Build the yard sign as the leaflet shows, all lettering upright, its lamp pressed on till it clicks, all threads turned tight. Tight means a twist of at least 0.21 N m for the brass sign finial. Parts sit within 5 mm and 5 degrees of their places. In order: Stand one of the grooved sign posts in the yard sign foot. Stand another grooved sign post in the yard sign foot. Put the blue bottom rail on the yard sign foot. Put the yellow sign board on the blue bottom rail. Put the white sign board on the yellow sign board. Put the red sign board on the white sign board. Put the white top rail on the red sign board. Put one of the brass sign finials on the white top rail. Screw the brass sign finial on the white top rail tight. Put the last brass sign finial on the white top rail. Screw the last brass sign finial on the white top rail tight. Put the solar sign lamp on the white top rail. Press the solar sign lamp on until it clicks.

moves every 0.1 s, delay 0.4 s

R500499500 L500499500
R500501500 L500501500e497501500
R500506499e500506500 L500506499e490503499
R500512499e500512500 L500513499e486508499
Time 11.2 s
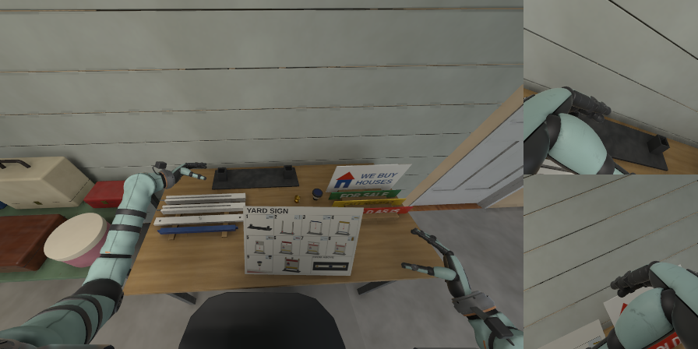C547 R599616287425521563558476578080t513490603i518589604m503590605e580611180 L447620359594530517526474407080t513510603i518411604m503411605e413617257 E500545

R500518500e499517501 L499519500e485513500
R500523501e498520502 L499524500e487516500
R499524500e497520502 L500524500e489516500
R500520500e498518501 L500520500e490516501
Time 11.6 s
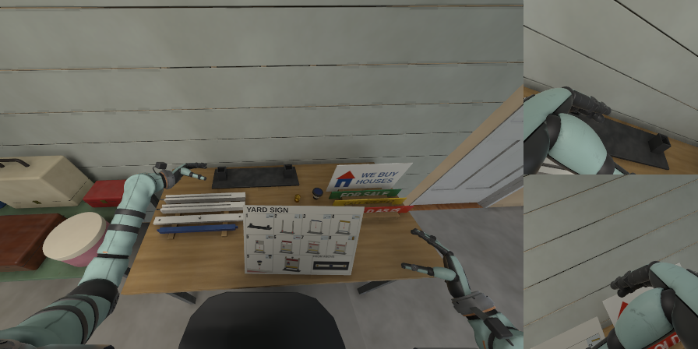C547 R599616286425521563558476578080t513490603i518589604m503590605e580610179 L447620359594531517526474407080t513510603i518411604m503411605e411615257 E500545

R500516500499500500500e500517501 L500516500499500500500e491516501
R500516499e499517501 L500516500e492517502
R500518499e498518501 L500517499e491517501
R500520500e498519502 L500520499e491517500
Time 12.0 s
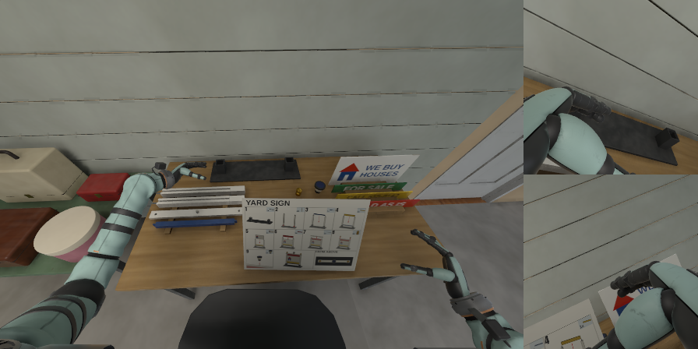C549 R599617283425521563558476578080t513490603i518589604m503590605e579609177 L447622355594530517526474407080t513510603i518411604m503411605e405612253 E500545

R500519500e498518502 L500519500e491517501
R500518499e497518502 L500518500e491517501
R500517499e497518502 L500517499e490516501
R500518499e497518503 L500517499e489515501
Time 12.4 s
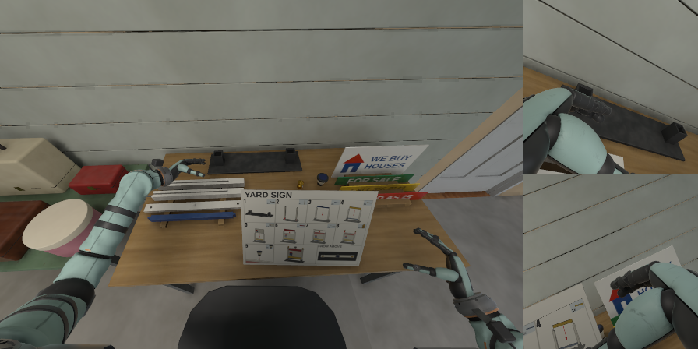C551 R599616279425522563558477578080t513490603i518589604m503590605e579606174 L447621351594531517526473407080t513510603i518411604m503411605e401609250 E500545

R500518499501500500500e497518503 L500516499e488513502
R500513499e498517502 L500512499501500500500e487512503
R500507499e499512500 L500506499e487507503
R500501499 L500499499e490499502
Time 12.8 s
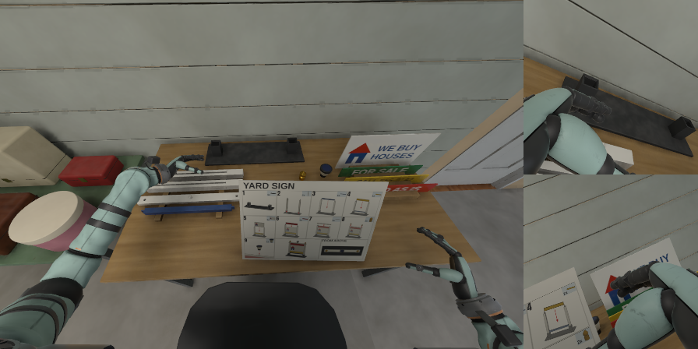C553 R599614274425522563558477578080t513490603i518589604m503590605e577604170 L447619347594531517526473407080t513510603i518411604m503411605e397606245 E500545

Le496496501
hold
hold
hold
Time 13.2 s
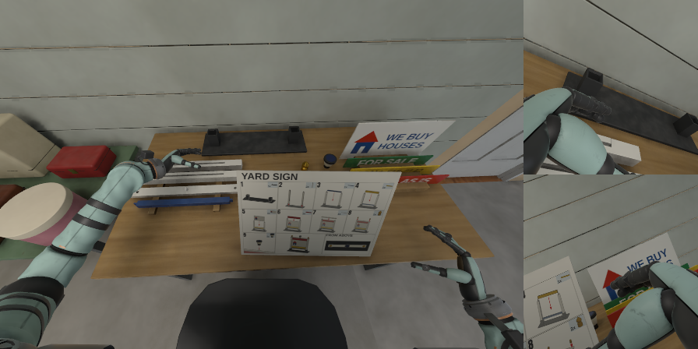C555 R599610269425521563558477578080t513490603i518589604m503590605e577601165 L447614342593531518526474407080t513510603i518411604m503411605e392602241 E500545

L491505506502503506500t500497501i500503501m500504500
L482511512503506513500t500491501i500509501m500509500
L476514516503507518500t500488501i500511501m500512500
L472516519504508521500t500488500i500511500m500512500
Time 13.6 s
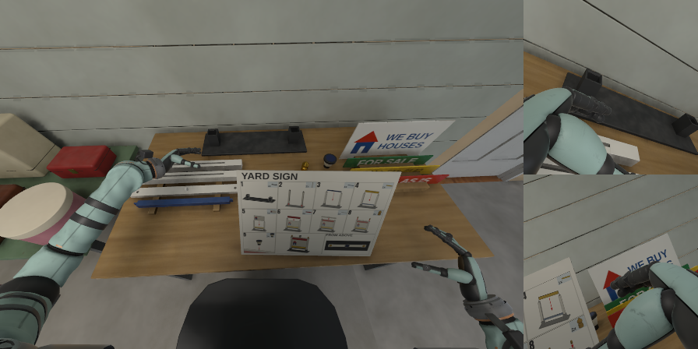C555 R599610270425521563558476578080t513490603i518589604m503590605e577602166 L447614342594531517526474407080t513510603i518411604m503411605e390601242 E500545

L471517520504509523500t500490500i500510500m500512500
L471518520505509523500t500496500i500502500m500502500
L471518519505509522500t501480498i500513499m500507499
L473517518504508522500t500496500i500503500m500503500
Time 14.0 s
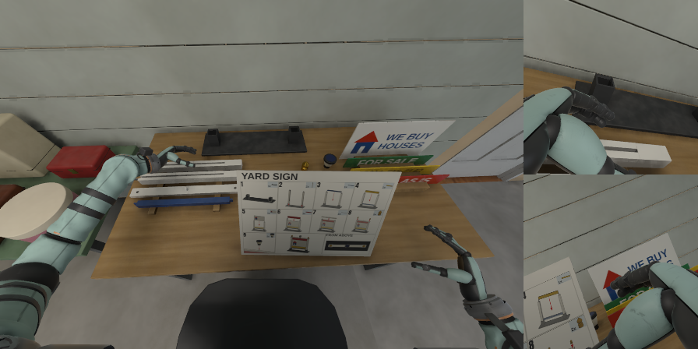C555 R599610270425521563558476578080t513490603i518589604m503590605e577602165 L438620348586549511522483404066t513500605i518422606m503421605e390598247 E500545

L478513515503506519500t500498500m500502500
L484509510502505514500t499506500i500498500m500500501
L491504505502503508500
Lt500502500m500501500
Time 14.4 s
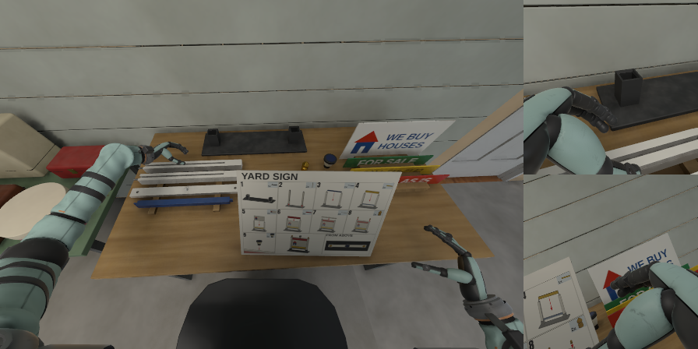C555 R599610269425521563558476578080t513490603i518589604m503590605e577602165 L425630357566575504511496401041t513486604i518433605m503430605e392594257 E500545

L500499499
hold
hold
hold
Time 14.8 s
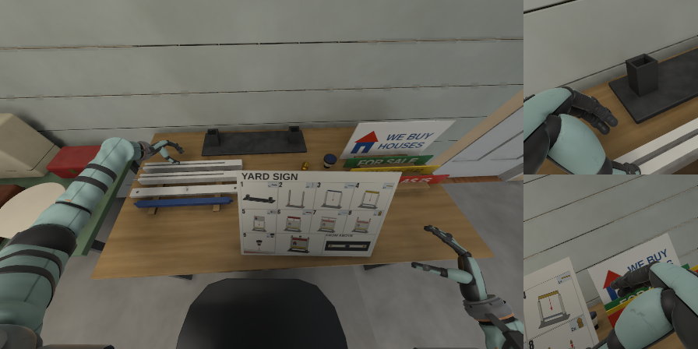C555 R599610269425521563558476578080t513490603i518589604m503590605e577602165 L418634361553585502504500400045t512490604i518432605m503431606e394591263 E500545

hold
L501498499
hold
L500498499
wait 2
L508508499
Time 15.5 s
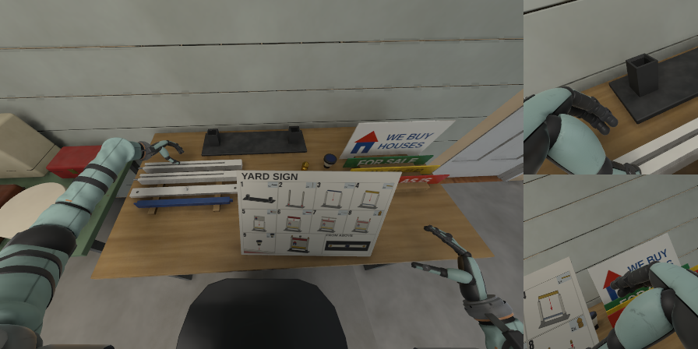C555 R599610269425521563558476578080t513490603i518589604m503590605e577602165 L418634361553585503505500400045t513490604i518432605m503431605e394591263 E500545

L515518499t500497500i500503500m500503500
L516521499t500495500i500505500m500505500
L514519500t500495500i500505500m500505500
L512518500t500495500i500505500m500505500
L511515500t500501500i500505500m500505500
L506508499i500505500m500505500
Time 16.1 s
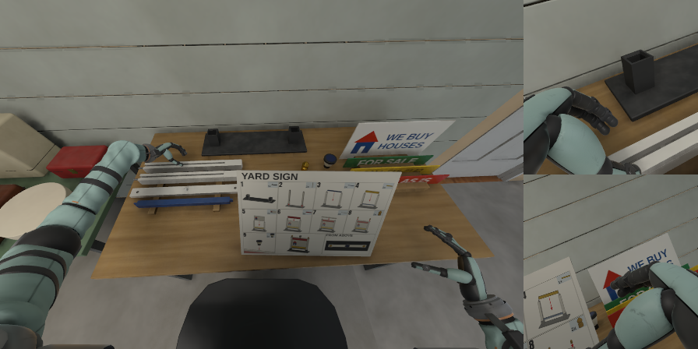C555 R599610269425521563558476578080t513490603i518589604m503590605e577602165 L421638361553585502505500400044t513489604i518432605m503432605e396593264 E500545

L502501499i500505500m500505500
Li500505500m500505500
Li500501500m500505500
Lt500495499i500502499m500501499
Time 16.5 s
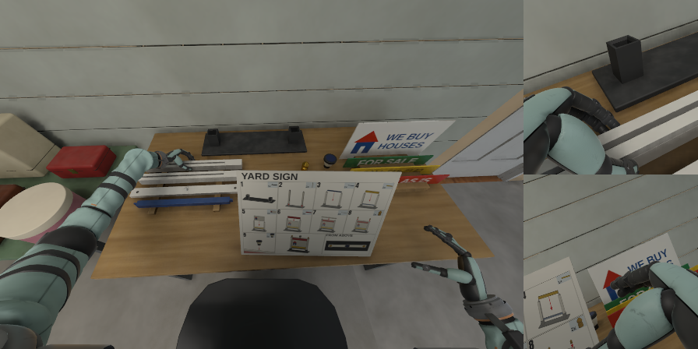C555 R599610269425521563558476578080t513490603i518589604m503590605e577602165 L427647361553585502505500400034t513485605i518439605m504439605e401597265 E500545

Lt501483497i500509497m500503498
Lt502473493i499515494m500507496
L500496499t503471491i499518493m500509496
L500486499t503471491i499519493m500511496
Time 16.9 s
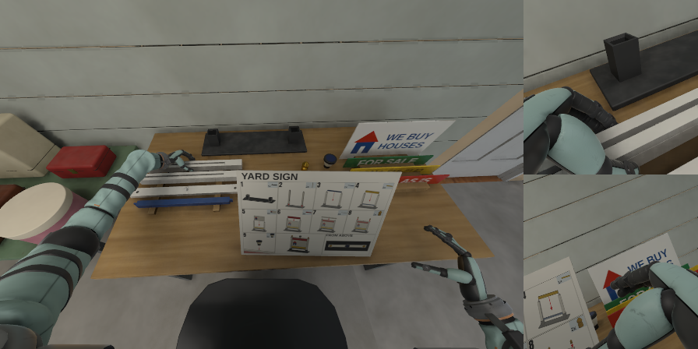C555 R599610269425521563558476578080t513490603i518589604m503590605e577602165 L427647361553585503505500400030t513487605i518444605m504444606e401597265 E500545

L500474499
L501466499
L500461499
L500462500
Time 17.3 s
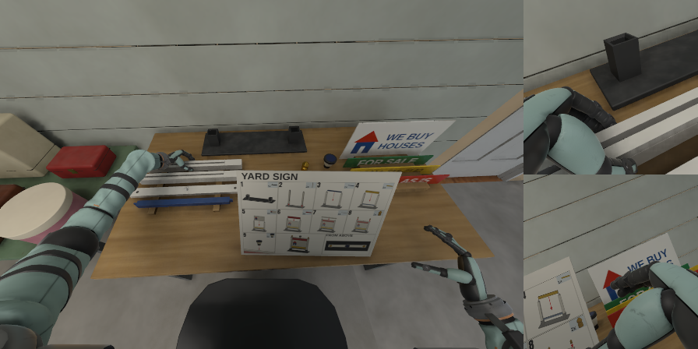C555 R599610269425521563558477578080t513490603i518589604m503590605e577602165 L427647360553585502505500400026t512484604i517445605m503444605e401597264 E500545

L500468500
L500481499
hold
hold
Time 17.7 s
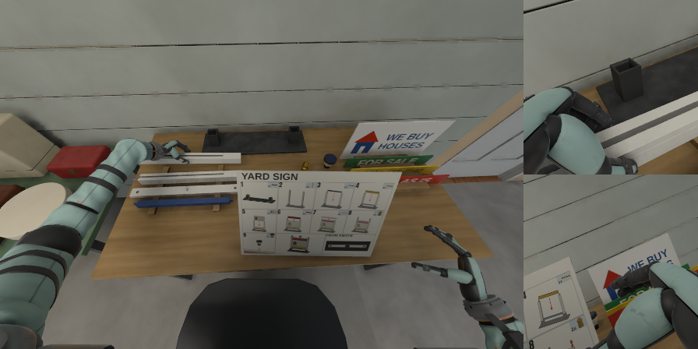C555 R599610269425521563558476578080t513490603i518589604m503590605e577602165 L427632361552585503505500400026t512484604i517445605m503445605e396593263 E500545

hold
B498500496
B493500483
B487500466
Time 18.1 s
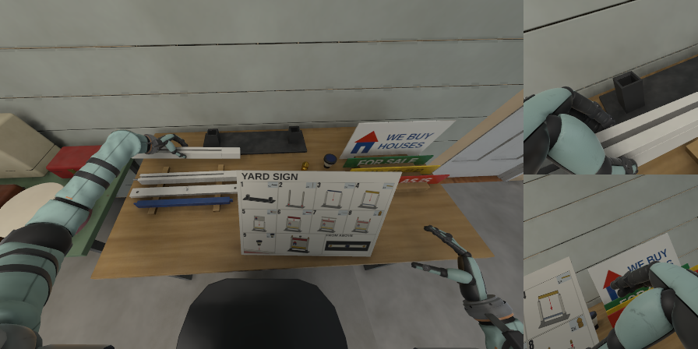C555 R599610269425521563558477578080t513490603i518589604m503590605e577602165 L427626361552585503505500400026t512484604i517445605m503445605e393590264 E500545

B481500451
Lt502470490m501509497 B477500442
B475500438
B476500440
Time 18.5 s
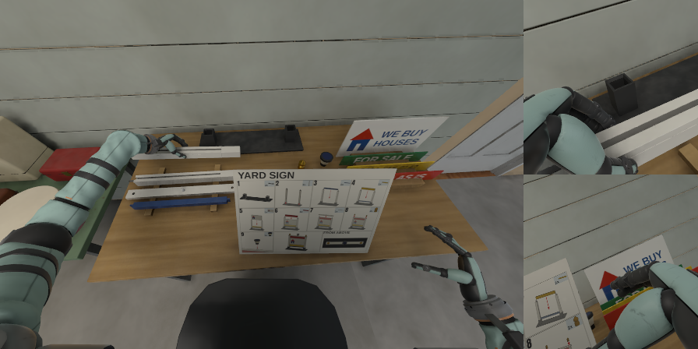C555 R599610269425522563558477578080t513490603i518589604m503590605e577601166 L427626360553585502505500400026t512484604i517445605m503445605e392589262 E500545

B479500447
B484500461
B491500477
B498501489
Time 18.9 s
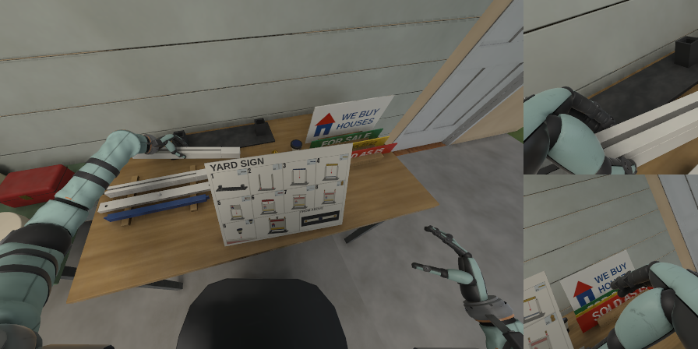C555 R599610269425521563558476578080t513490603i518589604m503590605e577602168 L427626361553585503505500400026t511484604i517445605m503445605e391590262 E500545

B503503484
B507506469
B510510454
Lt505471490 B512512443
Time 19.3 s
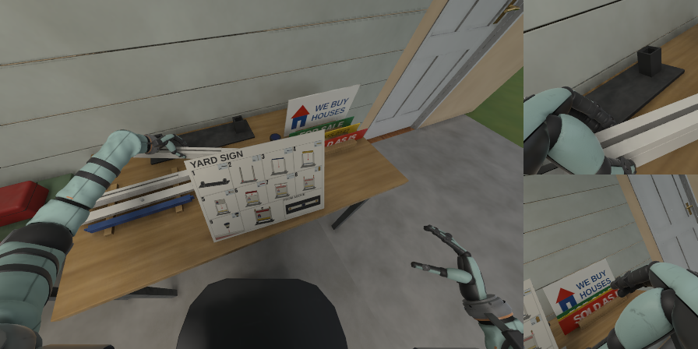C555 R599610270425521563558476578080t513490603i518589604m503590605e577602167 L427626361552585503505500400026t511484604i517445605m503444605e393590265 E500545

B513512438
B513511440
B511510448
B508508461
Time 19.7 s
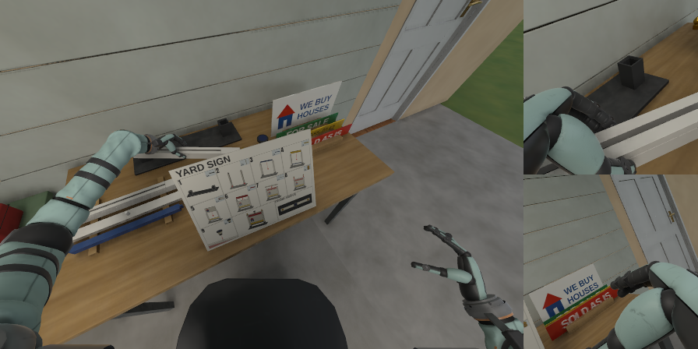C555 R599610270425521563558477578080t513490603i518589604m503590605e578602166 L427626361553585503505500400026t511484604i517445605m503444605e392590261 E500545

B505505477
hold
hold
hold
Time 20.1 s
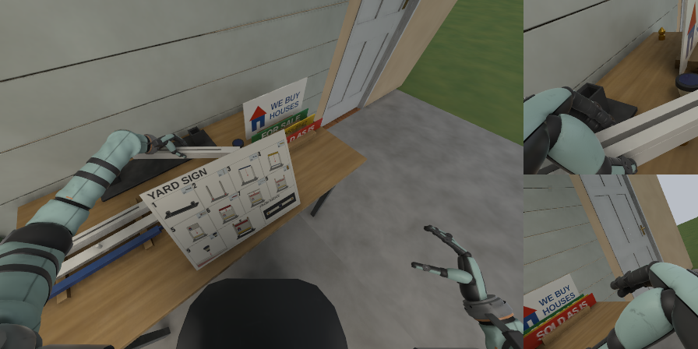C555 R599610269425521563558477578080t513490603i518589604m503590605e578602165 L427626360553585502505500400026t512483604i517445605m503445605e393590261 E500545

hold
hold
hold
hold
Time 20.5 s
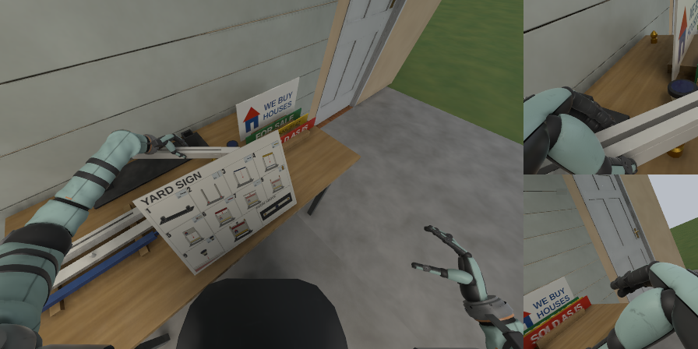C555 R599610269425521563558476578080t513490603i518589604m503590605e576602165 L427626361553585503505500400026t512483604i517445605m503445605e393590264 E500545

hold
E501500
E516496
E544490
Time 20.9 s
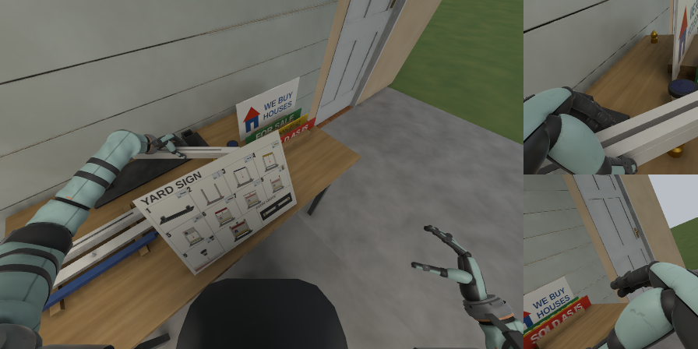C555 R599610269425521563558477578080t513490603i518589604m503590605e577602165 L427626361553585502505500400026t512483604i517445605m503445605e393590263 E500545

E577482
E603476
E614473
E607475
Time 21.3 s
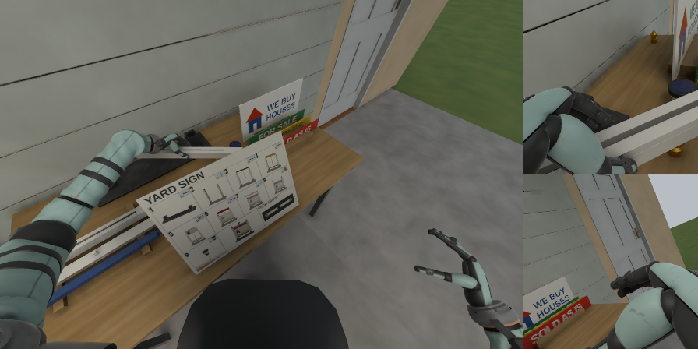C554 R600610266427521565561477575080t513490603i518589604m503590605e574602162 L432626363553585501501500400026t512483604i517445605m503445605e395590267 E502545

E582481
E548489
hold
hold
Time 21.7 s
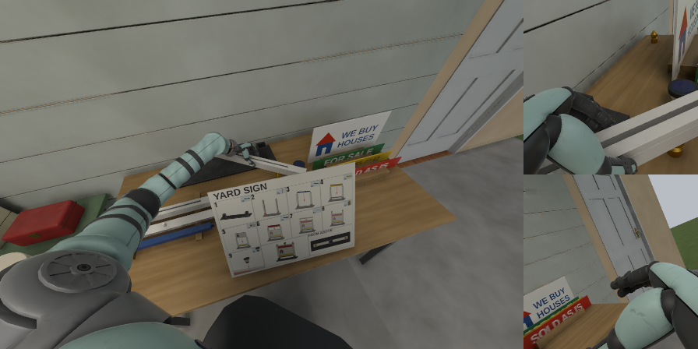C547 R609613220461521590587477543080t513490603i518589604m503590605e542605137 L497630378548585479459500409026t512483604i517445605m503445605e422593307 E527539

hold
hold
hold
hold
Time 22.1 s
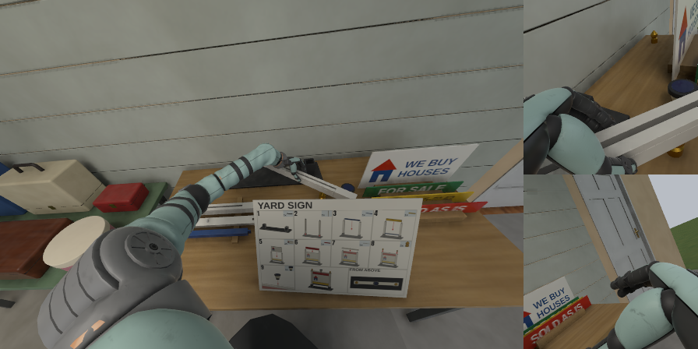C543 R605615196482521596594477523080t513490603i518589604m503590605e522607130 L531632375542585469440500420026t512483604i517445605m503445605e443595322 E540536

L498496499
L497493499501499501500
L494490498503498503500
L491486498504498504500
L487480498504498505500
L483475497506497507500
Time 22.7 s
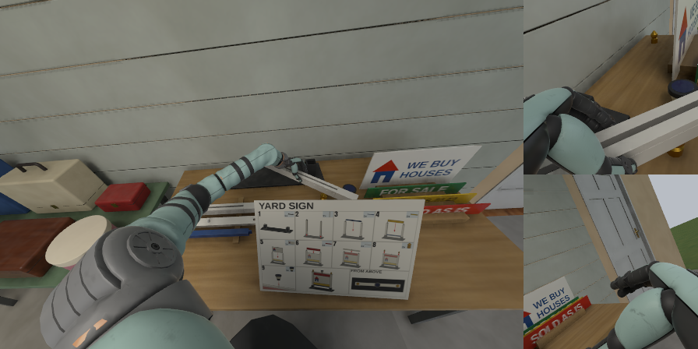C543 R605615196482521596595477522080t513490603i518589604m503590605e521607129 L531631375542585469440500420026t512483604i517445605m503445605e443595322 E540536

L479470497508495509500
L476465497509494511500
L473461496510494512500
L471458496511493513500t502471491
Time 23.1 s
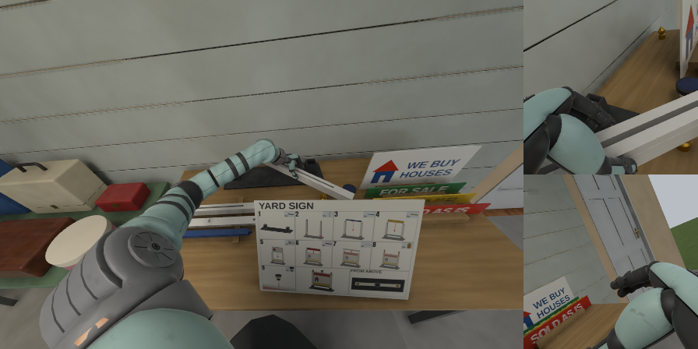C543 R605615196482521596595476522080t513490603i518589604m503590605e521607129 L526625375537590476443501418026t512483604i517445605m503445605e438591323 E540536

L469457497511493515500
L468457499511493516500
L468458500511492516500
L467460502511492516500
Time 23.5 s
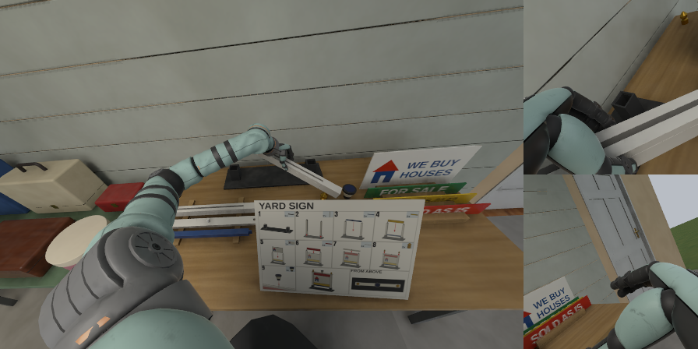C543 R605615196482521596595476522080t513490603i518589604m503590605e522607129 L515610374522597493451505413026t512483604i517445605m503445605e428581325 E540536

L465464506510491518500
L464468510508491519500
L464472515507491519500
L464477520505490520500
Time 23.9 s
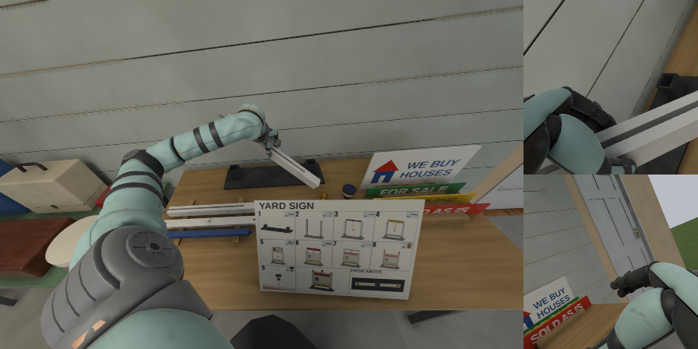C543 R605615196482521596595476522080t513490603i518589604m503590605e522607130 L500593375498599512460510409026t512484604i517445605m503445605e421565326 E540536

L464484524503489521500
L465490528502489521500
L467496531500489520500
L469501532499489519500
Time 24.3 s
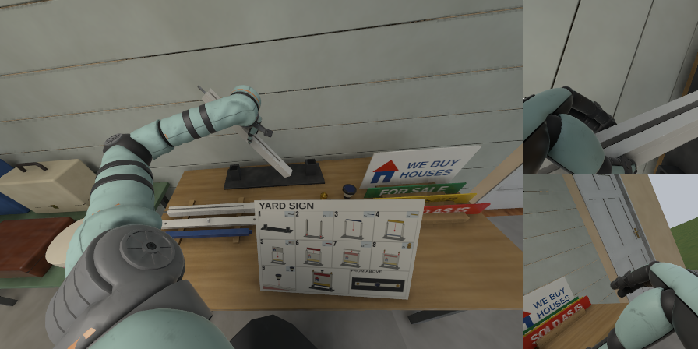C543 R605615196482521596595476522080t513490603i518589604m503590605e522607130 L483581381469593521470511405026t512484604i517445605m503445605e419553326 E540536

L472504531498490517500
L475506530498491515500
L480507526498493512500
L484506521498494510500
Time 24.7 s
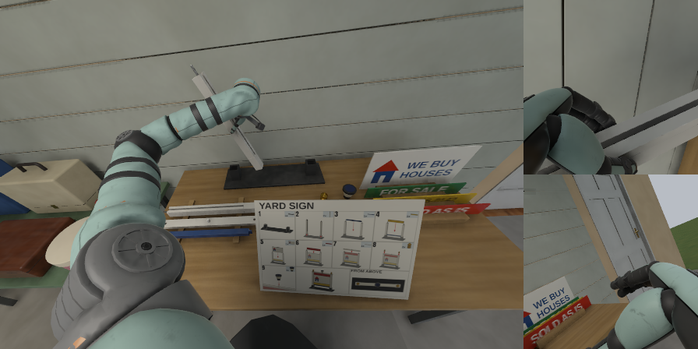C543 R605615196482521596595476522080t513490603i518589604m503590605e522607129 L467578394440579514484505401026t512483604i517445605m503445605e424553328 E540536

L488504514499496508500
L492503509499497505500
L495501506499498503500
L498499503
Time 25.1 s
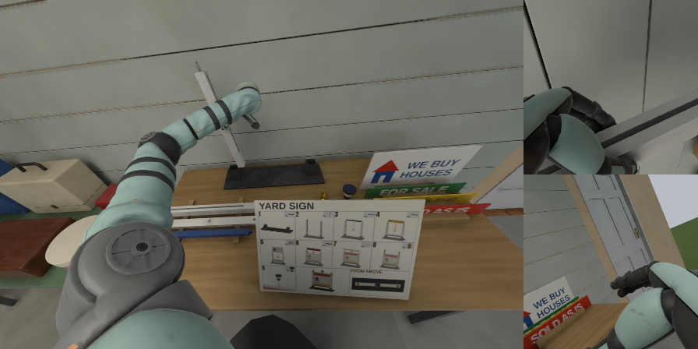C543 R605615195482521596595476522080t513490603i518589604m503590605e522607129 L456581407424565502496499400026t512483604i517445605m503445605e433557332 E540536

L500498500500500501500
hold
L500498498
hold
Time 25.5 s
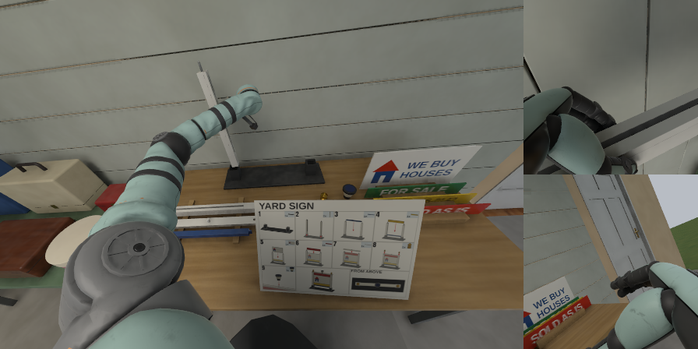C543 R605615195482521596595476522080t513490603i518589604m503590605e522607129 L452583411420560497501497400026t512483604i517445605m503445605e439559333 E540536

hold
hold
L500496498
hold
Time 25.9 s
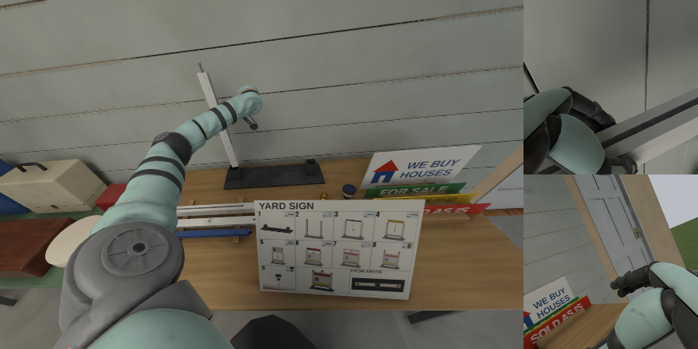C543 R605615195482521596595476522080t513490603i518589604m503590605e522607129 L452583411420559497501497400026t512483604i517445605m503445605e439559334 E540536

hold
hold
L497500499
L494503500500501501500
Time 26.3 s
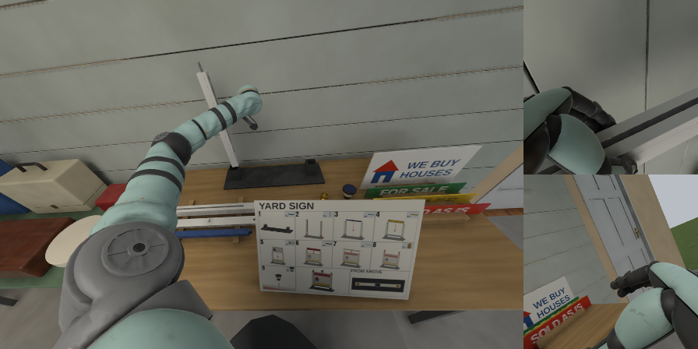C543 R605615195482521596595476522080t513490603i518589604m503590605e522607129 L452583411420559497501497400026t512483604i517445605m503445605e439559334 E540536

L493504501
L494504501
L497502500501501500500
L499501499
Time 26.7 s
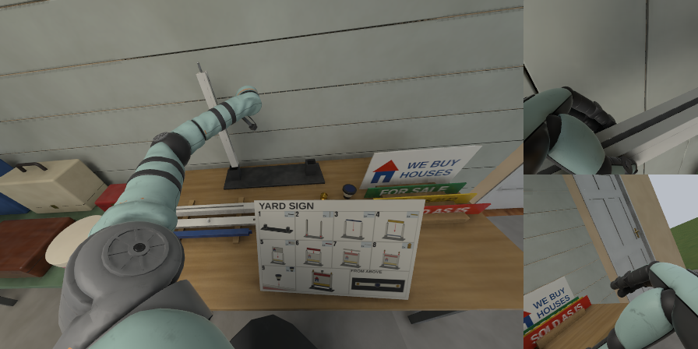C543 R605615196482521596595476522080t513490603i518589604m503590605e522607129 L451584411419559497501497400026t512483604i517445605m503445605e439559333 E540536

L500503498
L500504498
L500504498
L501504498
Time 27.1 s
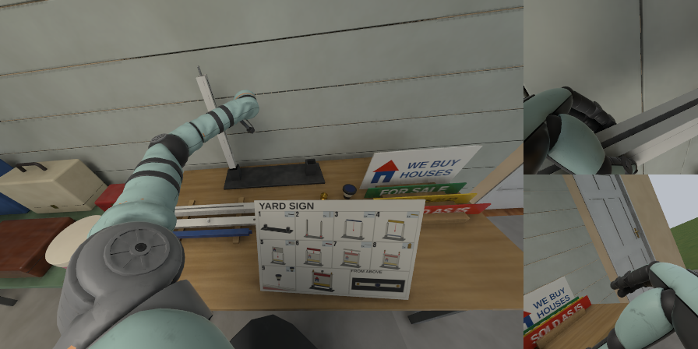C543 R605615195482521596595476522080t513490603i518589604m503590605e522607129 L449586412419559499500497400026t512483604i517445605m503445605e437560333 E540536

L501502499
hold
L500497498
hold
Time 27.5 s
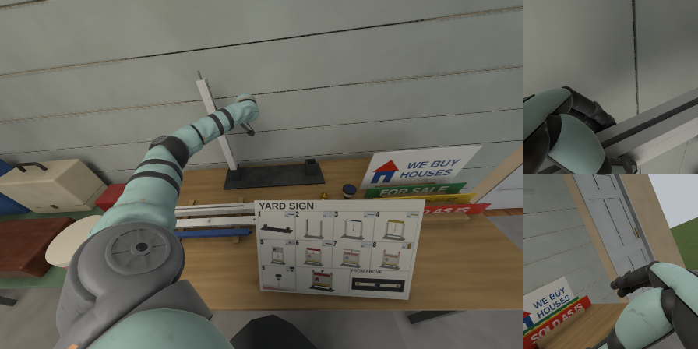C543 R605615196482521596595476522080t513490603i518589604m503590605e522607129 L449589412419559499499497400026t512483604i517445605m503444605e437561333 E540536

L501498498
L504500497501500502500
L508503495502499504500
L510506495502499505500
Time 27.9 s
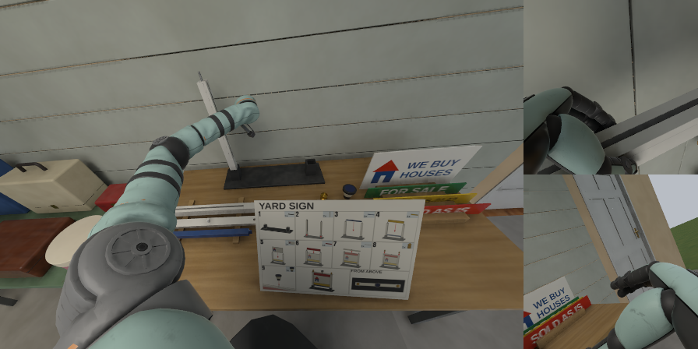C543 R605615196482521596595476522080t513490603i518589604m503590605e522607129 L449590412419559499499497400026t512483604i517445605m503444605e437562333 E540536

L509508495501500505500
L505514496501500503500
L501518498
L500518499
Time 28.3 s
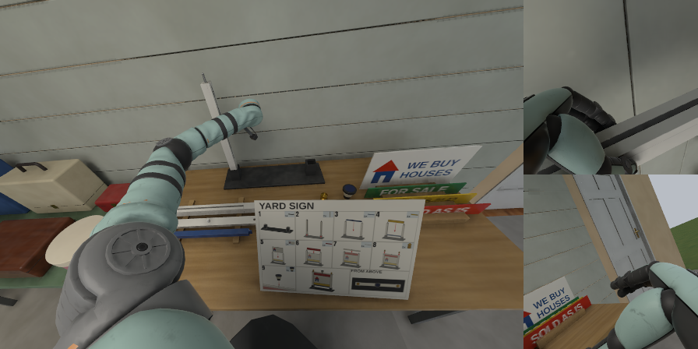C543 R605615196482521596595476522080t513490603i518589604m503590605e522607129 L451592411417555499500499400026t512483604i517445605m503444605e438563333 E540536

L500516498
L500512498
L500508498t502478494i500514495m500507498
L500503499t500492499i500505499m500502499
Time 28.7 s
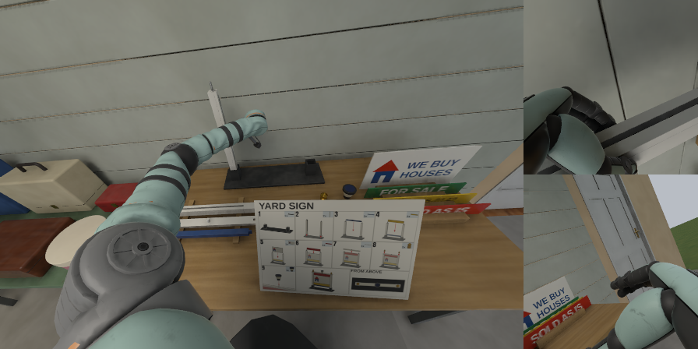C543 R605615195482521596595476522080t513490603i518589604m503590605e522607129 L453600411415552499500500400026t512483604i517445605m503444605e441567333 E540536

Lt500501500i500499500m500499500
L500499499t501501500i500499500m500499500
Lt501501500i500498500m500498500
Lt501502500i500498500m500498500
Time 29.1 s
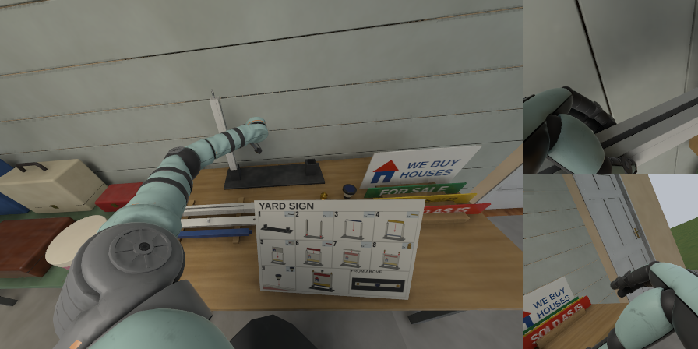C543 R605615196482521596595476522080t513490603i518589604m503590605e522607129 L453605411415552500501500400026t511484604i517445605m503444605e442570333 E540536

Lt501504500i500495500m500494500
Lt501507500i500490500m500489500
Lt501504500i501491500
Lt500501500
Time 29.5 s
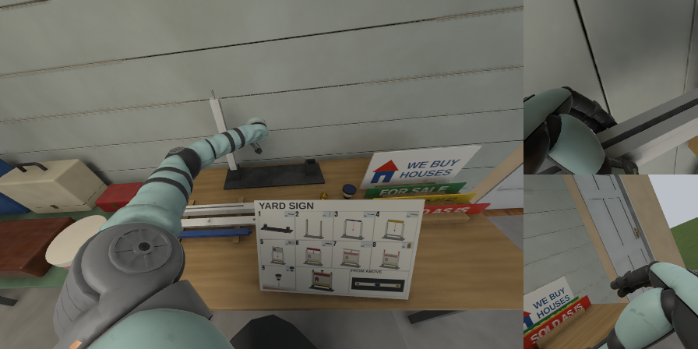C543 R605615196482521596595477522080t513490603i518589604m503590605e522607129 L453606411415552500500500400031t512486604i517442605m503442605e442570333 E540536

L502497499t500499500
L513490499
L524484498
L528485494500504501500
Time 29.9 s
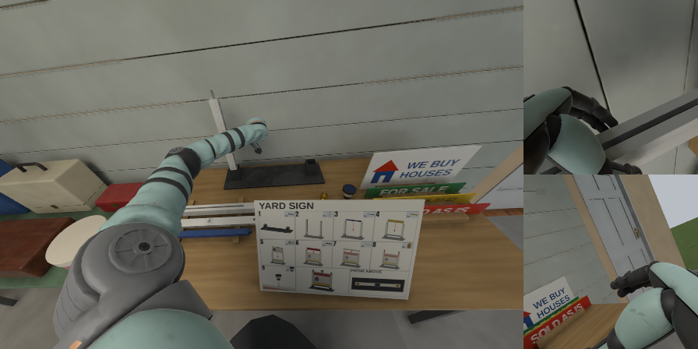C543 R605615196482521596595476522080t513490603i518589604m503590605e522607130 L453605411415552500500500400046t513491605i517433605m503432606e442570333 E540536

L525490489500509502500
L509506480499516503500e474499496
L492523472499522504500e451496489
L483530469499525505500
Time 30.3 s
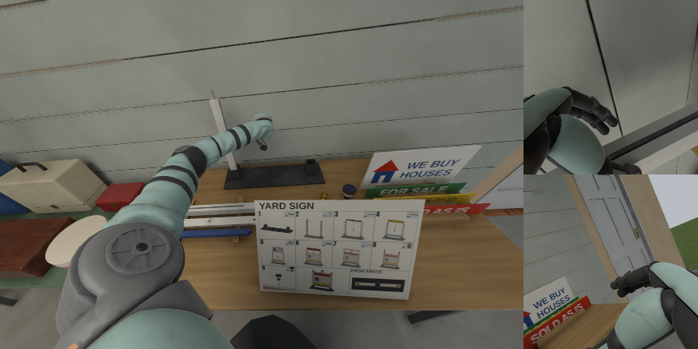C543 R605615196482521596595476522080t513490603i518589604m503590605e522607129 L460601411415552500499500400046t513491605i518432605m503431605e446570334 E540536

L482532468498526505500
L482532468498526505500
L482532468498525505500
L483531470497525505500
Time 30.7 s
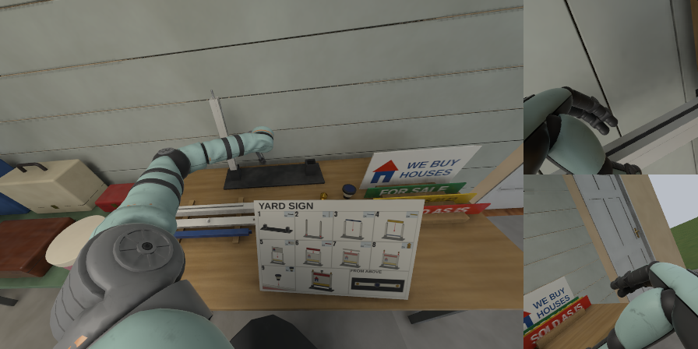C543 R605615196482521596595476522080t513490603i518589604m503590605e521607130 L463607402415547524472499404046t513491605i518432605m503431605e435569331 E540536

L483530471496526506500
L482527474495526506500
L482524477494525506500
L483521480492525507500
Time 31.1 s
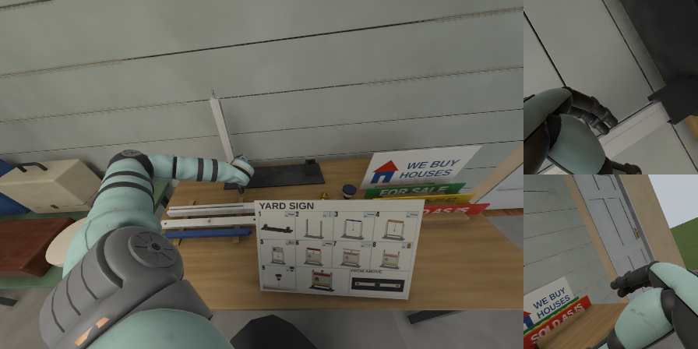C543 R605615196482521596595476522080t513490603i518589604m503590605e522607130 L456621390428542555437493423046t513491605i518432605m503431605e416563323 E540536

L485518483490524508500
L485515487489523509500
L486512491488523509500
L487509495486521510500
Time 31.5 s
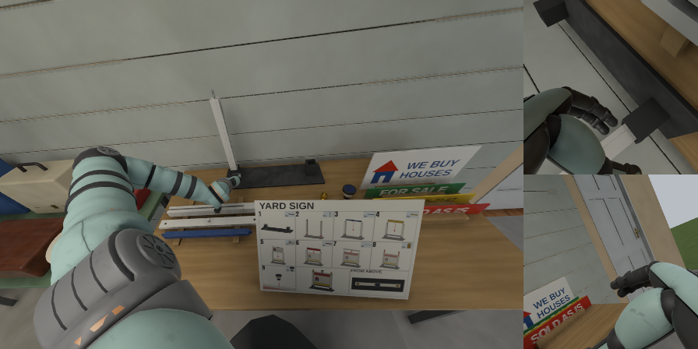C543 R605615196482521596595476522080t513490603i518589604m503590605e522607130 L450633380450541576414481453046t513490605i518432605m503431605e407556317 E540536

L488506498485520511500
L489503500484520512500
L489500501484519512500
L490499500485519510500
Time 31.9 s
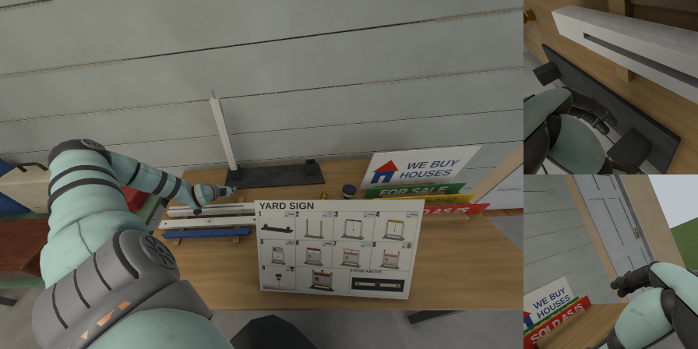C543 R605615196482521596595476522080t513490603i518589604m503590605e522607130 L445640375472549583407464490046t513490605i518432605m503431605e404548314 E540536

L489498499485520508500
L487497497485521507500
L487496495485522505500
L487496493485522503500
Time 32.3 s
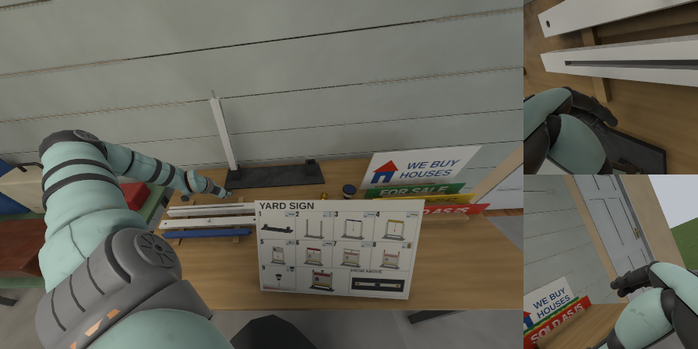C543 R605615196482521596595476522080t513490603i518589604m503590605e522607130 L441643375487564576418450527046t513490605i518432605m503431605e405543314 E540536

L487495491485522500500
L487495489486523498500
L486494487486523497500
L486494485486522495500
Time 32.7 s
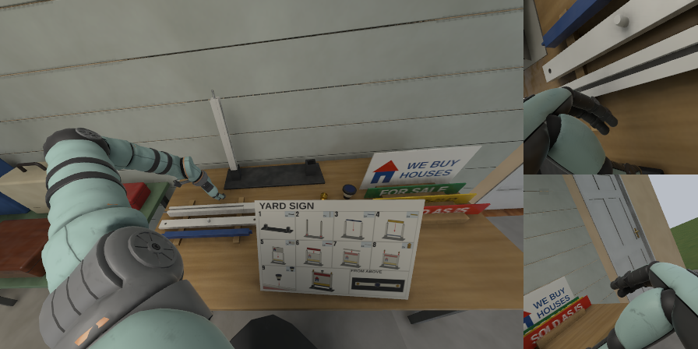C543 R605615196482521596595476522080t513490603i518589604m503590605e522607130 L436643373503579561437454563046t513490605i518432605m503431605e406543315 E540536

L486493485486522493500
L486493484486522493500
L487494484487520493500
L490495487489517494500
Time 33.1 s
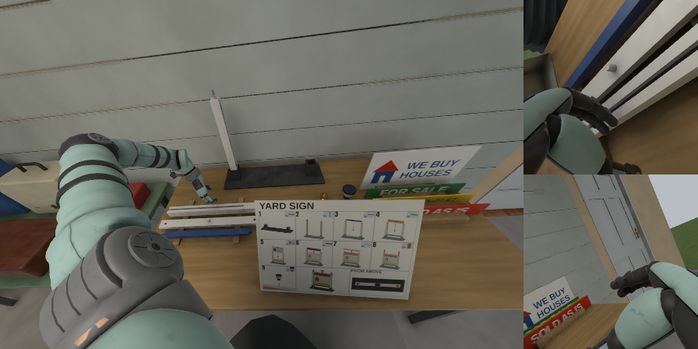C543 R605615196482521596595476522080t513490603i518589604m503590605e522607130 L431641367524589538463472589046t513490605i518432605m503431605e407547317 E540536

L493496490492513496500
L497497494496507498500
hold
hold
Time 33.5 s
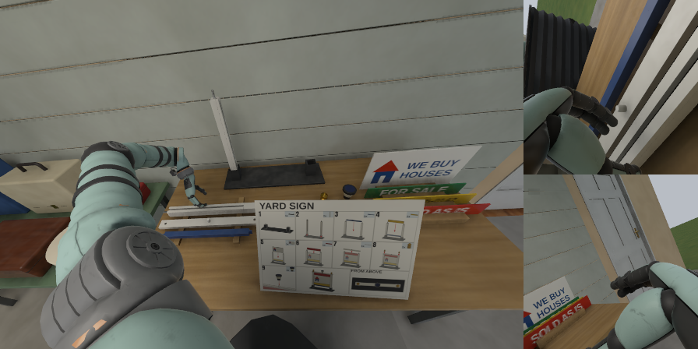C543 R605615196482521596595476522080t513490603i518589604m503590605e522607130 L425639360542590509491494599046t513490605i518432605m503431605e411554320 E540536

L506510498499501499500
L511521497t500497500i500503500m500503500
L512523497t500495500i500505500m500505500
L512521498500500500500t500495500i500505500m500505500
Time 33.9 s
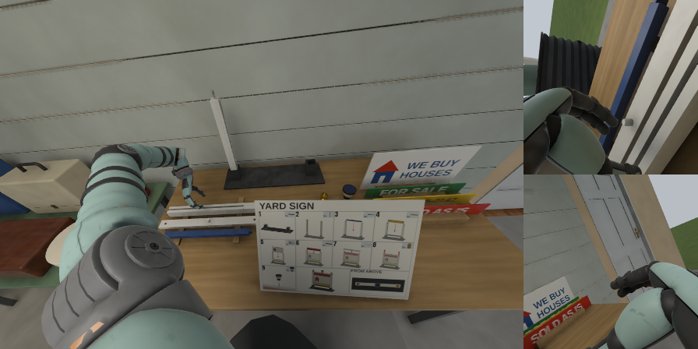C543 R605615196482521596595476522080t513490603i518589604m503590605e522607130 L424638358546589501500499600046t513490605i518432605m503431605e413557322 E540536

L511519499t500495500i500505500m500505500
L510516499t500496500i500505500m500506500
L506508499t500496500i500505500m500506500
L501501499t500496500i500505500m500506500
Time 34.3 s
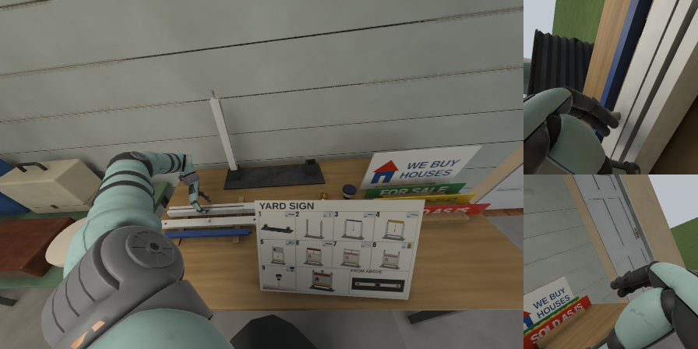C543 R605615196482521596595476522080t513490603i518589604m503590605e522607130 L429647357547588499501501600040t513487605i518435605m503434606e415564323 E540536

Lt500499500i500499500m500501500
Lt501490498i500506499m501504499
Lt502478494i500513496m501507497
Lt503470490i499519494m501510496
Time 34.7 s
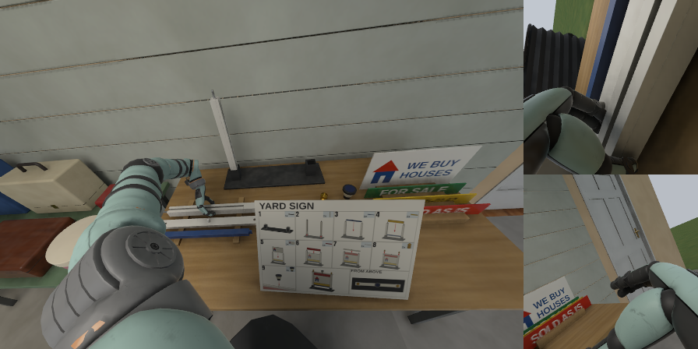C543 R605615196482521596595476522080t513490603i518589604m503590605e522607130 L432653357547588499501501600030t513483605i518440605m503440606e419570324 E540536

Lt503472490m500510496
L500496499t503471489i499519493m500511496
L500486498
L500474499
L500465499
L500460498
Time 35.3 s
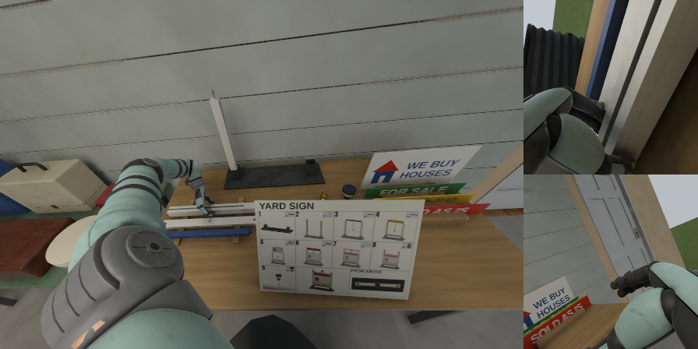C543 R605615196482521596595476522080t513490603i518589604m503590605e522607130 L432654357547589499501501600026t513481604i517442605m504442605e419570324 E540536

L500462499
L500468499
L500481499
L500493499
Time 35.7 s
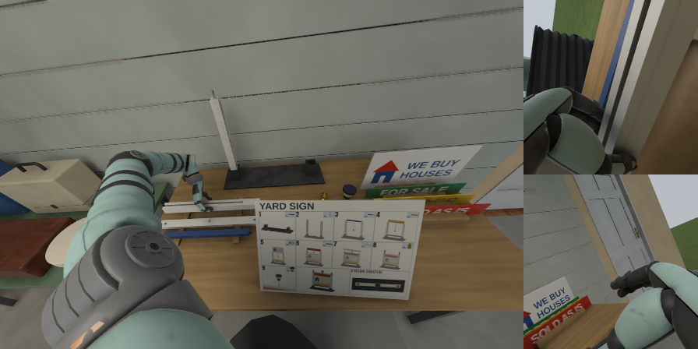C543 R605615196482521596595476522080t513490603i518589604m503590605e522607129 L432645357546589499501500600026t514481604i517442605m503442605e415561323 E540536

hold
hold
hold
L500494499499499500500
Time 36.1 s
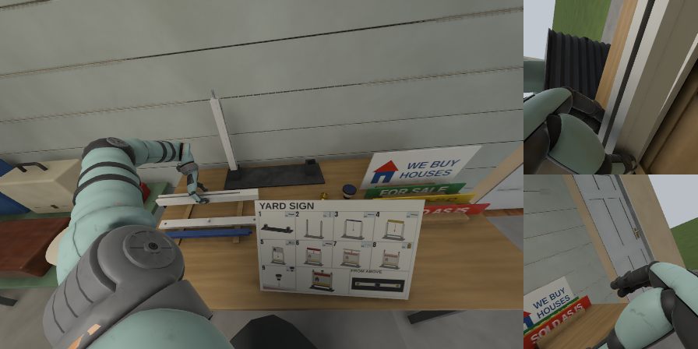C543 R605615196482521596595476522080t513490603i518589604m503590605e522607130 L432632357546589499501500600026t514481604i517442605m503442605e412552321 E540536

L500492499498498500500
L500489499497497500500t501471489
L500484499496495500500
L501477499493493500500
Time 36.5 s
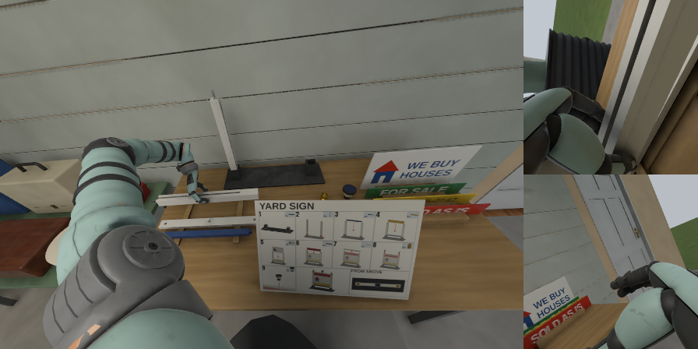C543 R605615196482521596595476522080t513490603i518589604m503590605e522607129 L432632357546589499501501600026t514481604i517442605m503442605e412552321 E540536

L501471500490490500500
L502466500488487500500
L503462501486486500500
L506459502484484499500
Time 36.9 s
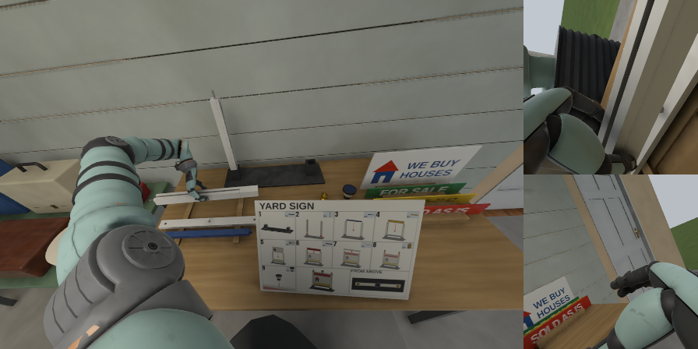C543 R605615196482521596595476522080t513490603i518589604m503590605e522607129 L432628357546589497496505600026t513481604i517442605m503442605e412551321 E540536

L508459502483482499500
L511460504482482500500
L513462505482482500500
L517466507482481499500
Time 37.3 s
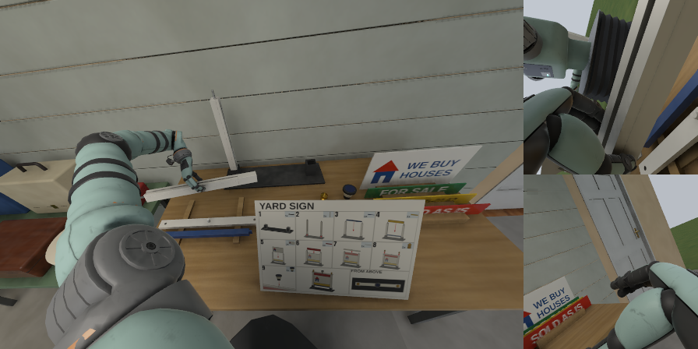C543 R605615196482521596595476522080t513490603i518589604m503590605e522607130 L433614357547587490478523595026t513481604i517442605m503442605e412549321 E540536

L521470508481481499500
L525474510481481500500
L528478512482481500500
L531483513483481500500
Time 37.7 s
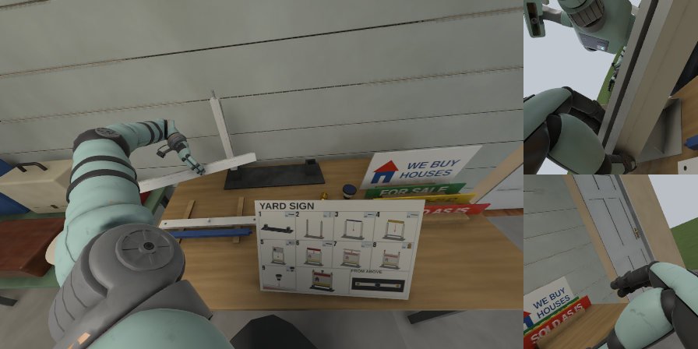C543 R605615196482521596595476522080t513490603i518589604m503590605e522607130 L437597360552583480453547575026t513481604i517442605m503442605e412546321 E540536

L535486515483481500500e503495501
L538489517482480499500e504496503
L541492518482480499500e504497502
L543495518483480500500
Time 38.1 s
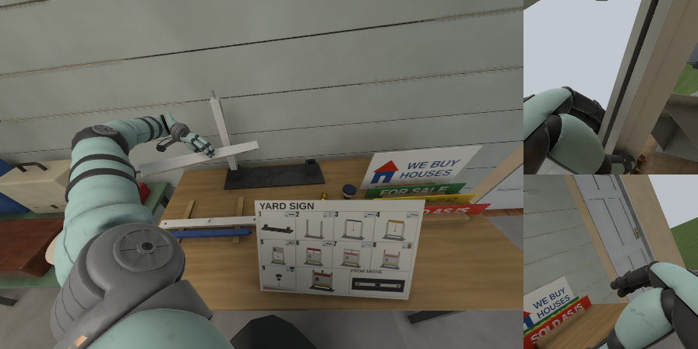C543 R605615196482521596595476522080t513490603i518589604m503590605e522607130 L448586365558577473436564542026t513481604i517442605m503442605e413545321 E540536

L544497519483480500500
L545498520482480500500
L547499520483480500500
L547500520483480500500
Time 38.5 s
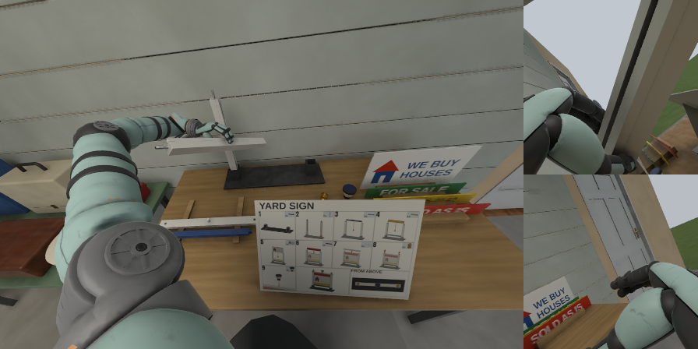C543 R605615196482521596595476522080t513490603i518589604m503590605e522607129 L465581372567568470429570503026t512481604i517443605m503442605e414543322 E540536

L547500520483480501500
L547500520483480501500
L548500519483480500500
L548500519483480501500
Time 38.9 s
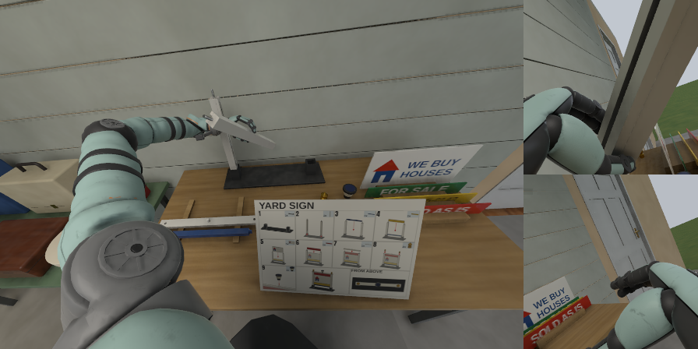C543 R605615195482521596595476522080t513490603i518589604m503590605e522607129 L486581382575560472434565463026t512481604i517443605m503442605e417544324 E540536

L547500519483480501500
L546500519483480501500
L545500518484481501500
L542499517485483501500
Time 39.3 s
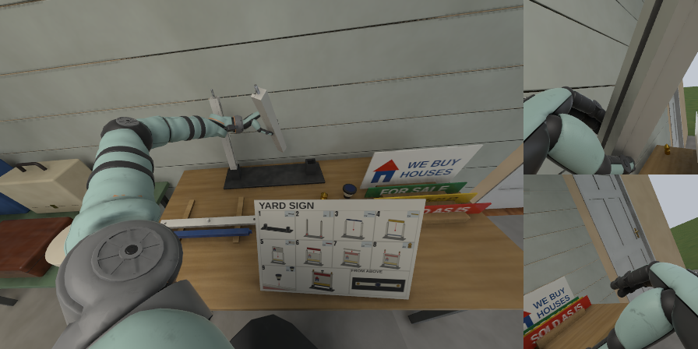C543 R605615195482521596595476522080t513490603i518589604m503590605e522607129 L507581392582553479449550430026t511481604i517443605m503442605e424545328 E540536

L537499515487485501500
L532499512489487501500
L526498509491489501500t505471489i500518494
L519498507494491501500
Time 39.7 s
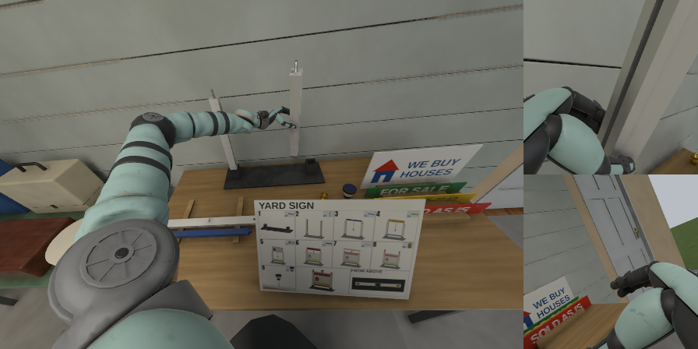C543 R605615195482521596595476522080t513490603i518589604m503590605e521607129 L527582401586549489473527408026t511481604i517443605m503442605e437546333 E540536

L513498505496493501500
L508497503498496501500
L504497501499498501500
hold
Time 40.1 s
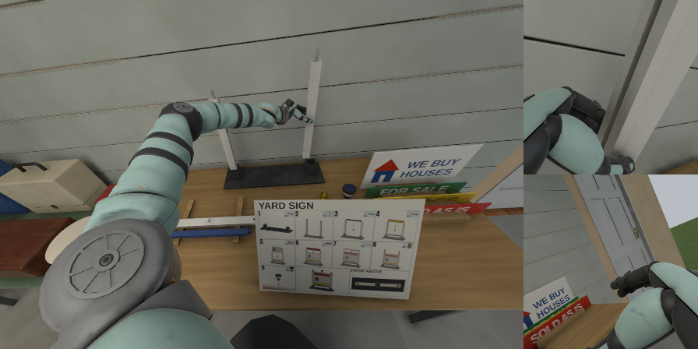C543 R605615195482521596595477522080t513490603i518589604m503590605e521607129 L542583408588548496491508401026t511481604i517443605m503442605e453542335 E540536

hold
hold
hold
hold
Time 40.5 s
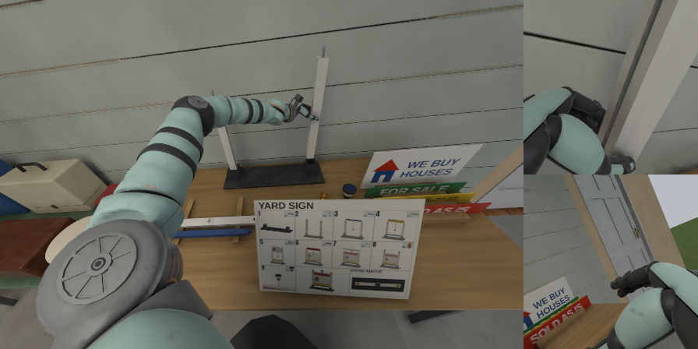C543 R605615195482521596595477522080t513490603i518589604m503590605e521607129 L546583410587548499497503400026t512481604i518443605m503442605e460540335 E540536

Lt506471489
L499498498
hold
hold
L501501497500499500500
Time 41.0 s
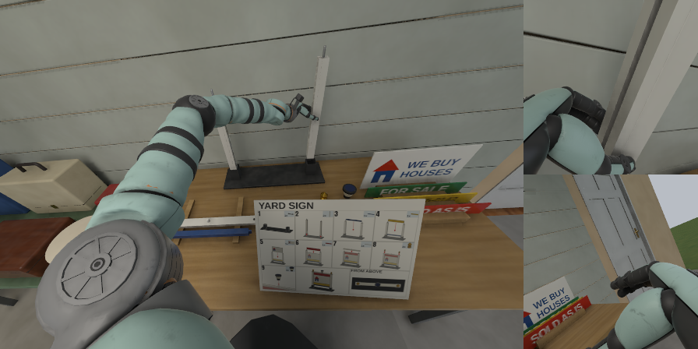C543 R605615195482521596595477522080t513490603i518589604m503590605e521607129 L546583410587549499498503400026t512481604i518443605m503442605e460540335 E540536

L502504496
L502505495
L501504496
L500502497
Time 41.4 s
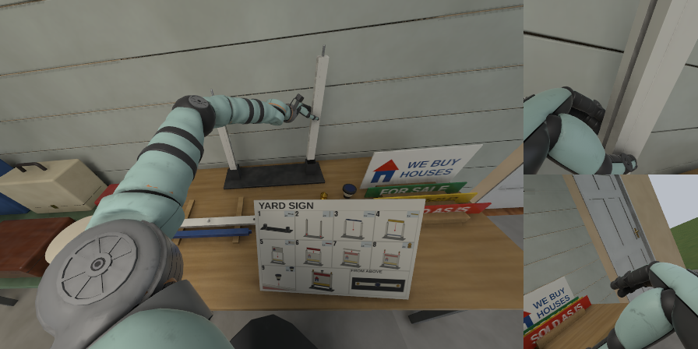C543 R605615195482521596595476522080t513490603i518589604m503590605e521607129 L546583410587549499498503400026t514481604i518442605m503442605e460540335 E540536

L499502498
L499503498
L499504498
L499505499
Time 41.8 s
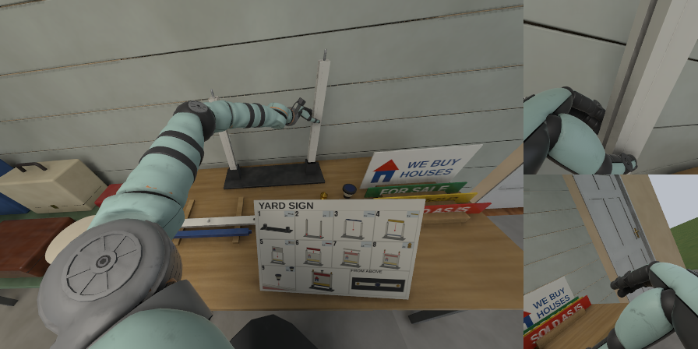C543 R605615195482521596595477522080t513490603i518589604m503590605e521607129 L547586409587549500498503400026t514481604i518442605m503442605e459544336 E540536

L499504499
L499502498
hold
Lt502471489
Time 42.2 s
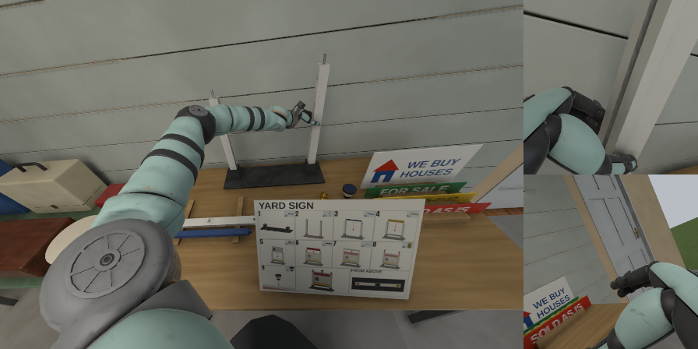C543 R605615195482521596595477522080t513490603i518589604m503590605e521607129 L547588409587549500498503400026t514481604i518442605m503442605e458546336 E540536

hold
L499499499
L498504500500500499500
L497511501500500498500
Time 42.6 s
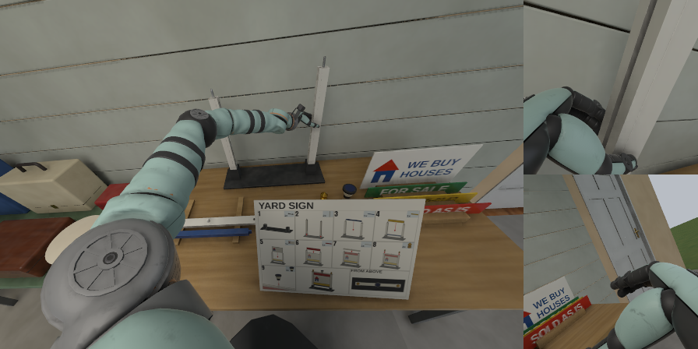C543 R605615195482521596595476522080t513490603i518589604m503590605e521607129 L547590409587549500498503400026t514481604i518442605m503442605e458548336 E540536

L497517501
L498520500
L499520499
L500518499
L500513499
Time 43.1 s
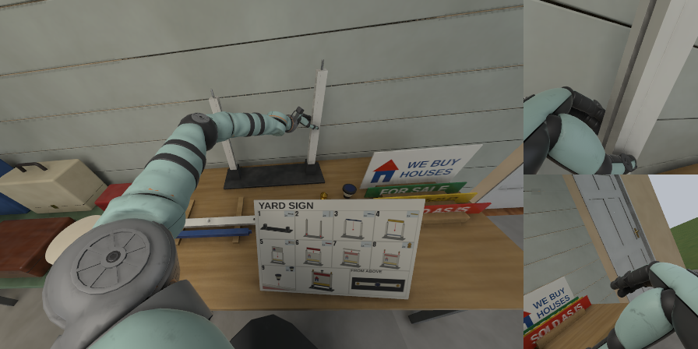C543 R605615195482521596595477522080t513490603i518589604m503590605e521607129 L546593409588548500498503400026t513481604i518442605m503442605e458552336 E540536

L499510499t501477493i500514496m500508498
Lt500492498i500505499m500503499
Lt499500500i500499500m500499500
Lt499501500i499499500m500499500
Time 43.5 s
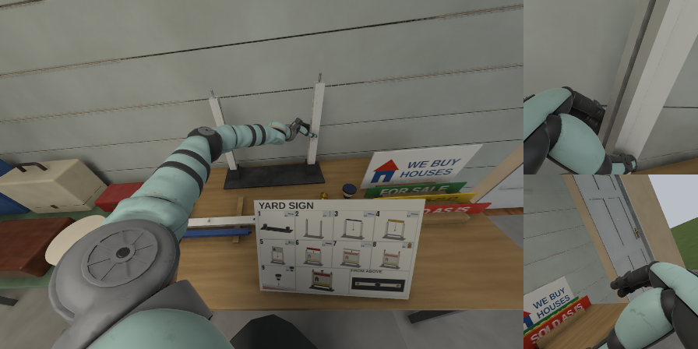C543 R605615195482521596595476522080t513490603i518589604m503590605e521607129 L546603410588547500498503400026t514481604i518442605m503442605e459560336 E540536

L500500499t499501500i499498500m500498500
L500498499t499501500i500498500m500497500
Lt499505500i500495500m500494500
Lt499509500i500491500m500492500
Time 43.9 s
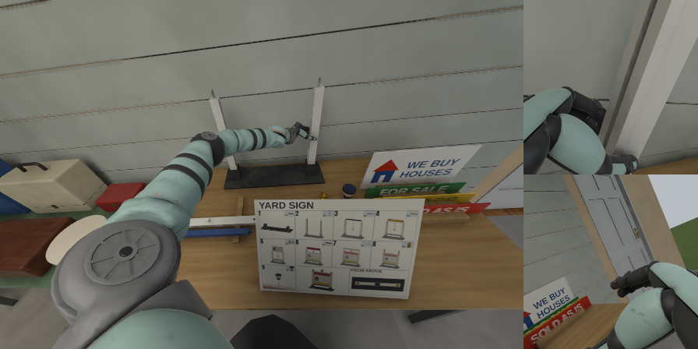C543 R605615196482521596595476522080t513490603i518589604m503590605e522607130 L546605410588547500498503400028t515482604i518441605m503442605e460563336 E540536

Lt499507500i500493500
Lt499503500
Lt500499500
L498498499
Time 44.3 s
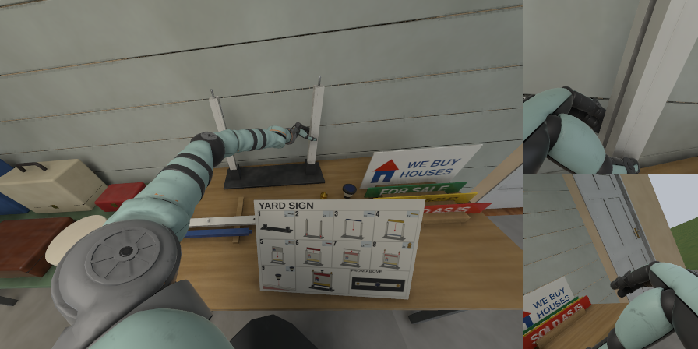C543 R605615195482521596595477522080t513490603i518589604m503590605e521607129 L546606410588547500498503400034t514485605i518438605m503438605e460563336 E540536

L488492499t500499500
L476485498t500497500i500502500m500503500
L468483495m500501500
L464485491500501501500t500488498i500507499m500504499
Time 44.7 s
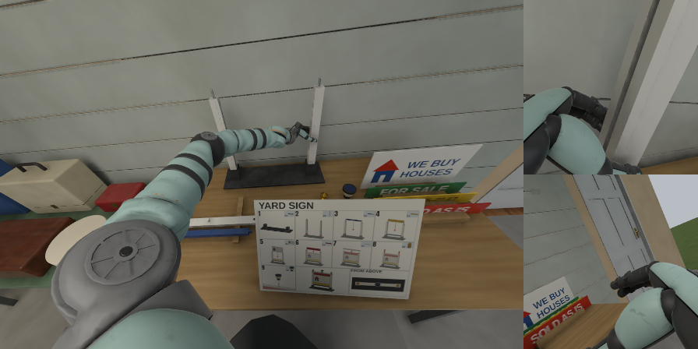C543 R605615195482521596595477522080t513490603i518589604m503590605e521607129 L546606410588547500498503400047t513491605i518432605m503432605e460563336 E540536

L466496479500502503500t500496500i500504500m500503500
L469507465500503505500t500491499i500506499m500505499
L472511458501504505500t500503500i500500501m500501500
L474512456501504506500t500503500
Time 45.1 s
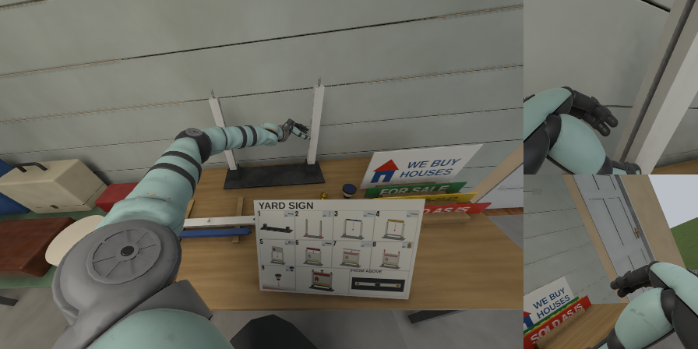C543 R605615195482521596595476522080t513490603i518589604m503590605e521607129 L537601409588547500499503400043t513489605i518433605m503433605e450559336 E540536

L474513455500504506500
L474514456500505506500i500499500
L474514456501505506500
L475514456501504506500
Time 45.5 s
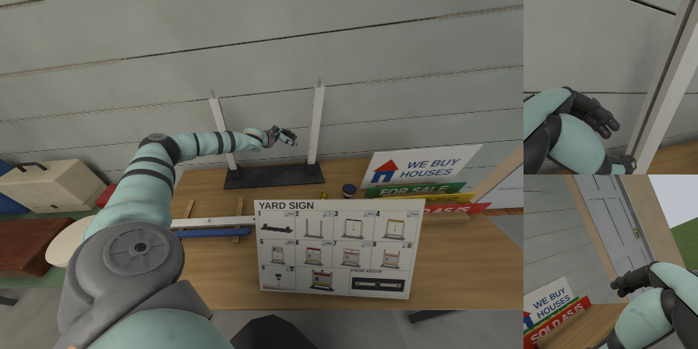C543 R605615195482521596595476522080t513490603i518589604m503590605e522607129 L523603396585553498495504400030t513481604i518439605m503437605e430559331 E540536

L474517457500504507500
L473520459500505508500
L473525464501507511500e485487488
L474530469502508513500e492488493
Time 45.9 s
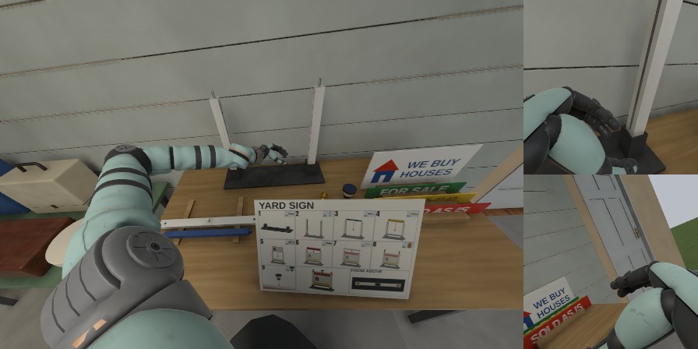C543 R605615196482521596595476522080t513490603i518589604m503590605e522607129 L511610377579561495490505401035t513485604i518436606m503437605e414560323 E540536

L475536477501508515500
L476539484501509516500
L481534491502508515500
L487526497502506512500
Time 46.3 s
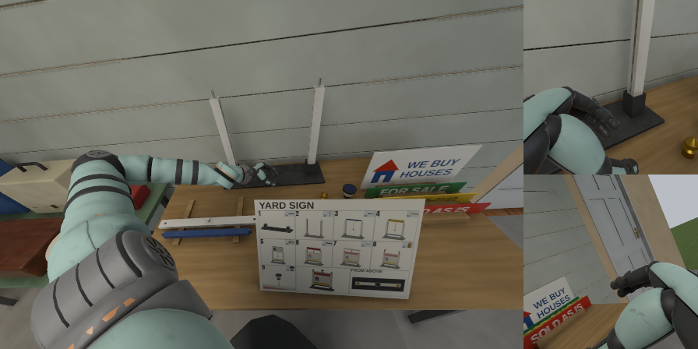C543 R605615196482521596595476522080t513490603i518589604m503590605e522607130 L500620360569571491482505402035t513485604i518436606m503437605e405556316 E540536

L493514499501503507500
L497503499500501503500
hold
hold
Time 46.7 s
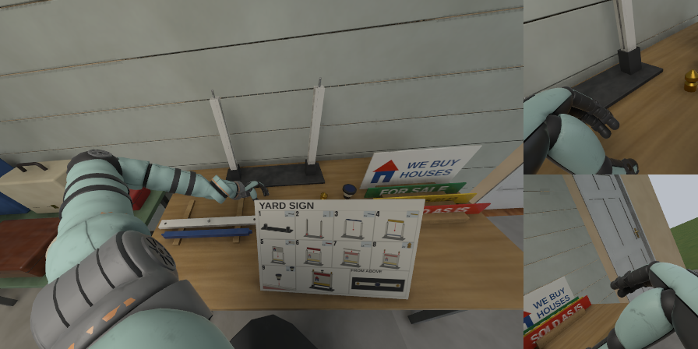C543 R605615196482521596595476522080t513490603i518589604m503590605e522607130 L489637353550585486469502405035t513485604i518436606m503437605e405556316 E540536

hold
hold
L501498500
hold
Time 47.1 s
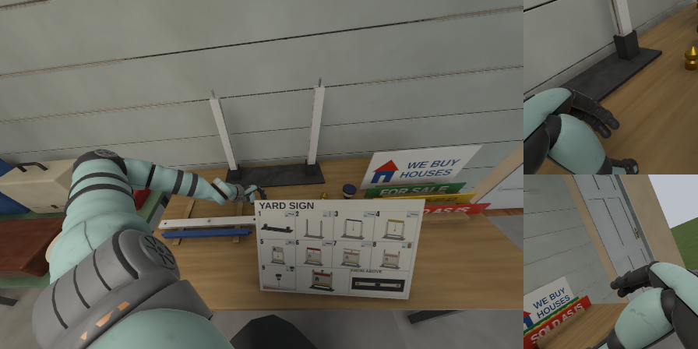C543 R605615196482521596595476522080t513490603i518589604m503590605e522607130 L487641352544588485466500406035t513485604i518436606m503437605e406557317 E540536

hold
hold
B497501508
B490503523
B483505539
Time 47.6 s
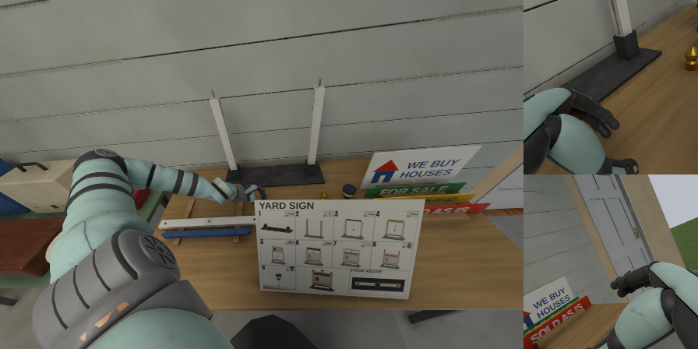C543 R605615196482521596595476522080t513490603i518589604m503590605e522607130 L487641353544588485466500406035t513485604i518436606m503437605e406557317 E540536

B477507552
B473508560
B472508563
B474507560
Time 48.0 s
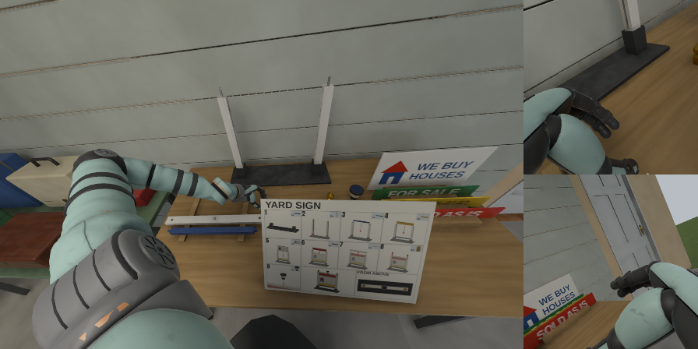C543 R605615195482521596595477523080t513490603i518589604m503590605e520607129 L486641352544589484467500406035t513485604i518436606m503437605e407556318 E540536

B477506553
B483505540
L502499500 B490503524
hold
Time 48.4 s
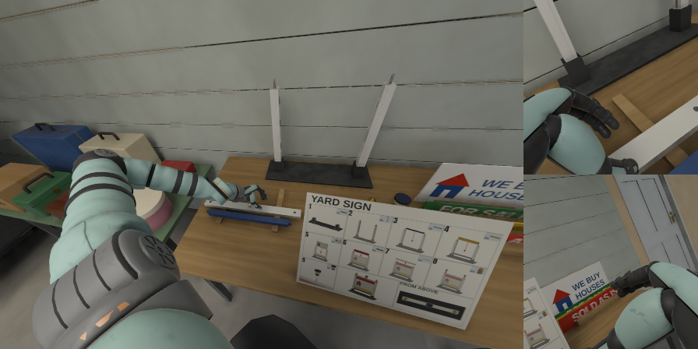C543 R606615196483521596594476522080t513490603i518589604m503590605e522607130 L488641353544588485466500406035t513485604i518436606m503437605e411557319 E540536

hold
hold
hold
hold
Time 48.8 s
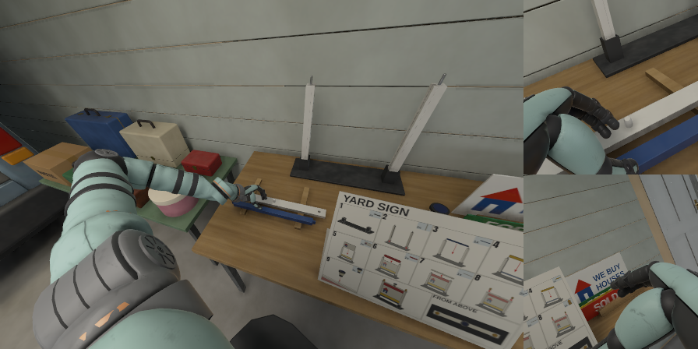C543 R606615196483521596595476522080t513490603i518589604m503590605e523607130 L488641353544588485466501406035t513485604i518436606m503437605e408557318 E540536

L498498498
hold
hold
hold
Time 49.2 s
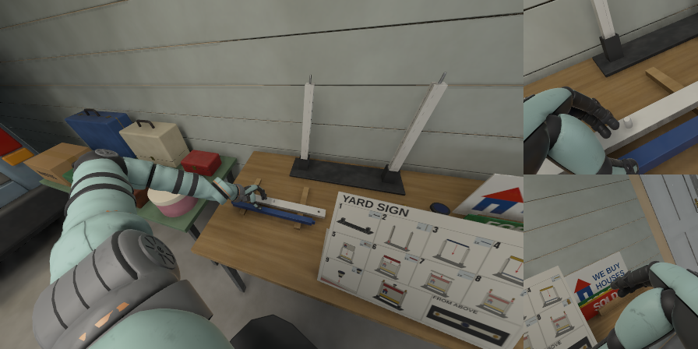C543 R605615196482521596595477522080t513490603i518589604m503590605e522607129 L487641353544588484466500406035t513485604i518436606m503437605e406557317 E540536

L506508498
L511517497501500500500t500498501i500504500m500502501
L512520496t500496501i500506500m500505501
L511519496t500495500i500506500m500505500
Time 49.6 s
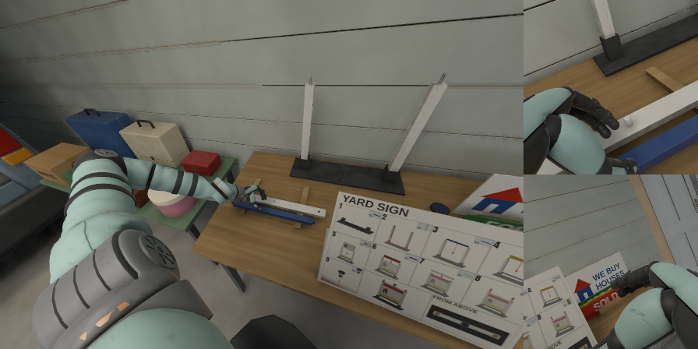C543 R605615196482521596595476522080t513490603i518589604m503590605e522607130 L487641353544588484466500406035t513485604i518436606m503437605e406557317 E540536

L509517496t500495500i500506500m500506500
L508514496t500495500i500506500m500506500
L504507498t500496500i500506500m500506500
Lt500495500i500506500m500506500
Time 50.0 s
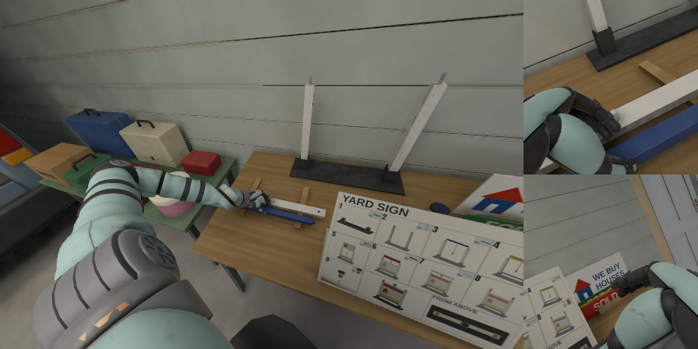C543 R605615196482521596595476522080t513490603i518589604m503590605e522607130 L492649351544588485466501406029t513482605i518441606m503440606e408565317 E540536

L500499499t500497499i500503499m500501499
Lt500492498i500505498m500502499
Lt501486496i500508497m500503498
Lt501485496i499509497m500504498
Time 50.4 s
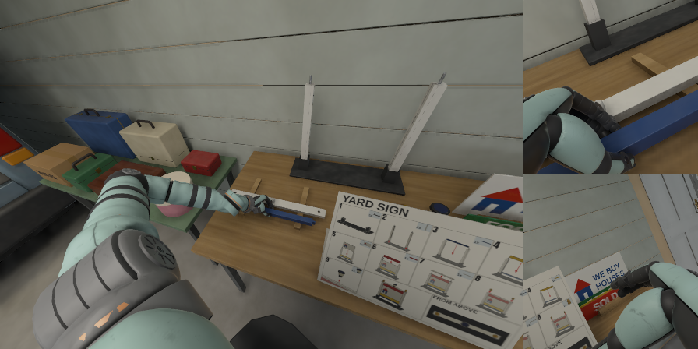C543 R605615196482521596595476522080t513490603i518589604m503590605e522607130 L494654351544588485466501406019t513478605i518446606m503446606e410572317 E540536

Li499510497m500506498
L500497500
L500489500
L500479499t501485496m501505498
L500471498
L500467499
L500469499
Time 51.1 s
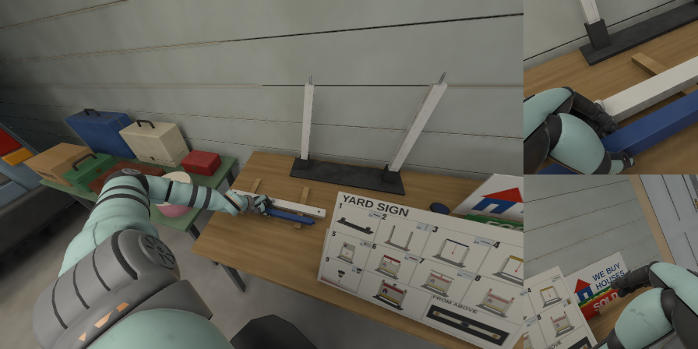C543 R605615196482521596595476522080t513490603i518589604m503590605e522607130 L494654351544589485466501406017t513477605i517448606m503447605e410572317 E540536

L500474499
L500485499
L500494499
hold
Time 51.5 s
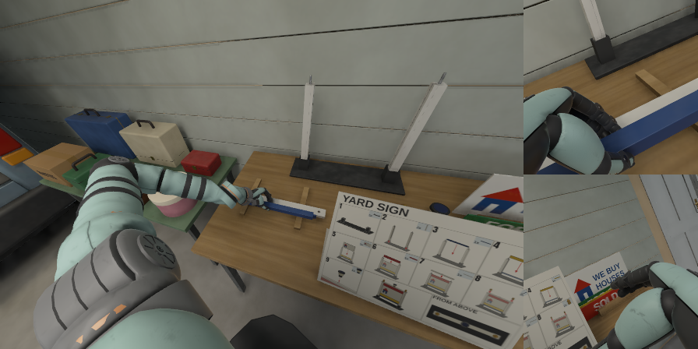C543 R605615196482521596595476522080t513490603i518589604m503590605e522607130 L494642351544589485467501406017t513477605i517448606m504447605e409563318 E540536

hold
hold
hold
hold
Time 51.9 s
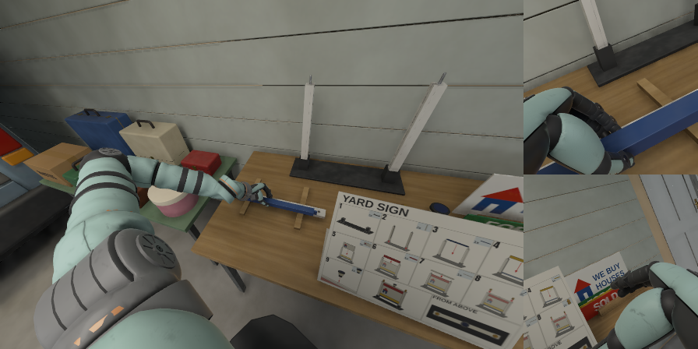C543 R605615196482521596595476522080t513490603i518589604m503590605e522607130 L494637351544589485466501406017t513477605i517448606m504447605e408557318 E540536

L499498499
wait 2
L498484505
L497469512500498501500
L496459516500497501500
L495453518500497501500
L494450520500496501500
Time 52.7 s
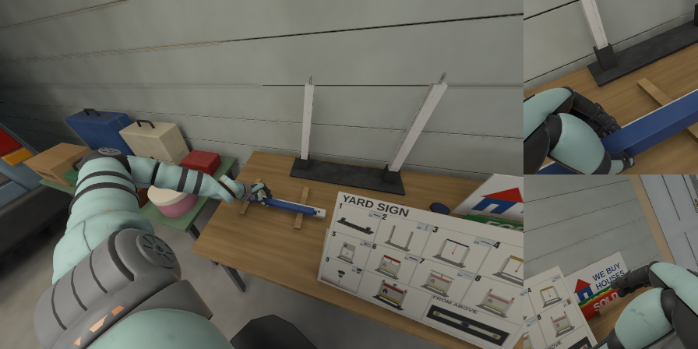C543 R605615196482521596595476522080t513490603i518589604m503590605e522607130 L494636351544589485466501406017t513477605i517448606m504447605e408557318 E540536

L494450520500496500500
L494450520500497500500
L494450520499496501500
L495451521499496501500
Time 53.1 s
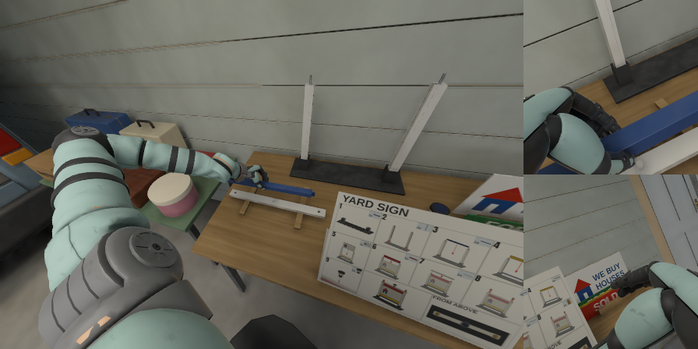C543 R605615196482521596595476522080t513490603i518589604m503590605e522607130 L492618359543589487471500404017t513477605i517448606m504447605e408543317 E540536

L494452522500496500500
L494452523500496500500
L494452524500496501500
L493453525500495501500
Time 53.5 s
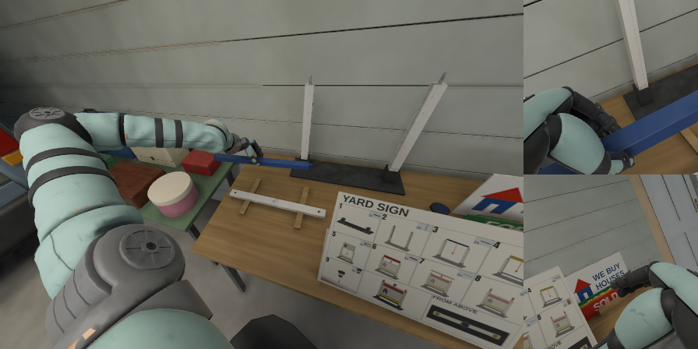C543 R605615196482521596595476522080t513490603i518589604m503590605e522607130 L489596369543590489477499403017t513477605i517448606m504447605e407532313 E540536

L493454526500495501500
L493455527500495500500
L493456528501495501500
L492457529501494501500e520507519
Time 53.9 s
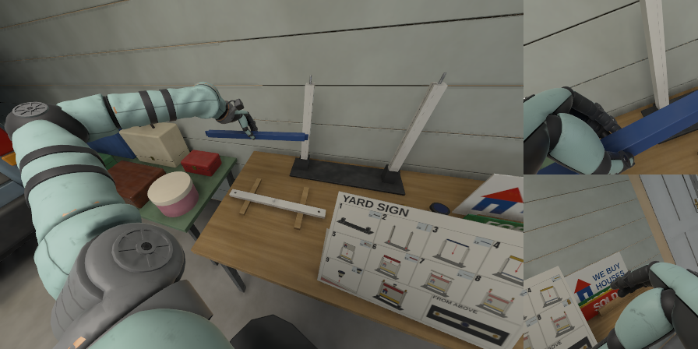C543 R605615196482521596595476522080t513490603i518589604m503590605e522607130 L486576380543590491483499402017t513477605i517448606m504447605e407530312 E540536

L492457530500494501500e526504520
L492458531501494501500t502485496e531502521
L493461531501494501500e537498521
L494467526501494501500
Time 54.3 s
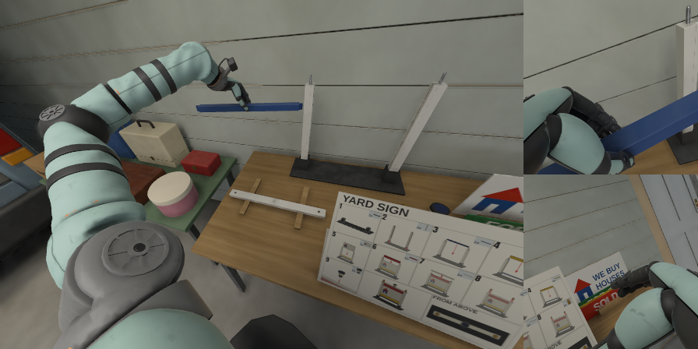C543 R605615196482521596595476522080t513490603i518589604m503590605e522607130 L483556393542590494490498401017t513477605i517448606m504447605e412533317 E540536

L495475518501495502500
L497486509
hold
hold
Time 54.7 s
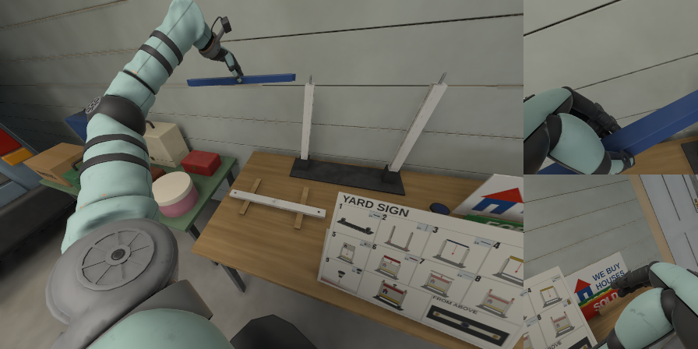C543 R605615196483521596595476522080t513490603i518589604m503590605e522607129 L479539407542591496498497400017t513477605i517448606m504447605e426534327 E540536

L500498499
hold
B506496491
B515488475
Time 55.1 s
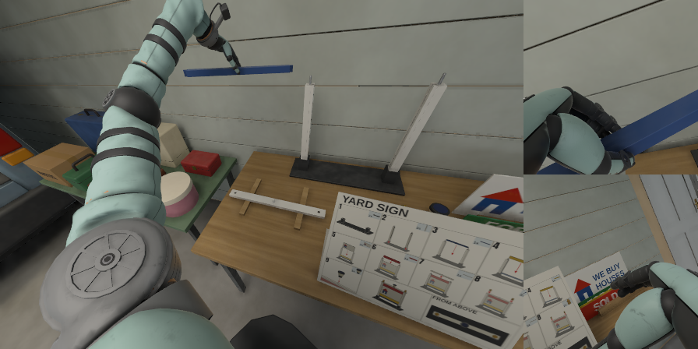C543 R605615196482521596595476522080t513490603i518589604m503590605e522607130 L478535411541591498501497400017t513477605i517448606m504447605e434532330 E540536

B524481460
B531475447
B536470439
B538468436
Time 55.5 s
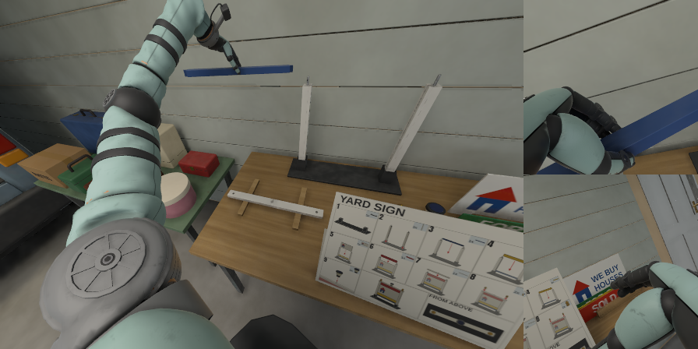C543 R606615196483521596594476522080t513490603i518589604m503590605e524607130 L478535411542591499501498400017t513477605i517448606m504447605e434532329 E540536

B536470439
B531475447
B524481459
B515488475
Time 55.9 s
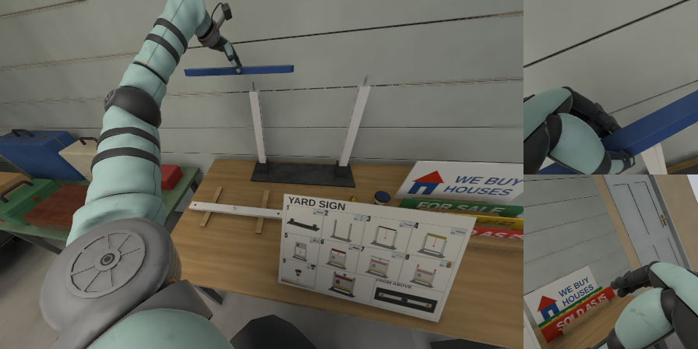C543 R606615195482521596595477522080t513490603i518589604m503590605e521607129 L479535411541591498501498400017t513477605i517448606m504447605e428532327 E540536

B506495490
hold
L495499499500500499500
hold
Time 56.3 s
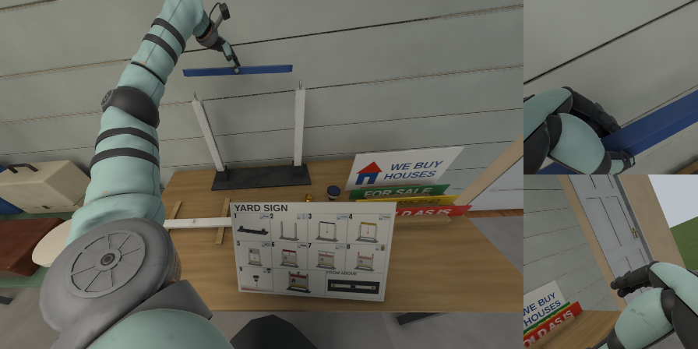C543 R604616195482521596595477523080t513490603i518589604m503590605e519607129 L477535410540592499501498400017t513477605i517448606m504447605e429532328 E540536

hold
hold
hold
hold
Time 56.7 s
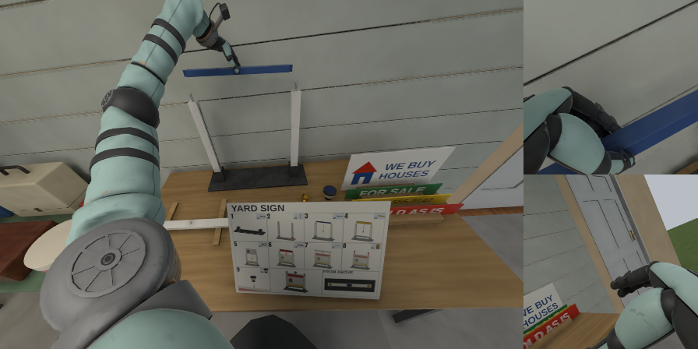C543 R605615196483521596595476522080t513490603i518589604m503590605e522607130 L478535411541591499501498400017t513477605i517448606m504447605e434532330 E540536

L498497498
hold
L501498498
L502498497
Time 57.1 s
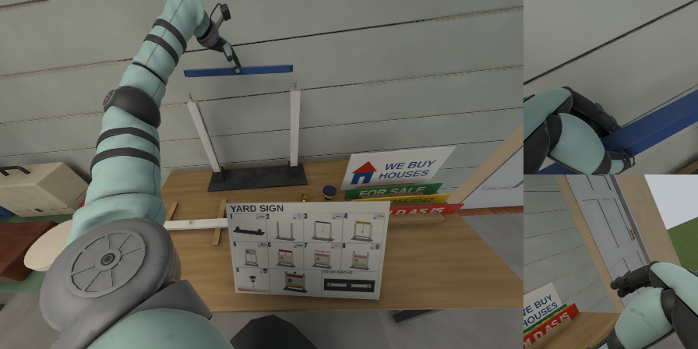C543 R605615196482521596595477522080t513490603i518589604m503590605e521607129 L478535411541591499501498400017t513477605i517448606m504447605e433532329 E540536

L502497497
L501497497
hold
Lm499504499
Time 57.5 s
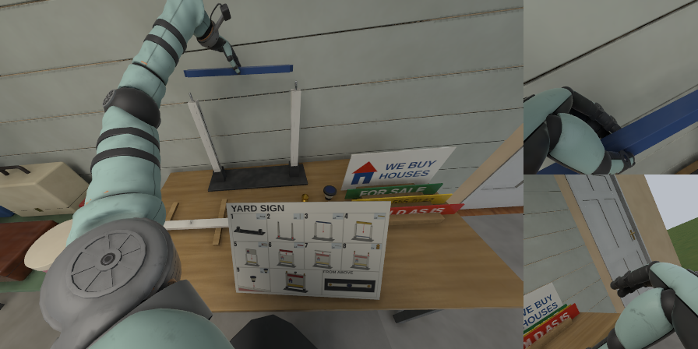C543 R605615196482521596595476522080t513490603i518589604m503590605e522607130 L478535411541591499501498400017t513477605i517448606m504447605e434532329 E540536

hold
hold
hold
L501497498
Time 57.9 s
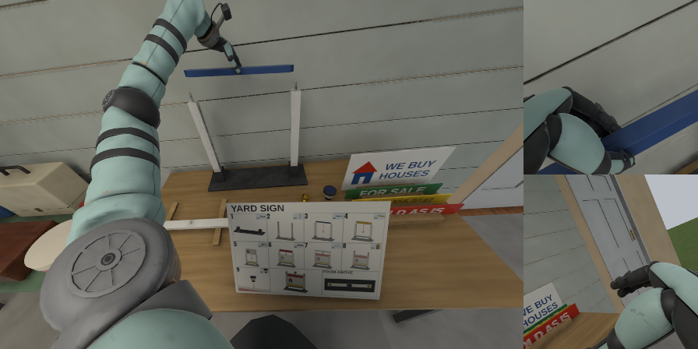C543 R605615196482521596595476522080t513490603i518589604m503590605e522607130 L479535410541591499501498400017t513477605i517448606m504447605e433532329 E540536

hold
hold
L500507496501501500500
L500516495502502500500
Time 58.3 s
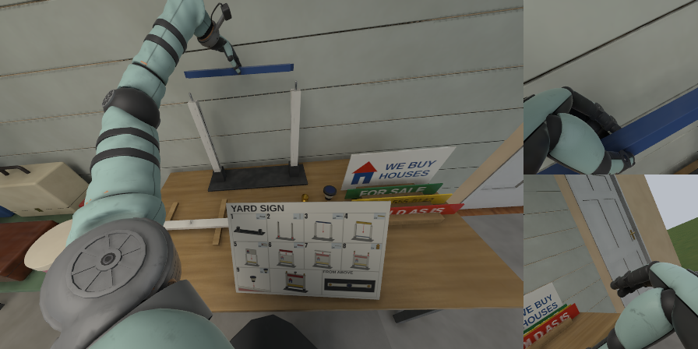C543 R605615196482521596595476522080t513490603i518589604m503590605e522607130 L479535410541591499501498400017t513477605i517448606m502447606e433532329 E540536

L499518496
L499517497
L499516498
L500514498
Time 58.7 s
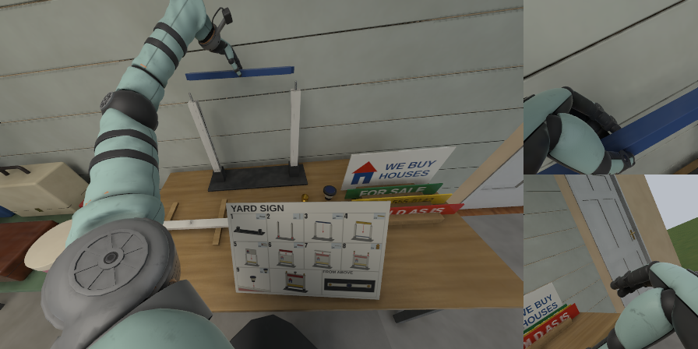C543 R605615196482521596595477522080t513490603i518589604m503590605e522607130 L479538410541591499500499400017t513477605i517448606m502447606e432533329 E540536

L500507498
hold
hold
hold
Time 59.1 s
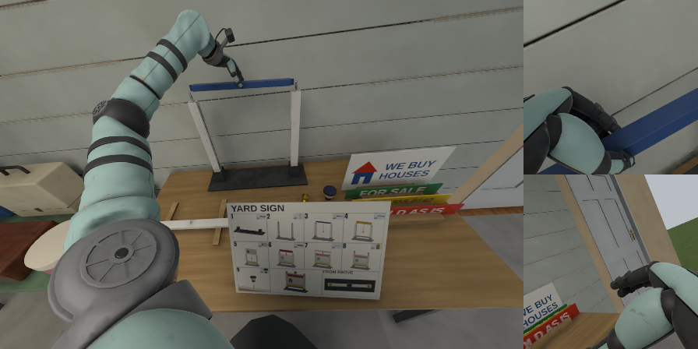C543 R605615196482521596595476522080t513490603i518589604m503590605e522607130 L479547409541591500500500400017t513477605i517448606m502447606e426536327 E540536

L501502498
L501506498
L500507498
L499506498501500500500
L499505499501501499500
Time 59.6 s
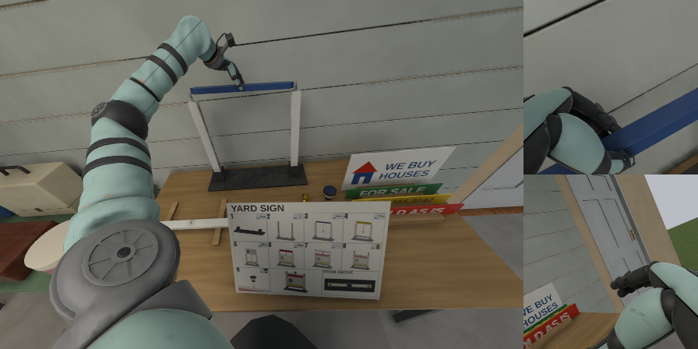C543 R605615196482521596595476522080t513490603i518589604m503590605e522607130 L479548409541591499500499400017t513477605i517448606m502447606e425537327 E540536

L500504499501501498500
L500504499500500497500
L500502498500500497500
L500500498
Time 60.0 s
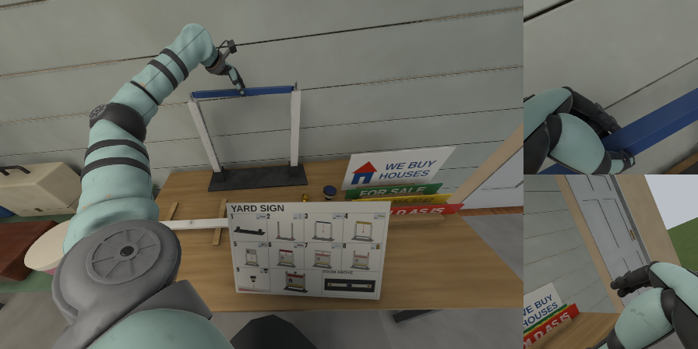C543 R605615196482521596595476522080t513490603i518589604m503590605e522607130 L479552409541591500500500400017t513477605i517448606m502447606e424538326 E540536

hold
hold
L500512498
L500529498
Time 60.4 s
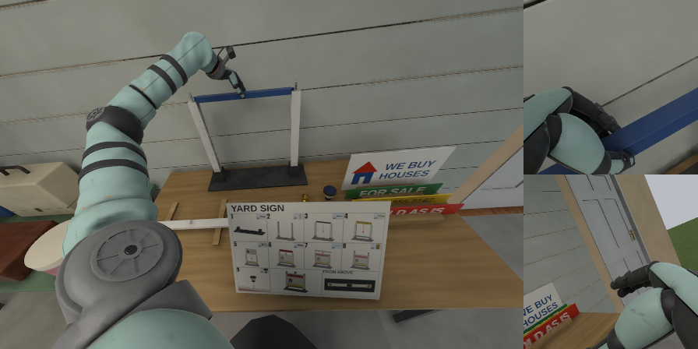C543 R605615196482521596595476522080t513490603i518589604m503590605e522607130 L479555409545590500499500400017t513477605i517448606m502447606e422538326 E540536

L499540499
L499546499
L500548499
L500548498t500485496m501505498
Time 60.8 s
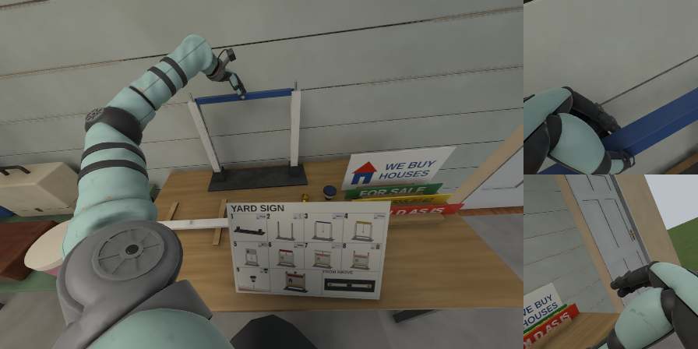C543 R605615196482521596595476522080t513490603i518589604m503590605e522607130 L479557409545590500499501400017t513477605i517448606m502447606e421539325 E540536

L499548498
L499548499
L500548499e504516504
L500549498
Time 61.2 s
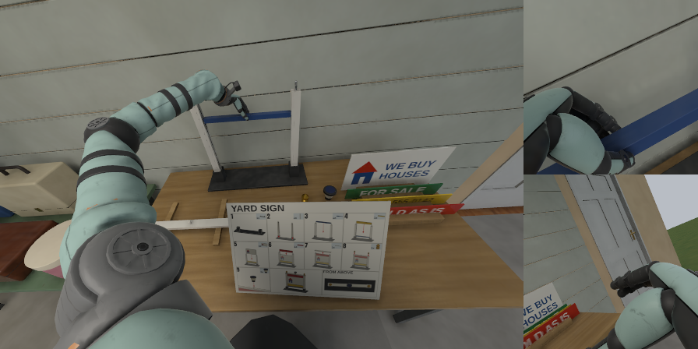C543 R605615196482521596595476522080t513490603i518589604m503590605e522607130 L479578409545589500499501400017t513477605i517447606m502447606e418544324 E540536

L500548498
L499547499
L499546499
L500544498
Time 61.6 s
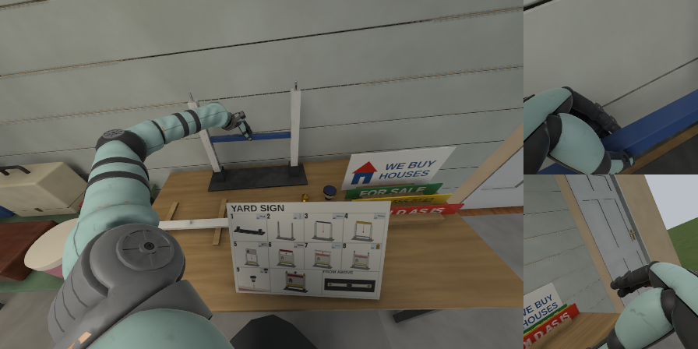C543 R605615196482521596595476522080t513490603i518589604m503590605e522607130 L479601409545589500499500400017t513477605i517448606m503447606e418551325 E540536

L500535498
L499523499
L499514499
L501508499t500489497i500507498m500503499
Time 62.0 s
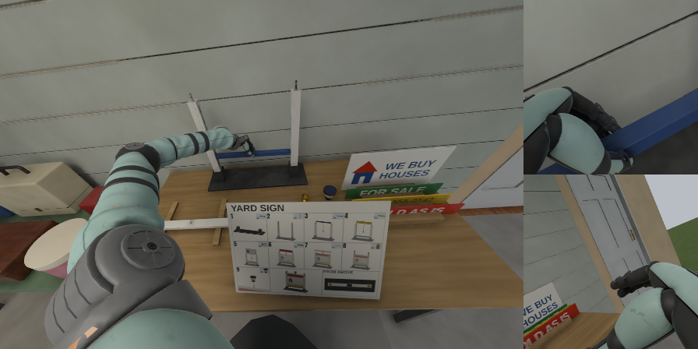C543 R605615196482521596595476522080t513490603i518589604m503590605e522607129 L479623409545589500499500400017t513477605i517448606m503447606e421562326 E540536

L500502499t500496499i500502499m500501499
Lt500501500i500499500m500499500
Lt500501500i500499500m500499500
Lt500502500i500498500m500498500
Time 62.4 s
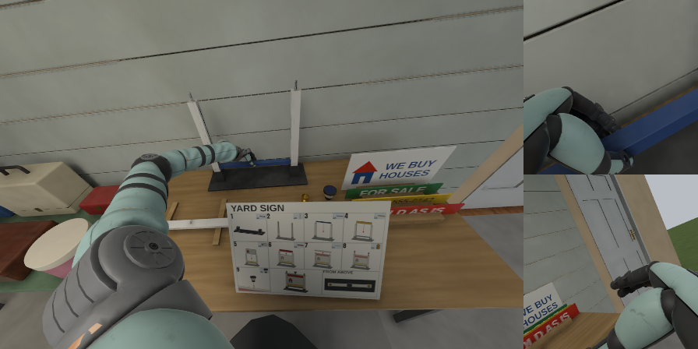C543 R605615196482521596595476522080t513490603i518589604m503590605e522607129 L478636409545589500499500400017t513477605i517448606m503447606e424570326 E540536

L500498499500500499500t500502500i500498500m500497500
Lt500505500i500494500m500494500
Lt500507500i500491500m500492500
Lt500505500
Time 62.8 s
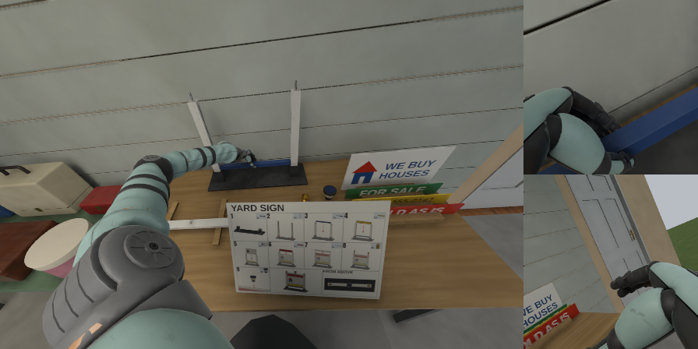C543 R605615196482521596595476522080t513490603i518589604m503590605e522607130 L478637409545589500499501400020t513479605i518446606m503446606e424571327 E540536

Lt500502500i500496500
hold
R502500500499499500500t500502501i500498501m500497500 L500497499
R510506508495497499500t500508501i500492501m500492500 L496490499
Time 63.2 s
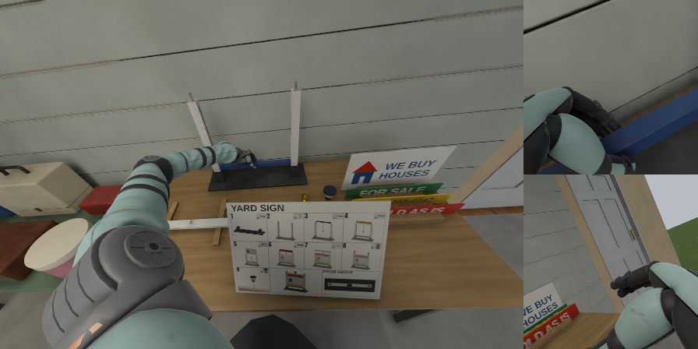C543 R605615196482521596595476522080t513490603i518589604m503590605e522607130 L479637409545589500499500400031t513483605i518440606m503440606e424571327 E540536

R520514517491494497500t500511501i500489501m500488500 L492481499
R528520524487492496500t500513500i500488500m500488500 L489476498
R533523528484491495500t500511500i500489500m500488500 L489475498
R535524530483490495500t500512500i500489500m500488500 L490477499
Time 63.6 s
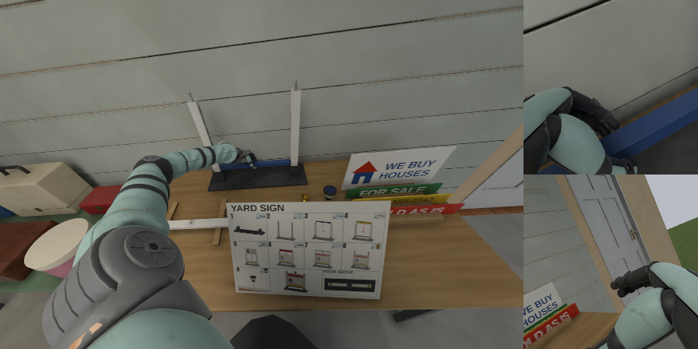C543 R606615196482522596594477523080t513490603i518589604m503589605e523607129 L478637409545589500499500400036t513485605i518436606m503436606e424570327 E540536

R534524530483490495500t500514500i500489500m500488500 L492482499
R534524530482490495500t500512500i500489500m500488500 L495489499
R534524531482490495500t500507500m500493500
R534525531482490495500t501509498i500492498m500496499
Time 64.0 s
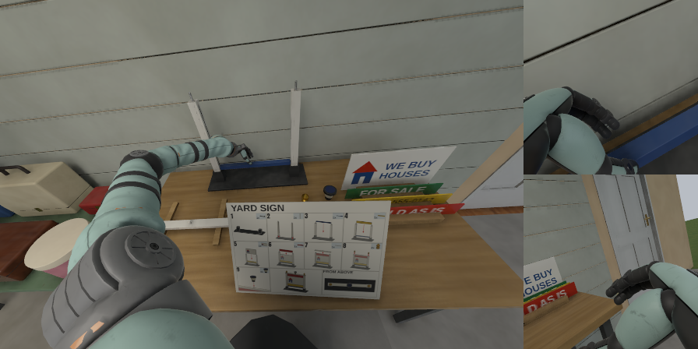C543 R617625206472540587589477539057t513505604i518574605m503574605e543610128 L474628409545589500499501400036t513485605i518436606m503436606e420564325 E540536

R534525531483491494500t500500499i500497500m500498500
R533524531483491494500t500501500i500498500m500499500
R532523529483491495500t501516496i500489497m500494498
R527519524485492495500t500499501i500499500m500498500
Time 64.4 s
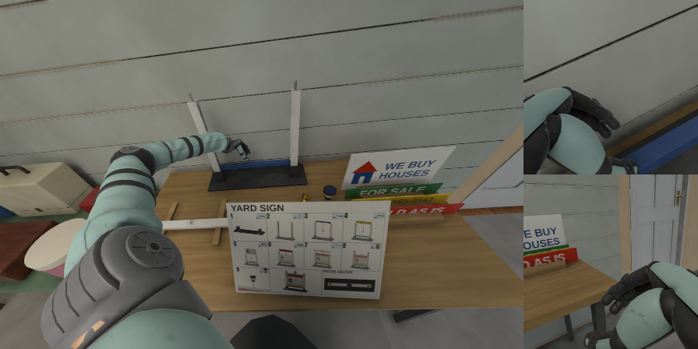C543 R631637220462562569579483559030t513518605i518561606m503560605e571609134 L472623409545589500499501400036t513485605i518436606m503436606e417561325 E540536

R519513518489494496500t500504500i500497500m500498500
R510506510494497498500t499494502i500505502m500501501
hold
R500498499499500499500
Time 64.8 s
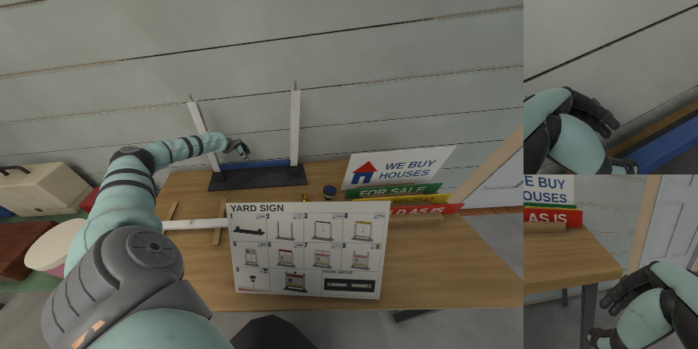C543 R646649234459579545568494573019t513524603i518554604m503557605e593607151 L471623409545589500499501400036t513485605i518436606m503436606e417561324 E540536

Rt500498500
Ri500501500
R499499500
L500499500
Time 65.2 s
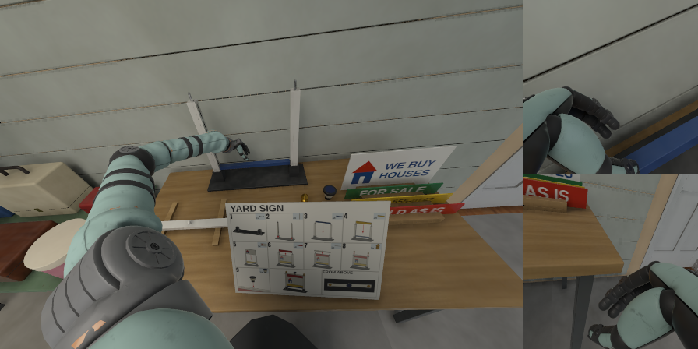C543 R651654238459585534564500577019t513524604i518555605m503556605e599605160 L471623409545589500499500400036t513485605i518436606m503436606e417561324 E540536

hold
hold
hold
R500496499 L499495499
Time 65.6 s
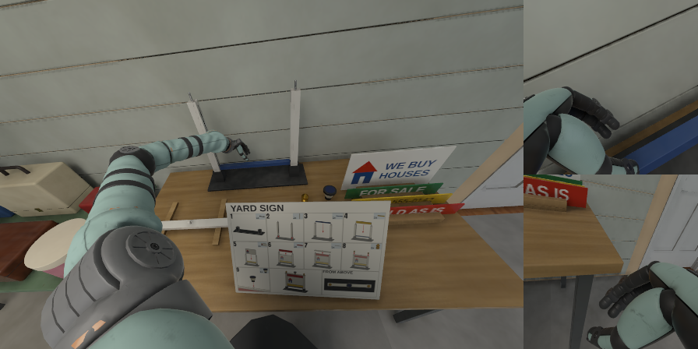C543 R651654238460585533564500577021t513522604i518556606m503556605e599605160 L471623409545589500499500400036t513485605i518436606m503436606e417561324 E540536

R500488500e499491503 L499487499e501497498
R500479500501500499500e499481503 L500479499501500500500e501495496
R500474499e500475502 L499473499e501492495
R499475498e501476501 L499474498e502492496
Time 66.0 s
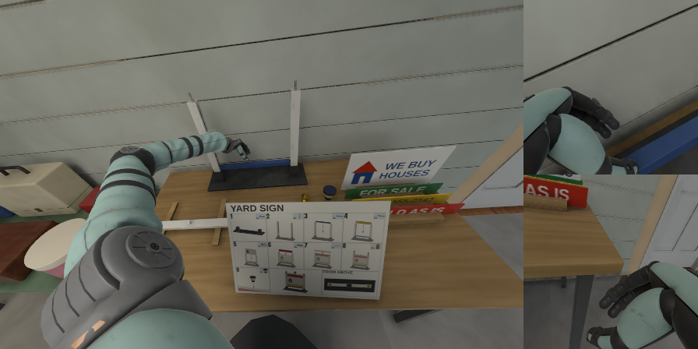C543 R651653238460585533564500577022t513522604i518557606m503556605e599605160 L471623409545589500499500400036t513485605i518436606m503436606e417561324 E540536

R499479499e500478503 L500479499e504493497
R500482499e499480505 L500482499e505493497
R500482499e499479505 L500482500e505493497
R499485499e498480507 L500486499e507495497
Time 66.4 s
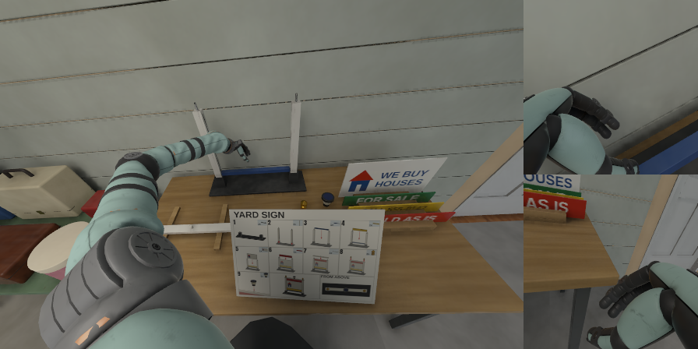C542 R654652242461585534564499577022t513522604i518557606m503556605e602606163 L475622413545589501499501400036t513485605i518436606m503436606e420567326 E540536

R499492499499500501500e498487508 L500493498e507501497
R499498499e500496505 Le505504499
Re501501501 L500500500499499500500
hold
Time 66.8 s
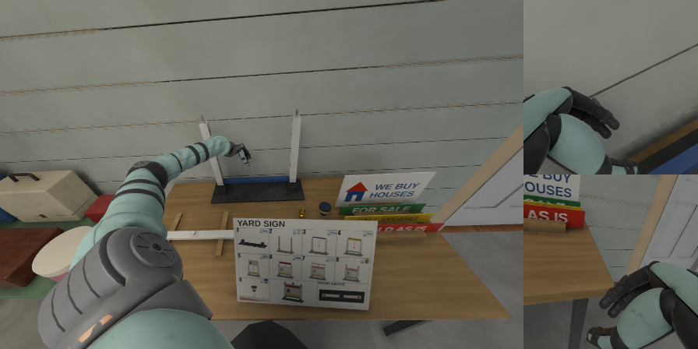C540 R657655245460585534564499577022t513522604i518557606m503556605e604607167 L478624417545589500498501400036t513485605i518436606m503436606e424573328 E540536

L500497499
hold
B498496506
B494487520
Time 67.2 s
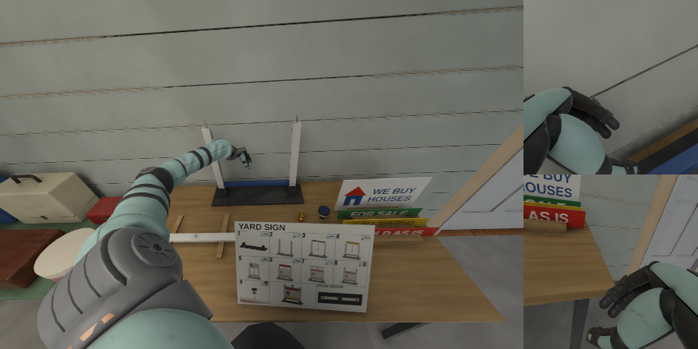C540 R658657246459585533564500577022t513522604i518557606m503556605e605606170 L479627418545589500499500400036t513485605i518436606m503436606e427576329 E540536

B489477536
B485468549
B482461559
B481459563
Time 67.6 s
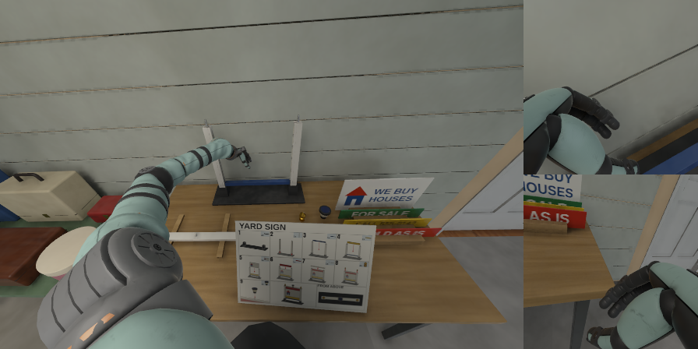C540 R658657245460585533564500577022t513522604i518557606m503556605e604606168 L479628417546589499499500400036t513485605i518436606m503436606e427576329 E540536

B482460561
B484465554
B488472543
B492482528
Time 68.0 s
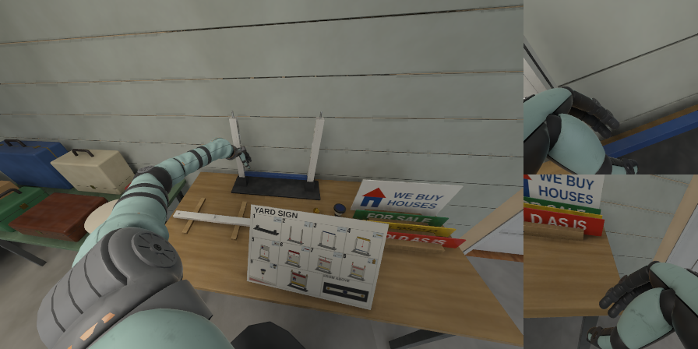C540 R658657245460585533564500577022t513522604i518557606m503556605e603606169 L479627417545589500499500400036t513485605i518436606m503436606e428576333 E540536

R499498502 B498493512
L497501503500500500500 B508498510
B521497520
B534495532
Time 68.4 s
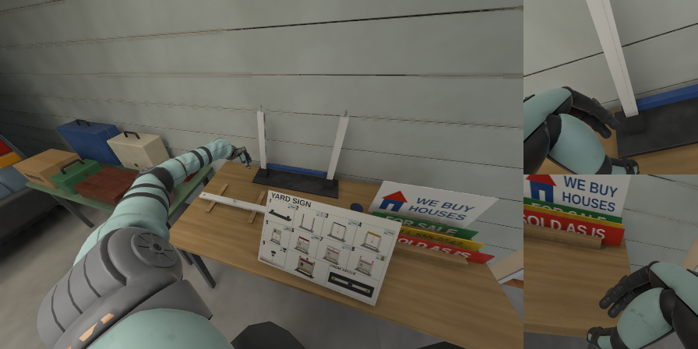C539 R658657247459585534564500577022t513522604i518557606m503556605e603606171 L479626418545589500499501400036t513485605i518436606m503436606e427576332 E540536

B544493542
B552492550
B556492554
L499499500 B557492554
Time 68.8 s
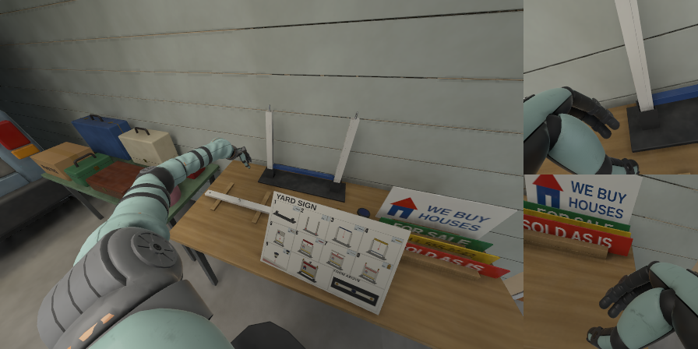C539 R659656247460585534564500577022t513522604i518557606m503556605e605606169 L480627418546589500499501400036t513485605i518436606m503436606e429576330 E540536

B553493551
B546494545
B536494536
B524496524
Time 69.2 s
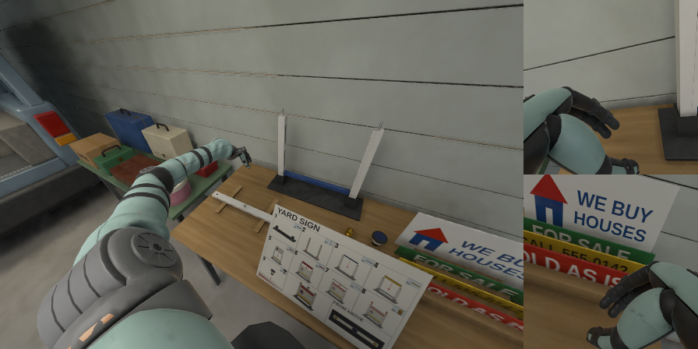C540 R658658246459585533564501577022t513522604i518557606m503556605e600606166 L479627418545589500499501400036t513485605i518436606m503436606e426576329 E540536

B511498511
hold
hold
hold
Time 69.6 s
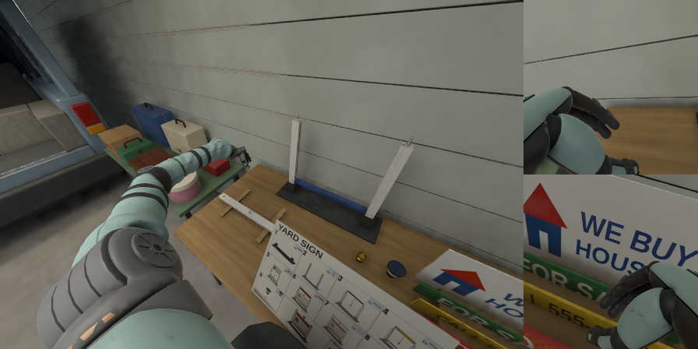C540 R657657245459585533564501577022t513522604i518557606m503556605e602606166 L478627417545589500499500400036t513485605i518436606m503436606e424576327 E540536

hold
hold
hold
hold
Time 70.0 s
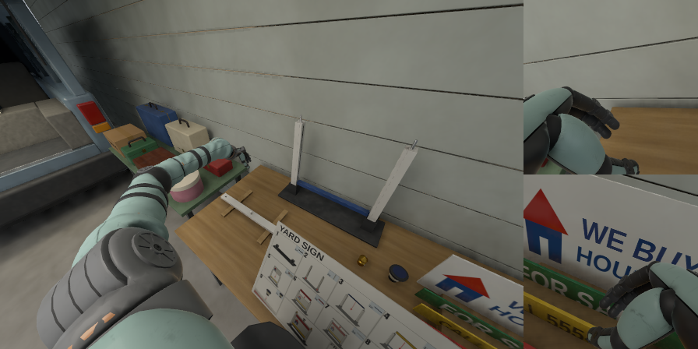C540 R658656246460585533564500577022t513522604i518557606m503556605e605606170 L479626418545589500499501400036t513485605i518436606m503436606e426576329 E540536

hold
E494501
L500499499 E474504
E444509
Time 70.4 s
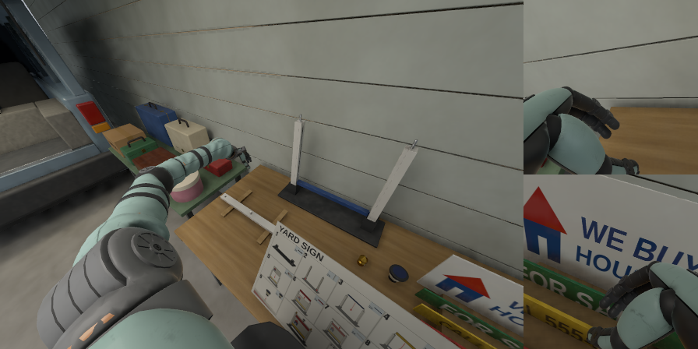C540 R658657246459585533564500577022t513522604i518557606m503556605e604606169 L479627418545589500499500400036t513485605i518436606m503436606e426576328 E540536

R500499500 E411514
E383518
E365521
E359522
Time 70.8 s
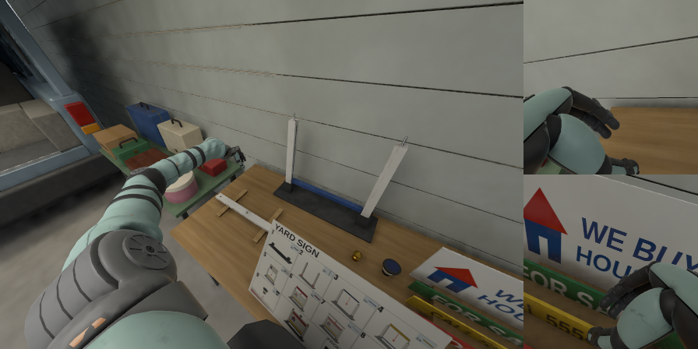C540 R656656256458585531559500581022t513522604i518557606m503556605e608606176 L467627416545589503505500400036t513485605i518436606m503436606e420576324 E537537

E366521
E384518
E413514
E448508
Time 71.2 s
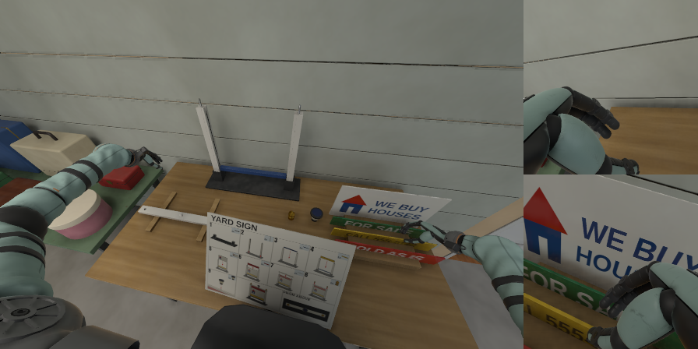C546 R621654327448585506512500599022t513522604i518557606m503556605e617603234 L377624375538589524553500415036t513485605i518436606m503436606e381573271 E508541

hold
hold
hold
hold
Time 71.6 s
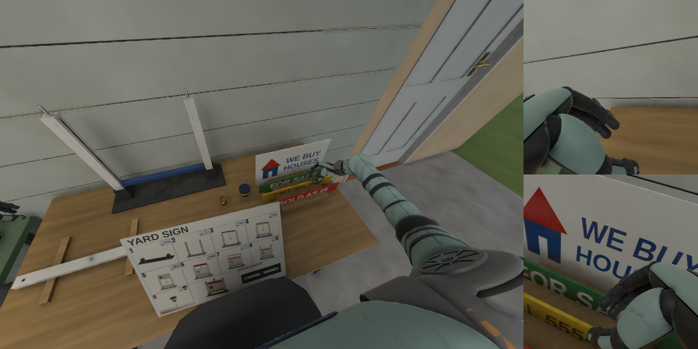C550 R558652371451585481464500593022t513522604i518557606m503556605e599601288 L321622299522589539587500450036t513485605i518436606m503436606e373571210 E480546

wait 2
R491498499500499500500
R483498499501498500500
R487498499
hold
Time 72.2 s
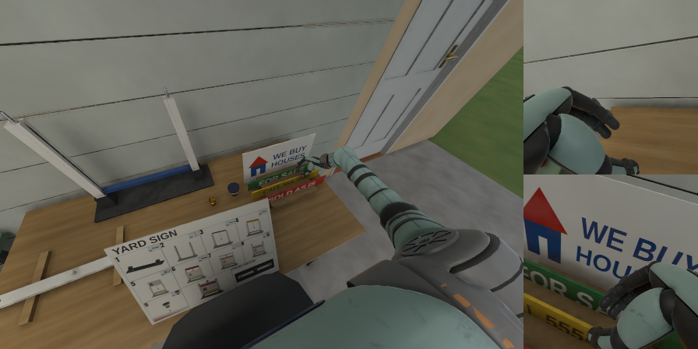C550 R550652374452585478459500591022t513522604i518557606m503556605e595601293 L317622290520589541589500455036t513485605i518436606m503436606e374571203 E477546

hold
hold
hold
hold
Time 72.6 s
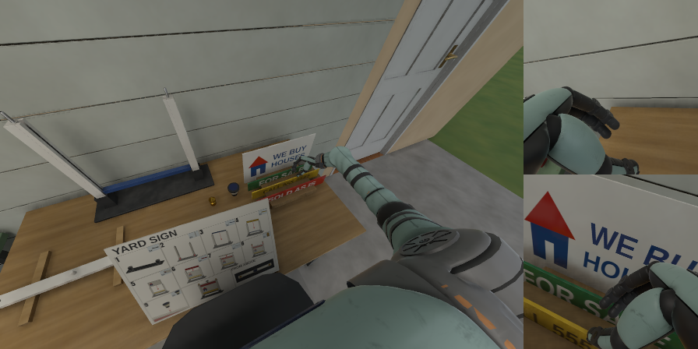C550 R546652374453585478458500591022t513522604i518557606m503556605e594602293 L317622290520589541589500455036t513485605i518436606m503436606e374571203 E477546

R501498499
hold
R501498499
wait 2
R495507497
R489517495t500503500i500496500m500498500
R487519494500501500500t500505500i500494500m500495500
R488518494i500494500
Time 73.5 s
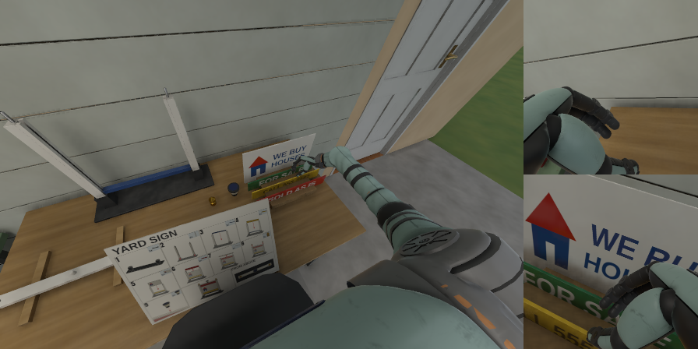C550 R546651374453585478458500591022t513522604i518557606m503556605e594602293 L317622290520589541589500455036t513485605i518436606m503436606e374571203 E477546

R491516495t500504500i500494500m500495500
R493513496t500504500i500494500m500495500
R496508497t500504500i500493499m500495500
Rt500504500i500493499m500495500
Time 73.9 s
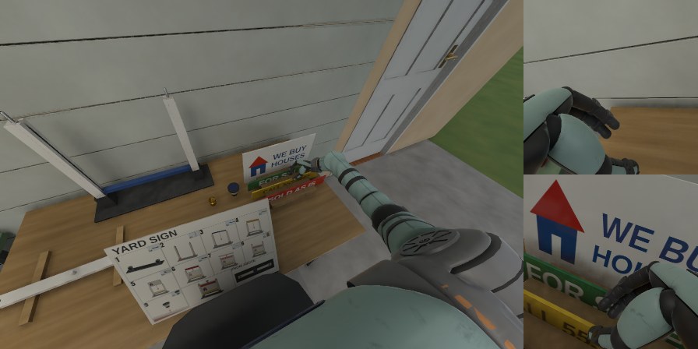C550 R542658372453585478458500591017t513524604i518553606m503554605e591605292 L317622290520589541589500455036t513485605i518436606m503436606e374571203 E477546

Rt500504500m500495500
Rt500501500i500499500m500497500
Rt500505498i499497498m500500499
Rt501508497i499495498m500500499
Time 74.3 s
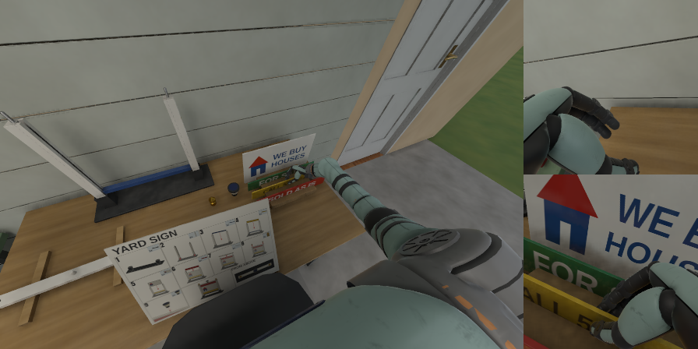C550 R538664371453585478458500591005t513529604i518546606m503548605e587607292 L317622290520589541589500455036t513485605i518436606m503436606e374571203 E477546

hold
Rt501508498i500494498m500498499
hold
R501496499
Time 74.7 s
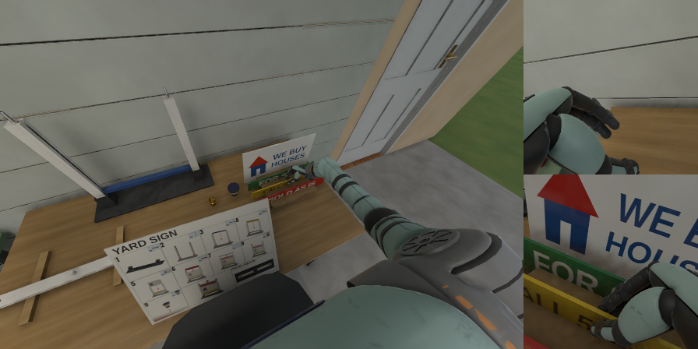C550 R538664371453585479458500591002t513529605i518544606m503545605e587607292 L317622290520589541589500455036t513485605i518436606m503436606e374571203 E477546

R501486499
R500475499
R500467499
R501463499
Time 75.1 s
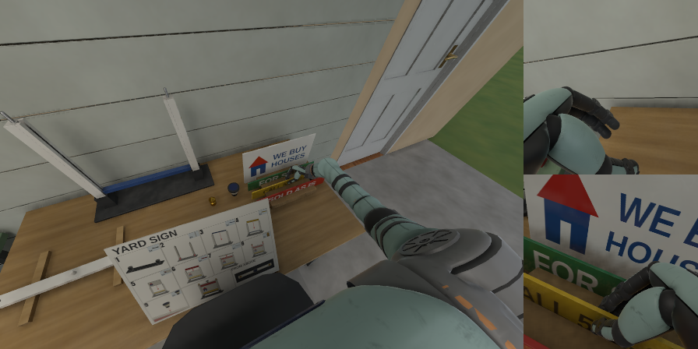C550 R538664371453585479458500591001t513531604i518544606m503545605e587607292 L317622290520589541589500455036t513485605i518436606m503436606e374571203 E477546

R501465499
R500470500
R500482500
hold
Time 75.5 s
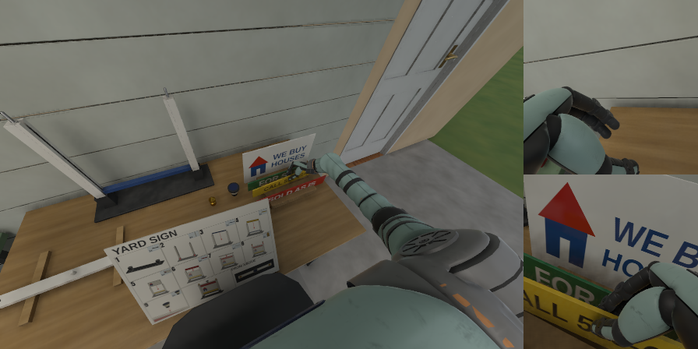C550 R538655371453586479459500591001t513531605i518544606m503545605e592605291 L317622290520589541589500455036t513485605i518436606m503436606e374571203 E477546

hold
hold
R502483504500502500500
R504467509500505500500
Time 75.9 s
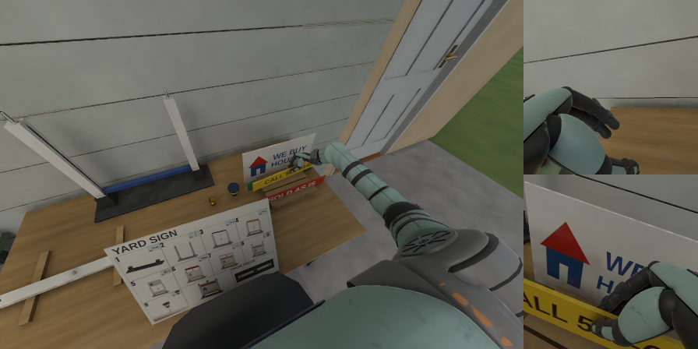C550 R538643371453586479459500591001t513531605i518544606m503545605e597600292 L317622290520589541589500455036t513485605i518436606m503436606e374571203 E477546

R505458511500507500500
R505452513500508500500
R505449515500508500500
R506449515500508499500
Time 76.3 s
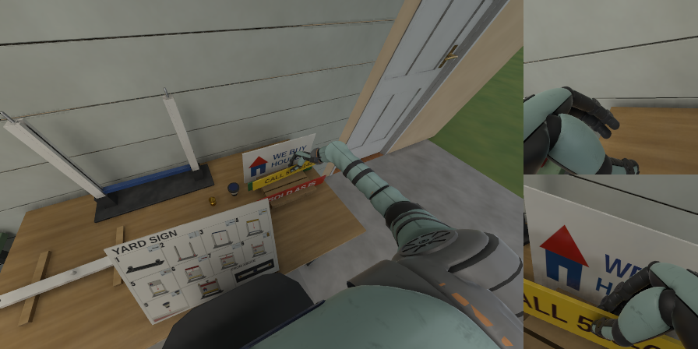C550 R538640372452585479460500592001t513531605i518544605m503545605e598599293 L317622290520589541589500455036t513485605i518436606m503436606e374571203 E477546

R506449515500508499500
R506448516500509500500
R506449516500509500500e498476515
R507450517500510500500e495477516
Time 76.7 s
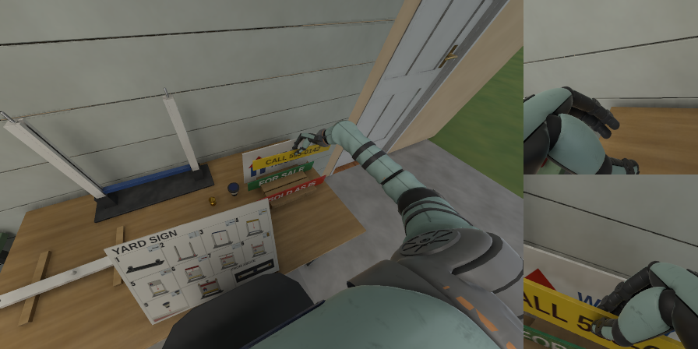C550 R540620378451586485471500596001t513531605i518544606m503545605e603589297 L317622290520589541589501455036t513485605i518436606m503436606e374571203 E477546

R507450518500511500500
R507451519500511499500
R507451520500511499500
R508452521500512500500
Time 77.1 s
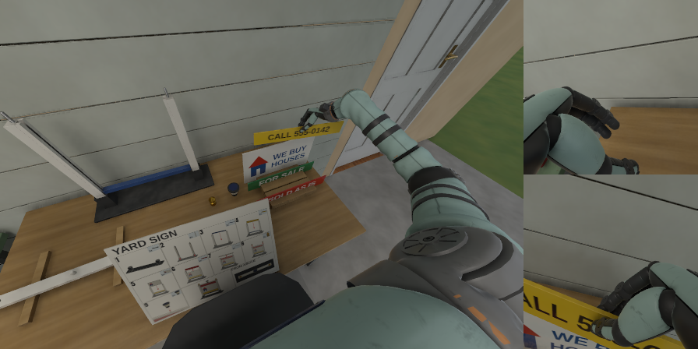C550 R543598386450586491484501599001t513531605i518544606m503545605e604577304 L317622290520589541589501455036t513485605i518436606m503436606e374571203 E477546

R508453522501513499500
R508453523501513499500
R509454524501514499500
R508457524500514499500
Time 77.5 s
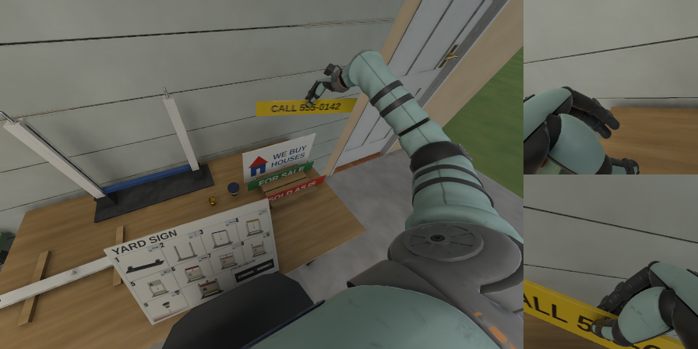C550 R546576395450587499501502600001t513531605i518544606m503545605e600565311 L317622290520589541589501455036t513485605i518436606m503436606e374571203 E477546

R507464520500512499500
R505473515501509499500
R503485507
R501495501
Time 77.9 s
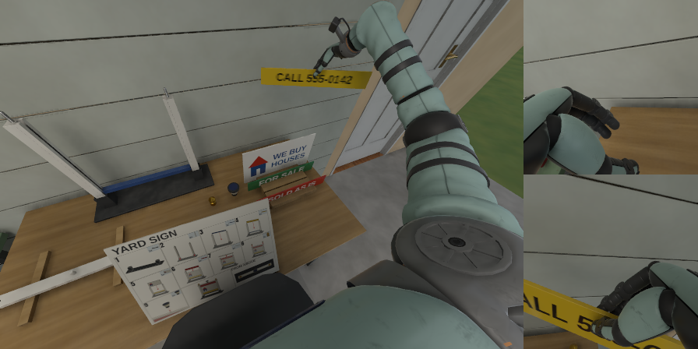C550 R549556407452587509521502598001t513531605i518544605m503545605e591552318 L317622290520589540589501455036t513485605i518436606m503436606e374571203 E477546

R501499499501501500500
hold
hold
B499500501
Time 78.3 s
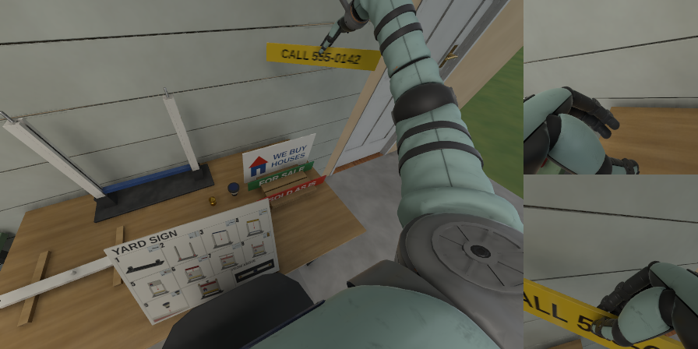C550 R552544414454588514533502594001t513531605i518544606m503545605e582543323 L317622290520589541589500455036t513485605i518436606m503436606e374571203 E477546

B494504508
B483510521
B470516536
R498492489501500499500 B460522548
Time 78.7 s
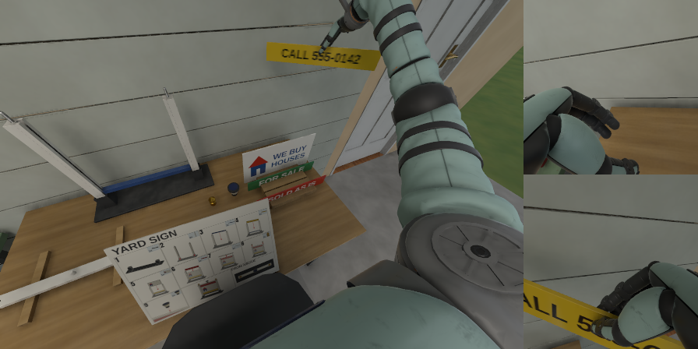C550 R552544414454587516534501594001t513531605i518544605m503545605e582543323 L317622290520589541589501455036t513485605i518436606m503436606e374571203 E477546

R498491488 B453526556
B449527561
B449526561
B452525557
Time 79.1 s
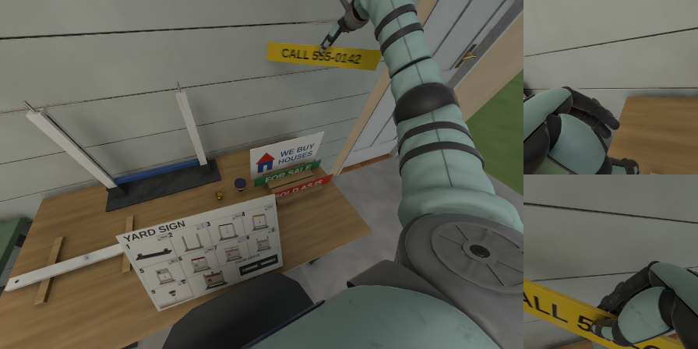C551 R552545413454587515534502594001t513531605i518544606m503545605e582543318 L317622288520590540589500455036t513485605i518436606m503436606e373570198 E477546

B459522549
B469517538
B480511524
B493505511
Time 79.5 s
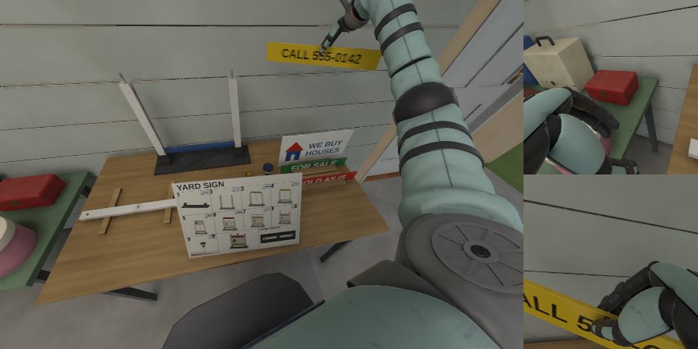C550 R552543414455588516534501594001t513531605i518544605m503545605e584543324 L318622290520589541589500455036t513485605i518436606m503436606e375571204 E477546

B506501512
B518500525
B528502540
B535504553
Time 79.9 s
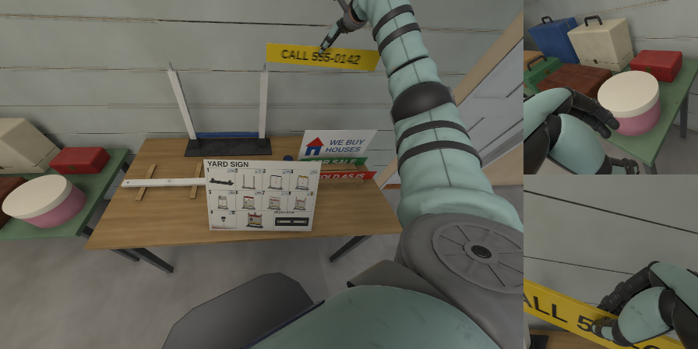C550 R552543415455588516534501594001t513531605i518544605m503545605e582543325 L318622291520589541589501455036t513485605i518436606m503436606e374571206 E477546

B540504561
B542504564
B541505562
B536504555
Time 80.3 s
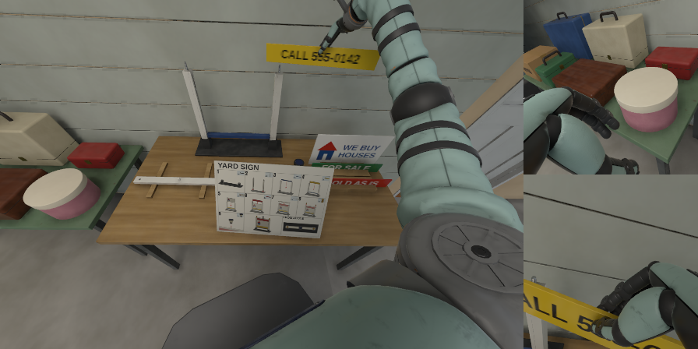C550 R551544415454587516534501594001t513531605i518544606m503545605e579543324 L316621290519589541589501455036t513485605i518436606m503436606e372571204 E477546

B528502543
B518501528
B508501512
hold
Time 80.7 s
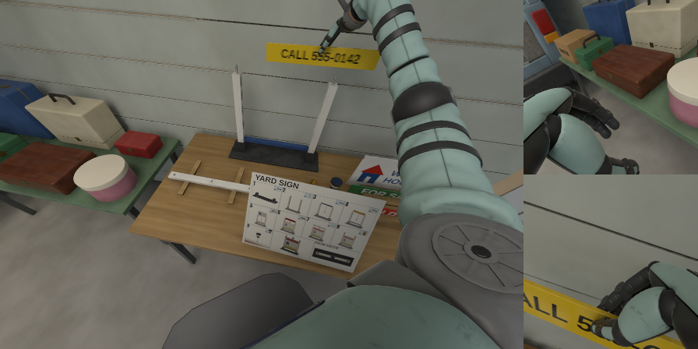C551 R552544414455588515534501594001t513531605i518544606m503545605e582543322 L318622290520589540589500455036t513485605i518436606m503436606e374571202 E477546

hold
hold
hold
hold
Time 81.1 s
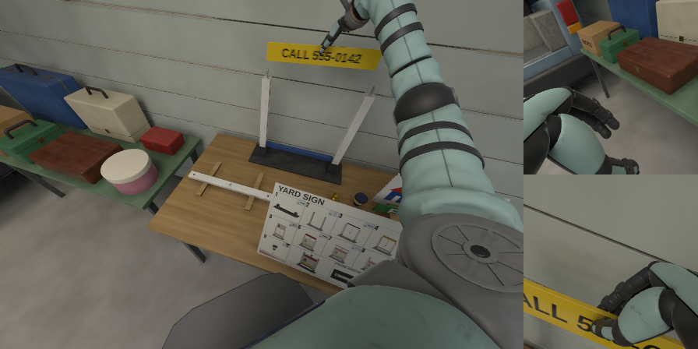C551 R552544413455588515534501594001t513531605i518544606m503545605e584543321 L318622289520589540589500455036t513485605i518436606m503436606e375570200 E477546

hold
hold
hold
hold
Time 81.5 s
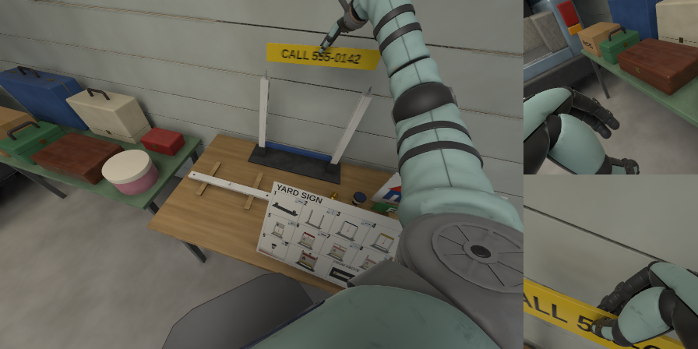C550 R552544414455588516534501594001t513531605i518544605m503545605e581543323 L317622290520589541589501455036t513485605i518436606m503436606e373571203 E477546

R505499498500501500500
R508499498
R506499498
hold
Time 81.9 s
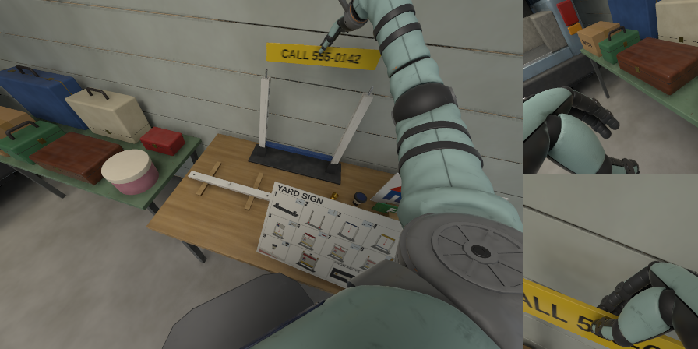C550 R552544414455588516534501594001t513531605i518544606m503545605e582543323 L317622290520589541589501455036t513485605i518436606m503436606e374571203 E477546

hold
hold
hold
R500508497500501500500
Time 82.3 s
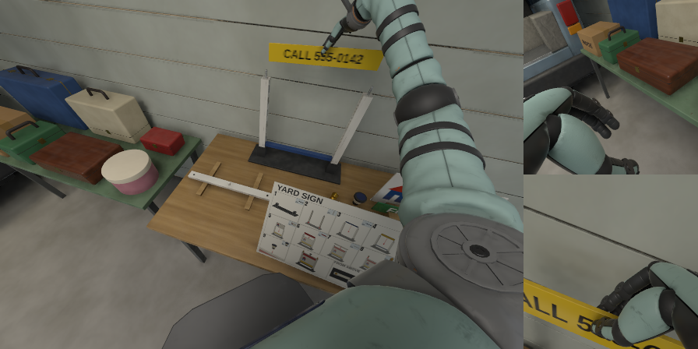C550 R554544414455588516535501594001t513531605i518544605m503545605e583543322 L317622290520589540589500455036t513485605i518436606m503436606e374571203 E477546

R499516496499501499500
R500518497
R501517497
R501516498
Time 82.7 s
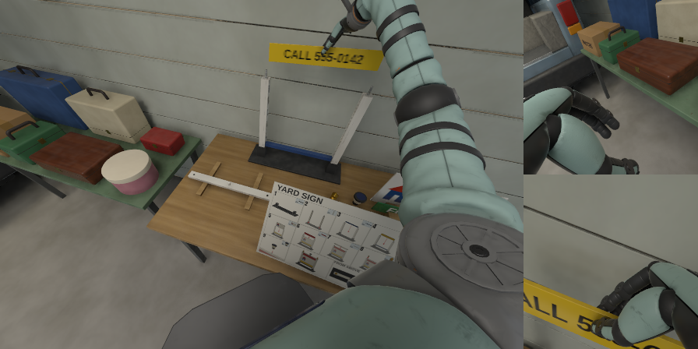C550 R554545413455588516535501594001t513531605i518544606m503545605e583543322 L317622290520589541589500455036t513485605i518436606m503436606e374571203 E477546

R500514499
R500508498
R501501498
hold
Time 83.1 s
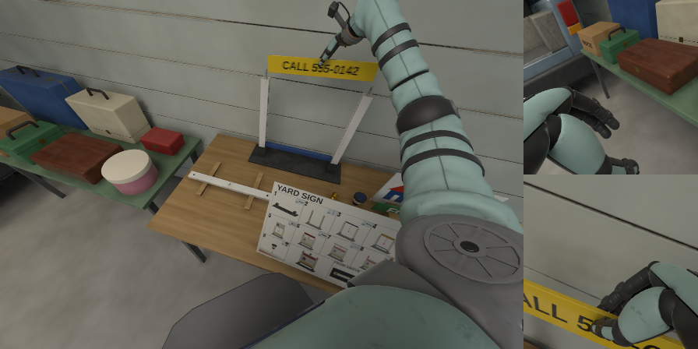C550 R553553413456588516536501593001t513531605i518544606m503545605e587548321 L317622290520589541589500455036t513485605i518436606m503436606e374571203 E477546

hold
hold
hold
R500503499
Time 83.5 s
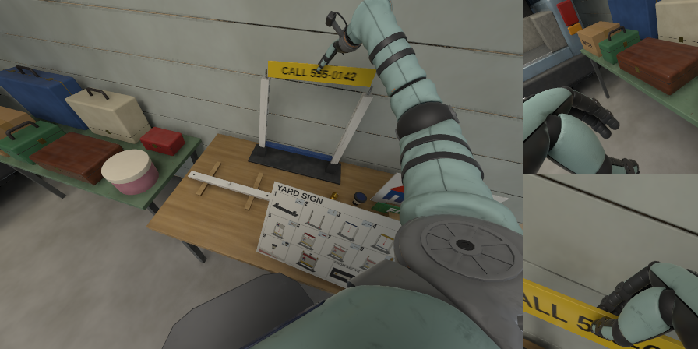C550 R553557412456588515536502593001t513531605i518544606m503545605e588550320 L317622290520589541589500455036t513485605i518436606m503436606e374571203 E477546

R500507500
R501507500
R501507499501501501500
R501506498501501502500
R501505498501500503500
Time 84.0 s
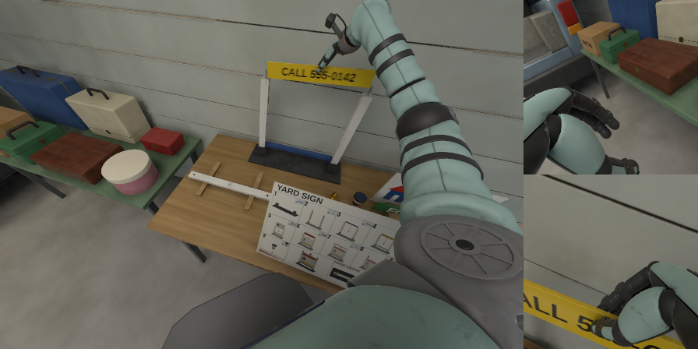C550 R553558413456588515536502593001t513531605i518544606m503545605e588551320 L317622290520589541589500455036t513485605i518436606m503436606e374571203 E477546

R501504498501500503500
R501503498501500503500
R501501499
hold
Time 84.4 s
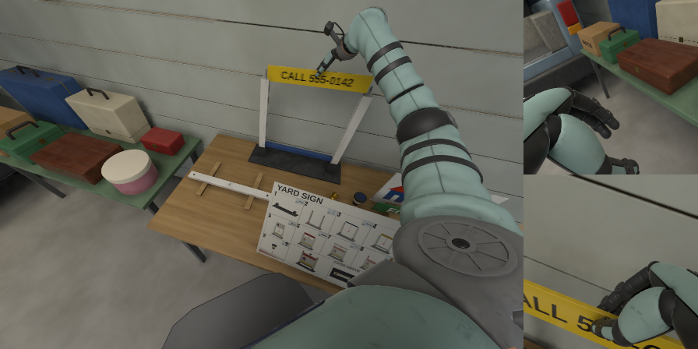C550 R553562413454587517537502593001t513531605i518544606m503545605e589553319 L317622290520589541589500455036t513485605i518436606m503436606e374571203 E477546

hold
hold
hold
R501513498
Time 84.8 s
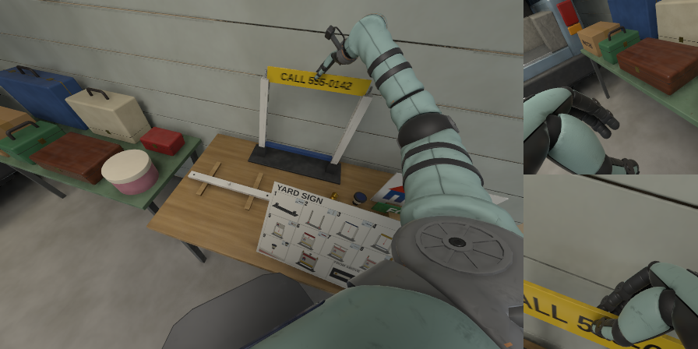C550 R553563413451585517536502593001t513531605i518544605m503545605e591555318 L317622290520589541589501455036t513485605i518436606m503436606e374571203 E477546

R501528498
R501538499
R502544499
R501547499
R501547499501500501500
R501547498
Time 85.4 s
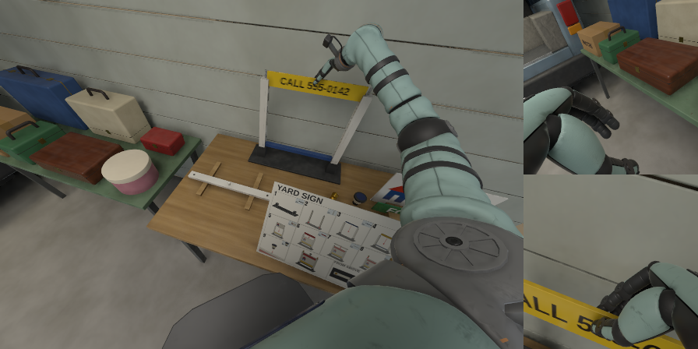C550 R553570413451585518536502593001t513531605i518544605m503545605e592558318 L317622290520589541589500455036t513485605i518436606m503436606e374571203 E477546

R501547498
R501547499
R501546499t502508498i499493498m500498500
R501546499
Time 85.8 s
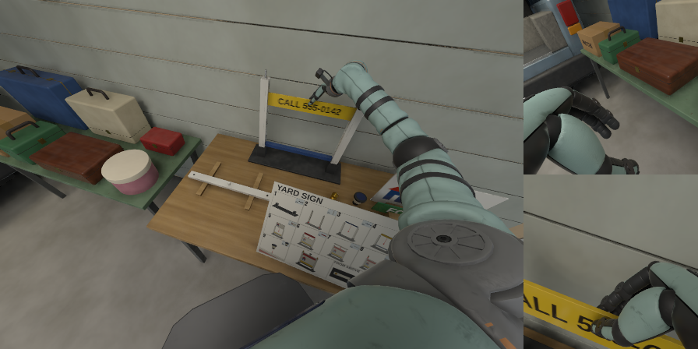C550 R553591413451585518536502593001t513531605i518544605m503545605e594568314 L317622290520589541589500455036t513485605i518436606m503436606e374571203 E477546

R501547498
R501545498
R501541499
R501531499
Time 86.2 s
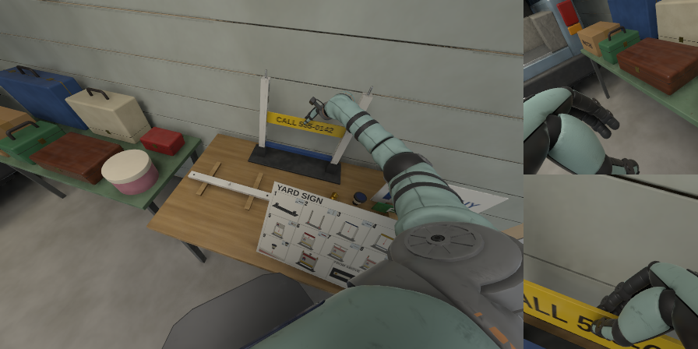C550 R554613413450585518536502593001t513531605i518544606m503546605e592578312 L317622290520589541589500455036t513485605i518436606m503436606e374571203 E477546

R501520499
R500513498
R501508498t501507498i499496498
R501503499t500502500i500498500m500499500
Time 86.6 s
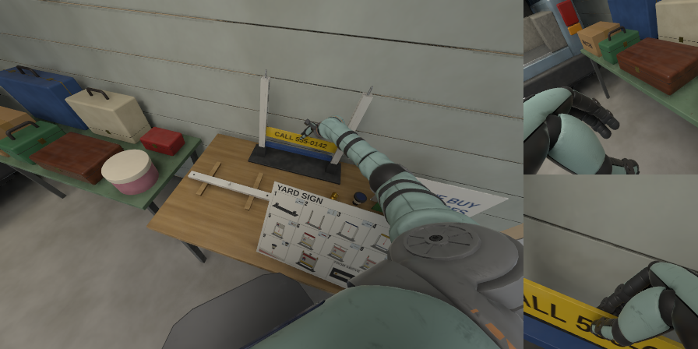C550 R554633413450585518536502593001t513530605i518543606m503545606e586586311 L317622290520589541589501455036t513485605i518436606m503436606e374571203 E477546

Rt500499500i500501500m500501500
Rt500499500i500501500m500502500
Rt500498500i500502500m500502500
Rt500498500i500503500m500503500
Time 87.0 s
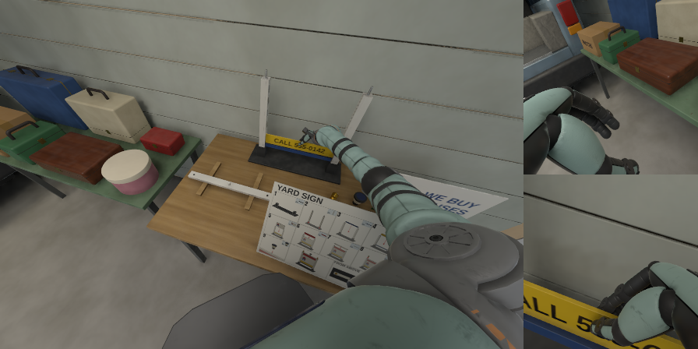C550 R554641412450585518536501593001t513530605i518543606m503545606e583588311 L317622290520589541589500455036t513485605i518436606m503436606e374571203 E477546

Rt500495500i500507500m500506500
Rt500492499i500512499m500510499
Rt500495499
R500497498i499506500m500504500
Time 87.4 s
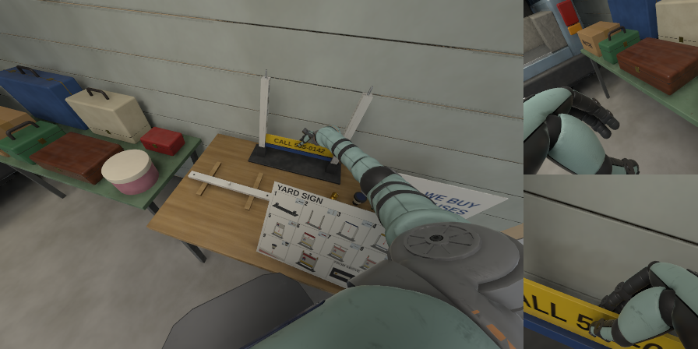C550 R554641412450585518536501593005t513528605i518545606m503547606e582588311 L317622290520589540589500455036t513485605i518436606m503436606e374571203 E477546

hold
hold
Ri500499500
hold
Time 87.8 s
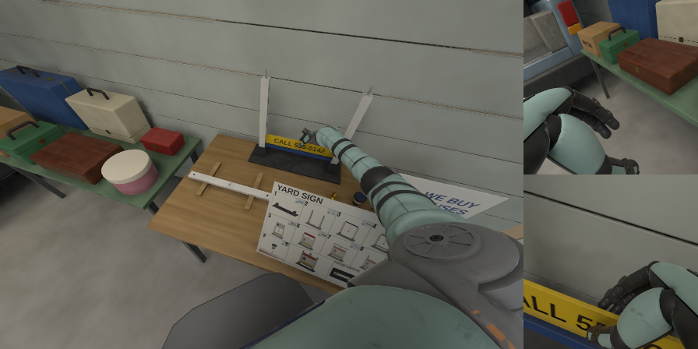C550 R554641413450585518536501593021t513522605i518555605m503556605e582588312 L317622290520589541589500455036t513485605i518436606m503436606e374571203 E477546

hold
R507487496
R514475493
R518470489500498501500
R520470484500496501500e531486489
R521474474500492501500
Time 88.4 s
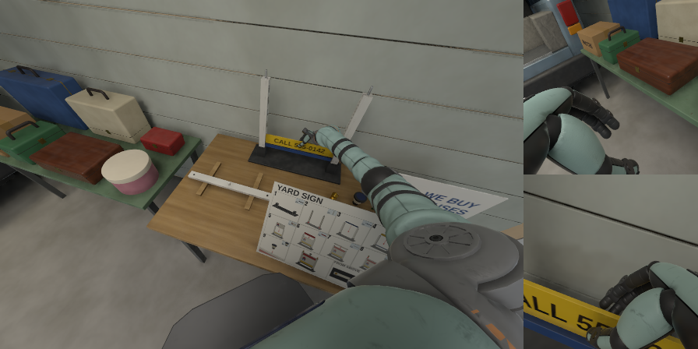C550 R554640412450585518536501593022t513521604i518556605m503557605e583588311 L317622290520589541589500455036t513485605i518436606m503436606e374571203 E477546

R520479464500487501500
R520481460501485501500
R520482458501484501500
R519482458500484501500
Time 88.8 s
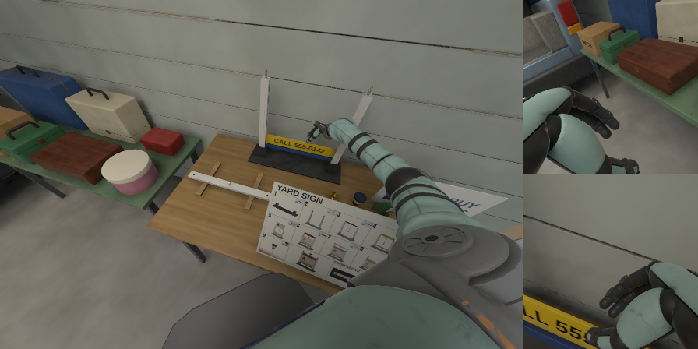C550 R562628406449585517533501595022t513521604i518556605m503557605e595584307 L317622290520589541589500455036t513485605i518436606m503436606e374571203 E477546

R518483460499484501500
R515486467500486502500
R511489476500490502500
R507494487
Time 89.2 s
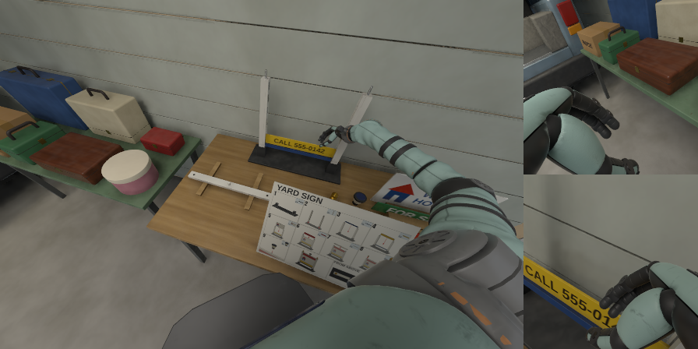C550 R571620389447584506511500599022t513521604i518556605m503557605e613577294 L317622290520589541589501455036t513485605i518436606m503436606e374571203 E477546

R503497496500498500500
hold
hold
hold
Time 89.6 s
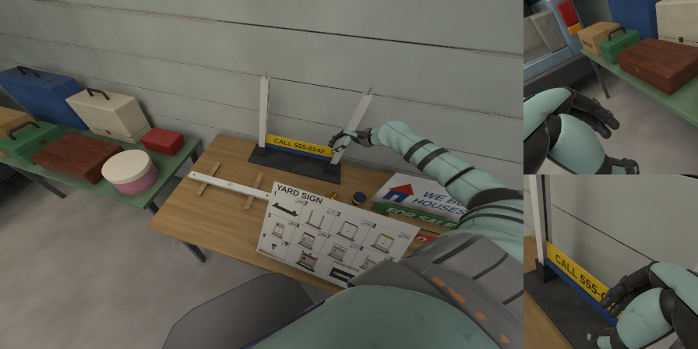C550 R577615376445584497494499600022t513521604i518556605m503557605e621572284 L317622290520589541589501455036t513485605i518436606m503436606e373571204 E477546

hold
B498498498
B492492492
B484484484
R505499497500500501500 B477476475
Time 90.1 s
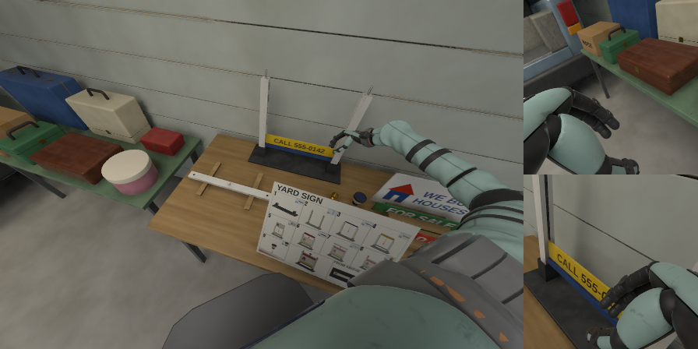C550 R577615376445584497493499600022t513521604i518556605m503557605e622572283 L317622290520589541589500455036t513485605i518436606m503436606e374571203 E477546

B469469468
B463463462
B459458458
B456456455
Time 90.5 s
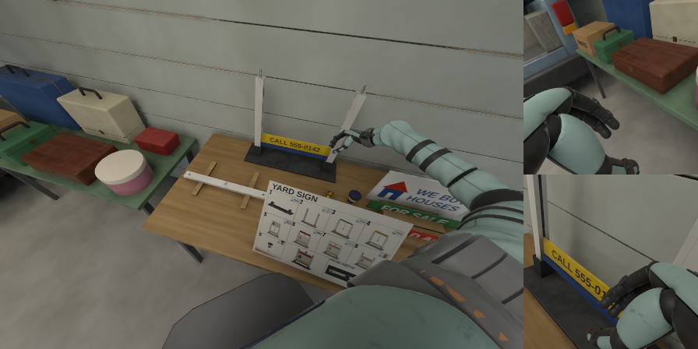C551 R578615375446584497493500600022t513521604i518556605m503557605e625572282 L318623290521589540589500455036t513485605i518436606m503436606e376571202 E477546

B455456454
B456457455
B458460458
B463464462
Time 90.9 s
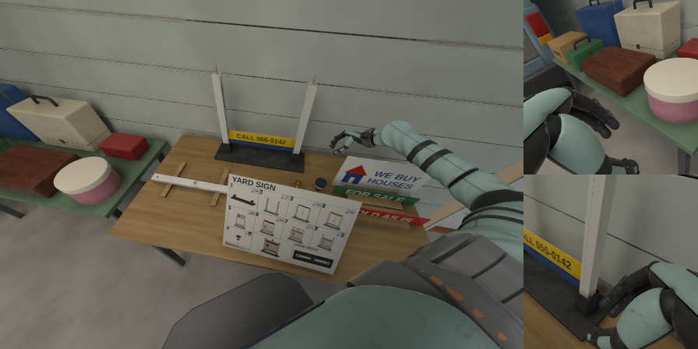C550 R577615375445584497493500600022t513521604i518556605m503557605e622572282 L318622290520589541589501455036t513485605i518436606m503436606e374571202 E477546

B469469468
B476476475
B484483483
B492492492
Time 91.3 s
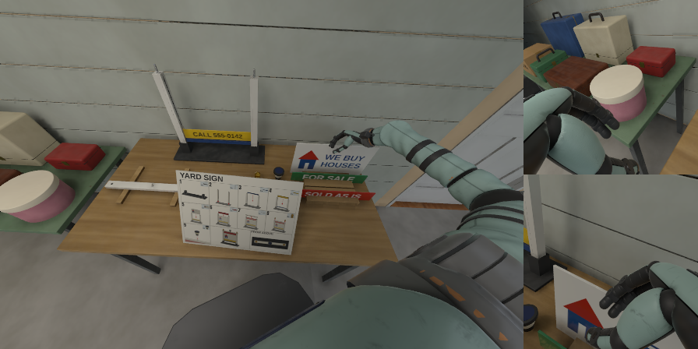C550 R577615375445583497493500600022t513521604i518556605m503557605e621572283 L317621290520589540589501455036t513485605i518436606m503436606e373571203 E477546

hold
hold
hold
hold
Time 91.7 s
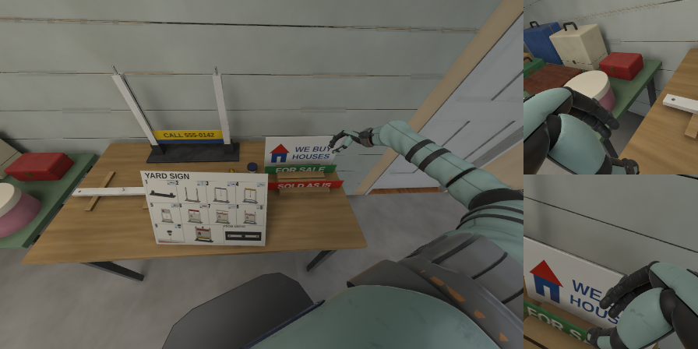C550 R576615376445583497493500600022t513521604i518556605m503557605e620572284 L316621290520589541589501455036t513485605i518436606m503436606e372571204 E477546

hold
hold
hold
hold
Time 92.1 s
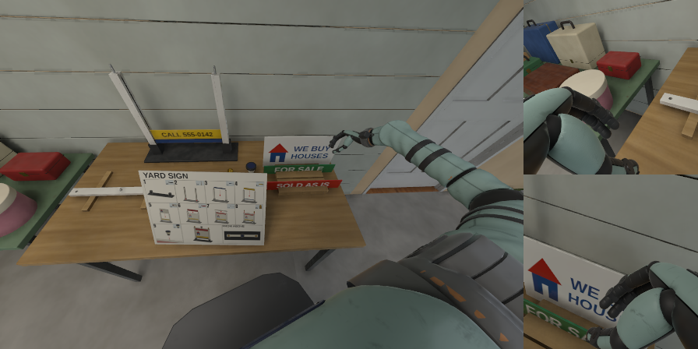C550 R577615376445584496493500600022t513521604i518556605m503557605e623572283 L317623290520589540589500455036t513485605i518436606m503436606e374571204 E477546

R497503512
R494507526
R490507536
R486504542
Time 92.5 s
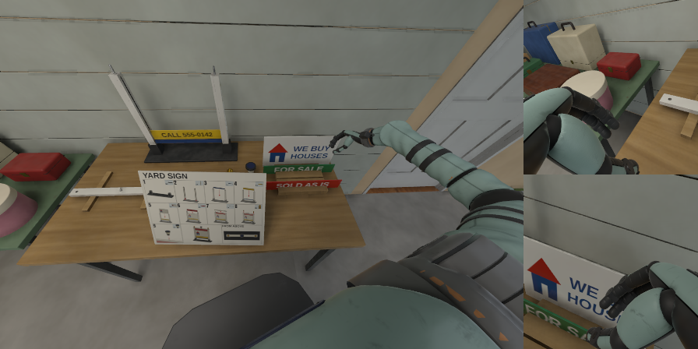C550 R577615376445583497493500600022t513521604i518556605m503557605e621572283 L317622290520589541589501455036t513485605i518436606m503436606e373571203 E477546

R481498542
R479492540
R483490532
R487491523
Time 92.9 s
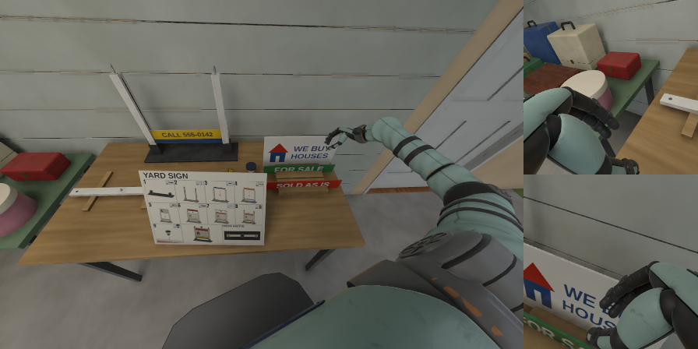C550 R574618386445583496493500600022t513521604i518556605m503557605e614577293 L317622290520589540589501455036t513485605i518436606m503436606e374571204 E477546

R493494512
hold
hold
hold
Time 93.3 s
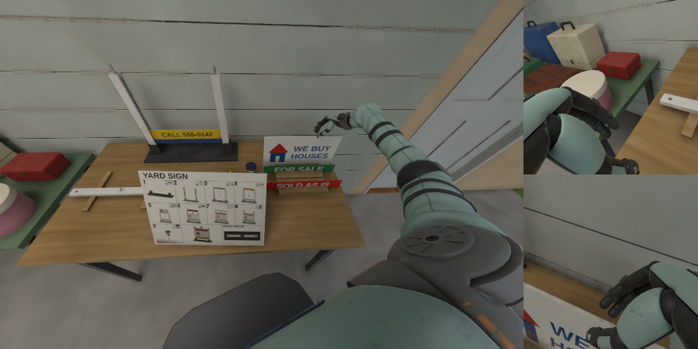C550 R566616403445583496492500600022t513521604i518556605m503557605e598578308 L317622290520589540589500455036t513485605i518436606m503436606e374571203 E477546

R500499499500500499500
hold
R497503499
R492512498
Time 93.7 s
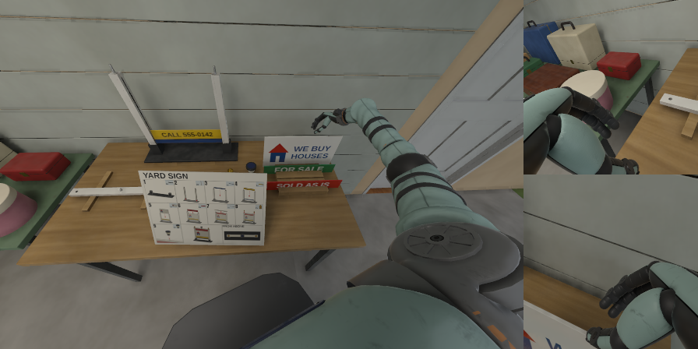C550 R564615406445584496493500600022t513521604i518556605m503557605e594577312 L317622290520589541589501455036t513485605i518436606m503436606e374571203 E477546

R488517498t500505500i500495500m500495500
R488517498
R489517498i500494500m500494500
R490515498t499504500i500494500m500494500
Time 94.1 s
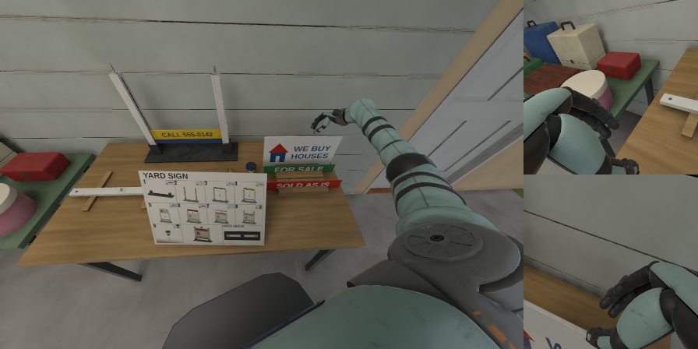C550 R563616406446584496493500600022t513521604i518556605m503557605e593577312 L317622290520589541589500455036t513485605i518436606m503436606e374571203 E477546

R493510498t499504500i500494500m500494500
R497503499t500504500i500494500m500494500
Rt500504500i500494499m500494499
Rt500504500
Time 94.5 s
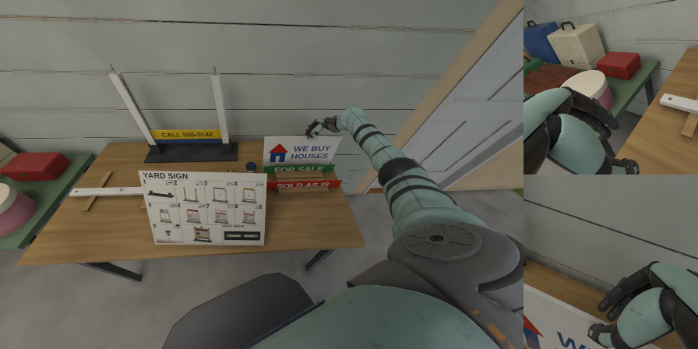C550 R558625406446584496493500600013t513526604i518551606m503552606e590581312 L317622290520589541589500455036t513485605i518436606m503436606e374571203 E477546

Rt500503499m501499499
Rt501507497i499496498m501499498
hold
Rt501508498i500495499m500497499
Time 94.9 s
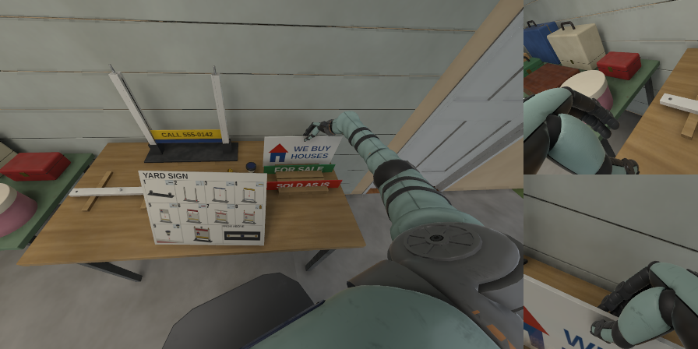C550 R556628406446584496493500600003t513529605i518545606m503545606e589582312 L317622290520589541589500455036t513485605i518436606m503436606e374571203 E477546

Ri500495499
hold
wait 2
R501492499
R501481498
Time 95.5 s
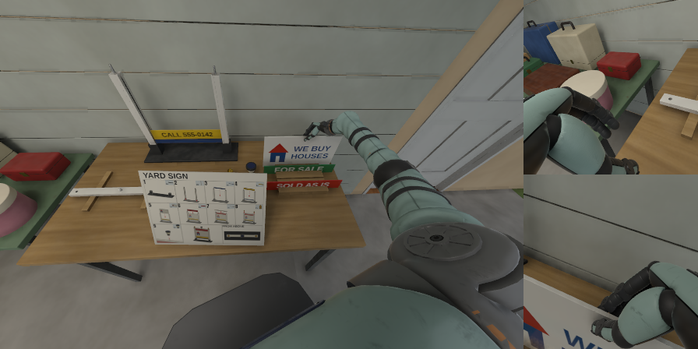C550 R556628406446584496493500600001t513530604i518544606m503544605e588582312 L317622290520589541589500455036t513485605i518436606m503436606e374571203 E477546

R501470498
R501462499
R501461499
R500465498500500500500
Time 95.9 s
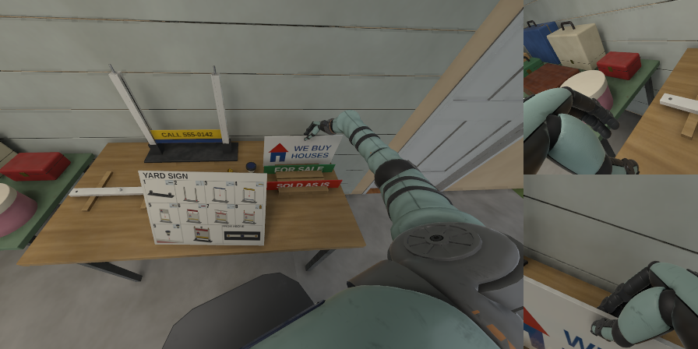C550 R556626406446584496493500600001t512530605i518544606m503544605e589582312 L317622290520589540589500455036t513485605i518436606m503436606e374571203 E477546

R500475499
R500488499
hold
hold
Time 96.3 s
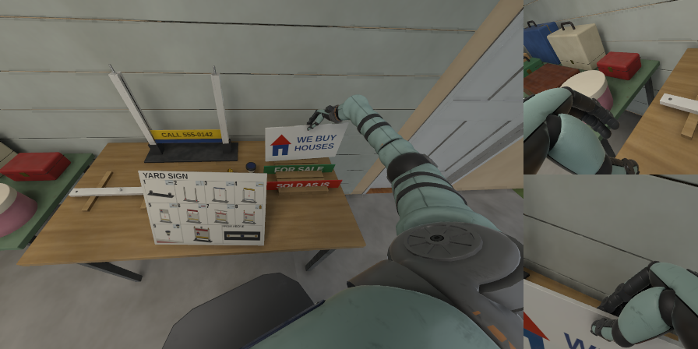C550 R556611406446584496493500600001t512530605i518544606m503544605e594576312 L317622290520589541589501455036t513485605i518436606m503436606e374571203 E477546

hold
hold
R504483499500503500500
R507466500500506500500
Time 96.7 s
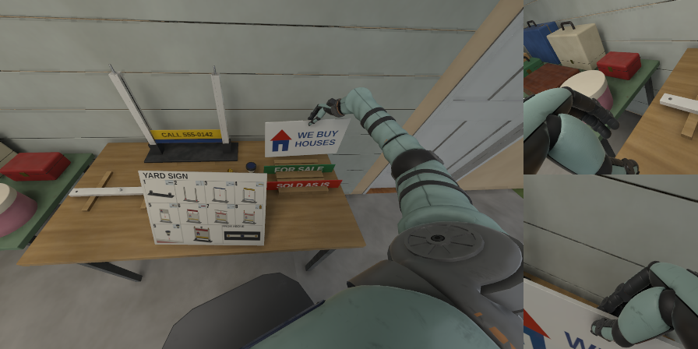C550 R556606406446584496493500600001t512530605i518544606m503544605e595574312 L317622290520589540589500455036t513485605i518436606m503436606e374571203 E477546

R509455500500507500500
R510449501501508501500
R510447501501509501500
R510447501500509500500
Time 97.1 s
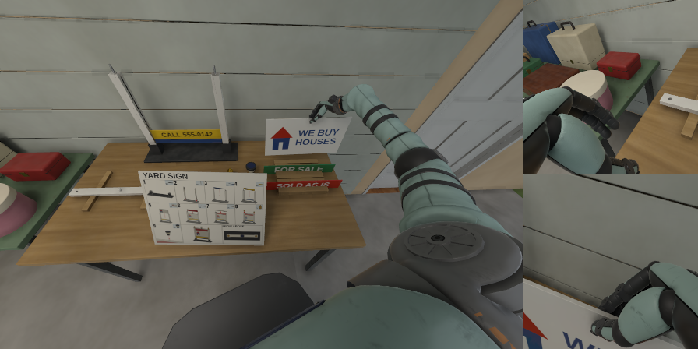C550 R557602406446584498496500600001t512530605i518544606m503544605e596572311 L317622290520589540589500455036t513485605i518436606m503436606e374571203 E477546

R510447501500509500500
R511447501500508500500
R511447501500508500500
R510449501501509501500
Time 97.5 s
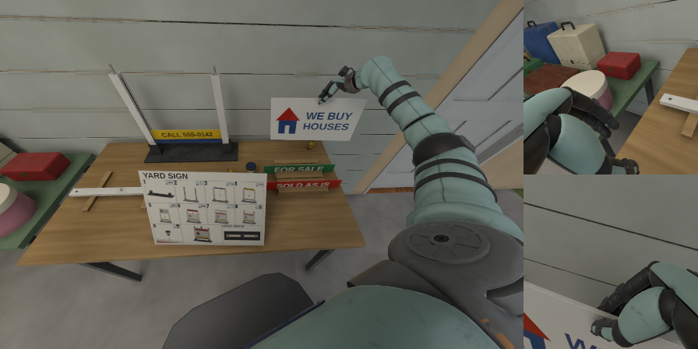C550 R561580407446584506509499600001t512530605i518544606m503544605e600562311 L317622290520589541589501455036t513485605i518436606m503436606e374571203 E477546

R508458500501507500500
R506468500500505500500
R503482500500503500500
R501493499
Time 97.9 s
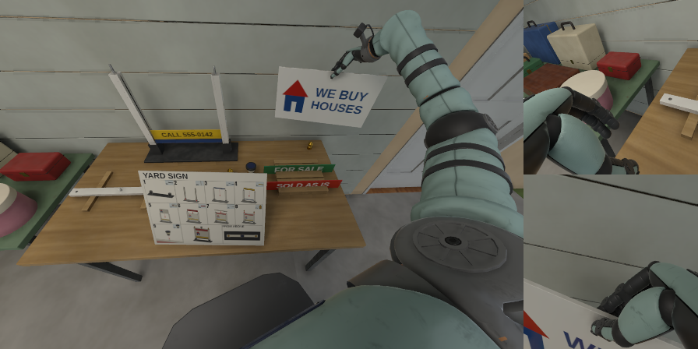C550 R566557409447584512523500597001t512530605i518544606m503544605e600551313 L317622290520589540589501455036t513485605i518436606m503436606e374571203 E477546

hold
hold
hold
R501498498
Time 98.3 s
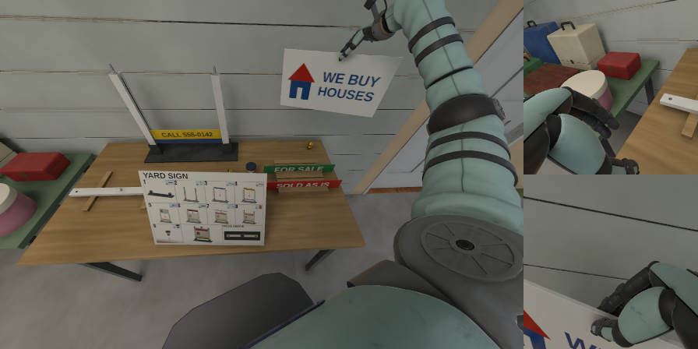C550 R568546410448584516529500596001t512530605i518544606m503544605e597544315 L317622290520589541589500455036t513485605i518436606m503436606e374571203 E477546

R501499498
Rt502508498m500498500
hold
hold
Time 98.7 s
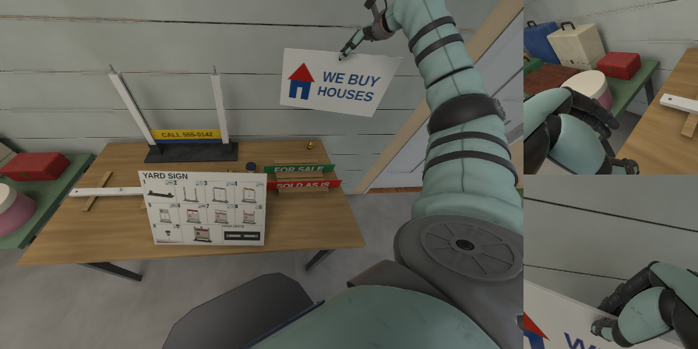C550 R568546410448584516529499596001t512530605i518544606m503544605e597544315 L317622290520589541589501455036t513485605i518436606m503436606e374571203 E477546

hold
R501496498 L501496499
R501490497e499493499 L501491499e502497502
R501484497e498486499 L500485498e503493503
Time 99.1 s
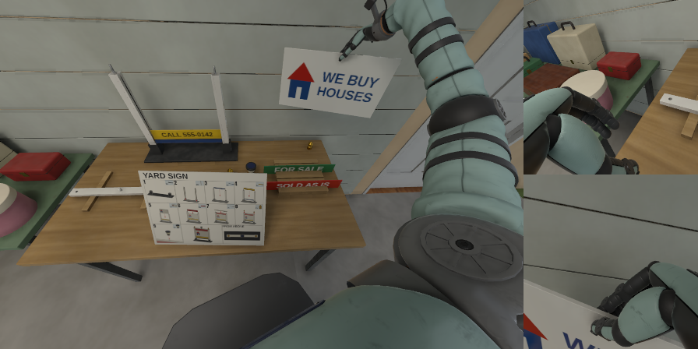C550 R568547410448584516529499596001t513530605i518544606m503545606e597544314 L317622290520589540589501455036t513485605i518436606m503436606e374571203 E477546

R501478497501500501500e496482500 L500479498e504488503
R501475497e493481502 L501476498e504486503
R501475498e492480502 L501475499e504485503
R500480499e494482501 L501481499e504486504
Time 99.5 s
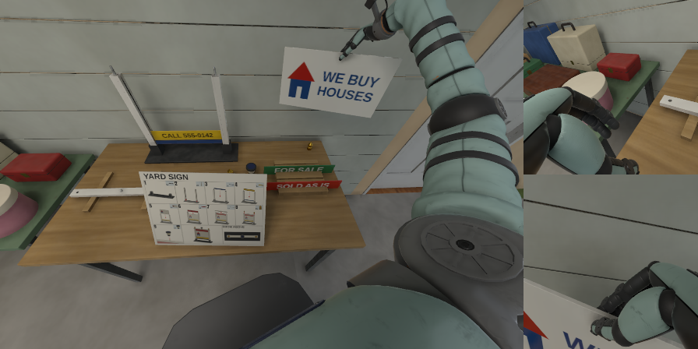C550 R568546410448584516529499596001t513530605i518544606m503544606e597544315 L317621290520589541589501455036t513485605i518436606m503436606e374572203 E477546

R500482499e495482501 L501483499e504486504
R500480499e495481501 L500480499e504484504
R500479499e494480501 L500479499e503484504
R500482498e495482501 L501482499e503486504
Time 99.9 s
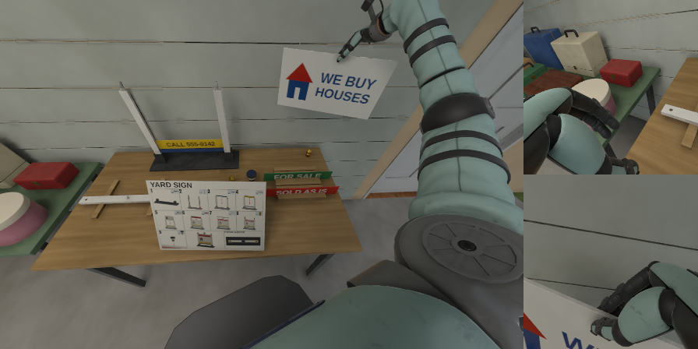C549 R567545413447583517529499596001t513530605i518544606m503544606e594545318 L316620293520589541589501455036t513485605i518436606m503436606e373574207 E477546

R500482498e495483501 L501482499e503486504
R501481499e495482501 L501482499e503485504
R501481499e495482501 L500482499e503484504
R500482498e496483501 L500483499e503485505
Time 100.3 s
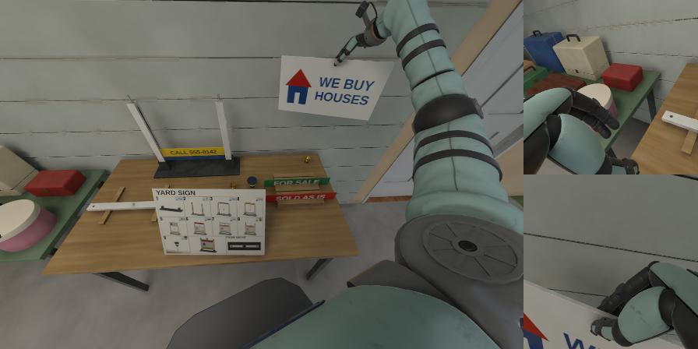C548 R566545415447583517529499596001t513530605i518544606m503544606e591545320 L314621296520589541589500455036t513485605i518436606m503436606e374576210 E477546

R500482498e496482501 L501482499e503485504
R500481499e495481501 L501481499e503485504
R500482499e495483501 L501483498e503485504
R500482498e496483501 L500483498e503485505
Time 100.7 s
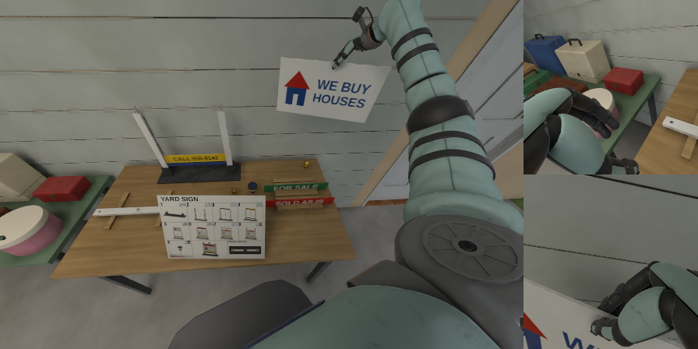C547 R565546417447583517529499596001t513530605i518544606m503544606e589546322 L314622297520589541589500455036t513485605i518436606m503436606e374578213 E477546

R500484498500500499500e497484501 L500485499e504486506
R500490498e497490501 L501490499e504491506
Re497497501 Le502498504
hold
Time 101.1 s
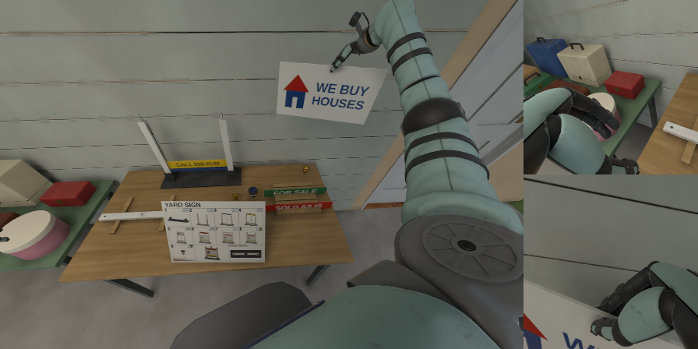C546 R564548419447583517529499596001t513530605i518544606m503544606e587547323 L313623298520589541589500455036t513485605i518436606m503436606e374580215 E477546

hold
hold
R501496498
B500502501
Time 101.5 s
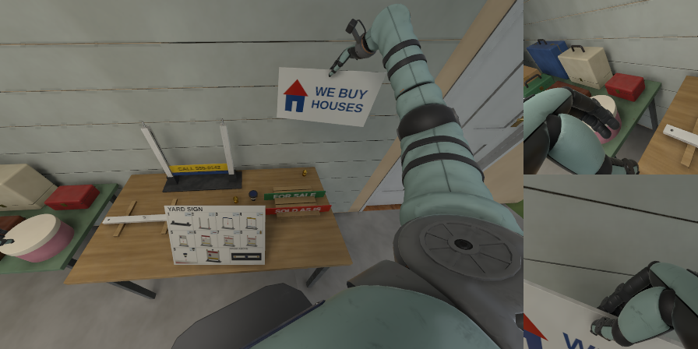C546 R564551419448584517529499596001t513530605i518544606m503544606e587548324 L313626299520589541589500455036t513485605i518436606m503436606e376581217 E477546

B503510506
B506523514
R493496497500500500500 B509536521
R487494496 B512546527
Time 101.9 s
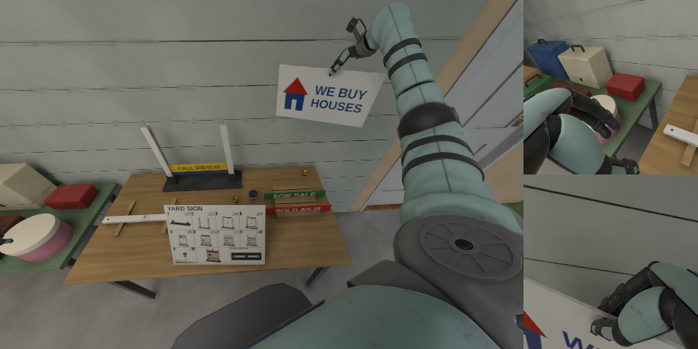C546 R564550419448584517529499596001t513530605i518544606m503544606e587548324 L313625299520589540589501455036t513485605i518436606m503436606e376581216 E477546

B513553532
B513555533
B513553531
Rt501508497i500496498m500497498 B512546527
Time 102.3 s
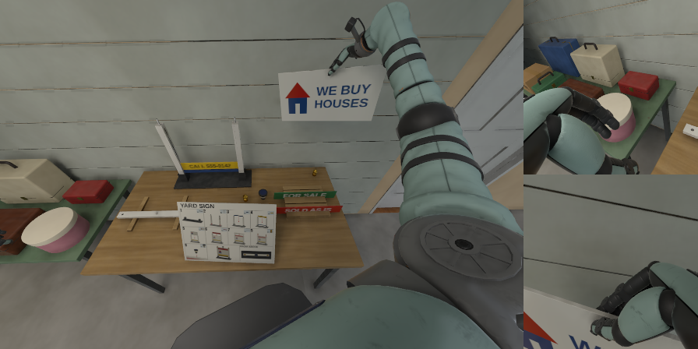C546 R562551419447583516529499596001t513530605i518544606m503544606e586548323 L311624298519589540589501455036t513485605i518436606m503436606e374581218 E476546

B509535522
B506522514
B503510506
B508505505
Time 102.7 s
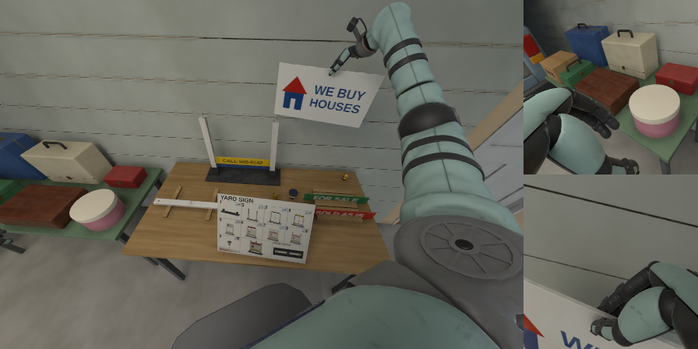C546 R564549419448584517529499596001t513530605i518544606m503545607e594548323 L314626299520589541589500455036t513485605i518436606m503436606e381581218 E477546

B519509510
R496499503 B531516517
B541522522
B548526526
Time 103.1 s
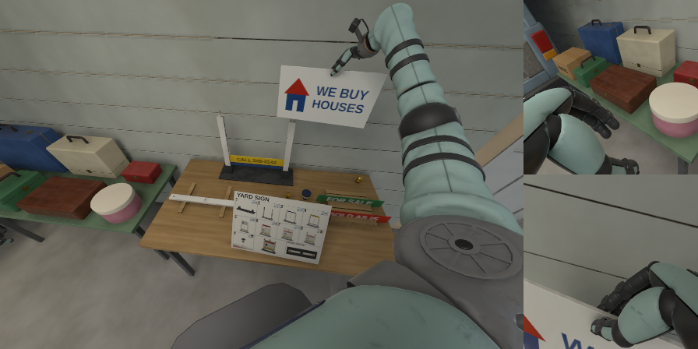C546 R566550419448584517529499596001t513530604i518544605m503544606e590548324 L314625300520589541589500455036t513485605i518436606m503436606e377581216 E477546

B551528528
B550527528
B546525526
B539521522
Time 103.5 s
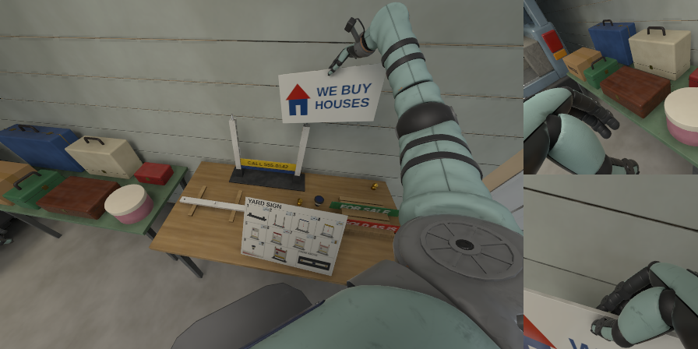C546 R562550420447583517529499596001t513530604i518544605m503544606e586548322 L311624299519589541589501455036t513485605i518436606m503436606e375581218 E476546

B529515516
B517509509
hold
hold
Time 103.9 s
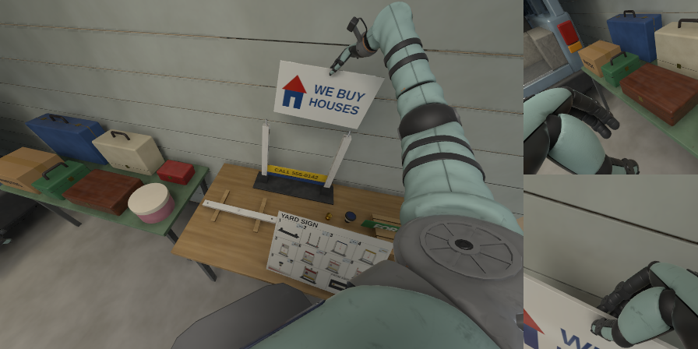C547 R564550418448584516529499596001t513530604i518544605m503544606e592548319 L314626298520589540589500455036t513485605i518436606m503436606e380581213 E477546

hold
hold
hold
hold
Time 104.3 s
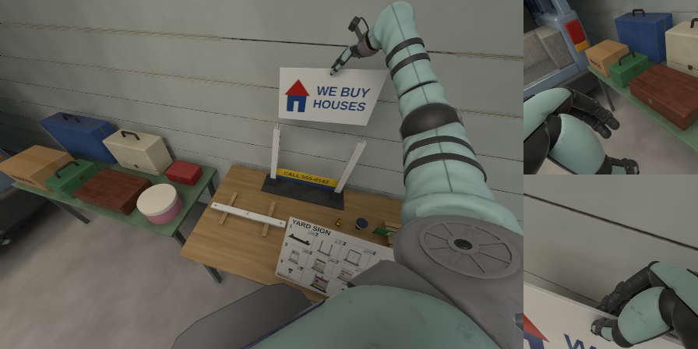C546 R565550418448584516529499596001t513530604i518544605m503544606e590548322 L314625298520589540589500455036t513485605i518436606m503436606e377581214 E477546

hold
hold
hold
hold
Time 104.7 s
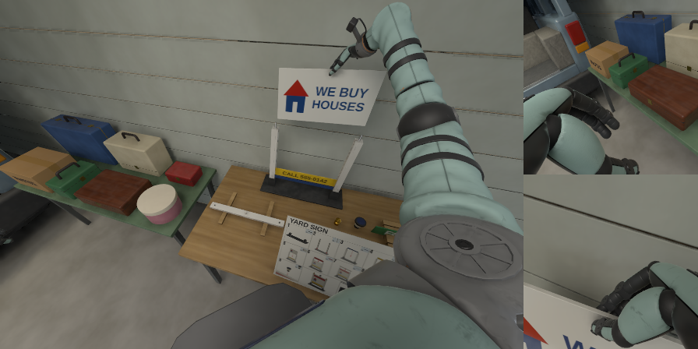C546 R564550419448584516529499596001t513530604i518544605m503544606e586548324 L313625299520589541589501455036t513485605i518436606m503436606e375581217 E477546

R505497497
R506497498
hold
hold
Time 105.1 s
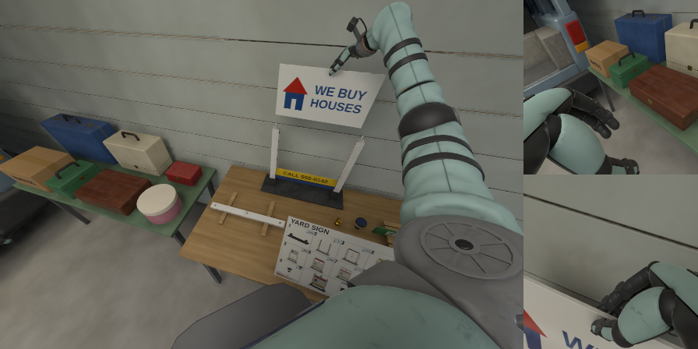C546 R564550419448584517529499596001t513530604i518544605m503544606e587548323 L313625299520589541589501455036t513485605i518436606m503436606e376581216 E477546

hold
hold
hold
hold
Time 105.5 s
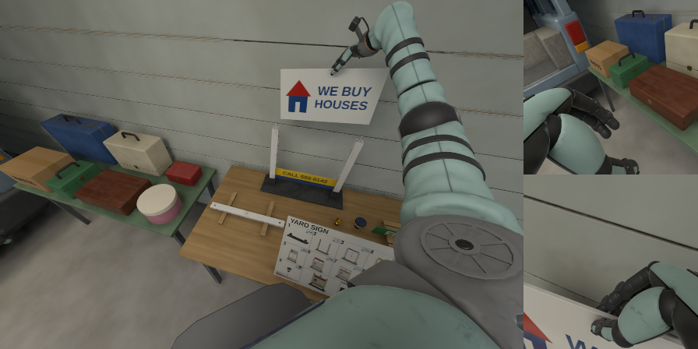C546 R565550419448584516529499596001t513530604i518544605m503544606e587548323 L313625299520589541589501455036t513485605i518436606m503436606e375581216 E477546

R501507497501500498500
R499517497502500496500
R499519498502501497500
R500518498
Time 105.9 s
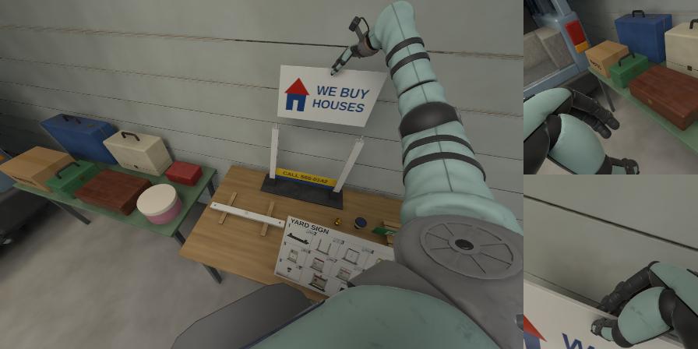C546 R565549419448584517529499596001t513530604i518544605m503544606e587548323 L313625299520589541589501455036t513485605i518436606m503436606e376581216 E477546

R501517498
R500514498500499500500
R500507498
hold
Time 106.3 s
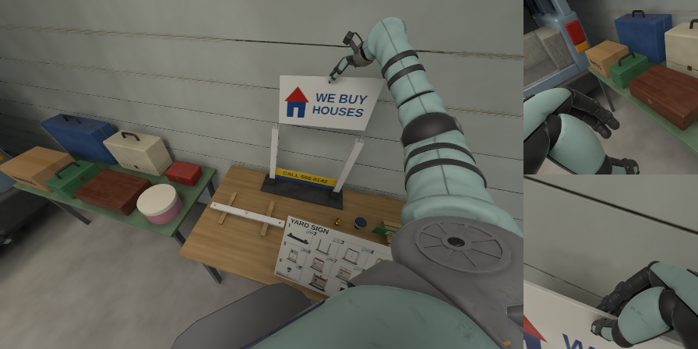C546 R565557419452585519530495595001t513530604i518544605m503544606e590553322 L313625299520589541589500455036t513485605i518436606m503436606e375581216 E477546

hold
hold
R500498498
R500498499
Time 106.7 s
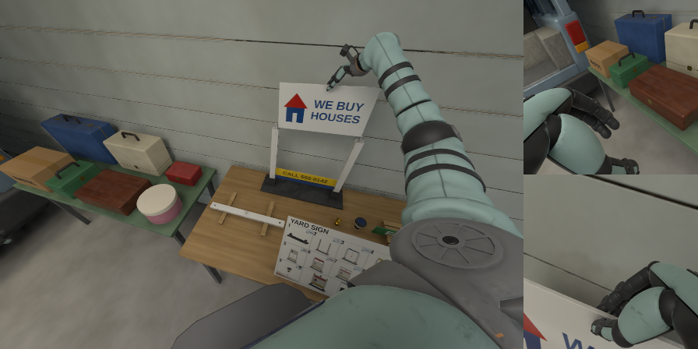C546 R565563419451585519529496596001t513530604i518544605m503544606e592556321 L313625299520589541589501455036t513485605i518436606m503436606e375581216 E477546

R500499503
R500501504
R500503501
R500505499
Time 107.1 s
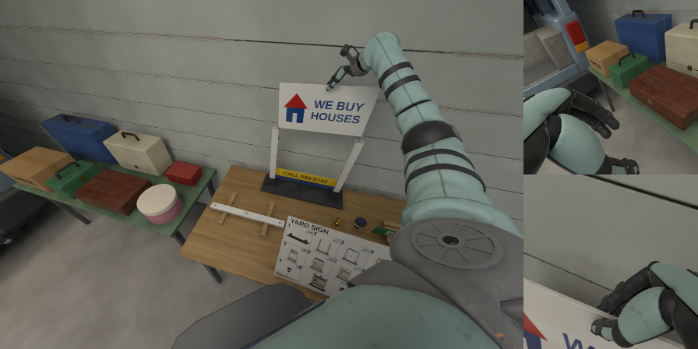C546 R565563419451585519529496596001t513530604i518544605m503544606e592556321 L313625299520589541589501455036t513485605i518436606m503436606e376581216 E477546

R501505498
R501503498
hold
hold
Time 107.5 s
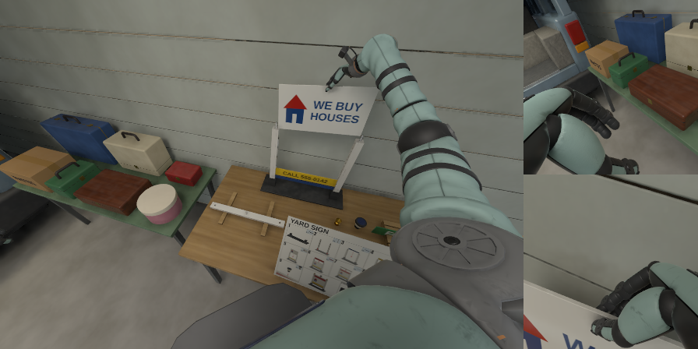C546 R565565420451585519529496596001t513530604i518544605m503544606e590557321 L313625299520589541589500455036t513485605i518436606m503436606e376581216 E477546

R500498498
hold
R500499498
R499499496501501500500
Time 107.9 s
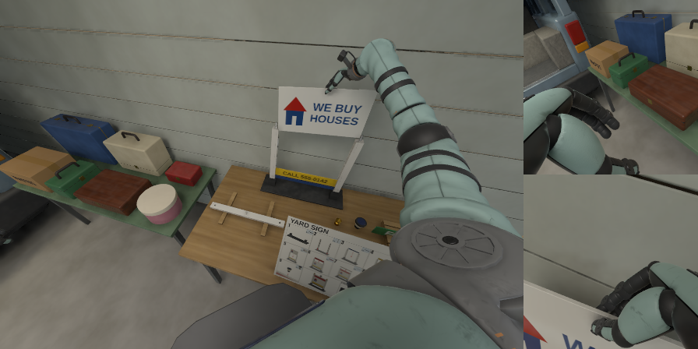C546 R565566420451585519529496596001t513530604i518544605m503544606e591558321 L313625299520589541589501455036t513485605i518436606m503436606e375581216 E477546

R498500495502501501500
R499500495
R500501496501500501500
R500502497
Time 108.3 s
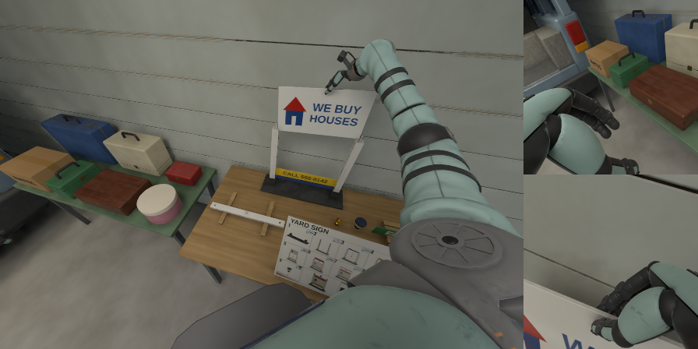C546 R565567420452585519529495596001t513530604i518544605m503544606e591558321 L313625299520589541589500455036t513485605i518436606m503436606e376581216 E477546

R500502498
R500503499
R500502499
hold
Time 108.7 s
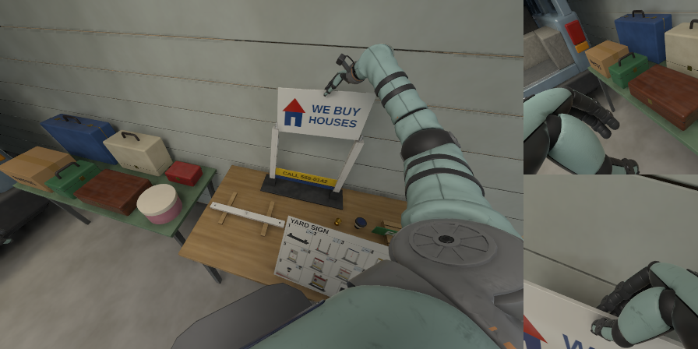C546 R564568419451584521530494595001t513530604i518544605m503544606e593560320 L313625299520589541589501455036t513485605i518436606m503436606e375581216 E477546

hold
hold
Rm501496498
hold
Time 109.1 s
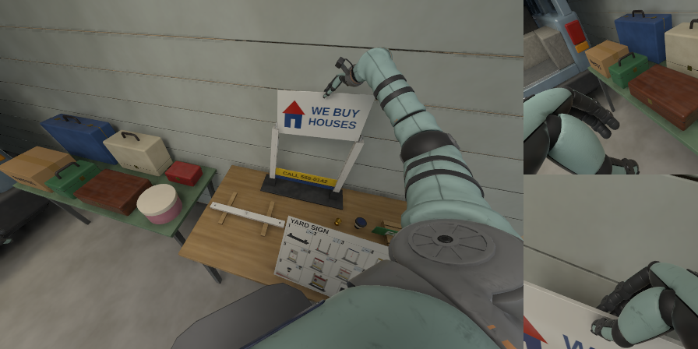C546 R564570419450584521530494595001t513530604i518544605m503544606e593561319 L313625299520589541589500455036t513485605i518436606m503436606e375581216 E477546

hold
hold
R501513498
R501530498501500501500
R502542498
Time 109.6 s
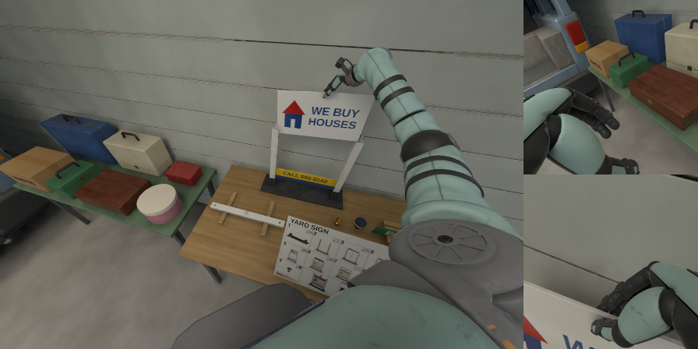C546 R564570419450584521530494595001t513530604i518544605m504544606e593561319 L313625299520589541589501455036t513485605i518436606m503436606e375581216 E477546

R503548498501500501500
R504551497
R504551497500500502500
R503551498
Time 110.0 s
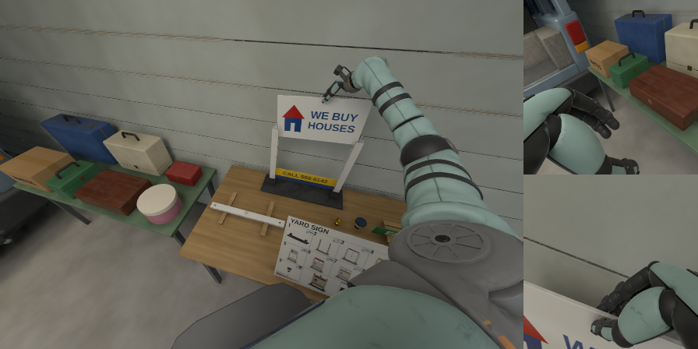C546 R564577419450584521530493595001t513530604i518544605m504544606e595565318 L313625299520589541589500455036t513485605i518436606m503436606e376581216 E477546

R502550498501501501500
R502550497501500501500
R503547497501500501500
R503537498
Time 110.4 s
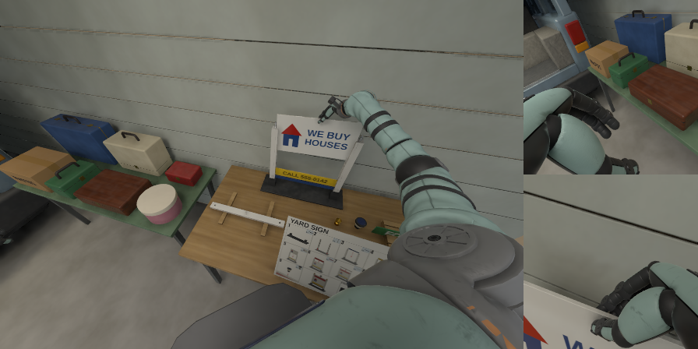C546 R565600419448583522530494595001t513530604i518544605m504544606e595576314 L313625299520589541589501455036t513485605i518436606m503436606e375581216 E477546

R502526498
R501516498500500501500
R500509499t501506498i499497499m500498499
R500503499t500502500i500499500m500499500
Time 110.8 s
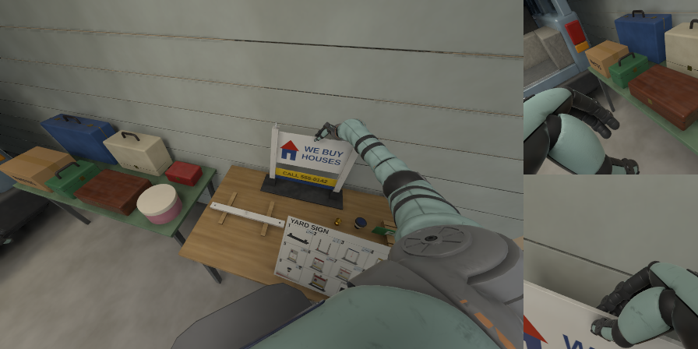C546 R566623418447581523530493595001t513530604i518544605m504544606e591586313 L313625299520589541589501455036t513485605i518436606m503436606e375581216 E477546

R500499498t500499500i500501500m500501500
Rt500499500i500501500m500501500
Rt500498500i500502500m500502500
Rt500498500i500503500m500503500
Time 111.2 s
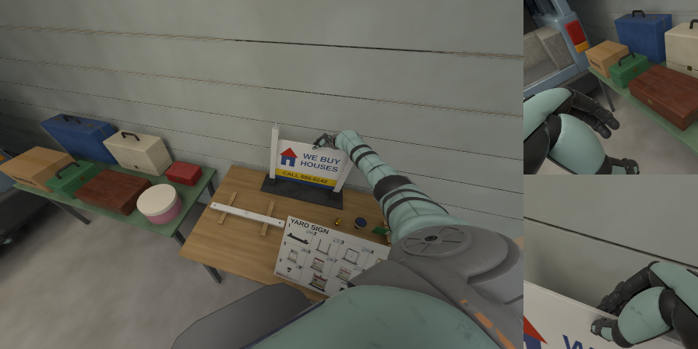C546 R566632418446581523530493595001t513530604i518544605m504544605e587589313 L313625299520589541589501455036t513485605i518436606m503436606e375581216 E477546

Rt500495500i500507500m500507500
Rt500492500i500510500m500510500
Rt500495500
hold
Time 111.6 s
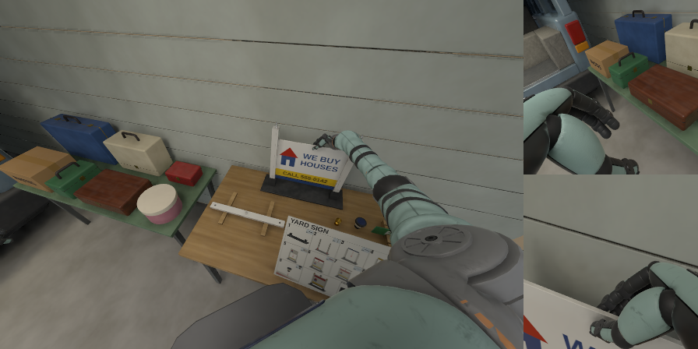C546 R566632418446581523530493595004t513529605i518546606m504546606e587589313 L313625299520589541589500455036t513485605i518436606m503436606e376581217 E477546

hold
R508486496
R516475491
R517475481500498500500
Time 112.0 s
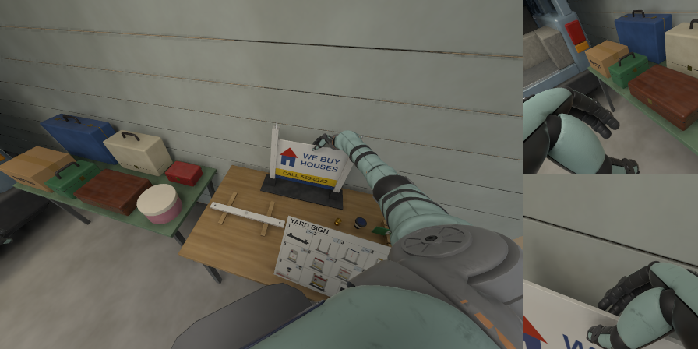C546 R566632418446581523530493595020t513522605i518555606m504555606e587589313 L313625299520589541589501455036t513485605i518436606m503436606e376581217 E477546

R513482471500496499500
R503496461499493499500
R494510453498491500500
R490519452498491500500e525504468
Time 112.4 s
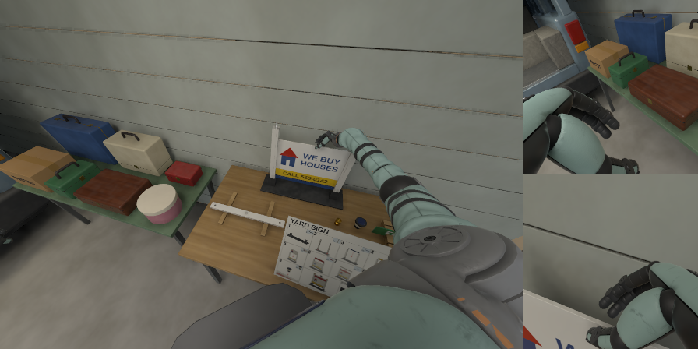C546 R570627417446581523530493595022t513522605i518556606m504556606e592587311 L313625299520589541589500455036t513485605i518436606m503436606e376581216 E477546

R490524454498491500500e519505471
R491529457497491500500
R492534461498492500500
R494540465498493500500
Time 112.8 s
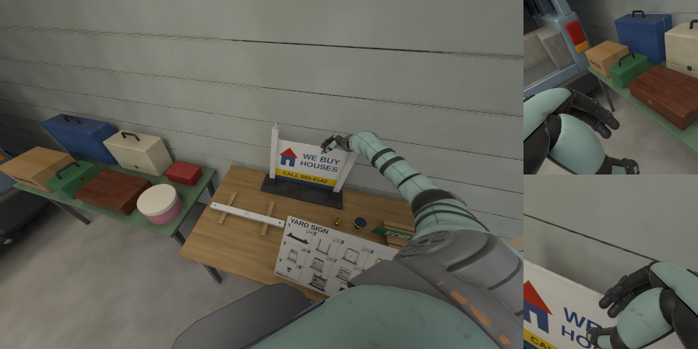C546 R571626401446582517522494597022t513522605i518557606m504556606e606588298 L313625299520589541589501455036t513485605i518436606m503436606e375581217 E477546

R495542469498493500500
R494543470499494500500
R494543471499495500500
R495543471499494499500
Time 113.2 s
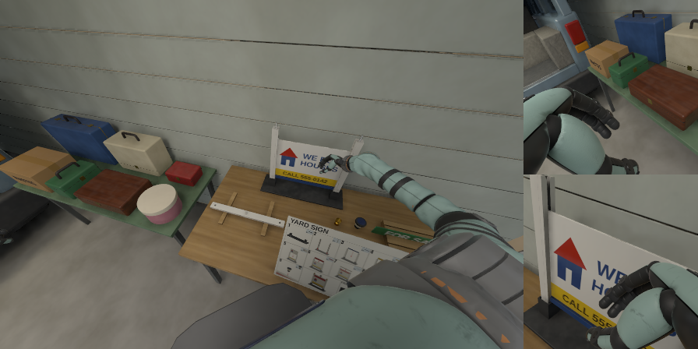C546 R567639382445583509510496599022t513522605i518557606m504556606e613592286 L313625299520589541589500455036t513485605i518436606m503436606e375581217 E477546

R495542472499494499500
R496534477499496500500
R497525483499497500500
R499513490
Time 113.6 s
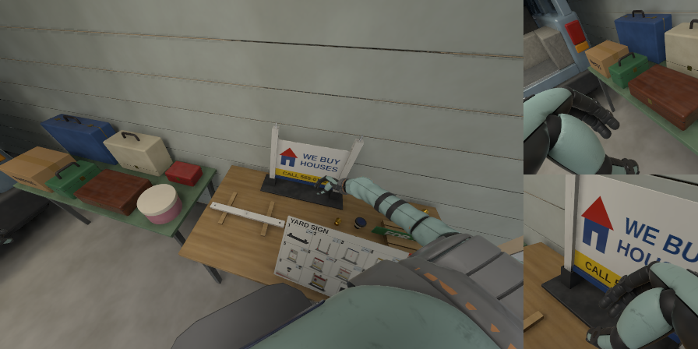C546 R565658368445583502501498600022t513522605i518557606m504556606e610600278 L313625299520589541589501455036t513485605i518436606m503436606e375581217 E477546

R500503496
hold
hold
hold
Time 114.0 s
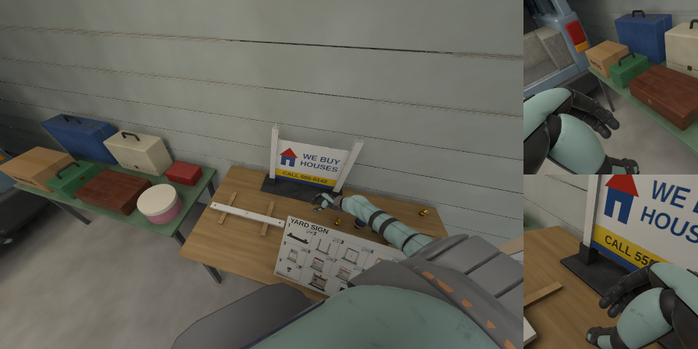C546 R563674358445584497494499600022t513522605i518557606m504556606e606607273 L313625299520589541589501455036t513485605i518436606m503436606e375581217 E477546

hold
R501499500
hold
hold
hold
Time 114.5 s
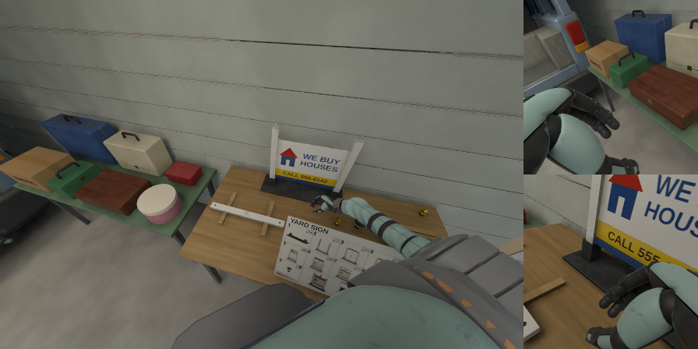C546 R563675357445584497493500600022t513522605i518557606m504556606e606607272 L313625299520589541589501455036t513485605i518436606m503436606e375581217 E477546

hold
B496493495
B489482488
B481470480
B475461474
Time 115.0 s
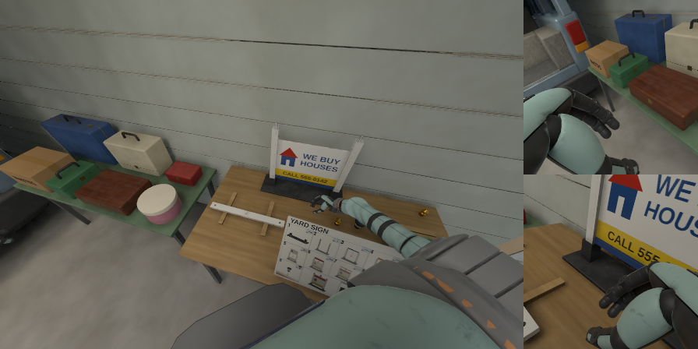C546 R563675358445584497493500600022t513522605i518557606m504556606e605607272 L313625299520589541589500455036t513485605i518436606m503436606e376581217 E477546

B471455470
B469453469
B470454470
B474460473
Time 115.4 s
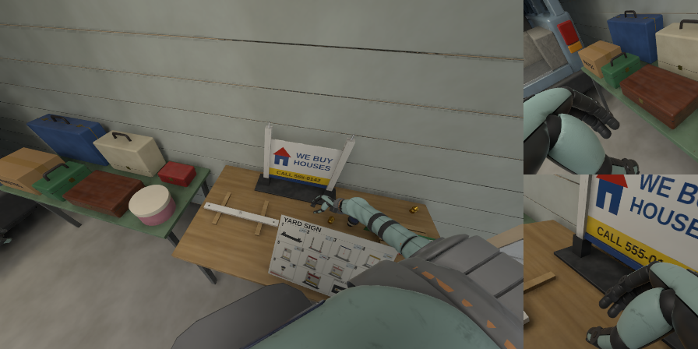C546 R565675357446584497493500600022t513522605i518557606m504556606e610607271 L315627299521589541589500455036t513485605i518436606m503436606e380581216 E477546

R495497500 B480469479
B488480487
B495491494
B496491494
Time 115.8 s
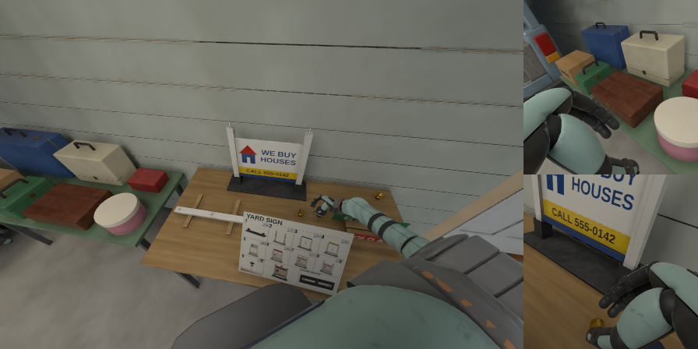C546 R562676357445583497493500600022t513522605i518557606m504556606e603607272 L312624299519589541589501455036t513485605i518436606m503436606e373581217 E477546

B492480488
L503497501 B487467481
B483456475
B480449471
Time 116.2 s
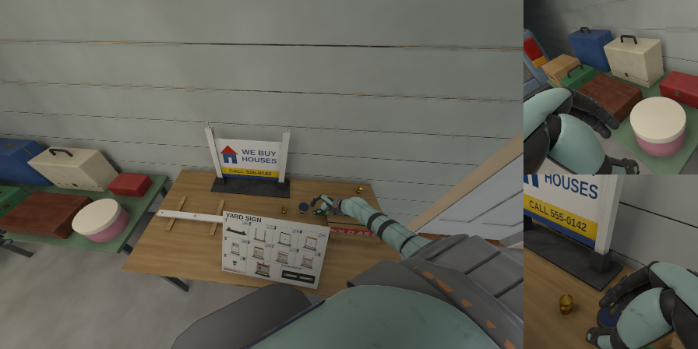C546 R561675358445583497493499600022t513522605i518557606m504556606e603607273 L312624299519589541589501455036t513485605i518436606m503436606e373581218 E477546

B478447469
B479449470
B482456474
B486466480
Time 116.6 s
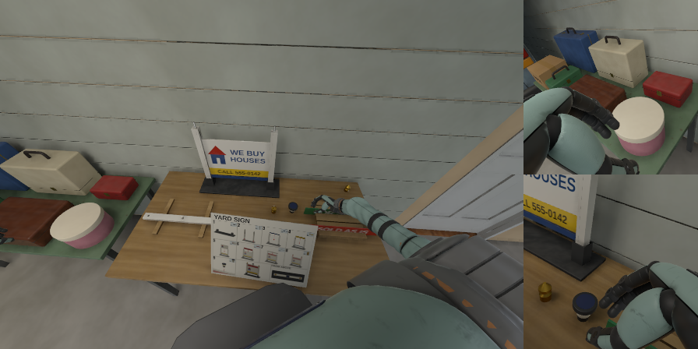C546 R566675357446584497493500600022t513522605i518557606m504556606e610607272 L315626300521589541589500455036t513485605i518436606m503436606e380581216 E477546

B491477486
hold
hold
hold
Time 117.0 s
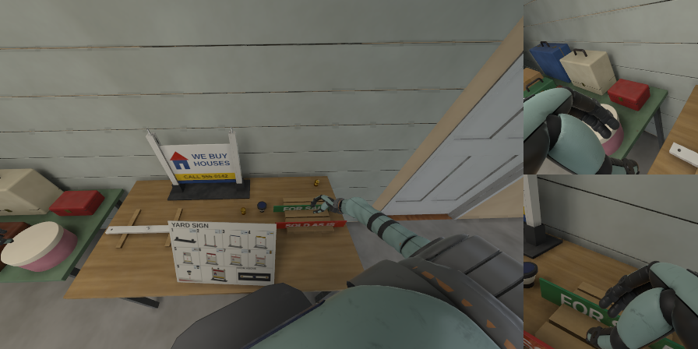C546 R561676357445583497493500600022t513522605i518557606m504556606e602607272 L312623299519589540589501455036t513485605i518436606m503436606e372581217 E476546

hold
hold
hold
hold
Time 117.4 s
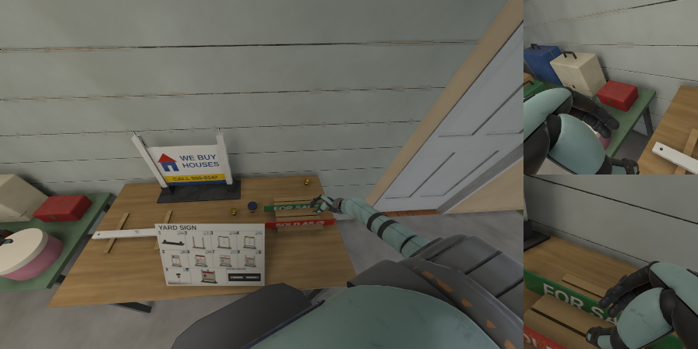C546 R562675358445584497493500600022t513522605i518557606m504556606e604607272 L312625299520589541589501455036t513485605i518436606m503436606e374581218 E477546

hold
hold
hold
R499508499
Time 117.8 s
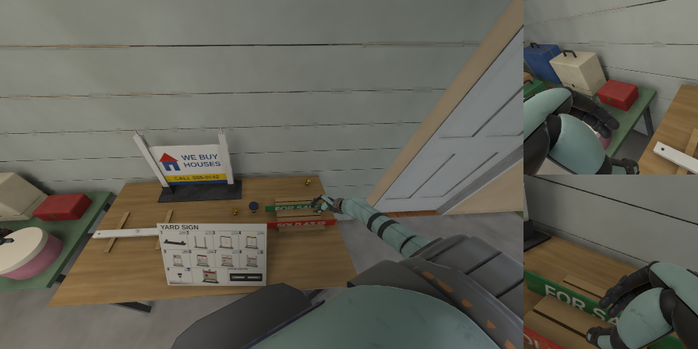C546 R563675358445584497493500600022t513522605i518557606m504556606e606607272 L313625299520589541589500455036t513485605i518436606m503436606e376581217 E477546

R500520499
R500528499
R500530499
R499526498 L501498499
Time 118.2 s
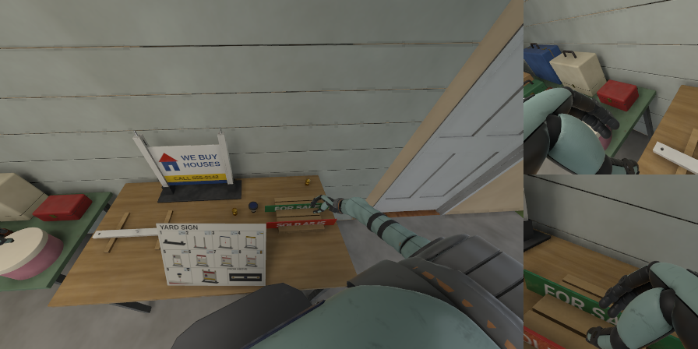C546 R563675358445584497493500600022t513522605i518557606m504556606e605607272 L313625300520589541589500455036t513485605i518436606m503436606e376581218 E477546

R499520498
R500510499
hold
hold
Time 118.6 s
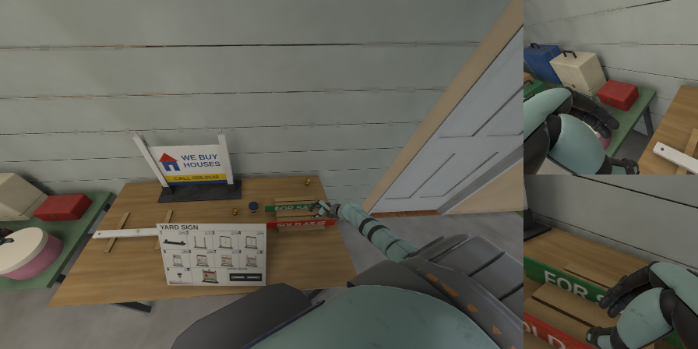C546 R562687358445583497493500600022t513522605i518557606m504556606e596614274 L313625299520589541589501455036t513485605i518436606m503436606e375581217 E477546

hold
hold
R495508499
R490517499t500504500i499496500m500496500
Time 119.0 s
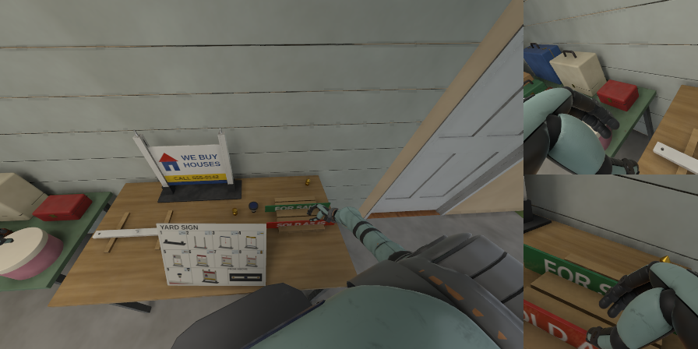C546 R562693357445584497493500600022t513522605i518557606m504556606e592617275 L313625299520589541589500455036t513485605i518436606m503436606e376581217 E477546

R489519499t500506500i499494500m500494500
R489517499t500506500i500493500m500494500
R490515499t500505500i500493500m500494500
R491513499t500505500i500493500m500494500
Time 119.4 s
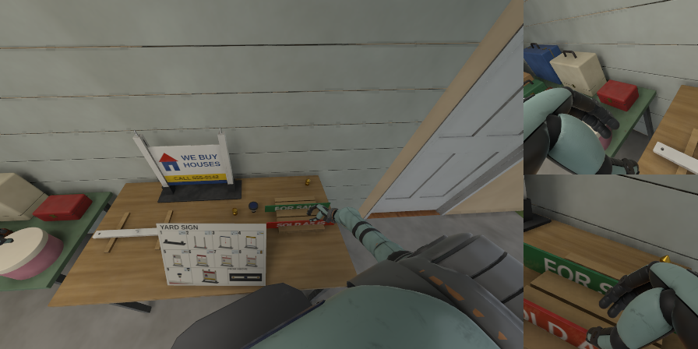C546 R561694357445584497493500600022t513522605i518557606m504556606e590617276 L313625299520589541589501455036t513485605i518436606m503436606e375581217 E477546

R495508499t500505499i500493499m500494499
Rt500505500i500494499m500494499
R500499499t500502499i500497499m500499499
Rt500507498i499495498m500499499
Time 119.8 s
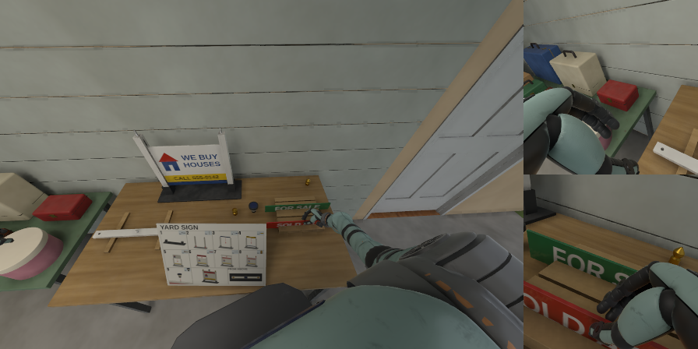C546 R556703357445584497493500600009t513528605i518549606m504550606e580620280 L313625299520589541589500455036t513485605i518436606m503436606e376581217 E477546

Rt500508497
Rt500508497i500495498m500497499
hold
Ri500494498
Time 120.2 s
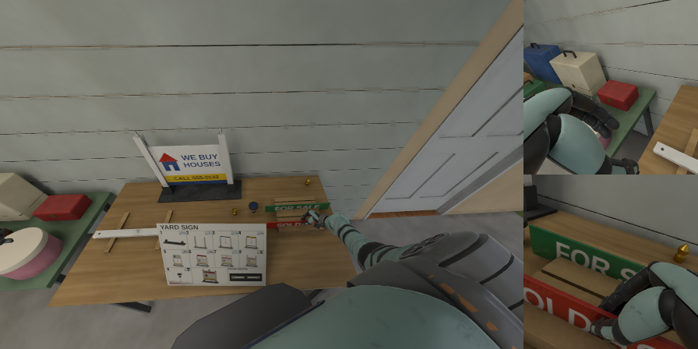C546 R554705357445584497493500600002t513530605i518544606m504545606e578620282 L313625299520589541589500455036t513485605i518436606m503436606e376581217 E477546

hold
R501496500
R502487500
R502476500
R501466499
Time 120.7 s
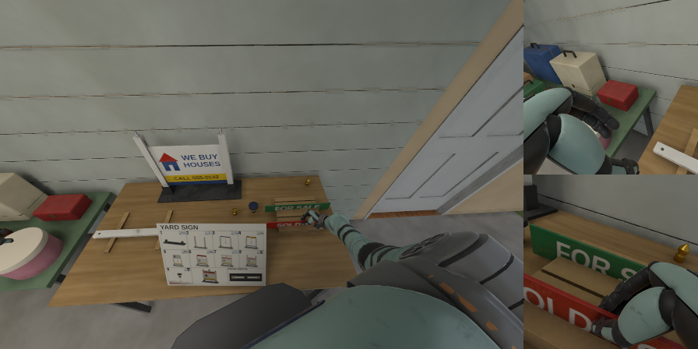C546 R554705357446584497493500600001t513531604i518544606m503545605e578620282 L313625299520589541589500455036t513485605i518436606m503436606e376581217 E477546

R500462498
R500465498
R500470499e526484498
R499482499
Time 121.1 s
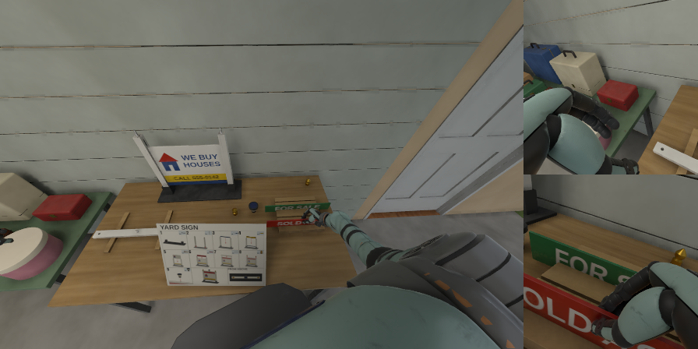C546 R555700357446584497493500600001t513530604i518544606m503544605e584620278 L313625299520589541589500455036t513485605i518436606m503436606e376581217 E477546

R500493499
hold
Rt502508498
hold
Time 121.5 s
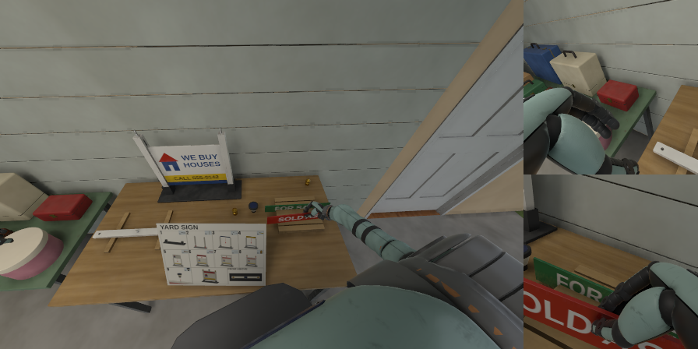C546 R554685357446584497494500600001t513531604i518544606m503545606e598613274 L313625299520589541589501455036t513485605i518436606m503436606e375581218 E477546

hold
R501499500
hold
hold
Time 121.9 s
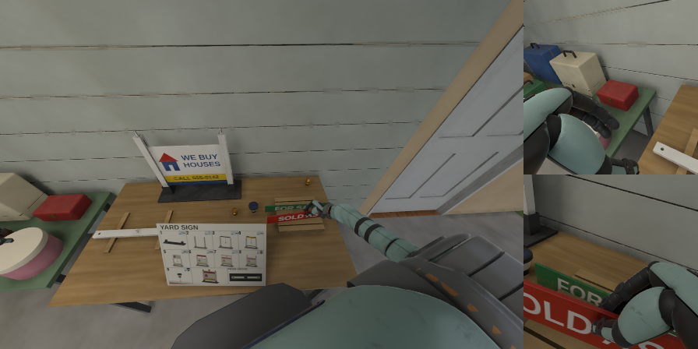C546 R554684356445584497493500600001t513530604i518544606m503545606e599612274 L313625299520589541589500455036t513485605i518436606m503436606e376581217 E477546

hold
R500486508500502500500
R499472517500503500500
R498463523500504500500
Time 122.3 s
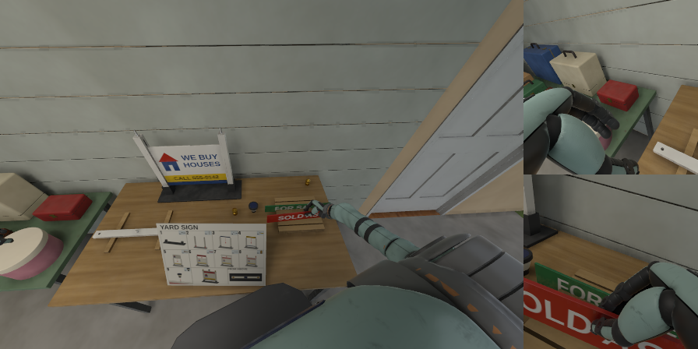C546 R554684357445584497493500600001t513531605i518544606m503545606e599612274 L313625299520589541589501455036t513485605i518436606m503436606e376581217 E477546

R497458527500505499500
R497456528501505499500
R497455528501505500500
R497455528500505500500
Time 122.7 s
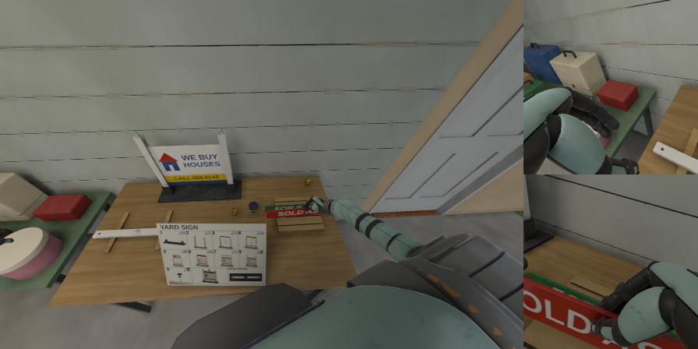C546 R554678361445584498496500600001t513531605i518544606m503545606e601610276 L313625299520589541589501455036t513485605i518436606m503436606e376581217 E477546

R497455529500505500500
R497456529501505500500e494490521
R497456528501505499500e493489522
R497456528500505499500e493486524
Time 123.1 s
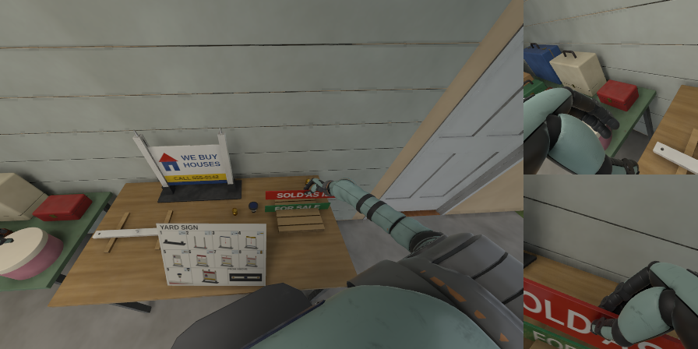C546 R553660373446584502503499600001t513531605i518544606m503545606e603604283 L313625299520589541589500455036t513485605i518436606m503436606e376581217 E477546

R497455528500505500500
R497455528501505499500
R497456528501505499500
R497455528501505500500
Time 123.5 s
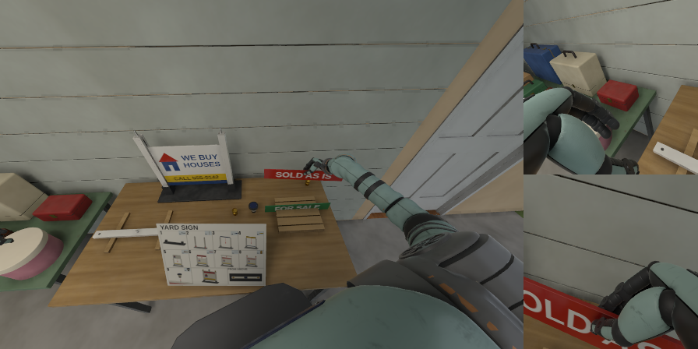C546 R551641387448585507511499599001t513531605i518544606m503545606e602599293 L313625299520589541589501455036t513485605i518436606m503436606e376581217 E477546

R498455527501505499500
R498455527500505499500
R497456528500505499500
R497456528501505499500
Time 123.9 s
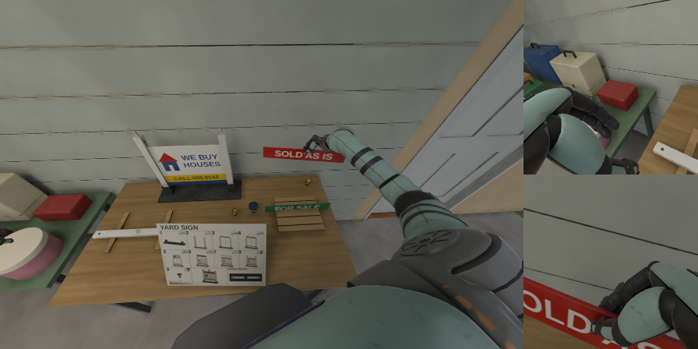C546 R550621400449585511519498598001t513531605i518544606m503545606e597591304 L313625299520589541589501455036t513485605i518436606m503436606e376581217 E477546

R497457526501505500500
R498464521501504500500
R499473515501503499500
R500484508
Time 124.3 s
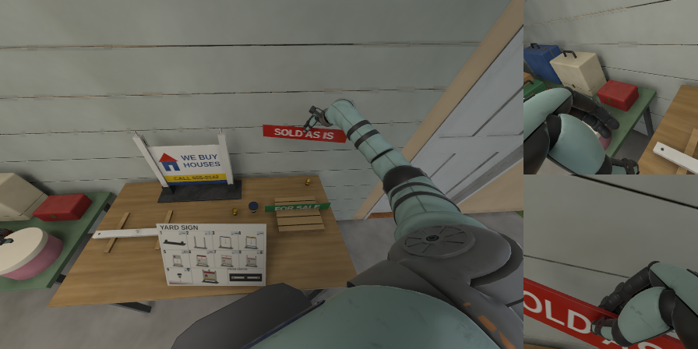C546 R548602413451586514526498597001t513531605i518544606m503545606e590581316 L313625299520589541589501455036t513485605i518436606m503436606e376581217 E477546

hold
hold
hold
hold
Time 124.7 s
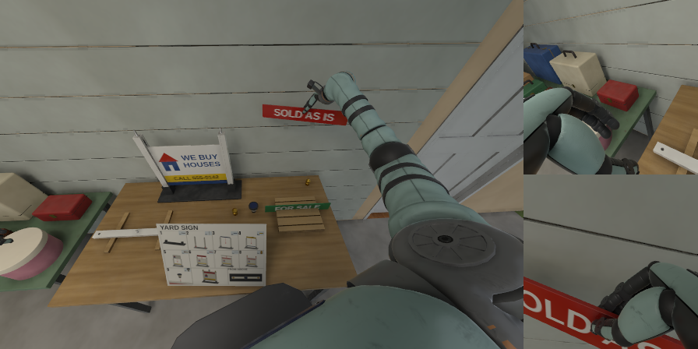C546 R547587423452586518531498595001t513531605i518544606m503545606e581570324 L313625299520589541589500455036t513485605i518436606m503436606e376581216 E477546

hold
B499503501
B495512506
B489523512
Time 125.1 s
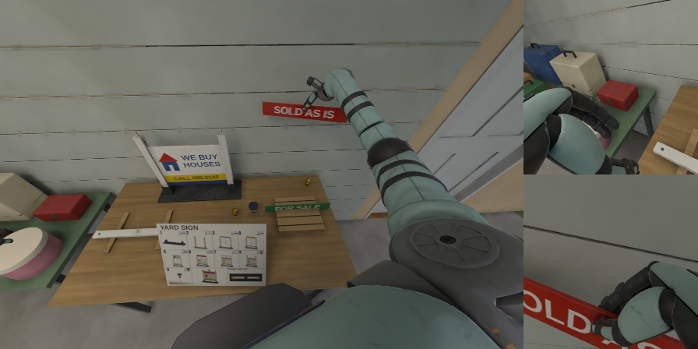C546 R547585424453586518532497595001t513531605i518544606m503545606e580569324 L313625299520589541589501455036t513485605i518436606m503436606e376581216 E477546

B484535517
B480544521
B477550524
B476554526
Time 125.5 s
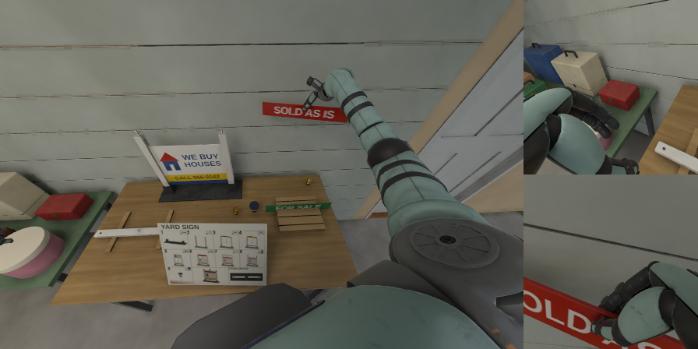C546 R547587424452586518532498595001t513531605i518544606m503545606e578569323 L313624298520589540589501455036t513485605i518436606m503436606e374581214 E477546

B476553526
B477550525
B480544522
B484535517
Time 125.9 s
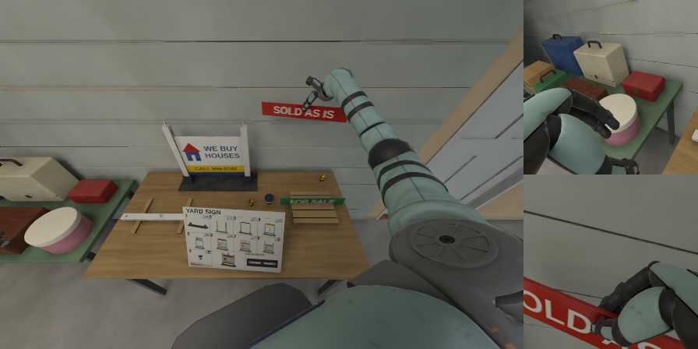C546 R546585423453586518532497595001t513531605i518544606m503545606e580570323 L312625298520589541589500455036t513485605i518436606m503436606e375581215 E477546

B489524512
B495512506
B503504504
B514502507
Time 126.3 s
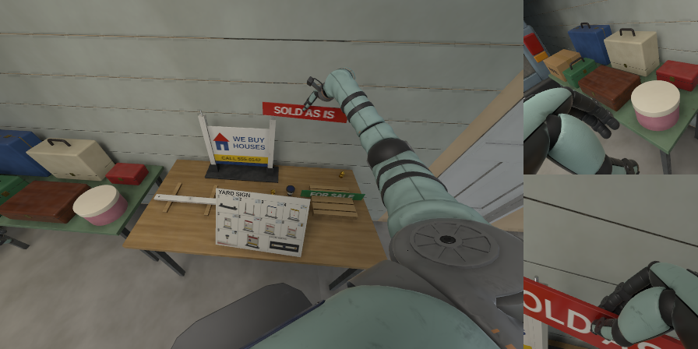C546 R548585424453586519532497595001t513531605i518544606m503545606e581569326 L314626300520589541589500455036t513485605i518436606m503436606e377581218 E477546

B527504513
B538507519
B547510524
B552511527
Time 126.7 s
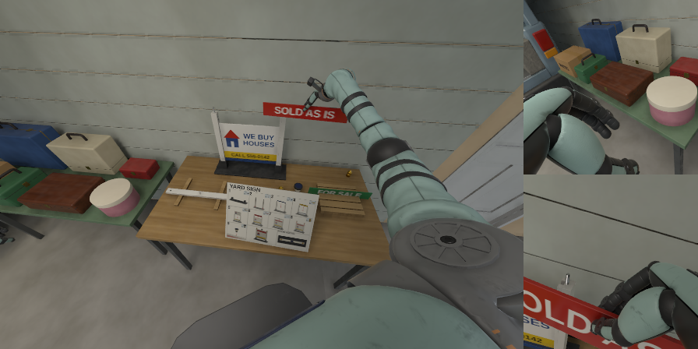C546 R548585425453586519532497595001t513531605i518544606m503545606e580569327 L314625301520589541589501455036t513485605i518436606m503436606e377581219 E477546

R494498500 B554511528
B552511527
B548510525
B540508521
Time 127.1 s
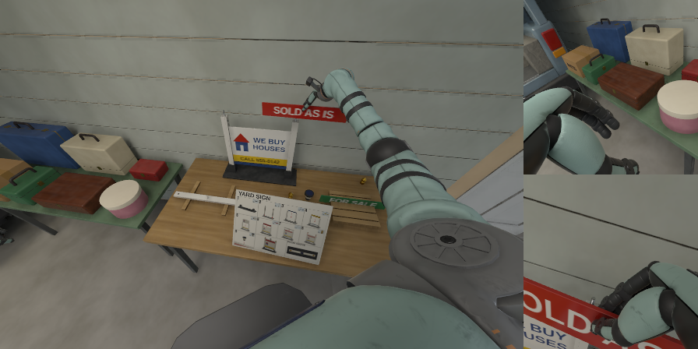C546 R546586425452586518532497595001t513531605i518544606m503545606e577569326 L312624300519589541589501455036t513485605i518436606m503436606e373581218 E477546

B529506515
B517503509
hold
hold
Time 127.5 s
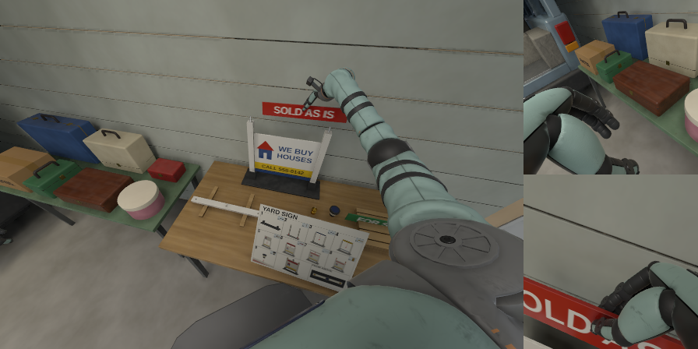C546 R547586423453586518532497595001t513531605i518544606m503545606e581570323 L314626298520589540589500455036t513485605i518436606m503436606e377581214 E477546

hold
hold
hold
hold
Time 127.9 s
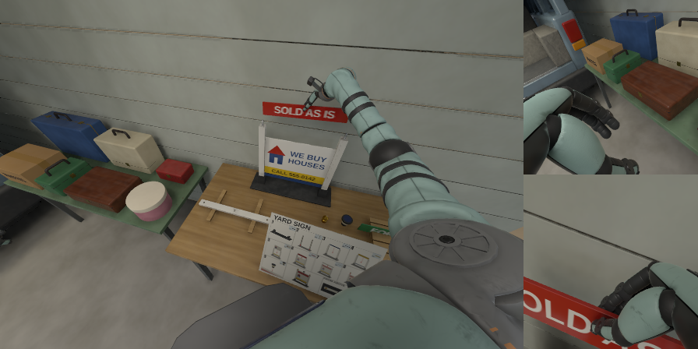C547 R548586423453586518532497595001t513531605i518544606m503545606e583570322 L314626298520589540589500455036t513485605i518436606m503436606e377581213 E477546

hold
hold
hold
hold
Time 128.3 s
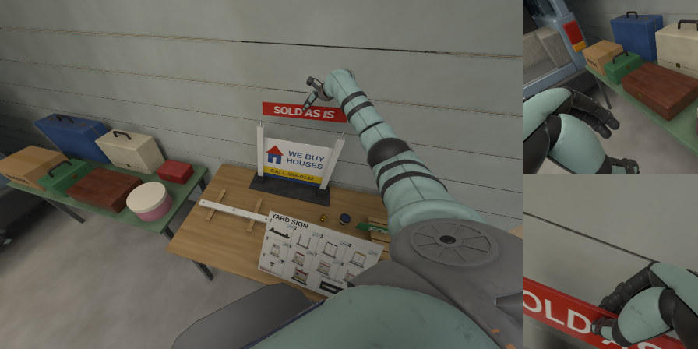C546 R547585424453586519532497595001t513531605i518544606m503545606e579569326 L313625299520589541589501455036t513485605i518436606m503436606e375581218 E477546

R503497498
R503498500
hold
hold
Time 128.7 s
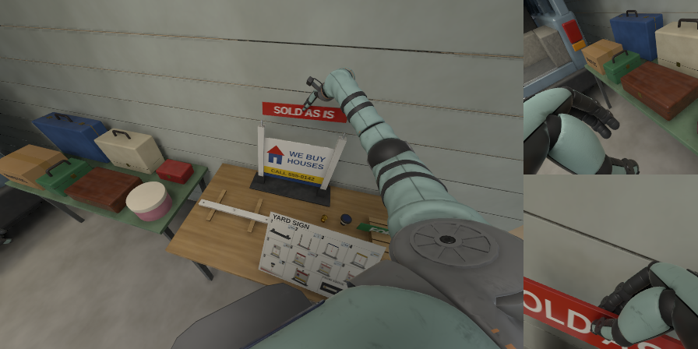C546 R547586424453586518532497595001t513531605i518544606m503545606e580570324 L313625299520589540589500455036t513485605i518436606m503436606e376581216 E477546

hold
hold
hold
hold
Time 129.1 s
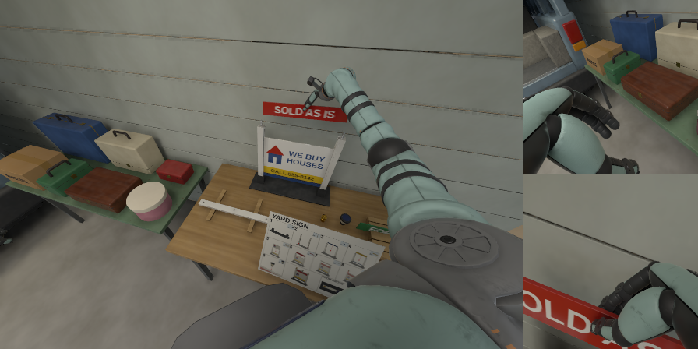C546 R547585424453586518532497595001t513531605i518544606m503545606e580569325 L313625299520589541589500455036t513485605i518436606m503436606e376581217 E477546

R500498498
R500498498
hold
hold
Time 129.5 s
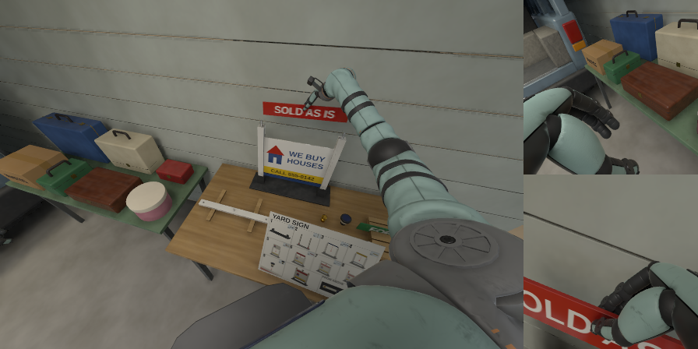C546 R548585424453586518532497595001t513531605i518544606m503545606e580569324 L313625299520589541589501455036t513485605i518436606m503436606e376581216 E477546

R500507498 L501498499
R499516498
R499518498
R500518498
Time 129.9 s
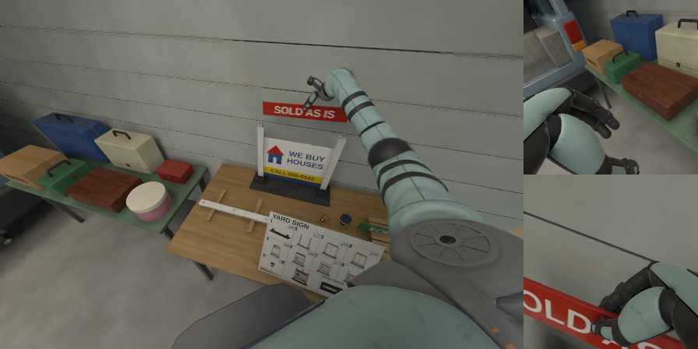C546 R547585424453586518532497595001t513531605i518544606m503545606e580569324 L313625299520589541589500455036t513485605i518436606m503436606e376581216 E477546

R501517499500500499500
R501515499
R500508498
hold
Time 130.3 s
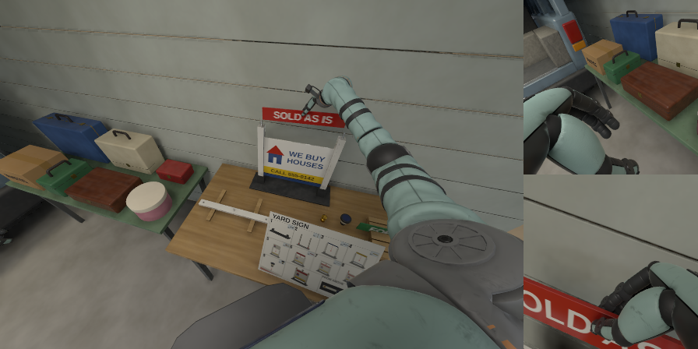C546 R547592424453586518532497595001t513531605i518544606m503545606e580572323 L313625299520589541589500455036t513485605i518436606m503436606e376581217 E477546

hold
hold
hold
R501502499
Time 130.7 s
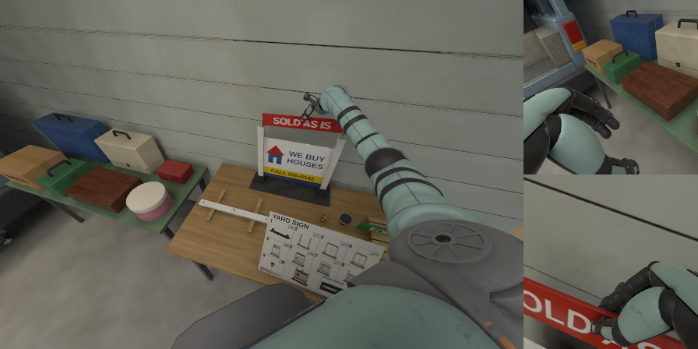C546 R547598424454587518532497595001t513531605i518544606m503545606e580575323 L313625299520589541589500455036t513485605i518436606m503436606e376581216 E477546

R501506499
R501508499
R501508499500500501500
R501506499501500502500
R502504499501500503500
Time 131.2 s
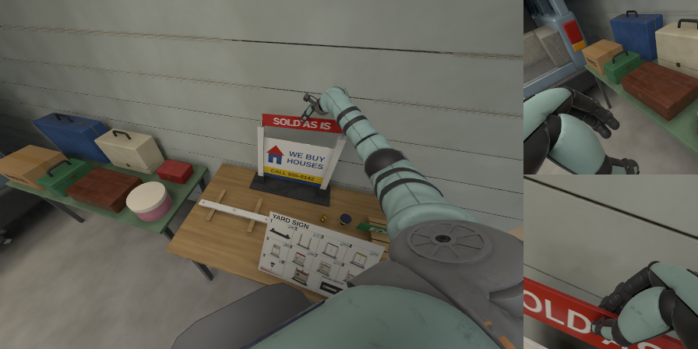C546 R547599424453587518532497595001t513531605i518544606m503545606e580576323 L313625299520589541589500455036t513485605i518436606m503436606e376581217 E477546

R502504498501500503500
R501503498501500503500
R501501498
hold
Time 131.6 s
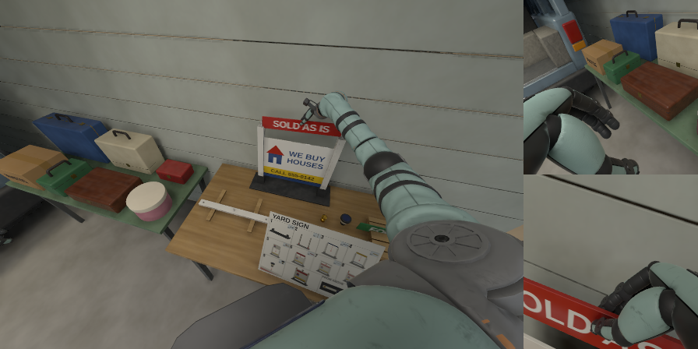C546 R547603424452586519532497595001t513531605i518544606m503545606e580577322 L313625299520589541589500455036t513485605i518436606m503436606e376581217 E477546

hold
hold
hold
R500498499
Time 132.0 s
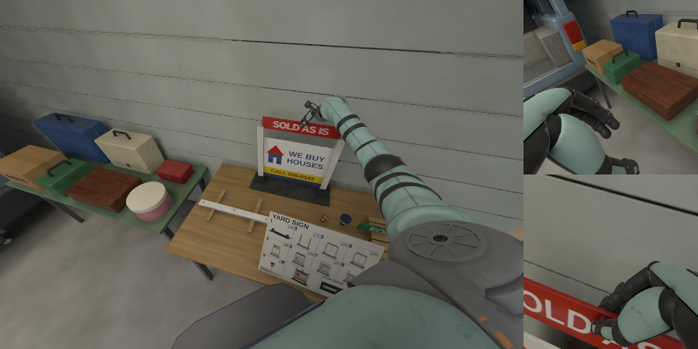C546 R547605424449584519532497595001t513531605i518544606m503545606e580579321 L313625299520589541589500455036t513485605i518436606m503436606e376581217 E477546

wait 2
R500513499
R501526499
R501526499501500501500
R501521498
R501515498
R501509499t500506498i499496499m500498499
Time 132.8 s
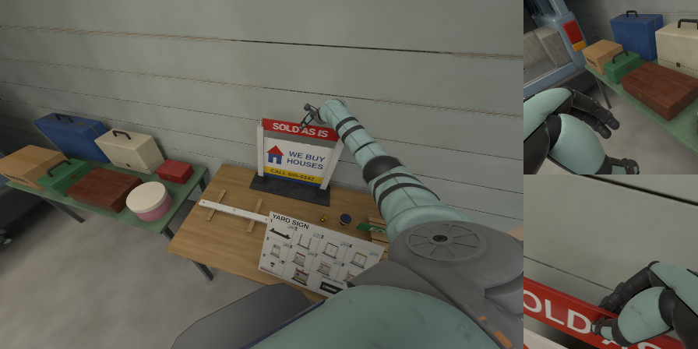C546 R547609424449584519532497595001t513531605i518544606m503545606e580580321 L313625299520589541589501455036t513485605i518436606m503436606e376581217 E477546

Rt500502500i500499500m500499500
Rt500499500i500501500m500501500
Rt500499500m500501500
Rt500498500i500502500m500502500
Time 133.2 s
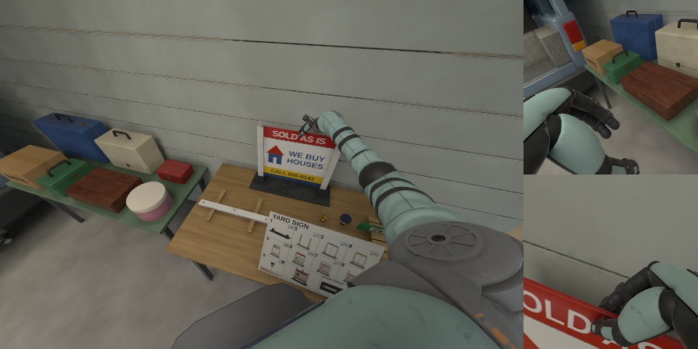C546 R547618424448583520532497595001t513531605i518544606m503545606e578584320 L313625299520589541589501455036t513485605i518436606m503436606e376581217 E477546

Rt500498500i500503500m500503500
Rt500495500i500507500m500507500
Rt500492500i500511500m500510500
Rt500494500
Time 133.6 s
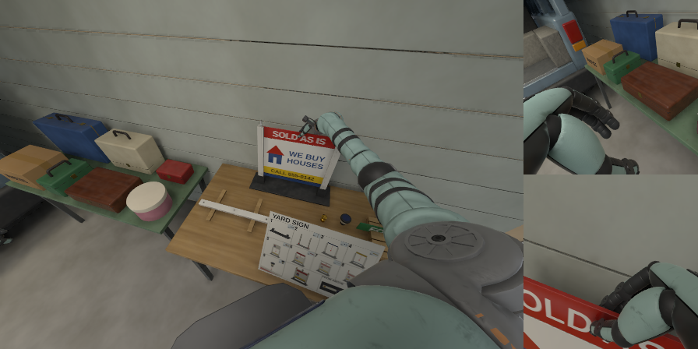C546 R547619424448583520532497595004t513529605i518545606m503546606e578584320 L313625299520589541589500455036t513485605i518436606m503436606e376581217 E477546

Rt500498500
hold
R501498499
R506489496i500500499 L507504491t500505500i500495500m500495500
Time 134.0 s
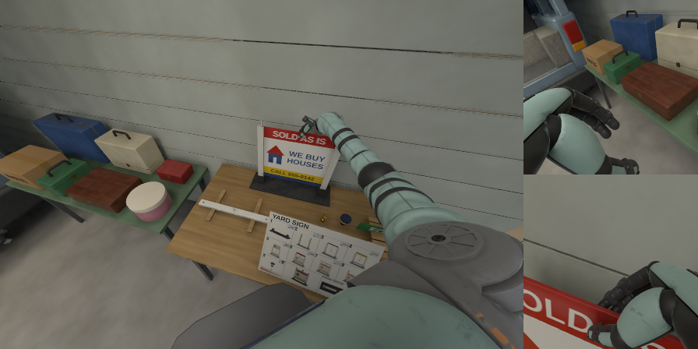C546 R547619424448583520532497595018t513523605i518554606m503554606e578584320 L313625299520589541589501455036t513485605i518436606m503436606e376581217 E477546

R513477493 L515511480501500500500t500507500i500493500m500493500
R517467491 L522517470502500499500
R517460491 L526523464502500499500
R512454494 L528527462502500499500
R505450498 L527529464
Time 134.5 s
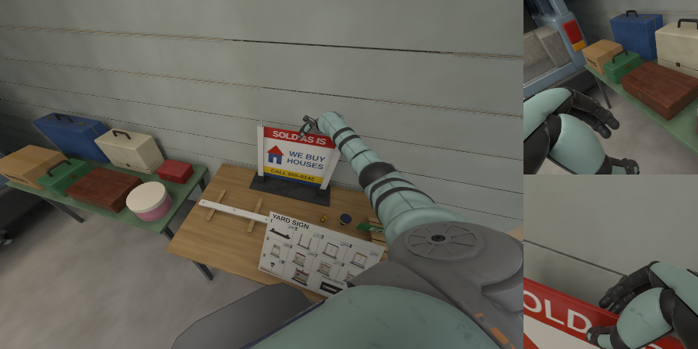C546 R548617423448583520532497595022t513522605i518557606m503557606e579584319 L314626297520589540589500455038t513486605i518435606m503435606e376582214 E477546

R500447500 L526532466501500498500
R499447500 L525533467502500498500
R500459499 L524534468
R501475499 L523535468502501499500
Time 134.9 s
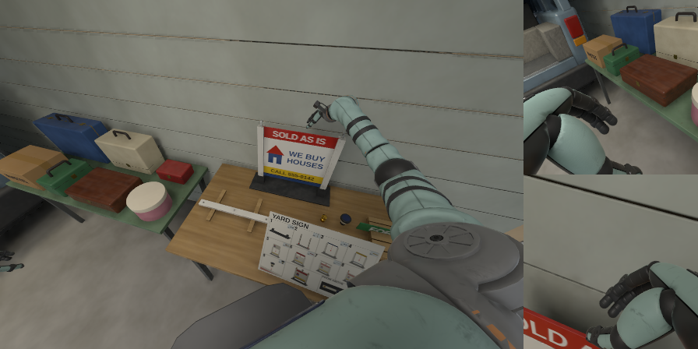C546 R554600421448583520532497595022t513522605i518557605m503557606e586579319 L325636284520588543590501456050t513492605i518429606m503430606e378586194 E477546

R502487499 L524537469
L523538470501500499500
R501498499 L521539472
L520541474501500499500
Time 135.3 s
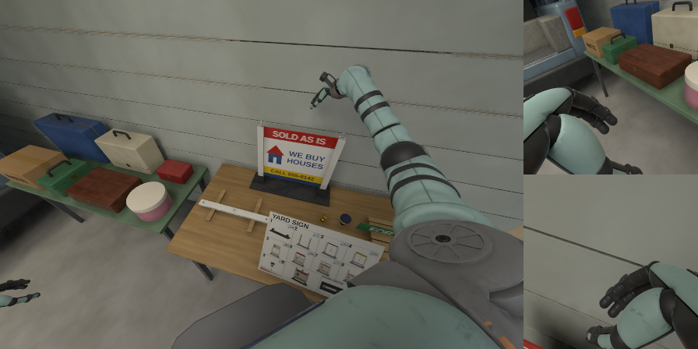C546 R554579421448583520532497595022t513522605i518557605m503557606e587569322 L336651269521587545590501456050t513492605i518429606m503430606e385591180 E477546

L519542475501500499500
L518543476501500499500
L518542475501500500500
L516541473501499500500
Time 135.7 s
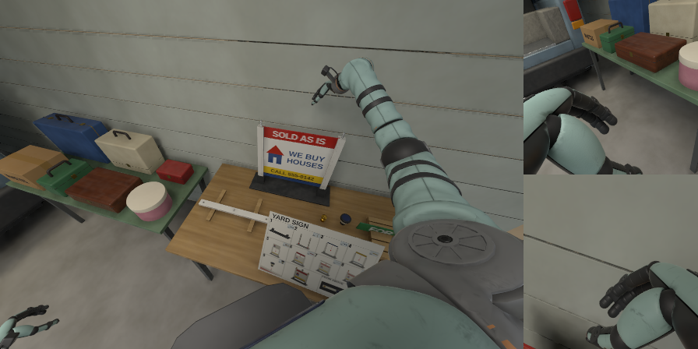C546 R555576421448583520532497595022t513522605i518557605m503557606e586567323 L345669256523586546589501455050t513492605i518429606m503430606e392597172 E477546

L515535478
L512527483
L508516490
L504505496500500500500
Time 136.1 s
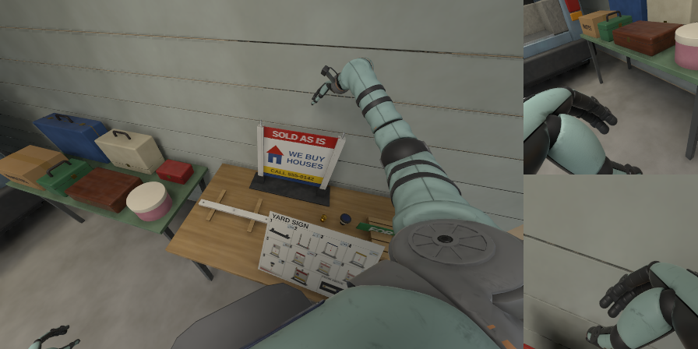C546 R555576421448583520532497595022t513522605i518557605m503557606e586567323 L354689246523585548589501455050t513492605i518429606m503430606e390596175 E477546

L501500499
hold
hold
hold
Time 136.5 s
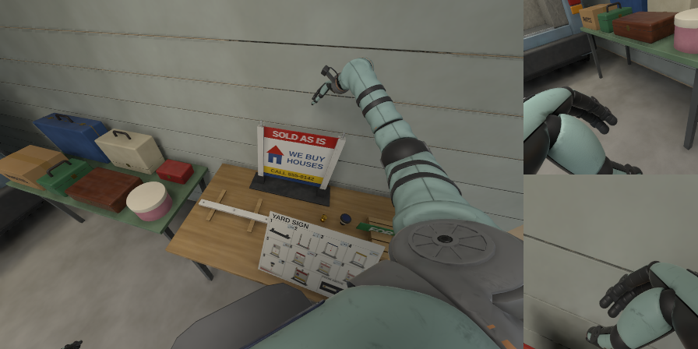C546 R555576421448583520532497595022t513522605i518557605m503557606e586568323 L359701238523584549590501456050t513492605i518429606m503430606e392602180 E477546

hold
L500499498
hold
hold
hold
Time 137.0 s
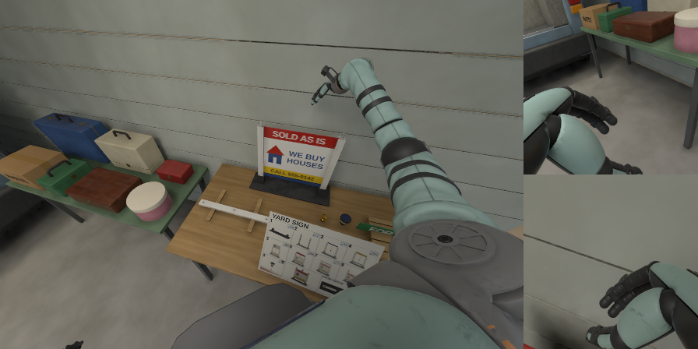C546 R555576421448583520532497595022t513522605i518557605m503557606e586567322 L359702238523584549590501456050t513492605i518429606m503430606e393602180 E477546

B500500498
B500502492
L500498499 B500503485
B500504478
B500505470
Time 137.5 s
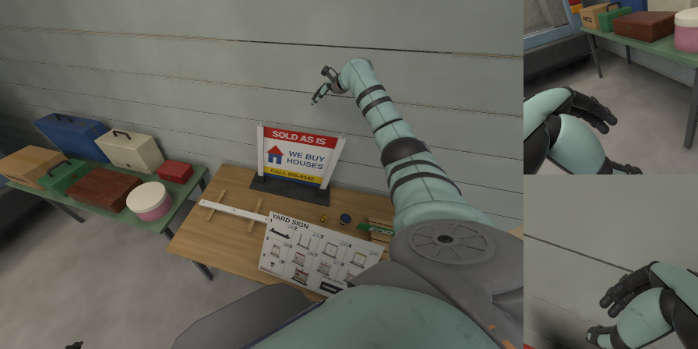C546 R555577421448583520532497595022t513522605i518557605m503557606e586568323 L359702238523584549590501456050t513492605i518429606m503430606e393602181 E477546

B501507463
B501508458
B500509452
B500510446
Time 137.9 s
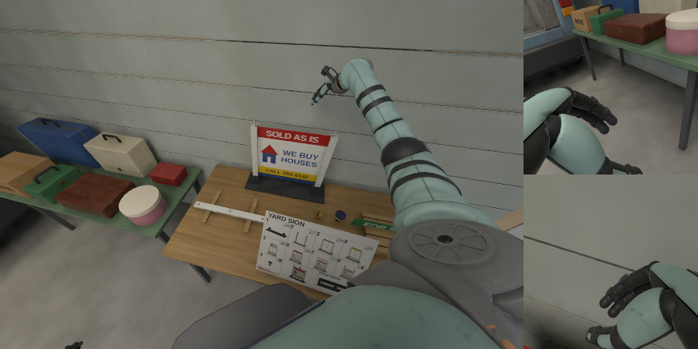C546 R555577421448583520532497595022t513522605i518557605m503557606e585567324 L359702238523584549590501456050t513492605i518429606m503430606e393602179 E477546

B501511440
B501512436
B501513431
B501514428
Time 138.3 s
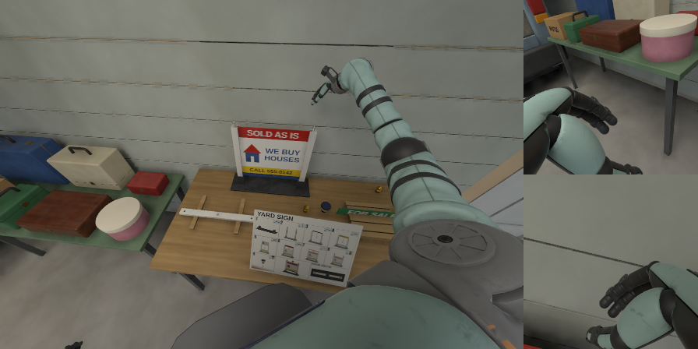C546 R555577421448583520532497595022t513522605i518557605m503557606e584567324 L359702238523584549590501456050t513492605i518429606m503430606e394602178 E477546

B501514425
B501514422
B501515420
B501515419
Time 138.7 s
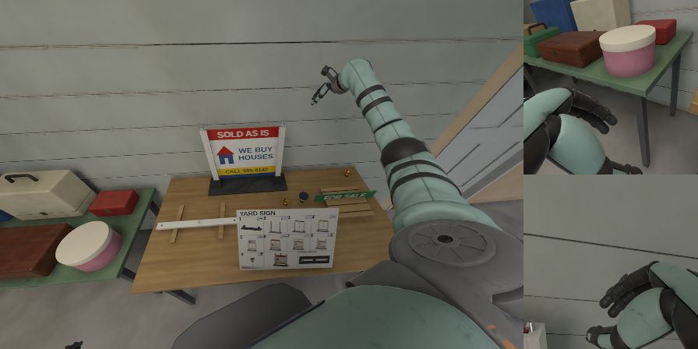C546 R554577421448583520532497595022t513522605i518557605m503557606e584568325 L359702238523584549590501456050t513492605i518429606m503430606e394602178 E477546

B501515419
B501515419
B501515419
B501515420
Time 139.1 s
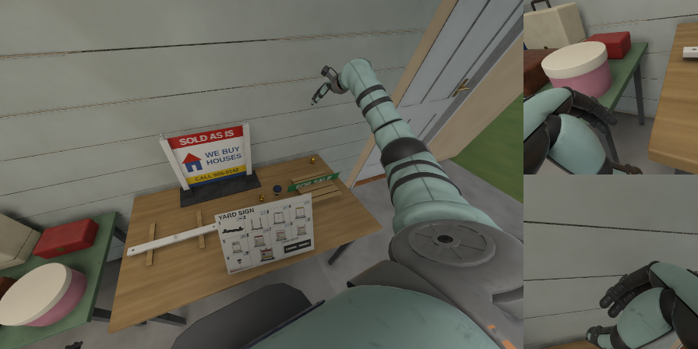C546 R555577421448583520532497595022t513522605i518557605m503557606e584568326 L359702238523584549590501456050t513492605i518429606m503430606e395602178 E477546

B501515423
B502514425
B501513429
B501512433
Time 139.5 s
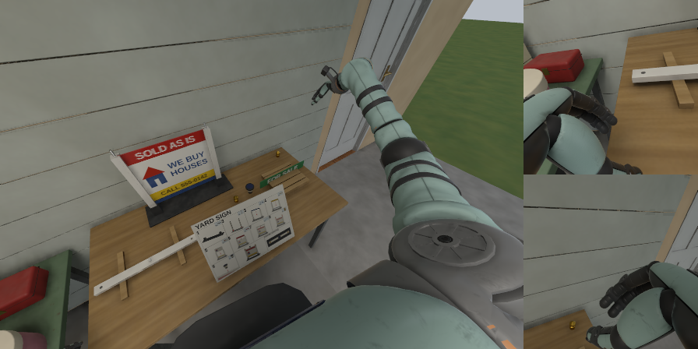C546 R555576421448583520532497595022t513522605i518557605m503557606e584568326 L359702238523584549590501456050t513492605i518429606m503430606e395602178 E477546

B501512437
B501511442
B500510447
B500509453
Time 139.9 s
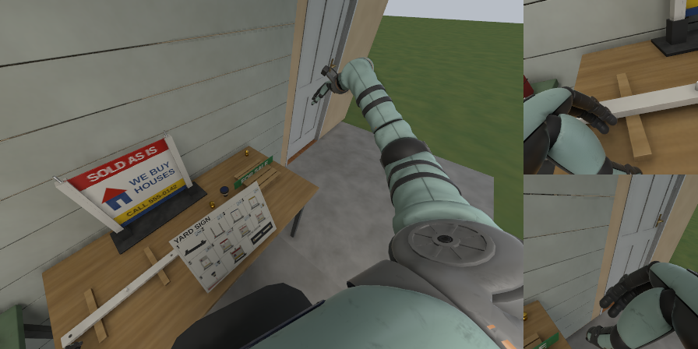C546 R555576421448583520532497595022t513522605i518557605m503557606e584568325 L359702238523584549590501456050t513492605i518429606m503430606e395602178 E477546

B501508459
B501506465
B500505472
B500504480
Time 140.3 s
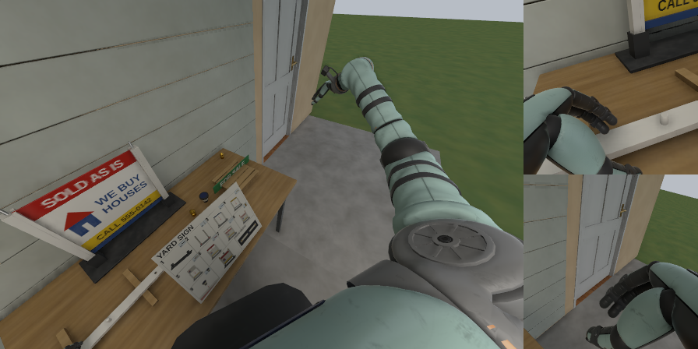C546 R555577421448583520532497595022t513522605i518557605m503557606e585568324 L359702238523584549590501456050t513492605i518429606m503430606e394602179 E477546

B500502487
B500501493
hold
hold
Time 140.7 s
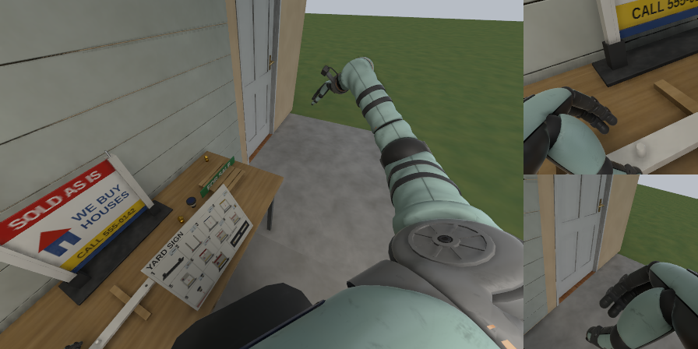C546 R555577421448583520532497595022t513522605i518557605m503557606e586568323 L359702238523584549590501456050t513492605i518429606m503430606e393602180 E477546

hold
E504500
E520500
E547500
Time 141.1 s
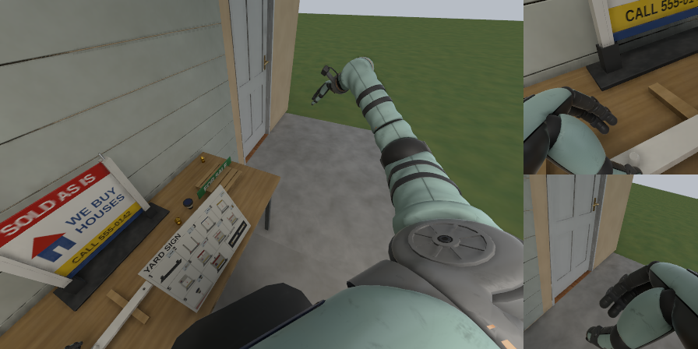C546 R555577421448583520532497595022t513522605i518557605m503557606e586568323 L359702238523584549590501456050t513492605i518429606m503430606e392602181 E477546

E579500
E608500
E631500
E644500
E647500
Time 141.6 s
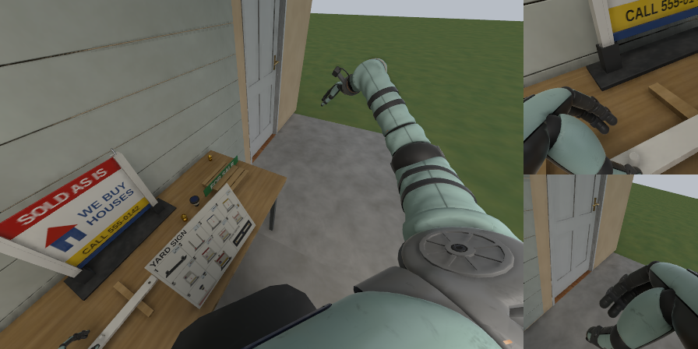C546 R570576416450583524539497592022t513522605i518557605m503557606e594567316 L361702249527584547586501449050t513492605i518429606m503430606e389602189 E481546

E638500
E620500
E593500
E559500
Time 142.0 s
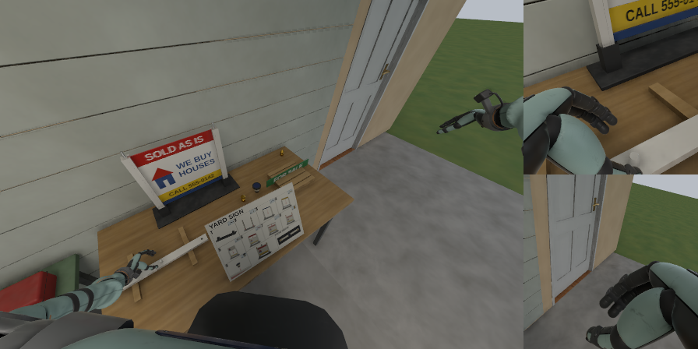C546 R658577356469583546580497559022t513522605i518557605m503557606e627568257 L393702318547584527548501412050t513492605i518429606m503430606e387602252 E512546

hold
hold
hold
hold
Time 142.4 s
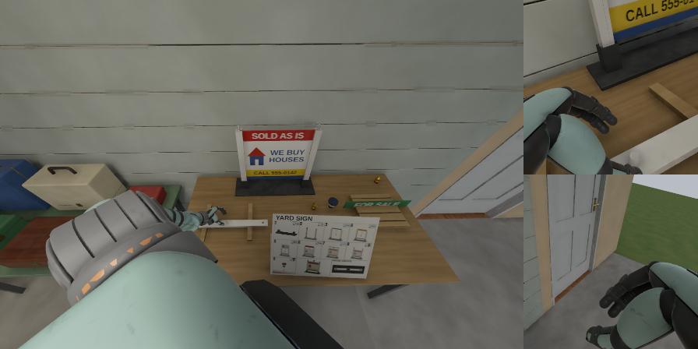C546 R704576254498583555600497508022t513522605i518557605m503557606e626568186 L459702362554584498495501400050t513492605i518429606m503430606e419602308 E543546

hold
hold
L490499498500498500500
L482499497500497500500
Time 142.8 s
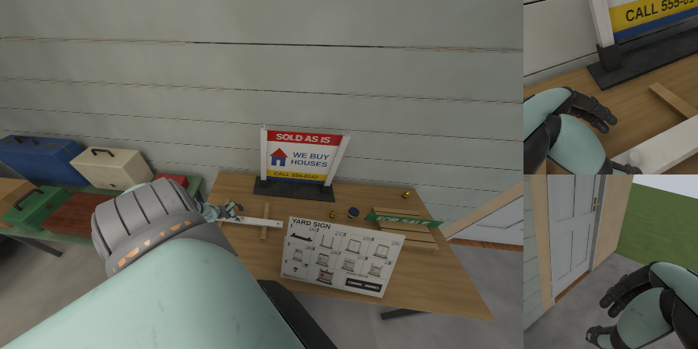C546 R706576233504583555600497498022t513522605i518557605m503557606e621568174 L473702365554584492484501401050t513492605i518429606m503430606e428602316 E549546

L487499498
hold
hold
hold
hold
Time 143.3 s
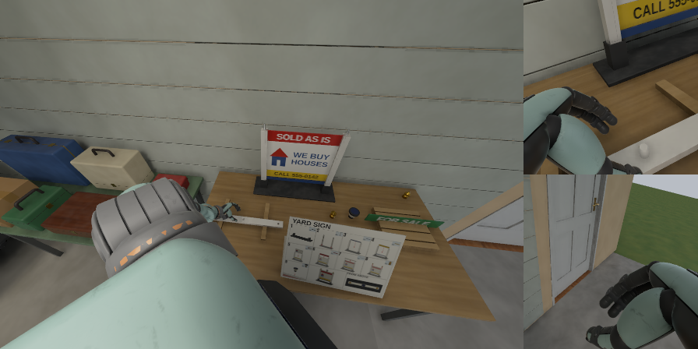C546 R706576233504583555600497498022t513522605i518557605m503557606e621568174 L469702365554584493487501401050t513492605i518429606m503430606e427602316 E549546

hold
L505507499500499500500
L511516498t500497500i500501500m500503500
L512518498t500495500i500504500m500505500
L511516499m500506500
L510515498t500496500i500504500m500506500
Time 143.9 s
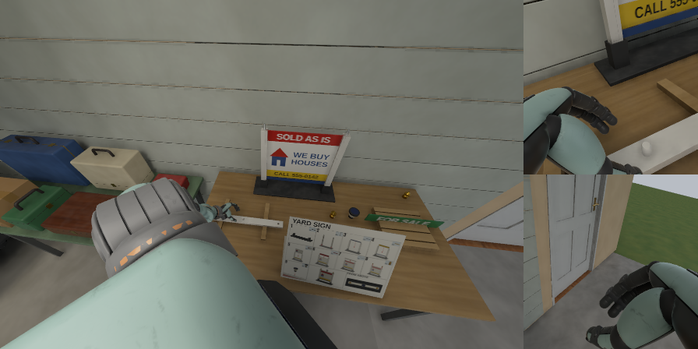C546 R706577233504583555600497498022t513522605i518557605m503557606e621568174 L468702365554584493487501401050t513492605i518429606m503430606e427602315 E549546

L509513498t500496500i500505500m500506500
L505506499t500496500i500505500m500506500
Lt500496500i500506500m500501500
Lt500500499i500507499m500499499
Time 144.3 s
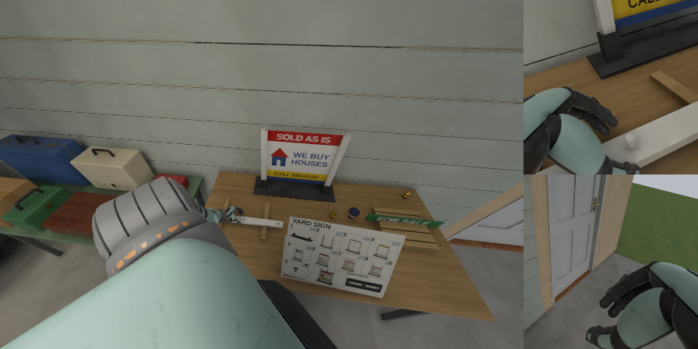C546 R706577233504583555600497498022t513522605i518557605m503557606e621568174 L473710365554584494488501401042t513488605i518432606m503434606e436609315 E549546

Li500507499
Lt500495499i500503499m501504499
Lt501488498i500504499m501506499
Lt501482497i500507498m500506499
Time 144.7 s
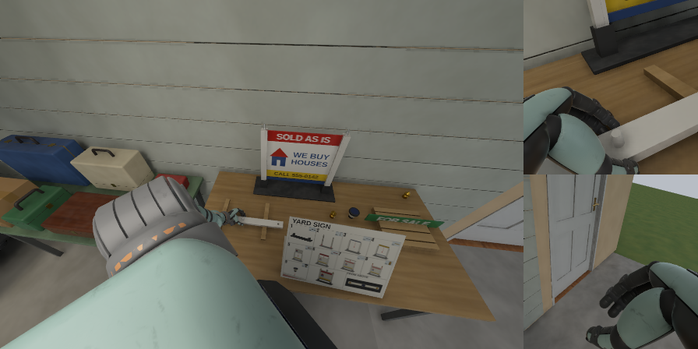C546 R706577233504583555600497498022t513522605i518557605m503557606e621568173 L476713364554584494488501401034t513485605i518438606m503439606e442612314 E549546

L499498500i500508498
L499491499t501485497
L499482499m500506498
L499474500
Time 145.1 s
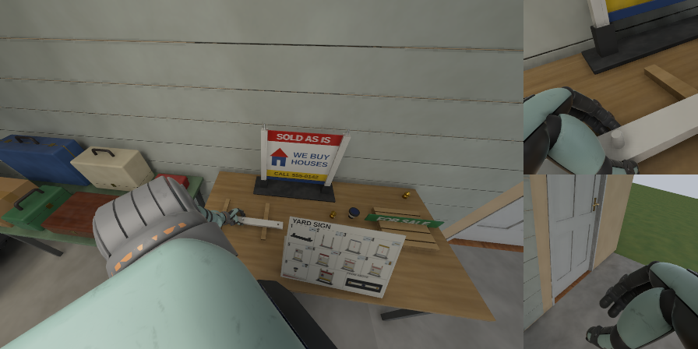C546 R706576233504583555600497498022t513522605i518557605m503557606e621568174 L476713364554584494488501401032t513485604i518441605m504440605e442612314 E549546

L499469500
L499470499
L500475499
L501485499
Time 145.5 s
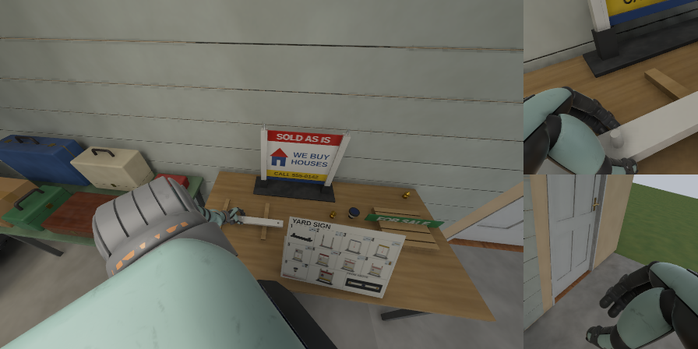C546 R706577233504583555600497498022t513522605i518557605m503557606e621568173 L476710364553584494488501401031t513484604i518440605m503440605e436609314 E549546

L500494499
hold
hold
L505486507
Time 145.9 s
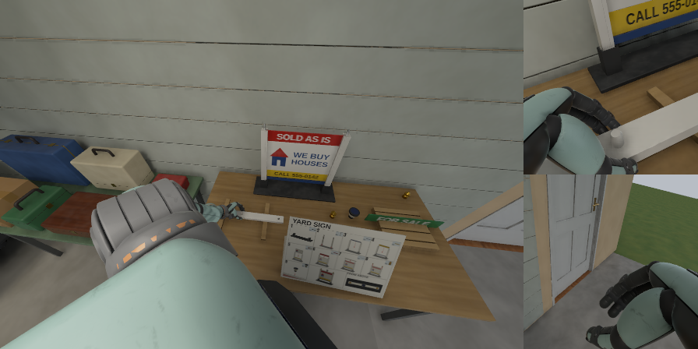C546 R706576233504583555600497498022t513522605i518557605m503557606e621568174 L476698364553584494488500401031t513484604i518440605m503440605e424603311 E549546

L512474514
L517467517
L517464520
L513461523
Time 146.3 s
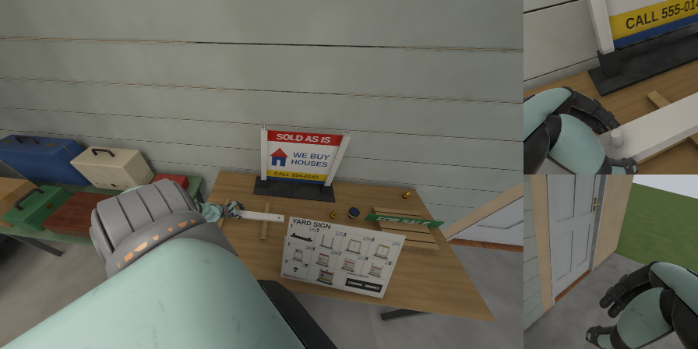C546 R706577233504583555600497498022t513522605i518557605m503557606e621568174 L476697364554584494488501401031t513484604i518440605m503440605e422602311 E549546

L517459524
L518458525
L519457526
L519458525500500500500
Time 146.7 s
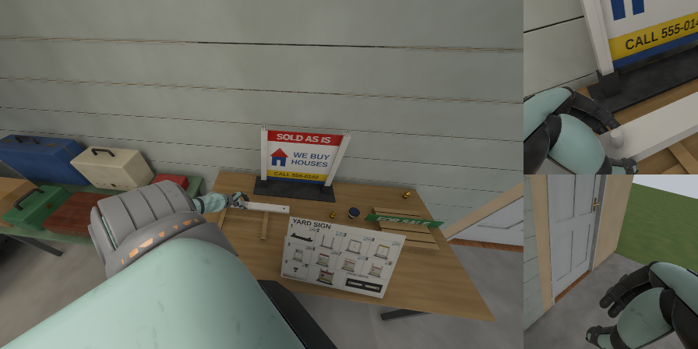C546 R706576233504583555600497498022t513522605i518557605m503557606e621568174 L483684372554584493487500401031t513484604i518441605m503440605e422608301 E549546

L519457524
L519457523
L520457524
L520457524
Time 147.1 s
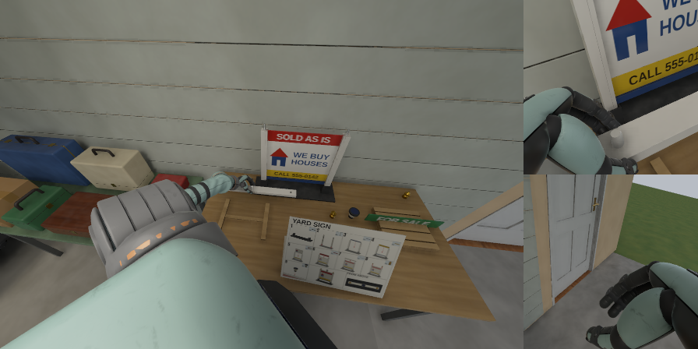C546 R706577233504583555600497498022t513522605i518557605m503557606e621568174 L491666383554584494488500401031t513484604i518441605m503440605e424607305 E549546

L519458524
L519458524
L519457523
L521457520501500501500
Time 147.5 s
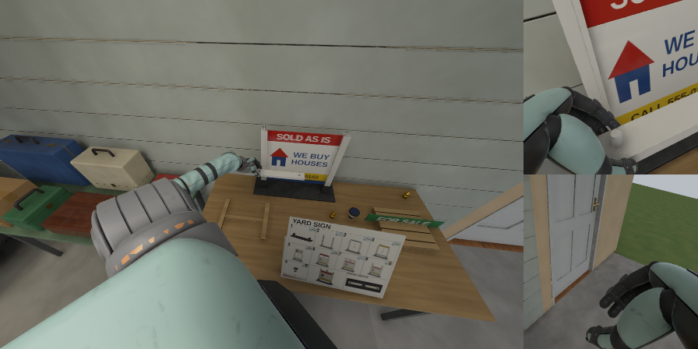C546 R706576233504583555600497498022t513522605i518557605m503557606e621568173 L500648395553584494488500401031t513484604i518441605m503440605e428602316 E549546

L524456517
L526457514
L529457510
L531458506
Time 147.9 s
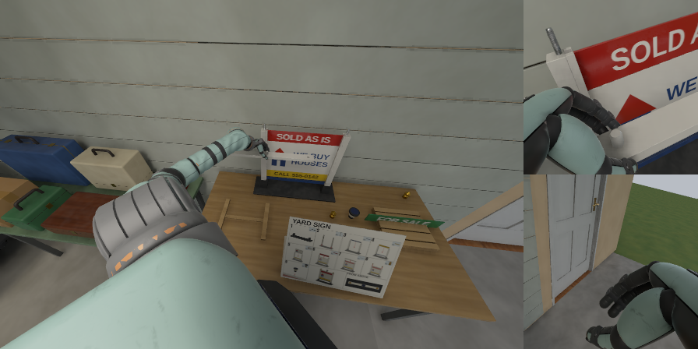C546 R706576233504583555600497498022t513522605i518557605m503557606e621568173 L508630405553584493488500401031t513484604i518441605m503440605e435595327 E549546

L532459503t502486498m501507498
L534460502
L536461501
L538470507500500501500
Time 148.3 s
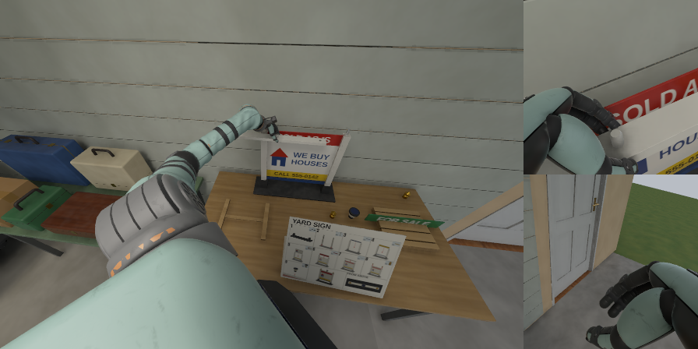C546 R706576233504583555600497498022t513522605i518557605m503557606e621568173 L520612412552585494488500401031t513484604i518441605m503440605e445587337 E549546

L539481516501499503500
L533493520501499503500
L523502520501499503500
L512504513
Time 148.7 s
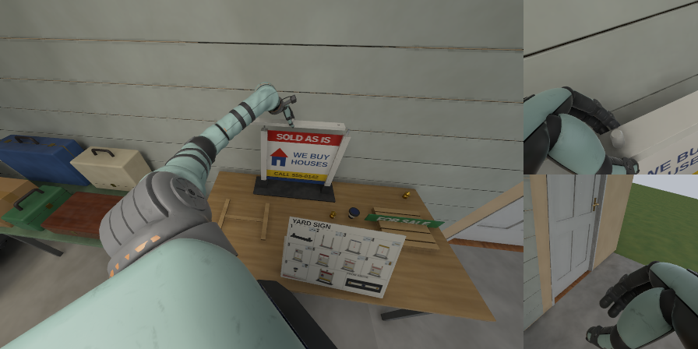C546 R706576233504583555600497498022t513522605i518557605m503557606e621568173 L536595414552585494488500401031t513484605i518441605m504441605e458580344 E549546

L502501504501500501500
hold
hold
hold
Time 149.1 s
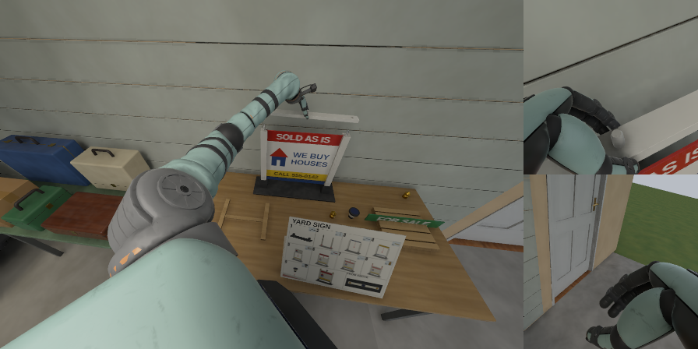C546 R706577233504583555600497498022t513522605i518557605m503557606e620568173 L550591423548587494488500401031t514485605i518441605m504441605e479572347 E549546

hold
L501499499
L501499498
hold
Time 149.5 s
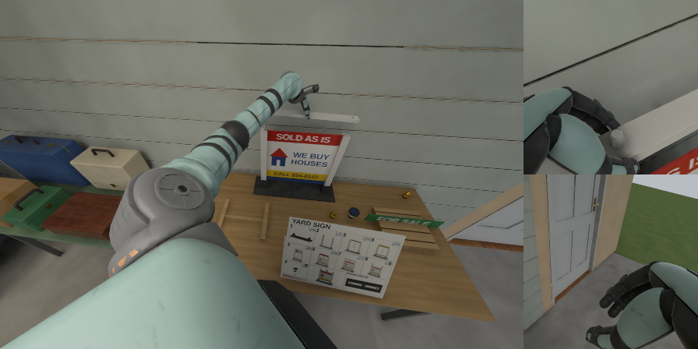C546 R706576232504583555600497498022t513522605i518557605m503557606e620568172 L551592424547588495488500401031t514485605i518441605m504441605e481571347 E549546

hold
L497504497
L496511496500501500500
L497513496
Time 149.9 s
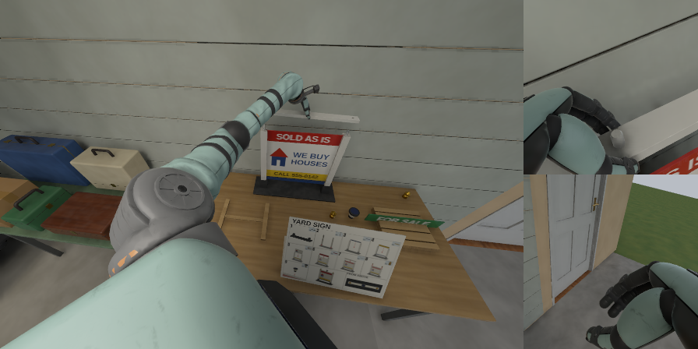C546 R706577232504583555600497498022t513522605i518557605m503557606e620568173 L552592424547588495488500401031t514485605i518441605m504441605e481571347 E549546

L497512497500501500500
L498506498
hold
hold
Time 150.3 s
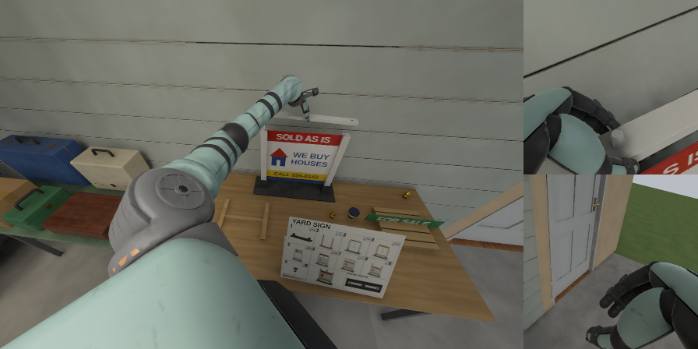C546 R706576232504583555600497498022t513522605i518557605m503557606e620568173 L551595423547588494488500401031t514485605i518441605m504441605e480573346 E549546

L499498498
hold
hold
hold
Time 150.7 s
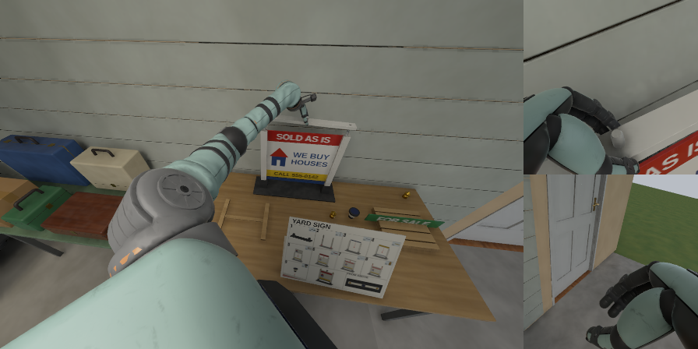C546 R706576232504583555600497498022t513522605i518557605m503557606e620568173 L551599423547588494487500401031t514485605i518441605m504441605e479575346 E549546

L498497499
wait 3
L499502498
L500506498
L500507498
L500506499
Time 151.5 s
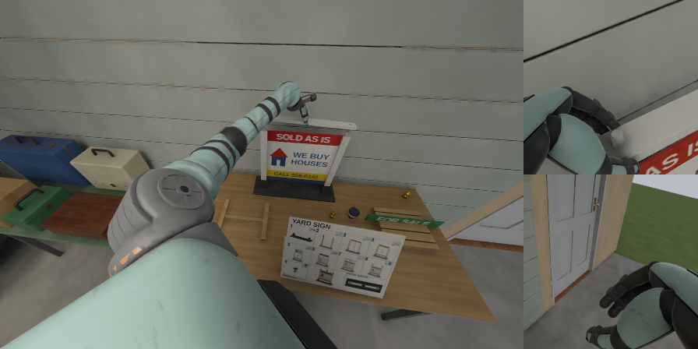C546 R706576232504583555600497498022t513522605i518557605m503557606e620568173 L551599423547588494487500401031t514485605i518441605m504441605e479575346 E549546

L499506500499501499500
L498505500499501498500
L498503500
L498502499500500499500
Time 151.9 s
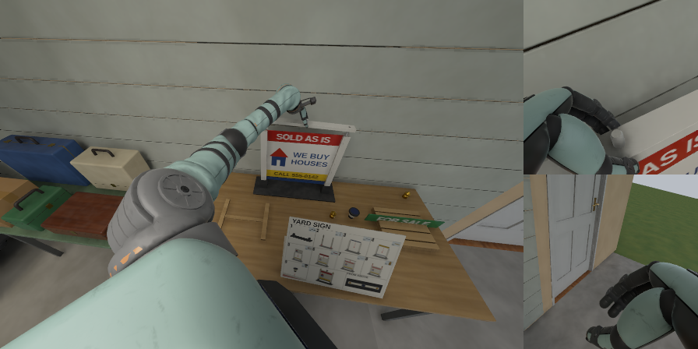C546 R706576232504583555600497498022t513522605i518557605m503557606e620568173 L551602422547588494487500401031t514485605i518441605m504441605e479576345 E549546

L498501498500500498500
L498500497
L498499497500499499500
L499499498
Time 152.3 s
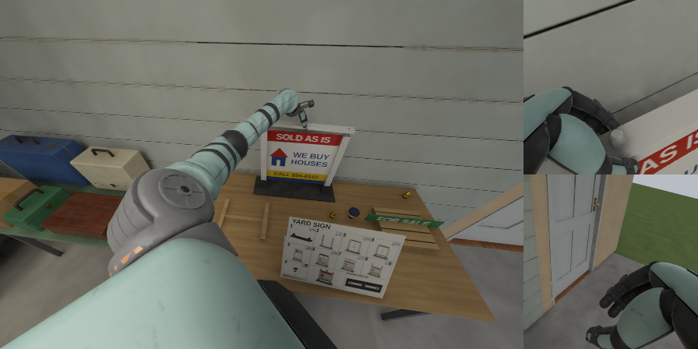C546 R706576232504583555600497498022t513522605i518557605m503557606e620568173 L551605423549587493486499401031t514485605i518441605m504441605e480577345 E549546

L499499499500500499500
L499499500
Lt500485497i499507499m500507497
hold
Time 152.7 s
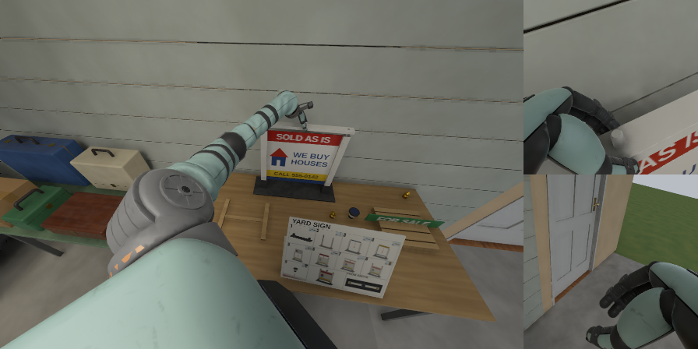C546 R706576232504583555600497498022t513522605i518557605m503557606e620568173 L551606422550586493487500401031t514485605i518441605m504441605e479578345 E549546

hold
L499504499500501499500
L499511500
L499511499
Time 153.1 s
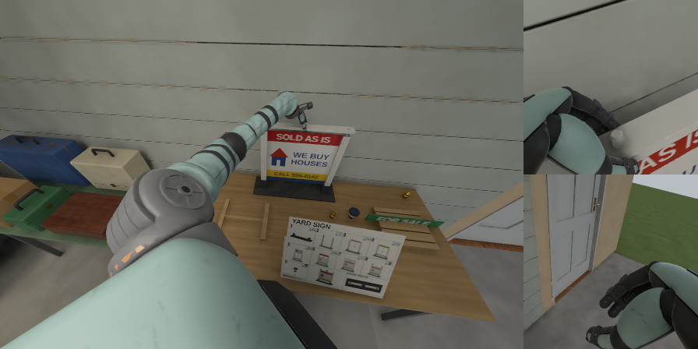C546 R706576232504583555600497498022t513522605i518557605m503557606e620568173 L551607423551586493486500401031t513484605i518441605m504441605e479578345 E549546

L499508499t500489498i500506499m500505499
Lt500496500i500502500m500502500
Lt500501500i500499500m500499500
Lt500501500i500499500m500499500
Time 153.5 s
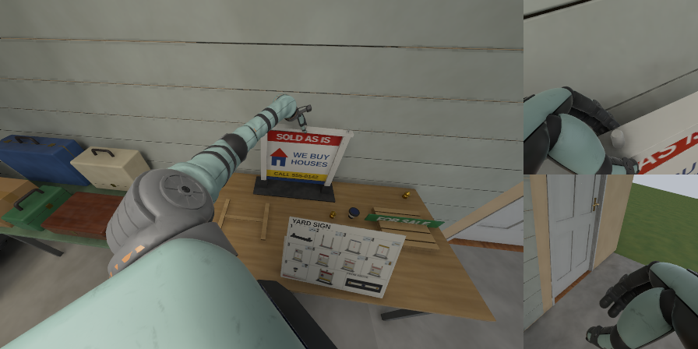C546 R706576232504583555600497498022t513522605i518557605m503557606e620568173 L551610423552585492486500401031t513484605i517441605m504441605e480579344 E549546

L499500499t500502500i500498500m500498500
Lt500502500i500498500m500498500
Lt500505500i500493500m500494500
Lt499506500i500491500m500492500
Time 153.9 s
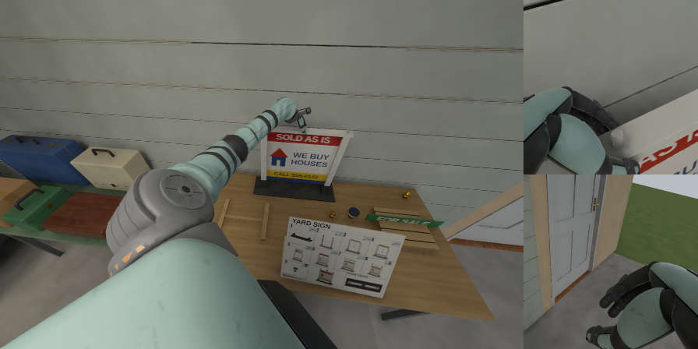C546 R706576233504583555600497498022t513522605i518557605m503557606e621568173 L551612423552585492486500401034t513486605i518440606m504440605e480580344 E549546

Lt499504500m500493500
hold
L498496499
L491486500
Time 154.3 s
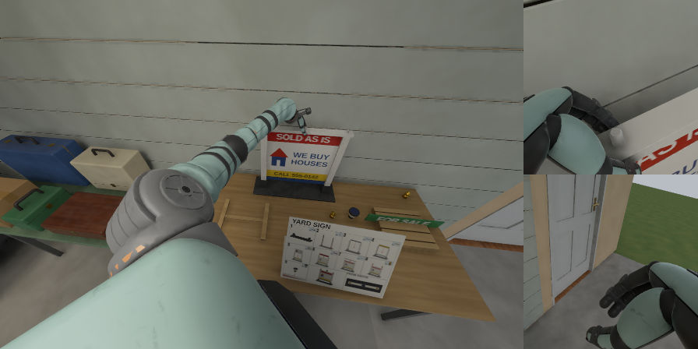C546 R706577232504583555600497498022t513522605i518557605m503557606e620568173 L551612423552585492486500401042t513490605i518435606m504435605e480580344 E549546

L485475501t500499499i500501499
L483472502t500496500i500501500m500501500
L484474501t500499500
L490484500
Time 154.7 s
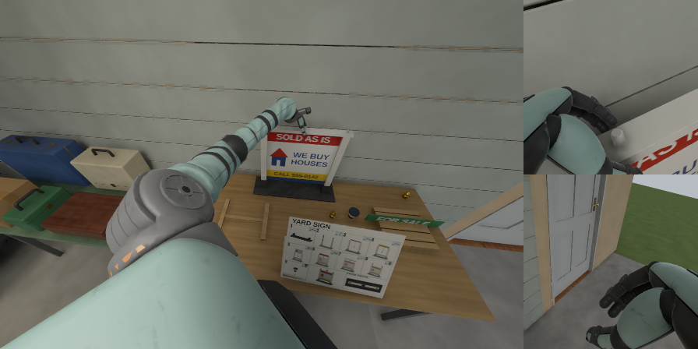C546 R706577232504583555600497498022t513522605i518557605m503557606e620568173 L551611423552585492486500401050t513492605i518429606m504430605e480580344 E549546

hold
hold
hold
L499498499
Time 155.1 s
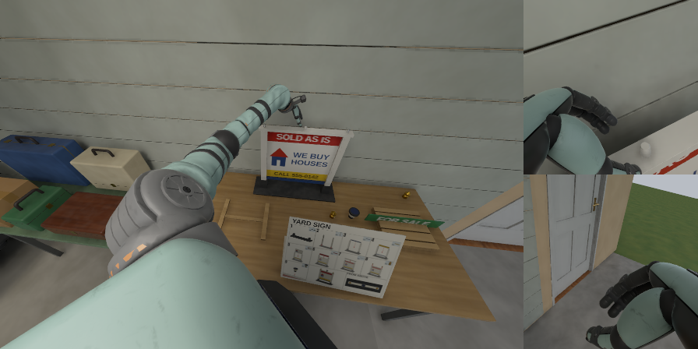C546 R706576232504583555600497498022t513522605i518557605m503557606e621568173 L544600424552585492486500401047t513490605i518430606m504431605e474577346 E549546

hold
hold
L498498499
hold
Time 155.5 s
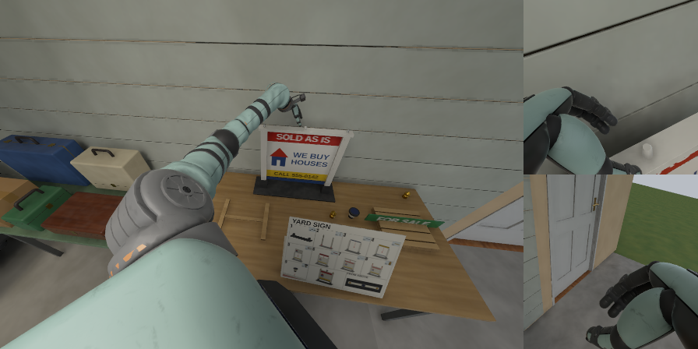C546 R706577233504583555600497498022t513522605i518557605m503557606e620568173 L544600424552585492486500401047t513491605i518430606m504431605e473577346 E549546

hold
hold
B501498499
L499498499 B504490496
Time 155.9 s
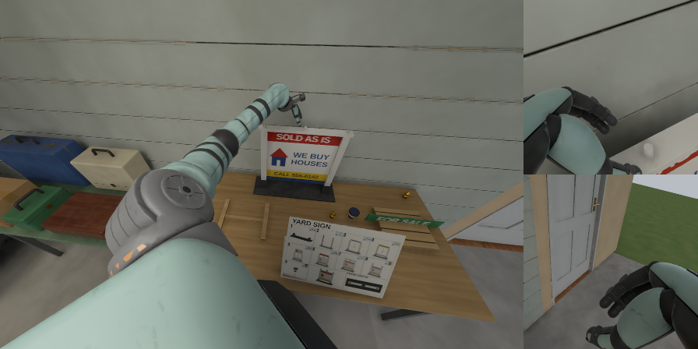C546 R706576232504583555600497498022t513522605i518557605m503557606e621568173 L544600424552585492486500401047t513491605i518430606m504431605e473577346 E549546

B508480492
B511469488
B515460484
B518453481
B520446479
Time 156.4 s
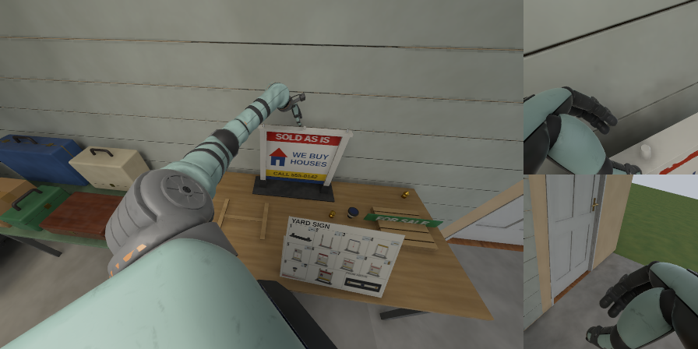C546 R706575232504583555600497498022t513522605i518557605m503557606e622567172 L544600424552585492486499401047t513491605i518430606m504431605e475576345 E549546

B521442477
B522440476
B522440477
B521442478
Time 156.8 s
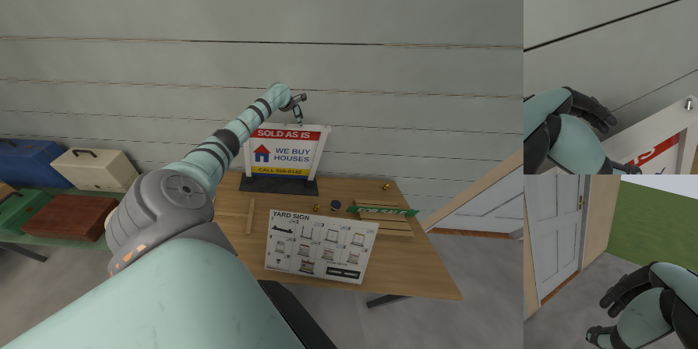C546 R707576232504583555600497498022t513522605i518557605m503557606e622567172 L545600424552585492485500401047t513491605i518430606m504431605e475576345 E549546

B520446478
B518452481
B515460484
B512469487
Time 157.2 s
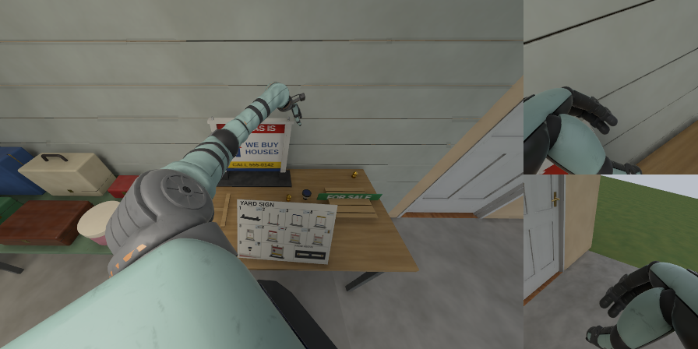C546 R705577232504583555600497498022t513522605i518557605m503557606e620568173 L544600424552585492486500401047t513491605i518430606m504431605e473577346 E549546

L493500502500500499500 B508478491
B504489496
B504498498
B509500497
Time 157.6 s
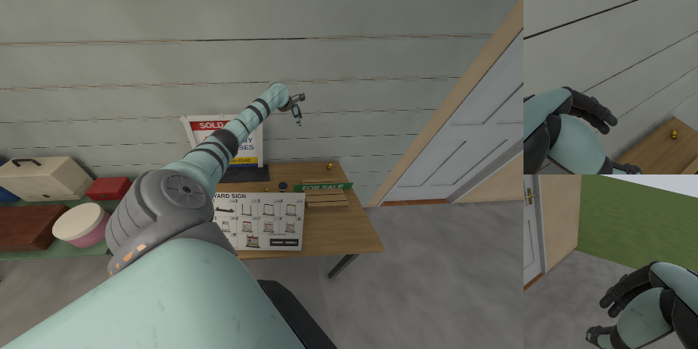C546 R705577233503583556600498498022t513522605i518557605m503557606e618568174 L543599424551586493486500401047t513491605i518430606m504431605e471577347 E549546

B518500494
B527500491
B535499488
B543498485
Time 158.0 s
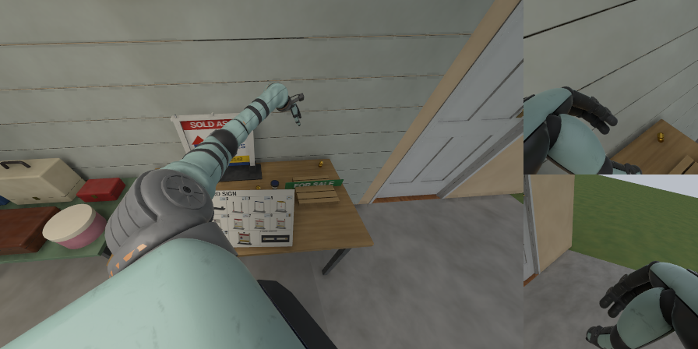C546 R705577233504583556600497498022t513522605i518557605m503557606e619568174 L543599425552585493486500401047t513491605i518430606m504431605e471577347 E549546

B549498483
B553498481
L498498500 B556498480
B558497480
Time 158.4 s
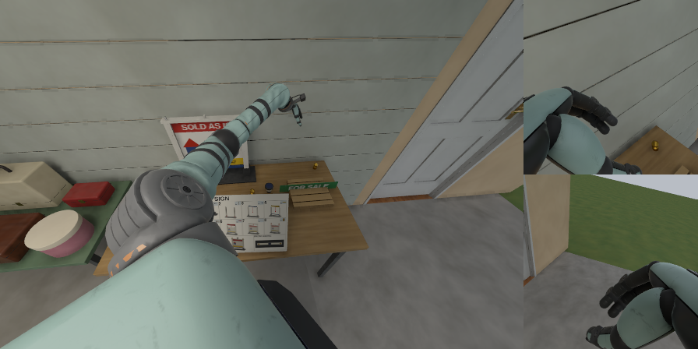C546 R706576233504583555600497498022t513522605i518557605m503557606e623568174 L545599424552585492486500401047t513491605i518430606m504431605e476577347 E549546

B559497480
B558498480
B555498480
B551497482
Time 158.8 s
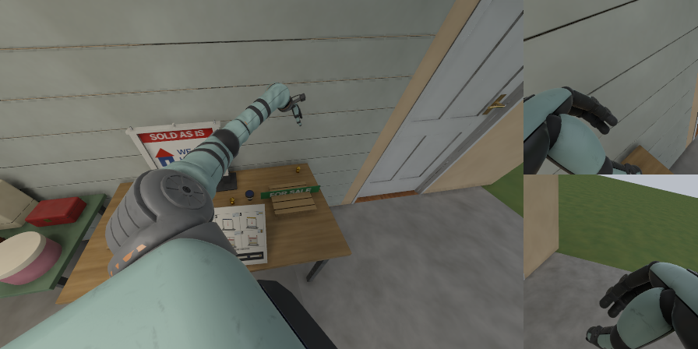C546 R706577233504583555600497498022t513522605i518557605m503557606e621568173 L544600424552585492486500401047t513491605i518430606m504431605e474576346 E549546

B546498484
B538499486
B530499489
B523499492
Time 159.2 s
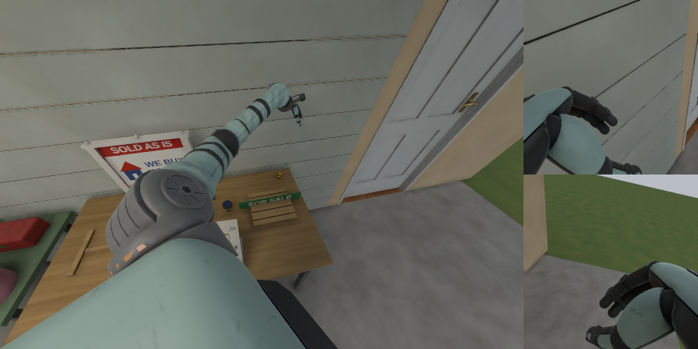C546 R706577232504583555600497498022t513522605i518557605m503557606e620568172 L544600424552585492486500401047t513491605i518430606m504431605e473577345 E549546

B514499495
hold
hold
hold
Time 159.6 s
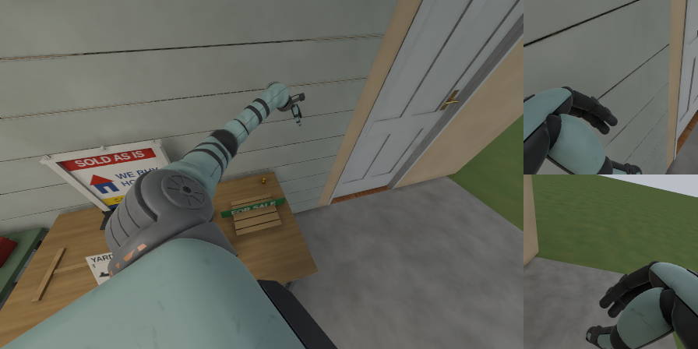C546 R705577232504583555600497498022t513522605i518557605m503557606e619568171 L543600424552585492486500401047t513491605i518430606m504431605e471577345 E549546

hold
hold
hold
hold
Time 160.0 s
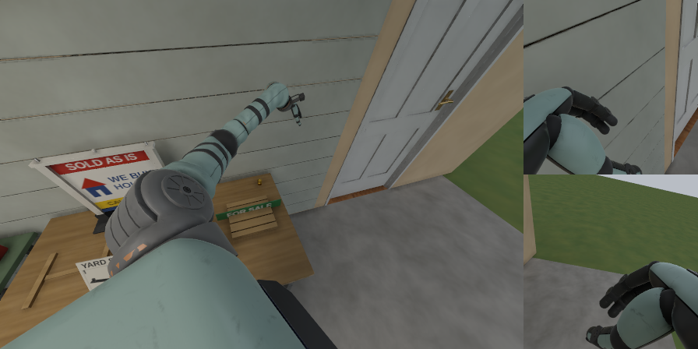C546 R705577232504583555600497498022t513522605i518557605m503557606e619568171 L543600424552585492486500401047t513491605i518430606m504431605e472577345 E549546

hold
hold
hold
hold
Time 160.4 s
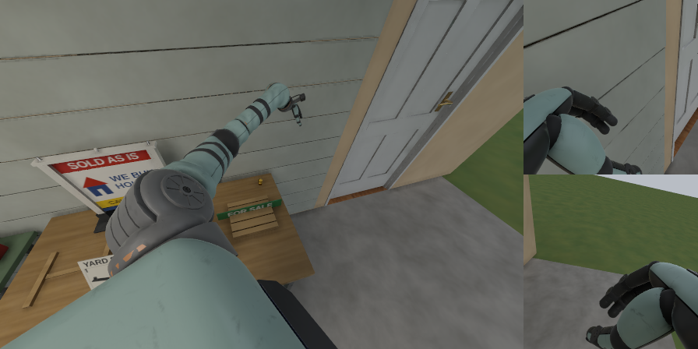C546 R706576233504583555600497498022t513522605i518557605m503557606e621568173 L544600424552585492486500401047t513491605i518430606m504431605e474577346 E549546

R499501500 L499501499
R500506500e501507503 L500506500e504507500
R500510500e501512503 L500510500e504512500
R499514500e501517502 L500513499e503517500
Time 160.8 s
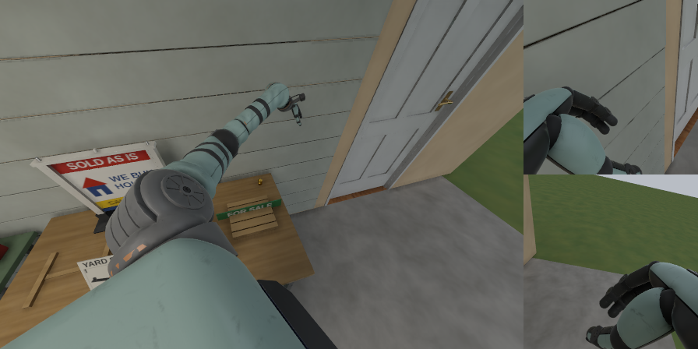C546 R706576232504583555600497498022t513522605i518557605m503557606e620568173 L544600424552585493486500401047t513491605i518430606m504431605e473577346 E549546

R499515499e501518502 L499515499e502519501
R498519498e501522501 L498520498e502522501
R498522499e501523501 L499522499e502523500
R499521499e501522502 L499521499e503522501
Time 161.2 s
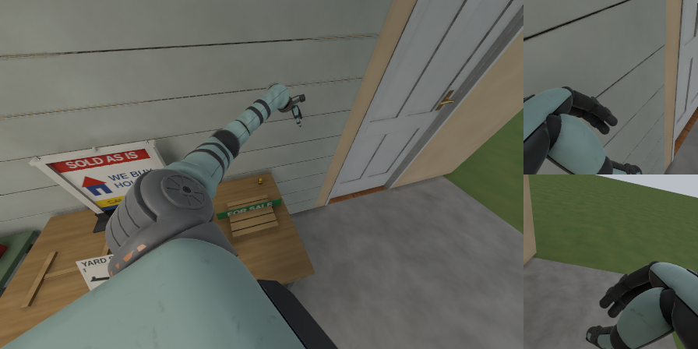C546 R706577233504583555600497498022t513522605i518557605m503557606e620568173 L544601424552585492486500401047t513491605i518430606m504431605e474577346 E549546

R499518499e502520502 L499519499e502521501
R499515500e502518501 L499516499e501519502
R499516499e502518501 L499516499e501519502
R499516499e502518501 L499515499500500500500e502519502
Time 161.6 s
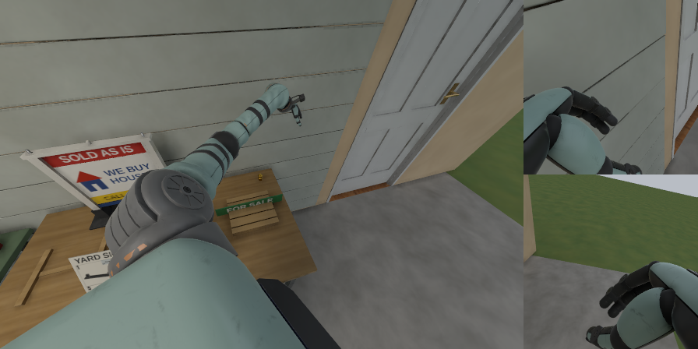C547 R705578232504583555600497498022t513522605i518557605m503557606e620569172 L543601423552585492486500401047t513491605i518430606m504431605e473578345 E549546

R499516500e503518502 L499515499e502519502
R499516500e503519502 L499516499e501520502
R499516499e503519501 L499516500e501520503
R499519499e503521500 L499518500e501521503
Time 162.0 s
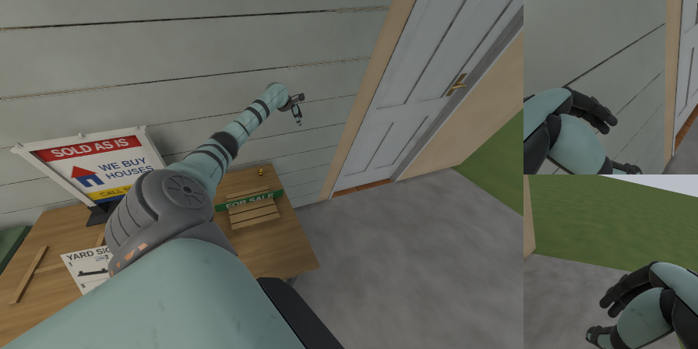C547 R704579231504583555600497498022t513522605i518557605m503557606e619570170 L542602422552585492486500401047t513491605i518430606m504431605e471579344 E549546

R499519499500500500500e503521501 L499519499e501522502
R499517499e503520501 L499518498e501521502
R498515500e503518501 L499516499e501519503
R498516500e503518500 L499516499e501519503
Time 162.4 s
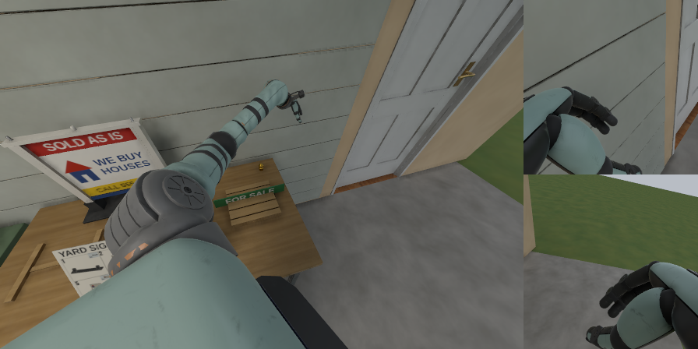C548 R702578229504583555600497498022t513522605i518557605m503557606e618570168 L540601421552585492486500401047t513491605i518430606m504431605e469580343 E549546

R499516499e503518500 L499515499e501519503
R499515499e503518501 L499516499e501519503
R499515499e504517501 L500515499e501518503
R499516499e504517500 L499515499e501518504
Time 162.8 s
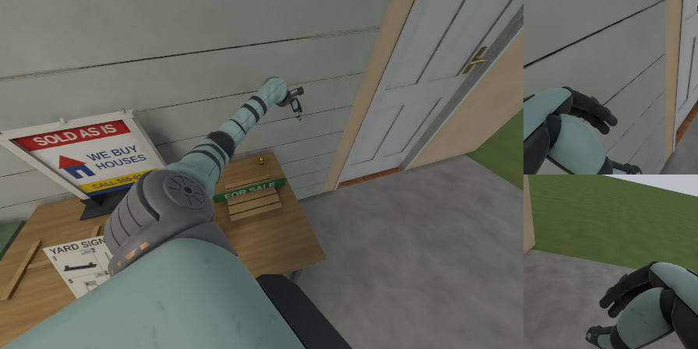C549 R699578227504583555600497498022t513522605i518557605m503557606e616570166 L537601419552585492486500401047t513491605i518430606m504431605e466581342 E549546

R499516500500500501500e504518500 L499516499499500500500e501520504
R499518499e504520500 L499518499e500522504
R499518499e504521499 L499518500e499522504
R499518500e504522499 L499519500e499523504
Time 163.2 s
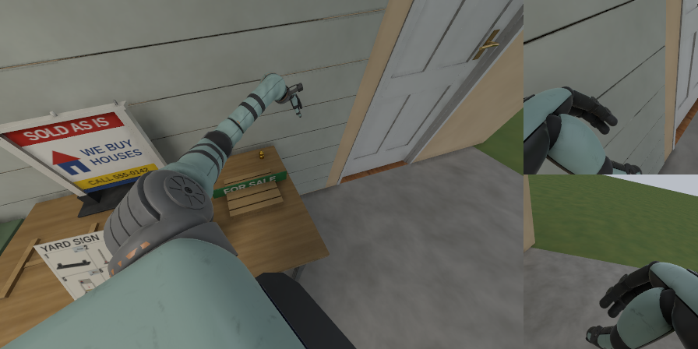C550 R697577225504583555600497498022t513522605i518557605m503557606e615570162 L535601416552585493486500401047t513491605i518430606m504431605e462581341 E549546

R499518499e504522499 L499519499e499524504
R499519499e504522498 L499518499e499523504
R499518499e504521498 L499517499e499522504
R499518499e504520498 L499518499e499522504
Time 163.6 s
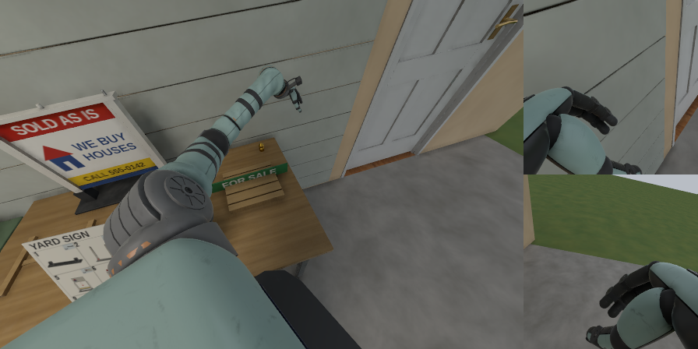C551 R693576223503584555600498498022t513522605i518557605m503557606e613569158 L530599413551585492486499401047t513491605i518430606m504431605e457581339 E549546

R498518500e504519498 L499518499e498522504
R498517499e504519497 L499517499e498521505
R499515499500500499500e504518497 L499516499e498520505
R499512499e504515497 L499512499501500500500e497518506
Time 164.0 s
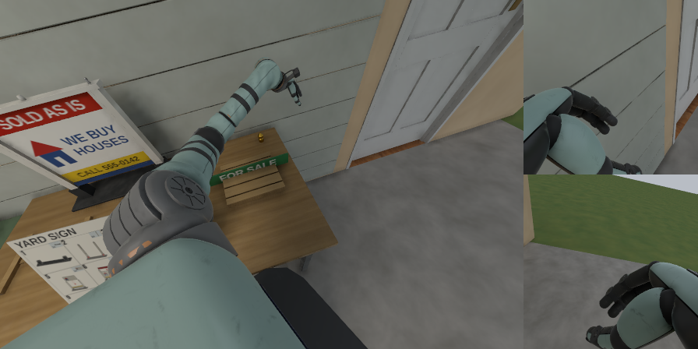C552 R689574219503583555600498498022t513522605i518557605m503557606e610567153 L525597410551585492487499401047t513491605i518430606m504431605e451580337 E549546

R498508499e504511498 L499508499e498514505
R498503499e503505499 L499503499e499508504
R498499498e501500499 L498499499500500499500e500501502
Re500500501 L498498498
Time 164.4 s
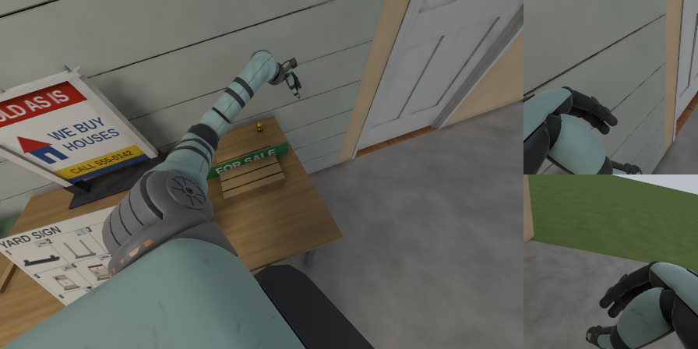C554 R684571216503583555600497499022t513522605i518557605m503557606e607564147 L520594405552585493487499401047t513491605i518430606m504431605e444578334 E549546

hold
hold
hold
R500500500 L490507502500497504500
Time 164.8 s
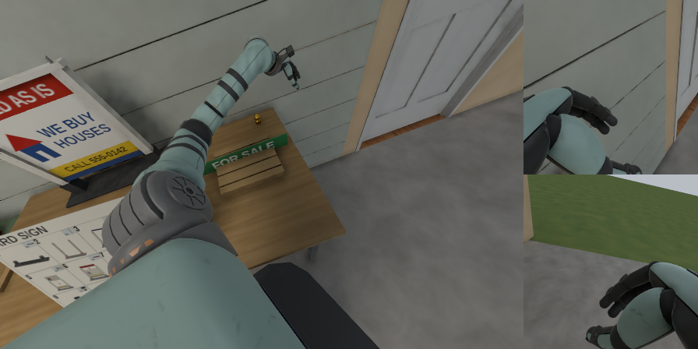C555 R681566214503583555600497499022t513522605i518557605m503557606e605559143 L516589403552585494488500401047t513491605i518430606m504431605e438575333 E549546

L478513504499494508500
L469517505499492511500
L464521506499491513500
L463522507499490514500
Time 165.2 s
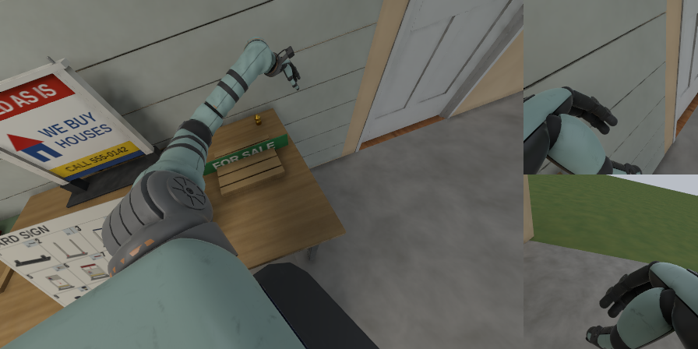C554 R681567214503583555600497499022t513522605i518557605m503557606e606560143 L516590403552585494488500401047t513491605i518430606m504431605e439575333 E549546

L462522508499490515500
L462522507499490515500
L463522507499490514500
L463522507499490514500
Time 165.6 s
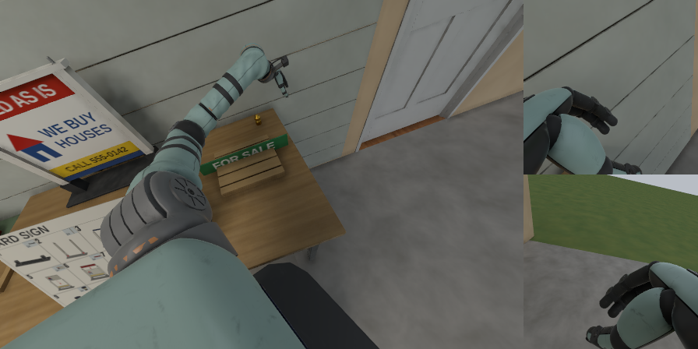C554 R681567214503583555600497499022t513522605i518557605m503557606e606560143 L503598405539592498499498400047t513491605i518430606m504431605e434574332 E549546

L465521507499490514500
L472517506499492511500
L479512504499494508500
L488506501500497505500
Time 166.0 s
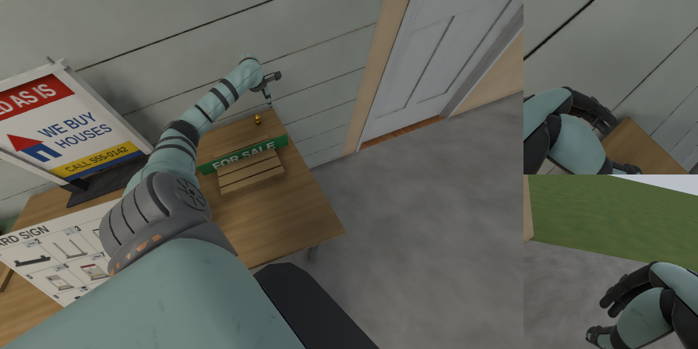C554 R681567214503583555600497499022t513522605i518557605m503557606e606560143 L486608409518598500515498401047t513491605i518430606m504431605e430572331 E549546

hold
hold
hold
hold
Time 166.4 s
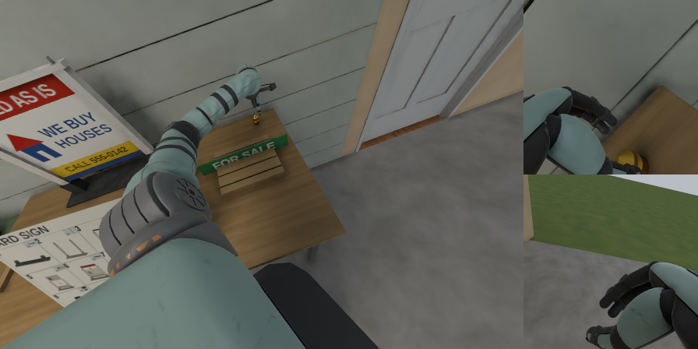C554 R681567214503583555600497499022t513522605i518557605m503557606e606560143 L473616412501600500528499404047t513491605i518430606m504431605e431573331 E549546

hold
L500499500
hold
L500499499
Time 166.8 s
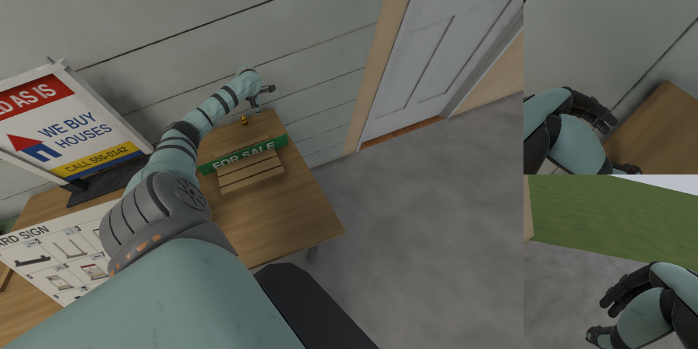C554 R681567214503583555600497499022t513522605i518557605m503557606e606560143 L472617412500600500528500404047t513491605i518430606m504431605e431573331 E549546

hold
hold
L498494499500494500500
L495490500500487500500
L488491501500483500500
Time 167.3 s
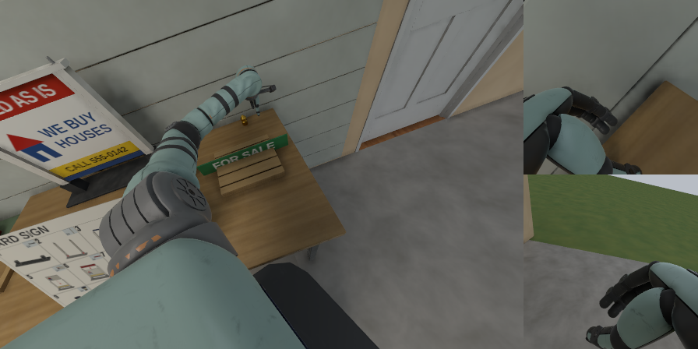C554 R681567214503583555600497499022t513522605i518557605m503557606e606560143 L472617412500600500528500404047t513491605i518430606m504431605e431573331 E549546

L480495502500480500500
L472499504500479500500
L468503504500479500500
L472504503500483500500
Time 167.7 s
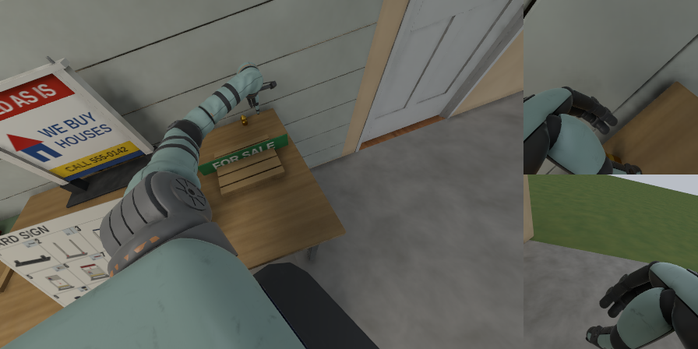C554 R681567214503583555600497499022t513522605i518557605m503557606e606560143 L471615413500600500541500409047t513491605i518430606m504431605e433573332 E549546

L480503502500488501500
L489501500501493501500
hold
L499499499500500500500
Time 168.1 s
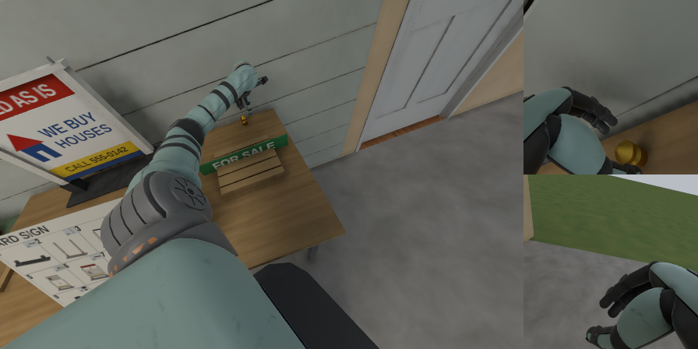C554 R681567214503583555600497499022t513522605i518557605m503557606e606560143 L459616414501600500567499426047t513491605i518430606m504431605e434573332 E549546

hold
hold
L499509499
L498520499500501501500
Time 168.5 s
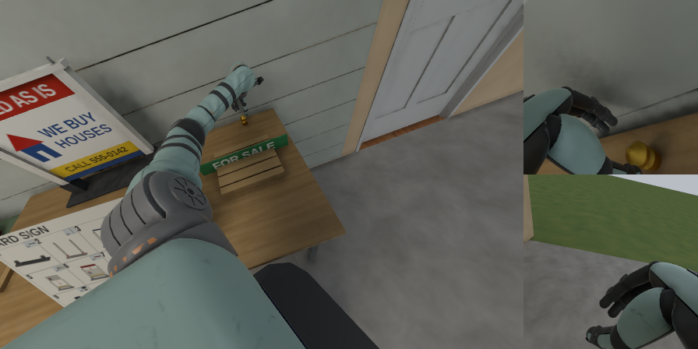C554 R681567214503583555600497499022t513522605i518557605m503557606e606560143 L454617415500600500573500432047t513491605i518430606m504431605e435573332 E549546

L499524499
L499522499t500498500i500502500m500502500
L499519498t500496500i500504500m500505500
L499516498t500496500i500504500
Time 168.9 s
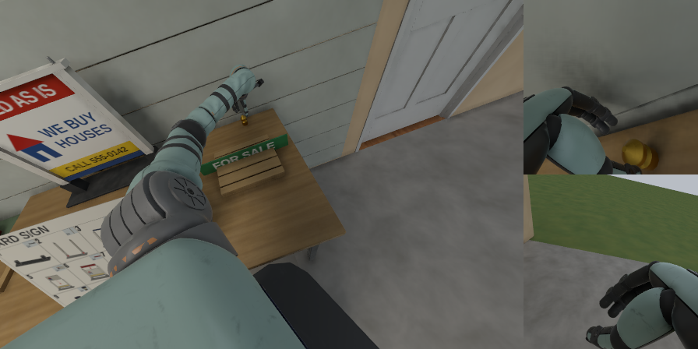C554 R681567214503583555600497499022t513522605i518557605m503557606e606560143 L454620415500600500573500432047t513491605i518430606m504431605e435574332 E549546

L500509499t500496500i500505500m500505500
Lt500496500i500505500m500505500
Lt500496500i500506500m500505500
Lt500496500i500506500m500505500
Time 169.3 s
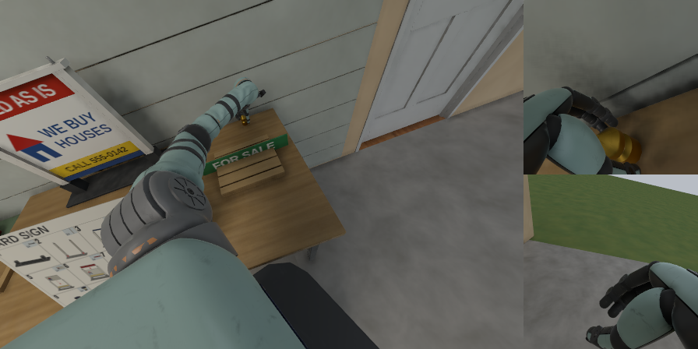C554 R681567214503583555600497499022t513522605i518557605m503557606e606560143 L454630415499600500572500431042t513489605i518433606m504434605e437577331 E549546

Lt500495500i500506500m500505500
Lt500495500i500507500m500505500
Lt500495500i500507500m500505500
L499497499t500495500i500507500m500505500
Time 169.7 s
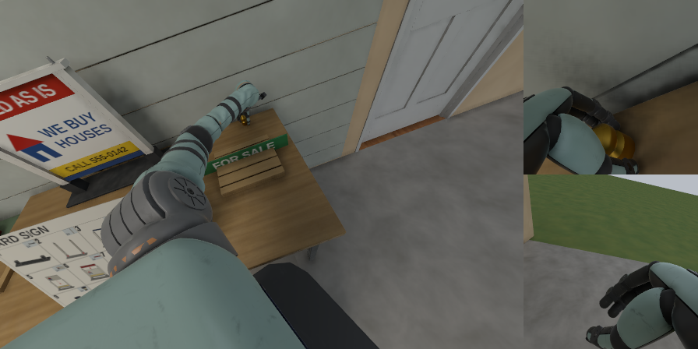C554 R681567214503583555600497499022t513522605i518557605m503557606e606560143 L454632415499600500572500431032t513484605i518439606m504440605e438579331 E549546

L499487499t500496499i500503499m499500500
L499476499t500491498i500505498m500501499
L500470499t501485496i500508497m500503498
L500471498i499509497
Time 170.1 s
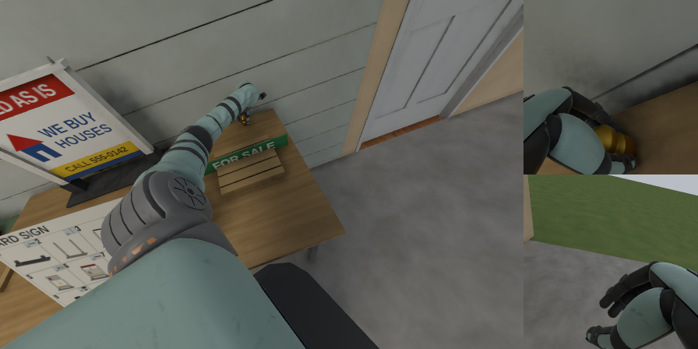C554 R681567214503583555600497499022t513522605i518557605m503557606e606560143 L454632415499600500572500431022t513480605i518446606m504445605e438578331 E549546

L499482499t501485496i499510497m500506498
L499493499
hold
hold
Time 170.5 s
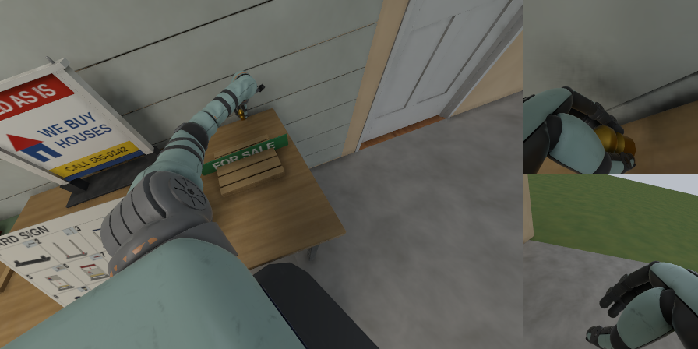C554 R681567214503583555600497499022t513522605i518557605m503557606e606560143 L454622415499600500572500431019t513478605i518447606m503445605e436576332 E549546

L500485499
L500470499
L499460499e497483505
L499454499
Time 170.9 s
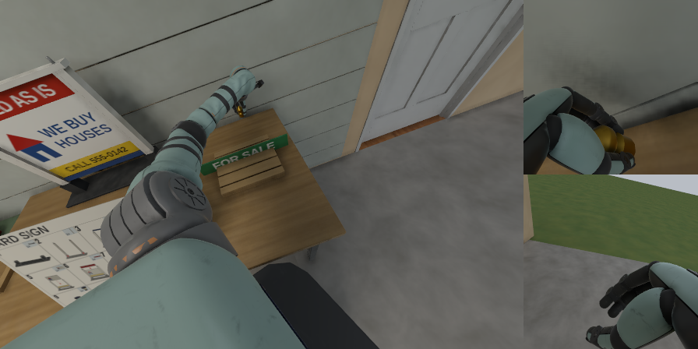C554 R681567214503584555600497499022t513522605i518557605m503557606e606560143 L454619415499600500572500431019t513478605i518448606m503445605e435574332 E549546

L500451499
L500454499
L499469498
L499483498
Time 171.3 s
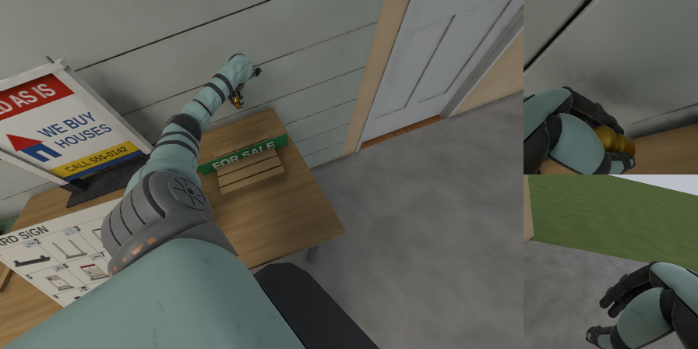C554 R681567214503584555600497499022t513522605i518557605m503557606e606560143 L454606415499600500572501431019t513478605i518448606m503446605e434569333 E549546

L500493499
hold
hold
hold
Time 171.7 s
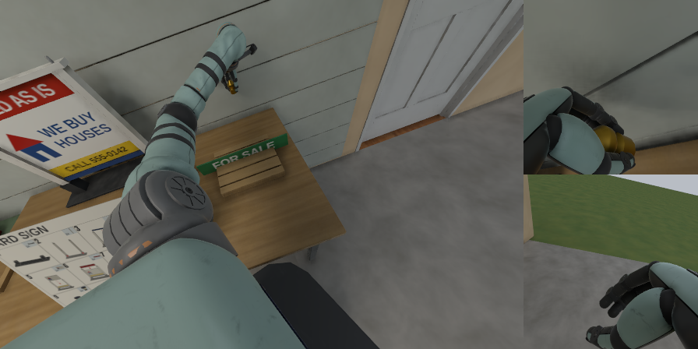C554 R681566214503583555600497499022t513522605i518557605m503557606e606560143 L454590415499600500572500431019t513478605i518448606m503446605e434562335 E549546

L499498498
R499495499 L499495498
R499491498501500499500e499491500 L499491499501500499500e503494499
R498487498e497485500 L499487499e504490498
R498482497e498482502 L498483497e506486498
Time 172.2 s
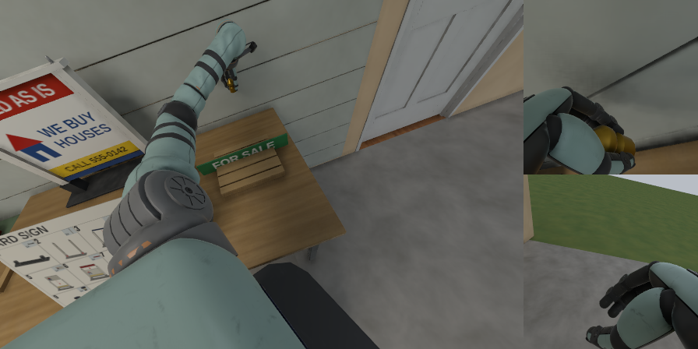C555 R681566214503583555600497499022t513522605i518557605m503557606e606560143 L454589415499600500572500431019t513478605i518448606m503446605e434562335 E549546

R498481498e499481504 L498481497e507483498
R499478499e498478505 L500477499e508480498
R500475499e499477505 L500474499e509478498
R499473499e499476505 L500473499e508478498
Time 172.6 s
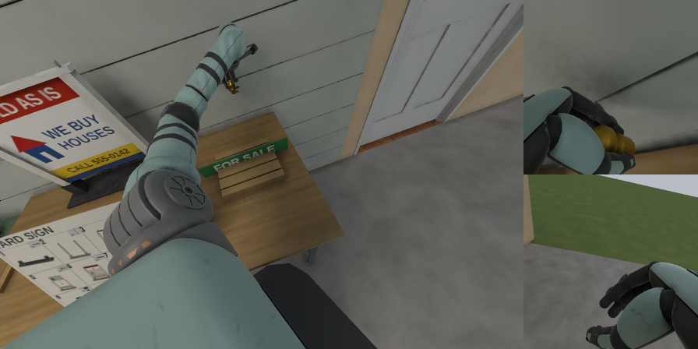C554 R683567215504583556600496499022t513522605i518557605m503557606e606560144 L456589417500600501572500431019t513478605i518448606m503446605e436564336 E549546

R499478499e498480505 L499477499e507480498
R499482499e498483505 L499481498e507482497
R499480499e498481505 L500480498e507480497
R500479499e498480505 L500479499e507478497
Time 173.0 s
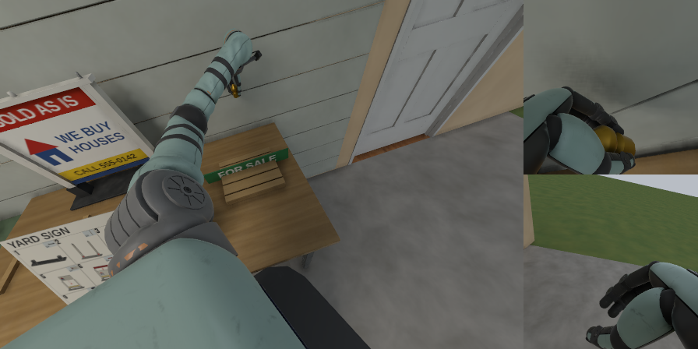C553 R687567218504583556600496498022t513522605i518557605m503557606e609561148 L462590421500600500572500431019t513478605i518448606m503446605e444566340 E549546

R500480499e498482505 L499480499e506479497
R499481499e498483505 L499481499e506480497
R499482499e498482504 L500481498e506479497
R499481499e498481504 L500480498e506478497
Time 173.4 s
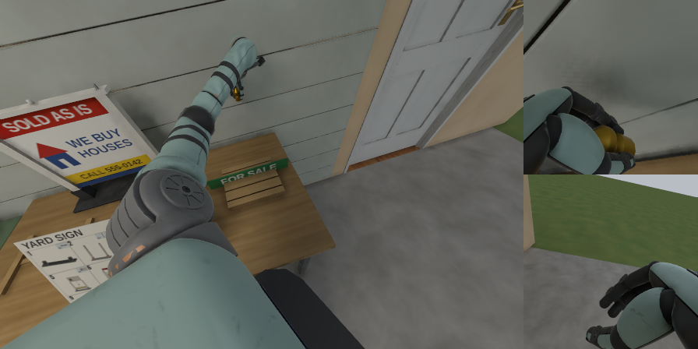C551 R691568221504583556600496498022t513522605i518557605m503557606e612562152 L467591425500600500572500430019t513478605i518448606m503446605e451567342 E549546

R499480498e498481505 L499480499e506478497
R499481499e498482505 L499480499e507478497
R500482499e498481505 L500480499e507478497
R500481499e498481505 L500481498e506478497
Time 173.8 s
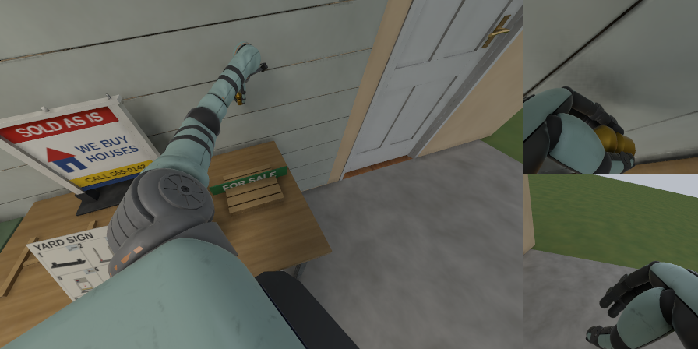C550 R695570224504583556600497498022t513522605i518557605m503557606e614563156 L471593428500600500571500430019t513478605i518448606m503446605e456567344 E549546

R499479499e498480505 L500479498e506477497
R499478499e499479505 L499476499e507475498
R499481499e499481505 L499480499e506477498
R499482499e499482505 L500482498e506479498
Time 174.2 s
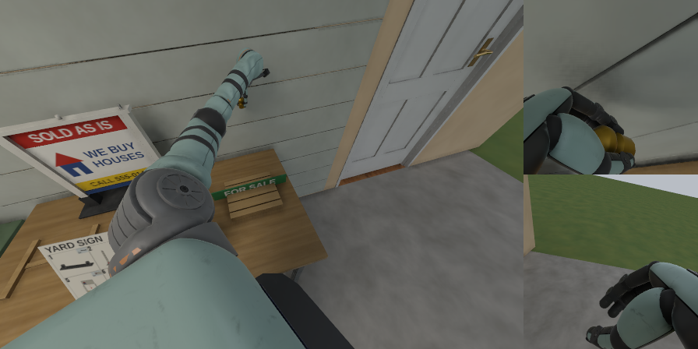C549 R698571226504583556600496498022t513522605i518557605m503557606e617564160 L474594431500600500571500430019t513478605i518448606m503446605e462567346 E549546

R500480499e499480505 L500480498e506477498
R500479499e499479505 L499478499e506474498
R499479499e499479505 L499478499e506475498
R499480499e499480505 L499479498e506476498
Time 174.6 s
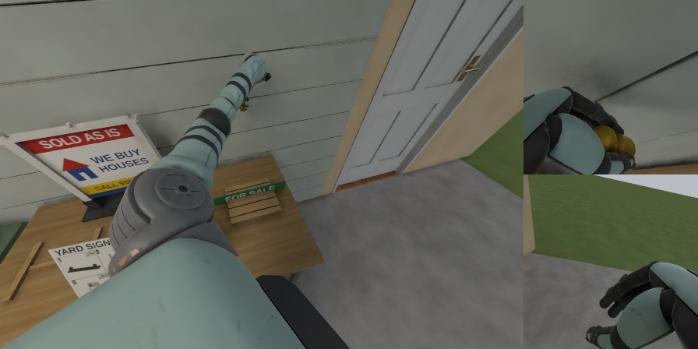C548 R701572228504583555600496497022t513522605i518557605m503557606e618564164 L477595433500600500571500430019t513478605i518448606m503446605e467566347 E549546

R499480499e499479505 L500479498e506475498
R499479499e499478504 L500478498e506474498
R499478499e499478505 L500478498e506474498
R499478499e500478505 L499478498e506474499
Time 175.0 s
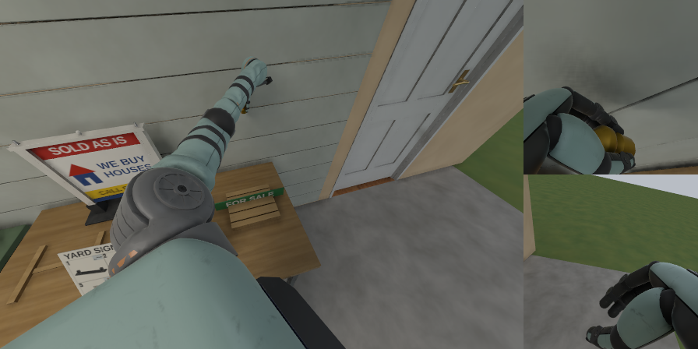C547 R703573230504583555600496498022t513522605i518557605m503557606e620565167 L479596435500600500571500430019t513478605i518448606m503446605e471565348 E549546

R499478499e500478505 L499477498e506474499
R499480499500500501500e500479504 L499478498e506475499
R499483499e500480503 L499482498500500501500e505477499
R499486499e500485503 L500486498e505482499
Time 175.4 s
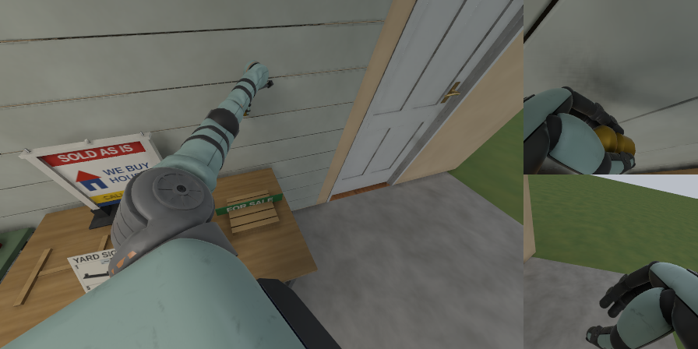C546 R705574232504583555600496497022t513522605i518557605m503557606e620566169 L481597437500600500571500430019t513478605i518448606m503446605e474565349 E549546

R500491499e500491503 L499490498e503490499
R500495499 L499494498e503495500
Le503498500
hold
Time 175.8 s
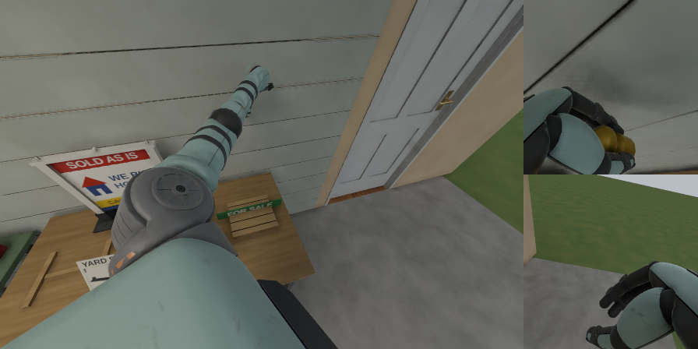C546 R706576233504583555600497498022t513522605i518557605m503557606e621566171 L482598437499600500571501430019t513478605i518448606m503446605e477564349 E549546

hold
hold
hold
B499501500
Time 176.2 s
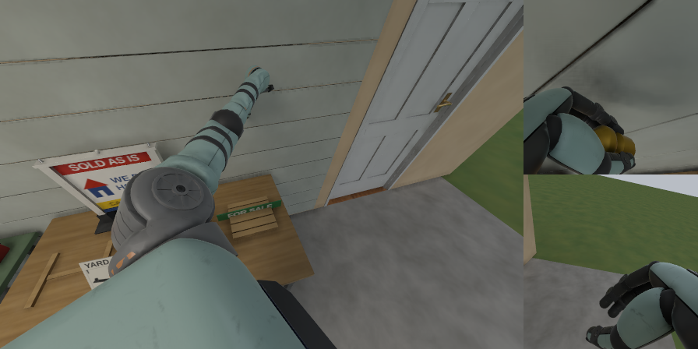C546 R706577233504583555600497497022t513522605i518557605m503557606e621565171 L482599437499600500571501430019t513478605i518448606m503446605e477563349 E549546

B495502500
B489505500
B484508500
L494497497500500499500 B478510499
B472513499
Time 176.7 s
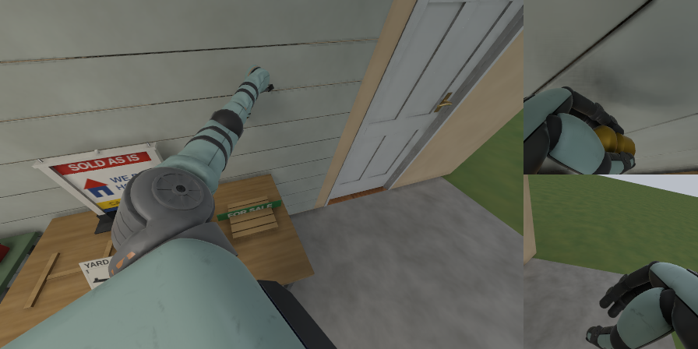C546 R706577233504583555600497497022t513522605i518557605m503557606e620565171 L482599437499600500571501430019t513478605i518448606m503446605e477563349 E549546

B466516500
B461518500
B457520499
L498498497 B453523499
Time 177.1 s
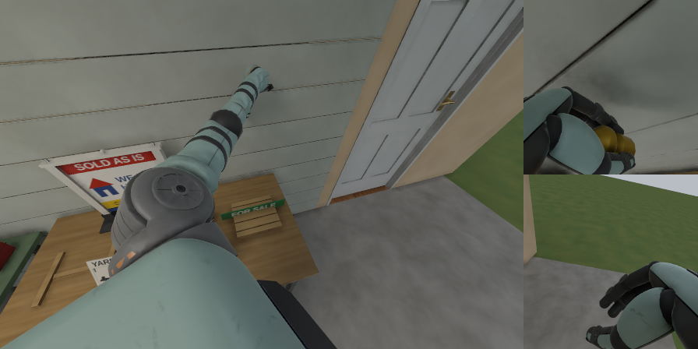C546 R705577232503583555600498498022t513522605i518557605m503557606e619565170 L481599437499600500571501430019t513478605i518448606m503446605e475563348 E549546

B449524499
B446525499
B443527499
B440529499
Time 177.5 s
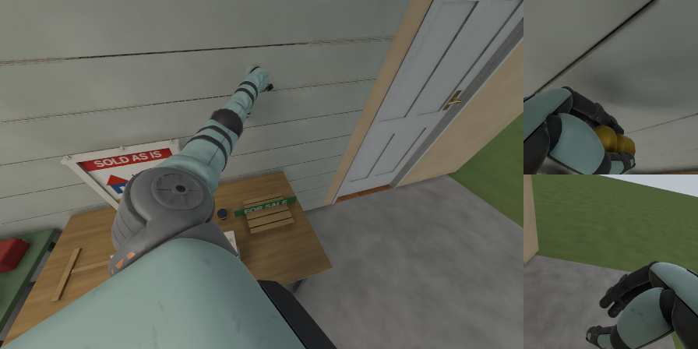C546 R705577232503583555600497498022t513522605i518557605m503557606e620565170 L482599438500600500571500430019t513478605i518448606m503446605e476563349 E549546

B439529499
B437530499
B436530499
B436530499
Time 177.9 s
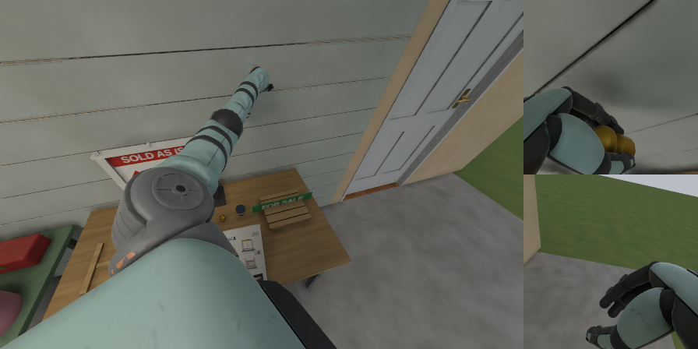C546 R705577232503583555600497498022t513522605i518557605m503557606e620565170 L482599437499600500571500430019t513478605i518448606m503446605e476563349 E549546

B436530499
B437530499
B439529499
B441528499
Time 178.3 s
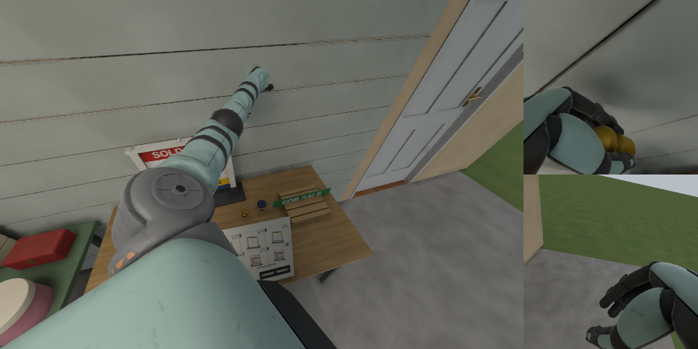C546 R706577233504583555600497498022t513522605i518557605m503557606e621565171 L482599437500600500571500430019t513478605i518448606m503446605e477563349 E549546

B444527499
B446525499
B449524499
R500499498 B453522500
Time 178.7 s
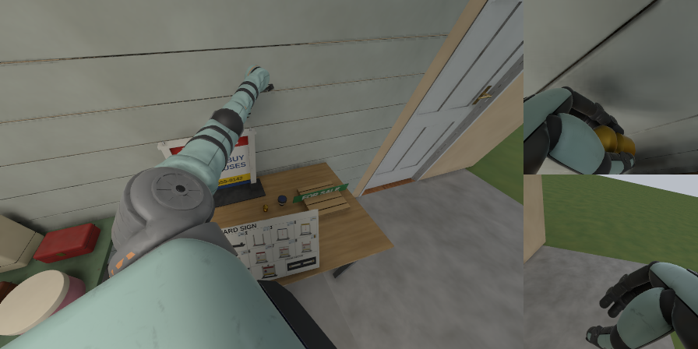C546 R706576233504583555600497497022t513522605i518557605m503557606e621565171 L482599438500600500571500430019t513478605i518448606m503446605e478563349 E549546

B458520500
B463518499
B468515499
B473512500
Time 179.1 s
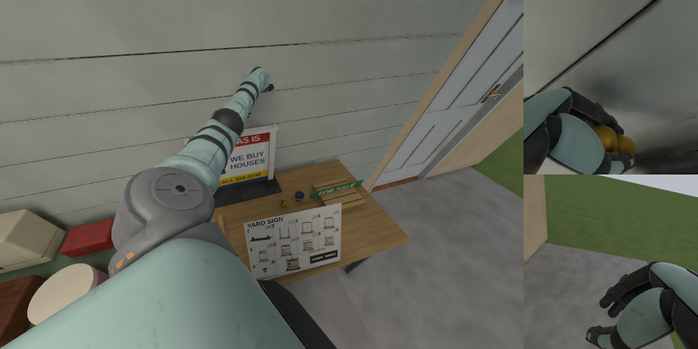C546 R706576233504583555600497497022t513522605i518557605m503557606e621565171 L482599438500600500571500430019t513478605i518448606m503446605e478563349 E549546

B478510500
B484508499
B490505499
hold
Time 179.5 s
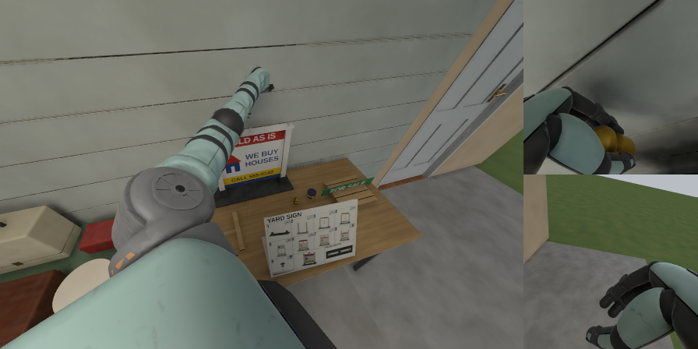C546 R706576233504583555600497497022t513522605i518557605m503557606e622565172 L483599438500600500571500430019t513478605i518448606m503446605e479563349 E549546

hold
hold
B497499501
B488496504
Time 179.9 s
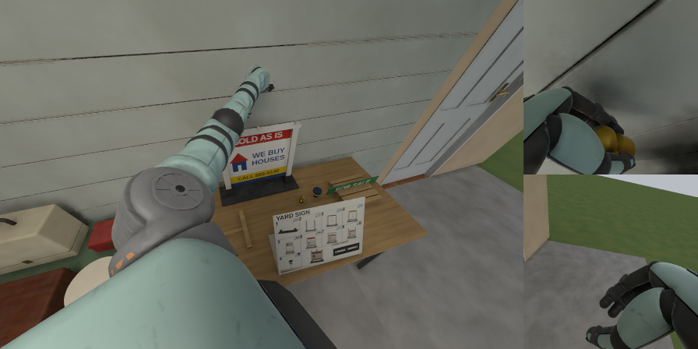C546 R706576233504583555600497497022t513522605i518557605m503557606e622565172 L483599438500600500571500430019t513478605i518448606m503446605e479563349 E549546

B480493507
B480494507
B488497504
hold
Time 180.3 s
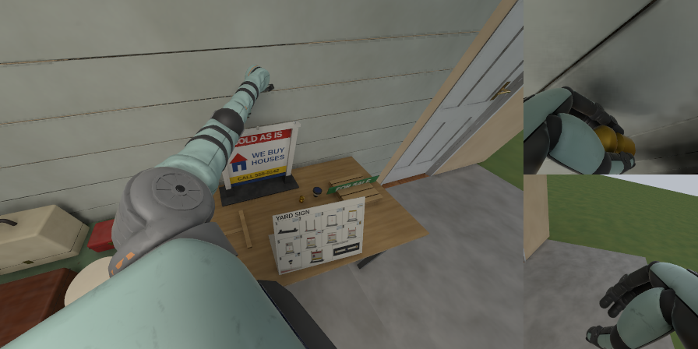C546 R706577233503583555600498498022t513522605i518557605m503557606e620565170 L482599437499600500571500430019t513478605i518448606m503446605e476563348 E549546

hold
hold
hold
hold
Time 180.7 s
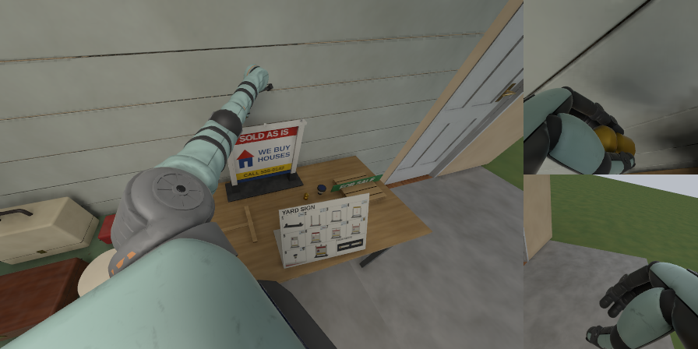C546 R706575232504583556600497497022t513522605i518557605m503557606e623565172 L482598438500600501571500430019t513478605i518448606m503446605e479563351 E549546

hold
hold
hold
hold
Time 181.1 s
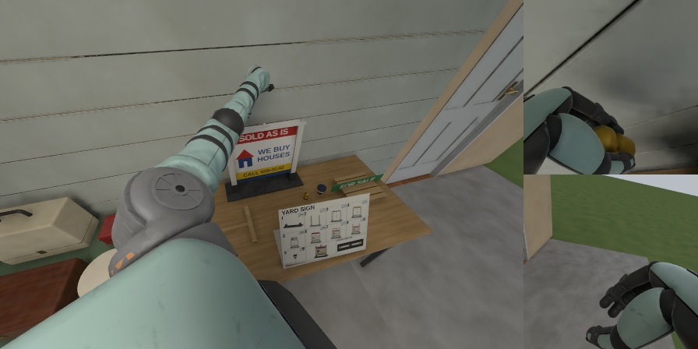C546 R706577233503583555600498498022t513522605i518557605m503557606e620565170 L482600437499600500571500430019t513478605i518448606m503446605e477562347 E549546

R502501502 L495505494500494501500
L486508487501487502500
L478508481501481502500
L474506477500478502500
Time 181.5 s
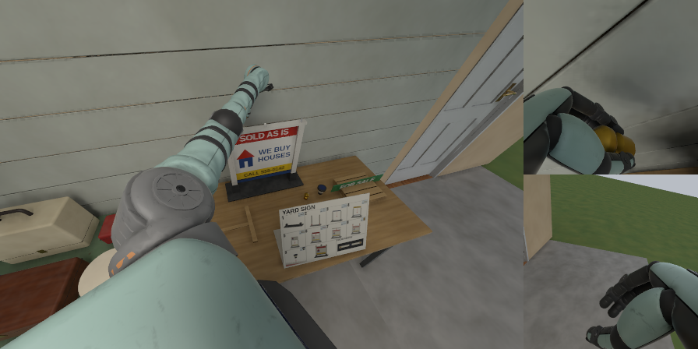C546 R706576233504583556600497497022t513522605i518557605m503557606e622565172 L482598438500600500571500430019t513478605i518448606m503446605e478563350 E549546

L473502478500477501500
L474499480500476500500
L477498483499477499500
L479497486499478498500
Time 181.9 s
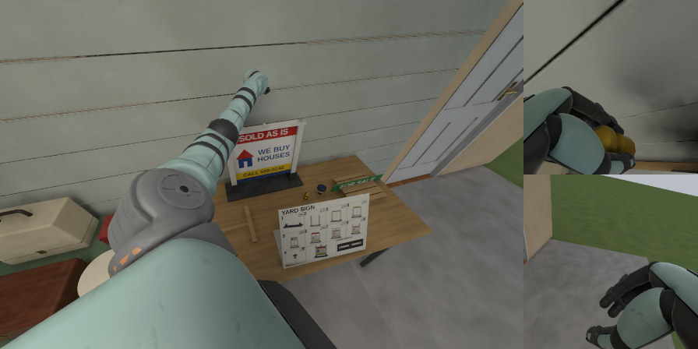C546 R705577232503583555600498498022t513522605i518557605m503557606e620565170 L476602432497600501582503444019t513478605i518448606m503446605e473571347 E549546

L482496488499482498500
L486496490499487499500
L492497494500492500500
hold
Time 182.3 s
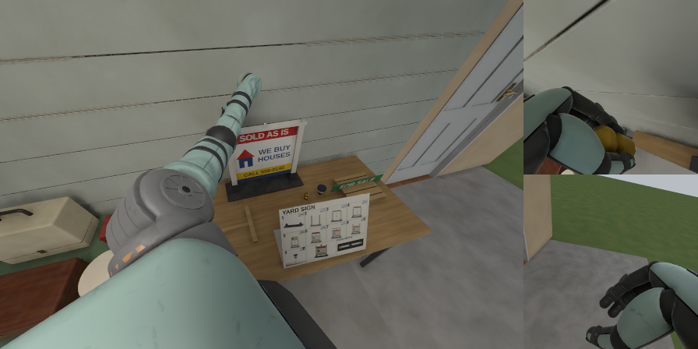C546 R706576232504583555600497497022t513522605i518557605m503557606e621565171 L466603425498600500597502475019t513478605i518448606m503446605e473574347 E549546

hold
L499498498
hold
hold
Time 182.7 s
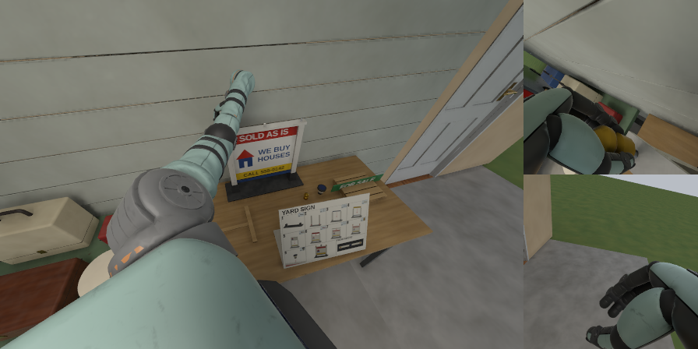C546 R706577232504583555600497497022t513522605i518557605m503557606e621565171 L460602421500600499600500496019t513478605i518448606m503446605e472572347 E549546

L499498498
R499498499 L498498497
hold
hold
hold
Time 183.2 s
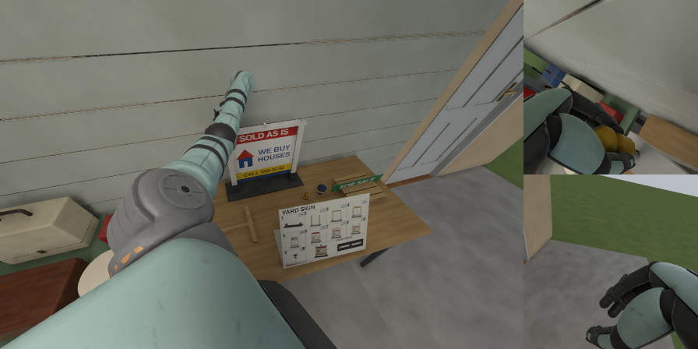C546 R706577232504583555600497497022t513522605i518557605m503557606e621565171 L460602421500600499600500496019t513478605i518448606m503446605e472572347 E549546

L499501497
L497504496
L498506497
L499506498
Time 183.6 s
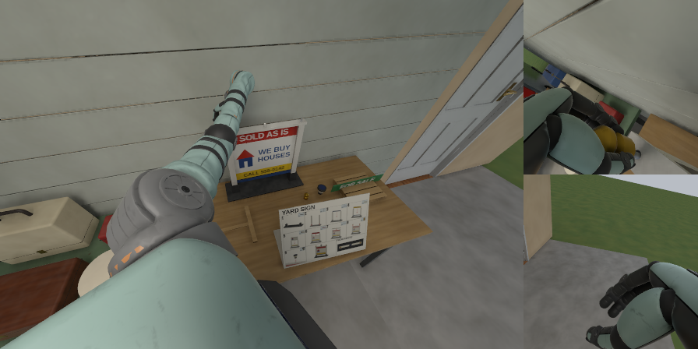C546 R706576232504583555600497497022t513522605i518557605m503557606e621565171 L460602421500600499600500496019t513478605i518448606m503446605e472573347 E549546

L499503499
hold
L500498498501500500500
hold
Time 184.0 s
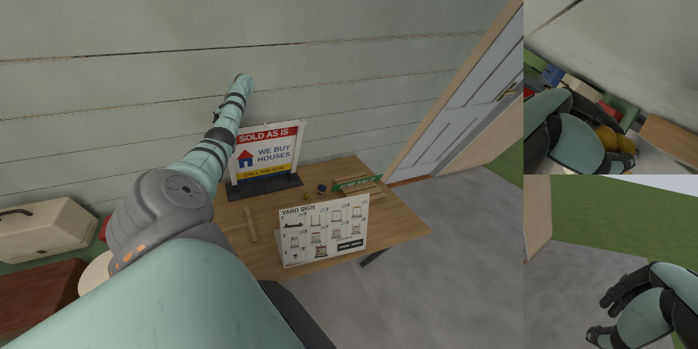C546 R706576233504583555600497497022t513522605i518557605m503557606e621565171 L459605420500600499600500496019t513478605i518448606m503446605e471575346 E549546

hold
L499499498
hold
L499499499
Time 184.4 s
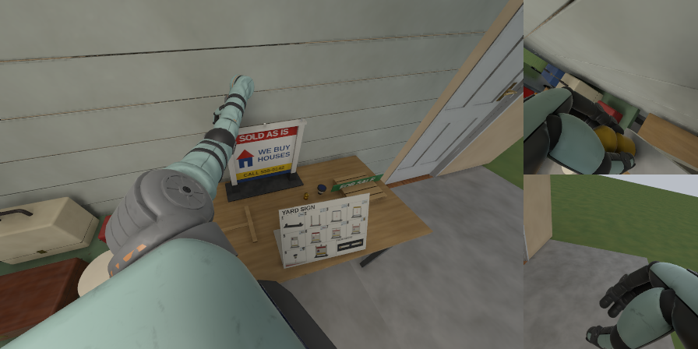C546 R706576232504583555600497497022t513522605i518557605m503557606e621565171 L459606420500600500600500496019t513478605i518448606m503446605e471576346 E549546

hold
hold
hold
L499502498t500487497m501506498
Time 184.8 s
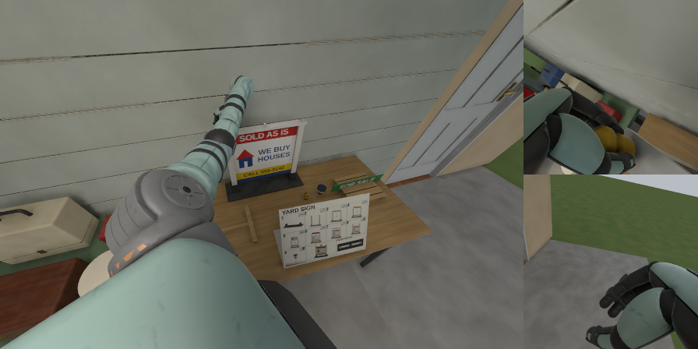C546 R706576232504583555600497497022t513522605i518557605m503557606e621565171 L459606420500600500600500496019t513478605i518448606m503446605e471576346 E549546

L499505498500504500500
L499503497500523499500i499509497e478526490
L499500496500544499500i499508497m500505498
L499500495500553500500t500487497
L498500497500554500500t499487497m500504499e441512481
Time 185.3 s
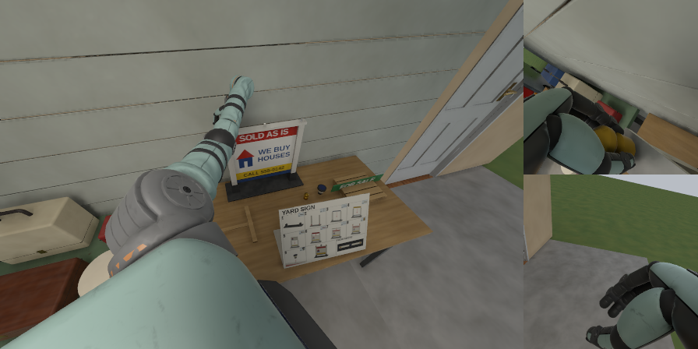C546 R706576232504583555600497497022t513522605i518557605m503557606e621565171 L459607420500600500600500496019t513478605i518448606m503446605e471576346 E549546

L498500498499555500500
L499500499499556499500
L499500500499555499500
L498499500500554499500
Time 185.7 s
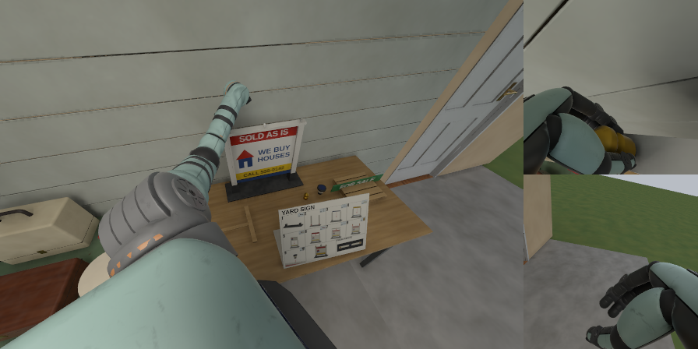C546 R706577232503583555600497498022t513522605i518557605m503557606e620565171 L459608419500600500583500444019t514479605i517448605m503446605e455589339 E549546

L498500500500554499500
L498500500500555499500
L497499500500555499500e514488515
L498499501500551499500
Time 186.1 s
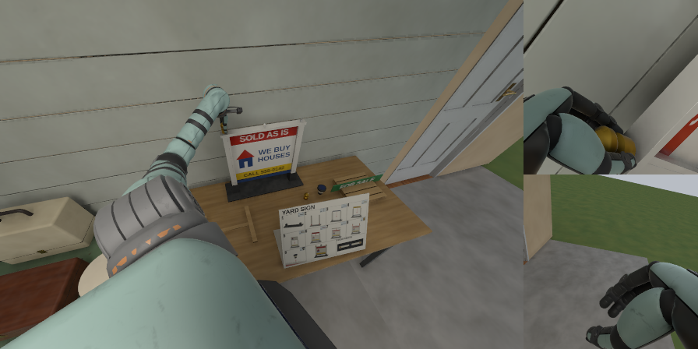C546 R706577233504583555600497498022t513522605i518557605m503557606e621565172 L460608420499600499513499401019t514479605i517448605m503446605e434587333 E549546

L499499500500534499500
L499499500t498491498i500506499m501503499
L498500500500482500500t499497500i500502500m500501500
L498500499500457500500t500501500i500499500m500499500
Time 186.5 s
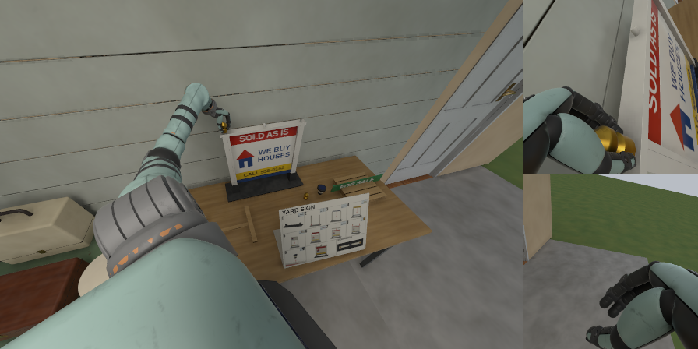C546 R706577233504583555600497497022t513522605i518557605m503557606e621565172 L460608420499600499436499424019t514479605i517448605m503446605e434583335 E549546

L498500497500448500500t501501500e480518480
L498500498501446500500t501502500i500498500m500499500
L499500499501445500500t501503500i500498500m500499500
L499500499501445500500t500505499i499494499m500496499
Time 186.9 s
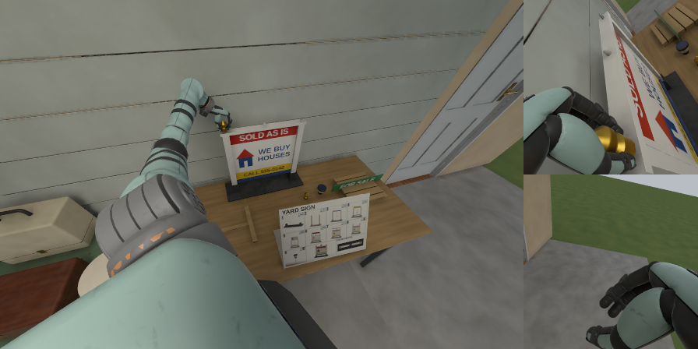C546 R706576233504583555600497497022t513522605i518557605m503557606e621565171 L459607420499600499423499436020t513479605i517447606m504446605e436580337 E549546

L499498499501445500500t500503500i500493499m500495499e526506511
L499496499501445500500t499501500i500495500m500497500
L500496498501445500500i501498500m500499500
L501496498500445501500t499495500i500503500m500503500
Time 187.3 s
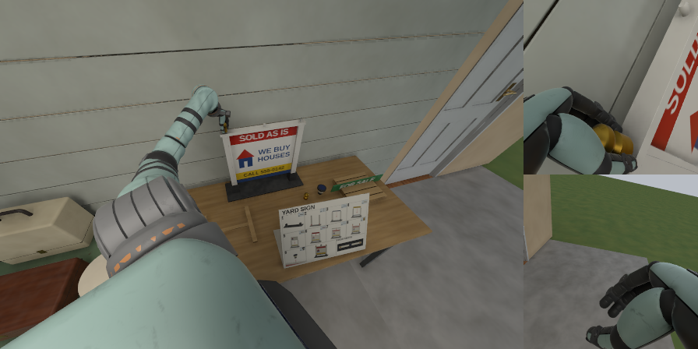C546 R706577233504583555600497497022t513522605i518557605m503557606e621565171 L459608420500600499494499400025t513481605i518444606m504442606e431585332 E549546

L501497499500446501500t500493500i500505500m500505500
L501498499500449501500i500505500m500505500
L501498498500466502500t500498500i500501500m500501500
L501498497500488502500t501495498i500502499m500500499
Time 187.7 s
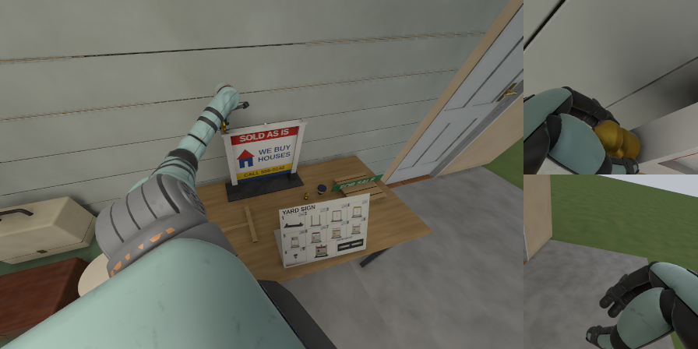C546 R706576233504583555600497497022t513522605i518557605m503557606e621565171 L459608419502600500571499429033t513484605i517438605m504438605e446587338 E549546

L498498498500517500500t501491498i500504499m500501499
L497498499500542500500t501490497i500506499m500502499e456526485
L497498499500553500500
L498499498500555500500t500491497i500508498m500503499
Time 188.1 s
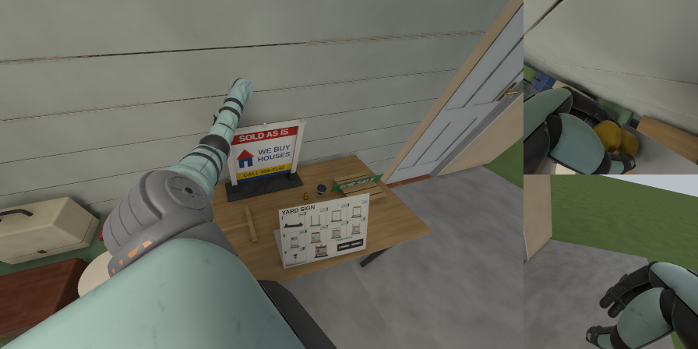C546 R706577233504583555600497497022t513522605i518557605m503557606e620565171 L459607419501600500600499491024t512479605i518442605m504443605e467579345 E549546

L500499498500555499500t500491498
L501498499499556499500m500502500
L500498500500556499500
L500498500500555499500t499491498
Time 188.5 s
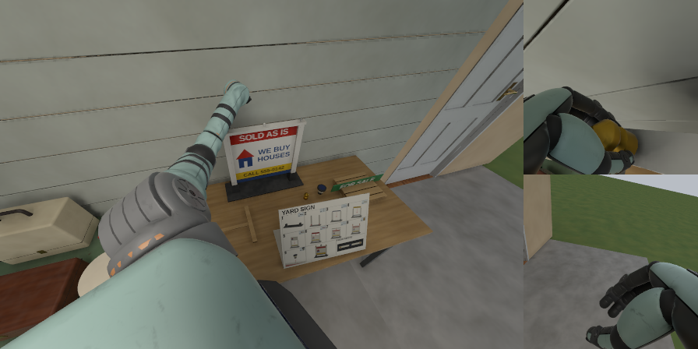C546 R706576232504583555600497498022t513522605i518557605m503557606e621565171 L459607419500600500583500445021t513476604i518442605m504443604e452587340 E549546

L499498500500555499500
L499498500500554499500
L499498500500554499500
L500498500500551499500
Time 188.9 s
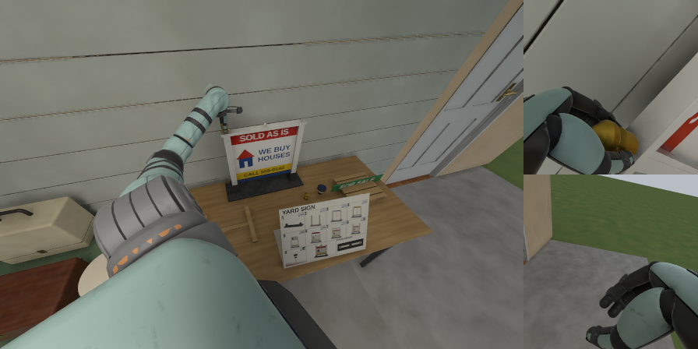C546 R706576233504583555600497498022t513522605i518557605m503557606e621565172 L460607420499600499514499401020t513476604i518442605m503445604e432585333 E549546

L500498500501535498500
L500498499501512499500t500493499i499505499
L499498499500482500500t500498500i500502500m500501500e491511491
L498498498499457501500t500501500i500499500m500499500
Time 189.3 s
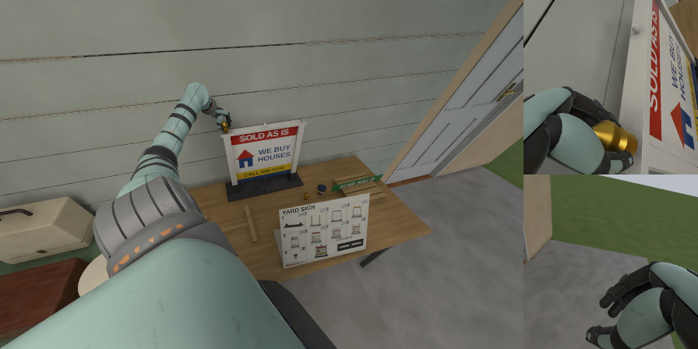C546 R706576233504583555600497497022t513522605i518557605m503557606e621565172 L460607420499600499436498423020t512476604i518442605m503444605e432581334 E549546

L499498497500447500500i500498500m500498500
L500499497501446500500t501502500i500498500m500497500e488509488
L500499498501446500500t501502500i500498500m500497500
L501499500501446500500t501503500i500497500m500497500
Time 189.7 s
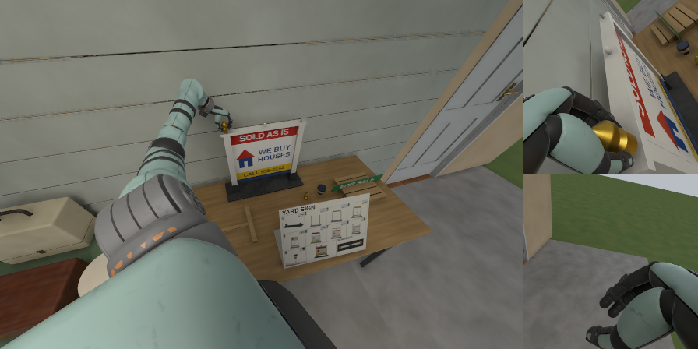C546 R706577233504583555600497497022t513522605i518557605m503557606e621565171 L459608420500600500423499436020t511477605i518442605m503445605e435579336 E549546

L501498500501446500500t500504500i500498500
L500497499501446500500t500503500i500501500m500498500
L500498499500445500500i500501500
L499498499500445500500t501496500i500503500m500502501
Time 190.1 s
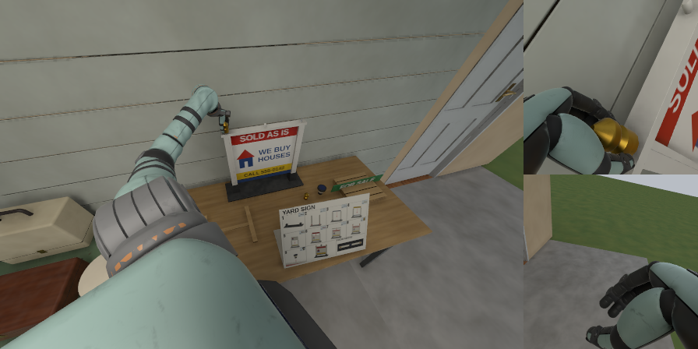C546 R706576233504583555600497497022t513522605i518557605m503557606e622565172 L459608420500600499494499400025t512479605i518439605m503442605e430583332 E549546

L500497498500446501500t501495500i500505500m500504501
L501498498499450501500t501499500i500505500m500505500
L502499497499469501500t501497499i500501499m500500499
L501498497499490501500t501494498i499501499m500500499
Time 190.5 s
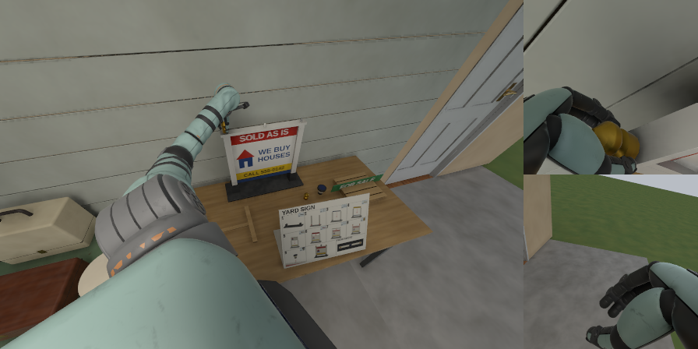C546 R706577233504583555600497497022t513522605i518557605m503557606e621565171 L459608420501600500571499429030t512482605i518439605m503439605e443585338 E549546

Lt501490498i499504499m500501499
Li500505499
Lt500492499i500506499m500502500
Li500507499m500502500
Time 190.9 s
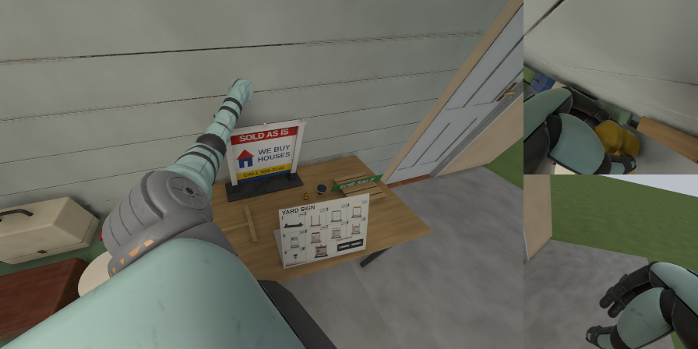C546 R706577233504583555600497497022t513522605i518557605m503557606e620565171 L459608419501600501599499490024t513480604i518443605m503443605e464579345 E549546

L500499499500511500500t500492498i500508498m500502500
L499499499500530500500t501491497i500508498m500503499
L498499499500544500500t501490497i499508498
L498499499500552500500i499508498
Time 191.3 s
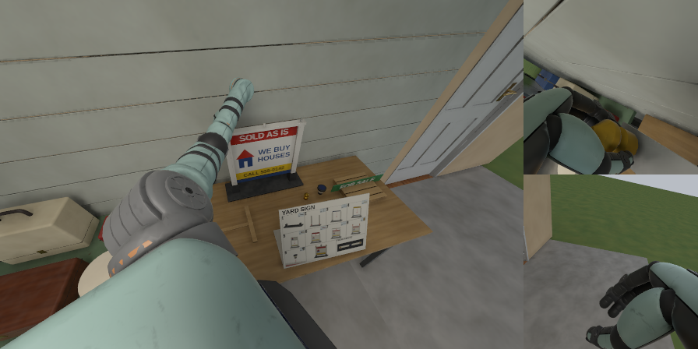C546 R706576232504583555600497497022t513522605i518557605m503557606e621565171 L459608419500600500600500491020t513476604i518442605m503444604e466578345 E549546

L498499498499554499500
L499499498499555499500
L500499499500555499500
L500499500500555499500
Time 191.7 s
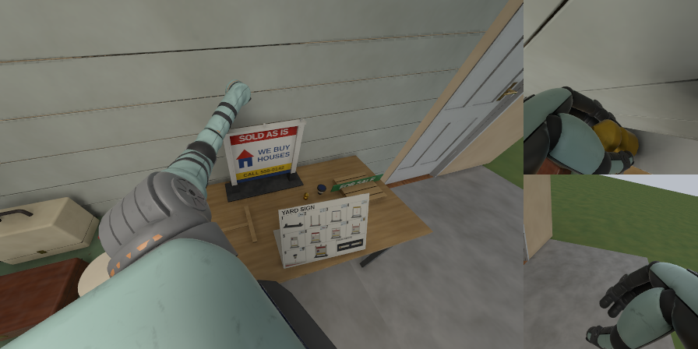C546 R706577232503583555600498498022t513522605i518557605m503557606e620565171 L459608419500600500588500453019t513476604i518443605m503445604e453585341 E549546

L499498501500555499500
L499498501500555499500t499490498m500501500
L499498500500554499500
L499498500500554499500
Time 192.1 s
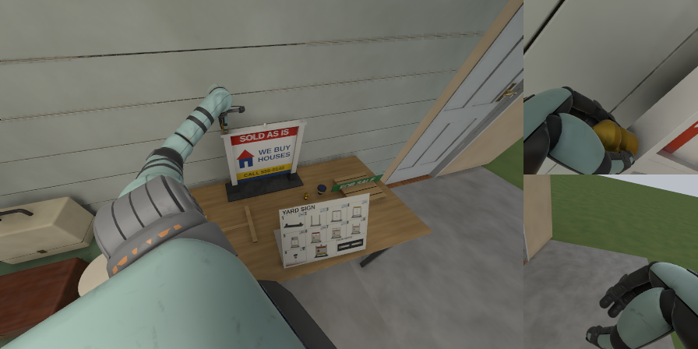C546 R706576233504583555600497498022t513522605i518557605m503557606e621565172 L460608420499600500524500403019t514476604i517443605m503446604e432584333 E549546

L500498499500544499500
L501498499500524499500
L500498499500497500500t500495499i500504499m500501500
L498498498500468500500t501500500i500499500m500501500e480516484
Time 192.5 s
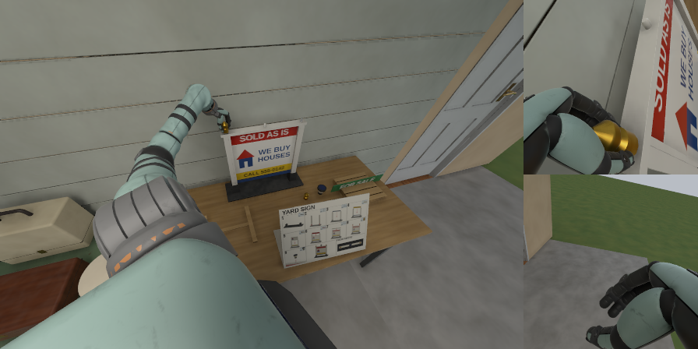C546 R706577233504583555600497498022t513522605i518557605m503557606e621565172 L460608420499600499444499417019t513476604i517443605m503445604e430580333 E549546

L498499497500451500500t501501500m500499500
L499499497501446500500t501502500i500498500m500498500
L500498498501446500500t501502500i500498500m500497500e493502494
L501499499501446499500t501502500i500498500m500497500
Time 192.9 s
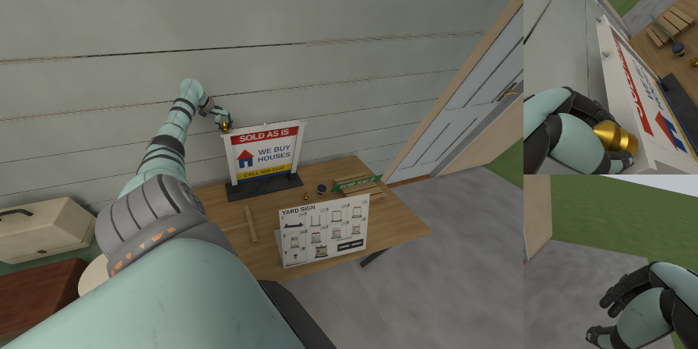C546 R706577233504583555600497497022t513522605i518557605m503557606e621565171 L460608420499600499419499442020t512476604i517443605m503445605e435577337 E549546

L501499500501446499500t500503500i500497500m500497500
L501499500500446500500t500503500i500499500m500497500
L500498499500445500500t500503500
L499497498500445501500i500501500
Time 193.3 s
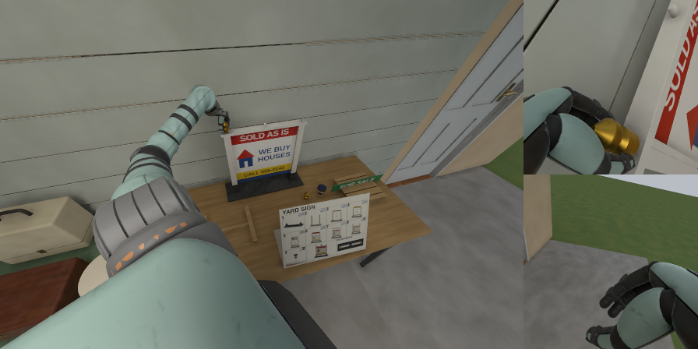C546 R706576233504583555600497497022t513522605i518557605m503557606e622565172 L459607420499600499484499401025t512479605i518440605m503443605e428581332 E549546

L500497498500446501500t500495500i500505500m500504500
L500498499500446501500
L501499498499457501500i500505500m500504500
L502499497499477501500t501497499i500501500m500499500
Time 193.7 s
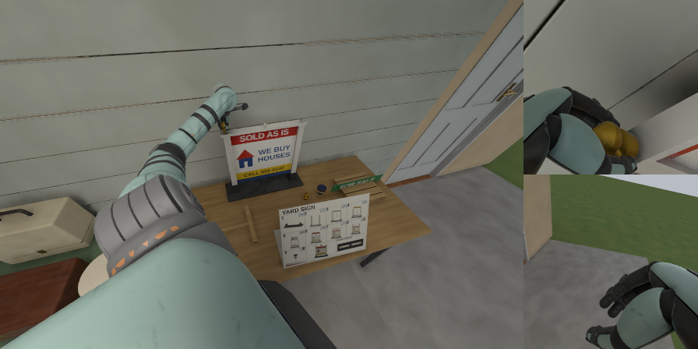C546 R706577233504583555600497497022t513522605i518557605m503557606e621565171 L459608420501600500563499422030t513482605i518438605m503440605e438582337 E549546

L500499498500503501500t501494498i500502499m500499500
L498498498500532500500t501491497i500505498m500501499
L497498498499549500500i500506498
L498499498499554500500t500492498i500507498m501502499
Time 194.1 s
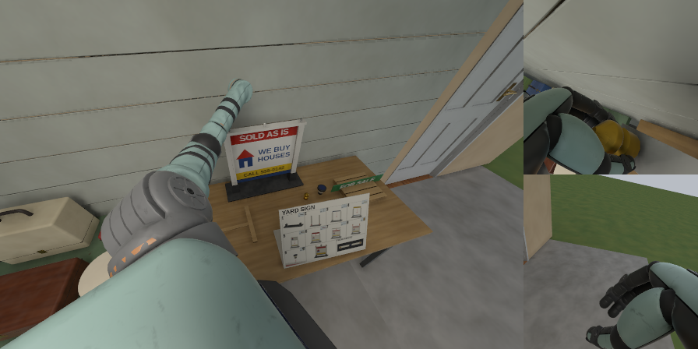C546 R706577233504583555600497497022t513522605i518557605m503557606e621565171 L459608420501600501599499488024t512479605i518443605m503443605e462578345 E549546

L499499498499555499500
L500498498499555499500
L501498499500555499500
L500498500500555499500
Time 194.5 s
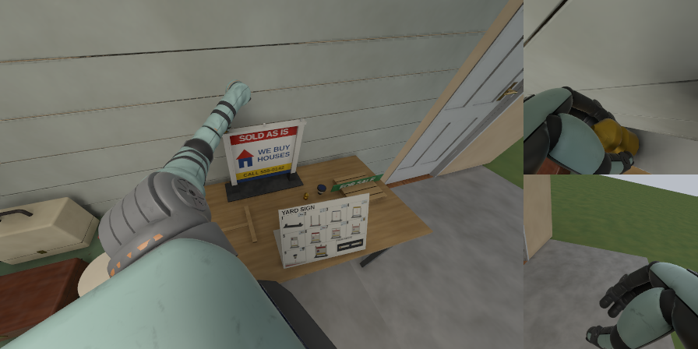C546 R706577232504583555600497498022t513522605i518557605m503557606e620565170 L459608419500600500588500453021t513477604i518442605m503444604e451583341 E549546

L499498501500555499500
L499498500500555499500
L499498500500554499500
L499498500500554499500
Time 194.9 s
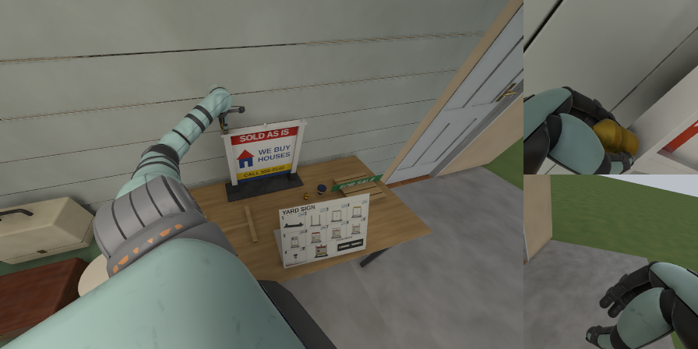C546 R706576233504583555600497498022t513522605i518557605m503557606e621565172 L460608419499600499524500403020t512477604i518442605m504444604e430581333 E549546

L500497499500544499500
L501497499500524499500
L500498499500497500500t500496499i500504499
L499498498500468500500t500499500i500499500e479513484
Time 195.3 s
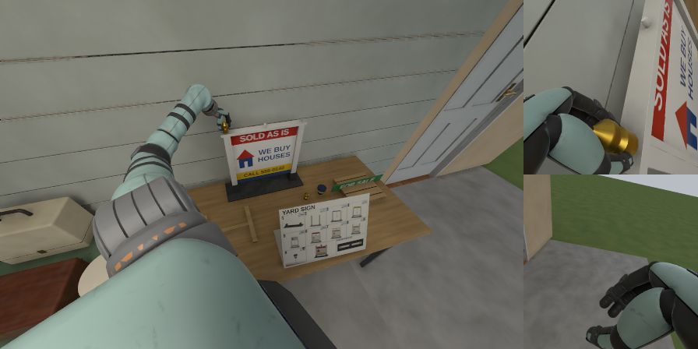C546 R706577233504583555600497498022t513522605i518557605m503557606e621565171 L460608420499600499444499417020t512477604i518442605m504444604e429579333 E549546

L498498497500451500500t500501500m500499500
L499498497501446500500t501502500i500498500m500498500e479504485
L501498498501446500500t501502500i500498500m500497500
L501499499501446500500
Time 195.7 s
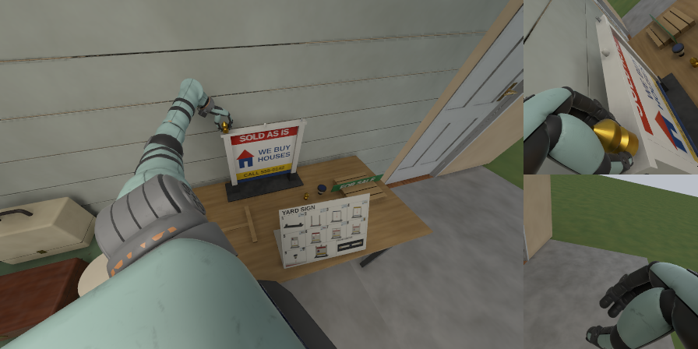C546 R706577233504583555600497497022t513522605i518557605m503557606e621565171 L459608420500600499419499442020t512477604i518442605m504444604e434576337 E549546

L501499500500446500500
L500498500500446499500t501503500m500498500e529504516
L500497499501445500500m500498501
L500497498500445501500
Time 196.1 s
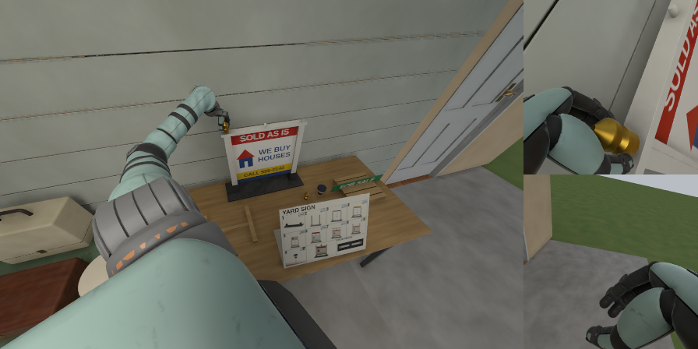C546 R706576233504583555600497497022t513522605i518557605m503557606e622565172 L460608420500600499484499401025t512479604i518440605m504443604e426578332 E549546

L499498498500445501500t500497501i499503501m499503502
L500498498500446500500m499504501
L501499498499457501500t500501500i500504500m500505500
L502499497499477501500t501498499i500501499m500500499
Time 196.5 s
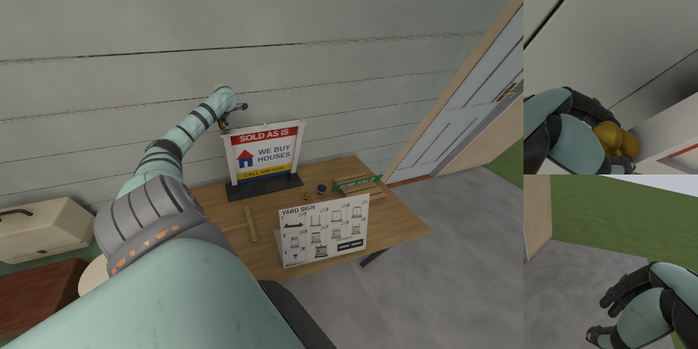C546 R706577233504583555600497497022t513522605i518557605m503557606e621565171 L459608420501600500563499422029t512481604i518439605m504440604e437579337 E549546

L500499498499503501500t501492499i500505499m500502499
L498499498499532500500t501488498i500507499m500503499
L497499497500549500500t501489498
L497499497500554500500i500507498m500503499
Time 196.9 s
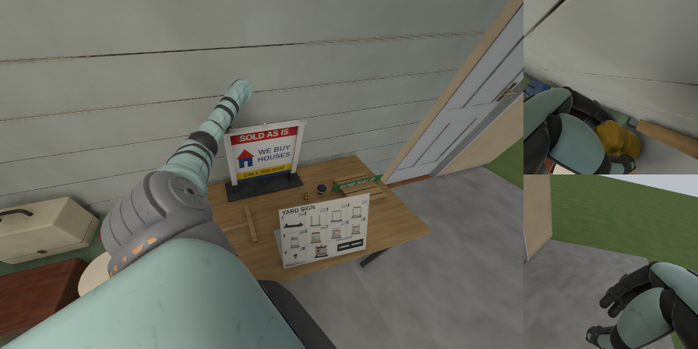C546 R706577233504583555600497497022t513522605i518557605m503557606e621565171 L459608420501600501599499488025t512480605i518442606m503443606e460576346 E549546

L499499498499555499500
L500499500499555499500
L500499500499555499500t499491498
L500499500499555499500
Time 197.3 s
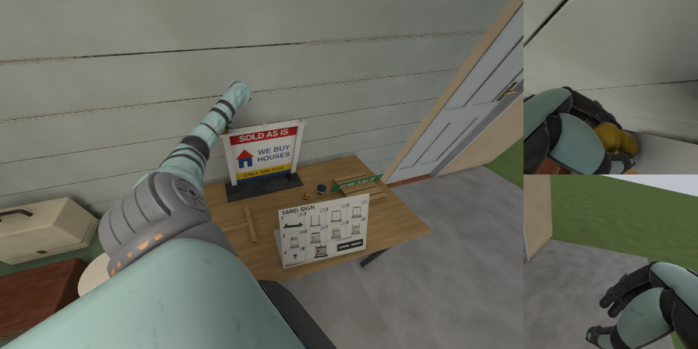C546 R705577232503583555600497498022t513522605i518557605m503557606e620565170 L459608419500600501589501454021t513477604i518444605m503445605e448580341 E549546

L500499500500555499500
L499499500500555499500
L498499500500554499500
L498498501500554499500
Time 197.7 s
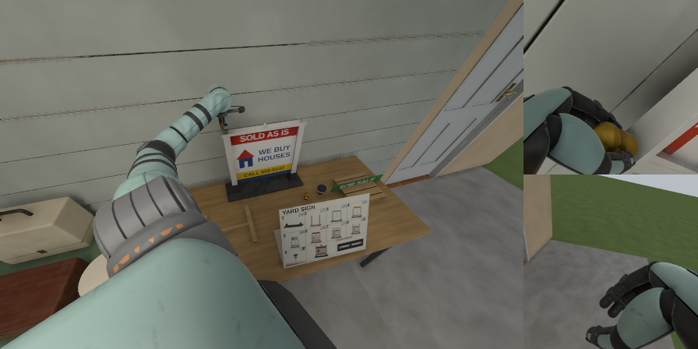C546 R706577233504583555600497498022t513522605i518557605m503557606e621565172 L460608420499600499524499403020t514477604i518443605m503445604e429578334 E549546

L500498500500544498500
L501498499500525498500
L500498499501510500500t500495499i500504499m500501500
Lt501500500i500501500m500501500
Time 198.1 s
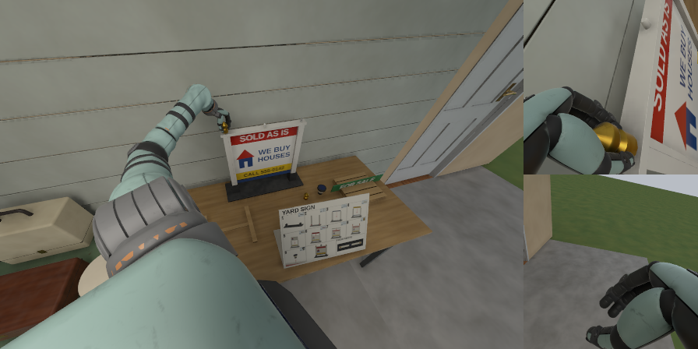C546 R706577233504583555600497497022t513522605i518557605m503557606e621565172 L460608420499600499444499417020t513477604i518444605m503445604e427577333 E549546

Lt500501500i500499500m500499500
Lt500501500i500498500m500498500
Lt499502500i500498500m500497500
Lt499503500i500497500m500497500
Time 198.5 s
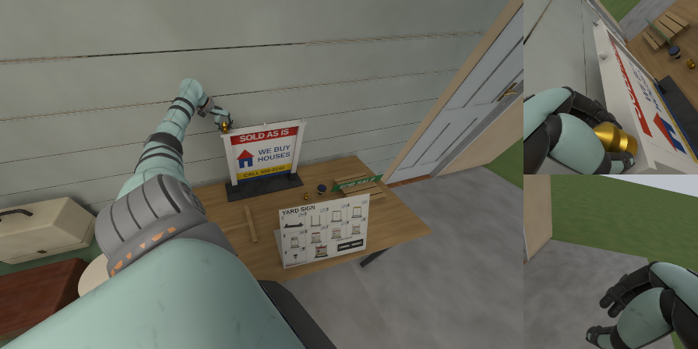C546 R706577233504583555600497497022t513522605i518557605m503557606e621565171 L460608420500600500414500449020t513477604i518444605m503445605e435574338 E549546

Lm500497500
Lt500502500m500497500
Lt500502500
hold
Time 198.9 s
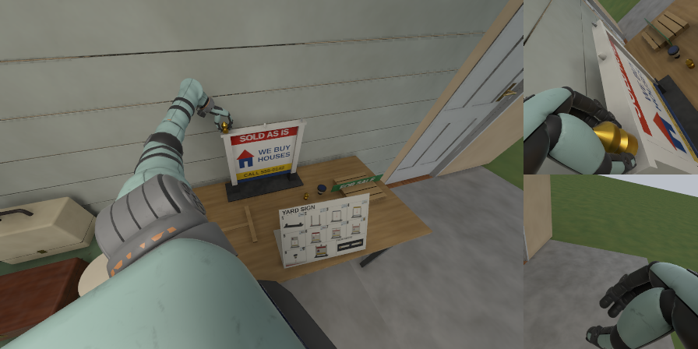C546 R706577233504583555600497497022t513522605i518557605m503557606e621565171 L460608420500600500414500449024t513479604i518441605m503443605e435574339 E549546

hold
hold
L500499499499476500500
L500499499499453500500e469512478
L499498497501447500500m500499500
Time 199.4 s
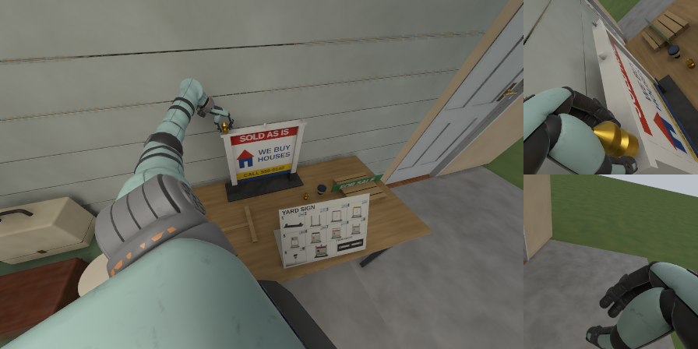C546 R706577233504583555600497497022t513522605i518557605m503557606e621565171 L460608420500600500414500449031t513483604i518439605m503439605e435574339 E549546

L500498497501447500500
L501498497501446499500e498496500
L501499499501446499500
L501499500500446500500
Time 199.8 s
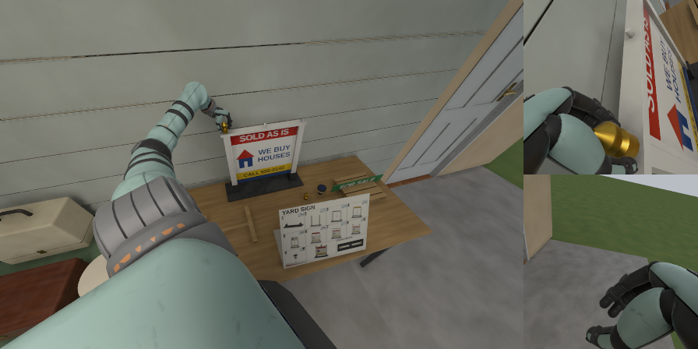C546 R706577233504583555600497498022t513522605i518557605m503557606e621565171 L459608420499600499446498416031t513483604i518439605m503439605e428576333 E549546

L500499499500445500500
L500498499500446500500
L499498498500446500500t500497500i499502500m500502500
L499498498500445501500t500495500i499505500m500504500
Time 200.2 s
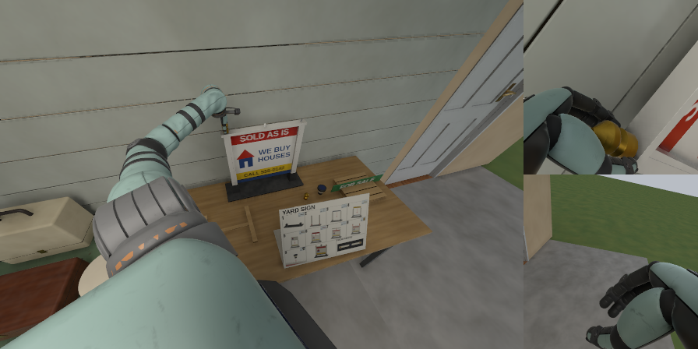C546 R706577233504583555600497497022t513522605i518557605m503557606e621565172 L460608420500600499526499403032t513483604i518439605m503438605e426575333 E549546

L501498498499449501500t500495500m500504500
L502498497499467501500t500501500i500504500m500504500
L502499497499489501500t500498499i500501499m500499500
L499499498500518500500t501494499i500503499m501500500
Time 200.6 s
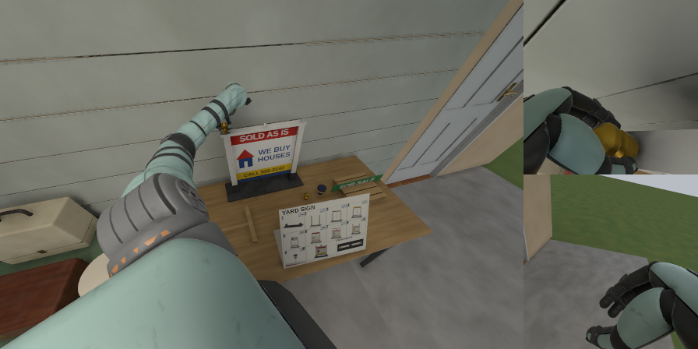C546 R706577233504583555600497497022t513522605i518557605m503557606e621565171 L459608420502600501589499455029t513482604i518440605m503439605e443577341 E549546

L497499498500542500500t501489498i500505499m501501500
L497499497499553500500t500492498
L499499497499555500500t499492498i500506498m500502499
L500499498499555499500
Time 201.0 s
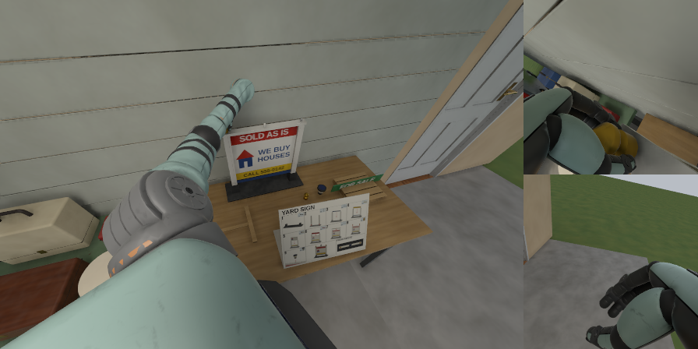C546 R706577232504583555600497497022t513522605i518557605m503557606e620565171 L460608420500600500599500488024t513479604i517443605m503442605e460574346 E549546

L500499499499555499500t498492498i500506499m500504499
L499498499500555499500
L499498500500555499500
L498498500500555499500
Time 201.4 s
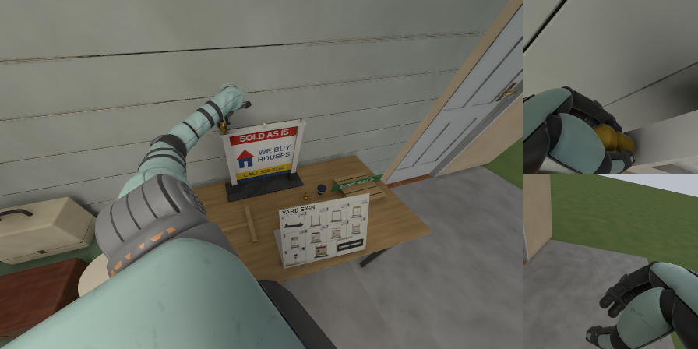C546 R706576232504583555600497498022t513522605i518557605m503557606e621565171 L460608419500600500562500421019t515476604i518445605m504443605e438576339 E549546

L498498500500555499500
L499498500500554499500
L500498501500551499500
L501498500501535499500
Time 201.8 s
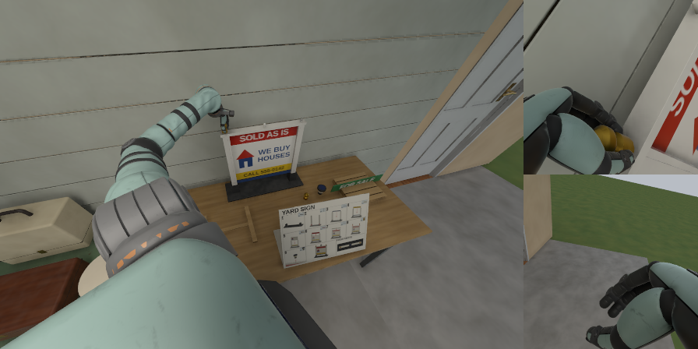C546 R706577233504583555600497498022t513522605i518557605m503557606e621565171 L460608419499600499482499402019t514476604i518446605m504443605e424574332 E549546

L501498499501512499500t498494499i500503499m500502500
L499498499500482500500t499498500i500501500m500501500e488507492
L498498499499458500500t499500500i500499500m500499500
L498499498500448499500t500501500i500498500m500498500
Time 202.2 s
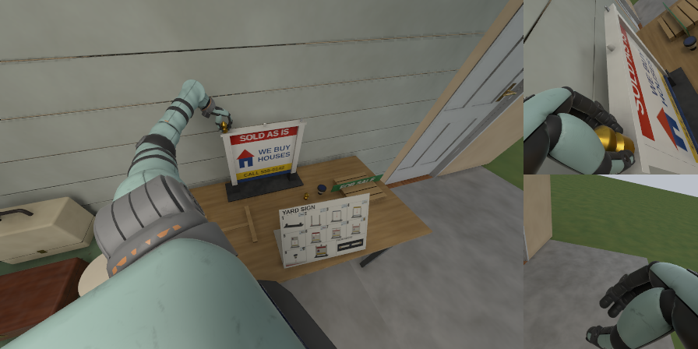C546 R706577233504583555600497497022t513522605i518557605m503557606e621565172 L460608420499600500419499441019t514477604i518446605m504444605e431574336 E549546

L499499498501446499500t501501500i500498500m500498500
L500499499501446499500t501502500i500498500m500498500e497492500
L500499499500446500500t501503500i500497500m500498499
L500498499500445500500m500499500
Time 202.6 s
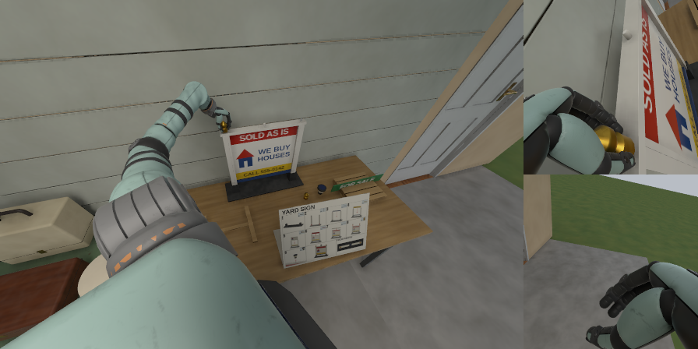C546 R706576233504583555600497497022t513522605i518557605m503557606e621565171 L459608420499600499446498416022t513478604i518445605m504442605e427575334 E549546

L500498499501445500500
L500498499500446500500t500501500i500498500
L499498499500446500500t498497500i499503500m500503500
L500497499500446501500t498496500i499504500m500505500
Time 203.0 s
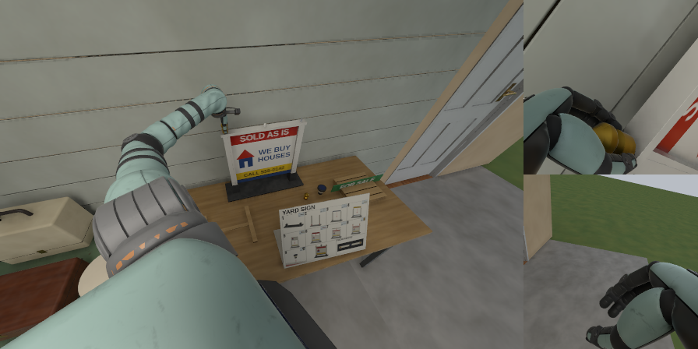C546 R706576233504583555600497497022t513522605i518557605m503557606e621565172 L460608419500600499526499403027t514480604i519442605m504439605e425572333 E549546

L501498498499449501500t499499500i499500500m500501500
L502498497499466501500t500496499i500502499m500501499
L501498497499489501500t501491498i500505499m500502499
L499499498499518500500t501489498i500507499m500503499
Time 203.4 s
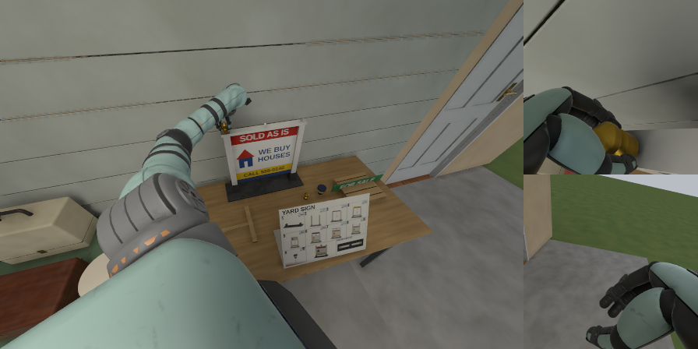C546 R706577233504583555600497497022t513522605i518557605m503557606e621565171 L459608420501600501589499454026t513480604i518442605m504440605e441574341 E549546

L498499498500542500500t501492499i500506499
L497499497500552500500t500492498i500507498
L498499497499555499500t500491498i499508498m500502500
L499499499499556499500
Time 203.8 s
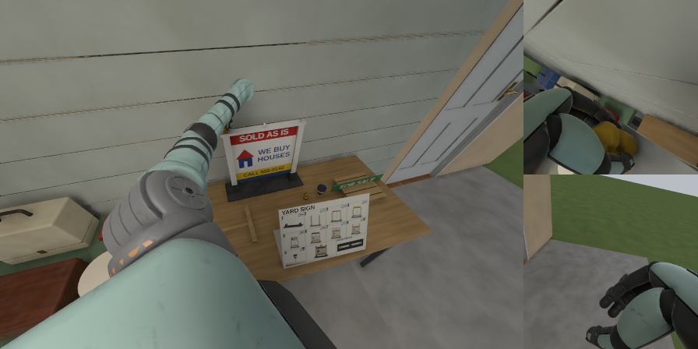C546 R706577232504583555600497497022t513522605i518557605m503557606e620565171 L459608419500600500599500488022t513477604i518443605m504443605e458572346 E549546

L500499500499555500500
L501499500499555500500i500507498m500502499
L501499500500555499500
L499499500500555499500e494510493
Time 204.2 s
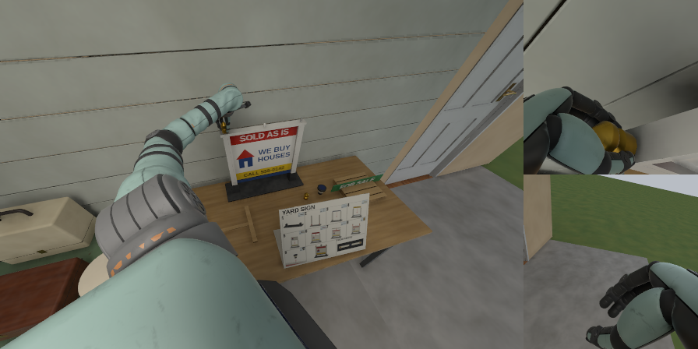C546 R706576233504583555600497498022t513522605i518557605m503557606e621565171 L460608419500600500562500421021t513477604i518443605m503443605e436573339 E549546

L498498500500554499500
L498498500500554499500t499491498
L499498501500552499500
L501498500500535498500
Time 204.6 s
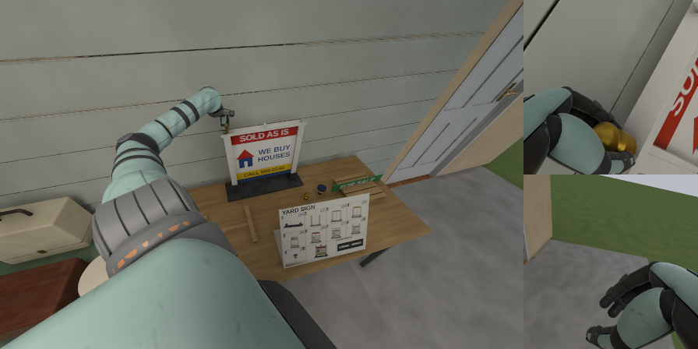C546 R706577233504583555600497498022t513522605i518557605m503557606e621565172 L460608419499600499483499402021t513477604i518443605m503444605e423571332 E549546

L502498499500512499500t499492498i500506499
L499498498500482500500t500497500i500502500m500501500
L498498498500457500500t500501500i500499500m500499500e469504479
L499498497501447500500i500498500m500498500
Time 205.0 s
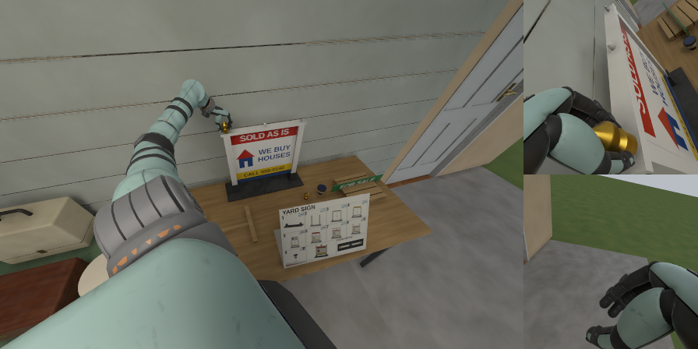C546 R706576233504583555600497497022t513522605i518557605m503557606e621565171 L460608420499600500419499442020t513477604i518443605m503444604e431573336 E549546

L500499497501446500500t502502500i500498500m500498500
L501500498500446499500t502502500i500498500m500497500e498491501
L501499500500446499500t501503500i500498500
L501498500501446500500t500503500
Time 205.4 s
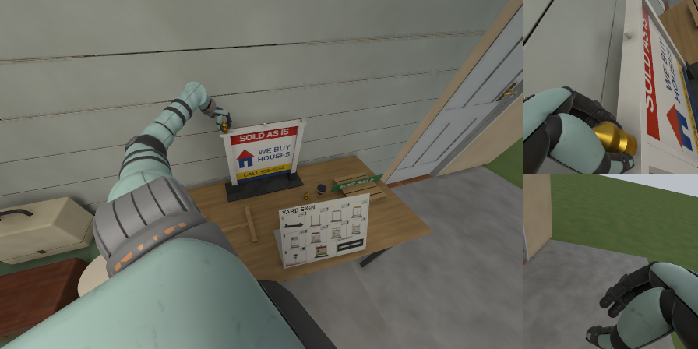C546 R706576233504583555600497497022t513522605i518557605m503557606e621565171 L459608420499600499446498416023t512478605i518442605m503443605e426573333 E549546

L500498499501445500500m500498501
L499497499500445500500
L499497498500446501500t499496500i500503500m500502501
L501498498500446501500t499495500i500505500m500505500
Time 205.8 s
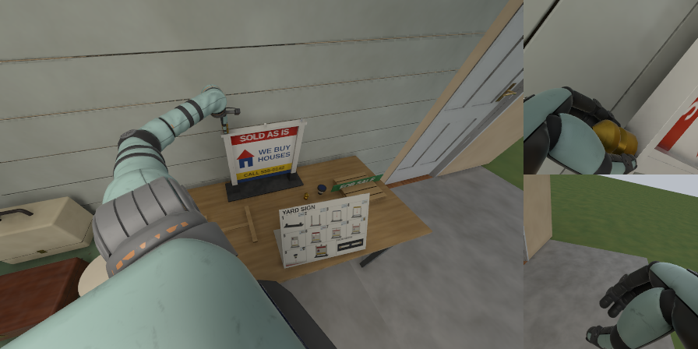C546 R706577233504583555600497497022t513522605i518557605m503557606e621565172 L460608420500600499526499403028t513481605i518439605m503440605e424569333 E549546

L501498498499450500500i500505500
L502498498499469501500t500497499i500502499m500501499
Lt501493498i500503499m500501499
Lt501490497i499506498m500502499
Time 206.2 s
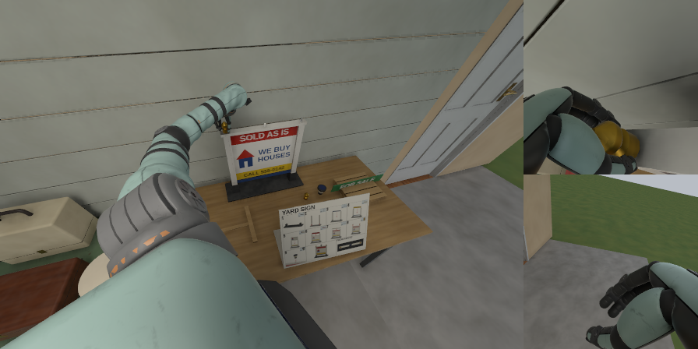C546 R706577233504583555600497497022t513522605i518557605m503557606e621565171 L459608420501600501589499455028t513481605i518440605m503440606e441572342 E549546

hold
Li499507498
Li500508498m500502499
Lm500502500
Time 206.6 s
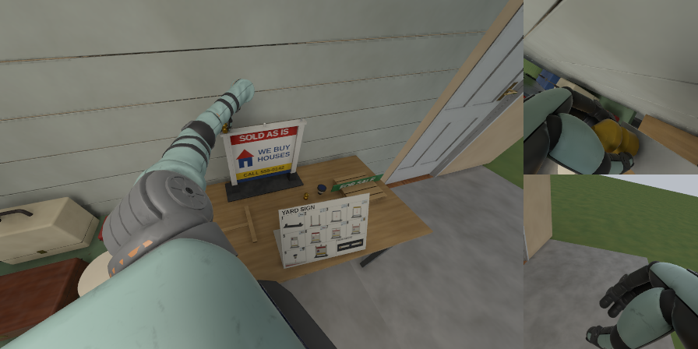C546 R706577232504583555600497497022t513522605i518557605m503557606e620565171 L459608419500600500600500491021t512477604i518442605m503444605e457570346 E549546

L500498498500511500500
L499498498500530499500t502491498
L498498498500544499500
L497498498500552499500
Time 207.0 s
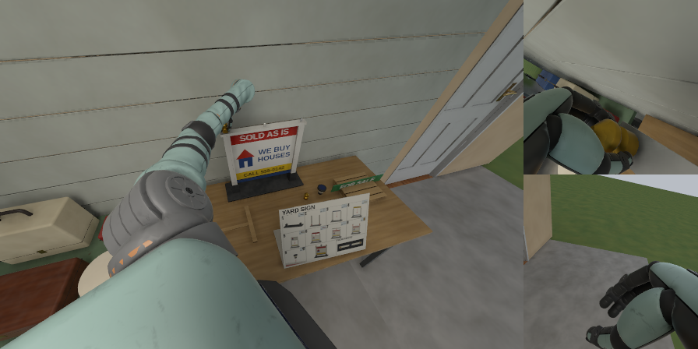C546 R706576233504583555600497497022t513522605i518557605m503557606e621565171 L460608419500600500600500491019t512476604i518443605m503445604e458571347 E549546

L498498499500554500500
L500498499500555500500
L501498500499555499500t499491498
L500498500500555499500
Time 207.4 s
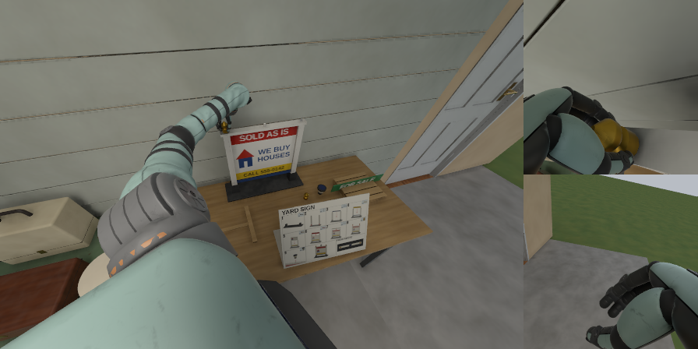C546 R706577232504583555600497498022t513522605i518557605m503557606e621565171 L460608419500600500583500444019t513476604i518443605m503446605e443572342 E549546

L500498500500555499500
L499498500500554499500
L499498500500554499500
L499498500500554499500
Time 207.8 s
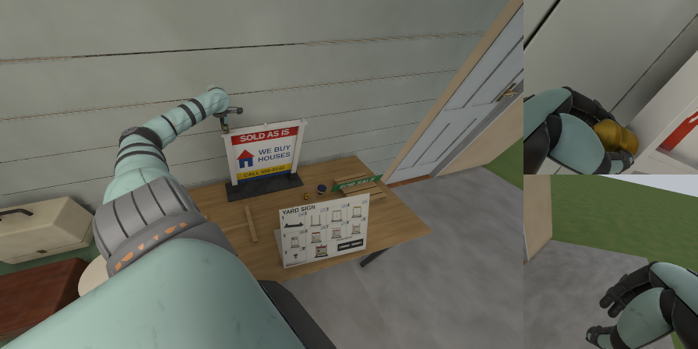C546 R706576233504583555600497498022t513522605i518557605m503557606e621565172 L460608420499600499513499401019t513476604i518443605m503446605e425568334 E549546

L500498499501543499500
L501498499501524500500
L500498499500497501500t500496499i500504499
L499498498500468501500t501500500i500499500m500500501e475504483
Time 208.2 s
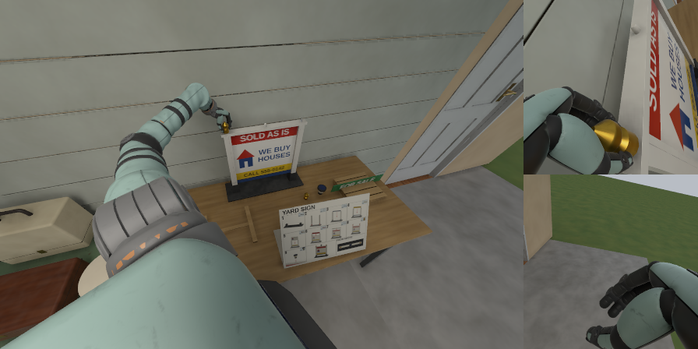C546 R706576233504583555600497497022t513522605i518557605m503557606e621565172 L460608420499600499435498424019t512476604i518443605m503446605e425571333 E549546

L498498497500451500500t500501500m500499500
L499498496501446500500t501501500i500498500m500498500
L500499497501446500500t501502500i500498500m500497500
L501499499501446499500t501503500i500498500m500497500e505489507
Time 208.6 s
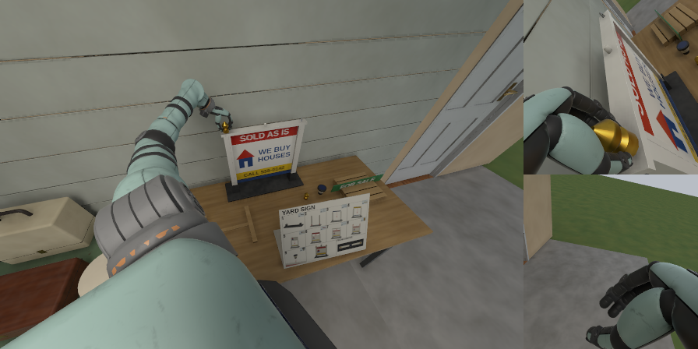C546 R706577233504583555600497497022t513522605i518557605m503557606e621565171 L460608420499600499423499436020t511477604i518443605m503446605e431572337 E549546

L502498500501446500500i500497500m500497500
L501498500500446500500t500503500i500499500m500496500
L499497499500446500500t501503500i500501500
L499497498500445501500i500501500
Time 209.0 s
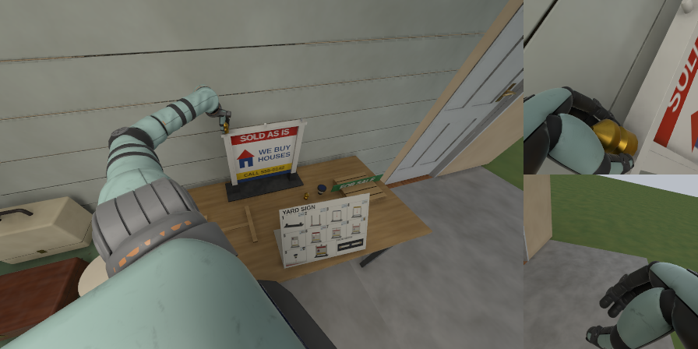C546 R706576233504583555600497497022t513522605i518557605m503557606e622565172 L460608420500600499495499400024t512479604i518440605m503443605e422567332 E549546

L499498498500445501500t501495500i500504500m500505500
L500498499500446501500t500495500i500504500m500505500
L502498498500457501500i500504500
L503498497499477501500t500499500i500499500m501500500
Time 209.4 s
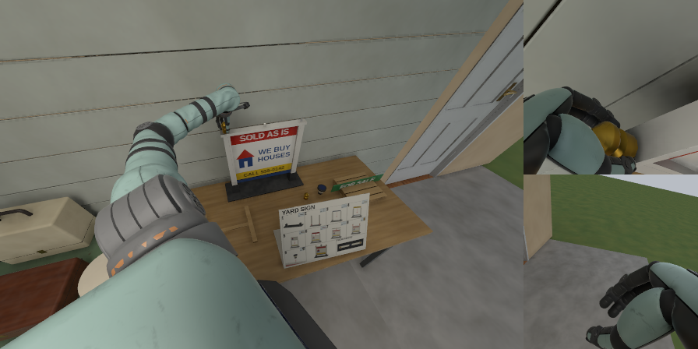C546 R706577233504583555600497497022t513522605i518557605m503557606e621565171 L459608419501600500571499429030t512482604i518439605m503439605e432567338 E549546

L500498497499503501500t501496499i499501499m500500499
L498498498500532500500t501492498i499504499m500502499
L497499498500549499500t501491498i500506499
L498499497499554499500i500507499m500503499
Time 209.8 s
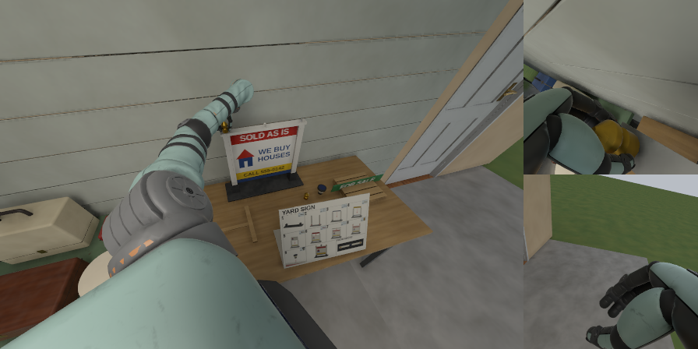C546 R706577233504583555600497497022t513522605i518557605m503557606e621565171 L460608420501600501600499492023t512479604i518442605m503444605e455569347 E549546

L499499498499555500500t499492498
L500499499500555499500
L501499500500555499500m500502500
L500498501500555499500
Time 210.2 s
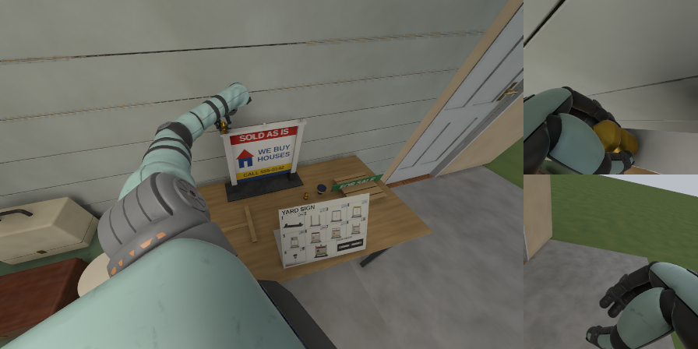C546 R706576232504583555600497498022t513522605i518557605m503557606e621565171 L459608419500600500583500444020t514477604i518442605m503444604e442569343 E549546

L499498500500555499500e487509489
L498498500500555499500
L498498501500554499500
L499499501500554499500
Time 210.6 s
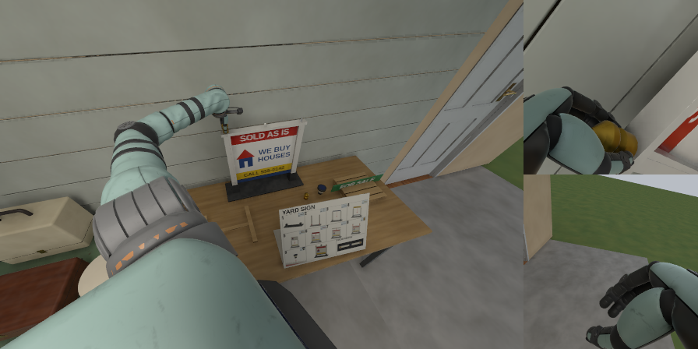C546 R706576233504583555600497498022t513522605i518557605m503557606e621565172 L460608419499600499514499401020t513477604i518443605m503445604e424564335 E549546

L501498499500543499500
L502498498501524499500
L500498499500497500500t500495499i500504499m500501500
L498498498499468501500t500499500i500499500m500499500
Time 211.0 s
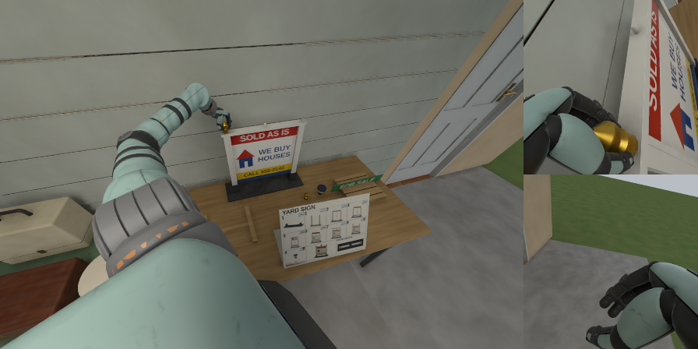C546 R706576233504583555600497497022t513522605i518557605m503557606e622565171 L460608420499600499436499423020t513477604i518443605m503445605e424570333 E549546

L498499497500451501500t501501500
L499498497501446500500t501502500i500498500m500498500e478485488
L501498497501446499500t501502500i500498500m500497500
L502499499501446499500t501502500i500498500m500497500
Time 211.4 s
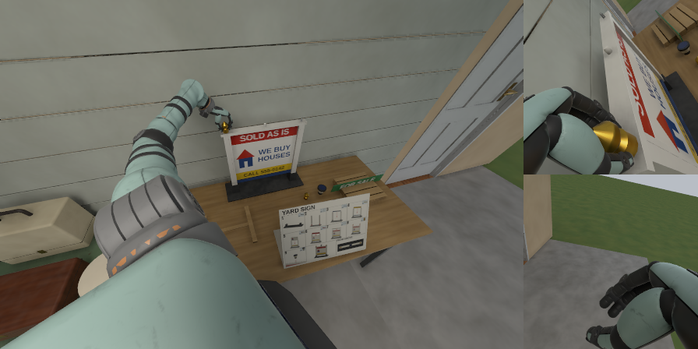C546 R706577233504583555600497497022t513522605i518557605m503557606e621565171 L460608420500600499424499436020t512477604i518443605m503445605e430571336 E549546

L501499500501446500500i500498500
L500497500500445500500t500502500i500499500m500497500
L499497499500445500500t500502500
L499497499500446501500t500502500
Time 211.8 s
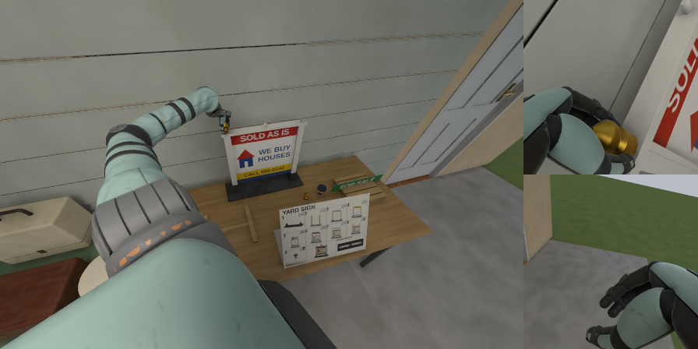C546 R706576233504583555600497497022t513522605i518557605m503557606e622565172 L460608420500600499494499400025t512479604i518440605m503442605e421565332 E549546

L499498498500446501500t500496500i500504500m500504500
L500498498500446501500
L501498498499457501500t500501500i500504500m500504500
L502498498499477501500t500499500i500501500m500499500
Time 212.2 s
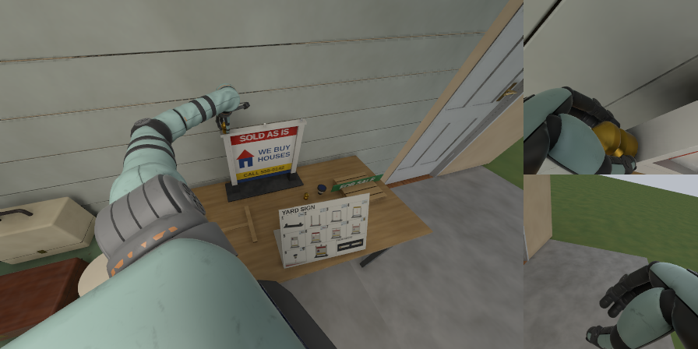C546 R706577233504583555600497497022t513522605i518557605m503557606e621565171 L459608419502600500571499430030t513481604i518438605m503439605e431565339 E549546

L500499498500503501500t501494499i500503499m500501500
L498498498500531501500t501490498i500505499m501502499
L497498497500549500500t501490498i500506499
L498498497500554499500t500491498i500507498m500503499
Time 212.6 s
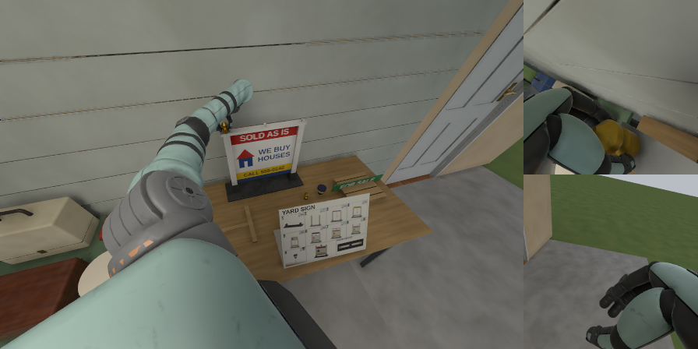C546 R706577233504583555600497497022t513522605i518557605m503557606e621565171 L459608420501600500600499491025t513480604i518442605m503443605e454568347 E549546

L499498498499555499500
L500498499499555500500t499491498
L501498500500555500500
L501498500500555499500i499507499
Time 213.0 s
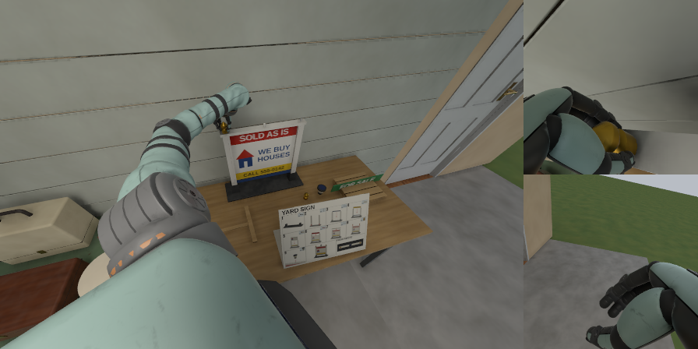C546 R706576232504583555600497498022t513522605i518557605m503557606e621565171 L459608419500600500583500444021t514477604i518443605m504443605e441568343 E549546

L499498500500555499500e486511488
L498498500500555499500
L498498501500554499500
L498498501500554499500
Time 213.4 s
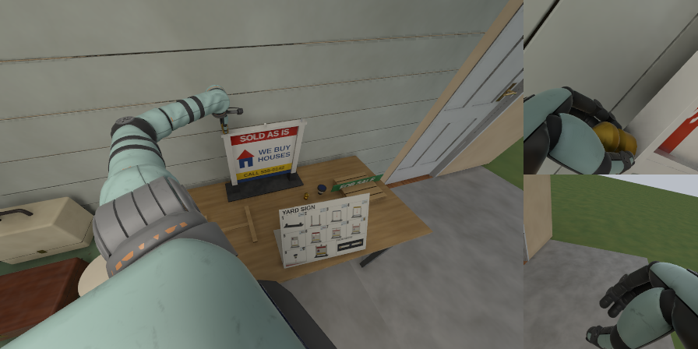C546 R706576233504583555600497498022t513522605i518557605m503557606e621565171 L460608419499600499514499401020t513477604i518443605m503444604e424562335 E549546

L500498500500543499500
L502498499500524499500
L501498498500510500500t500496499i500503499m500501500
Lt500499500i500499500m500500501
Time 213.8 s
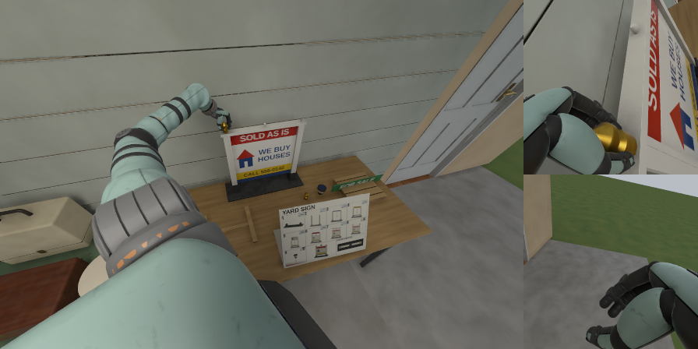C546 R706576233504583555600497497022t513522605i518557605m503557606e622565172 L460608420499600499436499423020t513477604i518443605m503444604e423568333 E549546

Lt500501500m500499500
Lt500502500i500499500m500498500
L500498499t500502500i500498500m500497499
Lt500503500i500497500m500497500
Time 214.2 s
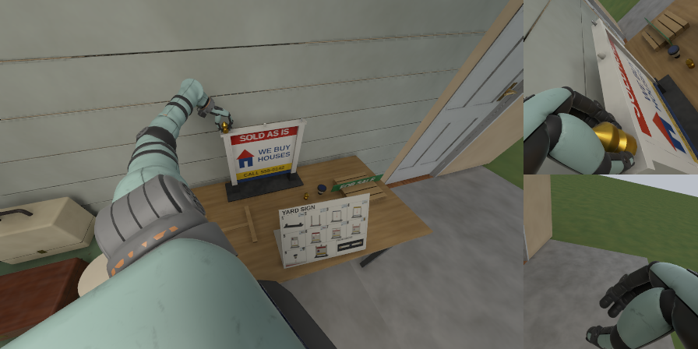C546 R706577233504583555600497497022t513522605i518557605m503557606e621565171 L460608420500600500414500449021t513477604i518443605m503444605e432570338 E549546

Lm500498500
Lt500502500m500498500
Lt500502500
hold
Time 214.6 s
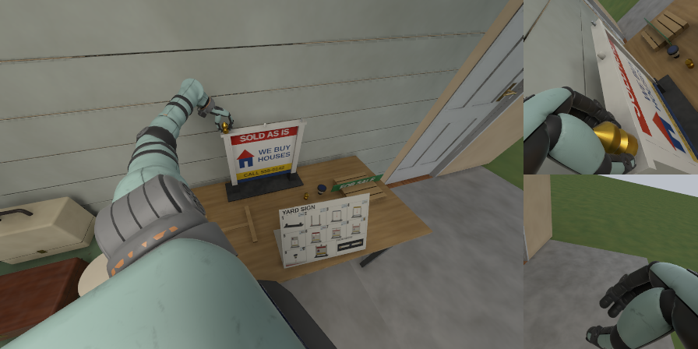C546 R706576233504583555600497497022t513522605i518557605m503557606e621565171 L460608420500600500414499449026t513480604i518440605m503441604e433570338 E549546

Lm501499501
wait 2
L499499499500476500500
L499499499500453500500
L499498497501447500500
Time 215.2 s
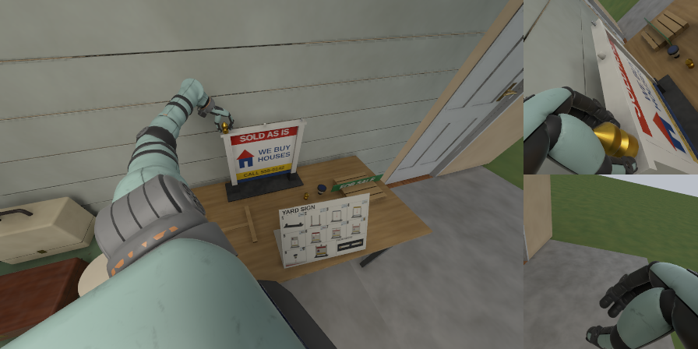C546 R706576233504583555600497497022t513522605i518557605m503557606e621565171 L460608420500600500414499449031t513483604i518438605m503439605e433570338 E549546

L500498496501446499500e485478493
L501498497501447499500
L501499499501446500500
L501499500501445500500
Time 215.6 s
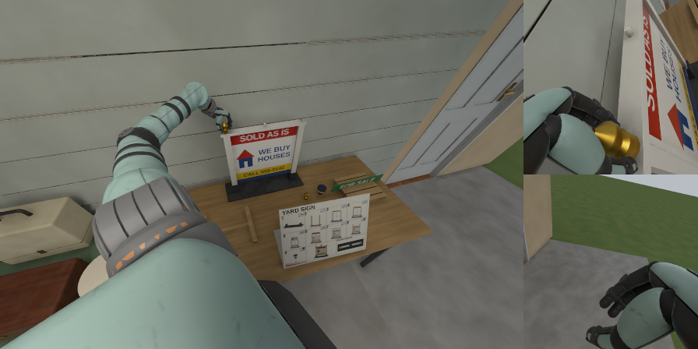C546 R706576233504583555600497498022t513522605i518557605m503557606e621565171 L460608420499600499446498416031t513483604i518438605m504438606e424568333 E549546

L500498500500446500500
L500498499500446500500
L499497498500445500500t500498500i500503500m500503500
L500498497500445501500t500495500i500505500m500506500
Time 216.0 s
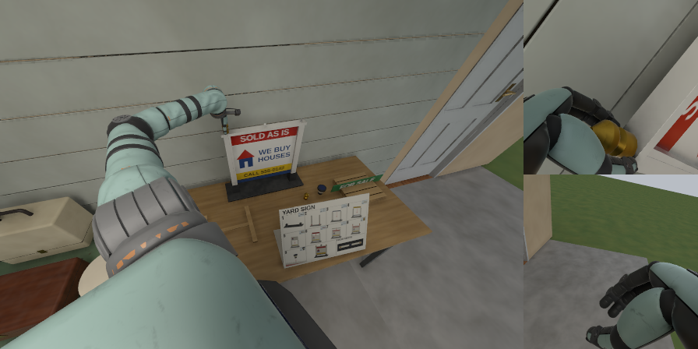C546 R706577233504583555600497497022t513522605i518557605m503557606e621565172 L460609420500600499526499403031t513483604i518438605m504438606e423560334 E549546

L501498497500449501500i500505500
L502498498499467501500t500496500i500504500
L502499497499489501500t500498499i500502499m500500499
L500499498500518500500t501495499i500504499m500501499
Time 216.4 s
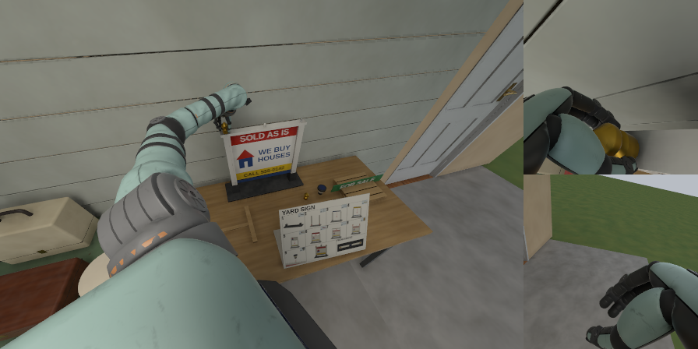C546 R706577233504583555600497497022t513522605i518557605m503557606e621565171 L459608420501600500589499455029t513482604i518440605m504440606e439565342 E549546

L498499498500543500500t501491498i500507498m500502499
L497499497500553500500
L498499498499554499500t500491498i499508498m500503499
L499499499499555499500m500503499
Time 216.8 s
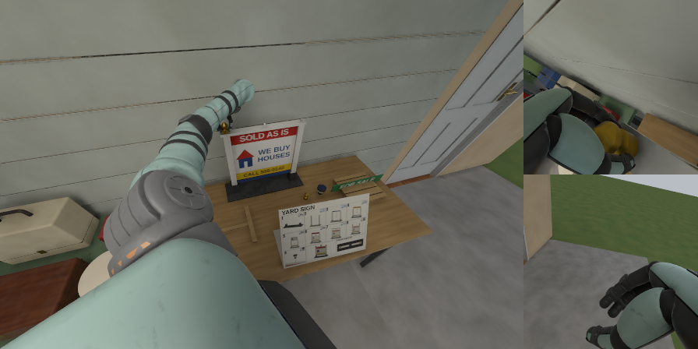C546 R706577232504583555600497497022t513522605i518557605m503557606e620565171 L460608419500600500599500488022t513479604i518443605m504444605e455566347 E549546

L501499500499555500500
L501498500500555500500t499491498
L500498499500555499500
L499498499500555499500e490515491
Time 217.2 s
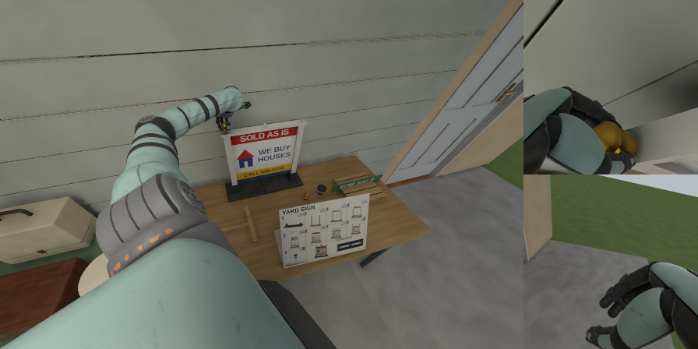C546 R706576233504583555600497498022t513522605i518557605m503557606e621565171 L460609420500600500562500422020t514478604i518444605m504445604e434564340 E549546

L498498500500555499500
L498498501500554499500
L500498501500550499500
L502498499500534499500
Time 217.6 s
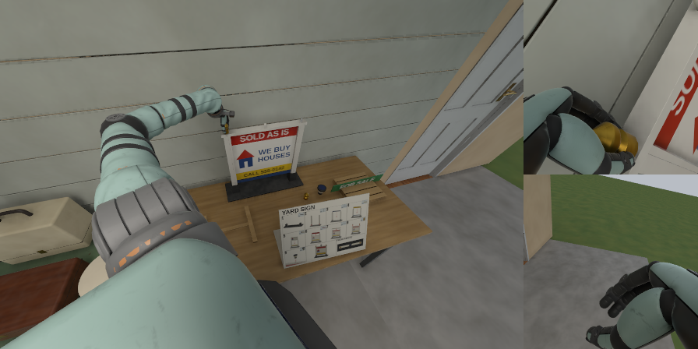C546 R706577233504583555600497498022t513522605i518557605m503557606e621565171 L460608419499600499483499402020t513478604i517444605m504445604e421559333 E549546

Lt499493499i500506499m500502500
L498498498500482500500t500498500i500502500m500501500
L497498498500456500500t500500499i500499500m500499500
L498498497501447500500t501501500i500498500m500498500
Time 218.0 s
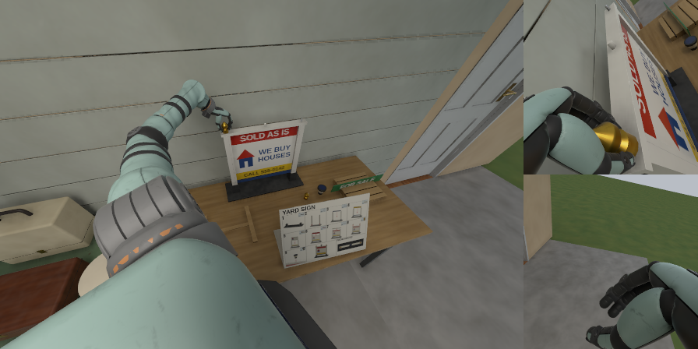C546 R706576233504583555600497497022t513522605i518557605m503557606e621565171 L460608420500600500419499441020t513478604i517444605m504445604e429569336 E549546

L501499497501446500500t501502500i500498500m500497500
L502499498501446499500t501502500i500498500m500497500e502479504
L501499499501446499500t501502500i500497500m500497500
L500498500501446500500m500497500
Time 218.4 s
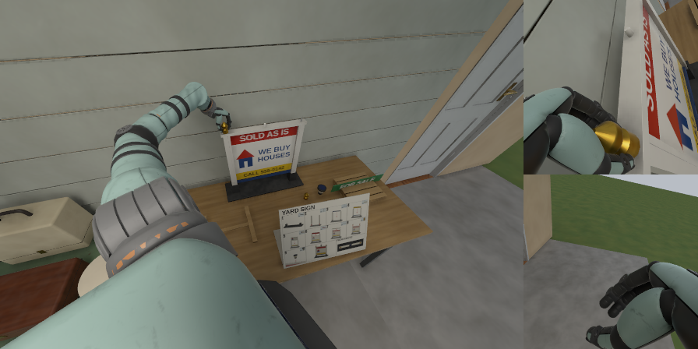C546 R706576233504583555600497498022t513522605i518557605m503557606e621565171 L459608420499600499446498416022t512479604i517442606m504445605e424566333 E549546

L499498500500446501500i500499500
L500497499500445501500t500501500m500498500
L500497498501445501500t499497500i500504499m500502500
L500497498500446501500t499495500i500506499m500504500
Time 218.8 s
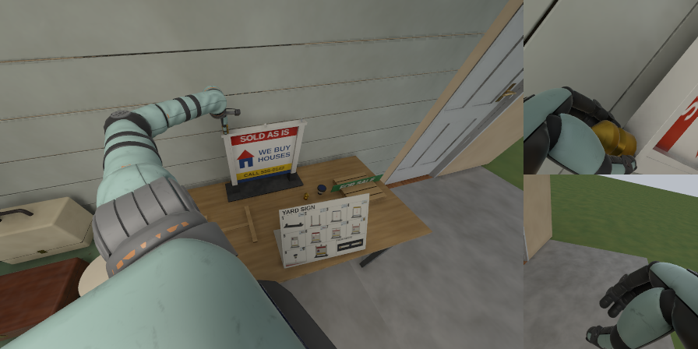C546 R706577233504583555600497497022t513522605i518557605m503557606e621565172 L460609420501600499526499403028t513481604i517439606m504441605e423558334 E549546

L501498498500450501500i500505500
L502498498500466502500t500499500i501500500m500499500
L501498497500489502500t501495499i500502500m500499500
L499499498500518501500t501491498i500504499m500501500
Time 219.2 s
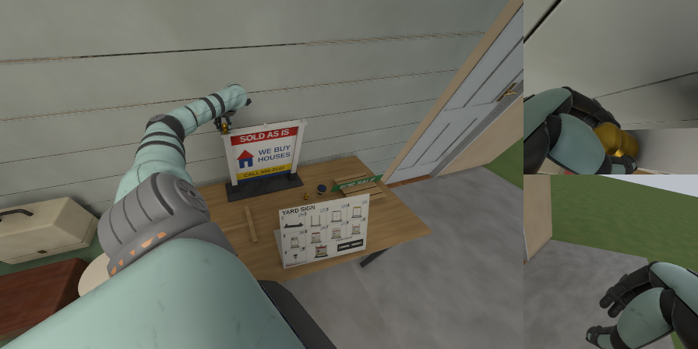C546 R706577233504583555600497497022t513522605i518557605m503557606e621565171 L460609420502600500589499455027t513481604i517441605m504441605e439564342 E549546

L497499498500542500500i499505499
L497498497499552499500t500491498i500508498m500504499
L498498498499555499500
L499498500500556500500i500508498
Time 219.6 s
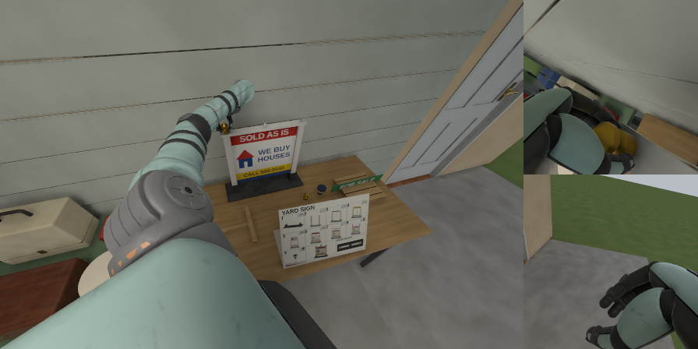C546 R706577232504583555600497497022t513522605i518557605m503557606e620565171 L460609419500600500599500488023t513478604i518442605m504442605e455566347 E549546

L500498500500555500500t499491498
L501498499500555499500
L500498499500555499500m500501500
L499498500500555499500
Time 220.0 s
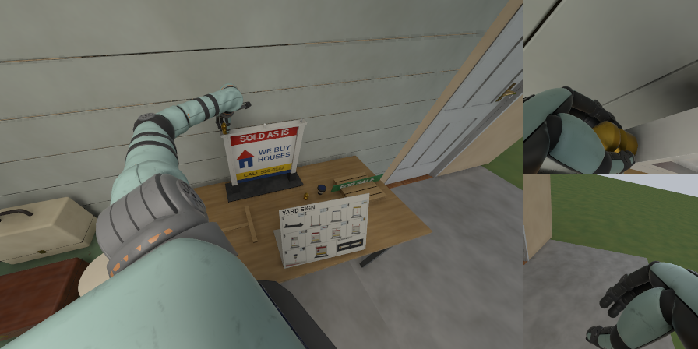C546 R706577233504583555600497498022t513522605i518557605m503557606e621565171 L460609420500600500562500421021t514477604i518443605m503444604e434562340 E549546

L497498501500555499500t497492498m500503499
L496498501500554499500t495492497m501506498
L498498501501551499500t495493498i500502500m501507498
L500498500501535499500t496493498i500503500m500504499
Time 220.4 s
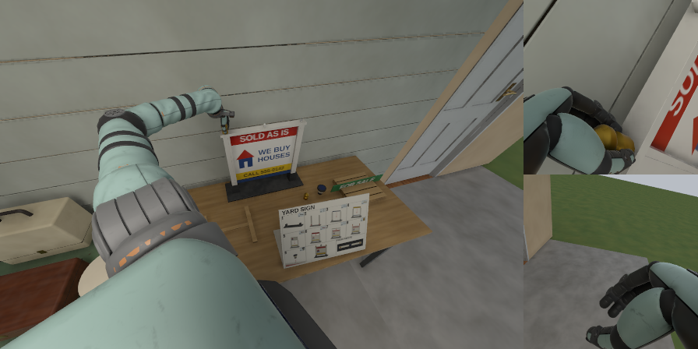C546 R706577233504583555600497498022t513522605i518557605m503557606e621565171 L460609419499600499483499401019t516476604i518445605m503443605e421556333 E549546

L499499500500517499500t496495499i500502500m500502500
L498499501500506499500t498499500i500499500m500499500
Lt499502500i500497500m500498500
L498499501500501500500t498503500i500496500m500497500
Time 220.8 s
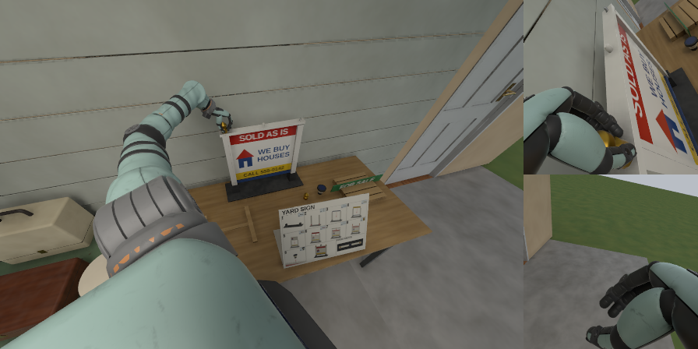C546 R706577233504583555600497497022t513522605i518557605m503557606e621565172 L460609420500600500419499441012t519472603i518449604m504445604e427567336 E549546

L498499501t498503500i500496500m500497500
Lt497504500i500497500m500496500
Lt496505500i500497500
Lt496506500
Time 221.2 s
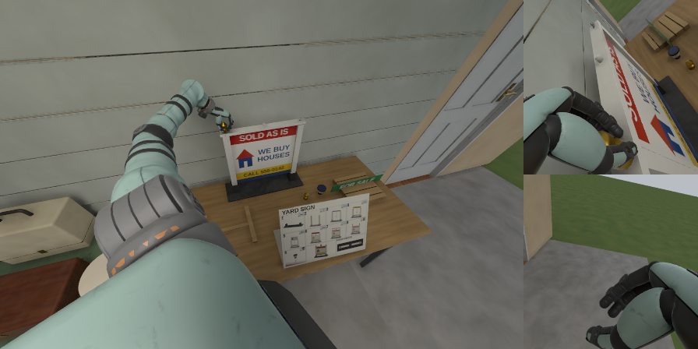C546 R706577233504583555600497497022t513522605i518557605m503557606e621565172 L460609420500600500414500449013t521472603i518448604m503444605e431568338 E549546

Lt498503500
Li500499500
Lt500499500
hold
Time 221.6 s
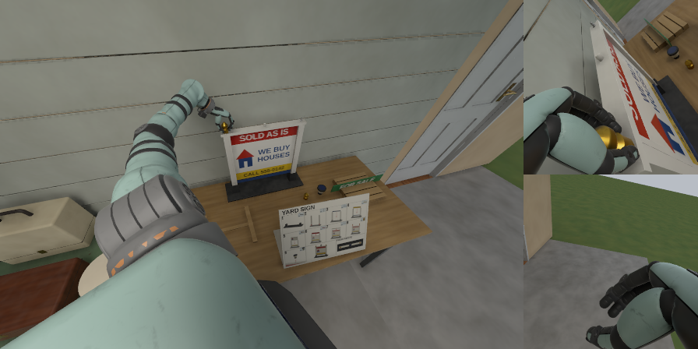C546 R706577233504583555600497497022t513522605i518557605m503557606e621565171 L460609420500600499414500449022t519477603i518444604m503440605e432568338 E549546

hold
L498498500500477501500m500499500
L497498500500454501500
L499498497501448500500e471475484
L500498496501448499500
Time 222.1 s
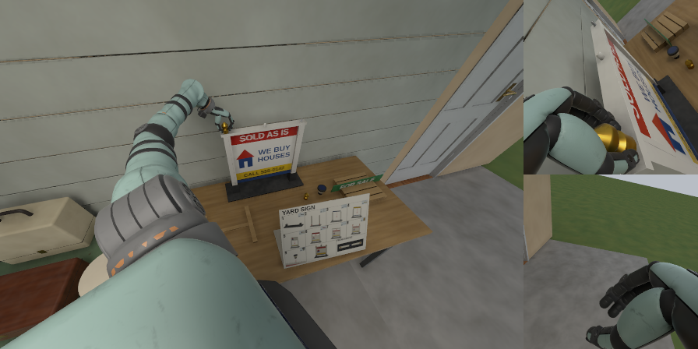C546 R706577233504583555600497497022t513522605i518557605m503557606e621565171 L460609420500600500414500449025t518479603i518443604m503440605e432568338 E549546

L501499497501448499500i500501500
L501498499501448499500t495503501i500497501m500502500
L500498500501448500500m500504500
L500498500500451500500
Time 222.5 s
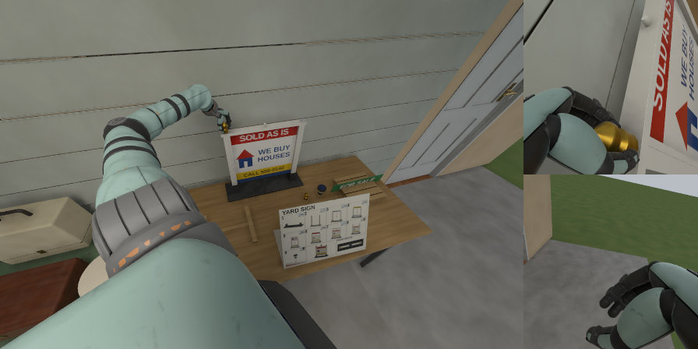C546 R706576233504583555600497498022t513522605i518557605m503557606e621565171 L460608420499600499463498407026t518479603i518442604m503439605e422561333 E549546

L500498499500469500500m500504500
Lt499501500m500504500
Lm500504500
L499498497500500500500t501486497i499508498m500502499
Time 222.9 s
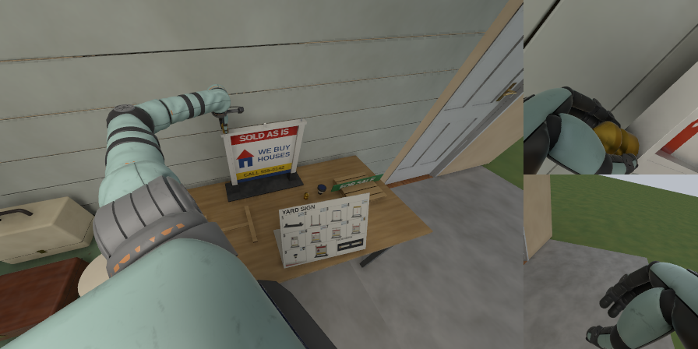C546 R706576233504583555600497497022t513522605i518557605m503557606e621565172 L460608420500600500540499408028t514481604i518439605m503441605e425555336 E549546

Lt502471490i499518495m500506497
L500499499500502500500t504463482i499524491m500510495
L500499500500512500500t504468484m501511495
L500498500500523500500t503474489i500520493m501510496
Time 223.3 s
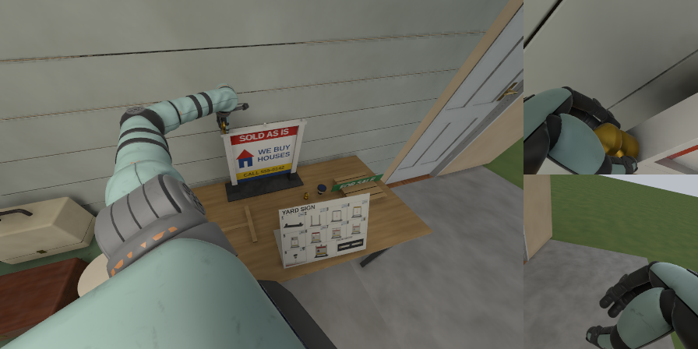C546 R706576232504583555600497497022t513522605i518557605m503557606e621565171 L459608420500600500556500417026t513482604i518439605m503446605e429558338 E549546

L499498499500527500500t502477491i501518494m501509497
L499498499500528499500
L501499499500529499500t498473488i500521493m501508497
L502499500500529500500t497469485i500523491m501509496
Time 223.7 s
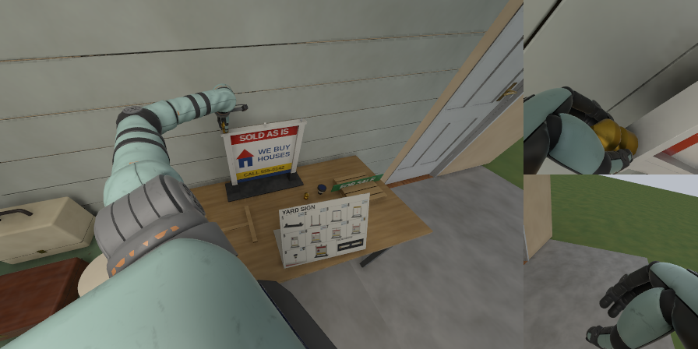C546 R706576233504583555600497498022t513522605i518557605m503557606e621565171 L460608420500600500544500410017t514474603i516442604m503446604e428557338 E549546

L502498500500528500500t496468484i500525490e493506495
L503498500500526500500t494468484
L503498499500517500500t493468484
hold
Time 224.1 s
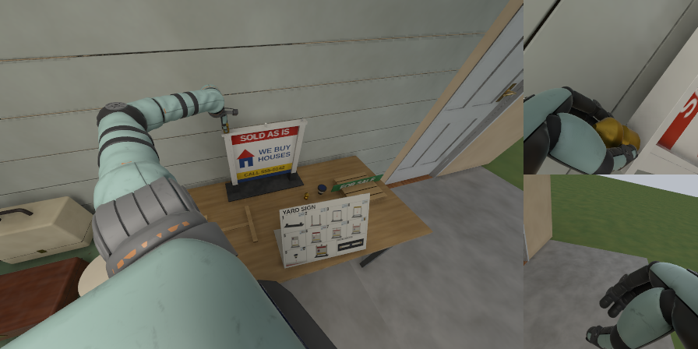C546 R706576233504583555600497497022t513522605i518557605m503557606e622565172 L460608420500600500503500400016t520474603i517442605m503449604e423553334 E549546

Lt489470485m501506497
L503498499500501499500t488471485
Lt487472486
L503498499
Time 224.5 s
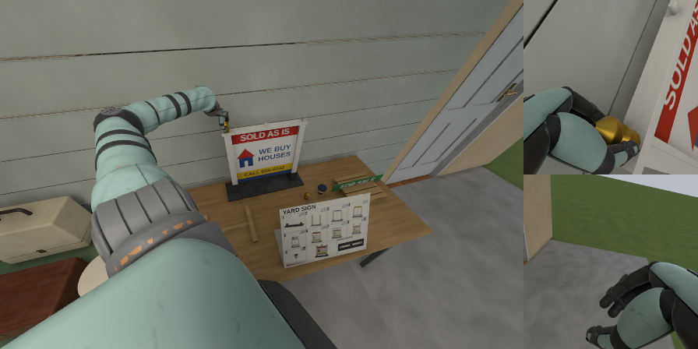C546 R706575233504583555600497497022t513522605i518557605m503557606e622565172 L460608420499600500473500404013t523473603i513443604m503451603e421555332 E549546

Lt491477490i504520493m501504498
L504498499500500500500t495493498i502506499m501501499
L504498498499499500500t500501500i499500500m500499500
L504498498499499500500t500501500i499499500m500498500
L504498499500499500500t499501500i499498500m500497500
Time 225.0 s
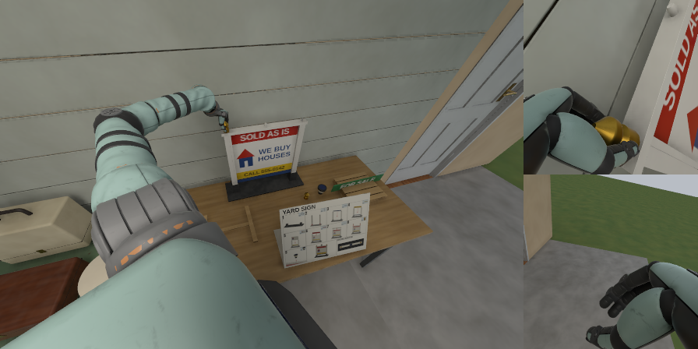C546 R706576233504583555600497497022t513522605i518557605m503557606e622565172 L459608420500600500473500404013t522473603i513443604m502451603e421555332 E549546

Lt499500500i499497500m500497500
L501498499500495500500t498505500i500494500m500492501
L500499498499475500500t494507500i501495500m500490501
L499499498499455500500t491507500i503497500m501490501
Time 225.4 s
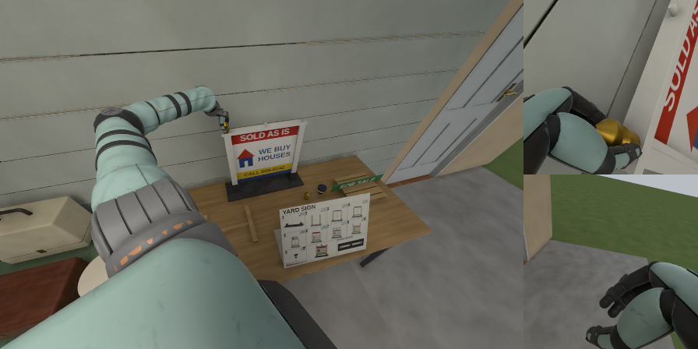C546 R706576233504583555600497497022t513522605i518557605m503557606e622565172 L460608420500600500474500404018t523476604i513441604m502450603e421555333 E549546

L498497499501447500500t493503501i503500501m501495501
L499497499501450501500i504502501
L500497499501469501500m501501500
L500498499501489501500t499500500
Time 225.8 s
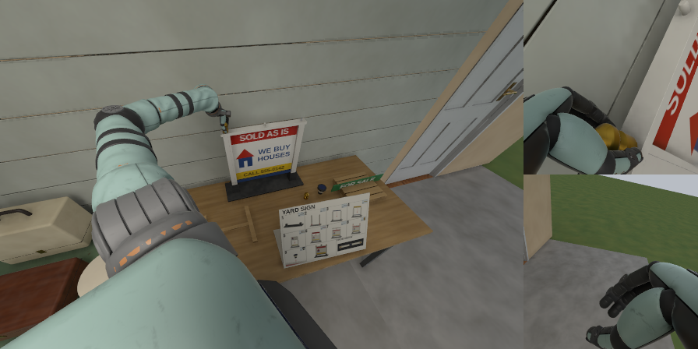C546 R706576233504583555600497497022t513522605i518557605m503557606e621565171 L460608420500600499491499400029t521481604i513436605m502442604e422553333 E549546

hold
Lt499500500
hold
hold
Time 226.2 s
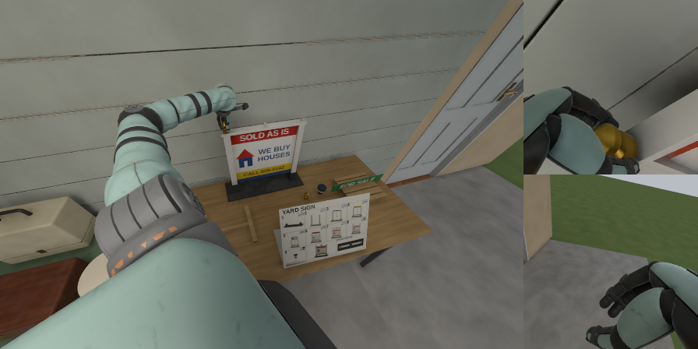C546 R706576233504583555600497497022t513522605i518557605m503557606e621565171 L460608420501600500554500416035t514484605i517437605m503437605e429557338 E549546

Lt500495500i500506500m500504500
hold
L499499499t500495500i500506500m500504501
Lt500495500i500505500m500504501
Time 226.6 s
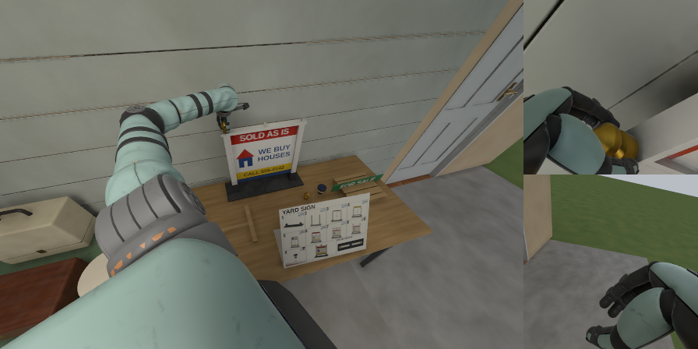C546 R706576233504583555600497497022t513522605i518557605m503557606e621565171 L460608420500600500556500417034t513484605i518437605m504438605e430557339 E549546

Lt499500500i500504500m500505500
Lt500493499i500505499m500502499
Lt501480494i499513496m500504498
Lt503468487i499519492m500508496
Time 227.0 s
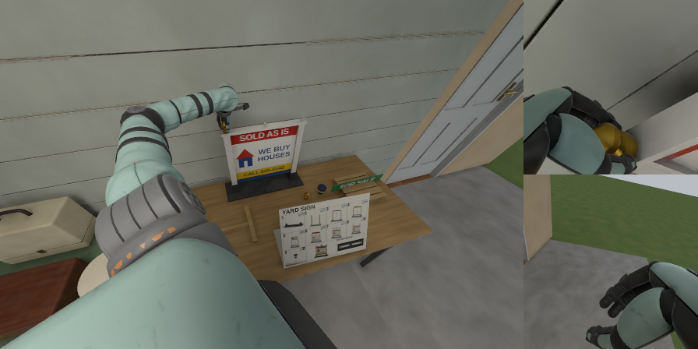C546 R706576233504583555600497497022t513522605i518557605m503557606e621565171 L460608420500600500556500417025t513480605i518443606m504441605e429557339 E549546

Lt504466484i499522490m500510495
Lt504465483i499525489m501512495
hold
hold
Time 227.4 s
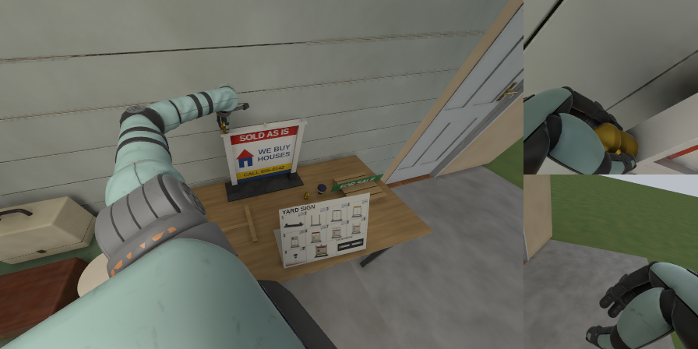C546 R706576233504583555600497497022t513522605i518557605m503557606e621565171 L460608420500600500556500417021t513478605i518445606m504445605e430557339 E549546

Lt503468485i499523490m500511496
Lt502471488i499521492m500510497
L499498499500507500500t501475490i501519493m500509497
L499498499500519500500t501477491i501517494m501508497
L499498498500528500500t499481493i498514495m501506498
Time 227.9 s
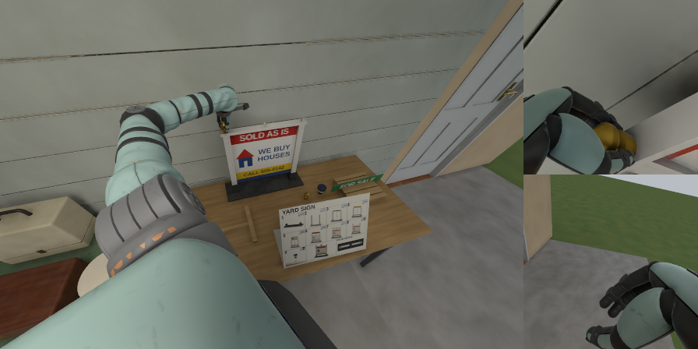C546 R706576233504583555600497497022t513522605i518557605m503557606e621565171 L460608420500600500556500417018t514476604i518445605m504445605e429557338 E549546

L499498498500530500500t497483495i498513496m501504498
L499498498500531499500t494484495i500512496
L499498499500531499500t492483495i500514496e489500492
L500498499500524500500t490481494i500515495m500504499
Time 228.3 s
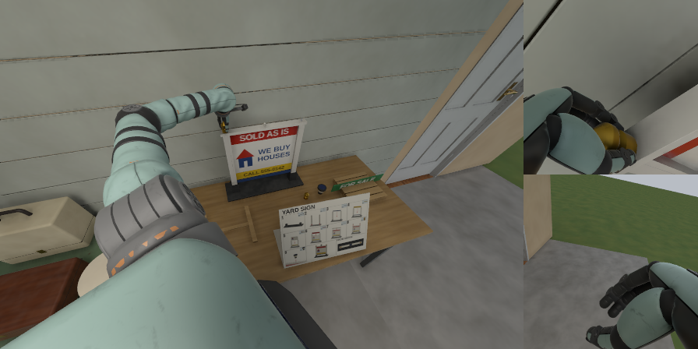C546 R706576233504583555600497498022t513522605i518557605m503557606e621565171 L460608420500600500544500410018t516476604i519446605m503446605e427555337 E549546

L499498499500512500500t491477491i499516494m500507497
Lt494480492i499511495m500510496
Lt494483494i500509497m501509497
Lt494484494i500508497
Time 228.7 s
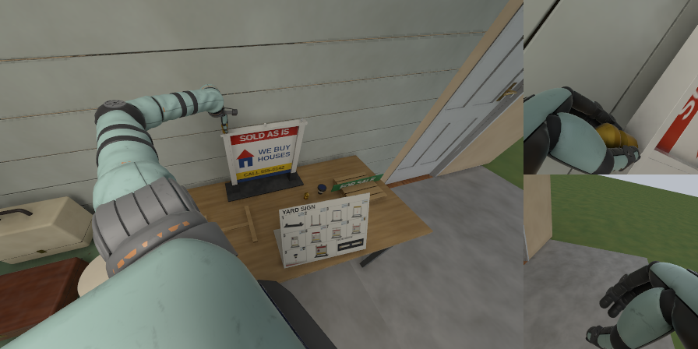C546 R706576233504583555600497497022t513522605i518557605m503557606e621565171 L460608420500600500500500400018t520476604i518446605m504446605e422552333 E549546

Lt493485494
Lt496492497i499504498m500505498
L496499499500499500500t500499500i499500500m499500500
Lt500501500i500499500m500499500
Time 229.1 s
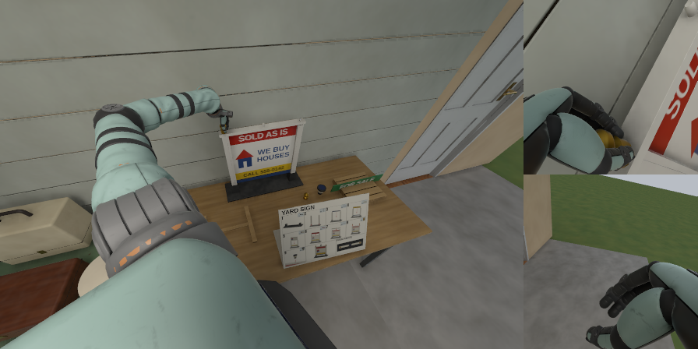C546 R706577233503583555600497497022t513522605i518557605m503557606e620565171 L460609420500600500489500401013t516473604i518451604m503445605e420553333 E549546

L496498498500499500500t499501500i500499500m500499500
L496499499500498500500t499501500i500499500m500498500
L497499499t498502500i500498500m500498500
L498499499500489500500t497508500i500492500m500493500
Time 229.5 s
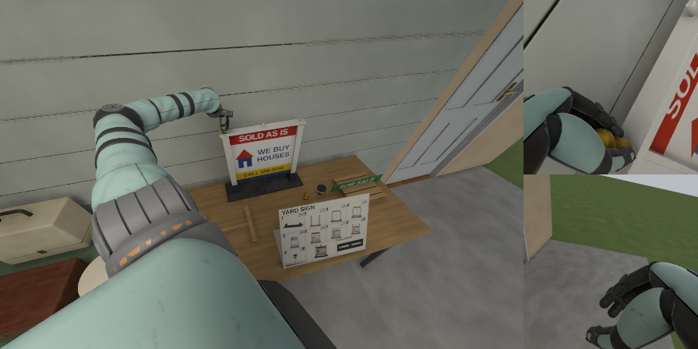C546 R706577232504583555600497497022t513522605i518557605m503557606e621565171 L460608420500600500490500400015t517475604i518449604m503444605e420553333 E549546

L498499499500472500500t495509500i499490500m500495500
L499499499500461500500i499491500m500498500
L501498498500457501500t498502500i500496500
L501497499500467501500i500501500
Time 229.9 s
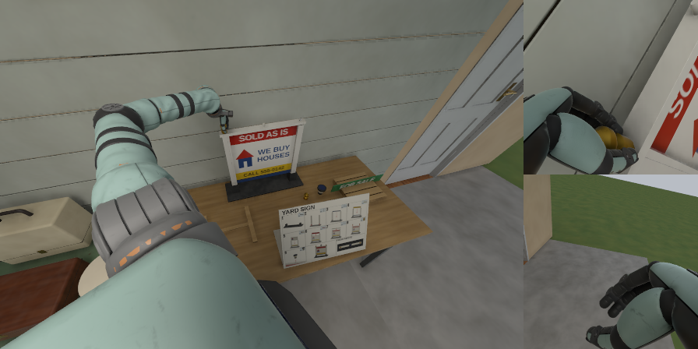C546 R706577233504583555600497497022t513522605i518557605m503557606e621565171 L460608420500600500492500400021t517477604i518446605m503442605e421553333 E549546

L501498499501485501500t500499500i500502500
hold
L498498498500499500500
L498498498
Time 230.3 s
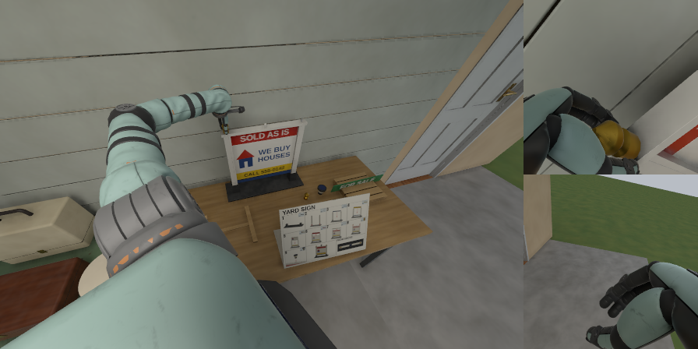C546 R706577233504583555600497497022t513522605i518557605m503557606e621565171 L460609420501600499544499410036t513485604i517436605m503437605e427556337 E549546

hold
Lt500495500i500505500m500505500
Li500509500
Lt500495500i500504500m500505500
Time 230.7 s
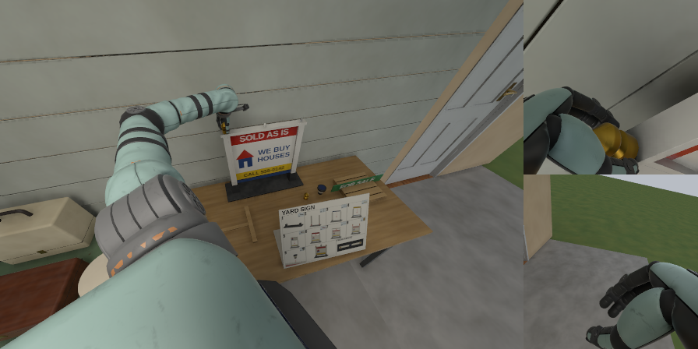C546 R706577233504583555600497497022t513522605i518557605m503557606e621565171 L459608420500600500556500417034t513484604i518438605m503438605e429557338 E549546

Lt500496500i500504500m500505500
Lt500494499i500503499m500502499
Lt501485496i500510497m501504498
Lt501483495i500511497m501504498
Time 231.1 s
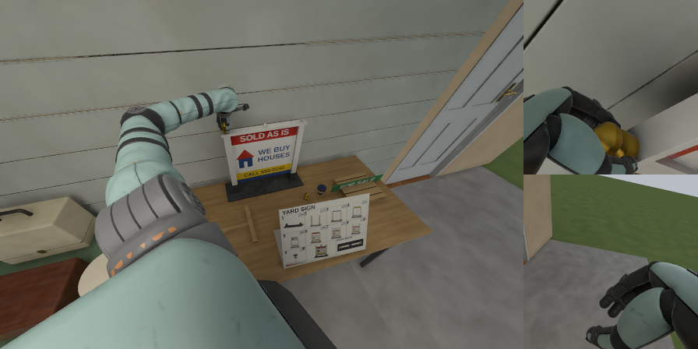C546 R706577233504583555600497497022t513522605i518557605m503557606e621565171 L460609420500600500556500417027t513481604i518442605m503441605e430557339 E549546

Lt501481494i499512496m500505498
Lt502479493i499515495m500506498
L499498498t502476491i499517494m500507497
hold
Lt502474490i499519493m501509497
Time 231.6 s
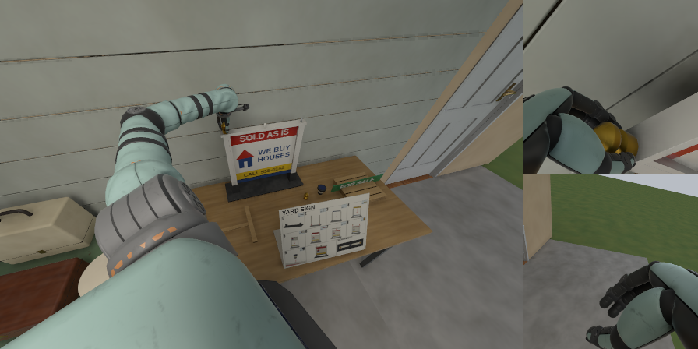C546 R706577233504583555600497497022t513522605i518557605m503557606e621565171 L460609420500600500556500417020t513478604i518444605m504445605e430557338 E549546

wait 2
L499498499500509500500t503470487i498520492m500510496
L499498499500524500500t503467485i497522491m500511496
L499498499500534500500t503464482i497524489m500512495
L499498498500538499500i500525489
L498498498500538499500t499466484m501510496
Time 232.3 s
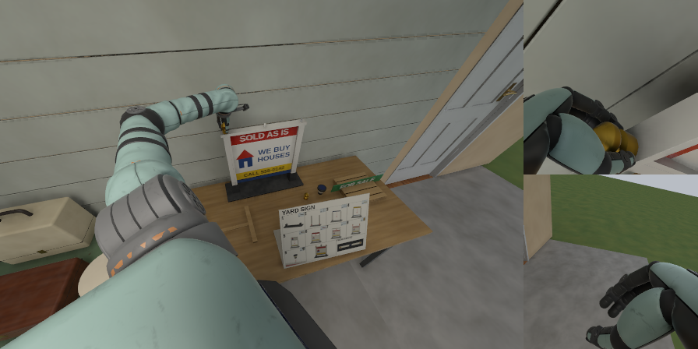C546 R706577233504583555600497497022t513522605i518557605m503557606e621565171 L460609420500600500554500416019t514477604i519446605m504446605e429557338 E549546

L499498500500538500500t494470485i500524490m501508496
L500498500500538500500t489474488i501521492m501505497e494517495
L501498500500538499500t484478491i502518494m501503499
L501497499500530499500t481481492i502517494m501502499
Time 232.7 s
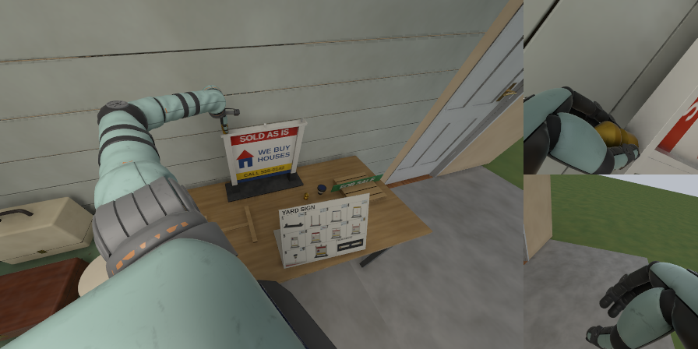C546 R706577233504583555600497498022t513522605i518557605m503557606e621565171 L460609419500600499507499400016t523475604i516445605m503449604e423552334 E549546

Lt482481493i501517495m501500500
L502498498500504500500t484482493i501516495m501499500
Lt486483494i502515495m501498501
Lt486484495i501514496m501498501
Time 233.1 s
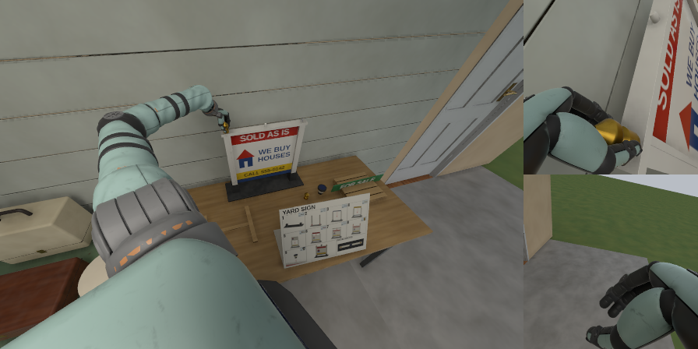C546 R706576233504583555600497498022t513522605i518557605m503557606e622565171 L459608420500600499453499412015t524475603i516444605m503451603e421557332 E549546

Lt494492498i500508498m500499500
L502497498t500499500i498500500m500500499
L501496499t507501500i499499500m500499500
L501496499t506500499i499498500m500499500
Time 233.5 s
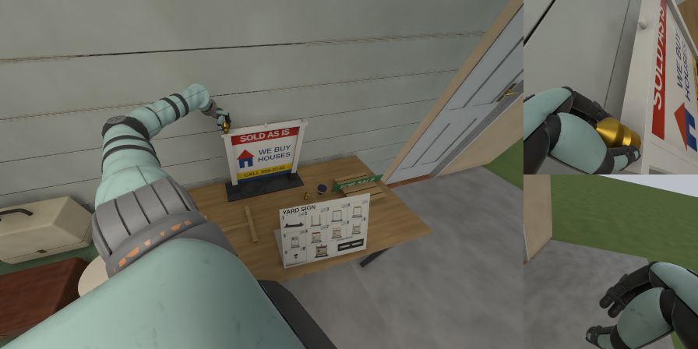C546 R706576233504583555600497497022t513522605i518557605m503557606e622565172 L460608420500600500448500415017t521477604i518443606m503451604e422560333 E549546

L501496498t504500499i499497500m500497500
L501496498t503500499i499496500m500497500
L500492498t499506500i500492500m500488501
L499486498t495513500i501489500m500481501
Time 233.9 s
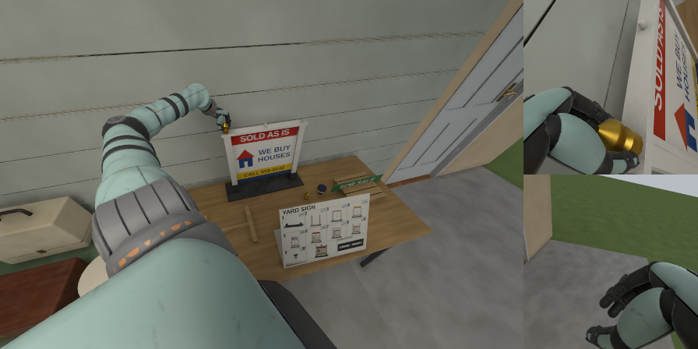C546 R706576233504583555600497497022t513522605i518557605m503557606e622565171 L460608420500600500447500415021t517480605i517442606m503449603e422560333 E549546

L499478498t494511501i502493500
L500468496t495506500m500493500
L502467485500498500500t497501500e490478492
L506476467500495500500m500501501e478483481
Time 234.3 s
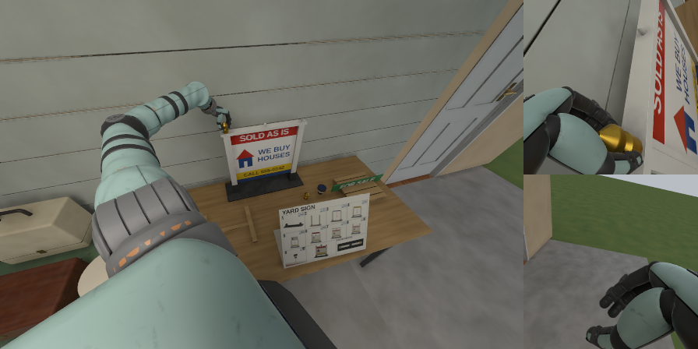C546 R706576233504583555600497497022t513522605i518557605m503557606e621565171 L460606420500600500447500415033t519484604i516435606m503441604e421559333 E549546

L509485454500494500500e472494474
L510490448500493500500e472503472
L509497446499492500500e477508475
L509502448499492500500e480509477
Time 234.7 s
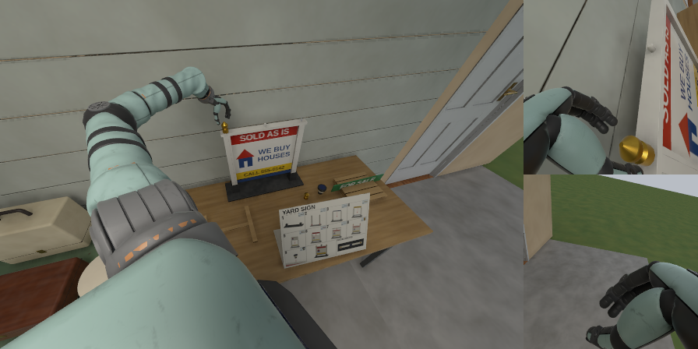C546 R706576233504583555600497498022t513522605i518557605m503557606e621565171 L461593415500600500449500414049t514492604i518430606m503429605e419551330 E549546

L509512453499493500500e483507479
L508527459499494499500
L505539470499495500500
L502546483499496500500
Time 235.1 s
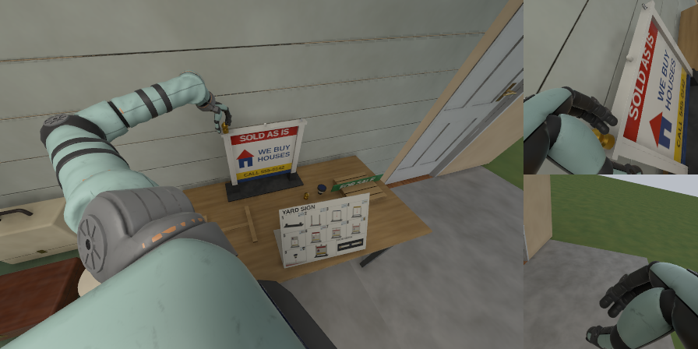C546 R706576233504583555600497498022t513522605i518557605m503557606e621565172 L465591393500600501459500409048t513491604i518430606m503430606e407552319 E549546

L501550492
L500551497500499499500
L499551499500499499500
L499551499500499500500e506535497
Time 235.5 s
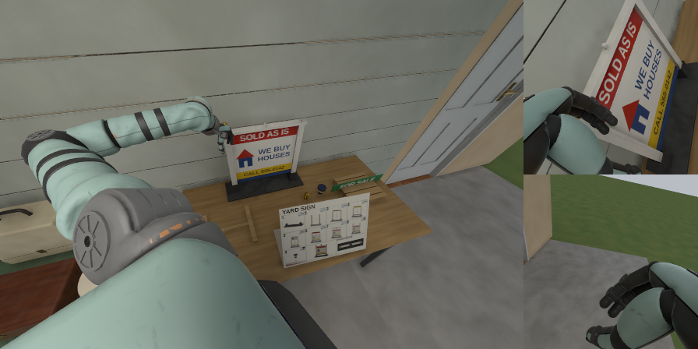C546 R706576233504583555600497497022t513522605i518557605m503557606e621565172 L468605378499600501467500405048t513491604i518430606m503430606e401556312 E549546

L499551499500499500500
L499551499500499500500
L499551499501498500500
L500551499
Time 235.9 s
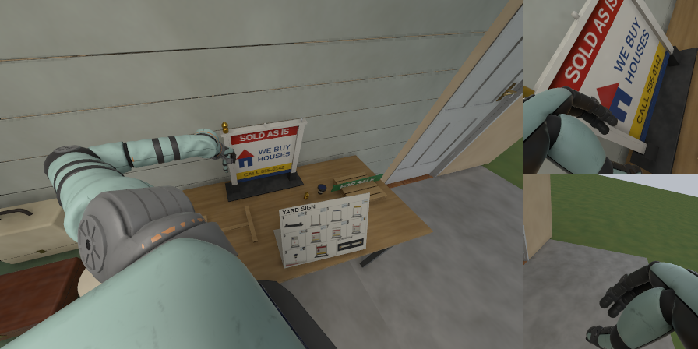C546 R706576233504583555600497497022t513522605i518557605m503557606e621565172 L469628377500600500470500405048t513491604i518430606m503430606e403566312 E549546

L500552499
L499552499500499500500
L499551499500498500500
L499551499
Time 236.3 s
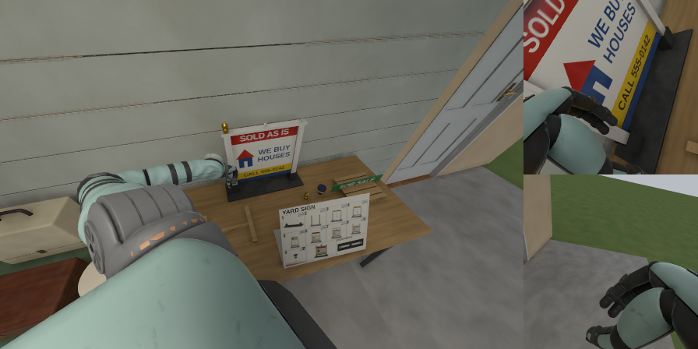C546 R706576233504583555600497497022t513522605i518557605m503557606e621565172 L469652377499600500472500404048t513491604i518430606m503430606e407583309 E549546

L499551500501499500500
L499551499501498500500
L499545499
L499536499
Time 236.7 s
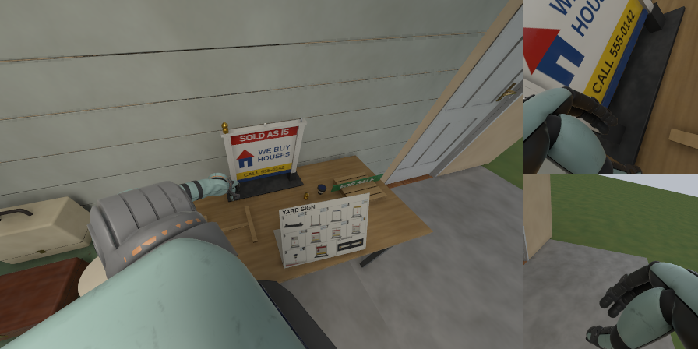C546 R706576233504583555600497497022t513522605i518557605m503557606e621565172 L469676377499600499473499404048t513491604i518430606m503430606e415599306 E549546

L499523499
L499509499
hold
hold
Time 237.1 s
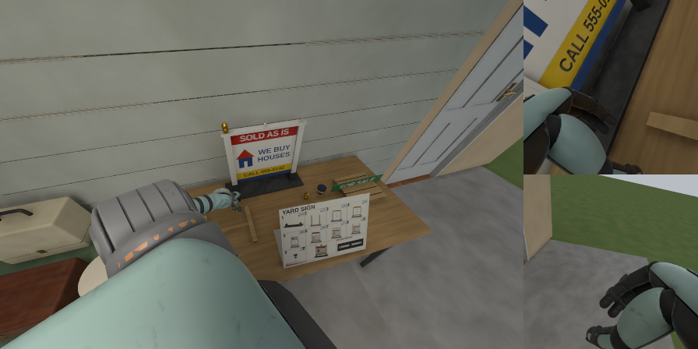C546 R706576233504583555600497497022t513522605i518557605m503557606e621565172 L469698377500600500475500403048t513491604i518430606m503430606e427610305 E549546

hold
hold
L500499501
L500499502
hold
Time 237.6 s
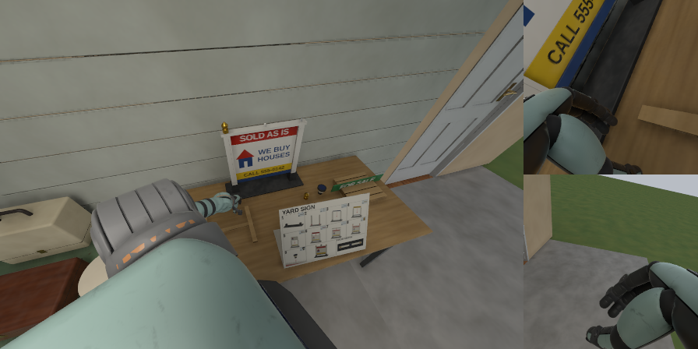C546 R706576233504583555600497497022t513522605i518557605m503557606e621565172 L468702377499600500475500403048t513491604i518430606m503430606e432613305 E549546

hold
hold
hold
B502499500
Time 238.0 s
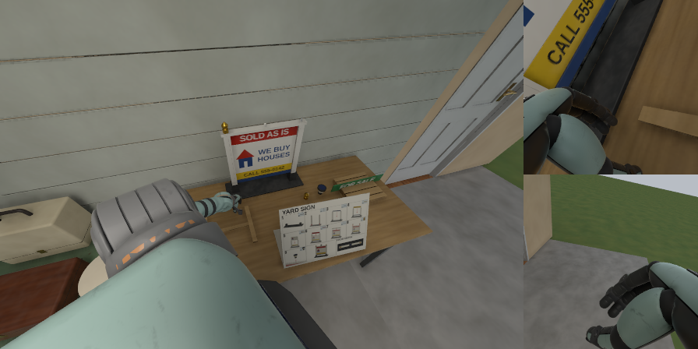C546 R706576233504583555600497497022t513522605i518557605m503557606e621565172 L469702377499600500475500403048t513491604i518430606m503430606e432613305 E549546

B508496500
B516493500
B524489500
B532485500
B539482500
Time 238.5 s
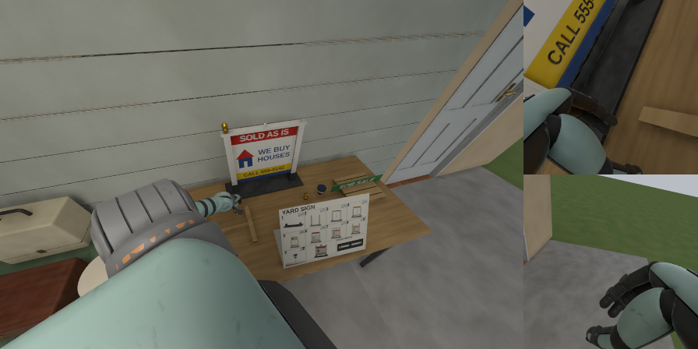C546 R706576233504583555600497497022t513522605i518557605m503557606e622565172 L469702377500600500475500403048t513491604i518430606m503430606e433613306 E549546

B545479499
B551477499
B555475500
B558473500
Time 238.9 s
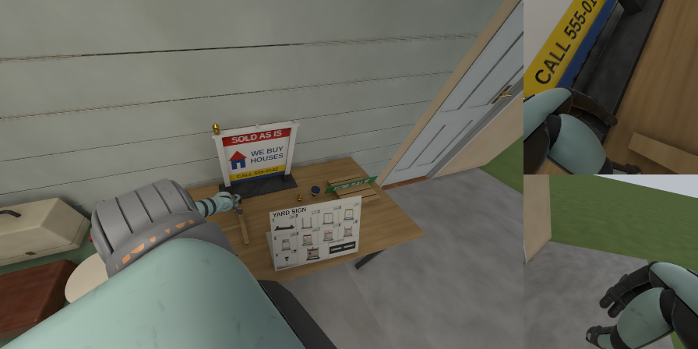C546 R707576233504583555600497497022t513522605i518557605m503557606e621565172 L470702378500600500475500403048t513491604i518430606m503430606e432613305 E549546

B561472499
B561472499
B560472500
B559473500
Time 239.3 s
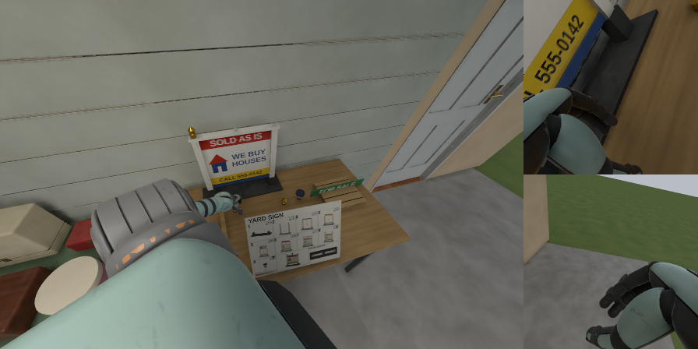C546 R706576233504583555600497497022t513522605i518557605m503557606e618565171 L469702377500600500475500403048t513491604i518430606m503430606e429613305 E549546

B557474500
B553476500
B548478499
B542480499
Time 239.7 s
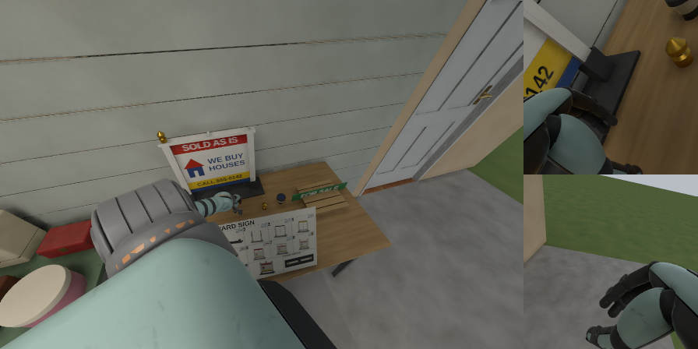C546 R706577233503583555600498497022t513522605i518557605m503557606e617565171 L468702377499600500475500403048t513491604i518430606m503430606e428613304 E549546

B536484500
B529487500
B520491500
B511495500
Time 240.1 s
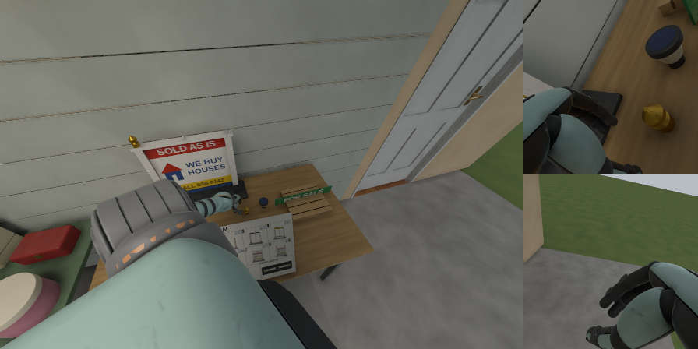C546 R705577232503583555600498497022t513522605i518557605m503557606e617565170 L468702377499600500475500403048t513491604i518430606m503430606e428613304 E549546

hold
hold
hold
hold
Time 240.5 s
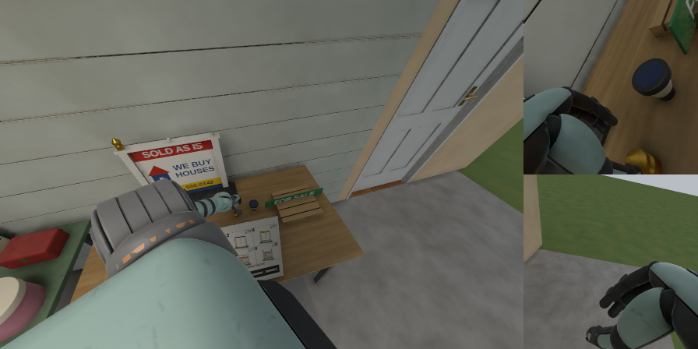C546 R705577232503583555600498498022t513522605i518557605m503557606e618565170 L467702377499600500475500403048t513491604i518430606m503430606e429613304 E549546

hold
hold
hold
hold
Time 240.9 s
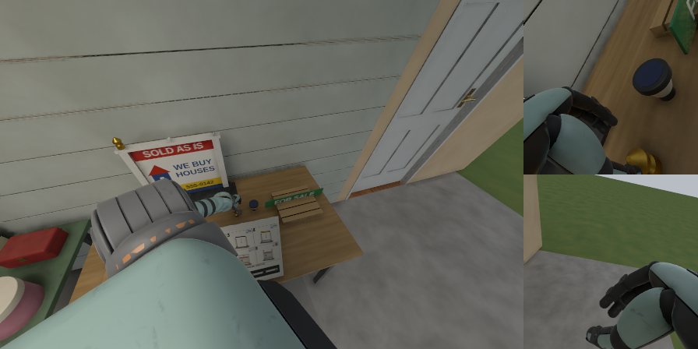C546 R706576233504583556600497497022t513522605i518557605m503557606e622565171 L469702377500600501475500403048t513491604i518430606m503430606e433613306 E549546

hold
hold
L495499498
L492500496500499500500
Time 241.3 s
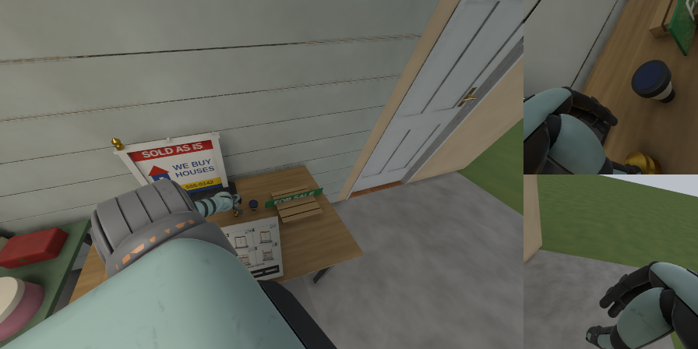C546 R706577233503583555600498498022t513522605i518557605m503557606e621565172 L468702377499600500475500403048t513491604i518430606m503430606e432613305 E549546

hold
L498499499
hold
hold
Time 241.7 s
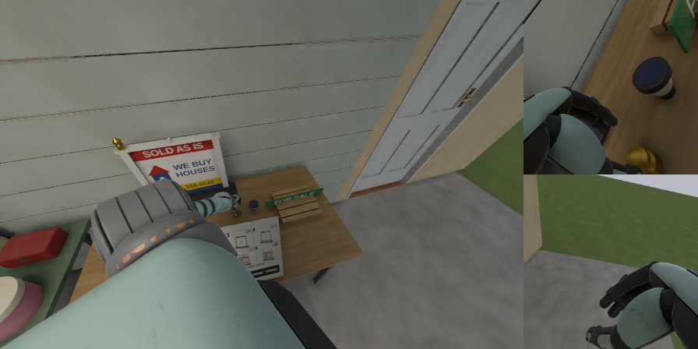C546 R706576233504583555600497497022t513522605i518557605m503557606e621565172 L467702377499600500475500403048t513491604i518430606m503430606e432613305 E549546

L498510499500500499500
L498521499
L499523500
L499522500t499497500i500502500m500503500
L499519500t499495500i500504500m500506500
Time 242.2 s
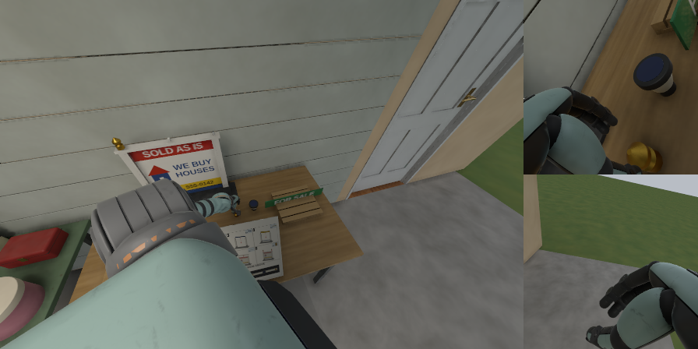C546 R706576233504583555600497497022t513522605i518557605m503557606e621565172 L466702376499600500476500403048t513491604i518430606m503430606e431613304 E549546

L500516500t500495500
L499509499t500495500i500505500m500506500
Lt500496500i500506500m500506500
Lt500496500i500506500m500506500
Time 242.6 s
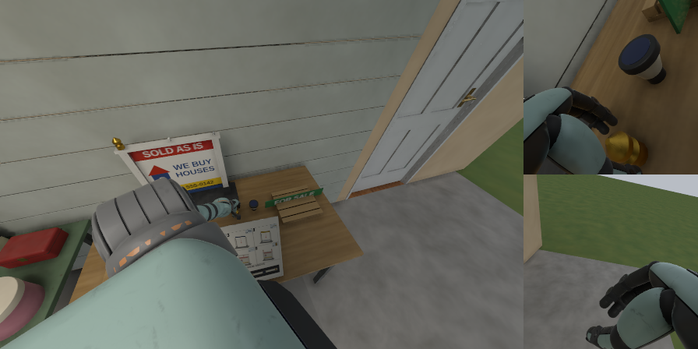C546 R706576233504583555600497497022t513522605i518557605m503557606e621565172 L466713376500600500476500403047t513491604i518431606m503431606e440616307 E549546

Lt500496500i500507500m500506500
Lt500496500i500507500m500506500
Lt500496500i500507500m500506500
Lt500496500i500507499m500506499
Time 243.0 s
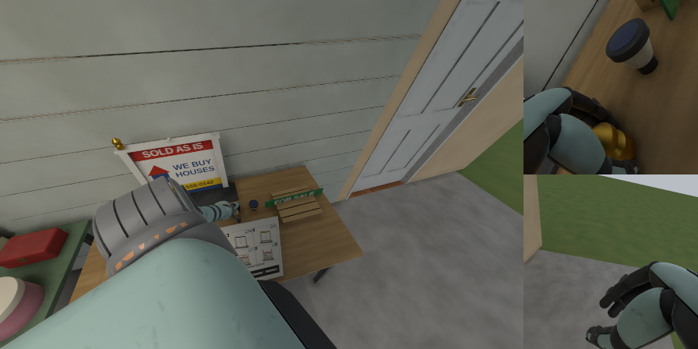C546 R706576233504583555600497497022t513522605i518557605m503557606e621565171 L466718376500600500476500403035t513485604i518437606m503438606e447617309 E549546

L500497500t500499500i500503499m500502499
L500487500t500494499i500505499m500502499
L499476500t501488497i500507498m501503499
L498471499t501484496i499509497m501504498
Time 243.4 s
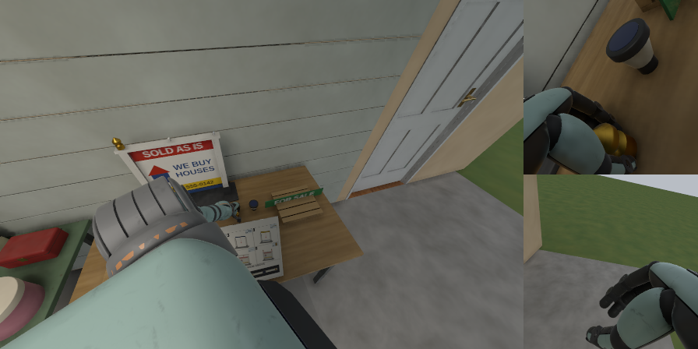C546 R706576233504583555600497497022t513522605i518557605m503557606e621565172 L466717376500600500476500403023t513481605i518445606m503446606e447617310 E549546

L499472499i499509497
L500482499t501485496i499511497m500506498
hold
L500498500
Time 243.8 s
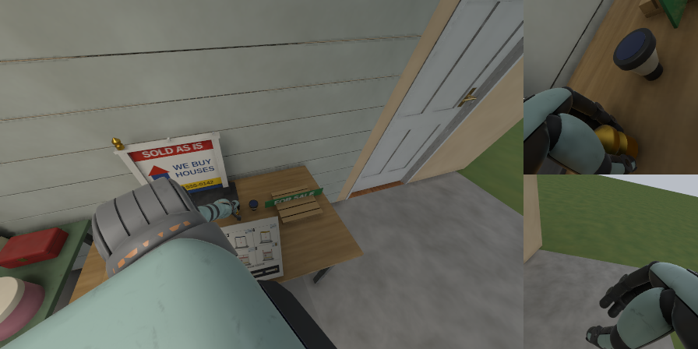C546 R706576233504583555600497498022t513522605i518557605m503557606e621565171 L466712376500600500476500403021t513481605i518447606m503447605e440616307 E549546

hold
L499496500
L499484500500497499500
L499469499500495499500
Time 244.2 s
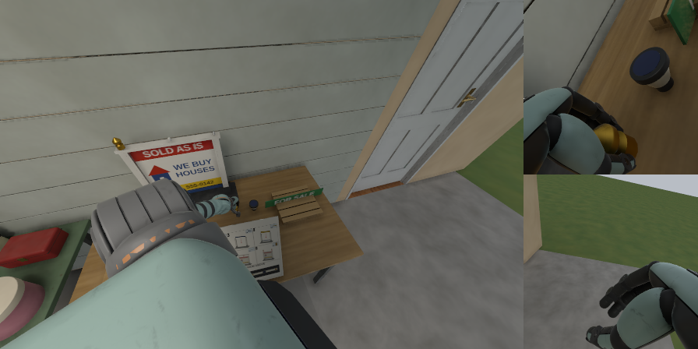C546 R706576233504583555600497497022t513522605i518557605m503557606e621565172 L466705376500600500476500403020t513480604i518447606m503448605e433614305 E549546

L499458499500494500500
L499451499500493500500
L500448500500493500500e479487494
L500448500500493500500e482486497
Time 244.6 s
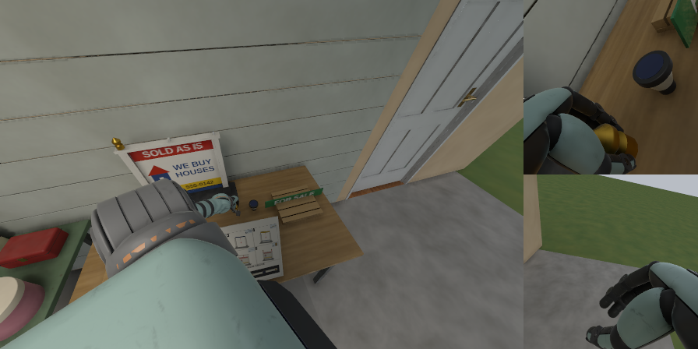C546 R706576233504583555600497497022t513522605i518557605m503557606e621565171 L466702376501600500478500403020t513480604i518447606m503448605e431613303 E549546

L500448500500493500500e485488498
L499447500500493500500e488489500
L499448499500492500500e490489502
L499448500500492500500
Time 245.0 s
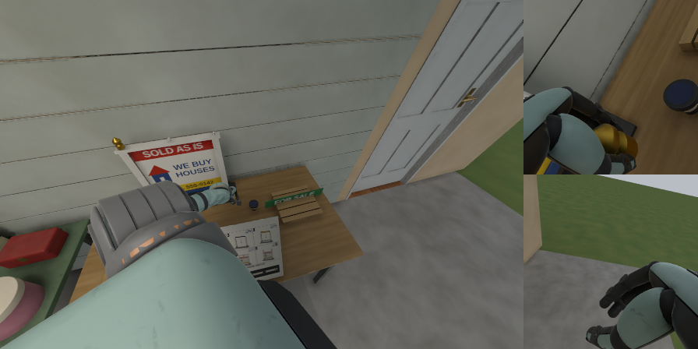C546 R706576233504583555600497497022t513522605i518557605m503557606e621565172 L466681376501600501488501401020t513480604i518447606m503448605e421608299 E549546

L500447500499493500500
L500447500499493501500
L499448500500492501500
L499448501500491500500
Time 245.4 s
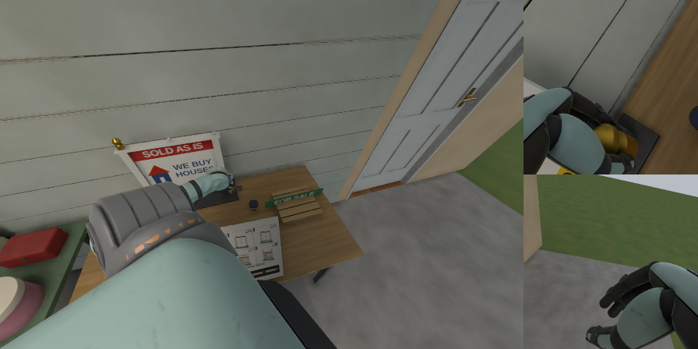C546 R706576233504583555600497497022t513522605i518557605m503557606e621565172 L466659376501600501499501400020t513480604i518447606m503448605e415603298 E549546

L498447504499489500500e501487521
L496448507499487500500e504483527
L494450512500483500500e508480531
L492454517500478500500
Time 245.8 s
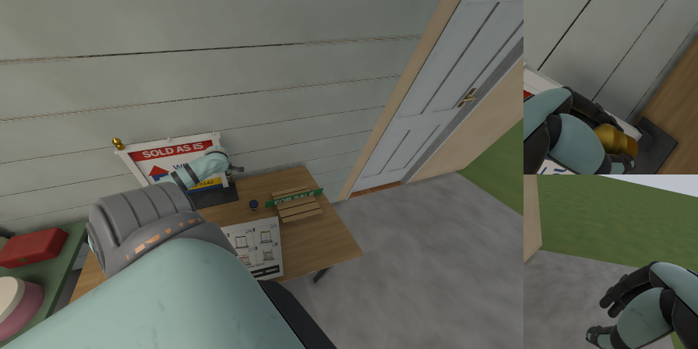C546 R706577233504583555600497497022t513522605i518557605m503557606e621565172 L466636376500600501511501401020t513480604i518447606m503448605e413599302 E549546

L490462521499475500500
L488471524499474501500
L487481526500474501500
L487488527500475500500e508459524
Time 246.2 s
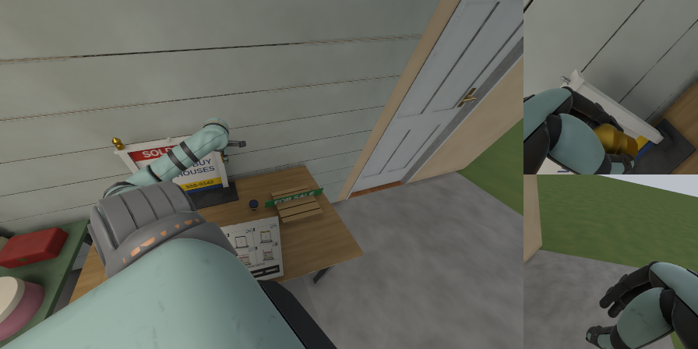C546 R706576233504583555600497497022t513522605i518557605m503557606e621565172 L464613379501600501531501405020t513480604i518447606m503448605e415592313 E549546

L487494527500475500500e509455522
L485497527501474500500e516466521
L485499528501474500500e522482519
L486500529501474500500e528489520
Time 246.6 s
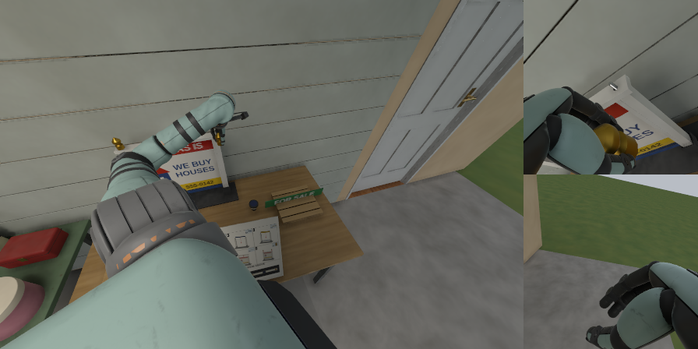C546 R706576233504583555600497497022t513522605i518557605m503557606e621565172 L460601390500600500565500424019t513480604i518447606m503448605e419578326 E549546

L486500529501474500500m500504498
L486500527501476500500
L489501521501480500500
L493501515501486501500
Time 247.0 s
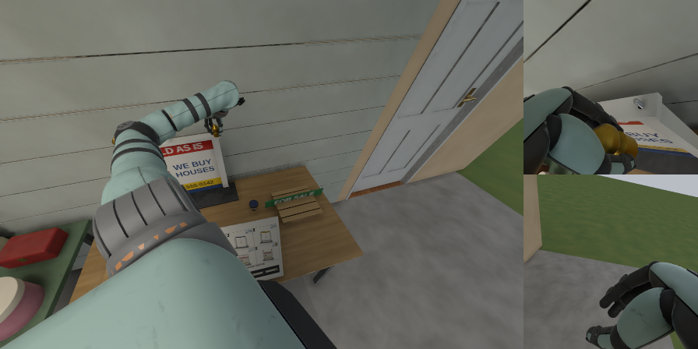C546 R706576233504583555600497497022t513522605i518557605m503557606e621565171 L454600403500600499589500455020t513480604i518447606m503448605e426564336 E549546

L497500507501493501500
hold
hold
hold
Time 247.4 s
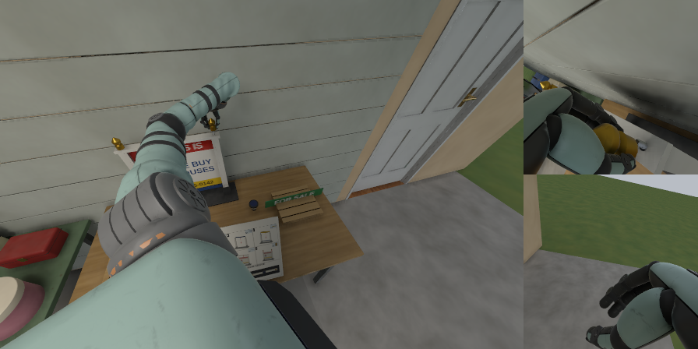C546 R706576233504583555600497497022t513522605i518557605m503557606e621565171 L447601414500600499600500491020t513480604i518447606m503448605e441563343 E549546

L500499499501500500500
L500499499
L500500499
L499502498
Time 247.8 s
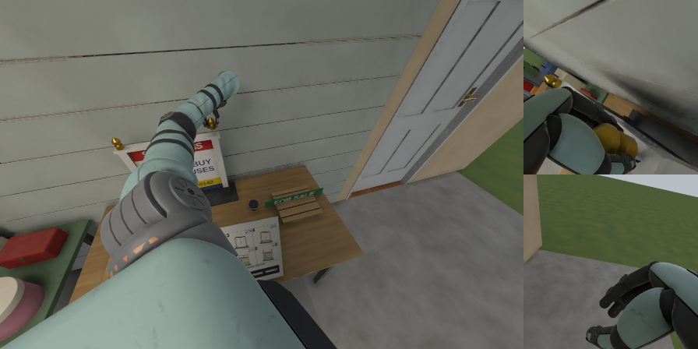C546 R706576232504583555600497497022t513522605i518557605m503557606e621565171 L446601417500600499600500497020t513480604i518447606m503448605e446564345 E549546

L499504496
L500503496
L499503497500500499500
L499505498
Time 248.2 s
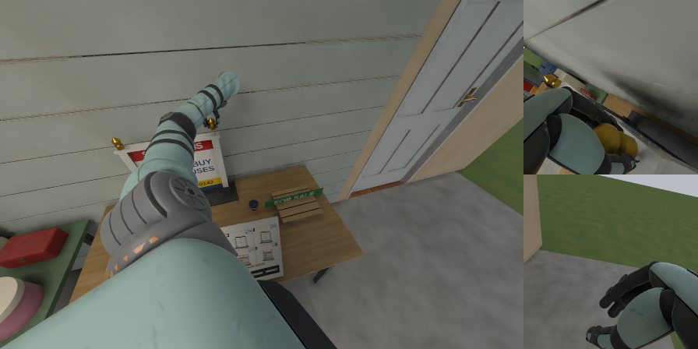C546 R706576233504583555600497497022t513522605i518557605m503557606e621565171 L447602417499600500600501497020t513480604i518447606m503448605e446564345 E549546

L500504499
L500501499
hold
hold
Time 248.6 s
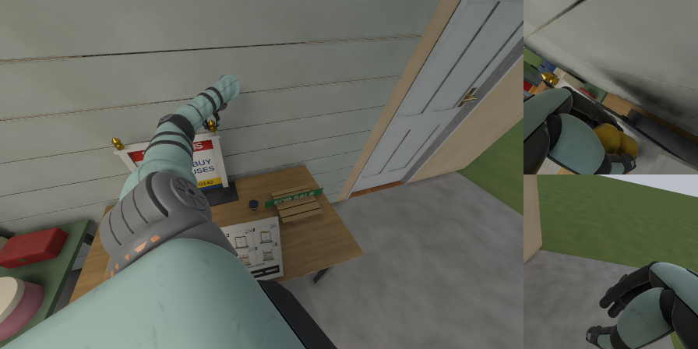C546 R706576233504583555600497497022t513522605i518557605m503557606e621565171 L447604416500600500600500497020t513480604i518447606m503448605e445565345 E549546

hold
hold
L500498498
L500497497
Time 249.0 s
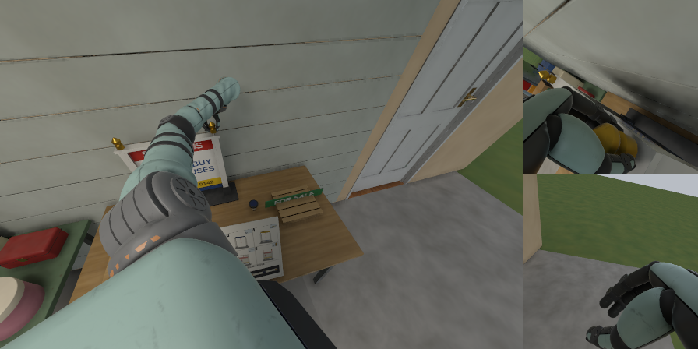C546 R706576233504583555600497497022t513522605i518557605m503557606e621565171 L447606416500600500600500497020t513480604i518447606m503448605e445566345 E549546

hold
L500498498
hold
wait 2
L500502499t502486497i500511496m501504499
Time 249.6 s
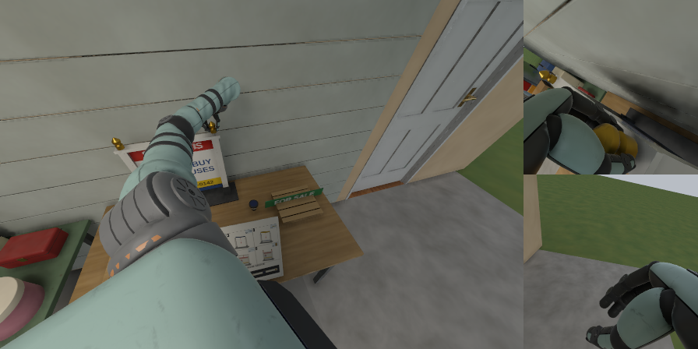C546 R706576233504583555600497497022t513522605i518557605m503557606e621565171 L447606416500600500600500497020t513480604i518447606m503448605e444566344 E549546

L500506499500504500500
L500504497500524500500t502487497m500503499
L500501496500544499500i499510497
L500501497500552499500t501488497
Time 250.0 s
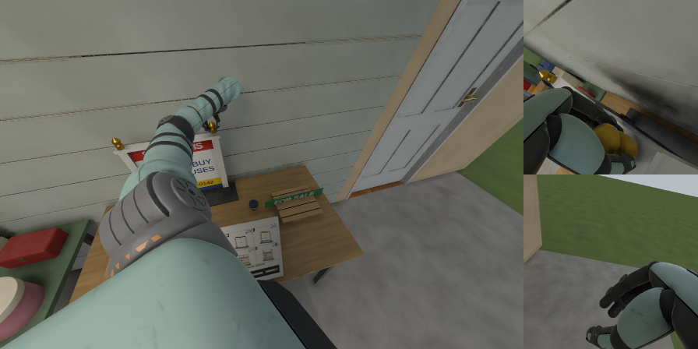C546 R706576233504583555600497497022t513522605i518557605m503557606e621565171 L447606416500600500600500497020t513480604i518447606m503448605e445566344 E549546

L499501498500555500500
L500501499500555500500e462490474
L501501500499555499500
L500501500499555499500
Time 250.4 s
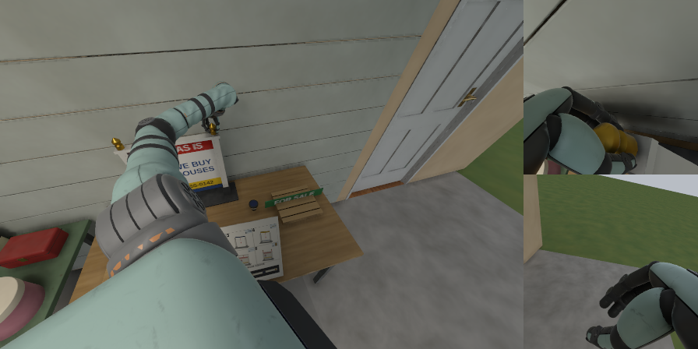C546 R706576233503583555600497498022t513522605i518557605m503557606e621565171 L447607415500600500589500454020t514480604i518447606m503448605e433565340 E549546

L499500499500555499500
L498500500501555500500
L498501500501554500500t499488498m501502500
L499501500500554499500
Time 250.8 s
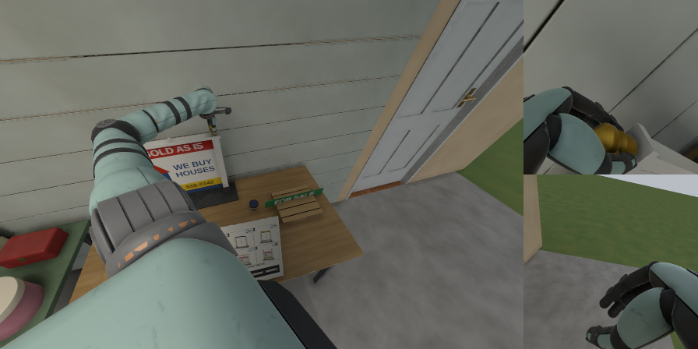C546 R706576233504583555600497498022t513522605i518557605m503557606e621565172 L448607416500600499525499403020t514479604i518446606m503448605e418561330 E549546

L499500500500552499500
L500500500500535499500
L501501499500512500500t500491498i499508498
L499501498500482501500t500497499i500503499m500501499
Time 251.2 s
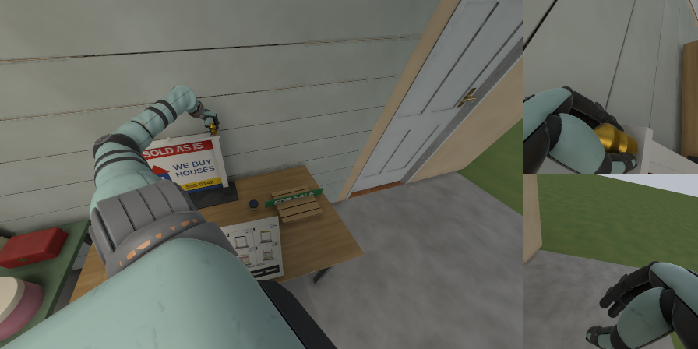C546 R706576233504583555600497497022t513522605i518557605m503557606e621565172 L447607416499600499445499416020t514480605i518446606m503448606e415568327 E549546

L497501497500458500500t500501500i500499500m500499500e469498476
L497500497500448500500t501501500i500498500m500498500
L499499498500446500500t501501500i500498500m500498500
L501500498501446499500t501502500i500498500m500498500e495475501
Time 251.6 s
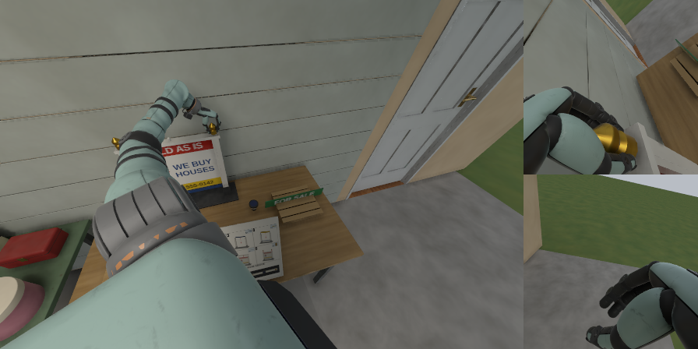C546 R706576233504583555600497497022t513522605i518557605m503557606e621565171 L447607416500600500419500441020t513480605i518447606m504448606e424570333 E549546

L502499499501446499500t501505500i500493500m500494500
L502498499501446500500t500503500m500493500
L500496499501445501500t500500499i500496499m500495499
L498495499500445501500
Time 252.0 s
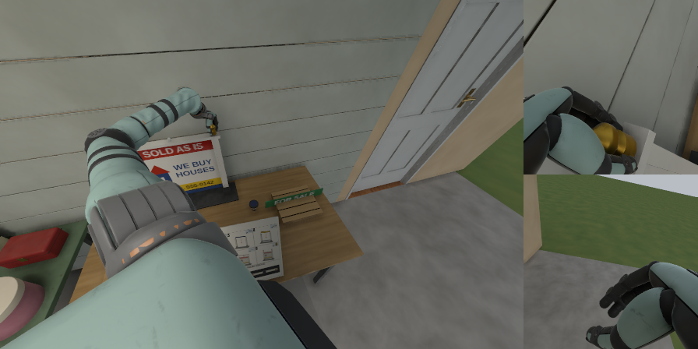C546 R706576233504583555600497497022t513522605i518557605m503557606e622565172 L447608416500600498485498401025t513482605i518444606m504445606e414564326 E549546

L498496498500446500500t499495500i499506500m500505500
L500497498500446500500t499495500i499505500m500505500
L501497499500449501500i500505500m500505500
L502498498499467501500t500496500i500503500
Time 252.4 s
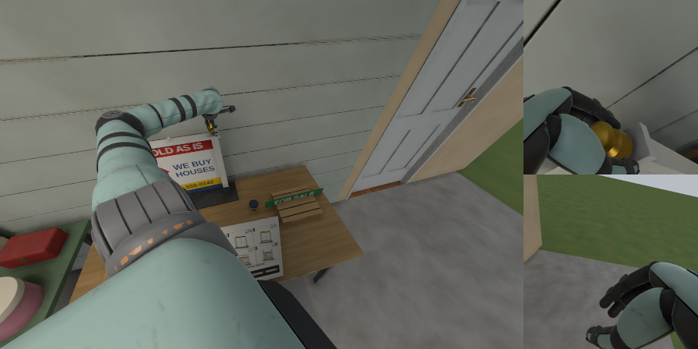C546 R706576233504583555600497497022t513522605i518557605m503557606e621565172 L447608415501600500564499423033t513484604i518438605m504438605e420557332 E549546

L502498498499489501500i500503499
L500499498500518501500t501494498i500506498m500502499
L499499497500542500500t501491498i500508498m500503499e460494482
L498498497500552499500m500503499
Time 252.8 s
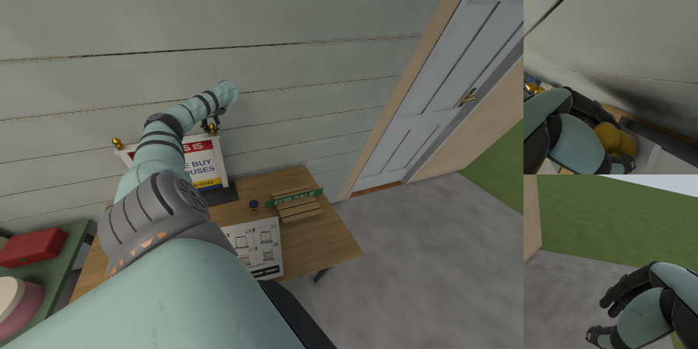C546 R706576233504583555600497497022t513522605i518557605m503557606e621565171 L447607415501600501599499489024t512480604i518443606m504443605e438563342 E549546

L498498498500554499500t500491498i499508498m500503499
L500498499500555500500i499509498m500503499
L502499500499555499500t500490498e471495477
L501498500499555499500
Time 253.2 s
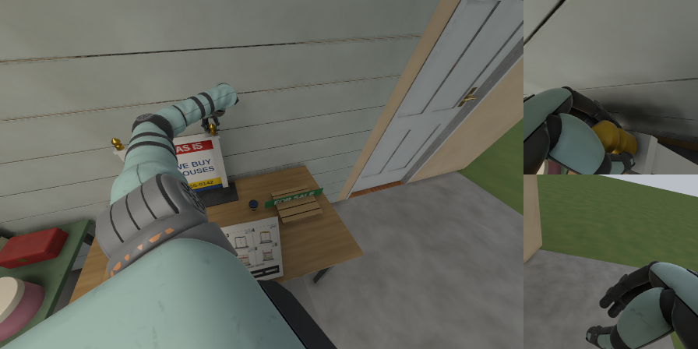C546 R706576232504583555600497498022t513522605i518557605m503557606e621565171 L447608415500600500589500454021t513478604i518444605m503445605e433563340 E549546

L499498500501555499500
L498498501501555499500
L498498500500554499500
L499498500500554500500t500492498i500507498m500501500
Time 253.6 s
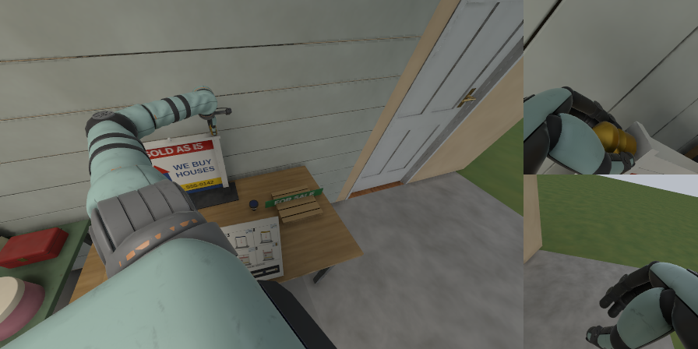C546 R706576233504583555600497498022t513522605i518557605m503557606e621565172 L448608415500600498525498403020t513478604i517444605m503446605e417556330 E549546

L500498500501551500500t499493498i500506498
L501498499501534499500t499494499i500505499
Lt499495499i500504499m500501500
L499498498499482501500t500498500i500501500m501500500
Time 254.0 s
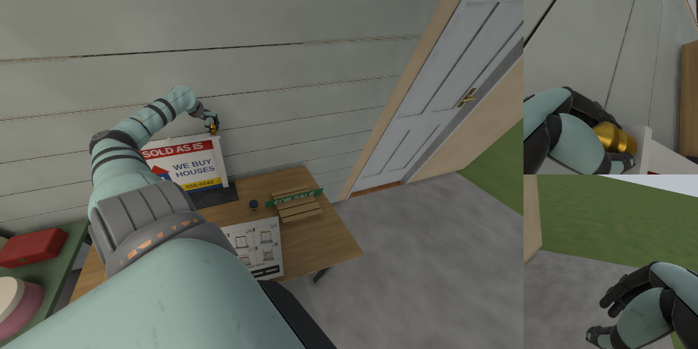C546 R706576233504583555600497498022t513522605i518557605m503557606e622565172 L447608416500600499445499417020t513478604i517444605m503446605e415565326 E549546

L498498498499457501500t501500500i500499500m500499500
L498498497501447500500t501501500i500498500m500498500e471479480
L500498497501446499500t501502500i500498500m500497500
L502498498501446499500t501502500i500498500m500497500
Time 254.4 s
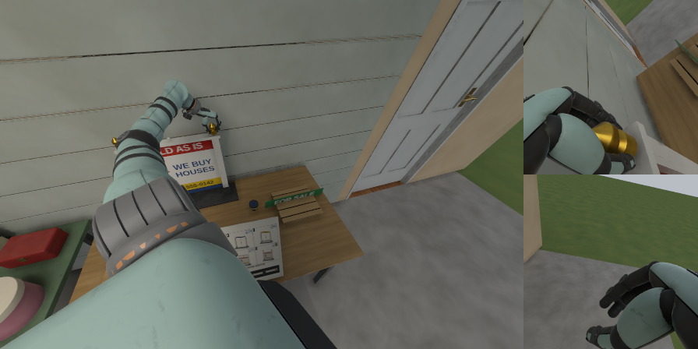C546 R706576233504583555600497497022t513522605i518557605m503557606e621565171 L447608416500600499419500441021t512479605i518445605m503446605e424569333 E549546

L502499499500446500500t501503500i500496500m500496500e509475510
L501499499500446500500
R500499500 L500498499501445501500t500502500m500498500
L498497499500445501500
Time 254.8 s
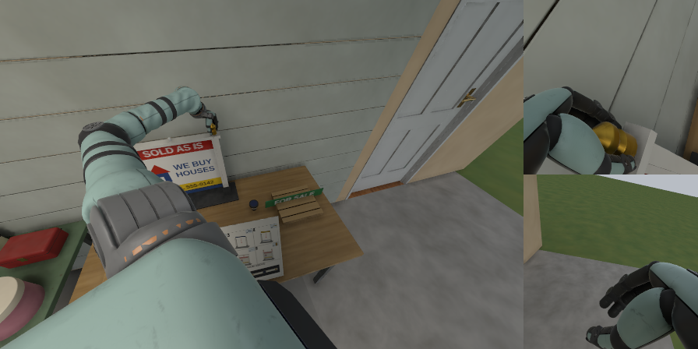C546 R706576233504583555600497497022t513522605i518557605m503557606e622565172 L447608416500600499485499401026t512481605i518442606m503443605e414560326 E549546

L498497499500446501500t500496500i500504500m500503500
L500497498500446501500t500494500i500506500m500505500
L501497498500450501500t500494500i500506500
L502498498499470501500t500496499i500503499m500501499
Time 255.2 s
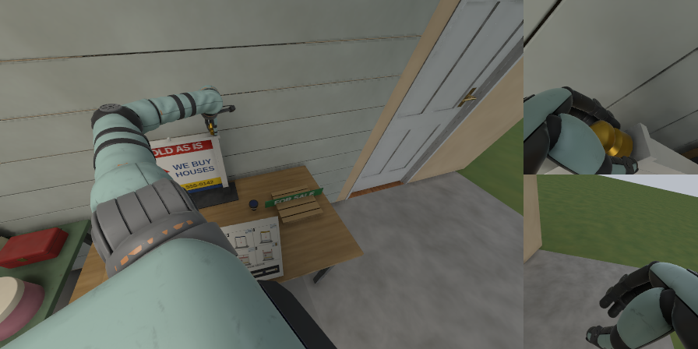C546 R706576233504583555600497497022t513522605i518557605m503557606e621565172 L447608415501600500564499423032t513483605i518438606m503439605e420553332 E549546

Lt500493498i500504498m500501499
L500498498500499501500t501490497i499506498m500502499
hold
L499498498500503500500i499508498
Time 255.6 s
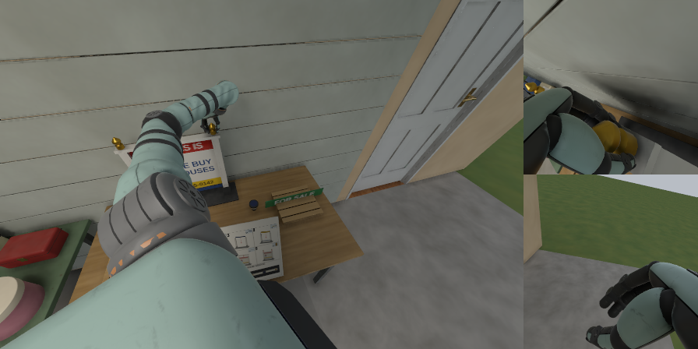C546 R706576233504583555600497497022t513522605i518557605m503557606e621565171 L447607415501600501599499488023t513479605i518443606m503444605e438562342 E549546

L499498499500520500500m500503499
L499498499500539500500
L498498498500549499500
L498498498500553499500e460477477
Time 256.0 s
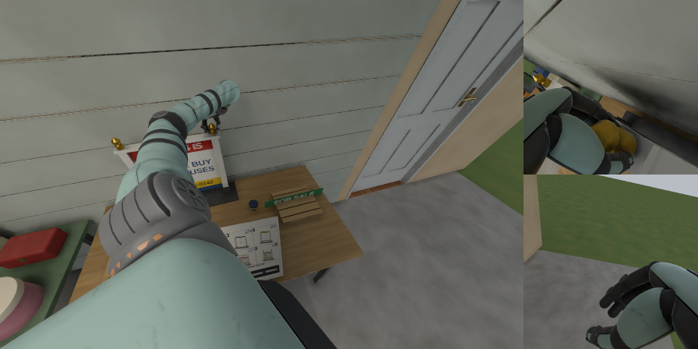C546 R706576233504583555600497497022t513522605i518557605m503557606e621565171 L447608415500600500600500491020t513476604i518442605m503444604e441562344 E549546

L500498498500554500500
L501498499500555500500e473483478
L502498500499556499500
L500498500500555499500
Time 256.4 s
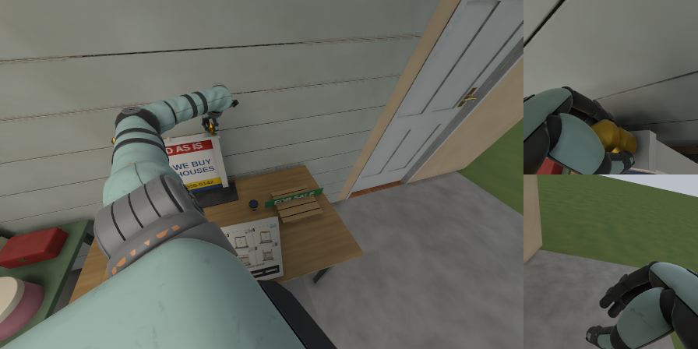C546 R706576233504583555600497498022t513522605i518557605m503557606e621565171 L447608415500600500577500436020t514477604i517443605m503445604e427557337 E549546

L498497501501554499500
L498497501500553499500
L500498500500554499500
L501498499501552499500
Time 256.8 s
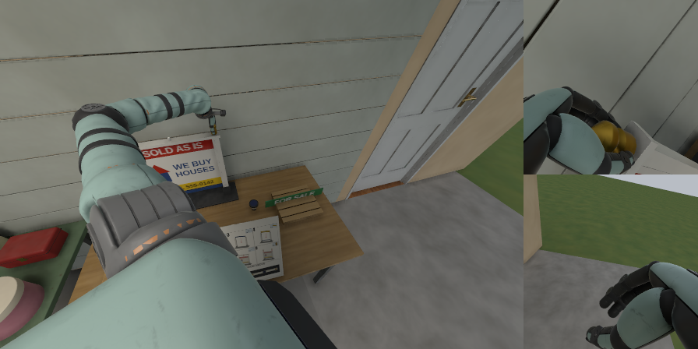C546 R706576233504583555600497498022t513522605i518557605m503557606e622565172 L448607415500600498503498400020t513477604i517443605m503445604e416551328 E549546

L502497498501535500500
L501497498500512500500t499493499i500505499m500501500
L499498498499482501500t500498500i500502500m501500500
L498497498500457501500t501500500i500499500m500499500
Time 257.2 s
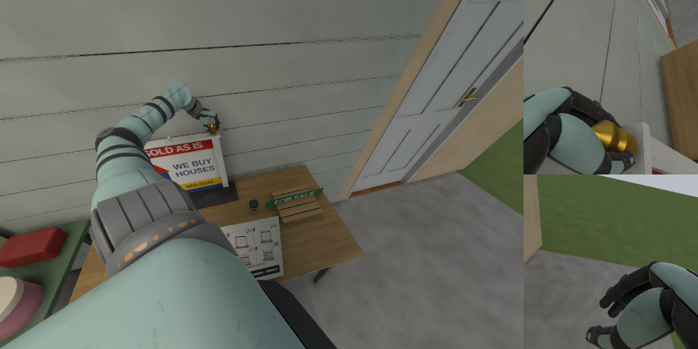C546 R706576233504583555600497497022t513522605i518557605m503557606e622565172 L447607416500600499429499429020t514477604i517443605m503445604e417565328 E549546

L499497496501447501500t501501500i500498500m500499500e472473480
L500498496501446500500t501501500i500498500m499498500e486462491
L502499498501446499500t501502500i500498500m500497500e501458502
L503501499500446500500i500498500
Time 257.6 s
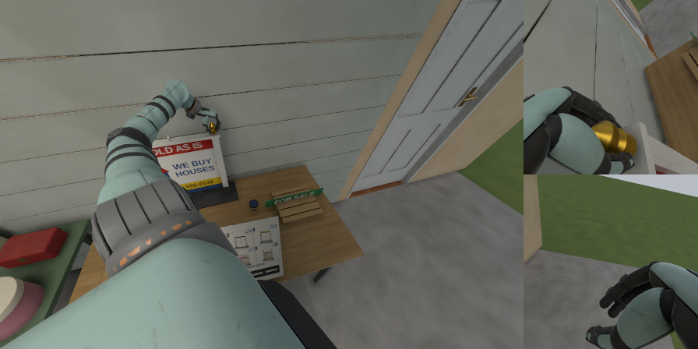C546 R706576233504583555600497498022t513522605i518557605m503557606e621565171 L447607416499600499430499428021t512478604i517443605m504445604e420566331 E549546

L501499500500446500500i500499500m500498500
L498497500501445501500
L497497499501445501500
L499497498500446501500t499497500i500502500m500501501
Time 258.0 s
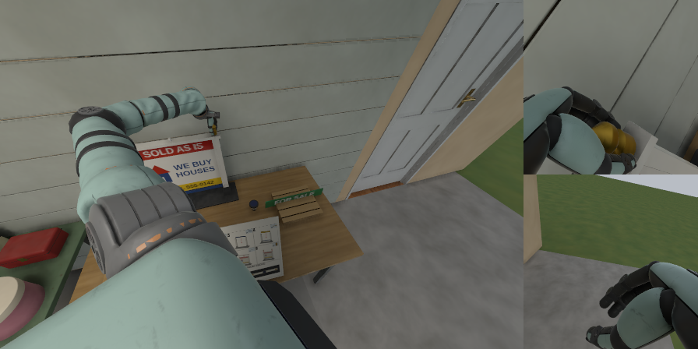C546 R706576233504583555600497497022t513522605i518557605m503557606e622565172 L448608415501600499506498400026t513480604i518440605m503442604e415552327 E549546

L500497498500446501500t499496500i500505500m500503501
L501497498500450502500m500504501
L502498498499467502500i500501500m501500500
Lt501493498i500503499m501500499
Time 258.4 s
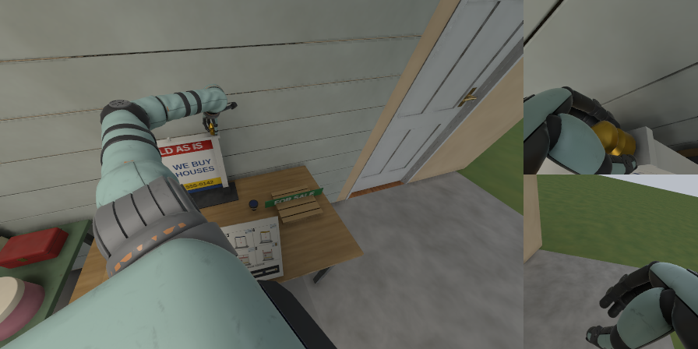C546 R706576233504583555600497497022t513522605i518557605m503557606e621565171 L447608415502600500579499438028t514481604i518439605m503441604e424552335 E549546

L499498498500518501500t501490497i500505498m500501498
L498498498500543500500t501492498i500506498m500501499
L497498498500552500500t501492498i500508498m500503499
L497498498500554499500e461474476
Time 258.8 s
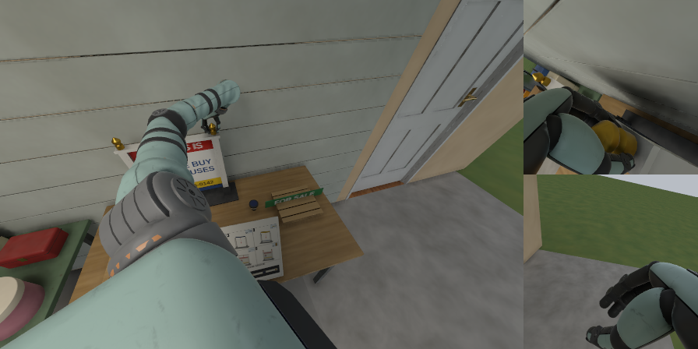C546 R706576233504583555600497497022t513522605i518557605m503557606e621565171 L447608415501600500600499494023t512478604i518442605m503443605e441561344 E549546

L499498499500556499500t500492498m500502500
L502498500500556500500
L503498500499556500500e480491482
L501497500500555499500
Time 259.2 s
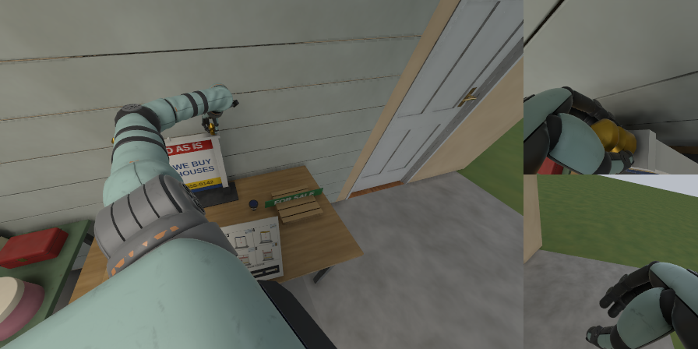C546 R706576232504583555600497498022t513522605i518557605m503557606e621565171 L447608415500600500578500437020t514476604i518442605m504444604e428556338 E549546

L498497501501554499500
L498497501501554499500
L499497500500554499500
L501498499500551500500
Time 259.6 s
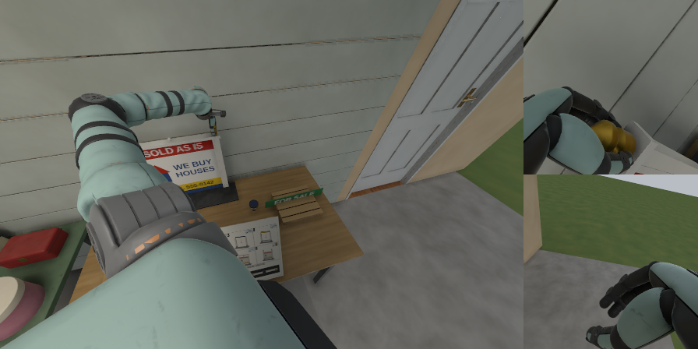C546 R706576233504583555600497498022t513522605i518557605m503557606e621565172 L448608415500600498504498400020t512476604i518443605m503444604e417546329 E549546

L503498498501535500500
L502497498501513500500t500493499i499505499
L499497498500482501500t500497500i500501500m501500500
L497497498499457501500t500499500i500499500m500499500
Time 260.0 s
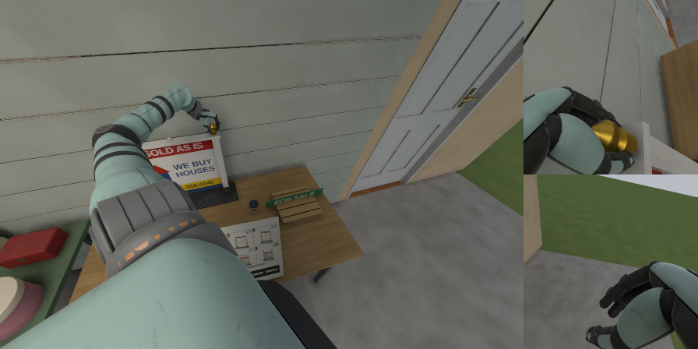C546 R706576233504583555600497497022t513522605i518557605m503557606e622565172 L447608416500600499430499429020t513477604i518443605m503445604e417563328 E549546

L498497497500449500500t501501500i500498500m500498500
L501498497501448500500t501502500i500498500m499497500
L502499497501449500500t502502500i500498500m500497500
L503500498500449500500i500498500m500497500e518463511
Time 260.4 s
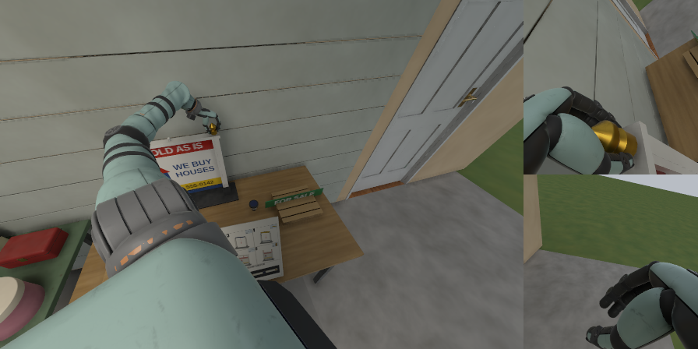C546 R706576233504583555600497498022t513522605i518557605m503557606e621565171 L447608416499600499431499428021t512478604i518443605m504445604e420565330 E549546

L501499499500447500500t500502500
L497497500501446500500i500500499
L497497500501446501500i500501500
L499498499500446501500t500498500m500500501
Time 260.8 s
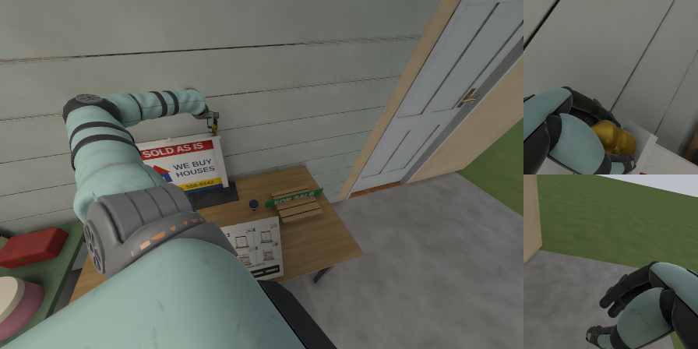C546 R706576233504583555600497497022t513522605i518557605m503557606e622565172 L448608415500600499502499400026t513480604i518440605m503441604e416546328 E549546

L501498498500446501500t500496500i500503501m500504501
L502498498499447501500t500496500i500504500
L503498498499463502500t500499500i500502500m500501500
L503498498499484502500t500496499i500501499m500500499
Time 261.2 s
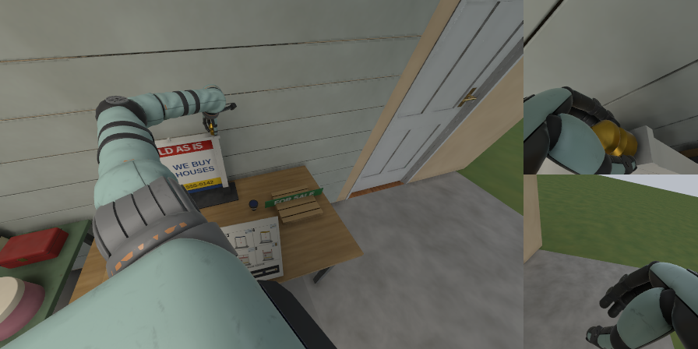C546 R706576233504583555600497497022t513522605i518557605m503557606e621565171 L447608415502600500576499435029t513481604i518439605m503440605e423550334 E549546

L500498498500512501500t501493498i500504499m500501499
L498498498500539500500t501490498i499506499m500502499
L496498497500551500500
L497498498500554499500t500491498i500507498m500503499
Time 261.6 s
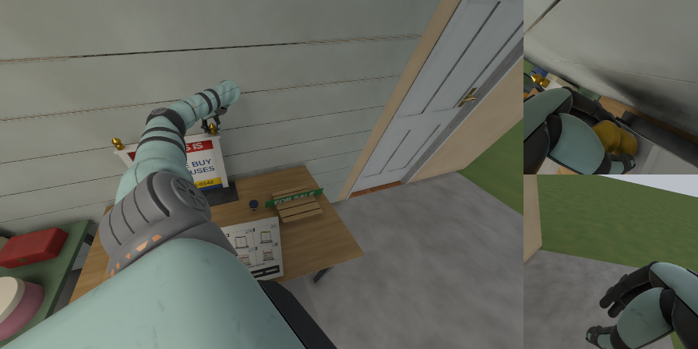C546 R706576233504583555600497497022t513522605i518557605m503557606e621565171 L447608415501600500600500493024t513479605i518442605m503443605e440561343 E549546

L499498499499555499500i500508498
L501498500499555500500e480463480
L502499500500555499500t499491498m500502500e486473484
L502498500500554499500
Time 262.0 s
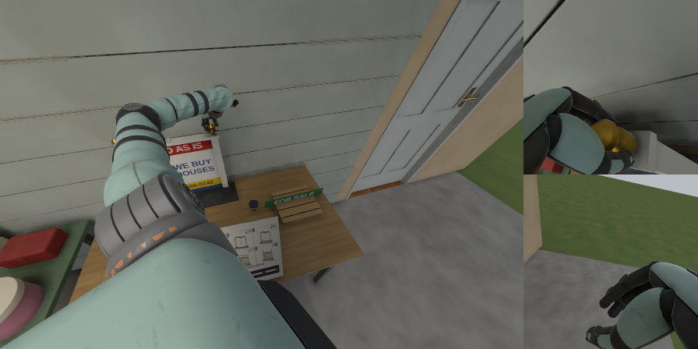C546 R706576232504583555600497498022t513522605i518557605m503557606e621565171 L447608415500600500580500440021t514476604i517442605m503443605e429555338 E549546

L499497501501552500500
L497497501501551499500
L498498500500552499500
L500498500500553499500
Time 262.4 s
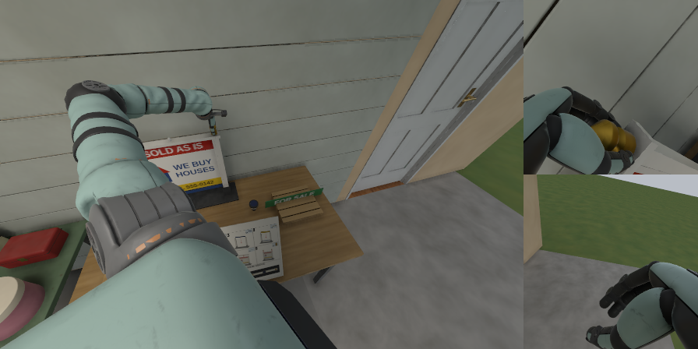C546 R706576233504583555600497498022t513522605i518557605m503557606e621565172 L447608415500600498509498400020t513476604i518442605m503444605e419541330 E549546

L502498499500542499500
L503498498500523499500t499491497
L502498498500509500500t500495499i500503500m500501500
L500497498t500499500i500499500m500499500
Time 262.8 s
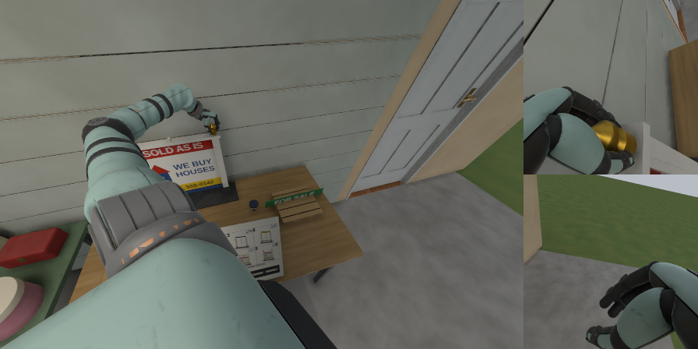C546 R706576233504583555600497497022t513522605i518557605m503557606e622565172 L447608416499600499435499424020t513476604i518442605m503445605e416558328 E549546

Lt501500500i500498500m500498500
Lt501500500i500497500m500498500
Lt501501500i500497500m500497500
Lt500503500i500496500m500496500
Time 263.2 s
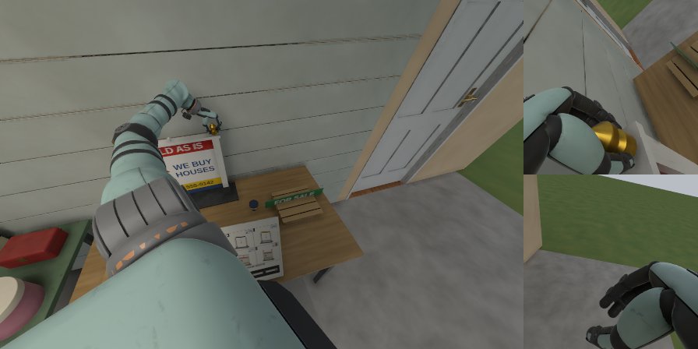C546 R706576233504583555600497497022t513522605i518557605m503557606e621565171 L448608416500600500414500449021t512478605i518443605m503445605e424565334 E549546

Li500498500
Lt500502500i500501500
Lt500502500i500501500m500499500
hold
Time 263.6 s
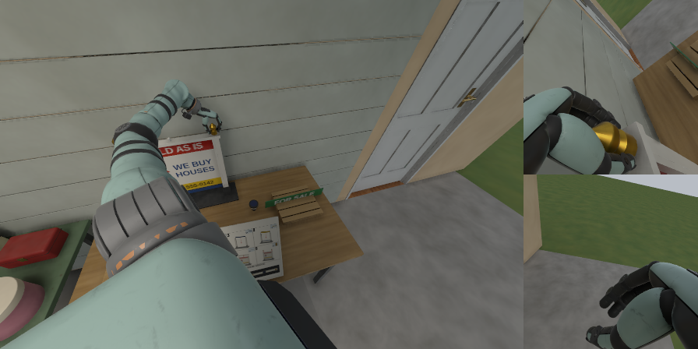C546 R706576233504583555600497497022t513522605i518557605m503557606e621565171 L448608416500600499414500448026t513480605i518440605m503442605e424565334 E549546

Li500499500m500499500
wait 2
L499499500500476501500
L498498500500453501500
L499498497501448500500
L501498497501449499500
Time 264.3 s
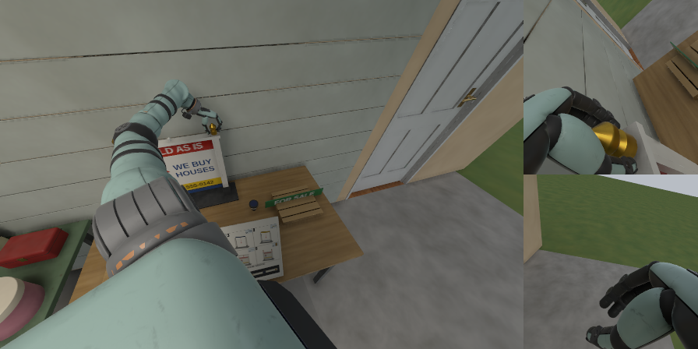C546 R706576233504583555600497497022t513522605i518557605m503557606e621565171 L448608416500600499414500448031t513483605i518439605m503439605e424565334 E549546

L503499497501450499500
L503500497500451500500e521464511
L501499499500449500500
L498498501501446500500
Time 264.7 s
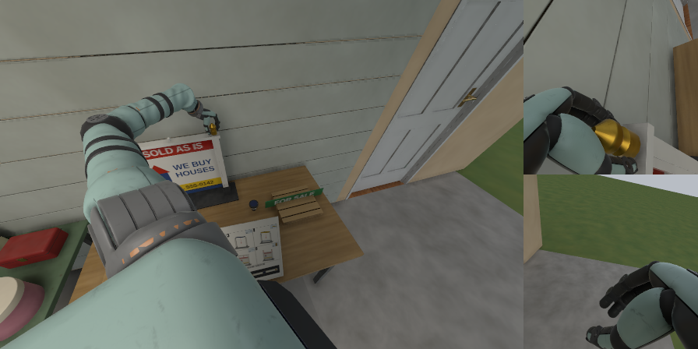C546 R706576233504583555600497498022t513522605i518557605m503557606e621565171 L447608416499600499455498411032t513483605i518438605m503438605e415554327 E549546

L498498500501446500500
L500498498500446501500t500498500i500501500
L502499498500446501500t500494500i500505500m500504500
L503499498500447501500t500499500
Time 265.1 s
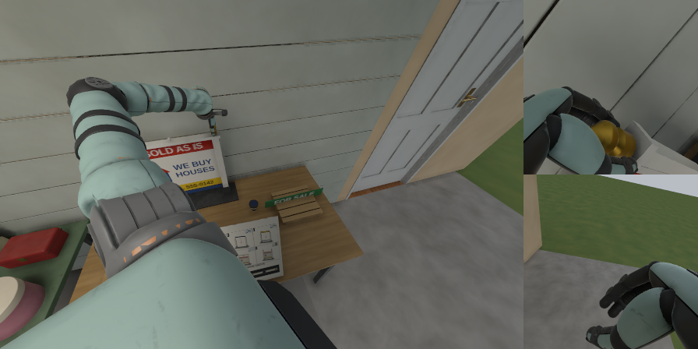C546 R706577233504583555600497497022t513522605i518557605m503557606e621565172 L447608416501600499531499405032t513483605i518438605m503438605e420541331 E549546

L504499497499461501500i500505500m500504500
L504499497499481501500t500496499i500501500m501500500
L501499498499509501500t501491498i500503499m501500500
L498499498500537500500t501488497i500505498m500502499
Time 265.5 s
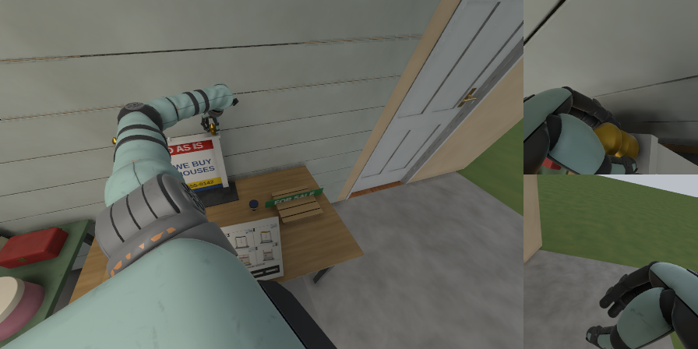C546 R706576233504583555600497497022t513522605i518557605m503557606e622565171 L447608416502600501591499459029t513481605i518440605m503439605e432557340 E549546

L497499497500551499500t501490497i500506498
L498498497500554500500t500491498i500507498
L500498499500555500500
L501498500499555499500
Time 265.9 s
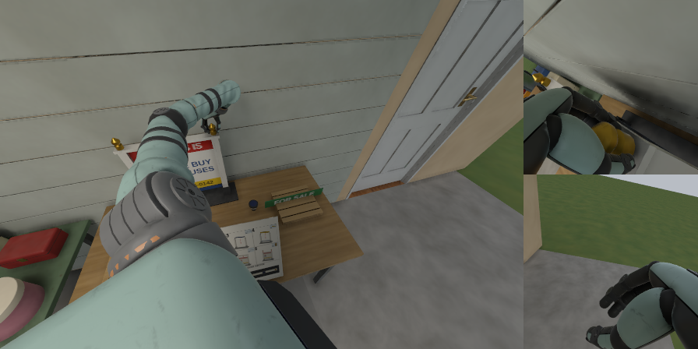C546 R706577233504583555600497497022t513522605i518557605m503557606e620565171 L447608415500600500599500487023t513478604i518442605m504442605e439560343 E549546

L501498500499554499500t499491498e491461485
L502498500500554499500e486493487
L501497501501552499500e476539487
L496497502501551499500
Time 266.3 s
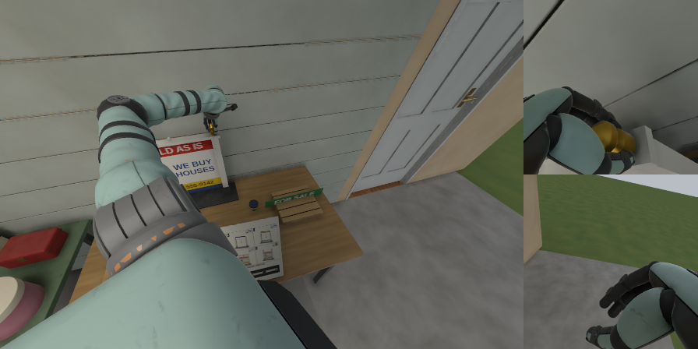C546 R706576233504583555600497498022t513522605i518557605m503557606e621565172 L447608416500600500559500419021t514477604i518443605m503443604e423547334 E549546

L496498501500552499500
L499498500499553499500
L503499499500544499500
L504498499501525499500
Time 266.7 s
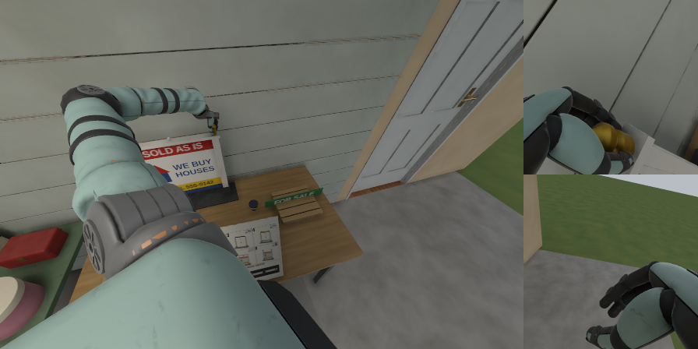C546 R706576233503583555600497498022t513522605i518557605m503557606e621565172 L448608416499600499481499402021t512477604i518443605m503443605e415546328 E549546

L501498499500497500500t499495499i500501500m500501500
L498498500499467500500t499500500i500497501m500499500
L497498499500451500500t500501500i500496501m500498500
L498498498501448500500t500501500i500497500m500498500
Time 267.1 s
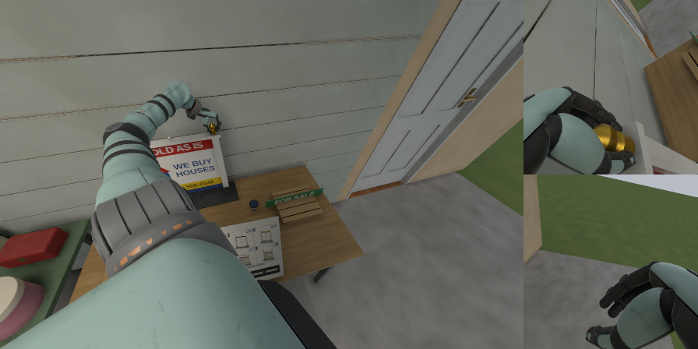C546 R706576233504583555600497497022t513522605i518557605m503557606e622565172 L448608416500600500419500441020t514477604i518445604m503443604e422564333 E549546

L501499498501449499500t500502500i500498500m500497500e504446500
L503500498500449499500i500498500m500498500
L501499498500448499500t500502500i500498500
L499497499500446500500t500503500
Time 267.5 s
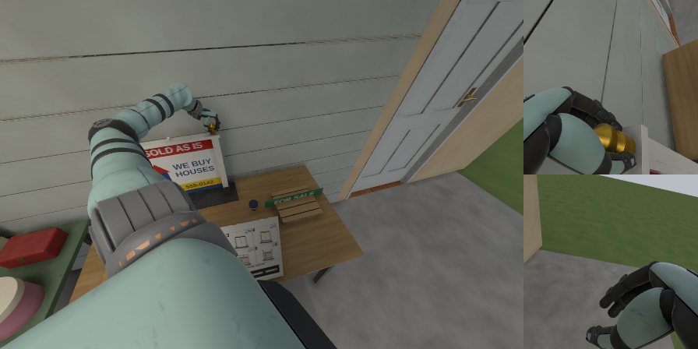C546 R706576233504583555600497498022t513522605i518557605m503557606e621565172 L447608416499600499446499416024t514479605i518442605m503442604e415557328 E549546

L499497500500445500500
L499498500501445501500t499502500m500499501
L500499498500446501500t499495500i499503501m500503501
L502499498499446501500i499504500m500504500
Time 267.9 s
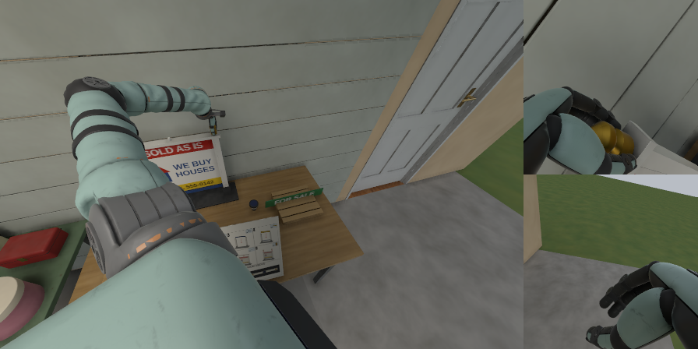C546 R706576233504583555600497497022t513522605i518557605m503557606e621565172 L448608416501600499522499402028t513480604i518440605m503439604e420539331 E549546

L503499498499454501500i500505500m500505500
L504499498499473501500t501497499i500501499m500500499
L502499497499497501500t501494498i500503499m500500499
L499499497500526500500t501491498i499505499m500502499
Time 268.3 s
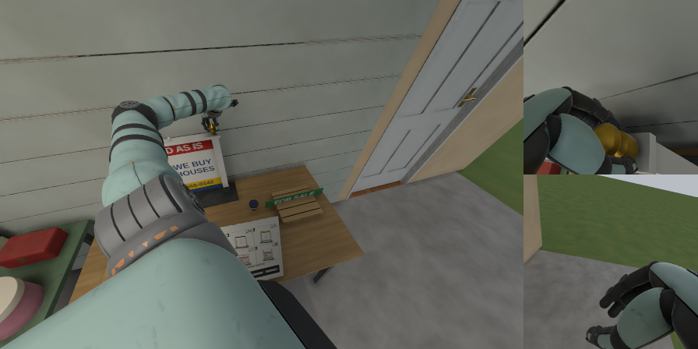C546 R706576233504583555600497497022t513522605i518557605m503557606e621565171 L447608416502600501588499452029t513482605i518440605m503439605e430555339 E549546

L498498497500546500500t501494499i500505499
L498498497500554500500t500494499i500505499
L498498498499555499500
L500498499499555499500t498492498i500506499m501504500
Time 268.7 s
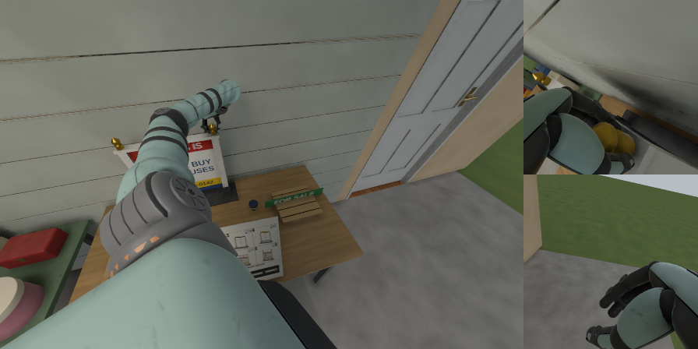C546 R706576233504583555600497497022t513522605i518557605m503557606e620565171 L447608415500600500600500491022t513477604i518442605m503442605e441561344 E549546

L501498500499555499500t498491498e486461483
L503499500499554499500e489480487
L501498501501552499500t498491498m500504499e481516487
L497497501501550499500
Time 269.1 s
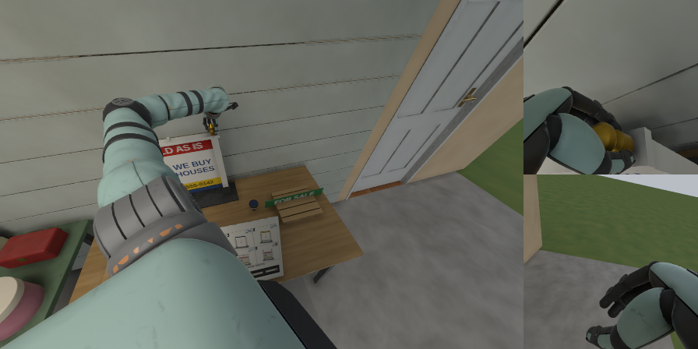C546 R706576233504583555600497498022t513522605i518557605m503557606e621565171 L447608416500600500566500425020t515476604i518444605m503443605e424549335 E549546

L495497501500550499500m500504498
L498498501500552499500t499492498i499504499
L501498500500551498500t499494498i499503499m500503498
L503498499500535498500t497494498i499502499m500502499
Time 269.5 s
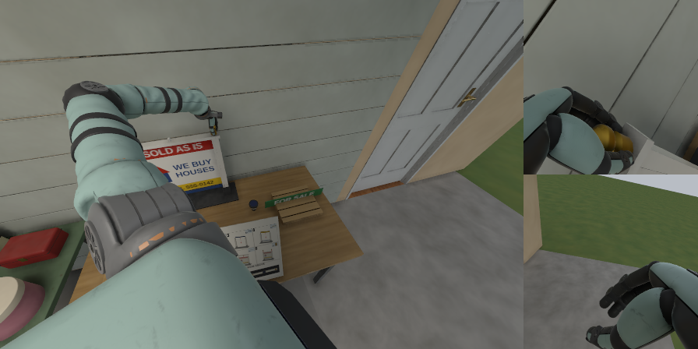C546 R706577233503583555600497498022t513522605i518557605m503557606e621565172 L448608416499600499490499401019t513476604i518445605m503443606e417543328 E549546

Lt498495499
L499498500500482500500t499497500i501500500m500500501
L498498499500457500500t500499500i501499500m500499500
L498498498501449500500t500500499i500498500m500498500
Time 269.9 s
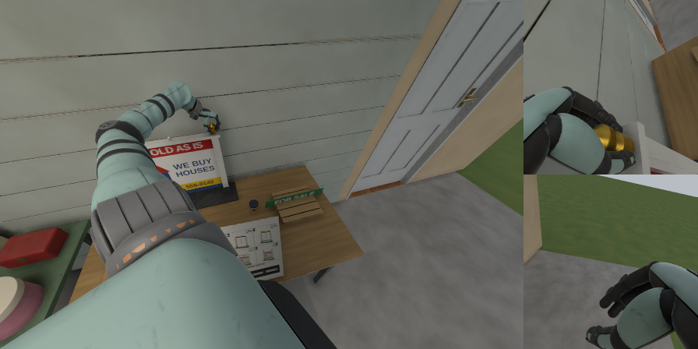C546 R706576233504583555600497497022t513522605i518557605m503557606e622565172 L447608416499600499423499436020t514477604i518445605m503444605e421563332 E549546

L500498497501449499500t501501500i500498500m500498500
L503499498501450499500t501502500i500498500m500497500
L503500498500451499500t501503500i500497500m500496500
L500498499500449499500t500503500i500497500m500498500
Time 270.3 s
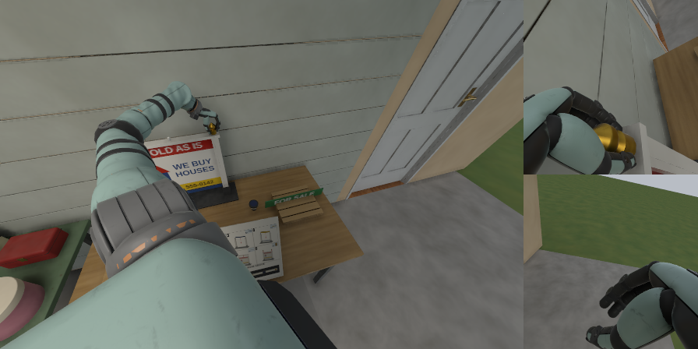C546 R706576233504583555600497498022t513522605i518557605m503557606e621565171 L447608416499600499438498421022t513478605i518444605m503443605e416559329 E549546

L498497501501446500500t499502500m500499500
L498498500501445500500
L499498499501445500500t499498500i499500500m500501500
L501498499500446501500t499494500i499504500m500505500
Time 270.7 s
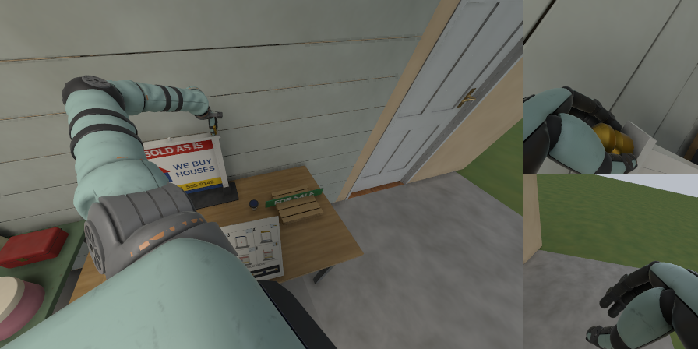C546 R706576233504583555600497497022t513522605i518557605m503557606e622565172 L448609416500600499510498401027t514481605i518441605m503440605e421538330 E549546

L504499498499447501500
L505499498499463501500t500500499i500504500m500504500
L505499498499485501500t501498499i501500500m500499500
Lt501493498i500503499m500500499
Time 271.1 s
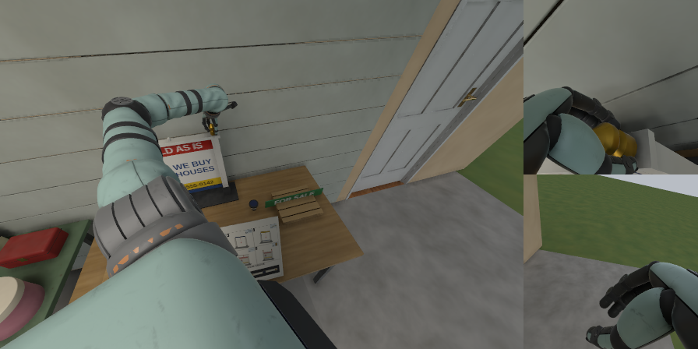C546 R706576233504583555600497497022t513522605i518557605m503557606e621565171 L447608416502600501581499441030t513482605i518439605m503439605e427553337 E549546

L500498497t501489498i500505499m501502499
Lt501492498
Lt500495499i500504499
L500498499500506500500
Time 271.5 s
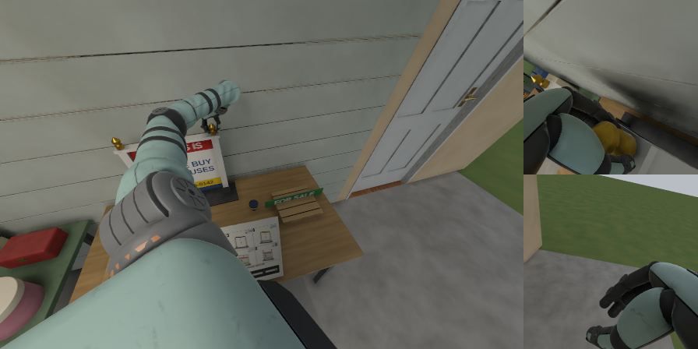C546 R706576233504583555600497497022t513522605i518557605m503557606e621565171 L447608416500600501600500492024t513479604i518442605m503443605e441561344 E549546

L500499499500524500500
L499499498500541500500
L498498498500550499500t500494498
L498498499499554499500t500493498i499504499
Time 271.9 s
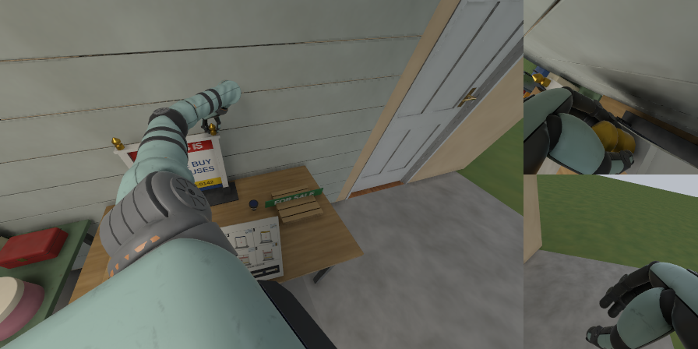C546 R706576233504583555600497497022t513522605i518557605m503557606e621565171 L448608416500600501600500492021t513476604i518442605m504442605e442561344 E549546

L498498499499555499500t499491498i499505499m500503499
L499498499500555499500
L502499499500554499500e491472487
L503498501500553499500e481517488
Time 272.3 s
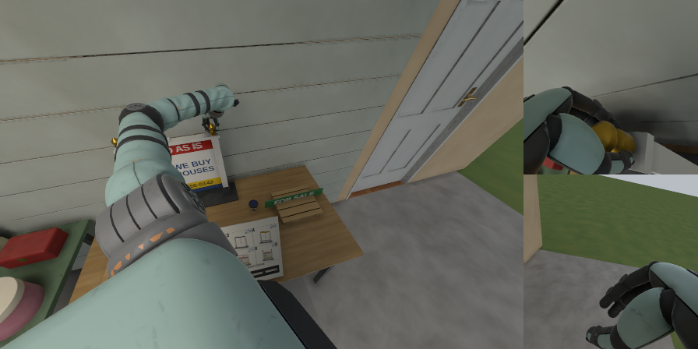C546 R706576233503583555600497498022t513522605i518557605m503557606e621565171 L447608416500600500581500442021t514476604i518443605m504443605e427554337 E549546

L498497502501551499500e476554489
L496498502501551499500
L497499500500553499500
L500499499500551499500
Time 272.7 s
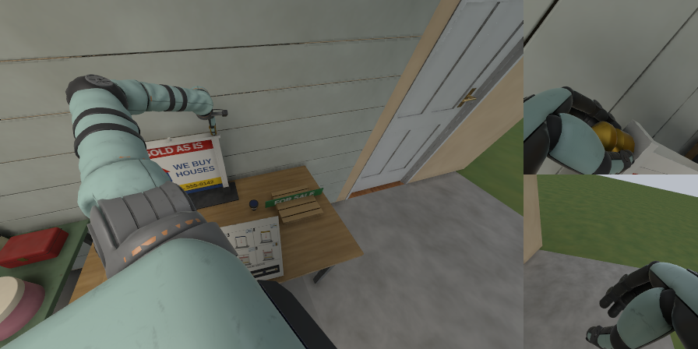C546 R706576233504583555600497498022t513522605i518557605m503557606e621565172 L448608416500600499511499401020t513476604i517443605m504443605e420538330 E549546

L503499499500535499500
L503498499500512499500t499493498i500504499
L500498500500482500500t500497500i500501500m500501500
L498498499500457501500t501500500i500499500m500499500
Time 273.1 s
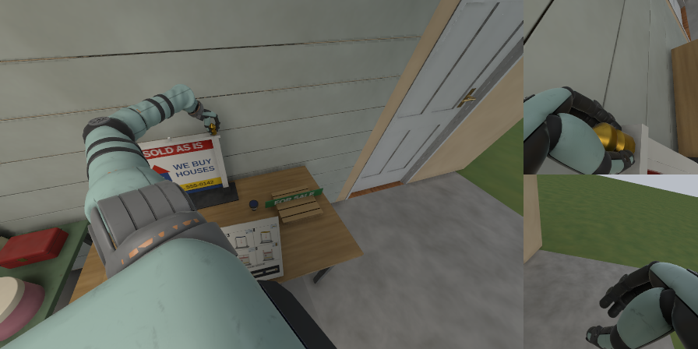C546 R706576233504583555600497497022t513522605i518557605m503557606e622565172 L447608416499600499436499423020t514476604i517443605m504443605e417561329 E549546

L498498497500448500500t501500500i500497500m500497500
L500498497501448499500t501501500i500498500m500497500
L502500498500450499500t500502500i500497500m500497500
L503500499500451499500i500498500
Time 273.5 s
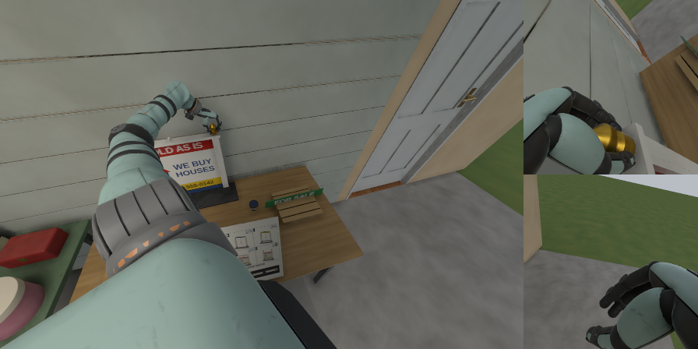C546 R706577233504583555600497497022t513522605i518557605m503557606e621565171 L447608416500600499424499435021t514478604i518444605m504444605e420564331 E549546

L500498500500449500500t500502500i500499500m500499500
L498497500501446500500t499503500
L498498499501445500500i500499500
L499498499500445501500t499499500i500500501
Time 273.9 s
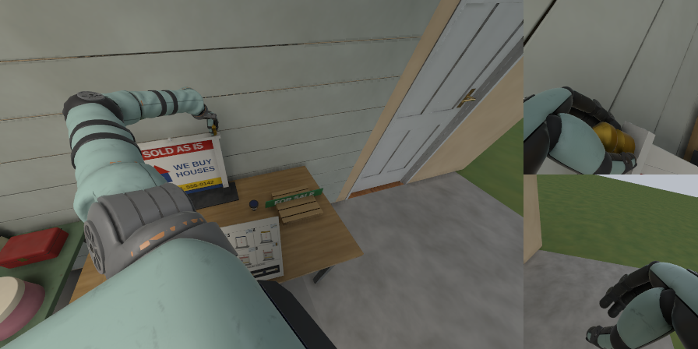C546 R706576233504583555600497497022t513522605i518557605m503557606e622565172 L448609416500600499492499400026t514479605i518441605m504440605e418542329 E549546

L501498498500446501500t499495500i500504500m500504500
L503499498500447501500
L504499498499461501500t500500499i500504500m500504500
L504498498499481501500t501498499i500501500m500499500
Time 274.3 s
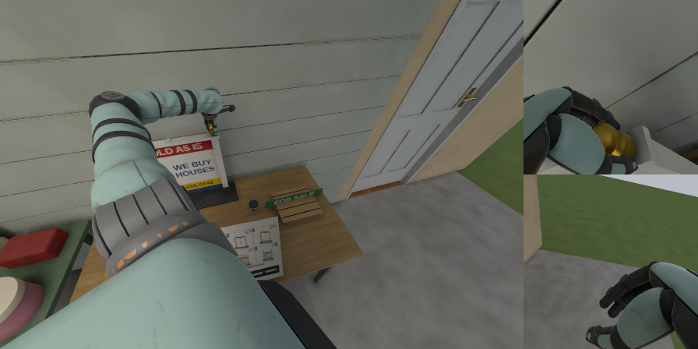C546 R706577233504583555600497497022t513522605i518557605m503557606e621565171 L447609416501600500567499426030t513482605i518439605m504439605e423549335 E549546

L502499497499509500500t501494499i500504499m500499500
L499499497499537500500t501489498i500506498m500501499
L497498497500551500500m500503499
L498498498500554499500t500491498i500507498m500503499
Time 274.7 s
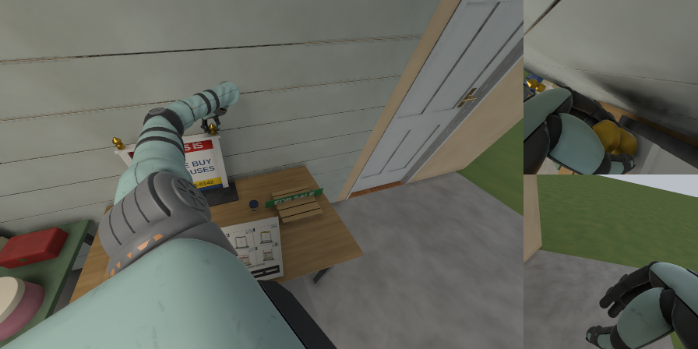C546 R706577233504583555600497497022t513522605i518557605m503557606e621565171 L447608416501600501600499490024t512479604i518442605m504443605e441561344 E549546

L499498499499555499500
L500498500499555500500t499491498i499506499
L501498500499554499500e490464485
L502498500500553499500e486495488
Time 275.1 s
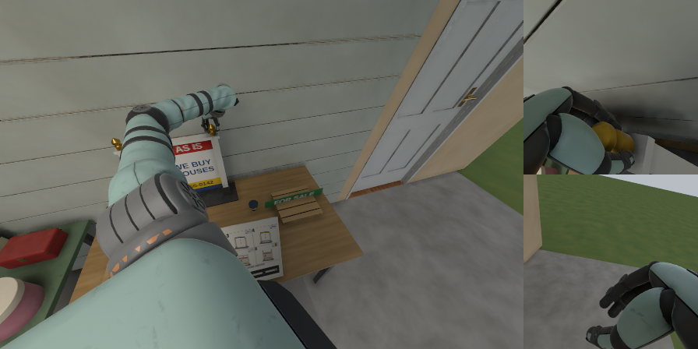C546 R706577232504583555600497498022t513522605i518557605m503557606e621565171 L447609415500600501587500450021t514476604i518443605m504442605e429556338 E549546

L500497502501551499500e477537486
L495497502501549499500
L496498501500550499500t500490497i500506498m500504499
L498498500499553499500
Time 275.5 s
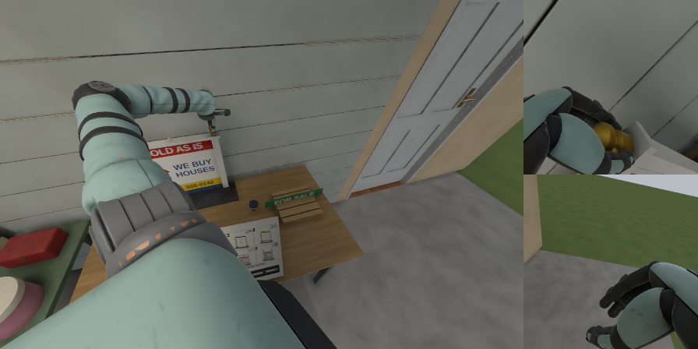C546 R706576233504583555600497498022t513522605i518557605m503557606e621565172 L447609416500600498521498402021t514476604i518443605m503442605e420539331 E549546

L502498499500546498500
L504498499501527498500
L501498500500500499500t498494499i500503500m500501500
L499498499499471500500t500499500i500499500m500499500
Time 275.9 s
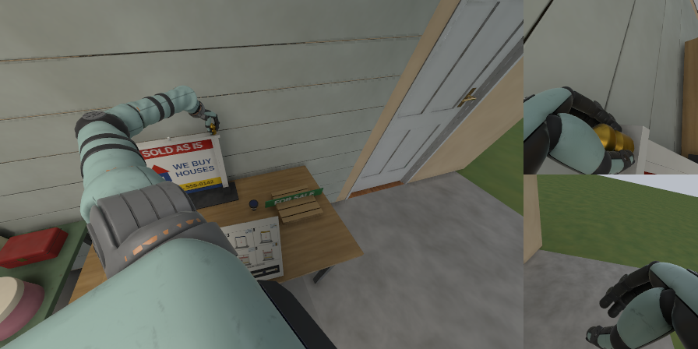C546 R706576233504583555600497498022t513522605i518557605m503557606e622565172 L447608416498600499447498415020t514476604i517444605m503443605e415557328 E549546

L498498498500452500500t501500500
L499498498501448499500t501501500i500498500m500498500
L501498498501449499500t501502500i500498500m500498500e501449498
L502500498500449499500t500502500i500497500m500497500
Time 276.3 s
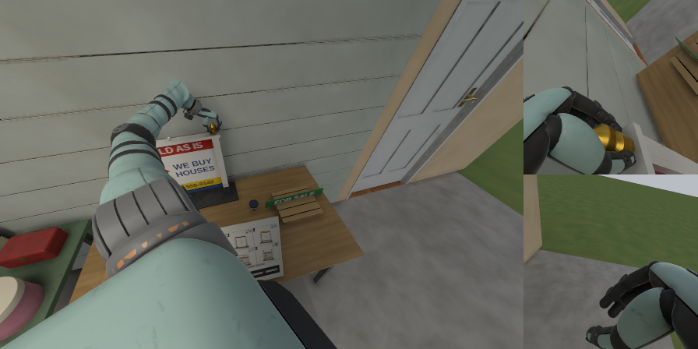C546 R706576233504583555600497497022t513522605i518557605m503557606e621565171 L447608416499600500419499442020t515477604i518445605m503444604e422565332 E549546

L501500499500448499500t500503500m500498500
L499497500501446500500t499503500
L498496500501445500500i500499500
L498498499501445500500t498502500m500499500
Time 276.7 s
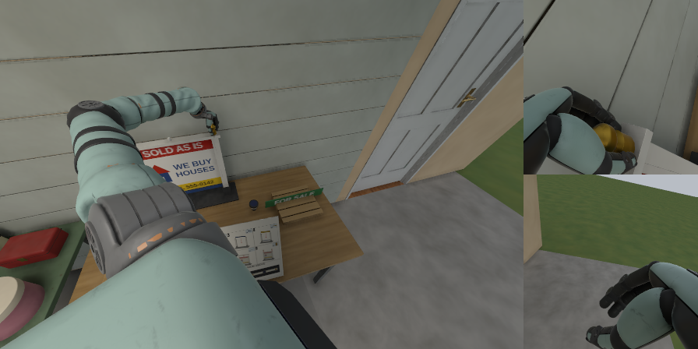C546 R706576233504583555600497497022t513522605i518557605m503557606e622565172 L448608416499600499481499402025t515479605i518442605m503441605e416547328 E549546

L500499499500446501500t498495500i500503501m500503501
L502498499499446501500m500504501
L504499498499453501500i500505500m500505500
L504499497499471501500i500502499m500500499
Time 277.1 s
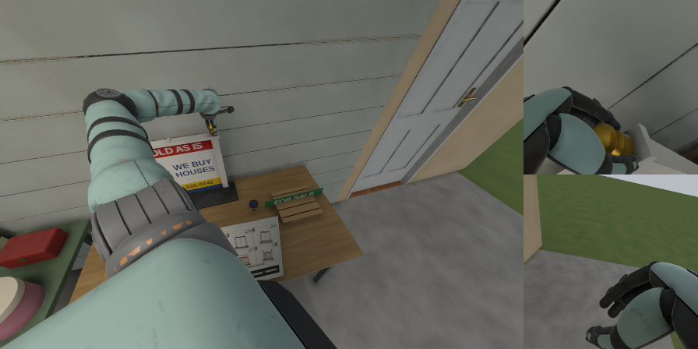C546 R706577233504583555600497497022t513522605i518557605m503557606e621565172 L447608416501600500559499419030t514482605i518440605m503439605e422547334 E549546

L503499497499494501500t501493498i500505498m500502499
L500499498500523500500t502488497i499508498m500503499
L498498498500545499500t501492498i499506499
L498498497499553499500
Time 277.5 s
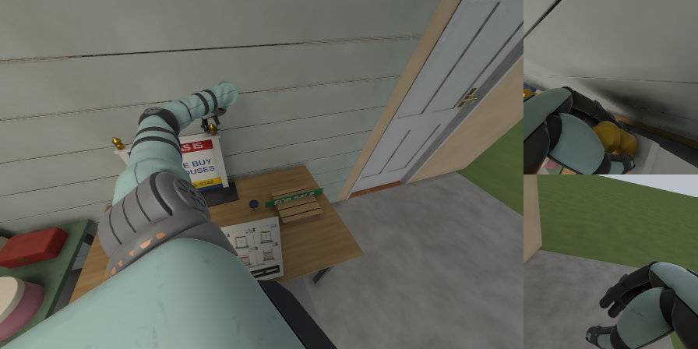C546 R706576233504583555600497497022t513522605i518557605m503557606e621565171 L447608416501600501599499485023t512479605i518442606m503443606e440560343 E549546

L498498498499555499500t500492498i500507498
L500498499500555499500t499490497
L501499500500555499500e484462482
L503499500499554499500e488479486
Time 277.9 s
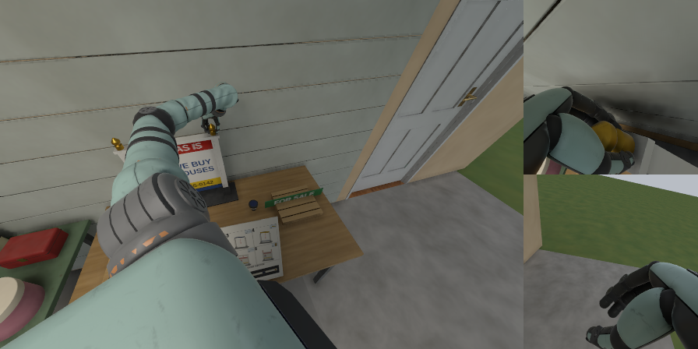C546 R706577232504583555600497498022t513522605i518557605m503557606e621565171 L447608416500600501592500460021t513477604i517443605m503443605e432557340 E549546

L502498501500552499500m501502499e482516488
L498497502501550499500m501503499
L495497501501549499500
L497498500500551499500
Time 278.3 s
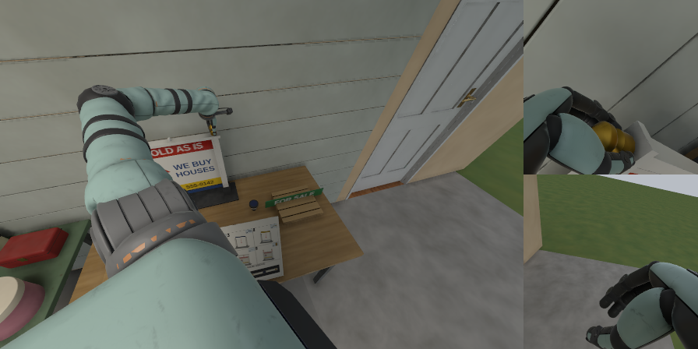C546 R706576233504583555600497498022t513522605i518557605m503557606e621565172 L447609416500600499531499405021t513477604i518443605m503444605e421541331 E549546

L500498500500552499500
L503498499500537499500
L504498499500518499500t499492498i500504499m500502499
L502497499500506500500t500497500i500501500m500501500
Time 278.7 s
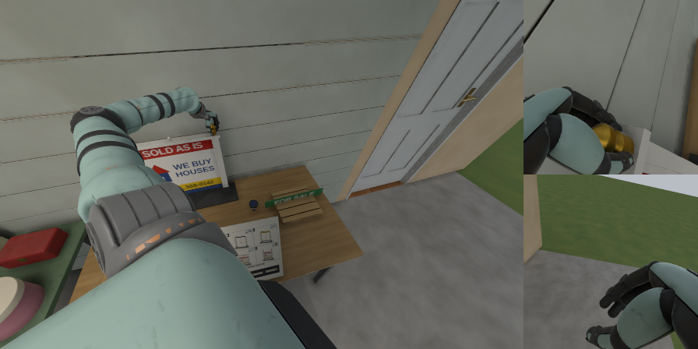C546 R706576233504583555600497498022t513522605i518557605m503557606e621565172 L447608416499600499455499411020t513477604i518444605m503443605e415555327 E549546

Lt501500500i500499500m500499500
Lt501500500i500498500m500498500
Lt500500499i500497500m500497500
Lt500501499i500497500m500497500
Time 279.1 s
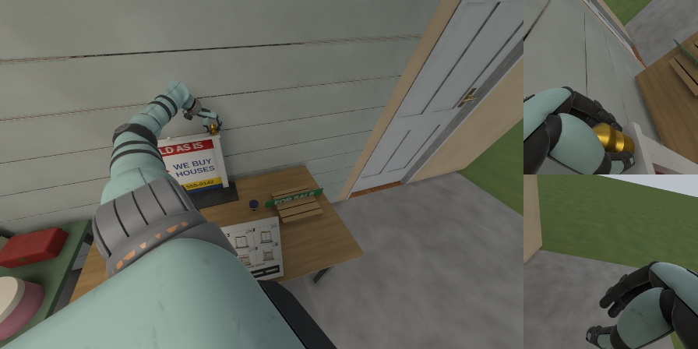C546 R706576233504583555600497497022t513522605i518557605m503557606e621565172 L448609416500600500415500447020t513478604i518445605m504444605e424565334 E549546

Lt500502499i500497500m500497500
Lt500501500
L499498498
hold
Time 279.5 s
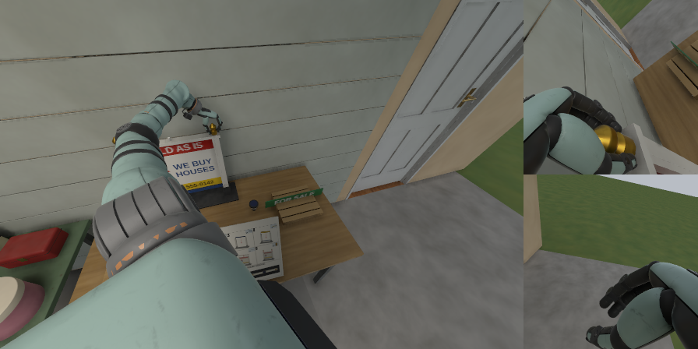C546 R706576233504583555600497497022t513522605i518557605m503557606e622565172 L448608416500600500414500448025t514480604i518443605m503442605e425565334 E549546

hold
hold
hold
L498499500500477500500
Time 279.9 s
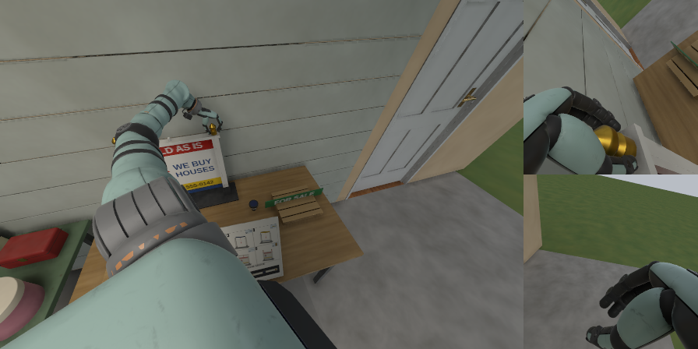C546 R706576233504583555600497497022t513522605i518557605m503557606e621565171 L448608416500600499415500448030t514482604i518440605m503439605e424565334 E549546

L497498501500453501500
L498497498501448500500
L501498496501448499500
L504499496501450499500t499501500i500499500
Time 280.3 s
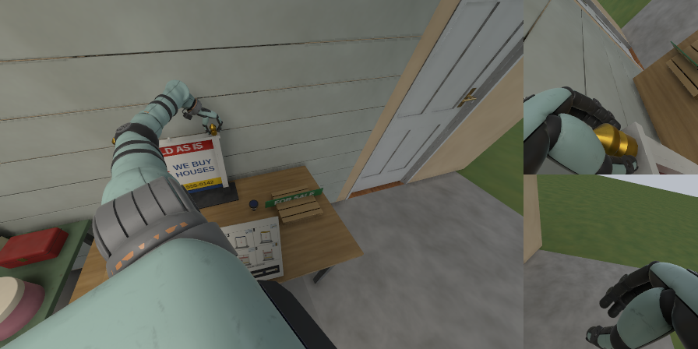C546 R706576233504583555600497497022t513522605i518557605m503557606e621565171 L448608416500600499415500448030t514482604i518440605m503439605e424565334 E549546

L503500498500451500500
L500499499500449500500
L499497501501447500500
L499498500501446500500
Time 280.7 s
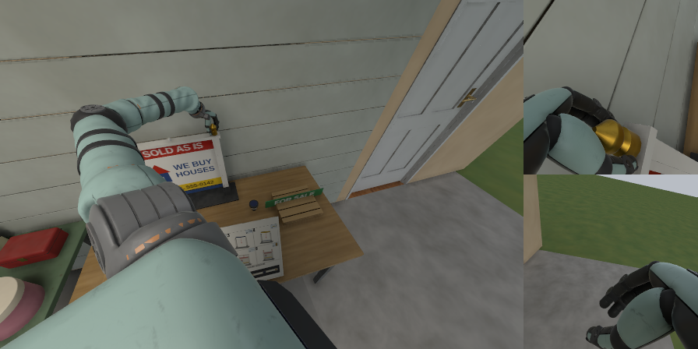C546 R706576233504583555600497497022t513522605i518557605m503557606e622565172 L447608417500600499474499403030t514482604i518440605m503439605e416548328 E549546

L499499499501446500500t500499500
L501499498500446501500t500495500i500503500m500504500
L503499497499446501500
L505498498499461501500t500501500i500503500m500504500
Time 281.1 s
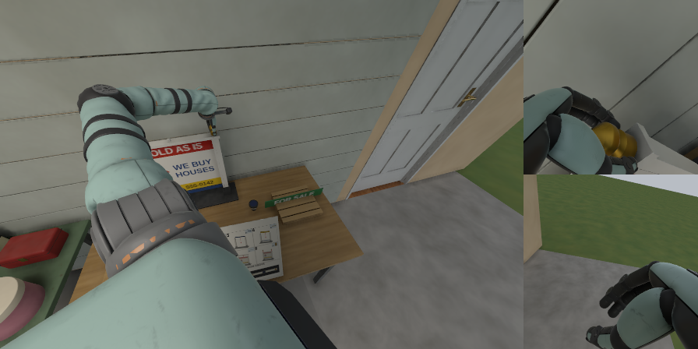C546 R706577233504583555600497497022t513522605i518557605m503557606e621565172 L447609416501600499550499413031t513483604i518439605m503439605e421545333 E549546

L504499498499481501500i500503500m500503500
L501499498500509500500t500498500i499500500m500499500
L499499498500537500500t500492499i500502500m500501500
L497499497500551500500t501488498i500504499m500503499
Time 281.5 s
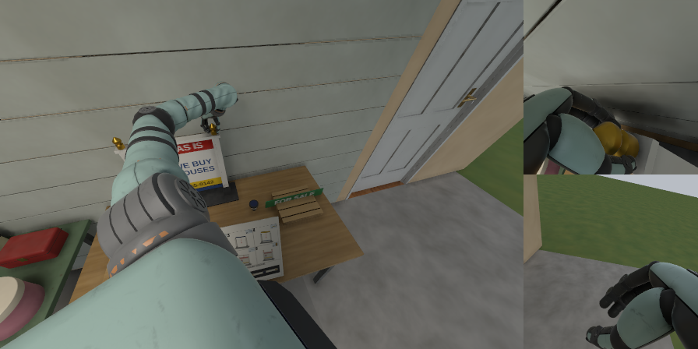C546 R706576233504583555600497497022t513522605i518557605m503557606e622565171 L447608416501600501598499479026t513480604i518441605m503442605e438560343 E549546

L498498497499554499500t501490498i500505499
L499498499499555499500t499491498i500505499m500504499
L500498500500555499500t498491498
L501498499499555499500i499506499e489463485
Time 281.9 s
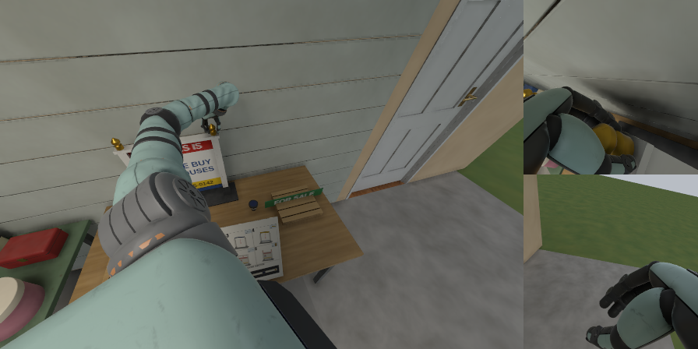C546 R706577232503583555600497498022t513522605i518557605m503557606e620565170 L447609416500600501595500469024t513479604i518443605m503442605e434559341 E549546

L503498500499554499500e486495487
L501497502501551499500t498491498m501504499e479534488
Re500500500 L495496502501549499500t499491497i500503499m501506498e483557491
L495497501500550499500e501558501
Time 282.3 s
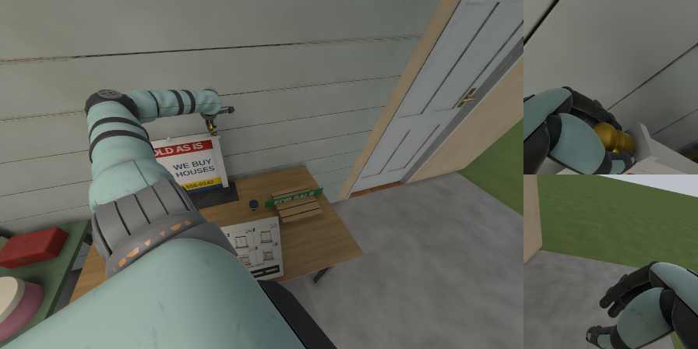C546 R706576233504583555600497498022t513522605i518557605m503557606e621565172 L447609416500600500541500409021t515477604i518443605m503444605e421543332 E549546

L498499500500552499500
L501499500501546498500t495491498m500505499
L502499500500528498500
L500498500500501499500t496495499i500502500m500502500
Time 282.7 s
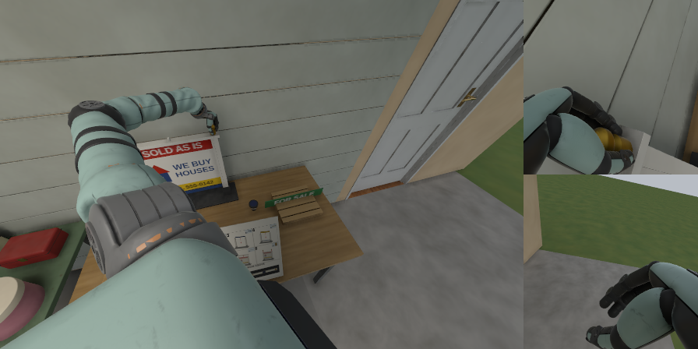C546 R706576233504583555600497498022t513522605i518557605m503557606e621565172 L447608416499600499464498407018t515476604i517447605m503443605e414553327 E549546

L498498501500470500500t500499499i500499500m500499499
L497498500500452500500t500500499i500498500m500498499
L499499499501448499500t500500499i500498500m500497500
L501499498501449499500t501500500i500498500m500497500
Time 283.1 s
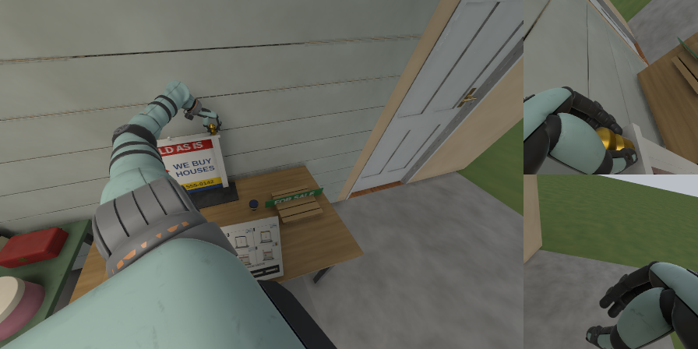C546 R706576233504583555600497497022t513522605i518557605m503557606e621565172 L447608416500600499416499446018t517477604i517447604m503445605e424566334 E549546

L503500497500449499500t501501500i500498500m500497500
L502499498500449499500i500497500
L498497500501447500500i500498500m500498500
L498497500501445500500t498502500i500498500
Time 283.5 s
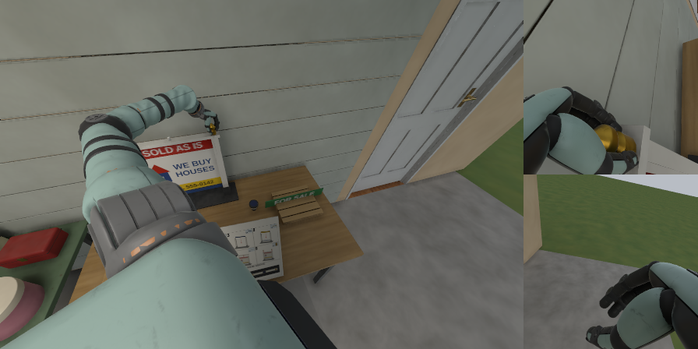C546 R706576233504583555600497497022t513522605i518557605m503557606e622565172 L447608417499600499463499407023t516480604i518444605m503443605e415554327 E549546

L499498499501445500500t497502500i500498500
L500499499500445500500t496497501i500502501m500503501
L502499499499446500500m500504501
L504499498499452501500t498496500i500504500m500504500
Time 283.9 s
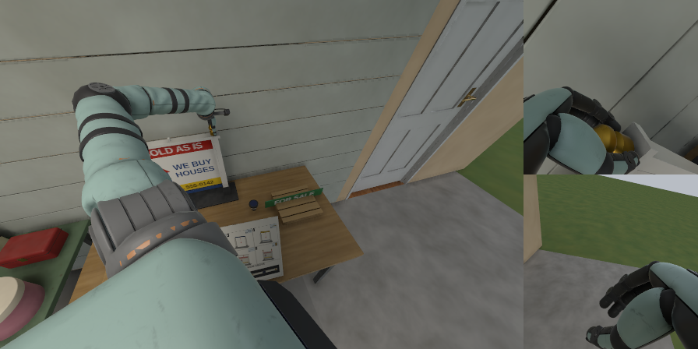C546 R706577233504583555600497497022t513522605i518557605m503557606e621565172 L447609416500600499540499408027t517480604i518441605m503440605e420544332 E549546

L505499497499471501500i500501499m500500499
L503499497499495501500t501494498i500503499m500500499
L500499498500523500500t501491497i500505498m500502499
L498499498500545499500t501493498i500505499m500502499
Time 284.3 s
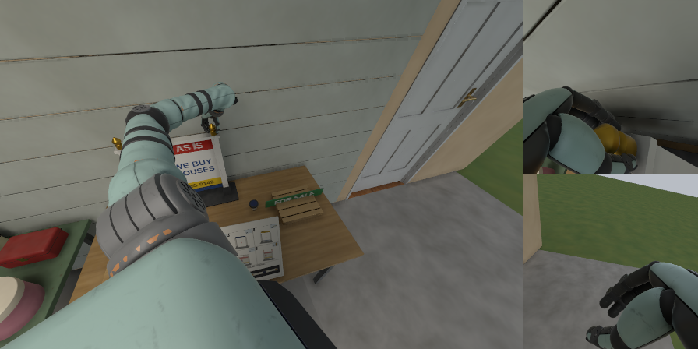C546 R706576233504583555600497497022t513522605i518557605m503557606e622565171 L447608416502600501595499469026t513480605i518442606m503441606e435559341 E549546

L497498497499553499500m500503499
L499498498499555500500t499493498
L500498499500555500500
L500499500499555499500t496493498m501501500
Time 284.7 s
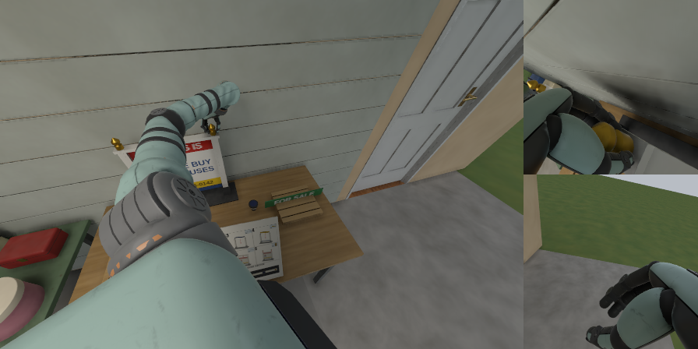C546 R706577232503583555600497497022t513522605i518557605m503557606e620565170 L447608416500600501598500478021t513476604i518443605m503442605e437560342 E549546

L501499500499554499500e489475486
L501497501500553499500t495493498e482513487
L498496502501551499500t497492498i499505499m500504499
L494497501500551498500i500503500m500505499
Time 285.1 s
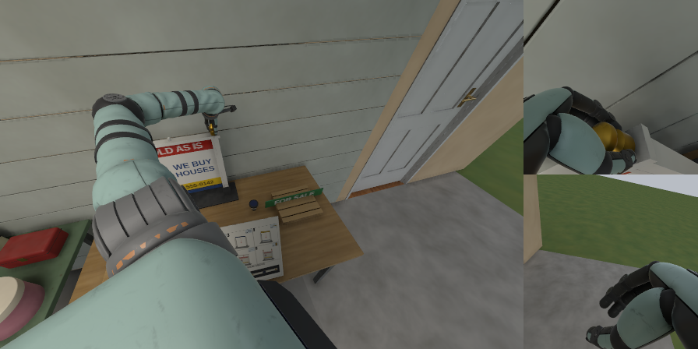C546 R706576233504583555600497498022t513522605i518557605m503557606e621565172 L447609416500600500550500414021t516477604i518443605m503443604e422546333 E549546

L495499500500553498500
L498500501500552498500
L500500501500535499500t491495499i500503499
L500500501500516499500t493496499m500503499
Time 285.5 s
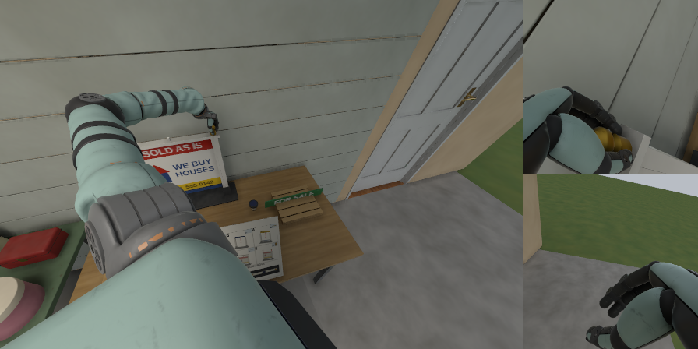C546 R706576233503583555600497498022t513522605i518557605m503557606e621565172 L448608416499600499472499404018t514475603i518446604m504442605e415549328 E549546

L498500501500506499500t497499500i500499500m500501500
Lt500501500i500497501m500499500
Lt499502500i500496501m500497500
Lt498503500i500497500m500497500
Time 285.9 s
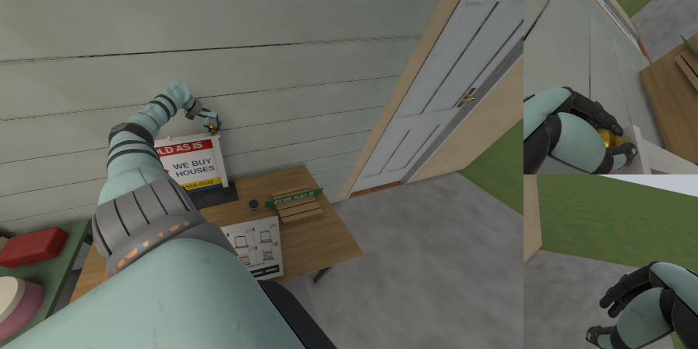C546 R706577233504583555600497497022t513522605i518557605m503557606e621565172 L447608417499600500417499444014t520473603i518448604m504444605e423565334 E549546

Lt497504500i500497500m500496500
Lt496505500i500496500m500497500
Lt495504500
Lt496502500
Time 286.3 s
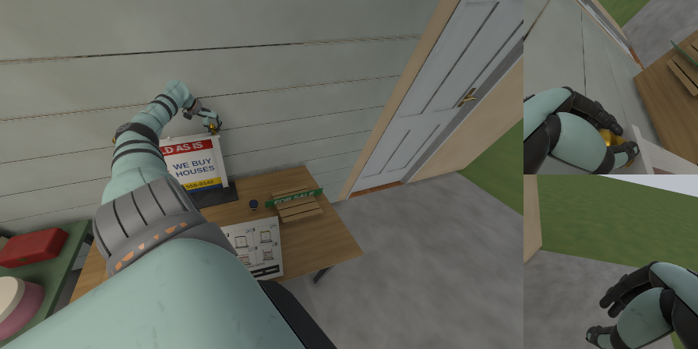C546 R706576233504583555600497497022t513522605i518557605m503557606e621565172 L448608416500600500415499448015t523473603i518446605m504444605e424565335 E549546

Lt497501500
hold
hold
L498498500500477500500m500499500
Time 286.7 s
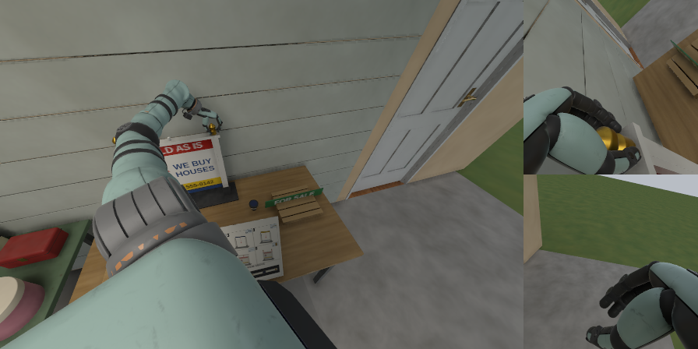C546 R706576233504583555600497497022t513522605i518557605m503557606e621565172 L447608416500600500415499448025t520479603i518442605m503440605e425565334 E549546

L497498501500454501500t500499500
L498497498501449500500
L500497497501448499500t501498500
L503499497501449499500
L504500498500450499500t495502501i500501500m500501500
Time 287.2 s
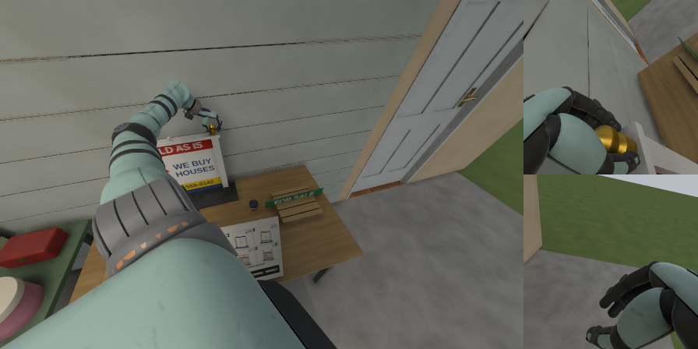C546 R706576233504583555600497497022t513522605i518557605m503557606e621565171 L447608417499600499423499436027t518480603i518441605m504439605e421564332 E549546

L501499500500449499500i500503500m500504500
L499497501501450500500t495503501
L499497500501468501500i500503500m500504500
L499498498501488501500i500503500m500504500
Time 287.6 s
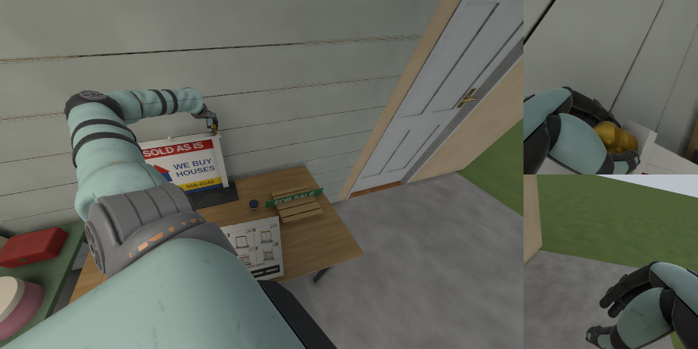C546 R706576233504583555600497497022t513522605i518557605m503557606e622565172 L447609417500600499492499400027t518479603i518441605m503438605e419542329 E549546

Lm500504501
Lt501491498i499503499m500501499
Lt502477494i499510497m500504498
L501498499500502500500t503471490i499515494m500506497
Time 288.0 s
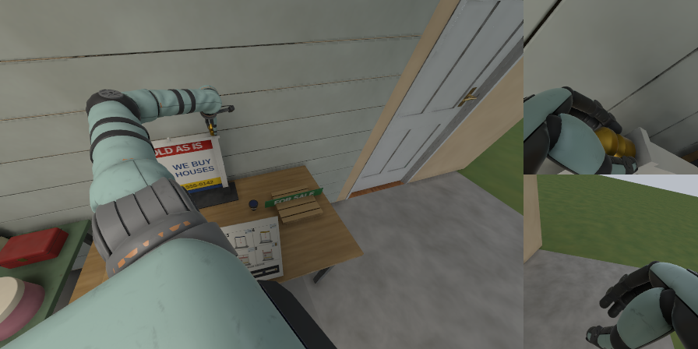C546 R706576233504583555600497497022t513522605i518557605m503557606e621565171 L447608417500600500555500416027t513483605i518444605m504442605e422546333 E549546

L500498500499511500500t502475491i499516494m500507497
L499498500499522499500t501474491i499519493m501510497
L498498499500527499500t501473489i500520492m501510496
L499498498500528500500t501469486i500522490m501511496e496483493
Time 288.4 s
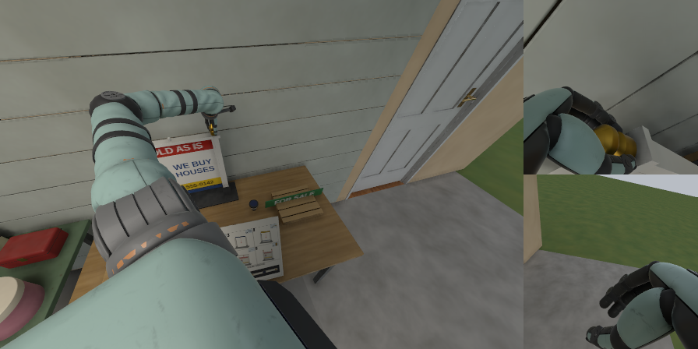C546 R706576233504583555600497497022t513522605i518557605m503557606e621565171 L447608416500600501556500417021t513479604i517446605m503445604e423547334 E549546

L499498498500529500500t501465483i500524489m500511495
L499499499500529499500i496522489e495497495
L499498500500528500500t499469486i495518492
L498498500500527500500t496474489i498517493
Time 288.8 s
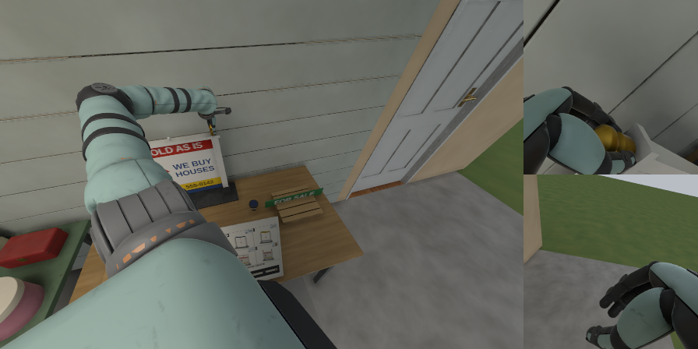C546 R706576233504583555600497498022t513522605i518557605m503557606e621565171 L447608417500600500531500405018t515478604i517447605m503447604e421541331 E549546

L497498499500518499500t494477490i499516493m503511495
Lt492483493i500510495m502510496
Lt491487495i499508497m501508497
Lt490489496i498506498m501507497
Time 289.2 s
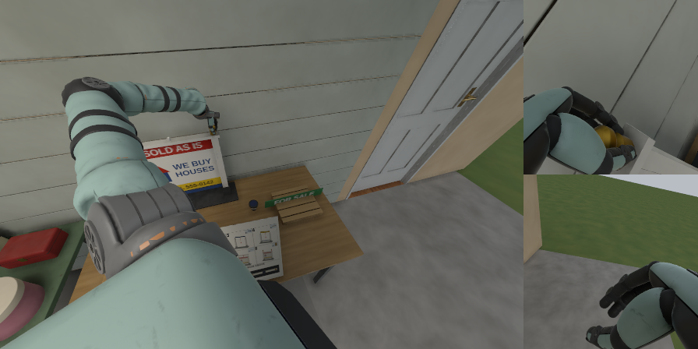C546 R706577233503583555600498498022t513522605i518557605m503557606e621565171 L447608417500600499489499401014t519474603i518449604m501446605e418540329 E549546

Lt494492497i499505498m501506497
L495499499500500500500t497496499i501502499m500502499
L494499499500499500500t501500500i501500500m499500500
Li501499500m500499500
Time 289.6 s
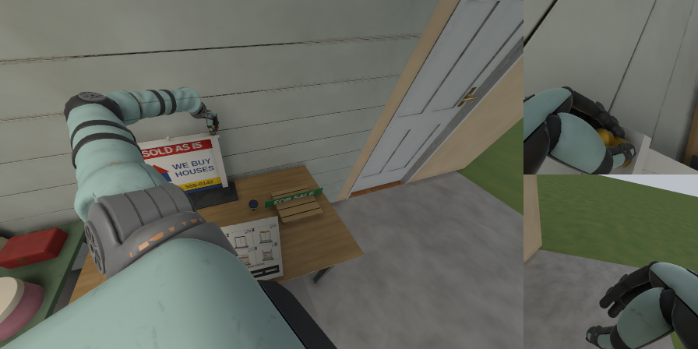C546 R706576233504583555600497497022t513522605i518557605m503557606e621565171 L447608417500600500473500404011t519473603i518452603m503446604e415545328 E549546

L495499499500498500500t499501500i500499500m500498500
Lt498502500i500499500m500498500
L497499498500496500500t496505500i500496500m500495500
L498500498499480500500t493509500i499491500m500494500
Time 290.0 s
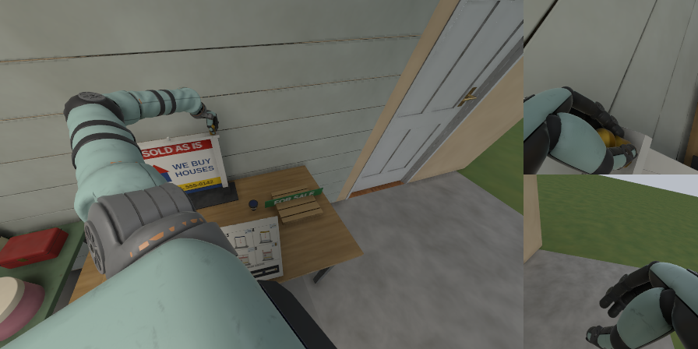C546 R706576233504583555600497497022t513522605i518557605m503557606e620565171 L447608417500600500474500403013t520474603i519450604m503445605e415545328 E549546

L498500498499461500500t491509500i499490500
L498498498499451500500t492507501i498491501
L499497498500447500500t497502501i499497501
L501497499501462501500t500499501m500499501
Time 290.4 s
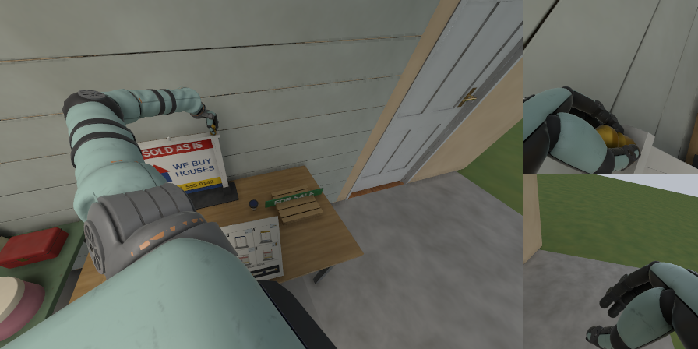C546 R706576233504583555600497497022t513522605i518557605m503557606e621565171 L447608417500600500477500403020t521477604i519446604m503442605e416544328 E549546

L501498499501485502500t501498500i500502500
hold
L499498498500500500500
Lt500499500i500501500m500502500
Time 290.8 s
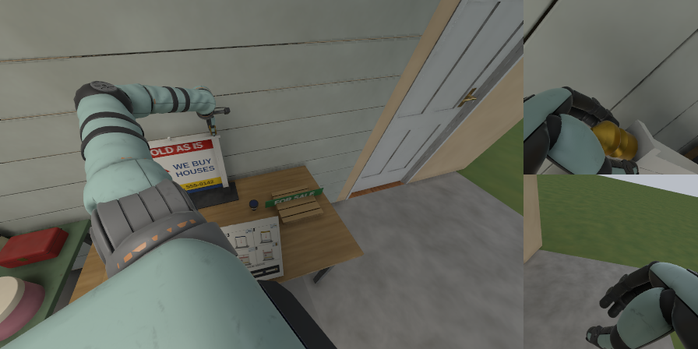C546 R706576233504583555600497497022t513522605i518557605m503557606e621565172 L446608416502600499545498411036t512486604i518436605m503438605e421543332 E549546

L500498498t500495500i500505500m500506500
L499499497
L499499497t500495500i500505500m500506500
Lt500496500i500505500m500505500
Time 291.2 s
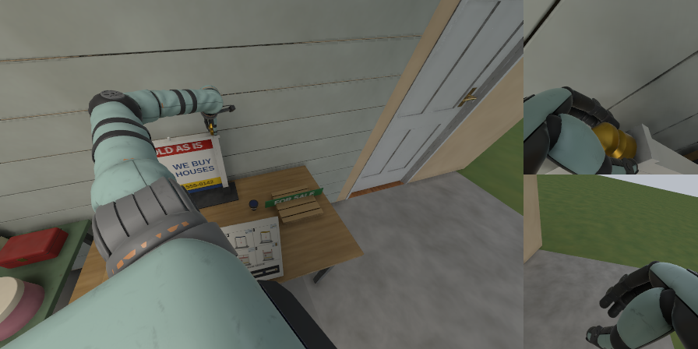C546 R706576233504583555600497497022t513522605i518557605m503557606e621565171 L447608416500600500556500417034t513484604i517437605m503437606e423547333 E549546

Lt500498500i500501500m500501500
Lt502483495i500510497m501505498
Lt504469487i499519492m501509495
Lt505464482i499524489m501512494
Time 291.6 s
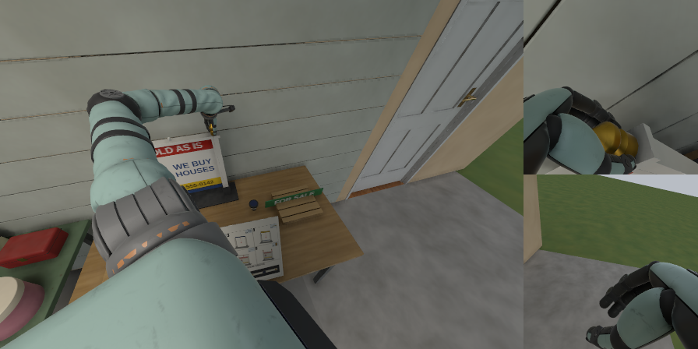C546 R706576233504583555600497497022t513522605i518557605m503557606e621565171 L447608416500600500556500417024t513480605i517442605m503443606e423546333 E549546

L499498499500509500500
L499498499500522500500t503465482i498526489m500512495
L500498499500529500500
L500498499500530499500t501467484i494524490
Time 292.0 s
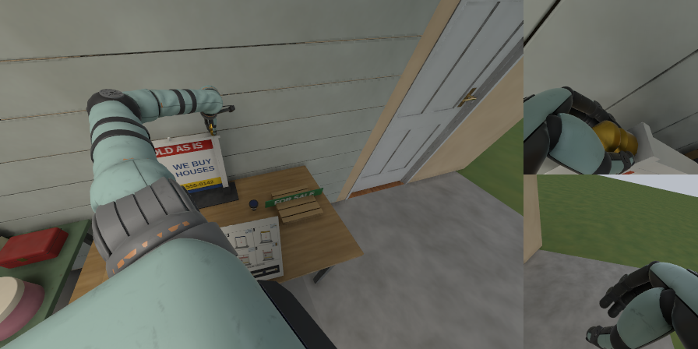C546 R706576233504583555600497497022t513522605i518557605m503557606e621565171 L447608416500600500556500417019t513476604i517444605m504446605e423546333 E549546

L499498499500531499500t500470486i495522491m502510496
L500499500500531500500t497473488i496521492m502508497
L501498501500521500500t494477490i496519493m502506498
Lt491480492i496517494m502504498
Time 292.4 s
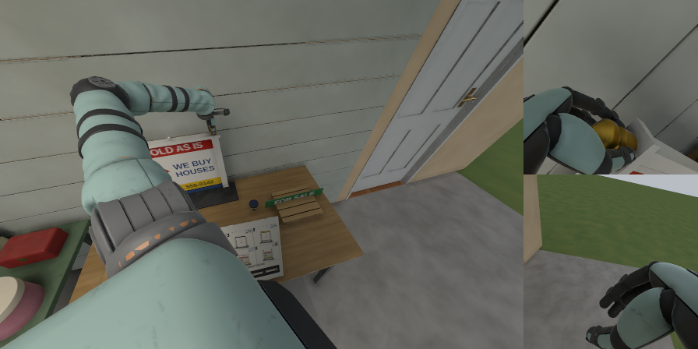C546 R706576233504583555600497497022t513522605i518557605m503557606e621565172 L446608416500600499526499404016t517475604i522445605m502447604e421539331 E549546

L501498500500502500500t490483494i498515495m502502499
Lt488485495i499514496m502501499
L502498499
Lt487484494i499517495m502502499
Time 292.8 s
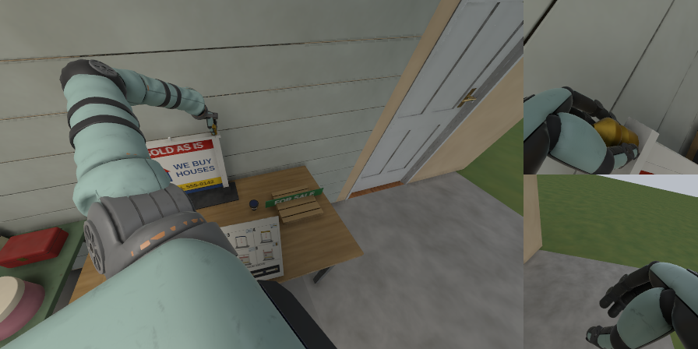C546 R706576233504583555600497497022t513522605i518557605m503557606e622565172 L446608416500600499491499400016t521475604i518443605m502450604e424532331 E549546

Lt488480493i499519494m502503499
Lt493479492m502504498
L502498499t494491497i499509498m501502499
L502497499t500501500i499499500m500499500
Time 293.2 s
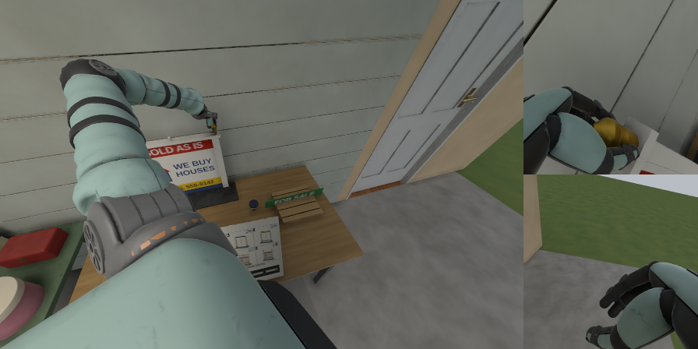C546 R706576233504583555600497497022t513522605i518557605m503557606e622565172 L446608416500600499491499400017t520475604i518442605m502449604e424532331 E549546

Li499499500
L502496499t499501500i500498500m500498500
Lt500501500i500497500m500498500
L499496498t500503500i500495500m500497500
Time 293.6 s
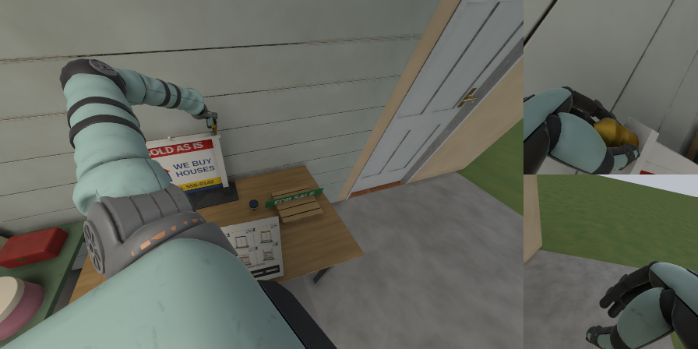C546 R706576233504583555600497497022t513522605i518557605m503557606e622565172 L446608416500600499491499400017t521476604i519443606m502449604e424532330 E549546

L499492498t496510500i500491500m500487500
L499485498t494514500i500490500m501485500
L499475497500500499500t494510500i500494500
L499466495501500499500t496500500i499502500m502499500
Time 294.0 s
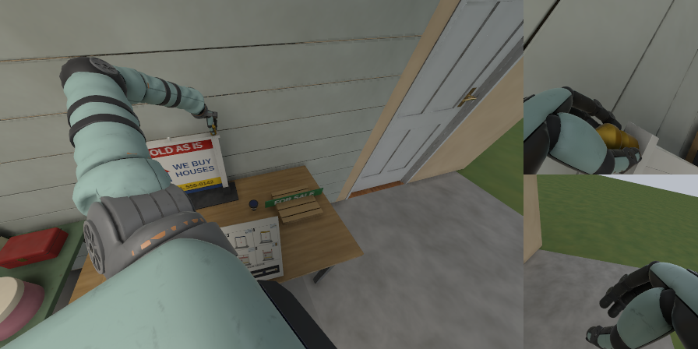C546 R706576233504583555600497497022t513522605i518557605m503557606e621565171 L447608416500600499490499400023t521479604i518440606m501446605e424531330 E549546

L495474481502498495500t497502500i499499500m501497500
L487491462503495490500t498507500i500492500m501492500
L481504451504493488500t499513500i500487500m500487500
L480512448504492487500t500510500
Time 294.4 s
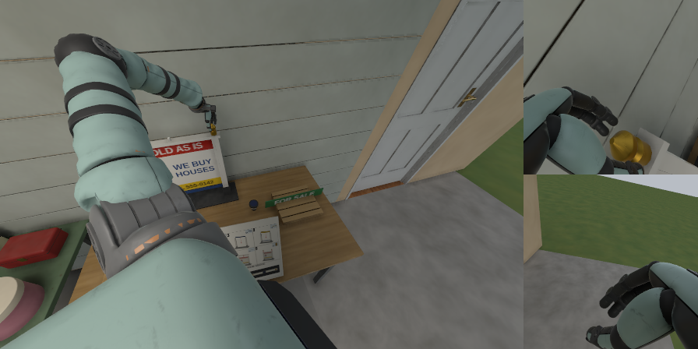C546 R706576233504583555600497497022t513522605i518557605m503557606e621565171 L447600416501600500490500400047t515491604i518431606m502432605e429523330 E549546

L486521451503493486500
L493530455502493486500t500502500e473512481
L503538466501494488500
L512544478500496491500
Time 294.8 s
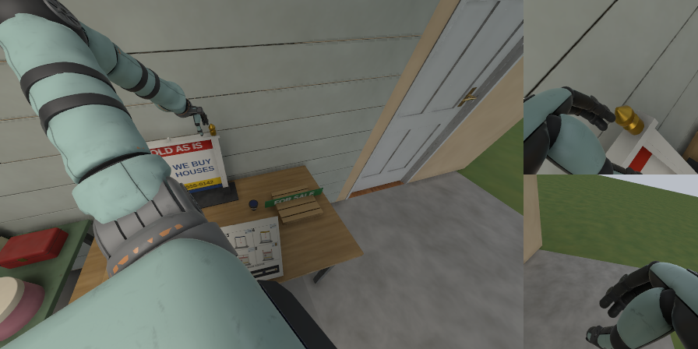C546 R706576233504583555600497498022t513522605i518557605m503557606e621565171 L441597400515599507499507400064t513499605i518422606m503423605e426510319 E549546

L519547489499497494500
L523546497498497496500
L523546501498497497500
L523546501499497498500
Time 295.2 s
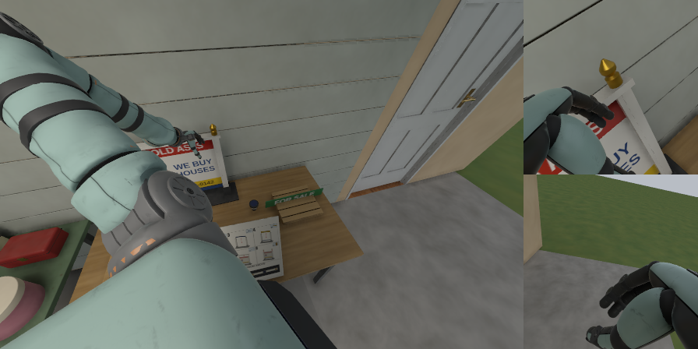C546 R706576233504583556600497497022t513522605i518557605m503557606e622565172 L441612384533593514511511401070t513502605i518419606m503420605e417514312 E549546

L523545501499498498500
L522544501499498497500
L522545501499497497500
L524546501499497498500
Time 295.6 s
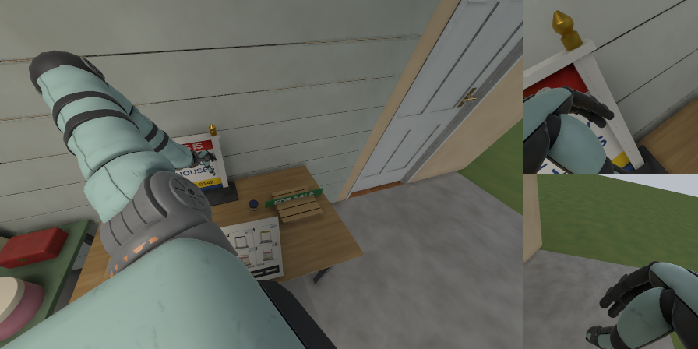C546 R706577233504583555600497497022t513522605i518557605m503557606e621565171 L451633382539591513516507402070t513502605i518419606m503420605e419528325 E549546

L524545502499498498500e523544515
L523545502499498498500e526544512
L524545502499497498500e525546507
L524545501499497498500e525547502
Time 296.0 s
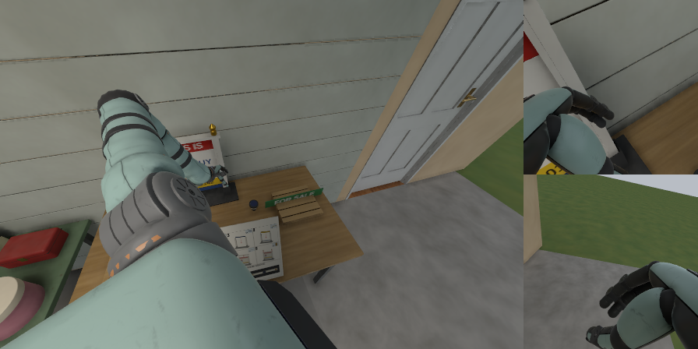C546 R706576233504583555600497497022t513522605i518557605m503557606e621565172 L462654383542590513520505402070t513502605i518419606m503420605e426546336 E549546

L523544501499497497500e525547497
L522544502499497497500e527547493
L519539502
L515529501500498499500
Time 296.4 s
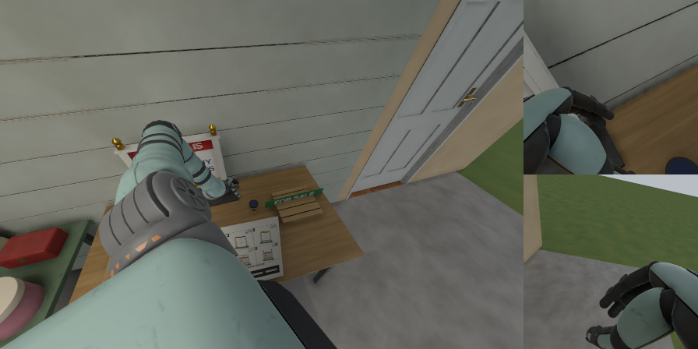C546 R706576233504583555600497497022t513522605i518557605m503557606e621565171 L473675384545588512523501403070t513502605i518419606m503420605e436567341 E549546

L509517500
hold
hold
hold
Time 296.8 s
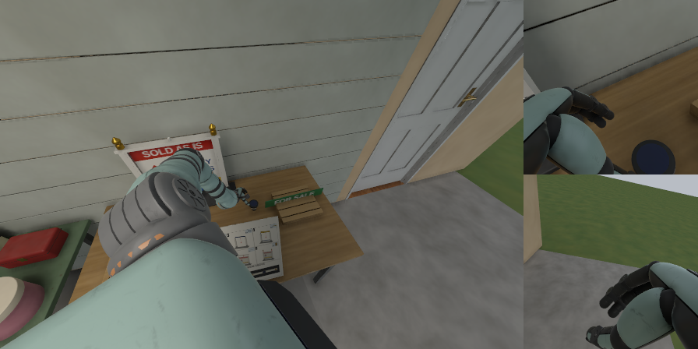C546 R706576233504583555600497497022t513522605i518557605m503557606e621565171 L482694385548587512526499403070t513502605i518419606m503420605e447587338 E549546

hold
L499499501
L499499502
L499499501
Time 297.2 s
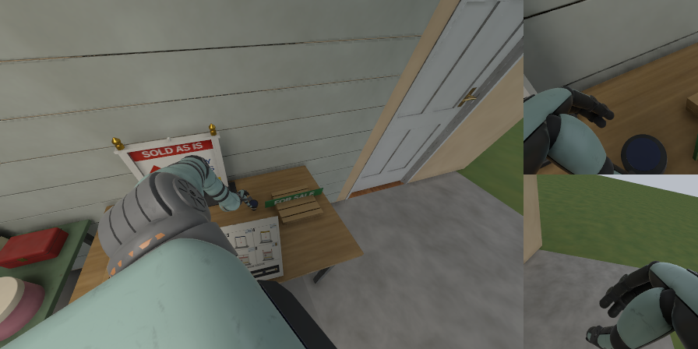C546 R706576233504583555600497497022t513522605i518557605m503557606e621565171 L484697385548587513527499404070t513502605i518419606m503420605e450592336 E549546

hold
hold
L503507500
L507516500t500498500i500501500m500503501
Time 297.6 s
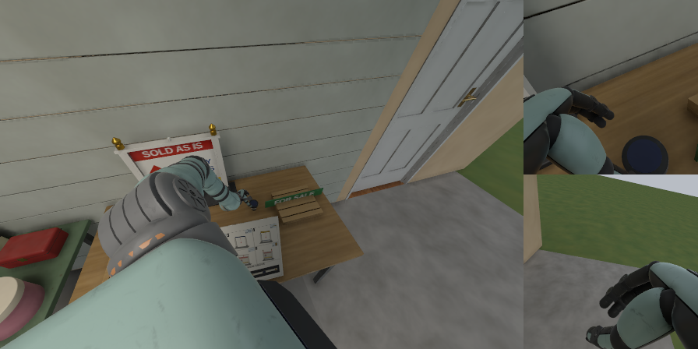C546 R706576233504583555600497497022t513522605i518557605m503557606e621565171 L484697386548587513527499404070t513502605i518419606m503420605e451592336 E549546

L509518500t500496500i500503500m500505501
L509516501t500496500i500503500m500505500
L508514502t500496500i500503500m500504500
L507511501t500496500i500503500m500505500
L503506500t500496500i500503500m500505500
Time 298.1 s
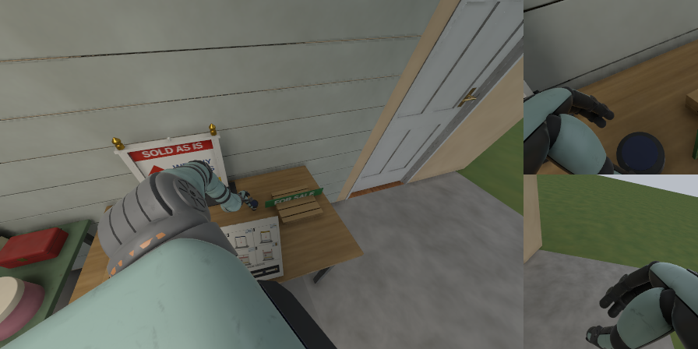C546 R706576233504583555600497497022t513522605i518557605m503557606e621565171 L485701386548587513527499404069t513502605i518420606m503420605e453597334 E549546

Lt500496500i500503500m500505500
Lt500496500i500503500m500505500
L500497500t500496500i500503500m500505500
L500486500t500501500i500503500m500501500
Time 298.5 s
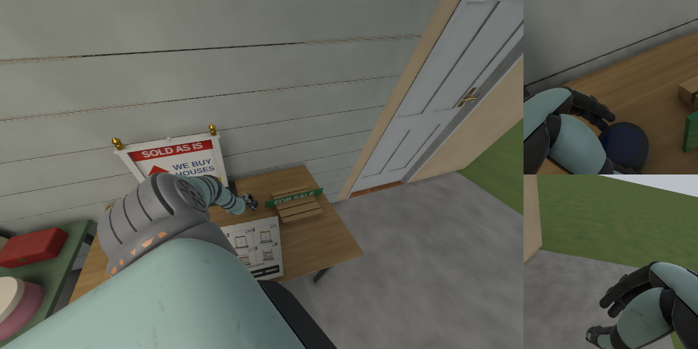C546 R706576233504583555600497497022t513522605i518557605m503557606e621565171 L489708387548587512527499404059t513497605i518424606m503426606e460606328 E549546

L500474500i500503500
L499468499i500504500
L499469499e488467520
L499480499i500504500
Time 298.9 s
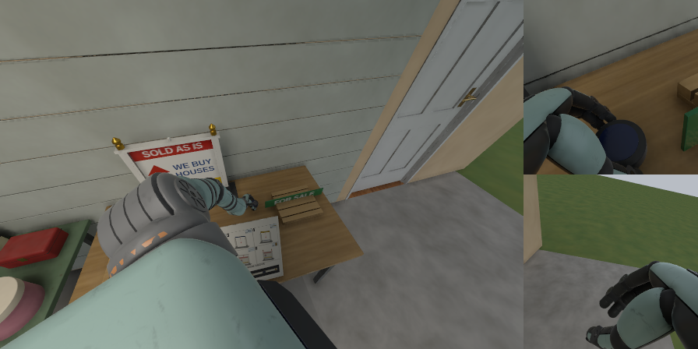C546 R706576233504583555600497497022t513522605i518557605m503557606e621565171 L489708387548587513527499404051t513493605i517427606m503431606e461606327 E549546

Li500505500
Li500505500
Li500506500
Li500506500
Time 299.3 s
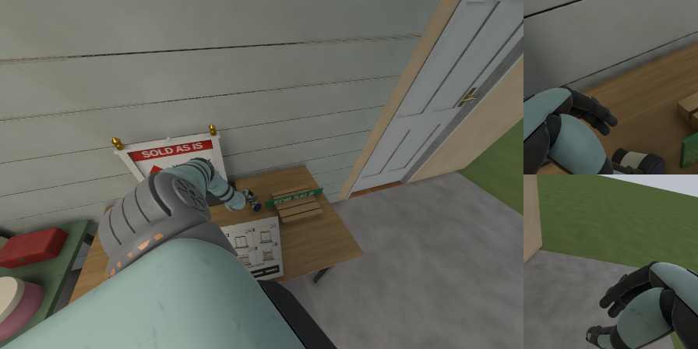C546 R706576233504583555600497497022t513522605i518557605m503557606e621565171 L490696387548587513528499404050t513494605i517431606m503432606e454593337 E549546

Li500507500
Li500507500
Li500507500
Li500507500
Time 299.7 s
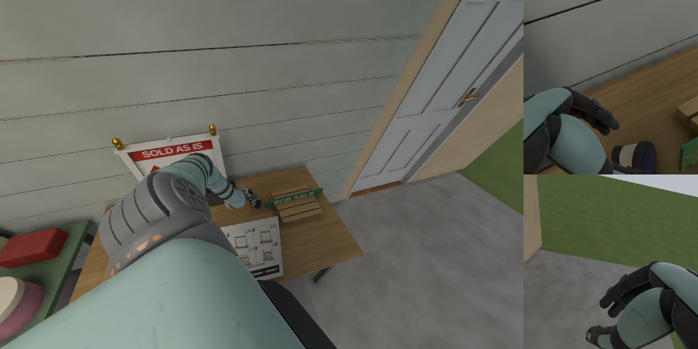C546 R706576233504583555600497497022t513522605i518557605m503557606e621565171 L489695387548587513527499404047t513495605i517437606m503432606e453591338 E549546

Li500507500
Li500507500
Li500507500
Lt500496500i500504499m500502500
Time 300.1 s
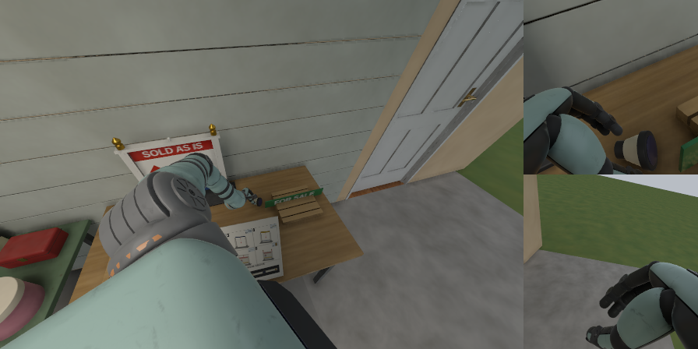C546 R706576233504583555600497497022t513522605i518557605m503557606e621565171 L489695387548587513527499404043t513495605i517446606m503432606e453591338 E549546

Lt500489500i500507497m500505499
Lt500495500i500503500m500506500
Lt500494500m500505500
Lt500494500m500505500
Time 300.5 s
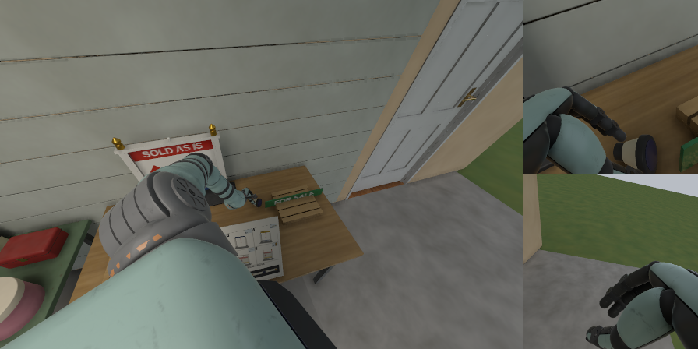C546 R706576233504583555600497497022t513522605i518557605m503557606e621565171 L489695387548587513527499404039t513495605i517454606m503432606e453591338 E549546

Lt500493500m500505500
Lt500493500m500505500
Lt500493500m500505500
Lt500493500m500505500
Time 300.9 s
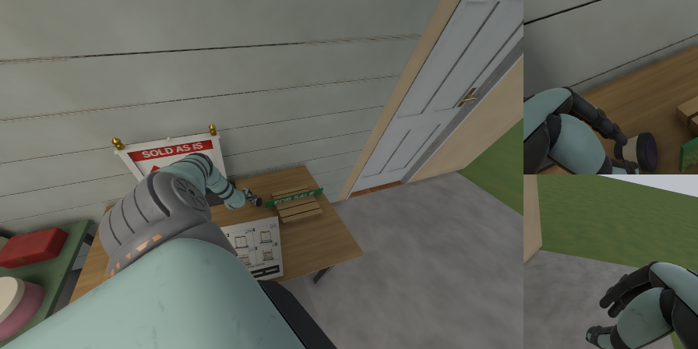C546 R706576233504583555600497497022t513522605i518557605m503557606e621565171 L489695387548587513527499404026t513487605i518458605m503438605e453591338 E549546

Lt500493500m500505500
Lt499494500m500505500
Lt499494500m500506500
Lt500494500m500506500
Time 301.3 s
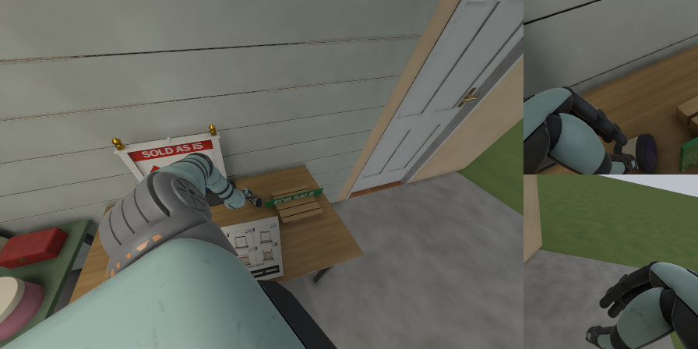C546 R706576233504583555600497497022t513522605i518557605m503557606e621565171 L489695387548587513527499404015t513479605i517459605m503444605e453591338 E549546

L505498496499502499500t500503499i500488500m500497499
L516498490498507498500t500511499i500480501m500489499
L527497484497511497500t500516500i500479500m500484500
L536497478495514496500t500518500i500481500m500482501
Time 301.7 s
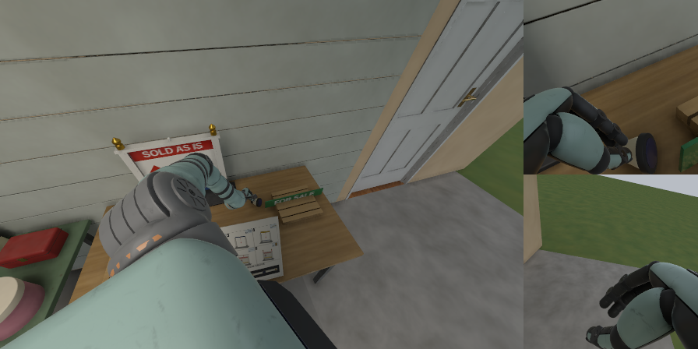C546 R706576233504583555600497497022t513522605i518557605m503557606e621565171 L489695387548587513527499404004t513471605i517459605m503450606e453591338 E549546

L541496476494516495500t500518500i500483499m500482500
L543496475494517495500t500518500i500483500m500483500
L542495474495518495500i500489500
L541493474496519495500
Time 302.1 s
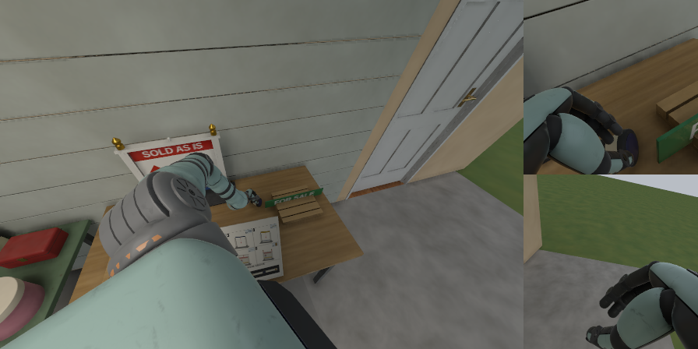C546 R706576233504583555600497497022t513522605i518557605m503557606e621565171 L497694382551586506518496402024t513479604i518441606m503442605e454591338 E549546

L540491473496520496500
L539489472497522497500
L537488474499522499500
L532487477501521500500
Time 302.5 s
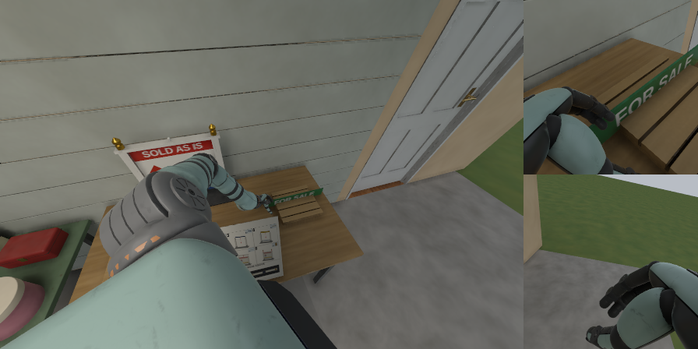C546 R706576233504583555600497497022t513522605i518557605m503557606e621565171 L516693371556582485492487401066t513500605i518421606m503421605e457592338 E549546

L529487478502520500500e499512491
L524486483504520503500e501509494
L519484489508521506500e509497503
L514484497511520509500e512490508
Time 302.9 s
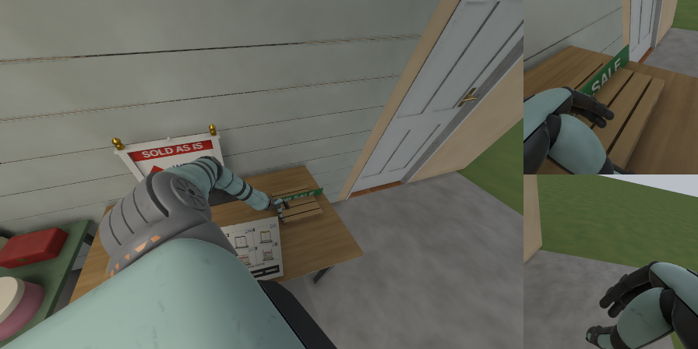C546 R706576233504583555600497497022t513522605i518557605m503557606e621565171 L533690359550579464460484410069t513502605i518420605m503420605e461594337 E549546

L507484507513517511500e510489508
L499485518515512514500
L491485527517508516500
L483485532517504517500
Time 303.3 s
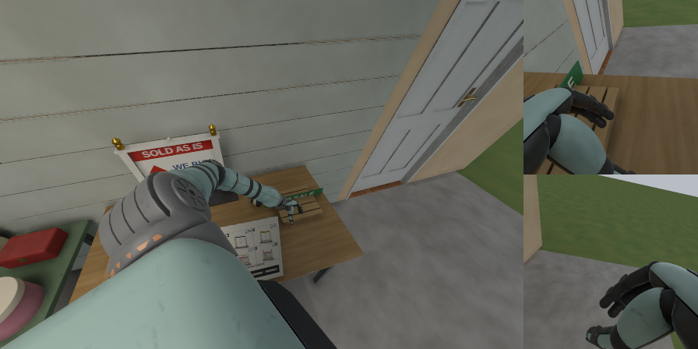C546 R706576233504583555600497497022t513522605i518557605m503557606e621565171 L544684352533584457434487426069t513502605i518420605m503420605e463596336 E549546

L476485535517499517500
L472484535515496517500
L470484534514494516500
L467484531513493516500
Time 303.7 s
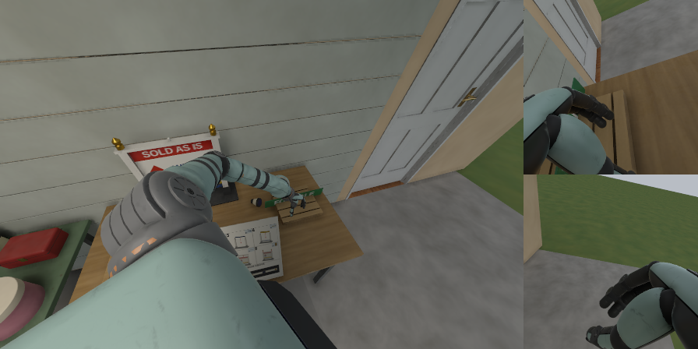C546 R706577233504583555600497497022t513522605i518557605m503557606e621565171 L543679360506596473423487437069t513502605i518420605m503420605e465590340 E549546

L464483528511491516500
L463483526510490515500
L463484524510490514500
L468486520508491513500
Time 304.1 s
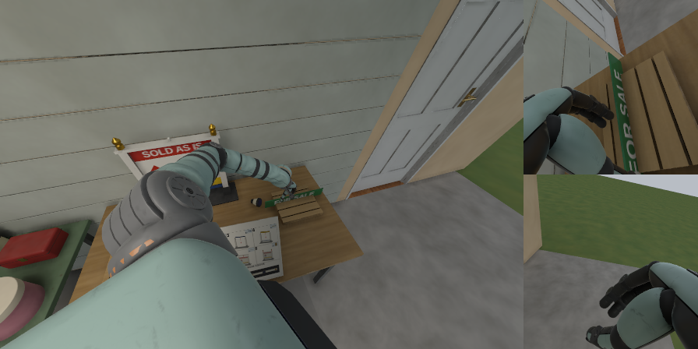C546 R706576233504583555600497497022t513522605i518557605m503557606e621565171 L531672376481598496430484430069t513502605i518420605m503420605e463585343 E549546

L475489515506493510500e502493503
L485493508504496506500
L494497502
hold
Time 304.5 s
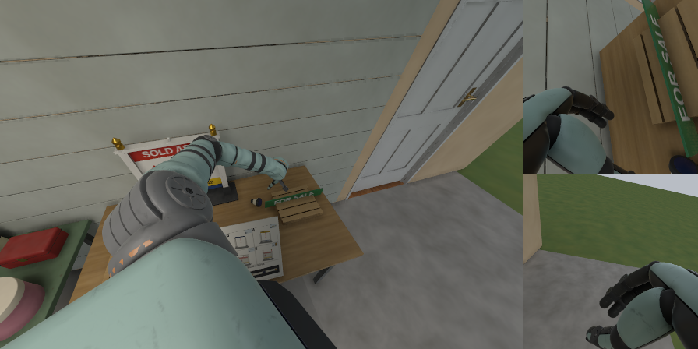C546 R706576233504583555600497497022t513522605i518557605m503557606e621565171 L514665389459591507445482418069t513502605i518420605m503420605e460580344 E549546

hold
hold
hold
hold
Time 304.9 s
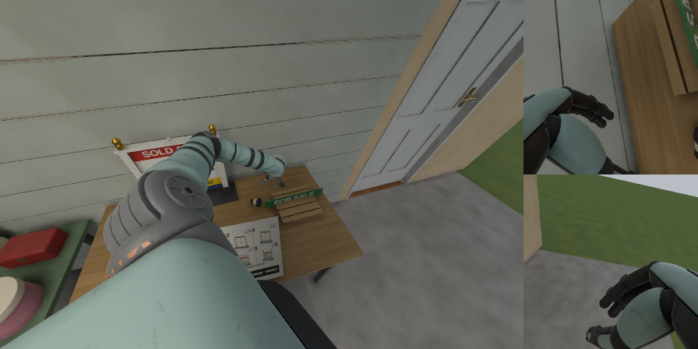C546 R706576233504583555600497497022t513522605i518557605m503557606e621565171 L507662393450586510453483414069t513502605i518420605m503420605e460578345 E549546

L500500499
hold
L499499499
hold
L499498499
R499499499 L499499499
R499505499e500508503 L499505499e498514497
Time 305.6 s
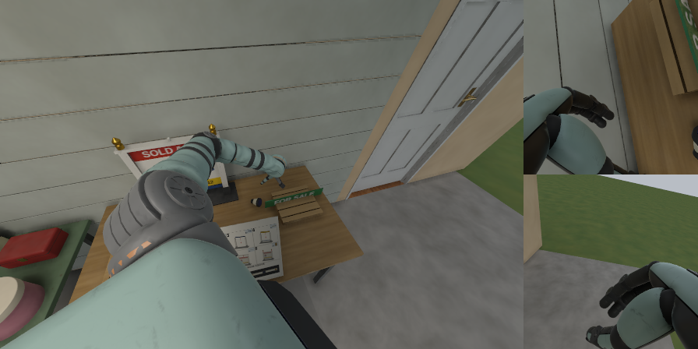C546 R706576233504583555600497497022t513522605i518557605m503557606e621565171 L507662393450586510453482414069t513502605i518420605m503420605e460578345 E549546

R499513500e500517503 L499513499e495528494
R498520500e501523503 L499520500e495535494
R499524500e501526503 L499524500e497538493
R499522500e501525502 L499523500e498534494
R499517499e501521502 L499518499e498528497
R499517499e501520502 L499517499e498527497
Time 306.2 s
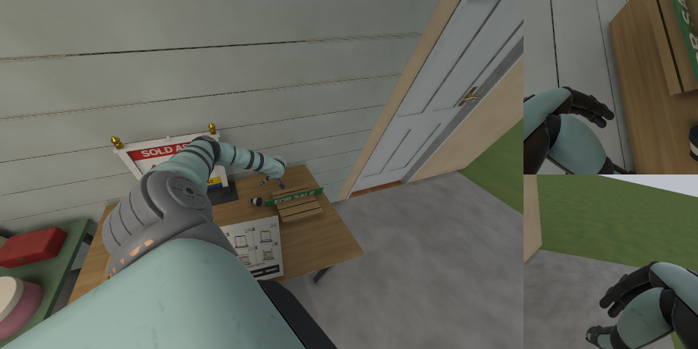C546 R706577233504583555600497497022t513522605i518557605m503557606e621566171 L507663393450586510453482414069t513502605i518420605m503420605e459582344 E549546

R498516499e502520501 L499516499500500500500e498527497
R498516499e502521501 L499517499e498529496
R499514499e502520502 L500515499e497530496
R499508499e503516502 L499509500e496527496
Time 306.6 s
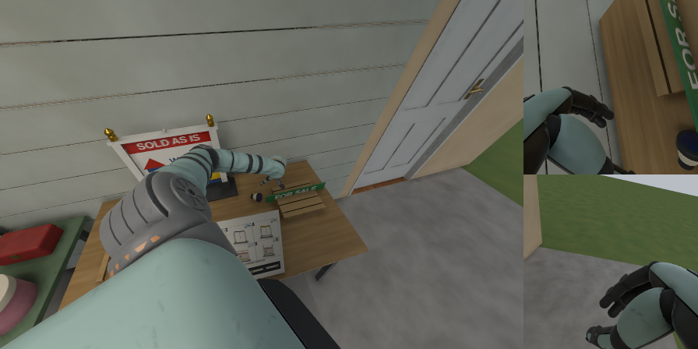C546 R705579232504583555600497497022t513522605i518557605m503557606e620568171 L506664392450586510453482414069t513502605i518420605m503420605e457587340 E549546

Le497517496
hold
R498497499
hold
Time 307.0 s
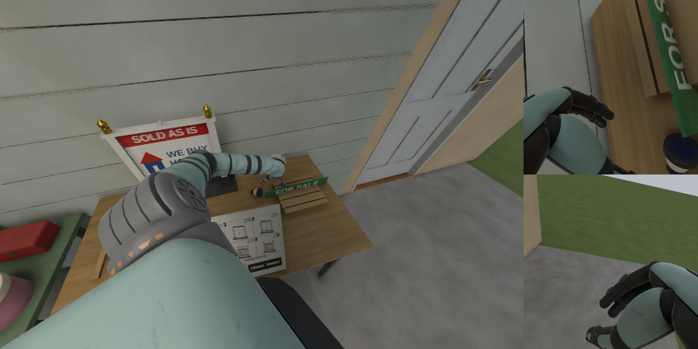C547 R704578231504583555600497497022t513522605i518557605m503557606e619568170 L505663391450586509453482414069t513502605i518420605m503420605e454590337 E549546

hold
L498510499
L496521498
L495528497
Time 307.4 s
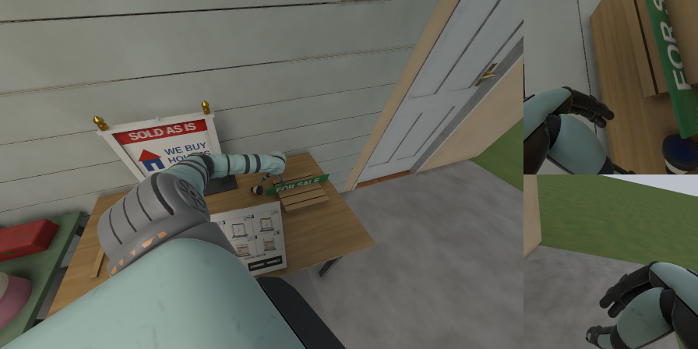C547 R703575230504583555600497497022t513522605i518557605m503557606e619567169 L504661391450586509453482414069t513502605i518420605m503420605e452592336 E549546

L495531497
L495527498501500499500
L496519498
L498509498
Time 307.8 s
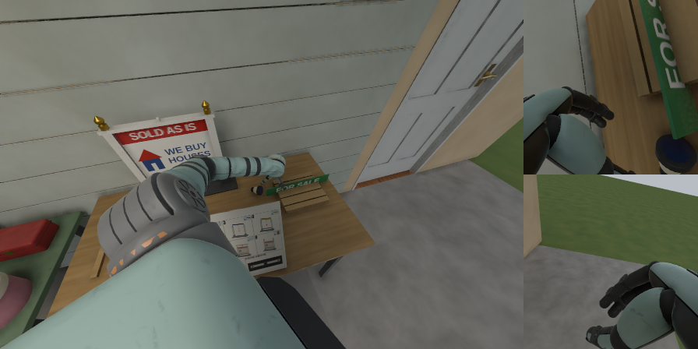C547 R703575230504583555600497497022t513522605i518557605m503557606e619567169 L503666390450586509453482414069t513502605i518420605m503420605e453594335 E549546

L499502499
hold
hold
L495507501500499500500
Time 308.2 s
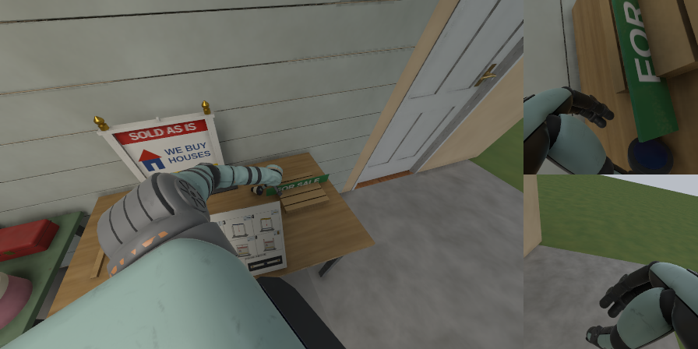C547 R703575230504583555600497497022t513522605i518557605m503557606e619567169 L502678390450586510453483413069t513502605i518420605m503420605e457599332 E549546

L490515502499498501500t500498500i500502500m500503500
L490517502499498500500t500496500i500504500m500505500
L490516502t500496500i500504500
L490515500t500496500i500504500m500505500
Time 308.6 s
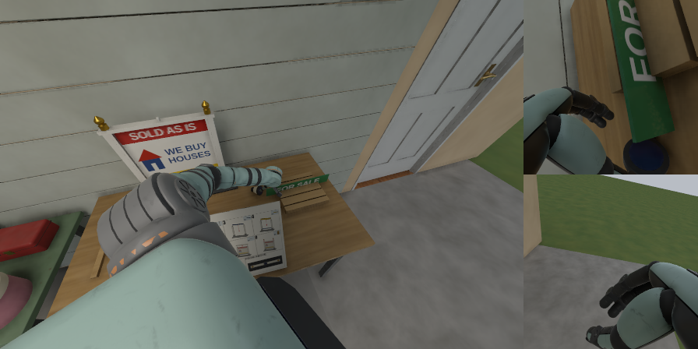C547 R703575230504583555600497497022t513522605i518557605m503557606e619567169 L502679389451586510453483414069t513502605i518420605m503420605e457599332 E549546

L491512500t500496500i500504500m500505500
L495506500t500496500i500504500m500505500
Lt500496500i500504500m500505500
Lt500496500i500504500m500505500
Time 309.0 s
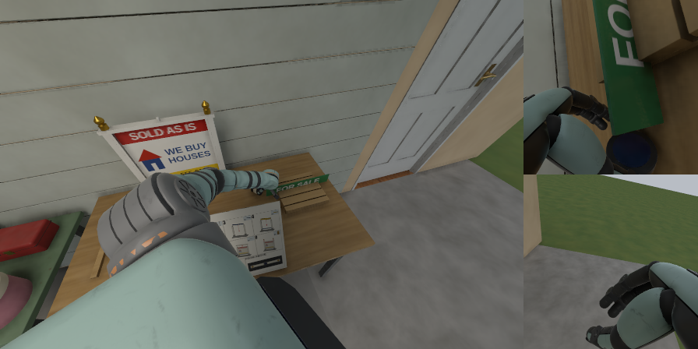C547 R703575230504583555600497497022t513522605i518557605m503557606e619567169 L498687390450586508455482413062t513499605i518423605m503424605e460602330 E549546

Li500504500m500502500
Lt500501500i500505500m500499500
L499497500t499500500i501500500m500501500
L499486500t500493500i500503500m500503500
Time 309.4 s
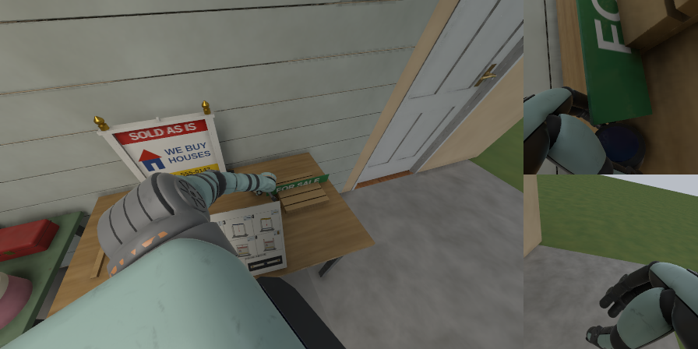C547 R703575230504583555600497497022t513522605i518557605m503557606e619567169 L495690391450586508455482413053t513494605i517428605m503430605e461603329 E549546

L499474499t501485499i500507499m500505499
L499468499t501482499i499510499m500506499
L499470499t501484498m500507498
L499481500t501483498i499511499m500508499
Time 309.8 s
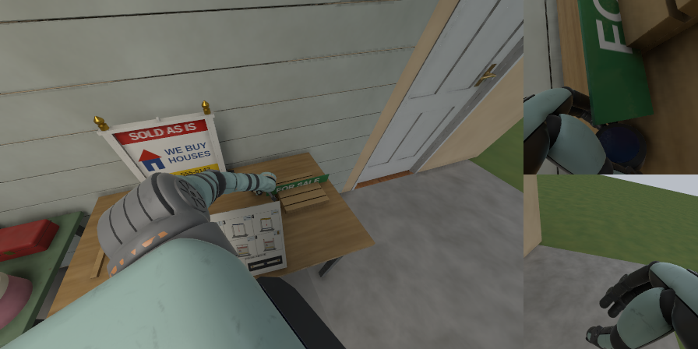C547 R703576230504583555600497497022t513522605i518557605m503557606e619567169 L495689391450586508455482413051t513495605i518431606m503431606e460603329 E549546

L499493500
hold
hold
L508488506501497497500e505494505
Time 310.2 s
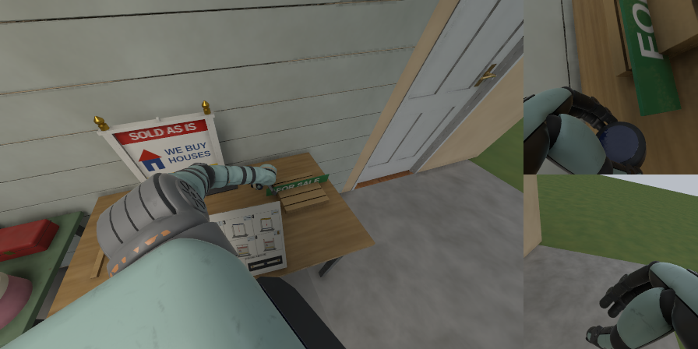C547 R703575230504583555600497497022t513522605i518557605m503557606e619567169 L496677391450586508455482413048t513492605i518431605m503432605e452598332 E549546

L517476512502495493500
L524469517502494491500
L527465520502493489500
L528462520503492488500
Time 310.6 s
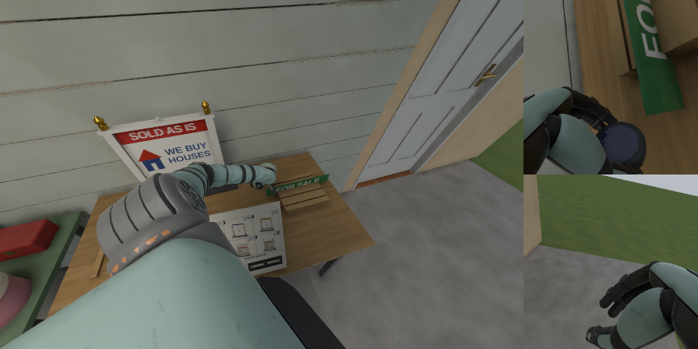C547 R703576230504583555600497498022t513522605i518557605m503557606e619567169 L496676391451587508456482412048t513492605i517432605m503432606e452598332 E549546

L528461519503492488500
L527460518502493488500
L526459517502493488500
L525458515502493488500
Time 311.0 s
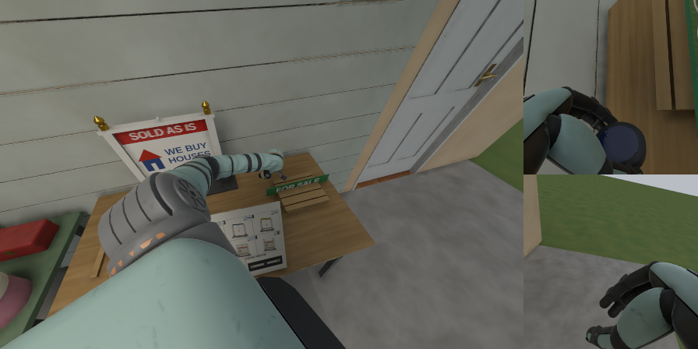C547 R703576230504583555600497497022t513522605i518557605m503557606e619567169 L508662399464593506463491408048t513492605i517432605m503432606e456594336 E549546

L525457514501494487500
L524456513500494487500
L523456512500494487500t499483498m501507498e514484508
L522455510500494487500
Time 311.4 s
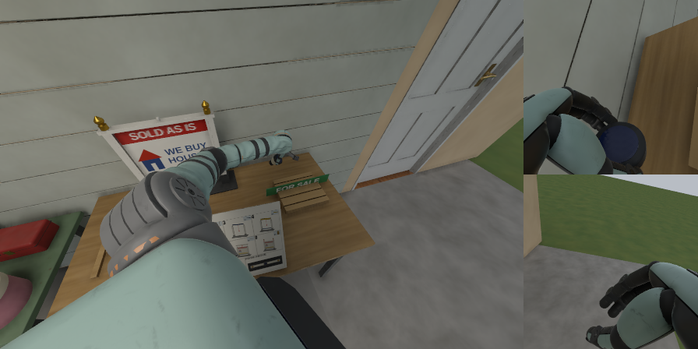C547 R703576230504583555600497497022t513522605i518557605m503557606e619567169 L521645407481598506473500404048t513492605i517432605m503432606e462589339 E549546

L520454509500494486500
L519453508500495486500
L519452506499495486500
L518452505498496486500
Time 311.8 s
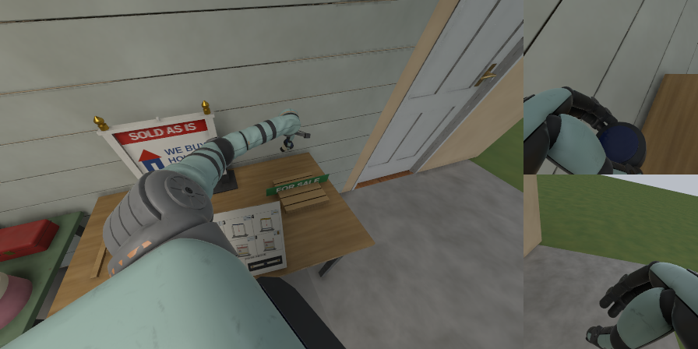C547 R703575230504583555600497497022t513522605i518557605m503557606e619567169 L532626413500600505483505402048t513492605i517432605m503432606e467583342 E549546

L516452504498496486500
L515452503498496486500
L514451501498497486500t502482498
L513451500498497485500
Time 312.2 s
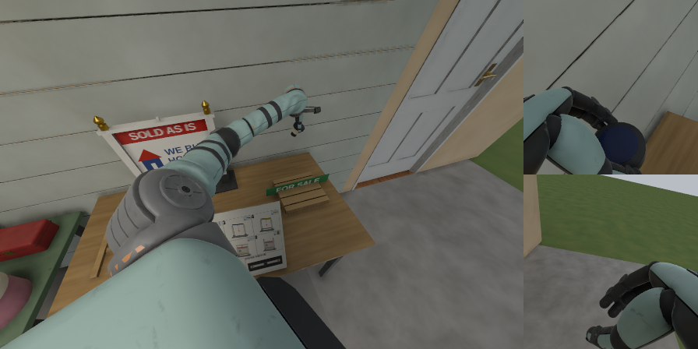C547 R703575230504583555600497497022t513522605i518557605m503557606e619567169 L542605417521598504492506400048t512492605i517432605m503432605e472577345 E549546

L512453499498498486500
L510460499498498488500
L507470499498498491500
L503484499
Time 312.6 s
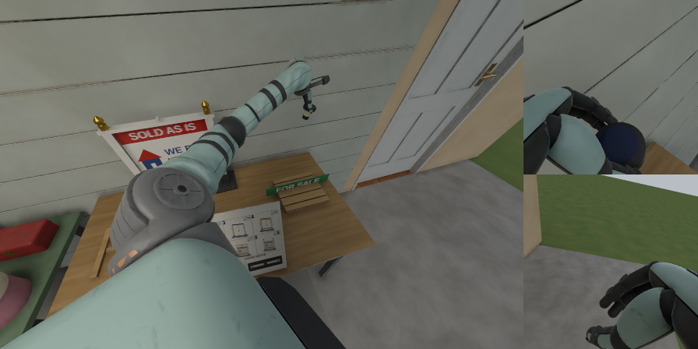C547 R703575230504583555600497497022t513522605i518557605m503557606e619567169 L550584418542591502499503400048t512492605i517432605m503432605e477569346 E549546

L500494499500500498500
hold
hold
hold
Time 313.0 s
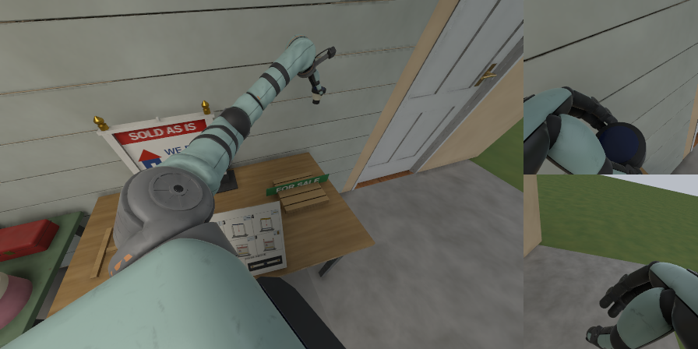C547 R703575230504583555600497497022t513522605i518557605m503557606e619567169 L555568418556583501502500400048t513492605i517432605m503432605e481563347 E549546

B500499501
B496491505
L499498499 B489478512
B483467519
B480462522
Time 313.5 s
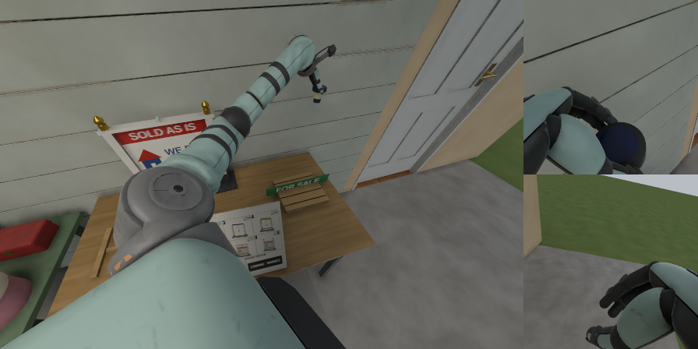C547 R703575230504583555600497497022t513522605i518557605m503557606e619567169 L555568418556583501502500400048t513492605i517432605m503432605e481563347 E549546

B481464520
B487474514
B494488507
B499498508
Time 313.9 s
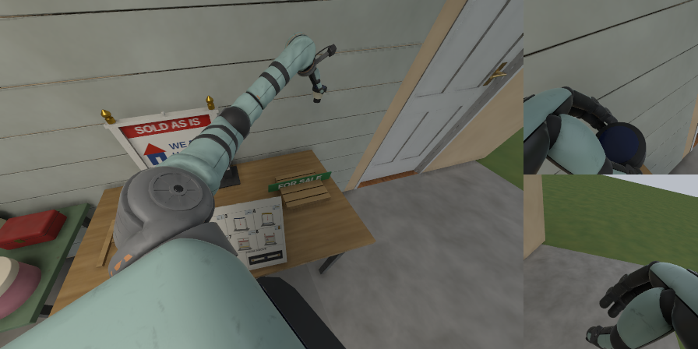C548 R703575229504584555600497498022t513522605i518557605m503557606e619567165 L555569417556583500502499400048t513492605i517432605m503432605e481563344 E549546

B501501519
B500501531
B500501543
B500501553
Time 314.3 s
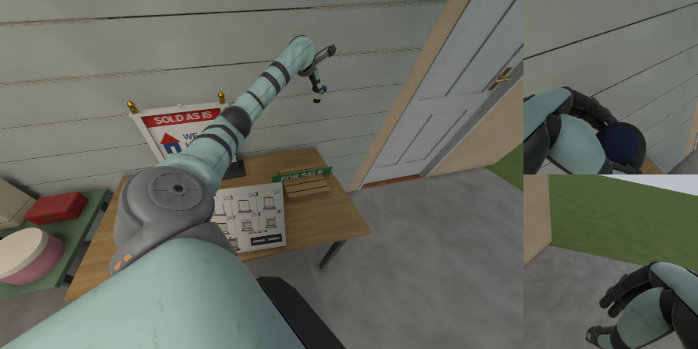C546 R703576232503583556600498497022t513522605i518557605m503557606e618567175 L555566420556583502502501400048t513492605i517432605m503432605e481563353 E549546

B499501561
B499502568
B500502572
B500502573
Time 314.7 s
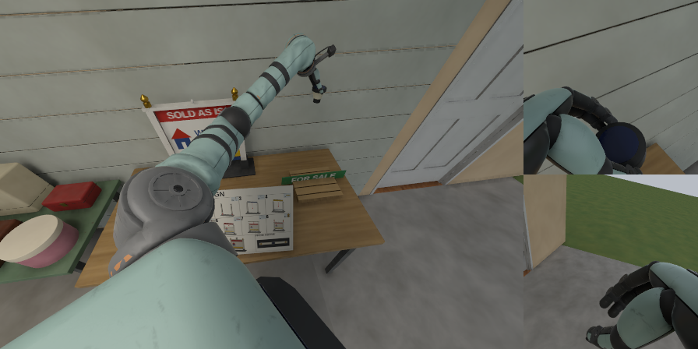C548 R703575230504583555600497498022t513522605i518557605m503557606e619567167 L555569418556583501502499400048t513492605i517432605m503432605e481563345 E549546

B500502573
B500502569
B500501562
B499501554
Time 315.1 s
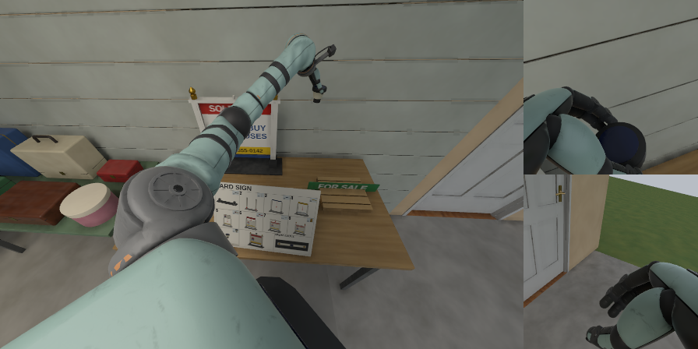C547 R703576230503583556600497498022t513522605i518557605m503557606e619567170 L555568419556583501502500400048t513492605i517432605m503432605e481563348 E549546

B499501544
B500501533
B500500521
B501501509
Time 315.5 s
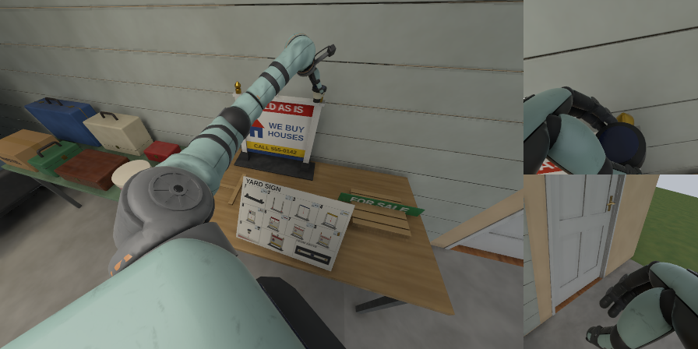C547 R703575230504583555600497497022t513522605i518557605m503557606e619567168 L555568418556583501502500400048t513492605i517432605m503432605e481563347 E549546

B510505506
B524510512
B535515519
B540518522
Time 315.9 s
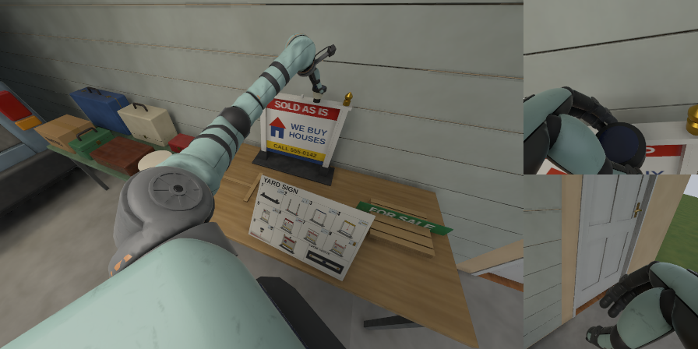C547 R703575230504583555600497497022t513522605i518557605m503557606e619567169 L555568418556583501502500400048t513492605i517432605m503432605e481563347 E549546

B536516520
B525511514
B511505506
hold
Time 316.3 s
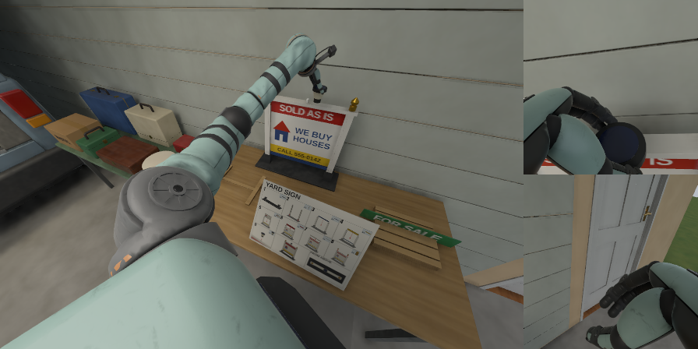C547 R703575231504583556600497497022t513522605i518557605m503557606e620567173 L556566419557582502502501400048t513492605i517432605m503432605e483563351 E549546

hold
hold
hold
hold
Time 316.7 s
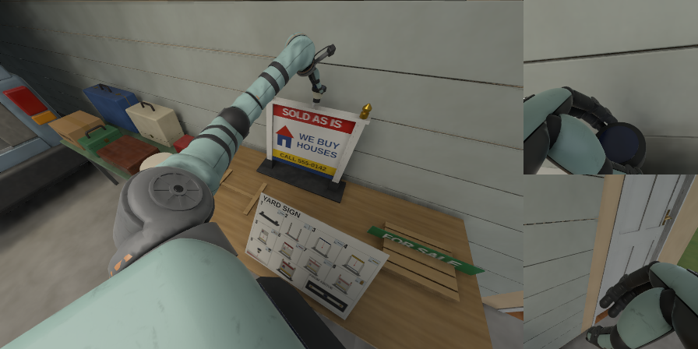C548 R701576228503584554600498498022t513522605i518557605m503557606e616567162 L554570417556583500502499400048t513492605i517432605m503432605e477563342 E549546

hold
Lt502482498
hold
hold
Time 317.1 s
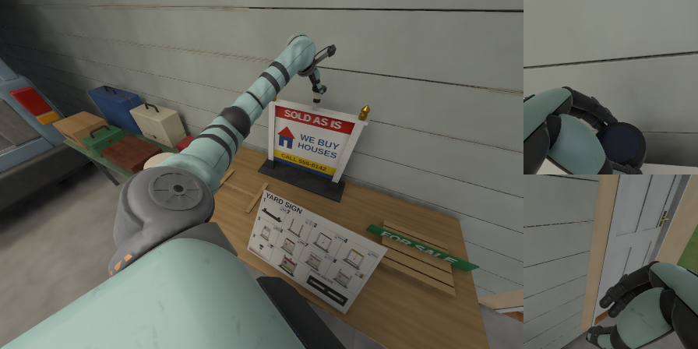C547 R703575231504583556600497498022t513522605i518557605m503557606e620567171 L555567419556583501502501400048t513492605i517432605m503432605e482563350 E549546

L494496497
L493497499501499500500
L495498501
R499499502
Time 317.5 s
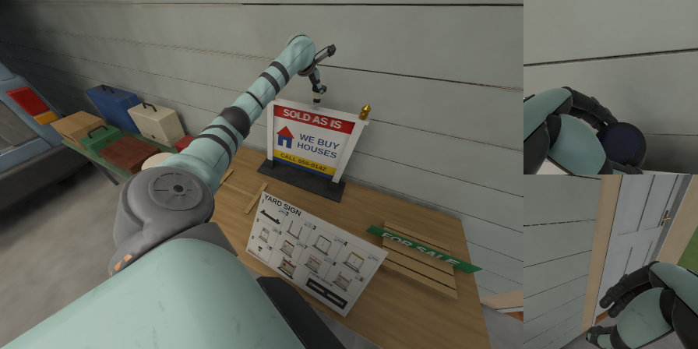C547 R702575230504583555600497497022t513522605i518557605m503557606e618567168 L555568418556583501502500400048t513493605i517432605m503432605e480563346 E549546

hold
hold
hold
hold
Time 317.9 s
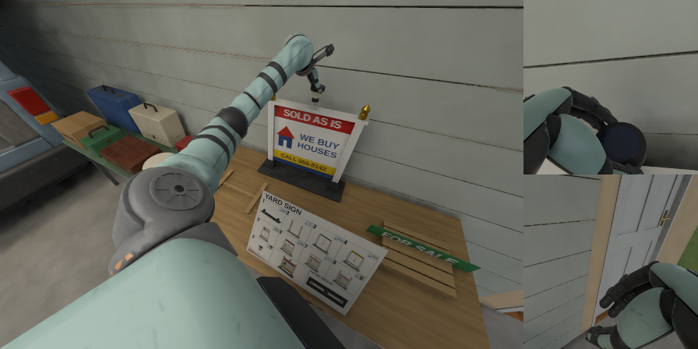C547 R703575230504583555600497498022t513522605i518557605m503557606e619567169 L553567418556583502503501400048t513493605i517432605m503432605e479564348 E549546

L499498499
L499498500
hold
hold
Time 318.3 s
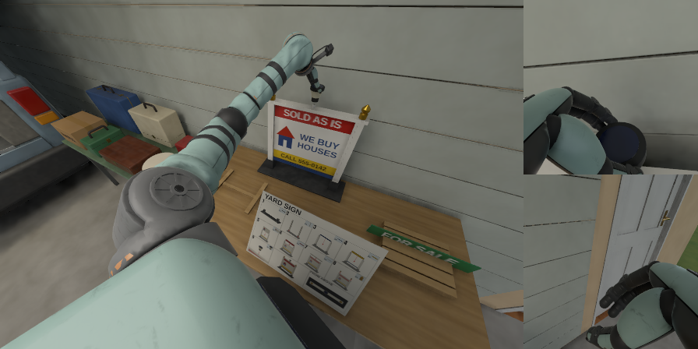C547 R703575230504583555600497497022t513522605i518557605m503557606e619567169 L553567418556583502503501400048t513493605i517432605m503432605e479564348 E549546

hold
L499503500
L499507501
L500508501
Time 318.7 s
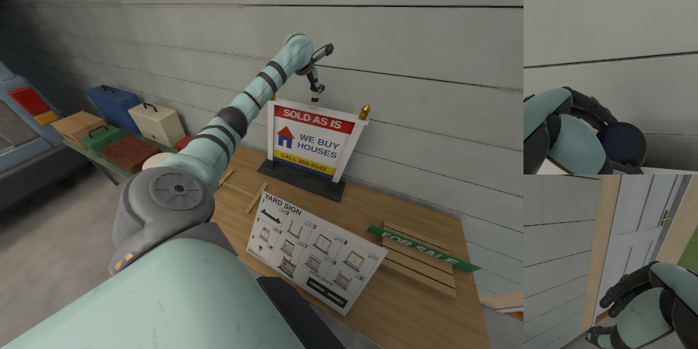C547 R703575230504583555600497498022t513522605i518557605m503557606e619567169 L553567418556583502503501400048t513493605i517432605m503432605e479564347 E549546

L500507501
L499506500500500499500
L499505499
L499503499
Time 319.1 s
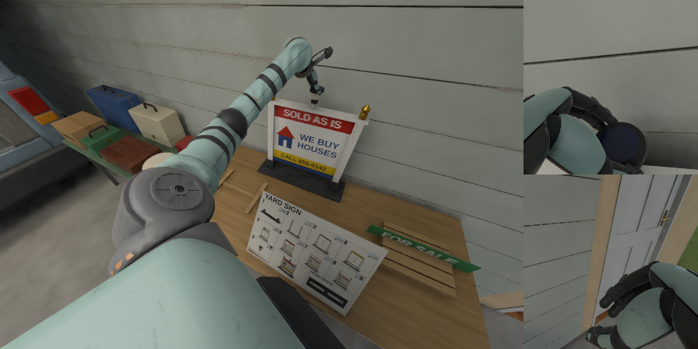C547 R703575230504583555600497497022t513522605i518557605m503557606e619567169 L553569419556583502503501400048t513493605i517432605m503432605e479564347 E549546

hold
R499498499
Lt500482498m501506499
L498499499t500478497i500513498m501508499
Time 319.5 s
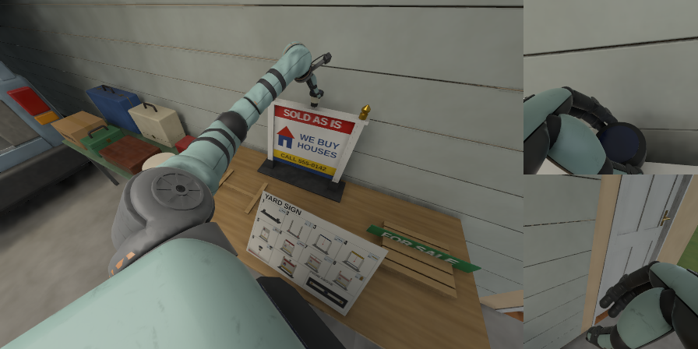C547 R703575230504583555600497497022t513522605i518557605m503557606e619567169 L553573419557582502503501400048t513493605i517432605m503432605e478566347 E549546

L498503499t502466492i500521496m501512498
L499507499500500499500t503462489i499524494m500514497
L499507499t503461488i499525493m500515496
L498507499i499526493
L498509500
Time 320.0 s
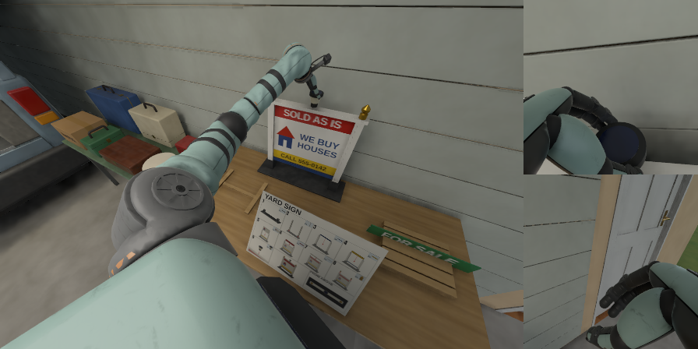C547 R703575230504583555600497497022t513522605i518557605m503557606e619567169 L553573419557582502503501400048t513492605i518432605m504432605e478567347 E549546

L499510501
L500510502
L500511502
hold
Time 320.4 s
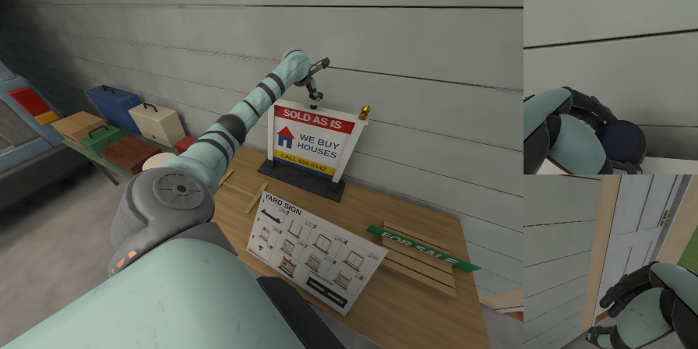C547 R703575230504583555600497497022t513522605i518557605m503557606e619567170 L553575419558581502503501400045t514490604i519431605m503434605e478568347 E549546

hold
hold
L500505501
L500500501
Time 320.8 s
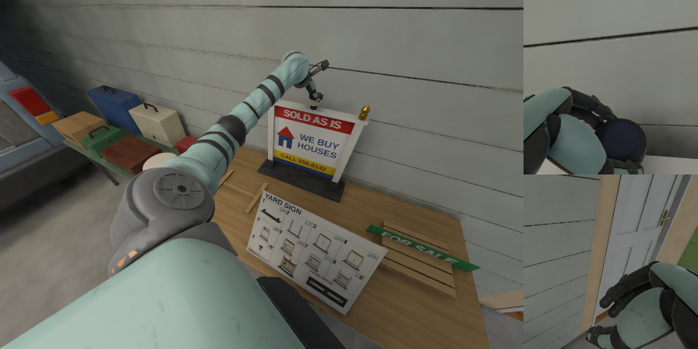C547 R703576231504583556600497497022t513522605i518557605m503557606e619567171 L553576420558581503503501400044t516490604i519431605m503435605e478569348 E549546

L499497501
L499495500
hold
L498495499
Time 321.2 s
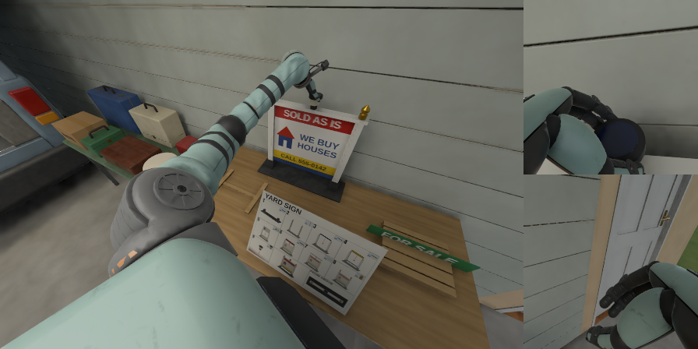C547 R703576231504583556600497497022t513522605i518557605m503557606e619567171 L553576420558581502503501400044t516490604i520431605m503435605e478569348 E549546

hold
hold
L498502498
L498508498502500499500t502462489i498526494
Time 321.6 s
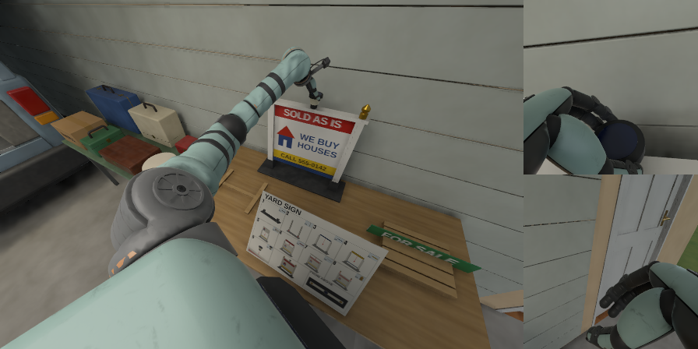C547 R703575230504583555600497497022t513522605i518557605m503557606e619567169 L553576419558582502503500400044t515490604i519431605m502435605e478568346 E549546

L499511499
L500513500
L500514501
L501515502
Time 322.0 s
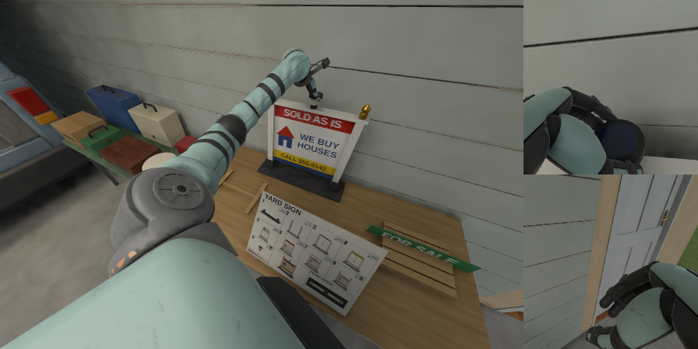C547 R703575230504583555600497497022t513522605i518557605m503557606e619567169 L553576419558581502503501400044t515490604i519431605m502435605e478568347 E549546

hold
Lt501466487i499526493m501516496
hold
hold
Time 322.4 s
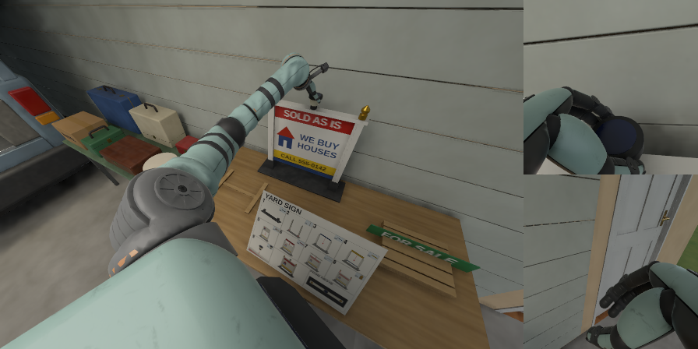C547 R703576231504583556600497497022t513522605i518557605m503557606e619567170 L554578420559581504503502400040t518487604i518433605m503436604e477570348 E549546

hold
hold
hold
L497495500
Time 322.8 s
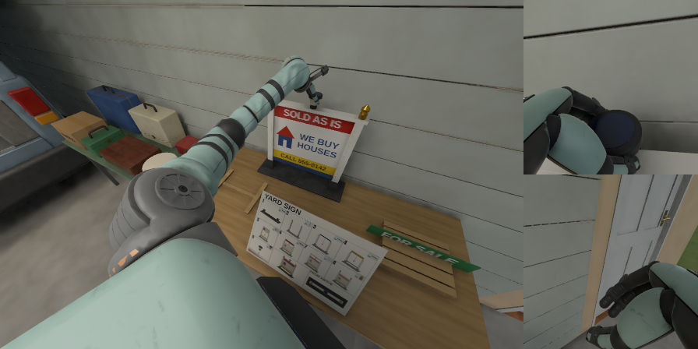C547 R703575230504583555600497497022t513522605i518557605m503557606e619567169 L554580419558581504503503400033t516483604i518437605m503439605e477571347 E549546

L497489500
L497486500
L497484499
L496484497m501514496
hold
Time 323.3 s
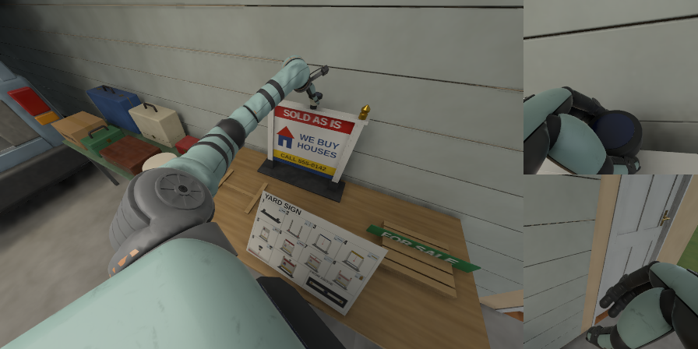C547 R703576230504583555600497497022t513522605i518557605m503557606e619567169 L553580419558581504503503400033t516484604i517437605m503439605e477571346 E549546

L499498498
hold
hold
hold
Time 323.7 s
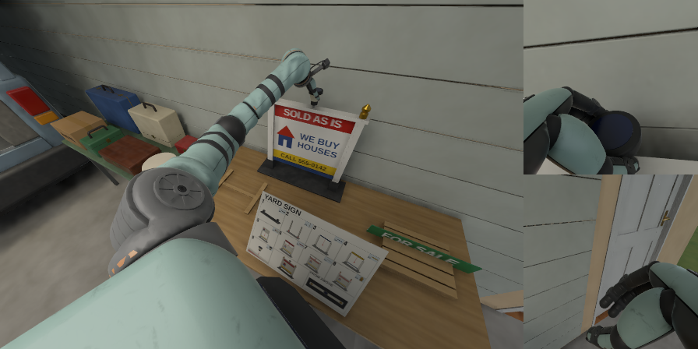C547 R702575230504583555600497497022t513522605i518557605m503557606e618567168 L553576419558581503503502400033t515484604i517437605m503439605e477569346 E549546

hold
L498498499
hold
hold
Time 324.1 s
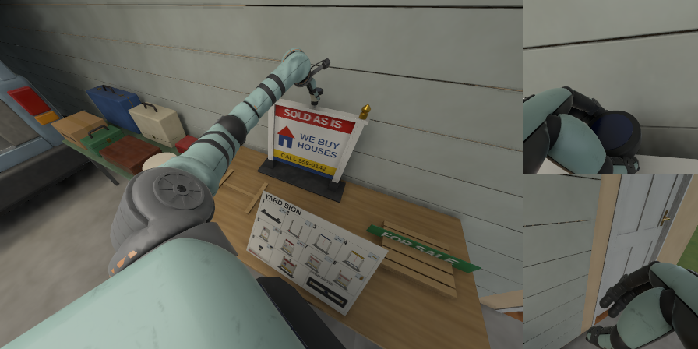C547 R703575230504583555600497498022t513522605i518557605m503557606e619567169 L554576419558581503503502400033t515484604i517437605m504439605e478569347 E549546

hold
L501512500501500501500t501465487
L502523500502500503500
L501519499
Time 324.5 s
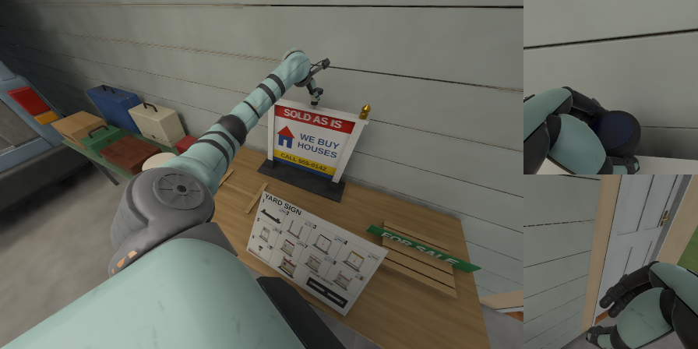C547 R703575230504583555600497497022t513522605i518557605m503557606e619567169 L554576420558581503503502400033t515484604i517437605m504439605e478569347 E549546

L499516499
L500515501
L500512502
hold
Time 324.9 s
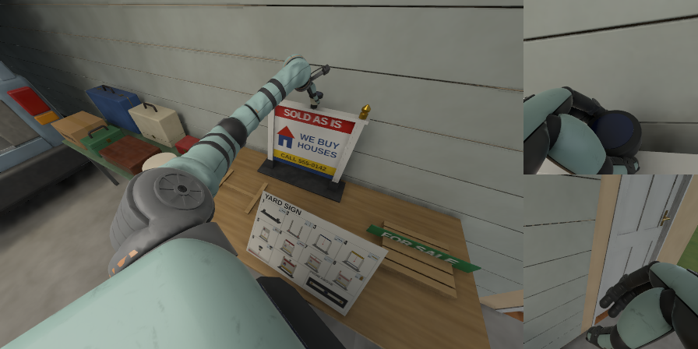C547 R703575230504583555600497498022t513522605i518557605m503557606e619567169 L554580420557582505503504400032t516483604i517437605m504439605e478570346 E549546

Li500517495m500506498
hold
hold
hold
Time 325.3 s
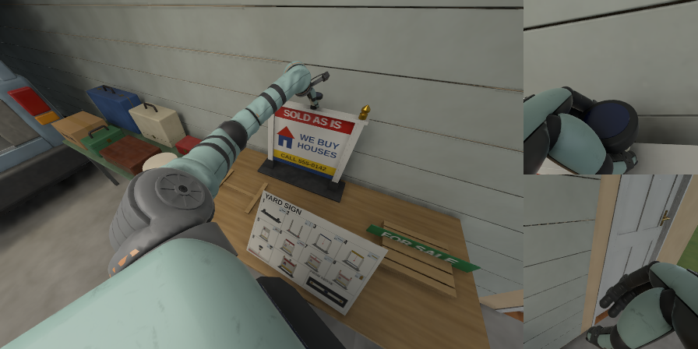C547 R703576231504583555600497497022t513522605i518557605m503557606e619567170 L555584420557582505503504400021t516479603i517444604m504445603e478572346 E549546

hold
L498496501
L498488501
L498485500
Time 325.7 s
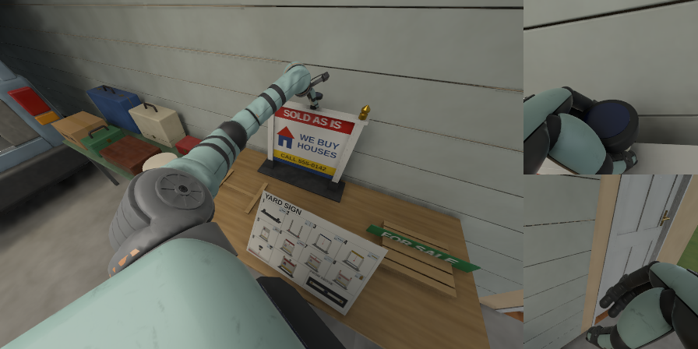C547 R703575230504583555600497497022t513522605i518557605m503557606e619567170 L555584420557582505503504400021t517478603i517445604m504445603e478572346 E549546

L497483499
L496483496i500518493m500507497
hold
hold
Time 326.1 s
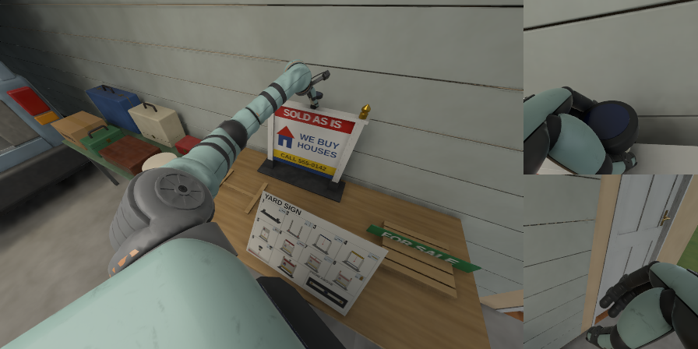C547 R703575230503583555600497497022t513522605i518557605m503557606e618567169 L554583419556583504503503400022t515479603i517444604m504445604e478572345 E549546

hold
hold
hold
L499497499
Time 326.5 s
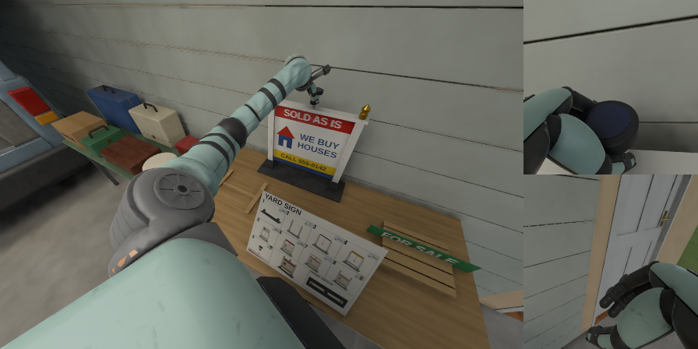C547 R703575230504583556600497497022t513522605i518557605m503557606e619567169 L554579420556582505503504400021t514479603i517445604m504445603e478570347 E549546

L499495499500500499500t502473489i500514495m500506498
L500496499t501480494i500509498m500503500
L501498500499500499500
Li500510497
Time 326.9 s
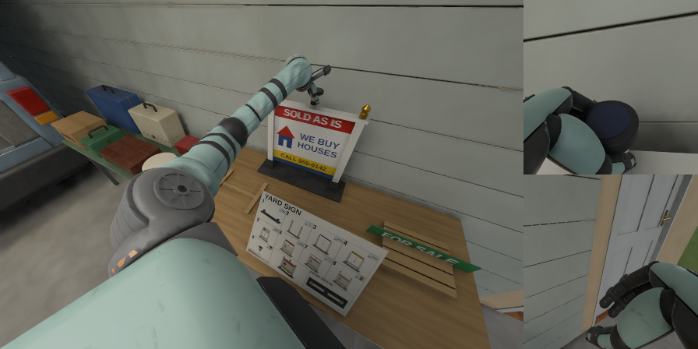C547 R703575230504583555600497498022t513522605i518557605m503557606e619567169 L554580419556583504503503400021t514479603i517445603m504445603e478570346 E549546

Li500511497m500504499
Lt502478493
hold
hold
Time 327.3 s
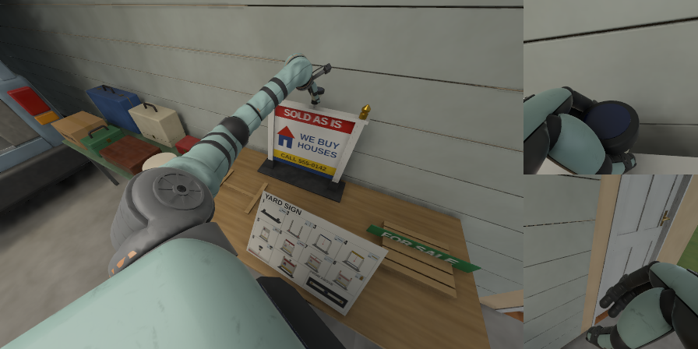C547 R703575230504583555600497497022t513522605i518557605m503557606e619567169 L555579420557582504503502400022t514479603i517444604m504445604e480570346 E549546

hold
L498498498
L498497498
hold
hold
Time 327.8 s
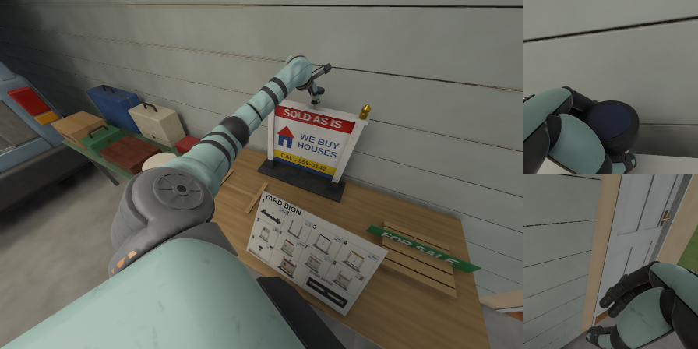C547 R703575230504583555600497497022t513522605i518557605m503557606e619567169 L555579420557582504503502400022t514480603i517445604m503445604e480570346 E549546

L499500499
L499502498500500499500
L499504498
L499505499
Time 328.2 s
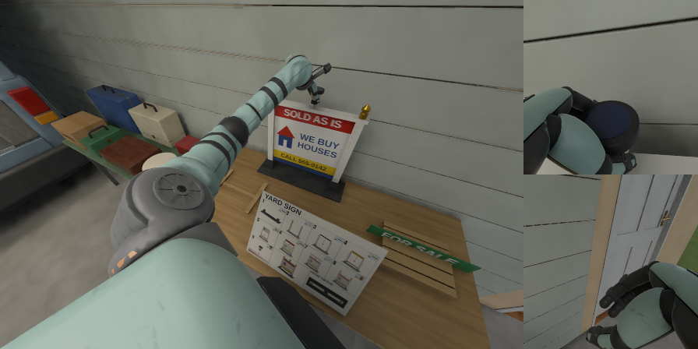C547 R703575230504583555600497497022t513522605i518557605m503557606e619567169 L555579420557582504503502400022t514480603i517445604m503445604e479570346 E549546

hold
L499500499
hold
hold
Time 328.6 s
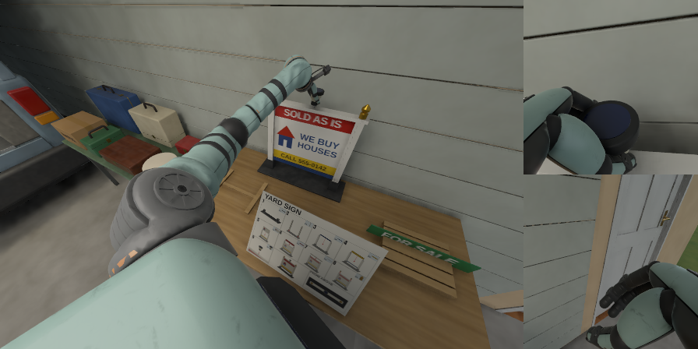C547 R703575230504583555600497497022t513522605i518557605m503557606e619567169 L555580420558582504503502400022t514480603i517445604m503445604e479571346 E549546

hold
hold
hold
L499502499
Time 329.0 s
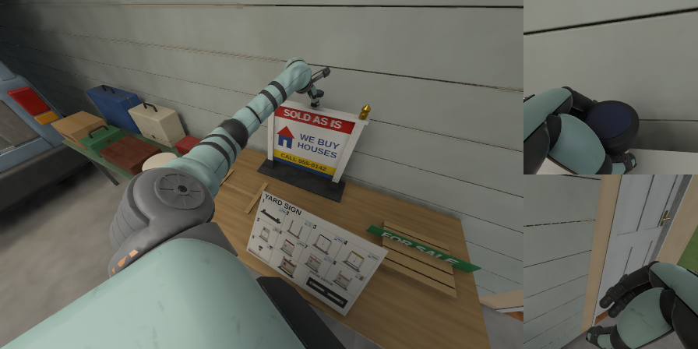C547 R703575230504583555600497497022t513522605i518557605m503557606e619567169 L555581420558582504503502400022t514480603i517445604m503445604e479571346 E549546

L499506499
L498508499
L499507499
L499508499t502474491i499514496m501506498
L500509500t501472489i499516495m501507498
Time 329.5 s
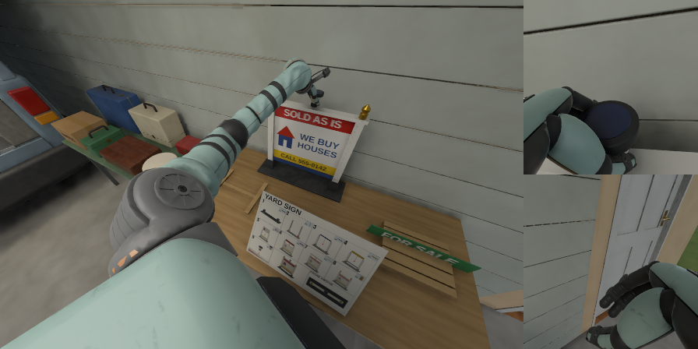C547 R703575230504583555600497497022t513522605i518557605m503557606e619567169 L555582420558582504503502400022t514480603i517445604m503445604e479571346 E549546

L500509501t500471488i500516494m500508497
L500508501i500512495
Li500511496m500508497
Lm500508498
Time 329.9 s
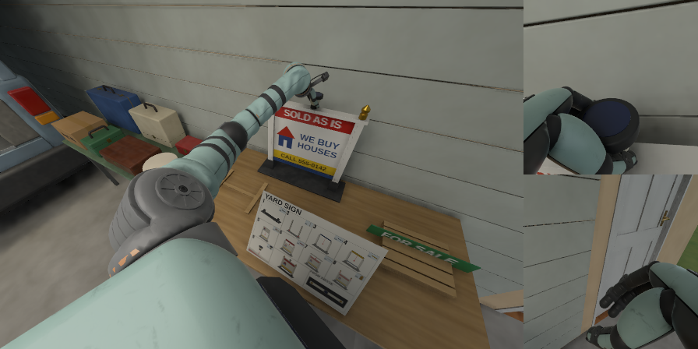C547 R703575230504583556600497497022t513522605i518557605m503557606e619567170 L555584420558581504503503400020t517478603i517446604m504445604e478573346 E549546

hold
hold
L499503501
L499500501
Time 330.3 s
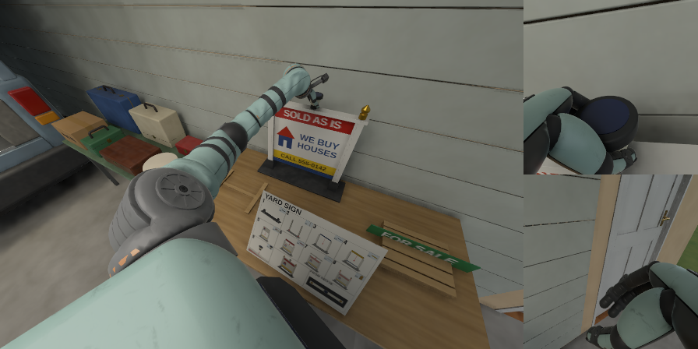C547 R703576231504583556600497497022t513522605i518557605m503557606e619567170 L555585420558581504503503400016t517476603i517449603m504445602e479573346 E549546

L499497501t498474489
L498495500
L498495499t498476491i500510497m500508498
Lt499475490i500511497
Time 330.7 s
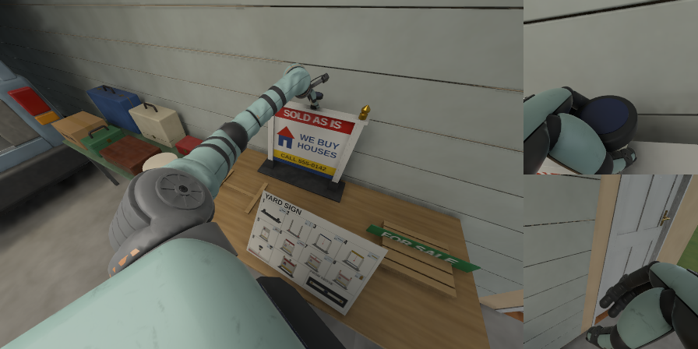C547 R703576231504583555600497497022t513522605i518557605m503557606e619567170 L555585420558581504503503400017t517476603i517448603m504445603e479573346 E549546

Lt499476491i500510497
Lt498483494i500506498m501505499
hold
L498499499t499479492i500508497m500506498
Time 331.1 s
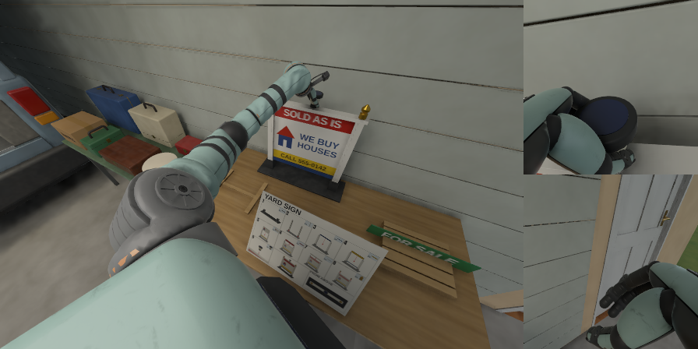C547 R703575230504583555600497497022t513522605i518557605m503557606e619567169 L555584420558582503503502400017t515476603i517448603m504444603e478573345 E549546

L498501499t500485495i500506498m500505499
L498501499t500495499i500502500m500502500
Lt501501500i500499500m500499500
Lt500502500i500498500m500499500
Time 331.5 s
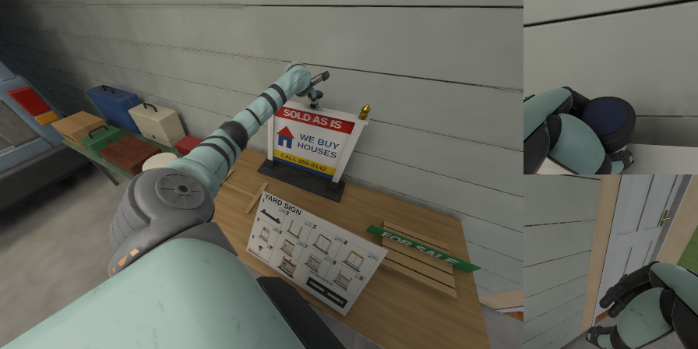C547 R703575230504583555600497497022t513522605i518557605m503557606e619567169 L555584420558582504503502400017t514476603i517448603m504444603e478573346 E549546

Lt500502500i500498500m500498500
Lt500502500i500497500m500498500
Lt500507500i500493501m500494500
Lt499512501i500486502m500488501
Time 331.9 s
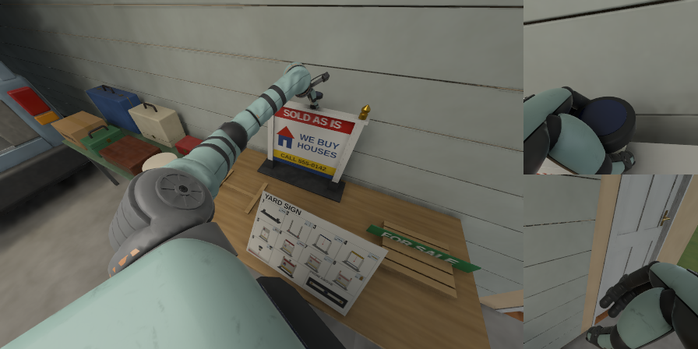C547 R703575230504583555600497497022t513522605i518557605m503557606e619567169 L555585419558582504503502400020t515478603i517447603m504443604e478573345 E549546

Lt499516502i500482502m500483502
Lt499516501i501483501m500483501
Lm500490500
hold
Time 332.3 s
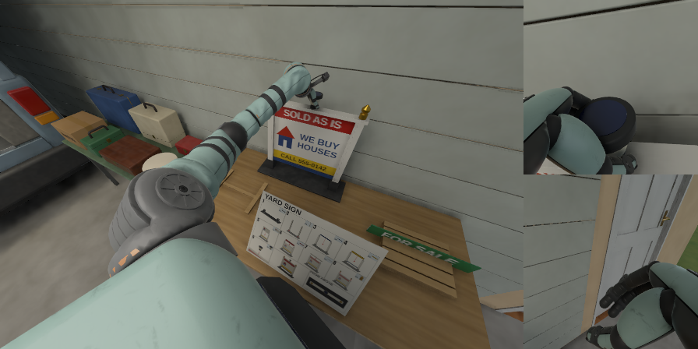C547 R703575230504583555600497497022t513522605i518557605m503557606e619567169 L555585419558582504503502400030t514483603i517441604m504439604e478573345 E549546

Li500498500
hold
hold
hold
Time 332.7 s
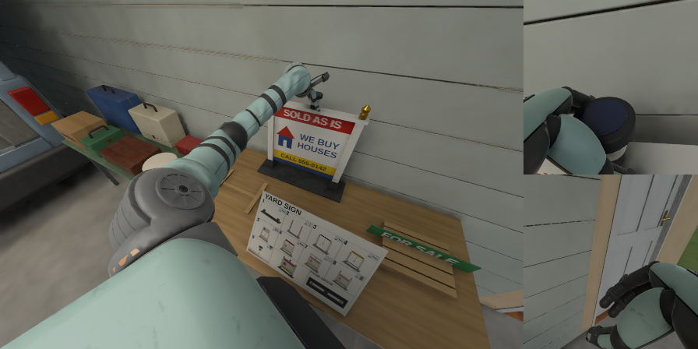C547 R703575230504583555600497497022t513522605i518557605m503557606e619567169 L555585419558582504503502400066t513500605i518422606m504421605e478573345 E549546

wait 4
L499498499
L498495499500500501500
L497491499499500502500
L497487499499500503500
L497486498499500503500
L497486498499500503500
L497485499499500504500
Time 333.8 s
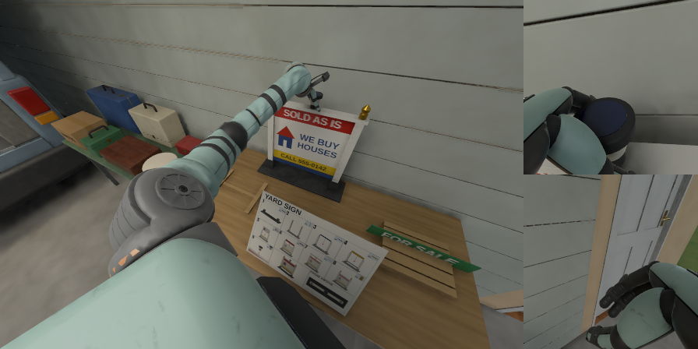C547 R703575230504583555600497497022t513522605i518557605m503557606e619567169 L555584419557582503503502400068t513501604i518421606m504421605e478573346 E549546

L497487499
L497490499500500502500
L497494499500500502500
hold
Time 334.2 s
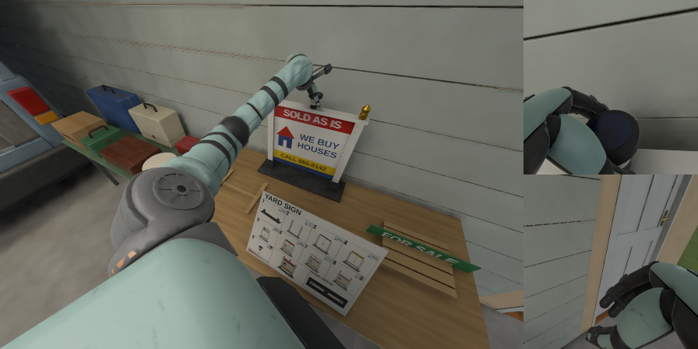C547 R703575230504583555600497497022t513522605i518557605m503557606e619567169 L554579419553585502503501400068t513501604i518421606m504421605e480569346 E549546

L499498499
hold
hold
hold
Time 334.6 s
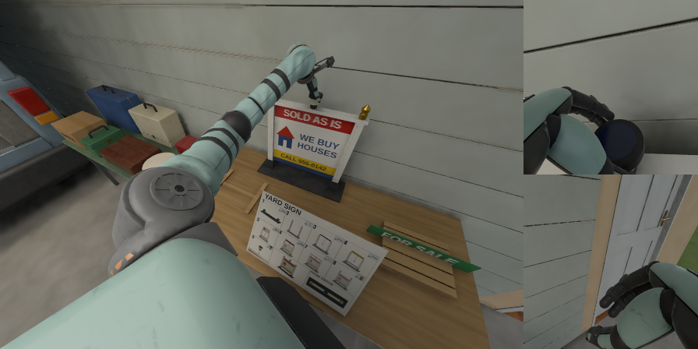C547 R703575230504583555600497497022t513522605i518557605m503557606e619567169 L553575419550587501503500400068t513501604i518421606m504421605e481566347 E549546

L498498500t500494500i500504500m500505500
L497497501
Li500504500m500505500
Lt499495500i500504500m500505500
Lt499495500i500504500m500505500
Lt500495500i500504500m500505500
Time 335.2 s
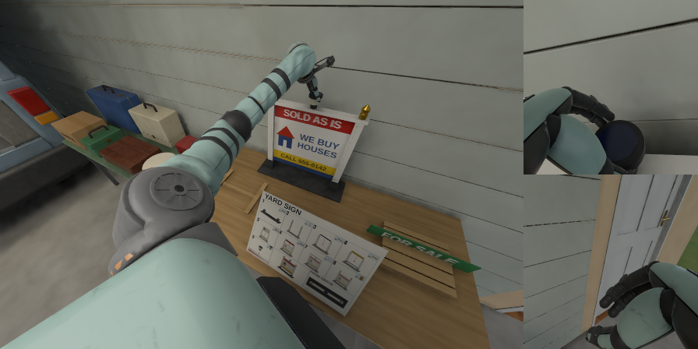C547 R703575230504583555600497497022t513522605i518557605m503557606e619567169 L553575419550587501503500400063t513498604i518423606m504423605e481566347 E549546

Lt500501500i500504500m500505500
L499499500t500501500i500504500m499500500
Li500504500
L499499499i500504500
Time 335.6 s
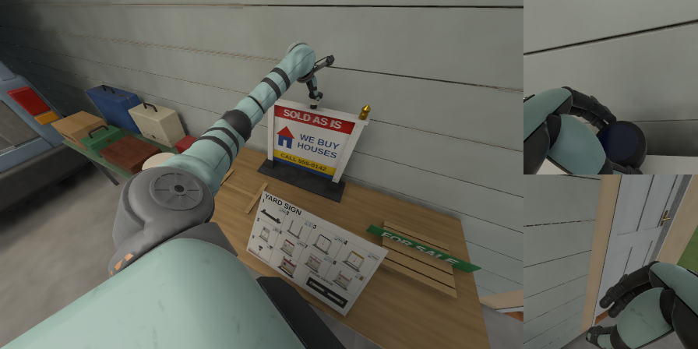C547 R703575230504583555600497497022t513522605i518557605m503557606e619567169 L553575419550587501503500400052t513493604i518428606m504429605e481565347 E549546

L499500499t500491500m500503500
L499502499t501475497i500513498m501509499
L499504499t503462491i499523495m501513498
L499505499t503460488i499526493m500513497
L500506500t503459487i499529492m500514496
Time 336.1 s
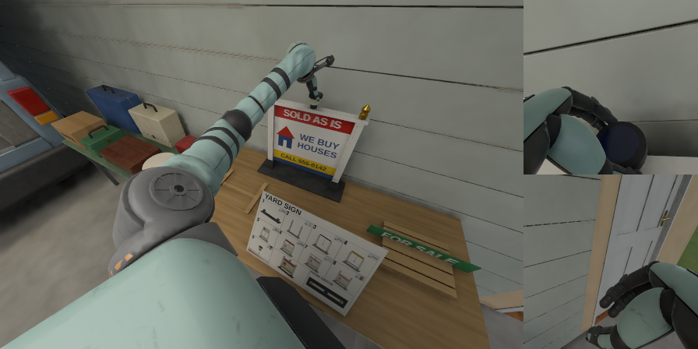C547 R703575230504583555600497497022t513522605i518557605m503557606e619567169 L553575420550587501503500400051t513495604i518432606m503430605e482565347 E549546

L500508501500500500500
L500509501
L500509501m501512497
L500509502
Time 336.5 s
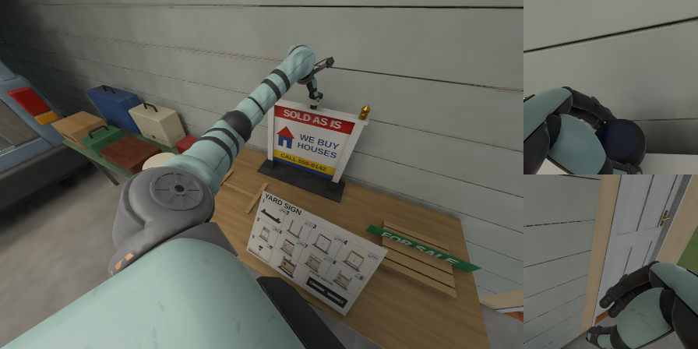C547 R703575230504583555600497497022t513522605i518557605m503557606e619567170 L553576420550587501503500400045t514490604i518432605m503434605e482566347 E549546

hold
hold
hold
Lt500460486i498530491
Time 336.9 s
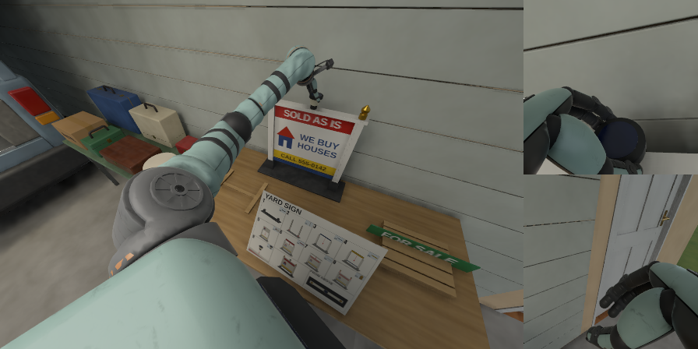C547 R703575231504583556600497497022t513522605i518557605m503557606e619567170 L554576420551586502503501400044t515490605i519432605m503435605e482567348 E549546

hold
hold
L500504501
L499500501
L498497501
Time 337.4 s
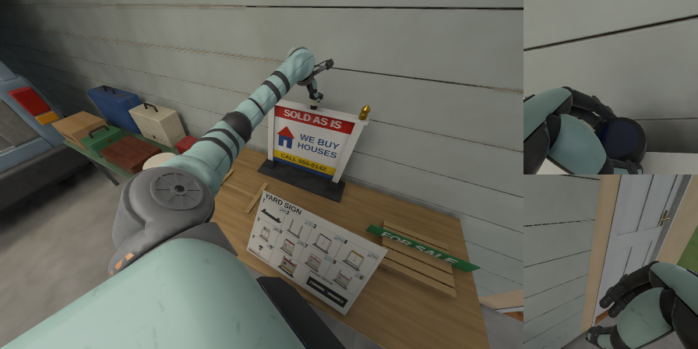C547 R703575231504583556600497497022t513522605i518557605m503557606e619567171 L554576420551586502503501400044t515490604i520432605m504435605e482566348 E549546

L498495500
L498494500
L498495499
hold
hold
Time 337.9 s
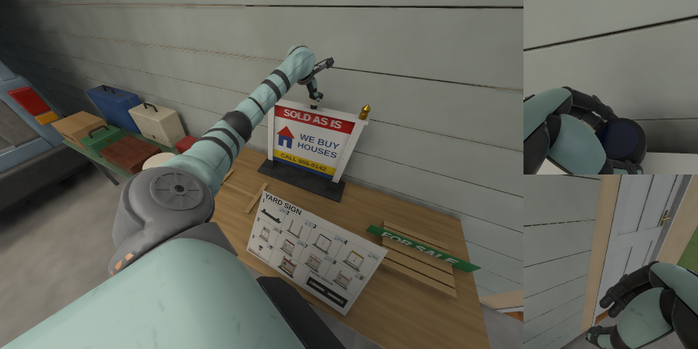C547 R703575230504583555600497497022t513522605i518557605m503557606e619567170 L553576420550587501503500400044t515490604i520432605m503435605e482566347 E549546

hold
Lt500468492i497523495m501509497
Lt500489499i499508499m500503499
Lt500501500i501500500m500499500
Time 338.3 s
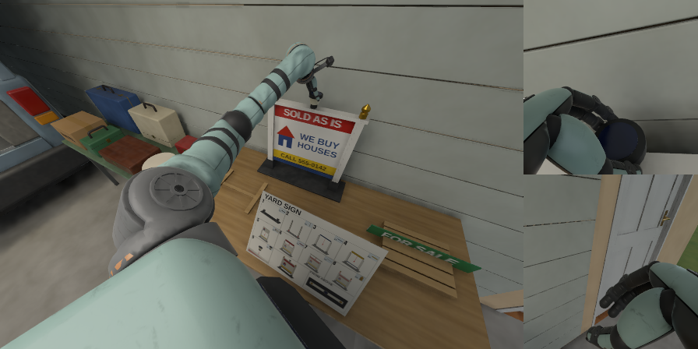C547 R703575230504583555600497497022t513522605i518557605m503557606e619567168 L553576419550587501503499400044t514490604i520432605m503435605e481566346 E549546

Lt500501500i501499500m500499500
Lt500501500i501498500m500498500
Lt500501500i500498500m500498500
L498497498t500505499i500495500m501495499
Lt500509499i499490500m501490499
Lt499509500i498488500m501485499
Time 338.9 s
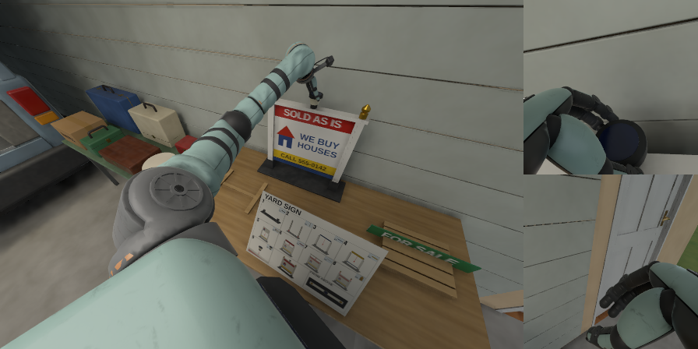C547 R703575230504583555600497497022t513522605i518557605m503557606e619567168 L553575419550587501503500400049t514493604i520430605m502433606e481566346 E549546

Lt499505501i498494500m501491500
Li498500500m500497500
Lt500499500m500501500
hold
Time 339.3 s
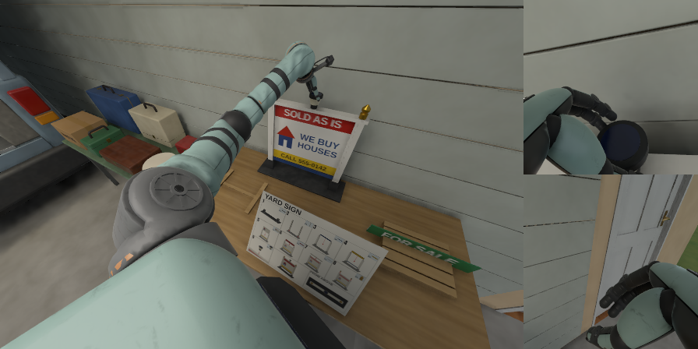C547 R703575230504583555600497497022t513522605i518557605m503557606e619567169 L553575419550587501503500400064t514500604i520422606m503424605e481565347 E549546

L497495499m500501500
L494490499
L488481499
L482472497e489487504
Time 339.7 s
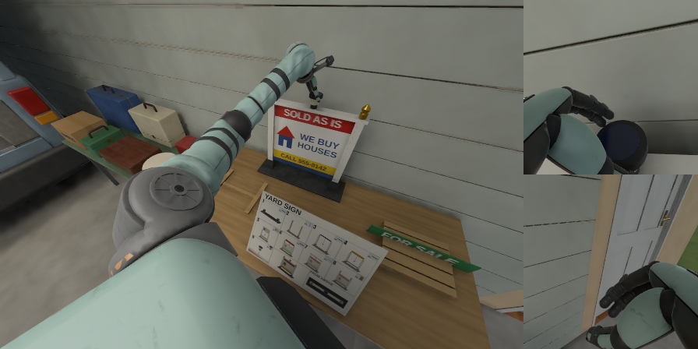C547 R703575230504583555600497498022t513522605i518557605m503557606e619567169 L553575419550587501503500400071t513503605i518419606m503418605e481566347 E549546

L476466491
L472465486
L474470485
L480478486
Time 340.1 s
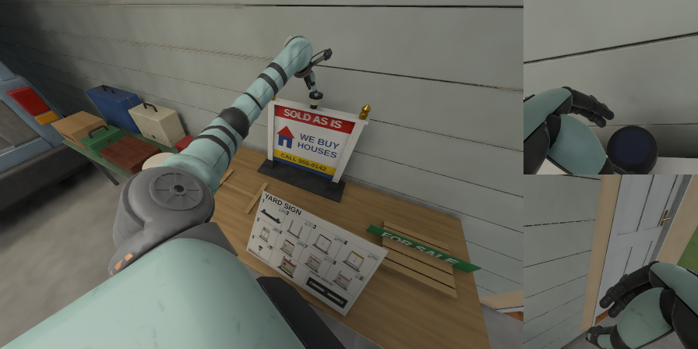C547 R703575230504583555600497498022t513522605i518557605m503557606e619567169 L549569419550587502503500400070t513502604i518419606m503419605e480564347 E549546

L489488492
L497496497
hold
hold
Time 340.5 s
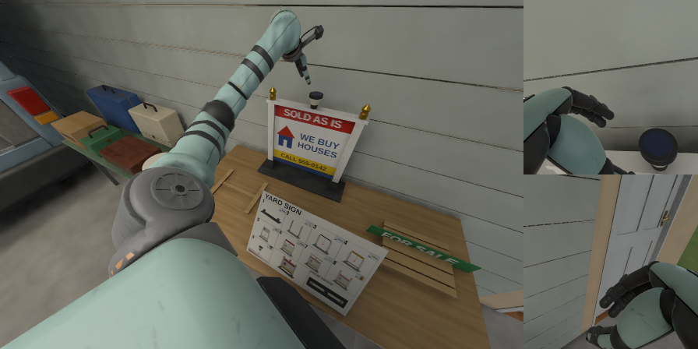C547 R703575230504583555600497498022t513522605i518557605m503557606e619567169 L539556414550586502503501400070t513502604i518419606m503419605e471560349 E549546

L498498499
hold
hold
hold
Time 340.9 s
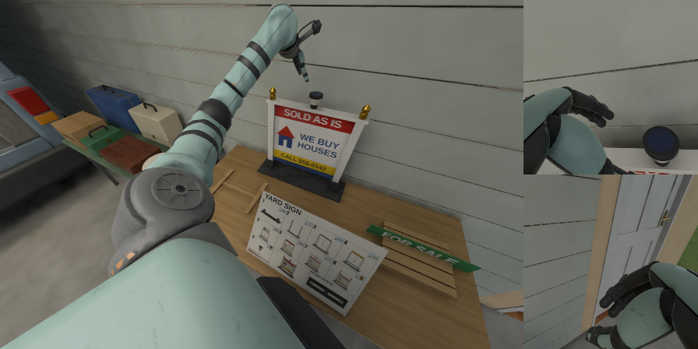C547 R703575230504583555600497498022t513522605i518557605m503557606e619567169 L537554413550587502503500400070t513502604i518419606m503419605e468559349 E549546

hold
hold
hold
hold
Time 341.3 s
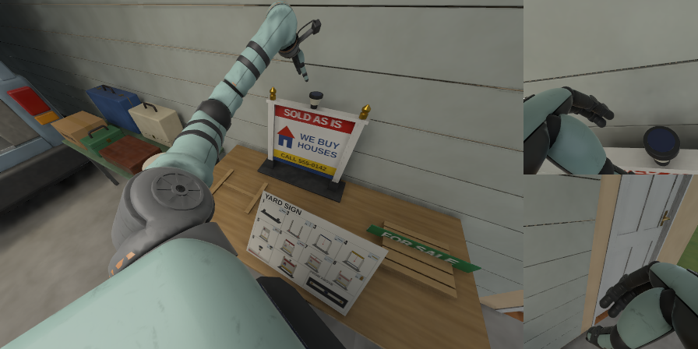C547 R703575230504583555600497497022t513522605i518557605m503557606e619567169 L537554413550587501503500400070t513502604i518419606m503419605e468559349 E549546

hold
hold
hold
hold
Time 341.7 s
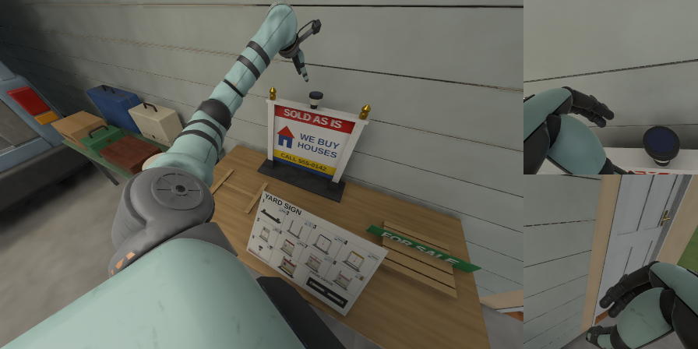C547 R703575230504583555600497498022t513522605i518557605m503557606e619567169 L537554413550587501503500400070t513502604i518419606m503419605e468559349 E549546

hold
hold
hold
hold
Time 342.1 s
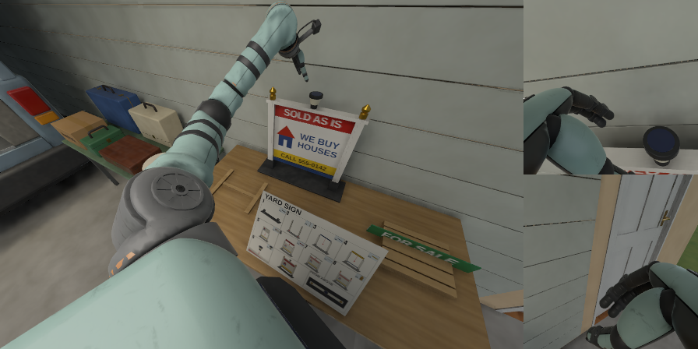C547 R703575230504583555600497497022t513522605i518557605m503557606e619567169 L537554413550587501503500400070t513502604i518419606m503419605e468559349 E549546

done
